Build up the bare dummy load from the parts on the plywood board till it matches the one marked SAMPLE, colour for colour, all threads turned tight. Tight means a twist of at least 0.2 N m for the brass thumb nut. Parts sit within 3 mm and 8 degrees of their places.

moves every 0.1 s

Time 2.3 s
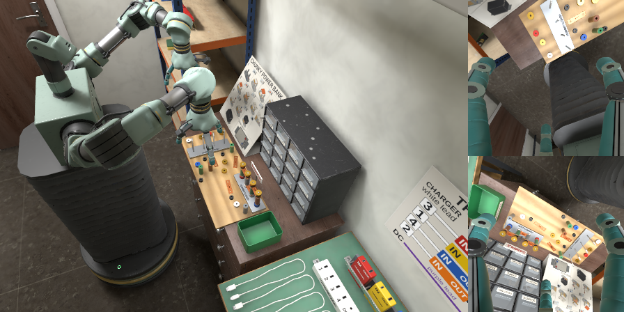C549 R476678416500600500462500592142t500418647i571541647m429541647e433620360 L454681500500600500538500408142t500582647i571459647m429459647e406634551

R498499501t500501500i499500500m501500500 L498499501
Rt500509500i492496500m508496500 L493499506
Rt500512500i490494500m510494500 L484499514
Rt500511500i491494500m509494500 L472499524
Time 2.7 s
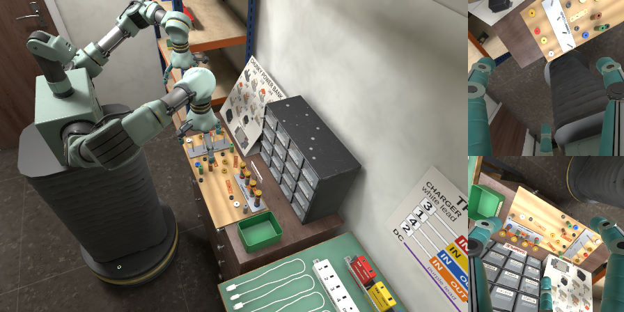C549 R477678416500600500462500592127t500429647i562536647m438536647e433620360 L451681502500600500538500408142t500582647i571459647m429459647e405634553

R498498501t500507499i491495499m509495499 L461499535
Rt500506500i491495500m509495500 L454498541
Rt500505500i491495500m509495500 L451498544
Rt500506500i490494500m510494500 L451498544
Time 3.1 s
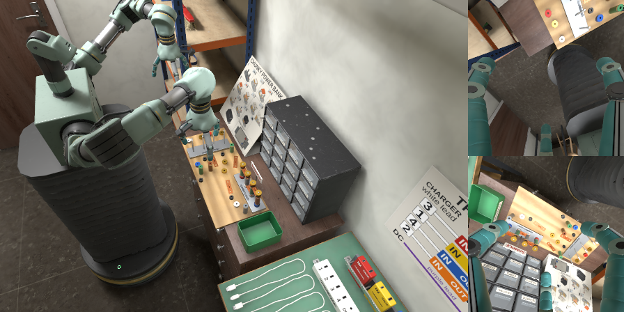C549 R476678417500600500462500592105t500436647i551530647m449530647e433620360 L436680516500600500538500408142t500582647i571459647m429459647e393635567

Rt500507500i490494500m510494500 L451499544
Rt500508500i490494500m510494500 L451499544
Rt500508500i490494500m510494500 L450499544
Rt500508500i490494500m510494500 L450500544
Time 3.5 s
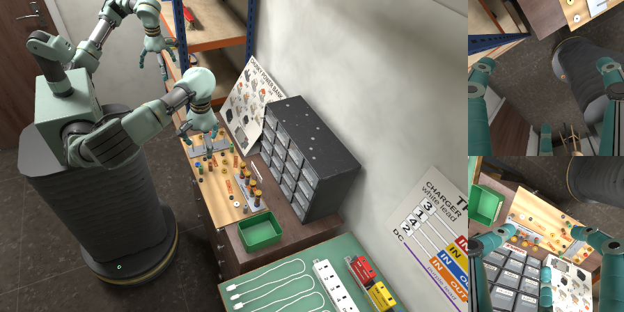C549 R476678416500600500462500592080t500446647i539523647m461523647e433620360 L420680531500600500538500408142t500582647i571459647m429459647e376637580

Rt500508500i490494500m510494500 L451499544
Rt500509500i489494500m511494500 L451499544
Rt500512500i489494500m511494500 L451499544
Rt500512500i491495500m509495500 L451499544
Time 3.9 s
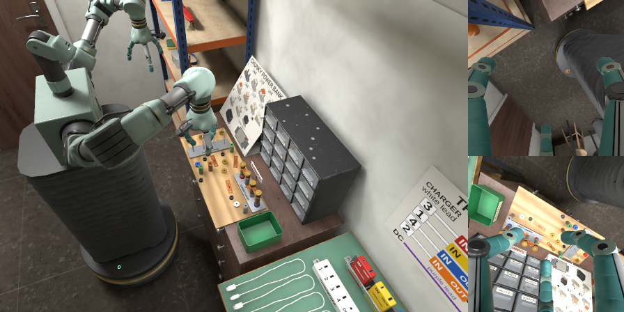C549 R476678417500600500462500592056t500457647i528516647m472516647e433620360 L406680545500600500538500408142t500582647i571459647m429459647e355641589

Rt500512500i495497500m505497500 L451499543
Rt500512500i497498500m503498500 L455499539
Rt500503499i495497498m505497498 L463499532
Rt500509497i486492494m514492494 L475499522
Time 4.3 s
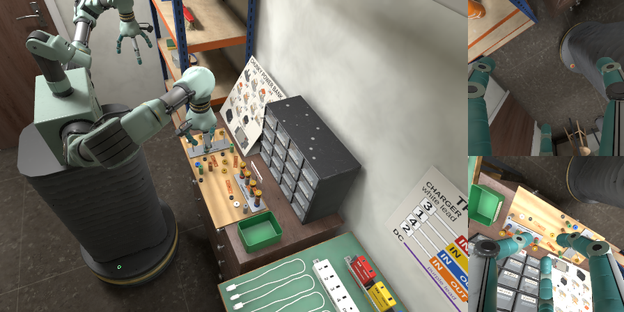C549 R476678417500600500462500592036t500470646i520512646m480512646e433620360 L389681560500600499538499408142t500582647i571459647m429459647e335648593

Rt500502499i498499499m502499499 L487499511
Rt500507499i495497498m505497498
Rt500500502i507504503m493504503
Rt500501500i501500500m499500500
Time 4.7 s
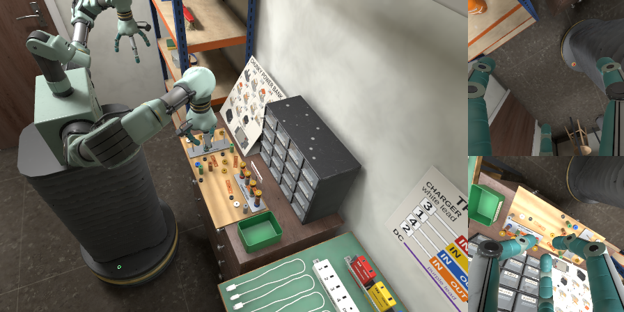C549 R476678417500600500462500592028t500475646i518510645m482510645e433620361 L387681562500600500538500408142t500582647i571459647m429459647e331650594

Rt500499501i506503502m494503502
hold
hold
R498498499 L498498499
R498498498
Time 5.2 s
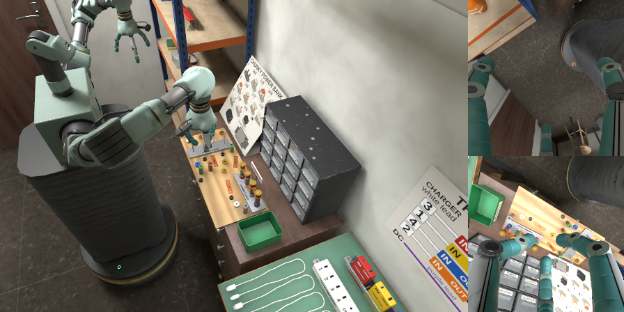C549 R476678417500600500462500592034t500474646i522512646m478512646e433620360 L387681562500600500538500408142t500582647i571459647m429459647e331649594

L498498499
hold
hold
R499498499500501500500 L499499499500499500500t500499500i499501500m501500500
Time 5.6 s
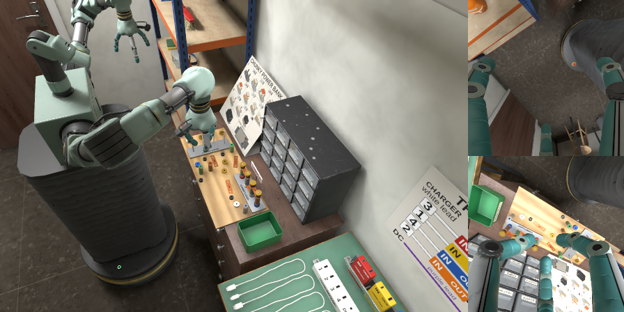C549 R476678416500600500462500592034t500474646i522512646m478512646e433620360 L387680562500600500538500408142t500582647i571459647m429459647e331649594

R497498494500504500500 L500502499500496500500t500491500i492505500m508505500
R494498489500508500500 L502505499500492500500t500488500i490506500m510506500
R491499481500514500500 L504509500500486500500t500489500i490505500m510506500
R489499476500518499500 L505512500500482499500t500492500i490505500m509505500
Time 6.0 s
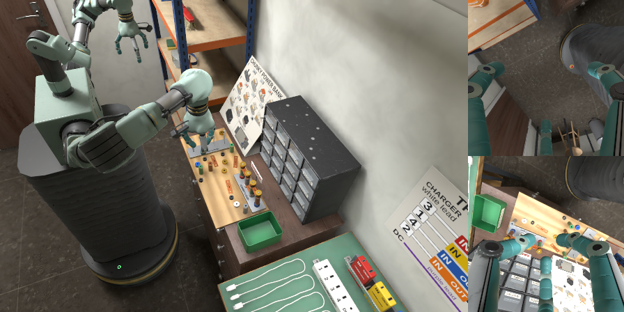C549 R474677413500600500472500596034t500475646i522512646m478512646e431620358 L388683562500600500548500412122t500569647i560465647m440466647e332650594

R488499473500521500500 L506515500500479499500t500494500i490505500m510506500
R487499472500522500500 L507515500500479499500t500495500i491506500m510505500
R487499471499522500500 L507516500500478500500t500495500i491506500m509505500
R488499471499522500500 L507516500500478500500t500493500i490506500m510506500
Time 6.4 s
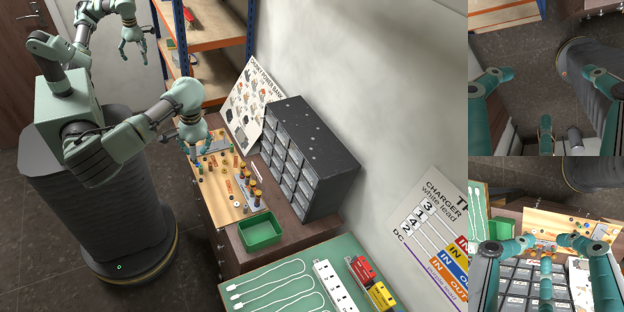C549 R470677403500600500498500600034t500475646i522512646m478512646e425623350 L391688562500600500569500427099t500562647i548472647m452472647e333653595

R488499472500522500500e487512479 L507516501500478500500t500492500i490506500m510506500
R488499472500522500500 L506515501500479500500t500491500i490506500m510506500
R487499472500522500500 L507515501500479500500t500492500i490506500m510506500
R487499472500522500500 L506515500500479500500t500492500i489506500m510506500
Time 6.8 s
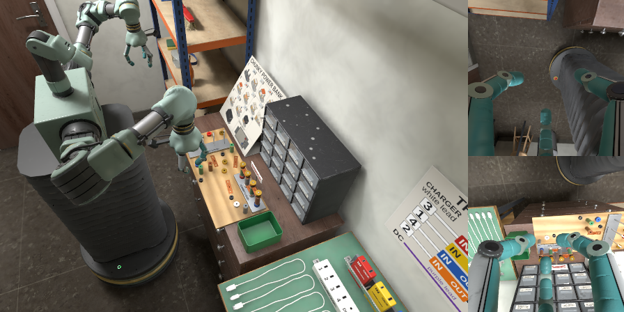C549 R466678393501600500524500597034t500475646i522512646m478512646e420627342 L393694563500600500585500447074t500551647i536479647m464479647e335656596

R487499472500522500500 L507516500500478500500t500492500i489506500m511506500
R487499472500523501500 L506516500500478500500t500489500i489506500m511506500
R487499471499522501500 L507516501500478499500t500488500i495503500m506504500
R487499472499522500500 L506515501500478499500t500487500i495503500m505503500
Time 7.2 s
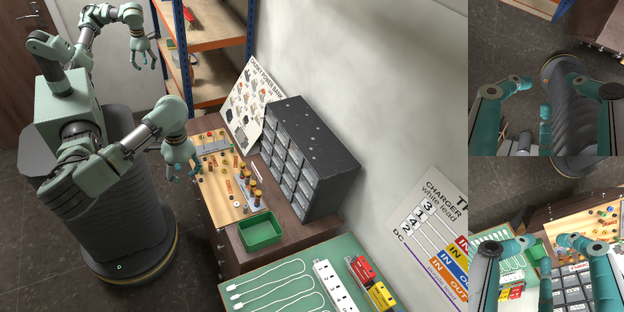C549 R462678384500600500549500587034t500475646i522512646m478512646e414632336 L396700563500600500596500471048t500538647i525485647m475485647e337659597

R487499472499522500500 L507515501500479500500t500487500i496502500m504502500
R488499473500522500500 L506515500500479500500t500497499i495503498m505503498
R489499476500519500500e487512489 L506513500500482500500t500491497i487508495m514508495
R491499481500515500500e490510491 L504510500501485500500t500497499i497502499m503502499
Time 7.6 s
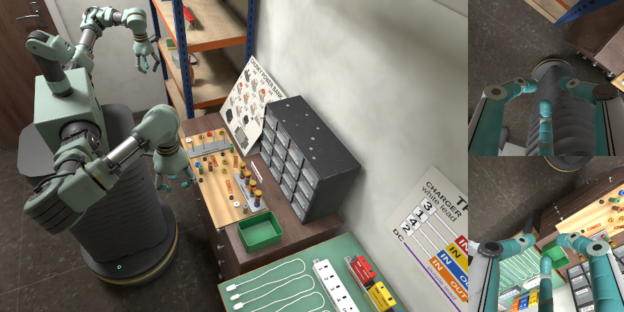C549 R459678375500600501568499573034t500475646i522512646m478512646e408636330 L398705563500600500600500494027t500527645i516491644m484491644e339662597

R494499488499509500500e495505496 L502506501500491500500t500491498i493504497m506504497
R497498494 Lt500500501i506496502m493496502
Li506496502
hold
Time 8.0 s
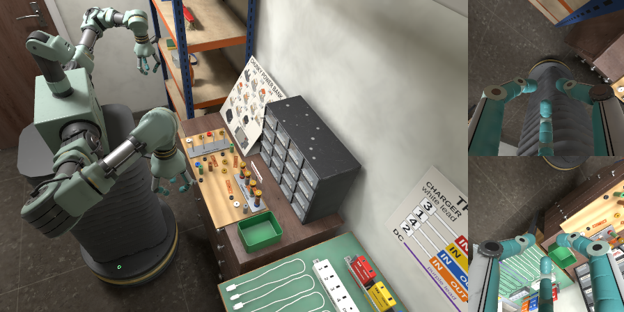C549 R458678373500600500572500569034t500475646i522512646m478512646e406638329 L399706563500600500600500500032t500525646i520488646m479488646e339663597

Lt500501501
L499499499
B500497500
B501490498
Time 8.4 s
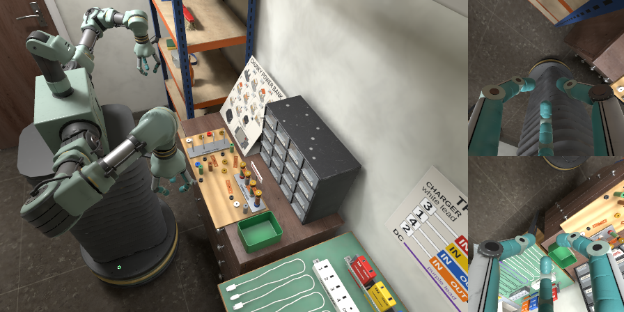C549 R458677373500600499572500569034t500475646i522512646m478512646e406638329 L399707563500600499600500500035t500526647i522487646m478487646e340663597

B502479496
L501498496501500500500 B503468495
B504458493
B505450491
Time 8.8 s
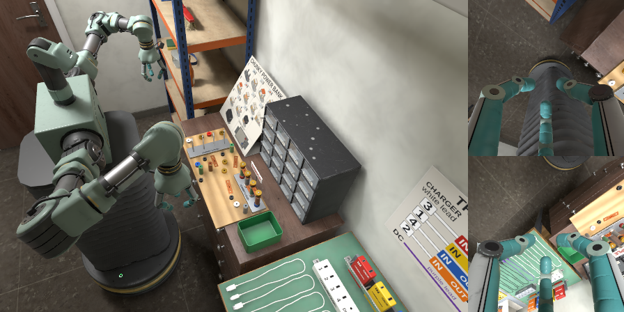C549 R464677357500600499574500568034t500475646i522512646m478512646e410638317 L408707548500600500600500498035t500526647i522487646m478487646e348662586

B506443490
B506439490
B506437490
B506437490
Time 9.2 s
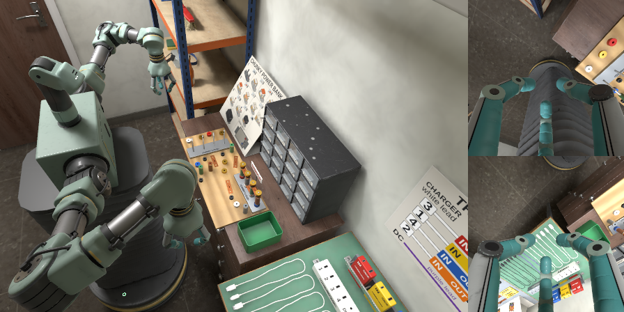C549 R473678330500600500576500565034t500475646i522512646m478512646e418637292 L424707523500600500600500495035t500526647i522487646m478487646e364663563

B505439490
B505443490
B505449491
B504457493
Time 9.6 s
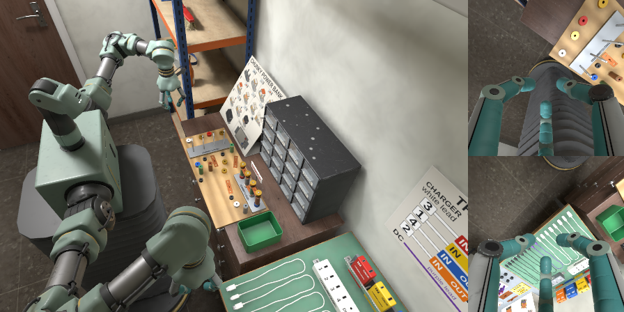C549 R481678304500600500577500563034t500475646i522512646m478512646e425637268 L437706499500600500600500492035t500526647i522487646m478487646e378663540

B503466495
B502477496
B501488498
hold
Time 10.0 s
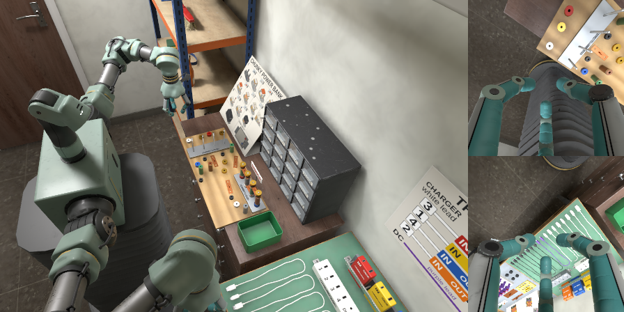C549 R483678296500600500578500563034t500475646i522512646m478512646e427637257 L441706490500600500600500491035t500526647i522487646m478487646e384663530

hold
hold
hold
hold
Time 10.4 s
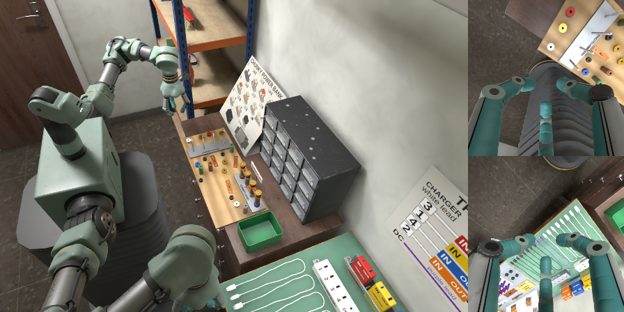C549 R483677297500600500578500563034t500475646i522512646m478512646e427637257 L441707492500600500600500491035t500526647i522487646m478487646e384663530

hold
hold
hold
L499501501
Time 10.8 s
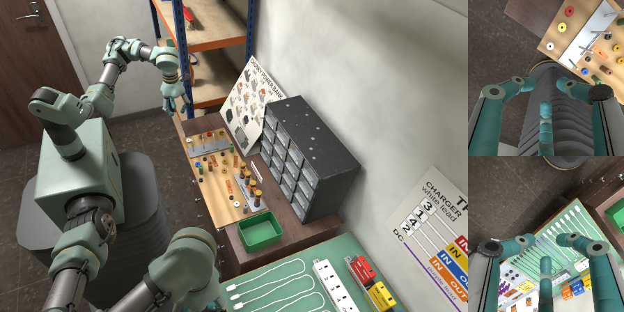C549 R483678296500600500578500563034t500475646i522512646m478512646e427638257 L441706491500600500600500491035t500526647i522487646m478487646e384663530

L502507503
L506517505
L510531508
L511544509
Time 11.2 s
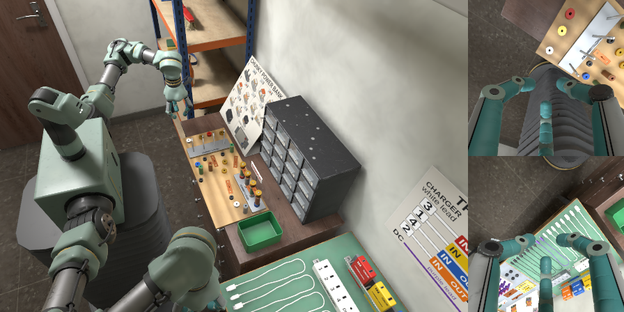C549 R483678297500600500578500563034t500475646i522512646m478512646e427637257 L443714493500600500600500491035t500526647i522487646m478487646e385665531

L511554509
L510559508
L508560507
L507557506
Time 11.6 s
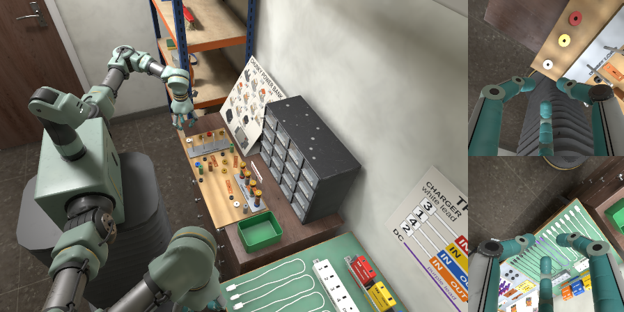C549 R483677297500600500578500563034t500475646i522512646m478512646e427638257 L447731495499600500600501491035t500526647i522487646m478487646e387673531

L504549504
L502538502
L500523501500501499500
hold
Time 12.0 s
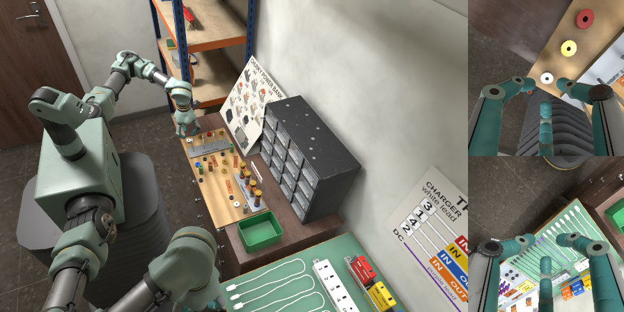C549 R483678297500600500578500563034t500475646i522512646m478512646e427638257 L448746496500600500600500491035t500526647i522487646m478487646e388678531

L499502500
hold
hold
L500507499
L501516499
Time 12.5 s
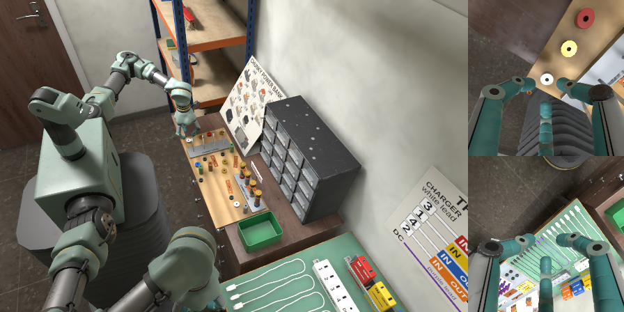C549 R483677297500600500578500563034t500475646i522512646m478512646e427637257 L448747496500600500600500491035t500526647i522487646m478487646e388679531

L500522499
L499523499
L499518500
L499513500
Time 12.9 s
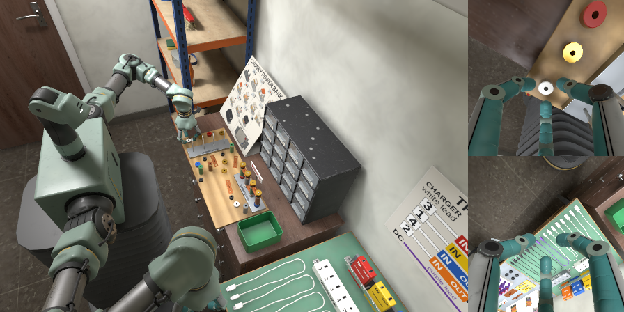C549 R483678297500600500578500563034t500475646i522512646m478512646e427637257 L448755496500600500600500491035t500526647i522487646m478487646e389682531

hold
hold
hold
Lt500495500i497502501m503501501
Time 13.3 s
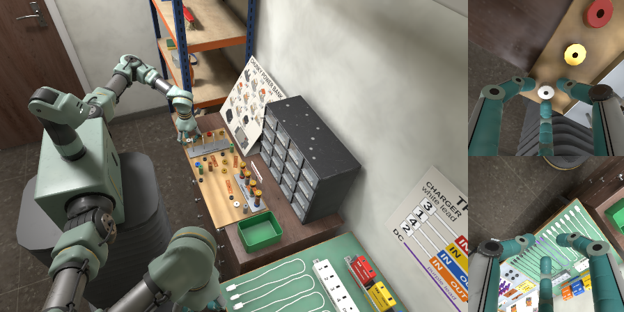C549 R483677297500600500578500563034t500475646i522512646m478512646e427637257 L448757496500600500600500490035t500525647i522487646m478487646e389683531

Li492505501m508505501
Lt500495500i496503500m504502500
Lt500495500i494503500m505503500
Lt500498499i496502498m504502498
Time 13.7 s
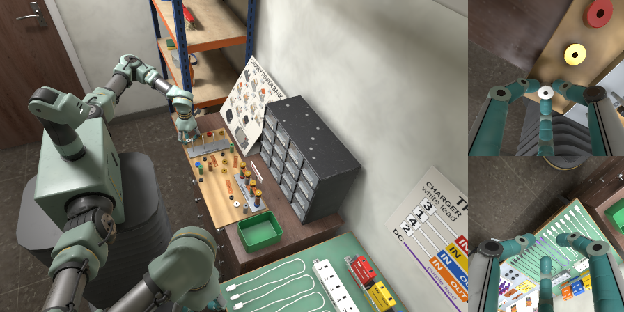C549 R483677297500600500578500563034t500475646i522512646m478512646e427637257 L448757496500600500600500491022t500519647i516491647m484491647e389683531

Lt500495498i492504497m508505497
Lt500492496i489507494m511506494
Li489506494
L499497500
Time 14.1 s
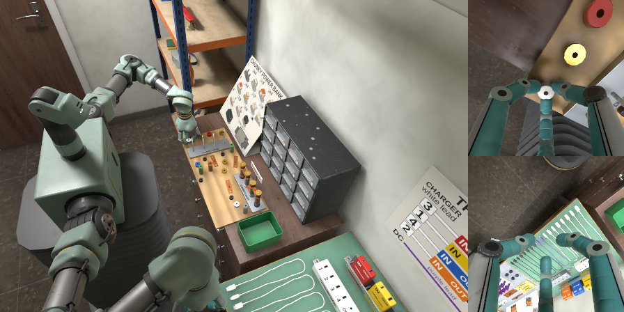C549 R483678297500600500578500563034t500475646i522512646m478512646e427637257 L448757496500600500600500490018t500518646i515492646m485492646e389683531

L499489499e502493500
L501478498
L507463494
L514452490
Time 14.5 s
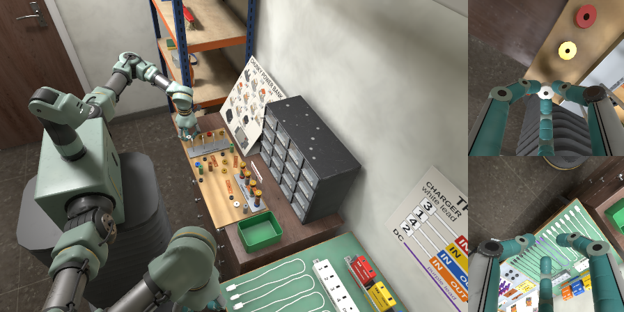C549 R483677297500600500578500563034t500475646i522512646m478512646e427638257 L450749495500600500600500491018t500518646i515492646m485492646e389680531

L523446483
L529445479500501500500
L533450476
L534457475
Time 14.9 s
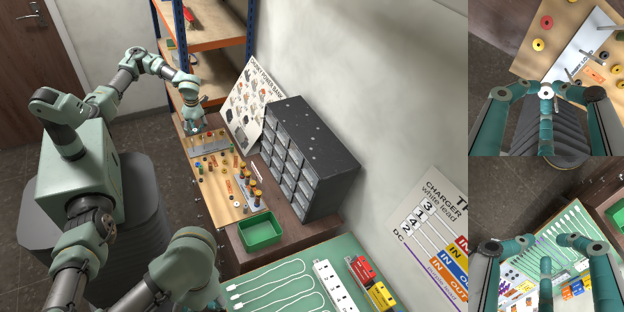C549 R483678297500600500578500563034t500475646i522512646m478512646e427637257 L460731488500600500599500490018t500518646i515492646m485492646e400672529

L529471478
L523483482500501500500
L513493489
L506497495
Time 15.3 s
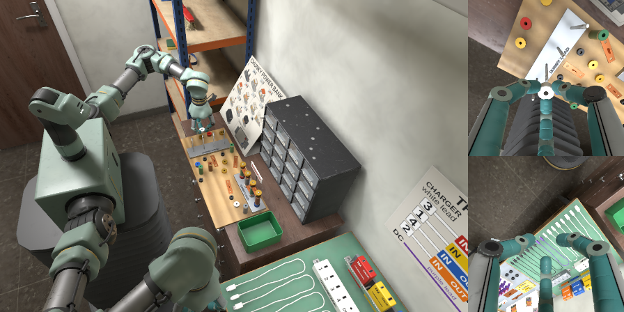C549 R483678296500600500578500563034t500475646i522512646m478512646e427638257 L468726482500600500599500489018t500518646i515492646m485492646e411668525

hold
hold
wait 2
Li490506495m510505495
hold
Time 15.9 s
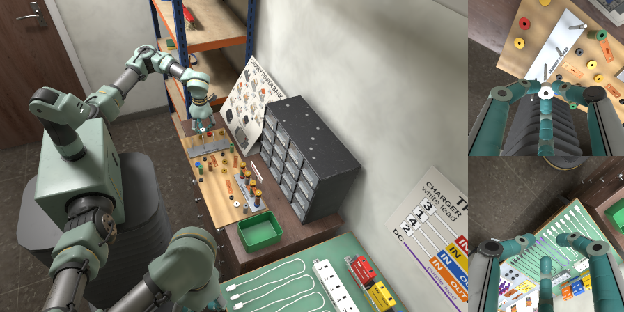C549 R483678297500600500578500563034t500475646i522512646m478512646e427638257 L468726482500600500599500489018t500518646i515492646m485492646e411668524

L498503501
L498508501
L498511501
L499512501
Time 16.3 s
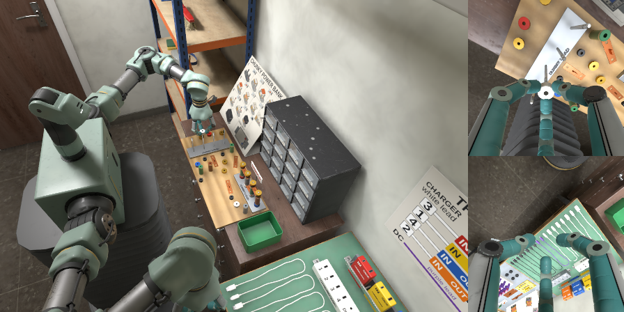C549 R483678297500600500578500563034t500475646i522512646m478512646e427638257 L468728482500600500599500489018t500518646i515492646m485492646e411669525

L499511501
L499510500
L499508500500500500500
L499509500
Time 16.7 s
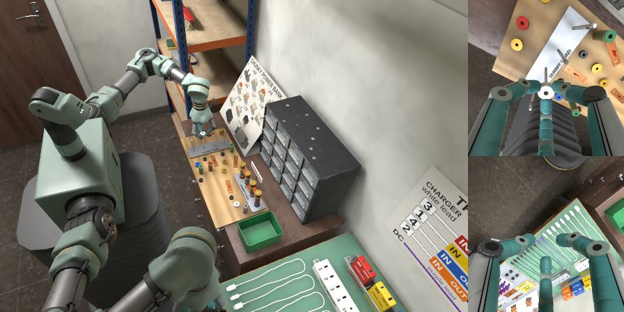C549 R483678297500600500578500563034t500475646i522512646m478512646e427638257 L468732482500600500599500489018t500518646i515492646m485492646e411671525

L499514500
L499521500
L499531500
L498539501
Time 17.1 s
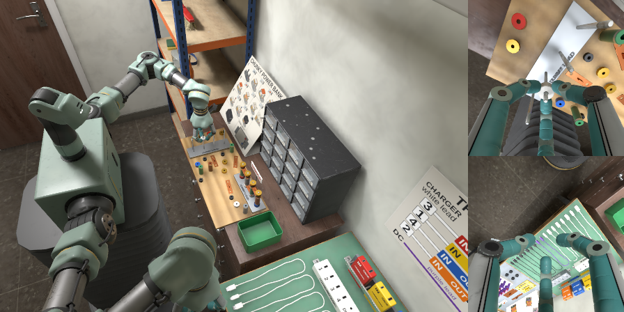C549 R483678296500600500578500563034t500475646i522512646m478512646e427638257 L468740482500600500599500489018t500518646i515492646m485492646e412675525

L499541501
L499537500
L499527500
L499518500t500494498i493505497m507504497
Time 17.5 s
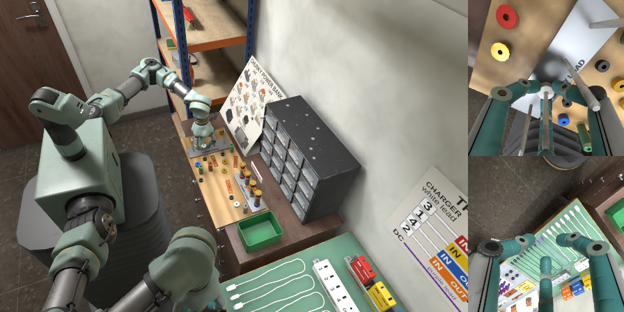C549 R483678297500600500578500563034t500475646i522512646m478512646e427638257 L468752482500600500599500489018t500518646i515492646m485492646e412682525

Lt500498499i497502499m503501499
Lt500501500i501500500m499500500
Lt500502500i501499500m498499500
Lt500503500i503498500m497498500
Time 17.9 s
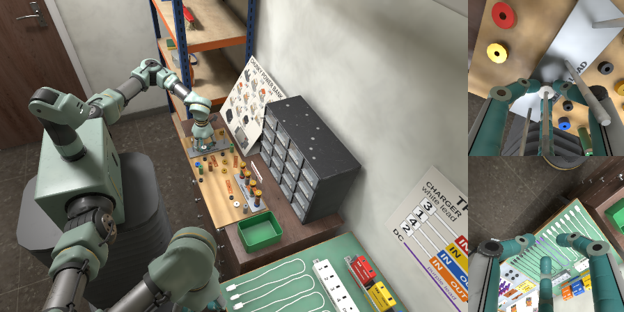C549 R483678296500600500578500563034t500475646i522512646m478512646e427638257 L468754482500600500599500489021t500520646i516492646m484491646e412683524

Lt500503500
Lt500501500i503498500
hold
Li502499500m499499500
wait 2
L498491500
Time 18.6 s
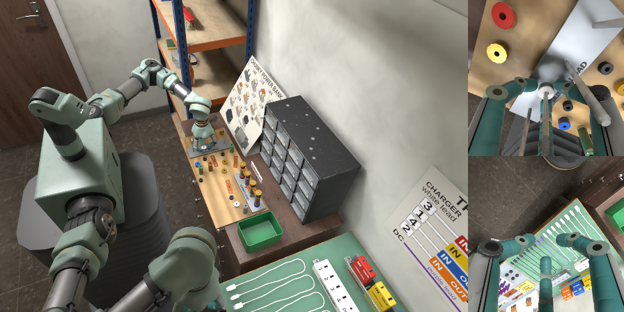C549 R483678296500600500578500563034t500475646i522512646m478512646e427638257 L468754482500600500599500489027t500522646i519490646m481490646e412683525

L499480500t500500499
Re503499501 L499463501t500501500m499500500e500478500
L499451501500499500500t500503500i502498500m497498500e498471501
L500444503500496500500i503498500
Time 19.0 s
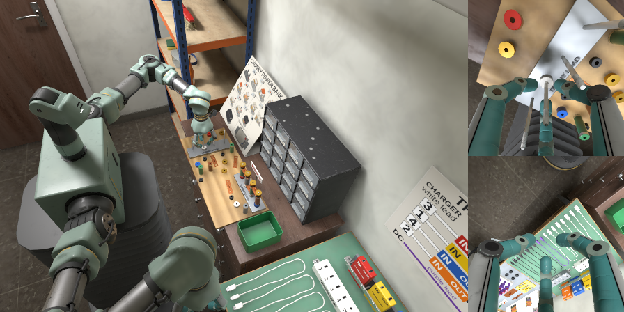C549 R483677297500600500578500563034t500475646i522512646m478512646e427638257 L468744483500600500599500489029t500523646i520489646m480489646e412677525

L500444506500493500500t500503500
L501453512500492500500
L501465517500493500500
L503481524500493501500
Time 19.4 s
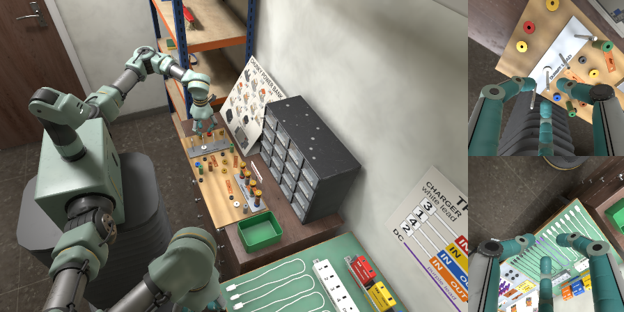C549 R483678296500600500578500563034t500475646i522512646m478512646e427638257 L468728486500600500600500497035t500525646i522487646m478488646e410669525

L504494529500494501500
L505510535500492500500
L506524539500491500500
L505537540500490500500
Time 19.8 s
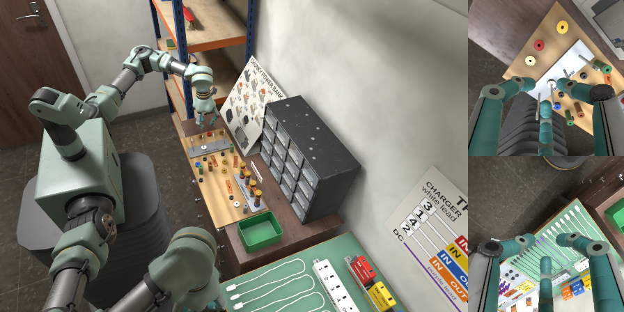C549 R483678296500600500578500563034t500475646i522512646m478512646e427638257 L470729497500600500600500506035t500526646i522487646m478488646e407670526

L505543537500490500500
L503541527501491499500
L501534517501493499500
L500521508
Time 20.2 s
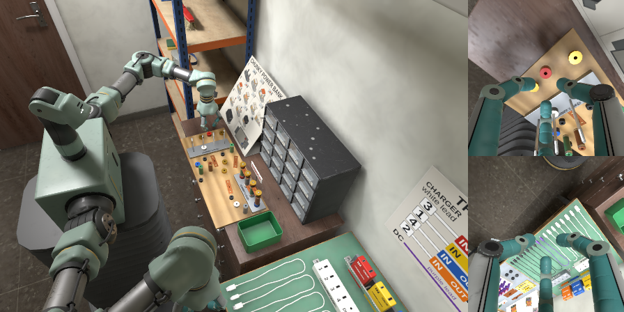C549 R483677297500600500578500563034t500475646i522512646m478512646e427638257 L472743507500600500599501517035t500526646i522487646m478488646e405677527

L499510503
L499502501500499500500
hold
hold
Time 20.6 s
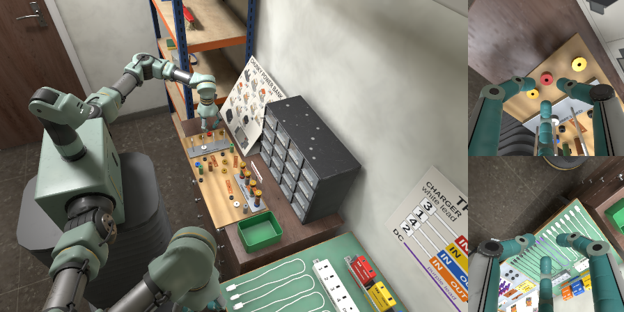C549 R483678297500600500578500563034t500475646i522512646m478512646e427638257 L472746508500600500598500519035t500526646i522487646m478488646e405678527

hold
hold
L499508499
L500517498
L499523499
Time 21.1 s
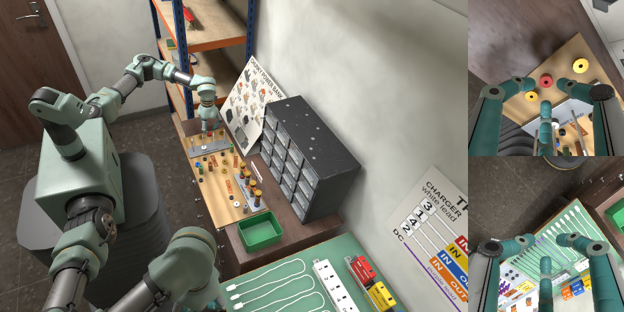C549 R483677297500600500578500563034t500475646i522512646m478512646e427638257 L472750508499600500598501519035t500526646i522487646m478488646e405680527

L499523499
L499518500
L499513500
L499507500500500499500
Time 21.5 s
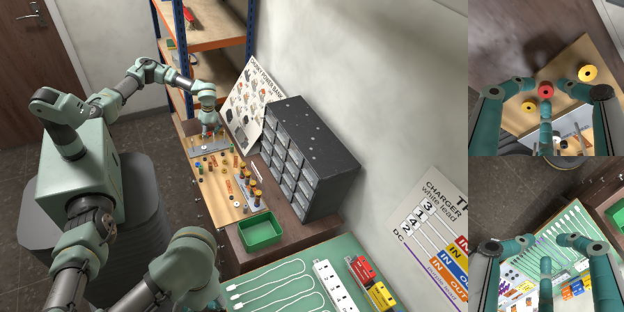C549 R483678297500600500578500563034t500475646i522512646m478512646e427638257 L472756508499600500598501519035t500526646i522487646m478488646e406683527

hold
hold
Lt500497500i497501500m503502500
Lt500490500i492505500
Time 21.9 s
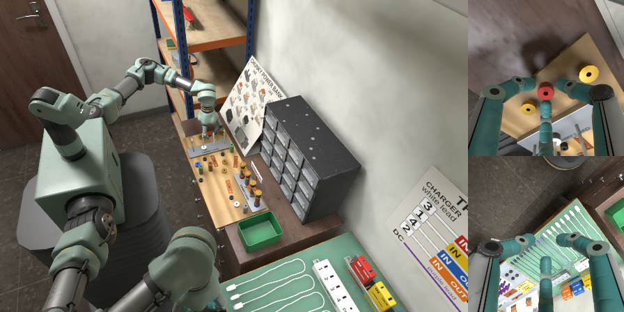C549 R483677297500600500578500563034t500475646i522512646m478512646e427638257 L472757508500600500598500519032t500524646i521488646m480488646e406684527

Lm503502500
Lt500496500i496502500m504502500
Lt500498500i497501500
Lm501501500
Lt500497499i496502498m503502498
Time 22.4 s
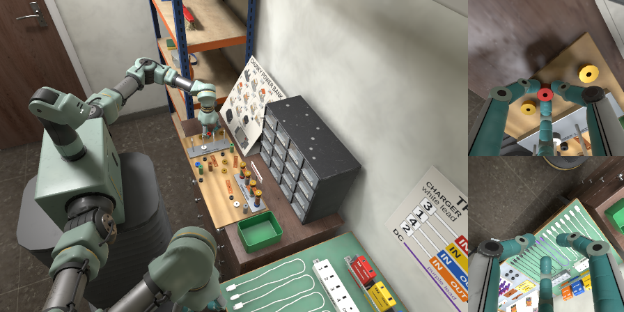C549 R483678297500600500578500563034t500475646i522512646m478512646e427638257 L472757508500600500598500519021t500517646i516491647m482490647e406684527

Lt500495498i492504496m507504497
L499497500m507504496
L499490499500501500500
L498481498500502500500i494503497
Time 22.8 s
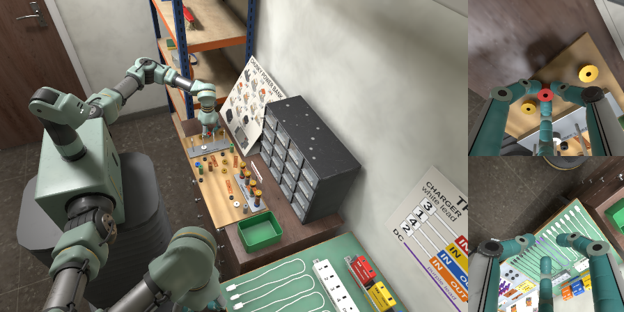C549 R483678297500600500578500563034t500475646i522512646m478512646e427638257 L472756508500600500598500519019t500516646i514492646m483491646e406683527

L495469492500504500500m506503498
L490460484500507500500
L485455474500509500500
L481454466500510500500
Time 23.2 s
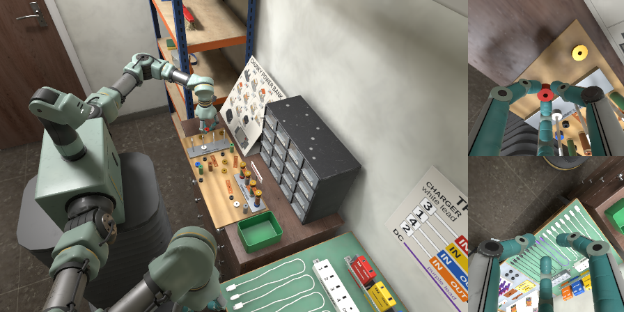C549 R483677297500600500578500563034t500475646i522512646m478512646e427638257 L470744503500600500599500512019t500516646i514492646m483490646e404678528

L478456460500511500500t500495498i493503497m507504497
L476458458500511501500t500494497i492503496m508504496
L475464457500511501500t500493497i491504496m509505496
L476470457500510501500i490504495m510505495
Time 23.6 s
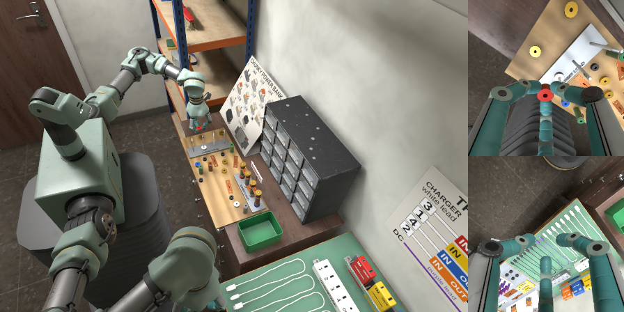C549 R483678297500600500578500563034t500475646i522512646m478512646e427638257 L462730489500600500600500499018t500515646i514492646m483490646e403671528

L479481463500509500500
L483489471499506500500
L489496483499504500500t500494497
hold
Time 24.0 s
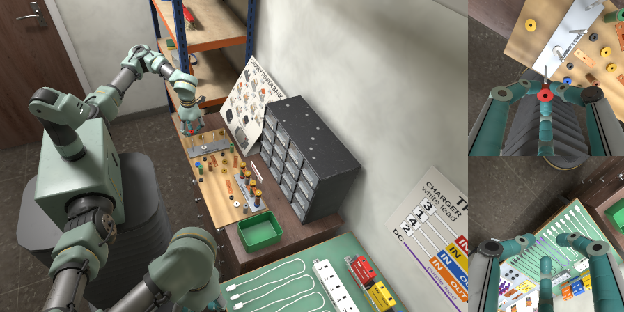C549 R483678296500600500578500563034t500475646i522512646m478512646e427638257 L456725478500600500600500490018t500515646i514492646m483490646e405669527

hold
hold
hold
L500503501
L501508502
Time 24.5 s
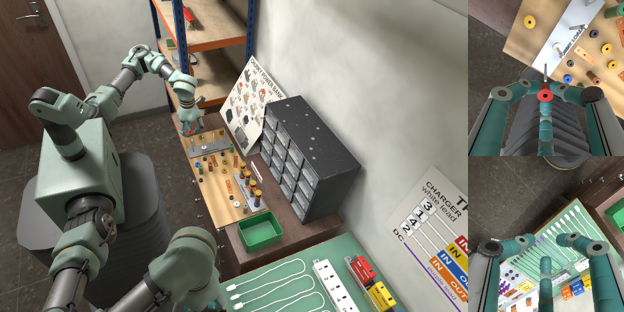C549 R483678297500600500578500563034t500475646i522512646m478512646e427638257 L456726478500600500599500490018t500515646i514492646m483490646e405669527

L501511502
L500512502
L499511501
L499510500
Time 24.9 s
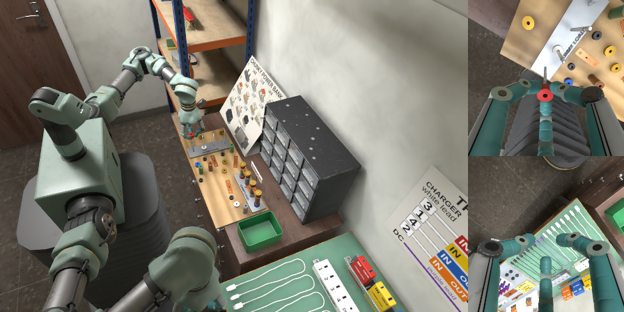C549 R483678297500600500578500563034t500475646i522512646m478512646e427638257 L457730478500600500599500490018t500515646i514492646m483490646e406671527

L499509500e501501500
L499509500
L499513500
L499521500
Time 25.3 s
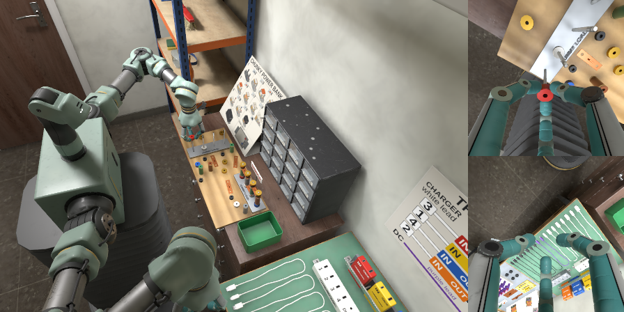C549 R483677297500600500578500563034t500475646i522512646m478512646e427638257 L457733478500600500599500490018t500515646i514492646m483490646e406672527

L498531500
L499539500
L499541500
L499538500
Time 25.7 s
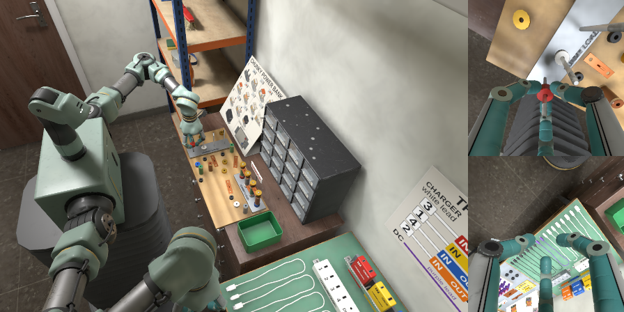C549 R483678297500600500578500563034t500475646i522512646m478512646e427638257 L457746478500600500599500490018t500515646i514492646m483490646e407679527

L499528501
L499517500t500495498i492502497m507505497
L499508500t500498499i497501499m502502499
Lt500501500i501500500m499500500
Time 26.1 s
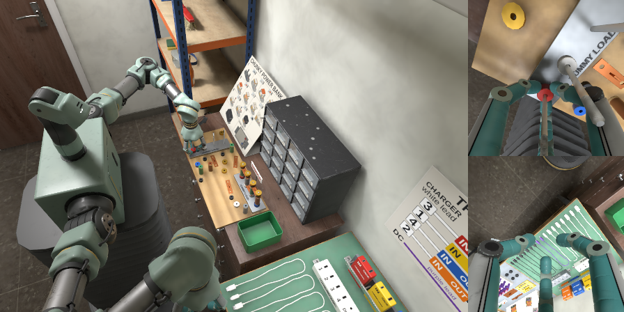C549 R483678297500600500578500563034t500475646i522512646m478512646e427638257 L457753478500600500599500490018t500515646i514492646m483490646e407683527

Lt500502500i502499500m499499500
Lt500503500i503499500m498498500
Lt500503500i503498500m497498500
hold
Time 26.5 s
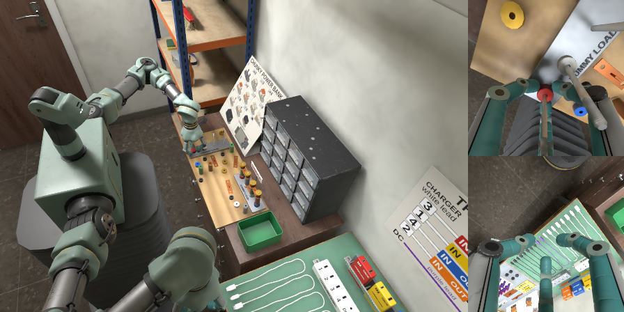C549 R483678297500600500578500563034t500475646i522512646m478512646e427638257 L457754478500600500599500490025t500519646i517490646m480489646e407683527

hold
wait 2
L499490500
L499479500
L499463500500499500500t500502500i501499500m501500500
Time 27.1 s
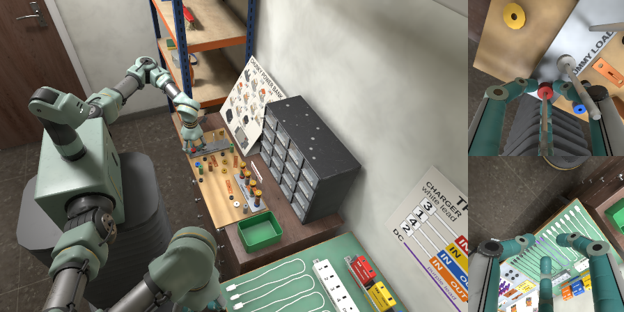C549 R483678297500600500578500563034t500475646i522512646m478512646e427638257 L457751478500600500599500490027t500520646i518490646m479488646e407682527

L499452499t500505500i503498500m499500500
L500444496500498500500i503498500
L501444492500497500500t500504501
L503452486500497500500i502499501
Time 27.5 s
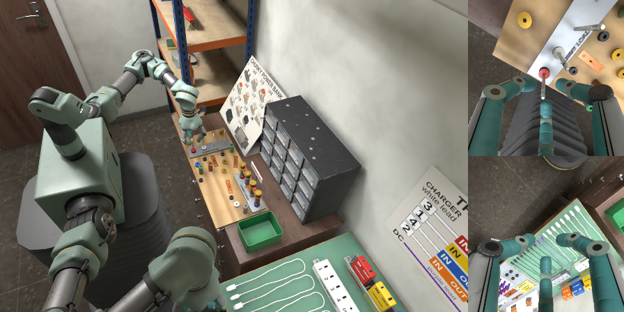C549 R483677297500600500578500563034t500475646i522512646m478512646e427638257 L457734477501600500600499492033t500524646i521488646m478488646e407673527

L504464482500497501500
L505480478500498501500
L507494475500498500500
L507510473500498500500
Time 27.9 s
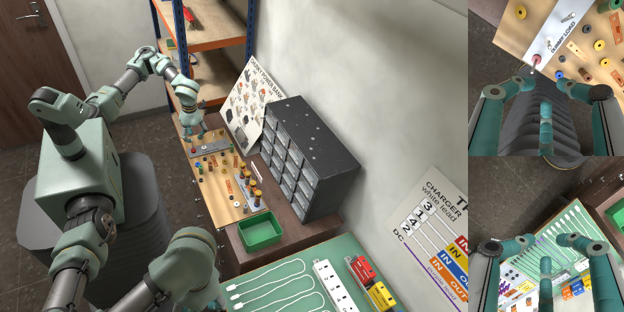C549 R483678296500600500578500563034t500475646i522512646m478512646e427638257 L459726470500600500600500495035t500526647i522487647m478488646e413669524

L507524472500497500500
L506537474500497500500
L505546479500497500500
L503543486500497500500
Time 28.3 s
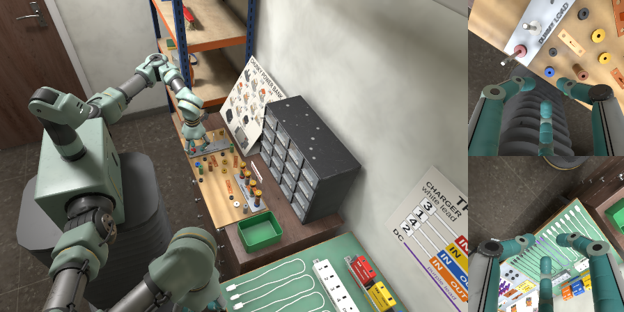C549 R483678296500600500578500563034t500475646i522512646m478512646e427638257 L462737461500600500600500498035t500526647i522487647m478488646e423676519

L501535493
L500520497499498499500
hold
L498502500
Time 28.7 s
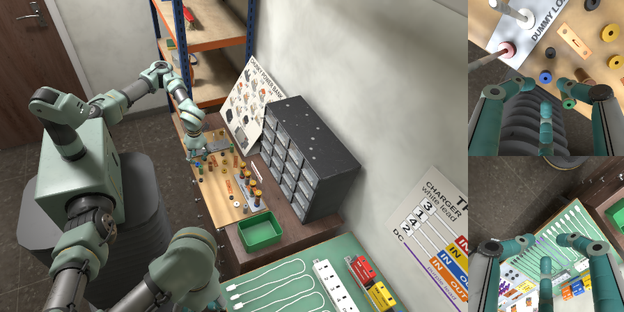C549 R483678296500600500578500563034t500475646i522512646m478512646e427638257 L462746459499600500600501501035t500526647i522487647m478488646e425682518

hold
hold
L499499501
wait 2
L499499502
hold
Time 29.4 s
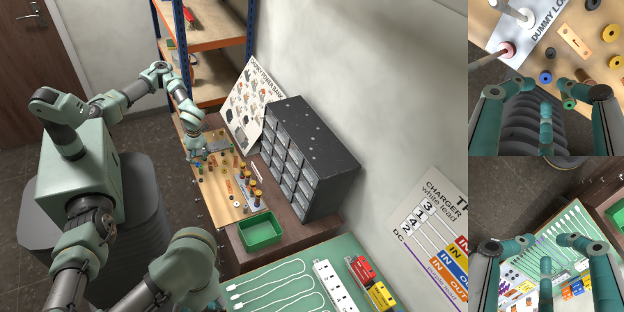C549 R483678296500600500578500563034t500475646i522512646m478512646e427638257 L462746459500600500600500501035t500526647i522487647m478488646e424682518

hold
hold
L499508501
L499517501
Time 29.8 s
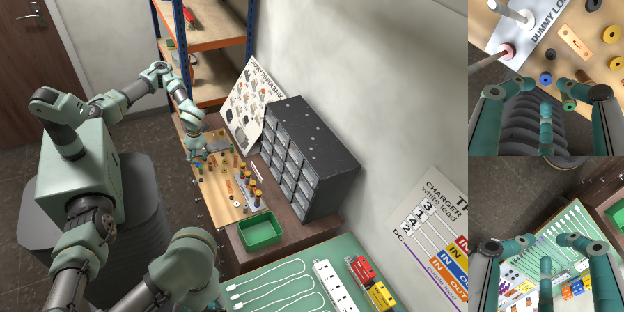C549 R483678296500600500578500563034t500475646i522512646m478512646e427638257 L462747460500600500600500501035t500526647i522487647m478488646e424682519

L499524501
L499523500
L499518500
L499513500
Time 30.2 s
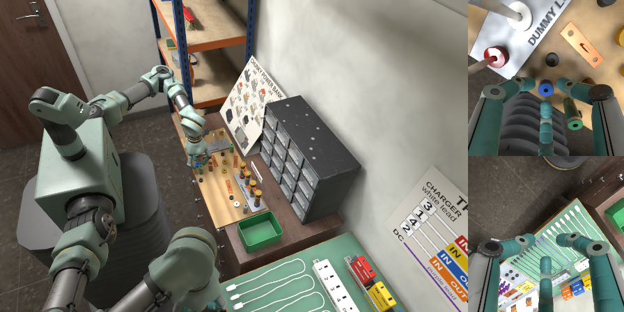C549 R483678296500600500578500563034t500475646i522512646m478512646e427638257 L462755460500600500600500501035t500526647i522487647m478488646e424687518

L499507500
hold
hold
Lt500495500i496503500m503501501
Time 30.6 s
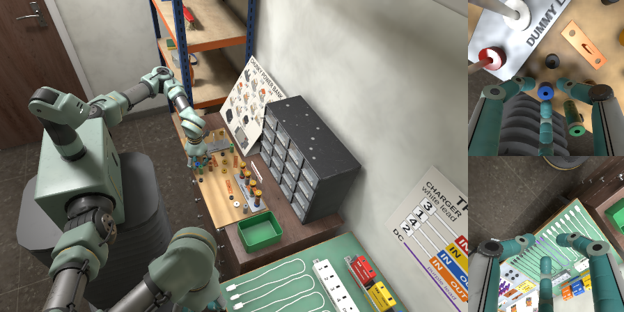C549 R483678296500600500578500563034t500475646i522512646m478512646e427638257 L462757460500600500600500501035t500525647i522487647m478488646e424688518

Li495503500m508504501
Lt500494500i495503500m504502501
Lt500494500i495503500m505503500
Lt500497499i496502498m504502498
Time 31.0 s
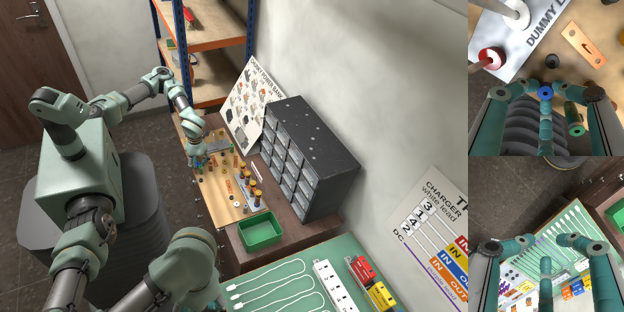C549 R483678296500600500578500563034t500475646i522512646m478512646e427638257 L462757460500600500600500501021t500518647i516491647m484491647e424688518

Lt500494497i492505496m509505496
L499498501t500492496i489506494m512507494
L499490501
L499480501i489506495e502484500
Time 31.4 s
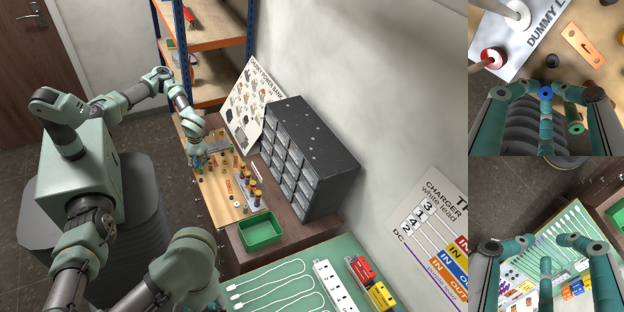C549 R483678296500600500578500563034t500475646i522512646m478512646e427638257 L462755460500600500600500501018t500517646i515492646m485492646e424688518

L501468503e501477501
L504459506
L511454513t500492497
L517454522
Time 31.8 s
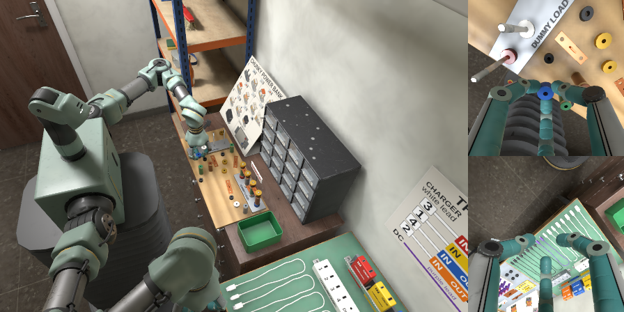C549 R483678296500600500578500563034t500475646i522512646m478512646e427638257 L465742462500600500600500501018t500517646i515492646m485492646e424679519

L525457530
L530461536
L535467540
L537473543
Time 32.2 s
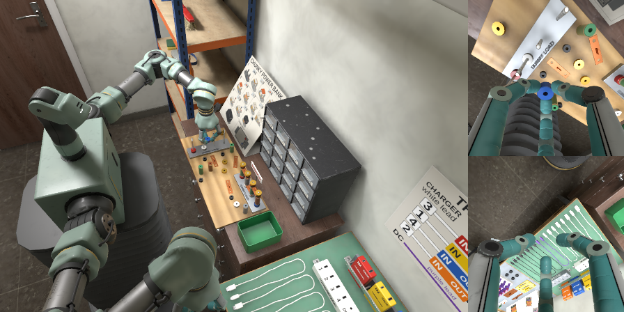C549 R483678296500600500578500563034t500475646i522512646m478512646e427638257 L476729474500600499600500501018t500517646i515492646m485492646e422670520

L538479544
L537485543
L532492537
L525497530
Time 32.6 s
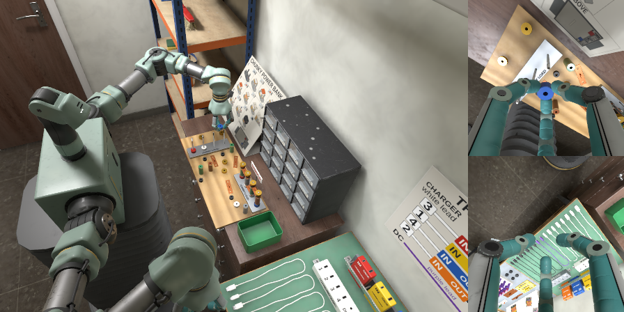C549 R483678297500600500578500563034t500475646i522512646m478512646e427638257 L488725488499600499600501501018t500517646i515492646m485492646e424666518

L514500518
hold
hold
L499499501501500499500
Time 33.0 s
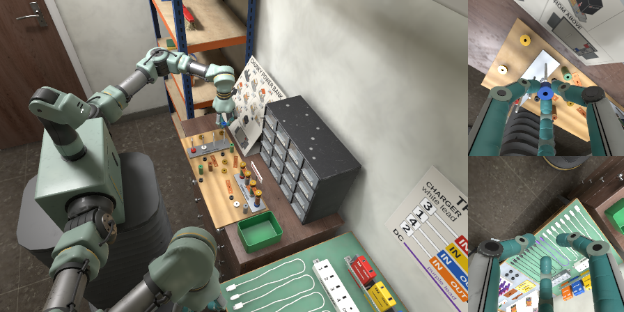C549 R483678297500600500578500563034t500475646i522512646m478512646e427638257 L491725491500600500600500501018t500517646i515492646m485492646e425666517

hold
hold
L499504500
L499508500
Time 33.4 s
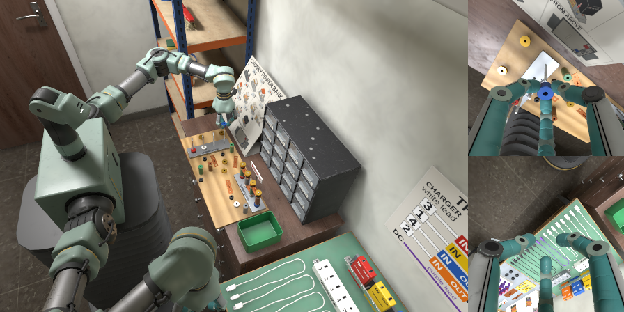C549 R483678296500600500578500563034t500475646i522512646m478512646e427638257 L491726491500600500600500501018t500517646i515492646m485492646e425666517

L499512499i490506495m511504495
L499511500
L499511500
L499510500
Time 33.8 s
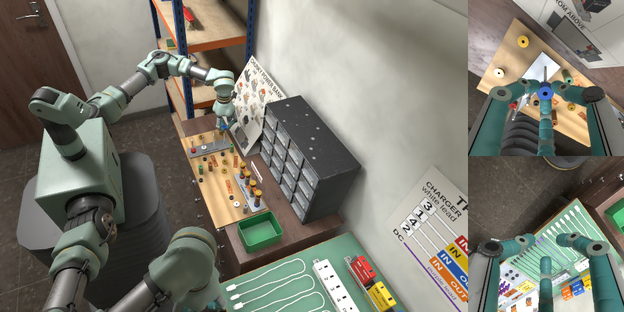C549 R483678297500600500578500563034t500475646i522512646m478512646e427638257 L491730491500600500600500501018t500517646i516492646m486491646e425669517

L498509500
L498509500
L498514501
L499521501
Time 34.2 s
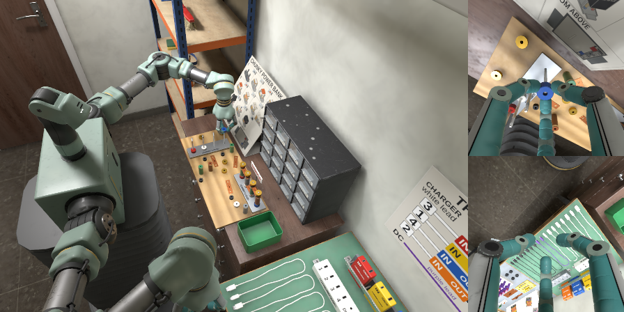C549 R483678296500600500578500563034t500475646i522512646m478512646e427638257 L491735491500600500600500501018t500517646i516492646m486491646e425671517

L499531501
L499538500
L499541500
L499538500t500493497m510506495
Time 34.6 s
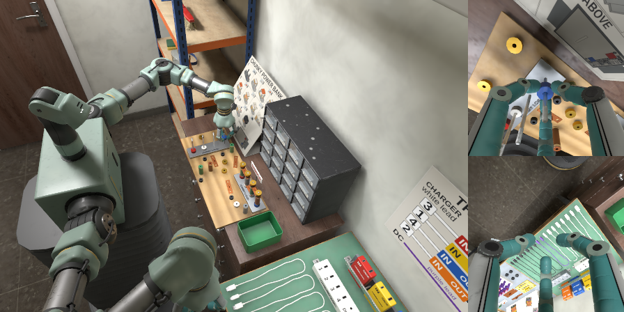C549 R483678297500600500578500563034t500475646i522512646m478512646e427638257 L491748491500600500600500501018t500517646i516492646m486491646e426678517

L499528500
L499517500t500495498i492504497m507504497
L499508500t500498499i497501499m503501499
Lt500501500i501500500m500499500
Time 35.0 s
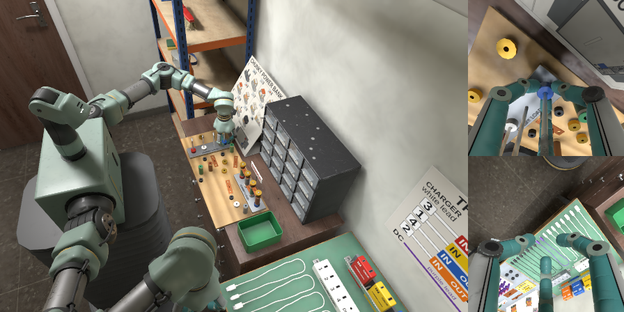C549 R483678297500600500578500563034t500475646i522512646m478512646e427638257 L491754491500600500600500501019t500517646i516491647m485491647e427682517

Lt500502500i502499500m498499500
Lt500503500i503499500m497498500
Lt500504500i503498500m496498500
Li503498500
Li504498500m497498500
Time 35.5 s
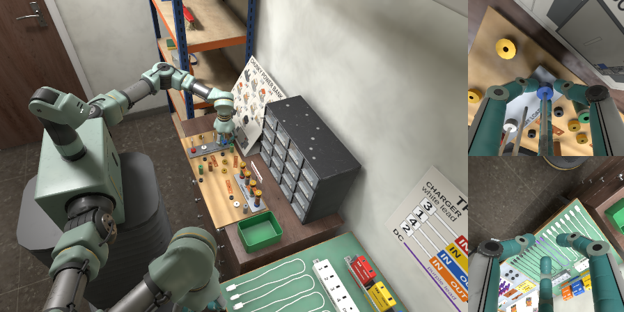C549 R483678296500600500578500563034t500475646i522512646m478512646e427638257 L491754491500600500600500501026t500522646i519490646m482490646e427683517

Lm497498500
hold
Li502499500m499499500
Li500500501
Li499500500m501500500
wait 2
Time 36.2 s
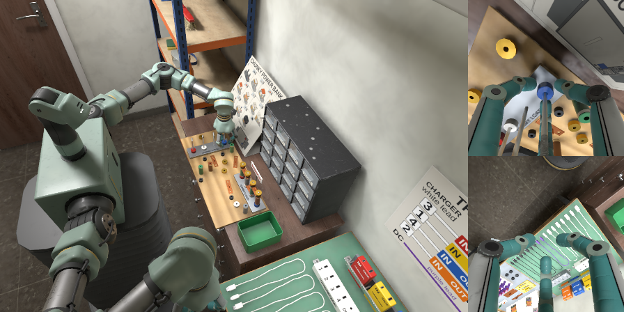C549 R483678297500600500578500563034t500475646i522512646m478512646e427638257 L491754491500600500600500501030t500522646i521489646m481488646e427682517

Li499501500
L499497500
L499489500
L499477500m499500500
L499461501t500501500i500499500
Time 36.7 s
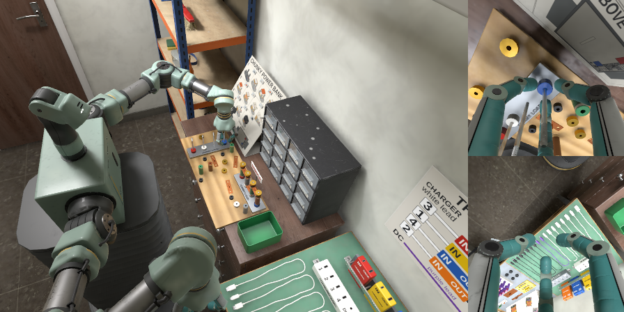C549 R483678297500600500578500563034t500475646i522512646m478512646e427638257 L491750491500600500600500501029t500522646i520489646m481488646e426681517

L498448500
L499441496500497500500
L500441491500493500500
L502445480500490501500
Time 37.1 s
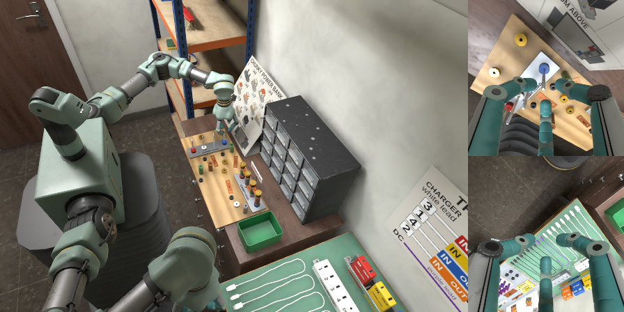C549 R483678297500600500578500563034t500475646i522512646m478512646e427638257 L492731489501600500600499506031t500523646i520488646m480488646e426671517

L504449468500488501500
L507456455500487500500
L508463447500487500500
L509471440500486500500
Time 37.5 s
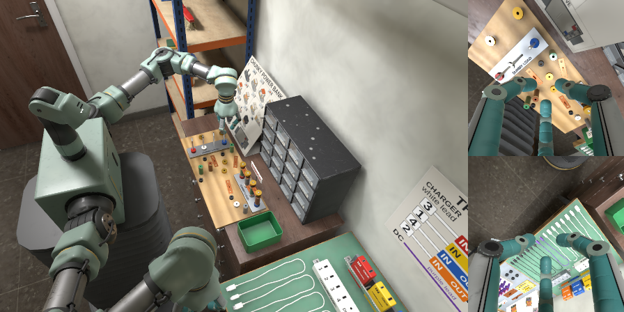C549 R483678296500600500578500563034t500475646i522512646m478512646e427638257 L494716474500600500598500521031t500523646i520488646m480488646e432662511

L510478437500486500500
L510485434500486500500
L510492433499486500500
L510499433499486500500
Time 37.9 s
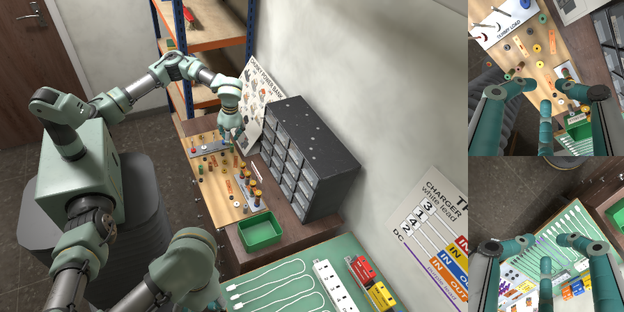C549 R483678296500600500578500563034t500475646i522512646m478512646e427638257 L498712452500600501593500537031t500523646i520488646m480488646e444659499

L510505434499486500500
L510512435500486500500
L510518436500487500500
L509526439500487499500
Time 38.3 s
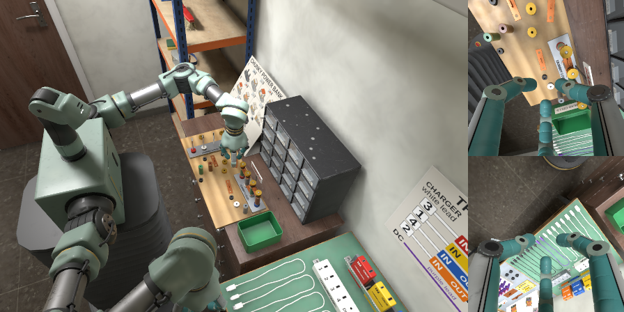C549 R483678296500600500578500563034t500475646i522512646m478512646e427638257 L501715432499600501587500550031t500523646i520488646m480488646e455662484

L508534444499486499500
L507543451499486499500
L506550459499486500500
Re503500501 L504553470500487500500e512544472
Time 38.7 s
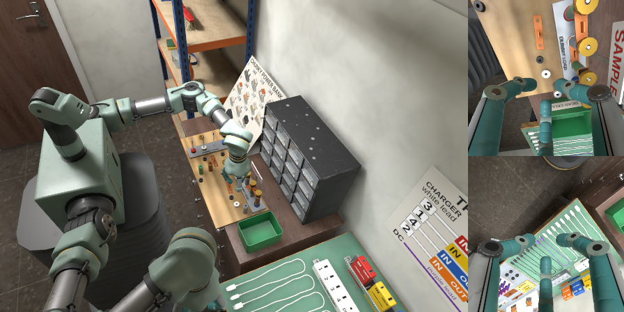C549 R483678296500600500578500563034t500475646i522512646m478512646e427637257 L505731412499600500576500565031t500523646i520488646m480488646e463672470

L502551481500488499500
L500541490500491499500
L499529496500494499500
L499516499
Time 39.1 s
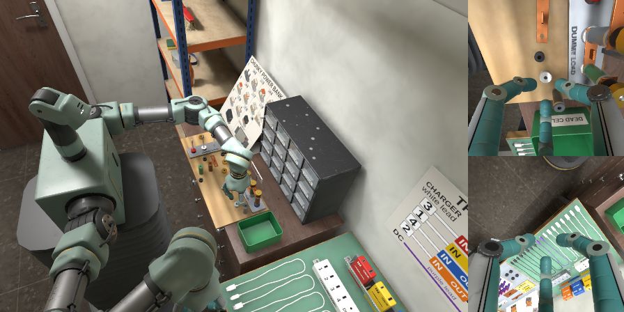C549 R483678296500600500578500563034t500475646i522512646m478512646e427638257 L505745409500600501569500572031t500523646i520488646m480488646e464685466

hold
hold
hold
hold
L498508500
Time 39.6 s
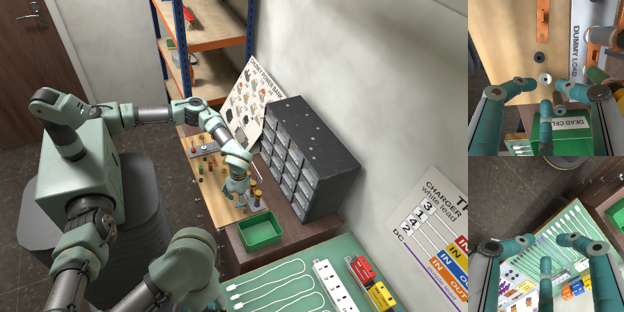C549 R483678296500600500578500563034t500475646i522512646m478512646e427638257 L505747408500600501569500573031t500523646i520488646m480488646e464686465

L498516501499500500500
L498523501
L499522501
L499518501
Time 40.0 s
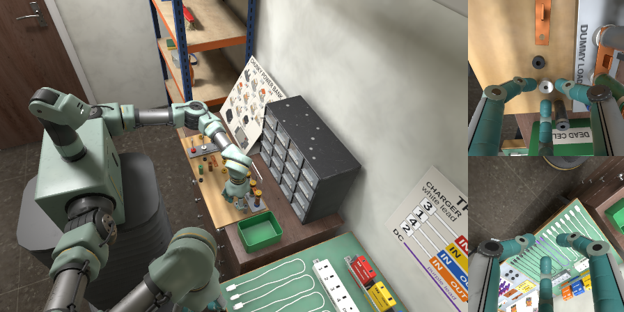C549 R483678296500600500578500563034t500475646i522512646m478512646e427638257 L505754409500600500569500573031t500523646i520488646m480488646e464691465

L499512500
L498506500
hold
L498500501
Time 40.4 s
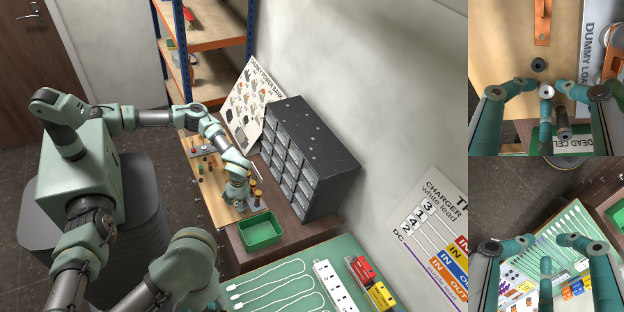C549 R483678296500600500578500563034t500475646i522512646m478512646e427638257 L505757408500600500569500573031t500523646i520488646m480488646e463693465

L499499501t500496500i497502500m502502500
Li496502500m503502500
Lt500495500i496502500
Lt500496500i496502500m503502500
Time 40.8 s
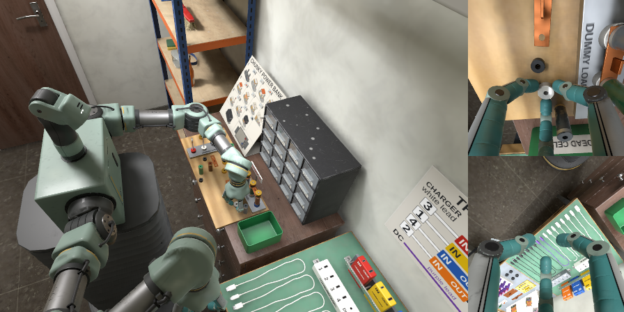C549 R483678296500600500578500563034t500475646i522512646m478512646e427638257 L505757408500600500569500573023t500518646i517490646m483490646e463693465

Lm503502500
Lt500499500i499501500m501500500
Lt500496498i495503497m504502498
Lt500493497i491505495m508505496
L499497501t500492496i489506494m510506495
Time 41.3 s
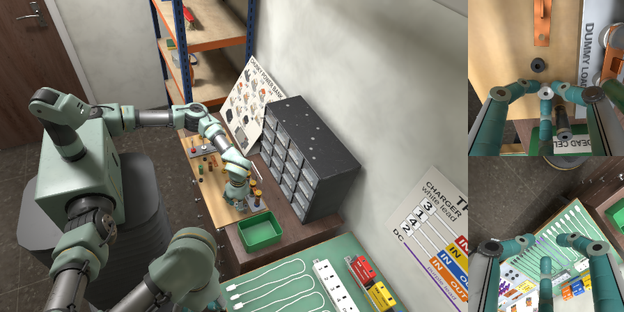C549 R483678296500600500578500563034t500475646i522512646m478512646e427638257 L505757408500600500569500573020t500517646i515491646m484491646e463693465

L499489501i491506495
L498478502
L496465508500499500500
L493455515i491505496
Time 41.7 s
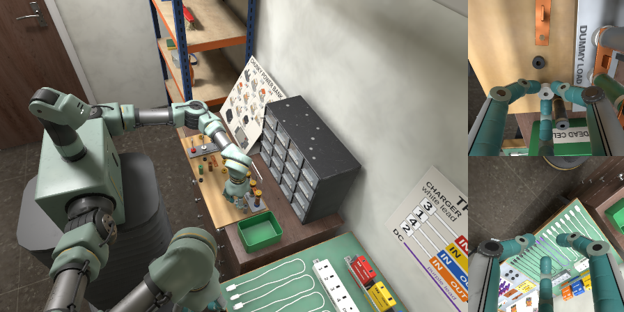C549 R483678296500600500578500563034t500475646i522512646m478512646e427638257 L505751409500600500569500573018t500516646i515492646m484491646e464689466

L490451526500499500500
L487453537
L483459547500499500500
L481465553
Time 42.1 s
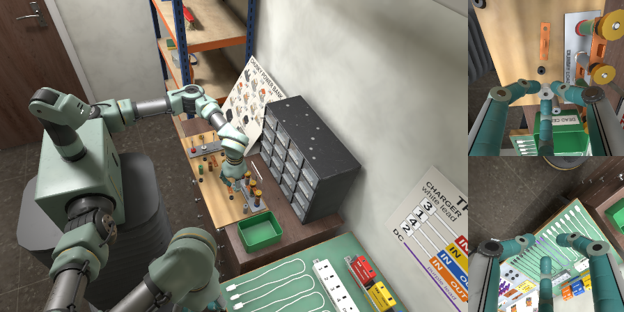C549 R483678296500600500578500563034t500475646i522512646m478512646e427638257 L502736420500600500568500574018t500516646i515491646m484491646e460679477

L479471557
L479477559500499501500e470488548
L478481561
L478485562500499500500
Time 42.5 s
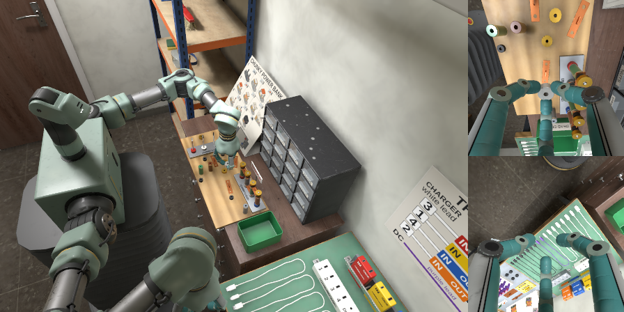C549 R483677296500600500578500563034t500475646i522512646m478512646e427638257 L495727440500600500567500574018t500516646i515491646m484491646e450673494

L477489562500499500500
L477492563
L477494563500499501500
L477496563501498501500
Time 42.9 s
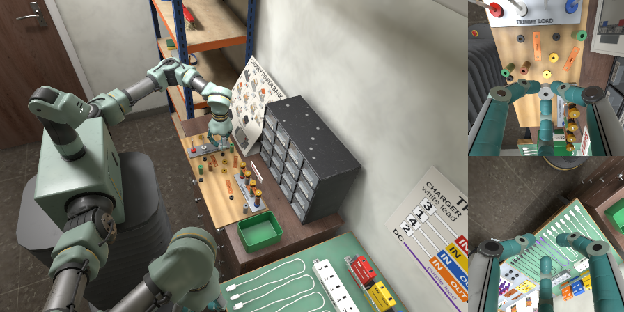C549 R483678296500600500578500563034t500475646i522512646m478512646e427638257 L489724459501600499566500575018t500516646i515491646m484491646e436671509

L478499562
L479501558
L482503549500499500500
L486503538
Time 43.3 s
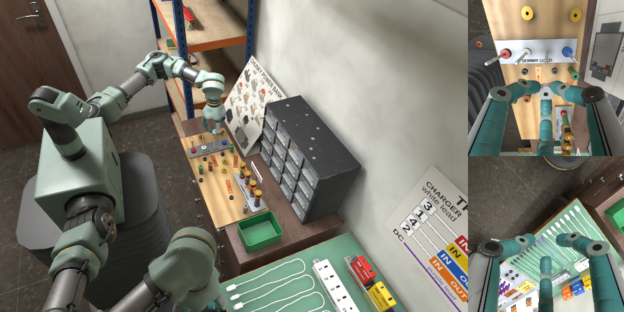C549 R483678296500600500578500563034t500475646i522512646m478512646e428638257 L481725481500600500565500576018t500516646i515491646m484491646e422670519

L491502523
L495501511
L498500503
hold
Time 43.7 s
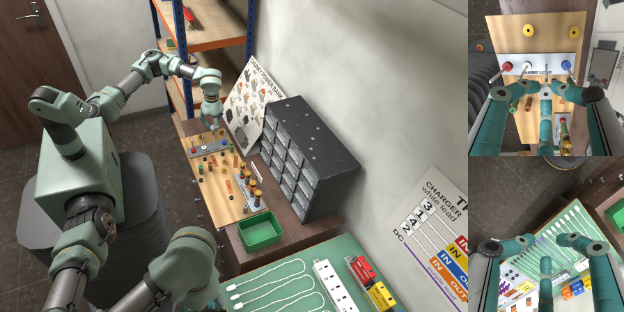C549 R483678297500600500578500563034t500475646i522512646m478512646e428638257 L479726487500600500565500576018t500516646i515491646m484491646e418671522

hold
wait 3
L499499499
Li492506496m510505494
hold
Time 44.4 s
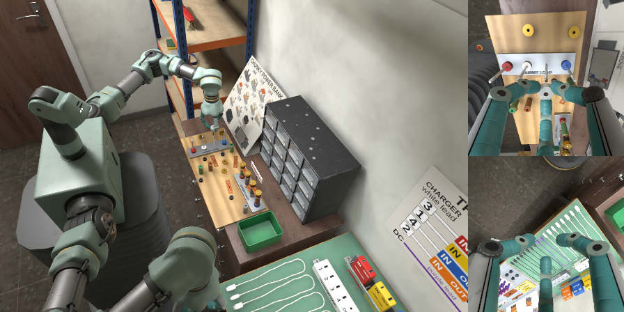C549 R483678297500600500578500563034t500475646i522512646m478512646e428638257 L479726487500600500565500576018t500516646i515491646m484491646e418671522

hold
L498503501
L498508502
L498511502
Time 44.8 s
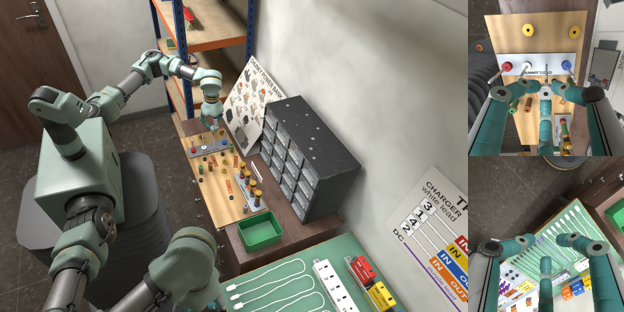C549 R483678296500600500578500563034t500475646i522512646m478512646e428638257 L479727487500600500565500576018t500516646i515492646m485491645e418672522

L499511501
L499510501
L499509500i491504496m508506496
L499509500
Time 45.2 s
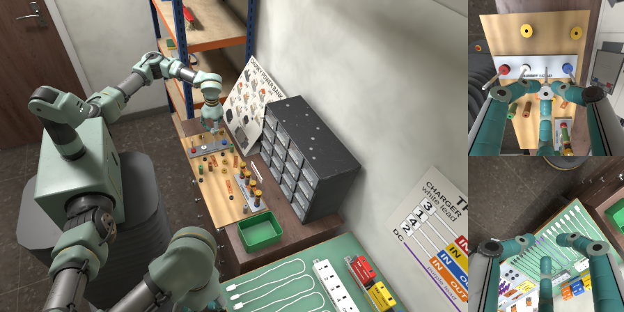C549 R483678297500600500578500563034t500475646i522512646m478512646e428638257 L479731487500600500565500576018t500516646i515492646m485491645e418674522

L499509500
L499514500
L499520500
L499531500
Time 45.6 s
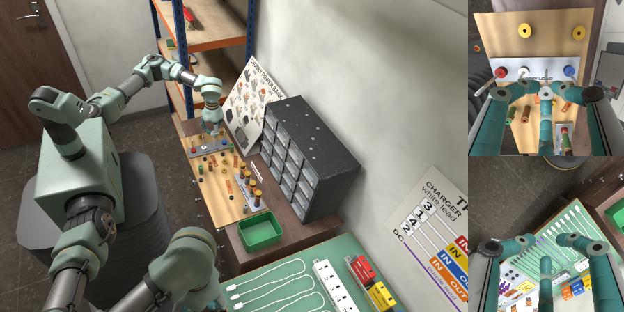C549 R483678296500600500578500563034t500475646i522512646m478512646e428638257 L479736487500600500565500576018t500516646i515491646m484491645e418677522

L499539501
L498541501
L498538500
L499527500
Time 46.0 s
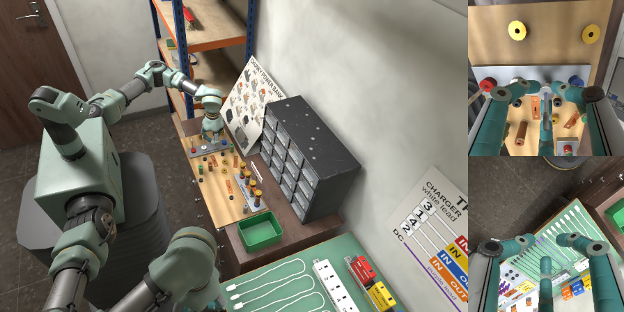C549 R483678297500600500578500563034t500475646i522512646m478512646e428638257 L479749487500600500565500576018t500516646i515491646m484491645e418684522

L499517500t500495498i493504497m507504497
L499508500t500498499i498501499m502501499
Lt500501500i501500500m499500500
Lt500502500i502499500m498499500
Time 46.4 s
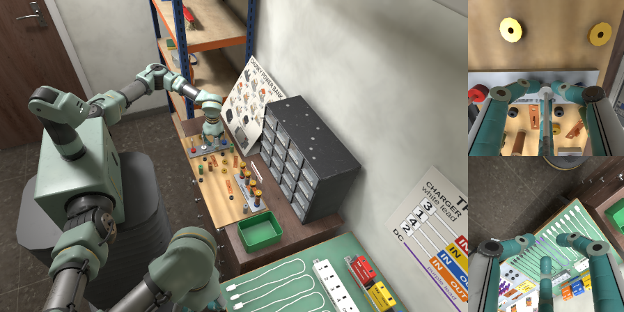C549 R483678297500600500578500563034t500475646i522512646m478512646e428638257 L479754487500600500565500576020t500517646i515491646m483491646e418687521

Lt500503500i503498500m498499500
Lt500503500m498499500
Lt500503500
Lm501500500
Lt500502500
Lt500501500i501499500
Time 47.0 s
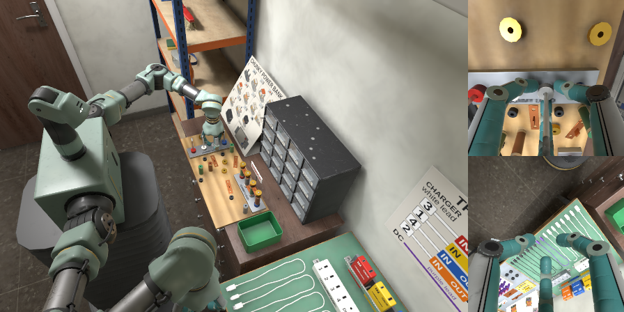C549 R483678297500600500578500563034t500475646i522512646m478512646e428638257 L479754487500600500565500576026t500521646i518489646m482490646e418687521

hold
Lt500499500
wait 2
L499489500
L499478500
L499462499500502500500t500501500
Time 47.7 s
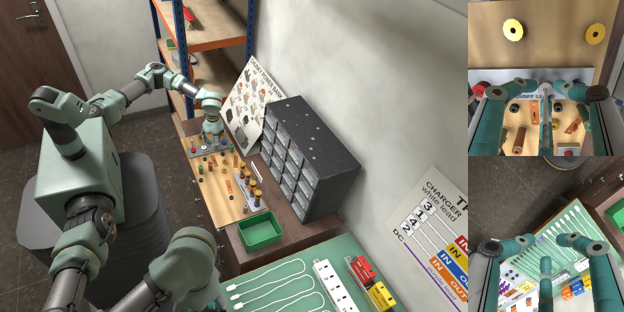C549 R483678297500600500578500563034t500475646i522512646m478512646e428638257 L479750487500600500565500576026t500520646i519489646m482490646e418685522

L499451497500505500500t500498501i498502501m502501501
L502445490500508500500
L504445482500510500500t500499501i499501501m500500501
L508451470500512500500t500497499i495503498m505503498
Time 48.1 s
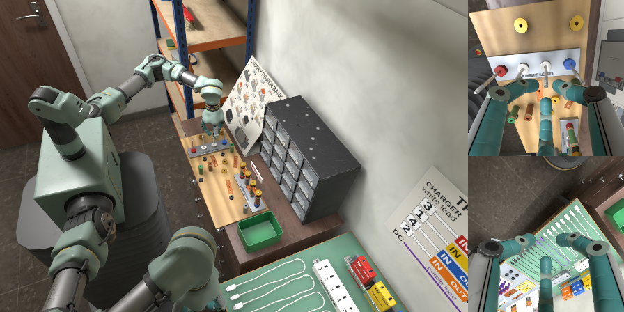C549 R483677297500600500578500563034t500475646i522512646m478512646e428638257 L480732483500600500571500570023t500519647i517490647m483491647e420676521

L511457460500513500500t500499500i499501500m501500500
L514467449500514500500
L516476443500514500500m499499501
L517487439500514500500
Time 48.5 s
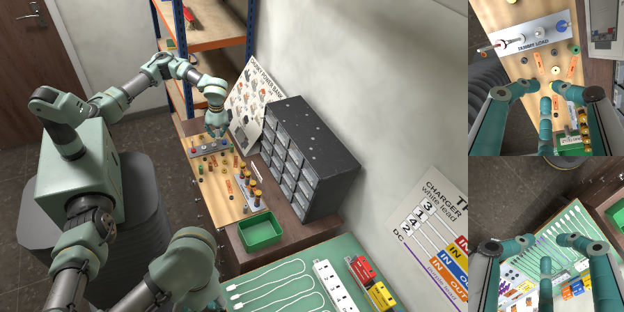C549 R483678296500600500578500563034t500475646i522512646m478512646e428638257 L485722466500600500582500557020t500518647i516491647m485491647e431668514

L518497438500514500500
L517507438500514500500
L516517440499514500500
L515527445499514500500
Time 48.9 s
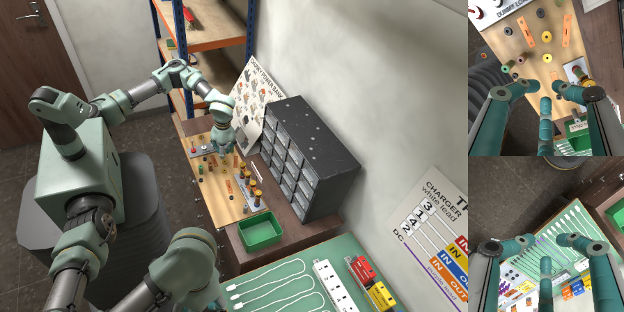C549 R483678296500600500578500563034t500475646i522512646m478512646e428638257 L491724447500600500589500545020t500518647i516491647m485491647e445668500

L513536452499514500500
L510543462500513499500
L507546473500512499500
L503540484500510499500
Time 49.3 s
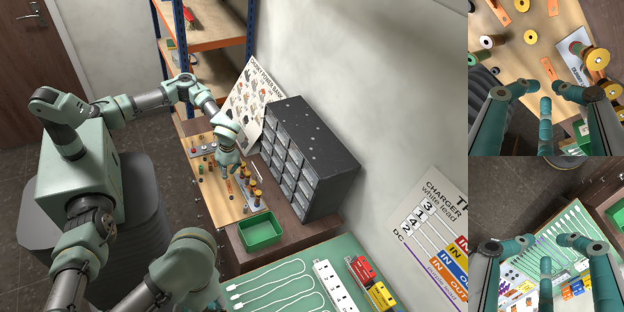C549 R483678296500600500578500563034t500475646i522512646m478512646e428638257 L496739432500600501596500529020t500518647i516491647m485491647e454676489

L501531492499508500500
L499518497
L499508500
hold
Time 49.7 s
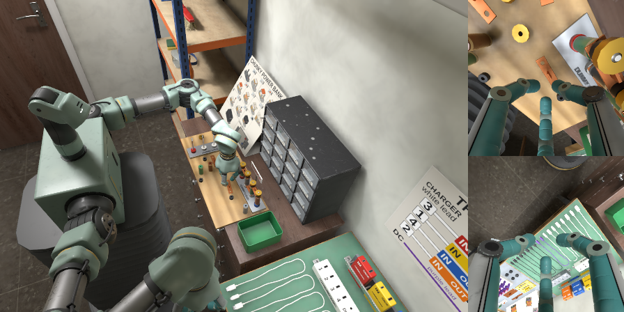C549 R483678296500600500578500563034t500475646i522512646m478512646e427638257 L496746431499600500597501523020t500518647i516491647m485491647e455682488

L499499501500500499500
hold
hold
L499508501
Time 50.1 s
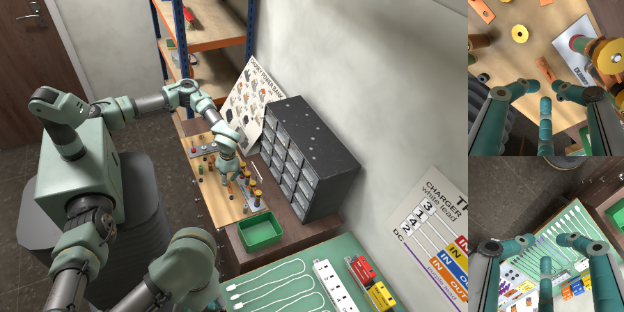C549 R483678296500600500578500563034t500475646i522512646m478512646e427638257 L496746431500600500597500523020t500518647i516491647m485491647e455682488

L499517501
L499524501
L499523500
L499518500
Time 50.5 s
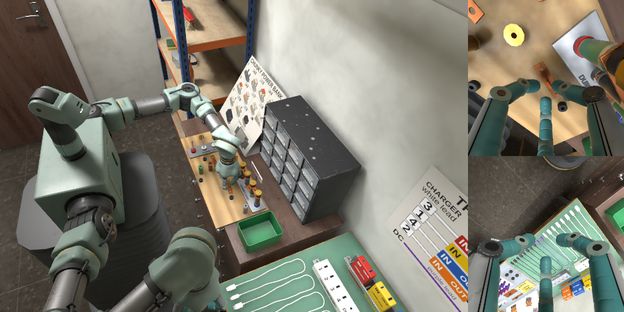C549 R483678296500600500578500563034t500475646i522512646m478512646e428638257 L496754431500600500597500523020t500518647i516491647m485491647e454686487

L498513500t500496500i496502500m504502500
Lt500495500i495502500m504503500
Lt500495500i495503500m504503500
L499500501t500495500i495503500m505503500
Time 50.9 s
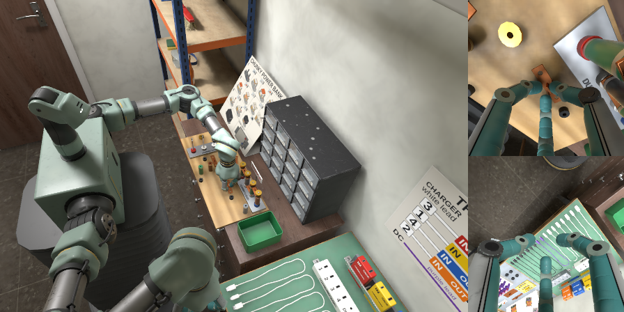C549 R483678296500600500578500563034t500475646i522512646m478512646e427638257 L496756431500600500597500523013t500514647i512492647m488492647e454689487

Lt500500499i495503500m501501500
Lt500500499i494504499
Li494505499
Lt500496499i497503498m504503498
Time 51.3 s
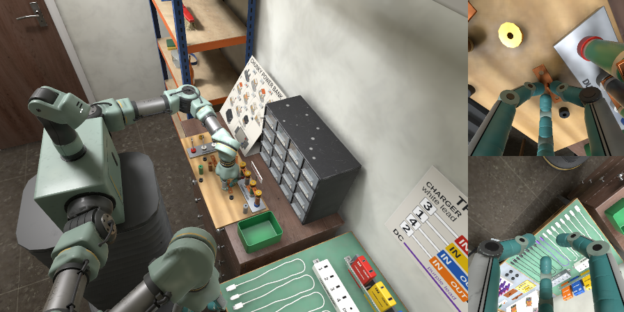C549 R483678296500600500578500563034t500475646i522512646m478512646e428638257 L496756431500600500597500523010t500515647i508494648m489493647e454689487

Lt500493498i493506495m508505496
Lt500491496i491507493m510506494
Lm508506495
hold
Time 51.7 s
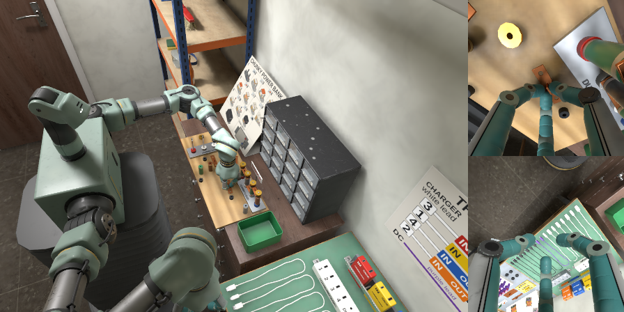C549 R483678296500600500578500563034t500475646i522512646m478512646e428638257 L496757431500600500597500523004t500514647i506493647m494497644e454689487

L498498501
L498490501500502500500
L498480502500506500500
L496468508500514500500
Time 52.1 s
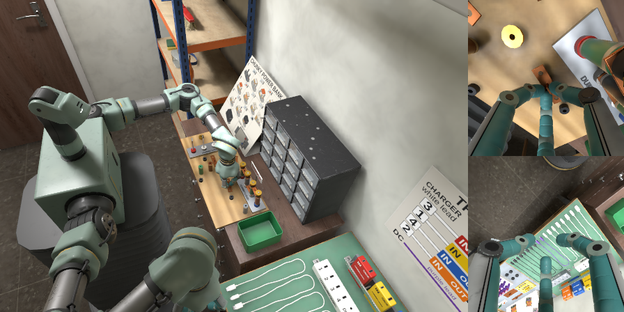C549 R483678296500600500578500563034t500475646i522512646m478512646e428638257 L496753431500600500598500519004t500514647i506493647m494497644e454687488

L492461515500522500500
L487458528500529500500
L483458538500534500500
L479462547500537500500e470469536
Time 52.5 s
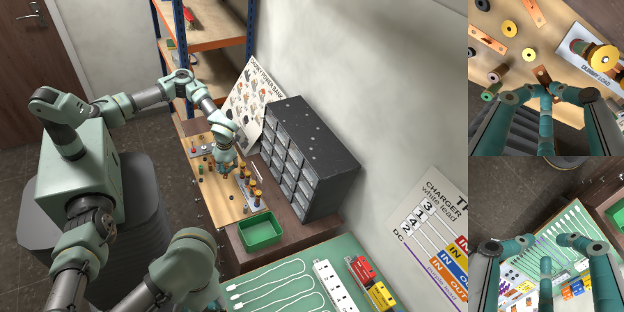C549 R483678296500600500578500563034t500475646i522512646m478512646e427638257 L492739441500600500599500485004t500514647i506493647m494497644e450676495

L477466551500538500500e465474538
L475472554500538500500e461478538
L475474555500538500500
L475479557500538500500
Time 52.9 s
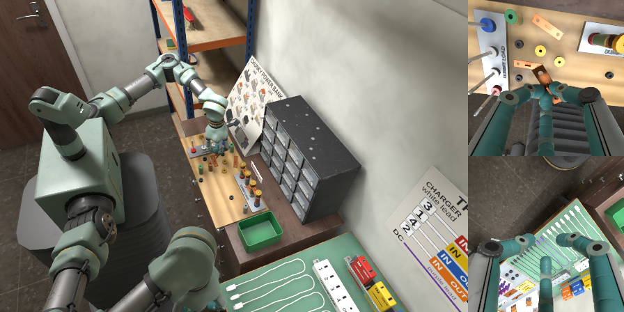C549 R483677297500600500578500563034t500475646i522512646m478512646e427638257 L484730459501600500583499444004t500514647i506493647m494497644e437667508

L475483557500539501500
L475486557500538501500
L475490555501536500500
L478495547501530500500
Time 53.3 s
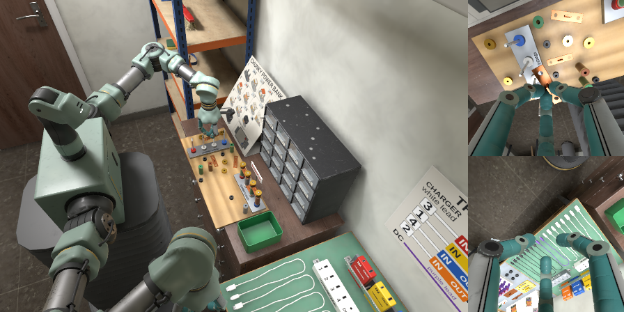C549 R483678296500600500578500563034t500475646i522512646m478512646e427638257 L476726478501600500551500414004t500514647i506493647m494497644e421662519

L483499537500524500500
L490501522500515500500
hold
hold
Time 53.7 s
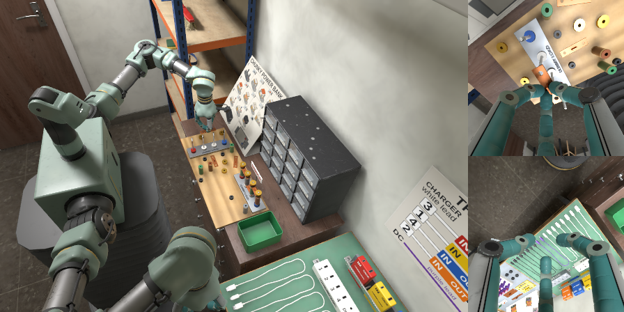C549 R483677297500600500578500563034t500475646i522512646m478512646e428638257 L473726485500600499536499407004t500514647i506493647m494497644e413662523

hold
L499498500
hold
L498501501
L498505502500499500500
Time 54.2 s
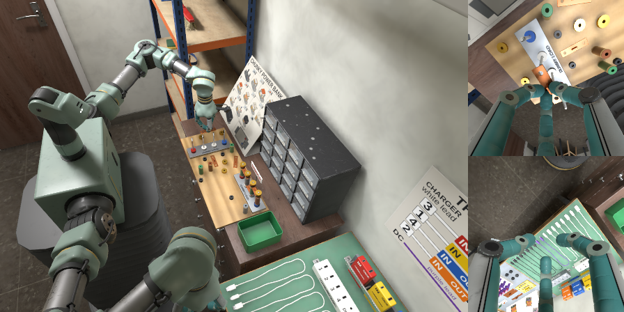C549 R483678297500600500578500563034t500475646i522512646m478512646e427638257 L473726486500600500536500407004t500514647i506493647m494497644e413662523

L498508502500498500500
L498509501
L498509501
L498509500
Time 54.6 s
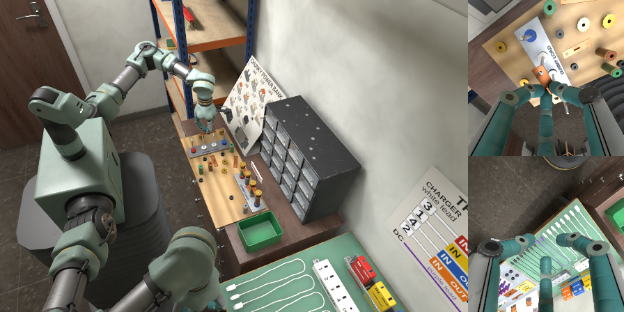C549 R483678297500600500578500563034t500475646i522512646m478512646e428638257 L473730486500600500537500407004t500514647i506493647m494497644e413663523

L498508500
L499507500
L499507500
L499507500
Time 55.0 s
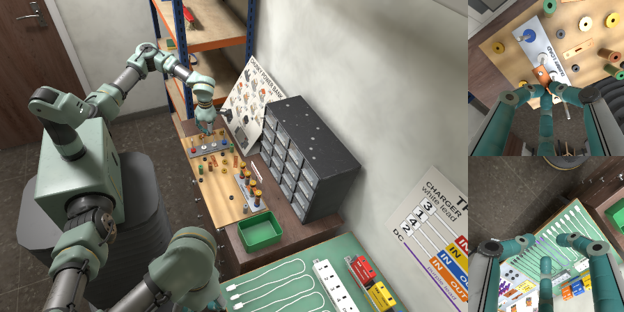C549 R483678297500600500578500563034t500475646i522512646m478512646e427638257 L473733486500600500537500407004t500514647i506493647m494497644e413665523

L499506500
hold
hold
hold
hold
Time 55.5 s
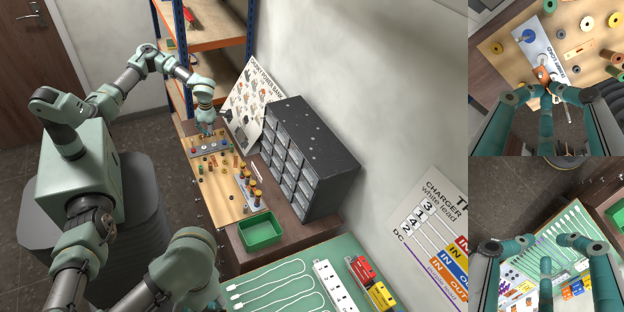C549 R483678297500600500578500563034t500475646i522512646m478512646e427638257 L473734486500600500537500407004t500514647i506493647m494497644e413666523

L499511500
L499525501
L498536501
L498539501
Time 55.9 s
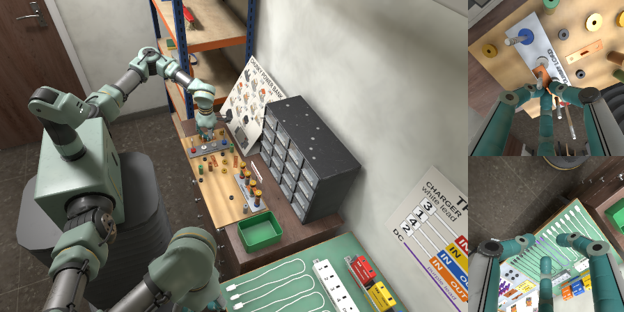C549 R483678296500600500578500563034t500475646i522512646m478512646e427638257 L473743486500600500537500407004t500514647i506493647m494497644e414670523

L499532500
L499523500i493508495m504502498
L499511500t500495497i497506496m501500499
L498504500500500500500t500499499i503502499m496497501
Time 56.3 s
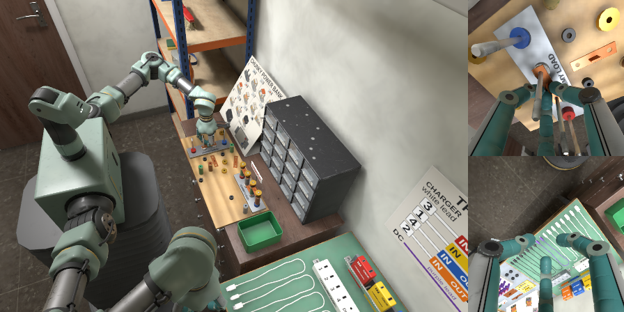C549 R483678297500600500578500563034t500475646i522512646m478512646e427638257 L473751486500600500537500407004t500514646i506492646m494497644e415675523

Lt500501500i507500500m493495502
L499499500t500502500i507500500
Li507500501m495497502
hold
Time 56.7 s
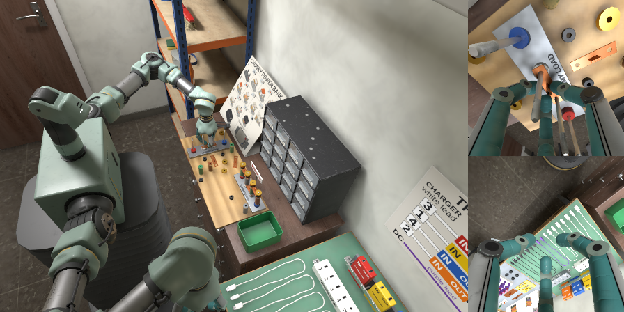C549 R483678296500600500578500563034t500475646i522512646m478512646e427638257 L473751486500600500537500407014t500516646i514492647m488493646e415675523

Li501500500
Lm497498501
Li499500500m497498502
hold
Lm497498502
hold
L499495500
L499487500m496498502
L499474500m497499501
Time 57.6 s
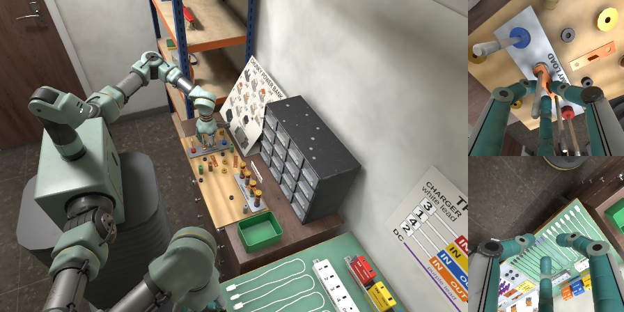C549 R483678297500600500578500563034t500475646i522512646m478512646e428638257 L473750486500600500537500407016t500516646i514492647m486492647e415674523

L499459501m501501499
L500450500500501500500t500508500i507496500m495497499
L500448500500502500500
L504454499500503500500
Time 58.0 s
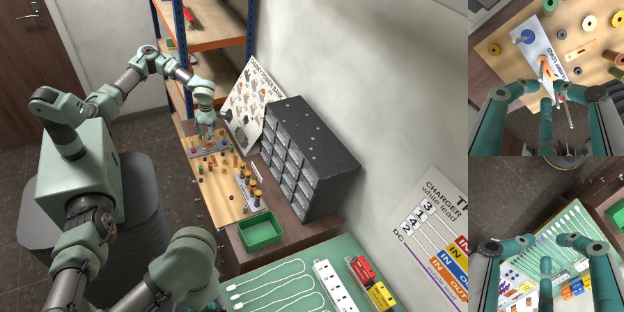C549 R483678297500600500578500563034t500475646i522512646m478512646e427638257 L473735486500600500536500407026t500522646i518490647m482490647e413666523

L510464498500503500500
L519476496500503500500
L526488495500504500500
L535500493500505500500
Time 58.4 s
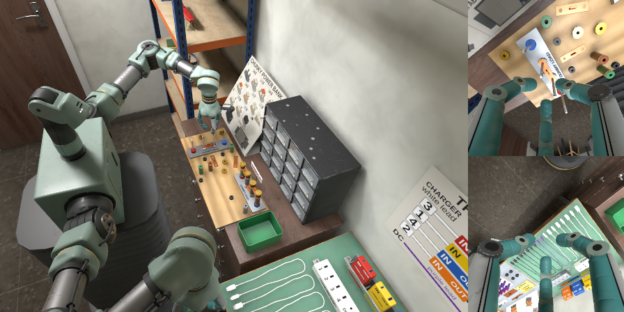C549 R483678297500600500578500563034t500475646i522512646m478512646e428638257 L478725485500600500533500405031t500524646i520488647m480488647e418661520

L542513492500506500500
L545525491500506500500
L543534492500506500500
L534536493501506499500
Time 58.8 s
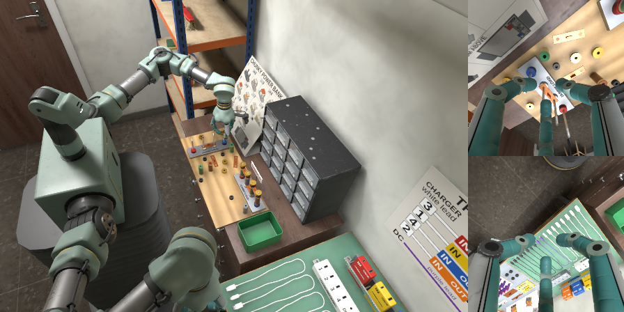C549 R483678296500600500578500563034t500475646i522512646m478512646e427638257 L491730482499600500527500404032t500524646i521488647m479488647e431664513

L523534496501505499500
L512525498500504499500
L504514500
hold
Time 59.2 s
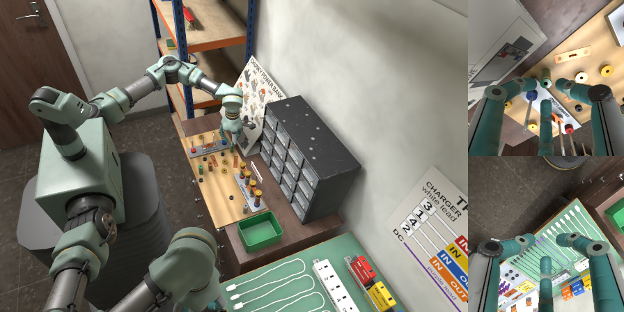C549 R483678296500600500578500563034t500475646i522512646m478512646e427638257 L500741481499600500521500402032t500524646i521488647m479488647e436670509

hold
L499499500
hold
L499501500
L499508500
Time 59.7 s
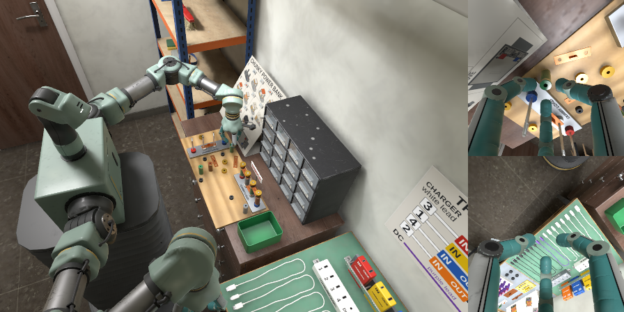C549 R483678296500600500578500563034t500475646i522512646m478512646e427638257 L500742480500600500521500402032t500524646i521488647m479488647e436670509

L499517501
L499522501
L499523501
L499519501
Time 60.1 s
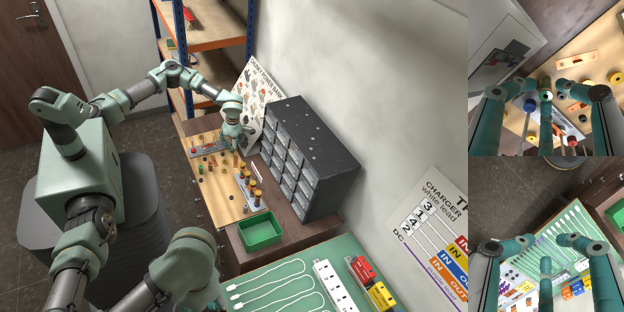C549 R483678296500600500578500563034t500475646i522512646m478512646e427638257 L500750481500600500521500402032t500524646i521488647m479488647e437674509

L499513501
L498507500
hold
hold
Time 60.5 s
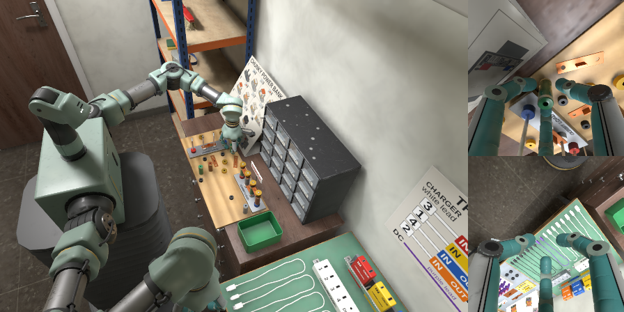C549 R483678296500600500578500563034t500475646i522512646m478512646e427638257 L500753480500600500521500402032t500524646i521488647m479488647e437677509

L499499501t500496500i496502500m504502500
Lt500490500i495503500m505503500
Lt500495500m505503500
Lt500495500i495503500m505503500
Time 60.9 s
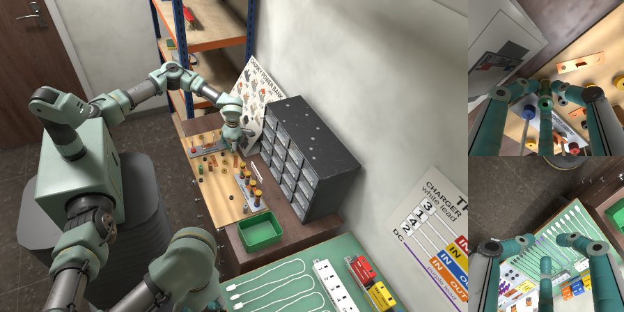C549 R483678296500600500578500563034t500475646i522512646m478512646e427638257 L500753481500600500521500402020t500517647i516491647m484491647e437677509

Lt500499500i497501499m503502499
Lt500495498i493504497m507504497
Lt500492496i491505494m510506494
Li491505495m509505495
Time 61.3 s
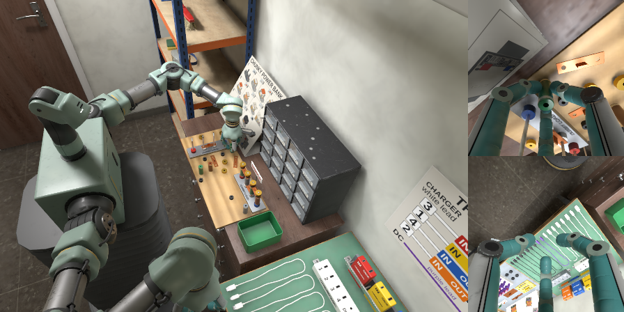C549 R483678296500600500578500563034t500475646i522512646m478512646e427638257 L500753481500600500521500402015t500515646i513493646m486492646e437677509

L498497500
L498490500
L497481501500499499500t500493497m509505495
L493467502500498499500
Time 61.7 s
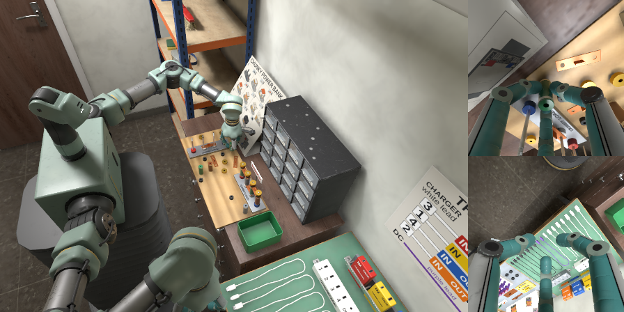C549 R483678296500600500578500563034t500475646i522512646m478512646e427638257 L500749481500600500521500402015t500515646i513493646m487492646e437675509

L487456504500497500500
L478449506500496500500t500492497m510506495
L470448509500496500500i491505496
L464452511500496500500
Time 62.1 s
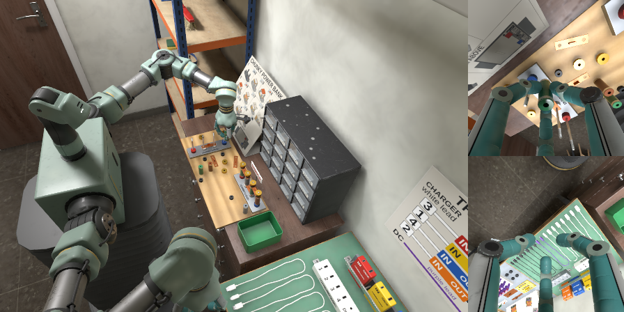C549 R483678296500600500578500563034t500475646i522512646m478512646e427638257 L493733483501600500526500403014t500514646i513493646m487492646e431666513

L460458512500496501500
L462469511500497501500
L468479509500497501500
L479489506
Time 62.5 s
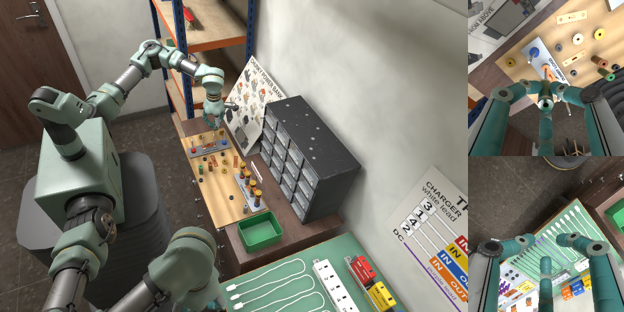C549 R483677297500600500578500563034t500475646i522512646m478512646e427638257 L481723486500600500529500404014t500514646i513493646m487492646e419660519

hold
hold
hold
hold
hold
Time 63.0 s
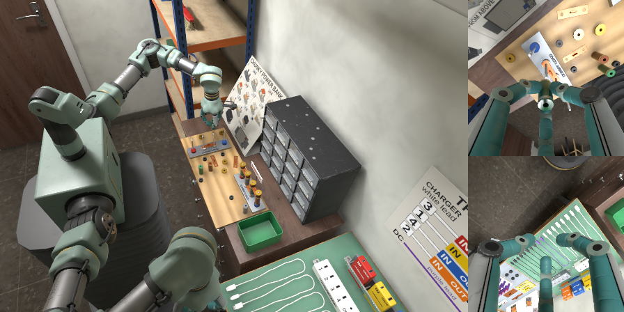C549 R483678297500600500578500563034t500475646i522512646m478512646e428638257 L479722487500600500530500405014t500514646i513493646m487492646e417659520

L499503499
L499506498
L499509498
L499509499
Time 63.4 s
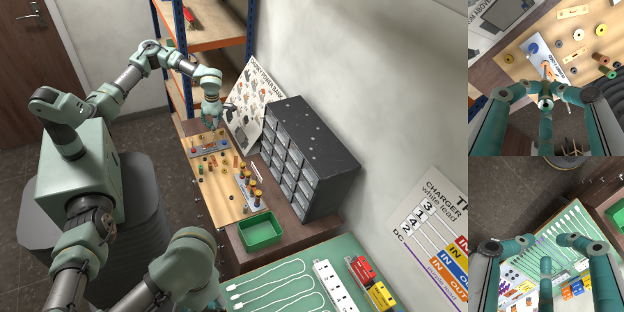C549 R483678297500600500578500563034t500475646i522512646m478512646e427638257 L479724486500600500530500405014t500514646i513493646m487492646e418660520

L499509500
L499508501
L499508501
L499508501
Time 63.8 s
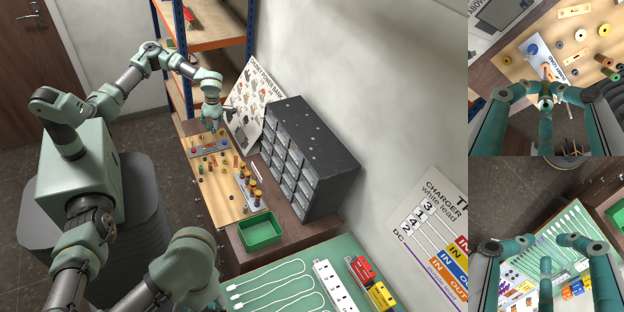C549 R483678297500600500578500563034t500475646i522512646m478512646e427638257 L479727486500600500530500405014t500514646i513493646m487492646e418662520

L499512500
L499517501500500499500t500492496i491504496m509507495
L499526501
L499532501
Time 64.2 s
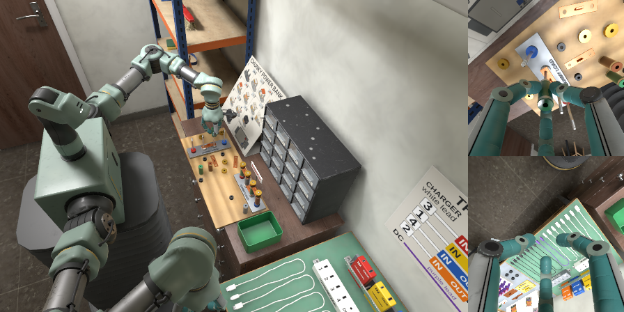C549 R483678296500600500578500563034t500475646i522512646m478512646e427638257 L480735486500600500530500405014t500514646i513492646m486492646e418665521

L499534500
L499531500
L499523500
L499514500t500494497i493504497m507505496
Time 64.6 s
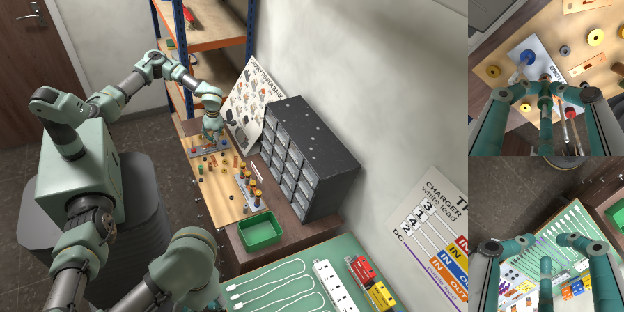C549 R483678297500600500578500563034t500475646i522512646m478512646e427638257 L480745486500600500530500405014t500514646i513492646m486492646e420671521

L499506500t500498499i498501499m503502499
Lt500501500i501500500m499500500
Lt500502500i502499500m498499500
Lt500503500i503498500m497498500
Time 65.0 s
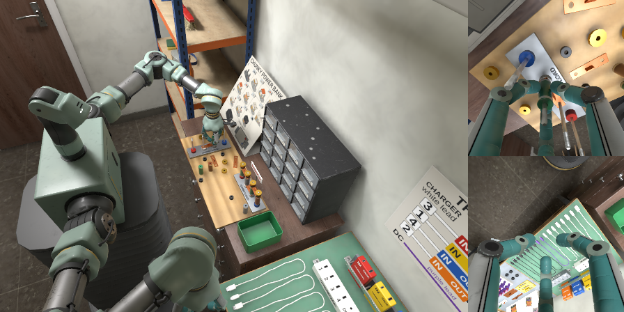C549 R483678297500600500578500563034t500475646i522512646m478512646e427638257 L480746486500600500530500405019t500516646i515491646m484491647e420672521

Lt500504500i503498500m497498500
Lm498499500
Lt500503500
Li501500500
Li501500500
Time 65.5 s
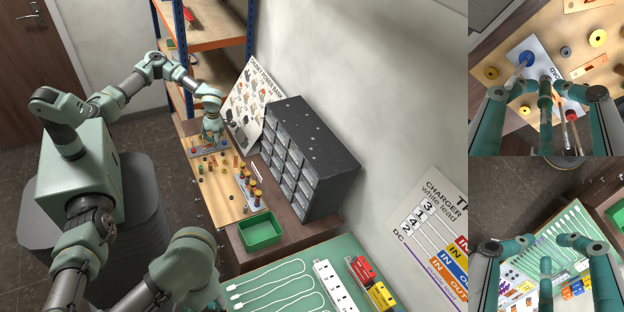C549 R483678297500600500578500563034t500475646i522512646m478512646e427638257 L480746486500600500530500405025t500521646i518489646m482490647e420672521

hold
Lm499499500
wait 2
L499490501
L499479500
L499465499
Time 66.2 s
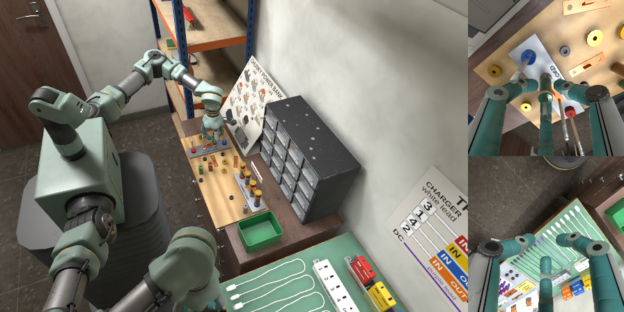C549 R483678297500600500578500563034t500475646i522512646m478512646e427638257 L480742486501600500530500405027t500521646i518489646m481489647e419671521

L498457497t500503500i502499500m499499500
L497458492500501500500
L497464484
L497476473500502500500m499500500
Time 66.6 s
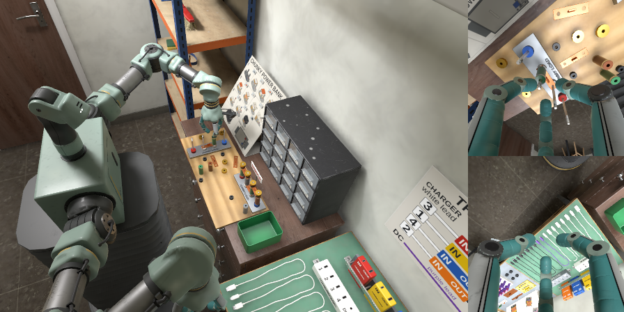C549 R483678297500600500578500563034t500475646i522512646m478512646e427638257 L479729483501600500529500404031t500524646i520488646m480488647e419664520

L496486462
L495500452500502501500
L495512445500502501500
L495524444500503500500
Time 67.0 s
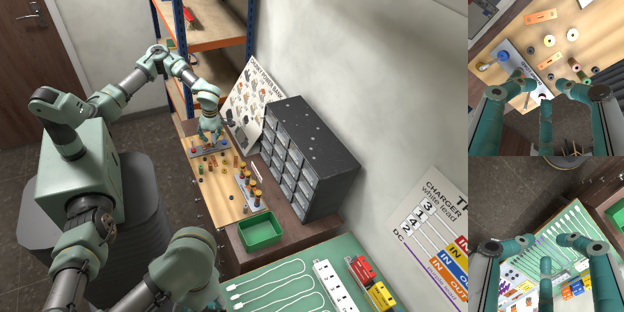C549 R483678296500600500578500563034t500475646i522512646m478512646e427638257 L478729469500600501527501404031t500524646i520488647m480488647e426663516

L495531448
L495533460499502500500
L496529474
L497520487499501500500
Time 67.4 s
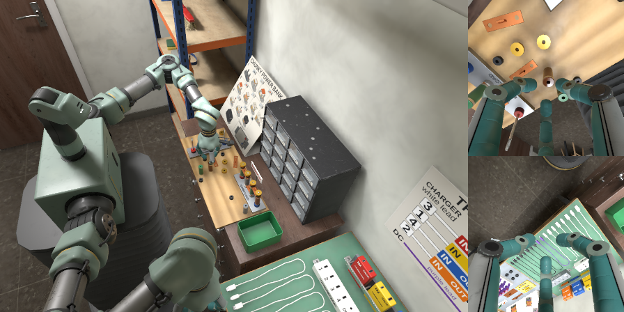C549 R483678296500600500578500563034t500475646i522512646m478512646e427638257 L477741453500600500525501403031t500524646i520488647m480488647e436669510

hold
hold
hold
hold
L499508501
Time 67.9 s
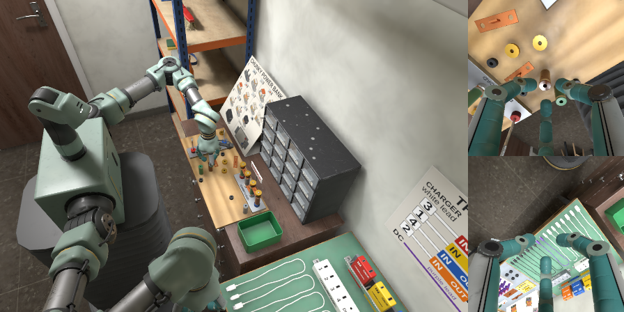C549 R483678296500600500578500563034t500475646i522512646m478512646e427638257 L477742453500600500524500403031t500524646i520488647m480488647e437671509

L499517502
L499523502
L499523502
L499518501
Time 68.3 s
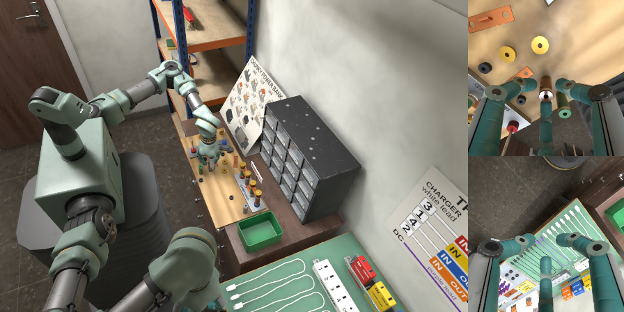C549 R483678296500600500578500563034t500475646i522512646m478512646e427638257 L477750453500600500524500403031t500524646i520488647m480488647e437675509

L498513500
L499507500
hold
L499500501
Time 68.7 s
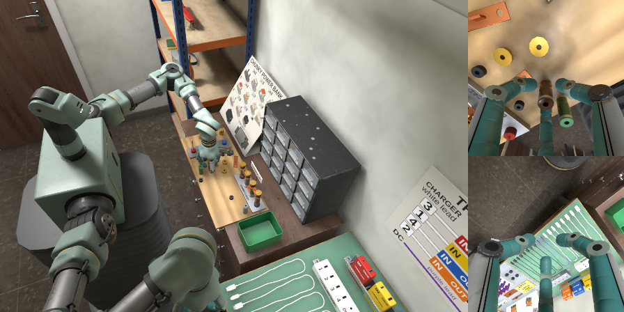C549 R483678296500600500578500563034t500475646i522512646m478512646e427638257 L477753453500600500524500403031t500524646i520488647m480488647e437678509

Lt500497500i497502500m504502500
Lt500490500i496502500
Li496502500m505503500
Lt500496500i496503500m505503500
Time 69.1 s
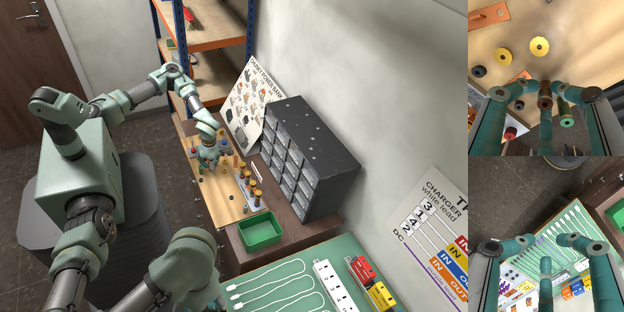C549 R483678296500600500578500563034t500475646i522512646m478512646e427638257 L477753453500600500524500403019t500515646i516490647m484491647e437678509

Lt500498500i496503500m505503500
Li499501499m502501499
Lt500496498i495502497m505503496
Lt500494497i493503496m507504495
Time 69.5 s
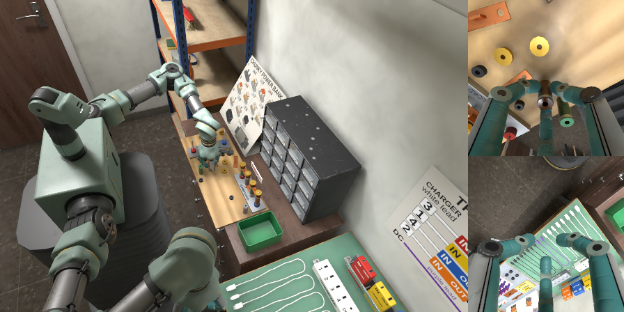C549 R483678296500600500578500563034t500475646i522512646m478512646e427638257 L477753453500600500524500403016t500514646i515492646m486492646e437678509

L499497500
L499490501t500494498i492504497m507504497
L500480503
L502468512i492504496
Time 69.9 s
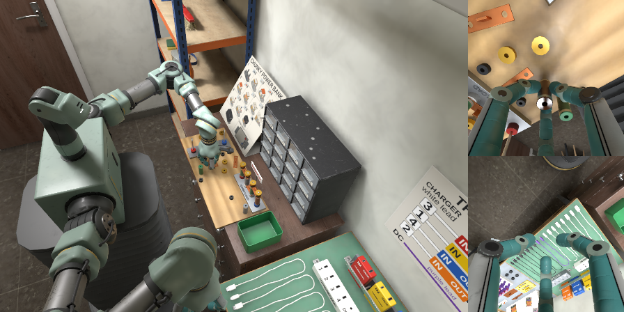C549 R483678296500600500578500563034t500475646i522512646m478512646e427638257 L477750453500600500524500403015t500514646i514492646m486492646e437676509

L506460522m508504497
L510455534
L514455543i493504497m507503497
L516457550
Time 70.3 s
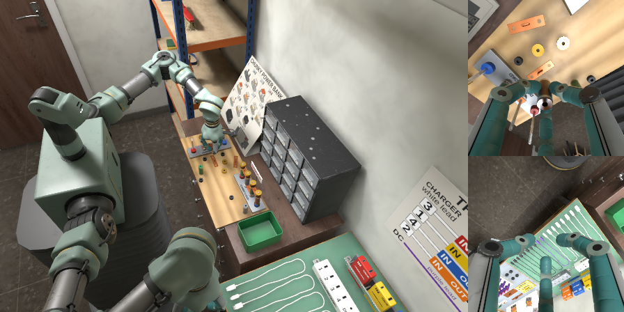C549 R483678296500600500578500563034t500475646i522512646m478512646e427638257 L481735465500600500524500403015t500514646i515492646m487492646e431667513

L518461553
L518466555
L518471555t500495498m506504497
L515481548
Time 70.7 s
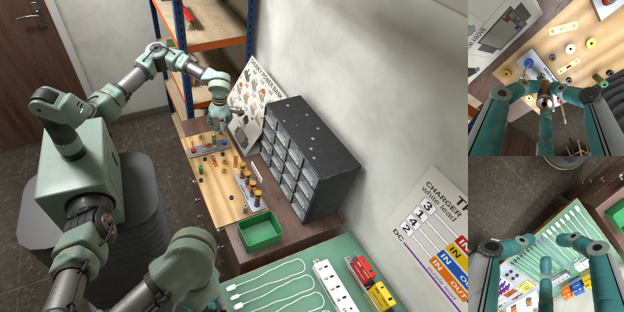C549 R483678296500600500578500563034t500475646i522512646m478512646e427638257 L488724484500600500524500403015t500513646i515492646m487492646e426660515

L512489538
L507496523
L503498512
Lt500496498i494503497m506503498
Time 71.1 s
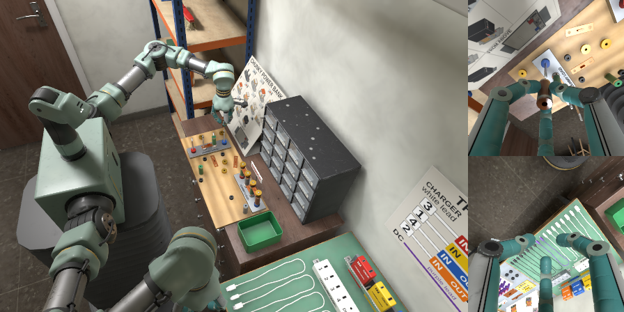C549 R483678297500600500578500563034t500475646i522512646m478512646e427638257 L491722491500600500524500403015t500514646i515492646m487492646e425659516

hold
hold
L499503499
L499507498
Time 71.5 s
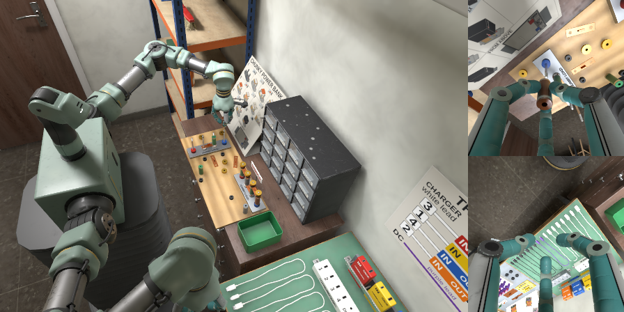C549 R483678296500600500578500563034t500475646i522512646m478512646e427638257 L491722491500600500524500403015t500514646i515492646m487492647e425659516

L499509498
L499509498
L498509499
L498508500m505502497
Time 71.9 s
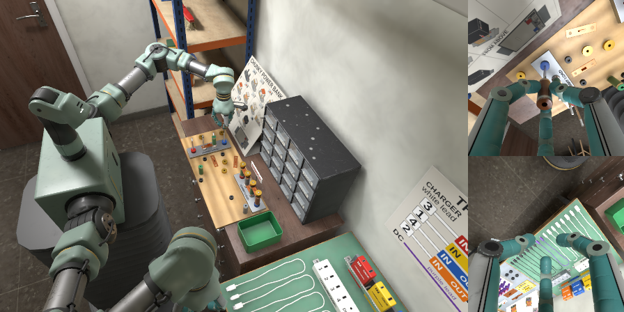C549 R483678297500600500578500563034t500475646i522512646m478512646e427638257 L491726491500600500524500403015t500514646i515492646m487492647e425661516

L498508501
L499508501
L499512500
L499517500t500495497i493503497m506503497
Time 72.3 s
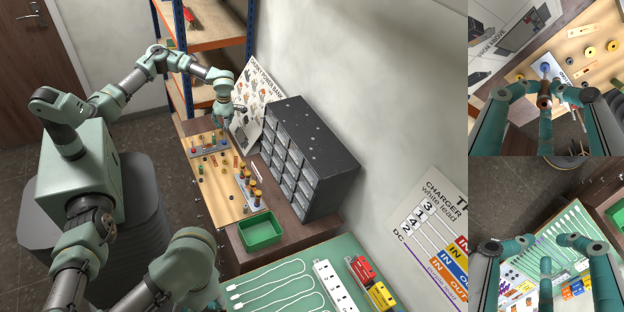C549 R483678296500600500578500563034t500475646i522512646m478512646e427638257 L491730491500600500525500403015t500513646i515492646m487491646e425663516

L499526500
L499532501m507504497
L499534501i493504497
L499531500500500499500
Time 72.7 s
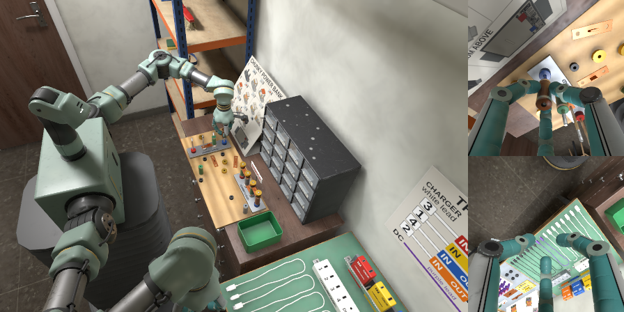C549 R483678297500600500578500563034t500475646i522512646m478512646e427638257 L491741491500600500524500403015t500513646i515491646m487492646e426668517

L499523500
L499514500t500496499i494503498m505502498
L498506500t500499499i498501499m502501499
Lt500501500i501500500m499500500
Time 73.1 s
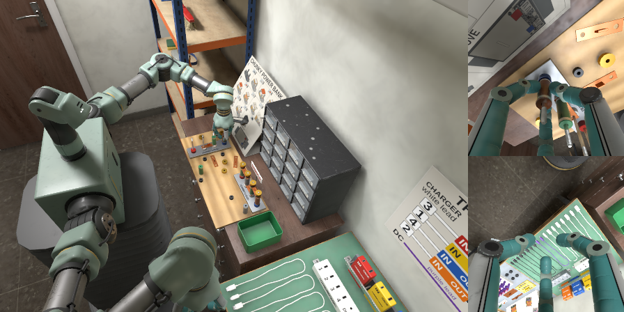C549 R483678297500600500578500563034t500475646i522512646m478512646e427638257 L491746491501600500524500403016t500514646i515491647m486491647e427672517

Lt500502500i502499500m498499500
Lt500503500i503498500m497498500
Lt500503500m497498500
L499499501t500504500
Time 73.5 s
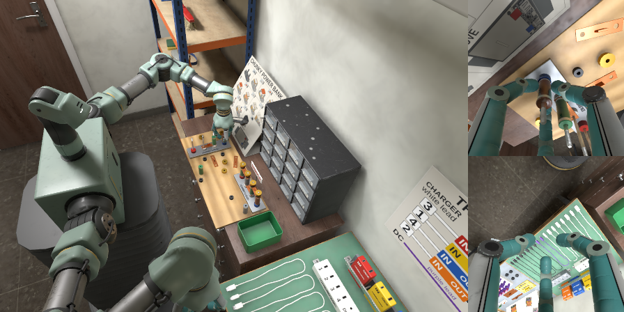C549 R483678296500600500578500563034t500475646i522512646m478512646e427638257 L491746491501600500524500403023t500517646i518490647m483490647e427672517

Lt500504500m498499500
hold
Lt500502501m499500500
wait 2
L499490500
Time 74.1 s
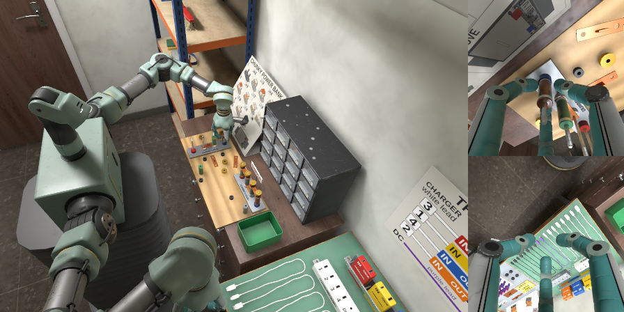C549 R483678296500600500578500563034t500475646i522512646m478512646e427638257 L491746491501600500524500403027t500522647i518489647m482489647e427672517

L499480500
L498464499
L497454498t500502500i502499500m498499500
L495450494
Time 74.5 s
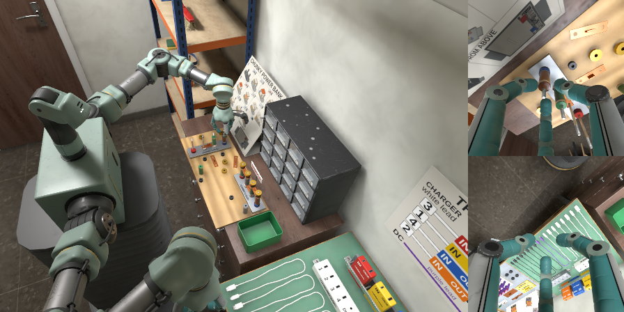C549 R483678297500600500578500563034t500475646i522512646m478512646e427638257 L491735490501600500524500403029t500522647i519489647m481489647e426667517

L492454489
L488463481
L484473474500499501500
L479484465
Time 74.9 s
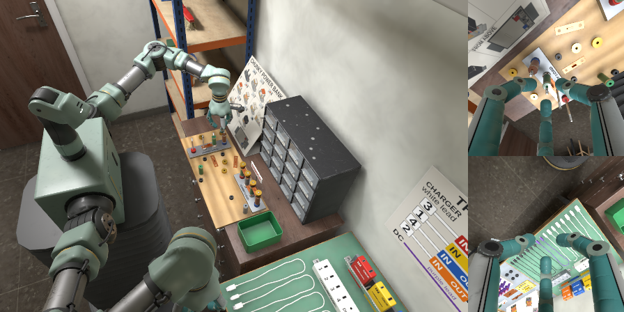C549 R483678296500600500578500563034t500475646i522512646m478512646e427638257 L487723484501600500525500403031t500523647i520488647m480488647e424659516

L475494458
L472504452500499500500
L470513449
L470522449499499500500
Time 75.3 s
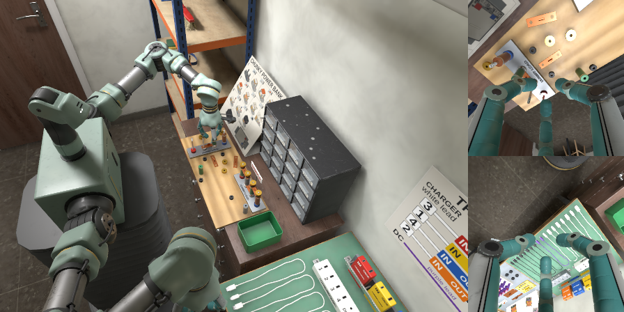C549 R483678296500600500578500563034t500475646i522512646m478512646e427638257 L478725467501600501526501403031t500523647i520488647m480488647e426659515

L471528451499499500500
L474532455
L476534460
L481533470499499500500
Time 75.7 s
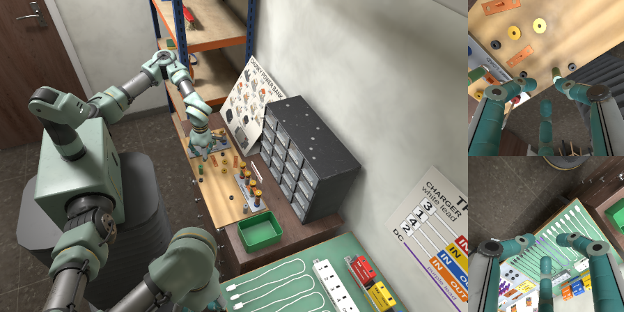C549 R483678296500600500578500563034t500475646i522512646m478512646e428638257 L470734454501600501527500404031t500523647i520488647m480488647e432666512

L487529480
L493519490
L496509496
hold
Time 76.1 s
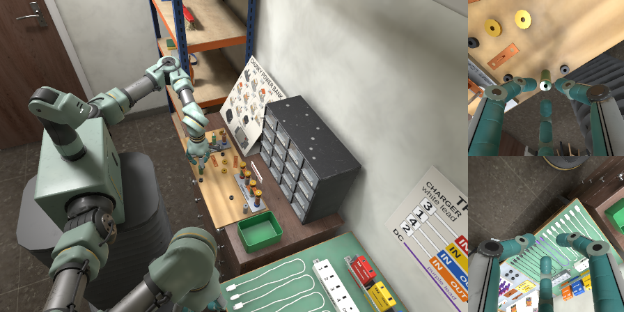C549 R483678296500600500578500563034t500475646i522512646m478512646e428638257 L467742448500600500527500404031t500523647i520488647m480488647e435671510

hold
hold
L499508501
L499517502
L498523502
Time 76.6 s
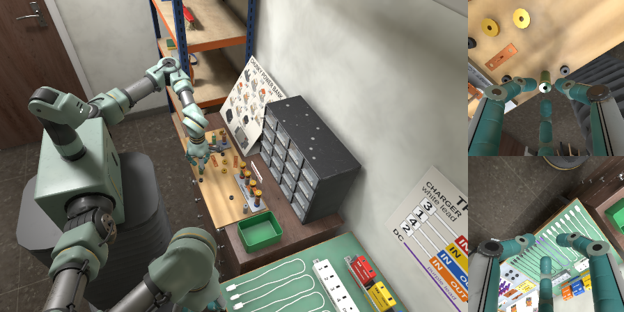C549 R483678296500600500578500563034t500475646i522512646m478512646e427638257 L467744448500600500527500404031t500523647i520488647m480488647e436673510

L499523501
L498519501
L499513500
hold
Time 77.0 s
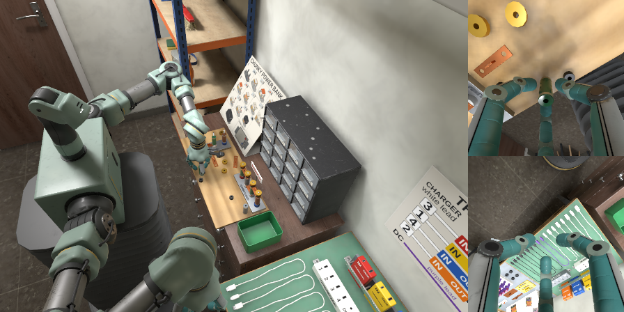C549 R483678296500600500578500563034t500475646i522512646m478512646e427638257 L467752448500600500527500404031t500523647i520488647m480488647e436678510

L499502501
L499500501
Lt500495500i496502500m504502500
Lt500494500i495503500m505503500
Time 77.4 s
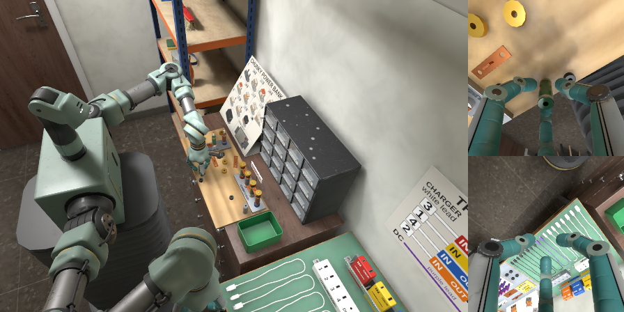C549 R483678296500600500578500563034t500475646i522512646m478512646e427638257 L467753448500600500527500404029t500522647i520489647m480489647e436678510

Lt500494500
Lt500494500i495503500m505503500
Lt500498499i497502499m503502499
Lt500495498i493504497m507504497
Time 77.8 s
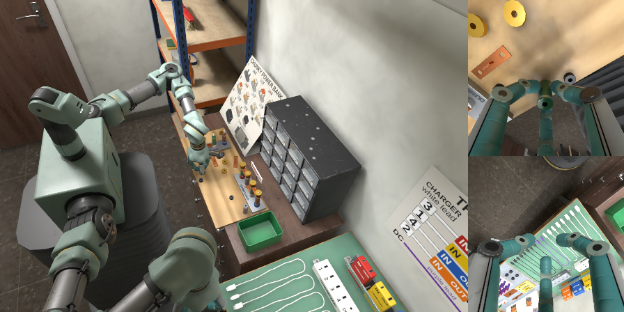C549 R483678296500600500578500563034t500475646i522512646m478512646e427638257 L467753448500600500527500404017t500516647i515491647m485492647e436678510

L499498501t500492496i490506494m510506494
L499491501t500491496i489506494m510506494
L498482502m510505495
L496470507
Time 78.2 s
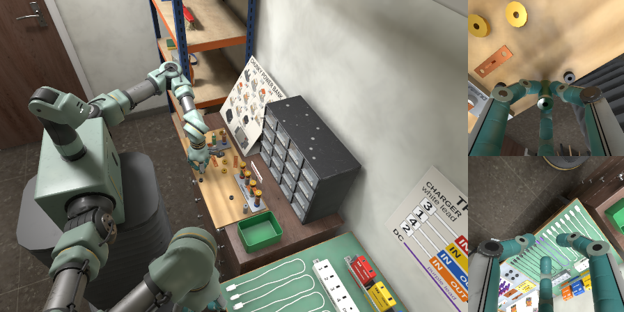C549 R483678296500600500578500563034t500475646i522512646m478512646e427638257 L467751449501600500527500404014t500515646i514492646m487493646e436677510

L493461513500499500500
L490456523
L487455531
L484457538500499500500
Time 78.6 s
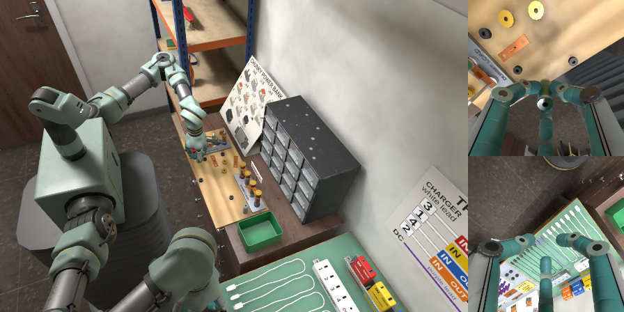C549 R483678296500600500578500563034t500475646i522512646m478512646e427638257 L465739454501600500528500404014t500514646i514492646m487493646e428668515

L483460542
L481466544500499501500
L482472544
L484481540
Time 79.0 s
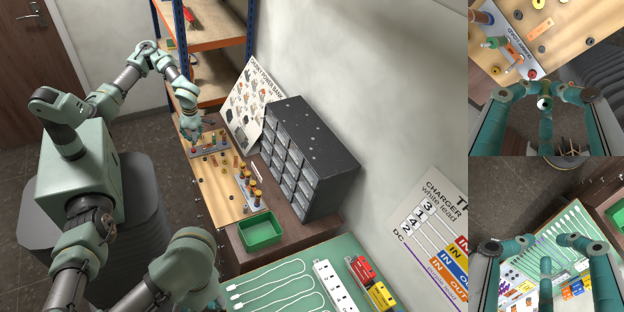C549 R483678296500600500578500563034t500475646i522512646m478512646e427638257 L459725470501600500529500404014t500514646i514492646m487493646e413661523

L487488532500499500500
L491494520
hold
hold
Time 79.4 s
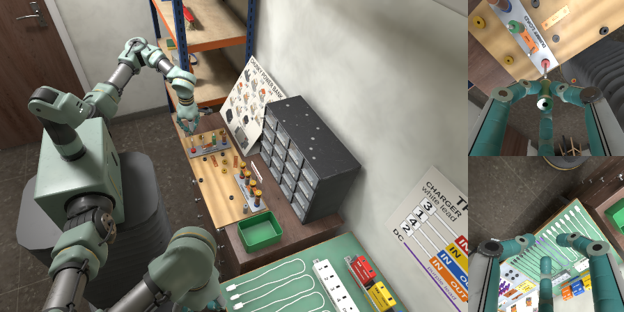C549 R483677297500600500578500563034t500475646i522512646m478512646e428638257 L456722478501600499530499405014t500514646i514492646m487493646e404661526

hold
L499499500501500500500
L499499500
hold
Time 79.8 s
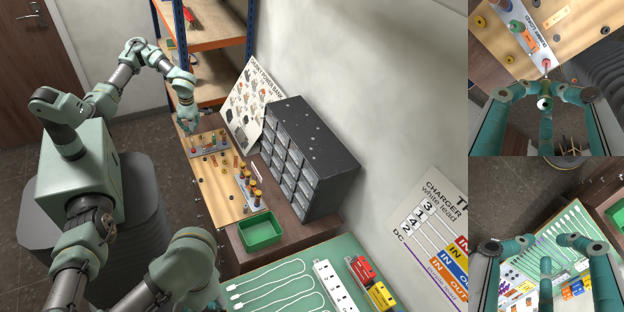C549 R483678297500600500578500563034t500475646i522512646m478512646e428638257 L456722478500600500530500405014t500514646i514492646m487493646e404661526

L500501499i490507495
L501505499
L501508498
L500509499e503501499
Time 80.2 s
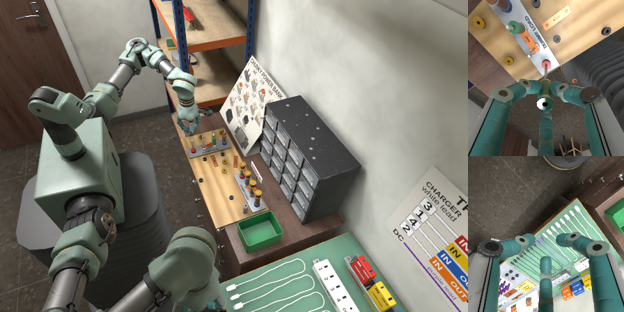C549 R483678297500600500578500563034t500475646i522512646m478512646e428638257 L456724478500600500530500405014t500515646i514493646m487493646e405662526

L499509500
L499508500
L499508500
L499507500
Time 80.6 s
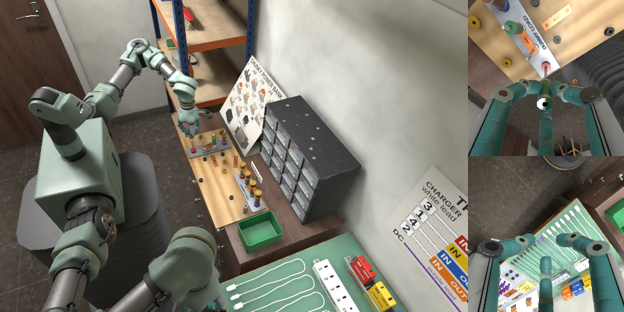C549 R483678297500600500578500563034t500475646i522512646m478512646e427638257 L456727478500600500530500405014t500515646i514493646m487493646e405662526

L499510500
L499514500
L499522500
L499529501
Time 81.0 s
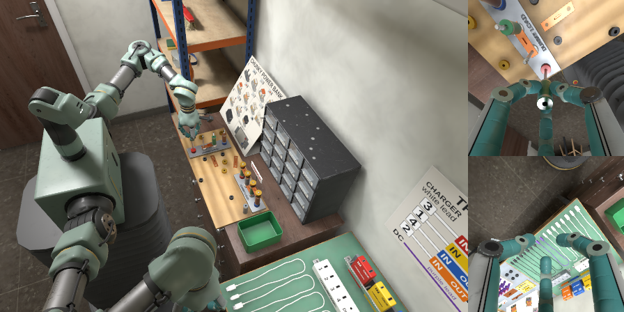C549 R483677297500600500578500563034t500475646i522512646m478512646e427638257 L456732478500600500530500405014t500514646i514493646m487493646e406665526

L499534500
L500533500
L500527500
L499518500
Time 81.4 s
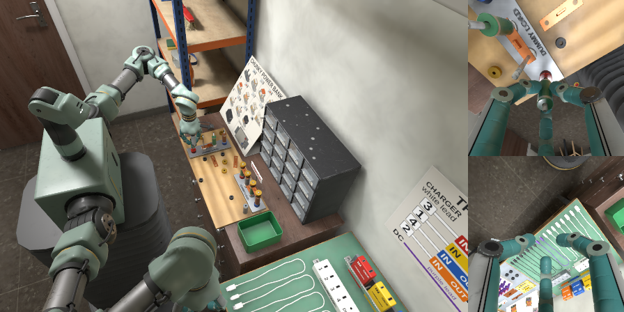C549 R483678297500600500578500563034t500475646i522512646m478512646e428638257 L456742478500600500530500405014t500514646i514492646m487492646e407671526

L499511500t500496498i495504497m505502498
Lt500501500i500501500m501500500
Lt500502500i501499500m499499500
Lt500503500i502499500m498499500
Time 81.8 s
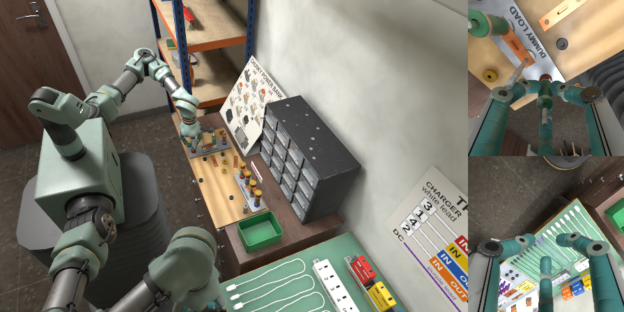C549 R483678297500600500578500563034t500475646i522512646m478512646e428638257 L456746478500600500530500405017t500516646i515492647m486492647e408672526

Lt500503500i503498500m497498500
Lt500503500
Li502499500
Lt500502500
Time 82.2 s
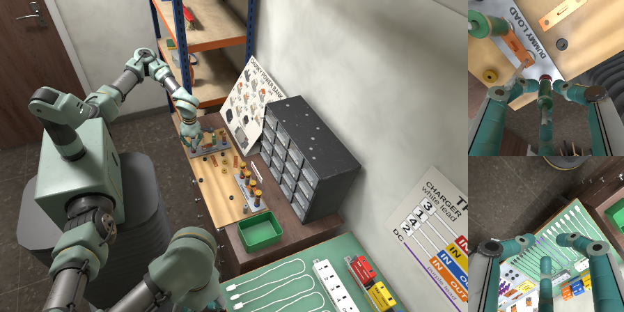C549 R483678297500600500578500563034t500475646i522512646m478512646e427638257 L456746478500600500530500405025t500520646i518490647m483490647e408672526

Li501499500m499499500
hold
Lt500501500
Lm499500500
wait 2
L499489501
L499478501
L500464499500499500500
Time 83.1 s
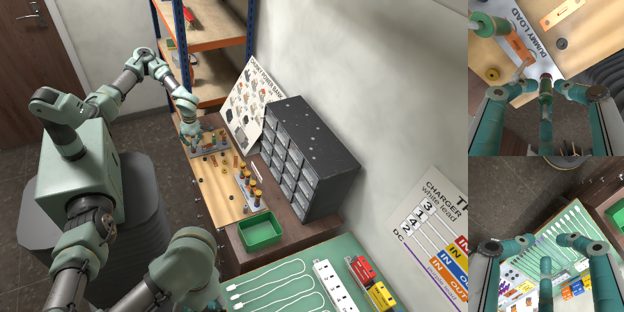C549 R483678297500600500578500563034t500475646i522512646m478512646e427638257 L456745478500600500530500405027t500521646i518489647m481489647e407671526

L501456497500497500500t500502500i502499500m498499500
L506454491500495500500
L511458483500493500500
L520465472500491501500
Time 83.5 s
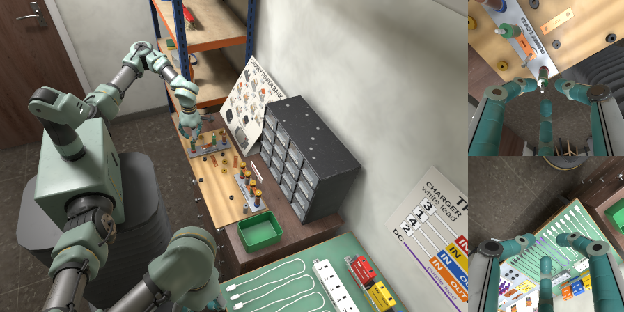C549 R483677297500600500578500563034t500475646i522512646m478512646e427638257 L458729475501600500535500406031t500523646i520488647m480488647e409664525

L527472462500490501500
L534481454500489500500
L538488449500489500500
L539495446499488500500
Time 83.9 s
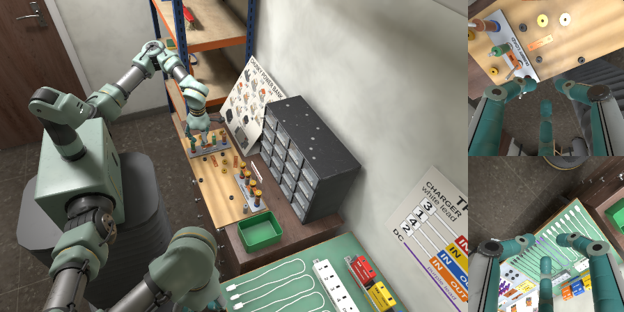C549 R483678297500600500578500563034t500475646i522512646m478512646e428638257 L469722461500600501546501411031t500523646i520488647m480488647e425659515

L539500445499488500500
L539504445499488499500
L539508446500488499500
L539511447500488499500
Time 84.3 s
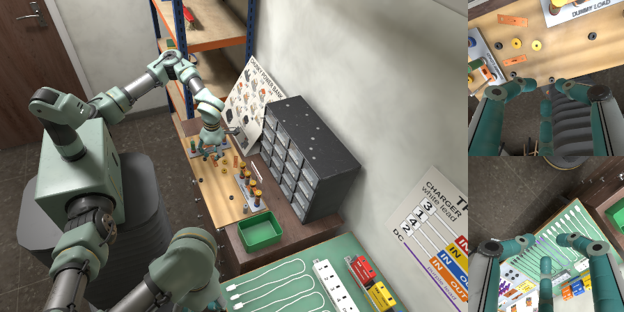C549 R483678296500600500578500563034t500475646i522512646m478512646e427638257 L481722444499600500557500418031t500523646i520488647m480488647e444660500

L539513447500488499500
L539515447500488499500
L538516447500488499500
L538519448500488499500
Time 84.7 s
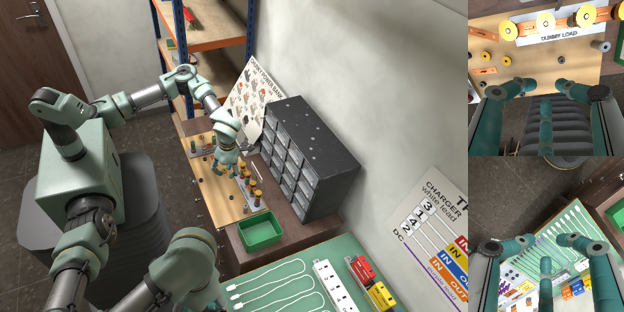C549 R483678296500600500578500563034t500475646i522512646m478512646e427638257 L497728423499600501569501428031t500523646i520488647m480488647e457664481

L537521449499488499500
L535524452499488499500
L531525457500489499500
L524524467500491499500
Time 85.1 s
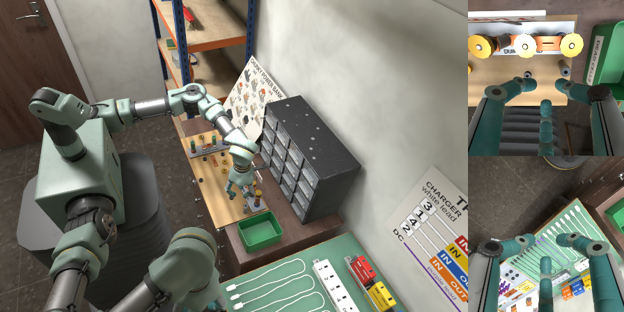C549 R483678296500600500578500563034t500475646i522512646m478512646e427638257 L509736406499600500579501439031t500523646i520488647m480488647e465671461

L516521478500494499500
L508513489
L502506496500498499500
L500501500
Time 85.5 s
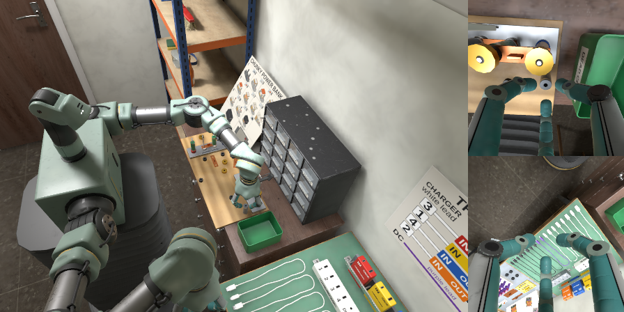C549 R483678296500600500578500563034t500475646i522512646m478512646e427638257 L514742400499600500582501443031t500523646i520488647m480488647e467675453

hold
hold
hold
L498508501
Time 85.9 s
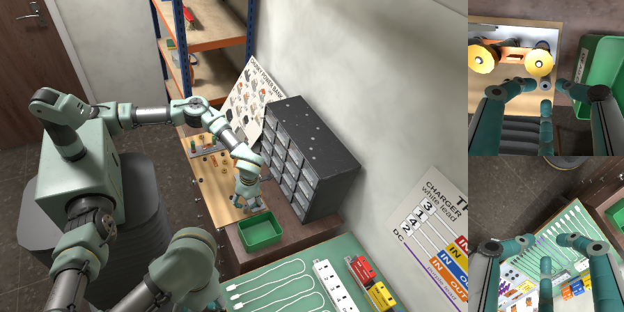C549 R483678296500600500578500563034t500475646i522512646m478512646e427638257 L514742400500600501582500443031t500523646i520488647m480488647e467675452

L497516501
L497523501
L498523501
L499518501499500499500
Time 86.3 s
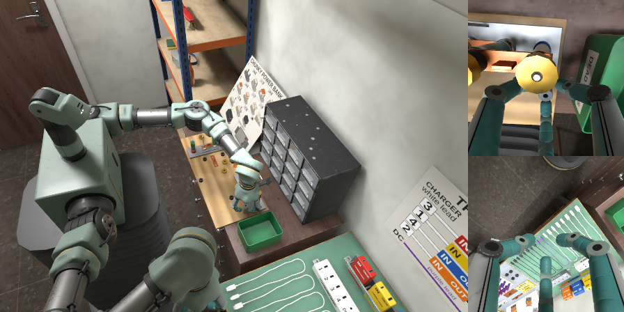C549 R483678296500600500578500563034t500475646i522512646m478512646e427638257 L514750400500600501582500443031t500523646i520488647m480488647e467679452

L499513501
hold
L498502501500500500500
hold
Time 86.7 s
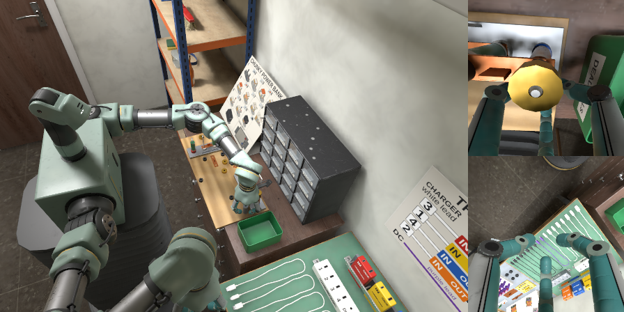C549 R483678296500600500578500563034t500475646i522512646m478512646e427638257 L514753401500600500582500443031t500523646i520488647m480488647e467682453

Lt500496500i496502500m504502500
Li496503500
Lt500496500i496503500m505502500
Lt500496500i495503500m505503500
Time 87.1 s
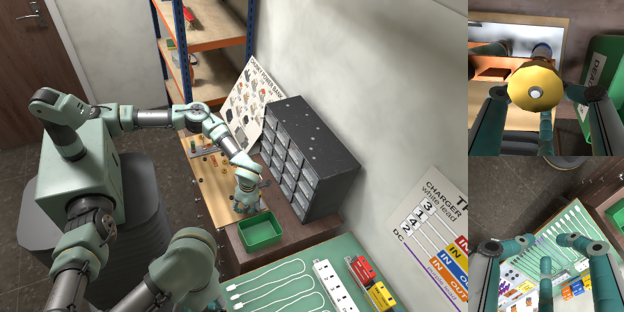C549 R483678296500600500578500563034t500475646i522512646m478512646e427638257 L514753401500600500582500443022t500519646i516491647m484490647e467682453

Lt500496500i495502500m505503500
Lt500498500i498501499m501501499
Lt500497498i495503497m504503497
Lt500494497i491505495m508505495
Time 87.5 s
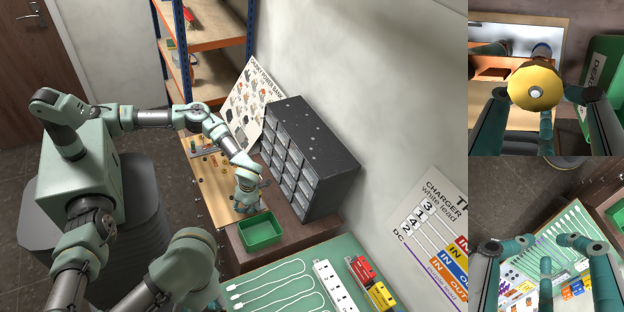C549 R483678296500600500578500563034t500475646i522512646m478512646e427638257 L514753401500600500582500443016t500517646i513492646m486492646e467682453

L499497500t500492496i489506494m511506494
L498489500i490506495
L498478502500499500500m510505495
L495465507500497500500
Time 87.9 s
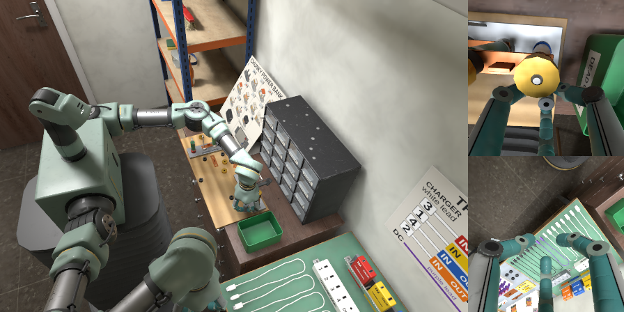C549 R483678296500600500578500563034t500475646i522512646m478512646e427638257 L514749401500600500583500444015t500516646i513493646m487493646e467680453

L491456515500494500500
L484453526500493500500
L479455535500492500500
L474461544500492500500
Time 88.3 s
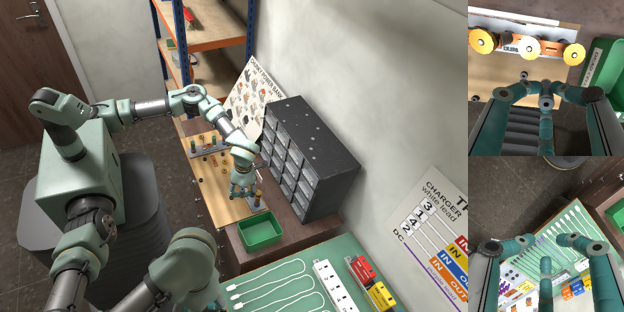C549 R483678296500600500578500563034t500475646i522512646m478512646e427638257 L509734409501600500587500451015t500516646i513493646m487493646e465670462

L471467549500492500500
L469473553500492500500
L467477555500492501500
L467482556500492501500e470493553
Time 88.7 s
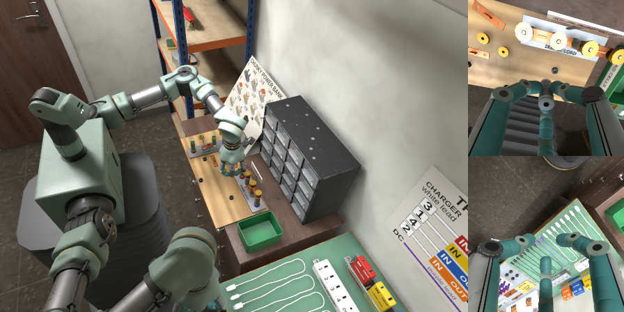C549 R483678296500600500578500563034t500475646i522512646m478512646e427638257 L500726425501600500591499458015t500516646i513493646m487493646e457663481

L466485557500492501500
L466489557500491501500
L466491558500491500500
L466493558500492500500
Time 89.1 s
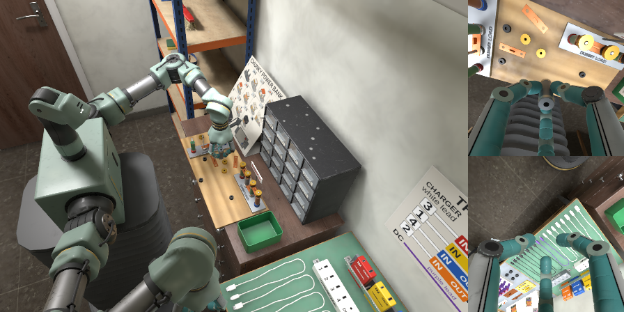C549 R483678296500600500578500563034t500475646i522512646m478512646e427638257 L488722447501600500595499469015t500516646i513493646m487493646e444662499

L466494558500492500500
L466496557500492501500
L466498557500492501500
L467501556500492501500
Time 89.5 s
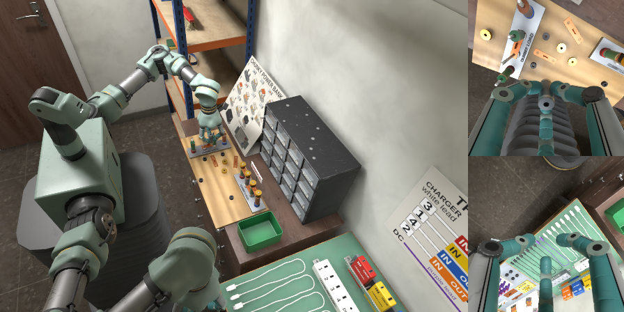C549 R483678296500600500578500563034t500475646i522512646m478512646e427638257 L478721464501600499597499477015t500516646i513493646m487493646e428662514

L468502553500492500500
L473503545501494500500
L479504534501495500500
L487503520
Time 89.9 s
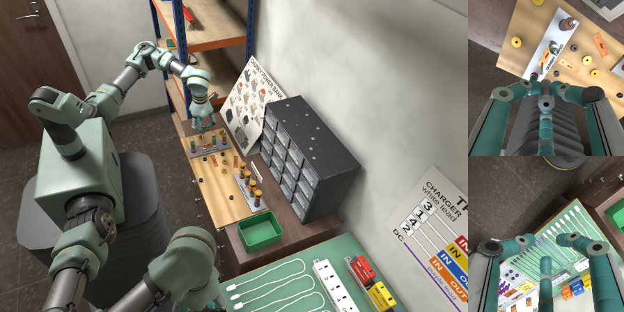C549 R483677297500600500578500563034t500475646i522512646m478512646e427638257 L469722480501600500599499485015t500516646i513493646m487493646e413663523

hold
hold
hold
hold
hold
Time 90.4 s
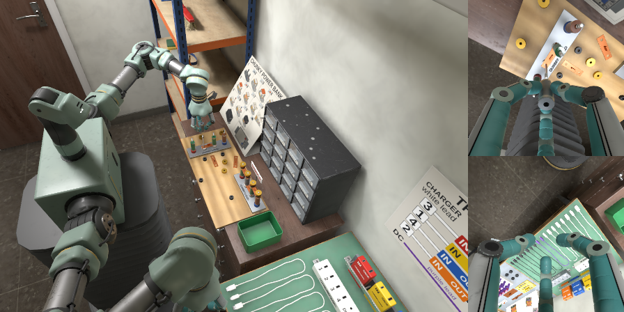C549 R483678296500600500578500563034t500475646i522512646m478512646e428638257 L468722482500600500599500486015t500516646i513493646m487493646e410664524

L499503500m510504496
L500507500
L500510500
L499510500
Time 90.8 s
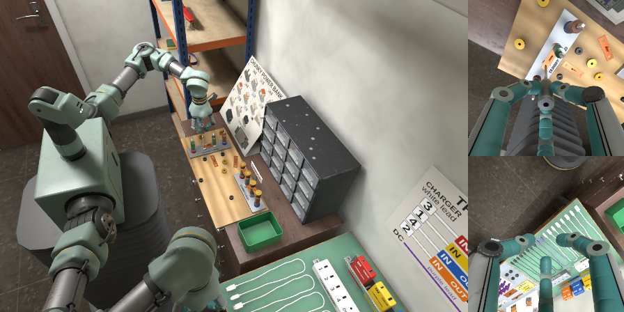C549 R483678297500600500578500563034t500475646i522512646m478512646e428638257 L468725482500600500599500486015t500516646i513493646m487492646e411665524

L499509500
L498508500
L499508500
L499509500
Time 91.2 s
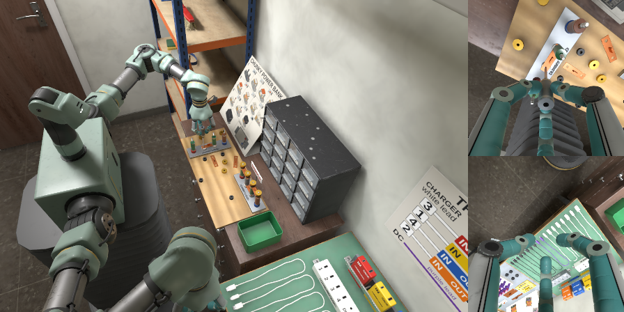C549 R483678297500600500578500563034t500475646i522512646m478512646e428638257 L468728482500600500599500486015t500516646i513493646m487492646e411667524

L499512500
L498517500
L498526500
L498532500
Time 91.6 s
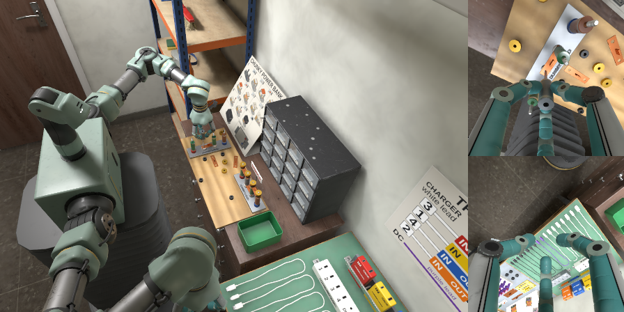C549 R483678296500600500578500563034t500475646i522512646m478512646e427638257 L468735482500600500599500486015t500516646i513493646m487492646e411670525

L499534500
L499531500
L499523500
L499514500t500494498i492504497m507504497
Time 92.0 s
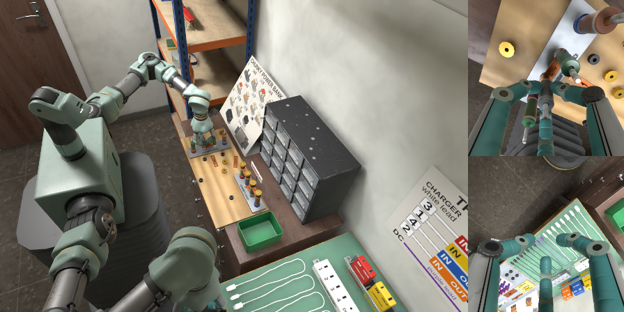C549 R483678297500600500578500563034t500475646i522512646m478512646e428638257 L468746482500600500599500486015t500516646i513493646m487492646e412676525

L499506500t500498499i497501499m502501499
Lt500501500i501500500m499500500
Lt500502500i502499500m498499500
Lt500503500i503499500m497498500
Lt500503500
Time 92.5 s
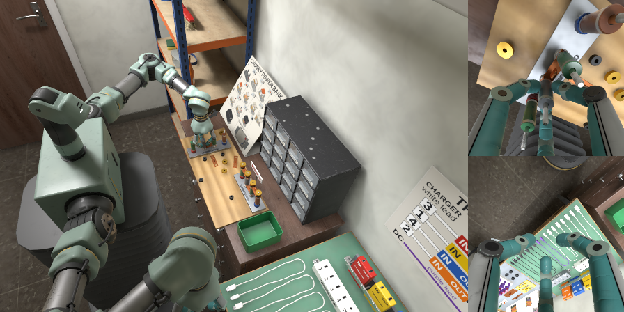C549 R483678296500600500578500563034t500475646i522512646m478512646e427638257 L468747482500600500599500486020t500518646i515492647m485491646e412677525

Lt500502500i503498500m497498500
hold
Lt500501500
Lt500501501
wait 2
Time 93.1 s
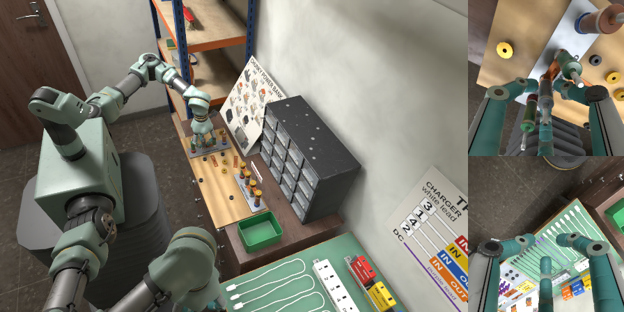C549 R483678297500600500578500563034t500475646i522512646m478512646e428638257 L468747482500600500599500486026t500521647i518490647m482489646e412677525

L499490501
L499479501
L499464500
L498456500t500499500i499500500
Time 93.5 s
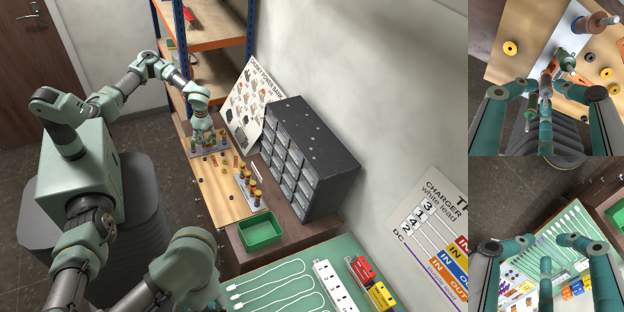C549 R483678297500600500578500563034t500475646i522512646m478512646e428638257 L468739482501600500599499486026t500521647i518490647m482489646e412674525

L499458499t500496498i495502498m504503498
L502466498t500499500i499500500m501501500
L511479495500499501500t500497499i497502499m503502499
L522490490500498501500t500495499i495503498m505503498
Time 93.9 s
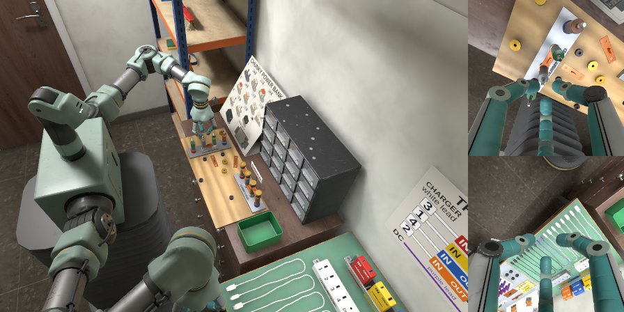C549 R483677297500600500578500563034t500475646i522512646m478512646e428638257 L470729481500600500599500486020t500518646i515491646m484491646e412668524

L536501484500497500500t500501501i501500501m499500501
L546510478500497500500t500503501
L553517475500496500500
L554522474500496500500
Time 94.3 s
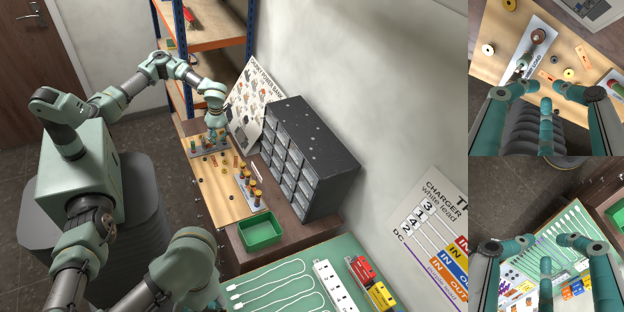C549 R483678297500600500578500563034t500475646i522512646m478512646e428638257 L486732474499600500600501491022t500519647i516491647m483491647e427669516

L552526475500496499500
L546529478500496499500
L534530484
L522527490500497499500
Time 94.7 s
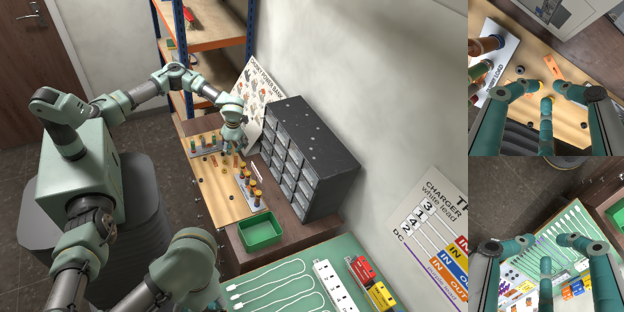C549 R483678296500600500578500563034t500475646i522512646m478512646e427638257 L501743467499600500600501495023t500520647i516491647m483491647e441675505

L510518495
hold
L500501500
hold
hold
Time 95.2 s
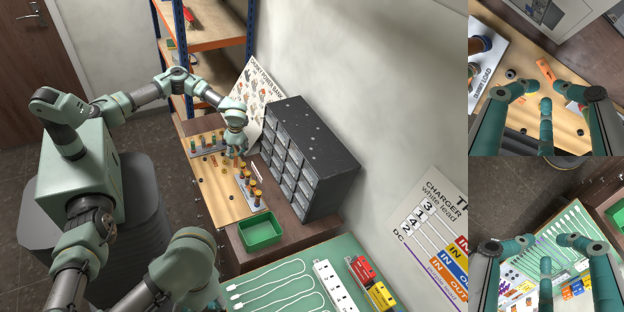C549 R483678296500600500578500563034t500475646i522512646m478512646e427638257 L503746466500600500600500496023t500520647i516491647m483491647e443678503

hold
L499508500
L499517500
L498524500
L498524501
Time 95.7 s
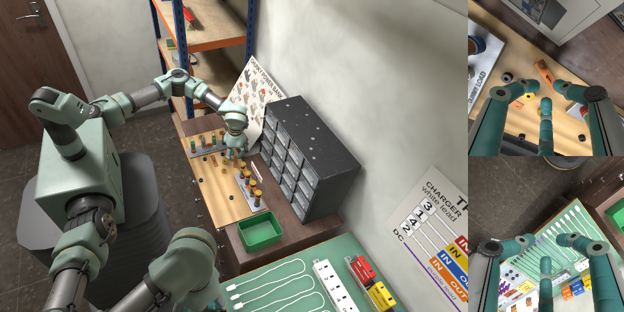C549 R483678296500600500578500563034t500475646i522512646m478512646e427638257 L503751466500600500600500496023t500520647i517491647m483491647e444681502

L499519501
L499513500t500496500i496502500m504502500
L499506500t500495500i495502500m505502500
Lt500495500i495503500m505502500
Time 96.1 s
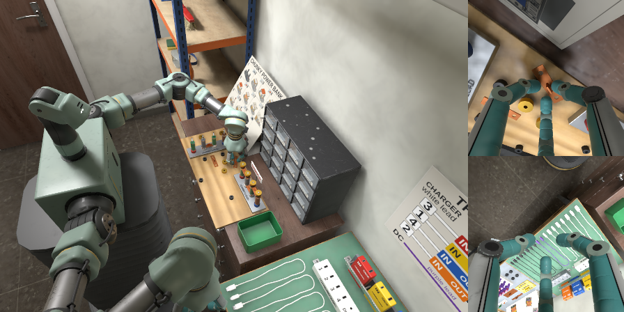C549 R483678296500600500578500563034t500475646i522512646m478512646e427638257 L503756466500600500600500496017t500517647i514492647m486492647e444684502

Lt500495500i495503500m505503500
Lt500497500i497502500m505503500
Lt500500499i500501499m505503499
Lt500500499m506504499
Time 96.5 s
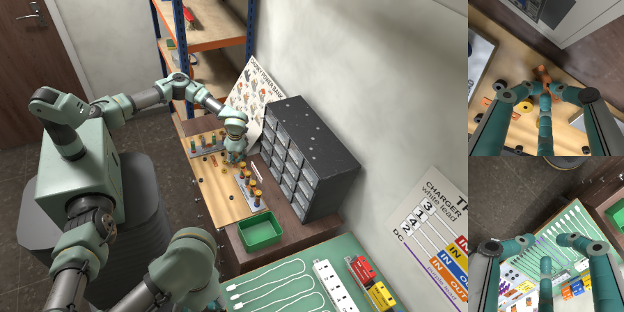C549 R483678296500600500578500563034t500475646i522512646m478512646e427638257 L503756466500600500600500496011t500515647i511493647m490493648e444684502

Lm506505499
Lt500495498i495503498m503503498
Lt500492497i490506496m507506494
Lt500491497m507506494
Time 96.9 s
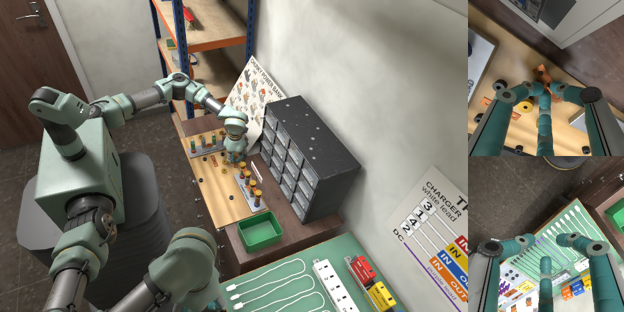C549 R483678296500600500578500563034t500475646i522512646m478512646e427638257 L503756466500600500600500496007t500515647i508495646m494494647e444684502

hold
L498498501500501500500
L498490501500504500500i496502497
L498480502500508500500
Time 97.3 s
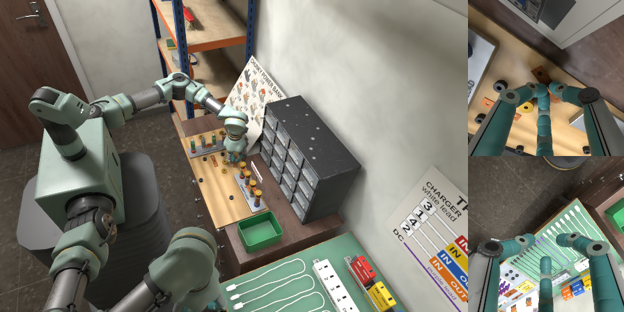C549 R483678296500600500578500563034t500475646i522512646m478512646e427638257 L503756466500600500600500495004t500514647i506497645m494493647e444684502

L496466505500518499500
L492456509500529499500
L486451517500537500500
L481451523500540500500
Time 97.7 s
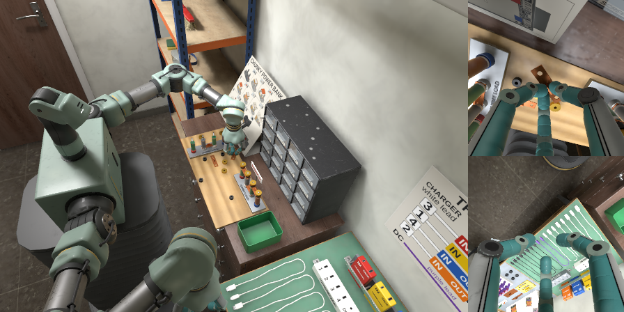C549 R483678296500600500578500563034t500475646i522512646m478512646e427638257 L501743468501600500594500467004t500514647i505498644m494493647e441674505

L476456530500541500500
L473461535500542500500
L470468538500542501500
L470475539500540501500
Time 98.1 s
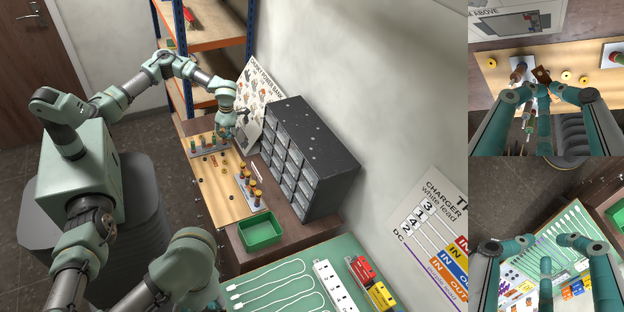C549 R483678296500600500578500563034t500475646i522512646m478512646e427638257 L493730479501600500567500426004t500514647i505498644m494493647e430664513

L473485535500535501500
L478493528500527500500
L486498517500517500500
hold
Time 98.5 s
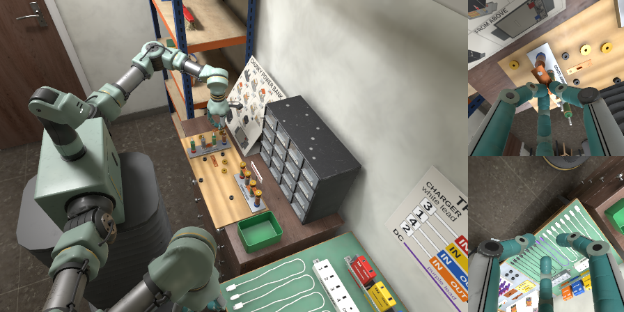C549 R483678297500600500578500563034t500475646i522512646m478512646e427638257 L485726490501600500538500408004t500514647i505498644m494493647e421661519

hold
hold
hold
hold
L497502501500502500500
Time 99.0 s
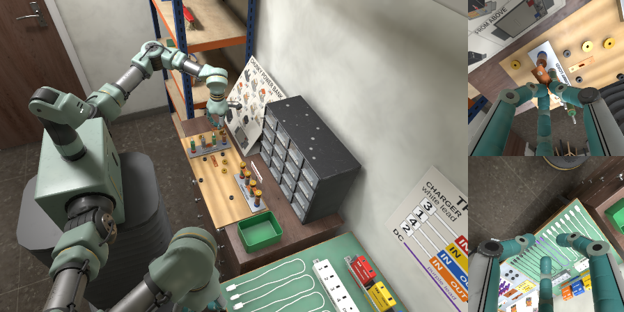C549 R483678296500600500578500563034t500475646i522512646m478512646e427638257 L485726490500600500536500407004t500514647i505498644m494493647e420661519

L497506501500503500500
L497509501
L498509501
L499508501
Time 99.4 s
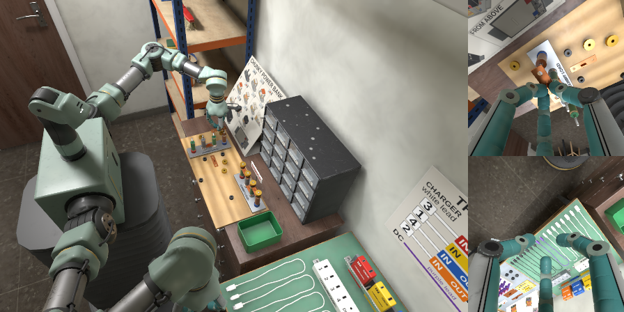C549 R483678297500600500578500563034t500475646i522512646m478512646e427638257 L484729490500600500534500406004t500514647i505498644m494493647e420662519

L499507500
L499507500
L498507500
L498507500
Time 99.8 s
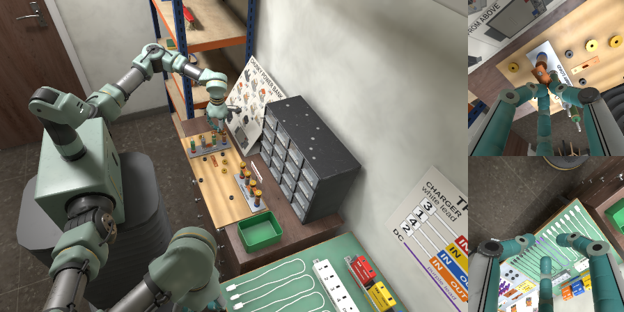C549 R483678297500600500578500563034t500475646i522512646m478512646e427638257 L484732490500600500534500406004t500514647i505498644m494493647e420664519

L498506500
L499504500
hold
hold
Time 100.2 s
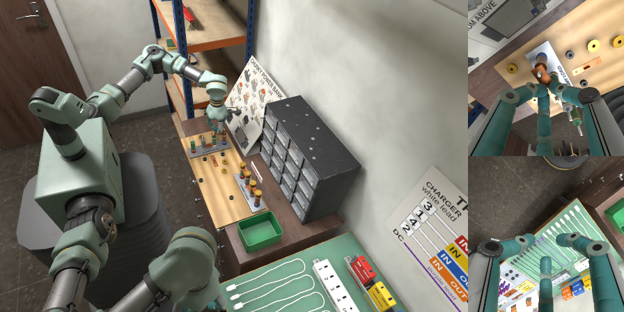C549 R483678297500600500578500563034t500475646i522512646m478512646e427638257 L484734490500600500534500406004t500514647i505498644m494493647e421665520

hold
L499504500
L499508500
L499510500
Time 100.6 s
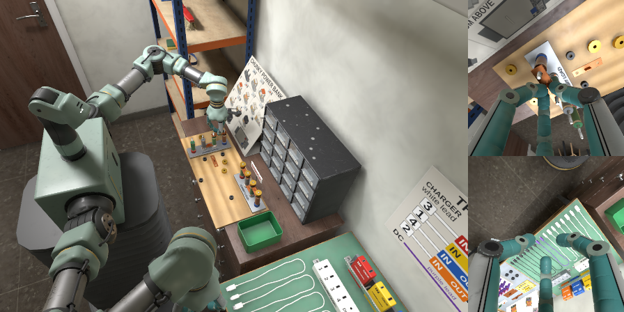C549 R483678296500600500578500563034t500475646i522512646m478512646e427638257 L484735490500600500534500406004t500514647i505498644m494493647e421666520

L499508501
Lt500495497i499500499m503506496
Lt500499499i504497502m497502499
Lt500502500i507495503m493500500
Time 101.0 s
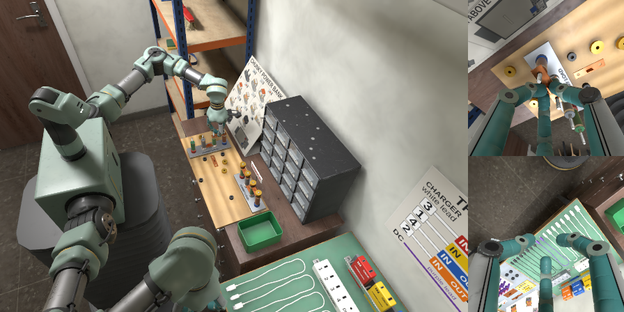C549 R483678297500600500578500563034t500475646i522512646m478512646e427638257 L484737490500600500534500406006t500514647i507496645m492493646e421667520

Li507495502
Li505497501m495499501
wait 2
Lm499499500
L498495500500501500500
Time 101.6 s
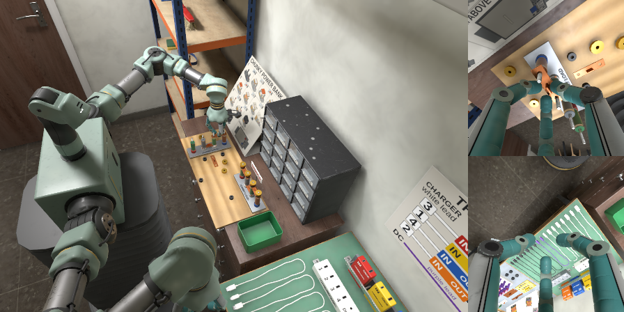C549 R483678296500600500578500563034t500475646i522512646m478512646e427638257 L484737490500600500534500406015t500516647i513492646m487493646e421667520

L498488500500504500500
L498479499500511500500t500502499i502499500m498499500
L499472496500522500500t500502500m498499500
L498473490500530500500t500502500i502499500
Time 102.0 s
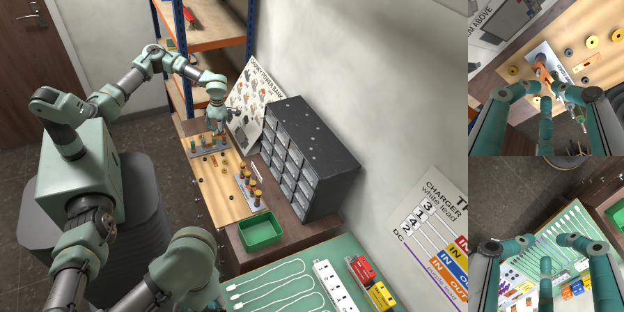C549 R483678297500600500578500563034t500475646i522512646m478512646e427638257 L484732490500600500523500403018t500517646i514492646m485492646e420663519

L497478484500533500500
L496489478500534500500
L496500473500537500500
L496509470500540500500
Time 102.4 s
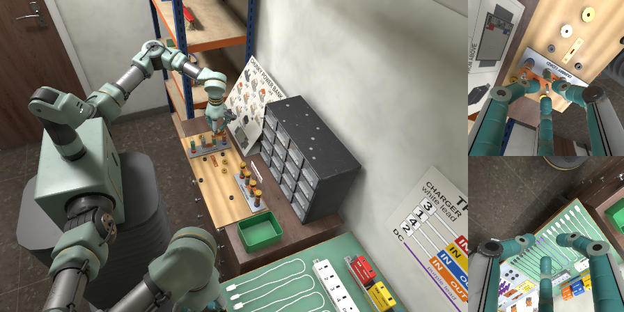C549 R483678296500600500578500563034t500475646i522512646m478512646e427638257 L483727483500600500482500402020t500518647i515491646m485491646e422659517

L496517470500542500500
L496522472500542500500
L496525475499542500500
L496527477499542500500
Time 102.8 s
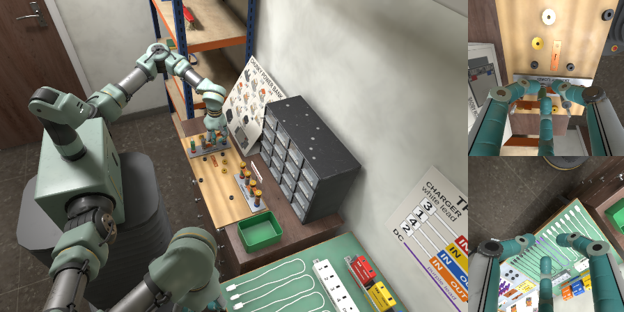C549 R483678296500600500578500563034t500475646i522512646m478512646e427638257 L482734473500600500437500422020t500518647i516491646m485491646e427661515

L496528481500541500500
L496527485500537500500
L497523491500530500500
L498516495499521500500
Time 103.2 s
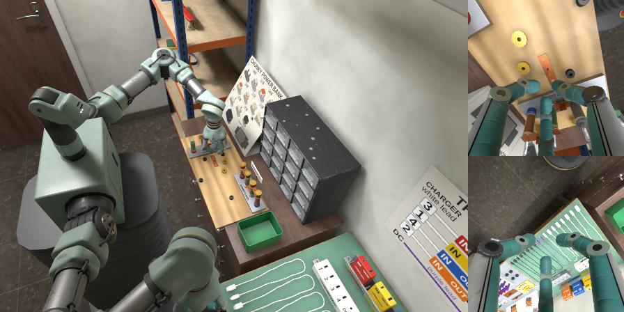C549 R483678296500600500578500563034t500475646i522512646m478512646e427638257 L482744468500600500410500457020t500518647i516491646m484491646e431665513

L499508498
hold
L499500501500501499500
hold
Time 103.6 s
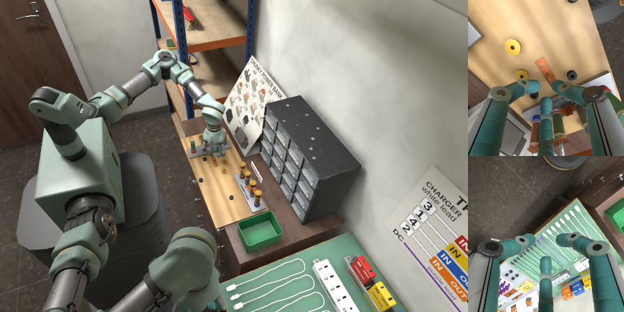C549 R483678296500600500578500563034t500475646i522512646m478512646e427638257 L482746467500600500406500466020t500518647i516491646m484491646e432666512

hold
L499508501
L499517501
L499524501
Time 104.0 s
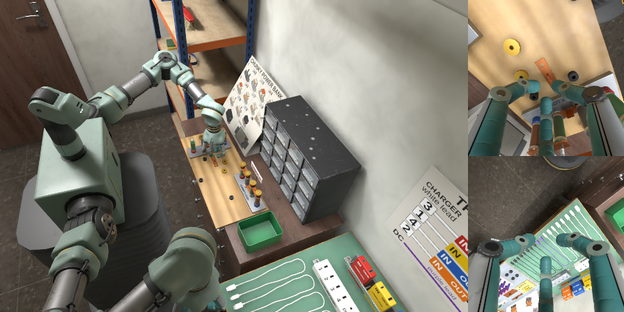C549 R483678296500600500578500563034t500475646i522512646m478512646e427638257 L482747467500600500406500466020t500518647i516491646m484491646e432668512

L499524501500499500500
L499519500
L499513500t500496500i497502500m503502500
Lt500495500i496502500m504502500
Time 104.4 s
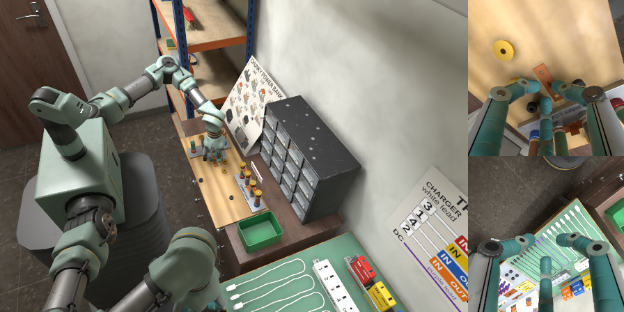C549 R483678296500600500578500563034t500475646i522512646m478512646e427638257 L482755467500600500406500466020t500518647i515491646m485491646e433672512

Lt500495500i496502500m504502500
Li496503500m504503500
Lt500500499i500501500m504503500
Lt500500499m505504499
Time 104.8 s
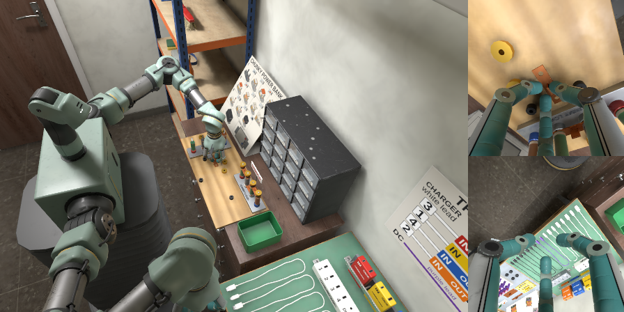C549 R483678296500600500578500563034t500475646i522512646m478512646e427638257 L482756467500600500406500466012t500514647i512493647m489493647e433672512

Lt500498499i499501499m502502499
Lt500494498i494504497m504503497
Lt500490496i490506495m507505495
Lt500491497m508506495
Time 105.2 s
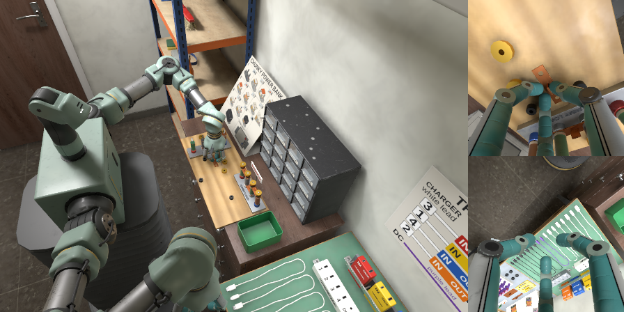C549 R483678296500600500578500563034t500475646i522512646m478512646e427638257 L482757467500600500406500466008t500514647i509493646m492493646e433673512

hold
Lt500493497
L498498501
L498491501500497500500
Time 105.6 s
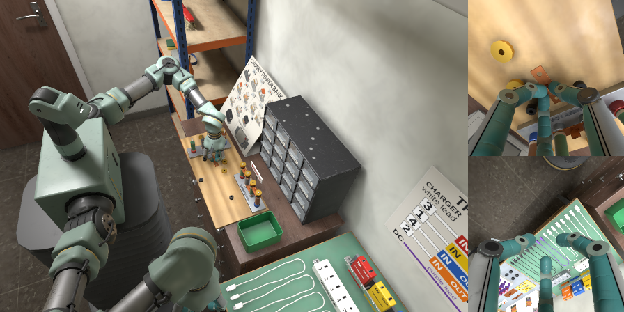C549 R483678296500600500578500563034t500475646i522512646m478512646e427638257 L482756467500600500406500466004t500513647i505497644m493492646e433673512

L498483501500492500500
L498472501500482500500
L497466501500472500500
L495462503500465500500
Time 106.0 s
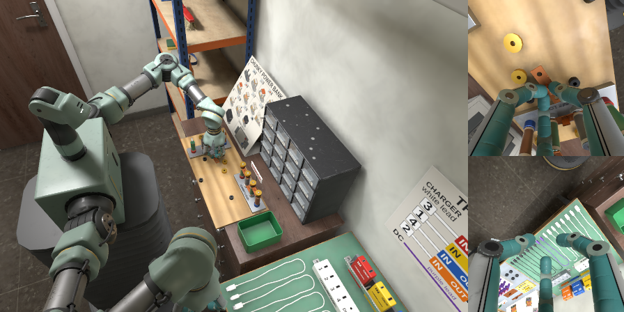C549 R483678296500600500578500563034t500475646i522512646m478512646e427638257 L481749467500600500414500450004t500513647i505497644m493492646e432669513

L493460504500461500500
L490461506500460500500
L487462508500460500500
L483464511500460500500
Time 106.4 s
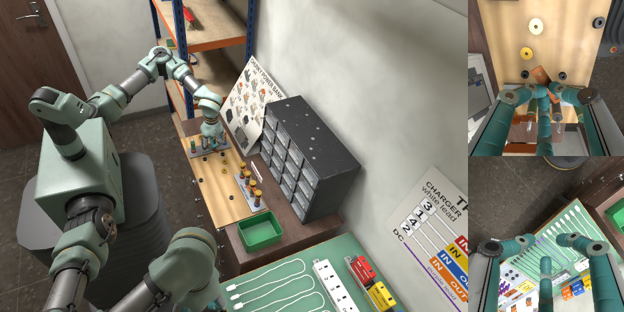C549 R483678296500600500578500563034t500475646i522512646m478512646e427638257 L479738469500600500441500420004t500513647i505497644m493492646e427663515

L480467514500460500500
L475472517499459500500
L472478519499459500500
L469486520500460501500
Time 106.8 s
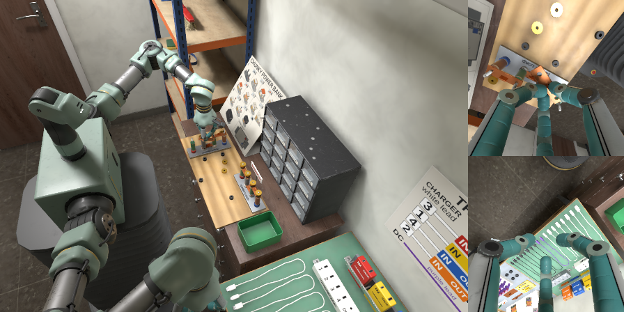C549 R483678296500600500578500563034t500475646i522512646m478512646e427638257 L471726474501600500490500400004t500513647i505497644m493492646e418660520

L469493520500462501500
L473500518500468501500
L479504514500475500500
L488504508500485500500
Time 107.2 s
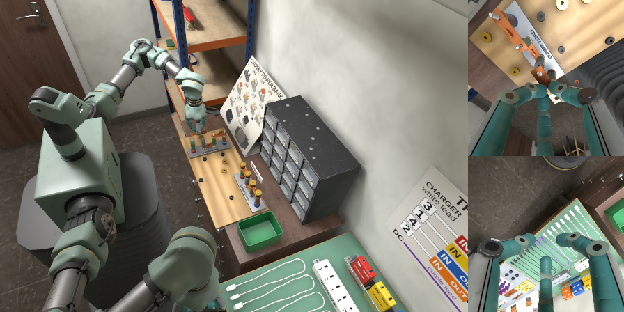C549 R483677297500600500578500563034t500475646i522512646m478512646e428638257 L462725480500600500530500405004t500513647i505497644m493492646e408662525

L494502503
hold
hold
hold
hold
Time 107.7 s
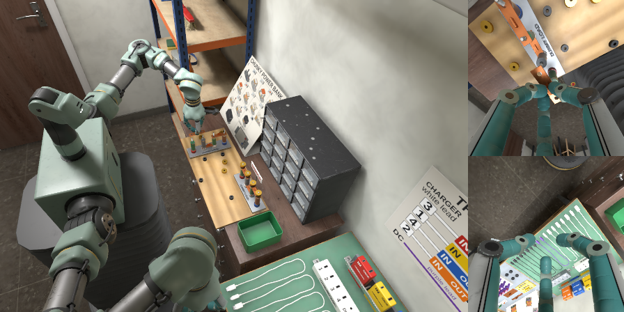C549 R483678297500600500578500563034t500475646i522512646m478512646e428638257 L461726481500600500536500407004t500513647i505497644m493492646e406663526

L499500501500502500500
L499501501500504500500
L499503501500504500500
L499505501
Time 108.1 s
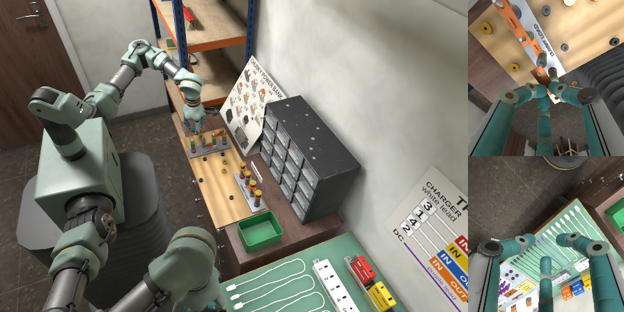C549 R483678297500600500578500563034t500475646i522512646m478512646e428638257 L461727481500600500533500405004t500513647i505497644m493492646e406663526

L499507501
L499508500
L499508500
L499508500
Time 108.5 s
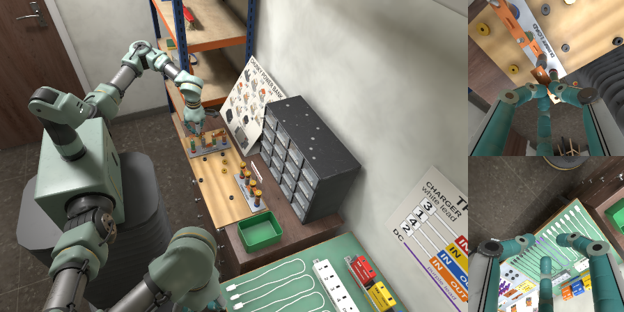C549 R483678297500600500578500563034t500475646i522512646m478512646e428638257 L461729482500600500532500405004t500513647i505497644m493492646e407664526

L499507500
L499507500
L499507500
L498507500
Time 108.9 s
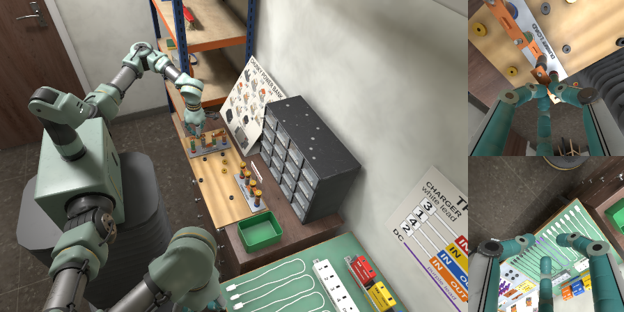C549 R483678297500600500578500563034t500475646i522512646m478512646e428638257 L461732481500600500532500405004t500513647i505497644m493492646e407666526

hold
hold
hold
hold
L499504500
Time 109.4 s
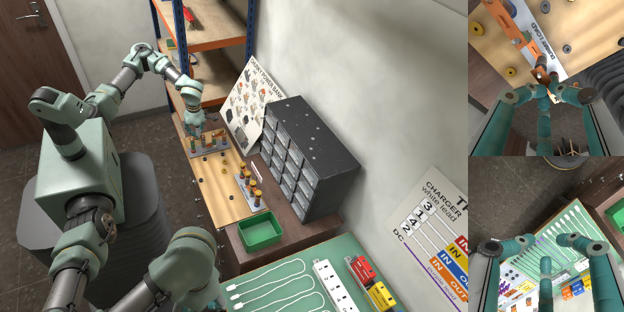C549 R483678297500600500578500563034t500475646i522512646m478512646e428638257 L461734481500600500532500405004t500513647i505497644m493492646e407667526

L499508501
L499510501
L499508500
L499504500t500495497i500500499m503505497
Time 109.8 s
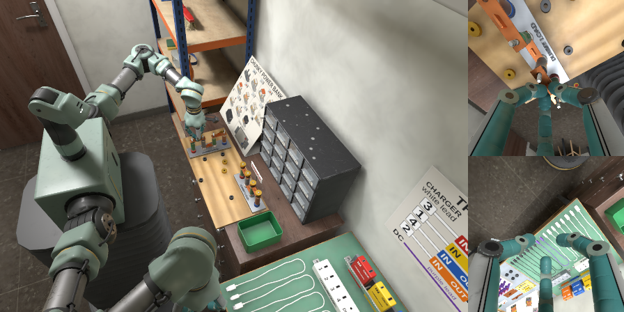C549 R483678296500600500578500563034t500475646i522512646m478512646e428638257 L461737481500600500532500405002t500513647i505497644m493495645e407668526

Lt500500499i504497502m497499500
Lt500503500i507496503m494497502
Li507497503m494497502
Lt500503500
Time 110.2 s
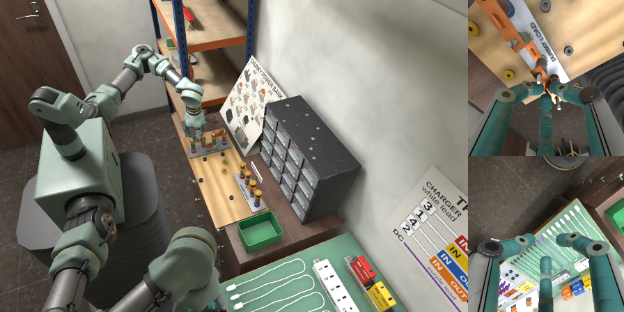C549 R483678297500600500578500563034t500475646i522512646m478512646e428638257 L461737482500600500532500405011t500515646i511493646m489493646e408669526

Lt500501500
hold
Li501499500
Lm499499500
Li501499500
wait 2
L499490500
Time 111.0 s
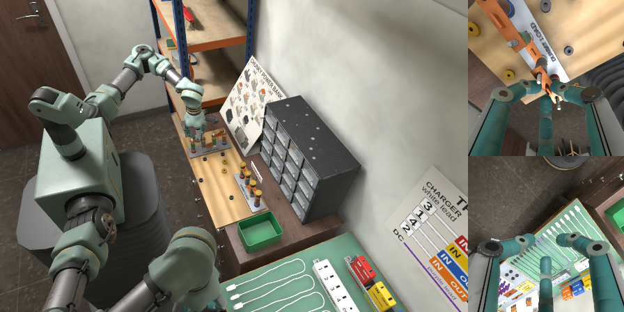C549 R483678297500600500578500563034t500475646i522512646m478512646e428638257 L461737482500600500532500405016t500516646i514492647m487492647e408668526

L499480499500499500500t500504500i504498500m496498500
L500473494500497499500t500507500i506497500m494497500
L500472487500495500500
L502478475500494500500
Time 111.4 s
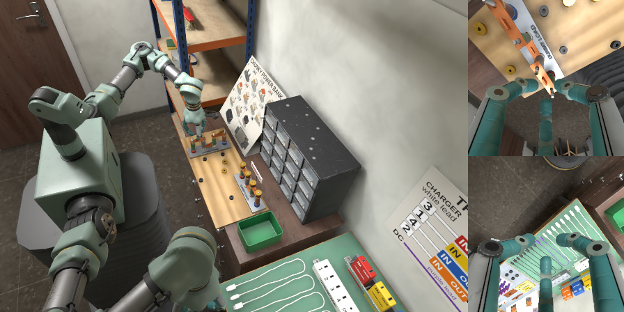C549 R483677297500600500578500563034t500475646i522512646m478512646e428638257 L462729479500600500535500407028t500522646i519489647m481489647e408665525

L504485465500493500500e528489486
L506497453500492500500
L508507444500491500500
L508518439500490500500
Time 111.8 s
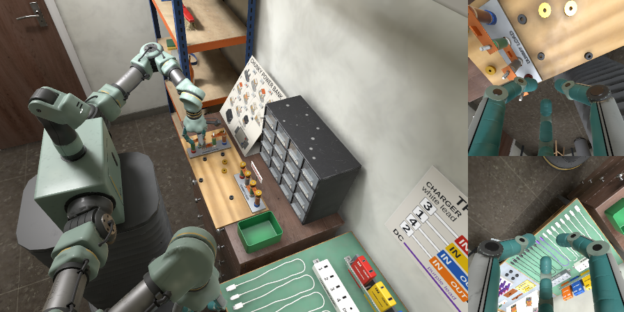C549 R483678297500600500578500563034t500475646i522512646m478512646e428638257 L464729463500600500544500410029t500523646i520489647m481489647e419663520

L508525439500490500500
L507531443500490500500
L505535449499490500500
L503534461499491499500
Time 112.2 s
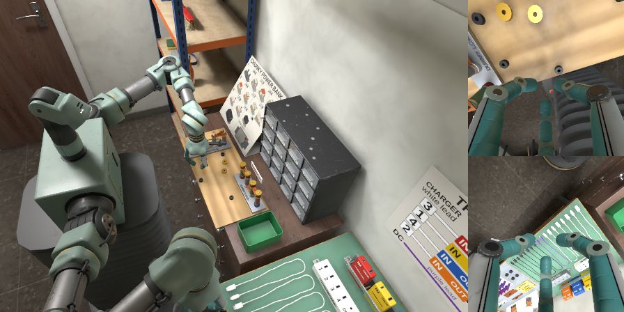C549 R483678296500600500578500563034t500475646i522512646m478512646e427638257 L467740444499600501555501416029t500523646i520489647m481489647e437670508

L502530474499493499500
L500520487
hold
hold
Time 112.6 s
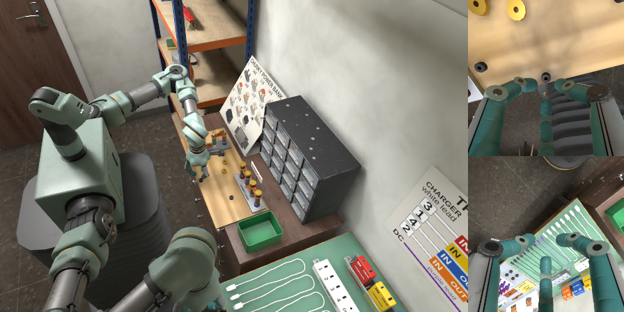C549 R483678296500600500578500563034t500475646i522512646m478512646e427638257 L467746439500600500559500419029t500523646i520489647m481489647e443676504

hold
hold
L499508501
L499517501
L499523501
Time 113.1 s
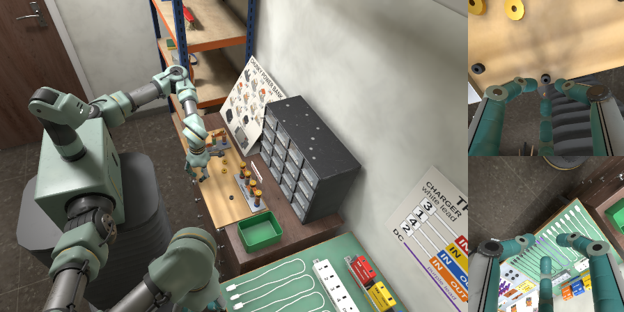C549 R483678296500600500578500563034t500475646i522512646m478512646e427638257 L467749439500600500558500419029t500523646i520489647m481489647e443678504

L499523501500499500500
L498519501
L499513501
hold
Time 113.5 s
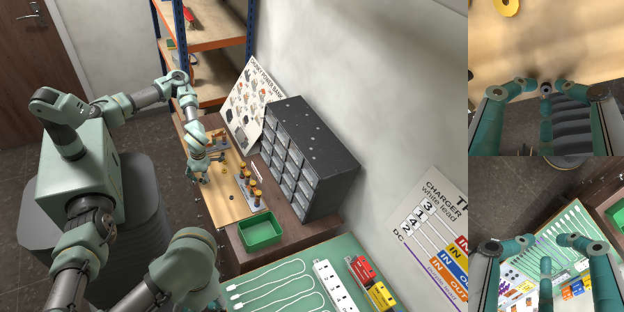C549 R483678296500600500578500563034t500475646i522512646m478512646e427638257 L467756439500600500559500419029t500523646i520489647m481489647e443683503

hold
hold
Lt500496500i496502500m504502500
Lt500495500
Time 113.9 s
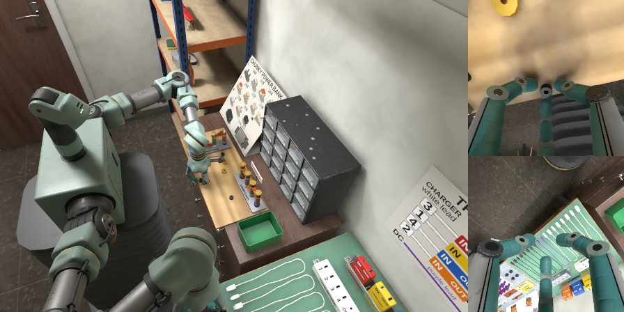C549 R483678296500600500578500563034t500475646i522512646m478512646e427638257 L467757439500600500559500419025t500521646i518490647m482490647e443683503

Lt500495500i495502500m504503500
L498499500t500495500i495503500m505503500
Lt500495500i495503500m505503500
Lt500498499i497502498m503502498
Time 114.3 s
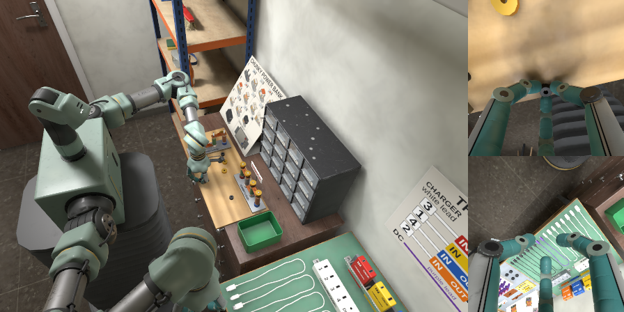C549 R483678296500600500578500563034t500475646i522512646m478512646e427638257 L467757439500600500559500419015t500515647i514492647m486492647e443683503

Lt500495498i493504496m507504496
Lt500492496i490506494m510506494
L499498501
L499490501
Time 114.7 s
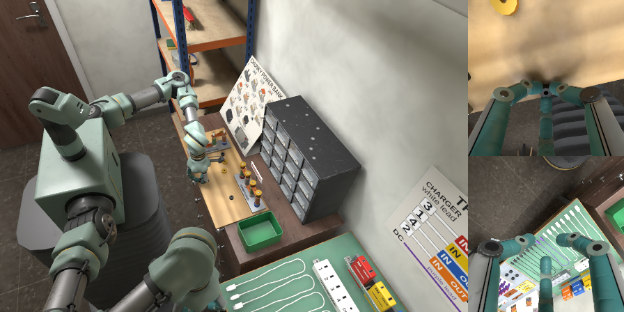C549 R483678296500600500578500563034t500475646i522512646m478512646e427638257 L467757439500600500559500419013t500514646i512493646m487493646e443683503

L498480504500498500500m510506494
L496468512500496500500
L492460522500493500500
L489456535500490500500
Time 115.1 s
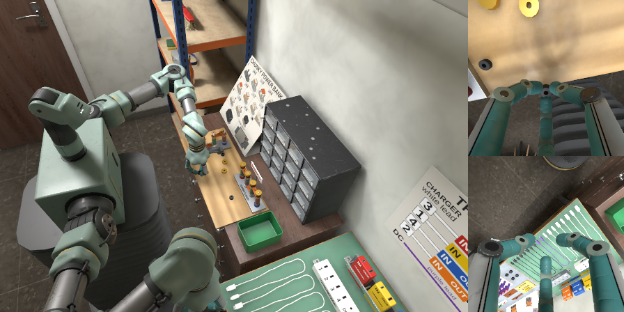C549 R483678296500600500578500563034t500475646i522512646m478512646e427638257 L466746443500600500563500423013t500514646i512494646m487493646e440678506

L486456545500489500500
L484458552500488500500
L482461555500488500500
L482466556500488500500i490503495m509505495
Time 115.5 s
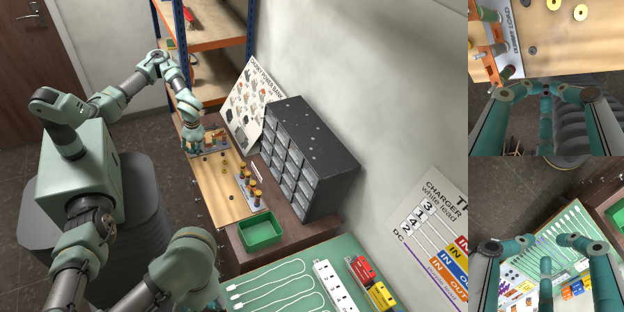C549 R483678297500600500578500563034t500475646i522512646m478512646e427638257 L461732461500600500574500432012t500514646i512494646m487493646e424669518

L482471555500489500500
L484481548500490501500
L487490539500492501500
L492497524
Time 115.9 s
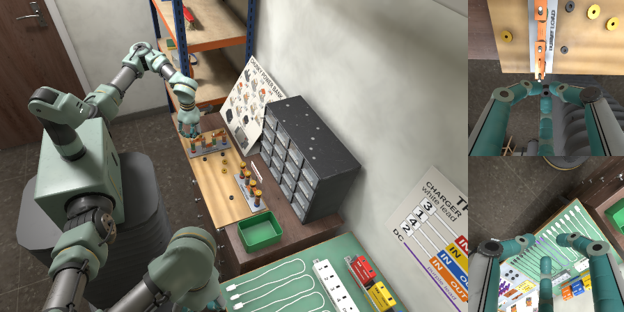C549 R483677297500600500578500563034t500475646i522512646m478512646e427638257 L456726476500600499581500441013t500514646i512493646m487493646e407666526

hold
hold
L499499501501500500500
hold
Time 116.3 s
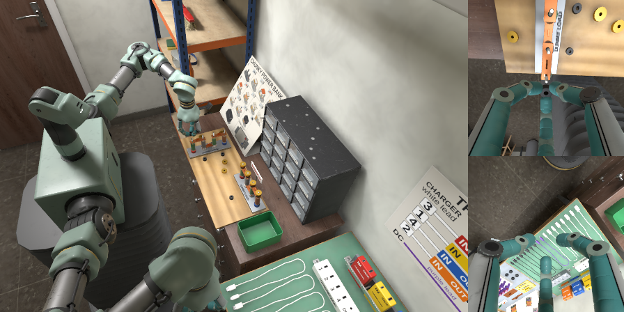C549 R483678297500600500578500563034t500475646i522512646m478512646e428638257 L456726478500600500581500442013t500514646i512493646m487493646e405666527

hold
L499503500
L500507500
L500510500t500493496i492505496m510505495
L500510500
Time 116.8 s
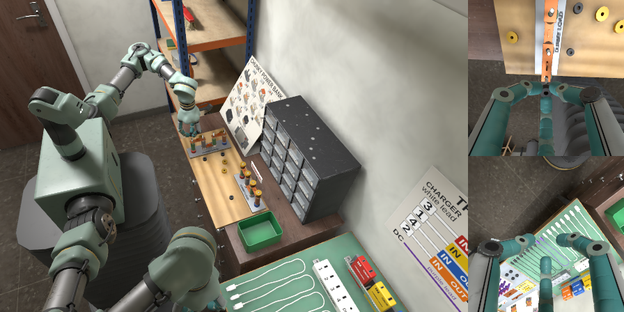C549 R483678297500600500578500563034t500475646i522512646m478512646e428638257 L456728478500600500581500442012t500514646i512493646m487493646e405667527

L499509500
L499508500
L499508500
L499508500
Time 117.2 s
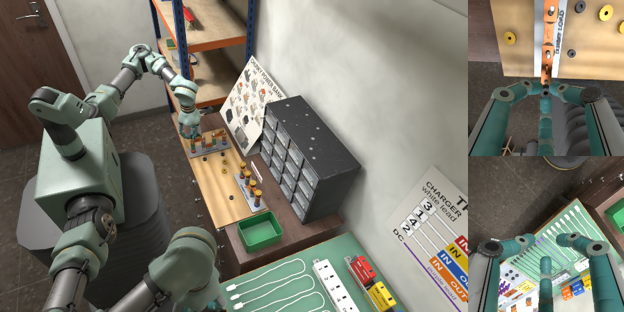C549 R483678297500600500578500563034t500475646i522512646m478512646e428638257 L456731478500600500581500442012t500514645i512493646m487493646e406669527

L499511500i490504495m510506495
L498513500
L498512500
L499509500t500495498i493503497m508505496
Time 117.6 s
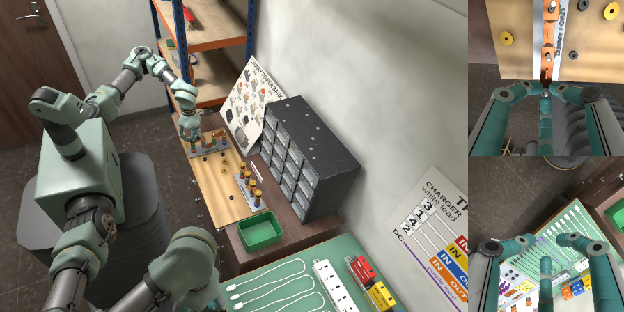C549 R483678297500600500578500563034t500475646i522512646m478512646e428638257 L456736478500600500581500442012t500514645i512493646m487493646e406671527

L499505500t500498499i498501499m503502499
Lt500501500i501500500m499500500
Lt500502500i502499500m498499500
Lt500503500i503499500m497498500
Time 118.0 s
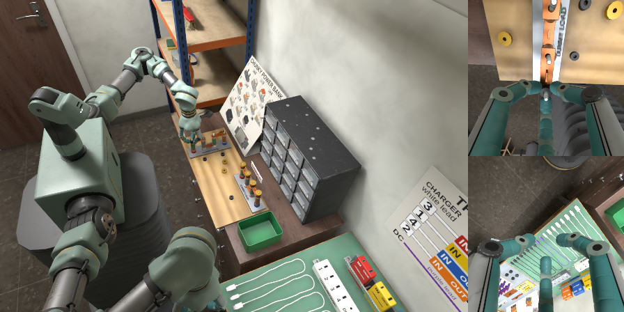C549 R483678297500600500578500563034t500475646i522512646m478512646e428638257 L456738478500600500581500442016t500515646i514492646m486492646e406672527

hold
Li502499500
Lt500502500i502499500m499499500
Lt500502501i502499500
Lt500502501m499499500
hold
Lt500501500
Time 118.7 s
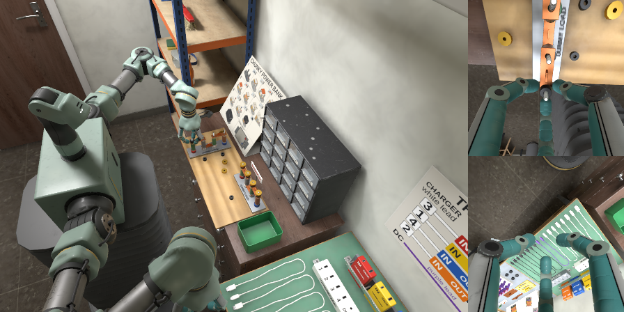C549 R483678297500600500578500563034t500475646i522512646m478512646e428638257 L456738478500600500581500442025t500520646i517490646m483490646e406672527

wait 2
L499494500500502499500
L500487500500505499500
L502478498500509500500
L505472496500513500500
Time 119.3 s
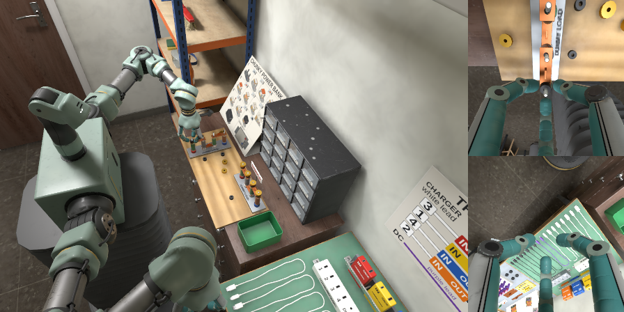C549 R483678297500600500578500563034t500475646i522512646m478512646e428638257 L456734478500600500578500438025t500520646i517490646m482490646e406670527

L509472492500514500500
L513479489500514500500
L517491486500514500500
L520504485500515500500
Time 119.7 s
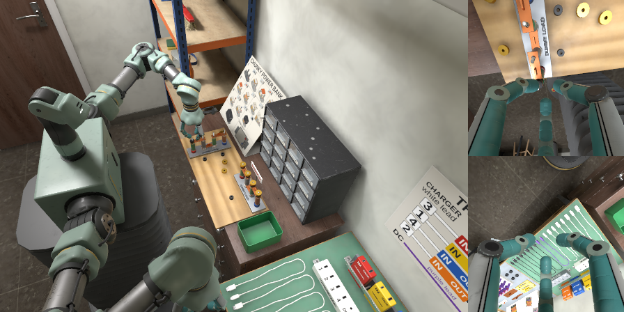C549 R483678296500600500578500563034t500475646i522512646m478512646e428638257 L461727475500600500567500426025t500520646i517490646m482490646e411665524

L521518484500517500500
L519530485500519500500
L515538488500520500500
L510539492500519500500
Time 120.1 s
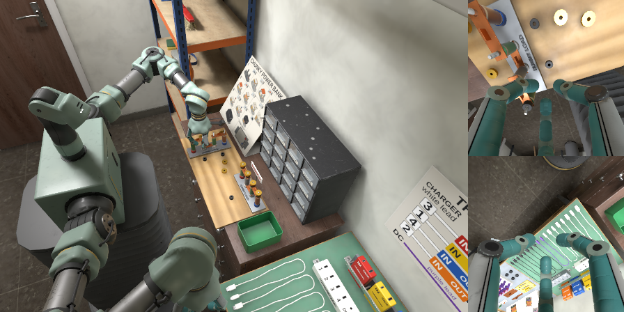C549 R483678296500600500578500563034t500475646i522512646m478512646e428638257 L468736469500600500550500413025t500520646i517490646m482490646e420668520

L505534496500516499500
L502525498500512499500
L500515499
hold
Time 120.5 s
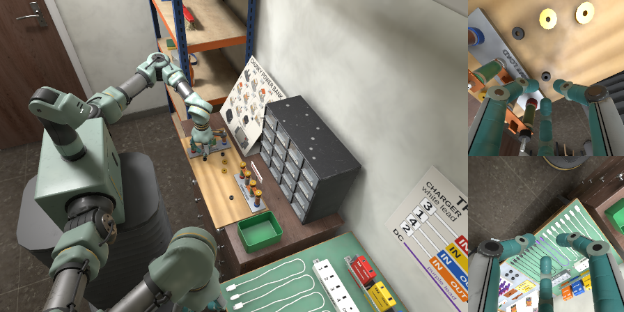C549 R483678296500600500578500563034t500475646i522512646m478512646e427638257 L469745468500600501536501407025t500520646i517490646m482490646e423673519

hold
hold
hold
L498508501
L498517502499500500500
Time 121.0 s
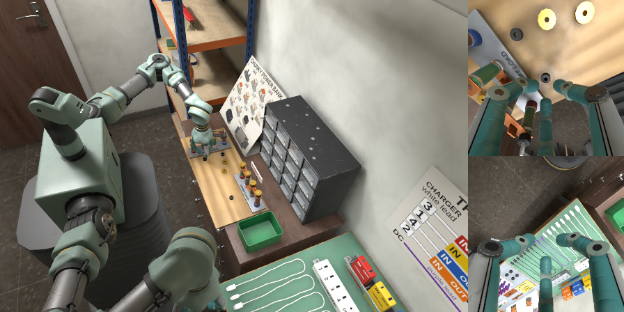C549 R483678296500600500578500563034t500475646i522512646m478512646e427638257 L470747468500600500535500406025t500520646i517490646m482490646e423674519

L498524502e502511499
L499523501e503512499
L499519500e504509498
L499513500e502507499
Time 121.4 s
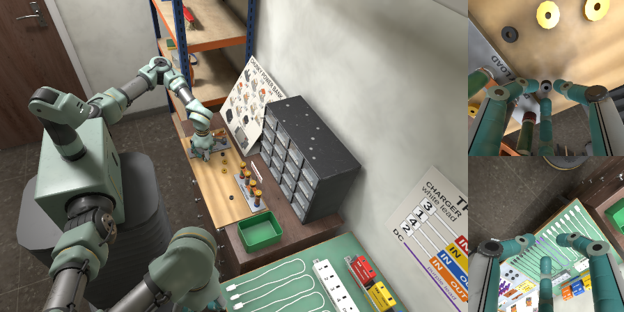C549 R483678297500600500578500563034t500475646i522512646m478512646e427638257 L469754468500600500535500406025t500520646i517490646m482490646e424678519

L498507500e502504499
Le501502499
hold
Lt500496500i497501500m503502500
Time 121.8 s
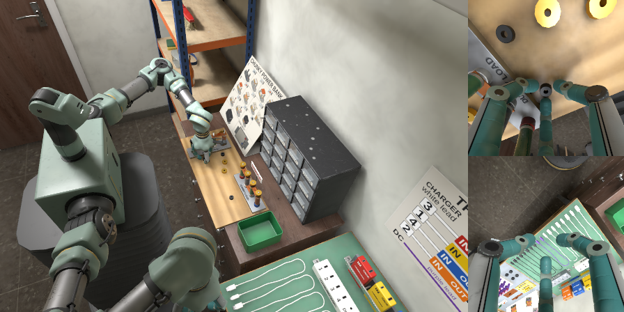C549 R483678296500600500578500563034t500475646i522512646m478512646e427638257 L469757468500600500535500406025t500520646i517490646m483490646e424679519

Li496502500m504503500
Lt500496500
Lt500496500i496502500m504503500
Lt500498499i498501499m502501499
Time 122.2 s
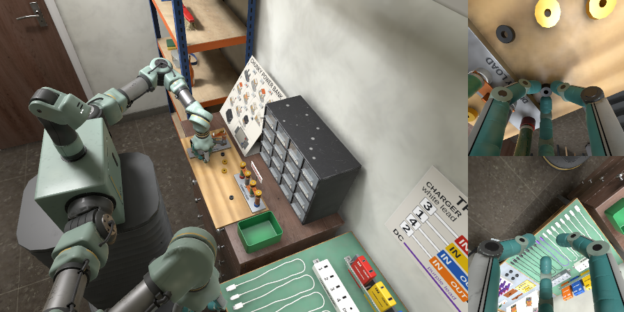C549 R483678296500600500578500563034t500475646i522512646m478512646e427638257 L469757468500600500535500406015t500515647i514492647m486492647e424679519

Lt500496498i494503497m506503497
Lt500493496i491506494m510506494
Li491506495
L499497501500501500500t500493497
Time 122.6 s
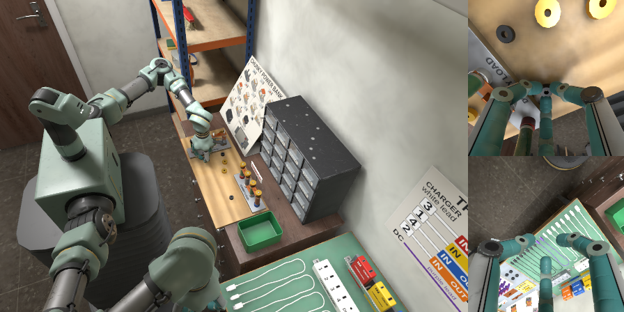C549 R483678296500600500578500563034t500475646i522512646m478512646e427638257 L469757468500600500535500406013t500515646i512493645m488493645e424679519

L499489501500502500500
L500478501500504500500
L501462503500509500500
L504450506500515500500
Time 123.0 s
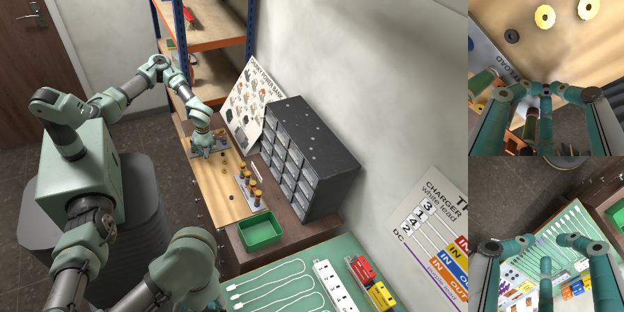C549 R483678297500600500578500563034t500475646i522512646m478512646e427638257 L470749469500600500528500404013t500515646i512493645m488493645e423675519

L509443512500518500500
L515443518500520500500
L522450526500520500500
L528459532500520500500
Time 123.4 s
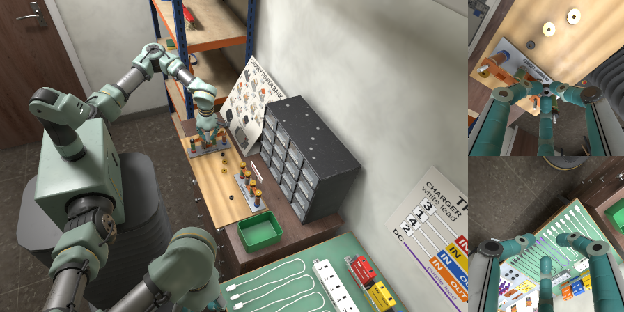C549 R483678296500600500578500563034t500475646i522512646m478512646e427638257 L476730475500600500505500400013t500515646i512493645m488493645e421663519

L534472538500520500500
L536483541500519500500
L532494537500517500500
L525502530501514500500
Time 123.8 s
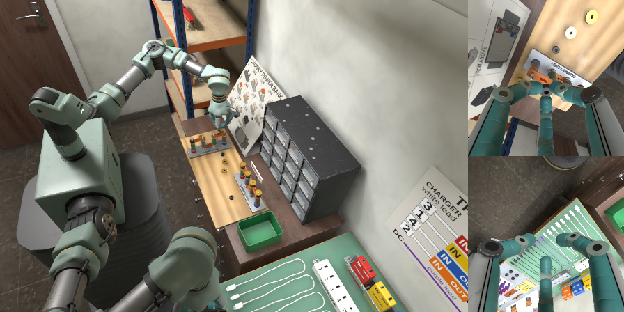C549 R483678297500600500578500563034t500475646i522512646m478512646e427638257 L488725488500600499484499401013t500515646i512493645m488493645e423658517

L515503519501509499500
Lt500492496i493505496m507506496
L501500503
hold
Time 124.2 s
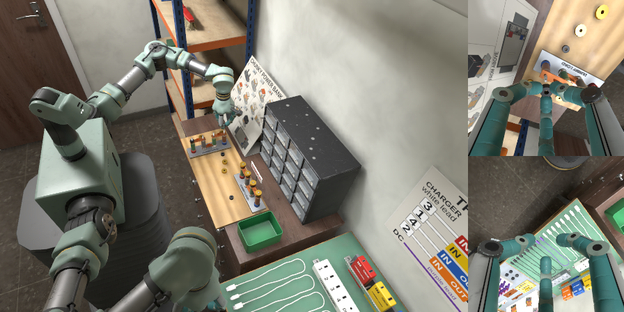C549 R483678296500600500578500563034t500475646i522512646m478512646e427638257 L491726491500600500478500402013t500515646i512493645m488493645e425659516

hold
hold
L500503500
L500507500
L500509500
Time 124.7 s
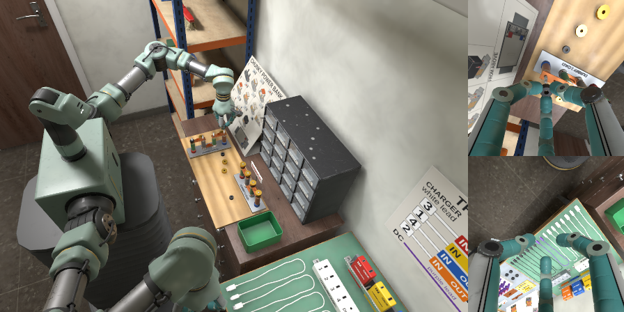C549 R483678296500600500578500563034t500475646i522512646m478512646e427638257 L491727491500600500478500402013t500515646i512493645m488493645e425660516

L500509501
L499509501
L498509500
L498509500
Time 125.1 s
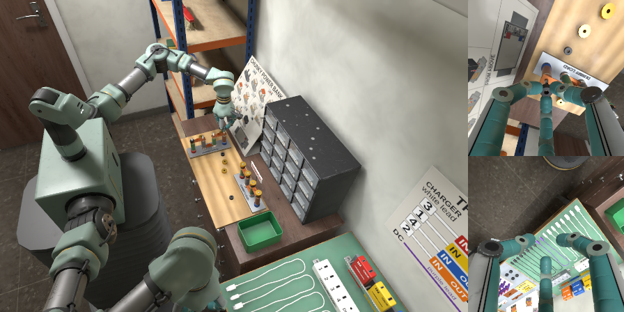C549 R483678296500600500578500563034t500475646i522512646m478512646e427638257 L491731491500600500478500402013t500515646i512493645m488493645e425662516

L499508500
L499510500
L499513500
L499513500
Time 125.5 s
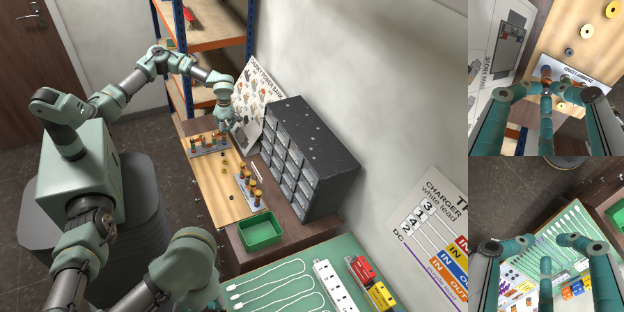C549 R483678296500600500578500563034t500475646i522512646m478512646e427638257 L491735491500600500479500402013t500515646i512493645m488493645e426664516

L499509501t500494497i495505497m506504497
L499504501t500498499i498502499m502502499
Lt500501500i501500500m499500500
L498500500t500502500i502499500m498499500
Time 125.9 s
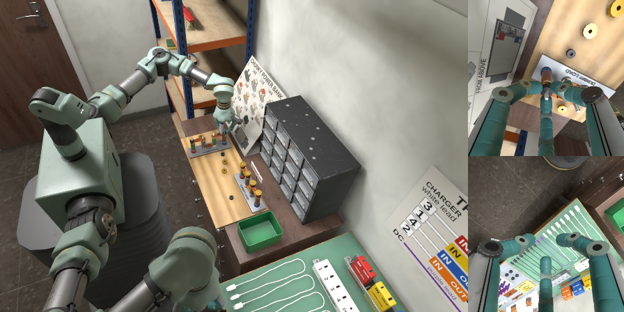C549 R483678297500600500578500563034t500475646i522512646m478512646e427638257 L491737491500600500478500402015t500516646i513493646m487493646e426665516

Lt500503500i502498500m498499500
Lm498499500
Li501499500m498499500
Lt500501500i502499500m498498500
Li502499501m498498501
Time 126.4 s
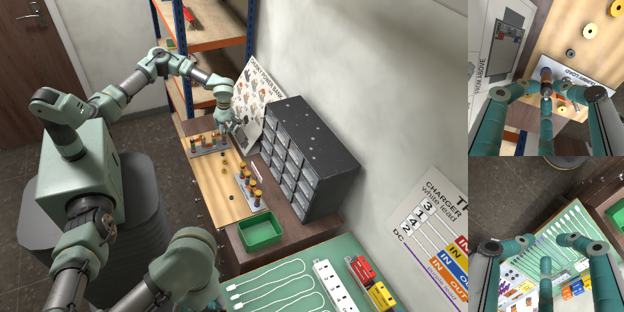C549 R483678296500600500578500563034t500475646i522512646m478512646e427638257 L491738491500600500478500402021t500519646i516491646m484491646e426665516

Lt500501501i502499501
hold
Lt500501500m499500500
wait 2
Li501500500
L499496500500499500500
L499491500500497500500
L499482498500493500500
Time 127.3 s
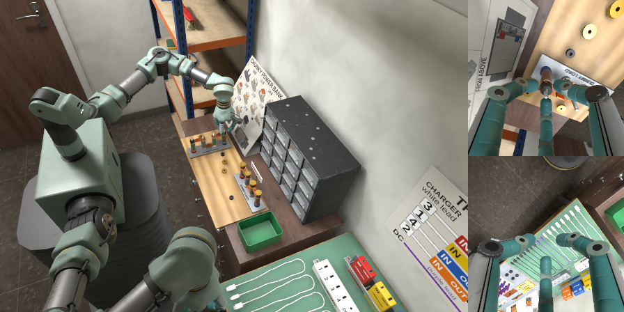C549 R483678297500600500578500563034t500475646i522512646m478512646e427638257 L491736491500600500481500402025t500520646i518490646m482490646e426665516

L498474495500490500500
L498471491500488500500
L497475486500488500500
L497485482500488500500
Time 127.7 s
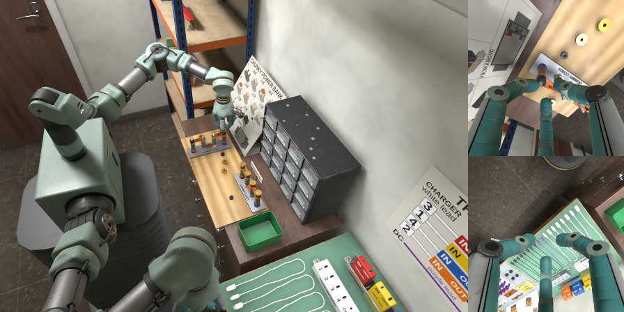C549 R483678296500600500578500563034t500475646i522512646m478512646e427638257 L491728488500600500494500400025t500520646i518490646m482490646e426660515

L497496478500488500500
L497510476499487500500
L497524475499484500500
L497535478500482500500
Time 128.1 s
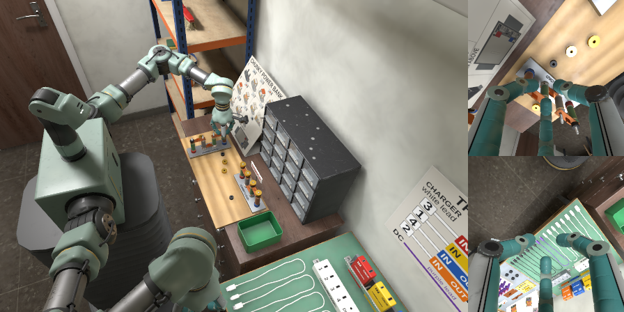C549 R483678296500600500578500563034t500475646i522512646m478512646e427638257 L490732480500600500511500401025t500520646i518490646m482490646e428662514

L498540483500481500500
L498537489500483500500
L498531494499487500500
L498520498500491499500
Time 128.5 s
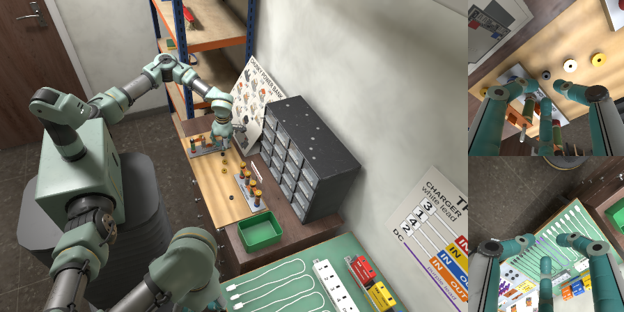C549 R483678296500600500578500563034t500475646i522512646m478512646e427638257 L490744476500600500529500404025t500520646i518490646m482490646e432670513

L498510500
hold
L499500500
hold
hold
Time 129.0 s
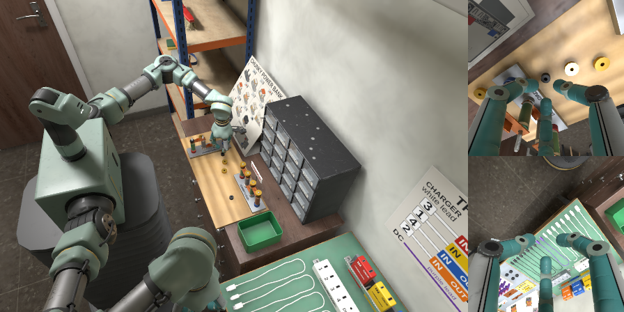C549 R483678296500600500578500563034t500475646i522512646m478512646e427638257 L490746476500600500532500405025t500520646i518490646m482490646e432672513

L498508501
L498517501
L498524501
L498524501
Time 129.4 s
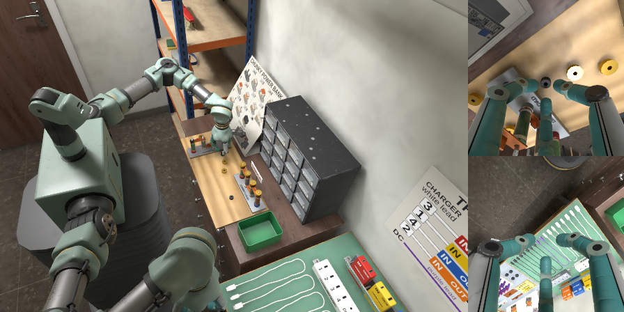C549 R483678296500600500578500563034t500475646i522512646m478512646e427638257 L490751476500600500532500405025t500520646i518490646m482490646e432675513

L499519501
L499513501
L499506500
hold
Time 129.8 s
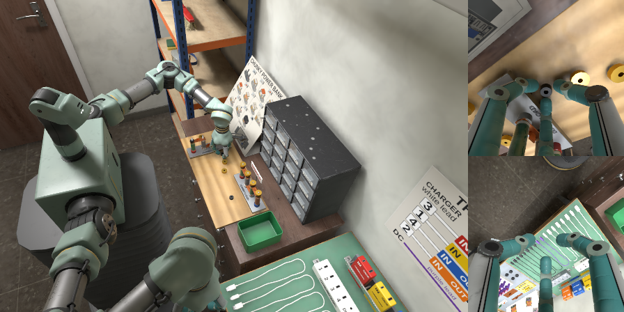C549 R483678296500600500578500563034t500475646i522512646m478512646e427638257 L490757476500600500532500405025t500520646i518490646m482490646e432678513

hold
Lt500497500i497502500m503502500
Lt500496500i496502500m504502500
Lt500496500i496502500m504502500
Lt500496500i496502500m504502500
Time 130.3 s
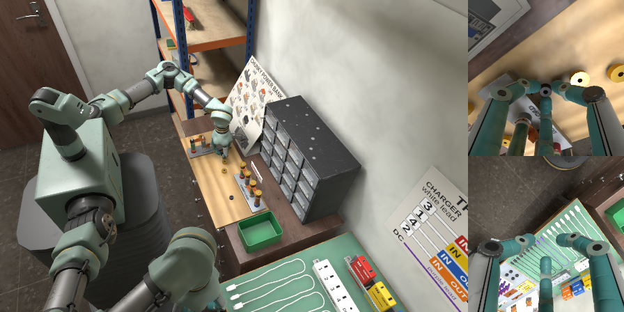C549 R483678296500600500578500563034t500475646i522512646m478512646e427638257 L489757476500600500532500405018t500517646i515492646m485492647e432678513

Lt500499500i498501499m502501499
Lt500497498i495503497m506503497
Lt500494497i491505495m509505495
Lt500492497i490506495m510506495
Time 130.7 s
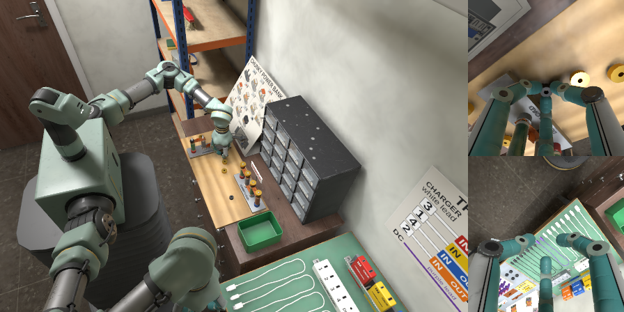C549 R483678296500600500578500563034t500475646i522512646m478512646e427638257 L490757476500600500532500405014t500515646i513493646m488493646e432678513

L499498501t500493497
L499490501499498500500
L499481501499495500500
L498471501500489500500m508505495
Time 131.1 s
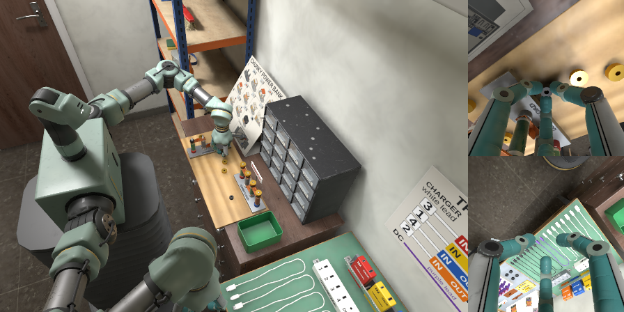C549 R483678296500600500578500563034t500475646i522512646m478512646e427638257 L490754476500600500534500406013t500515646i512493646m488493646e432677513

L498465501500484500500
L497461502500480500500
L496460503500478500500
L494460506500477501500
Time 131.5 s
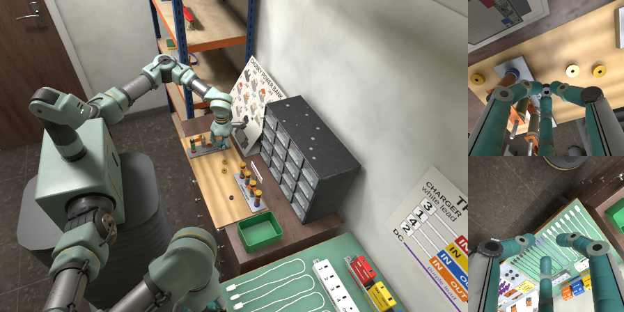C549 R483678296500600500578500563034t500475646i522512646m478512646e427638257 L489742476500600500553500415013t500515646i512493646m488493645e430671514

L492460508500477501500
L489461511500478500500
L486464514500478500500
L482472517500479500500
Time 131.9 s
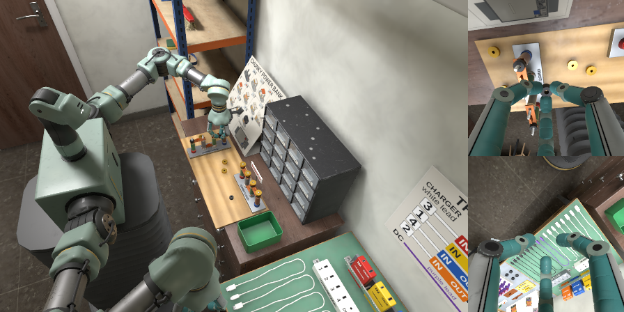C549 R483678296500600500578500563034t500475646i522512646m478512646e427638257 L486729480500600500574500432013t500515646i512493646m488493645e426664516

L480481519500480500500
L481493519500483500500
L485501516500487500500t500492496i492506495m507505496
L490504510500492501500
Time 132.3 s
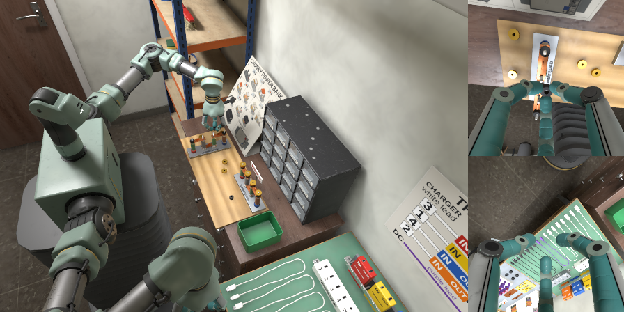C549 R483678297500600500578500563034t500475646i522512646m478512646e427638257 L480725486500600500586500449013t500515646i512493646m488493645e418663520

hold
hold
hold
hold
hold
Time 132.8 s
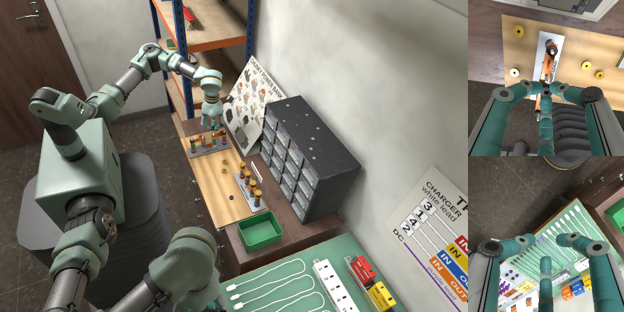C549 R483678296500600500578500563034t500475646i522512646m478512646e427638257 L479726487499600500588500452013t500515646i512493645m488493645e418664521

L499503500500500499500
L499507500
L498510500
L498510501
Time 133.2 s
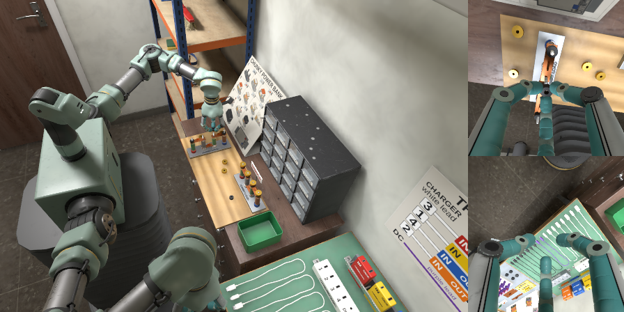C549 R483678297500600500578500563034t500475646i522512646m478512646e427638257 L479728487500600500588500452013t500515646i512493645m488493645e418665521

L499509501
L499508500
L499508500
L499508500
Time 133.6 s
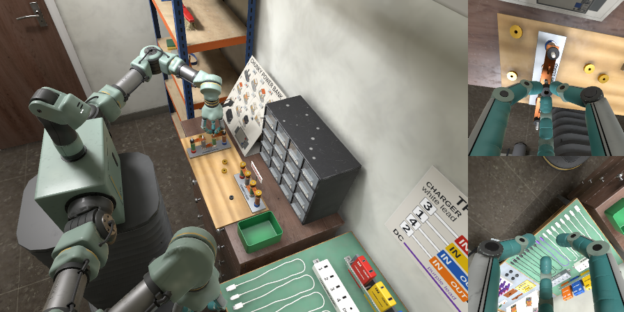C549 R483678297500600500578500563034t500475646i522512646m478512646e427638257 L479732487500600500588500452013t500515646i512493645m488493645e418667521

L499511500
L499513500
L499512500
L499509501t500494497i495505497m505504497
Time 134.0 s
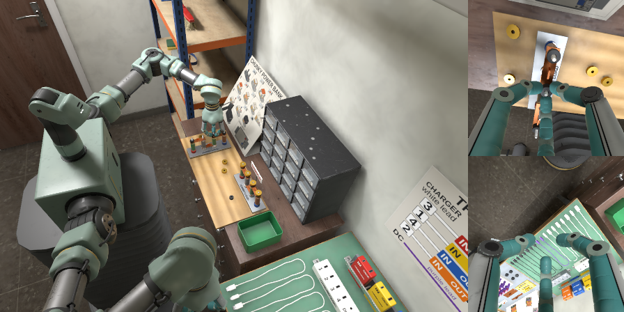C549 R483678297500600500578500563034t500475646i522512646m478512646e427638257 L479736487500600500588500452013t500515646i512493645m488493645e418669521

Lt500498499i498502499m502502499
L498502500t500501500i501500500m499500500
Lt500502500i502499500m498499500
Lt500503500i502498500m497498500
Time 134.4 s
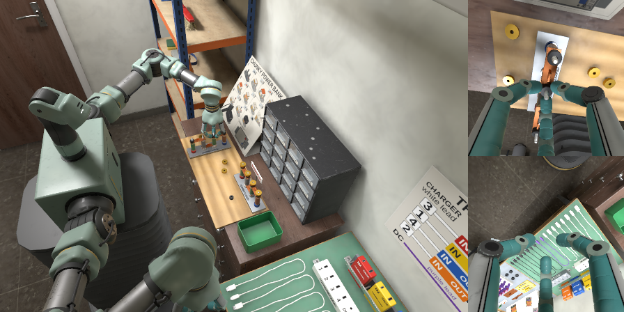C549 R483678297500600500578500563034t500475646i522512646m478512646e427638257 L479738487500600500588500452016t500517646i514493646m486493646e418670522

hold
Li502499500
L499499501t500501500i502499500m499499500
Lm499499501
Lt500501501i502499501m499499501
Lm499499501
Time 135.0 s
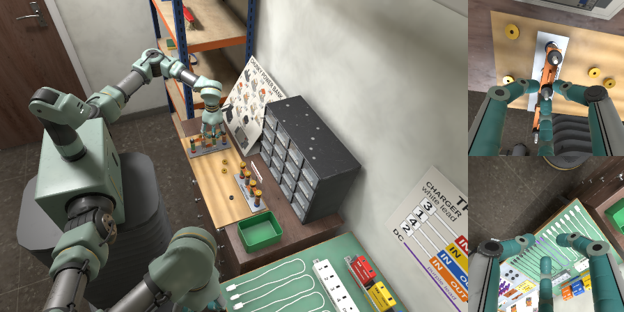C549 R483678297500600500578500563034t500475646i522512646m478512646e427638257 L479738487500600500588500452022t500519646i516491646m483491646e418670522

Lt500501500
hold
Lm499500500
hold
L499494500
L499485500
L499478499500499500500t500502500i502499500m498499500
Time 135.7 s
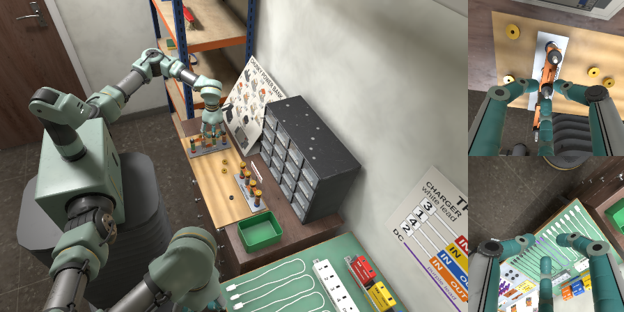C549 R483678297500600500578500563034t500475646i522512646m478512646e427638257 L479737487500600500588500452025t500520646i517490647m482490647e418669522

L500475496500498500500
L502477489500495500500
L506480477500491500500
L511484462500487500500
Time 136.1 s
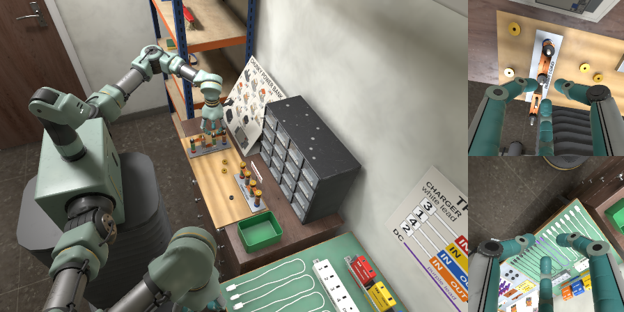C549 R483677297500600500578500563034t500475646i522512646m478512646e427638257 L480729484500600500590500457029t500522646i519489647m480489647e420666520

L515489449500484500500
L517494441500481500500
L518498437500480500500
L518502436500480500500
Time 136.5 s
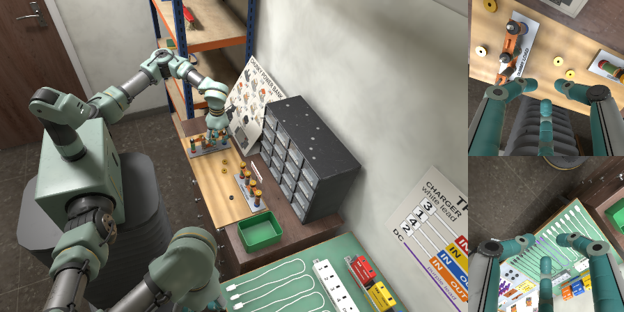C549 R483678296500600500578500563034t500475646i522512646m478512646e427638257 L485726468500600500596500474029t500522646i519489647m480489647e433665511

L518506436499480500500
L518509437499480499500
L517512438499479499500
L517515439500479500500
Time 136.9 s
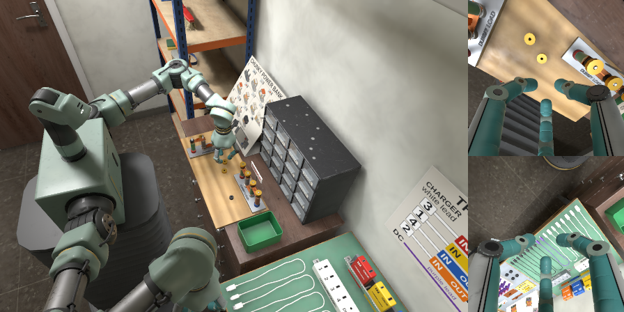C549 R483678296500600500578500563034t500475646i522512646m478512646e427638257 L493729443500600500600500500029t500522646i519489647m480489647e447668497

L517520440500479500500
L516524444500481500500
L513529451499482499500
L509531463499484499500
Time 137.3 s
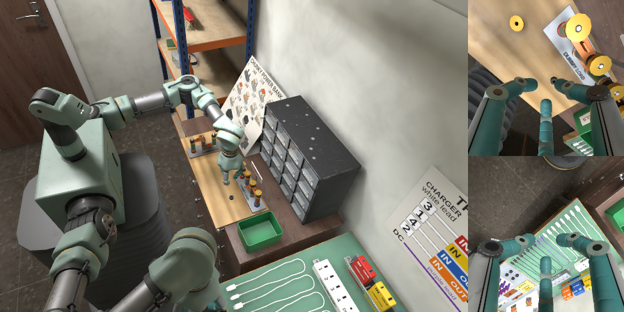C549 R483678296500600500578500563034t500475646i522512646m478512646e427638257 L498737423499600500597501524029t500522646i519489647m480489647e458675481

L506530476500487499500
L503523488500491499500
hold
L499504499
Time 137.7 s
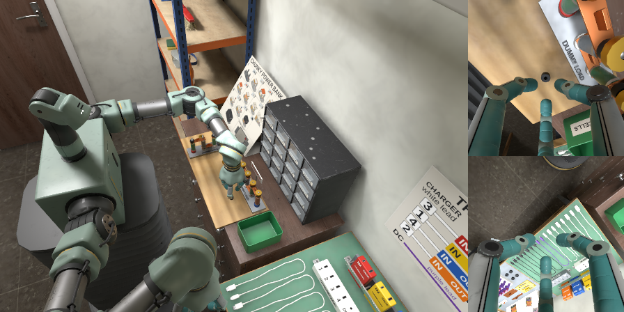C549 R483678296500600500578500563034t500475646i522512646m478512646e427638257 L500746417500600500593500536029t500522646i519489647m480489647e461682475

hold
hold
hold
L498508501
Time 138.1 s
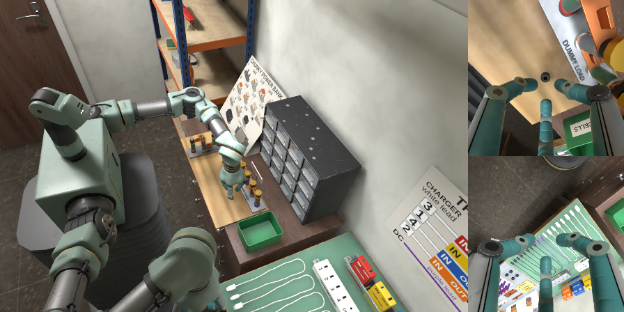C549 R483678296500600500578500563034t500475646i522512646m478512646e427638257 L500746417500600500593500536029t500522646i519489647m480489647e461682475

L498517501
L498523501
L499523501
L499519501
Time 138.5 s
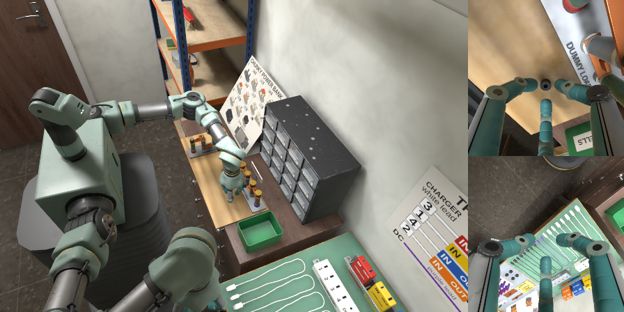C549 R483678296500600500578500563034t500475646i522512646m478512646e427638257 L500754417500600500593500536029t500522646i519489647m480489647e461687475

L498513500
L498506500
hold
hold
Lt500496500i496502500m504502500
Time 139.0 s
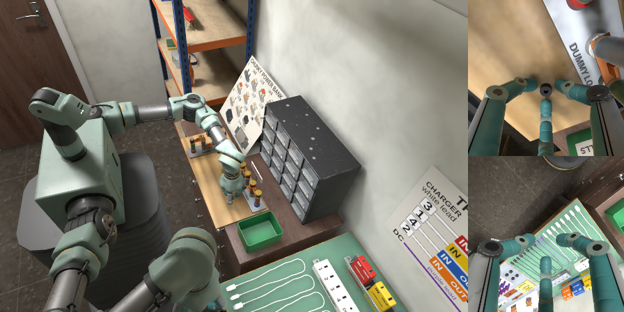C549 R483678296500600500578500563034t500475646i522512646m478512646e427638257 L500757417500600500593500536029t500522646i519489647m480489647e460689475

L499499501i495502500m505502500
Lt500496500i495503500m505502500
Lt500496501i495503500m505503500
Lt500496501m504503500
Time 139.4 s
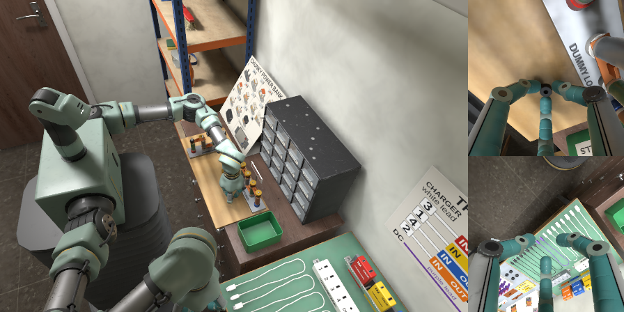C549 R483678296500600500578500563034t500475646i522512646m478512646e427638257 L500757417500600500593500536018t500517647i514492647m486491647e460689475

Lt500499499i498501499m501501499
Lt500496498i494503497m505503497
Lt500493496i490506495m509505495
L499497500t500492496i489506494m511506494
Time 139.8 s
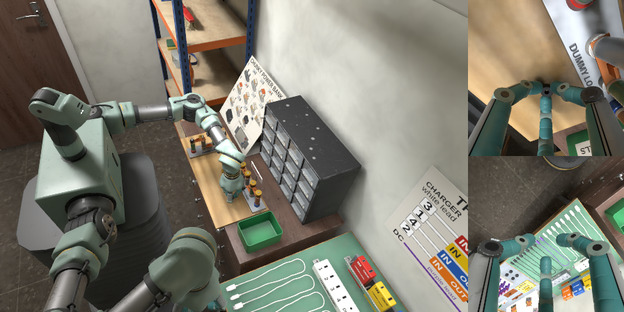C549 R483678296500600500578500563034t500475646i522512646m478512646e427638257 L500757417500600500593500536014t500516646i512493646m487493646e460689475

L498489501t500492496
L498477502i491506495
L495463507
L492453514
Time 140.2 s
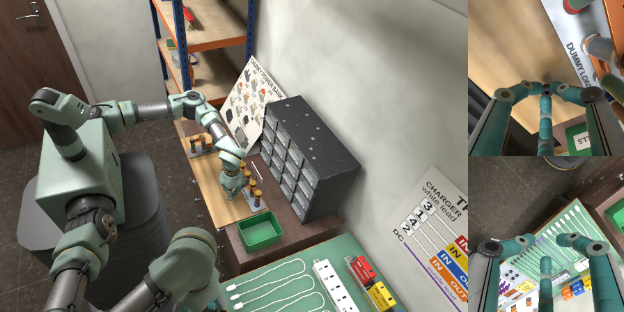C549 R483678296500600500578500563034t500475646i522512646m478512646e427638257 L500751418500600500593500536012t500515646i511493646m488493646e460685476

L486449525
L481451535
L477458545
L473465552500500501500
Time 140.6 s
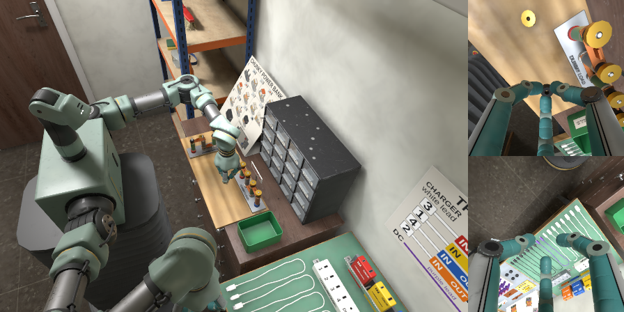C549 R483678296500600500578500563034t500475646i522512646m478512646e427638257 L495735428501600500593499536012t500515646i511493646m488493646e455674487

L471473556e466485546
L470478558e463490545
L469483558e458494546
L468487559e455492543
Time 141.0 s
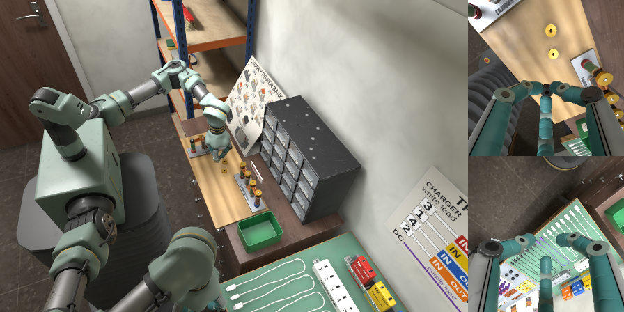C549 R483678296500600500578500563034t500475646i522512646m478512646e427638257 L485726447500600500593500536012t500515646i511493646m488493646e442670504

L468492560
L468495561i491507495m509507495
L469498560
L470501557
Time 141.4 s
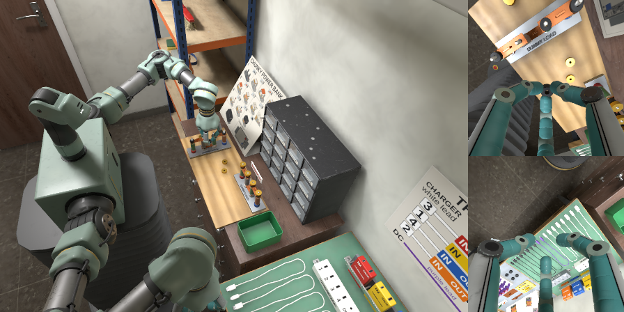C549 R483678296500600500578500563034t500475646i522512646m478512646e427638257 L475725468500600500593500536012t500515646i511493646m488493646e424668518

L474503548
L480505537
L488503522
hold
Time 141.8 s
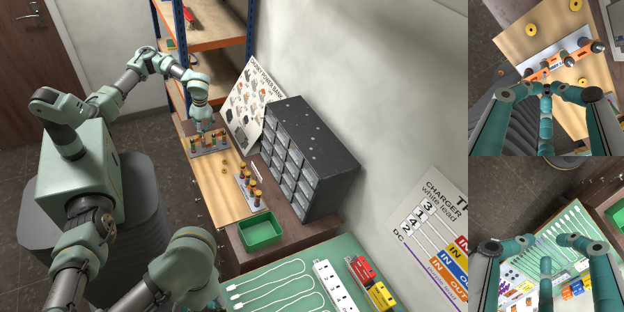C549 R483677297500600500578500563034t500475646i522512646m478512646e427638257 L468726481500600500593500536012t500515646i511494646m488493646e412669524

hold
hold
hold
hold
L498503500
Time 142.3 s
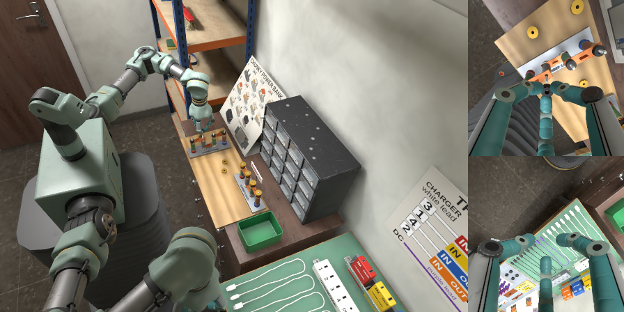C549 R483678296500600500578500563034t500475646i522512646m478512646e427638257 L467726482500600500593500536012t500515646i511494646m488494646e411669525

L498507500
L498510500i492508494m509506495
L499510501
L499509501
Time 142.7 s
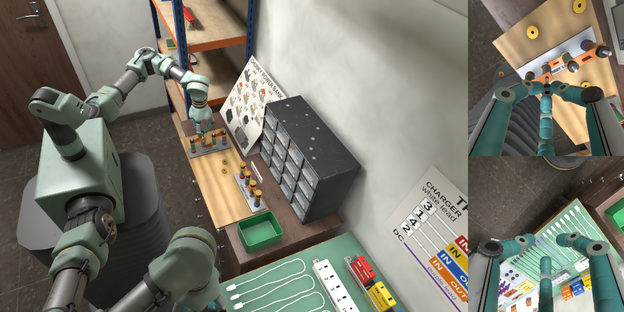C549 R483678297500600500578500563034t500475646i522512646m478512646e427638257 L467729482500600500593500536012t500516646i511494646m488494646e411671525

L499508500
L499508500
L499508500
L499511500
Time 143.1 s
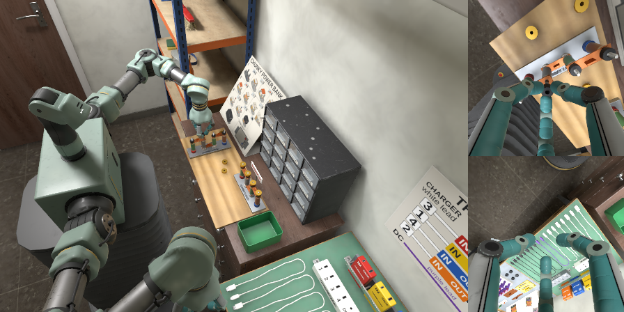C549 R483678297500600500578500563034t500475646i522512646m478512646e427638257 L467732483500600500593500536012t500516646i511494646m488494646e411672525

L498513500
L498512500
L499509500t500494498i494505497m506504497
L499505500t500498499i498502499m502501499
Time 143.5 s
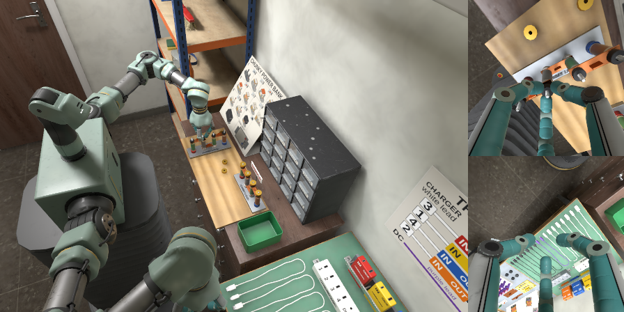C549 R483678297500600500578500563034t500475646i522512646m478512646e427638257 L467737482500600500593500536012t500516646i512494646m488494646e411675525

Lt500501500i501500500m499500500
Lt500502500i502499500m498499500
Lt500503500i503498500m497498500
L499499501
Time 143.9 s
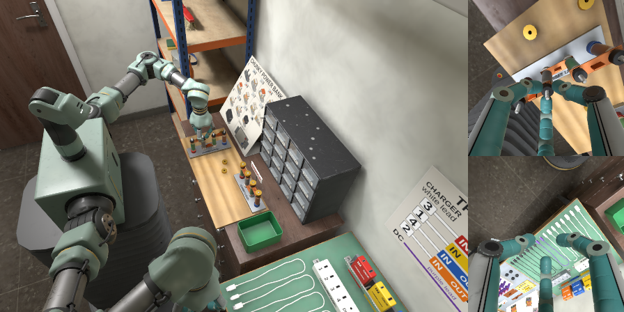C549 R483678296500600500578500563034t500475646i522512646m478512646e427638257 L467738482500600500593500536017t500519647i514493646m486492646e411675525

Li503498500m498498500
Li503498500m498499500
Lm498499500
Li502498501
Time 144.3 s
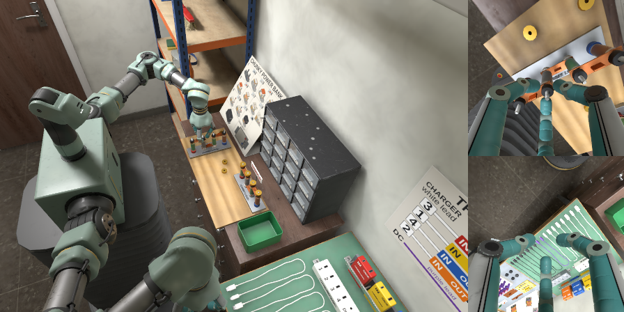C549 R483678297500600500578500563034t500475646i522512646m478512646e427638257 L467738483500600500593500536023t500520647i517491646m483491646e411675525

Lm499499501
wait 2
L499491500500498500500
L499483500500495500500t500504500i503498500m497498500
L498476502500489500500t500506500i505497500m495497500
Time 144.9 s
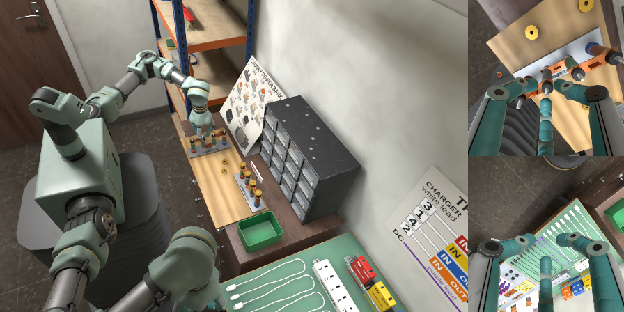C549 R483678297500600500578500563034t500475646i522512646m478512646e427638257 L467734483500600500592500539028t500522647i519489647m481489647e411674525

L498473504500484500500
L496476510500480500500
L496482515500479500500
L494492521500478500500
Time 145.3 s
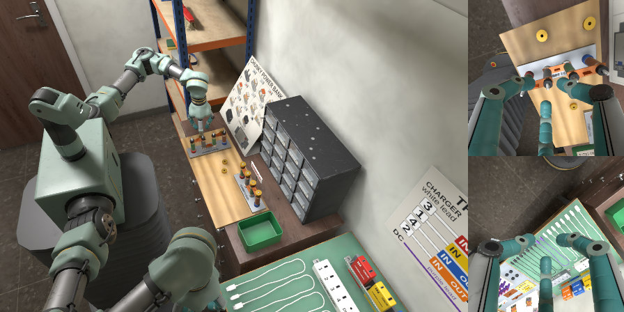C549 R483678296500600500578500563034t500475646i522512646m478512646e427638257 L466727486500600500581500559036t500526647i523487647m478487647e409671526

L494502524500478500500
L493510524500477500500
L494516523500477500500
L494519521500476500500
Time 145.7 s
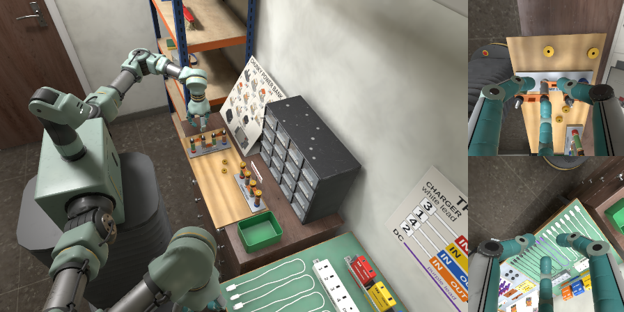C549 R483677297500600500578500563034t500475646i522512646m478512646e427638257 L465731494500600500562500578036t500526647i523487647m477487647e403673528

L495521519500476500500
L495522517500477500500
L495523515500477500500
L496524513501478500500
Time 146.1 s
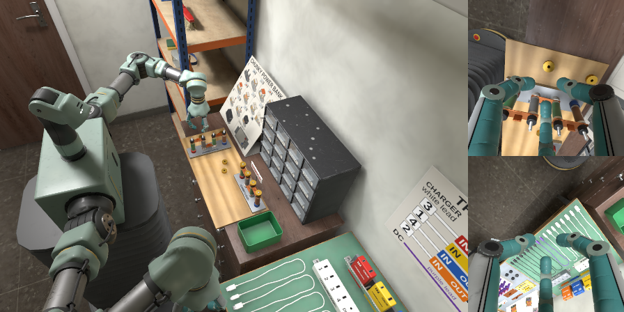C549 R483678297500600500578500563034t500475646i522512646m478512646e427638257 L463739500500600499538501593036t500526647i523487647m477487647e400678529

L496523511501478500500
L497520507500482499500
L498515504500486499500
hold
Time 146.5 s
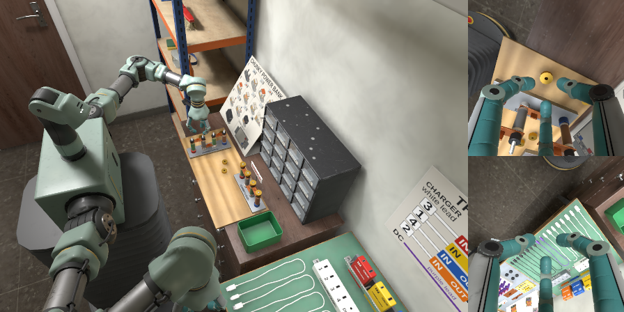C549 R483678297500600500578500563034t500475646i522512646m478512646e427638257 L463745502500600500519500598036t500526647i523487647m477487647e398682529

L499503500
L499500500500499500500
hold
hold
L500508499
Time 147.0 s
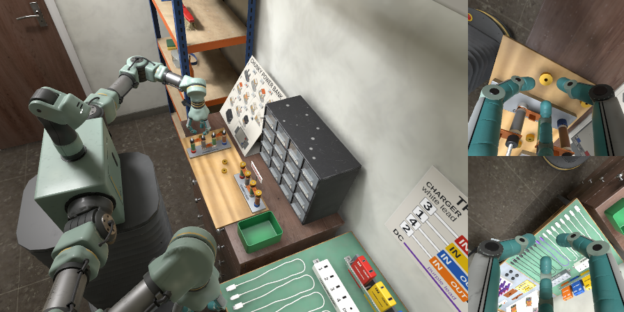C549 R483678297500600500578500563034t500475646i522512646m478512646e427638257 L463746502500600500516500599036t500526647i523487647m477487647e398683529

L500517499
L500523499
L499523500
L499518500
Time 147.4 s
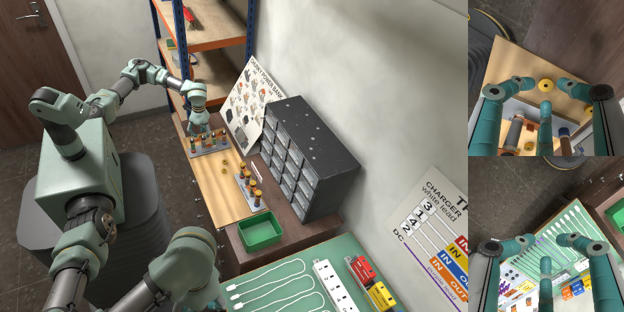C549 R483678297500600500578500563034t500475646i522512646m478512646e427638257 L463753502500600500516500599036t500526647i523487647m477487647e398686529

L499513500
hold
hold
L499500500
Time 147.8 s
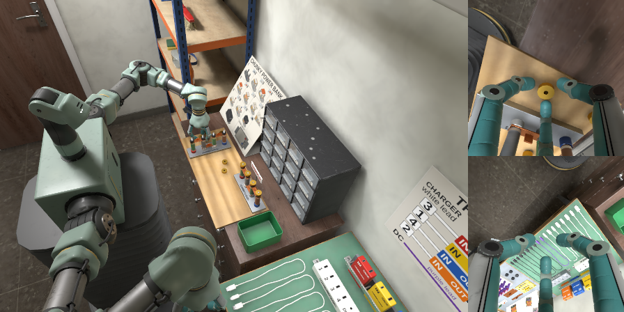C549 R483677297500600500578500563034t500475646i522512646m478512646e427638257 L463757502500600500516500599036t500526647i523487647m477487647e398688529

Lt500496500i496502500m504503500
Lt500495500i495503500m505503500
L499499500t500495500m505503500
Lt500495500i495503500m505503500
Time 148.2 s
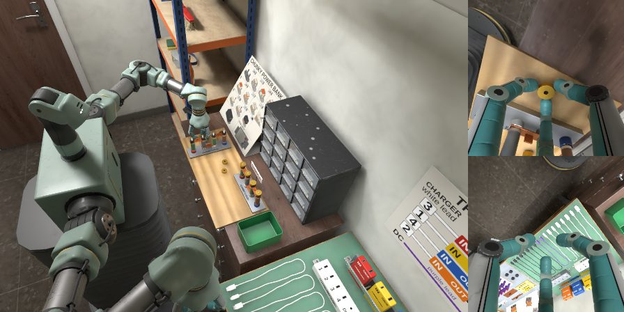C549 R483678297500600500578500563034t500475646i522512646m478512646e427638257 L463757502500600500516500599027t500521647i519489647m481489647e398688529

Lt500495500i495502500m505503500
Lt500497499i495502498m505503498
Lt500495497i492505495m509505495
Lt500493496i490507494m511506494
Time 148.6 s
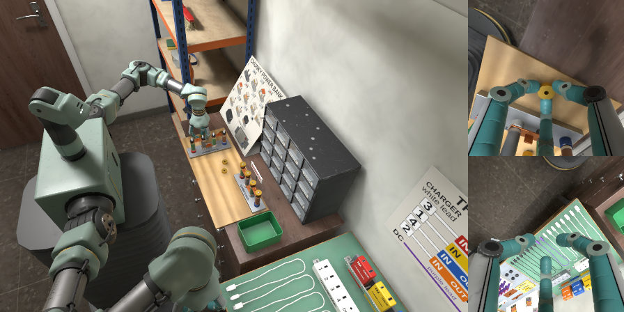C549 R483678297500600500578500563034t500475646i522512646m478512646e427638257 L463757502500600500516500599020t500518646i515491646m485491646e398688529

L499498500t500492496
L499491500500498500500
L499483500500495500500
L499474499500490500500m509506495
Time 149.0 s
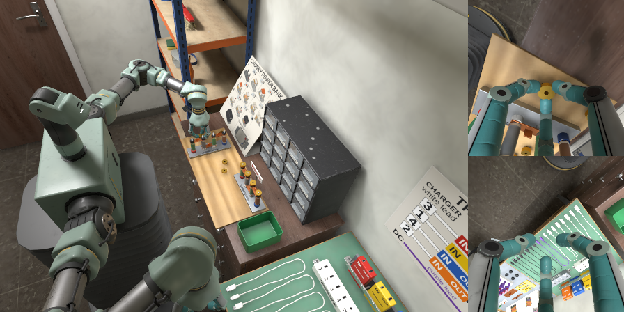C549 R483678297500600500578500563034t500475646i522512646m478512646e427638257 L463754502500600500513500599019t500518646i515492646m485491646e398687529

L499470498500484500500
L500468497500480500500
L500467497500479500500
L500467495500478500500
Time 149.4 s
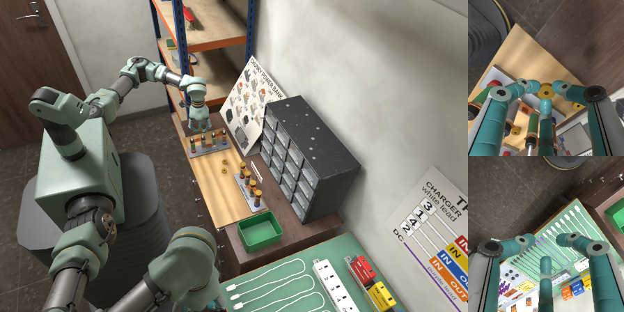C549 R483677297500600500578500563034t500475646i522512646m478512646e427638257 L463743501500600500491500600019t500518646i515492646m485492646e398684529

L500467493500478500500e507485499
L501468490500478500500
L502469488500478500500
L502471485500478500500
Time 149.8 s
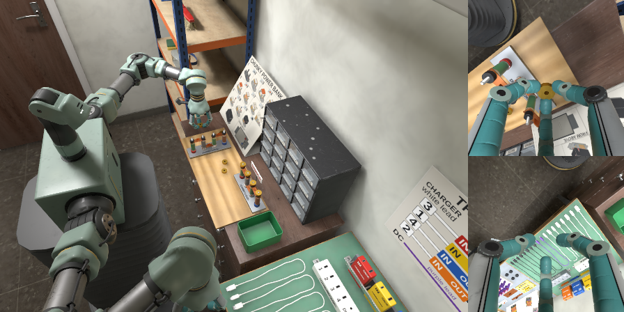C549 R483677297500600500578500563034t500475646i522512646m478512646e427638257 L464733498500600500465500594019t500518646i515492646m485492646e400679529

L503473483500478500500
L504476479500478500500
L504480476500478500500
L505486473499478500500
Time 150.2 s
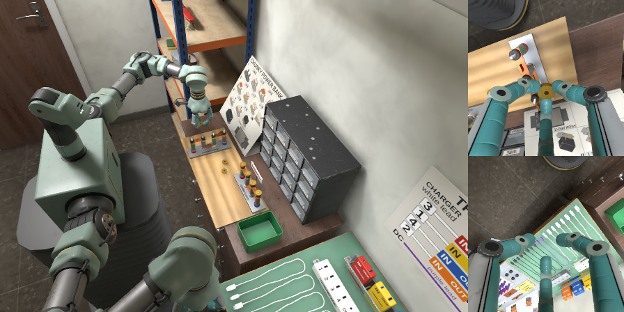C549 R483677297500600500578500563034t500475646i522512646m478512646e427638257 L466725491500600500442500581019t500518646i515492646m485492646e405676527

L505493472499479500500
L504500476499483500500
L503503482500487500500t500492497m508507496
L501503490500492500500
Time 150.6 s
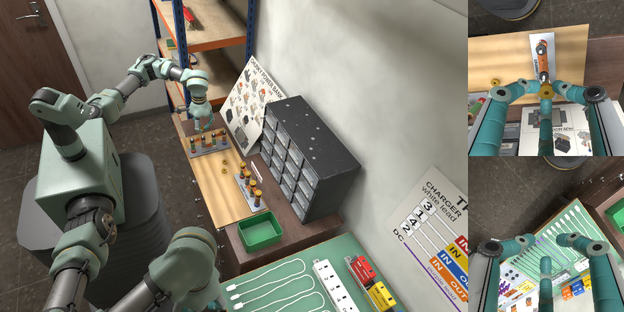C549 R483678296500600500578500563034t500475646i522512646m478512646e427638257 L467725483500600500427500568019t500518646i515492646m485492646e411678525

hold
hold
hold
Li492507496m509506495
L499499500
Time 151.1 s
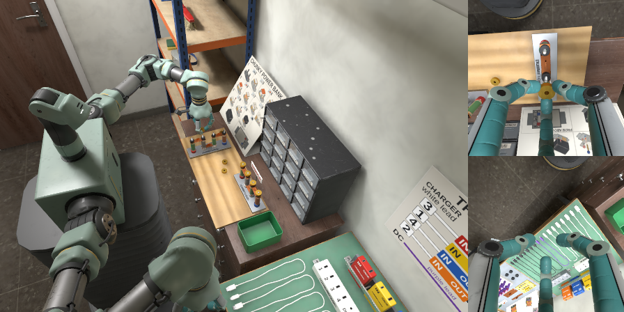C549 R483678297500600500578500563034t500475646i522512646m478512646e427638257 L467725482500600500425500567019t500518646i515492646m485492646e412678525

L499502500
L500506500
L501510500
L500511500
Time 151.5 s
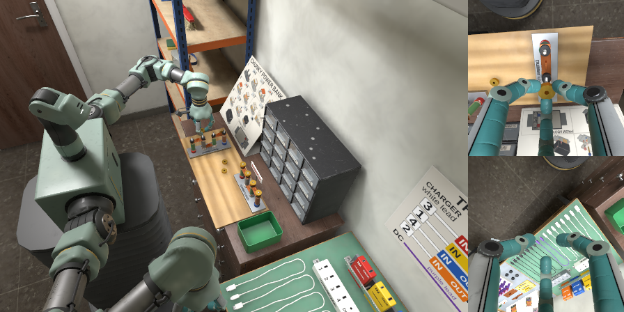C549 R483678297500600500578500563034t500475646i522512646m478512646e427638257 L468727482500600500425500567019t500518646i515492646m485492646e412679525

L500511500
L499510500
L499510500
L499509500
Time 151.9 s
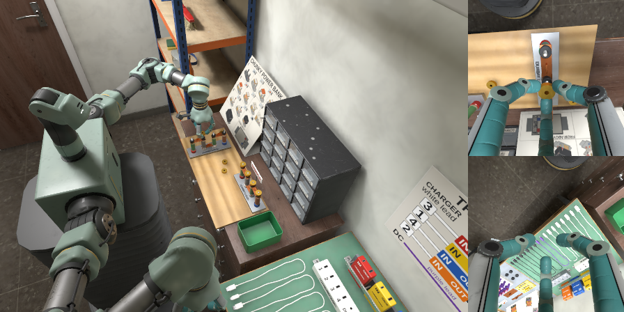C549 R483678297500600500578500563034t500475646i522512646m478512646e427638257 L468731482500600500425500567019t500518646i515492646m485492646e412682525

L499507500
L498506500
L498504500500512500500
L499502501500533500500
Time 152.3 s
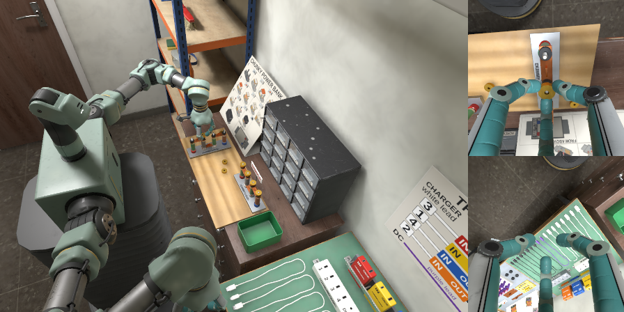C549 R483678297500600500578500563034t500475646i522512646m478512646e427638257 L468734482500600500427500569019t500518646i515492646m485492646e412683525

L499500501500553500500
L499499501500564500500
L499499501500568500500
L500499501500568500500
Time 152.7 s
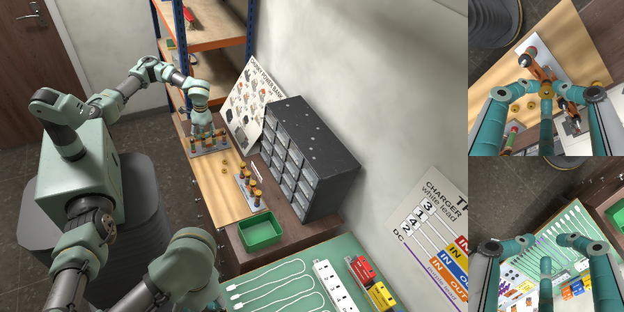C549 R483678296500600500578500563034t500475646i522512646m478512646e427638257 L468734482500600500486500599019t500518646i515492646m485492646e412679525

L500500501500569500500t500491496i492508495m508506496
L500499501500569499500
L500499501500569499500
L500499501500569499500
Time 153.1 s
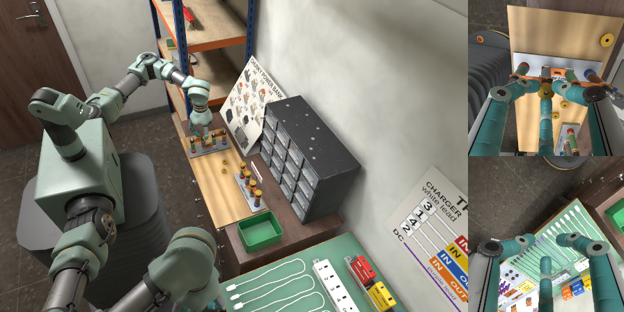C549 R483678296500600500578500563034t500475646i522512646m478512646e427638257 L468734482500600500562500578019t500518646i516492646m485492646e412675525

L500499500500569500500
L501499500500569500500
L501499500500569500500
L501499500500569499500
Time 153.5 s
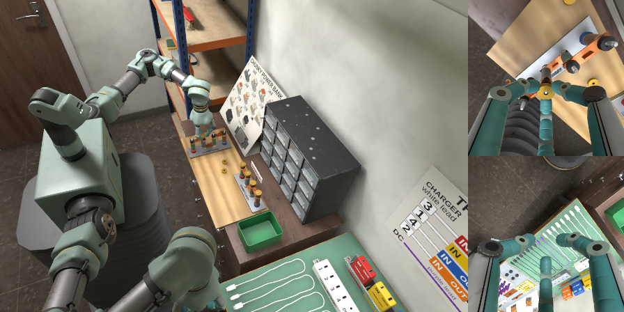C549 R483677297500600500578500563034t500475646i522512646m478512646e427638257 L468734482499600500600501509019t500517646i516491646m485491646e412672525

L500500500500569499500e500487499
L500499500500569499500
L500499499500569500500
L500499499500569500500
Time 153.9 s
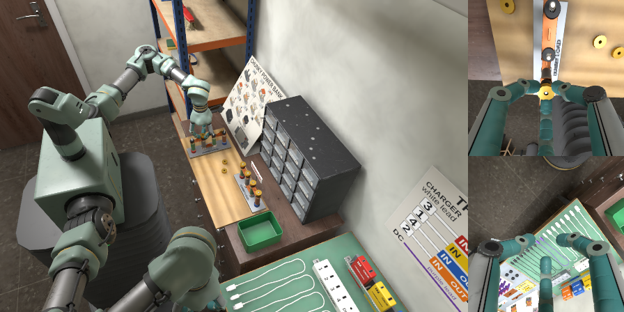C549 R483677297500600500578500563034t500475646i522512646m478512646e428638257 L468734482500600500575500434019t500517646i515491646m485492646e412667524

L500499499499569500500
L500500499499569500500
L500499499499569499500
L500499499500569499500
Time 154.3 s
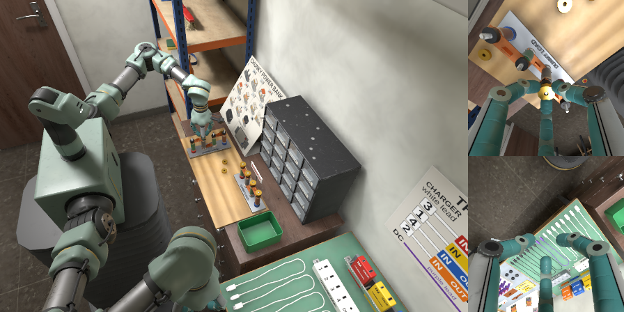C549 R483677297500600500578500563034t500475646i522512646m478512646e428638257 L468734482499600500514500401019t500517646i515491646m484492646e412664524

L499499499500569499500
L499500499500569500500
L499500499500569500500m510505495
L499500499500569500500
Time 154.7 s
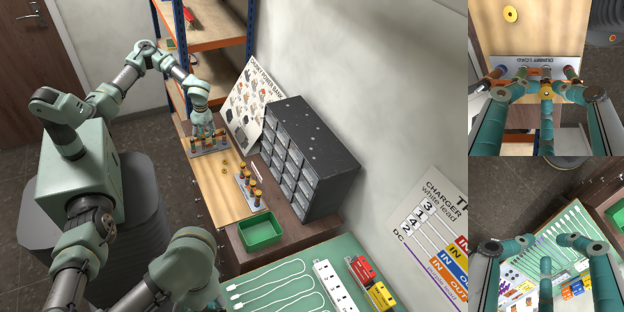C549 R483678297500600500578500563034t500475646i522512646m478512646e427638257 L468734482500600500430500428019t500518646i515491646m484492646e412662523

L499499499500557500500
L499499499500535500500
L499499499500516500500
hold
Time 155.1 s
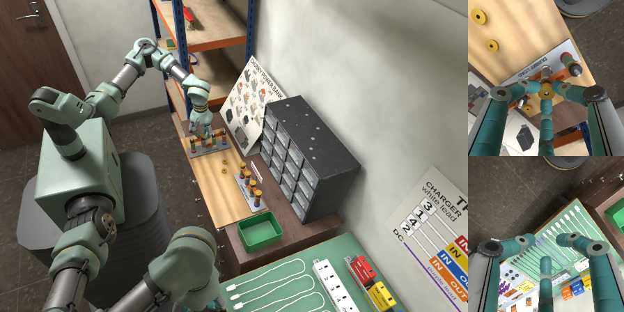C549 R483678297500600500578500563034t500475646i522512646m478512646e427638257 L468734482500600500404500471019t500518646i515492646m484492646e412660523

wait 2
Lt500494497i495507497m507504497
Lt500498499i498502499m502501499
Lt500501500i501500500m499500500
Lt500502500i502499500m498499500
Lt500503500i503498500m498498500
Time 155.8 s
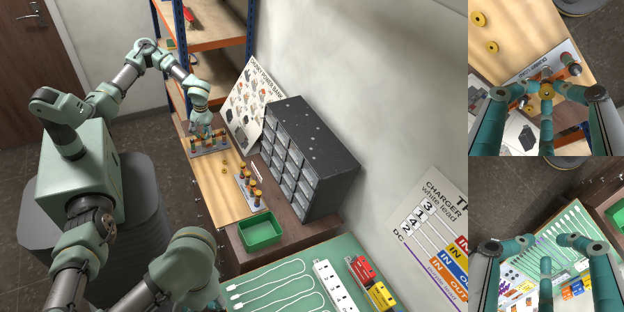C549 R483678297500600500578500563034t500475646i522512646m478512646e427638257 L468734482500600500404500473023t500520646i516491646m482491647e412660523

hold
Lt500501500i502499500m499499500
Lm498499500
L499499501500496500500t500501500i502499500
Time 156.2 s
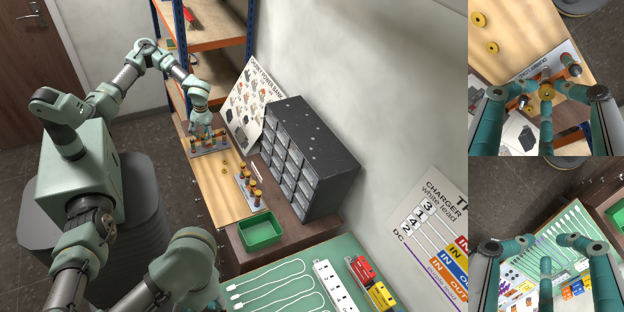C549 R483678296500600500578500563034t500475646i522512646m478512646e427638257 L468734482500600500404500472028t500522646i519489646m480489647e412660523

L498498501500478500500m499499500
L498497501500458500500e500501500
L498497500500443500500t500501501
L499497500500437500500
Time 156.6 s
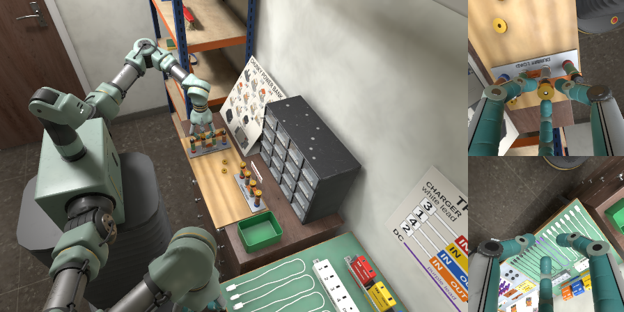C549 R483678297500600500578500563034t500475646i522512646m478512646e427638257 L468734482500600500428500431030t500523647i520488646m480489647e412660523

L499498500500435500500
L499499500500434500500
L500499500500434499500
L499499500500434500500
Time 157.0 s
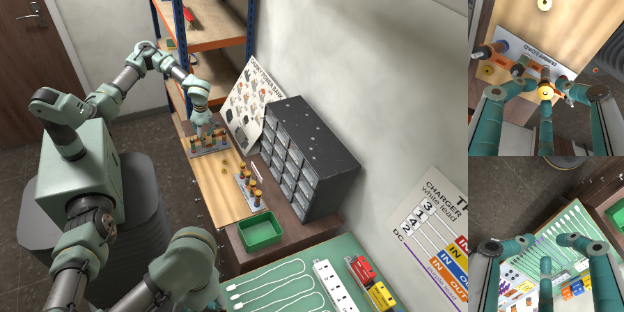C549 R483678297500600500578500563034t500475646i522512646m478512646e427638257 L468734482500600500497500400030t500523647i520488646m480489647e412663523

L499498500500434500500
L499498500500434500500
L499498501500435500500
L499499501500435500500
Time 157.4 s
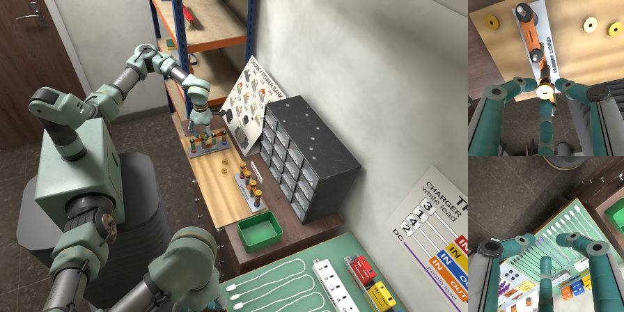C549 R483678297500600500578500563034t500475646i522512646m478512646e427638257 L468733482500600500567500426030t500523647i520488646m480489647e412667524

L499499501500434500500
L499499500500434500500
L499499500500434500500
L499499500500435500500e502508500
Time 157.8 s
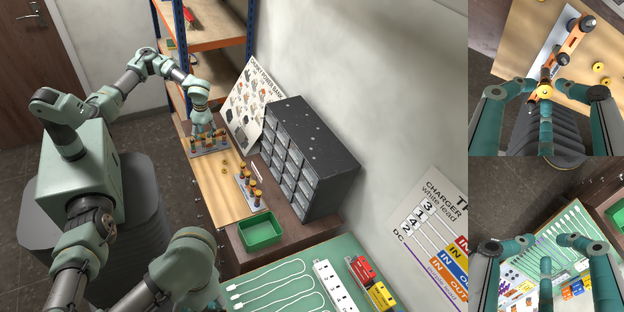C549 R483678297500600500578500563034t500475646i522512646m478512646e427638257 L468733482500600500600500495030t500523647i520488646m480489647e412670525

L499499500500435500500
L499498500500435500500
L499499500500434500500
L498499501500434500500
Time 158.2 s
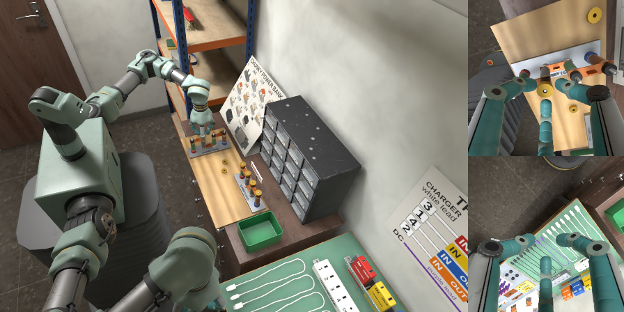C549 R483678297500600500578500563034t500475646i522512646m478512646e428638257 L468733482500600500575500566030t500523647i520488646m480489647e412673525

L498499501500434501500
L498499501500434500500
L499498500500434500500
L499499500500435500500
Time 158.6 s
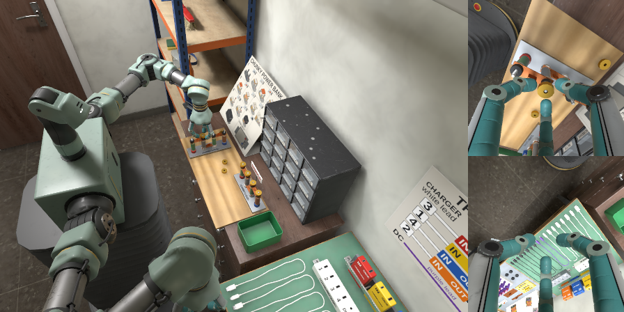C549 R483678297500600500578500563034t500475646i522512646m478512646e428638257 L468733482500600500507500600030t500523647i520488646m480489647e412677525

L499499500500435500500
L499500500500435500500e502511499
L499500500500434500500
L498500500500438500500t500495500i497502501m504502500
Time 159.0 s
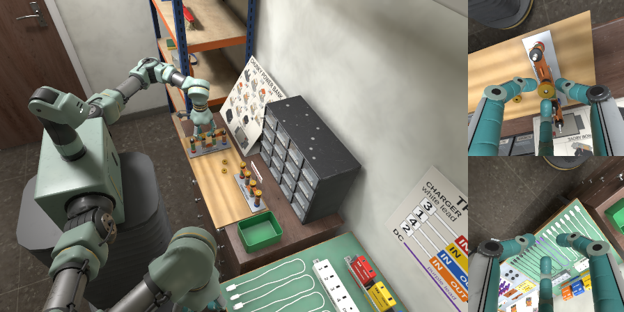C549 R483678297500600500578500563034t500475646i522512646m478512646e428638257 L468733482500600500444500583030t500523647i520488646m480489647e412681525

L499500500500456500500t500494500
L499500500500477500500t500494500i496502500m504502500
Lt500498499m502501499
L499499500500498500500t500495497i494503497m505503497
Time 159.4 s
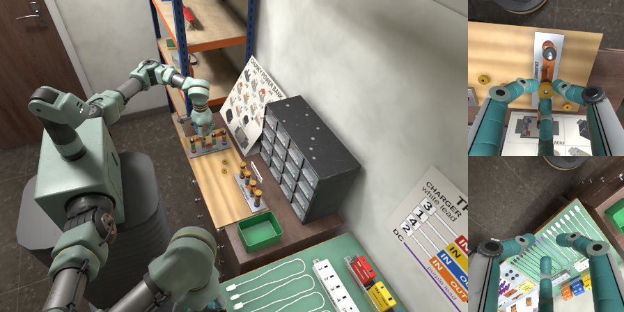C549 R483677297500600500578500563034t500475646i522512646m478512646e428638257 L468734482500600500416500555022t500518647i517490647m484490646e412684525

Lt500492496i490505495m509505495
L499499500500503500500t500491496i490506494m509506495
L499499500500522500500
L499498500500544500500i491506495
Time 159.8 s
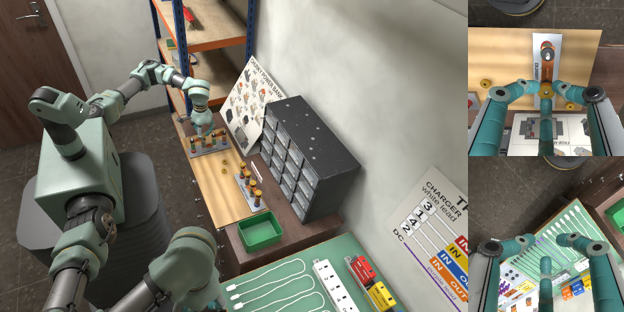C549 R483678297500600500578500563034t500475646i522512646m478512646e428638257 L468734482500600500424500565019t500518646i515491646m485492645e412683525

L499498500500560500500i492506496
L499498500499567500500m509504496
L499499501499568500500
L499499500499569499500
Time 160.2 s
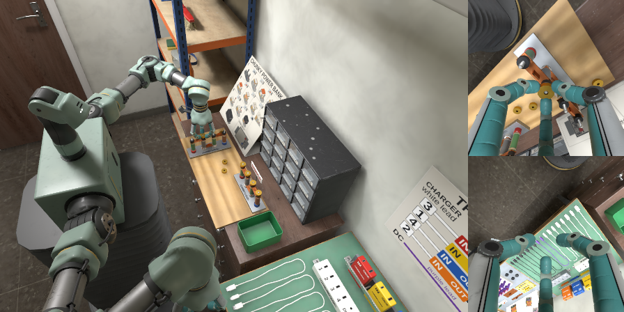C549 R483678297500600500578500563034t500475646i522512646m478512646e428638257 L468734482499600500491500600020t500517646i516491646m485491645e412679525

L500498500500569499500
L500498500500569499500
L500499500500569500500
L500499500500569500500
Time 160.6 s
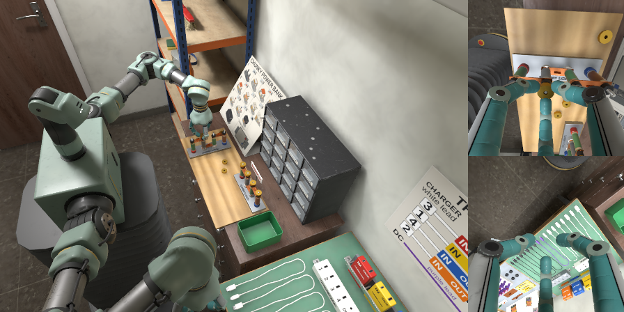C549 R483677297500600500578500563034t500475646i522512646m478512646e428638257 L468734482500600500566500575019t500517646i516491646m485491645e412675525

L500499500500569500500
L499499500500568499500
L499498500500568499500e501485498
L499499500500569499500
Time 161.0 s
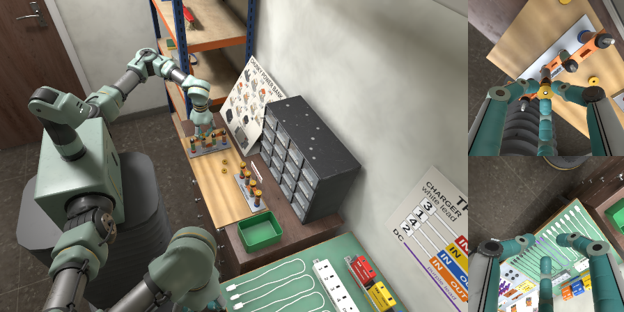C549 R483678297500600500578500563034t500475646i522512646m478512646e428638257 L468734482500600500600500504019t500517646i516490646m485491646e412671525

L499499499500569500500
L499499499500569500500
L499499500500569500500t500493497i491508495m508506496
L499499500500569500500
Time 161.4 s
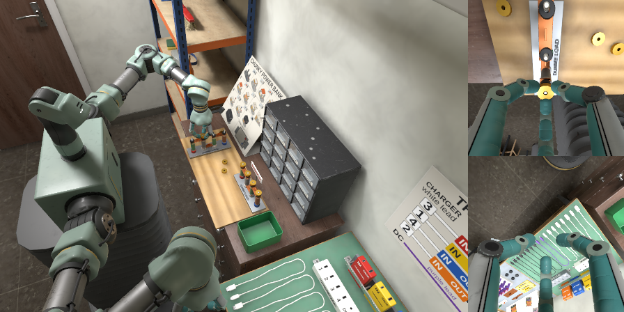C549 R483677297500600500578500563034t500475646i522512646m478512646e427638257 L468734482500600500571500430019t500517646i516490646m485491646e412667524

L499499500500568500500
L499499499500568500500
L499499500500569500500
L499499500500569500500
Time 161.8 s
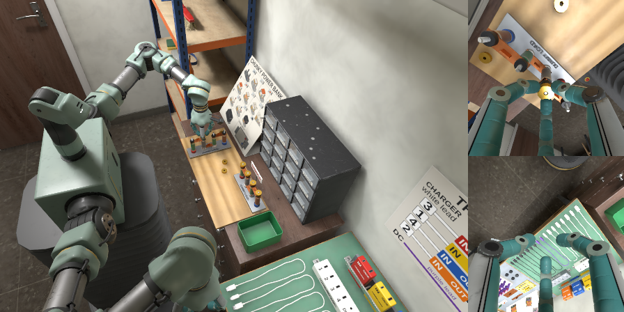C549 R483678297500600500578500563034t500475646i522512646m478512646e427638257 L468734482500600500499500400019t500517646i515491646m484491646e412664524

L499499500499569500500
L499499500499569500500
L499499500500569500500
L499499500500569499500i492507496m510505496
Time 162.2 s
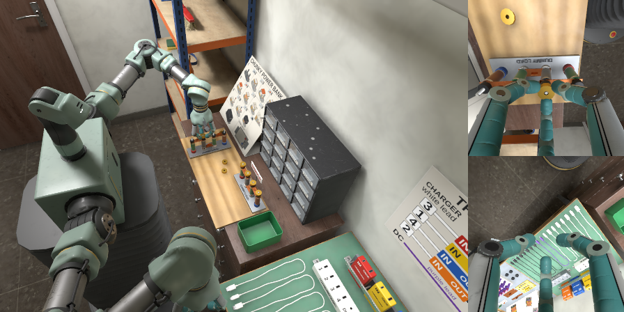C549 R483678297500600500578500563034t500475646i522512646m478512646e427638257 L468734482500600500427500432019t500517646i515491646m484492646e412661523

L499499500500568500500
L499499500500565500500
L499499500500546500500
L499499500500525500500
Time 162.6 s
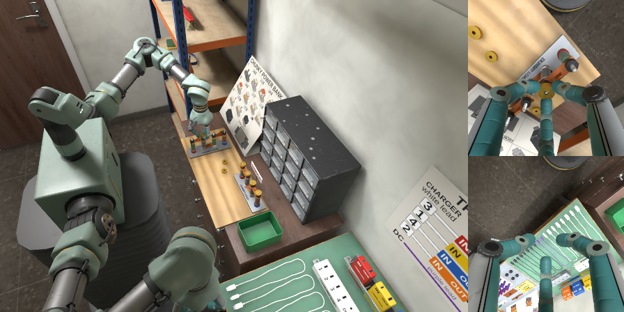C549 R483678297500600500578500563034t500475646i522512646m478512646e427638257 L468734482500600500400500492019t500517646i515491646m484492646e412659522

Lt500494497i494506496m508503496
Lt500495498i496505497m507502497
hold
Lm506502497
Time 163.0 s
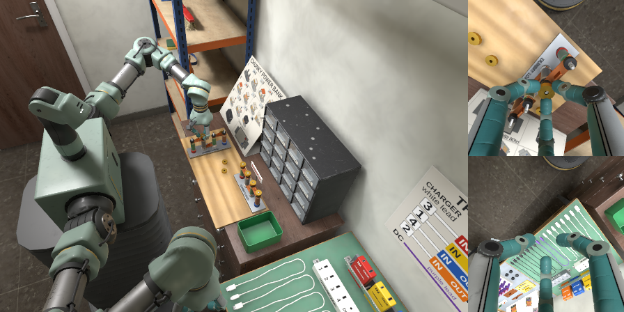C549 R483678297500600500578500563034t500475646i522512646m478512646e427638257 L468734482500600500400500497021t500518647i516491646m484491646e412659522

Lt500497499i498502499m503501499
Lt500500499i499500500m500501500
Lt500501500i501499500m499500500
Lt500503500i502499500m498499500
Lt500503500i503499500m497498500
hold
Lt500502500
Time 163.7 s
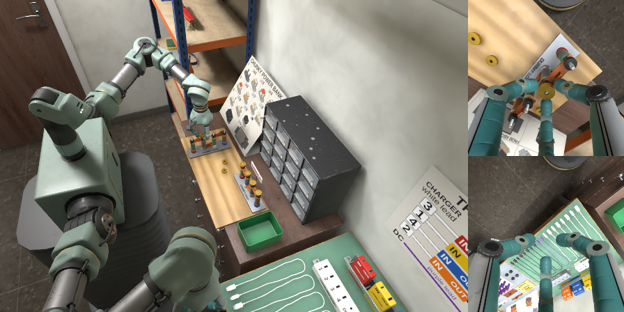C549 R483678297500600500578500563034t500475646i522512646m478512646e427638257 L468734482500600500400500497026t500522646i518490646m482490646e412659522

Li501499500m499499500
L498498500500488500500
L498497500500466500500i501499500e500500500
L498497500500447500500
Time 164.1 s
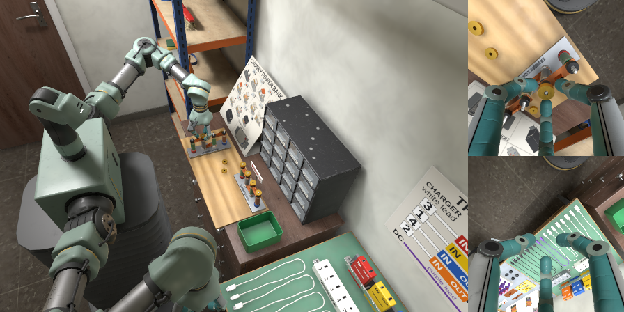C549 R483678297500600500578500563034t500475646i522512646m478512646e427638257 L468734482500600500403500475030t500523647i520489646m480489646e412659522

L499497500500436499500
L499498500500433499500
L499499501500432500500
L499499500500431500500
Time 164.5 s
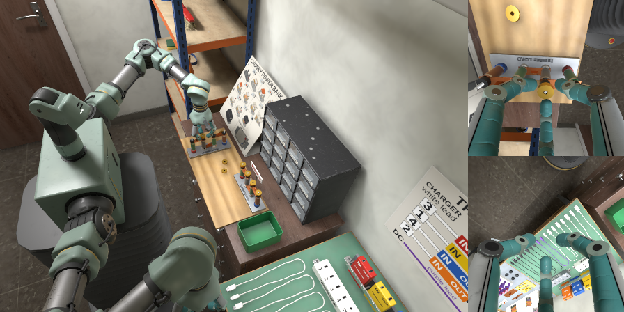C549 R483678297500600500578500563034t500475646i522512646m478512646e427638257 L468734482500600500449500414030t500523647i520489646m480489646e412661523

L499499500500431500500
L499499500500431500500
L499499500500432500500
L499499501500431500500
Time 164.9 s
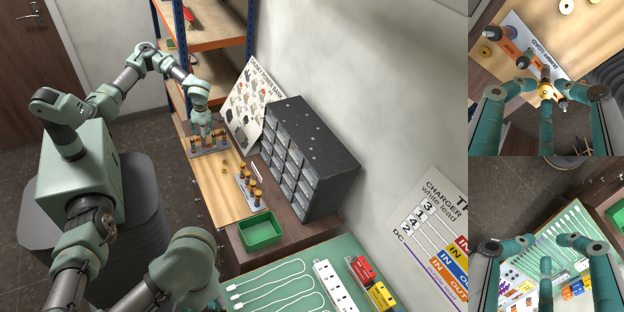C549 R483678297500600500578500563034t500475646i522512646m478512646e427638257 L468733482500600500528500404030t500523647i520489646m480489646e412665524

L499499501500431500500
L499499501500431500500e499507502
L499499500500432499500
L499499500500432500500
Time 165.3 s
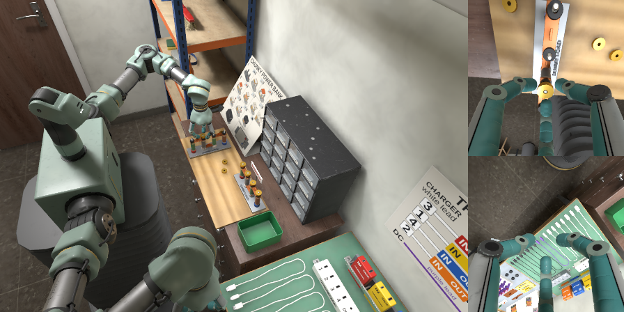C549 R483677297500600500578500563034t500475646i522512646m478512646e427638257 L468733482500600500589500454030t500523647i520489646m480489646e412667524

L499499500500432500500
L499499500500431500500
L499499500500431500500
L499499500500431500500
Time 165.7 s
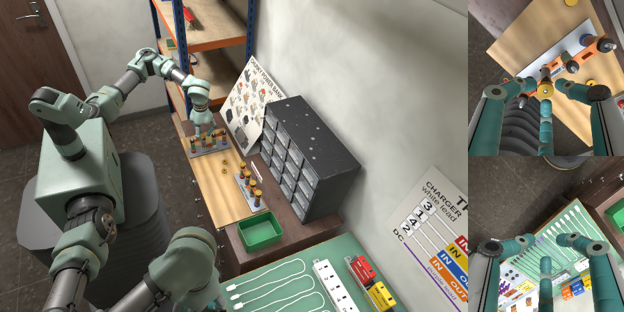C549 R483678297500600500578500563034t500475646i522512646m478512646e427638257 L468733482500600500595500532030t500523647i520489646m480489646e412671525

L499499501500432500500
L498499501500432500500
L498499501500431500500
L499499500500431500500
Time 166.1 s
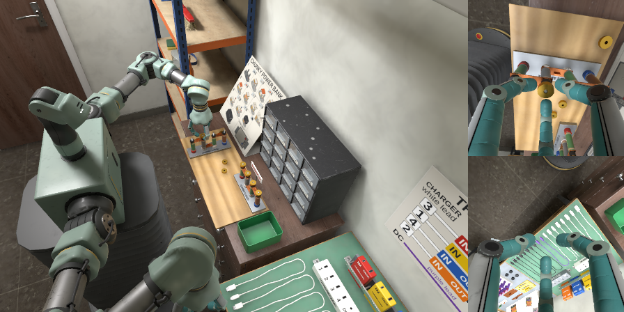C549 R483678297500600500578500563034t500475646i522512646m478512646e427638257 L468733482500600500542500591030t500523647i520489646m480489646e411675525

L499499500500431500500
L499499500500432500500e501510500
L499499500500432500500
L498500500500432500500
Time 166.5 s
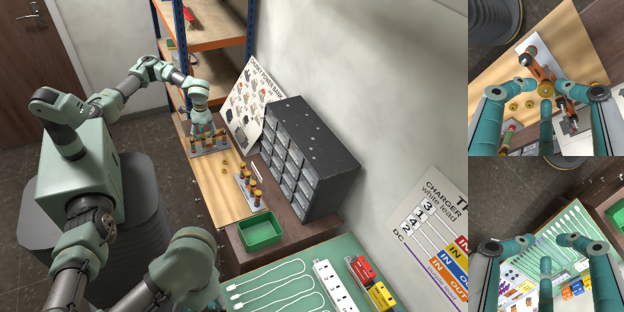C549 R483678297500600500578500563034t500475646i522512646m478512646e427638257 L468733482500600500463500593030t500523647i520489646m480489646e412679525

L498501500500431500500
L499501500500443500500t500495500i496502500m504502500
L499500500499465500500
Lt500495500
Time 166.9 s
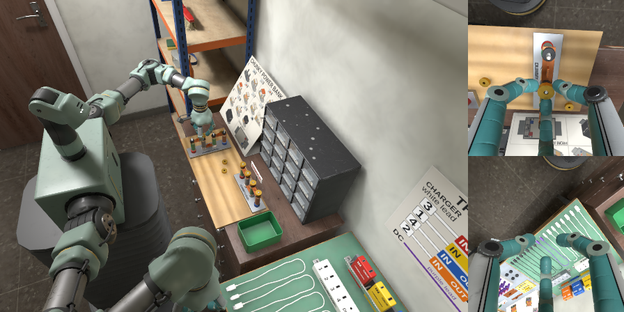C549 R483678297500600500578500563034t500475646i522512646m478512646e427638257 L468734482500600500417500556023t500519647i517490646m483490646e412683525

Lt500499500
L499499500500499500500t500497498i496502498m504502498
Lm504503498
L499499500500512500500t500496498i496502498m505503498
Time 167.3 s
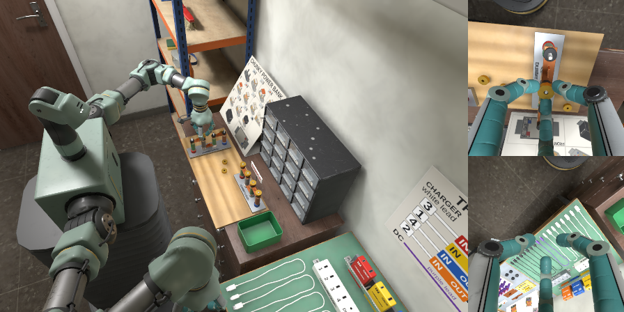C549 R483678297500600500578500563034t500475646i522512646m478512646e427638257 L468734482500600500417500555021t500518646i516491646m484491646e412684525

L499499500500534500500t500495499i495503498m505504498
L499499500500553500500t500494498i494504497m506504497
L499499500500564499500m507503497
L499499500500568499500i494505497
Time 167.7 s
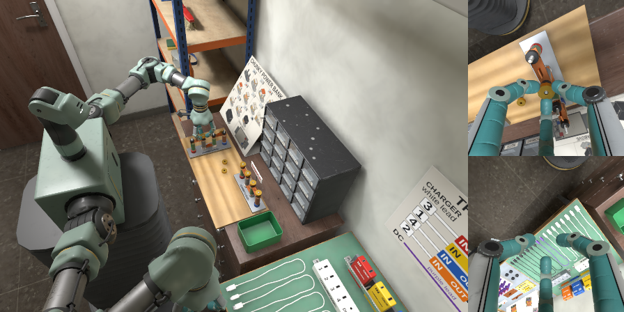C549 R483678297500600500578500563034t500475646i522512646m478512646e427638257 L468734482500600500462500593020t500518646i515490646m484491646e412681525

L499499500500569499500t500493497i493506497m509504496
L499499500500569500500t500492497i492506496m509505496
L499499500500568500500m510505496
L499499500500568500500i492506496
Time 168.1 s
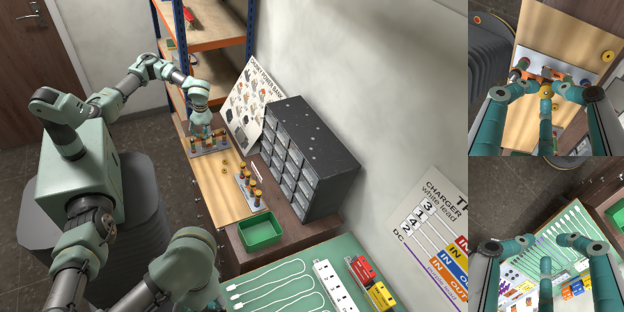C549 R483678297500600500578500563034t500475646i522512646m478512646e427638257 L468734482500600500541500591019t500517646i515491646m485491646e412677525

L499499500500569499500t500492496
L499499500500569499500e500484499
L499499500500569500500
L499499500500569500500
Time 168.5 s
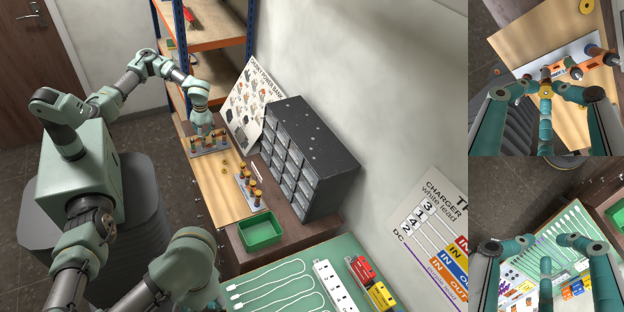C549 R483678297500600500578500563034t500475646i522512646m478512646e427638257 L468734482500600500591500542019t500517646i515491646m485491646e411672525

L500499500500569500500
L499499500500569499500i492507496m509506495
L499499500500568499500
L499499500500568499500
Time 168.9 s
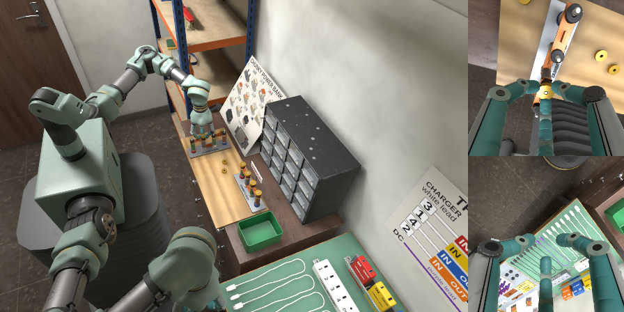C549 R483677297500600500578500563034t500475646i522512646m478512646e427638257 L468734482500600500589500455019t500517646i515491646m485491646e412668524

L499499500500569500500
L500499500500569500500
L499499500500569500500
L499499500500569500500
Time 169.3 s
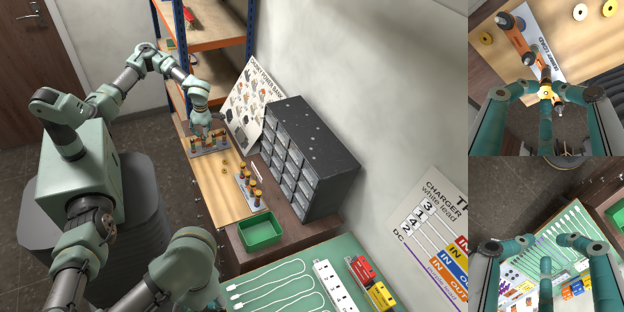C549 R483677297500600500578500563034t500475646i522512646m478512646e427638257 L468734482500600500528500404019t500517646i515491646m485491646e412665524

L499499499500569499500
L499499499500569500500
L499499499500568500500
L499499500500568500500
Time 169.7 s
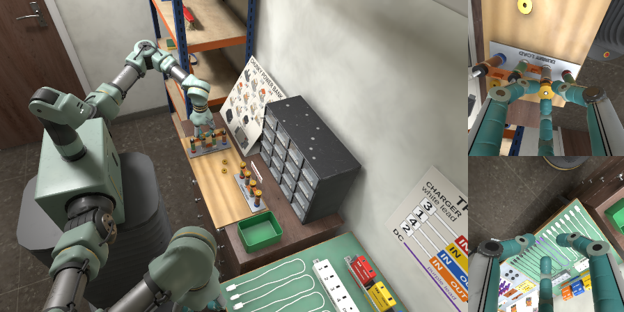C549 R483677297500600500578500563034t500475646i522512646m478512646e427638257 L468734482500600500450500413019t500517646i515491646m485491646e412662523

L499499500500569500500
L498499500500569500500
L499499500500569500500e502489497
L499499500500557500500
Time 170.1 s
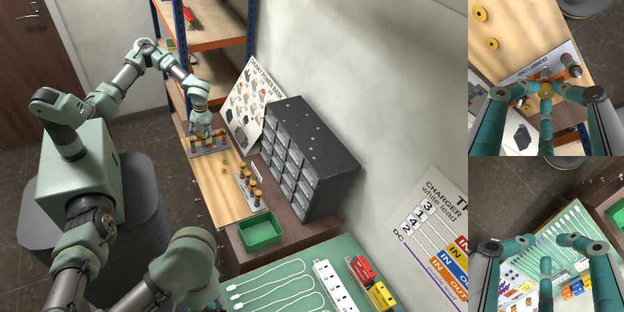C549 R483678297500600500578500563034t500475646i522512646m478512646e427638257 L468734482500600500406500467019t500517646i515491646m485491646e412660523

L499499500500535500500
hold
Lt500494498i495507497m508505496
Lt500495498i496506498m506504497
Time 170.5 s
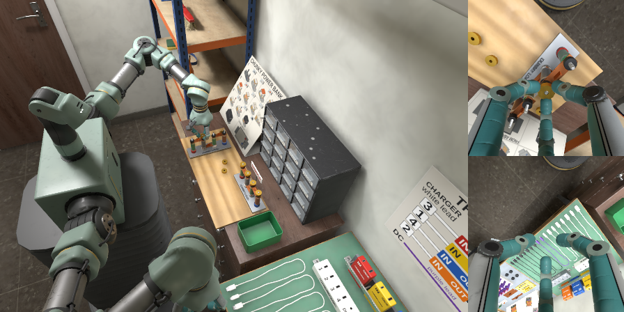C549 R483678297500600500578500563034t500475646i522512646m478512646e427638257 L468734482500600500400500497020t500518646i515491646m485491646e412658522

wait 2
Lt500497499i497503498m504503498
Lt500499500i499501500m501500500
Lt500501500i501499500m499499500
Lt500503500i502499500m498499500
Lt500504500i503499500m497499500
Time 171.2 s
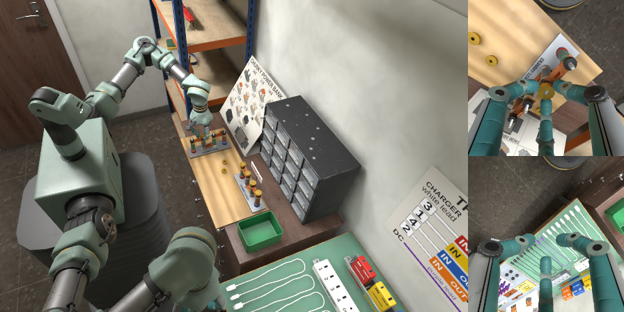C549 R483678296500600500578500563034t500475646i522512646m478512646e427638257 L468734482500600500400500497024t500520646i517490646m483490646e412658522

Li503499500
Lt500502500
Lt500501500m499499500
L498498500500492500500t500501500
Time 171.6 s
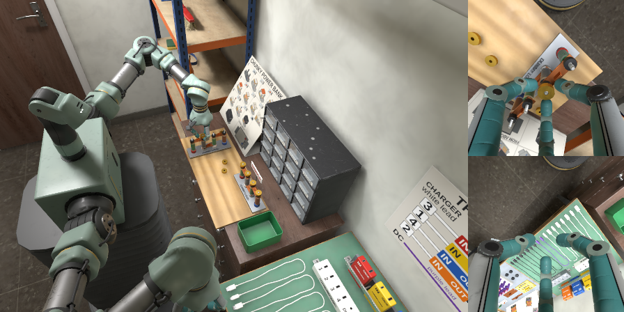C549 R483678297500600500578500563034t500475646i522512646m478512646e427638257 L468734482500600500400500496029t500523646i519489646m480489646e412658522

L498497500500471500500i501499500
L498497500500451500500
L499497500500438500500
L499498500500433500500m499499500
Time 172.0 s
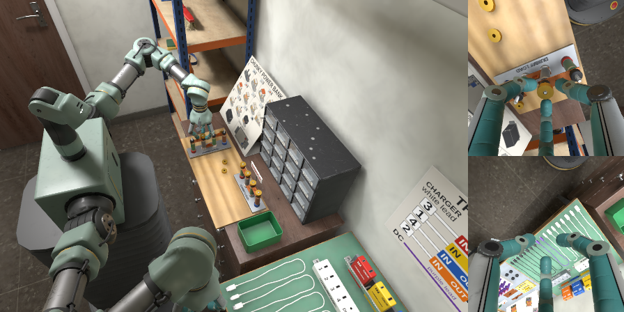C549 R483678296500600500578500563034t500475646i522512646m478512646e427638257 L468734482500600500417500444030t500523647i520488646m480489646e412659523

L499498500500432500500
L499499500500432500500
L499499500500432500500
L499499500500431500500
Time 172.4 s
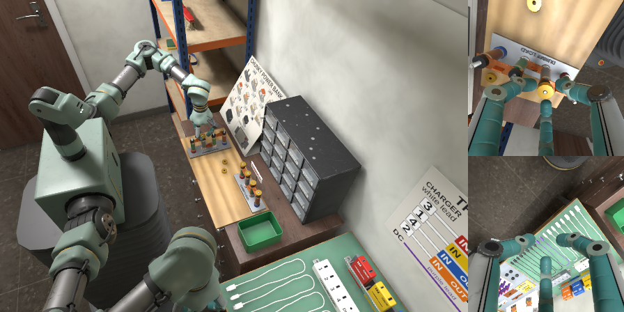C549 R483678297500600500578500563034t500475646i522512646m478512646e427638257 L468734482499600500483500402031t500523647i520488646m479488646e412663523

L499499500500431500500e501508501
L499499500500431500500
L499499500500432500500
L499499501500432500500
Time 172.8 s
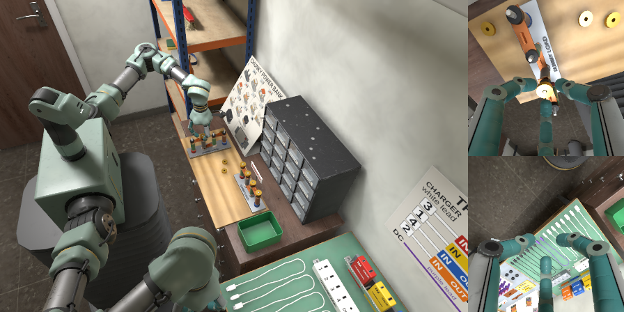C549 R483678297500600500578500563034t500475646i522512646m478512646e427638257 L468734482500600500551500414031t500523647i520488646m479488646e412666524

L499500501500432500500
L499499501500431500500
L499499500500431500500
L499499500500432500500
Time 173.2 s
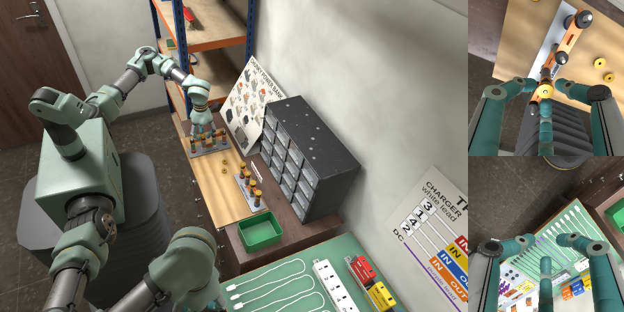C549 R483678297500600500578500563034t500475646i522512646m478512646e427638257 L468734482500600499597500478031t500523647i520488646m479488646e411669525

L499499500501432500500
L499499500500432500500e503508499
L499499500500431500500
L498499500500431500500
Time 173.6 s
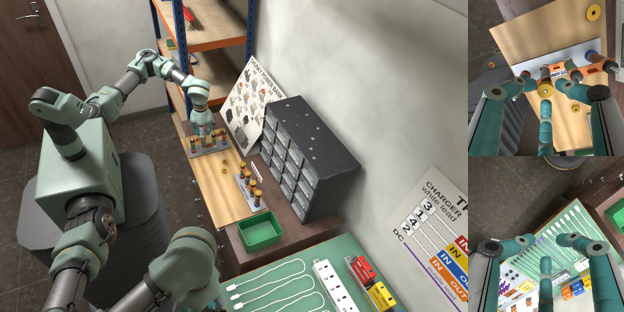C549 R483678297500600500578500563034t500475646i522512646m478512646e427638257 L468734482500600500584500555031t500523647i520488646m479488646e411673525

L498499501500432500500
L498499501500432500500
L499499501500432500500
L499499500500431500500
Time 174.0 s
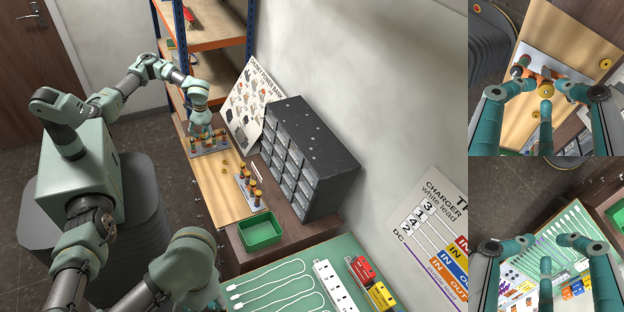C549 R483678297500600500578500563034t500475646i522512646m478512646e427638257 L468734482500600500519500598031t500523647i520488646m479488646e411677525

L499500500500431501500
L499500500500431500500
L499501500500432500500
L498501500500440500500t500495500i496502500m504502500
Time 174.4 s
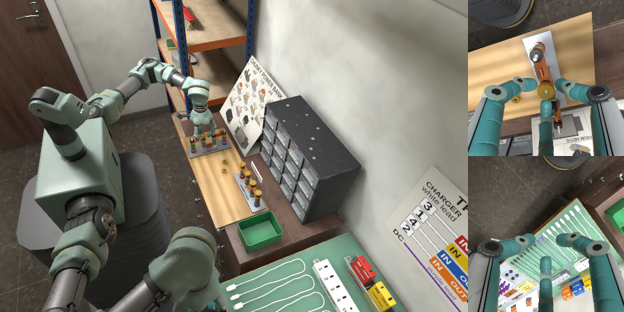C549 R483678297500600500578500563034t500475646i522512646m478512646e427638257 L468734482500600500434500575031t500523647i520488646m479488646e412681525

L498500500500461500500
L499499500500481500500t500495500i496502500m504502500
L499499500t500497500i496502500m504502500
Lt500498499i497502498m504502498
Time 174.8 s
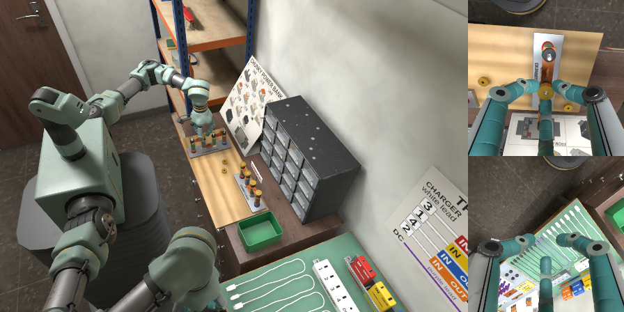C549 R483678297500600500578500563034t500475646i522512646m478512646e427638257 L468734482500600500417500556022t500518647i516491647m483490647e412684525

Lt500495497i493504496m507505496
L499499500500509500500
L499499500500529500500i495503498e501492500
L499498500500550500500i495503498
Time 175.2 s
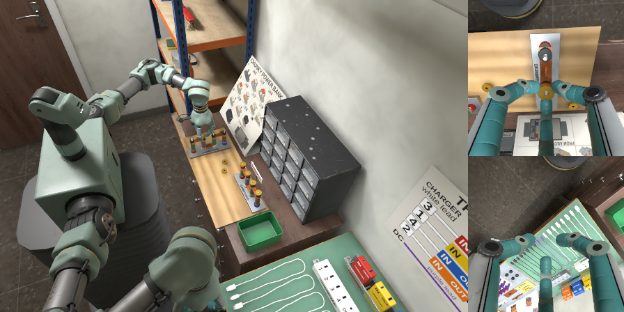C549 R483677297500600500578500563034t500475646i522512646m478512646e427638257 L468735482500600500429500571020t500518646i515491646m483491646e412683525

L499498500500563499500m507503497
L499499500499567499500m507502497
L499498500500568500500t500494498i495505497m508503497
L499498501500568500500t500493497i494506496m509504496
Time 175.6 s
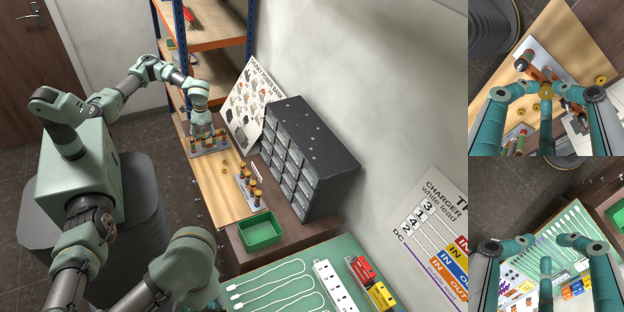C549 R483678297500600500578500563034t500475646i522512646m478512646e428638257 L468735482500600500499500600020t500518646i515491646m484491646e411679525

L499498500500569500500t500492497i493506496m510504495
L499498500500569500500
L499498500500569499500
L499498500500569499500m509505496
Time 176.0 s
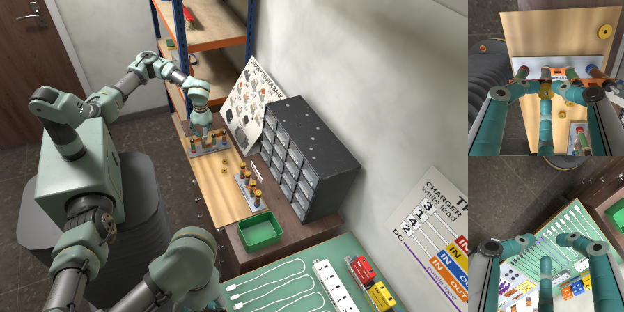C549 R483678297500600500578500563034t500475646i522512646m478512646e428638257 L468735482500600500572500569020t500517646i515491646m484491646e412675525

L499498500500569499500
L499498500500569500500
L499498499500569500500e502486498
L499498499500568500500
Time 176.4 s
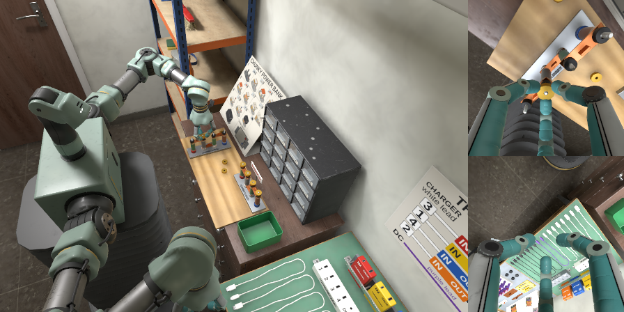C549 R483678297500600500578500563034t500475646i522512646m478512646e428638257 L468735482500600500600500505020t500517646i515491646m484491646e412671525

L499498499500568500500
L499498499500569500500
L499498500500569500500
L499498500500569499500t500495497i494506496m508502496
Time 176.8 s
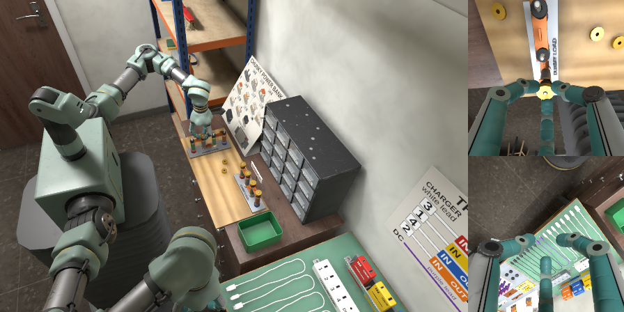C549 R483678297500600500578500563034t500475646i522512646m478512646e427638257 L468735482500600500573500432019t500517646i516491646m484493646e412667524

L498498500500569499500t500496498i494505497m507500497
L498498500500569500500t500495497i493506496m509501496
L499498500500569500500t500494497i492506495
L499498500500568500500i491506495m509503496
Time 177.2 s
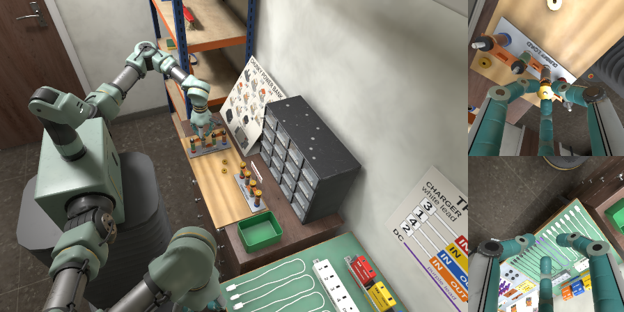C549 R483678297500600500578500563034t500475646i522512646m478512646e427638257 L468735482500600500490500400020t500517645i516492646m484491646e412664524

L499498500500568500500
L499498500500569500500
L499498500500569500500m510502496
L499498500499569500500e501488497
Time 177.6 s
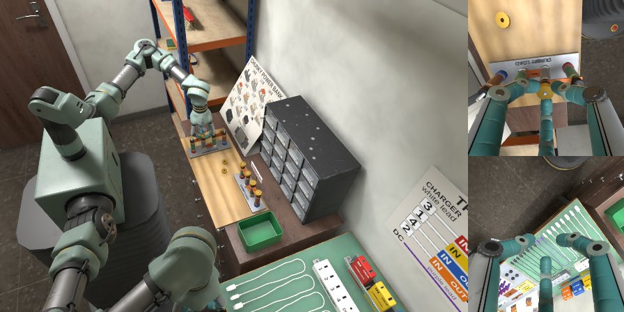C549 R483677297500600500578500563034t500475646i522512646m478512646e427638257 L467735482500600500428500430019t500517645i516491646m484492645e412661523

L499498500499569500500
L499498500500560500500
L499498501500540500500i496504498m515502494
Li497500499m515505493
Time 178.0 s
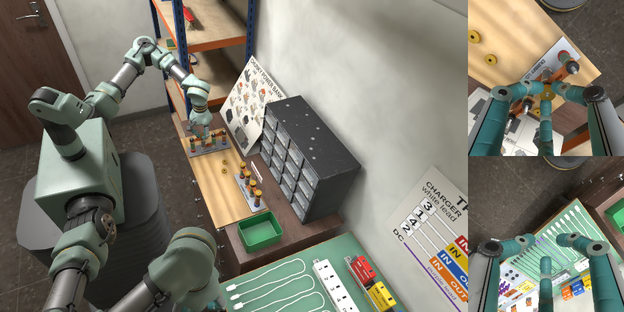C549 R483677297500600500578500563034t500475646i522512646m478512646e427638257 L467735482500600500400500496019t500517645i513495644m483489646e412658522

hold
Lt500493497i495498499m512507494
hold
Lt500494497i496499499m510506495
L499498500501500499500t500498499i498500499m504502498
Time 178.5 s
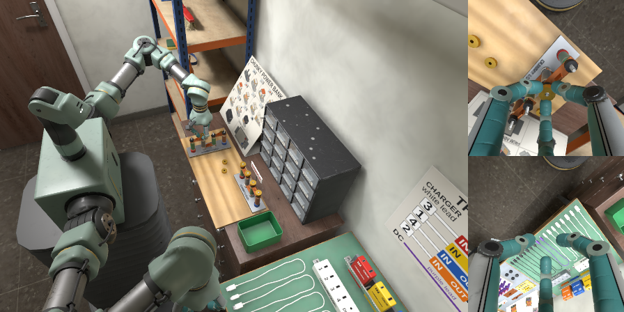C549 R483677297500600500578500563034t500475646i522512646m478512646e428638257 L467735482499600499400499499019t500517645i514494644m483490646e412658522

L499498500501498499500t500501500i501500500m500499500
L499498501500481499500t500502500i502500500m499499500
L499497503500459500500t500502500i503499500m498498500
L498497503500442500500i502499500
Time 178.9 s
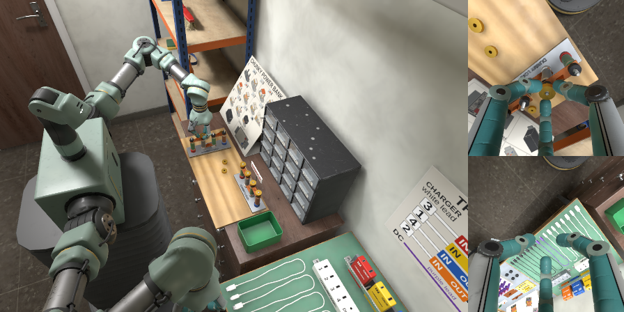C549 R483678296500600500578500563034t500475646i522512646m478512646e427638257 L468734483500600500404500472024t500520646i516494644m481488646e412658522

L498497502500434500500m499500500
L498499501500431500500m501501500
L499499500500430500500
L499499500500430500500t500502500i501498501m501500500
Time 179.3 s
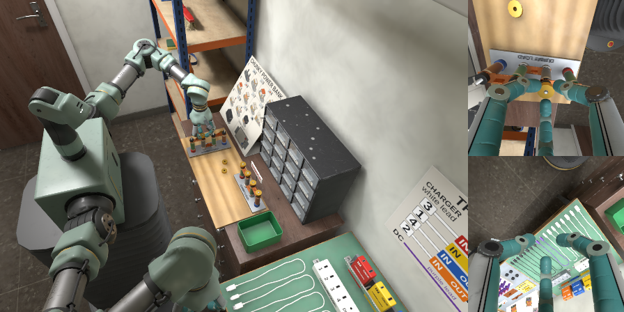C549 R483678297500600500578500563034t500475646i522512646m478512646e427638257 L467734483500600500454500411024t500520646i517494644m481488646e411661523

L499499500500431500500
L499499500500431500500i501498501
L499499501500431499500i502498500m499500500e500507501
L499499501500431499500t500501501i502497501
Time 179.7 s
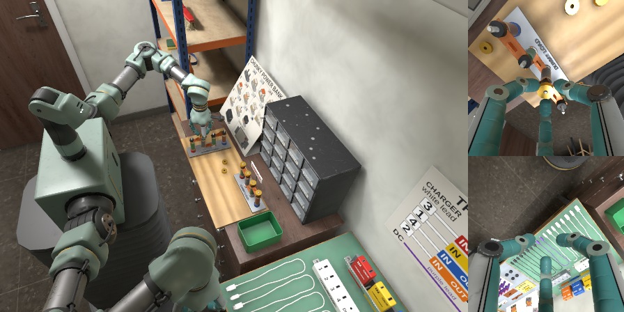C549 R483678297500600500578500563034t500475646i522512646m478512646e427638257 L468734483500600500523500403027t500522646i518492645m481488646e411664524

L499499500500431500500
L499499500500430500500i501498501m499500500
L499499500500430500500t500501500
L499499500500430500500
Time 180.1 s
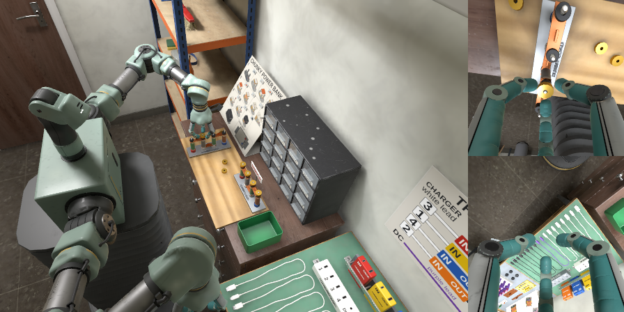C549 R483678297500600500578500563034t500475646i522512646m478512646e427638257 L468734483500600500592500460030t500523647i519489646m480488646e411667524

L499499501500431500500i501499500
L499499501500431500500
L499499501500431500500
L499499500500431500500
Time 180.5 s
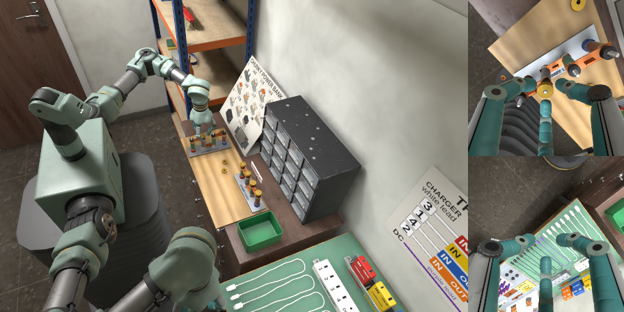C549 R483678297500600500578500563034t500475646i522512646m478512646e427638257 L468734483500600500592500539031t500524647i520488646m480488646e411671525

L499499500500431499500
L498500500500430500500e501508500
L498500500500430500500
L498500500500431500500
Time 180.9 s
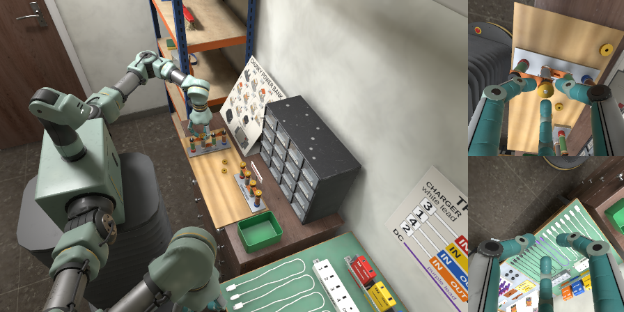C549 R483678297500600500578500563034t500475646i522512646m478512646e427638257 L467734483500600500534500594031t500524647i520488646m480488646e411674525

L499500500500432500500t500498500i498501500m501501500
L499501501500449500500t500495500i496502500m503502500
L499500501500471500500
Lt500495500i496502500m504502500
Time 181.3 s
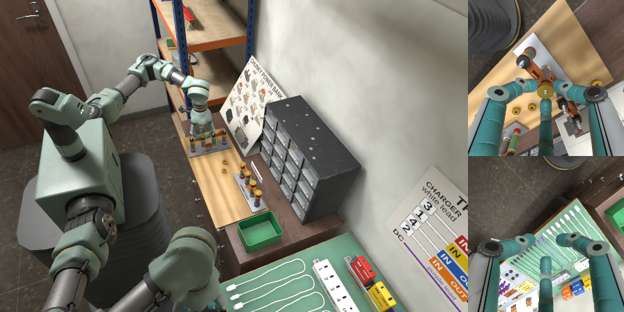C549 R483678297500600500578500563034t500475646i522512646m478512646e427638257 L467734483500600500481500598025t500520647i518490646m482490646e411678525

L499499500i501500500m504502500
Lt500498499i497502499m502501499
L499499500500502500500t500496497i493504496m505503497
L499499500500517500500t500497498i494503497m503502498
L499499500500537500500t500496498i494504497m504502498
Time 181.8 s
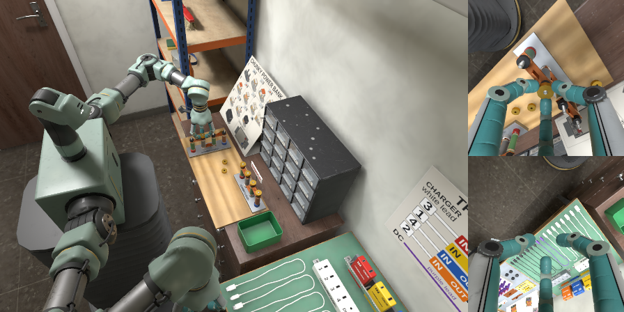C549 R483678297500600500578500563034t500475646i522512646m478512646e427638257 L467735483500600500484500599021t500518646i516490646m484491646e411678525

L499499500500553499500t500495498i494504497m505502497
L499498500500560499500i494505497
L499498500500562500500i493505497m506502497
L500498500500562500500t500494497i492506496m507503497
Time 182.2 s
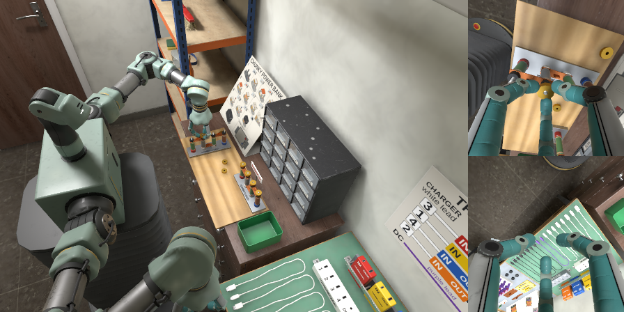C549 R483678297500600500578500563034t500475646i522512646m478512646e427638257 L467735483500600500547500588020t500517646i516490646m484491645e411675525

L500498500500563500500t500493497i491506496m509504496
L499498500500563500500
L499498500500563500500
L499498499500563500500i492507495
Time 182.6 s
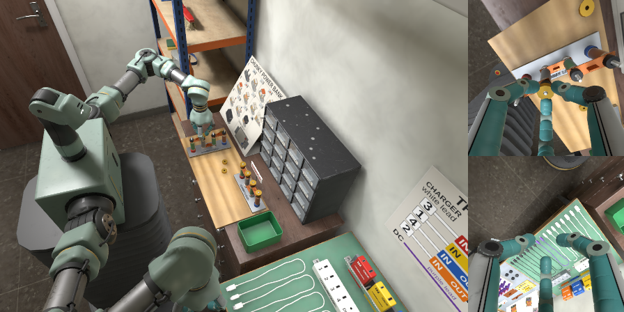C549 R483678297500600500578500563034t500475646i522512646m478512646e427638257 L467735483500600500594500533020t500517646i515490646m484491645e411672525

L499498499500563500500
L499498499500563499500
L499498500500563499500e501487498
L499498500500563500500
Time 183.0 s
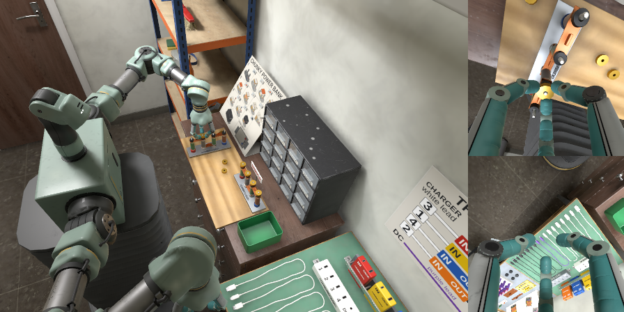C549 R483677297500600500578500563034t500475646i522512646m478512646e427638257 L468735483500600500595500470020t500517646i516491646m484491645e411668525

L499498500500563500500
L499498500500561500500t500495498i494505497m508502497
L499498500500546500500t500496499i496504498m507501498
L499498500500526500500
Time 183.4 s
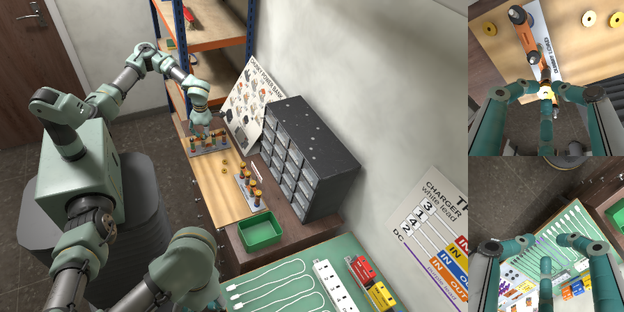C549 R483678297500600500578500563034t500475646i522512646m478512646e427638257 L468735483500600500546500411020t500517646i515491645m483491646e411665524

Lt500496498
Lm508501497
Lt500495497i494505497m509502496
Li493505497m510503496
Lt500497499i496503499m506501498
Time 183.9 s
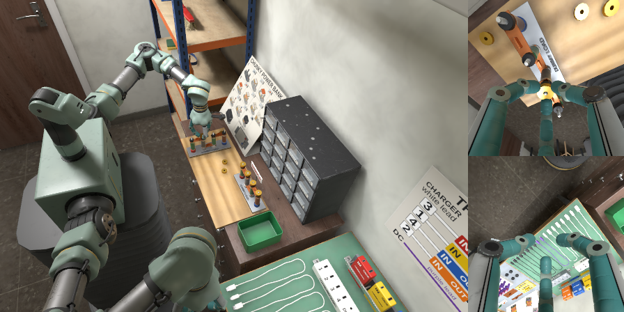C549 R483678297500600500578500563034t500475646i522512646m478512646e427638257 L468735483500600500538500407020t500517646i515491645m483491646e411665524

Lt500499500i499500500m501500500
L498499500t500501500i501499500m499499500
L498502500t500503500i503499500m498498500
L498503501500501500500t500497499i495503498m506502498
L498503501t500490497i488507495m513506495
Lt500485494i481511490m519510491
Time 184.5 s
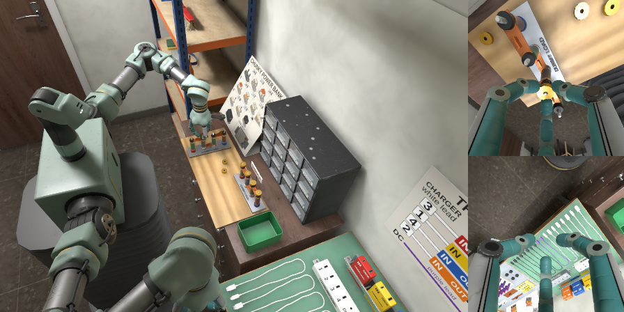C549 R483678296500600500578500563034t500475646i522512646m478512646e427638257 L467735483500600500537500407020t500517646i516491646m484492645e411665524

Lt500483491i478512487m521511487
L499502501t500481490i477513485m524513485
L499504501t500482490
L498506500500502500500
L498506500500509500500
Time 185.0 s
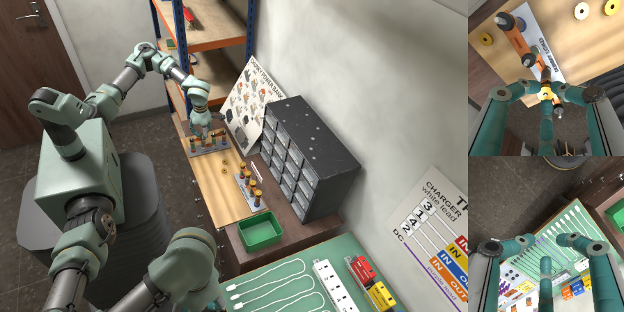C549 R483678296500600500578500563034t500475646i522512646m478512646e427638257 L468735483500600500536500407017t500516645i514492645m484492645e411665524

L498506501500516500500
L498505501500520500500
L498505501500521500500
L498505501500521500500
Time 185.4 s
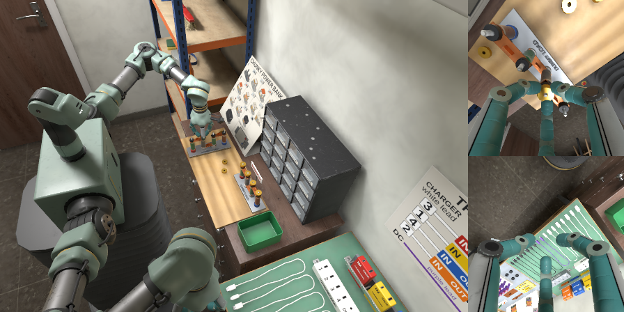C549 R483678296500600500578500563034t500475646i522512646m478512646e428638257 L468735483501600500515500401017t500516645i514492645m484493645e411664524

L498505501500521500500
L498505501500522500500
L498505501500522501500
L498505501500522501500i479513487m525511486
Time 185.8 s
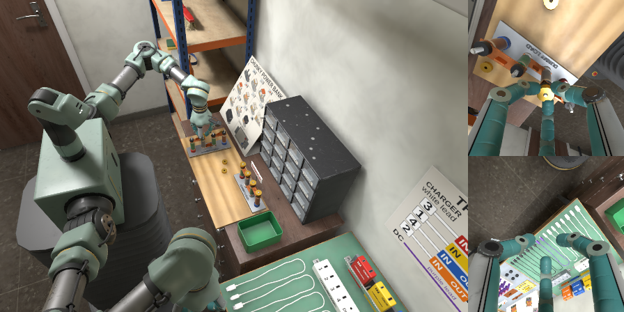C549 R483678296500600500578500563034t500475646i522512646m478512646e428638257 L468735483501600500490500400017t500516645i513490645m483494645e411664524

L498505501500522500500
L498505501500522500500i480516487m526508486
L498505502500522500500
L498504502500521500500i482518486m527506485
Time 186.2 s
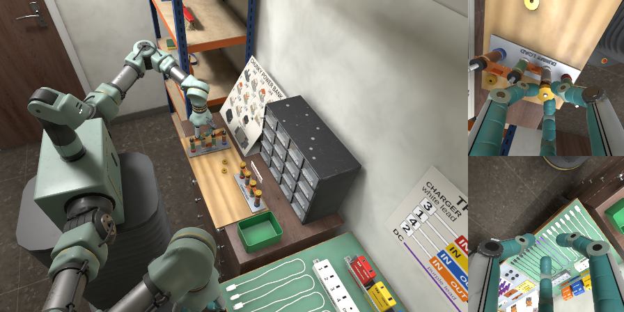C549 R483678296500600500578500563034t500475646i522512646m478512646e428638257 L467736483501600500466500406017t500516645i512488645m483497644e411663524

L499504501500521500500i482519486m527504486
L499504501500521500500
L499504501500519501500i483520486m527502486
L499504501500513501500
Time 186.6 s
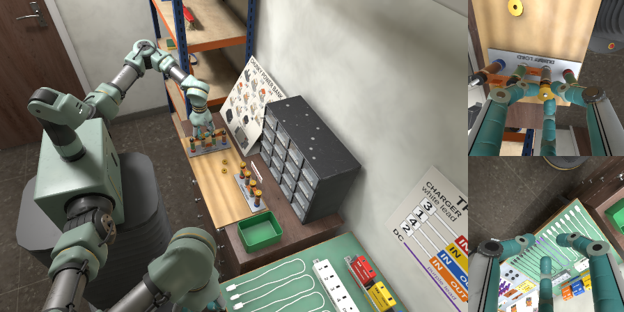C549 R483678296500600500578500563034t500475646i522512646m478512646e428638257 L467736483501600500445500416017t500516645i512489645m484497644e411662523

Lt499483491i483521486m528501486
hold
hold
Lt499483491i483522486m528501486
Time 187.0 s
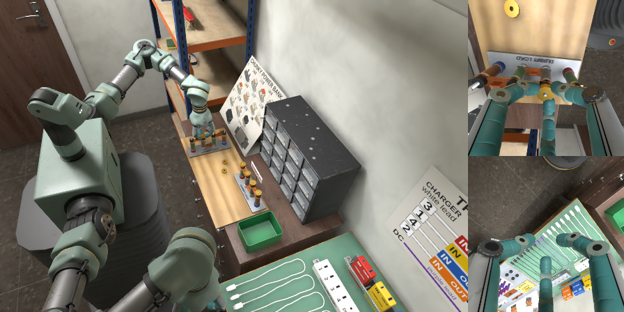C549 R483678296500600500578500563034t500475646i522512646m478512646e428638257 L467736483500600500443500418017t500516645i513489645m484496644e412662523

hold
hold
Lt500491496i490510494m514503494
Lt500499500i499499500m500501500
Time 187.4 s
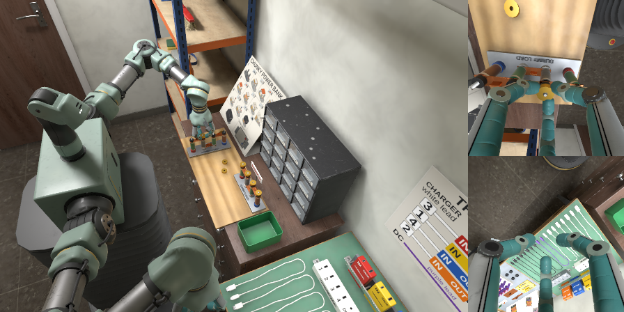C549 R483678296500600500578500563034t500475646i522512646m478512646e428638257 L467736483500600500443500418018t500516645i514490645m484496644e411662523

Lt500501500i500499500m499500500
Lt500502500i502499500m498498500
Lt500503500i503499500m498498500
Lt500506500i505498500m496495501
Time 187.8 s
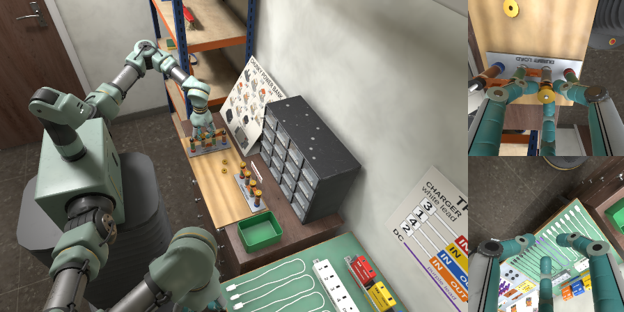C549 R483678297500600500578500563034t500475646i522512646m478512646e428638257 L467737483500600500442500418023t500519646i516488645m481495645e412662523

Lt500507500i506498500m495493501
Li505499501m497494502
hold
Lt500501501i502500501
L499498500m500499500
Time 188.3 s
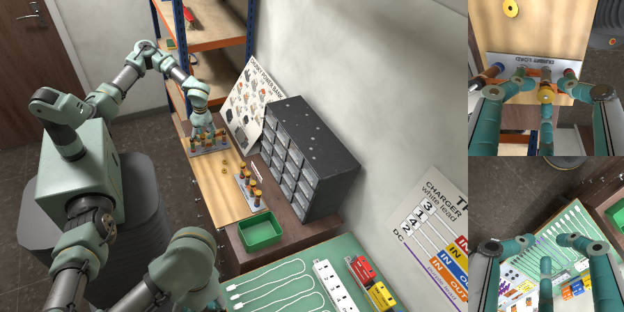C549 R483678296500600500578500563034t500475646i522512646m478512646e427638257 L467737483500600500442500418036t500526646i522487646m477488647e412662523

L499496500
L499494500
hold
hold
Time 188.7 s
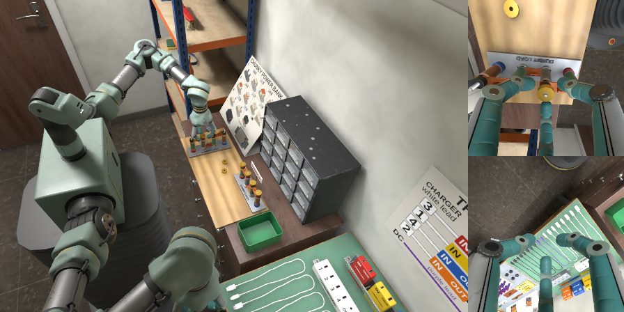C549 R483678297500600500578500563034t500475646i522512646m478512646e427638257 L467736483500600500442500418037t500526647i522487647m477487647e412662523

hold
hold
L499499501500482499500
L499498501500463499500
L499498501499449500500
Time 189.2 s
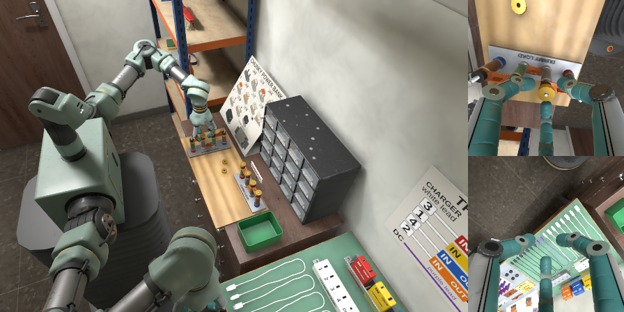C549 R483678297500600500578500563034t500475646i522512646m478512646e427638257 L467735483500600500457500410037t500526647i522487647m477487647e411662524

L499499501499445500500
L499499501500444500500
L499499501500447500500t500495500i497502500m504502500e500504501
L498499500500462500500t500487500i490506500m510506500
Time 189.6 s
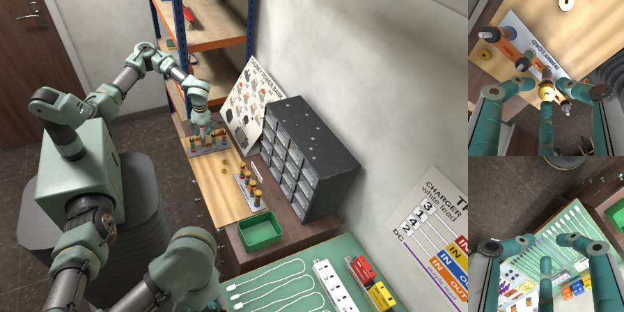C549 R483678297500600500578500563034t500475646i522512646m478512646e427638257 L467735483500600500520500402035t500525647i522487647m478487647e411665524

L499499500t500493500i494503500m506503500
Lt500494497i492505496m508505496
Lt500489494i487508492m514508492
Lt500483490i480512487m520512487
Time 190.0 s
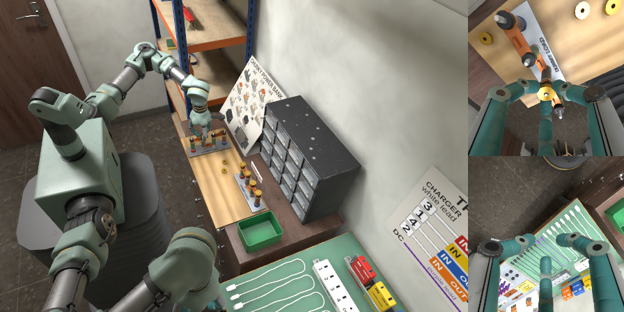C549 R483678296500600500578500563034t500475646i522512646m478512646e427638257 L467735483500600500537500407021t500519646i515491646m484491646e411665524

Lt500485492i482510489m518510489
L499500500t500488494i486507492m514508492
L499502500500501500500t500486493i484509491m517509490
L499502500500507500500t500488494i486508492m515508491
L499502501500514500500t500487494i485509492m516509491
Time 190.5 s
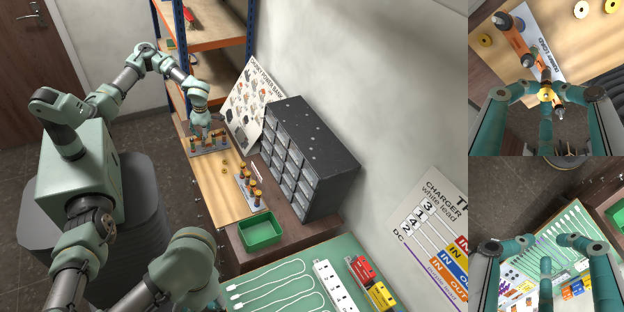C549 R483677296500600500578500563034t500475646i522512646m478512646e427638257 L467736483500600500533500406018t500517645i514491645m485492645e411665524

L499502501500520500500t500485492i483510489m518511489
L499502501500523500500t500483491i481512487m521511487
L499501500500523500500i480514487m522510486
L498501500500523500500i482514487m524509486
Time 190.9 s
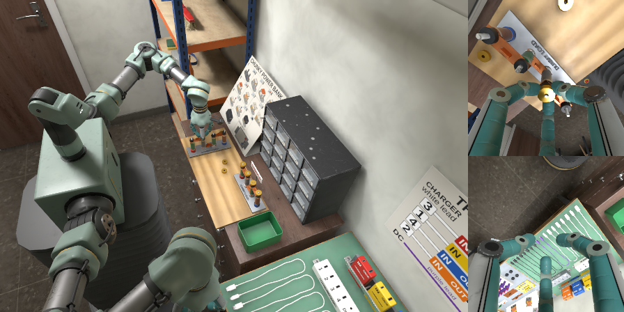C549 R483678296500600500578500563034t500475646i522512646m478512646e428638257 L468736483500600500509500400018t500517645i512490644m483495645e411664524

L498501500500523500500i483515488m524507487
L498501500500524500500
L498501501500524500500i484518488m525505487
L498501501500524500500
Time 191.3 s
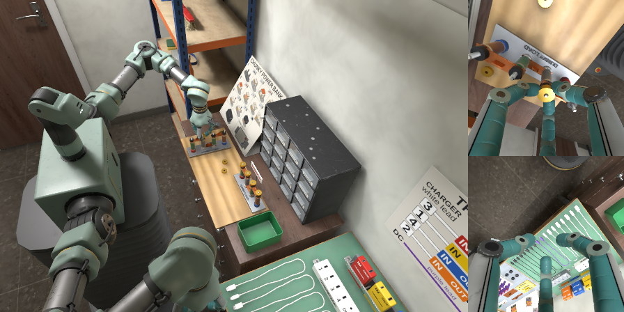C549 R483678296500600500578500563034t500475646i522512646m478512646e428638257 L467736483501600500482500402018t500517645i512489644m483496645e411664524

L498501501500524500500m526504487
L498501500500524500500i484519487
L499501500500524500500
L499501500500524500500i484520487m526502487
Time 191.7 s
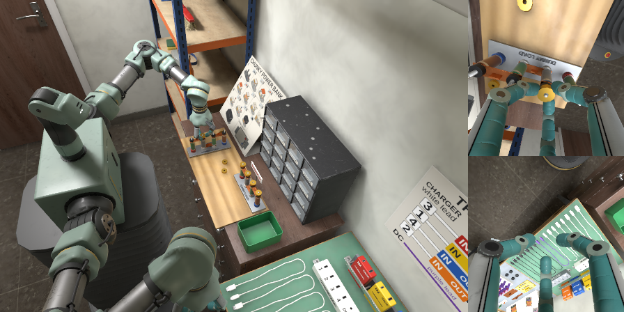C549 R483678296500600500578500563034t500475646i522512646m478512646e428638257 L467736483501600500456500410018t500517645i512489644m484496645e411663524

L499501501500523500500
L498501501500522500500
L498501500500516500500i485521487m527501487
hold
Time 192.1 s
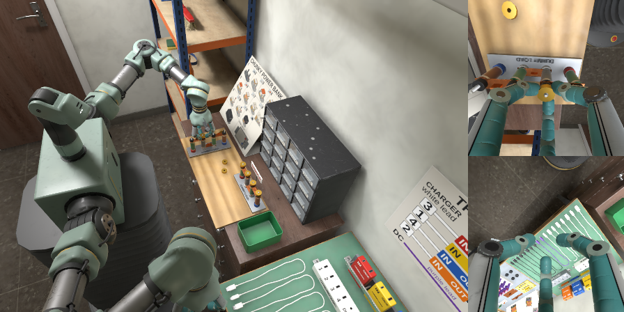C549 R483678296500600500578500563034t500475646i522512646m478512646e428638257 L467736483501600500438501422018t500517645i512489645m484495645e411662524

L499501500t499483491i486522486m527501486
hold
hold
Lt499483491i487522487m519511488
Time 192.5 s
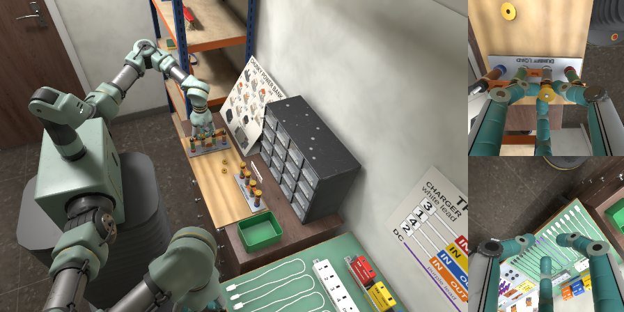C549 R483678297500600500578500563034t500475646i522512646m478512646e428638257 L468736483501600500437500422017t500518645i512490644m490487644e411662524

Lt500491496i491509495m510506495
Lt500499500i499500500m500501500
Lt500501500i501499500m499499500
Lt500502500i503500500m498498500
Lt500504500i504500500m498498500
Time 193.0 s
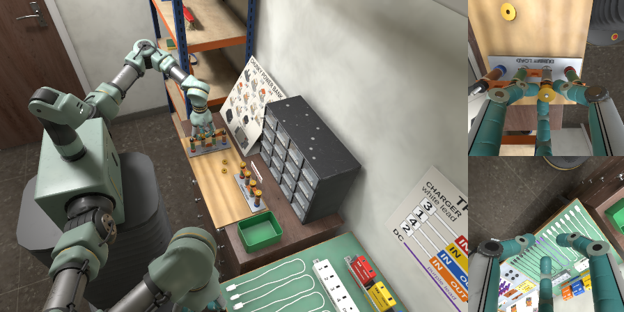C549 R483678296500600500578500563034t500475646i522512646m478512646e427638257 L468736483501600500436500423022t500520646i513488644m487487645e411662524

Lt500505500i506499500m495498500
L498499500500501500500t500505500i508499501m493500501
Lt500503501i506499502m493501502
Lt500502501
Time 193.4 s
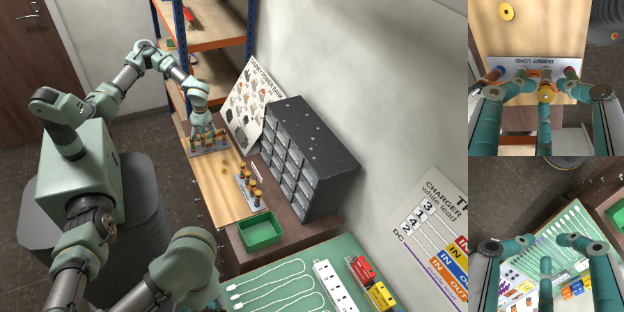C549 R483678297500600500578500563034t500475646i522512646m478512646e427638257 L467737483501600500436500423032t500525646i520487645m482486645e411662524

Li502500501m497501501
L499498501m498500500
L499495501i501500500
L499494500
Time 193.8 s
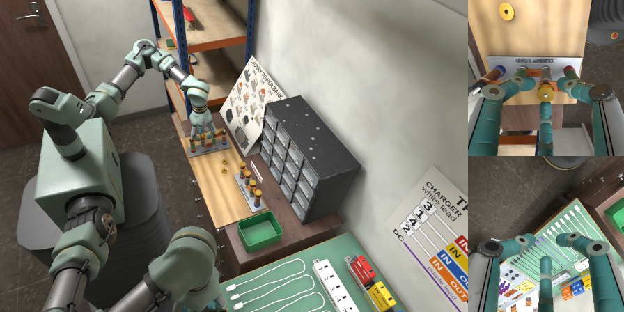C549 R483678297500600500578500563034t500475646i522512646m478512646e427638257 L467736483501600500436500423036t500526647i523487646m478487646e411662524

hold
hold
hold
hold
L499499501500485500500
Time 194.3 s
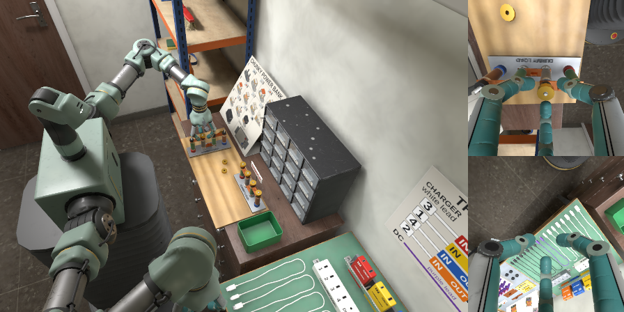C549 R483678297500600500578500563034t500475646i522512646m478512646e427638257 L467735483501600500436500423037t500526647i523487646m477486646e411661523

L499499501500470500500
L499499501500458500500
L499499500500455500500
L499499500500455500500
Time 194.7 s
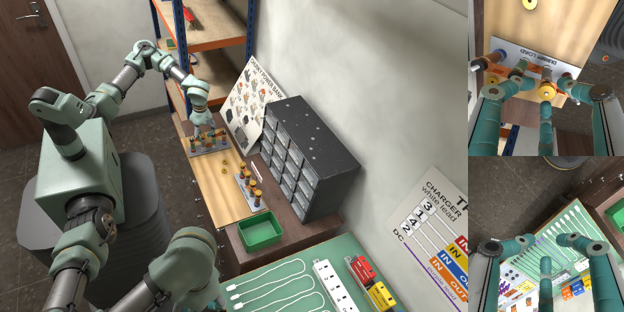C549 R483678297500600500578500563034t500475646i522512646m478512646e427638257 L467735483500600500471500404037t500526647i523487646m477486646e411663524

L499499500500455500500e502504500
L499499500500454500500
L499499500499457500500t500495500i497502500m503502500
L499499500499469500500t500488500i490506500m510506500
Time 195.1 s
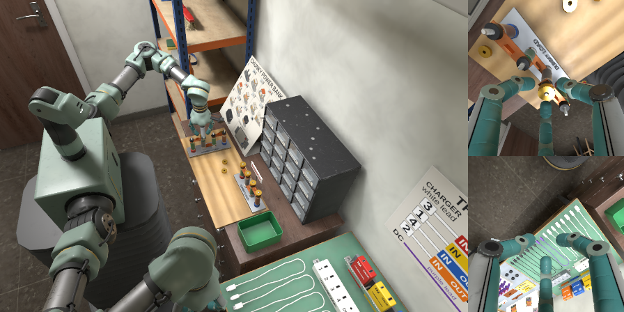C549 R483678297500600500578500563034t500475646i522512646m478512646e427638257 L467735483500600500524500403035t500525647i522487646m478487646e411664524

hold
Lt500496498i496502498m504503498
Lt500492495i491505494m510506494
Lt500486492i485509490m516510489
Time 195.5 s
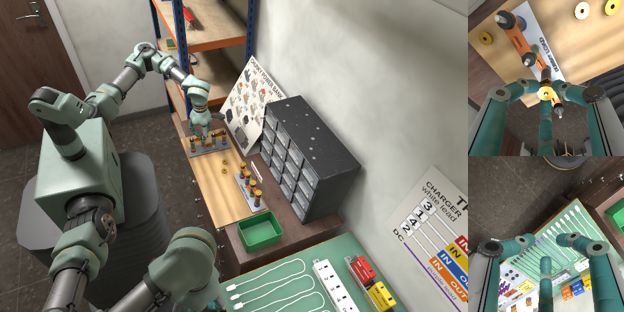C549 R483678296500600500578500563034t500475646i522512646m478512646e427638257 L467735483500600499537500407021t500518646i516491645m484490646e411665524

L499499501t500488494i487507493m514509492
L499501500t500487493i486508492m515510491
L499503500501501500500t500485492i483510490m518511489
L499503501501507500500t500483491i481511488m520512487
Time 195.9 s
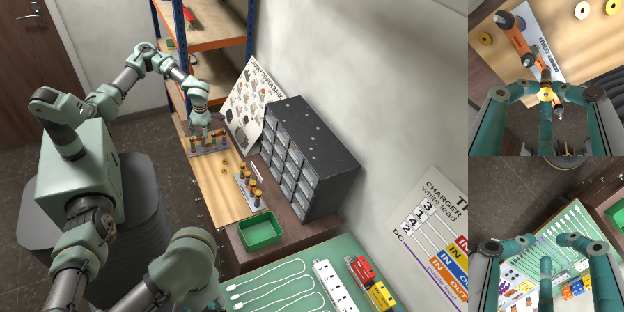C549 R483678296500600500578500563034t500475646i522512646m478512646e427638257 L467736483500600500537500407018t500517645i515491645m485491645e411665524

L499502501500513500500t500483491i480512487m521513486
L499502501500518500500
L499502501500521500500
L499501501500522500500i482514488
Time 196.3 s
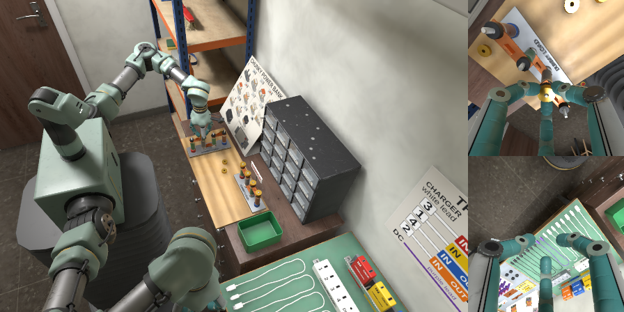C549 R483678296500600500578500563034t500475646i522512646m478512646e428638257 L468736483500600500517500401018t500517645i512490644m484492645e411665524

L498501500500522500500
L498501500500521500500i485515489m523510487
L498501500500522500500
L498501500500522500500i487517489m524508486
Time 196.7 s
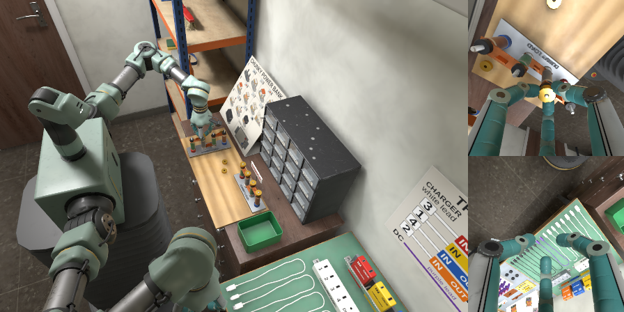C549 R483678296500600500578500563034t500475646i522512646m478512646e428638257 L468736483501600500492500400018t500517645i510488644m483495645e411664524

L498501500500522500500i488519489m525507486
L497501500500522501500
L497501501500522501500i489521489m526505486
L497501501500522500500
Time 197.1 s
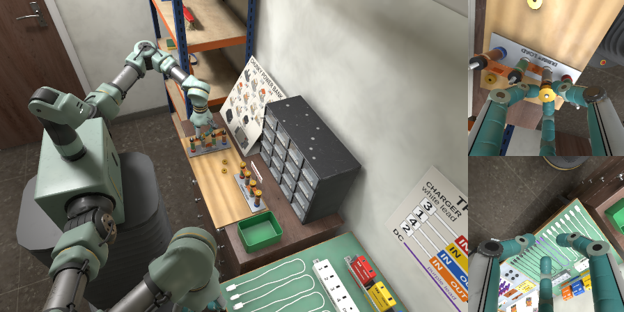C549 R483678296500600500578500563034t500475646i522512646m478512646e428638257 L468736483500600500468500405018t500517645i510488644m483495645e411663524

L497501501500522500500i490522489m526504486
L497501501500523500500i491523489
L497501501500522500500
L498501501500516500500t499482491i491524489m526504487
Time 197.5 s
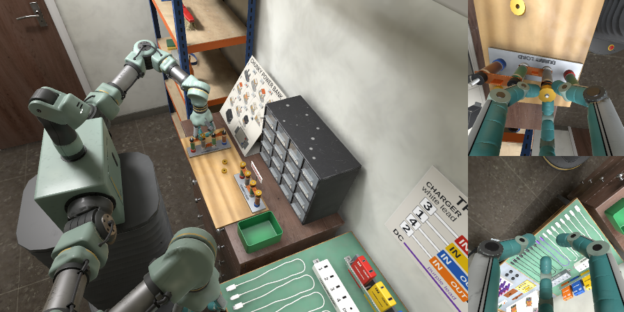C549 R483678296500600500578500563034t500475646i522512646m478512646e427638257 L468736483501600500449500414018t500518646i511488644m484494644e411662524

L497501501
L497501501
Lt499482490i485512490m527504485
Lt499482490i484509490
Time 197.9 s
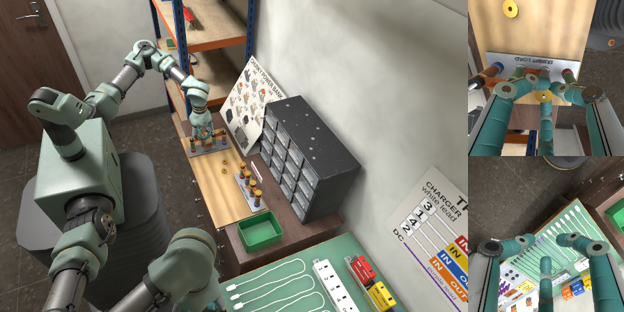C549 R483678296500600500578500563034t500475646i522512646m478512646e428638257 L467736483500600500443500418016t500514644i515507641m486491644e411662524

Lt499484491i485496495m525508485
Lt499493496i493500498m513505494
Lt500501501i499501500m499501501
Lt500502501i500500499m498500501
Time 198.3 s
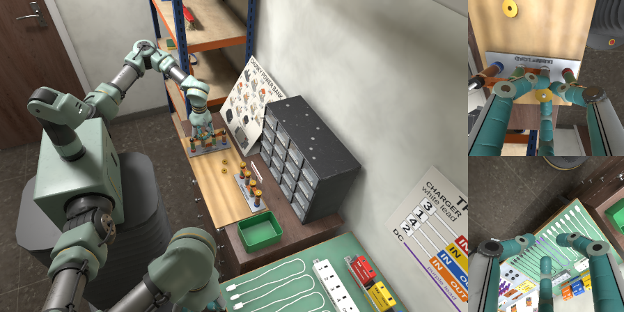C549 R483678296500600500578500563034t500475646i522512646m478512646e428638257 L467736483500600500443500418019t500516645i517507642m484492645e411662524

Lt500502500i501499499m497498500
Lt500503499i502497500m497497500
Lt500505499i506493502m495496500
Lt500507500i506486504m495496501
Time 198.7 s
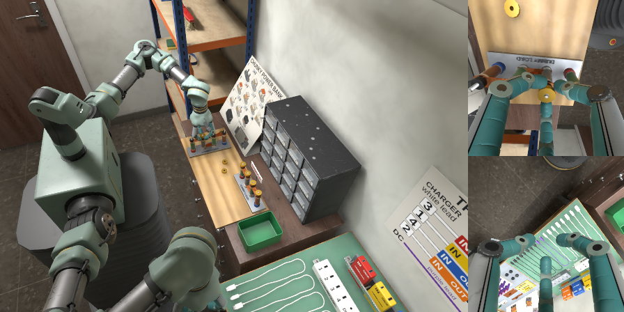C549 R483678297500600500578500563034t500475646i522512646m478512646e428638257 L468737483500600500442500418028t500522645i520502642m480489645e411662524

Lt500507501i504487504m497498501
Lt500504501i502489503
Lt500501501i500493502
L499498500m499500501
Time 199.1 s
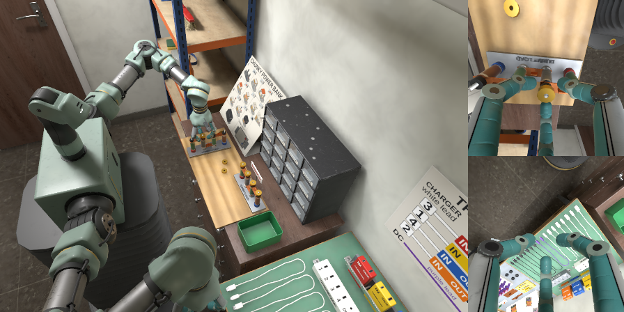C549 R483678297500600500578500563034t500475646i522512646m478512646e427638257 L467737483500600500442500418036t500527646i523489646m478487646e411662524

L499495500
L499494500i500499500
hold
hold
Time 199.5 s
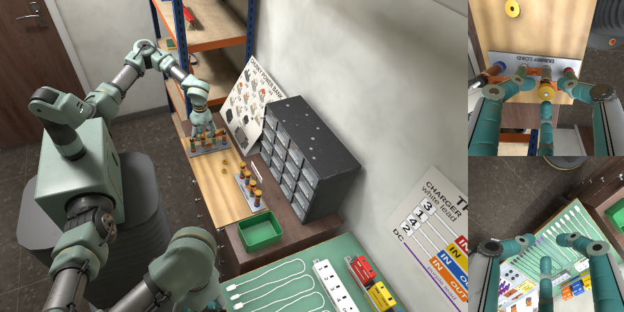C549 R483678297500600500578500563034t500475646i522512646m478512646e427638257 L467735483500600500442500418037t500526646i522487646m477487647e411662524

hold
hold
L499491501500496500500t500499500m501500500
L500482502500490500500
L505474508500476500500
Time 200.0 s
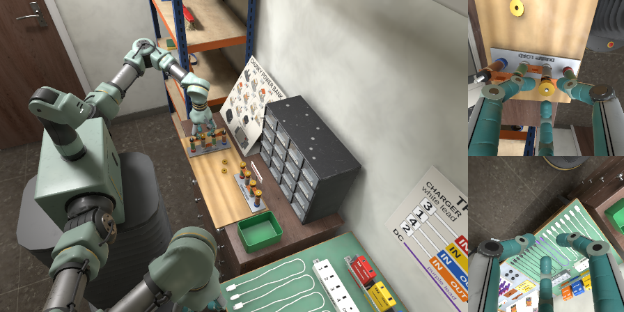C549 R483678297500600500578500563034t500475646i522512646m478512646e427638257 L468732484500600500448500415036t500526646i522487646m477487647e411661524

L510472515500463500500e500487497
L517475524500450500500
L523479531500442500500
L526488537500437500500
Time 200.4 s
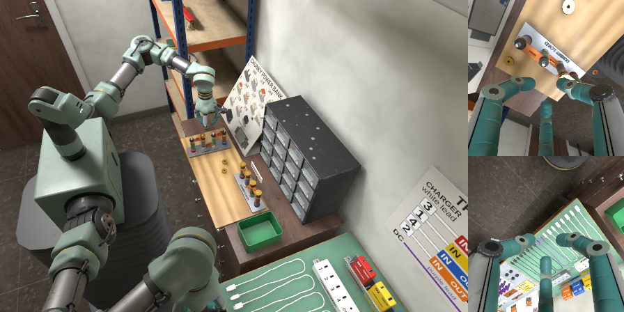C549 R483678296500600500578500563034t500475646i522512646m478512646e428638257 L473725490500600500495500400036t500525646i522487646m478487647e411657523

L528497539500436500500
L527510538500436500500
L525520535500436500500
L520531529501436500500
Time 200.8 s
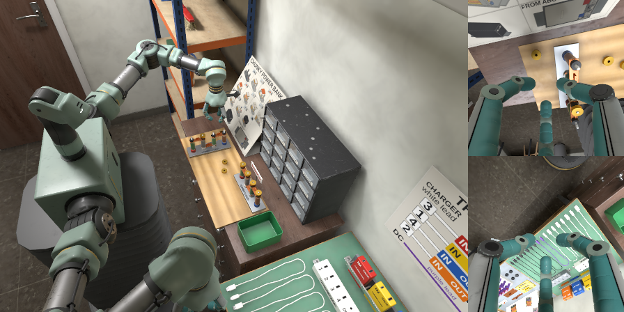C549 R483678297500600500578500563034t500475646i522512646m478512646e427638257 L484728504500600499572500431036t500525646i522487646m478487647e415661522

L516537523501436500500
L510541516501440500500
L506539511501445499500
L502532505500457499500
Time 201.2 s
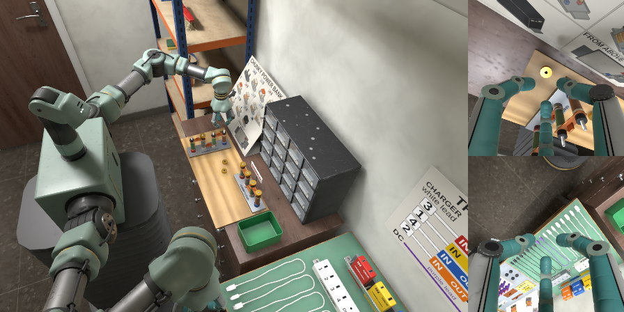C549 R483678297500600500578500563034t500475646i522512646m478512646e427638257 L488742510499600500600501493036t500525646i522487646m478487647e419670521

L501523502500469499500
L499512501500482499500
L499505500
hold
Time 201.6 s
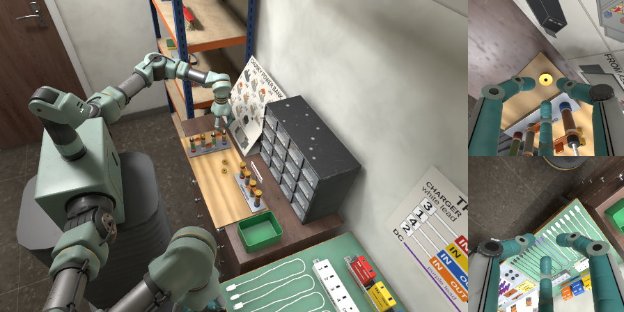C549 R483678297500600500578500563034t500475646i522512646m478512646e427638257 L488746510500600500599500514036t500525646i522487646m478487647e419675521

hold
hold
L499508500
L498516499
L498523499
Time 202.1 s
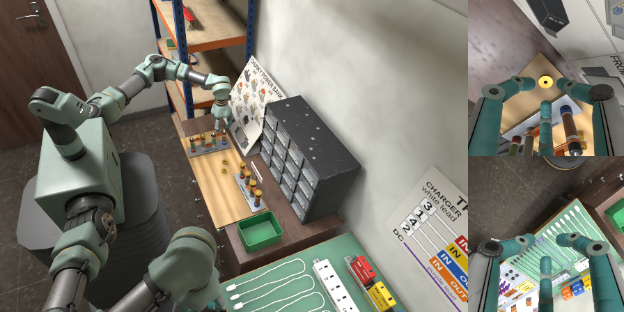C549 R483678297500600500578500563034t500475646i522512646m478512646e427638257 L488750510500600500599500514036t500525646i522487646m478487647e419676521

L498523500
L499518500
L499512500t500497500i497502500m504502500
L499506500t500491500i492505500m505503500
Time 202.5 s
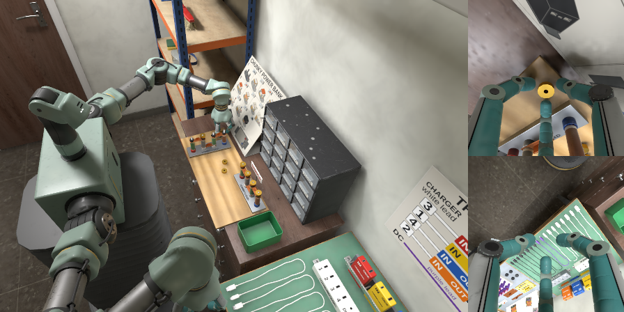C549 R483678297500600500578500563034t500475646i522512646m478512646e427638257 L488756510500600500599500514032t500524646i521488646m479488647e420680521

Lt500496501i496502501
L499500500t500496500i496502500m505503500
Li498501499m503502499
Lt500494498i493504497m507504497
Lt500493497i492505496m508505496
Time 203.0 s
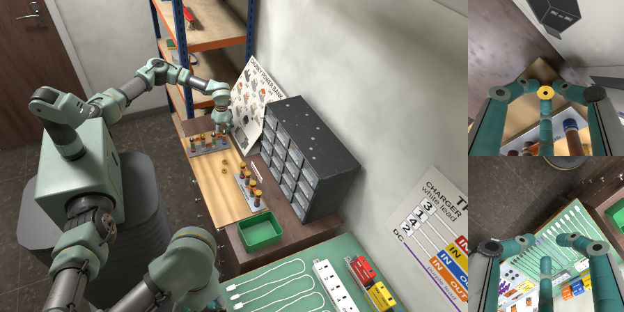C549 R483678297500600500578500563034t500475646i522512646m478512646e427638257 L488757510500600500599500514021t500518647i516491646m484491646e420681521

Lt500495498i493503497m506503497
L499497500t500495498i493504497m507504497
L499489500
L499480500500497500500i492505497
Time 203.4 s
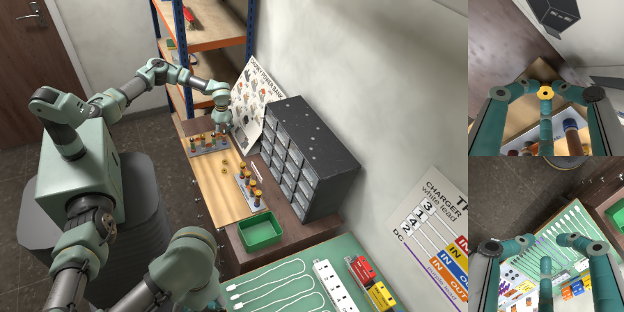C549 R483678297500600500578500563034t500475646i522512646m478512646e427638257 L488756510500600500599500514020t500517646i516491646m485491646e420680521

L499470499500483500500t500494498
L498464498500465500500i492504496
L498459497500450500500t500494497m508504496
L497458495500442500500i491505495m509504496
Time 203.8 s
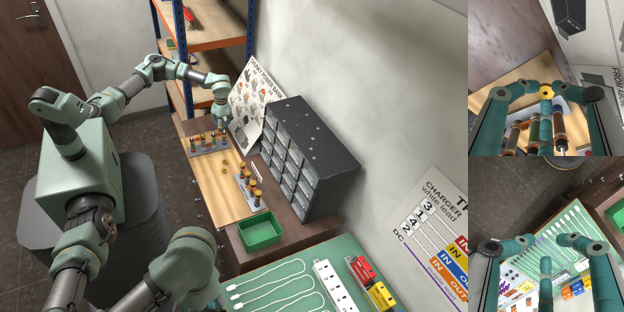C549 R483678297500600500578500563034t500475646i522512646m478512646e427638257 L488745509500600500589500545020t500517646i515491646m484491646e418675522

L496459492500439501500t500493496i490506495m510505495
L494460488500438501500
L493463483500438500500t500493497
L491466479500438500500e499487499
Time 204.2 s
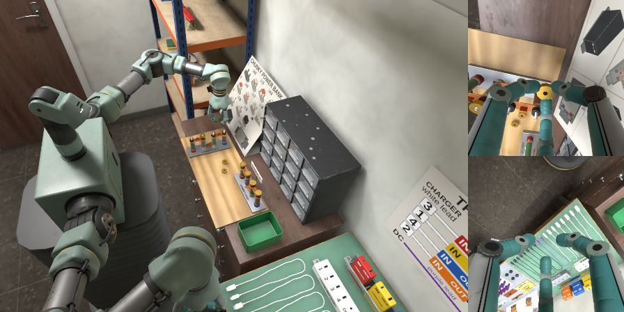C549 R483678297500600500578500563034t500475646i522512646m478512646e427638257 L486732506500600500537500593019t500517646i515491646m485492646e417671522

L489472473500438500500
L487478469500438500500
L486487466499438500500
L486495466499441500500
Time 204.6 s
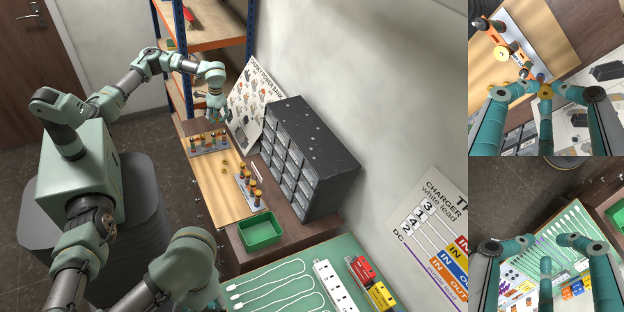C549 R483678297500600500578500563034t500475646i522512646m478512646e427638257 L482724496500600500465500594019t500517646i515491646m485492646e417669522

L488502471499449500500
L491505478500460500500
L494505487500475500500
hold
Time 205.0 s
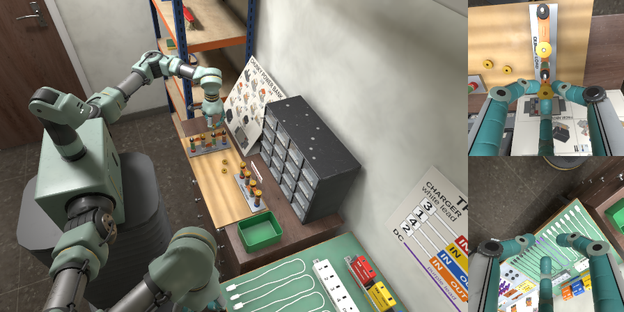C549 R483678297500600500578500563034t500475646i522512646m478512646e427638257 L479725487500600501424500565019t500517646i515491646m485492646e418673522

hold
hold
L499499500499500500500i490507495m510504495
hold
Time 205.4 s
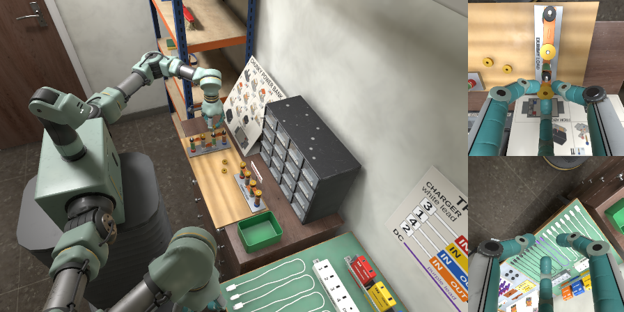C549 R483678297500600500578500563034t500475646i522512646m478512646e427638257 L479726487500600500422500562019t500517646i515491646m485492646e418673522

hold
L499503502
L499507503
L499511502
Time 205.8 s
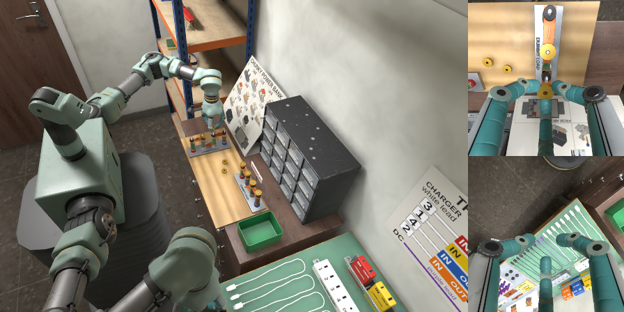C549 R483678296500600500578500563034t500475646i522512646m478512646e427638257 L479727487500600500422500562019t500517646i516492646m485491646e418674522

L499512501
L499511500
L499509500
L498508500
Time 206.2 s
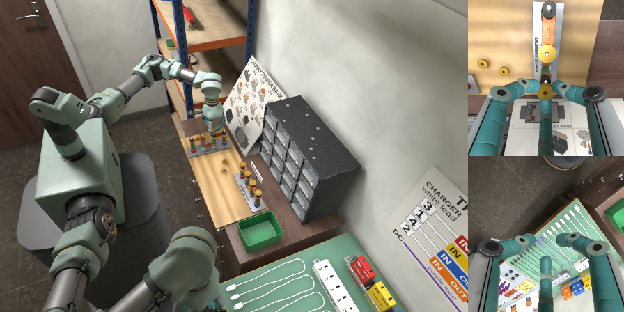C549 R483678297500600500578500563034t500475646i522512646m478512646e427638257 L479731488500600500422500562019t500517646i516492646m485491646e418676522

L498508500i489505494m509504496
L499506500
L499505500500504500500
L499503500500522500500
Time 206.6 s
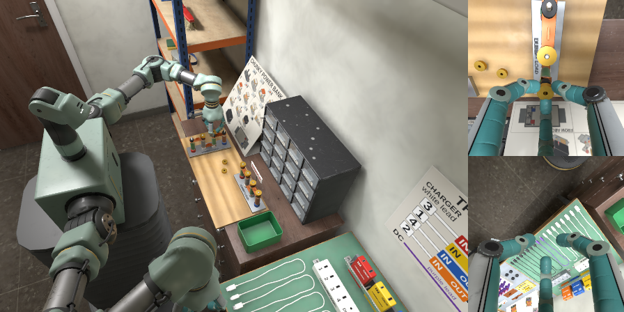C549 R483678297500600500578500563034t500475646i522512646m478512646e427638257 L479733487500600500422500563019t500517646i516491646m485491646e418678522

L499501500500544500500
L500499500500560500500
L500499501500566500500
L500499501500568500500
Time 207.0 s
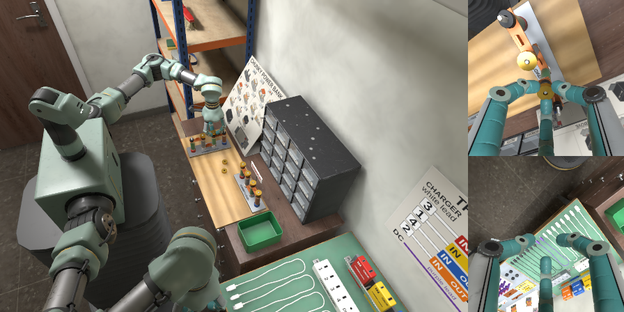C549 R483678297500600500578500563034t500475646i522512646m478512646e427638257 L479734487500600500471500596019t500517646i515491646m485492646e418675522

L499499501500568499500
L499499500500569499500
L499499500500569499500
L499499500500569500500
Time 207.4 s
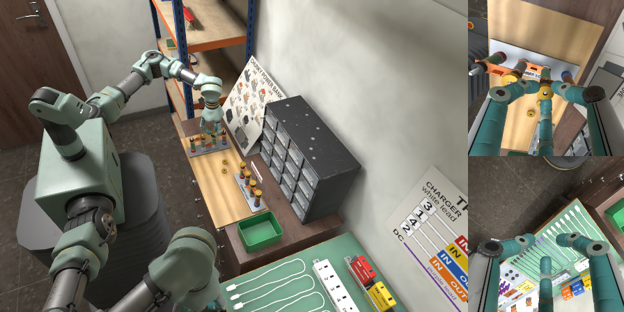C549 R483678296500600500578500563034t500475646i522512646m478512646e427638257 L479734487500600500549500587019t500517646i515491646m485491646e418672522

L499499500500568500500
L499499501500568500500i490508495m510503496
L499499501500568500500
L499499501500569500500
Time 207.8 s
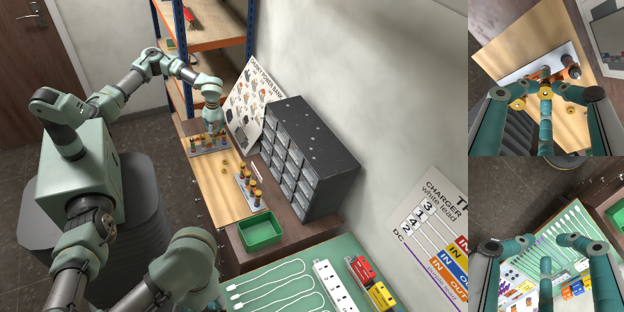C549 R483678296500600500578500563034t500475646i522512646m478512646e427638257 L479734487500600500597500525019t500517646i515491646m484491646e418668521

L499499501500569499500
L499499501500569499500
L499499501500568499500e502488497
L499499501500568500500
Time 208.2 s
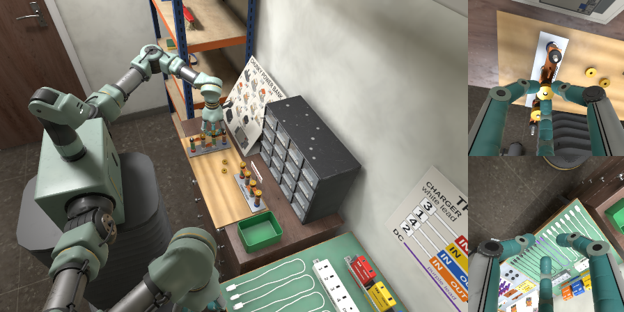C549 R483678296500600500578500563034t500475646i522512646m478512646e427638257 L479734487500600500585500447019t500517646i515491646m484491646e418665521

L499499501500568500500
L499499501500569500500
L499499501500569500500
L499499501500569500500
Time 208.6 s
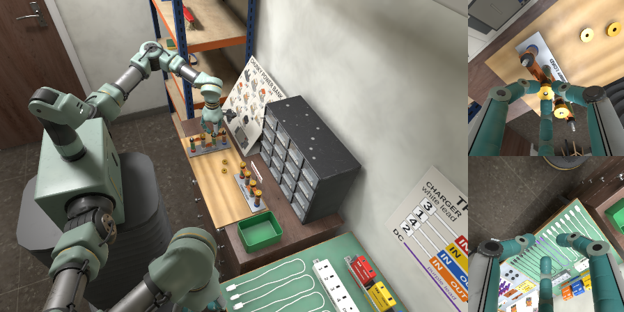C549 R483678296500600500578500563034t500475646i522512646m478512646e427638257 L479734487500600500521500402019t500517646i515491646m484491646e418662520

L500499501500568499500
L500499501500568499500
L499499501500569500500
L499499501500569500500
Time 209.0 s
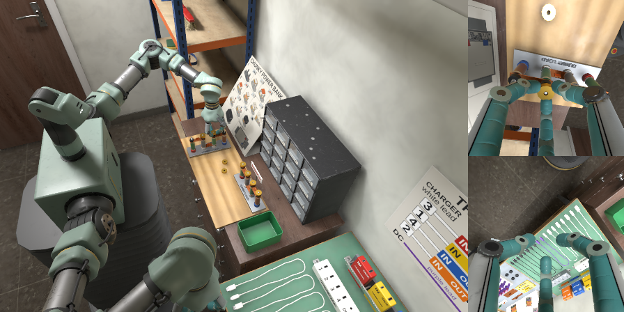C549 R483678296500600500578500563034t500475646i522512646m478512646e427638257 L479734487500600500444500417019t500517646i515492646m484492646e418659519

L500499501500565500500
L499500501500546500500
L499499500500525500500
hold
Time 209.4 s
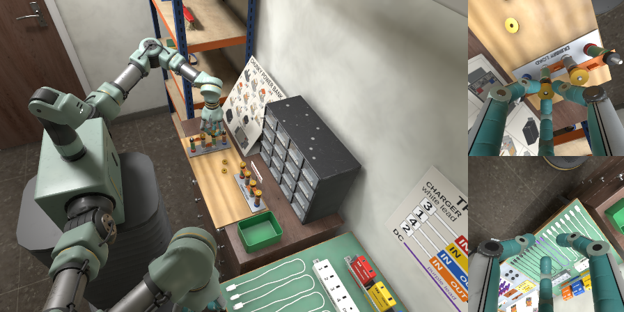C549 R483678296500600500578500563034t500475646i522512646m478512646e427638257 L479734487500600500407500463019t500518646i515492646m485492646e419658519

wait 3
Lt500496499i495503498m505501498
Lt500501500i499500500m501500500
Lt500501500i501499500m499499500
Lt500503500i502499500m498499500
Lt500503500i503499500m497498500
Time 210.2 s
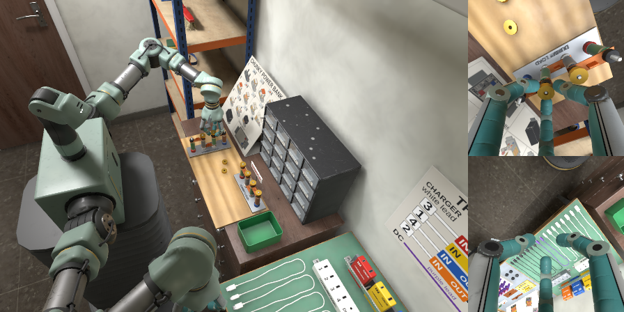C549 R483678297500600500578500563034t500475646i522512646m478512646e427638257 L479734487500600500406500465024t500520646i517491646m483491646e419658519

hold
Li502499500
L499499501t500501500i501499500m499499500
L499499501500488500500t500501500i501499500m499499500
L499497501500468500500i501499500
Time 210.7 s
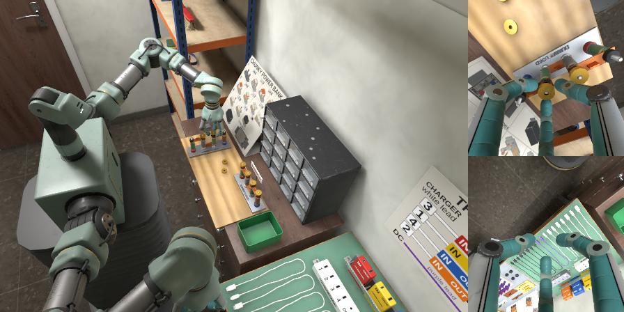C549 R483678296500600500578500563034t500475646i522512646m478512646e427638257 L479734487500600500407500462029t500523646i519490646m480489647e419658519

L499497500500449500500i501499500
L499497500500438499500
L498498500500435500500
L498498500500434500500
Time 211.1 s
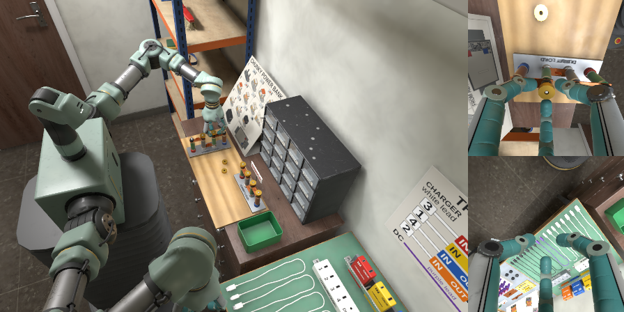C549 R483678296500600500578500563034t500475646i522512646m478512646e427638257 L479734487500600500449500414030t500523646i520489646m480489647e418660520

L499499500500434500500e500504501
L499499500500433499500
L499499500500433500500
L499499500500434500500
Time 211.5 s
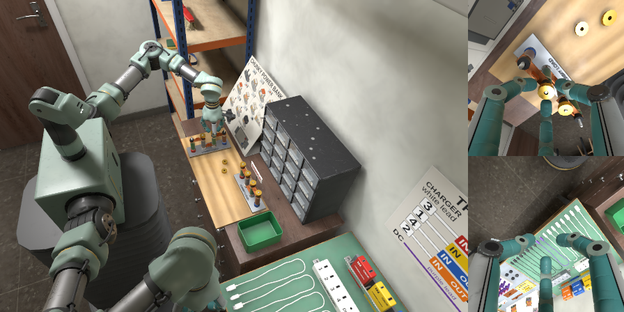C549 R483678296500600500578500563034t500475646i522512646m478512646e427638257 L479734487500600500525500403030t500523646i520489646m480489647e418661520

L499498501500434500500
L499499501500434500500
L499499500500433500500
L499499500500434500500
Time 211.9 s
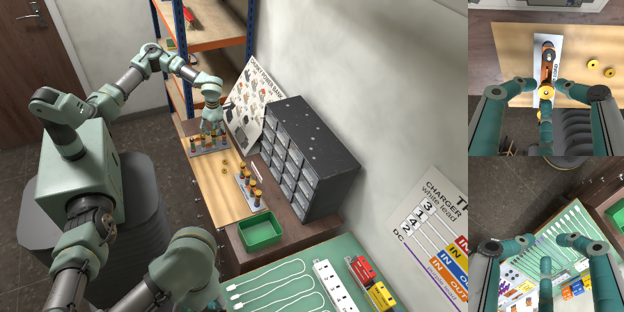C549 R483678297500600500578500563034t500475646i522512646m478512646e427638257 L480733487500600500586500449030t500523646i520489646m480489647e418664521

L499498500500434500500
L499498501500434500500
L499499500500433500500
L499499501500433500500
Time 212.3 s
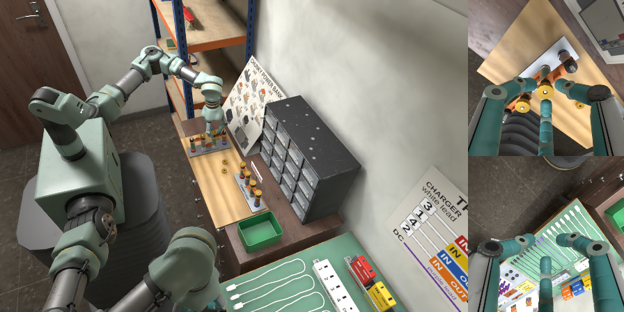C549 R483678297500600500578500563034t500475646i522512646m478512646e427638257 L480733487500600500597500524030t500523646i520489646m480489647e418667521

L499499500500434500500
L498498501500434500500
L498499500500434500500
L498499500500434500500e501506500
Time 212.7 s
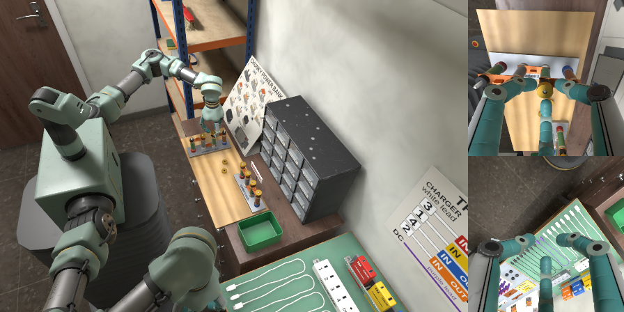C549 R483678297500600500578500563034t500475646i522512646m478512646e427638257 L479733488500600500552500586030t500523646i520489646m480489647e418671522

L499499500500434500500
L499498501500433500500
L499498500500433500500
L498499500500434500500
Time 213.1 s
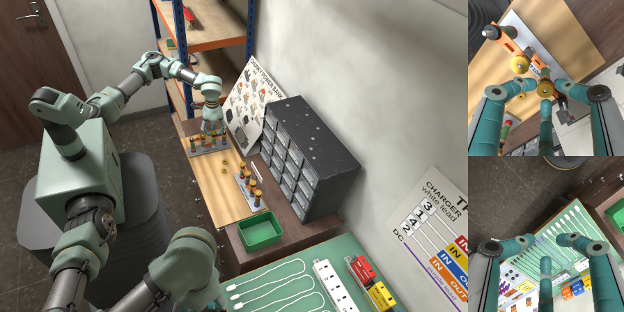C549 R483678296500600500578500563034t500475646i522512646m478512646e427638257 L479733488500600500476500597030t500523646i520489646m480489647e418673522

L498500500500434500500
L498501500500434500500
L499501500500445500500t500495500i496502500m504502500
L499500500500466500500
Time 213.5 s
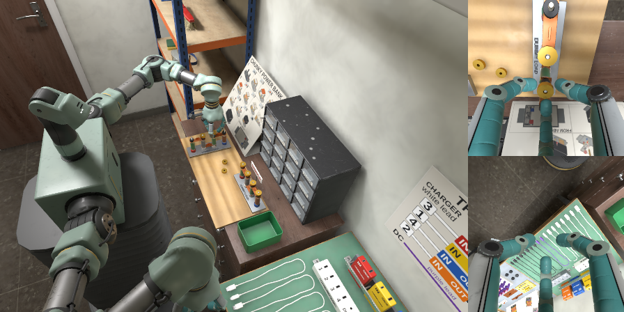C549 R483678297500600500578500563034t500475646i522512646m478512646e427638257 L479734487500600500416500555029t500522646i520489646m480489647e418678522

Lt500495500i496502500m504502500
Lt500499500i499500500m501500500
Lt500497498i496502498m504502498
Lt500494497i492505496m508505496
Lt500492496i490506494m510506494
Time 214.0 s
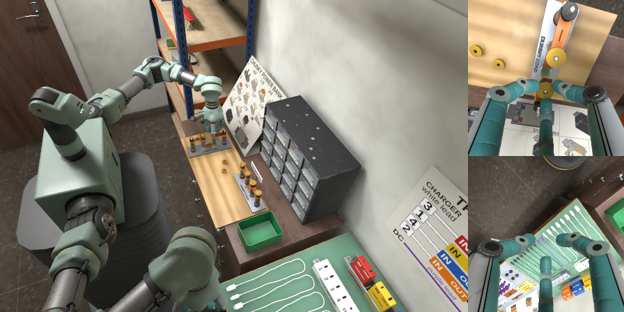C549 R483678297500600500578500563034t500475646i522512646m478512646e427638257 L479734488500600500410500543020t500518646i516491646m485492646e418678522

Li490505495m509505495
L499498500500512500500
L499498500500533500500i491505496m508504496
L499498500500553500500
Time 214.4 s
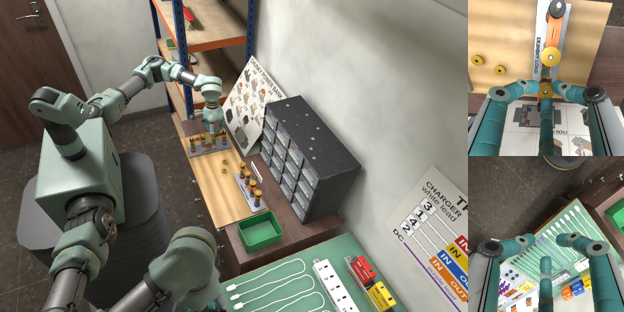C549 R483678297500600500578500563034t500475646i522512646m478512646e427638257 L479734487500600500421500562019t500517646i515491646m485492645e418678522

L499498500500564500500i492506496m509503496
L499498501500568500500
L499499501500569500500
L499498501500569500500
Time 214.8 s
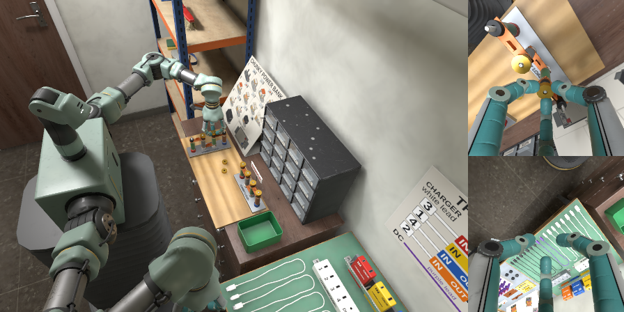C549 R483678296500600500578500563034t500475646i522512646m478512646e427638257 L479734487500600500489500599019t500517645i516491646m485492645e418674522

L499498500500568500500
L499498501500568500500
L499499501499569500500
L499499501500569500500i491507495
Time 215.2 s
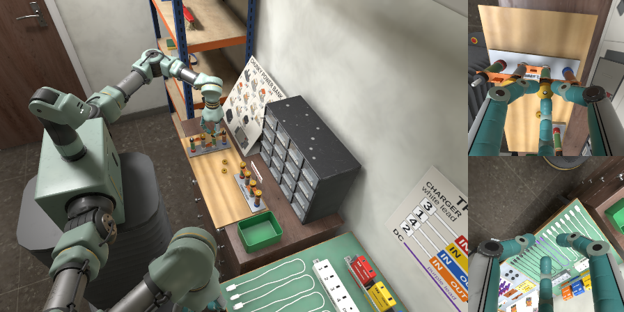C549 R483678296500600500578500563034t500475646i522512646m478512646e427638257 L480734487500600500556500583019t500517645i516490646m485492646e418671522

L499498501500569499500
L499498501500569499500
L499499501500569500500
L499499501500569500500
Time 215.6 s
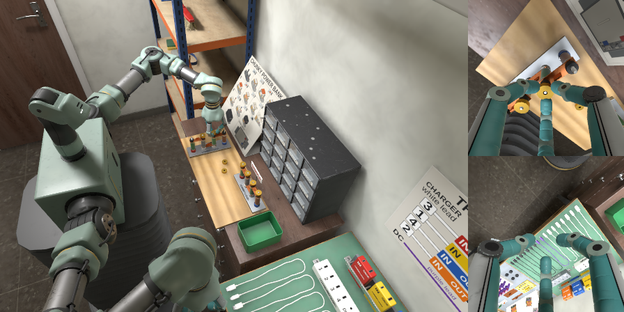C549 R483678296500600500578500563034t500475646i522512646m478512646e427638257 L479734487500600500600500506019t500517645i515490646m484492646e418667521

L499499501500568500500
L499498501500568499500t500494498i492508496m511503496e502488497
L499498501500569499500
L499498501500569499500
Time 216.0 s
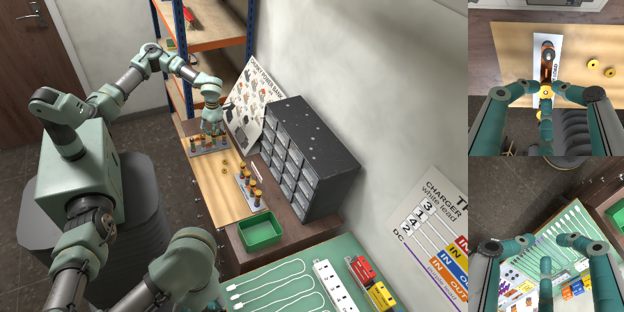C549 R483678296500600500578500563034t500475646i522512646m478512646e427638257 L479734487500600500574500432019t500517646i515491646m484492646e418664521

L500499501500569500500
L500499501500569500500
L500499501500569500500
L500499501500569500500
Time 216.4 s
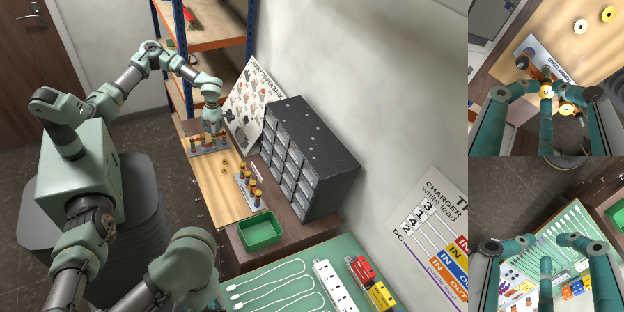C549 R483678296500600500578500563034t500475646i522512646m478512646e428638257 L479734487500600500502500400019t500517646i515492646m485492646e418661520

L500499501500569499500
L500499500500569499500
L500499500500569499500
L500499500500569500500
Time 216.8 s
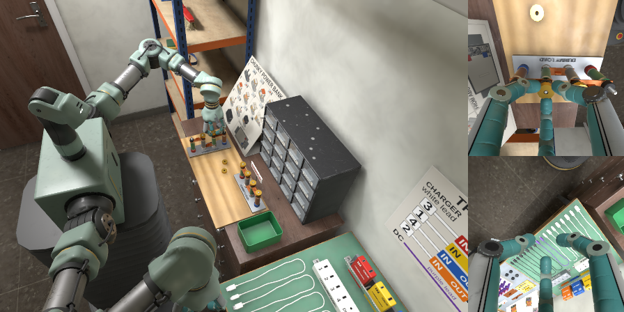C549 R483678297500600500578500563034t500475646i522512646m478512646e428638257 L479734487500600500429500430019t500518646i516492646m485492646e418659519

L499499500500568500500
L499499500500556500500
L499499500500535500500
L499499500500516500500
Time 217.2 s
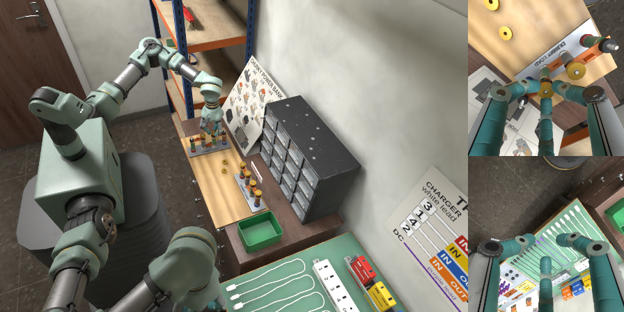C549 R483678297500600500578500563034t500475646i522512646m478512646e428638257 L479734488500600500402500481019t500518646i516492646m485492646e418657519

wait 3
Lt500494497i493504496m507502497
Lt500498499i498502499m502501499
Lt500501500i501500500m499500500
Lt500502500i502499500m498499500
Lt500503500i503498500m497498500
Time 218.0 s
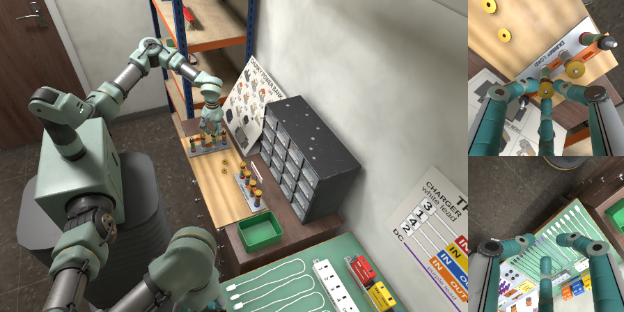C549 R483678297500600500578500563034t500475646i522512646m478512646e427638257 L479734487500600500401500484023t500520646i518491646m483491646e419657519

Lt500503500
L499499500
Lt500502500i501499500m498499500
L499499500500496500500m499499500
L499498500500478500500m499499500
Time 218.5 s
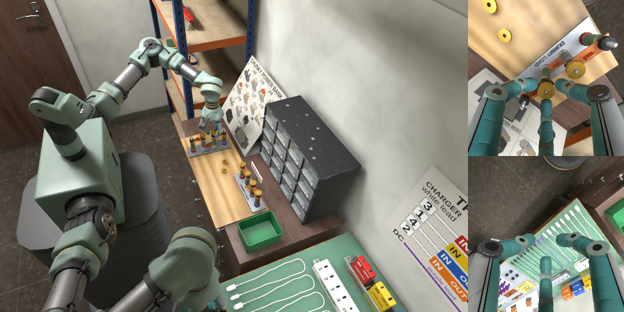C549 R483678296500600500578500563034t500475646i522512646m478512646e427638257 L479734487500600500401500483029t500523646i520489646m481490646e419657519

L498497500500456500500i500499500
L498497500500440500500
L499497500500434500500
L499498500500432500500e500504501
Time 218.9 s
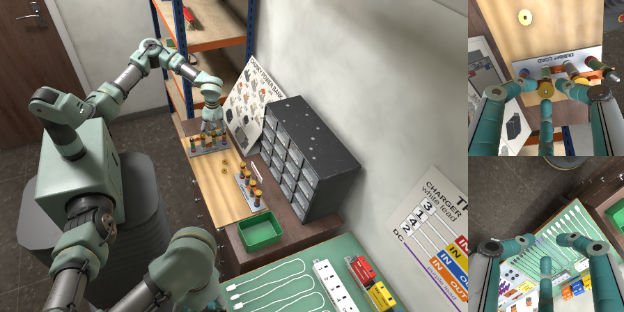C549 R483678296500600500578500563034t500475646i522512646m478512646e427638257 L479733487500600500428500431030t500523646i520489646m480489646e418659519

L499499500500431500500
L499499500500431500500
L499499500500431500500
L499499501500431500500
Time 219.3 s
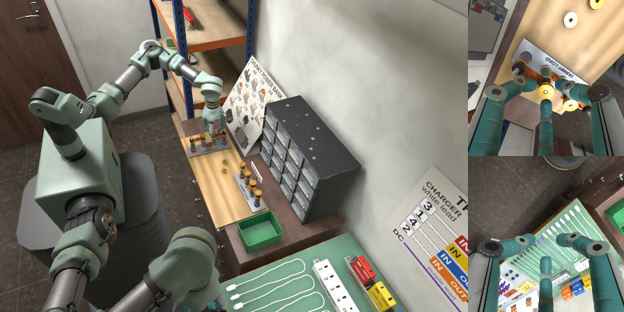C549 R483678296500600500578500563034t500475646i522512646m478512646e427638257 L479733487500600500501500400030t500523646i520489646m480489646e418660520

L499499501500431500500
L499499501500432500500
L499499500500432500500
L499499500500432500500
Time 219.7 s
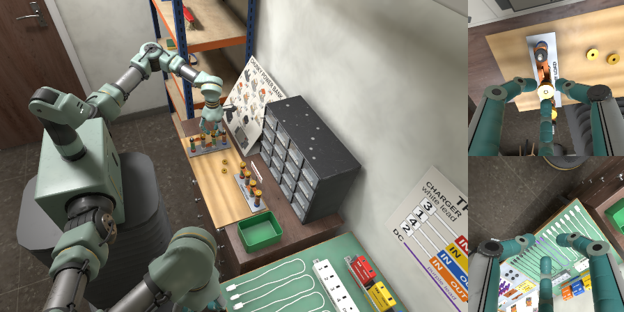C549 R483678297500600500578500563034t500475646i522512646m478512646e427638257 L479733487500600499566500425030t500523646i520489646m480489646e418663521

L499499500501431500500
L499499500500431500500
L499499500500431500500
L498499500500431500500e502507500
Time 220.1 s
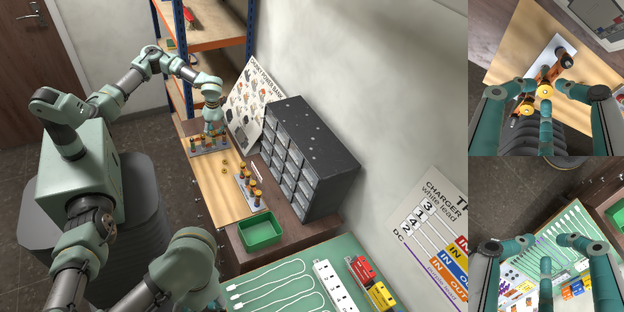C549 R483678296500600500578500563034t500475646i522512646m478512646e427638257 L480733487500600500600500506030t500523646i520489646m480489646e418667521

L499499501500431500500
L499499501500432500500
L498499501500432500500
L499499501500432500500
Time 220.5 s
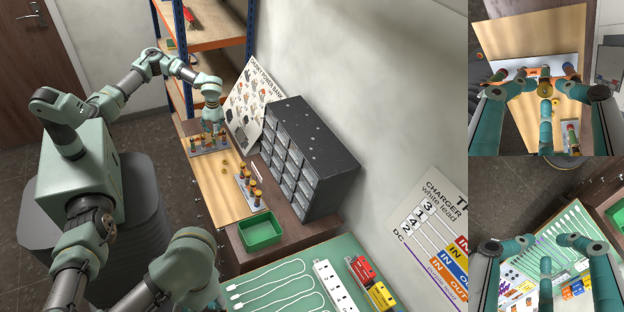C549 R483678296500600500578500563034t500475646i522512646m478512646e427638257 L480733487500600500565500576030t500523646i520489646m480489646e418669522

L498499500500431500500
L499499500500431500500
L498499500500431500500
L499499500500431500500
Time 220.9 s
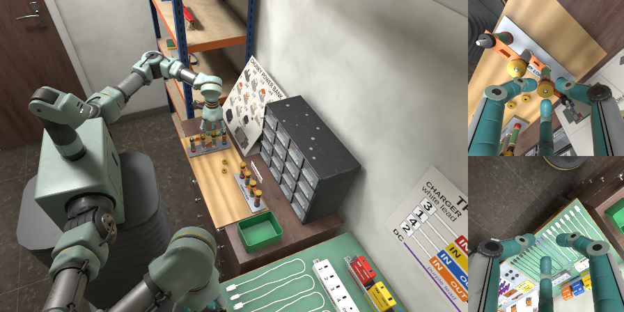C549 R483678297500600500578500563034t500475646i522512646m478512646e427638257 L479733487500600500489500599030t500523646i520488646m480489646e418673522

L498500500500431500500
L499501500500432500500
L499501500500435500500t500496500i497502500m503501500e502510499
L499500500500454500500i496502500m504502500
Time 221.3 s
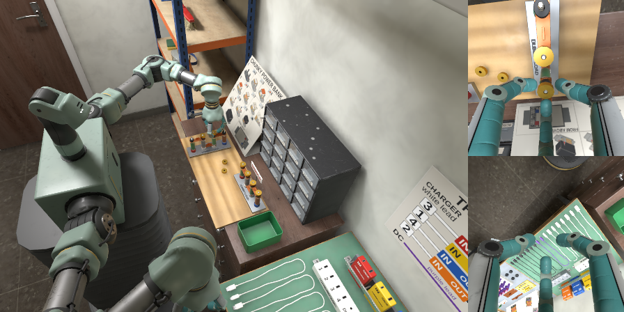C549 R483678297500600500578500563034t500475646i522512646m478512646e427638257 L479734487500600500421500562029t500522646i519489646m481489646e418678522

L499499500500475500500t500496500
Lt500496500i496502500m504502500
Lt500498499i498502499m502501499
Lt500496498i495503497m504503498
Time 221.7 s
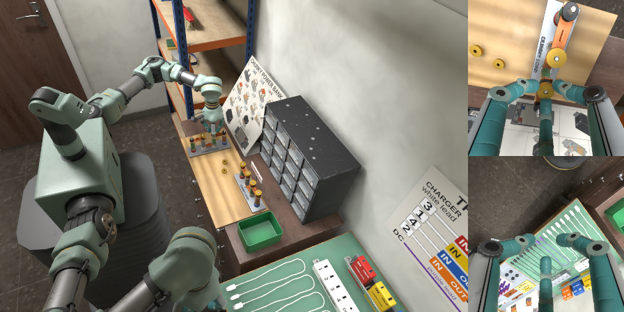C549 R483678297500600500578500563034t500475646i522512646m478512646e427638257 L479734487500600500410500543022t500519647i516491647m484491646e418678522

L499499500500504500500t500495497i494504496m505503497
L499499500500523500500i493503497m505503497
L499499500500544500500m505503497
L499499500499560500500i494504497
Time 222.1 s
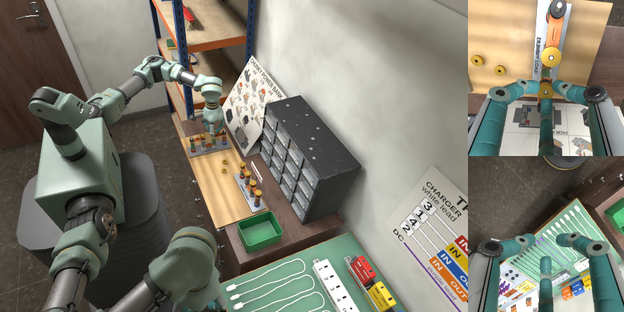C549 R483678297500600500578500563034t500475646i522512646m478512646e427638257 L479734487500600500421500562020t500518646i515490646m484492645e418677522

L499499501499566500500i495505497m506501498
L499498501500568500500
L499498501500569499500t500495498i494506497m508501497
L499499500500569499500t500494498i492507496m509503497
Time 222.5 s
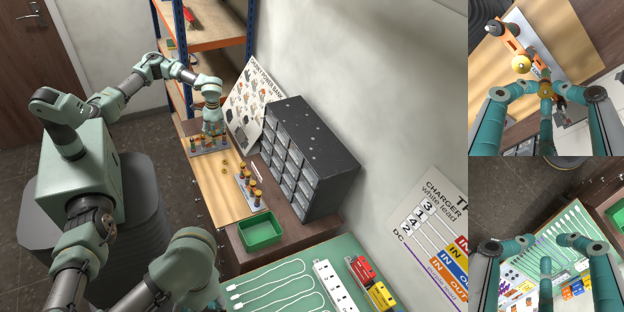C549 R483678296500600500578500563034t500475646i522512646m478512646e427638257 L479734487500600500488500599020t500518646i515490646m485492645e418673522

L499499500500569500500i492507495m509503496
L499499500500569500500i491507495
L499499501500569500500t500494497
L499499501500569500500
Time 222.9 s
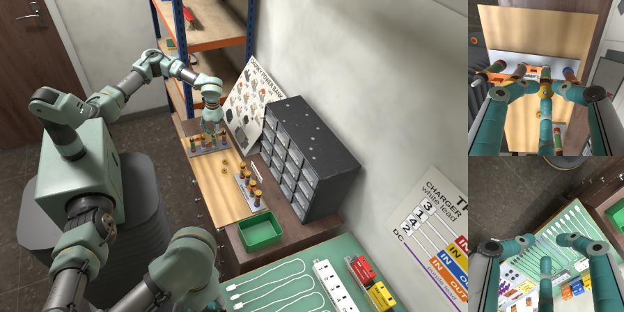C549 R483678296500600500578500563034t500475646i522512646m478512646e427638257 L479734487500600500564500577019t500518646i515490646m485492645e418670522

L499499501500568499500
L499499500500568500500
L499498501500569500500
L499499501500569500500i492508496
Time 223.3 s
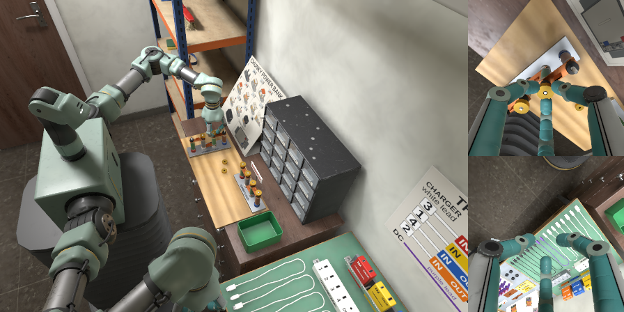C549 R483678296500600500578500563034t500475646i522512646m478512646e427638257 L479734487500600500599500517019t500517645i515490646m485492645e418667521

L499499501500569499500e502488497
L499499500500569499500m510502496
L499499500500569500500
L499499500500569500500
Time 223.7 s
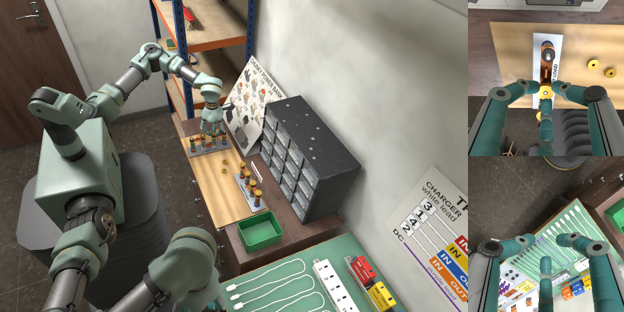C549 R483678296500600500578500563034t500475646i522512646m478512646e427638257 L479734487500600500574500432019t500517645i515490646m485492646e418663520

L499499501500569500500
L499499501499569500500
L499499501500568500500
L500499500500568500500
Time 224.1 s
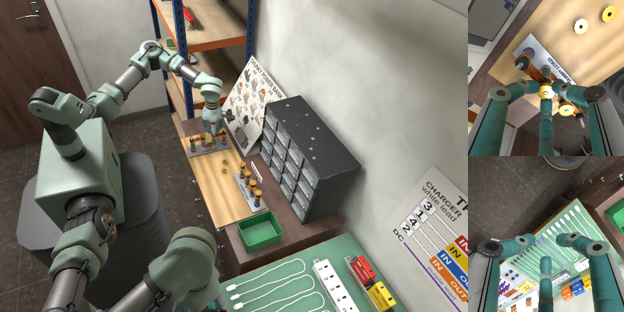C549 R483678296500600500578500563034t500475646i522512646m478512646e427638257 L479734487500600500502500400019t500518645i515491646m485492645e418661520

L499499500500569499500
L499499500499569500500
L499499500499569500500
L499499500500569500500
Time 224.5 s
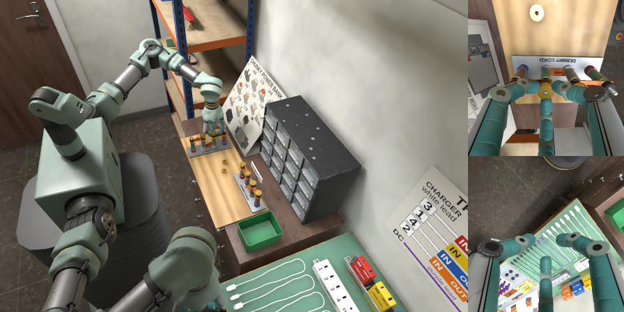C549 R483678297500600500578500563034t500475646i522512646m478512646e427638257 L479734487500600500436500423019t500518645i515491646m485492645e418658519

L499499500500565500500
L499499500500546500500t500494498i492508495m510501496
L499499500500525500500
Lt500495498i494507496m508500497
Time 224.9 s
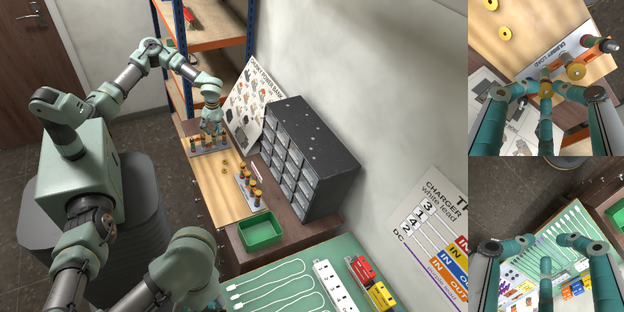C549 R483678297500600500578500563034t500475646i522512646m478512646e427638257 L479734487500600500402500482019t500518646i516491646m485491645e419657519

Lt500496499i495505497m506500498
hold
hold
Lt500498499i497503498m503500499
L499499499500496500500t500500499i499500500m501500500
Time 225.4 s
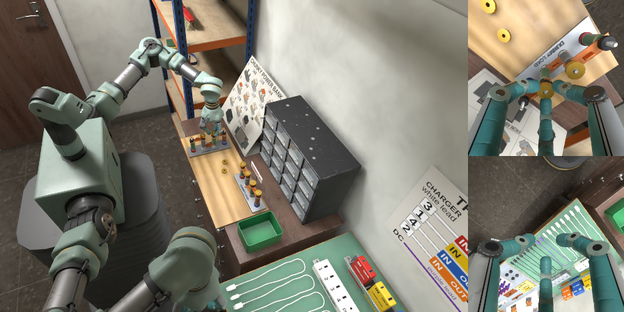C549 R483678297500600500578500563034t500475646i522512646m478512646e427638257 L479734487500600500401500483021t500519646i516491646m485491646e419657519

L499498499500477500500t500502500i501499500m499499500
L499497499500456500500t500503500i503499500m498499500
L499497500500440500500m498499500
L499498500500434500500i502499500
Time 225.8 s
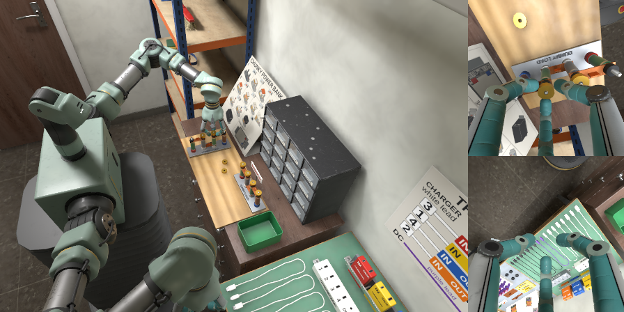C549 R483678296500600500578500563034t500475646i522512646m478512646e427638257 L479734487500600500422500438026t500522646i519490646m482489646e419658519

L499498500500432499500m499500499e500504501
L498499500500431500500
L499498500500431500500
L499499501500431500500t500501500i501499500m499499501
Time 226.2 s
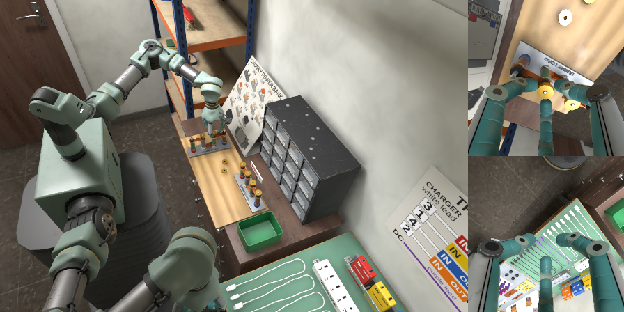C549 R483678296500600500578500563034t500475646i522512646m478512646e427638257 L479734487500600500491500400027t500522646i519490646m482489645e419660519

L499499501500432500500m499499501
L499499501500432500500m499499501
L499499500500431500500
L499499500500431500500m499500500
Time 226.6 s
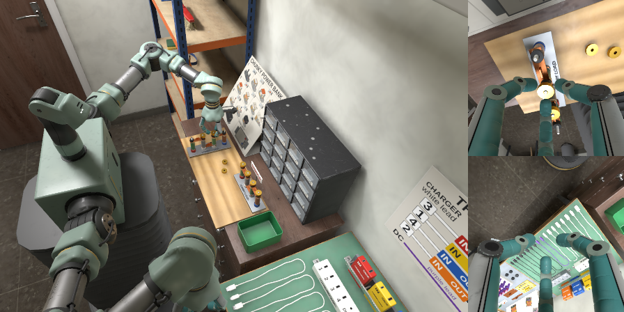C549 R483678297500600500578500563034t500475646i522512646m478512646e427638257 L479734487500600500558500418030t500523646i520489646m481488646e418662520

L499499500500431500500t500501500
L499499501500432500500
L499499500500432500500
L499499500500431500500
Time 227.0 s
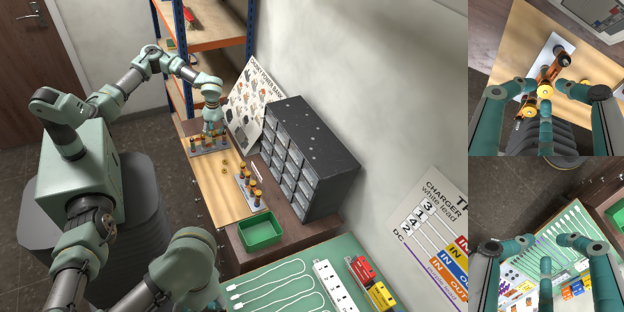C549 R483678297500600500578500563034t500475646i522512646m478512646e427638257 L480734487500600500600500495031t500524646i520489646m480488646e418666521

L499499500500431500500
L498499501500431500500e502508500
L498499501500432500500
L498499501500432500500
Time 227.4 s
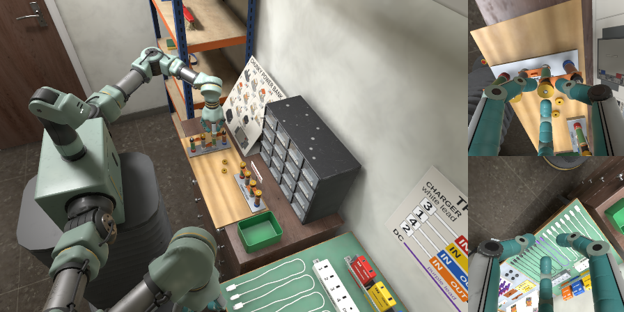C549 R483678297500600500578500563034t500475646i522512646m478512646e427638257 L479734487500600500572500569031t500524646i520489646m480488646e418669522

L499499500500431500500
L499499500500431500500
L499499500500431500500
L499499500500432500500
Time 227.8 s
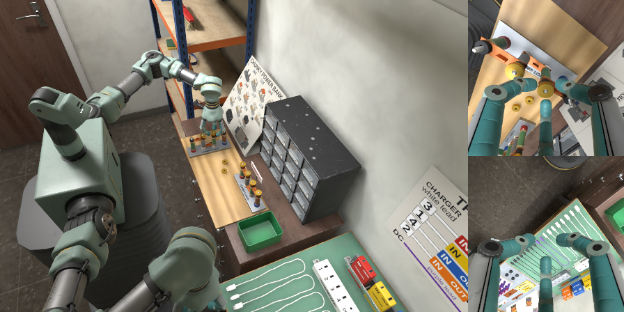C549 R483678297500600500578500563034t500475646i522512646m478512646e427638257 L479734487500600500500500600031t500524646i520489646m480488646e418672522

L498499500500431500500
L498500500500431500500
L498501500500431500500e501511500
L499501500500435500500t500497500i497501500m503502500
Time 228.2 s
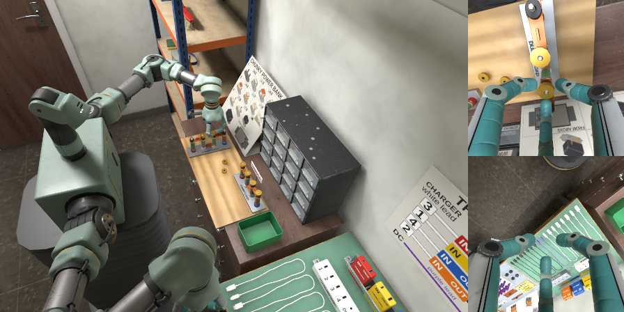C549 R483678297500600500578500563034t500475646i522512646m478512646e427638257 L479734487500600500427500569030t500524646i520489646m480488646e418676522

L499500501500454500500t500496500i496502500
Lm504502500
Lt500496500i496502500m504502500
L499499500t500500501i499500500m501500500
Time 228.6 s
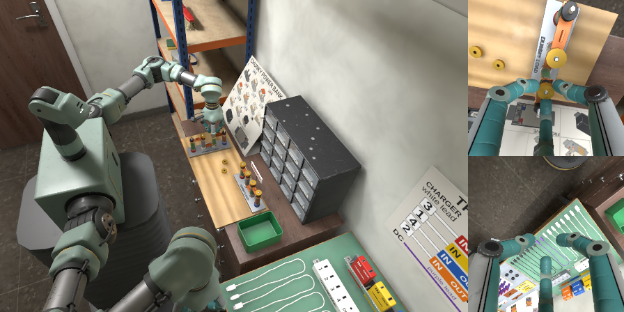C549 R483678296500600500578500563034t500475646i522512646m478512646e427638257 L479734487500600500410500544022t500519646i517491647m484491647e418678522

Lt500498499i496502498m503502498
L499499500500503500500t500495497i493504496m506504496
L499499500500522500500
L499499501500544500500t500495498i493504497m507504497
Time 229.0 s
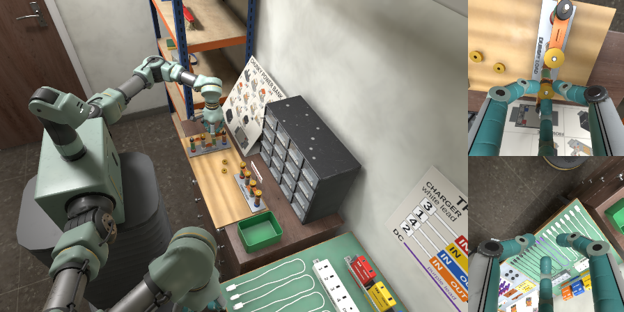C549 R483678297500600500578500563034t500475646i522512646m478512646e427638257 L479734487500600500417500555020t500519646i515491646m484492645e418678522

L499498501500560500500m507503498
L499498501500567500500
L499498501500568500500t500494498i493505497m508503497
L499499500500569500500i491506496m509504496
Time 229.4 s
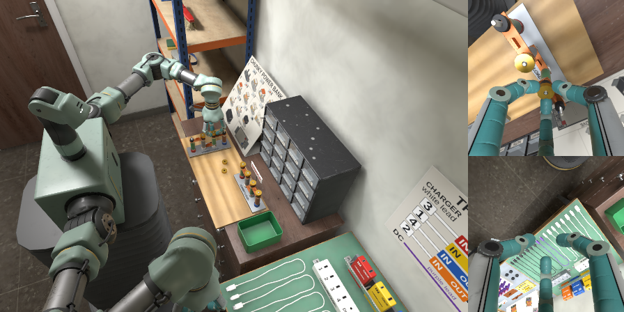C549 R483678296500600500578500563034t500475646i522512646m478512646e427638257 L479734487500600500479500598020t500518646i516491646m485491646e418674522

L499499500500569500500t500493497i490507495m510505495
L499499500500569500500m510505495
L499499500500568500500i490506495
L500498500499568500500
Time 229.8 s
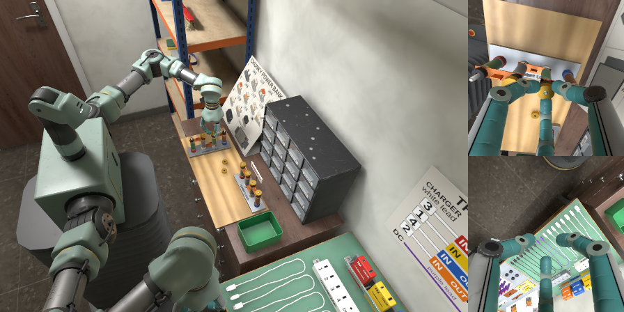C549 R483678297500600500578500563034t500475646i522512646m478512646e427638257 L479734487500600500556500583019t500518646i515491646m485491646e418671522

L500498500500569500500
L500498500500569500500
L499499500500569499500
L499498500500569499500e500487498
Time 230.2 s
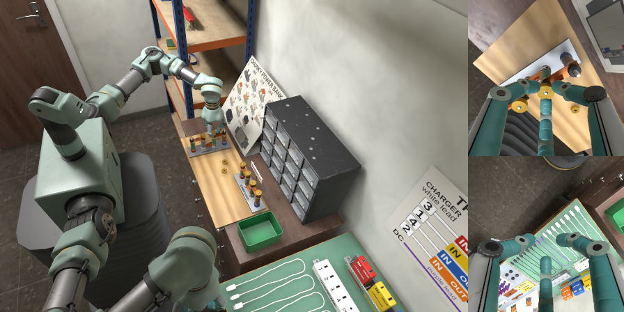C549 R483678297500600500578500563034t500475646i522512646m478512646e428638257 L479734487500600500596500526019t500518646i515491646m485491646e418668521

L499498500500569500500
L499498500500569500500
L499498500500568500500
L499498500500568500500
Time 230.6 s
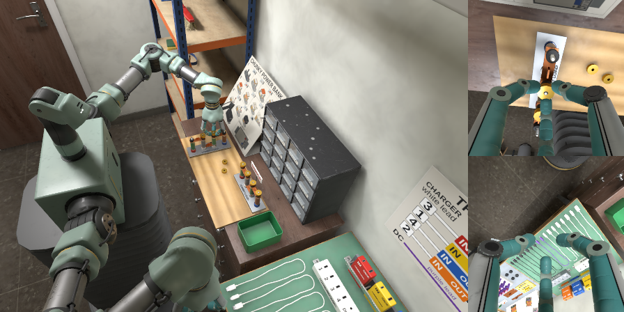C549 R483678297500600500578500563034t500475646i522512646m478512646e427638257 L479734487500600500580500440019t500518646i515491646m485491646e418664521

L499498500500569500500
L499498500500569500500
L499498500500569500500
L499498500500569500500
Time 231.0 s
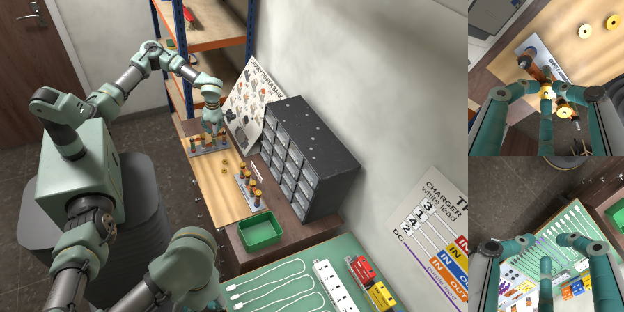C549 R483678297500600500578500563034t500475646i522512646m478512646e427638257 L479734487500600500522500402019t500518646i515491646m485491646e419661520

L499498500500569500500m511504494
L498498500499569500500
L498498500499568500500
L499498500500568500500
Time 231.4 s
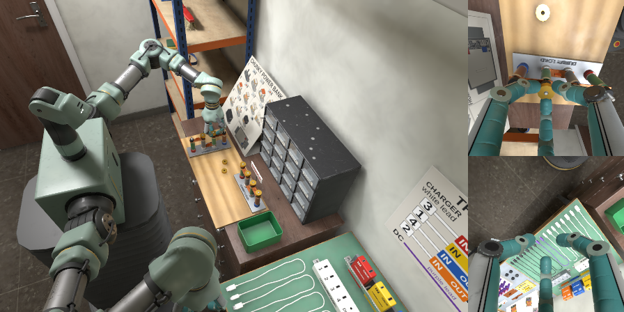C549 R483678297500600500578500563034t500475646i522512646m478512646e427638257 L479735487500600500436500423019t500518646i515491646m485491646e419659519

L499498500500569500500
L499498500500565500500
L499498500500546500500
L499498500500525500500
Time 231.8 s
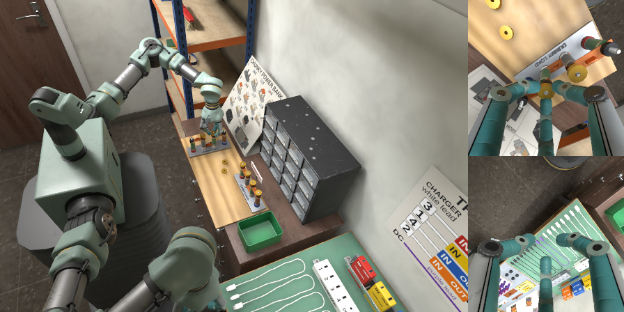C549 R483678297500600500578500563034t500475646i522512646m478512646e427638257 L479735487500600500402500480019t500518646i515492646m485491645e419657519

Lt500495498i492505496m509503496
Lt500496499i494504497m508502497
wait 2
Lt500498499i497502499m504501499
L498498500500496499500t500500499i499500500m500501500
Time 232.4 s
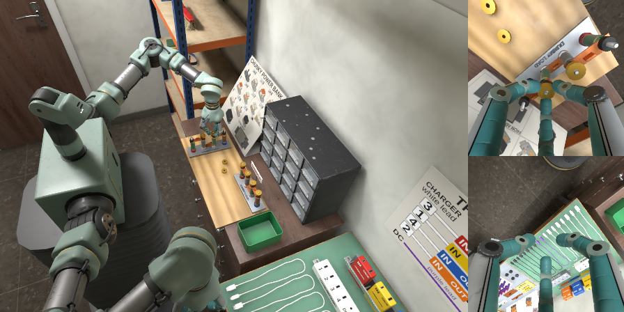C549 R483678297500600500578500563034t500475646i522512646m478512646e427638257 L479734487500600500401500484020t500518646i515492646m485491646e419657519

L498497500500477499500t500502500i501499500m499499500
L498496500500456500500t500503500i502499500m498499500
L498497501500440500500t500503500i502499499m498499499e501502500
L498498501500434500500
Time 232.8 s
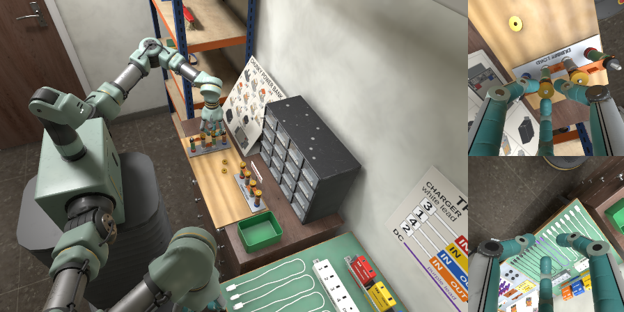C549 R483678296500600500578500563034t500475646i522512646m478512646e427638257 L479734487500600500416500446026t500522646i517490646m482489646e419658519

L499499500500432500500
L499499500500431500500i502499500m499499500
L499499500500431500500i502498501m499499501
L499499500500431500500t500501500m499499501
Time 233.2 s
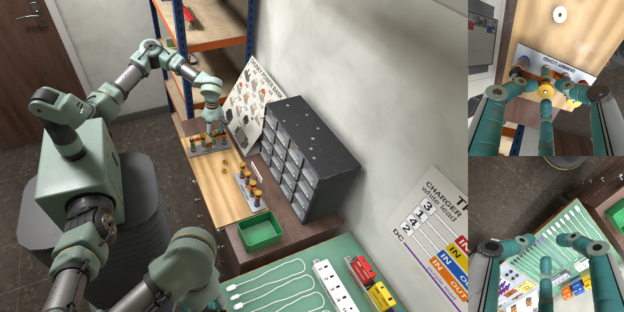C549 R483678296500600500578500563034t500475646i522512646m478512646e427638257 L479734487500600500481500402028t500522646i519489646m481489646e418659519

L499499501500432499500
L499499501500431499500m499500500
L499499501500431500500
L499499500500431500500
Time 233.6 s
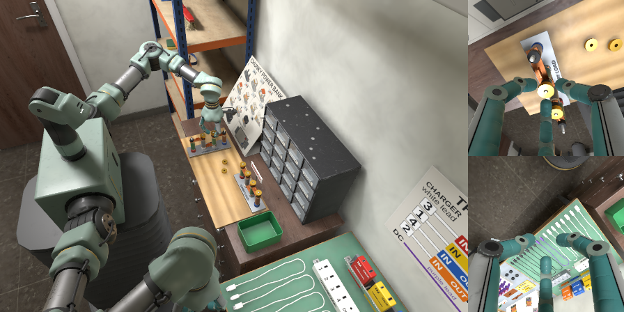C549 R483678297500600500578500563034t500475646i522512646m478512646e427638257 L479734487500600500558500418030t500523646i520488647m480489646e418662520

L499499500500432500500
L499499500500432500500
L499499500500432500500e500505501
L499499501500431500500
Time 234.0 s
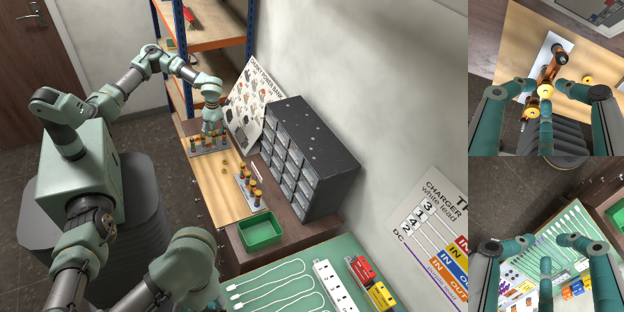C549 R483678297500600500578500563034t500475646i522512646m478512646e427638257 L479734487500600500599500485031t500523646i520488647m480489646e418665521

L499499501500431499500
L498499500500431500500
L498499500500431500500
L499499500500431500500
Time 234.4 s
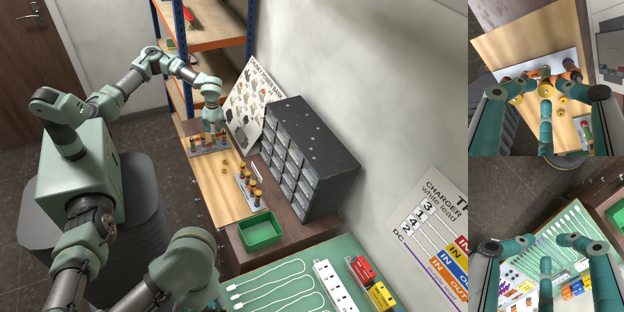C549 R483678297500600500578500563034t500475646i522512646m478512646e427638257 L479734487500600500579500561031t500523646i520488647m480489646e418668521

L499499501500431500500
L499499501500432500500
L498499501500432500500
L498499500500432500500
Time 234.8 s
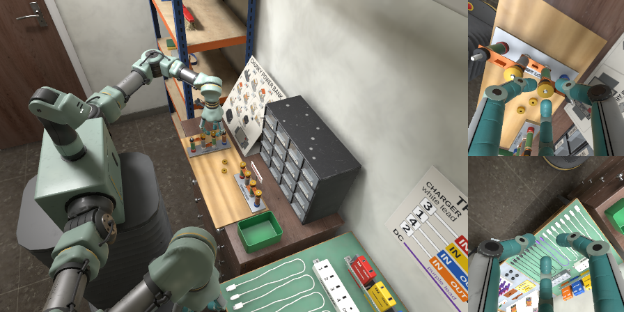C549 R483678297500600500578500563034t500475646i522512646m478512646e427638257 L479734487500600500510500599031t500523646i520488647m480489646e418672522

L498499500500431500500
L499500500500431500500
L499501500500431500500
L499501500500435500500t500497500i497502500m503501500
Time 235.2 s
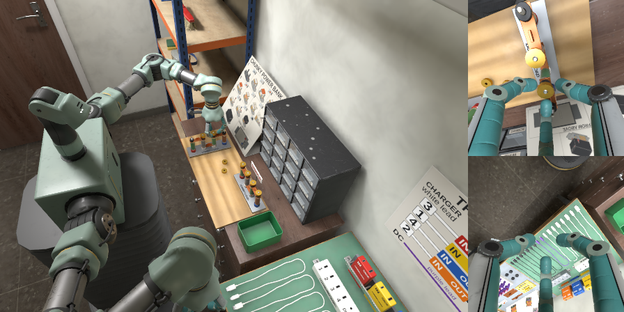C549 R483678297500600500578500563034t500475646i522512646m478512646e427638257 L479734487500600500435500576031t500523646i520488647m480489646e418676522

L499500500500454499500t500496500i496503500m504502500
Li496503500
Lt500496500i496502500m504502500
L498499500500498500500t500499500i498501499m501501500
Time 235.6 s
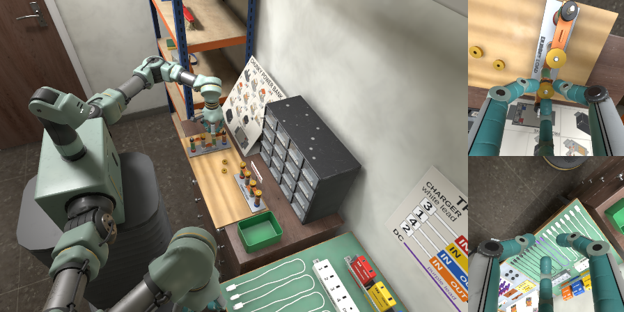C549 R483678297500600500578500563034t500475646i522512646m478512646e427638257 L479734487500600500410500545023t500520646i517491647m483490646e418679522

Lt500497499i494503497m505503498
L499500500500503500500t500496498i492504496m507504496
Re502499501 L499499501500523500500i492504496e501493499
L499499501500545500500
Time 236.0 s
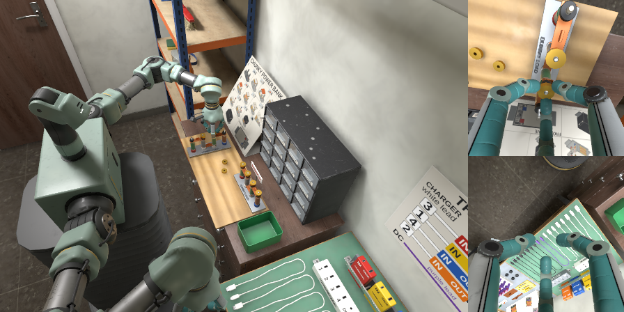C549 R483678296500600500578500563034t500475646i522512646m478512646e427638257 L479734487500600500411500546020t500518646i516491646m484491646e418678522

L499499501500561500500
L499499501500567500500i493505496
L499499501500568500500t500496498i492506496m508503497
L499498501500569500500t500495498i491506496m509503496
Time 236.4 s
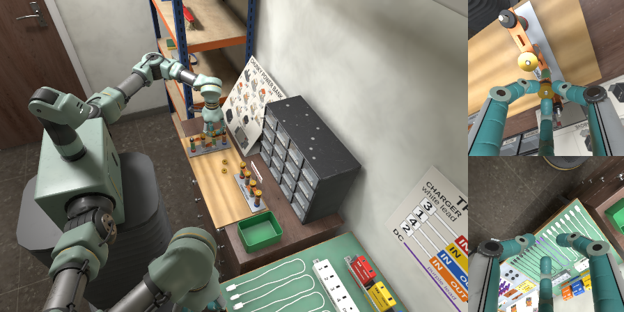C549 R483678296500600500578500563034t500475646i522512646m478512646e427638257 L479734487500600500470500595020t500518646i515491646m484492646e418674522

L499498501500569500500t500494497i490506495m510504495
L500498501500570500500i491506495
L500498500500570500500
L500498500500570499500t500495498
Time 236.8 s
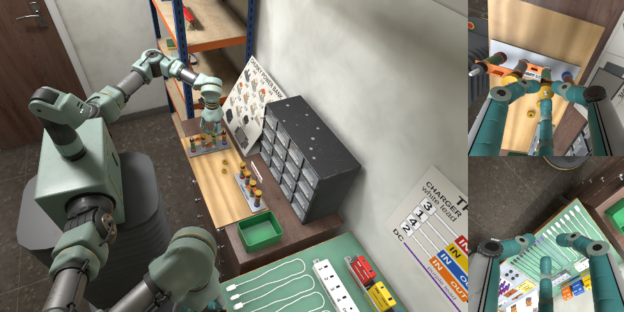C549 R483678297500600500578500563034t500475646i522512646m478512646e427638257 L479734487500600500549500587019t500517645i515491646m484491646e418670522

L499498500500569499500
L499498500500569499500
L499498500500569500500e502487497
L499498500500570500500
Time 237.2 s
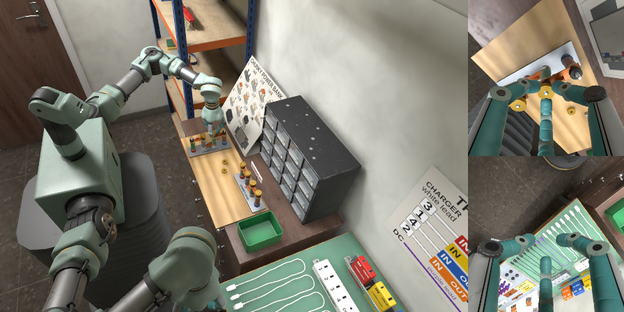C549 R483678297500600500578500563034t500475646i522512646m478512646e427638257 L479735487500600500597500524019t500517645i515492646m484492646e418667521

L499498500500570500500
L499498499500570500500
L499498499500569500500
L499498499500569500500t500496498i493505496m508502497
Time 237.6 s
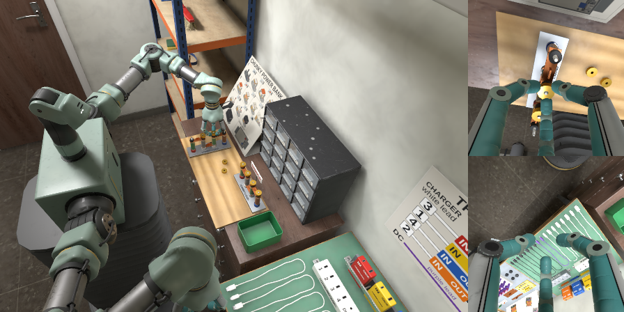C549 R483678297500600500578500563034t500475646i522512646m478512646e427638257 L479735487500600500584500445019t500518645i515491646m484492646e418664521

L499498500500569500500t500497499i494504498m507501498
L498498499500566499500
L498498500500547500500i495505497
L498499500500525500500
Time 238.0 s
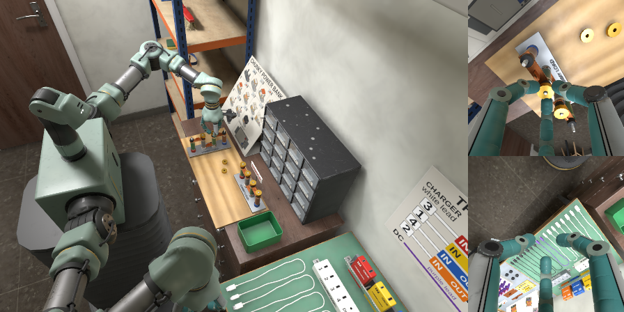C549 R483678296500600500578500563034t500475646i522512646m478512646e427638257 L479734487500600500525500403020t500518646i515490647m484492646e418661520

L499499500500509500500
Lt500496498i495508496m508499497
Lt500495498i494509496m509500497
Lt500494497i493510495m510500496
Lt500497499i496505498m505500498
Lt500501500i500499500m500500501
Lt500502500i501499500m499499500
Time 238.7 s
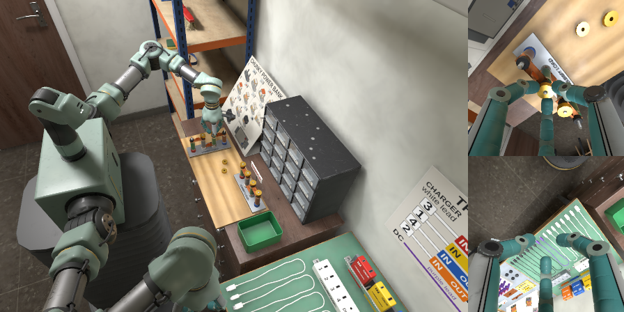C549 R483678297500600500578500563034t500475646i522512646m478512646e427638257 L479734487500600500517500401021t500518646i515489646m483493646e418661520

Lt500503500i503499500m498498500
Lt500503500m498498499
Lt500502500
hold
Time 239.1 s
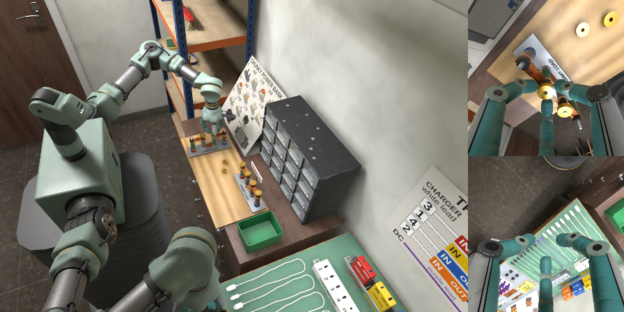C549 R483678296500600500578500563034t500475646i522512646m478512646e427638257 L479734487500600500517500401027t500521646i518488646m481491646e418661520

Li502500500m499499501
L498498501500488500500t500501501m499498501
L499497501500466500500t500502501i502500500
L499497501500446500500
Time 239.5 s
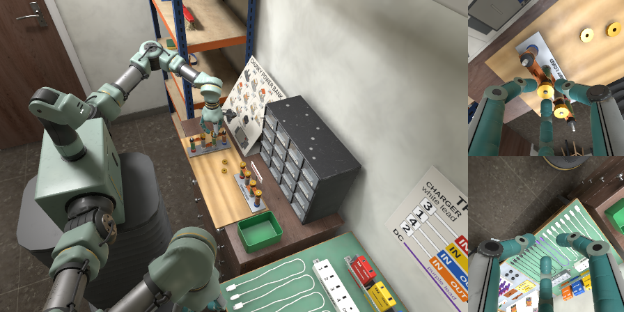C549 R483678296500600500578500563034t500475646i522512646m478512646e427638257 L479734487500600500538500408030t500523646i520488646m480489647e418661520

L499497500500435500500
L499498500500432500500
L499499500500431500500e501506501
L499499501500430500500
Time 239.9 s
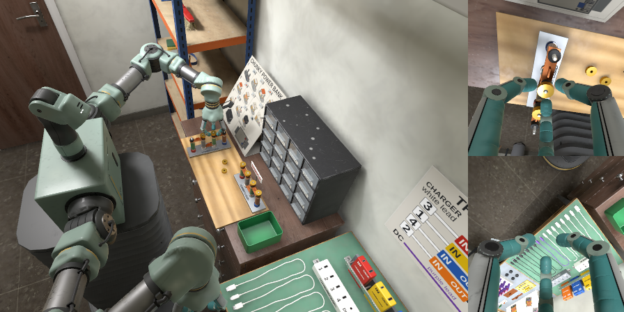C549 R483678297500600500578500563034t500475646i522512646m478512646e427638257 L479734487500600500593500463030t500523646i520488646m480489647e418664521

L499499500500430499500
L499499500500430500500
L499499500500430500500
L499499501500430500500
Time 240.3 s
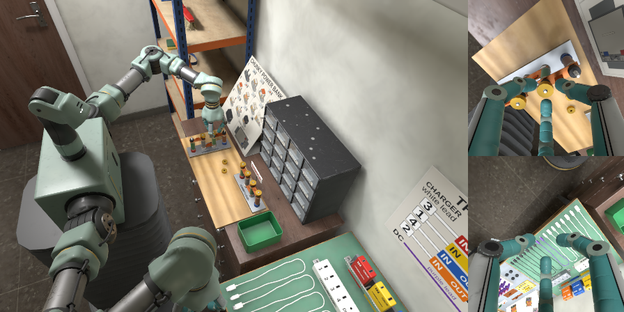C549 R483678297500600500578500563034t500475646i522512646m478512646e427638257 L480734487500600500590500543030t500523646i520488646m480489647e418667521

L499499501500431500500
L498499500500431500500
L498499500500430500500
L498499500500430500500
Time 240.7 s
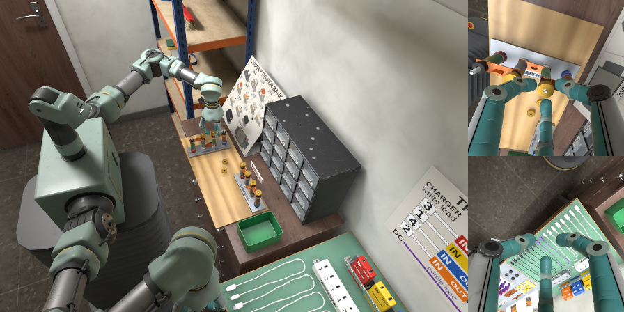C549 R483678297500600500578500563034t500475646i522512646m478512646e427638257 L479734487500600500530500595030t500523646i520488646m480489647e418670522

L498499501500430500500e501508500
L499499501500431500500
L499499500500431500500
L499500500500430500500
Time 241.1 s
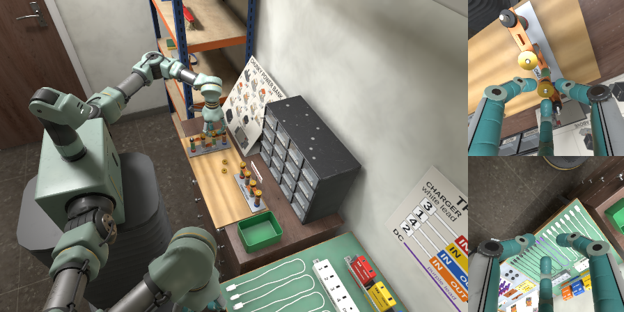C549 R483678297500600500578500563034t500475646i522512646m478512646e427638257 L479734487500600500451500587030t500523646i520488646m480489647e418673522

L499501500500430500500
L498501500500443500500t500495500i496503500m504502500
L499500500500465499500
L498500500500484499500t500495500m505502500
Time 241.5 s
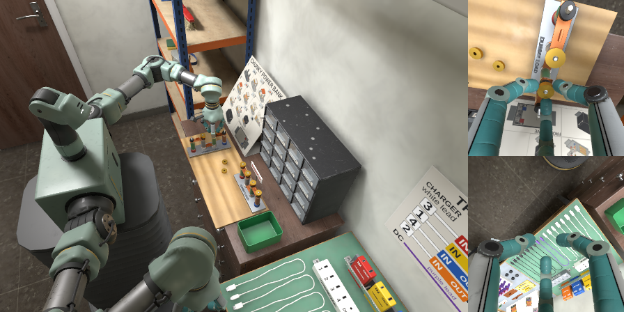C549 R483678297500600500578500563034t500475646i522512646m478512646e427638257 L479734487500600500410500544023t500519647i517490647m483491647e418677522

L499499500t500499499m502501499
Lt500496498i495503497m505503497
Lt500493497i491505495m509505495
L499499500500512500500t500492497i489506495m510506495
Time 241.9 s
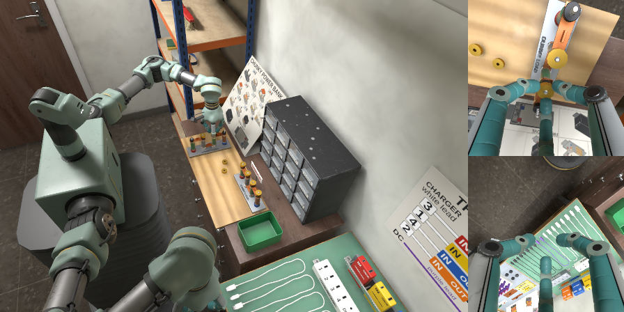C549 R483678297500600500578500563034t500475646i522512646m478512646e427638257 L479734487500600500409500542020t500518646i516491646m485491646e418678522

L499499500500533500500m509505496
L499498500500552500500i491505496
L499498500500562500500
L499499500500565500500i493508495m511502495
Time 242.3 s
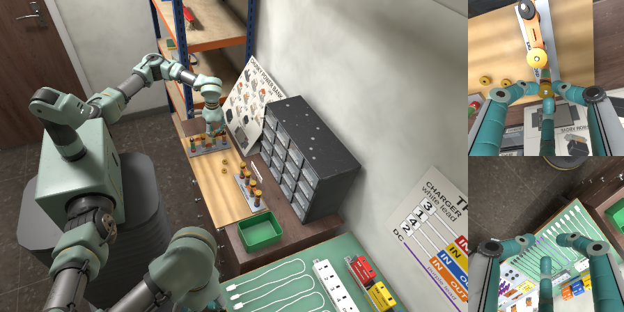C549 R483678297500600500578500563034t500475646i522512646m478512646e427638257 L479734487500600500447500585019t500517646i513488646m483495646e418676522

L499498500500566500500t500495498i496509497m510498497
L499498500500566500500t500496498i497509497m510497497
L499498500500566500500t500495498i496511496m511496497
L498499500500566500500t500494497i495512495m512497496
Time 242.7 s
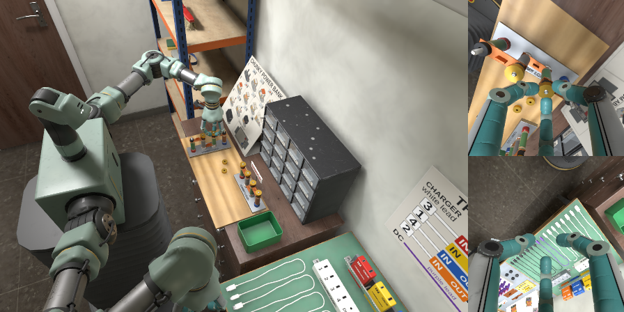C549 R483678296500600500578500563034t500475646i522512646m478512646e427638257 L479734487500600500522500598020t500518646i513488646m485492646e418672522

L499499501500567499500t500492497i496513496m510501496e502488498
L499499501500555499500
L499499501500534500500t500493497i494511495
L498499501500515500500m512498496
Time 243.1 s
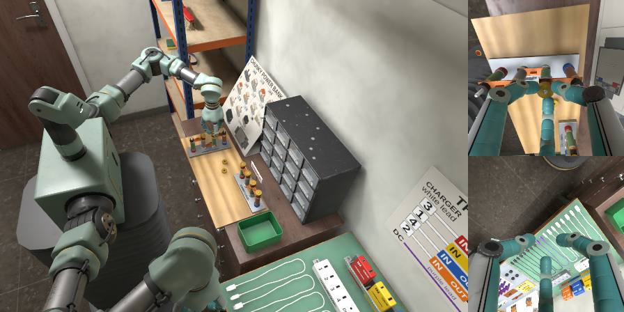C549 R483678296500600500578500563034t500475646i522512646m478512646e427638257 L479734487500600500571500571019t500517646i515489646m484495645e418669522

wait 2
L499499501i495513495m513496496
Lt500495498i496510496m508501497
Lt500498499i499503499m503499499
Lt500501500i501500500m499500500
Lt500502500i502499500m498498500
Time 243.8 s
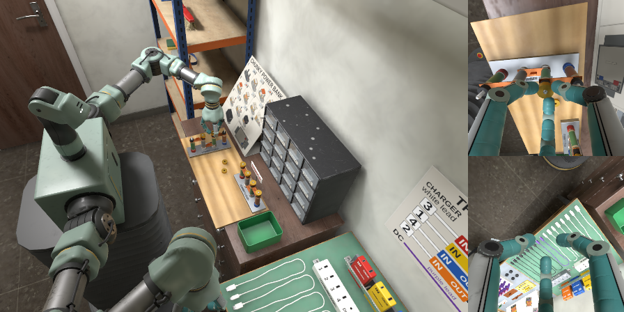C549 R483678296500600500578500563034t500475646i522512646m478512646e427638257 L480734487500600500572500569021t500518646i515488646m482495646e418668521

Lt500504500i503499500m498497500
Lt500503500
hold
Lt500501500i501500500m499499500
L498499500500497500500t500501500i502501500m499498500
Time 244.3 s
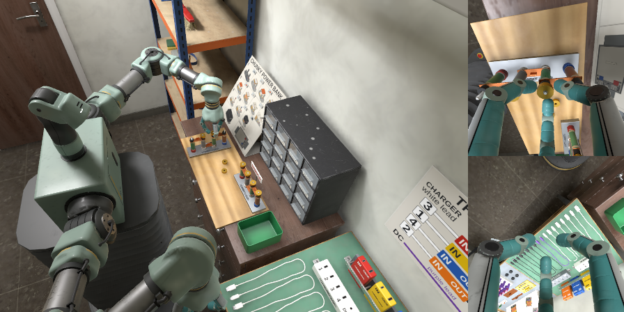C549 R483678297500600500578500563034t500475646i522512646m478512646e427638257 L479734487500600500572500569027t500521646i518487646m480492646e418668521

L498498500500479500500t500502501m500497501
L498497501500458500500m500497501
L499498501500443500500
L498499501500437500500m500499500
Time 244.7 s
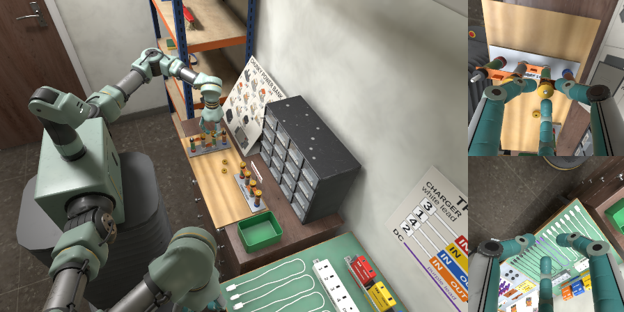C549 R483678297500600500578500563034t500475646i522512646m478512646e427638257 L479734488500600500549500587030t500523647i519488646m480489647e418670522

L499499500500435500500
L498499500500438500500
L499500500500456500500
L499501500500476500500
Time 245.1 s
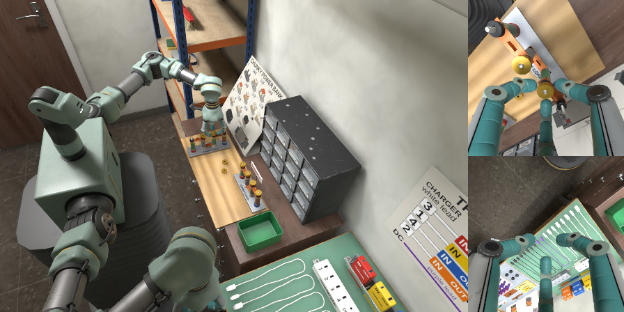C549 R483678297500600500578500563034t500475646i522512646m478512646e427638257 L479734488500600500473500596030t500523647i519488646m480489646e418674522

L499502500
L499503500t500495500i498502501m504502500
L499503500t500494500i493505501
Lt500494500i497503500m504502500
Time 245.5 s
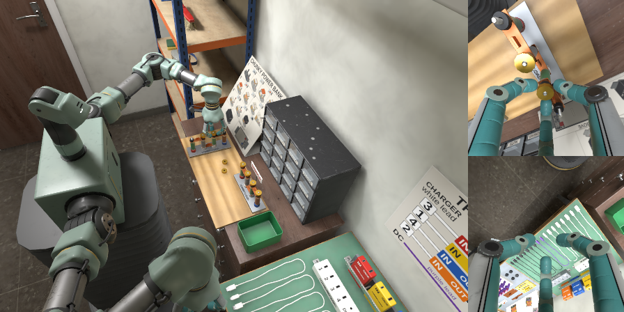C549 R483678297500600500578500563034t500475646i522512646m478512646e427638257 L479735488500600500465500594024t500519647i518489647m482490647e418675522

Lt500495500i495503500m504502500
Lt500499499i499501499m502501500
Lt500492496i489507494m509505495
Lt500486493i481511489m516509490
L499502500t500488494i484510491m514508492
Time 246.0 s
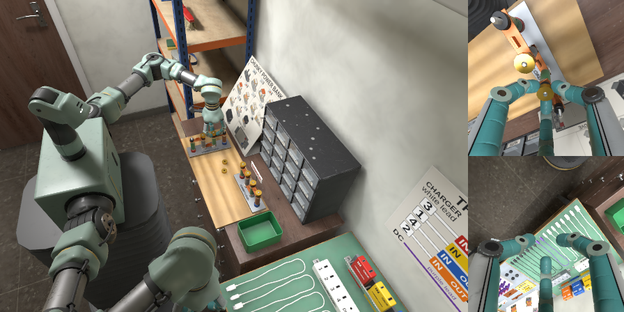C549 R483678297500600500578500563034t500475646i522512646m478512646e427638257 L479736488500600500466500594019t500517646i515491647m485492646e418675522

L499503500500501500500
L498503500500507500500t500488494i483510491
L499503500500514500500t500486493i481511489m516508491
L499502501500519500500t500484492i478513487m519510489
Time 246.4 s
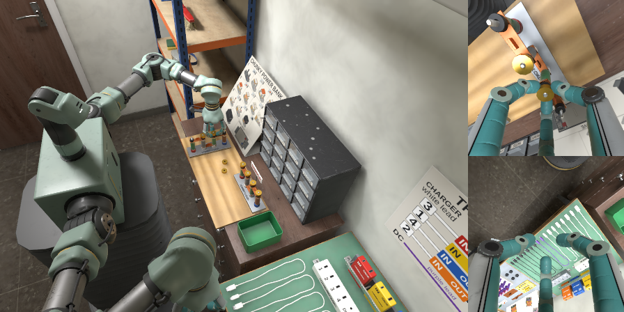C549 R483678296500600500578500563034t500475646i522512646m478512646e427638257 L479736488500600500470500595018t500516646i515491646m485492646e418675522

L499502501500521500500t500482491i477515485m522510487
L499502501500521500500m523509487
L499502501500521500500i478517485
L499502500500522500500i480518485m524506487
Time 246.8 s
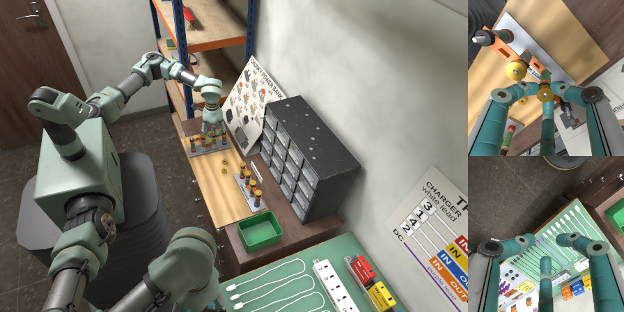C549 R483678296500600500578500563034t500475646i522512646m478512646e428638257 L479736488500600500495500600017t500515646i512488646m483495645e418674522

L499502500500522500500
L499502500500522500500i482520486m526503487
L499502500500522500500t500484491i483522486m526502487
L499501500500522500500i484523486m527501487
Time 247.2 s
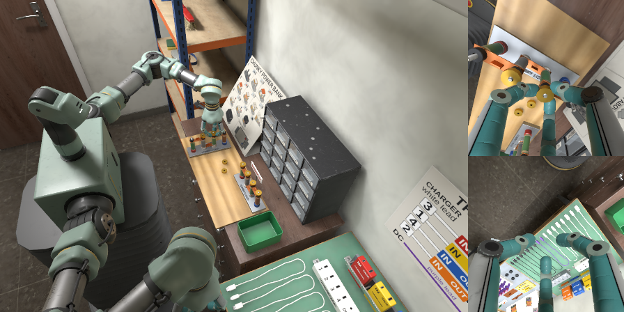C549 R483678296500600500578500563034t500475646i522512646m478512646e428638257 L479736488500600500520500598018t500515646i511487646m483497645e418673522

L499502500500523500500e501494499
L499502500500523499500t500483491i485525486m528499487
L499502500500523499500i485526485
L499501500500522500500
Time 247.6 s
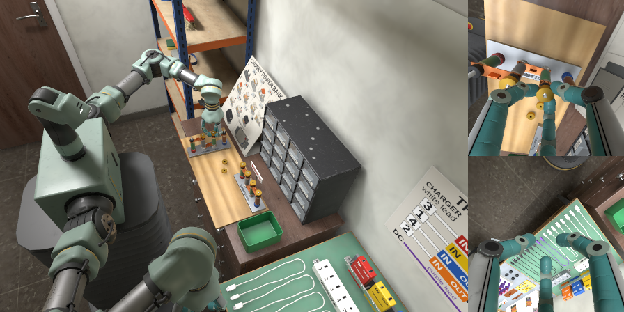C549 R483678296500600500578500563034t500475646i522512646m478512646e428638257 L479736488500600500544500590018t500516646i511487646m483497645e418671522

L499501500500521500500t499483491i485527485m528497487
L499501501500516500500
Lt499482491i486528485m529496487
hold
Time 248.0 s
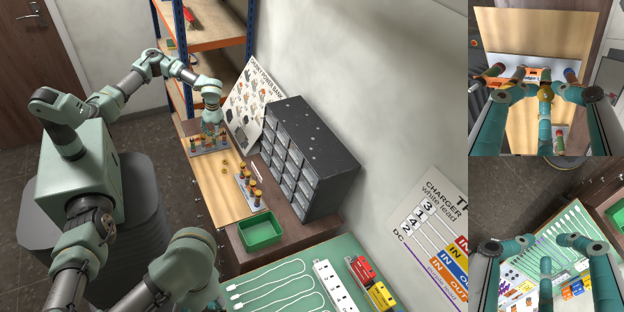C549 R483678296500600500578500563034t500475646i522512646m478512646e428638257 L479736487500600500559500581018t500516646i511488646m488488645e418670522

Lt499481490i487529484m522507487
Lt499482490i486528485m520510488
hold
Lt500490496i492515494m511504495
Lt500499500i500499500m501499500
Lt500501500i501499500m499498500
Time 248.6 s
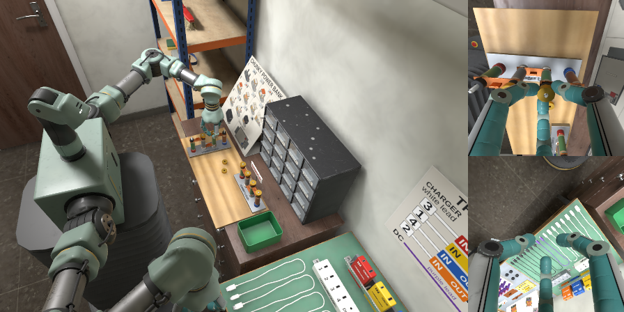C549 R483678296500600500578500563034t500475646i522512646m478512646e428638257 L479736487500600500560500580019t500517646i512488646m488488645e418670522

Lt500502500i503500500m499498500
Lt500504500i504500500m498498500
Lt500508500i508499500m493498500
L498499500i509500500m492499500
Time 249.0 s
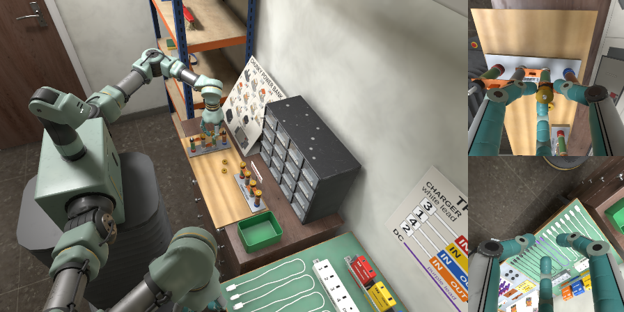C549 R483678297500600500578500563034t500475646i522512646m478512646e427638257 L480737488500600500561500580028t500522647i517485646m484485646e418670522

Li507501500m494501501
Li503501500m496502501
hold
L499498500
L499495500
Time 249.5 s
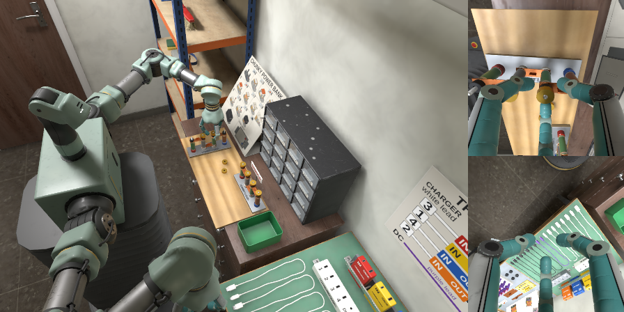C549 R483678297500600500578500563034t500475646i522512646m478512646e427638257 L479737488500600500561500579037t500526647i523486646m477486647e418670522

L499494500
hold
hold
hold
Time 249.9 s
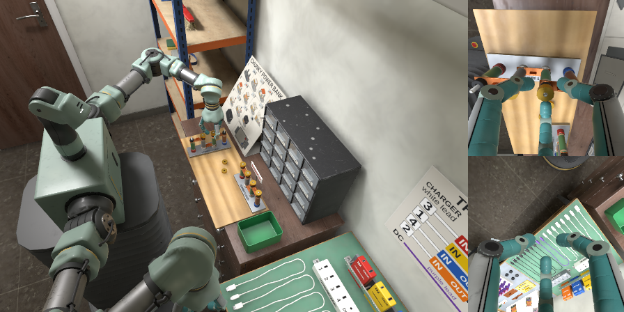C549 R483678297500600500578500563034t500475646i522512646m478512646e427638257 L479736488500600500561500580037t500526647i523486646m477486647e418669522

L499499500500482500500
L499498500500463500500
L498498500500449500500
L498498500500445500500
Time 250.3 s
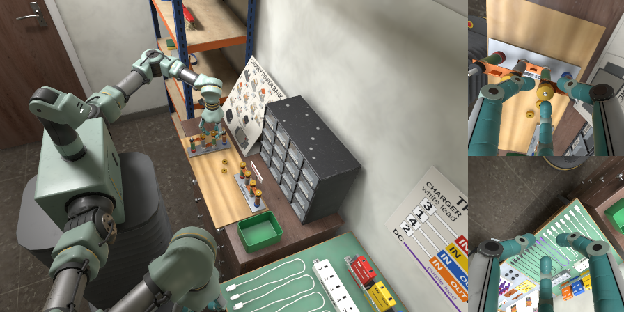C549 R483678297500600500578500563034t500475646i522512646m478512646e427638257 L480735487500600500539500592037t500526647i523487646m477486647e418671522

L498499499500444500500
L498500499500446500500t500496500i498500501m504502500
L499500500500462500500t500488500i491505501m510506500
L499499501500480500500m510506500
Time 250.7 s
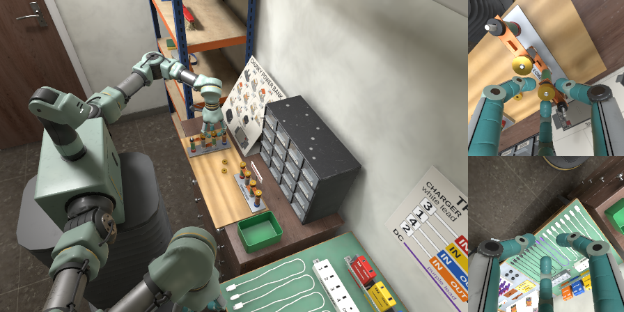C549 R483678296500600500578500563034t500475646i522512646m478512646e427638257 L479735487500600500472500596029t500522647i520489647m481488647e418674522

Lt500497499i495503498m505503498
L499499500t500492495i489506493m511507493
Lt500486492i481510488m518512488
Lt500483491i479512486m521513486
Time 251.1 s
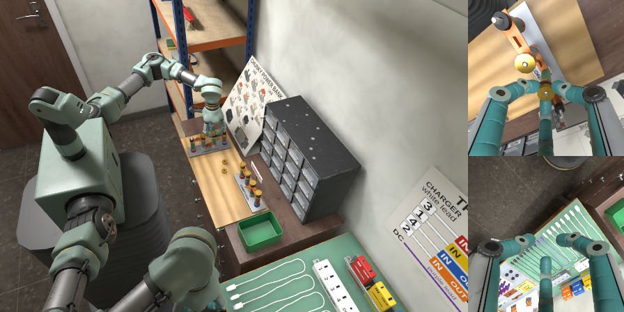C549 R483678297500600500578500563034t500475646i522512646m478512646e427638257 L479736487500600500466500594018t500517646i515491646m486491646e418674522

L499500500t500482491i478513486m522514486
L499502500
L499502500500507500500t500482490m521514485
L499502501500513500500i479514486
L499502501500519500500
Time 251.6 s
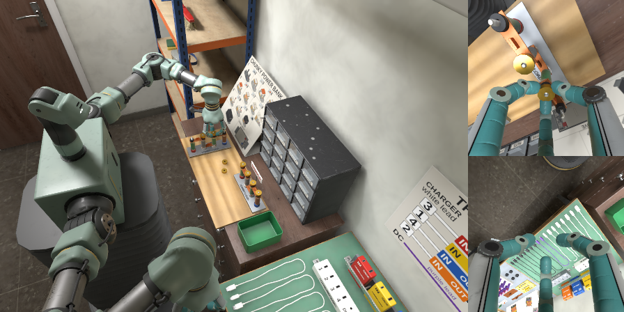C549 R483678296500600500578500563034t500475646i522512646m478512646e427638257 L479736487500600500472500596018t500517645i514491645m486492645e418674522

L499502501500521500500
L499502501500522500500
L499501501500522500500i482517487m523511486
L500501501500522500500
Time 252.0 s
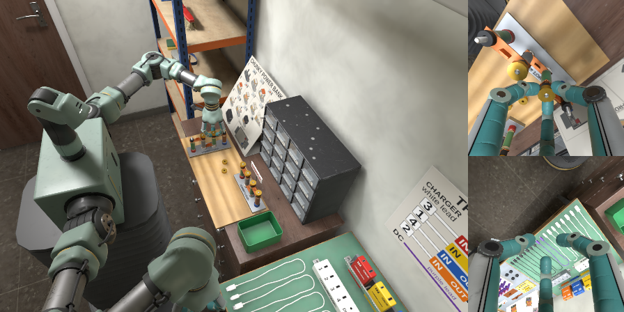C549 R483678296500600500578500563034t500475646i522512646m478512646e428638257 L479736487500600500492500600018t500517645i512489645m484494645e418673522

L501501501500522500500i483517487m526509485
L501501500500522500500
L501501500500522499500
L500501499500522500500i484517488m528507485
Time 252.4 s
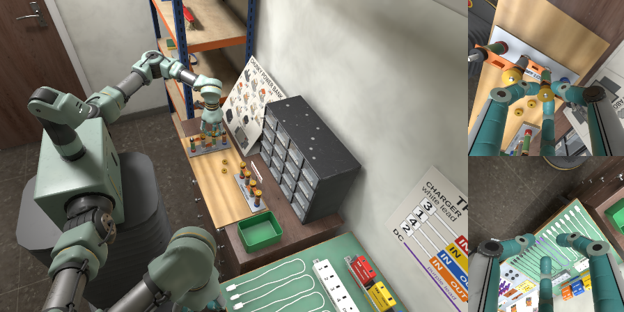C549 R483677297500600500578500563034t500475646i522512646m478512646e428638257 L479736488500600500520500598017t500516645i513490645m484496645e418672522

L499501500500522500500i483519486m526505486
L499501500500522500500
L498501500500522500500i482521486m525501487
L498501500500523500500
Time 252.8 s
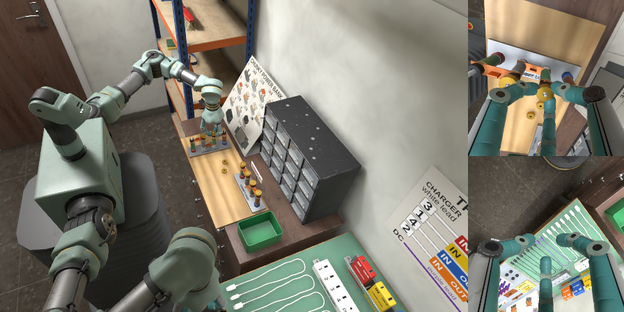C549 R483678296500600500578500563034t500475646i522512646m478512646e427638257 L480736487500600500543500590017t500516645i513488645m485498644e418671522

L498501500500522500500i484524485m526499487
L498501500500516500500i485525485m526497487
Li486527485m527496488
Lt499483491i487528485m527494488
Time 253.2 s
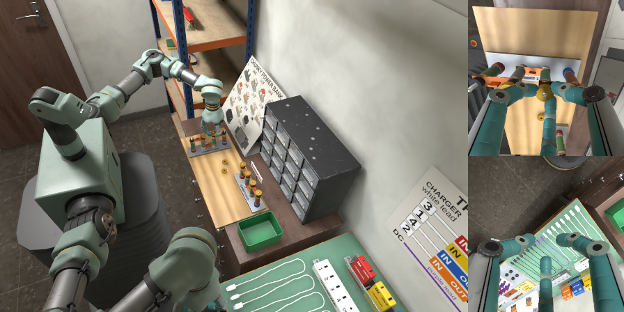C549 R483678296500600500578500563034t500475646i522512646m478512646e427638257 L480736487500600500559500581017t500516645i512487645m485499644e418671521

hold
Lt499483491i487530484m527492488
hold
Lt500491496i490513493m514499495
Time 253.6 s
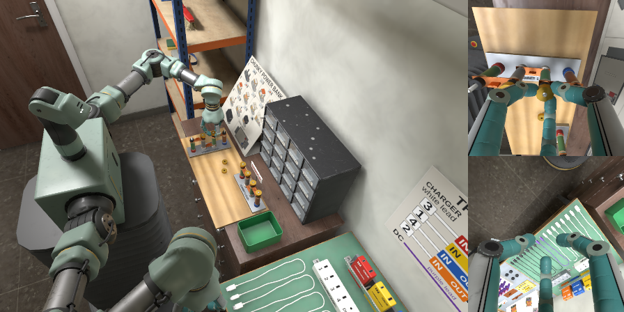C549 R483678296500600500578500563034t500475646i522512646m478512646e427638257 L480736487500600500560500580017t500516645i512487645m485499644e418671521

Lt500499500i499500500m500501500
Lt500501500i501499500m499499500
Lt500503500i504500500m499497500
Lt500503499i505500500m498496500
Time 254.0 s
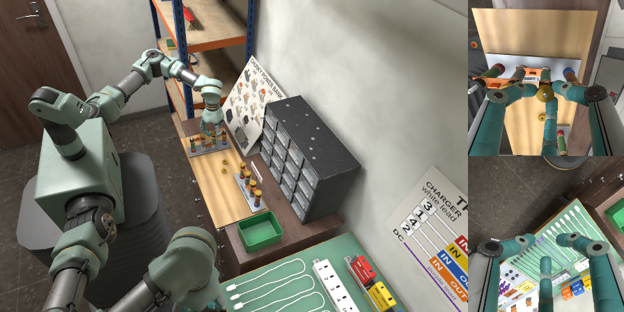C549 R483678297500600500578500563034t500475646i522512646m478512646e427638257 L480736487500600500560500580022t500519645i514485645m482500644e418671522

Lt500506500i507499501m495493501
Lt500506501i507500501m493491502
Li506501501m496490501
Lt500503501i504502501m499493501
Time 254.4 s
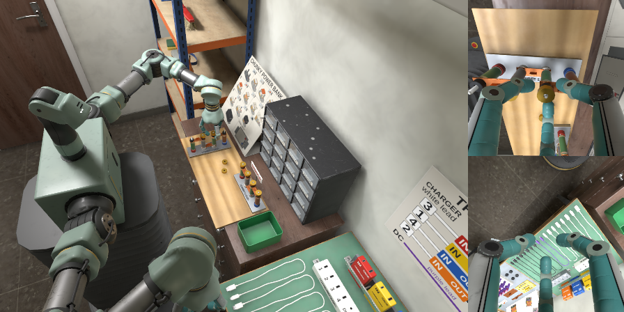C549 R483678296500600500578500563034t500475646i522512646m478512646e427638257 L479737487500600500561500579035t500525646i521486646m477489646e418671522

hold
L499497500
L499495500
L499494500
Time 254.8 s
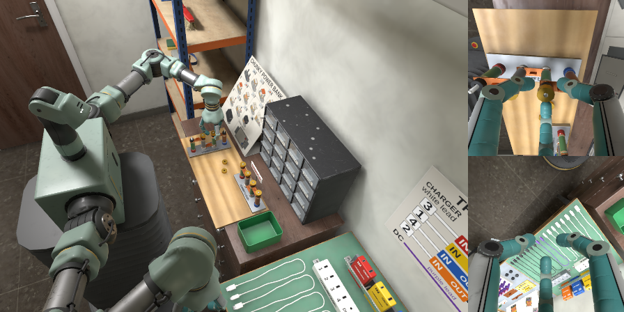C549 R483678297500600500578500563034t500475646i522512646m478512646e427638257 L479736487500600500561500580037t500526646i523486647m477487646e418671522

hold
hold
hold
hold
L499492501500499500500
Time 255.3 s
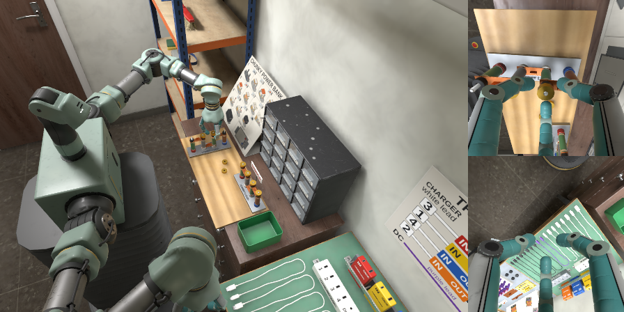C549 R483678297500600500578500563034t500475646i522512646m478512646e427638257 L479735487500600500561500579037t500526646i523486647m477487646e418670522

L499485500500497500500i499501500
L501479496500492499500i500501500
L504479490500487500500e508487494
L508482483500483500500
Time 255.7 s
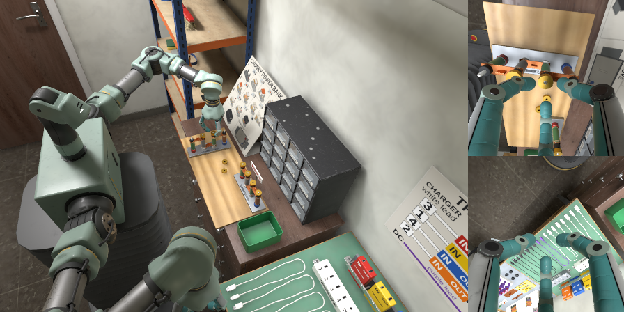C549 R483678297500600500578500563034t500475646i522512646m478512646e427638257 L480729485500600500552500585036t500526646i522487647m477487646e419667521

L512487477500481500500
L514495473500480500500
L515501472499479500500
L514507473499479500500
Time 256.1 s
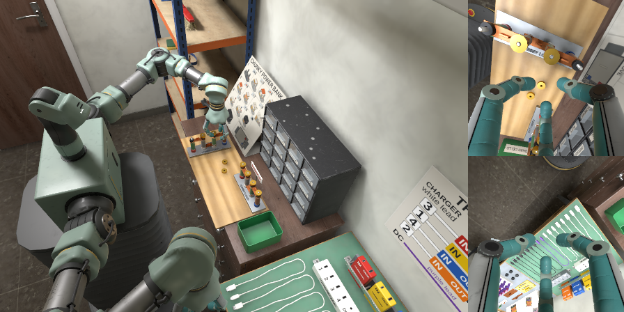C549 R483678296500600500578500563034t500475646i522512646m478512646e427638257 L486728476500600500530500595036t500526646i522487647m477487646e426666516

L513512474500479500500
L512516475500479500500
L511520477500479500500
L509524481500479499500
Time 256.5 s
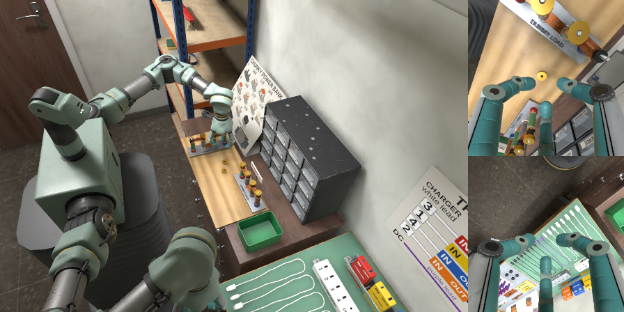C549 R483678296500600500578500563034t500475646i522512646m478512646e427638257 L490734468499600500506500600036t500526646i522487647m477487646e434670511

L507526485500480499500
L505527490500481499500
L503525493499483499500
L501521496499486500500
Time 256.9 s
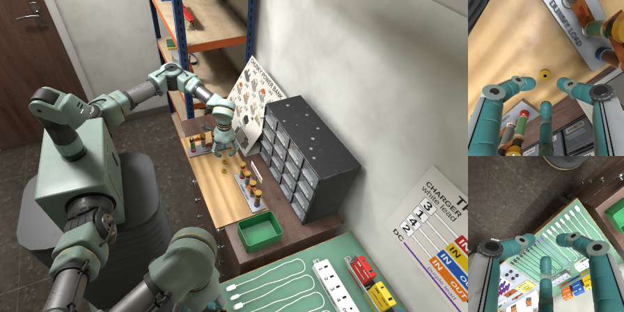C549 R483678296500600500578500563034t500475646i522512646m478512646e427638257 L492743464500600500484500599036t500526646i522487647m477487646e437678509

L500515498500490500500
L499508500500494500500
hold
hold
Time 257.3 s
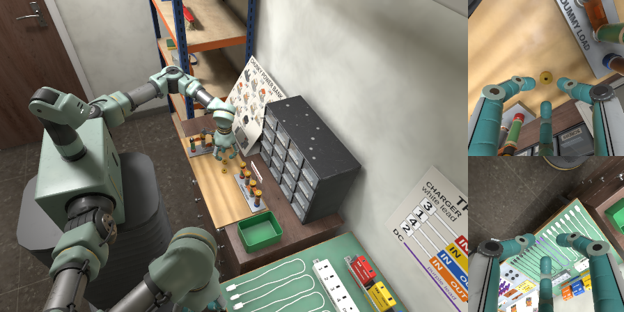C549 R483678296500600500578500563034t500475646i522512646m478512646e427638257 L492746464500600500476500597036t500526646i522487647m477487646e438681508

hold
L499508501
L499517501
L499524501
L499524501
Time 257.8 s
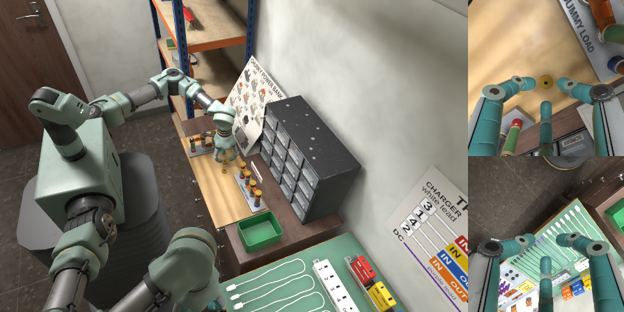C549 R483678296500600500578500563034t500475646i522512646m478512646e427638257 L492751464500600500476500597036t500526646i522487647m477487646e438684508

L499519500
L499513500
hold
hold
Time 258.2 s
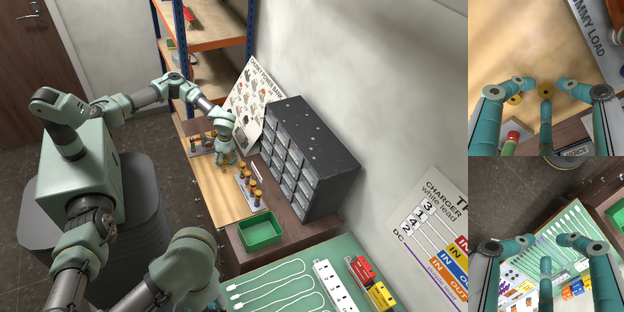C549 R483678296500600500578500563034t500475646i522512646m478512646e427638257 L492756464500600500477500597036t500526646i522487647m477487646e438687508

hold
Lt500496500i496502500m503502500
Lt500490500m509505500
Lt500495500i495502500
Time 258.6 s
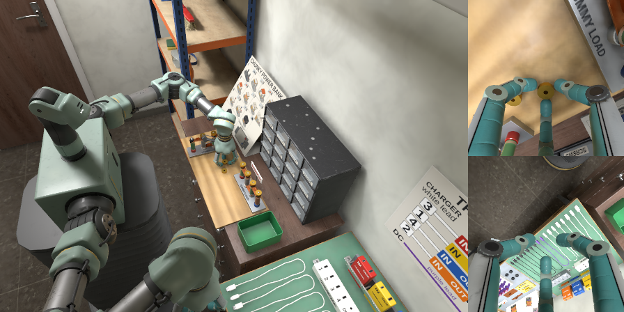C549 R483678296500600500578500563034t500475646i522512646m478512646e427638257 L492757464500600500477500597026t500520647i519489647m482490647e438688508

Lt500495500i495502500m504502500
Lt500497500i495503500m503501500
Lt500497499i497502498m503502498
L498498501t500496498i495503497m506504497
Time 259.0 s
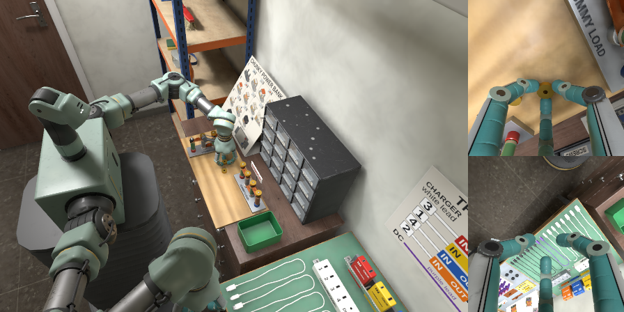C549 R483678296500600500578500563034t500475646i522512646m478512646e427638257 L492757464500600500477500597021t500518647i517490647m485491646e438688508

L498491501500498500500t500495497i494503496m507504496
L499482501500496500500t500493498i492505497m508504497
L499471502500490499500t500493498
L498464503500485500500
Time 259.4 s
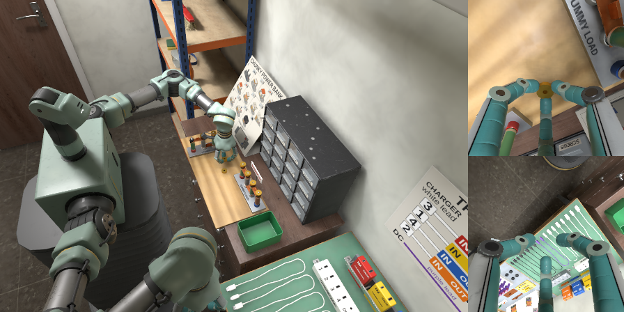C549 R483678296500600500578500563034t500475646i522512646m478512646e427638257 L492751464500600500470500595019t500517647i517490647m486492646e438685508

L498460506500481500500i492505496
L498458509500479500500t500495497m507504497
L498459513500478500500t500495498i493504497m506504497
L498461517500478500500i494504497
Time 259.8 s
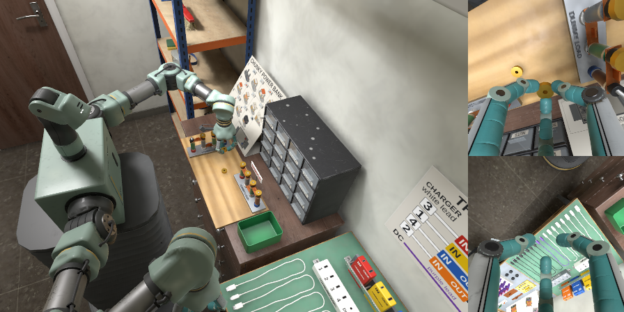C549 R483678296500600500578500563034t500475646i522512646m478512646e427638257 L492737467500600500447500585020t500517647i516490647m486492646e436678510

L498464523500478500500i493504497
L497467528500478500500m506503497
L497473532500479500500
L497478536500479500500
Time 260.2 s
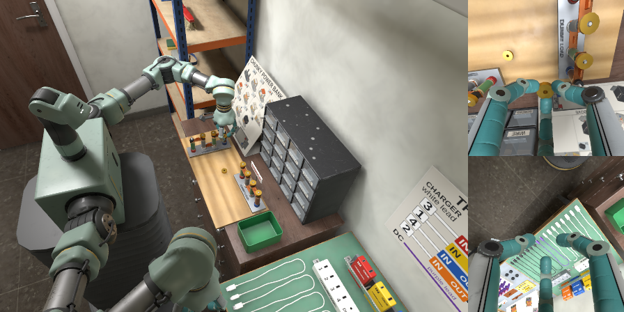C549 R483678296500600500578500563034t500475646i522512646m478512646e427638257 L492727475500600500430500571020t500517647i516490647m486492646e432672513

L497486538500479500500
L497493539500479500500
L497500533500482500500t500495498i494503497m505503498
L498503526500486500500
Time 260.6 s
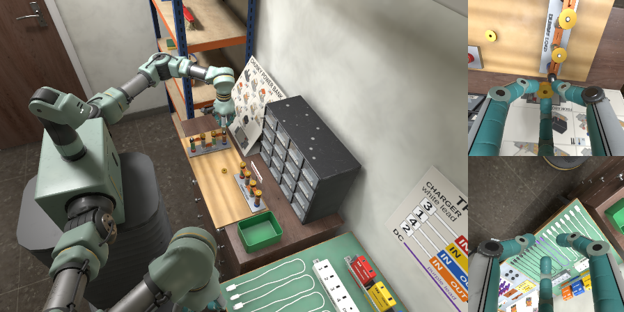C549 R483678297500600500578500563034t500475646i522512646m478512646e427638257 L491725489500600500413500550020t500517647i516490647m485492646e427671516

L498503515
hold
hold
L499499501
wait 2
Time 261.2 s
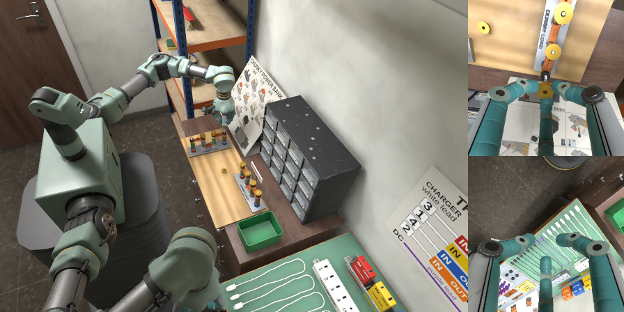C549 R483678296500600500578500563034t500475646i522512646m478512646e427638257 L491725492500600500411500546020t500517647i516490646m485492647e425672517

L499504501i495504498m506502498
L499508501
L499511501
L499511501
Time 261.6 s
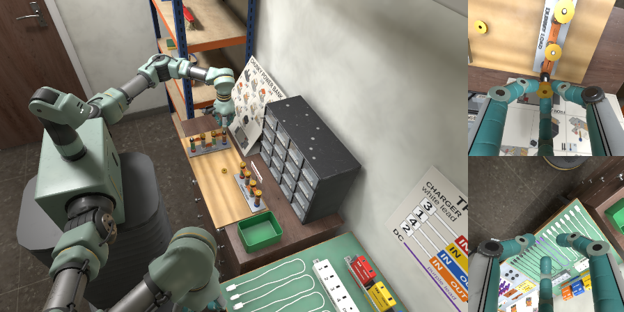C549 R483678297500600500578500563034t500475646i522512646m478512646e427638257 L491728492500600500411500546020t500517647i517490647m486491647e426673518

L499510501
L499510500t500496498i494503497
L499508500
L498508500m504503497
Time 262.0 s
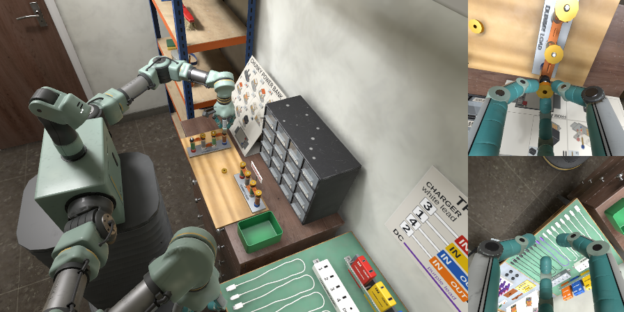C549 R483678297500600500578500563034t500475646i522512646m478512646e427638257 L491732492500600500411500546020t500517647i517490647m486491647e426676518

L498507500
L499505500500503500500t500495498i493503497m506504497
L499503500500522500500i493504497m507504497
L499501500500544500500t500494498i492505497
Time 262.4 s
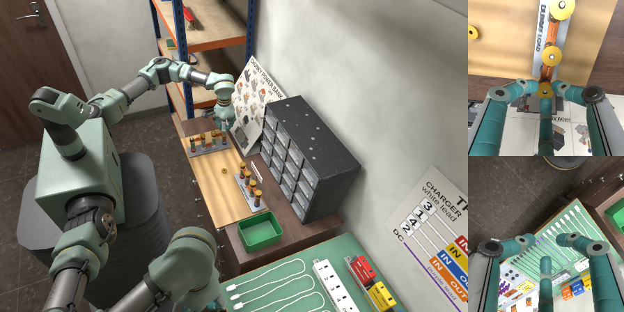C549 R483678296500600500578500563034t500475646i522512646m478512646e427638257 L491734492500600500418500558020t500517646i516490646m486492646e426677518

L499499500500561500500m508503497
L499500500500567500500
L499500501500569500500t500494497
L499500501500569500500
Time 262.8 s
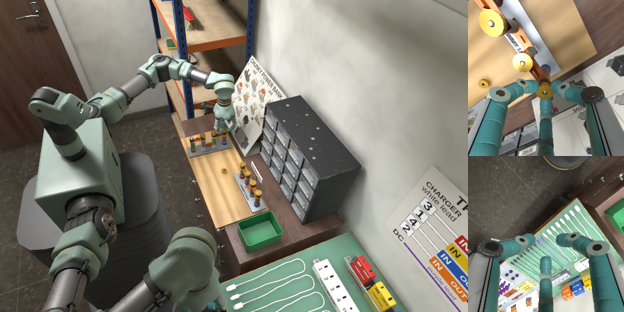C549 R483678296500600500578500563034t500475646i522512646m478512646e427638257 L491734492500600500482500598019t500516646i516489647m485491646e426673517

L499500501500570500500
L499500501500570500500i492506496m509504496
L499500501500569499500
L498500501500569499500
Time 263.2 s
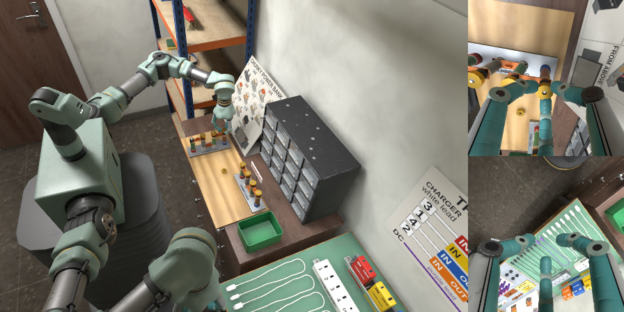C549 R483678296500600500578500563034t500475646i522512646m478512646e427638257 L492734491500600500560500580019t500516646i516489647m485491646e426670517

L498500501500569499500
L499500502500570500500i492507496
L499500502500570500500t500494497m511504495
L499500502501569500500i492507495
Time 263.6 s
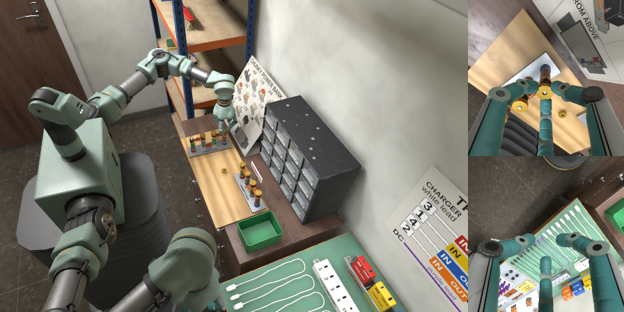C549 R483678296500600500578500563034t500475646i522512646m478512646e427638257 L491734491500600499599500511019t500516646i515489646m485491647e426667517

L499500502501569499500
L499500502500569499500i492508495
L500499502500570499500t500493497i491508495m513505494
L500499502500570499500t500492497
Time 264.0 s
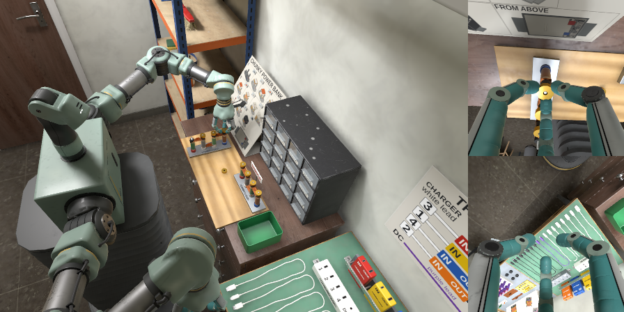C549 R483678296500600500578500563034t500475646i522512646m478512646e427638257 L491734491500600499576500435019t500516646i515490646m485491647e426665516

L500500502500570499500
L500500502501569499500
L500500502501569499500
L500500502501569499500
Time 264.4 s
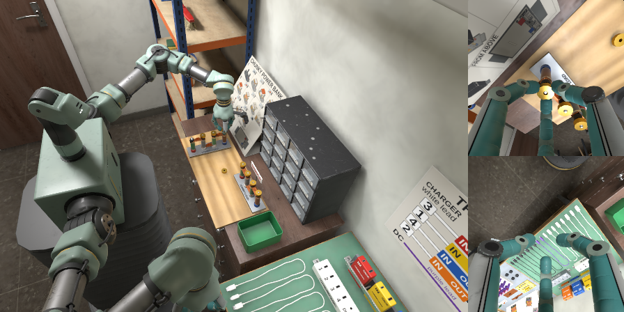C549 R483678296500600500578500563034t500475646i522512646m478512646e428638257 L491734491500600500505500400019t500517646i515490646m485492646e426662516

L500499502500570500500i492507496m513504494
L501499501500570500500
L501500501500570500500
L500500501500566499500
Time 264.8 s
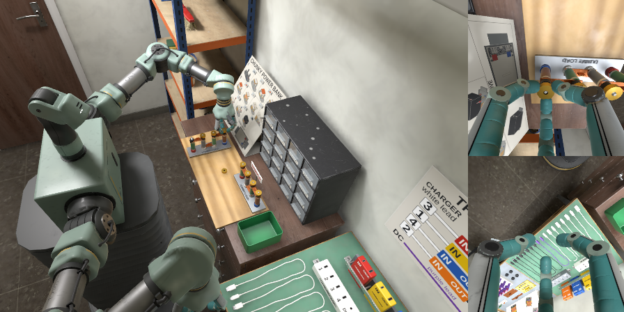C549 R483678296500600500578500563034t500475646i522512646m478512646e428638257 L491734492500600500431500428019t500517647i515491646m485492646e426660515

L500500501500547499500
hold
L500499500
hold
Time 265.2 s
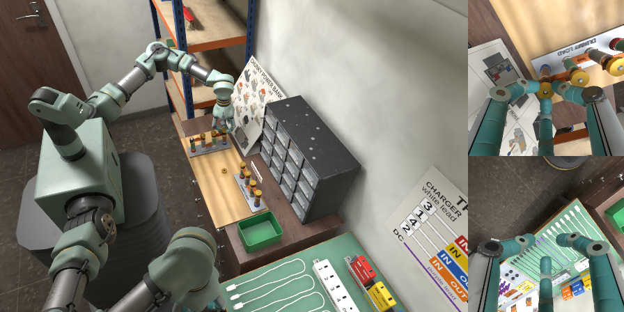C549 R483678296500600500578500563034t500475646i522512646m478512646e427638257 L491734492500600500412500453019t500517647i516491646m486492646e426659515

Li491505496m511503495
hold
Lt500496498i496503498m506502498
Lt500501500i500501500m500501500
L500499500500489500500t500502500i501500500m499499500
L500498499500468500500t500502500i502499500m498498500
L500497499500448500500t500503500i503498500m497497500
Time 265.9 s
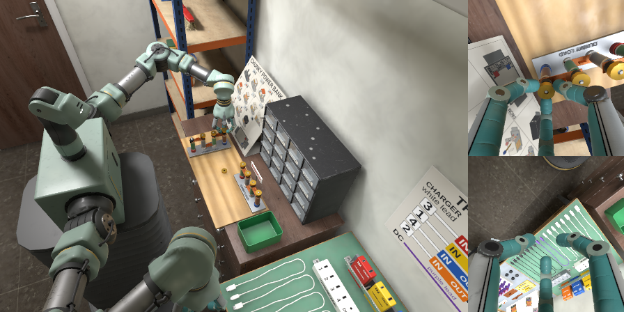C549 R483678297500600500578500563034t500475646i522512646m478512646e427638257 L491734492500600500418500442023t500520647i517490647m484491646e426660515

L500497499500438500500i503498500
L499497500500434500500t500502500i502499500e502501499
L498498500500434500500m498499500
L499498500500433500500
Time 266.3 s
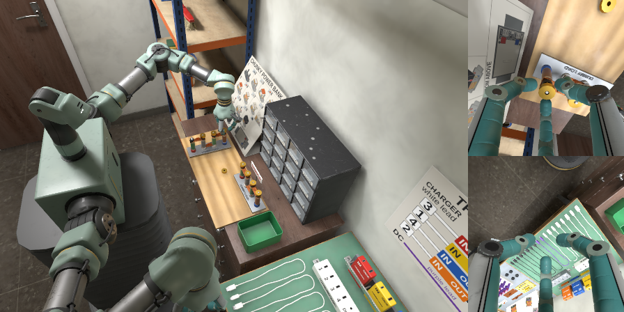C549 R483678296500600500578500563034t500475646i522512646m478512646e427638257 L492734492500600500470500405029t500523647i520489647m482489646e426660515

L499499500500434500500
L499499500500433500500i500499500
L499499501500433500500m499500500
L499499501500433500500
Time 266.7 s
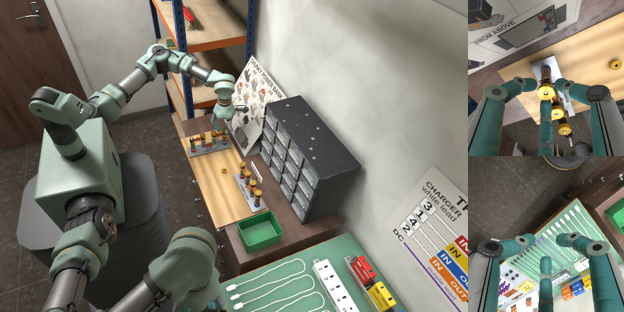C549 R483678296500600500578500563034t500475646i522512646m478512646e427638257 L492734491500600500555500416030t500523647i520488647m480488646e426662515

L499499501500434499500
L498499500500434500500
L498498500500434500500
L499498500500433500500
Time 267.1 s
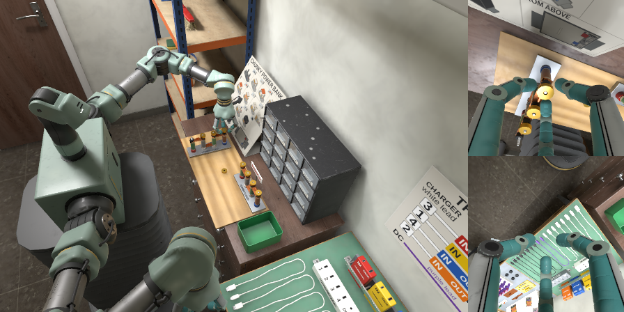C549 R483678297500600500578500563034t500475646i522512646m478512646e427638257 L492733492500600500598500479031t500523647i520488647m480489646e426664516

L499499501500433500500
L499499501500433500500
L499499501500434500500
L499499500500434500500
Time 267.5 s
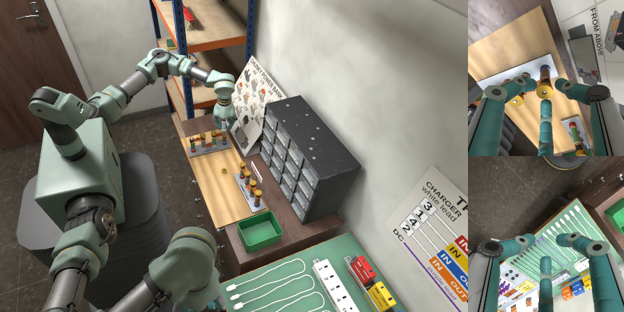C549 R483678296500600500578500563034t500475646i522512646m478512646e427638257 L492733492500600500589500547031t500523647i520488647m480489646e426667517

L498498500500434500500
L498498500500433500500
L498499500500433500500
L499499501500433500500
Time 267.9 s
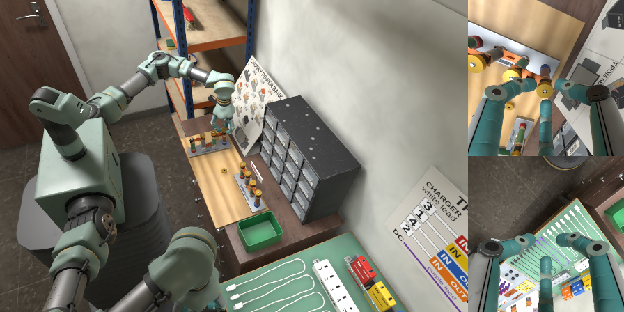C549 R483678296500600500578500563034t500475646i522512646m478512646e427638257 L491733492500600500530500595031t500523647i520488647m480489646e426670517

L498499501500434500500
L499499500500434500500
L498499500500434500500
L499500500500433500500
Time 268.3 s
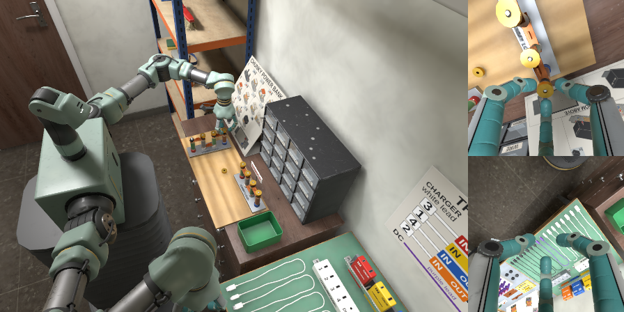C549 R483678297500600500578500563034t500475646i522512646m478512646e427638257 L491733492500600500446500584031t500523647i520488647m480489646e426674517

L499500500500433500500
L499501500500445500500t500494500i496503500m504502500
L498500500500466499500
Lt500495499i496503500m504502500
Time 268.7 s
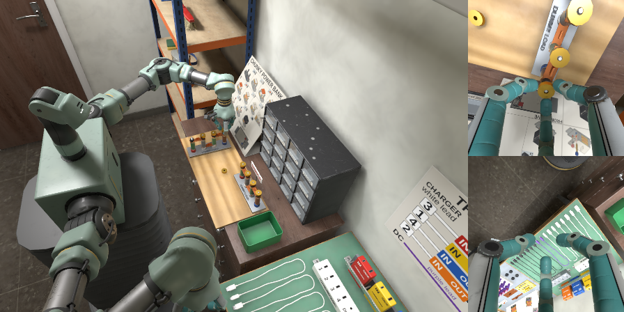C549 R483678297500600500578500563034t500475646i522512646m478512646e427638257 L491734492500600500406500533024t500519647i518490647m482490647e426677517

Li499501500m501500500
L499499500t500495498i495503498m504502498
Lt500492497i491505495m508505496
L499499500500512500500i490506495m508505496
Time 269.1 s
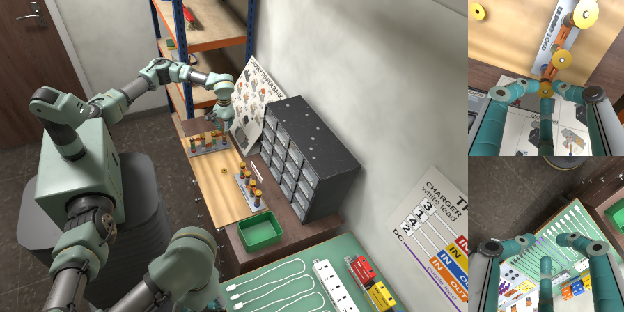C549 R483678297500600500578500563034t500475646i522512646m478512646e427638257 L491734492500600500404500529020t500518647i516491646m485491646e425678518

L499499500500534500500t500494497i493504496m505503497
L499498500500553500500m505502498
L499498500500564500500i494505497
L500498501500568500500i494506497m506502498
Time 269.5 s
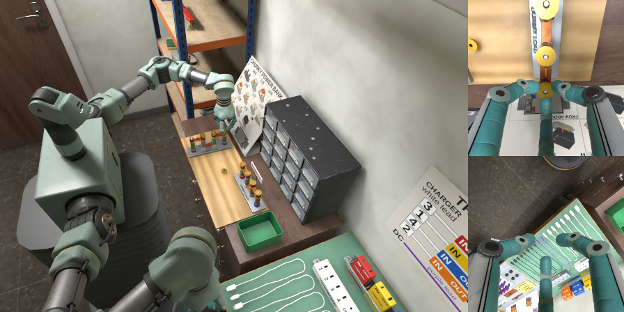C549 R483678297500600500578500563034t500475646i522512646m478512646e427638257 L491734492500600500424500565020t500517646i515490646m484492646e425675518

L500498501500569500500t500493497i493507496m508503496
L499498501500569500500i492508495m509503496
L499499501500568500500t500492497i490508495
L499499501500568500500
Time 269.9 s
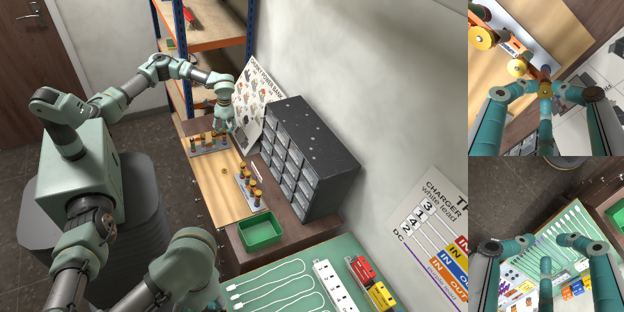C549 R483678296500600500578500563034t500475646i522512646m478512646e427638257 L491734492500600500494500600019t500517646i516490646m485491645e426672517

L499498501500569500500t500493497m508504496
L499498501500569499500
L499499501500569499500
L499499501500569499500
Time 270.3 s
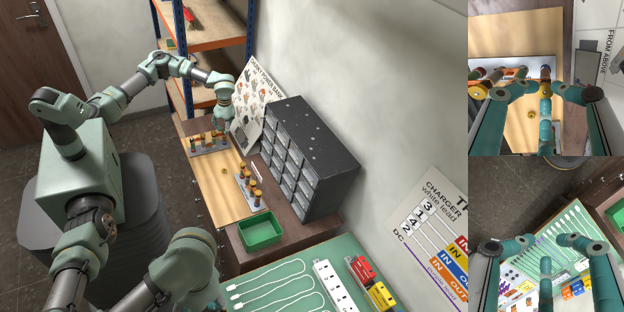C549 R483678296500600500578500563034t500475646i522512646m478512646e427638257 L492734491500600500575500566019t500516646i516490646m485491646e426669517

L499499501500569500500
L499499501501568500500
L500499501500568500500i492509494m510504495
L499499501500569499500
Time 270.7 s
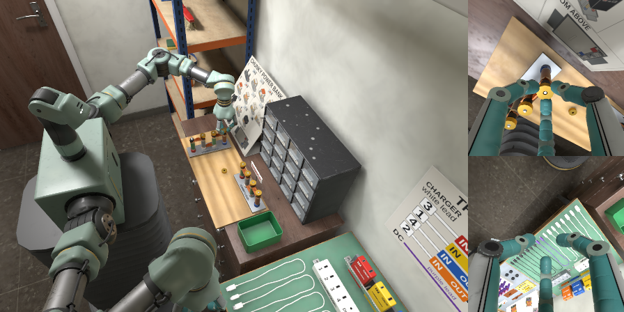C549 R483678296500600500578500563034t500475646i522512646m478512646e427638257 L491734491500600500600500491019t500516646i515490646m484491646e426666516

L499498501500569499500
L500498501500569499500
L500499501500569500500
L500498501500569500500
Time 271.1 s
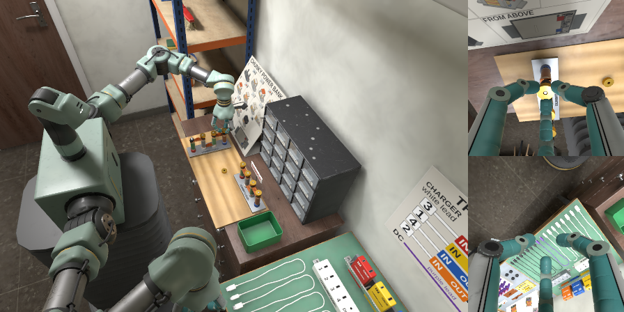C549 R483678296500600500578500563034t500475646i522512646m478512646e427638257 L491734491500600500562500422019t500517646i515490645m484491645e426663516

L500498501500569499500
L500498501500569499500
L500498501500569499500i493509496m511503496
L500498501500569499500
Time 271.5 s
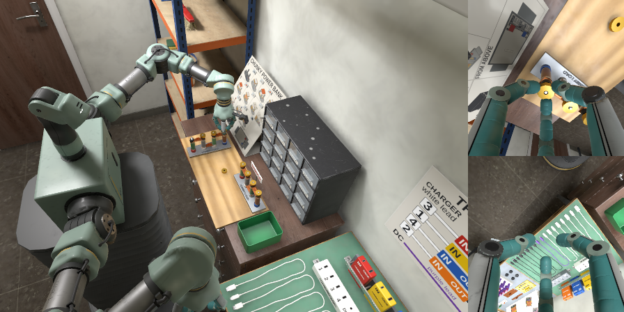C549 R483678297500600500578500563034t500475646i522512646m478512646e427638257 L491734491500600500486500401019t500517646i515491645m484491645e426661515

L500499500500569499500
L500499500500569499500
L500499500500569500500
L500499500500557500500
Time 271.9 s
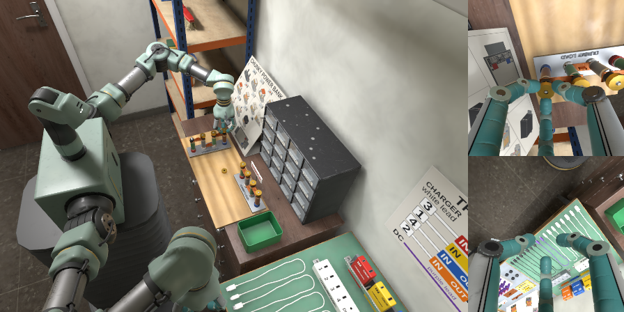C549 R483677297500600500578500563034t500475646i522512646m478512646e427638257 L491734492500600500419500442019t500518647i516492646m485491645e426660515

L500498500500535500500
Li491506495m508502496
hold
L499499499
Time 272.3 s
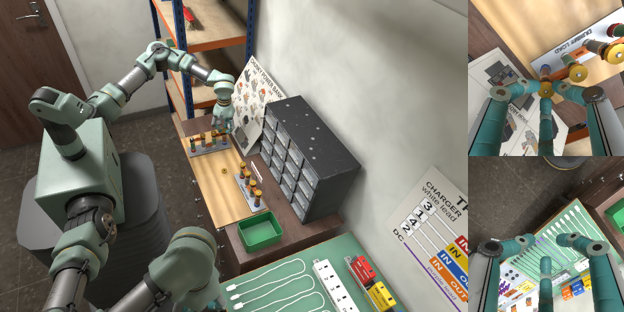C549 R483678297500600500578500563034t500475646i522512646m478512646e427638257 L491734492500600500405500469019t500518647i516492646m486491645e426659515

hold
Lt500493497i493505496m506502497
Lt500498499i498502499m502501499
L499498499500496499500t500501500i501500500m499500500
L499497499500478500500t500502500i502499500m499499500
L499497499500456500500t500503500i503498500m498498500e502498498
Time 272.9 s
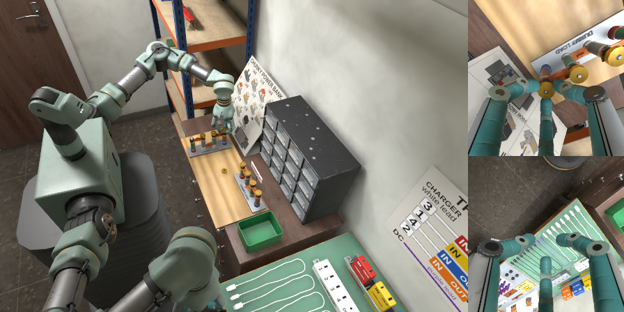C549 R483678297500600500578500563034t500475646i522512646m478512646e427638257 L491734492500600500407500463023t500520647i517491646m484491646e426659515

L499497499500440500500t500503500i503498500m498498500
L499498499500433500500i502499500
L498498500500432500500t500502500
L498499501500431500500i500499501m499500501
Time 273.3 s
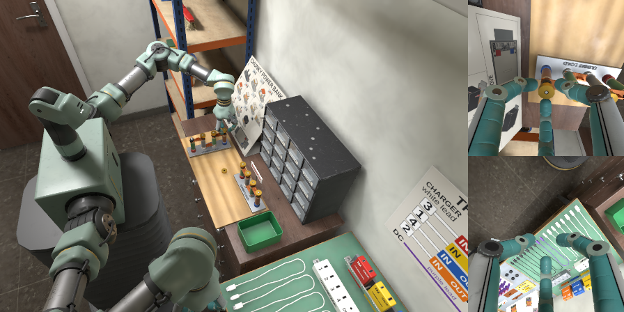C549 R483678296500600500578500563034t500475646i522512646m478512646e427638257 L491733491500600500456500410029t500523647i520490646m482489646e426659515

L499499501500431500500i500499500
L499499500500431500500m499500500
L499499500500431500500m499500500
L499499500500432499500i501500500
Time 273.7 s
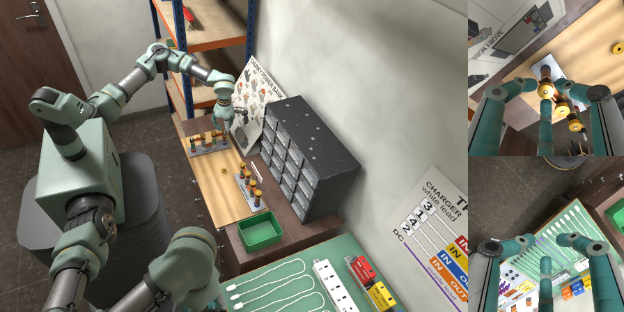C549 R483678297500600500578500563034t500475646i522512646m478512646e427638257 L491733491500600500535500406030t500524647i520489646m481489646e426661515

L499499501500432500500
L499499501500431500500m499499500
L499499501500431500500
L498499500500431500500
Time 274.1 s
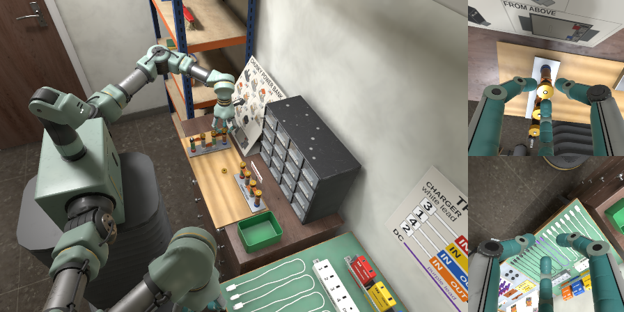C549 R483678296500600500578500563034t500475646i522512646m478512646e427638257 L492733491500600500588500452031t500524647i520489646m480489646e426663516

L499499500500432499500
L499499500500431500500
L499499501500431500500
L499499501500431500500
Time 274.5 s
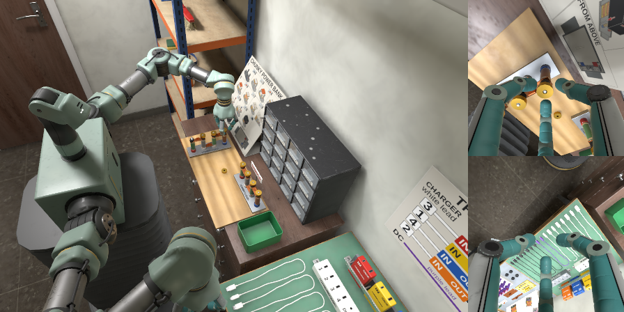C549 R483678296500600500578500563034t500475646i522512646m478512646e427638257 L492733491500600500595500530031t500524647i520489646m480488646e426666516

L498499501500431500500
L498499500500432500500
L498498500500432500500
L499499500500431500500
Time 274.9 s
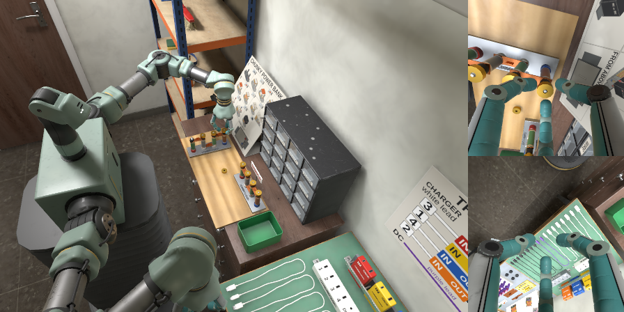C549 R483678297500600500578500563034t500475646i522512646m478512646e427638257 L491733491500600500535500594031t500524647i520489646m480488646e426669517

L499499501500431499500
L498499501500431499500
L498499500500431500500
L498500500499431500500
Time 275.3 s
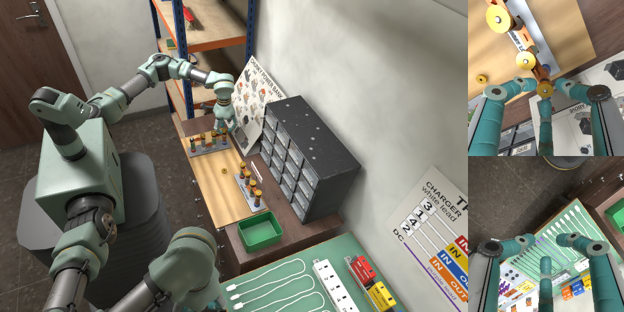C549 R483678297500600500578500563034t500475646i522512646m478512646e427638257 L491733492500600500456500590031t500524647i520489646m480488646e425673518

L499501500499432500500
L499501500500435500500t500495499i497501500m503502500
L499500500500454500500i496502500
L499500500500475500500t500495500m504502500
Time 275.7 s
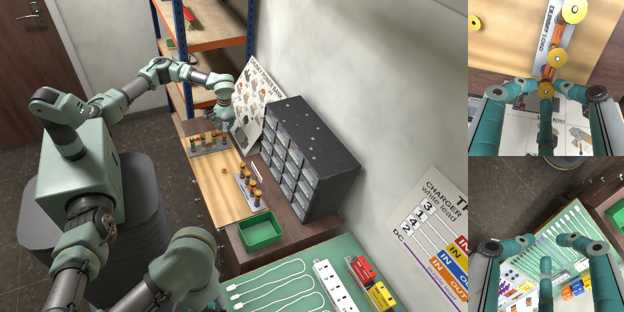C549 R483678297500600500578500563034t500475646i522512646m478512646e427638257 L491734492500600500407500536026t500520646i518490646m481489646e426677518

Lt500496500i496502500m504502500
Lt500499500i499500500m500501500
Lt500497498i496502498m503502498
Lt500494497i492505496m507504496
Lt500493497i491505496m508504496
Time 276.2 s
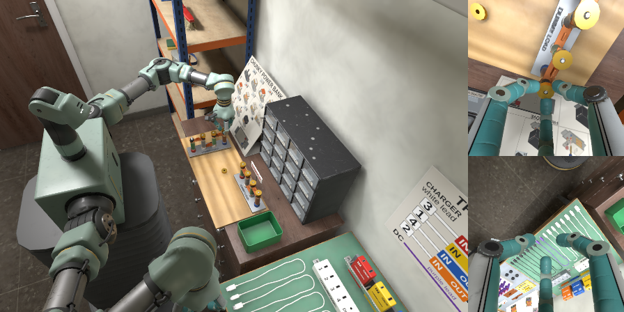C549 R483678297500600500578500563034t500475646i522512646m478512646e427638257 L491734492500600500404500529021t500518646i516491646m485491645e426677518

L499499500500504500500t500495498i494504497m505503498
L499499500500523500500
L499499500500544500500i494504497
L499499500500560499500i494504497
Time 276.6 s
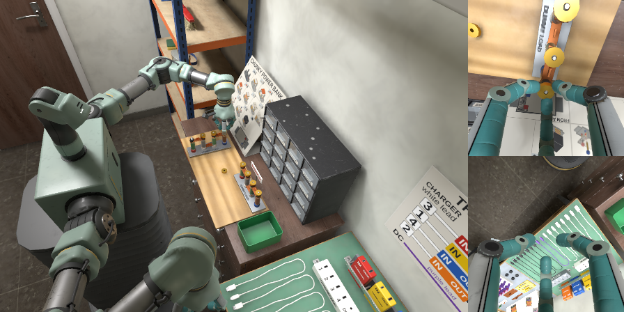C549 R483678296500600500578500563034t500475646i522512646m478512646e427638257 L491734492500600500418500557020t500518646i515491646m484492645e426676518

L499499501500566499500i494505497m506501498
L499499501500568500500t500494497m507501497
L499499501500569500500t500493497i492506496m508502497
L499499500500569500500i491507495m508503496
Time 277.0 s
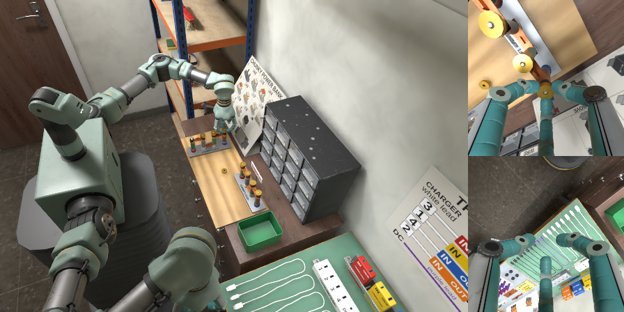C549 R483678296500600500578500563034t500475646i522512646m478512646e427638257 L491734492500600500484500599019t500518646i515491646m485492645e426673517

L499498500500569500500
L499499500501569500500
L499498501500569500500
L499499501500568499500
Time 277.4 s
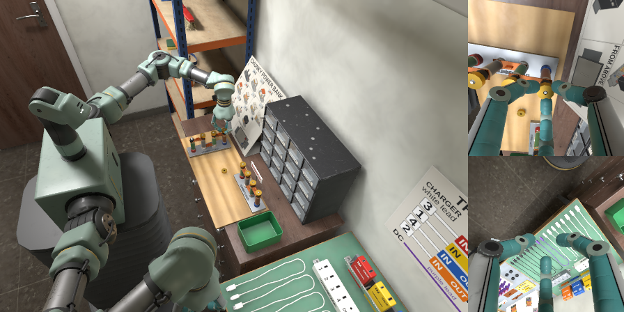C549 R483678296500600500578500563034t500475646i522512646m478512646e427638257 L491734491500600500560500580019t500517646i515491646m485492645e426670517

L499499501500568499500
L499499501500569499500
L499499501500569500500
L499499500500569500500
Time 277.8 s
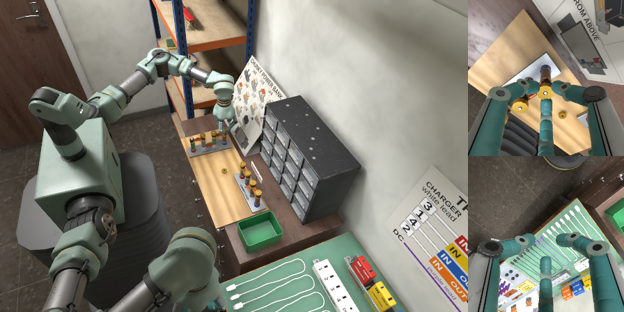C549 R483678296500600500578500563034t500475646i522512646m478512646e427638257 L491734491500600500599500512019t500517646i515490646m484492645e426667517

L499499500500568500500i492508495m509503496
L499499500500569500500
L499498501500569500500
L499499501500569500500
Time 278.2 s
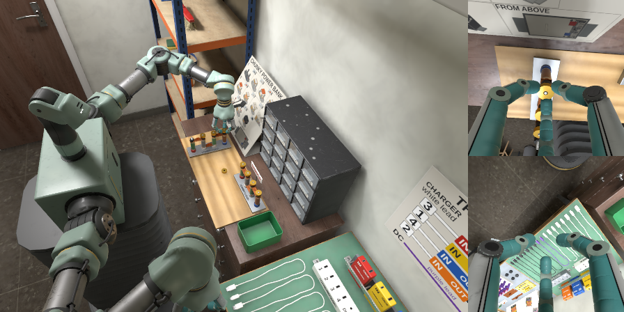C549 R483678296500600500578500563034t500475646i522512646m478512646e427638257 L491734491500600500583500444019t500517646i515491646m484492645e426664516

L500499500500569499500
L499499500500569499500
L499499500500569499500
L499499501500569500500i493509495m510502496
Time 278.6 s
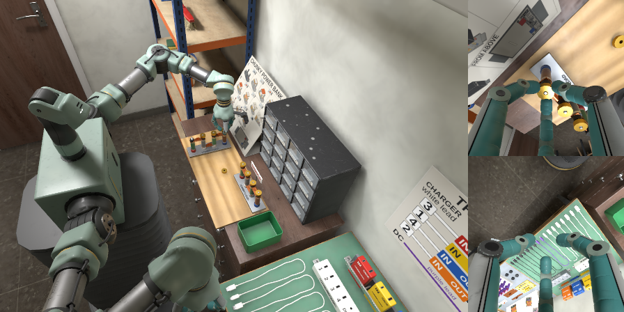C549 R483678297500600500578500563034t500475646i522512646m478512646e427638257 L491734491500600500517500401019t500517646i515491646m484492645e426662516

L500499500500568500500
L500499500500568500500
L499499500500569500500
L499499500500569500500
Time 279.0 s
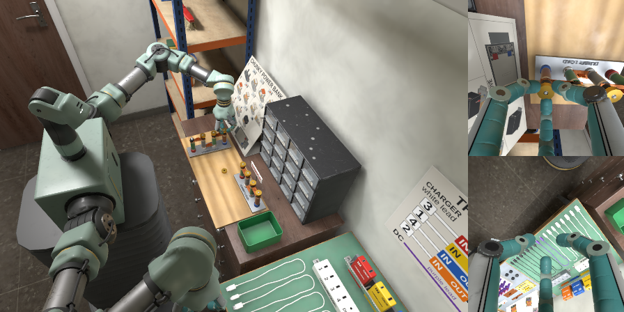C549 R483678297500600500578500563034t500475646i522512646m478512646e427638257 L491734492500600500433500426019t500518646i515492645m485492645e426660515

L499499500500565500500
L499499500500546499500
L499499500500525500500
L499499500500509500500
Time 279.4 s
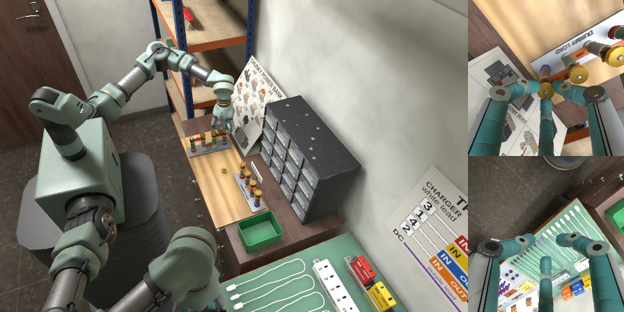C549 R483678297500600500578500563034t500475646i522512646m478512646e427638257 L491734492500600500405500468019t500518646i516492645m485492645e426659515

hold
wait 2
Lt500497499i496503498m504501499
L499498499500496500500t500499500i499500500m501500500
L499497499500478500500t500501500i501499500m499499500
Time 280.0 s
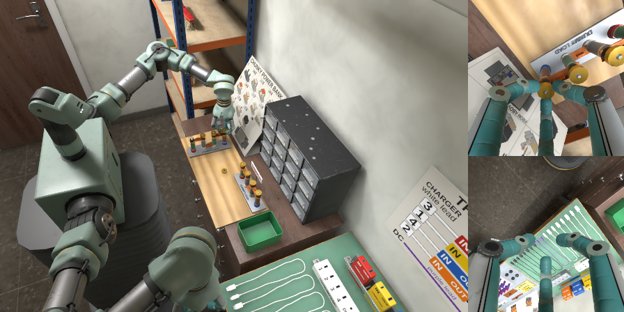C549 R483678297500600500578500563034t500475646i522512646m478512646e427638257 L491734492500600500405500468021t500519646i516491646m485492646e426659515

L499497499500456500500t500503500i502499500m498499500e501499499
L499497499500440499500
L498498500500434499500i502499500
L498499500500432500500i501500500
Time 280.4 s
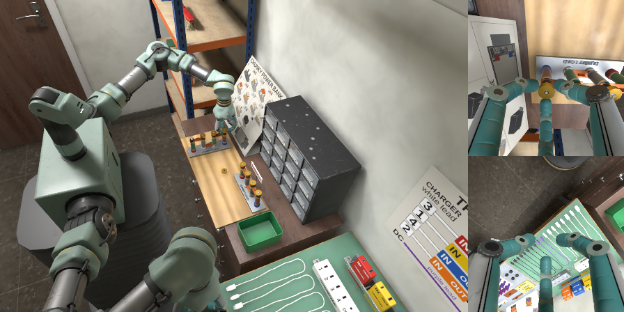C549 R483678296500600500578500563034t500475646i522512646m478512646e427638257 L491734491500600500448500415026t500522646i518490646m482489646e426659515

L498499501499431500500
L499498501499431500500m500500499
L499499501500431500500t500501500i501499500m499499500
L499499500500432500500
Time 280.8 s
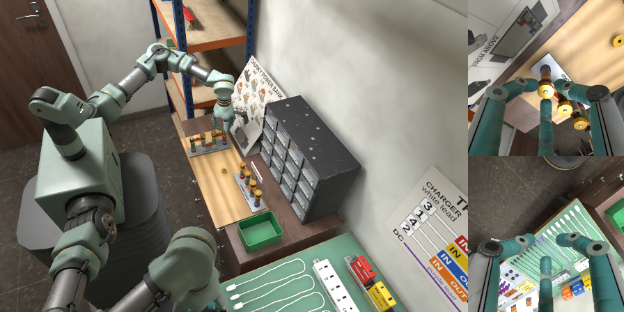C549 R483678297500600500578500563034t500475646i522512646m478512646e427638257 L491734491500600500526500403027t500522646i519490646m482490645e426661515

L499499500500432500500
L499499500500432499500m499499501
L499499501500431500500t500501500i501499501m499499501
L499499501500431500500m499499501
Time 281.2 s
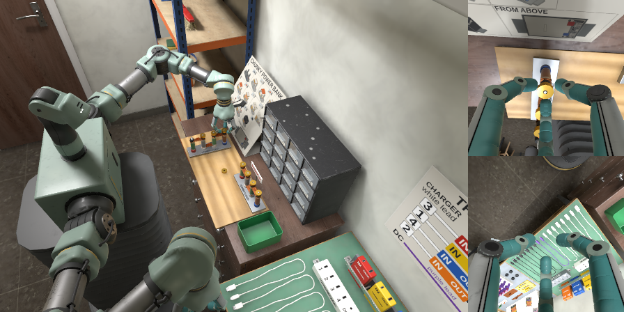C549 R483678296500600500578500563034t500475646i522512646m478512646e427638257 L491734491500600500588500452029t500523646i520489646m481489646e426663516

L499499501500431500500m499500500
L499499500500432500500m499500500
L498499500500432500500
L499498500500432500500
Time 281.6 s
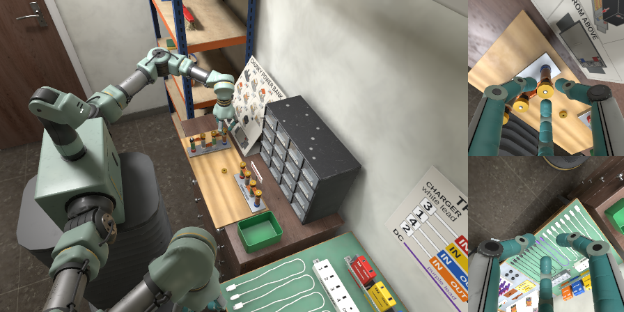C549 R483678296500600500578500563034t500475646i522512646m478512646e427638257 L491734491500600500596500530031t500523646i520489647m480489646e426666517

L499499500500431500500
L499499501500431500500
L499499501500431500500
L498499501500431500500
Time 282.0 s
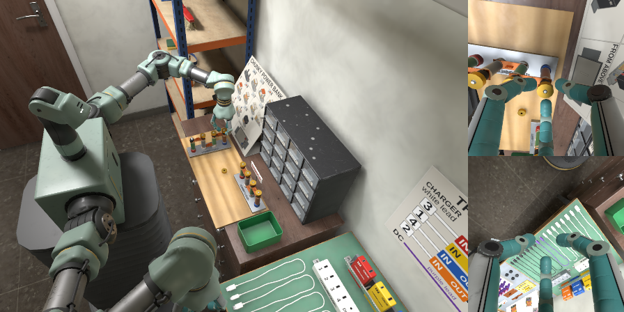C549 R483678296500600500578500563034t500475646i522512646m478512646e427638257 L491734491500600500544500590031t500523646i520489647m480489646e426669517

L498499500500432500500e501507500
L498499500500432499500
L498499500500432500500
L499499500500431500500
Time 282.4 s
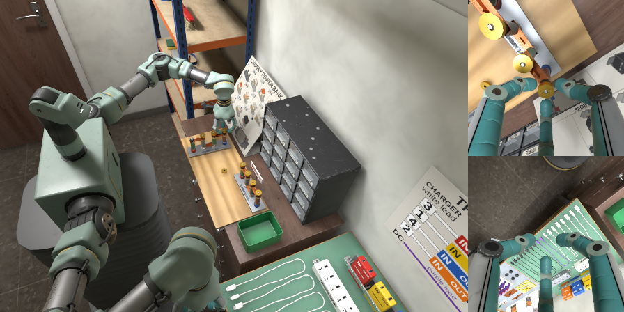C549 R483678296500600500578500563034t500475646i522512646m478512646e427638257 L491734491500600500466500594031t500523646i520489647m480489646e425672517

L499500500500431500500
L499501500500431500500
L498501500500435499500t500496500i496502500m503502500
L498500501500454499500i495502500m504502500
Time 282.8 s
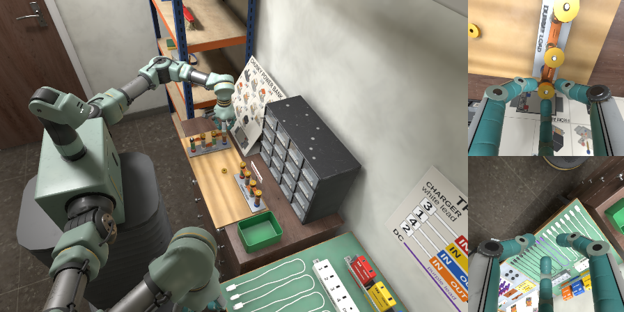C549 R483678296500600500578500563034t500475646i522512646m478512646e427638257 L491734491500600500409500542027t500521646i519489647m481489647e426676518

Lt500496500i495502500m504502500
L499499500499492500500t500499500i499501499m501500500
L499499500t500497499i495503497m504502498
Lt500496498i493504497m506503497
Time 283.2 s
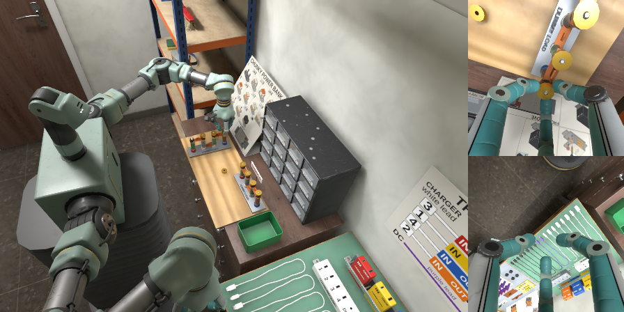C549 R483678296500600500578500563034t500475646i522512646m478512646e427638257 L491734491500600500405500530022t500519646i517491646m484490646e425677518

L499499500500504500500t500497499i495502498m504502498
L499499500500522500500t500497499i495503498m504503498
L499498500500544500500t500496498i494503497m505503497
L499498501500560500500t500495498i493504497m506503497
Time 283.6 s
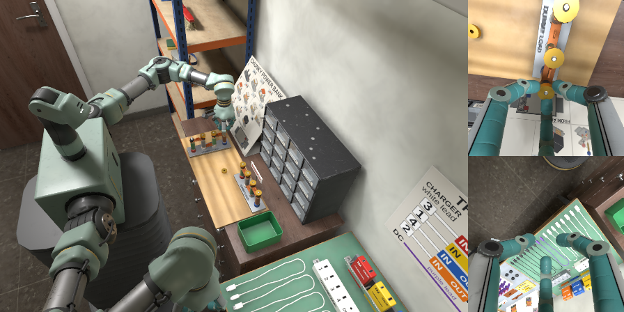C549 R483678297500600500578500563034t500475646i522512646m478512646e427638257 L491735491500600500418500558020t500519646i515491646m484492646e426676518

L499498501500567499500i494504497m507502497
L499498501500568499500t500494498i493505497m508502497
L499498500500568499500i492506496m509503497
L499498500501568500500t500493497i491507495m510504496
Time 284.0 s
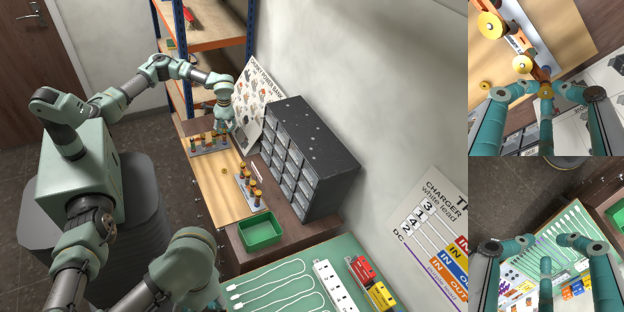C549 R483678297500600500578500563034t500475646i522512646m478512646e427638257 L491734492500600500484500599020t500518646i515491646m484492646e425673518

L499498500501569500500
L499499500500569500500
L499498500500569500500
L499498500500569500500
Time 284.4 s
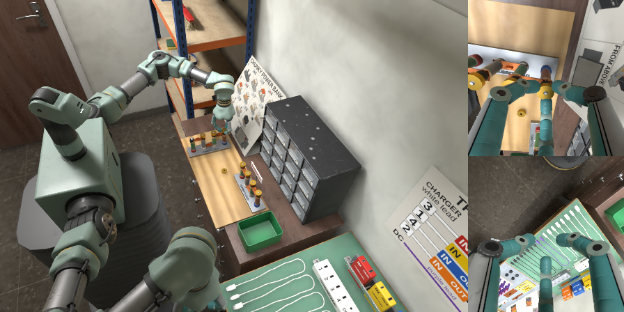C549 R483678297500600500578500563034t500475646i522512646m478512646e427638257 L491735492500600500552500585019t500518646i515491646m485492646e426669517

L499498500500569500500
L499498500500569500500
L499498500500569499500
L499498500500569499500
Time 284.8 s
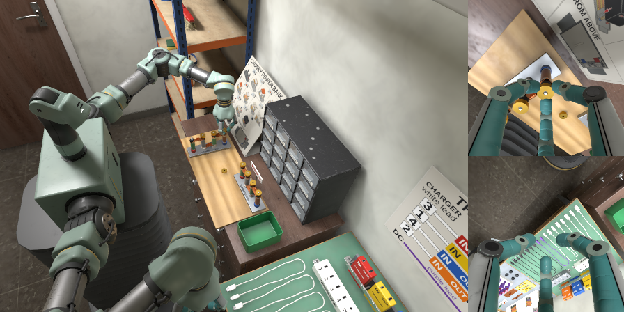C549 R483678297500600500578500563034t500475646i522512646m478512646e427638257 L491735491500600500599500510019t500518646i515491646m485492646e426666517

L499498500500568499500
L499498500500568500500
L499498500500569500500
L499498500500569500500
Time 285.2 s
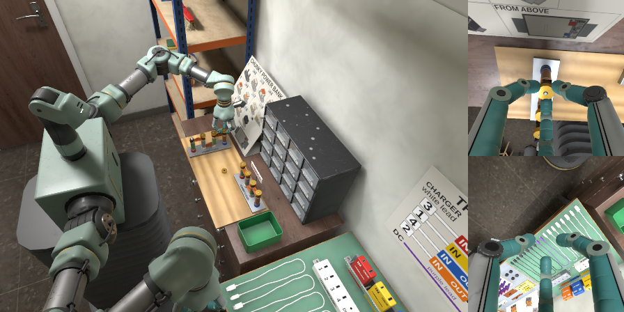C549 R483678297500600500578500563034t500475646i522512646m478512646e427638257 L491735491500600500576500435019t500518646i515491646m485492646e426664516

L499498500500569500500
L499498500500569499500i491508495m510503495
L499498500500569499500
L499498500500569500500
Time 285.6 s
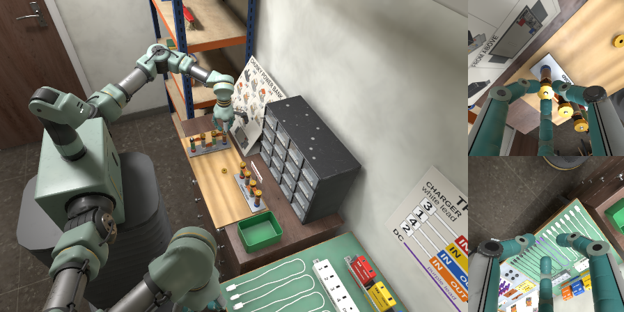C549 R483678297500600500578500563034t500475646i522512646m478512646e427638257 L491735491500600500506500400019t500518646i515492646m485491646e426662516

L499498500500568500500
L499498500500568500500
L499498500500569499500
L499498500500569499500
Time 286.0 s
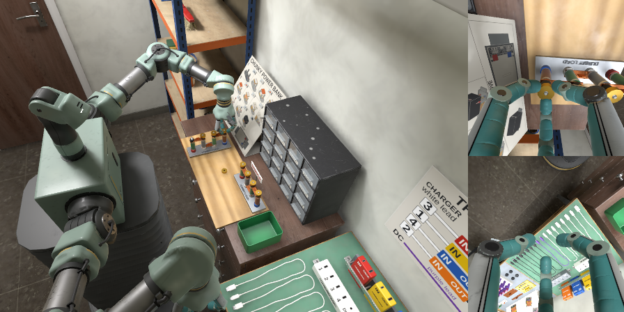C549 R483678297500600500578500563034t500475646i522512646m478512646e427638257 L491735491500600500432500427019t500518646i515492646m485491646e426660515

L499498500500565500500
L499498500501546500500i491506496
L498498501501525500500
Li496501498
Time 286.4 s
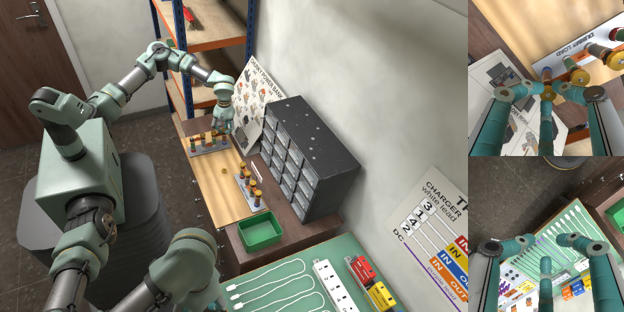C549 R483678296500600500578500563034t500475646i522512646m478512646e427638257 L492734491500600500405500469019t500518646i512495645m481489647e427659514

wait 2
L498499503i497500499m513507494
hold
Lt499494497i498499499m511507495
Lt500497499i499500499m505503498
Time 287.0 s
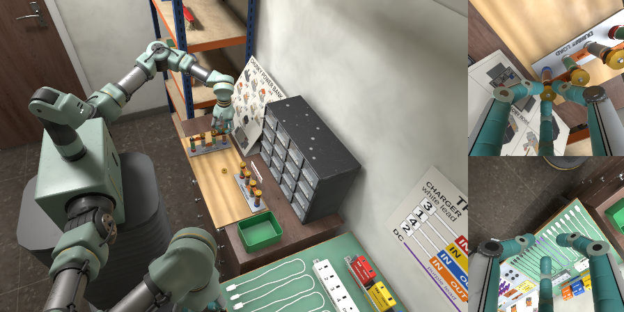C549 R483678296500600500578500563034t500475646i522512646m478512646e427638257 L491734491501600500405500470019t500518646i512494645m481490647e426659515

L498499503500499500500t500501500i501500500m500499500
L497498504500482501500t500502500i502499500m499499500
L497497504500460501500t500503500i503498500m498498500e501499499
L497497504500442501500t500503500
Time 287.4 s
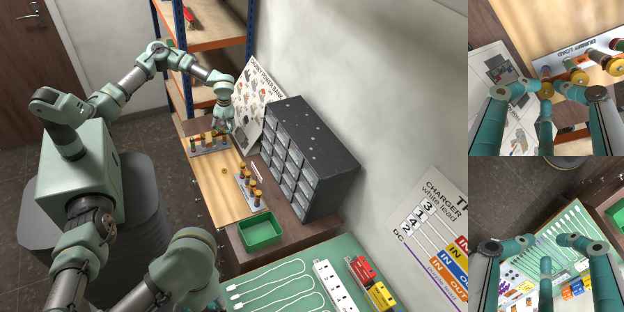C549 R483678296500600500578500563034t500475646i522512646m478512646e427638257 L491734492500600500416500446026t500521646i517493646m479488647e426659515

L497498503500434500500t500502500m500499500
L498499501500431500500m501500500
L498500500500431500500
L498500501500431500500i497500499
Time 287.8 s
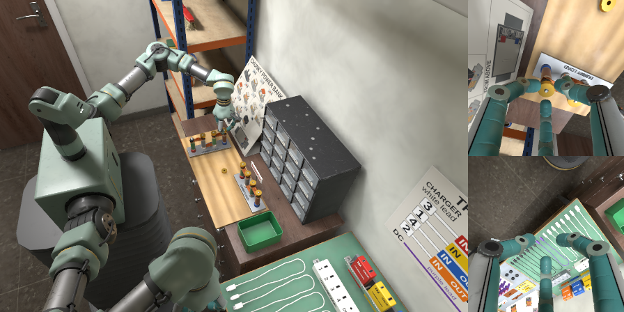C549 R483678296500600500578500563034t500475646i522512646m478512646e427638257 L491734492500600500470500404027t500522646i517493645m479488647e426660515

L498500501500432500500
L498499501500432500500
L499499500500432500500i498500500
L499499500500431500500
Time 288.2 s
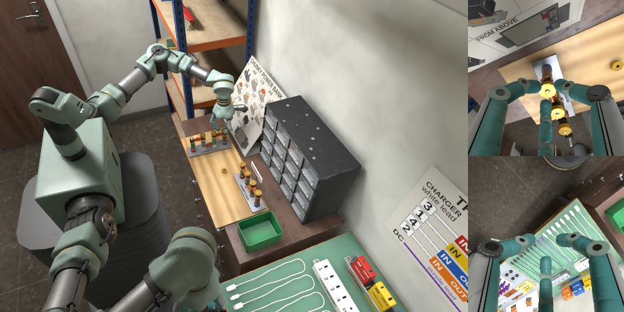C549 R483678297500600500578500563034t500475646i522512646m478512646e427638257 L491734492500600500557500418026t500522646i515493645m480488647e426662516

L499499500500431500500
L499499500500432500500
L499499500500432500500
L499499500500432500500
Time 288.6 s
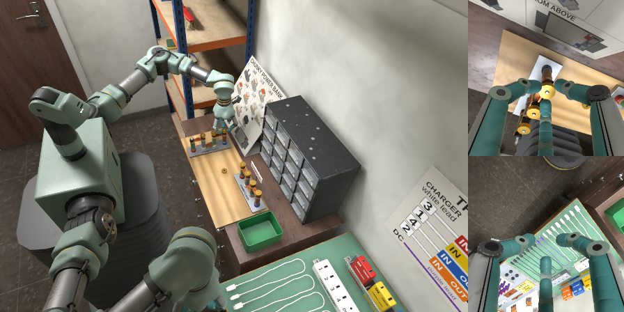C549 R483678297500600500578500563034t500475646i522512646m478512646e427638257 L491734492500600500599500484026t500522646i515493645m480488647e426664516

L498499500500431500500
L498499501500431500500
L499499501500432500500
L499499500500432500500e501506500
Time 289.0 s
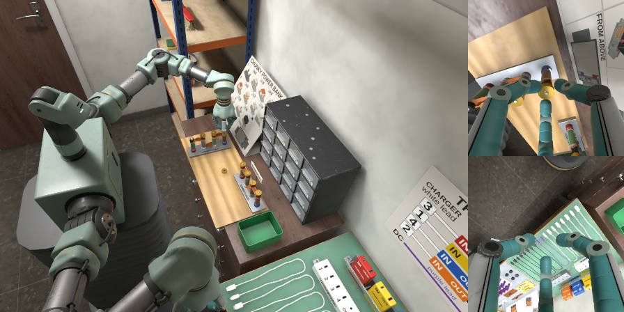C549 R483678297500600500578500563034t500475646i522512646m478512646e427638257 L491734492500600500585500552026t500522646i515493645m480488647e425667517

L499499500500432500500
L499499500500431500500i499499499
L499500500500431500500
L499501500500431500500
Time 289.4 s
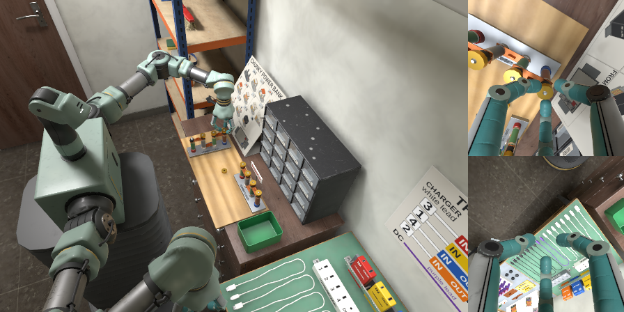C549 R483678297500600500578500563034t500475646i522512646m478512646e427638257 L491734492500600500511500599026t500522646i516494644m480488647e425670517

L499501500500433500500t500499501i502495502m502502500
L499501500500450500500t500496500i502496502m505503500
L499500500500472499500i502497502
Lm502502500
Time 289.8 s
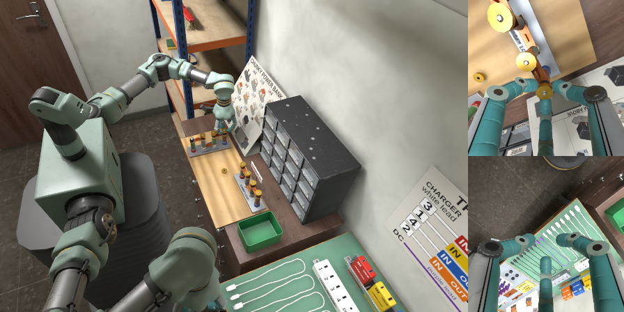C549 R483678296500600500578500563034t500475646i522512646m478512646e427638257 L491734492500600500460500592024t500519646i518490646m483490647e425673518

Lt500498499i496502499m504503498
Lt500495498i491505496m508505496
Lt500493497i489506495m510506494
Lt500497499i493504497m507504497
L499498501500501500500i494503497m506504497
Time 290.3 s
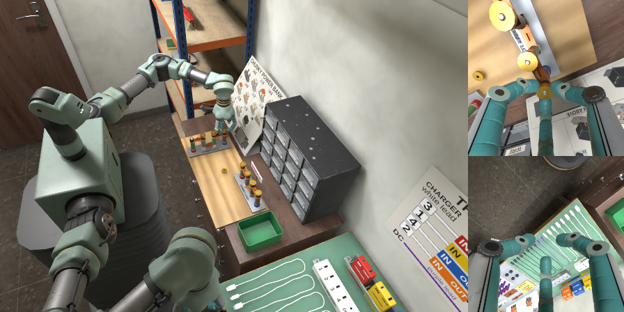C549 R483678296500600500578500563034t500475646i522512646m478512646e427638257 L491735492500600500458500591020t500516645i517491646m484490646e425673518

L499498501500518500500
L499498501500540500500
L499498501500558500500
L499499501500565500500
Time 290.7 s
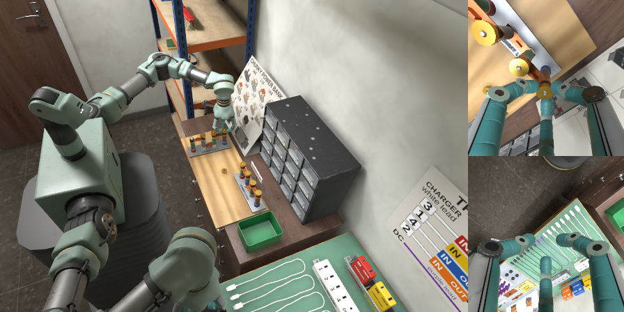C549 R483678296500600500578500563034t500475646i522512646m478512646e427638257 L491735492500600500493500600020t500516645i516490646m483491646e425671518

L499498501500567500500t500497498i494505497m509503496
L499499501500568500500t500496498i493505497m510503495
L498498501500569500500t500495497i493506496m512504494
L498498501500569499500t500495498
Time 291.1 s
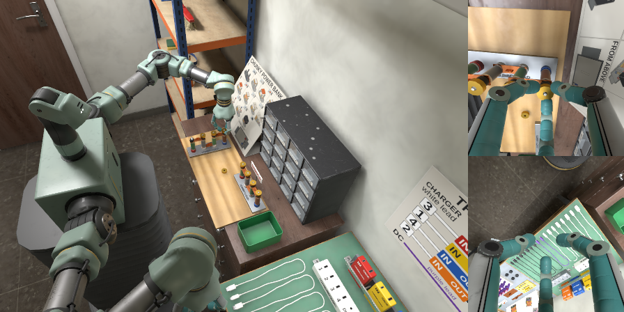C549 R483678296500600500578500563034t500475646i522512646m478512646e427638257 L491735492500600500559500581020t500516645i515491645m483492646e425668517

L498498501500568499500m512503495
L498498501500568500500
L498498501501568500500i494504497
L498498501500569500500
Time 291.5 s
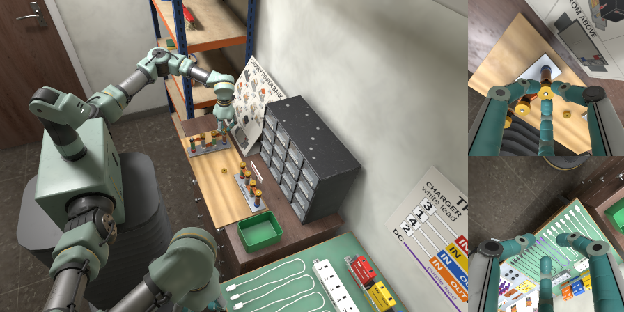C549 R483678296500600500578500563034t500475646i522512646m478512646e427638257 L491735492500600500600500504019t500517645i515492645m483492646e426666517

L498498501500569500500
L498498501500569500500
L498498501500568500500
L498498501500567500500
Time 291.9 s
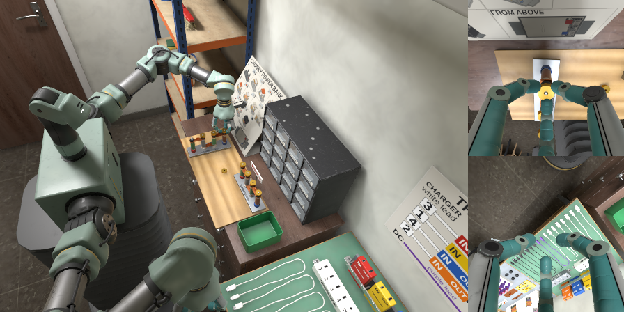C549 R483678296500600500578500563034t500475646i522512646m478512646e427638257 L491735492500600500572500430019t500517646i516492645m484492646e426663516

L498498501500550500500
L498498502500529500500
L498498502
hold
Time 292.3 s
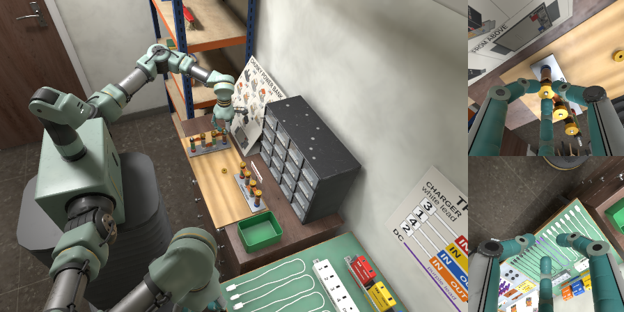C549 R483678296500600500578500563034t500475646i522512646m478512646e427638257 L491735492500600500534500406019t500517646i516492645m484492646e426662516

Lt500493496m510502495
hold
Lt500496498i496502498m506501497
Lt500499500i499500500m501500500
L498498501500491499500t500501500i501499500m499499500
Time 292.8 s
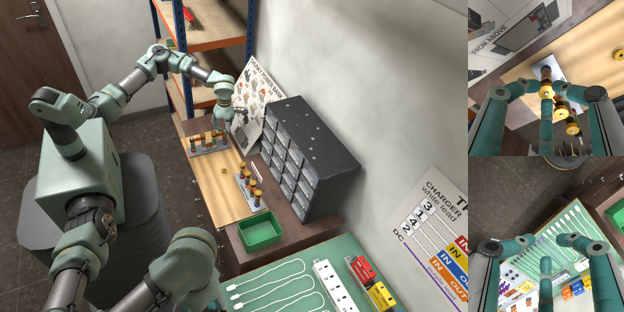C549 R483678296500600500578500563034t500475646i522512646m478512646e427638257 L491734492500600500534500406021t500519646i516492646m483492646e426662516

L498497501500471499500t500502500i502498500m498499500
L498496501500451500500t500502500i502498500m498499500
L498497501500439500500i502499500
L499498501500435500500i501500500e502502499
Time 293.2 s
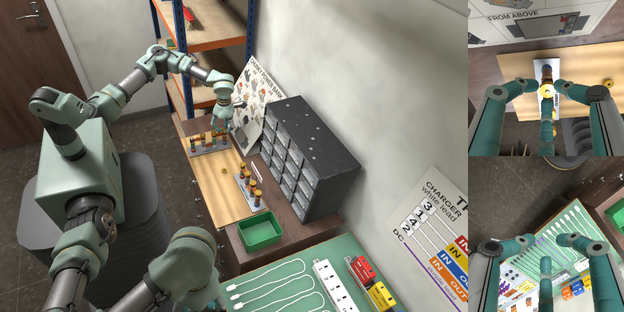C549 R483678297500600500578500563034t500475646i522512646m478512646e427638257 L491734492500600500572500430026t500521646i518490646m481491646e426663516

L499499500500434500500
L499499500500434500500
L499499500500434500500t500501500i500499500m499499500
L499500501500434500500i501499500m499498500
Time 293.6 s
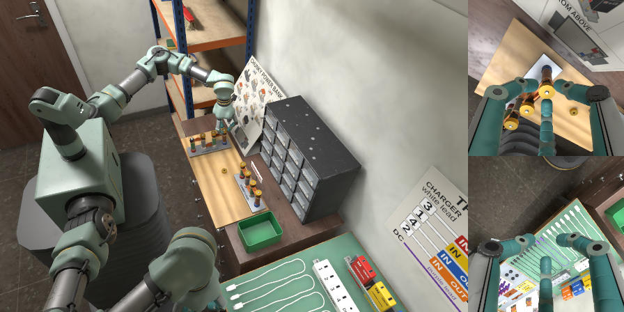C549 R483678296500600500578500563034t500475646i522512646m478512646e427638257 L491734492500600500599500510027t500521646i519490646m481490646e426664516

L499501501500434499500
L498501501500442500500t500496501i498501501m504501501
L498500500500462500500t500496501m503501501
L499499500500481500500t500496500i497501501m501501500
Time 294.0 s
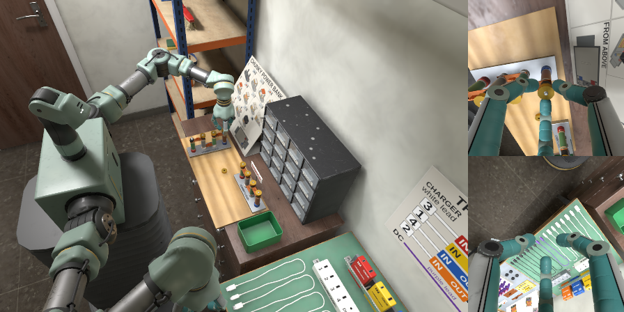C549 R483678296500600500578500563034t500475646i522512646m478512646e427638257 L491734492500600500576500565024t500519647i518490646m482489647e425667517

Lt500499500m501502499
Lt500496498i496502498m506504497
hold
L498499501500509500500t500496498i496502497m507504497
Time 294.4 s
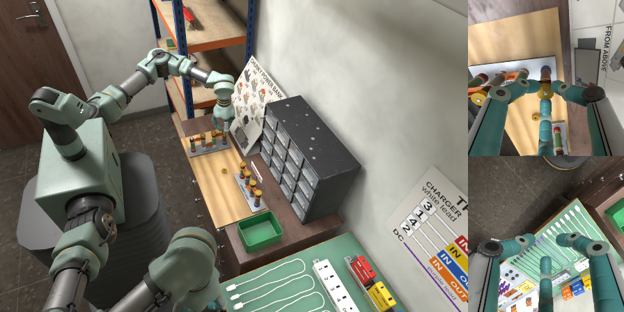C549 R483678296500600500578500563034t500475646i522512646m478512646e427638257 L491734492500600500574500567021t500517646i516491646m483489647e426667517

L498499501500529500500t500496498i495503497m507505497
L498499501500548500500t500495498i494503497m509505496
L499499500500560500500i495504498
L499499500500565500500i496505498m510503496
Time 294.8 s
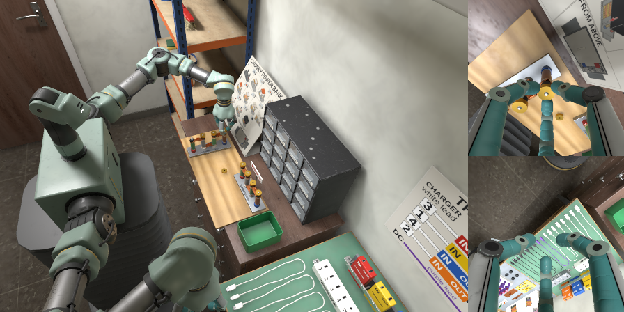C549 R483678296500600500578500563034t500475646i522512646m478512646e427638257 L491735492500600500598500519020t500517646i514490645m482492646e426666517

L499498500500566500500i497505498m510502496
L498498500500566500500i497506498m510501497
L498499500500566500500i497504498m511501496
L497499500500567500500t500494498i496504498m513501496
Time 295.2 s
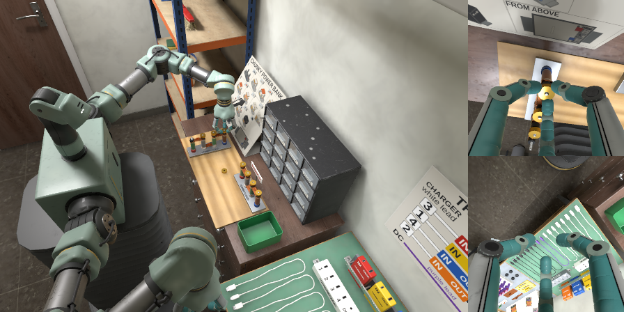C549 R483678296500600500578500563034t500475646i522512646m478512646e427638257 L492734492500600500584500445019t500517646i514492645m481493646e426663516

L497499500500567500500t500493497i495504498m514501495
L497499501500559500500t500492496i495505497m515500494
L498499502500539500500i494507496m514498495
Li494510496m513495496
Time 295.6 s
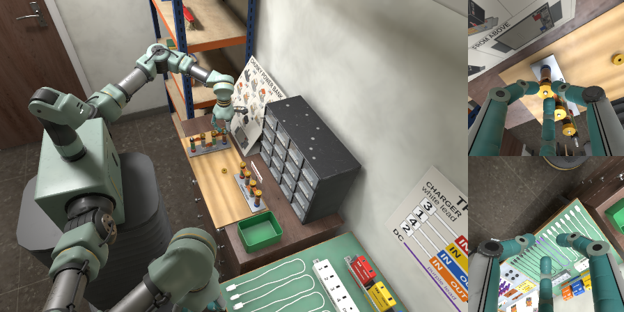C549 R483678296500600500578500563034t500475646i522512646m478512646e427638257 L491734491500600500537500407019t500517646i514489646m483496646e426662516

hold
Li495512496m514495496
hold
Lt500494497i495510496m512496496
Lt500497499i498504499m505499499
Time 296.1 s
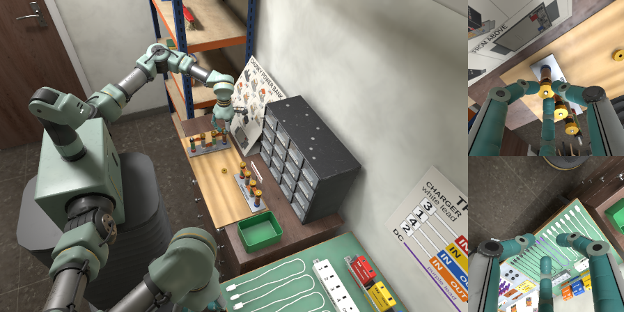C549 R483678296500600500578500563034t500475646i522512646m478512646e427638257 L491734492500600500534500406019t500517646i514490646m483495646e426661516

L499499502500499500500t500500499i500499500m499501500
L499498501500484500500t500501500i502498501m497502500
L499497501500464500500t500501499i504497500m496501499
L498497500500449500500t500501499
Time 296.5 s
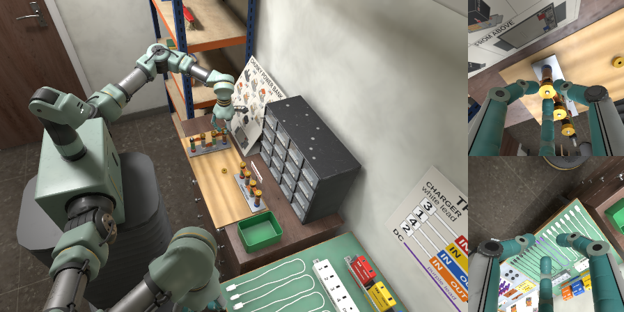C549 R483678297500600500578500563034t500475646i522512646m478512646e427638257 L491734492500600500549500413024t500520646i516489646m481493646e426662516

L499497501500442500500
L499498501500440500500t500501500
L499499501500439500500m499499500
L499500500500439499500t500502501i501501501m500497501
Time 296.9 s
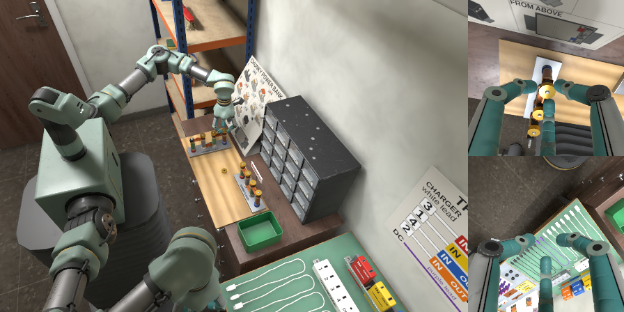C549 R483678297500600500578500563034t500475646i522512646m478512646e427638257 L491734492500600500594500465028t500521646i518487646m479494645e426664516

L499500500500439499500m500497501
L499500500500439500500
L498501501500441500500t500498500i499502500m503498500
L499500501500456500500t500495500i496503500m505500500
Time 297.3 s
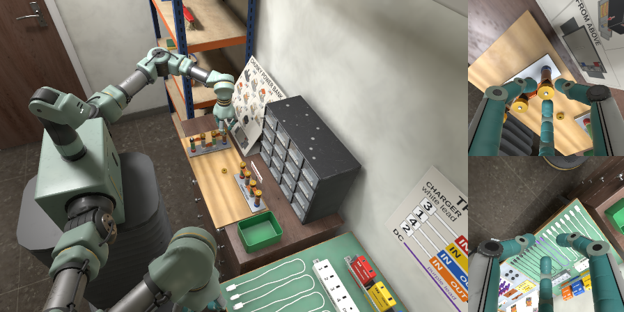C549 R483678297500600500578500563034t500475646i522512646m478512646e427638257 L491734492500600500594500535029t500522646i519488647m480490646e426666517

L498500500500475500500i496503500
Lt500498500i499501500m501500500
Lt500499499i497502498m504503498
L499499501t500496497i494504496m507505496
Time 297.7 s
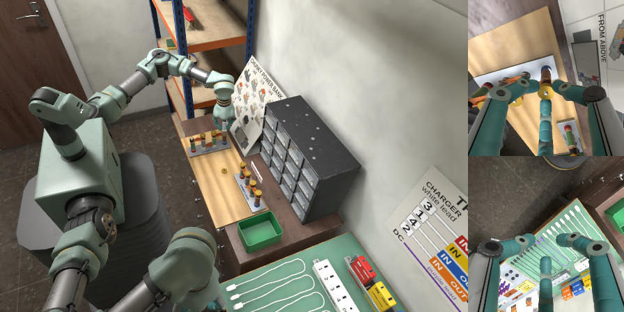C549 R483678296500600500578500563034t500475646i522512646m478512646e427638257 L491734492500600500584500554022t500518646i515491646m482489646e426667517

L499499501500501500500t500496498
L499499501500516499500t500495498i494504497m508505497
L499498501500535499500i493504497m509505496
L499498501500551500500t500494498i492505496m510505496
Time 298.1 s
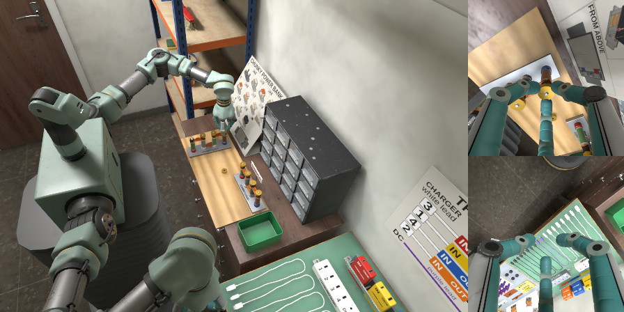C549 R483678296500600500578500563034t500475646i522512646m478512646e427638257 L491734492500600500594500533020t500517645i514490645m482491646e425667517

L499499500500558500500t500496498i494506497m509504496
L499499500500561500500t500497499i497506498m509501497
L499499499500561500500i497505498m512499496
L498499500500561500500t500495498i496506498m513498496
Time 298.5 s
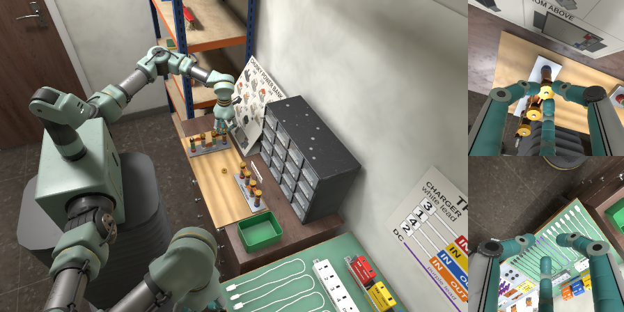C549 R483678296500600500578500563034t500475646i522512646m478512646e427638257 L491734492500600500596500472020t500517646i513490645m481494646e426665516

L498499501500561500500t500493498i495508497m514497496
L499499501500562500500t500493497i495511496
L499500500500560500500i497511496m510502496
L498501500500545500500t500492496i497508497m512502495
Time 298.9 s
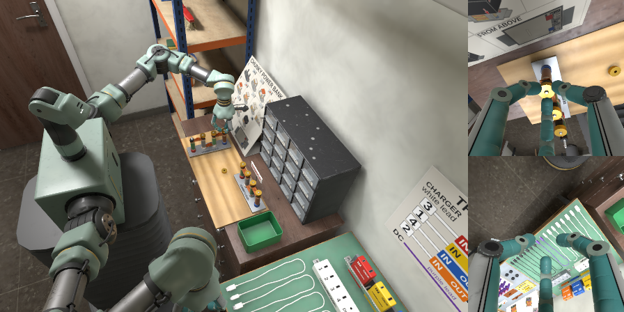C549 R483678296500600500578500563034t500475646i522512646m478512646e427638257 L491734492500600500555500416018t500517646i512491645m483492646e426662516

L498501501500526500500i496508497m512500496
Lt500496499i501506500m505499499
hold
hold
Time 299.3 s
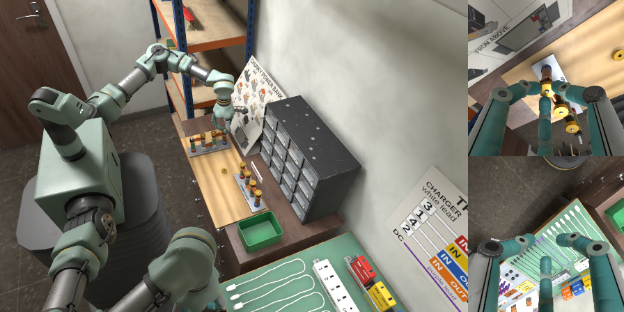C549 R483678296500600500578500563034t500475646i522512646m478512646e427638257 L491733492500600500534500406016t500517646i512492645m487490645e426662516

Lt500496498i500506499m502501500
Lt500497499i500504499m501500500
Lt500499500i500501500m501500500
L498502501499491500500t500501500i501499500m499499500
L498501500499471500500t500503500i503499500m498498500e500501500
L498500500500450500500t500504500i504499500m497498500
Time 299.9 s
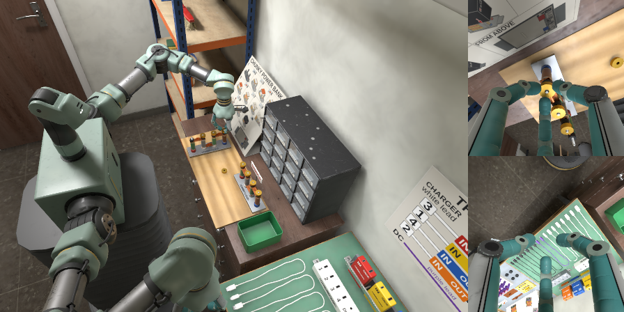C549 R483678296500600500578500563034t500475646i522512646m478512646e427638257 L491734492500600500550500414020t500520646i514491645m485489645e426662516

L498499500500437500500
L498498500500432500500
L498498501500431500500m499500500
L499499501500432500500t500501500i503499501m499500500
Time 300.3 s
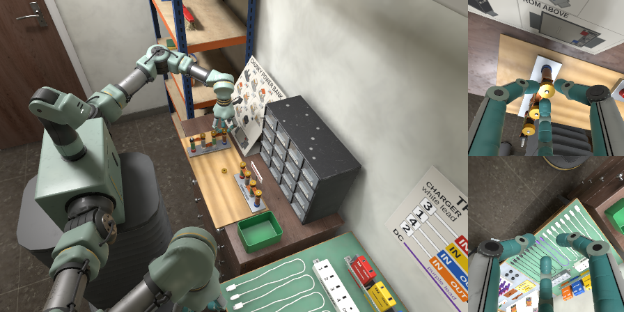C549 R483678296500600500578500563034t500475646i522512646m478512646e427638257 L491734492500600500597500475025t500522646i516490645m483488645e425663516

L499500500500432500500m498500501
L499500500500432500500t500501500i503499501m498500501
L499501500500431500500i502499501m498500501
L499501501500440500500t500496501i497502501m503502501
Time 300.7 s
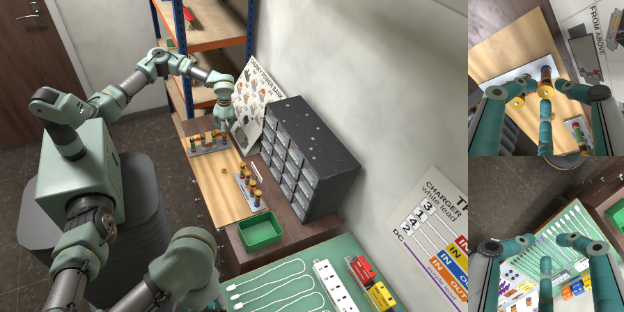C549 R483678296500600500578500563034t500475646i522512646m478512646e427638257 L491734492500600500585500552029t500523646i519489646m481488646e426666517

L499500501500460500500
Lt500495500i496503500m504503500
Lt500498498i498501498m503502498
Lt500496497i494503496m506505496
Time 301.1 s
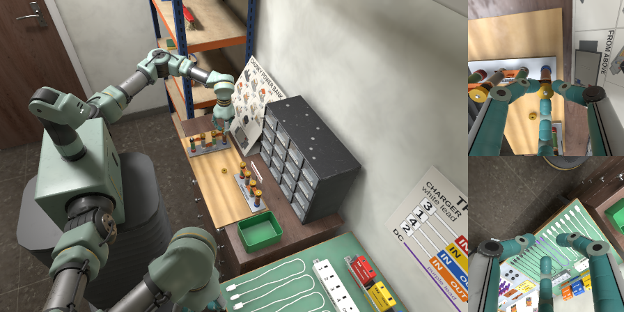C549 R483678296500600500578500563034t500475646i522512646m478512646e427638257 L491734492500600500570500572022t500518646i516491646m483489647e426667517

Lm507505496
L499499500500508500500
L499498500500529500500
L499498500500550500500i495503498
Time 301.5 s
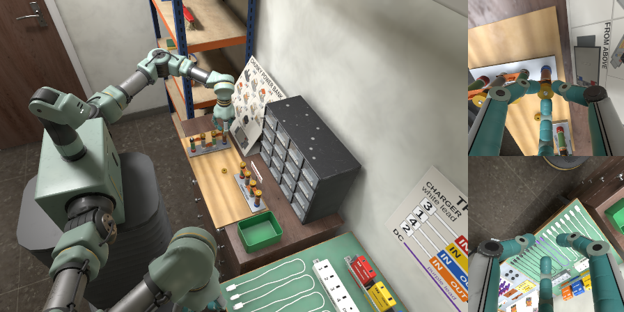C549 R483678296500600500578500563034t500475646i522512646m478512646e427638257 L491734492500600500582500558020t500517645i515490645m483492646e426667517

L499498500500563499500m508503497
L499499501500567499500t500497499i495506497m509501496
L499499501500568500500t500496499i495509497m511500496
L499499501500569500500t500497499i497510497m509499497
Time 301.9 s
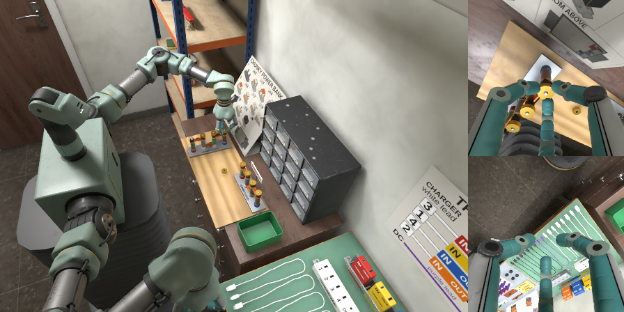C549 R483678296500600500578500563034t500475646i522512646m478512646e427638257 L491734492500600500599500484020t500517645i514490645m482493646e426665516

L498499500500569500500i497507498m510498497
L498499501500569500500t500496498i496508496m512497496
L499499501500569500500t500494498i496510496m512499496
L498500500500560500500t500494498i496506498m509501497
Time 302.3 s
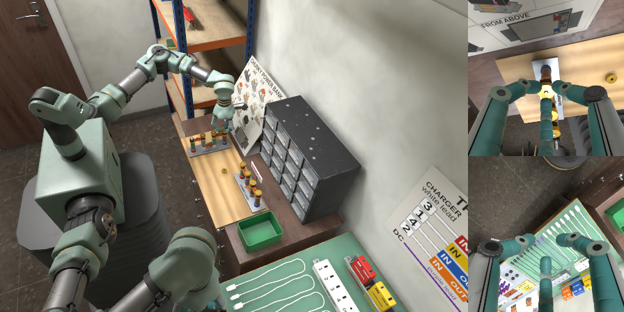C549 R483678296500600500578500563034t500475646i522512646m478512646e427638257 L491734492500600500557500418019t500518646i514492645m483492646e426662516

L498500501500540500500i495505498m511501496
Lt500494497i495508497m512500495
Lt500493497m508503496
Li497509497
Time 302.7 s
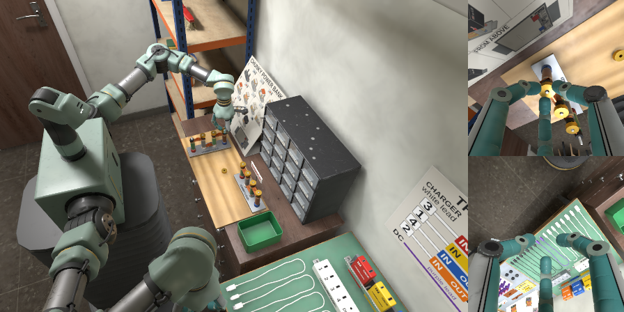C549 R483678297500600500578500563034t500475646i522512646m478512646e427638257 L491734492500600500534500406018t500518646i513491645m486490645e426661515

hold
L498501500500501500500
L498501499500518500500
L498501499499539500500i498510497m507504497
L498501499499556500500
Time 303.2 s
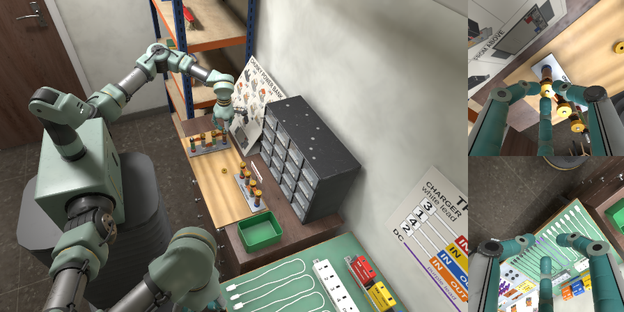C549 R483678297500600500578500563034t500475646i522512646m478512646e427638257 L491734492500600500517500402018t500518646i513491645m485491645e426661515

L498501499500564500500m507502497
L497501500500567500500t500497498i499501499m506499498
L498502501500567500500
L498503501500567501500t500499500i496500499m505501499
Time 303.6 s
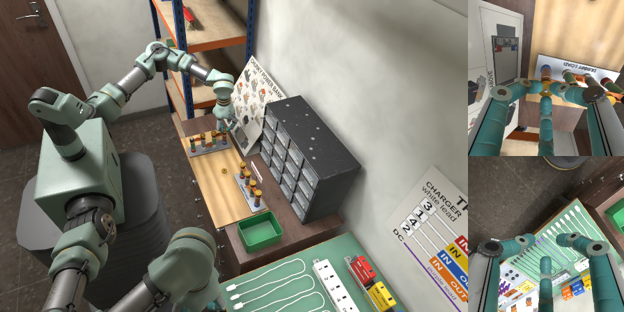C549 R483678296500600500578500563034t500475646i522512646m478512646e427638257 L491733492501600500445500417014t500514644i514494644m487492644e426659515

L498503501500566501500
L498504501500550500500i496501499
L498504500500528500500t500499500i496503498m506501498
Lt500498500i495505498m507500498
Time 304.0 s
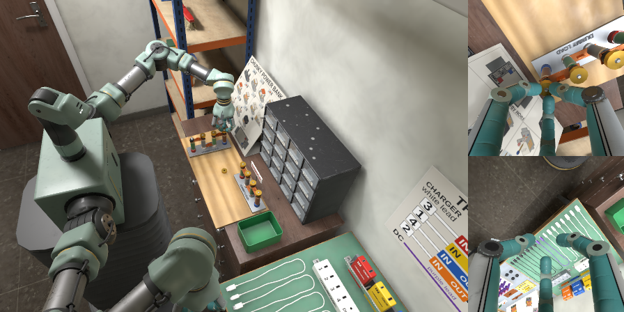C549 R483678296500600500578500563034t500475646i522512646m478512646e427638257 L491733492501600500407500464013t500513644i512491644m486497644e426658515

Lt500497499i494506497m508500497
Lm509500497
hold
Lt500499500i495506497m507500498
L497504500500500501500t500504501i500502499m502497500
Lt500511502i508498501m494493501
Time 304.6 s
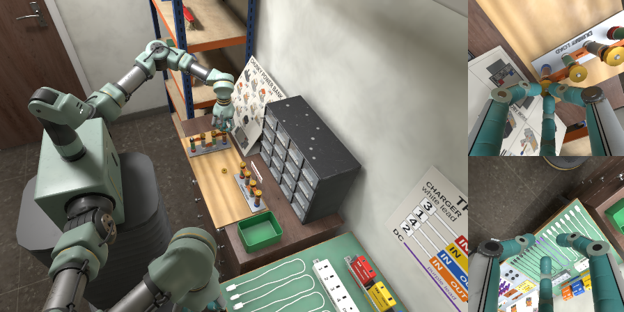C549 R483678296500600500578500563034t500475646i522512646m478512646e427638257 L491733492500600500406500466013t500513643i512491644m486497644e426658514

Lt500514503i511496502m491491502
L498504500t500513503i513496503m490490503
Lt500505501i510496502m493493502
Li503499501m498497501
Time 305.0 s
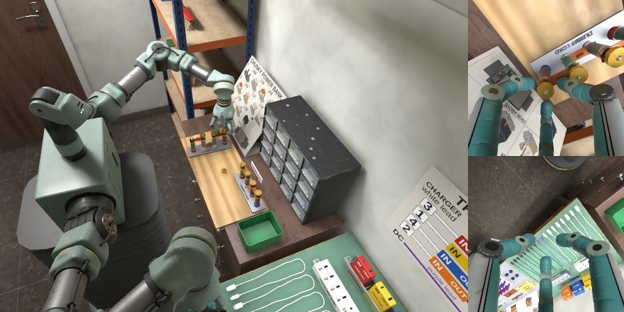C549 R483678297500600500578500563034t500475646i522512646m478512646e427638257 L491734492500600500406500466038t500527646i524486647m476487646e426658514

hold
Lt500498500i497501500m502501500
Li496502498m503502499
Lt500493498i490505496m509505497
Lt500499500i498501500m501501500
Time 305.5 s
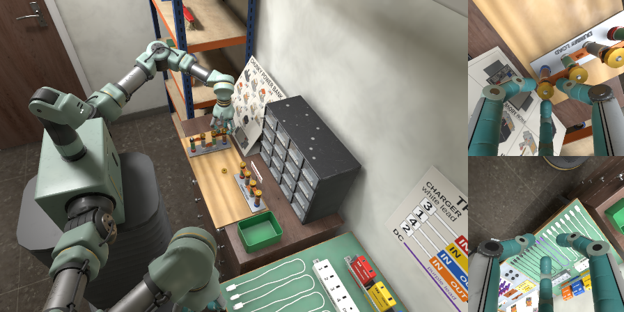C549 R483678296500600500578500563034t500475646i522512646m478512646e427638257 L491734492500600500406500466030t500523646i520489645m480488646e426658514

Lt500495498i494503498m506503498
Lt500501501i501499501m499500501
L498498501500499500500i502499501m498499501
L498498501500482500500i503498502
L499498500500461500500i502499501m498499501
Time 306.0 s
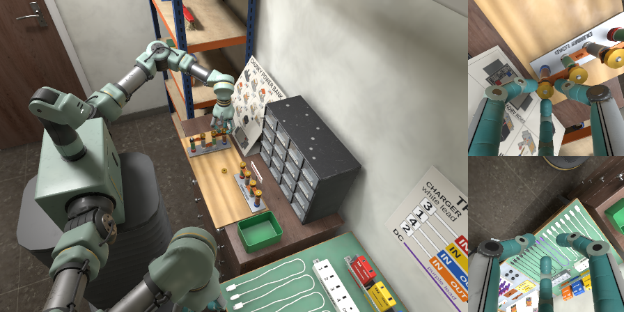C549 R483678296500600500578500563034t500475646i522512646m478512646e427638257 L491734492500600500408500462029t500522646i519489646m481489646e426658515

L499498500500444500500t500501500
L499498500500437500500e502501499
L499499500500434500500
L499499500500433500500
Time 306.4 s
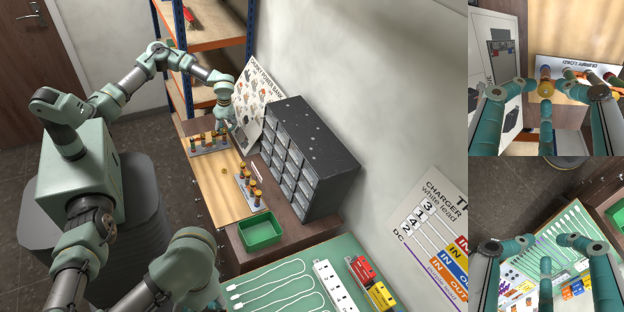C549 R483678297500600500578500563034t500475646i522512646m478512646e427638257 L491734492500600500453500412031t500523646i520488647m480488647e426659515

L499500500500433500500
L499499501500435500500
L499499501500451500500
L498500500500472500500
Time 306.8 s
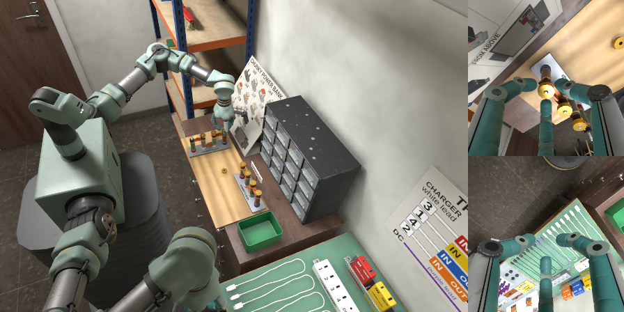C549 R483678296500600500578500563034t500475646i522512646m478512646e427638257 L491734492500600500525500403031t500523646i520488647m480488647e426661515

L498502500
L499504500t500498500i498501500m502501500
L499503500t500496500i496503500m504502500
Lt500496500i496503500m504502500
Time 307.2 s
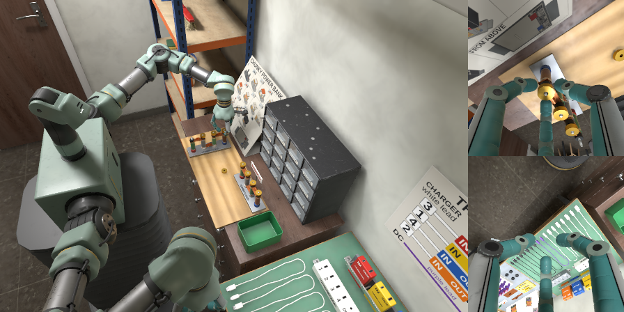C549 R483678296500600500578500563034t500475646i522512646m478512646e427638257 L491735492499600499534500406027t500521646i519489647m481489647e426662515

Lt500496500i496503500m504502500
Lt500496500i499500500m504503500
Lt500495500m502501500
Lt500495498i491505496m508505496
Lt500489494i482511490m516509491
Lt500489494m516510491
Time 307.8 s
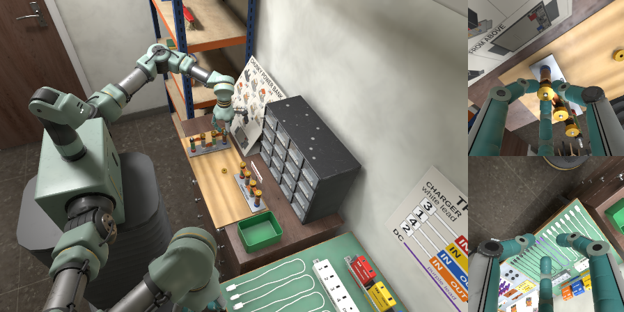C549 R483678296500600500578500563034t500475646i522512646m478512646e427638257 L491736491500600500534500406019t500517646i516491647m485491647e426662515

L498501500i484510491m515509491
L498503500
L498503500500506500500t500489494
L499503500500513500500t500487493i482511489m517510490
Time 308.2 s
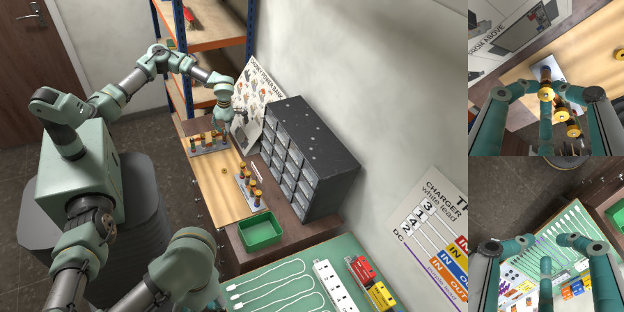C549 R483678296500600500578500563034t500475646i522512646m478512646e427638257 L491736492500600500533500406018t500517646i515491646m486492646e426662515

L499503500500518500500t500484492i479513487m520511488
L498502500500520500500t500482490i476515484m523513484
L498502500500521500500i477516484m524512484
L497502500500522500500m525511484
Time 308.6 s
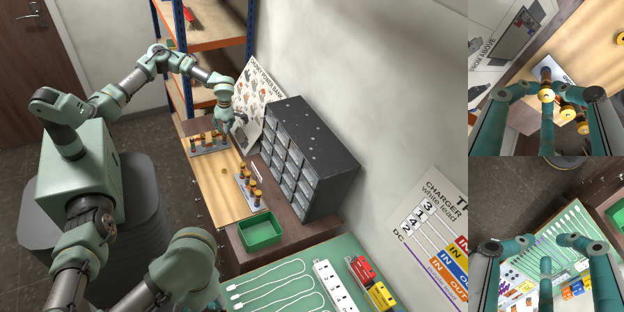C549 R483678296500600500578500563034t500475646i522512646m478512646e427638257 L491736492500600500512500401018t500517645i513491646m484493646e426661515

L497502500500522500500i479516485m526510484
L497502500500522500500
L497502501500522501500i481518486m528508484
L497502501500522501500
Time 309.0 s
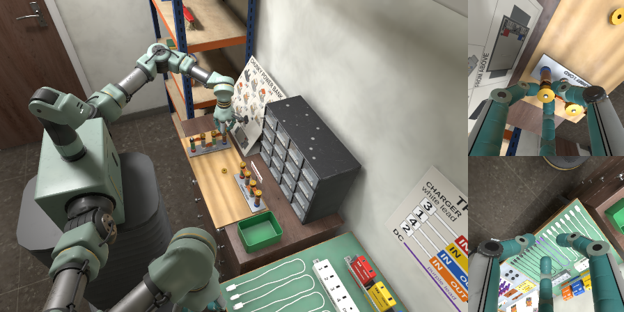C549 R483678296500600500578500563034t500475646i522512646m478512646e427638257 L491736491500600500484500401017t500516645i512489646m484496645e426661515

L498502501500522500500i482520485m528506485
L498501500500522500500i481521485m527503486
L498501500500522500500i482522485m527502486
L498501500500522500500i483524484m528500486
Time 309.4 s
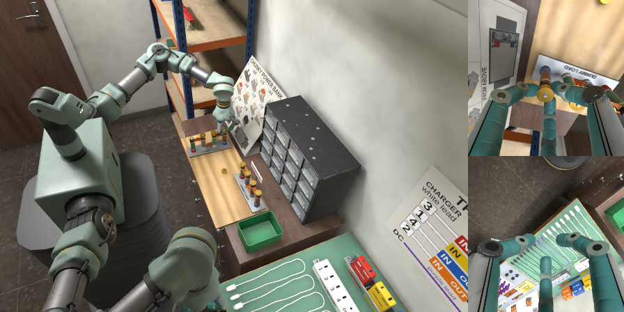C549 R483678296500600500578500563034t500475646i522512646m478512646e427638257 L491736492500600500460500408017t500516645i511487646m485498645e426660515

L499501501500522500500
L499501501499522500500i484527484m528498486
L499501500499517500500
L499501500t499482491i485528484m528496487
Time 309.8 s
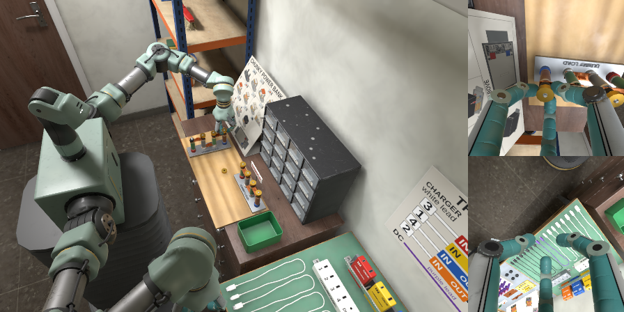C549 R483678296500600500578500563034t500475646i522512646m478512646e427638257 L491736492500600500441500419017t500516645i511487646m485499645e426660515

Lt499482491i486529484m529495487
Lt499482491i486530483m529494486
hold
hold
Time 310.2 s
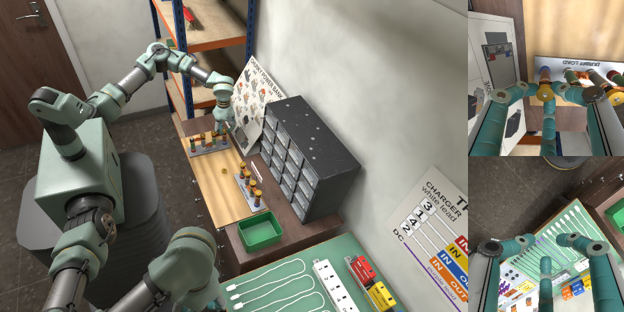C549 R483677297500600500578500563034t500475646i522512646m478512646e427638257 L491736492500600499440500420017t500516645i513488646m485498645e426660515

Lt499489495i489519491m518498493
Lt500498499i497503499m503500499
Lt500501500i500499500m499500500
Lt500502500i502499500m498498500
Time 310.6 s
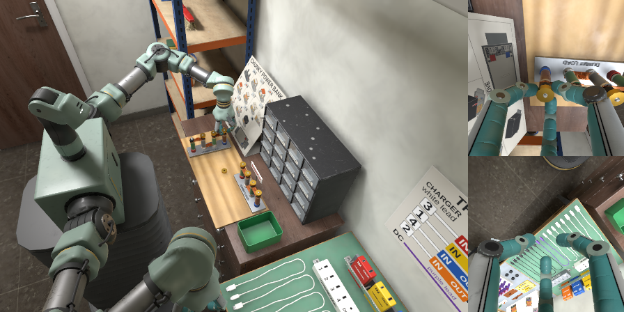C549 R483678296500600500578500563034t500475646i522512646m478512646e427638257 L491736491500600499440500420020t500518646i513485646m483499645e426660515

Lt500503500i504499500m498497500
Lt500507500i507498500m495494500
Lt500507500i507499500m494492501
Li506501500m496492501
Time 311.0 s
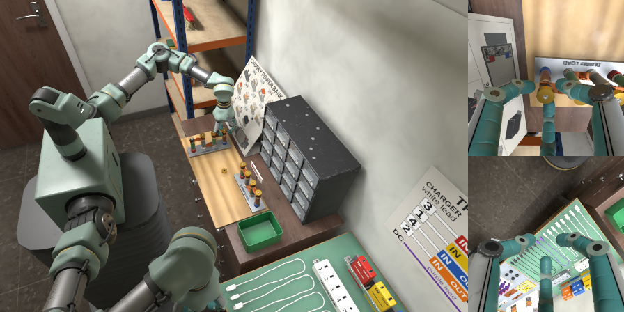C549 R483678297500600500578500563034t500475646i522512646m478512646e427638257 L491737492500600499439499420033t500525646i520485646m478492645e426660515

Lt500502501
Lt500501501i502502501m500497501
L499498501m500498501
L499496501i501501500
L499494501
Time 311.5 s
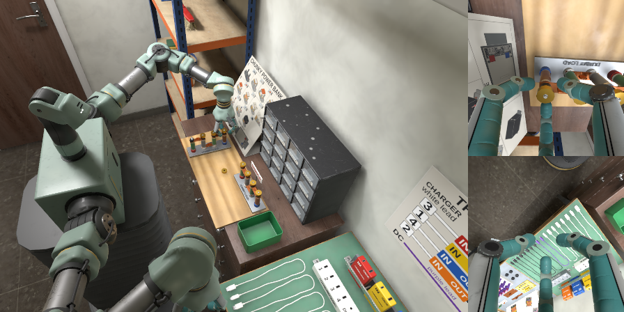C549 R483678296500600500578500563034t500475646i522512646m478512646e427638257 L491737492500600499439499420037t500526647i522487647m477487647e426660515

hold
hold
hold
hold
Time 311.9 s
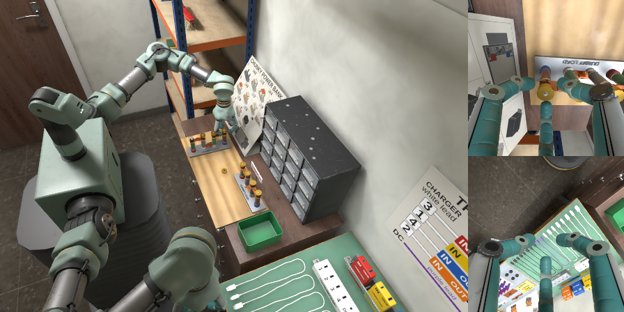C549 R483678296500600500578500563034t500475646i522512646m478512646e427638257 L491736492500600499439499420037t500526647i523487646m477487647e426660515

L499498500501482500500
L499498500501463500500
L499498499500449500500
L499499500500445500500
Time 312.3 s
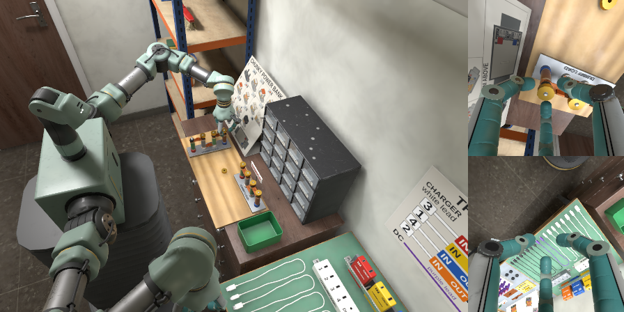C549 R483678296500600500578500563034t500475646i522512646m478512646e427638257 L491735491500600500476500403037t500526647i523487646m477487647e426660515

L499499500500444500500
L499499501500447500500t500496500i497502500m504502500
L499499501500462500500t500488500i490506500m511506500
hold
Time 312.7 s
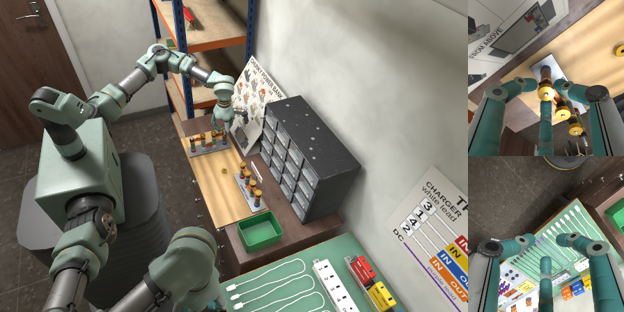C549 R483678296500600500578500563034t500475646i522512646m478512646e427638257 L491735492500600500528500404029t500521647i520489647m481489647e426662515

L499499500500493500500t500495498i493504497m507504497
Lt500490494i487507492m514509491
Lt500487493i484509490m517511489
Lt500488494i486508492m515509491
L499500500t500487494i485508492m516510491
L499502500500501500500
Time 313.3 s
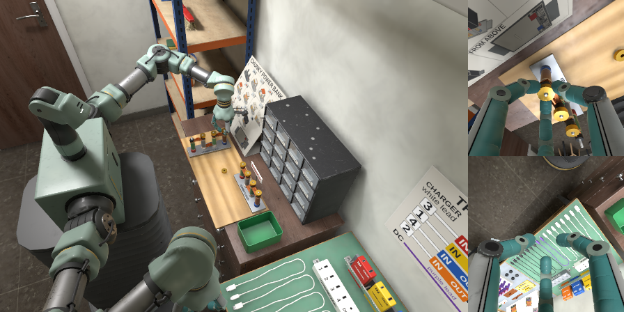C549 R483678297500600500578500563034t500475646i522512646m478512646e427638257 L491736492500600500534500406019t500517646i515492645m485491646e426662515

L499502500500507500500
L499502500500514500500t500487494i484510491m517511490
L499502500500519500500t500485492i482511489m519513488
L499502500500520500500t500483491i480513487m522514486
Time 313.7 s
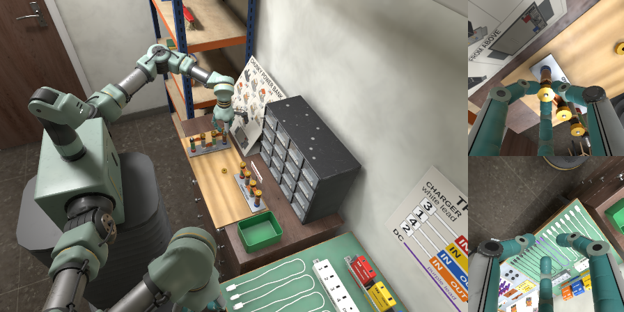C549 R483678296500600500578500563034t500475646i522512646m478512646e427638257 L491736492500600500522500402018t500517646i514490645m485491646e427662515

L498502500500521500500t500482490i480515486m523514484
L498501500500521500500i482516487
L498501500500522500500m525512484
L498501500500522500500
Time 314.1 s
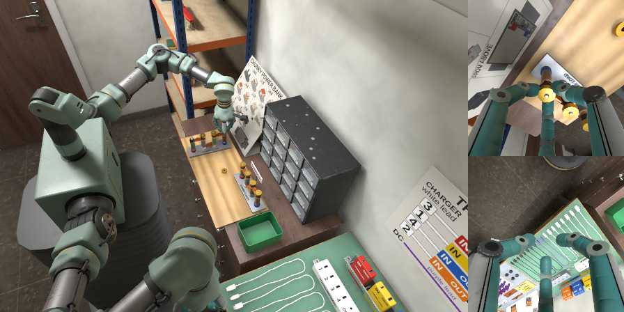C549 R483678296500600500578500563034t500475646i522512646m478512646e427638257 L491736492500600500498500400018t500517645i511489645m483494646e427661515

L497501500500522500500i485519488m526509485
L497501500500522500500
L497501500500522500500i488522488m527507485
L497501500500522501500m528505485
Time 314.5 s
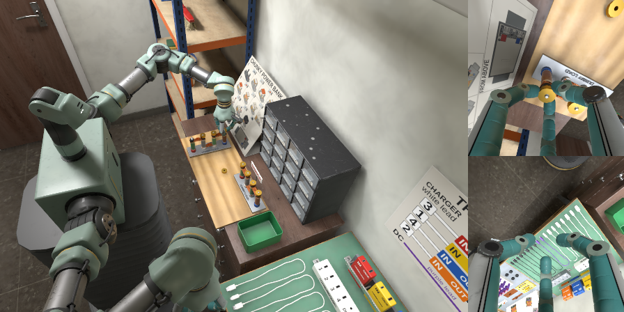C549 R483678296500600500578500563034t500475646i522512646m478512646e427638257 L492736491500600500474500403018t500517646i510487644m482496646e427661515

L497501501500523501500i489523488
L497501501500523500500t499482490m529503484
L498501502500522500500t499482491i484518487m529502485
L499501501500521500500t499483491i482519486m527500486
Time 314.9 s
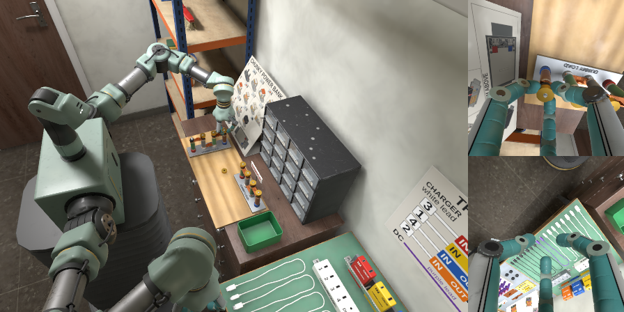C549 R483678296500600500578500563034t500475646i522512646m478512646e427638257 L491736491500600500453500412017t500516645i515491645m484498644e426660515

L499500501500515500500
Lt499483491i483522485m527498487
hold
Lt499483491i484524485m528496487
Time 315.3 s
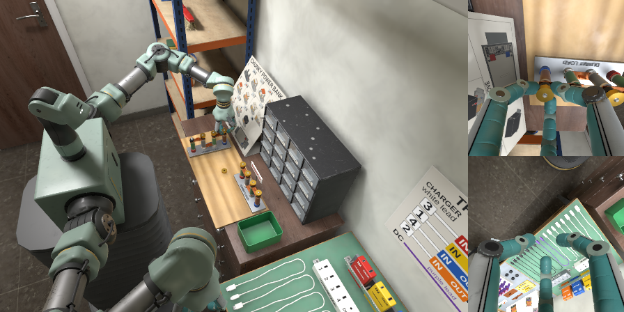C549 R483678296500600500578500563034t500475646i522512646m478512646e427638257 L491736491500600500440500420017t500515645i514489645m484499644e426660515

Lt499483491m528495487
hold
Lt500491496i490512493m514501494
Lt500500499i499500500m500501500
Lt500501500i501500500m499499500
Lt500502500i503499500m498497500
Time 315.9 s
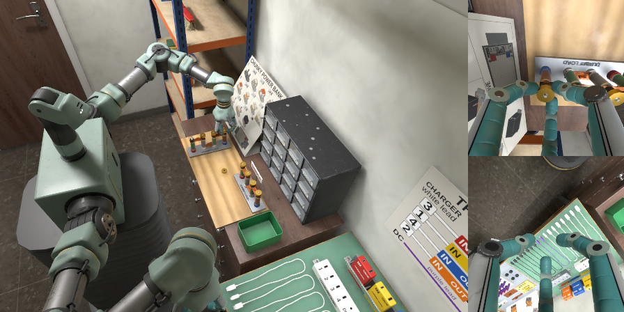C549 R483678296500600500578500563034t500475646i522512646m478512646e427638257 L491736491500600500440500420021t500518645i515488646m482500645e426660515

Lt500503500i504499500m498496500
Lt500506500i506498500m495493500
Lt500507501i505499501m496491502
L499499500i504500501
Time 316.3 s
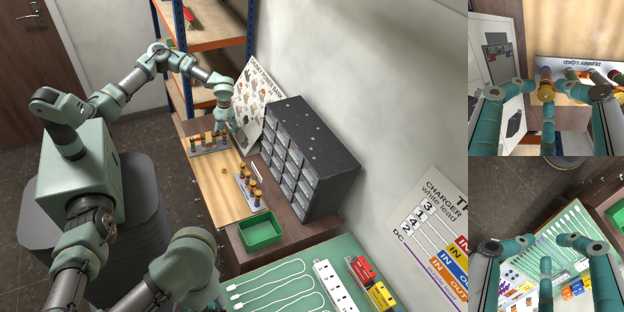C549 R483678297500600500578500563034t500475646i522512646m478512646e427638257 L491737492500600500440500420033t500524646i521487646m478491645e426660515

Lm499495502
Li502500500
L499498500i501500500m499498500
L499496500
L499494500
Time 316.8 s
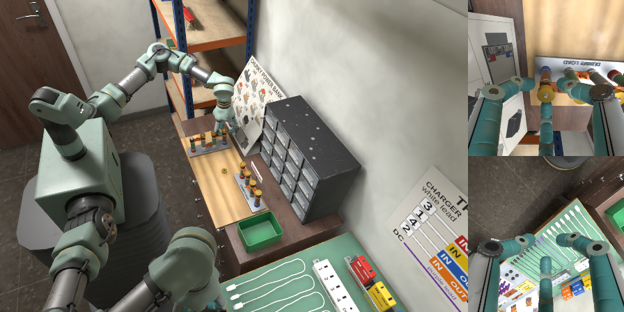C549 R483678296500600500578500563034t500475646i522512646m478512646e427638257 L491736492500600500440500420036t500526646i522487646m477488647e427660515

hold
Lt500501500
hold
hold
L498491500500496500500t500498499i498501499m503501499
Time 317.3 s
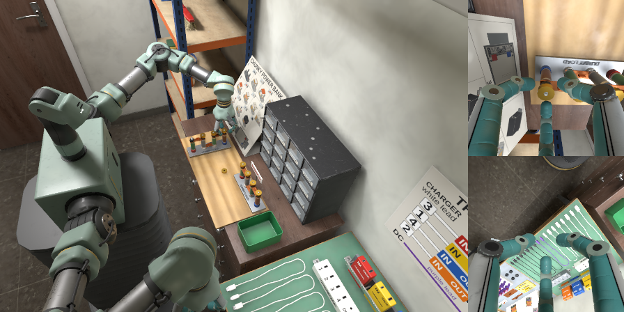C549 R483678296500600500578500563034t500475646i522512646m478512646e427638257 L491735492500600500440500420037t500527646i522487646m477487646e426660515

L498482499500491500500t500494499i494504498m507504498
L499475495500480500500t500499500i498501500m502501500
L499474489500470500500i502499501m498499501
L500478479500462500500t500503501
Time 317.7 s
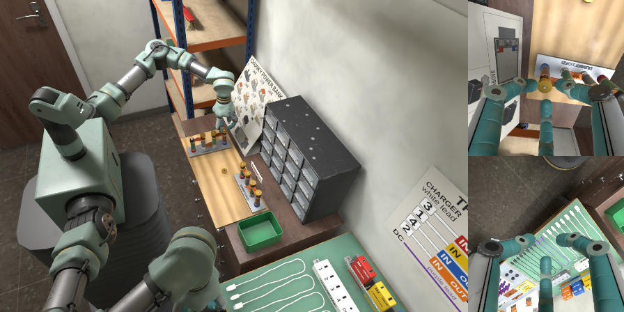C549 R483678297500600500578500563034t500475646i522512646m478512646e427638257 L491729490500600500456500410031t500524646i520488646m480489646e426656514

L500485470500457500500
L500496461500450500500
L500505455500444500500e519504487
L500514452500439500500e523509485
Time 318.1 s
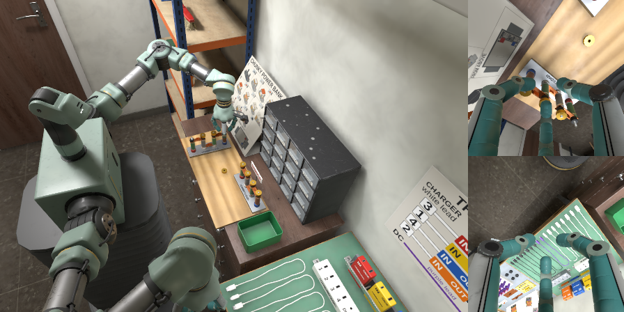C549 R483678296500600500578500563034t500475646i522512646m478512646e427638257 L492726480500600500502500400035t500526647i522487646m478487646e430655511

L500519453500437500500
L500523454500437500500
L500526457500437499500
L499530460499438499500
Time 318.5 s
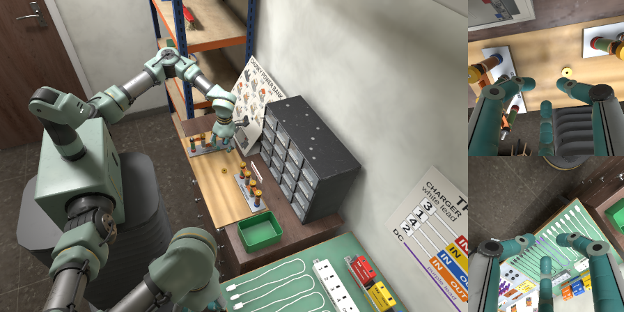C549 R483678296500600500578500563034t500475646i522512646m478512646e427638257 L492734462499600501575501434035t500526647i522487646m478487646e439661505

L499531465499441499500
L499530474499450500500
L499525483500461500500
L499515492500476500500
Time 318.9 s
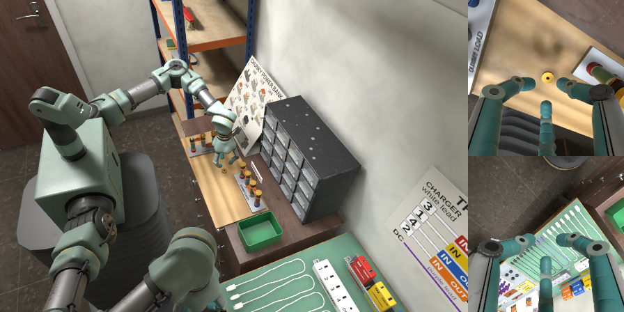C549 R483678296500600500578500563034t500475646i522512646m478512646e427638257 L492744452499600500599501489035t500526647i522487646m478487647e444670501

hold
hold
hold
hold
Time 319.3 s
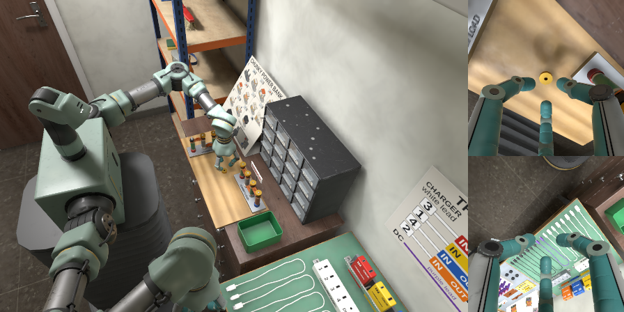C549 R483678296500600500578500563034t500475646i522512646m478512646e427638257 L492746451500600500600500499035t500526647i522487646m478487647e445672501

L499509501
L498518501500500499500
L498524501
L498523501
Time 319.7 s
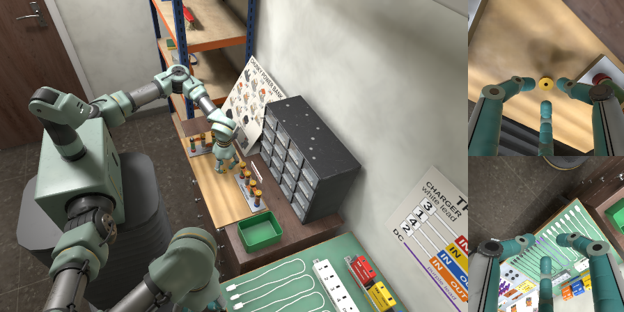C549 R483678296500600500578500563034t500475646i522512646m478512646e427638257 L492752451500600500600500499035t500526647i522487646m478487647e445675501

L499519501
L499513500t500496500i497502500m504502500
Lt500495500i496502500
L499502500t500495500i496502500m504502500
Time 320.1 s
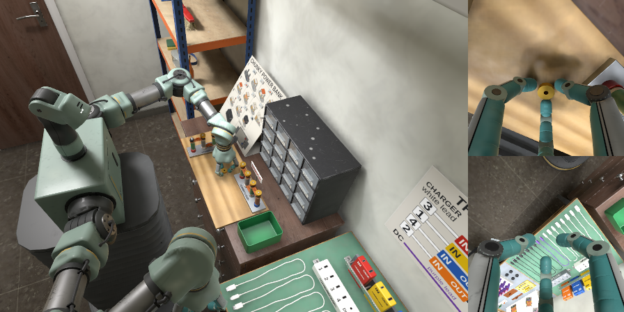C549 R483678296500600500578500563034t500475646i522512646m478512646e427638257 L492757451500600500600500499029t500522647i519489646m481489647e445679501

Lt500495500i496502500m504502500
Lt500495500i496502500m504502500
Li496502500m504502500
Lt500497498i496502498m504502498
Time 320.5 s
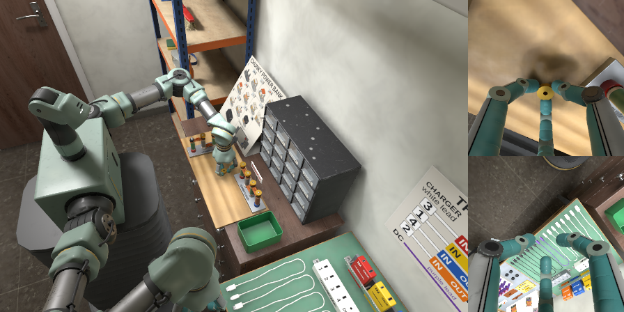C549 R483678296500600500578500563034t500475646i522512646m478512646e427638257 L492757451500600500600500499022t500518647i517490647m483490647e445679501

Lt500495497i493505496m508504496
L499498501500499500500t500493496i490506494m510506494
L499489501500494500500
L498477501500487500500t500493497
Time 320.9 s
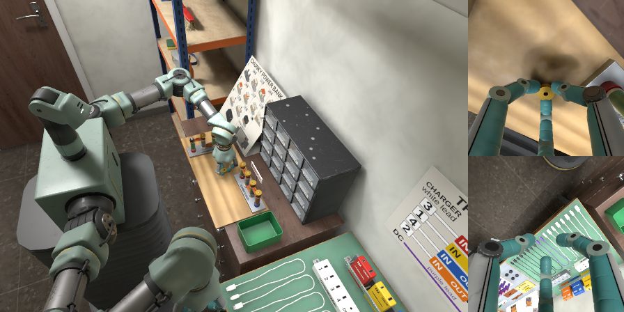C549 R483678296500600500578500563034t500475646i522512646m478512646e427638257 L492755451500600500600500502019t500517646i515491645m484491646e445679501

L494461504500470500500i491504496
L489449507500454500500
L481444514500442500500
L474445520500436500500
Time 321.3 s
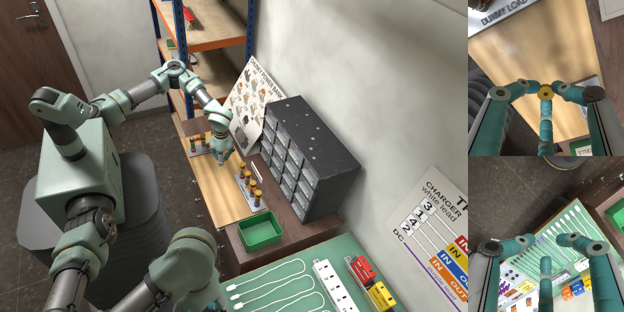C549 R483678296500600500578500563034t500475646i522512646m478512646e427638257 L488739454500600500585500553019t500517646i515491645m484491646e442672504

L465453527500434500500
L459461532500434501500
L453471536499434501500
L451478538499434500500
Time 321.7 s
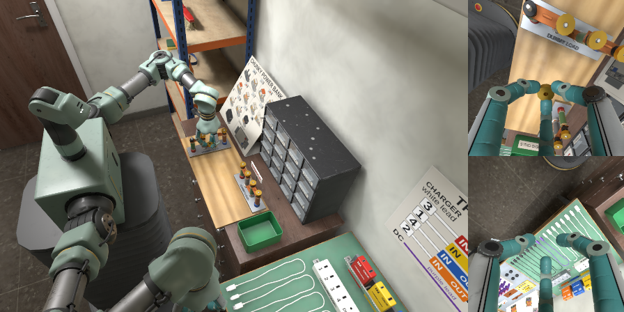C549 R483678296500600500578500563034t500475646i522512646m478512646e427638257 L475726465501600500523500597019t500517646i515491645m484491646e429668515

L449487539500434500500
L450494538500437501500
L457500532500446501500
L466504525500457501500
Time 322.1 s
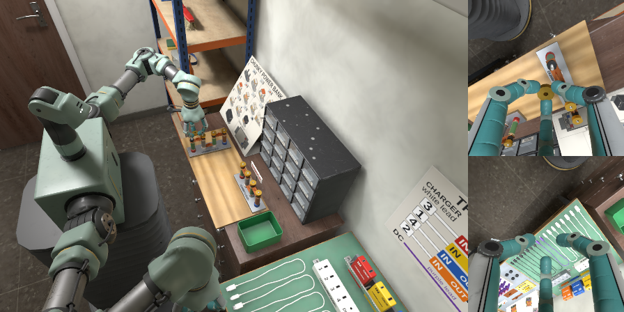C549 R483677297500600500578500563034t500475646i522512646m478512646e427638257 L459725477501600500454501589019t500517646i515491645m484491646e410671525

L480504515500473501500
L490502507
hold
hold
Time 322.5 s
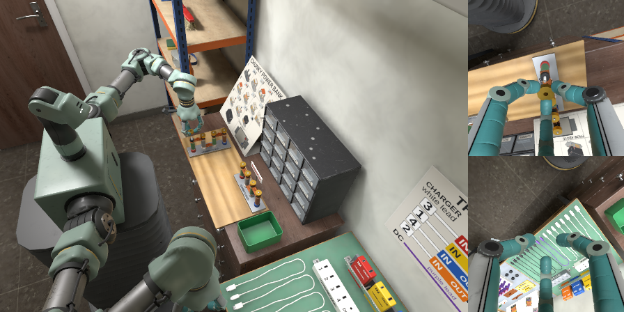C549 R483678297500600500578500563034t500475646i522512646m478512646e428638257 L455726480500600500440500580019t500517646i515491645m484491646e404673528

Li492505496
hold
L499501500
L499505499
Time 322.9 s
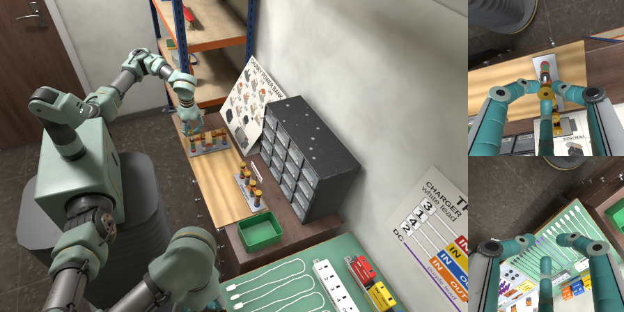C549 R483678297500600500578500563034t500475646i522512646m478512646e428638257 L455726480500600500440500580019t500517646i515491645m484491646e404673528

L499509499
L498511499
L498511500
L498510500
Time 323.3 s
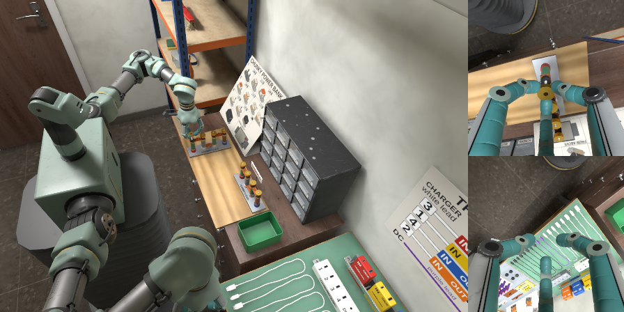C549 R483678297500600500578500563034t500475646i522512646m478512646e428638257 L455730479500600500440500580019t500517646i515491645m484491646e404675528

L499509500e499502501
L499508500
L499507500
L499506500
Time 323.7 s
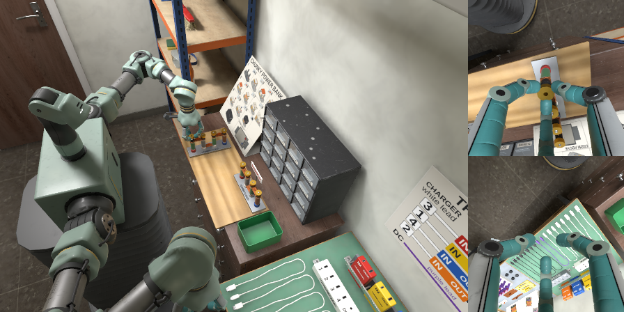C549 R483678297500600500578500563034t500475646i522512646m478512646e427638257 L455733479500600500440500580019t500517646i515491645m484491646e404676528

L499504500500512500500
L500502500500533499500
L500500500500553500500
L500499500500564500500
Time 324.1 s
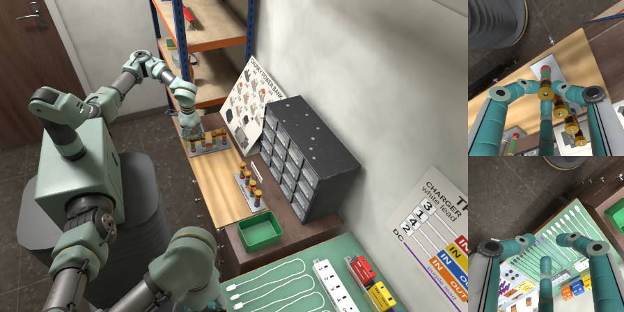C549 R483677297500600500578500563034t500475646i522512646m478512646e427638257 L456734479500600500476500597019t500517646i515491645m484492646e404675528

L500499500500567500500
L500499500500568500500
L499499500500569499500e500489499
L499498500500569499500
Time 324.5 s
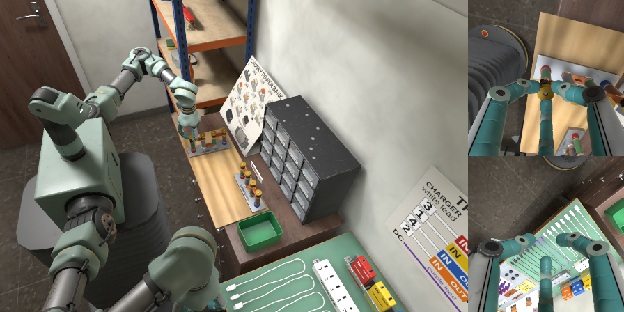C549 R483677297500600500578500563034t500475646i522512646m478512646e427638257 L456734479500600500544500590019t500517646i515491645m484492645e404672527

L499498500500569500500
L499499500500568500500
L499499500500568500500
L499499500500568500500e502489498
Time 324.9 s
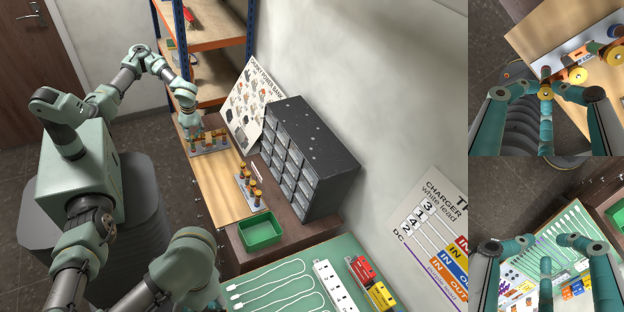C549 R483678297500600500578500563034t500475646i522512646m478512646e427638257 L456734479500600500598500520019t500517646i515491645m484492645e404669527

L499498499500569500500
L499498499500569500500
L499498500500569500500
L498499500500568500500
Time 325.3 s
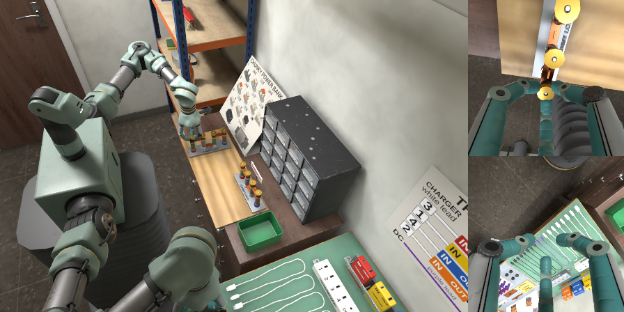C549 R483678297500600500578500563034t500475646i522512646m478512646e428638257 L456734479500600500582500443019t500517646i515491645m484492646e405665527

L498499500500568499500e501489497
L498498500500569500500
L498498500500569500500
L498498500500569500500
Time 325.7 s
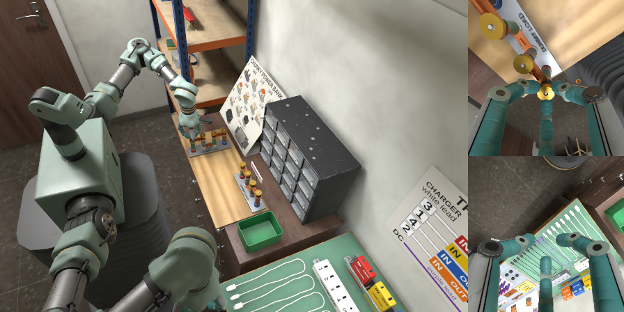C549 R483678296500600500578500563034t500475646i522512646m478512646e427638257 L456734479500600500525500403019t500517646i515491645m484492646e405662526

L498499500500568500500m510504496
L498499500500568500500
L498498501500568500500
L498498501500569500500
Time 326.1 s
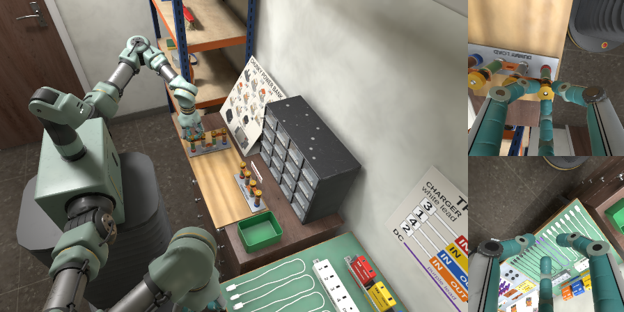C549 R483678296500600500578500563034t500475646i522512646m478512646e427638257 L456734479500600500448500415019t500517646i515491646m484491646e405659525

L499498501500569500500e502490497
L499499501500569500500
L499498501500556500500
L499498501500535500500
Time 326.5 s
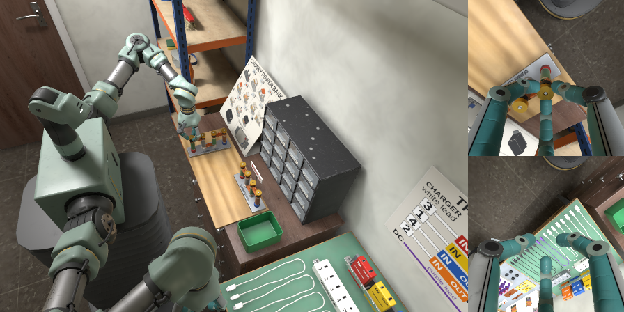C549 R483678296500600500578500563034t500475646i522512646m478512646e427638257 L456734479500600500402500482019t500517646i516491646m484491646e405656525

hold
hold
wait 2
Lt500494498i494504497m507503497
L499498500500497499500t500498499i498501499m502501499
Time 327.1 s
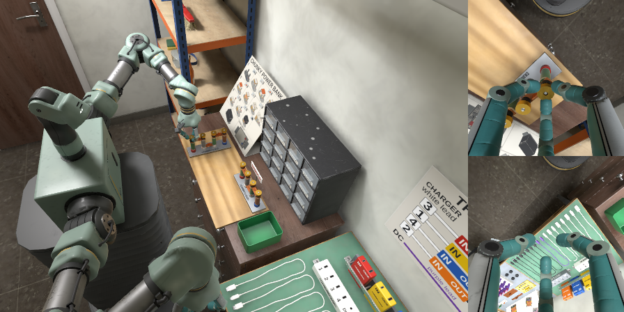C549 R483678296500600500578500563034t500475646i522512646m478512646e428638257 L456734479500600500401500489020t500517646i516491646m484491646e405656524

L499497500500479499500t500501500i501500500m499500500
L499497500500458500500t500502500i502499500m498499500
L499497500500442500500t500503500i502498500m497498500e501505501
L499497500500436500500m498499500
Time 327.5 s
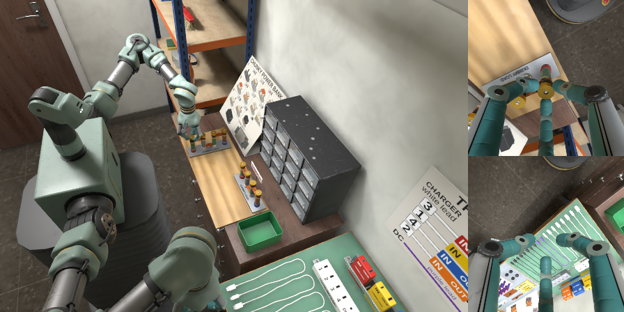C549 R483678297500600500578500563034t500475646i522512646m478512646e428638257 L456734479500600500412500452025t500520646i518490646m482490646e405657525

L498498500500434500500t500502500
L498499500499434500500t500502500i501499500m499499500
L499499500499434500500e499506502
L499499500500434500500i501499500m499499500
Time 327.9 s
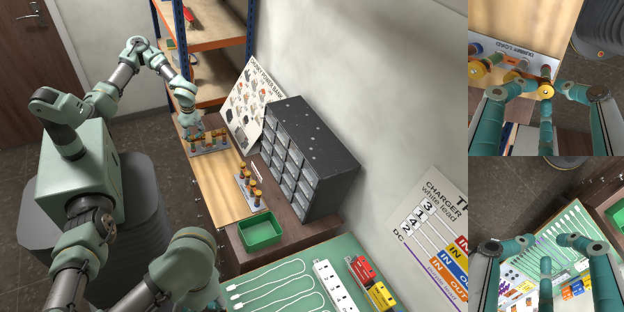C549 R483678296500600500578500563034t500475646i522512646m478512646e427638257 L456733479500600500461500408028t500522646i519489646m481489646e405660526

L499498500500434500500t500501500
L499498500500434500500
L499499501500434500500
L499499501500434500500
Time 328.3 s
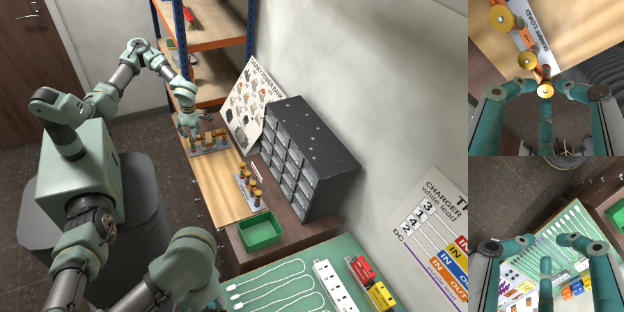C549 R483678296500600500578500563034t500475646i522512646m478512646e427638257 L456733479500600500546500411030t500523646i520488646m480488646e404662526

L499499500500434500500
L499499500500434500500
L499499500500434500500e501507501
L499499500500434500500
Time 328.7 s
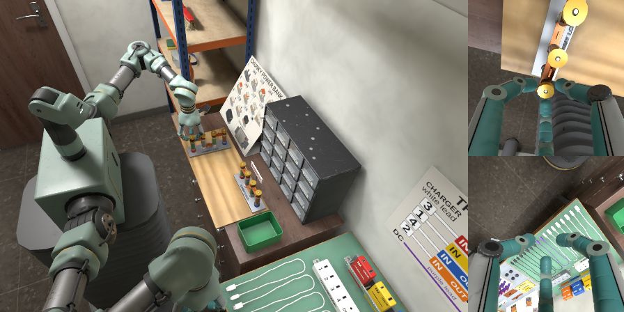C549 R483678297500600500578500563034t500475646i522512646m478512646e427638257 L456733479500600500592500460030t500523646i520488646m480488646e404665527

L499498500500434500500
L499499501500434500500
L499499501500433500500
L499499501500433500500
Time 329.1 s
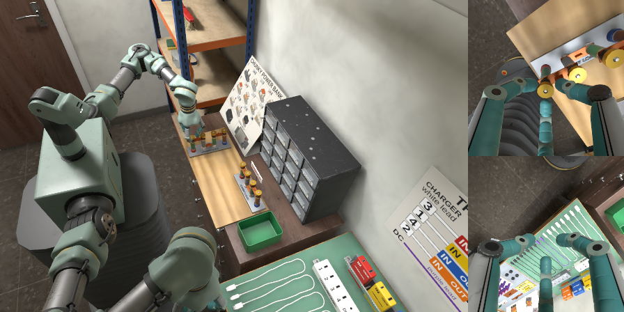C549 R483678297500600500578500563034t500475646i522512646m478512646e427638257 L456733479500600500589500545030t500523646i520488646m480488646e404668527

L499499500500434500500
L499499500500434500500e502508500
L498498500500434500500
L498498500500434500500
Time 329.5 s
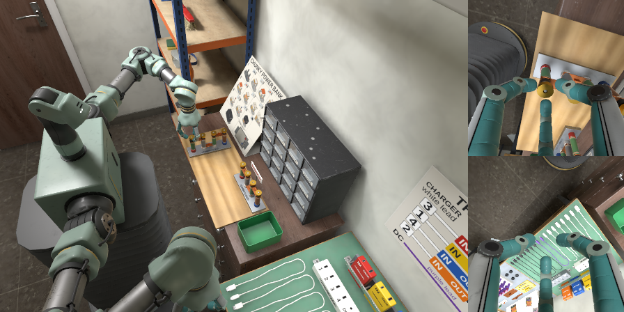C549 R483677297500600500578500563034t500475646i522512646m478512646e428638257 L456733479500600500531500595030t500523646i520488646m480488646e404672527

L498499500500434500500
L499500500500434500500
L499501500500434500500e500509501
L499501500500437500500t500496500i498502500m503502500
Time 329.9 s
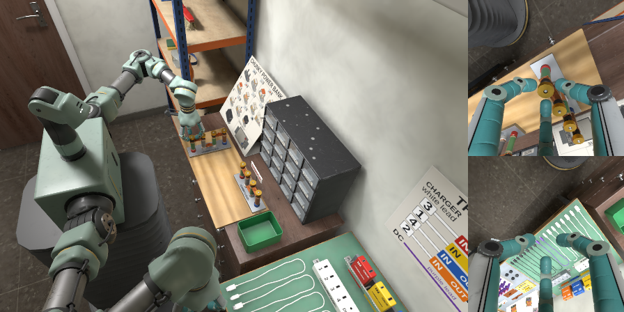C549 R483678297500600500578500563034t500475646i522512646m478512646e427638257 L456733479500600500464500593030t500523646i520488646m480488646e404675528

L499500500500456500500i497502500
L499499500500476500500t500496500m503502500
Lt500496500i497502500m504502500
Li497502500
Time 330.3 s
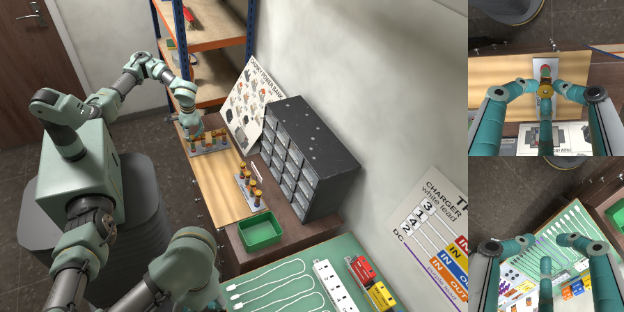C549 R483677297500600500578500563034t500475646i522512646m478512646e427638258 L456733479500600500424500566023t500519647i517490646m483490646e405677528

Lt500498499i497502499m503502499
Lt500495497i493504496m506504496
hold
L499499500500504500500t500493498i492504497m507504497
L499499500500523500500
L499499500500544500500
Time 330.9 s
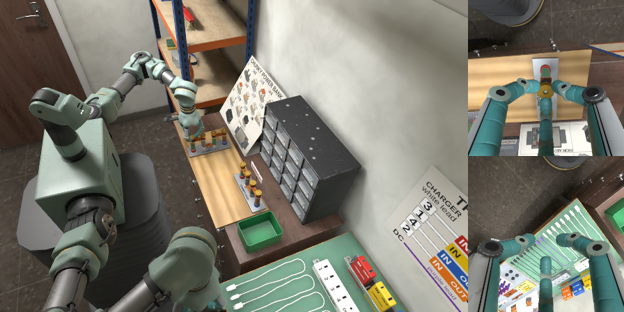C549 R483678297500600500578500563034t500475646i522512646m478512646e427638258 L456733479500600500429500571020t500517646i516491646m484491646e405676528

L499499501500560499500m508504497
L499499501500566499500
L499499500500568500500t500493497i493505496m509504496
L499499500500569500500i492506495m510505495e501488499
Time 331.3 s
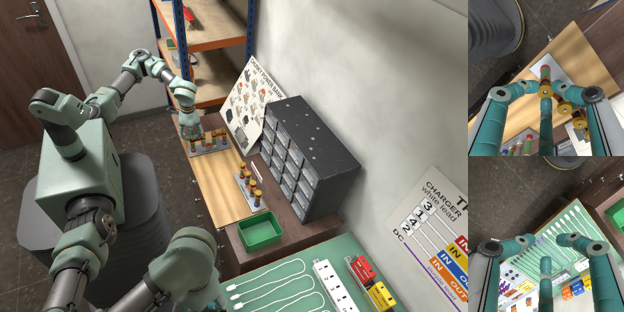C549 R483678297500600500578500563034t500475646i522512646m478512646e427638258 L456733480501600500485500599020t500517647i515490646m484491646e404674528

L500499500500569500500t500492496i491507495m511505494
L499499500500569500500m511505495
L499499500500569500500
L499499500500569500500m511505495
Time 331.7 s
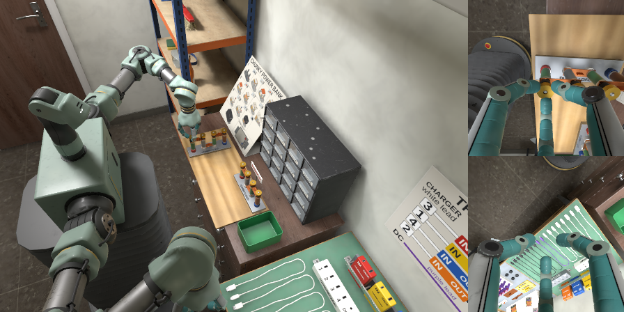C549 R483678297500600500578500563034t500475646i522512646m478512646e427638257 L456734479500600500569500573019t500517646i515491646m484491646e404670527

L499499500500569500500e502489498
L499499500500569499500
L499499500500568499500
L498499500500568499500
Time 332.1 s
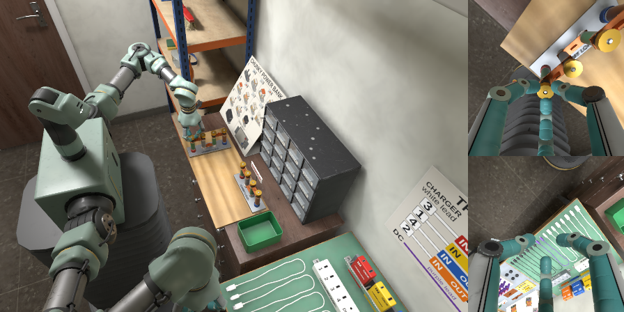C549 R483678297500600500578500563034t500475646i522512646m478512646e427638257 L456734479500600500599500510019t500517646i515491646m485491646e404667527

L499499500500569500500
L499499500501569500500e502488498
L499499500500569500500
L498499500500569500500
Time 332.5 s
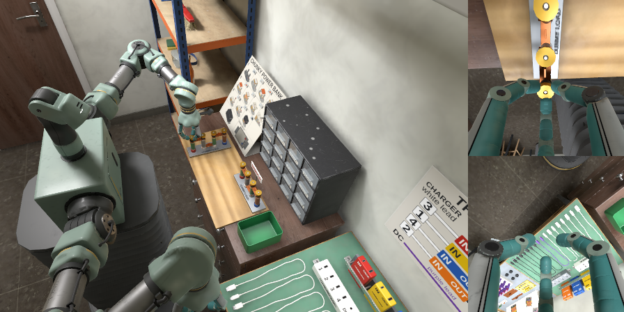C549 R483678296500600500578500563034t500475646i522512646m478512646e427638257 L456734479500600500569500428019t500517646i515491646m485491646e405663526

L498499500500569500500
L498499501500568500500
L499499501500568500500
L499499501500569499500e501489497
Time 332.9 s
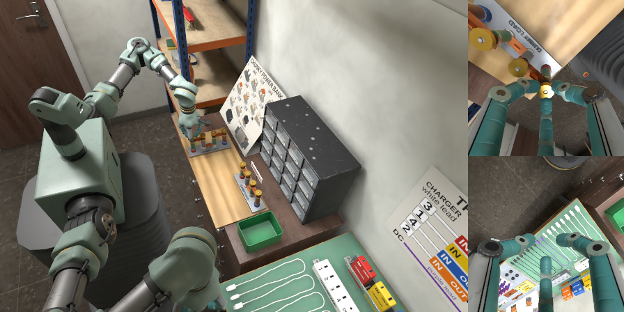C549 R483678296500600500578500563034t500475646i522512646m478512646e427638257 L456734479500600500496500400019t500517646i515492646m485491646e405661526

L499499501500569499500
L499499501500569500500
L499499501500569500500
L499499501500569500500
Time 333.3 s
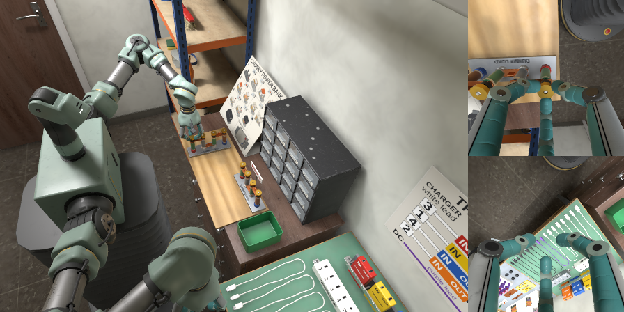C549 R483678296500600500578500563034t500475646i522512646m478512646e428638257 L456734479500600500424500435019t500517646i516492646m485491646e405657525

L499499501500569500500
L499499501500565500500
L499499500500546500500
hold
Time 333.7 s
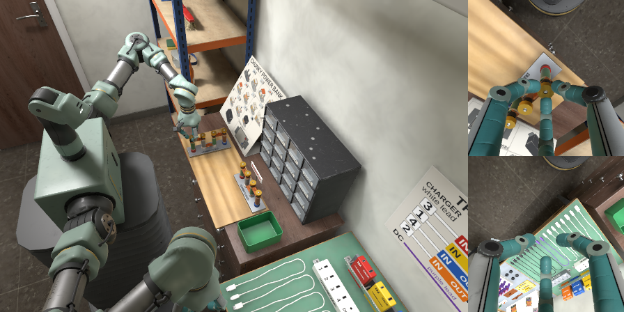C549 R483678296500600500578500563034t500475646i522512646m478512646e428638257 L456734479500600500400500503019t500517646i516492646m485491646e405655524

L499499500
L499499500500502500500t500494498i494503498m508503497
hold
Li493503497
Lt500497498i497502498m504502498
Lt500500499i500501500m500501500
Lt500501500i501500500m499499500
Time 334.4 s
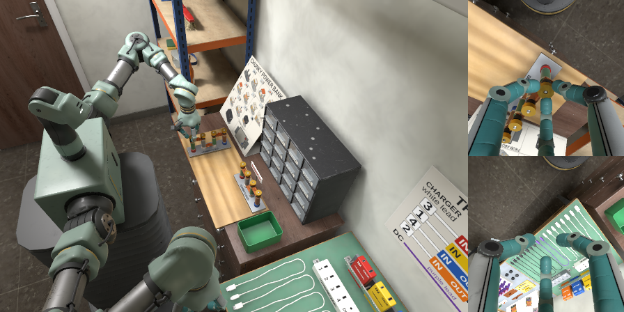C549 R483678297500600500578500563034t500475646i522512646m478512646e428638257 L456734479500600500400500510022t500519646i517491646m483491647e405655524

Lt500502500i502499500m498498500
Lt500503500i503498500m497498500
Lt500503500
Lm498499500
Lt500502500i501499500
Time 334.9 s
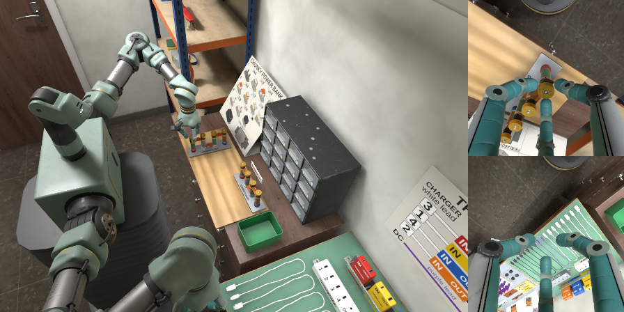C549 R483678297500600500578500563034t500475646i522512646m478512646e427638257 L456734479500600500400500510029t500522647i519489646m481489647e405655524

L499499501500488499500m499499500
L499497500500467499500e500501500
L499497500500447500500
L499497500500436500500
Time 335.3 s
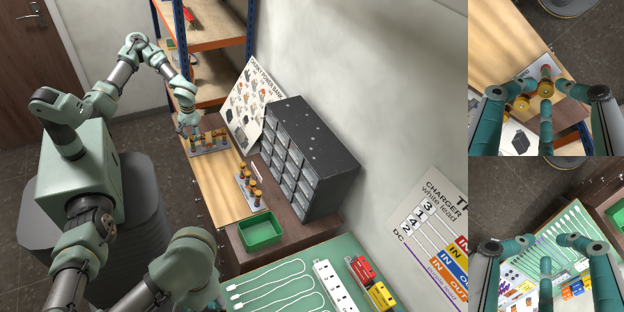C549 R483678297500600500578500563034t500475646i522512646m478512646e427638257 L456733479500600500405500470030t500523647i520489646m480488647e405655524

L499498500500433500500
L499499500500432500500
L499499500500431500500
L499499500500431500500e500506502
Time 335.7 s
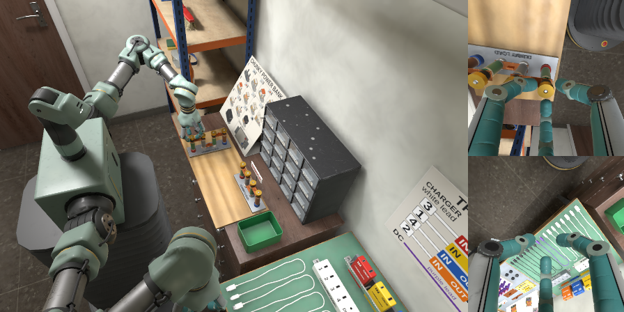C549 R483678297500600500578500563034t500475646i522512646m478512646e427638257 L456733479500600500455500411031t500523647i520489646m480488647e405658525

L499499500500431499500
L499499500500432500500
L499499500500432500500
L499499501500431500500
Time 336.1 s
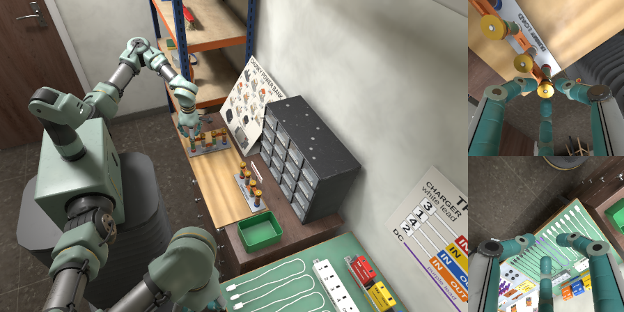C549 R483678297500600500578500563034t500475646i522512646m478512646e427638257 L456733479500600500524500403031t500523647i520489646m480488647e405661526

L499499501500431499500
L499499500500431499500
L499499500500432500500e502509501
L499499500500432500500
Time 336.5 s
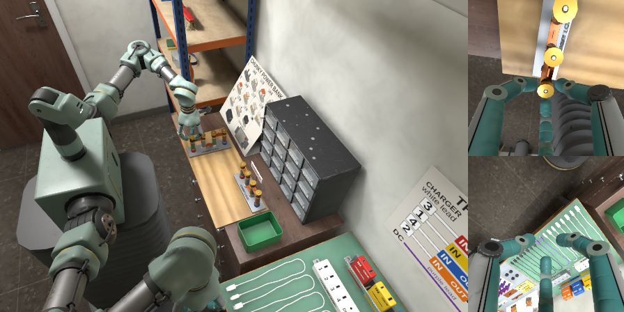C549 R483677297500600500578500563034t500475646i522512646m478512646e427638257 L456733479500600500591500460031t500523647i520489646m480488647e405664526

L499499500500431500500
L499500500500431500500e501508501
L499499501500431499500
L499499501500431500500
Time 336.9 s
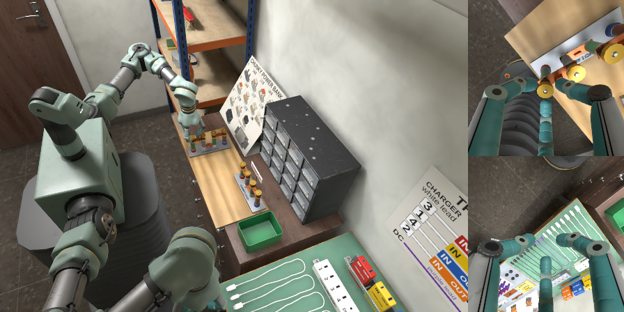C549 R483678297500600500578500563034t500475646i522512646m478512646e427638257 L456733479500600500592500539031t500523647i520489646m480488647e405667527

L498499500500431500500
L498499500500432500500
L499499500500432499500
L499499500500432499500e500508501
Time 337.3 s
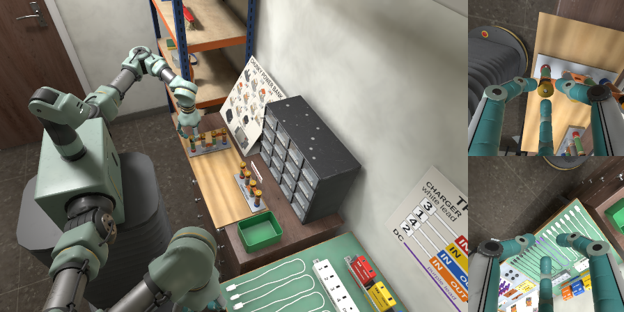C549 R483678297500600500578500563034t500475646i522512646m478512646e427638257 L456733479500600500536500593031t500523647i520489646m480488647e405671527

L499499500499431500500
L499499500499431500500
L498501501499431500500
L498501501500431500500
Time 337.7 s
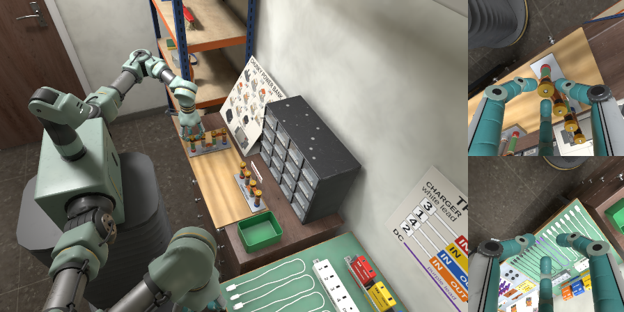C549 R483678297500600500578500563034t500475646i522512646m478512646e427638257 L456733479500600500457500590031t500523647i520489646m480488647e404674528

L498501500500444500500t500495500i496502500m504503500
L499500500500465500500
Lt500495500i496502500m505503500
Lt500499499i498501499m502501499
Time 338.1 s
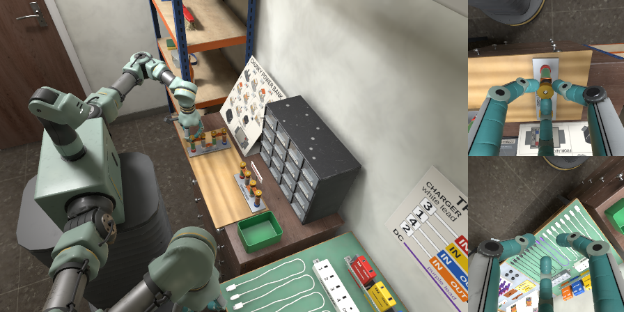C549 R483678297500600500578500563034t500475646i522512646m478512646e427638257 L456734479500600500425500566022t500518647i517491647m483491647e404677528

Lt500497498i494503497m506503497
Lt500494497i490505495m509505495
L499499500500512500500
L499499500500534500500e500491500
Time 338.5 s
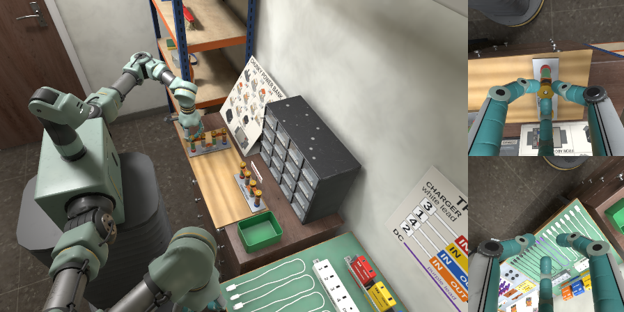C549 R483678297500600500578500563034t500475646i522512646m478512646e427638257 L456734479500600500429500571020t500517645i516491646m484492646e404677528

L499498500500553500500t500495498m509505496
L499498501500564500500t500494498
L500498501500567500500m510504495
L500499500500569499500i491506496m511504495
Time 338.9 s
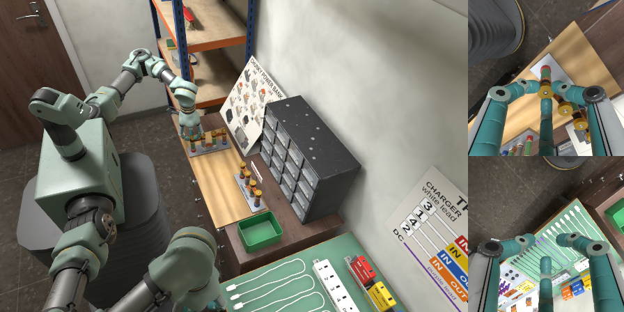C549 R483678297500600500578500563034t500475646i522512646m478512646e427638257 L456734479500600500495500600019t500517646i516491646m484492646e404674528

L500499500500569499500t500494497
L499499500500569499500
L499499500500569500500e502487498
L499499500501569500500
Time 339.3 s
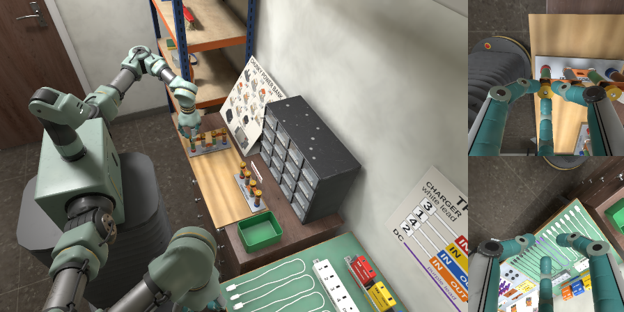C549 R483677297500600500578500563034t500475646i522512646m478512646e427638257 L456734479500600500561500579019t500517645i516492646m484491646e404671527

L499499500501569500500
L499499500500568500500
L499499500500568500500
L499499500500569500500
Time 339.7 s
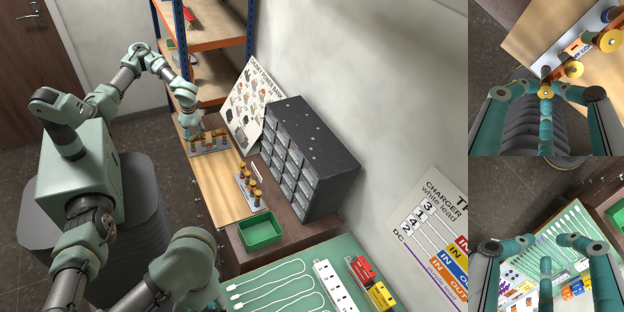C549 R483678297500600500578500563034t500475646i522512646m478512646e427638257 L456734479500600500600500500019t500517645i516492646m484491646e405667527

L499499500500569500500
L499499500500569500500e500489499
L499499500500569500500
L499499500500569500500
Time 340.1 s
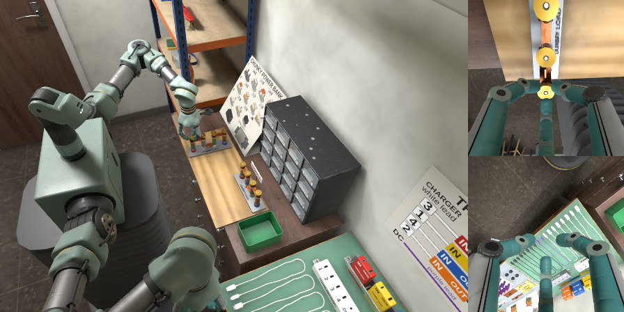C549 R483678296500600500578500563034t500475646i522512646m478512646e427638257 L456734479500600500569500427019t500517645i515492646m484492646e405664526

L499499500500569500500
L499499500500568500500
L498499500500568500500
L498499500500569500500e500488498
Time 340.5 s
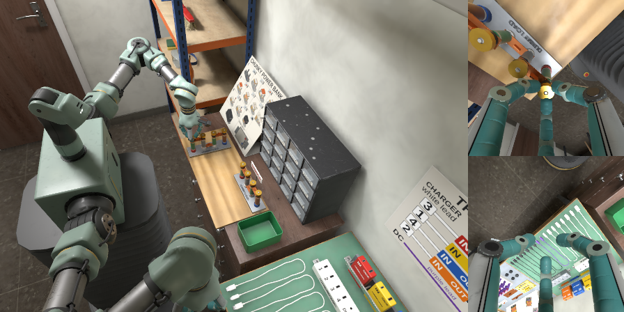C549 R483678297500600500578500563034t500475646i522512646m478512646e427638257 L456734479500600500495500400019t500517645i516492646m484492646e405661526

L498499500500569500500
L499499500500569500500
L499499500500569500500
L499499501500569500500
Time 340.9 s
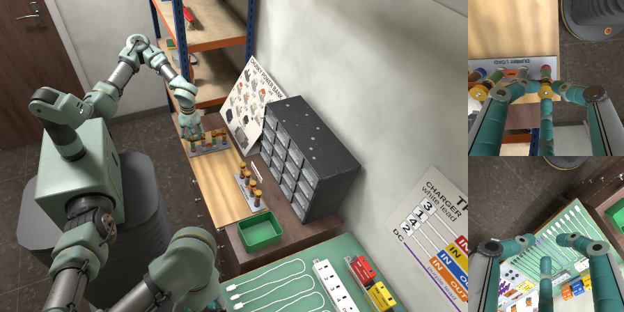C549 R483678297500600500578500563034t500475646i522512646m478512646e427638257 L456734479500600500424500435019t500517645i515492646m484492646e405657525

L499499501500569500500
L499499501500568500500
L499499501500556500500
L499499501500535500500
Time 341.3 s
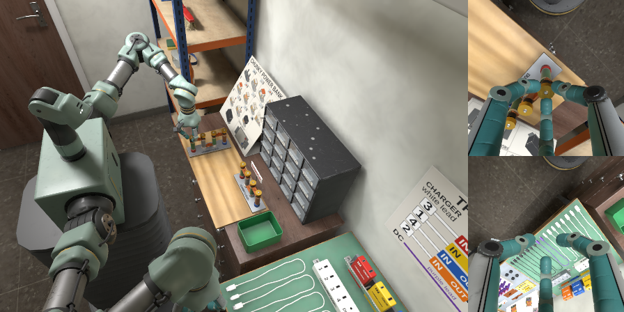C549 R483678296500600500578500563034t500475646i522512646m478512646e427638257 L456734479500600500400500503019t500517645i516492646m484492646e405655524

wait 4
Lt500495498i493503496m508503496
Lt500498499i497501499m503501499
Lt500501500i501500500m499500500
Lt500502500i502499500m498499500
Lt500503500i502499500m497498500
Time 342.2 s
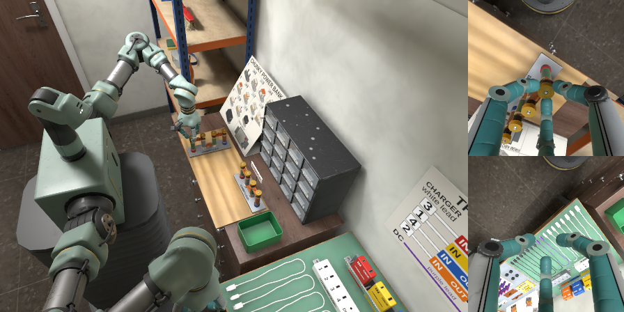C549 R483678296500600500578500563034t500475646i522512646m478512646e427638257 L456734479500600500401500510022t500519646i517491646m483491646e405655524

hold
Li501499500
Lt500501500i502499500m499499500
L498499500500497500500t500501500i502498500
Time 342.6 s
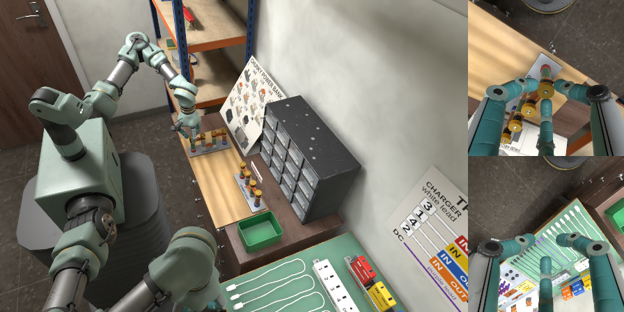C549 R483678297500600500578500563034t500475646i522512646m478512646e427638257 L456734479500600500401500510028t500521646i519490646m481489646e405655524

L499498500500478500500t500502500m499499500e502499499
L499497500500456500500t500502501
L499496500500440500500
L499497500500434500500
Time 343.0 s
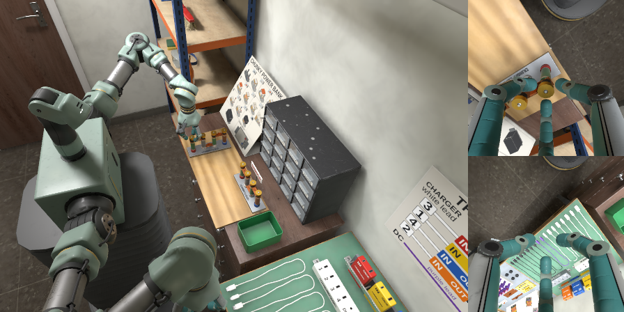C549 R483678297500600500578500563034t500475646i522512646m478512646e427638257 L456733479500600500408500461031t500524647i520489646m480489646e405655524

L499498500500432500500
L499499500500431500500
L499499500500431499500e500507502
L499499500500431499500
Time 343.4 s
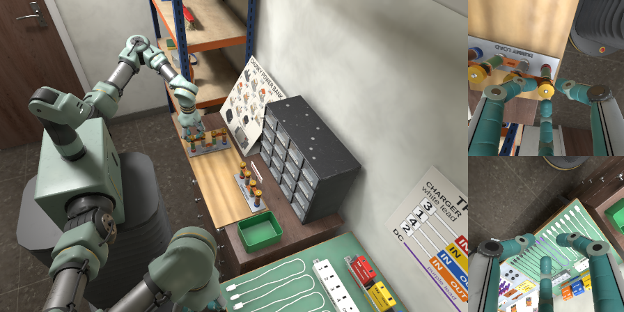C549 R483678297500600500578500563034t500475646i522512646m478512646e427638257 L456733479500600500455500411031t500524647i520489646m480489646e405658525

L499499500500432499500
L499499500500432500500
L499499500499431500500
L499499500500431500500
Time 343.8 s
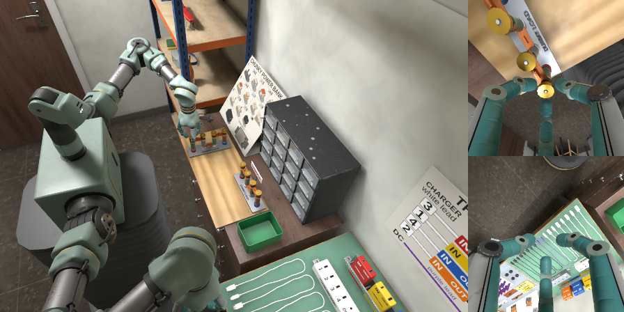C549 R483678297500600500578500563034t500475646i522512646m478512646e427638257 L456733479500600500543500410031t500524647i520489646m480489646e405661526

L499499500500431500500e500508502
L499499500500432500500
L499499500500431499500
L499500500500431500500
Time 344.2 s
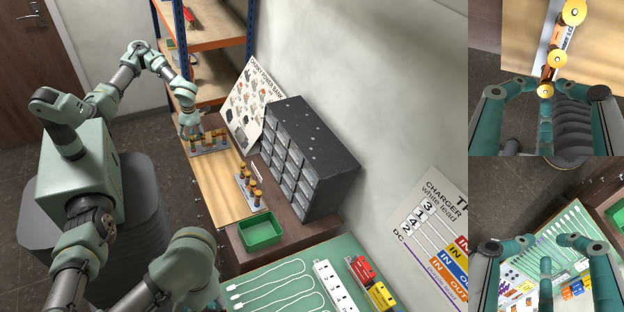C549 R483678297500600500578500563034t500475646i522512646m478512646e427638257 L456733479500600500595500469031t500524647i520489646m480489646e405664526

L499499500500431500500
L499499501500432500500e502507500
L499499501500432500500
L499499501500431500500
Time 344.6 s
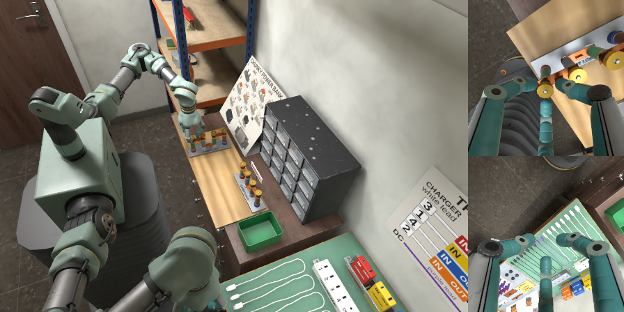C549 R483678297500600500578500563034t500475646i522512646m478512646e427638257 L456733479500600500588500547031t500524647i520489646m480489646e405667527

L499499500500431500500
L499499500500431500500
L498499500500432500500
L498499501500431500500e501509500
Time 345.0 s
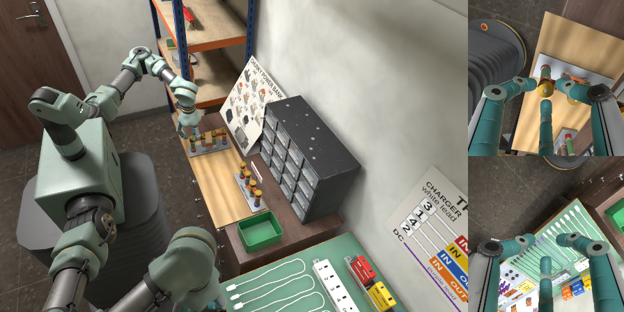C549 R483678297500600500578500563034t500475646i522512646m478512646e427638257 L456733479500600500526500596031t500524647i520489646m480489646e405671527

L498500500500431500500
L499500500500431499500
L499501500500432499500
L499501500500435500500t500496500i497501500m503501500
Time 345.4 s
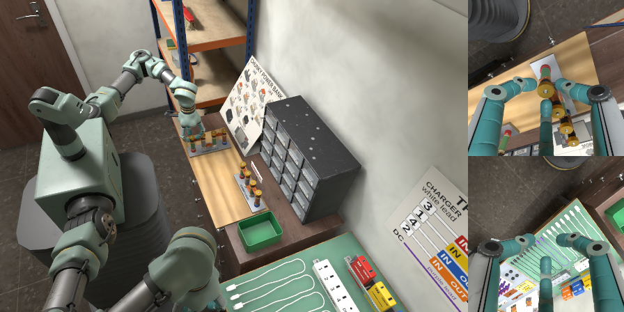C549 R483678297500600500578500563034t500475646i522512646m478512646e427638257 L456734479500600500457500590031t500524647i521489646m480489646e404675528

L499500500500454500500t500495500i496502500m504502500
L499500500500475500500t500495500
Lt500496500i496502500m504502500
Lt500498499i498501499m501501499
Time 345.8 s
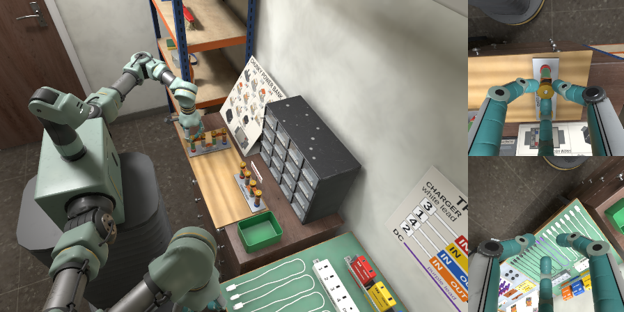C549 R483678297500600500578500563034t500475646i522512646m478512646e427638257 L456734479500600500425500566022t500518647i517490647m483490646e405677528

Lt500496498i494503498m505503498
L499499500500504500500t500495498i493504497m506504497
L499499500500523500500t500495498i493504497e500493500
L499498501500544500500m506504497
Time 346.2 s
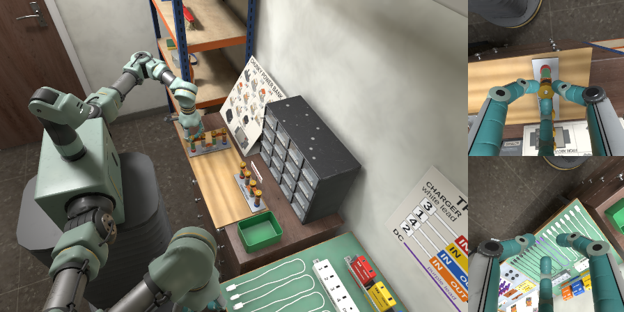C549 R483678297500600500578500563034t500475646i522512646m478512646e427638257 L456734479500600500434500575020t500518646i516490646m484492646e405677528

L499498501500560500500
L499499501500566500500t500495498i494505497m507503497
L499499501500568500500t500494497i493506496m508503496
L499499500500569500500t500493497i492507495m509504496
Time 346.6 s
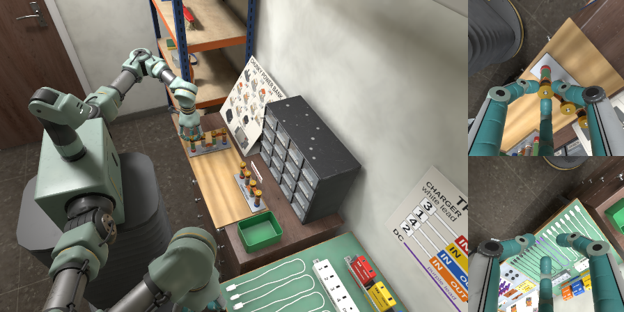C549 R483678296500600500578500563034t500475646i522512646m478512646e427638257 L456734479500600500505500600020t500517646i516490646m484491646e404673527

L500498500500569500500m510505495e500487500
L500498500500569500500
L500498500500569500500
L499498500500569500500
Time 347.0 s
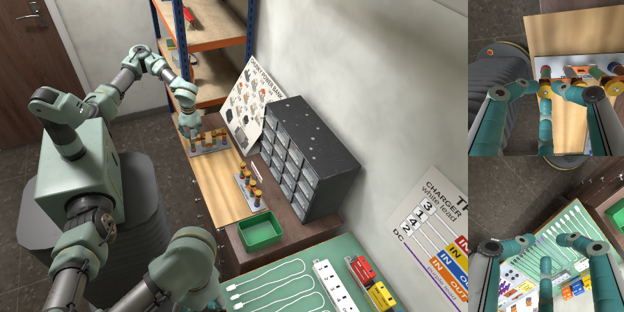C549 R483678297500600500578500563034t500475646i522512646m478512646e428638257 L456734479500600500576500565020t500517646i516490646m485491646e405669527

L499498500500569500500
L499498500500569500500
L499498500500569499500
L499498500500568499500e500487498
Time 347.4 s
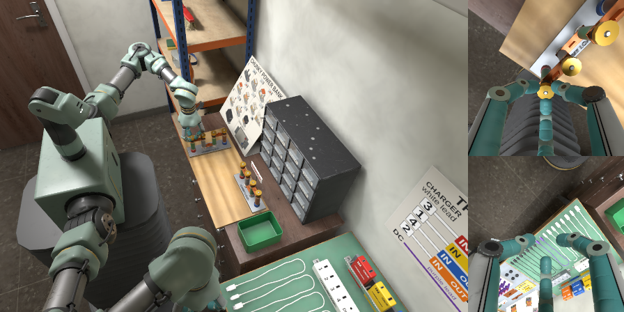C549 R483678297500600500578500563034t500475646i522512646m478512646e428638257 L456734479500600500599500490020t500517646i516490646m485491646e405667527

L499498500500568500500
L499498500500569500500
L499498500500569500500
L499498500500569500500
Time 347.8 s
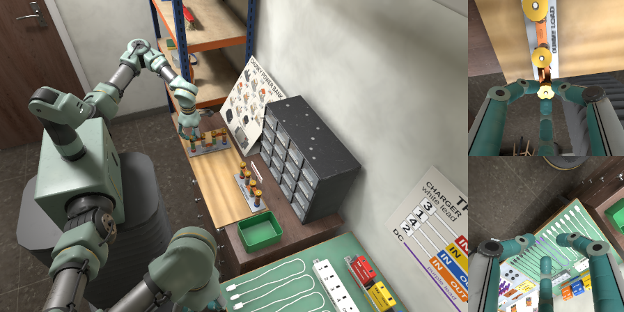C549 R483678297500600500578500563034t500475646i522512646m478512646e427638257 L456734479500600500569500428020t500517646i516490646m485491646e405663526

L499498500500569500500
L499498500500569500500
L499498500500569500500
L499498500500568500500i492508496m510504496e502490497
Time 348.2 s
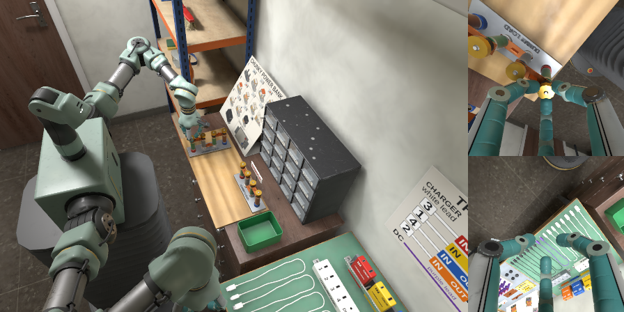C549 R483678297500600500578500563034t500475646i522512646m478512646e427638257 L456734479500600500485500401020t500517646i516491646m484491646e405660526

L499498500500568500500
L499498500500569500500
L499498500500569500500
L499498500500569500500e501488497
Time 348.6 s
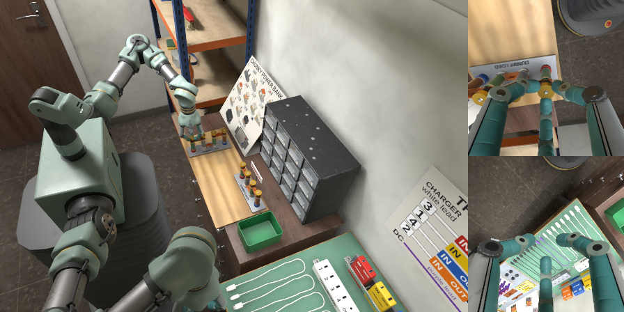C549 R483678297500600500578500563034t500475646i522512646m478512646e427638257 L456734479500600500418500443020t500517646i516491646m485491646e405657525

L499498500500569500500
L499498500500565500500
L499498500500546500500
L499498500500525500500
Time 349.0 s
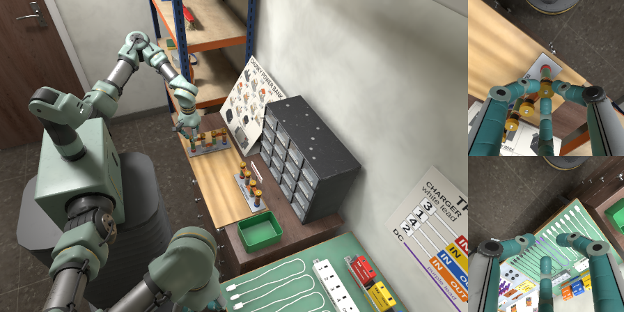C549 R483678297500600500578500563034t500475646i522512646m478512646e427638257 L456734479500600500400500506020t500517646i516492646m485491646e405654524

hold
hold
hold
Li491506495m508505496
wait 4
L498497500t500496498i496503498m504502498
Lt500501500i499500500m501500500
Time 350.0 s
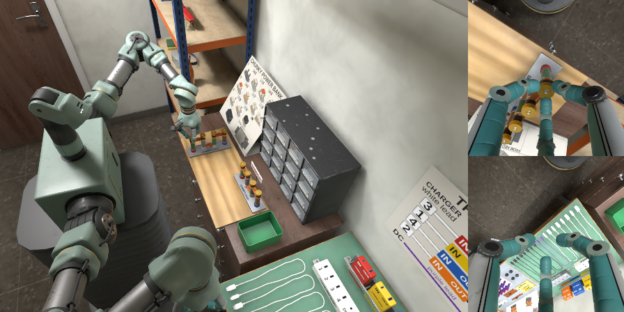C549 R483678297500600500578500563034t500475646i522512646m478512646e427638257 L456734479500600500401500511020t500518646i516491646m485491646e406654524

Lt500502500i501499500m499499500
L499498500t500503500i502499500m498499500
Lt500503500i503499500m497499500
Li503499500
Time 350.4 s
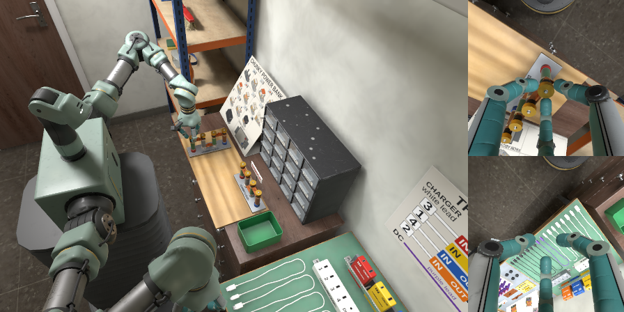C549 R483678296500600500578500563034t500475646i522512646m478512646e427638257 L456734479500600500401500511027t500521647i519490647m482490646e405654524

Lt500502500i502499500m498499500
hold
L499498500500488500500t500501500m499499500
L498497500500466500500i500499500m499499500
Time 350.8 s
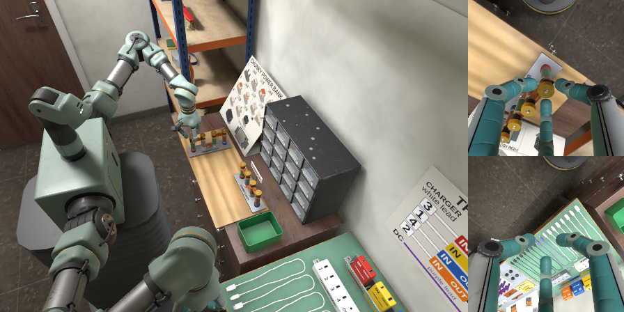C549 R483678297500600500578500563034t500475646i522512646m478512646e427638257 L456734479500600500400500508030t500523647i520489647m481489646e405654524

L498497500500447500500
L498498500500436500500
L499498500500433500500
L499499500500431499500e500506502
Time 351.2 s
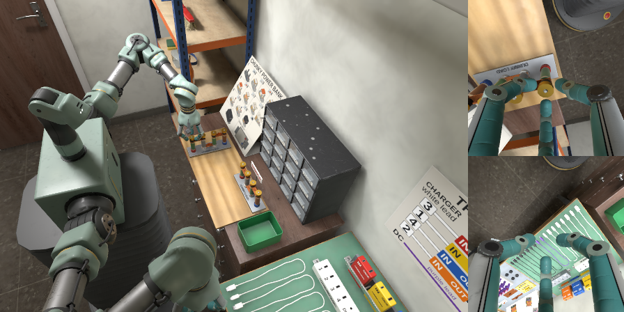C549 R483678297500600500578500563034t500475646i522512646m478512646e427638257 L456733479500600500423500436031t500523647i520488647m480488646e405656524

L499499500500431499500
L499499500500431499500
L499499500500432500500
L499499500500432500500
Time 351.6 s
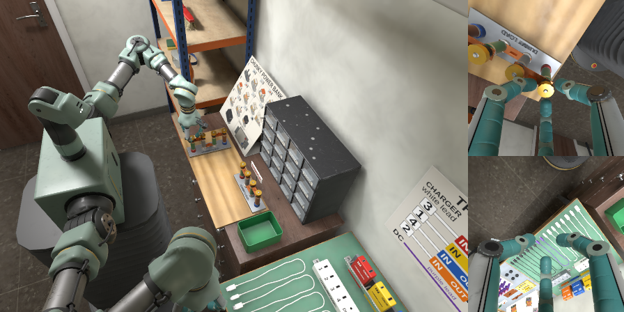C549 R483678297500600500578500563034t500475646i522512646m478512646e428638257 L456733479500600500494500400031t500523647i520488647m480488646e405659525

L499499500500431500500
L499499500500431500500
L499499500500431500500e501507501
L499499500500432499500
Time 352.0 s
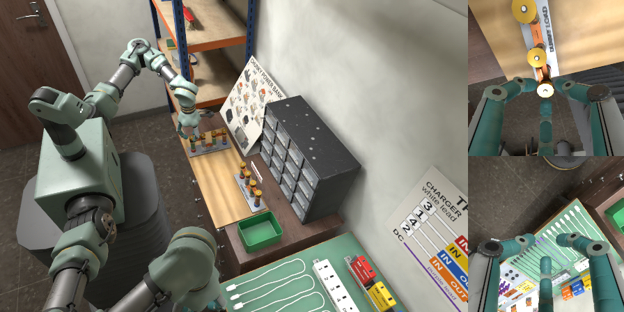C549 R483678297500600500578500563034t500475646i522512646m478512646e428638257 L456733479500600500568500427031t500523647i520488647m480488646e405662526

L499499500500432499500
L499499500500431500500
L499499501500431500500
L499499501500431500500
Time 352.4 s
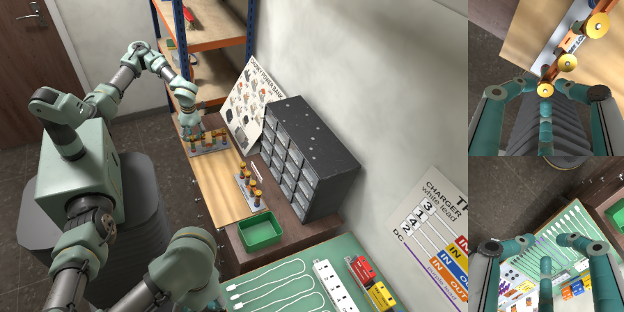C549 R483678297500600500578500563034t500475646i522512646m478512646e427638257 L456733479500600500600500499031t500523647i520488647m480488646e405665526

L499499501500432500500e501509501
L499499500500432500500
L499499500500431500500
L499499500500431499500
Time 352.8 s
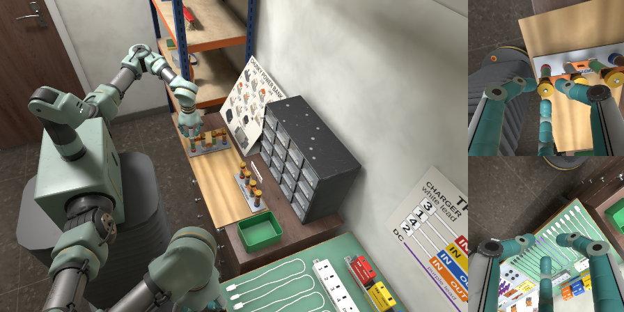C549 R483678297500600500578500563034t500475646i522512646m478512646e428638257 L456733479500600500570500571031t500523647i520488647m480488646e405669527

L499499501500431499500e499507501
L498499500500432500500
L498499500500432500500
L499499500500431500500
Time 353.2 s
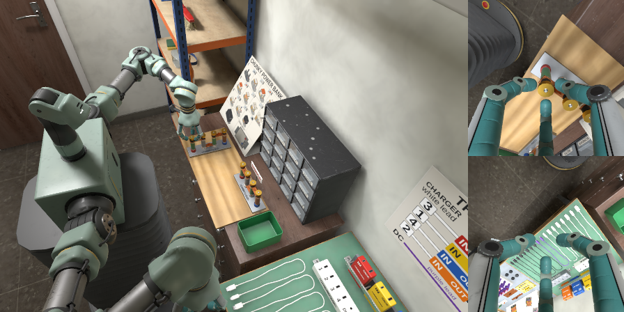C549 R483678297500600500578500563034t500475646i522512646m478512646e427638257 L456733479500600500497500600031t500523647i520488647m480488646e404671527

L499500500500431500500
L499501500499431500500
L498501500499444500500t500495500i496503500m504502500
L498501500500465500500
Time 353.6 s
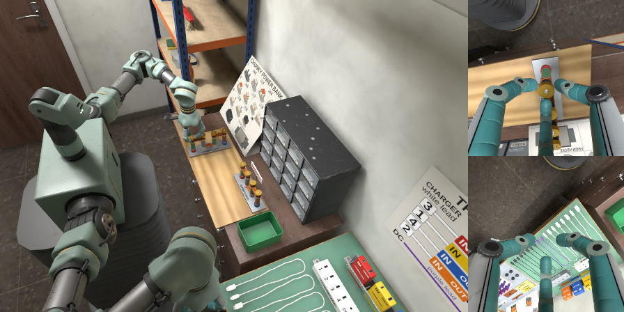C549 R483678297500600500578500563034t500475646i522512646m478512646e427638257 L456734479500600500430500572026t500521647i518489647m481489647e405676528

Lt500495500i496503500m504503500
L499499500t500499499i498501499m501501499
Lt500496498i495503497m505503497
Lt500494497i492504496m508505496
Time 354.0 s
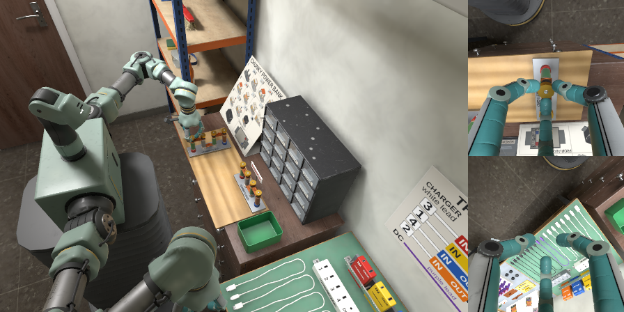C549 R483678297500600500578500563034t500475646i522512646m478512646e427638257 L456734479500600500425500566021t500518646i516491646m484490646e405676528

L499499500500512500500
L499498500500533500500i494503497m506504497
L499498500500552500500e500489500
L499498501500562500500i495504497
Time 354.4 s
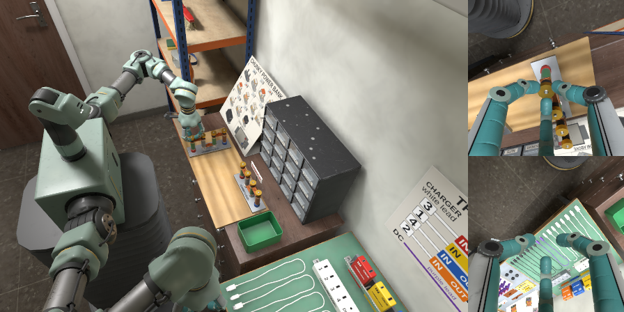C549 R483677297500600500578500563034t500475646i522512646m478512646e427638257 L456734479500600500456500590020t500518646i515491646m484491646e405675527

L499499501500566500500m507503497
L499499501500567500500t500494498i494506497m508503497
L500498500500567500500i493506496m509504496
L500498500500567500500t500493497i492507495m510505495
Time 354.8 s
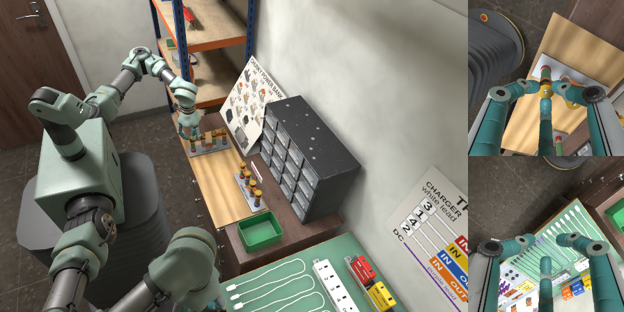C549 R483678297500600500578500563034t500475646i522512646m478512646e427638257 L456734479500600500533500595020t500517646i515491646m484491646e405672527

L499499500500567500500e502488498
L499499500500567499500m509505496
L499498500500567499500i492507496
L499498500500567500500
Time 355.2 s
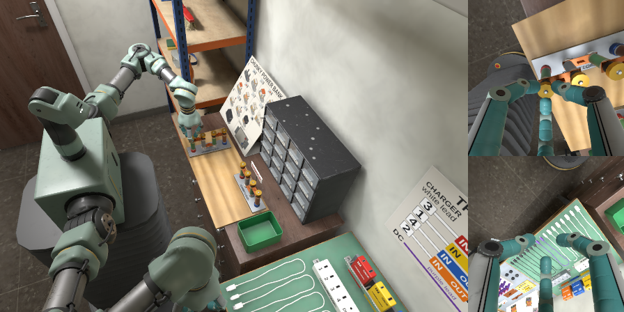C549 R483678297500600500578500563034t500475646i522512646m478512646e428638257 L456734479500600500590500543019t500517646i515491646m485491646e404668527

L500499500500567500500
L500499500500567500500
L499499500500567500500e501489498
L499498500500567500500
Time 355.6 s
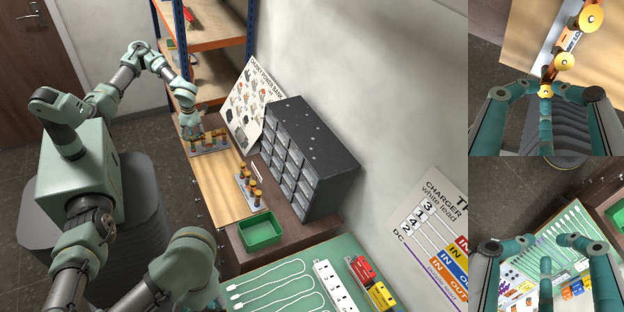C549 R483678297500600500578500563034t500475646i522512646m478512646e428638257 L456734479500600500597500476019t500517646i515491646m485491646e405665527

L499498500500567500500
L499499500500567500500
L499499500500567500500
L499499499500567500500t500494497i494506496m508504496
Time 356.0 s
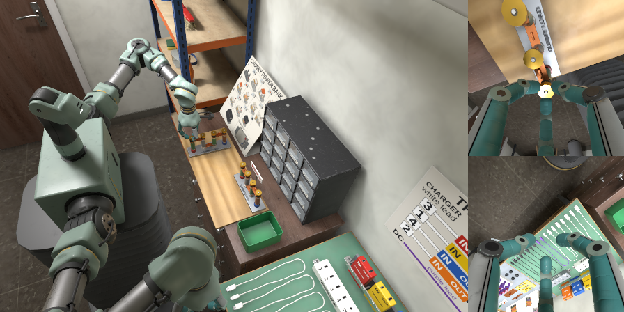C549 R483678297500600500578500563034t500475646i522512646m478512646e427638257 L456734479500600500543500410019t500517646i515491646m484491646e405662526

L499499499500567500500t500496498i496506497m506503497e502488497
L499498500500567500500
L498498500500555500500m507502497
L498499500500534500500m508501497
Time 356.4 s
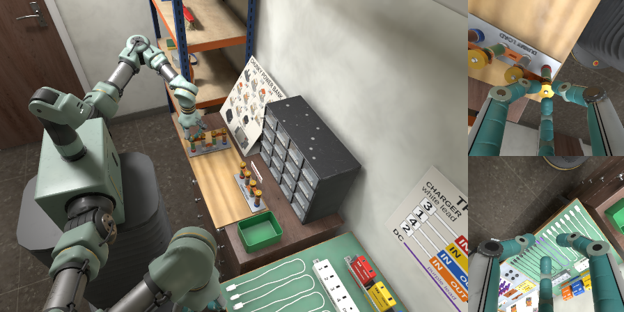C549 R483678297500600500578500563034t500475646i522512646m478512646e427638257 L456734479500600500478500402019t500517646i515493645m484492646e405658525

hold
Lt500497499i498502499m507500498
L499500501500501500500
hold
hold
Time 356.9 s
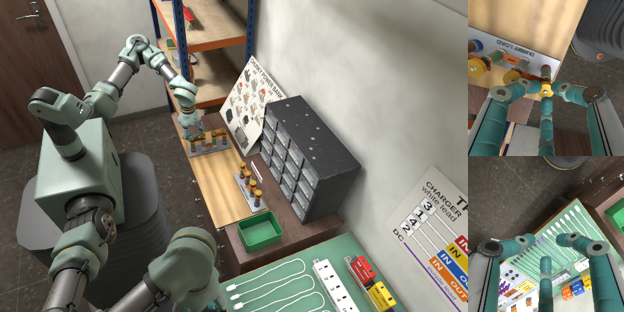C549 R483678296500600500578500563034t500475646i522512646m478512646e427638257 L456734479500600500465500406019t500517646i515492645m484492646e405658525

Lm505500498
Lt500499500i499501500m502500500
Lt500501500i501500500m499500500
Lt500502500i502499500m498499500
Lt500503500i503499500m498498500
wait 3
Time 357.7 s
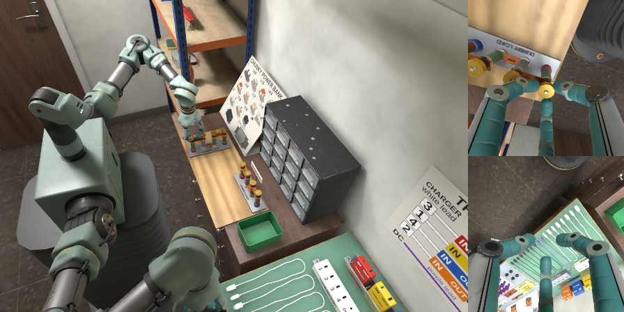C549 R483678297500600500578500563034t500475646i522512646m478512646e427638257 L456734479500600500465500406024t500520646i518491645m482490646e405658525

L499499500500496500500t500502500i501499500m499499500
L499498500500479500500i502498501
L499497500500458500500t500502501m499498501
L499498500500443500500i501498501
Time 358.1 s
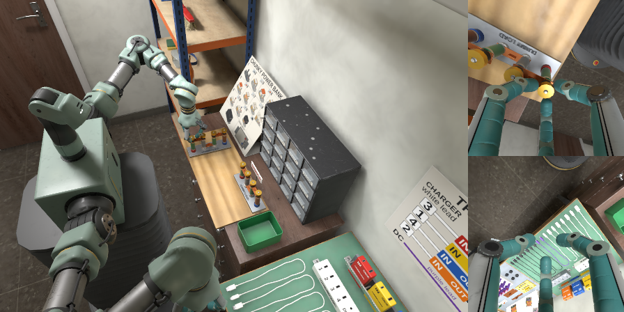C549 R483678296500600500578500563034t500475646i522512646m478512646e427638257 L456734479500600500486500401028t500522646i519490646m481489646e405659525

L499498500500437500500
L499499500500435500500t500501500i501499500m499500500
L499499500500435499500e501507501
L499499500500435499500
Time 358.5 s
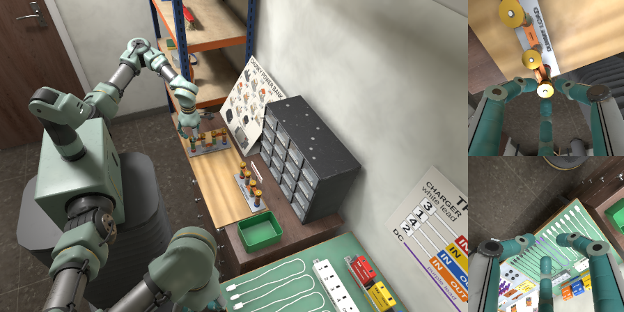C549 R483678297500600500578500563034t500475646i522512646m478512646e427638257 L456733479500600500549500413030t500523647i520489646m480489647e405662526

L499499500500435500500
L499499501500435500500
L499499501500435500500
L499500501500435500500
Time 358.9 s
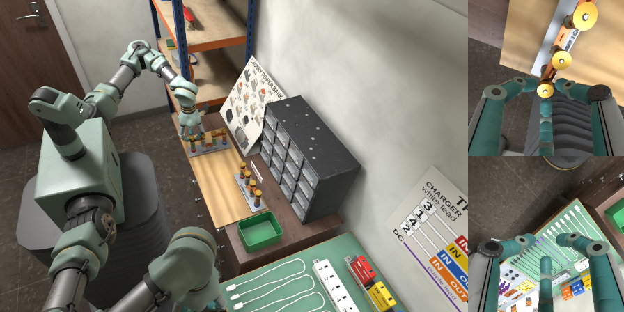C549 R483678297500600500578500563034t500475646i522512646m478512646e427638257 L456733479500600500598500480031t500523647i520489646m480489647e405665526

L499500500500435500500e501508501
L499499500500434500500
L499499500500434500500
L498499500500435500500
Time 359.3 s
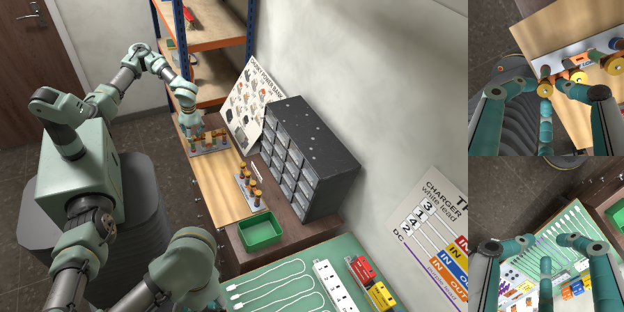C549 R483678297500600500578500563034t500475646i522512646m478512646e427638257 L456734479500600500584500554031t500523647i520489646m480489647e405668527

L498499501500435500500
L498499501500435500500
L499499500500435500500e500507501
L499499500500435500500
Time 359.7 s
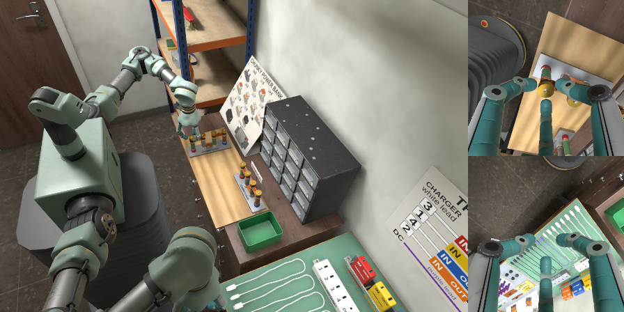C549 R483678297500600500578500563034t500475646i522512646m478512646e427638257 L456734479500600500523500597031t500523647i520489646m480489647e404671527

L499499500500438500500
L499500500500456500500
hold
L499502500500492500500
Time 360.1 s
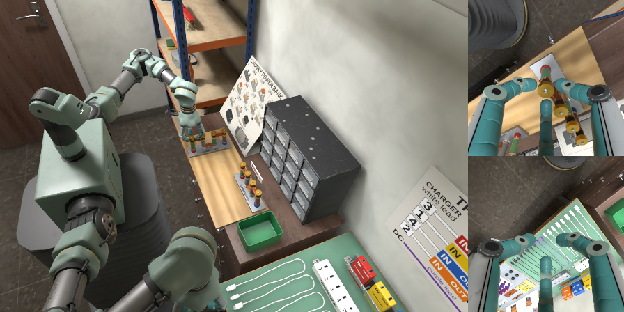C549 R483677297500600500578500563034t500475646i522512646m478512646e427638257 L456734479500600500467500594031t500523647i520489646m480489647e404674527

L499503500t500496500i497502500m504502500
L499503500t500495500i492504500m505502500
Lt500495500i496502500m505502500
Lt500495500i496502500m505503500
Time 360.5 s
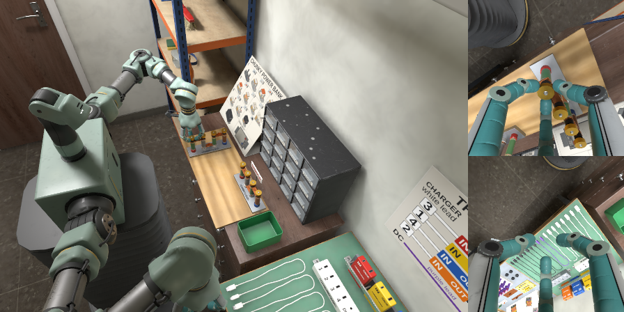C549 R483678297500600500578500563034t500475646i522512646m478512646e427638257 L456735479500600500465500594022t500519647i516491647m483490647e405674527

Lt500499499i498501499m502501499
Lt500492496i489506494m511506494
Lt500487493i482510489m517510489
Lt500487494i482510490m517510490
Lt500487494
L498501500i482510490
L498503500500501500500m517508491
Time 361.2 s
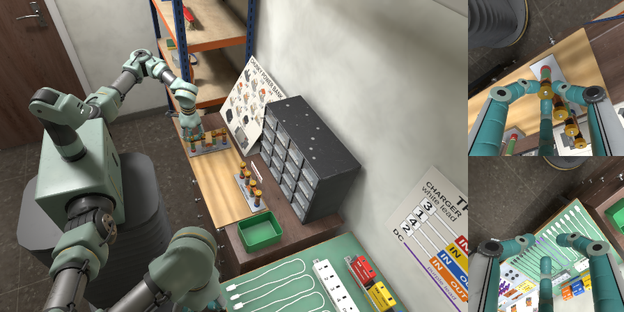C549 R483678297500600500578500563034t500475646i522512646m478512646e427638257 L456735479500600500465500594018t500517646i515491646m485492646e405674527

L499503500500507500500
L499503500500514500500t500486493i480512488m520509489
L499503500500519500500t500484492i478513487m522511487
L499503501500521500500t500482490i477515484m525511484
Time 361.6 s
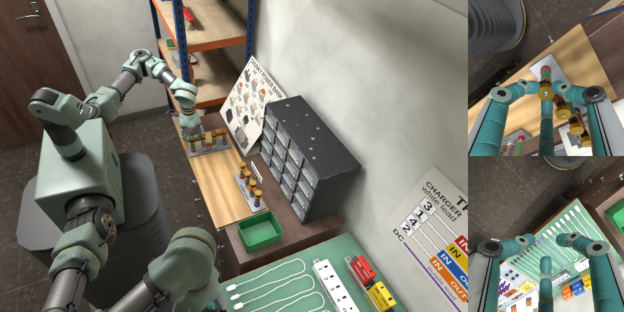C549 R483678296500600500578500563034t500475646i522512646m478512646e427638257 L456736479500600500477500597018t500517646i514491646m485493646e405674527

L499502501500521500500m525510485
L499502501500521500500i478517485m526508485
L499502500500522500500t500483491i479517485
L499502500500522500500
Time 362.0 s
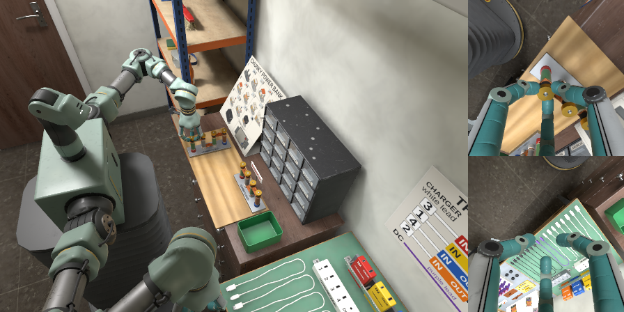C549 R483678296500600500578500563034t500475646i522512646m478512646e428638258 L456736479500600500501500600017t500516645i513490645m484494645e404673527

L499502500500522500500
L499502501500522500500i479518485m527507485
L499502501500522500500
L499502500500522500500i480519485m527506485e502495499
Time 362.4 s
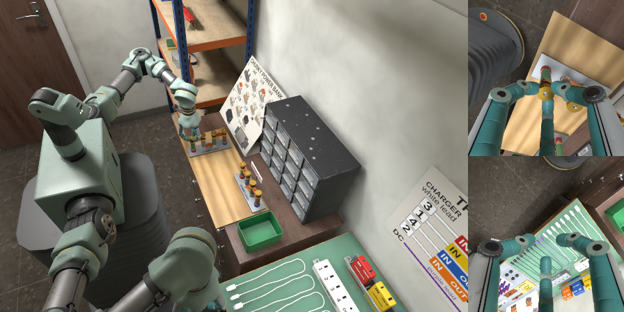C549 R483678296500600500578500563034t500475646i522512646m478512646e428638258 L456736479500600500526500597017t500516645i513490645m484494645e405672527

L499502500500522500500
L499502501500522500500i480520485m528505485
L499502501500522500500
L499502501500521500500
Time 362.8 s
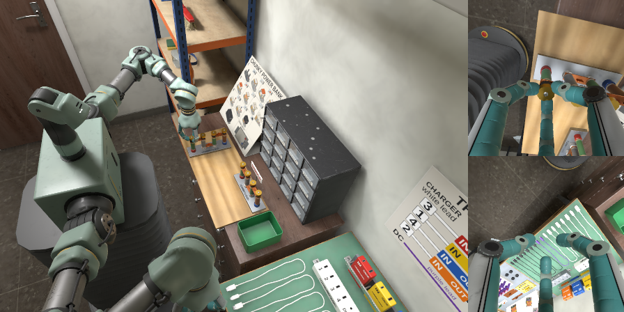C549 R483678296500600500578500563034t500475646i522512646m478512646e428638257 L456736479500600500546500589017t500517645i513489645m485493646e405671527

L500502501500515500500t500482491i482522485m525509485
hold
hold
L500502501500502499500i483523485m523511485
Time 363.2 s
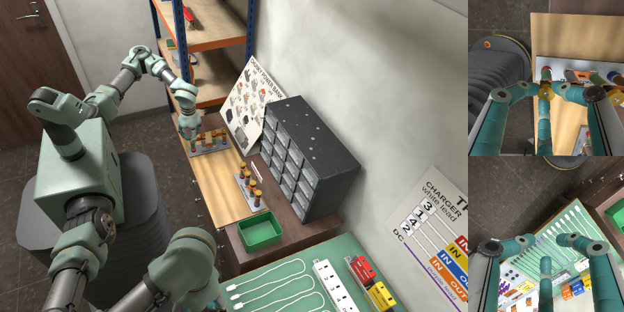C549 R483678296500600500578500563034t500475646i522512646m478512646e428638257 L456736479500600500559500581017t500517645i512489645m488489645e405670527

hold
hold
L500501501500501500500
hold
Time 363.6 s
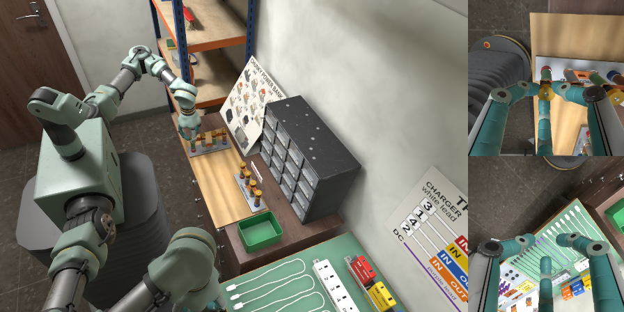C549 R483678296500600500578500563034t500475646i522512646m478512646e428638257 L456736479500600500560500580017t500517645i512489645m487490645e405670527

Li484524485m522512486
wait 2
Lt500490496i490510494m512506494
Lt500499500i499500500m501500500
Lt500501500i501499500m499499500
L500502501t500503500i503500500m498498500
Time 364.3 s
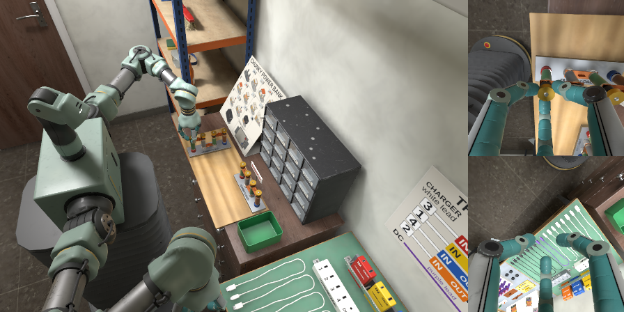C549 R483678296500600500578500563034t500475646i522512646m478512646e428638257 L456736479500600500560500580020t500518646i512488646m486490646e405670527

Lt500504500i503500500m498498500
Lt500506500i507499500m494497500
Li509499500m493498500
Lt500504500
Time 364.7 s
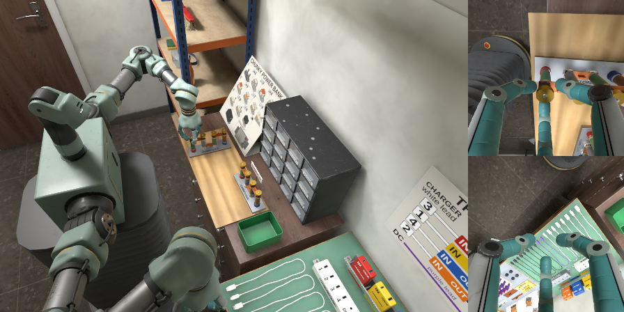C549 R483678297500600500578500563034t500475646i522512646m478512646e427638257 L456737479500600500560500580032t500524646i519487646m481487646e405671527

Li504500501
Lm498500501
L499497500
L499495500
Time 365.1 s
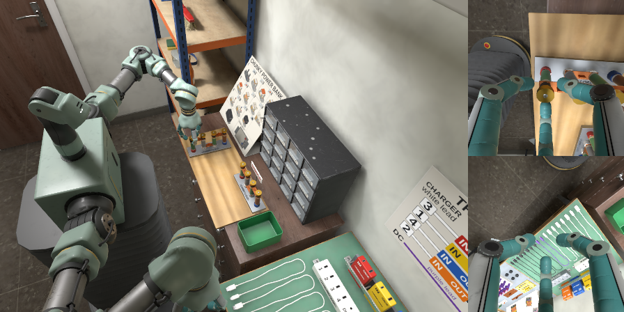C549 R483678297500600500578500563034t500475646i522512646m478512646e427638257 L456736479500600500560500580038t500526646i523486647m477486647e405670527

L499494500
hold
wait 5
L499500500
hold
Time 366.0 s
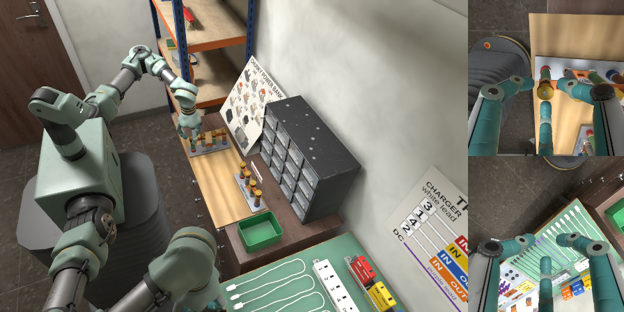C549 R483678297500600500578500563034t500475646i522512646m478512646e428638257 L456735479500600500560500580038t500526646i523486647m477486647e405670527

hold
hold
L499499500500482500500
L498499500500463500500
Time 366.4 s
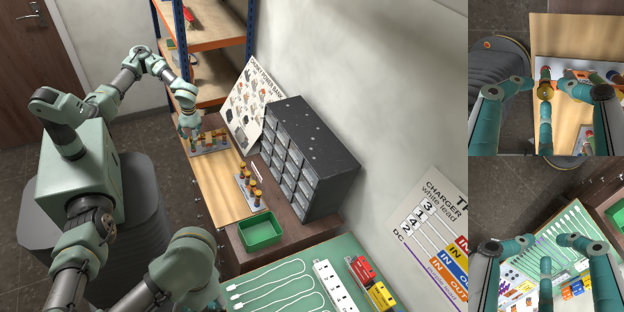C549 R483678297500600500578500563034t500475646i522512646m478512646e427638257 L456735479500600500557500582038t500526646i523486647m477486647e405670527

L498499500500449500500
L498499500500445500500
L498499500500444500500e501507500
L498499500500447500500t500497501i496502500m504503500
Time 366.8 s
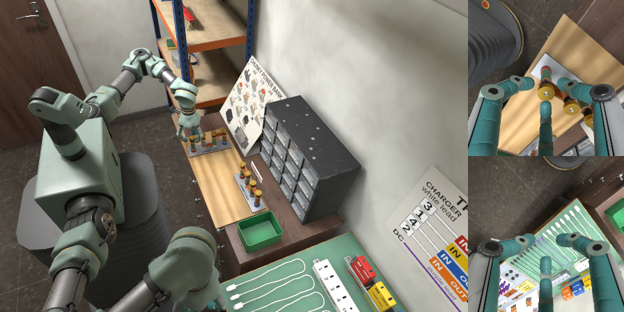C549 R483678297500600500578500563034t500475646i522512646m478512646e427638257 L456735479500600500507500600038t500526646i523486647m477486647e405673527

L499499500500462500500t500489501i490506500m511507500
L499499500500480500500t500488500i490506500
Lt500496498i495503498m506503497
Lt500492495i489506494m512507493
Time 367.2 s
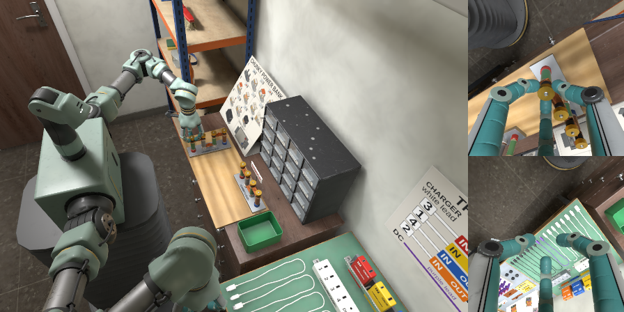C549 R483678297500600500578500563034t500475646i522512646m478512646e427638257 L456735479500600500466500594021t500518647i516491647m484490648e405674527

Lt500490494i487507492m514509491
Lt500488495i486508492m515510491
L499500500t500488494i485509491m516511490
L499502501500501500500
L499502501500507500500t500488494
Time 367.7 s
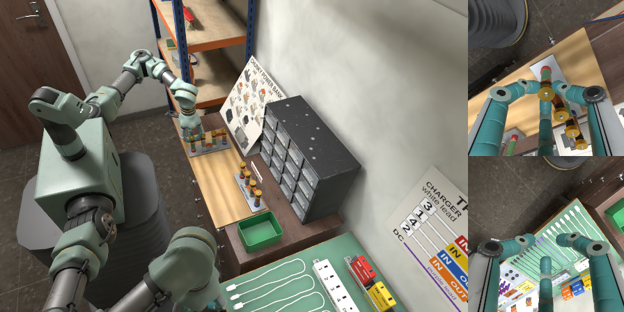C549 R483678297500600500578500563034t500475646i522512646m478512646e427638257 L456736479500600500466500594018t500517646i515491645m486491646e405675527

L499502501500514500500
L499501501500520500500t500486493i483511490m518513489
L499501501500522500500t500484492i481513488m520513487
L499501501500523500500t500482491i480515486m523514485
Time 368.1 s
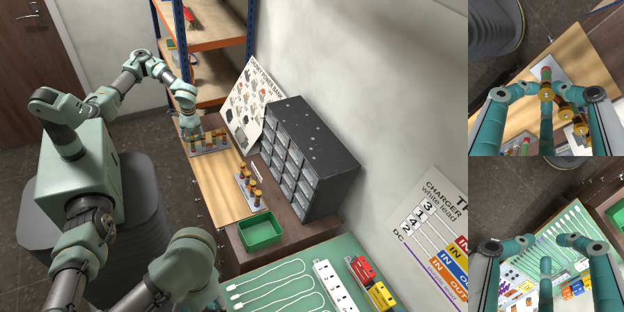C549 R483678296500600500578500563034t500475646i522512646m478512646e428638257 L456736479500600500484500599018t500517645i513490645m484493646e405674527

L499501501500524499500m524512485
L500501501500524499500i483517487
L500501501500524500500i484518487m526510485
L500501501500524500500i485520488m526509485
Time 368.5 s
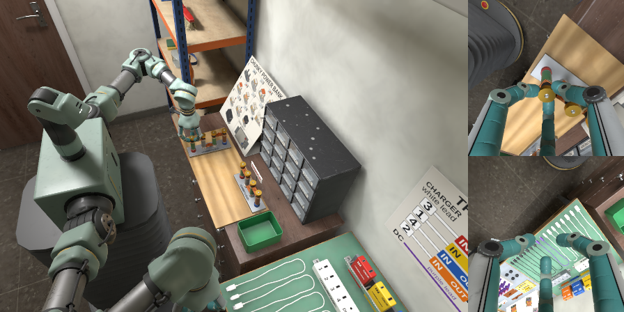C549 R483678296500600500578500563034t500475646i522512646m478512646e428638257 L455736479500600500508500600018t500517645i510488644m483495646e404673527

L501501500500524500500
L501501500500524500500i486521488m528507485e501494500
L501501500500524500500i487522487m528506485
L500501500500524500500
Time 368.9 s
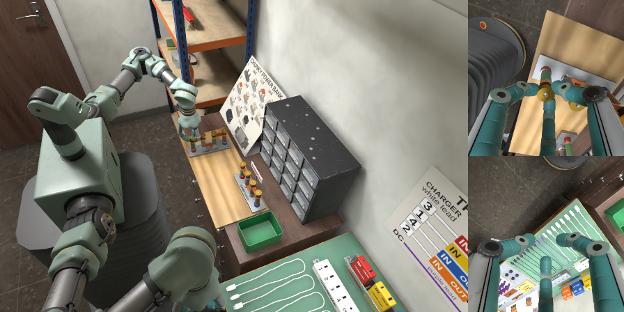C549 R483678297500600500578500563034t500475646i522512646m478512646e428638257 L456736479500600500537500593017t500517645i513489646m485497645e405671527

L498500500500524500500i482522485m526502487
L498500501500524500500
L498500501500522500500i482524485m524499488
L498500501500516500500
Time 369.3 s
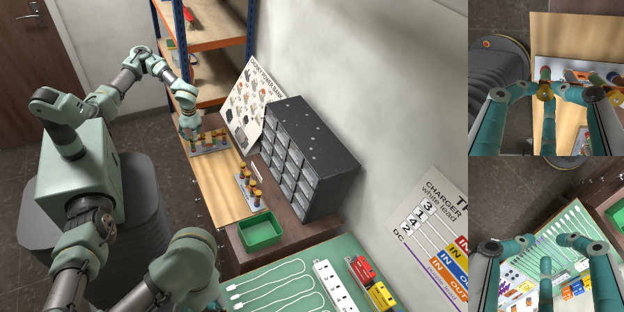C549 R483678296500600500578500563034t500475646i522512646m478512646e427638257 L456736479500600500561500580017t500516645i514488646m485499644e405670527

Lt499483491i483525484m526497488
hold
Lt499483491i484526484m527495488
hold
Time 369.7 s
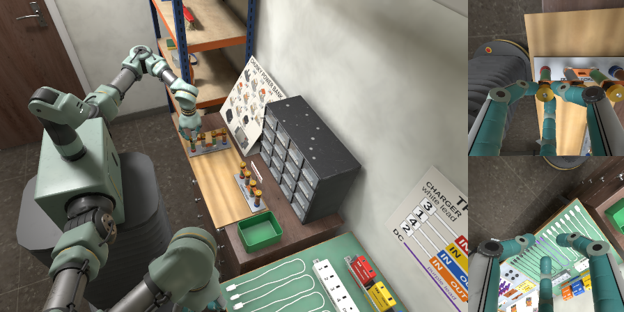C549 R483678296500600500578500563034t500475646i522512646m478512646e427638257 L456736479500600500566500575017t500516645i514489646m485498645e405670527

Lt499483490i484527483m528494487
Lt500491496i490514493m513502495
Lt500500501i499500500m500501500
Lt500502500i501499500m499499500
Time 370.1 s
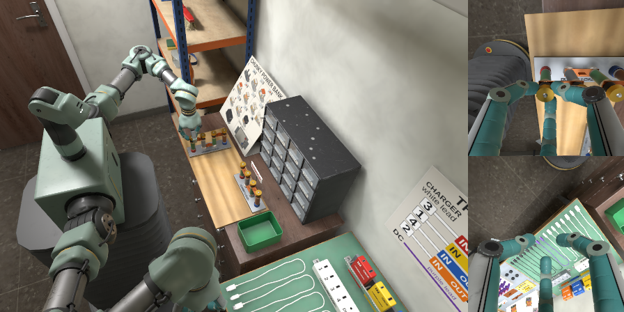C549 R483678296500600500578500563034t500475646i522512646m478512646e427638257 L456736479500600500566500575018t500517646i514488646m484500645e405670527

Lt500502500i503499500m499497500
Lt500503499i504499500m498496500
Lt500507500i507498500m495493500
Lt500509501i506499501m493491501
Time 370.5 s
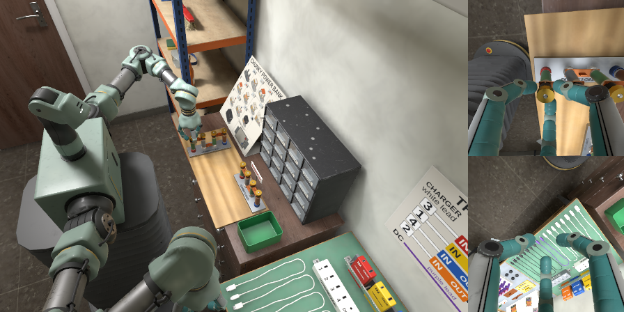C549 R483678297500600500578500563034t500475646i522512646m478512646e428638257 L456737479500600500566500575027t500521645i518486646m480496645e405670527

Lt500506501m496491501
hold
Li502501500m501497501
L499497500
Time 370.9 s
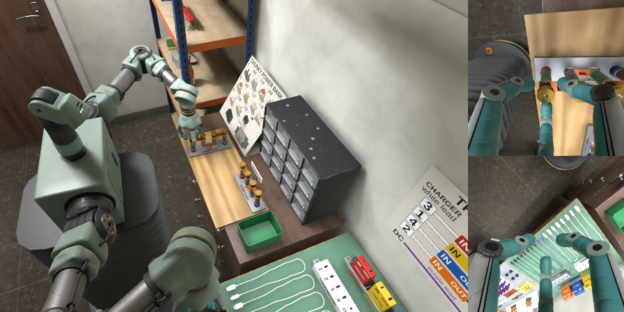C549 R483678297500600500578500563034t500475646i522512646m478512646e427638257 L456737479500600500566500575037t500527646i522486647m477487646e405670527

L499495500
L499494500
hold
hold
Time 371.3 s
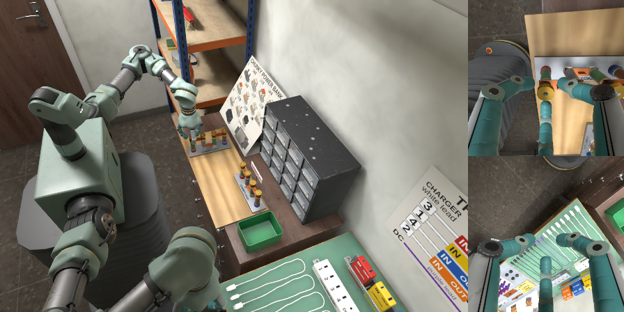C549 R483678297500600500578500563034t500475646i522512646m478512646e427638257 L456735479500600500567500575037t500527646i523487647m477487647e405670527

hold
L499499500500485500500
L499499500500470500500
L499499500500459500500
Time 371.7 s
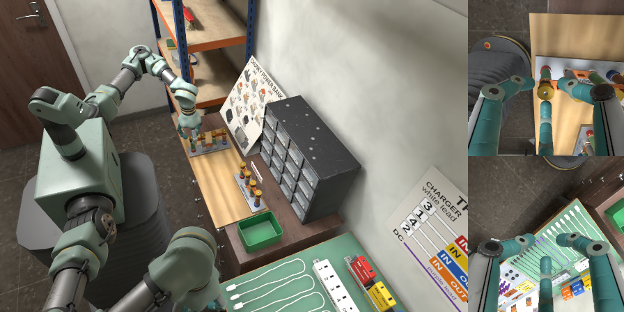C549 R483678297500600500578500563034t500475646i522512646m478512646e428638257 L456735479500600500555500583037t500527646i523487647m477487647e405670527

L498499500500455499500
L498499500500455499500e500505500
L498499500500454500500
L499499500500454500500
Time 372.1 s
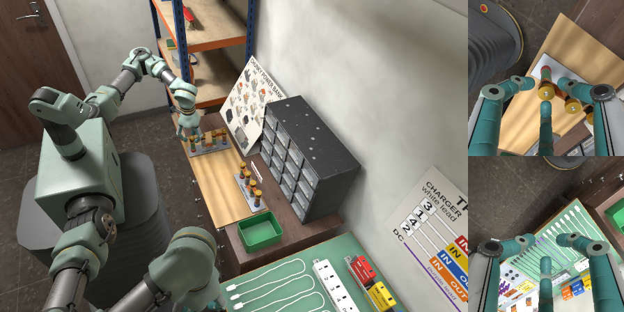C549 R483678297500600500578500563034t500475646i522512646m478512646e427638257 L456735479500600500505500600037t500527646i523487647m477487647e404672527

L499499500499457500500t500496500i496502500m504502500
L499499500500470500500t500488500i489506500m511506500
L499499501500484500500
L499499500t500497499i496502498m505503498
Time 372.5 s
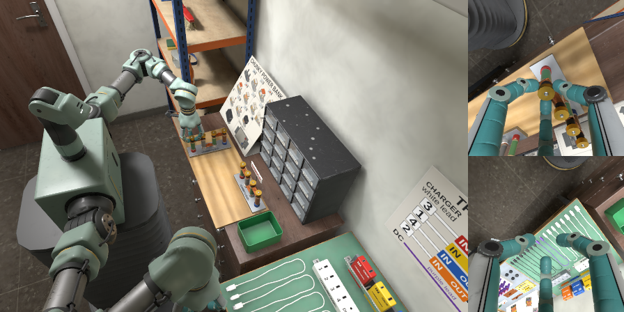C549 R483678297500600500578500563034t500475646i522512646m478512646e427638257 L456735479500600500468500595024t500520647i517490647m483490647e405674527

Lt500492496i490506494m512507493
Lt500489494i485508491m515510490
Lt500488494m516510490
L498501500t500488494i484509491m516509490
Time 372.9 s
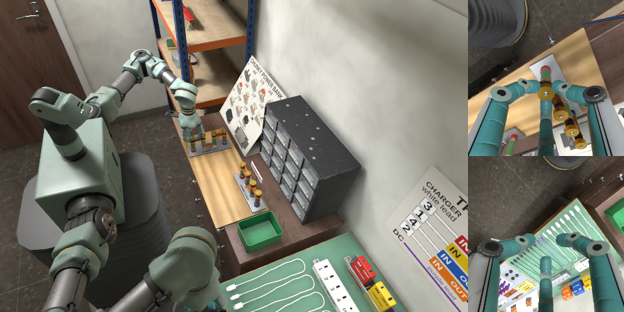C549 R483678297500600500578500563034t500475646i522512646m478512646e427638257 L456736479500600500465500594019t500518646i515492646m485492646e405674527

L498502500500501500500t500488494
L498502500500507500500m516509491
L498502500500514500500t500486493i482510489m519510489
L499502500500519500500t500484492i480512487m521511487
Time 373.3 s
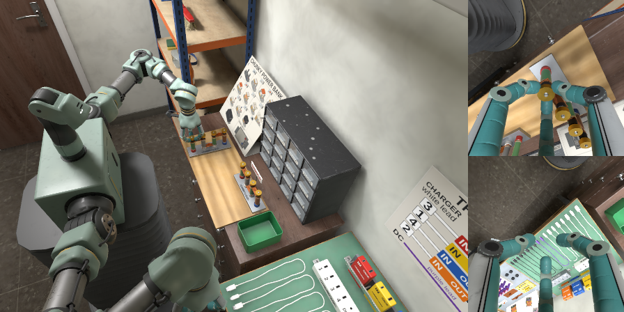C549 R483678296500600500578500563034t500475646i522512646m478512646e427638257 L456736479500600500472500596018t500517645i514491645m485493646e405674527

L499502500500521500500t500483491i478513486m524512485
L499501500500521500500i479514486m525510485
L499501500500521500500t500483491i480515486
L499501500500522500500i481516487m526508485
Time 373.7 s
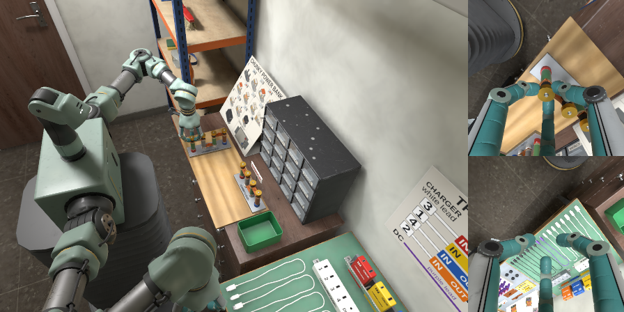C549 R483678297500600500578500563034t500475646i522512646m478512646e428638257 L456736479500600500495500600018t500517645i512489645m483495645e405674527

L499501500500522500500i482517487m527507485
L499501500500522500500i483518487
L499501501500522500500i485519487m527506485e500494500
L500501501500522500500
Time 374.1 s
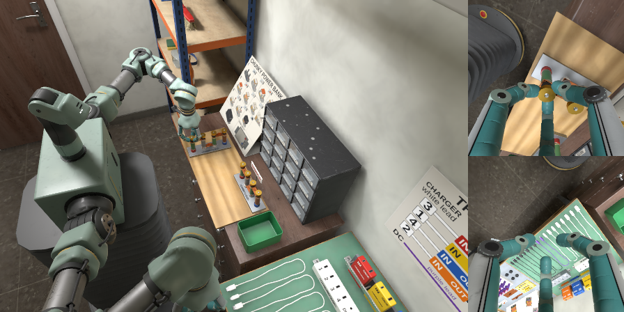C549 R483677297500600500578500563034t500475646i522512646m478512646e428638257 L456736479500600500520500598018t500517645i510488644m484494645e405672527

L500501500500522500500i487522488
L500501500500522500500
L500500500500523500500i489524488m527506485
L500500500500523500500
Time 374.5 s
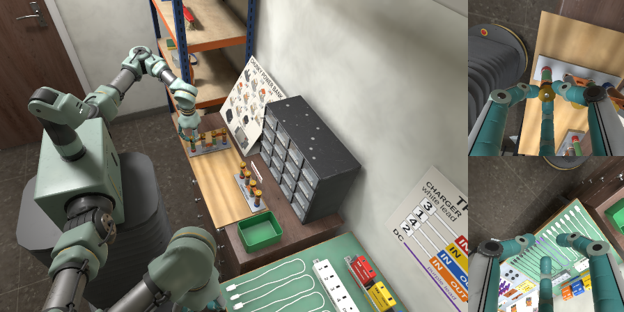C549 R483677297500600500578500563034t500475646i522512646m478512646e428638257 L455736479500600500543500590018t500518645i509487644m484494645e405671527

L500501500500522500500t499482490i490526487
L500501500500516500500
Lt499481490i489528486m523502488
L498500502
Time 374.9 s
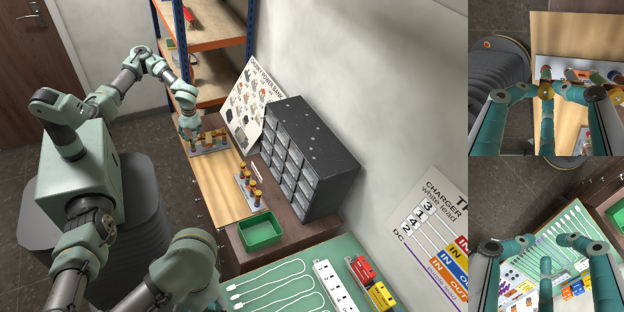C549 R483678296500600500578500563034t500475646i522512646m478512646e427638257 L456736479500600500559500581016t500518645i511487645m487496644e405670527

Lt499481490i489530485m523500488
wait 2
Lt500490495i491513493m510502495
Lt500499500i499500500m500501500
Lt500501500i501500500m499499500
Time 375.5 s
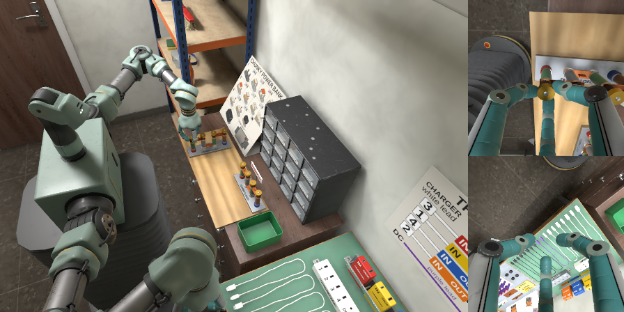C549 R483678296500600500578500563034t500475646i522512646m478512646e427638257 L456736479500600500560500580019t500519646i510485645m485496645e405670527

Lt500503500i503500500m499498500
Lt500504499i505500500m499497499
Lt500506500i508499501m494494500
Li509499502m493492501
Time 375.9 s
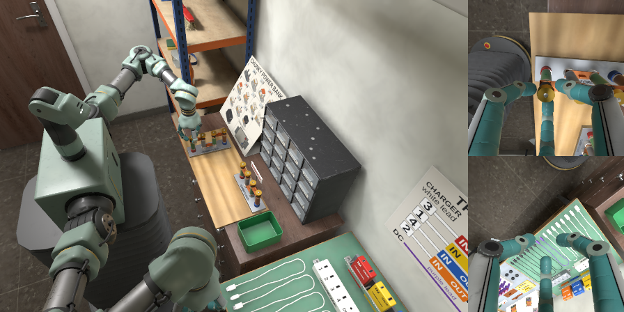C549 R483678297500600500578500563034t500475646i522512646m478512646e427638257 L456737479500600500560500580029t500524646i516484645m481492645e405670527

Lt500503501i507501501
L499497500i505502501
L499495500m499499501
L499494500
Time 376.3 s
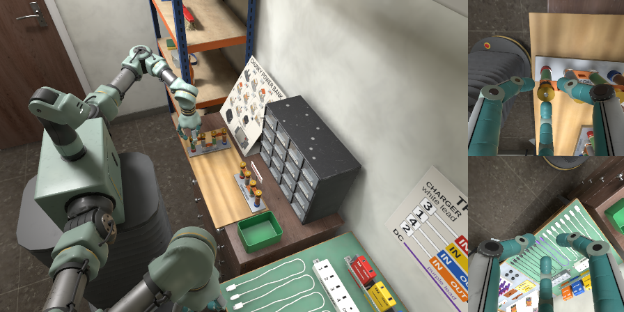C549 R483678297500600500578500563034t500475646i522512646m478512646e427638257 L456736479500600500560500580037t500526646i522486646m477487646e405670527

hold
hold
hold
L499492500
L498483500t500505500i504498500m496497500
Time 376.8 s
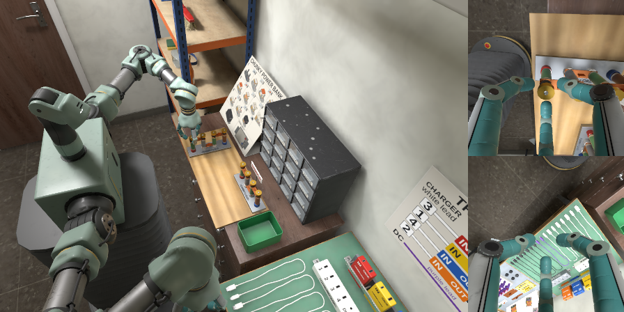C549 R483678297500600500578500563034t500475646i522512646m478512646e427638257 L456735479500600500560500580037t500526646i522486647m477487647e405669527

L497470500t500512500i510495500m490494500
L495460500i510495500
L492451500
L490447500
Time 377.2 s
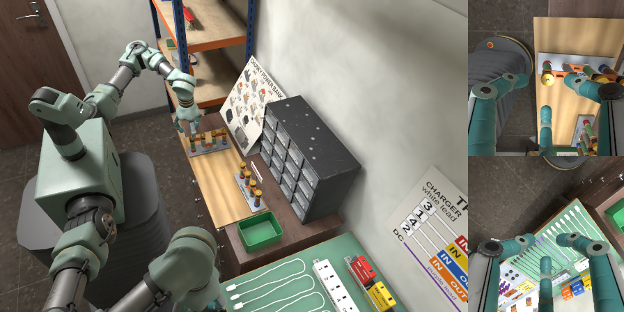C549 R483678297500600500578500563034t500475646i522512646m478512646e427638257 L455723479500600500560500580059t500538646i532481647m468482647e403664527

L489447500
L489452500
L489462500
L490473500
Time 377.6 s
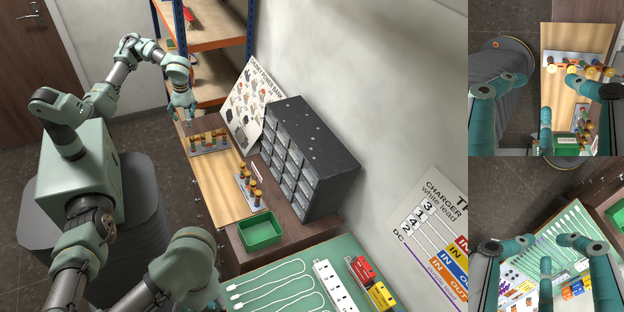C549 R483678296500600500578500563034t500475646i522512646m478512646e427638257 L451707479500600500560500580060t500538646i533481647m467481647e400656526

L493485500
hold
hold
hold
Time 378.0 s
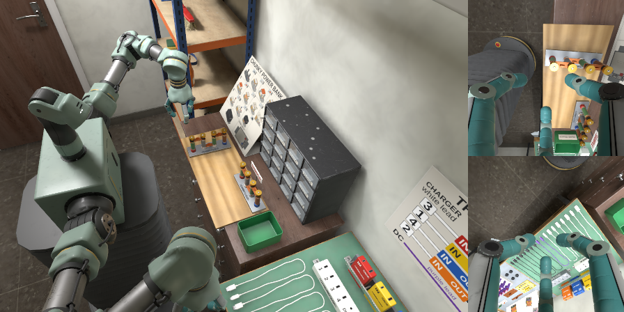C549 R483678297500600500578500563034t500475646i522512646m478512646e427638257 L450703479500600500560500580060t500538646i533481647m467481647e399655526

hold
hold
hold
hold
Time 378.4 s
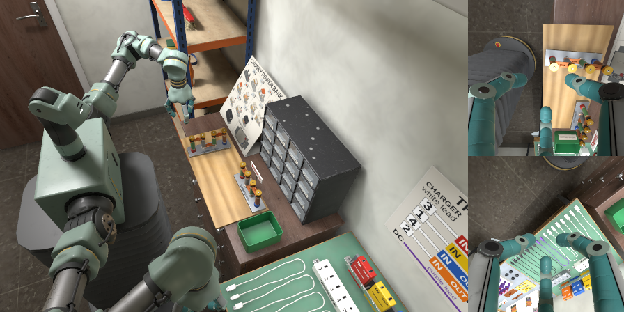C549 R483678297500600500578500563034t500475646i522512646m478512646e427638257 L450703479500600500560500580060t500538646i533481647m467481647e399655526

hold
hold
hold
hold
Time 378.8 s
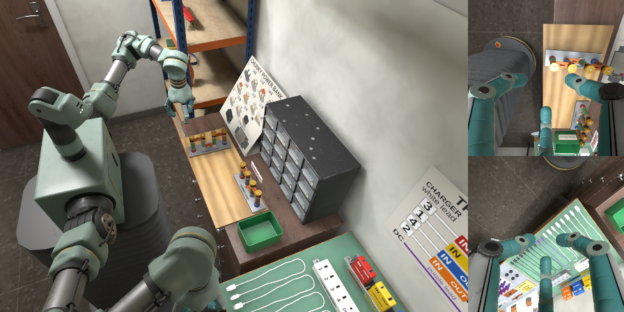C549 R483678297500600500578500563034t500475646i522512646m478512646e427638257 L450703479500600500560500580060t500538646i533481647m467481647e399655526

done
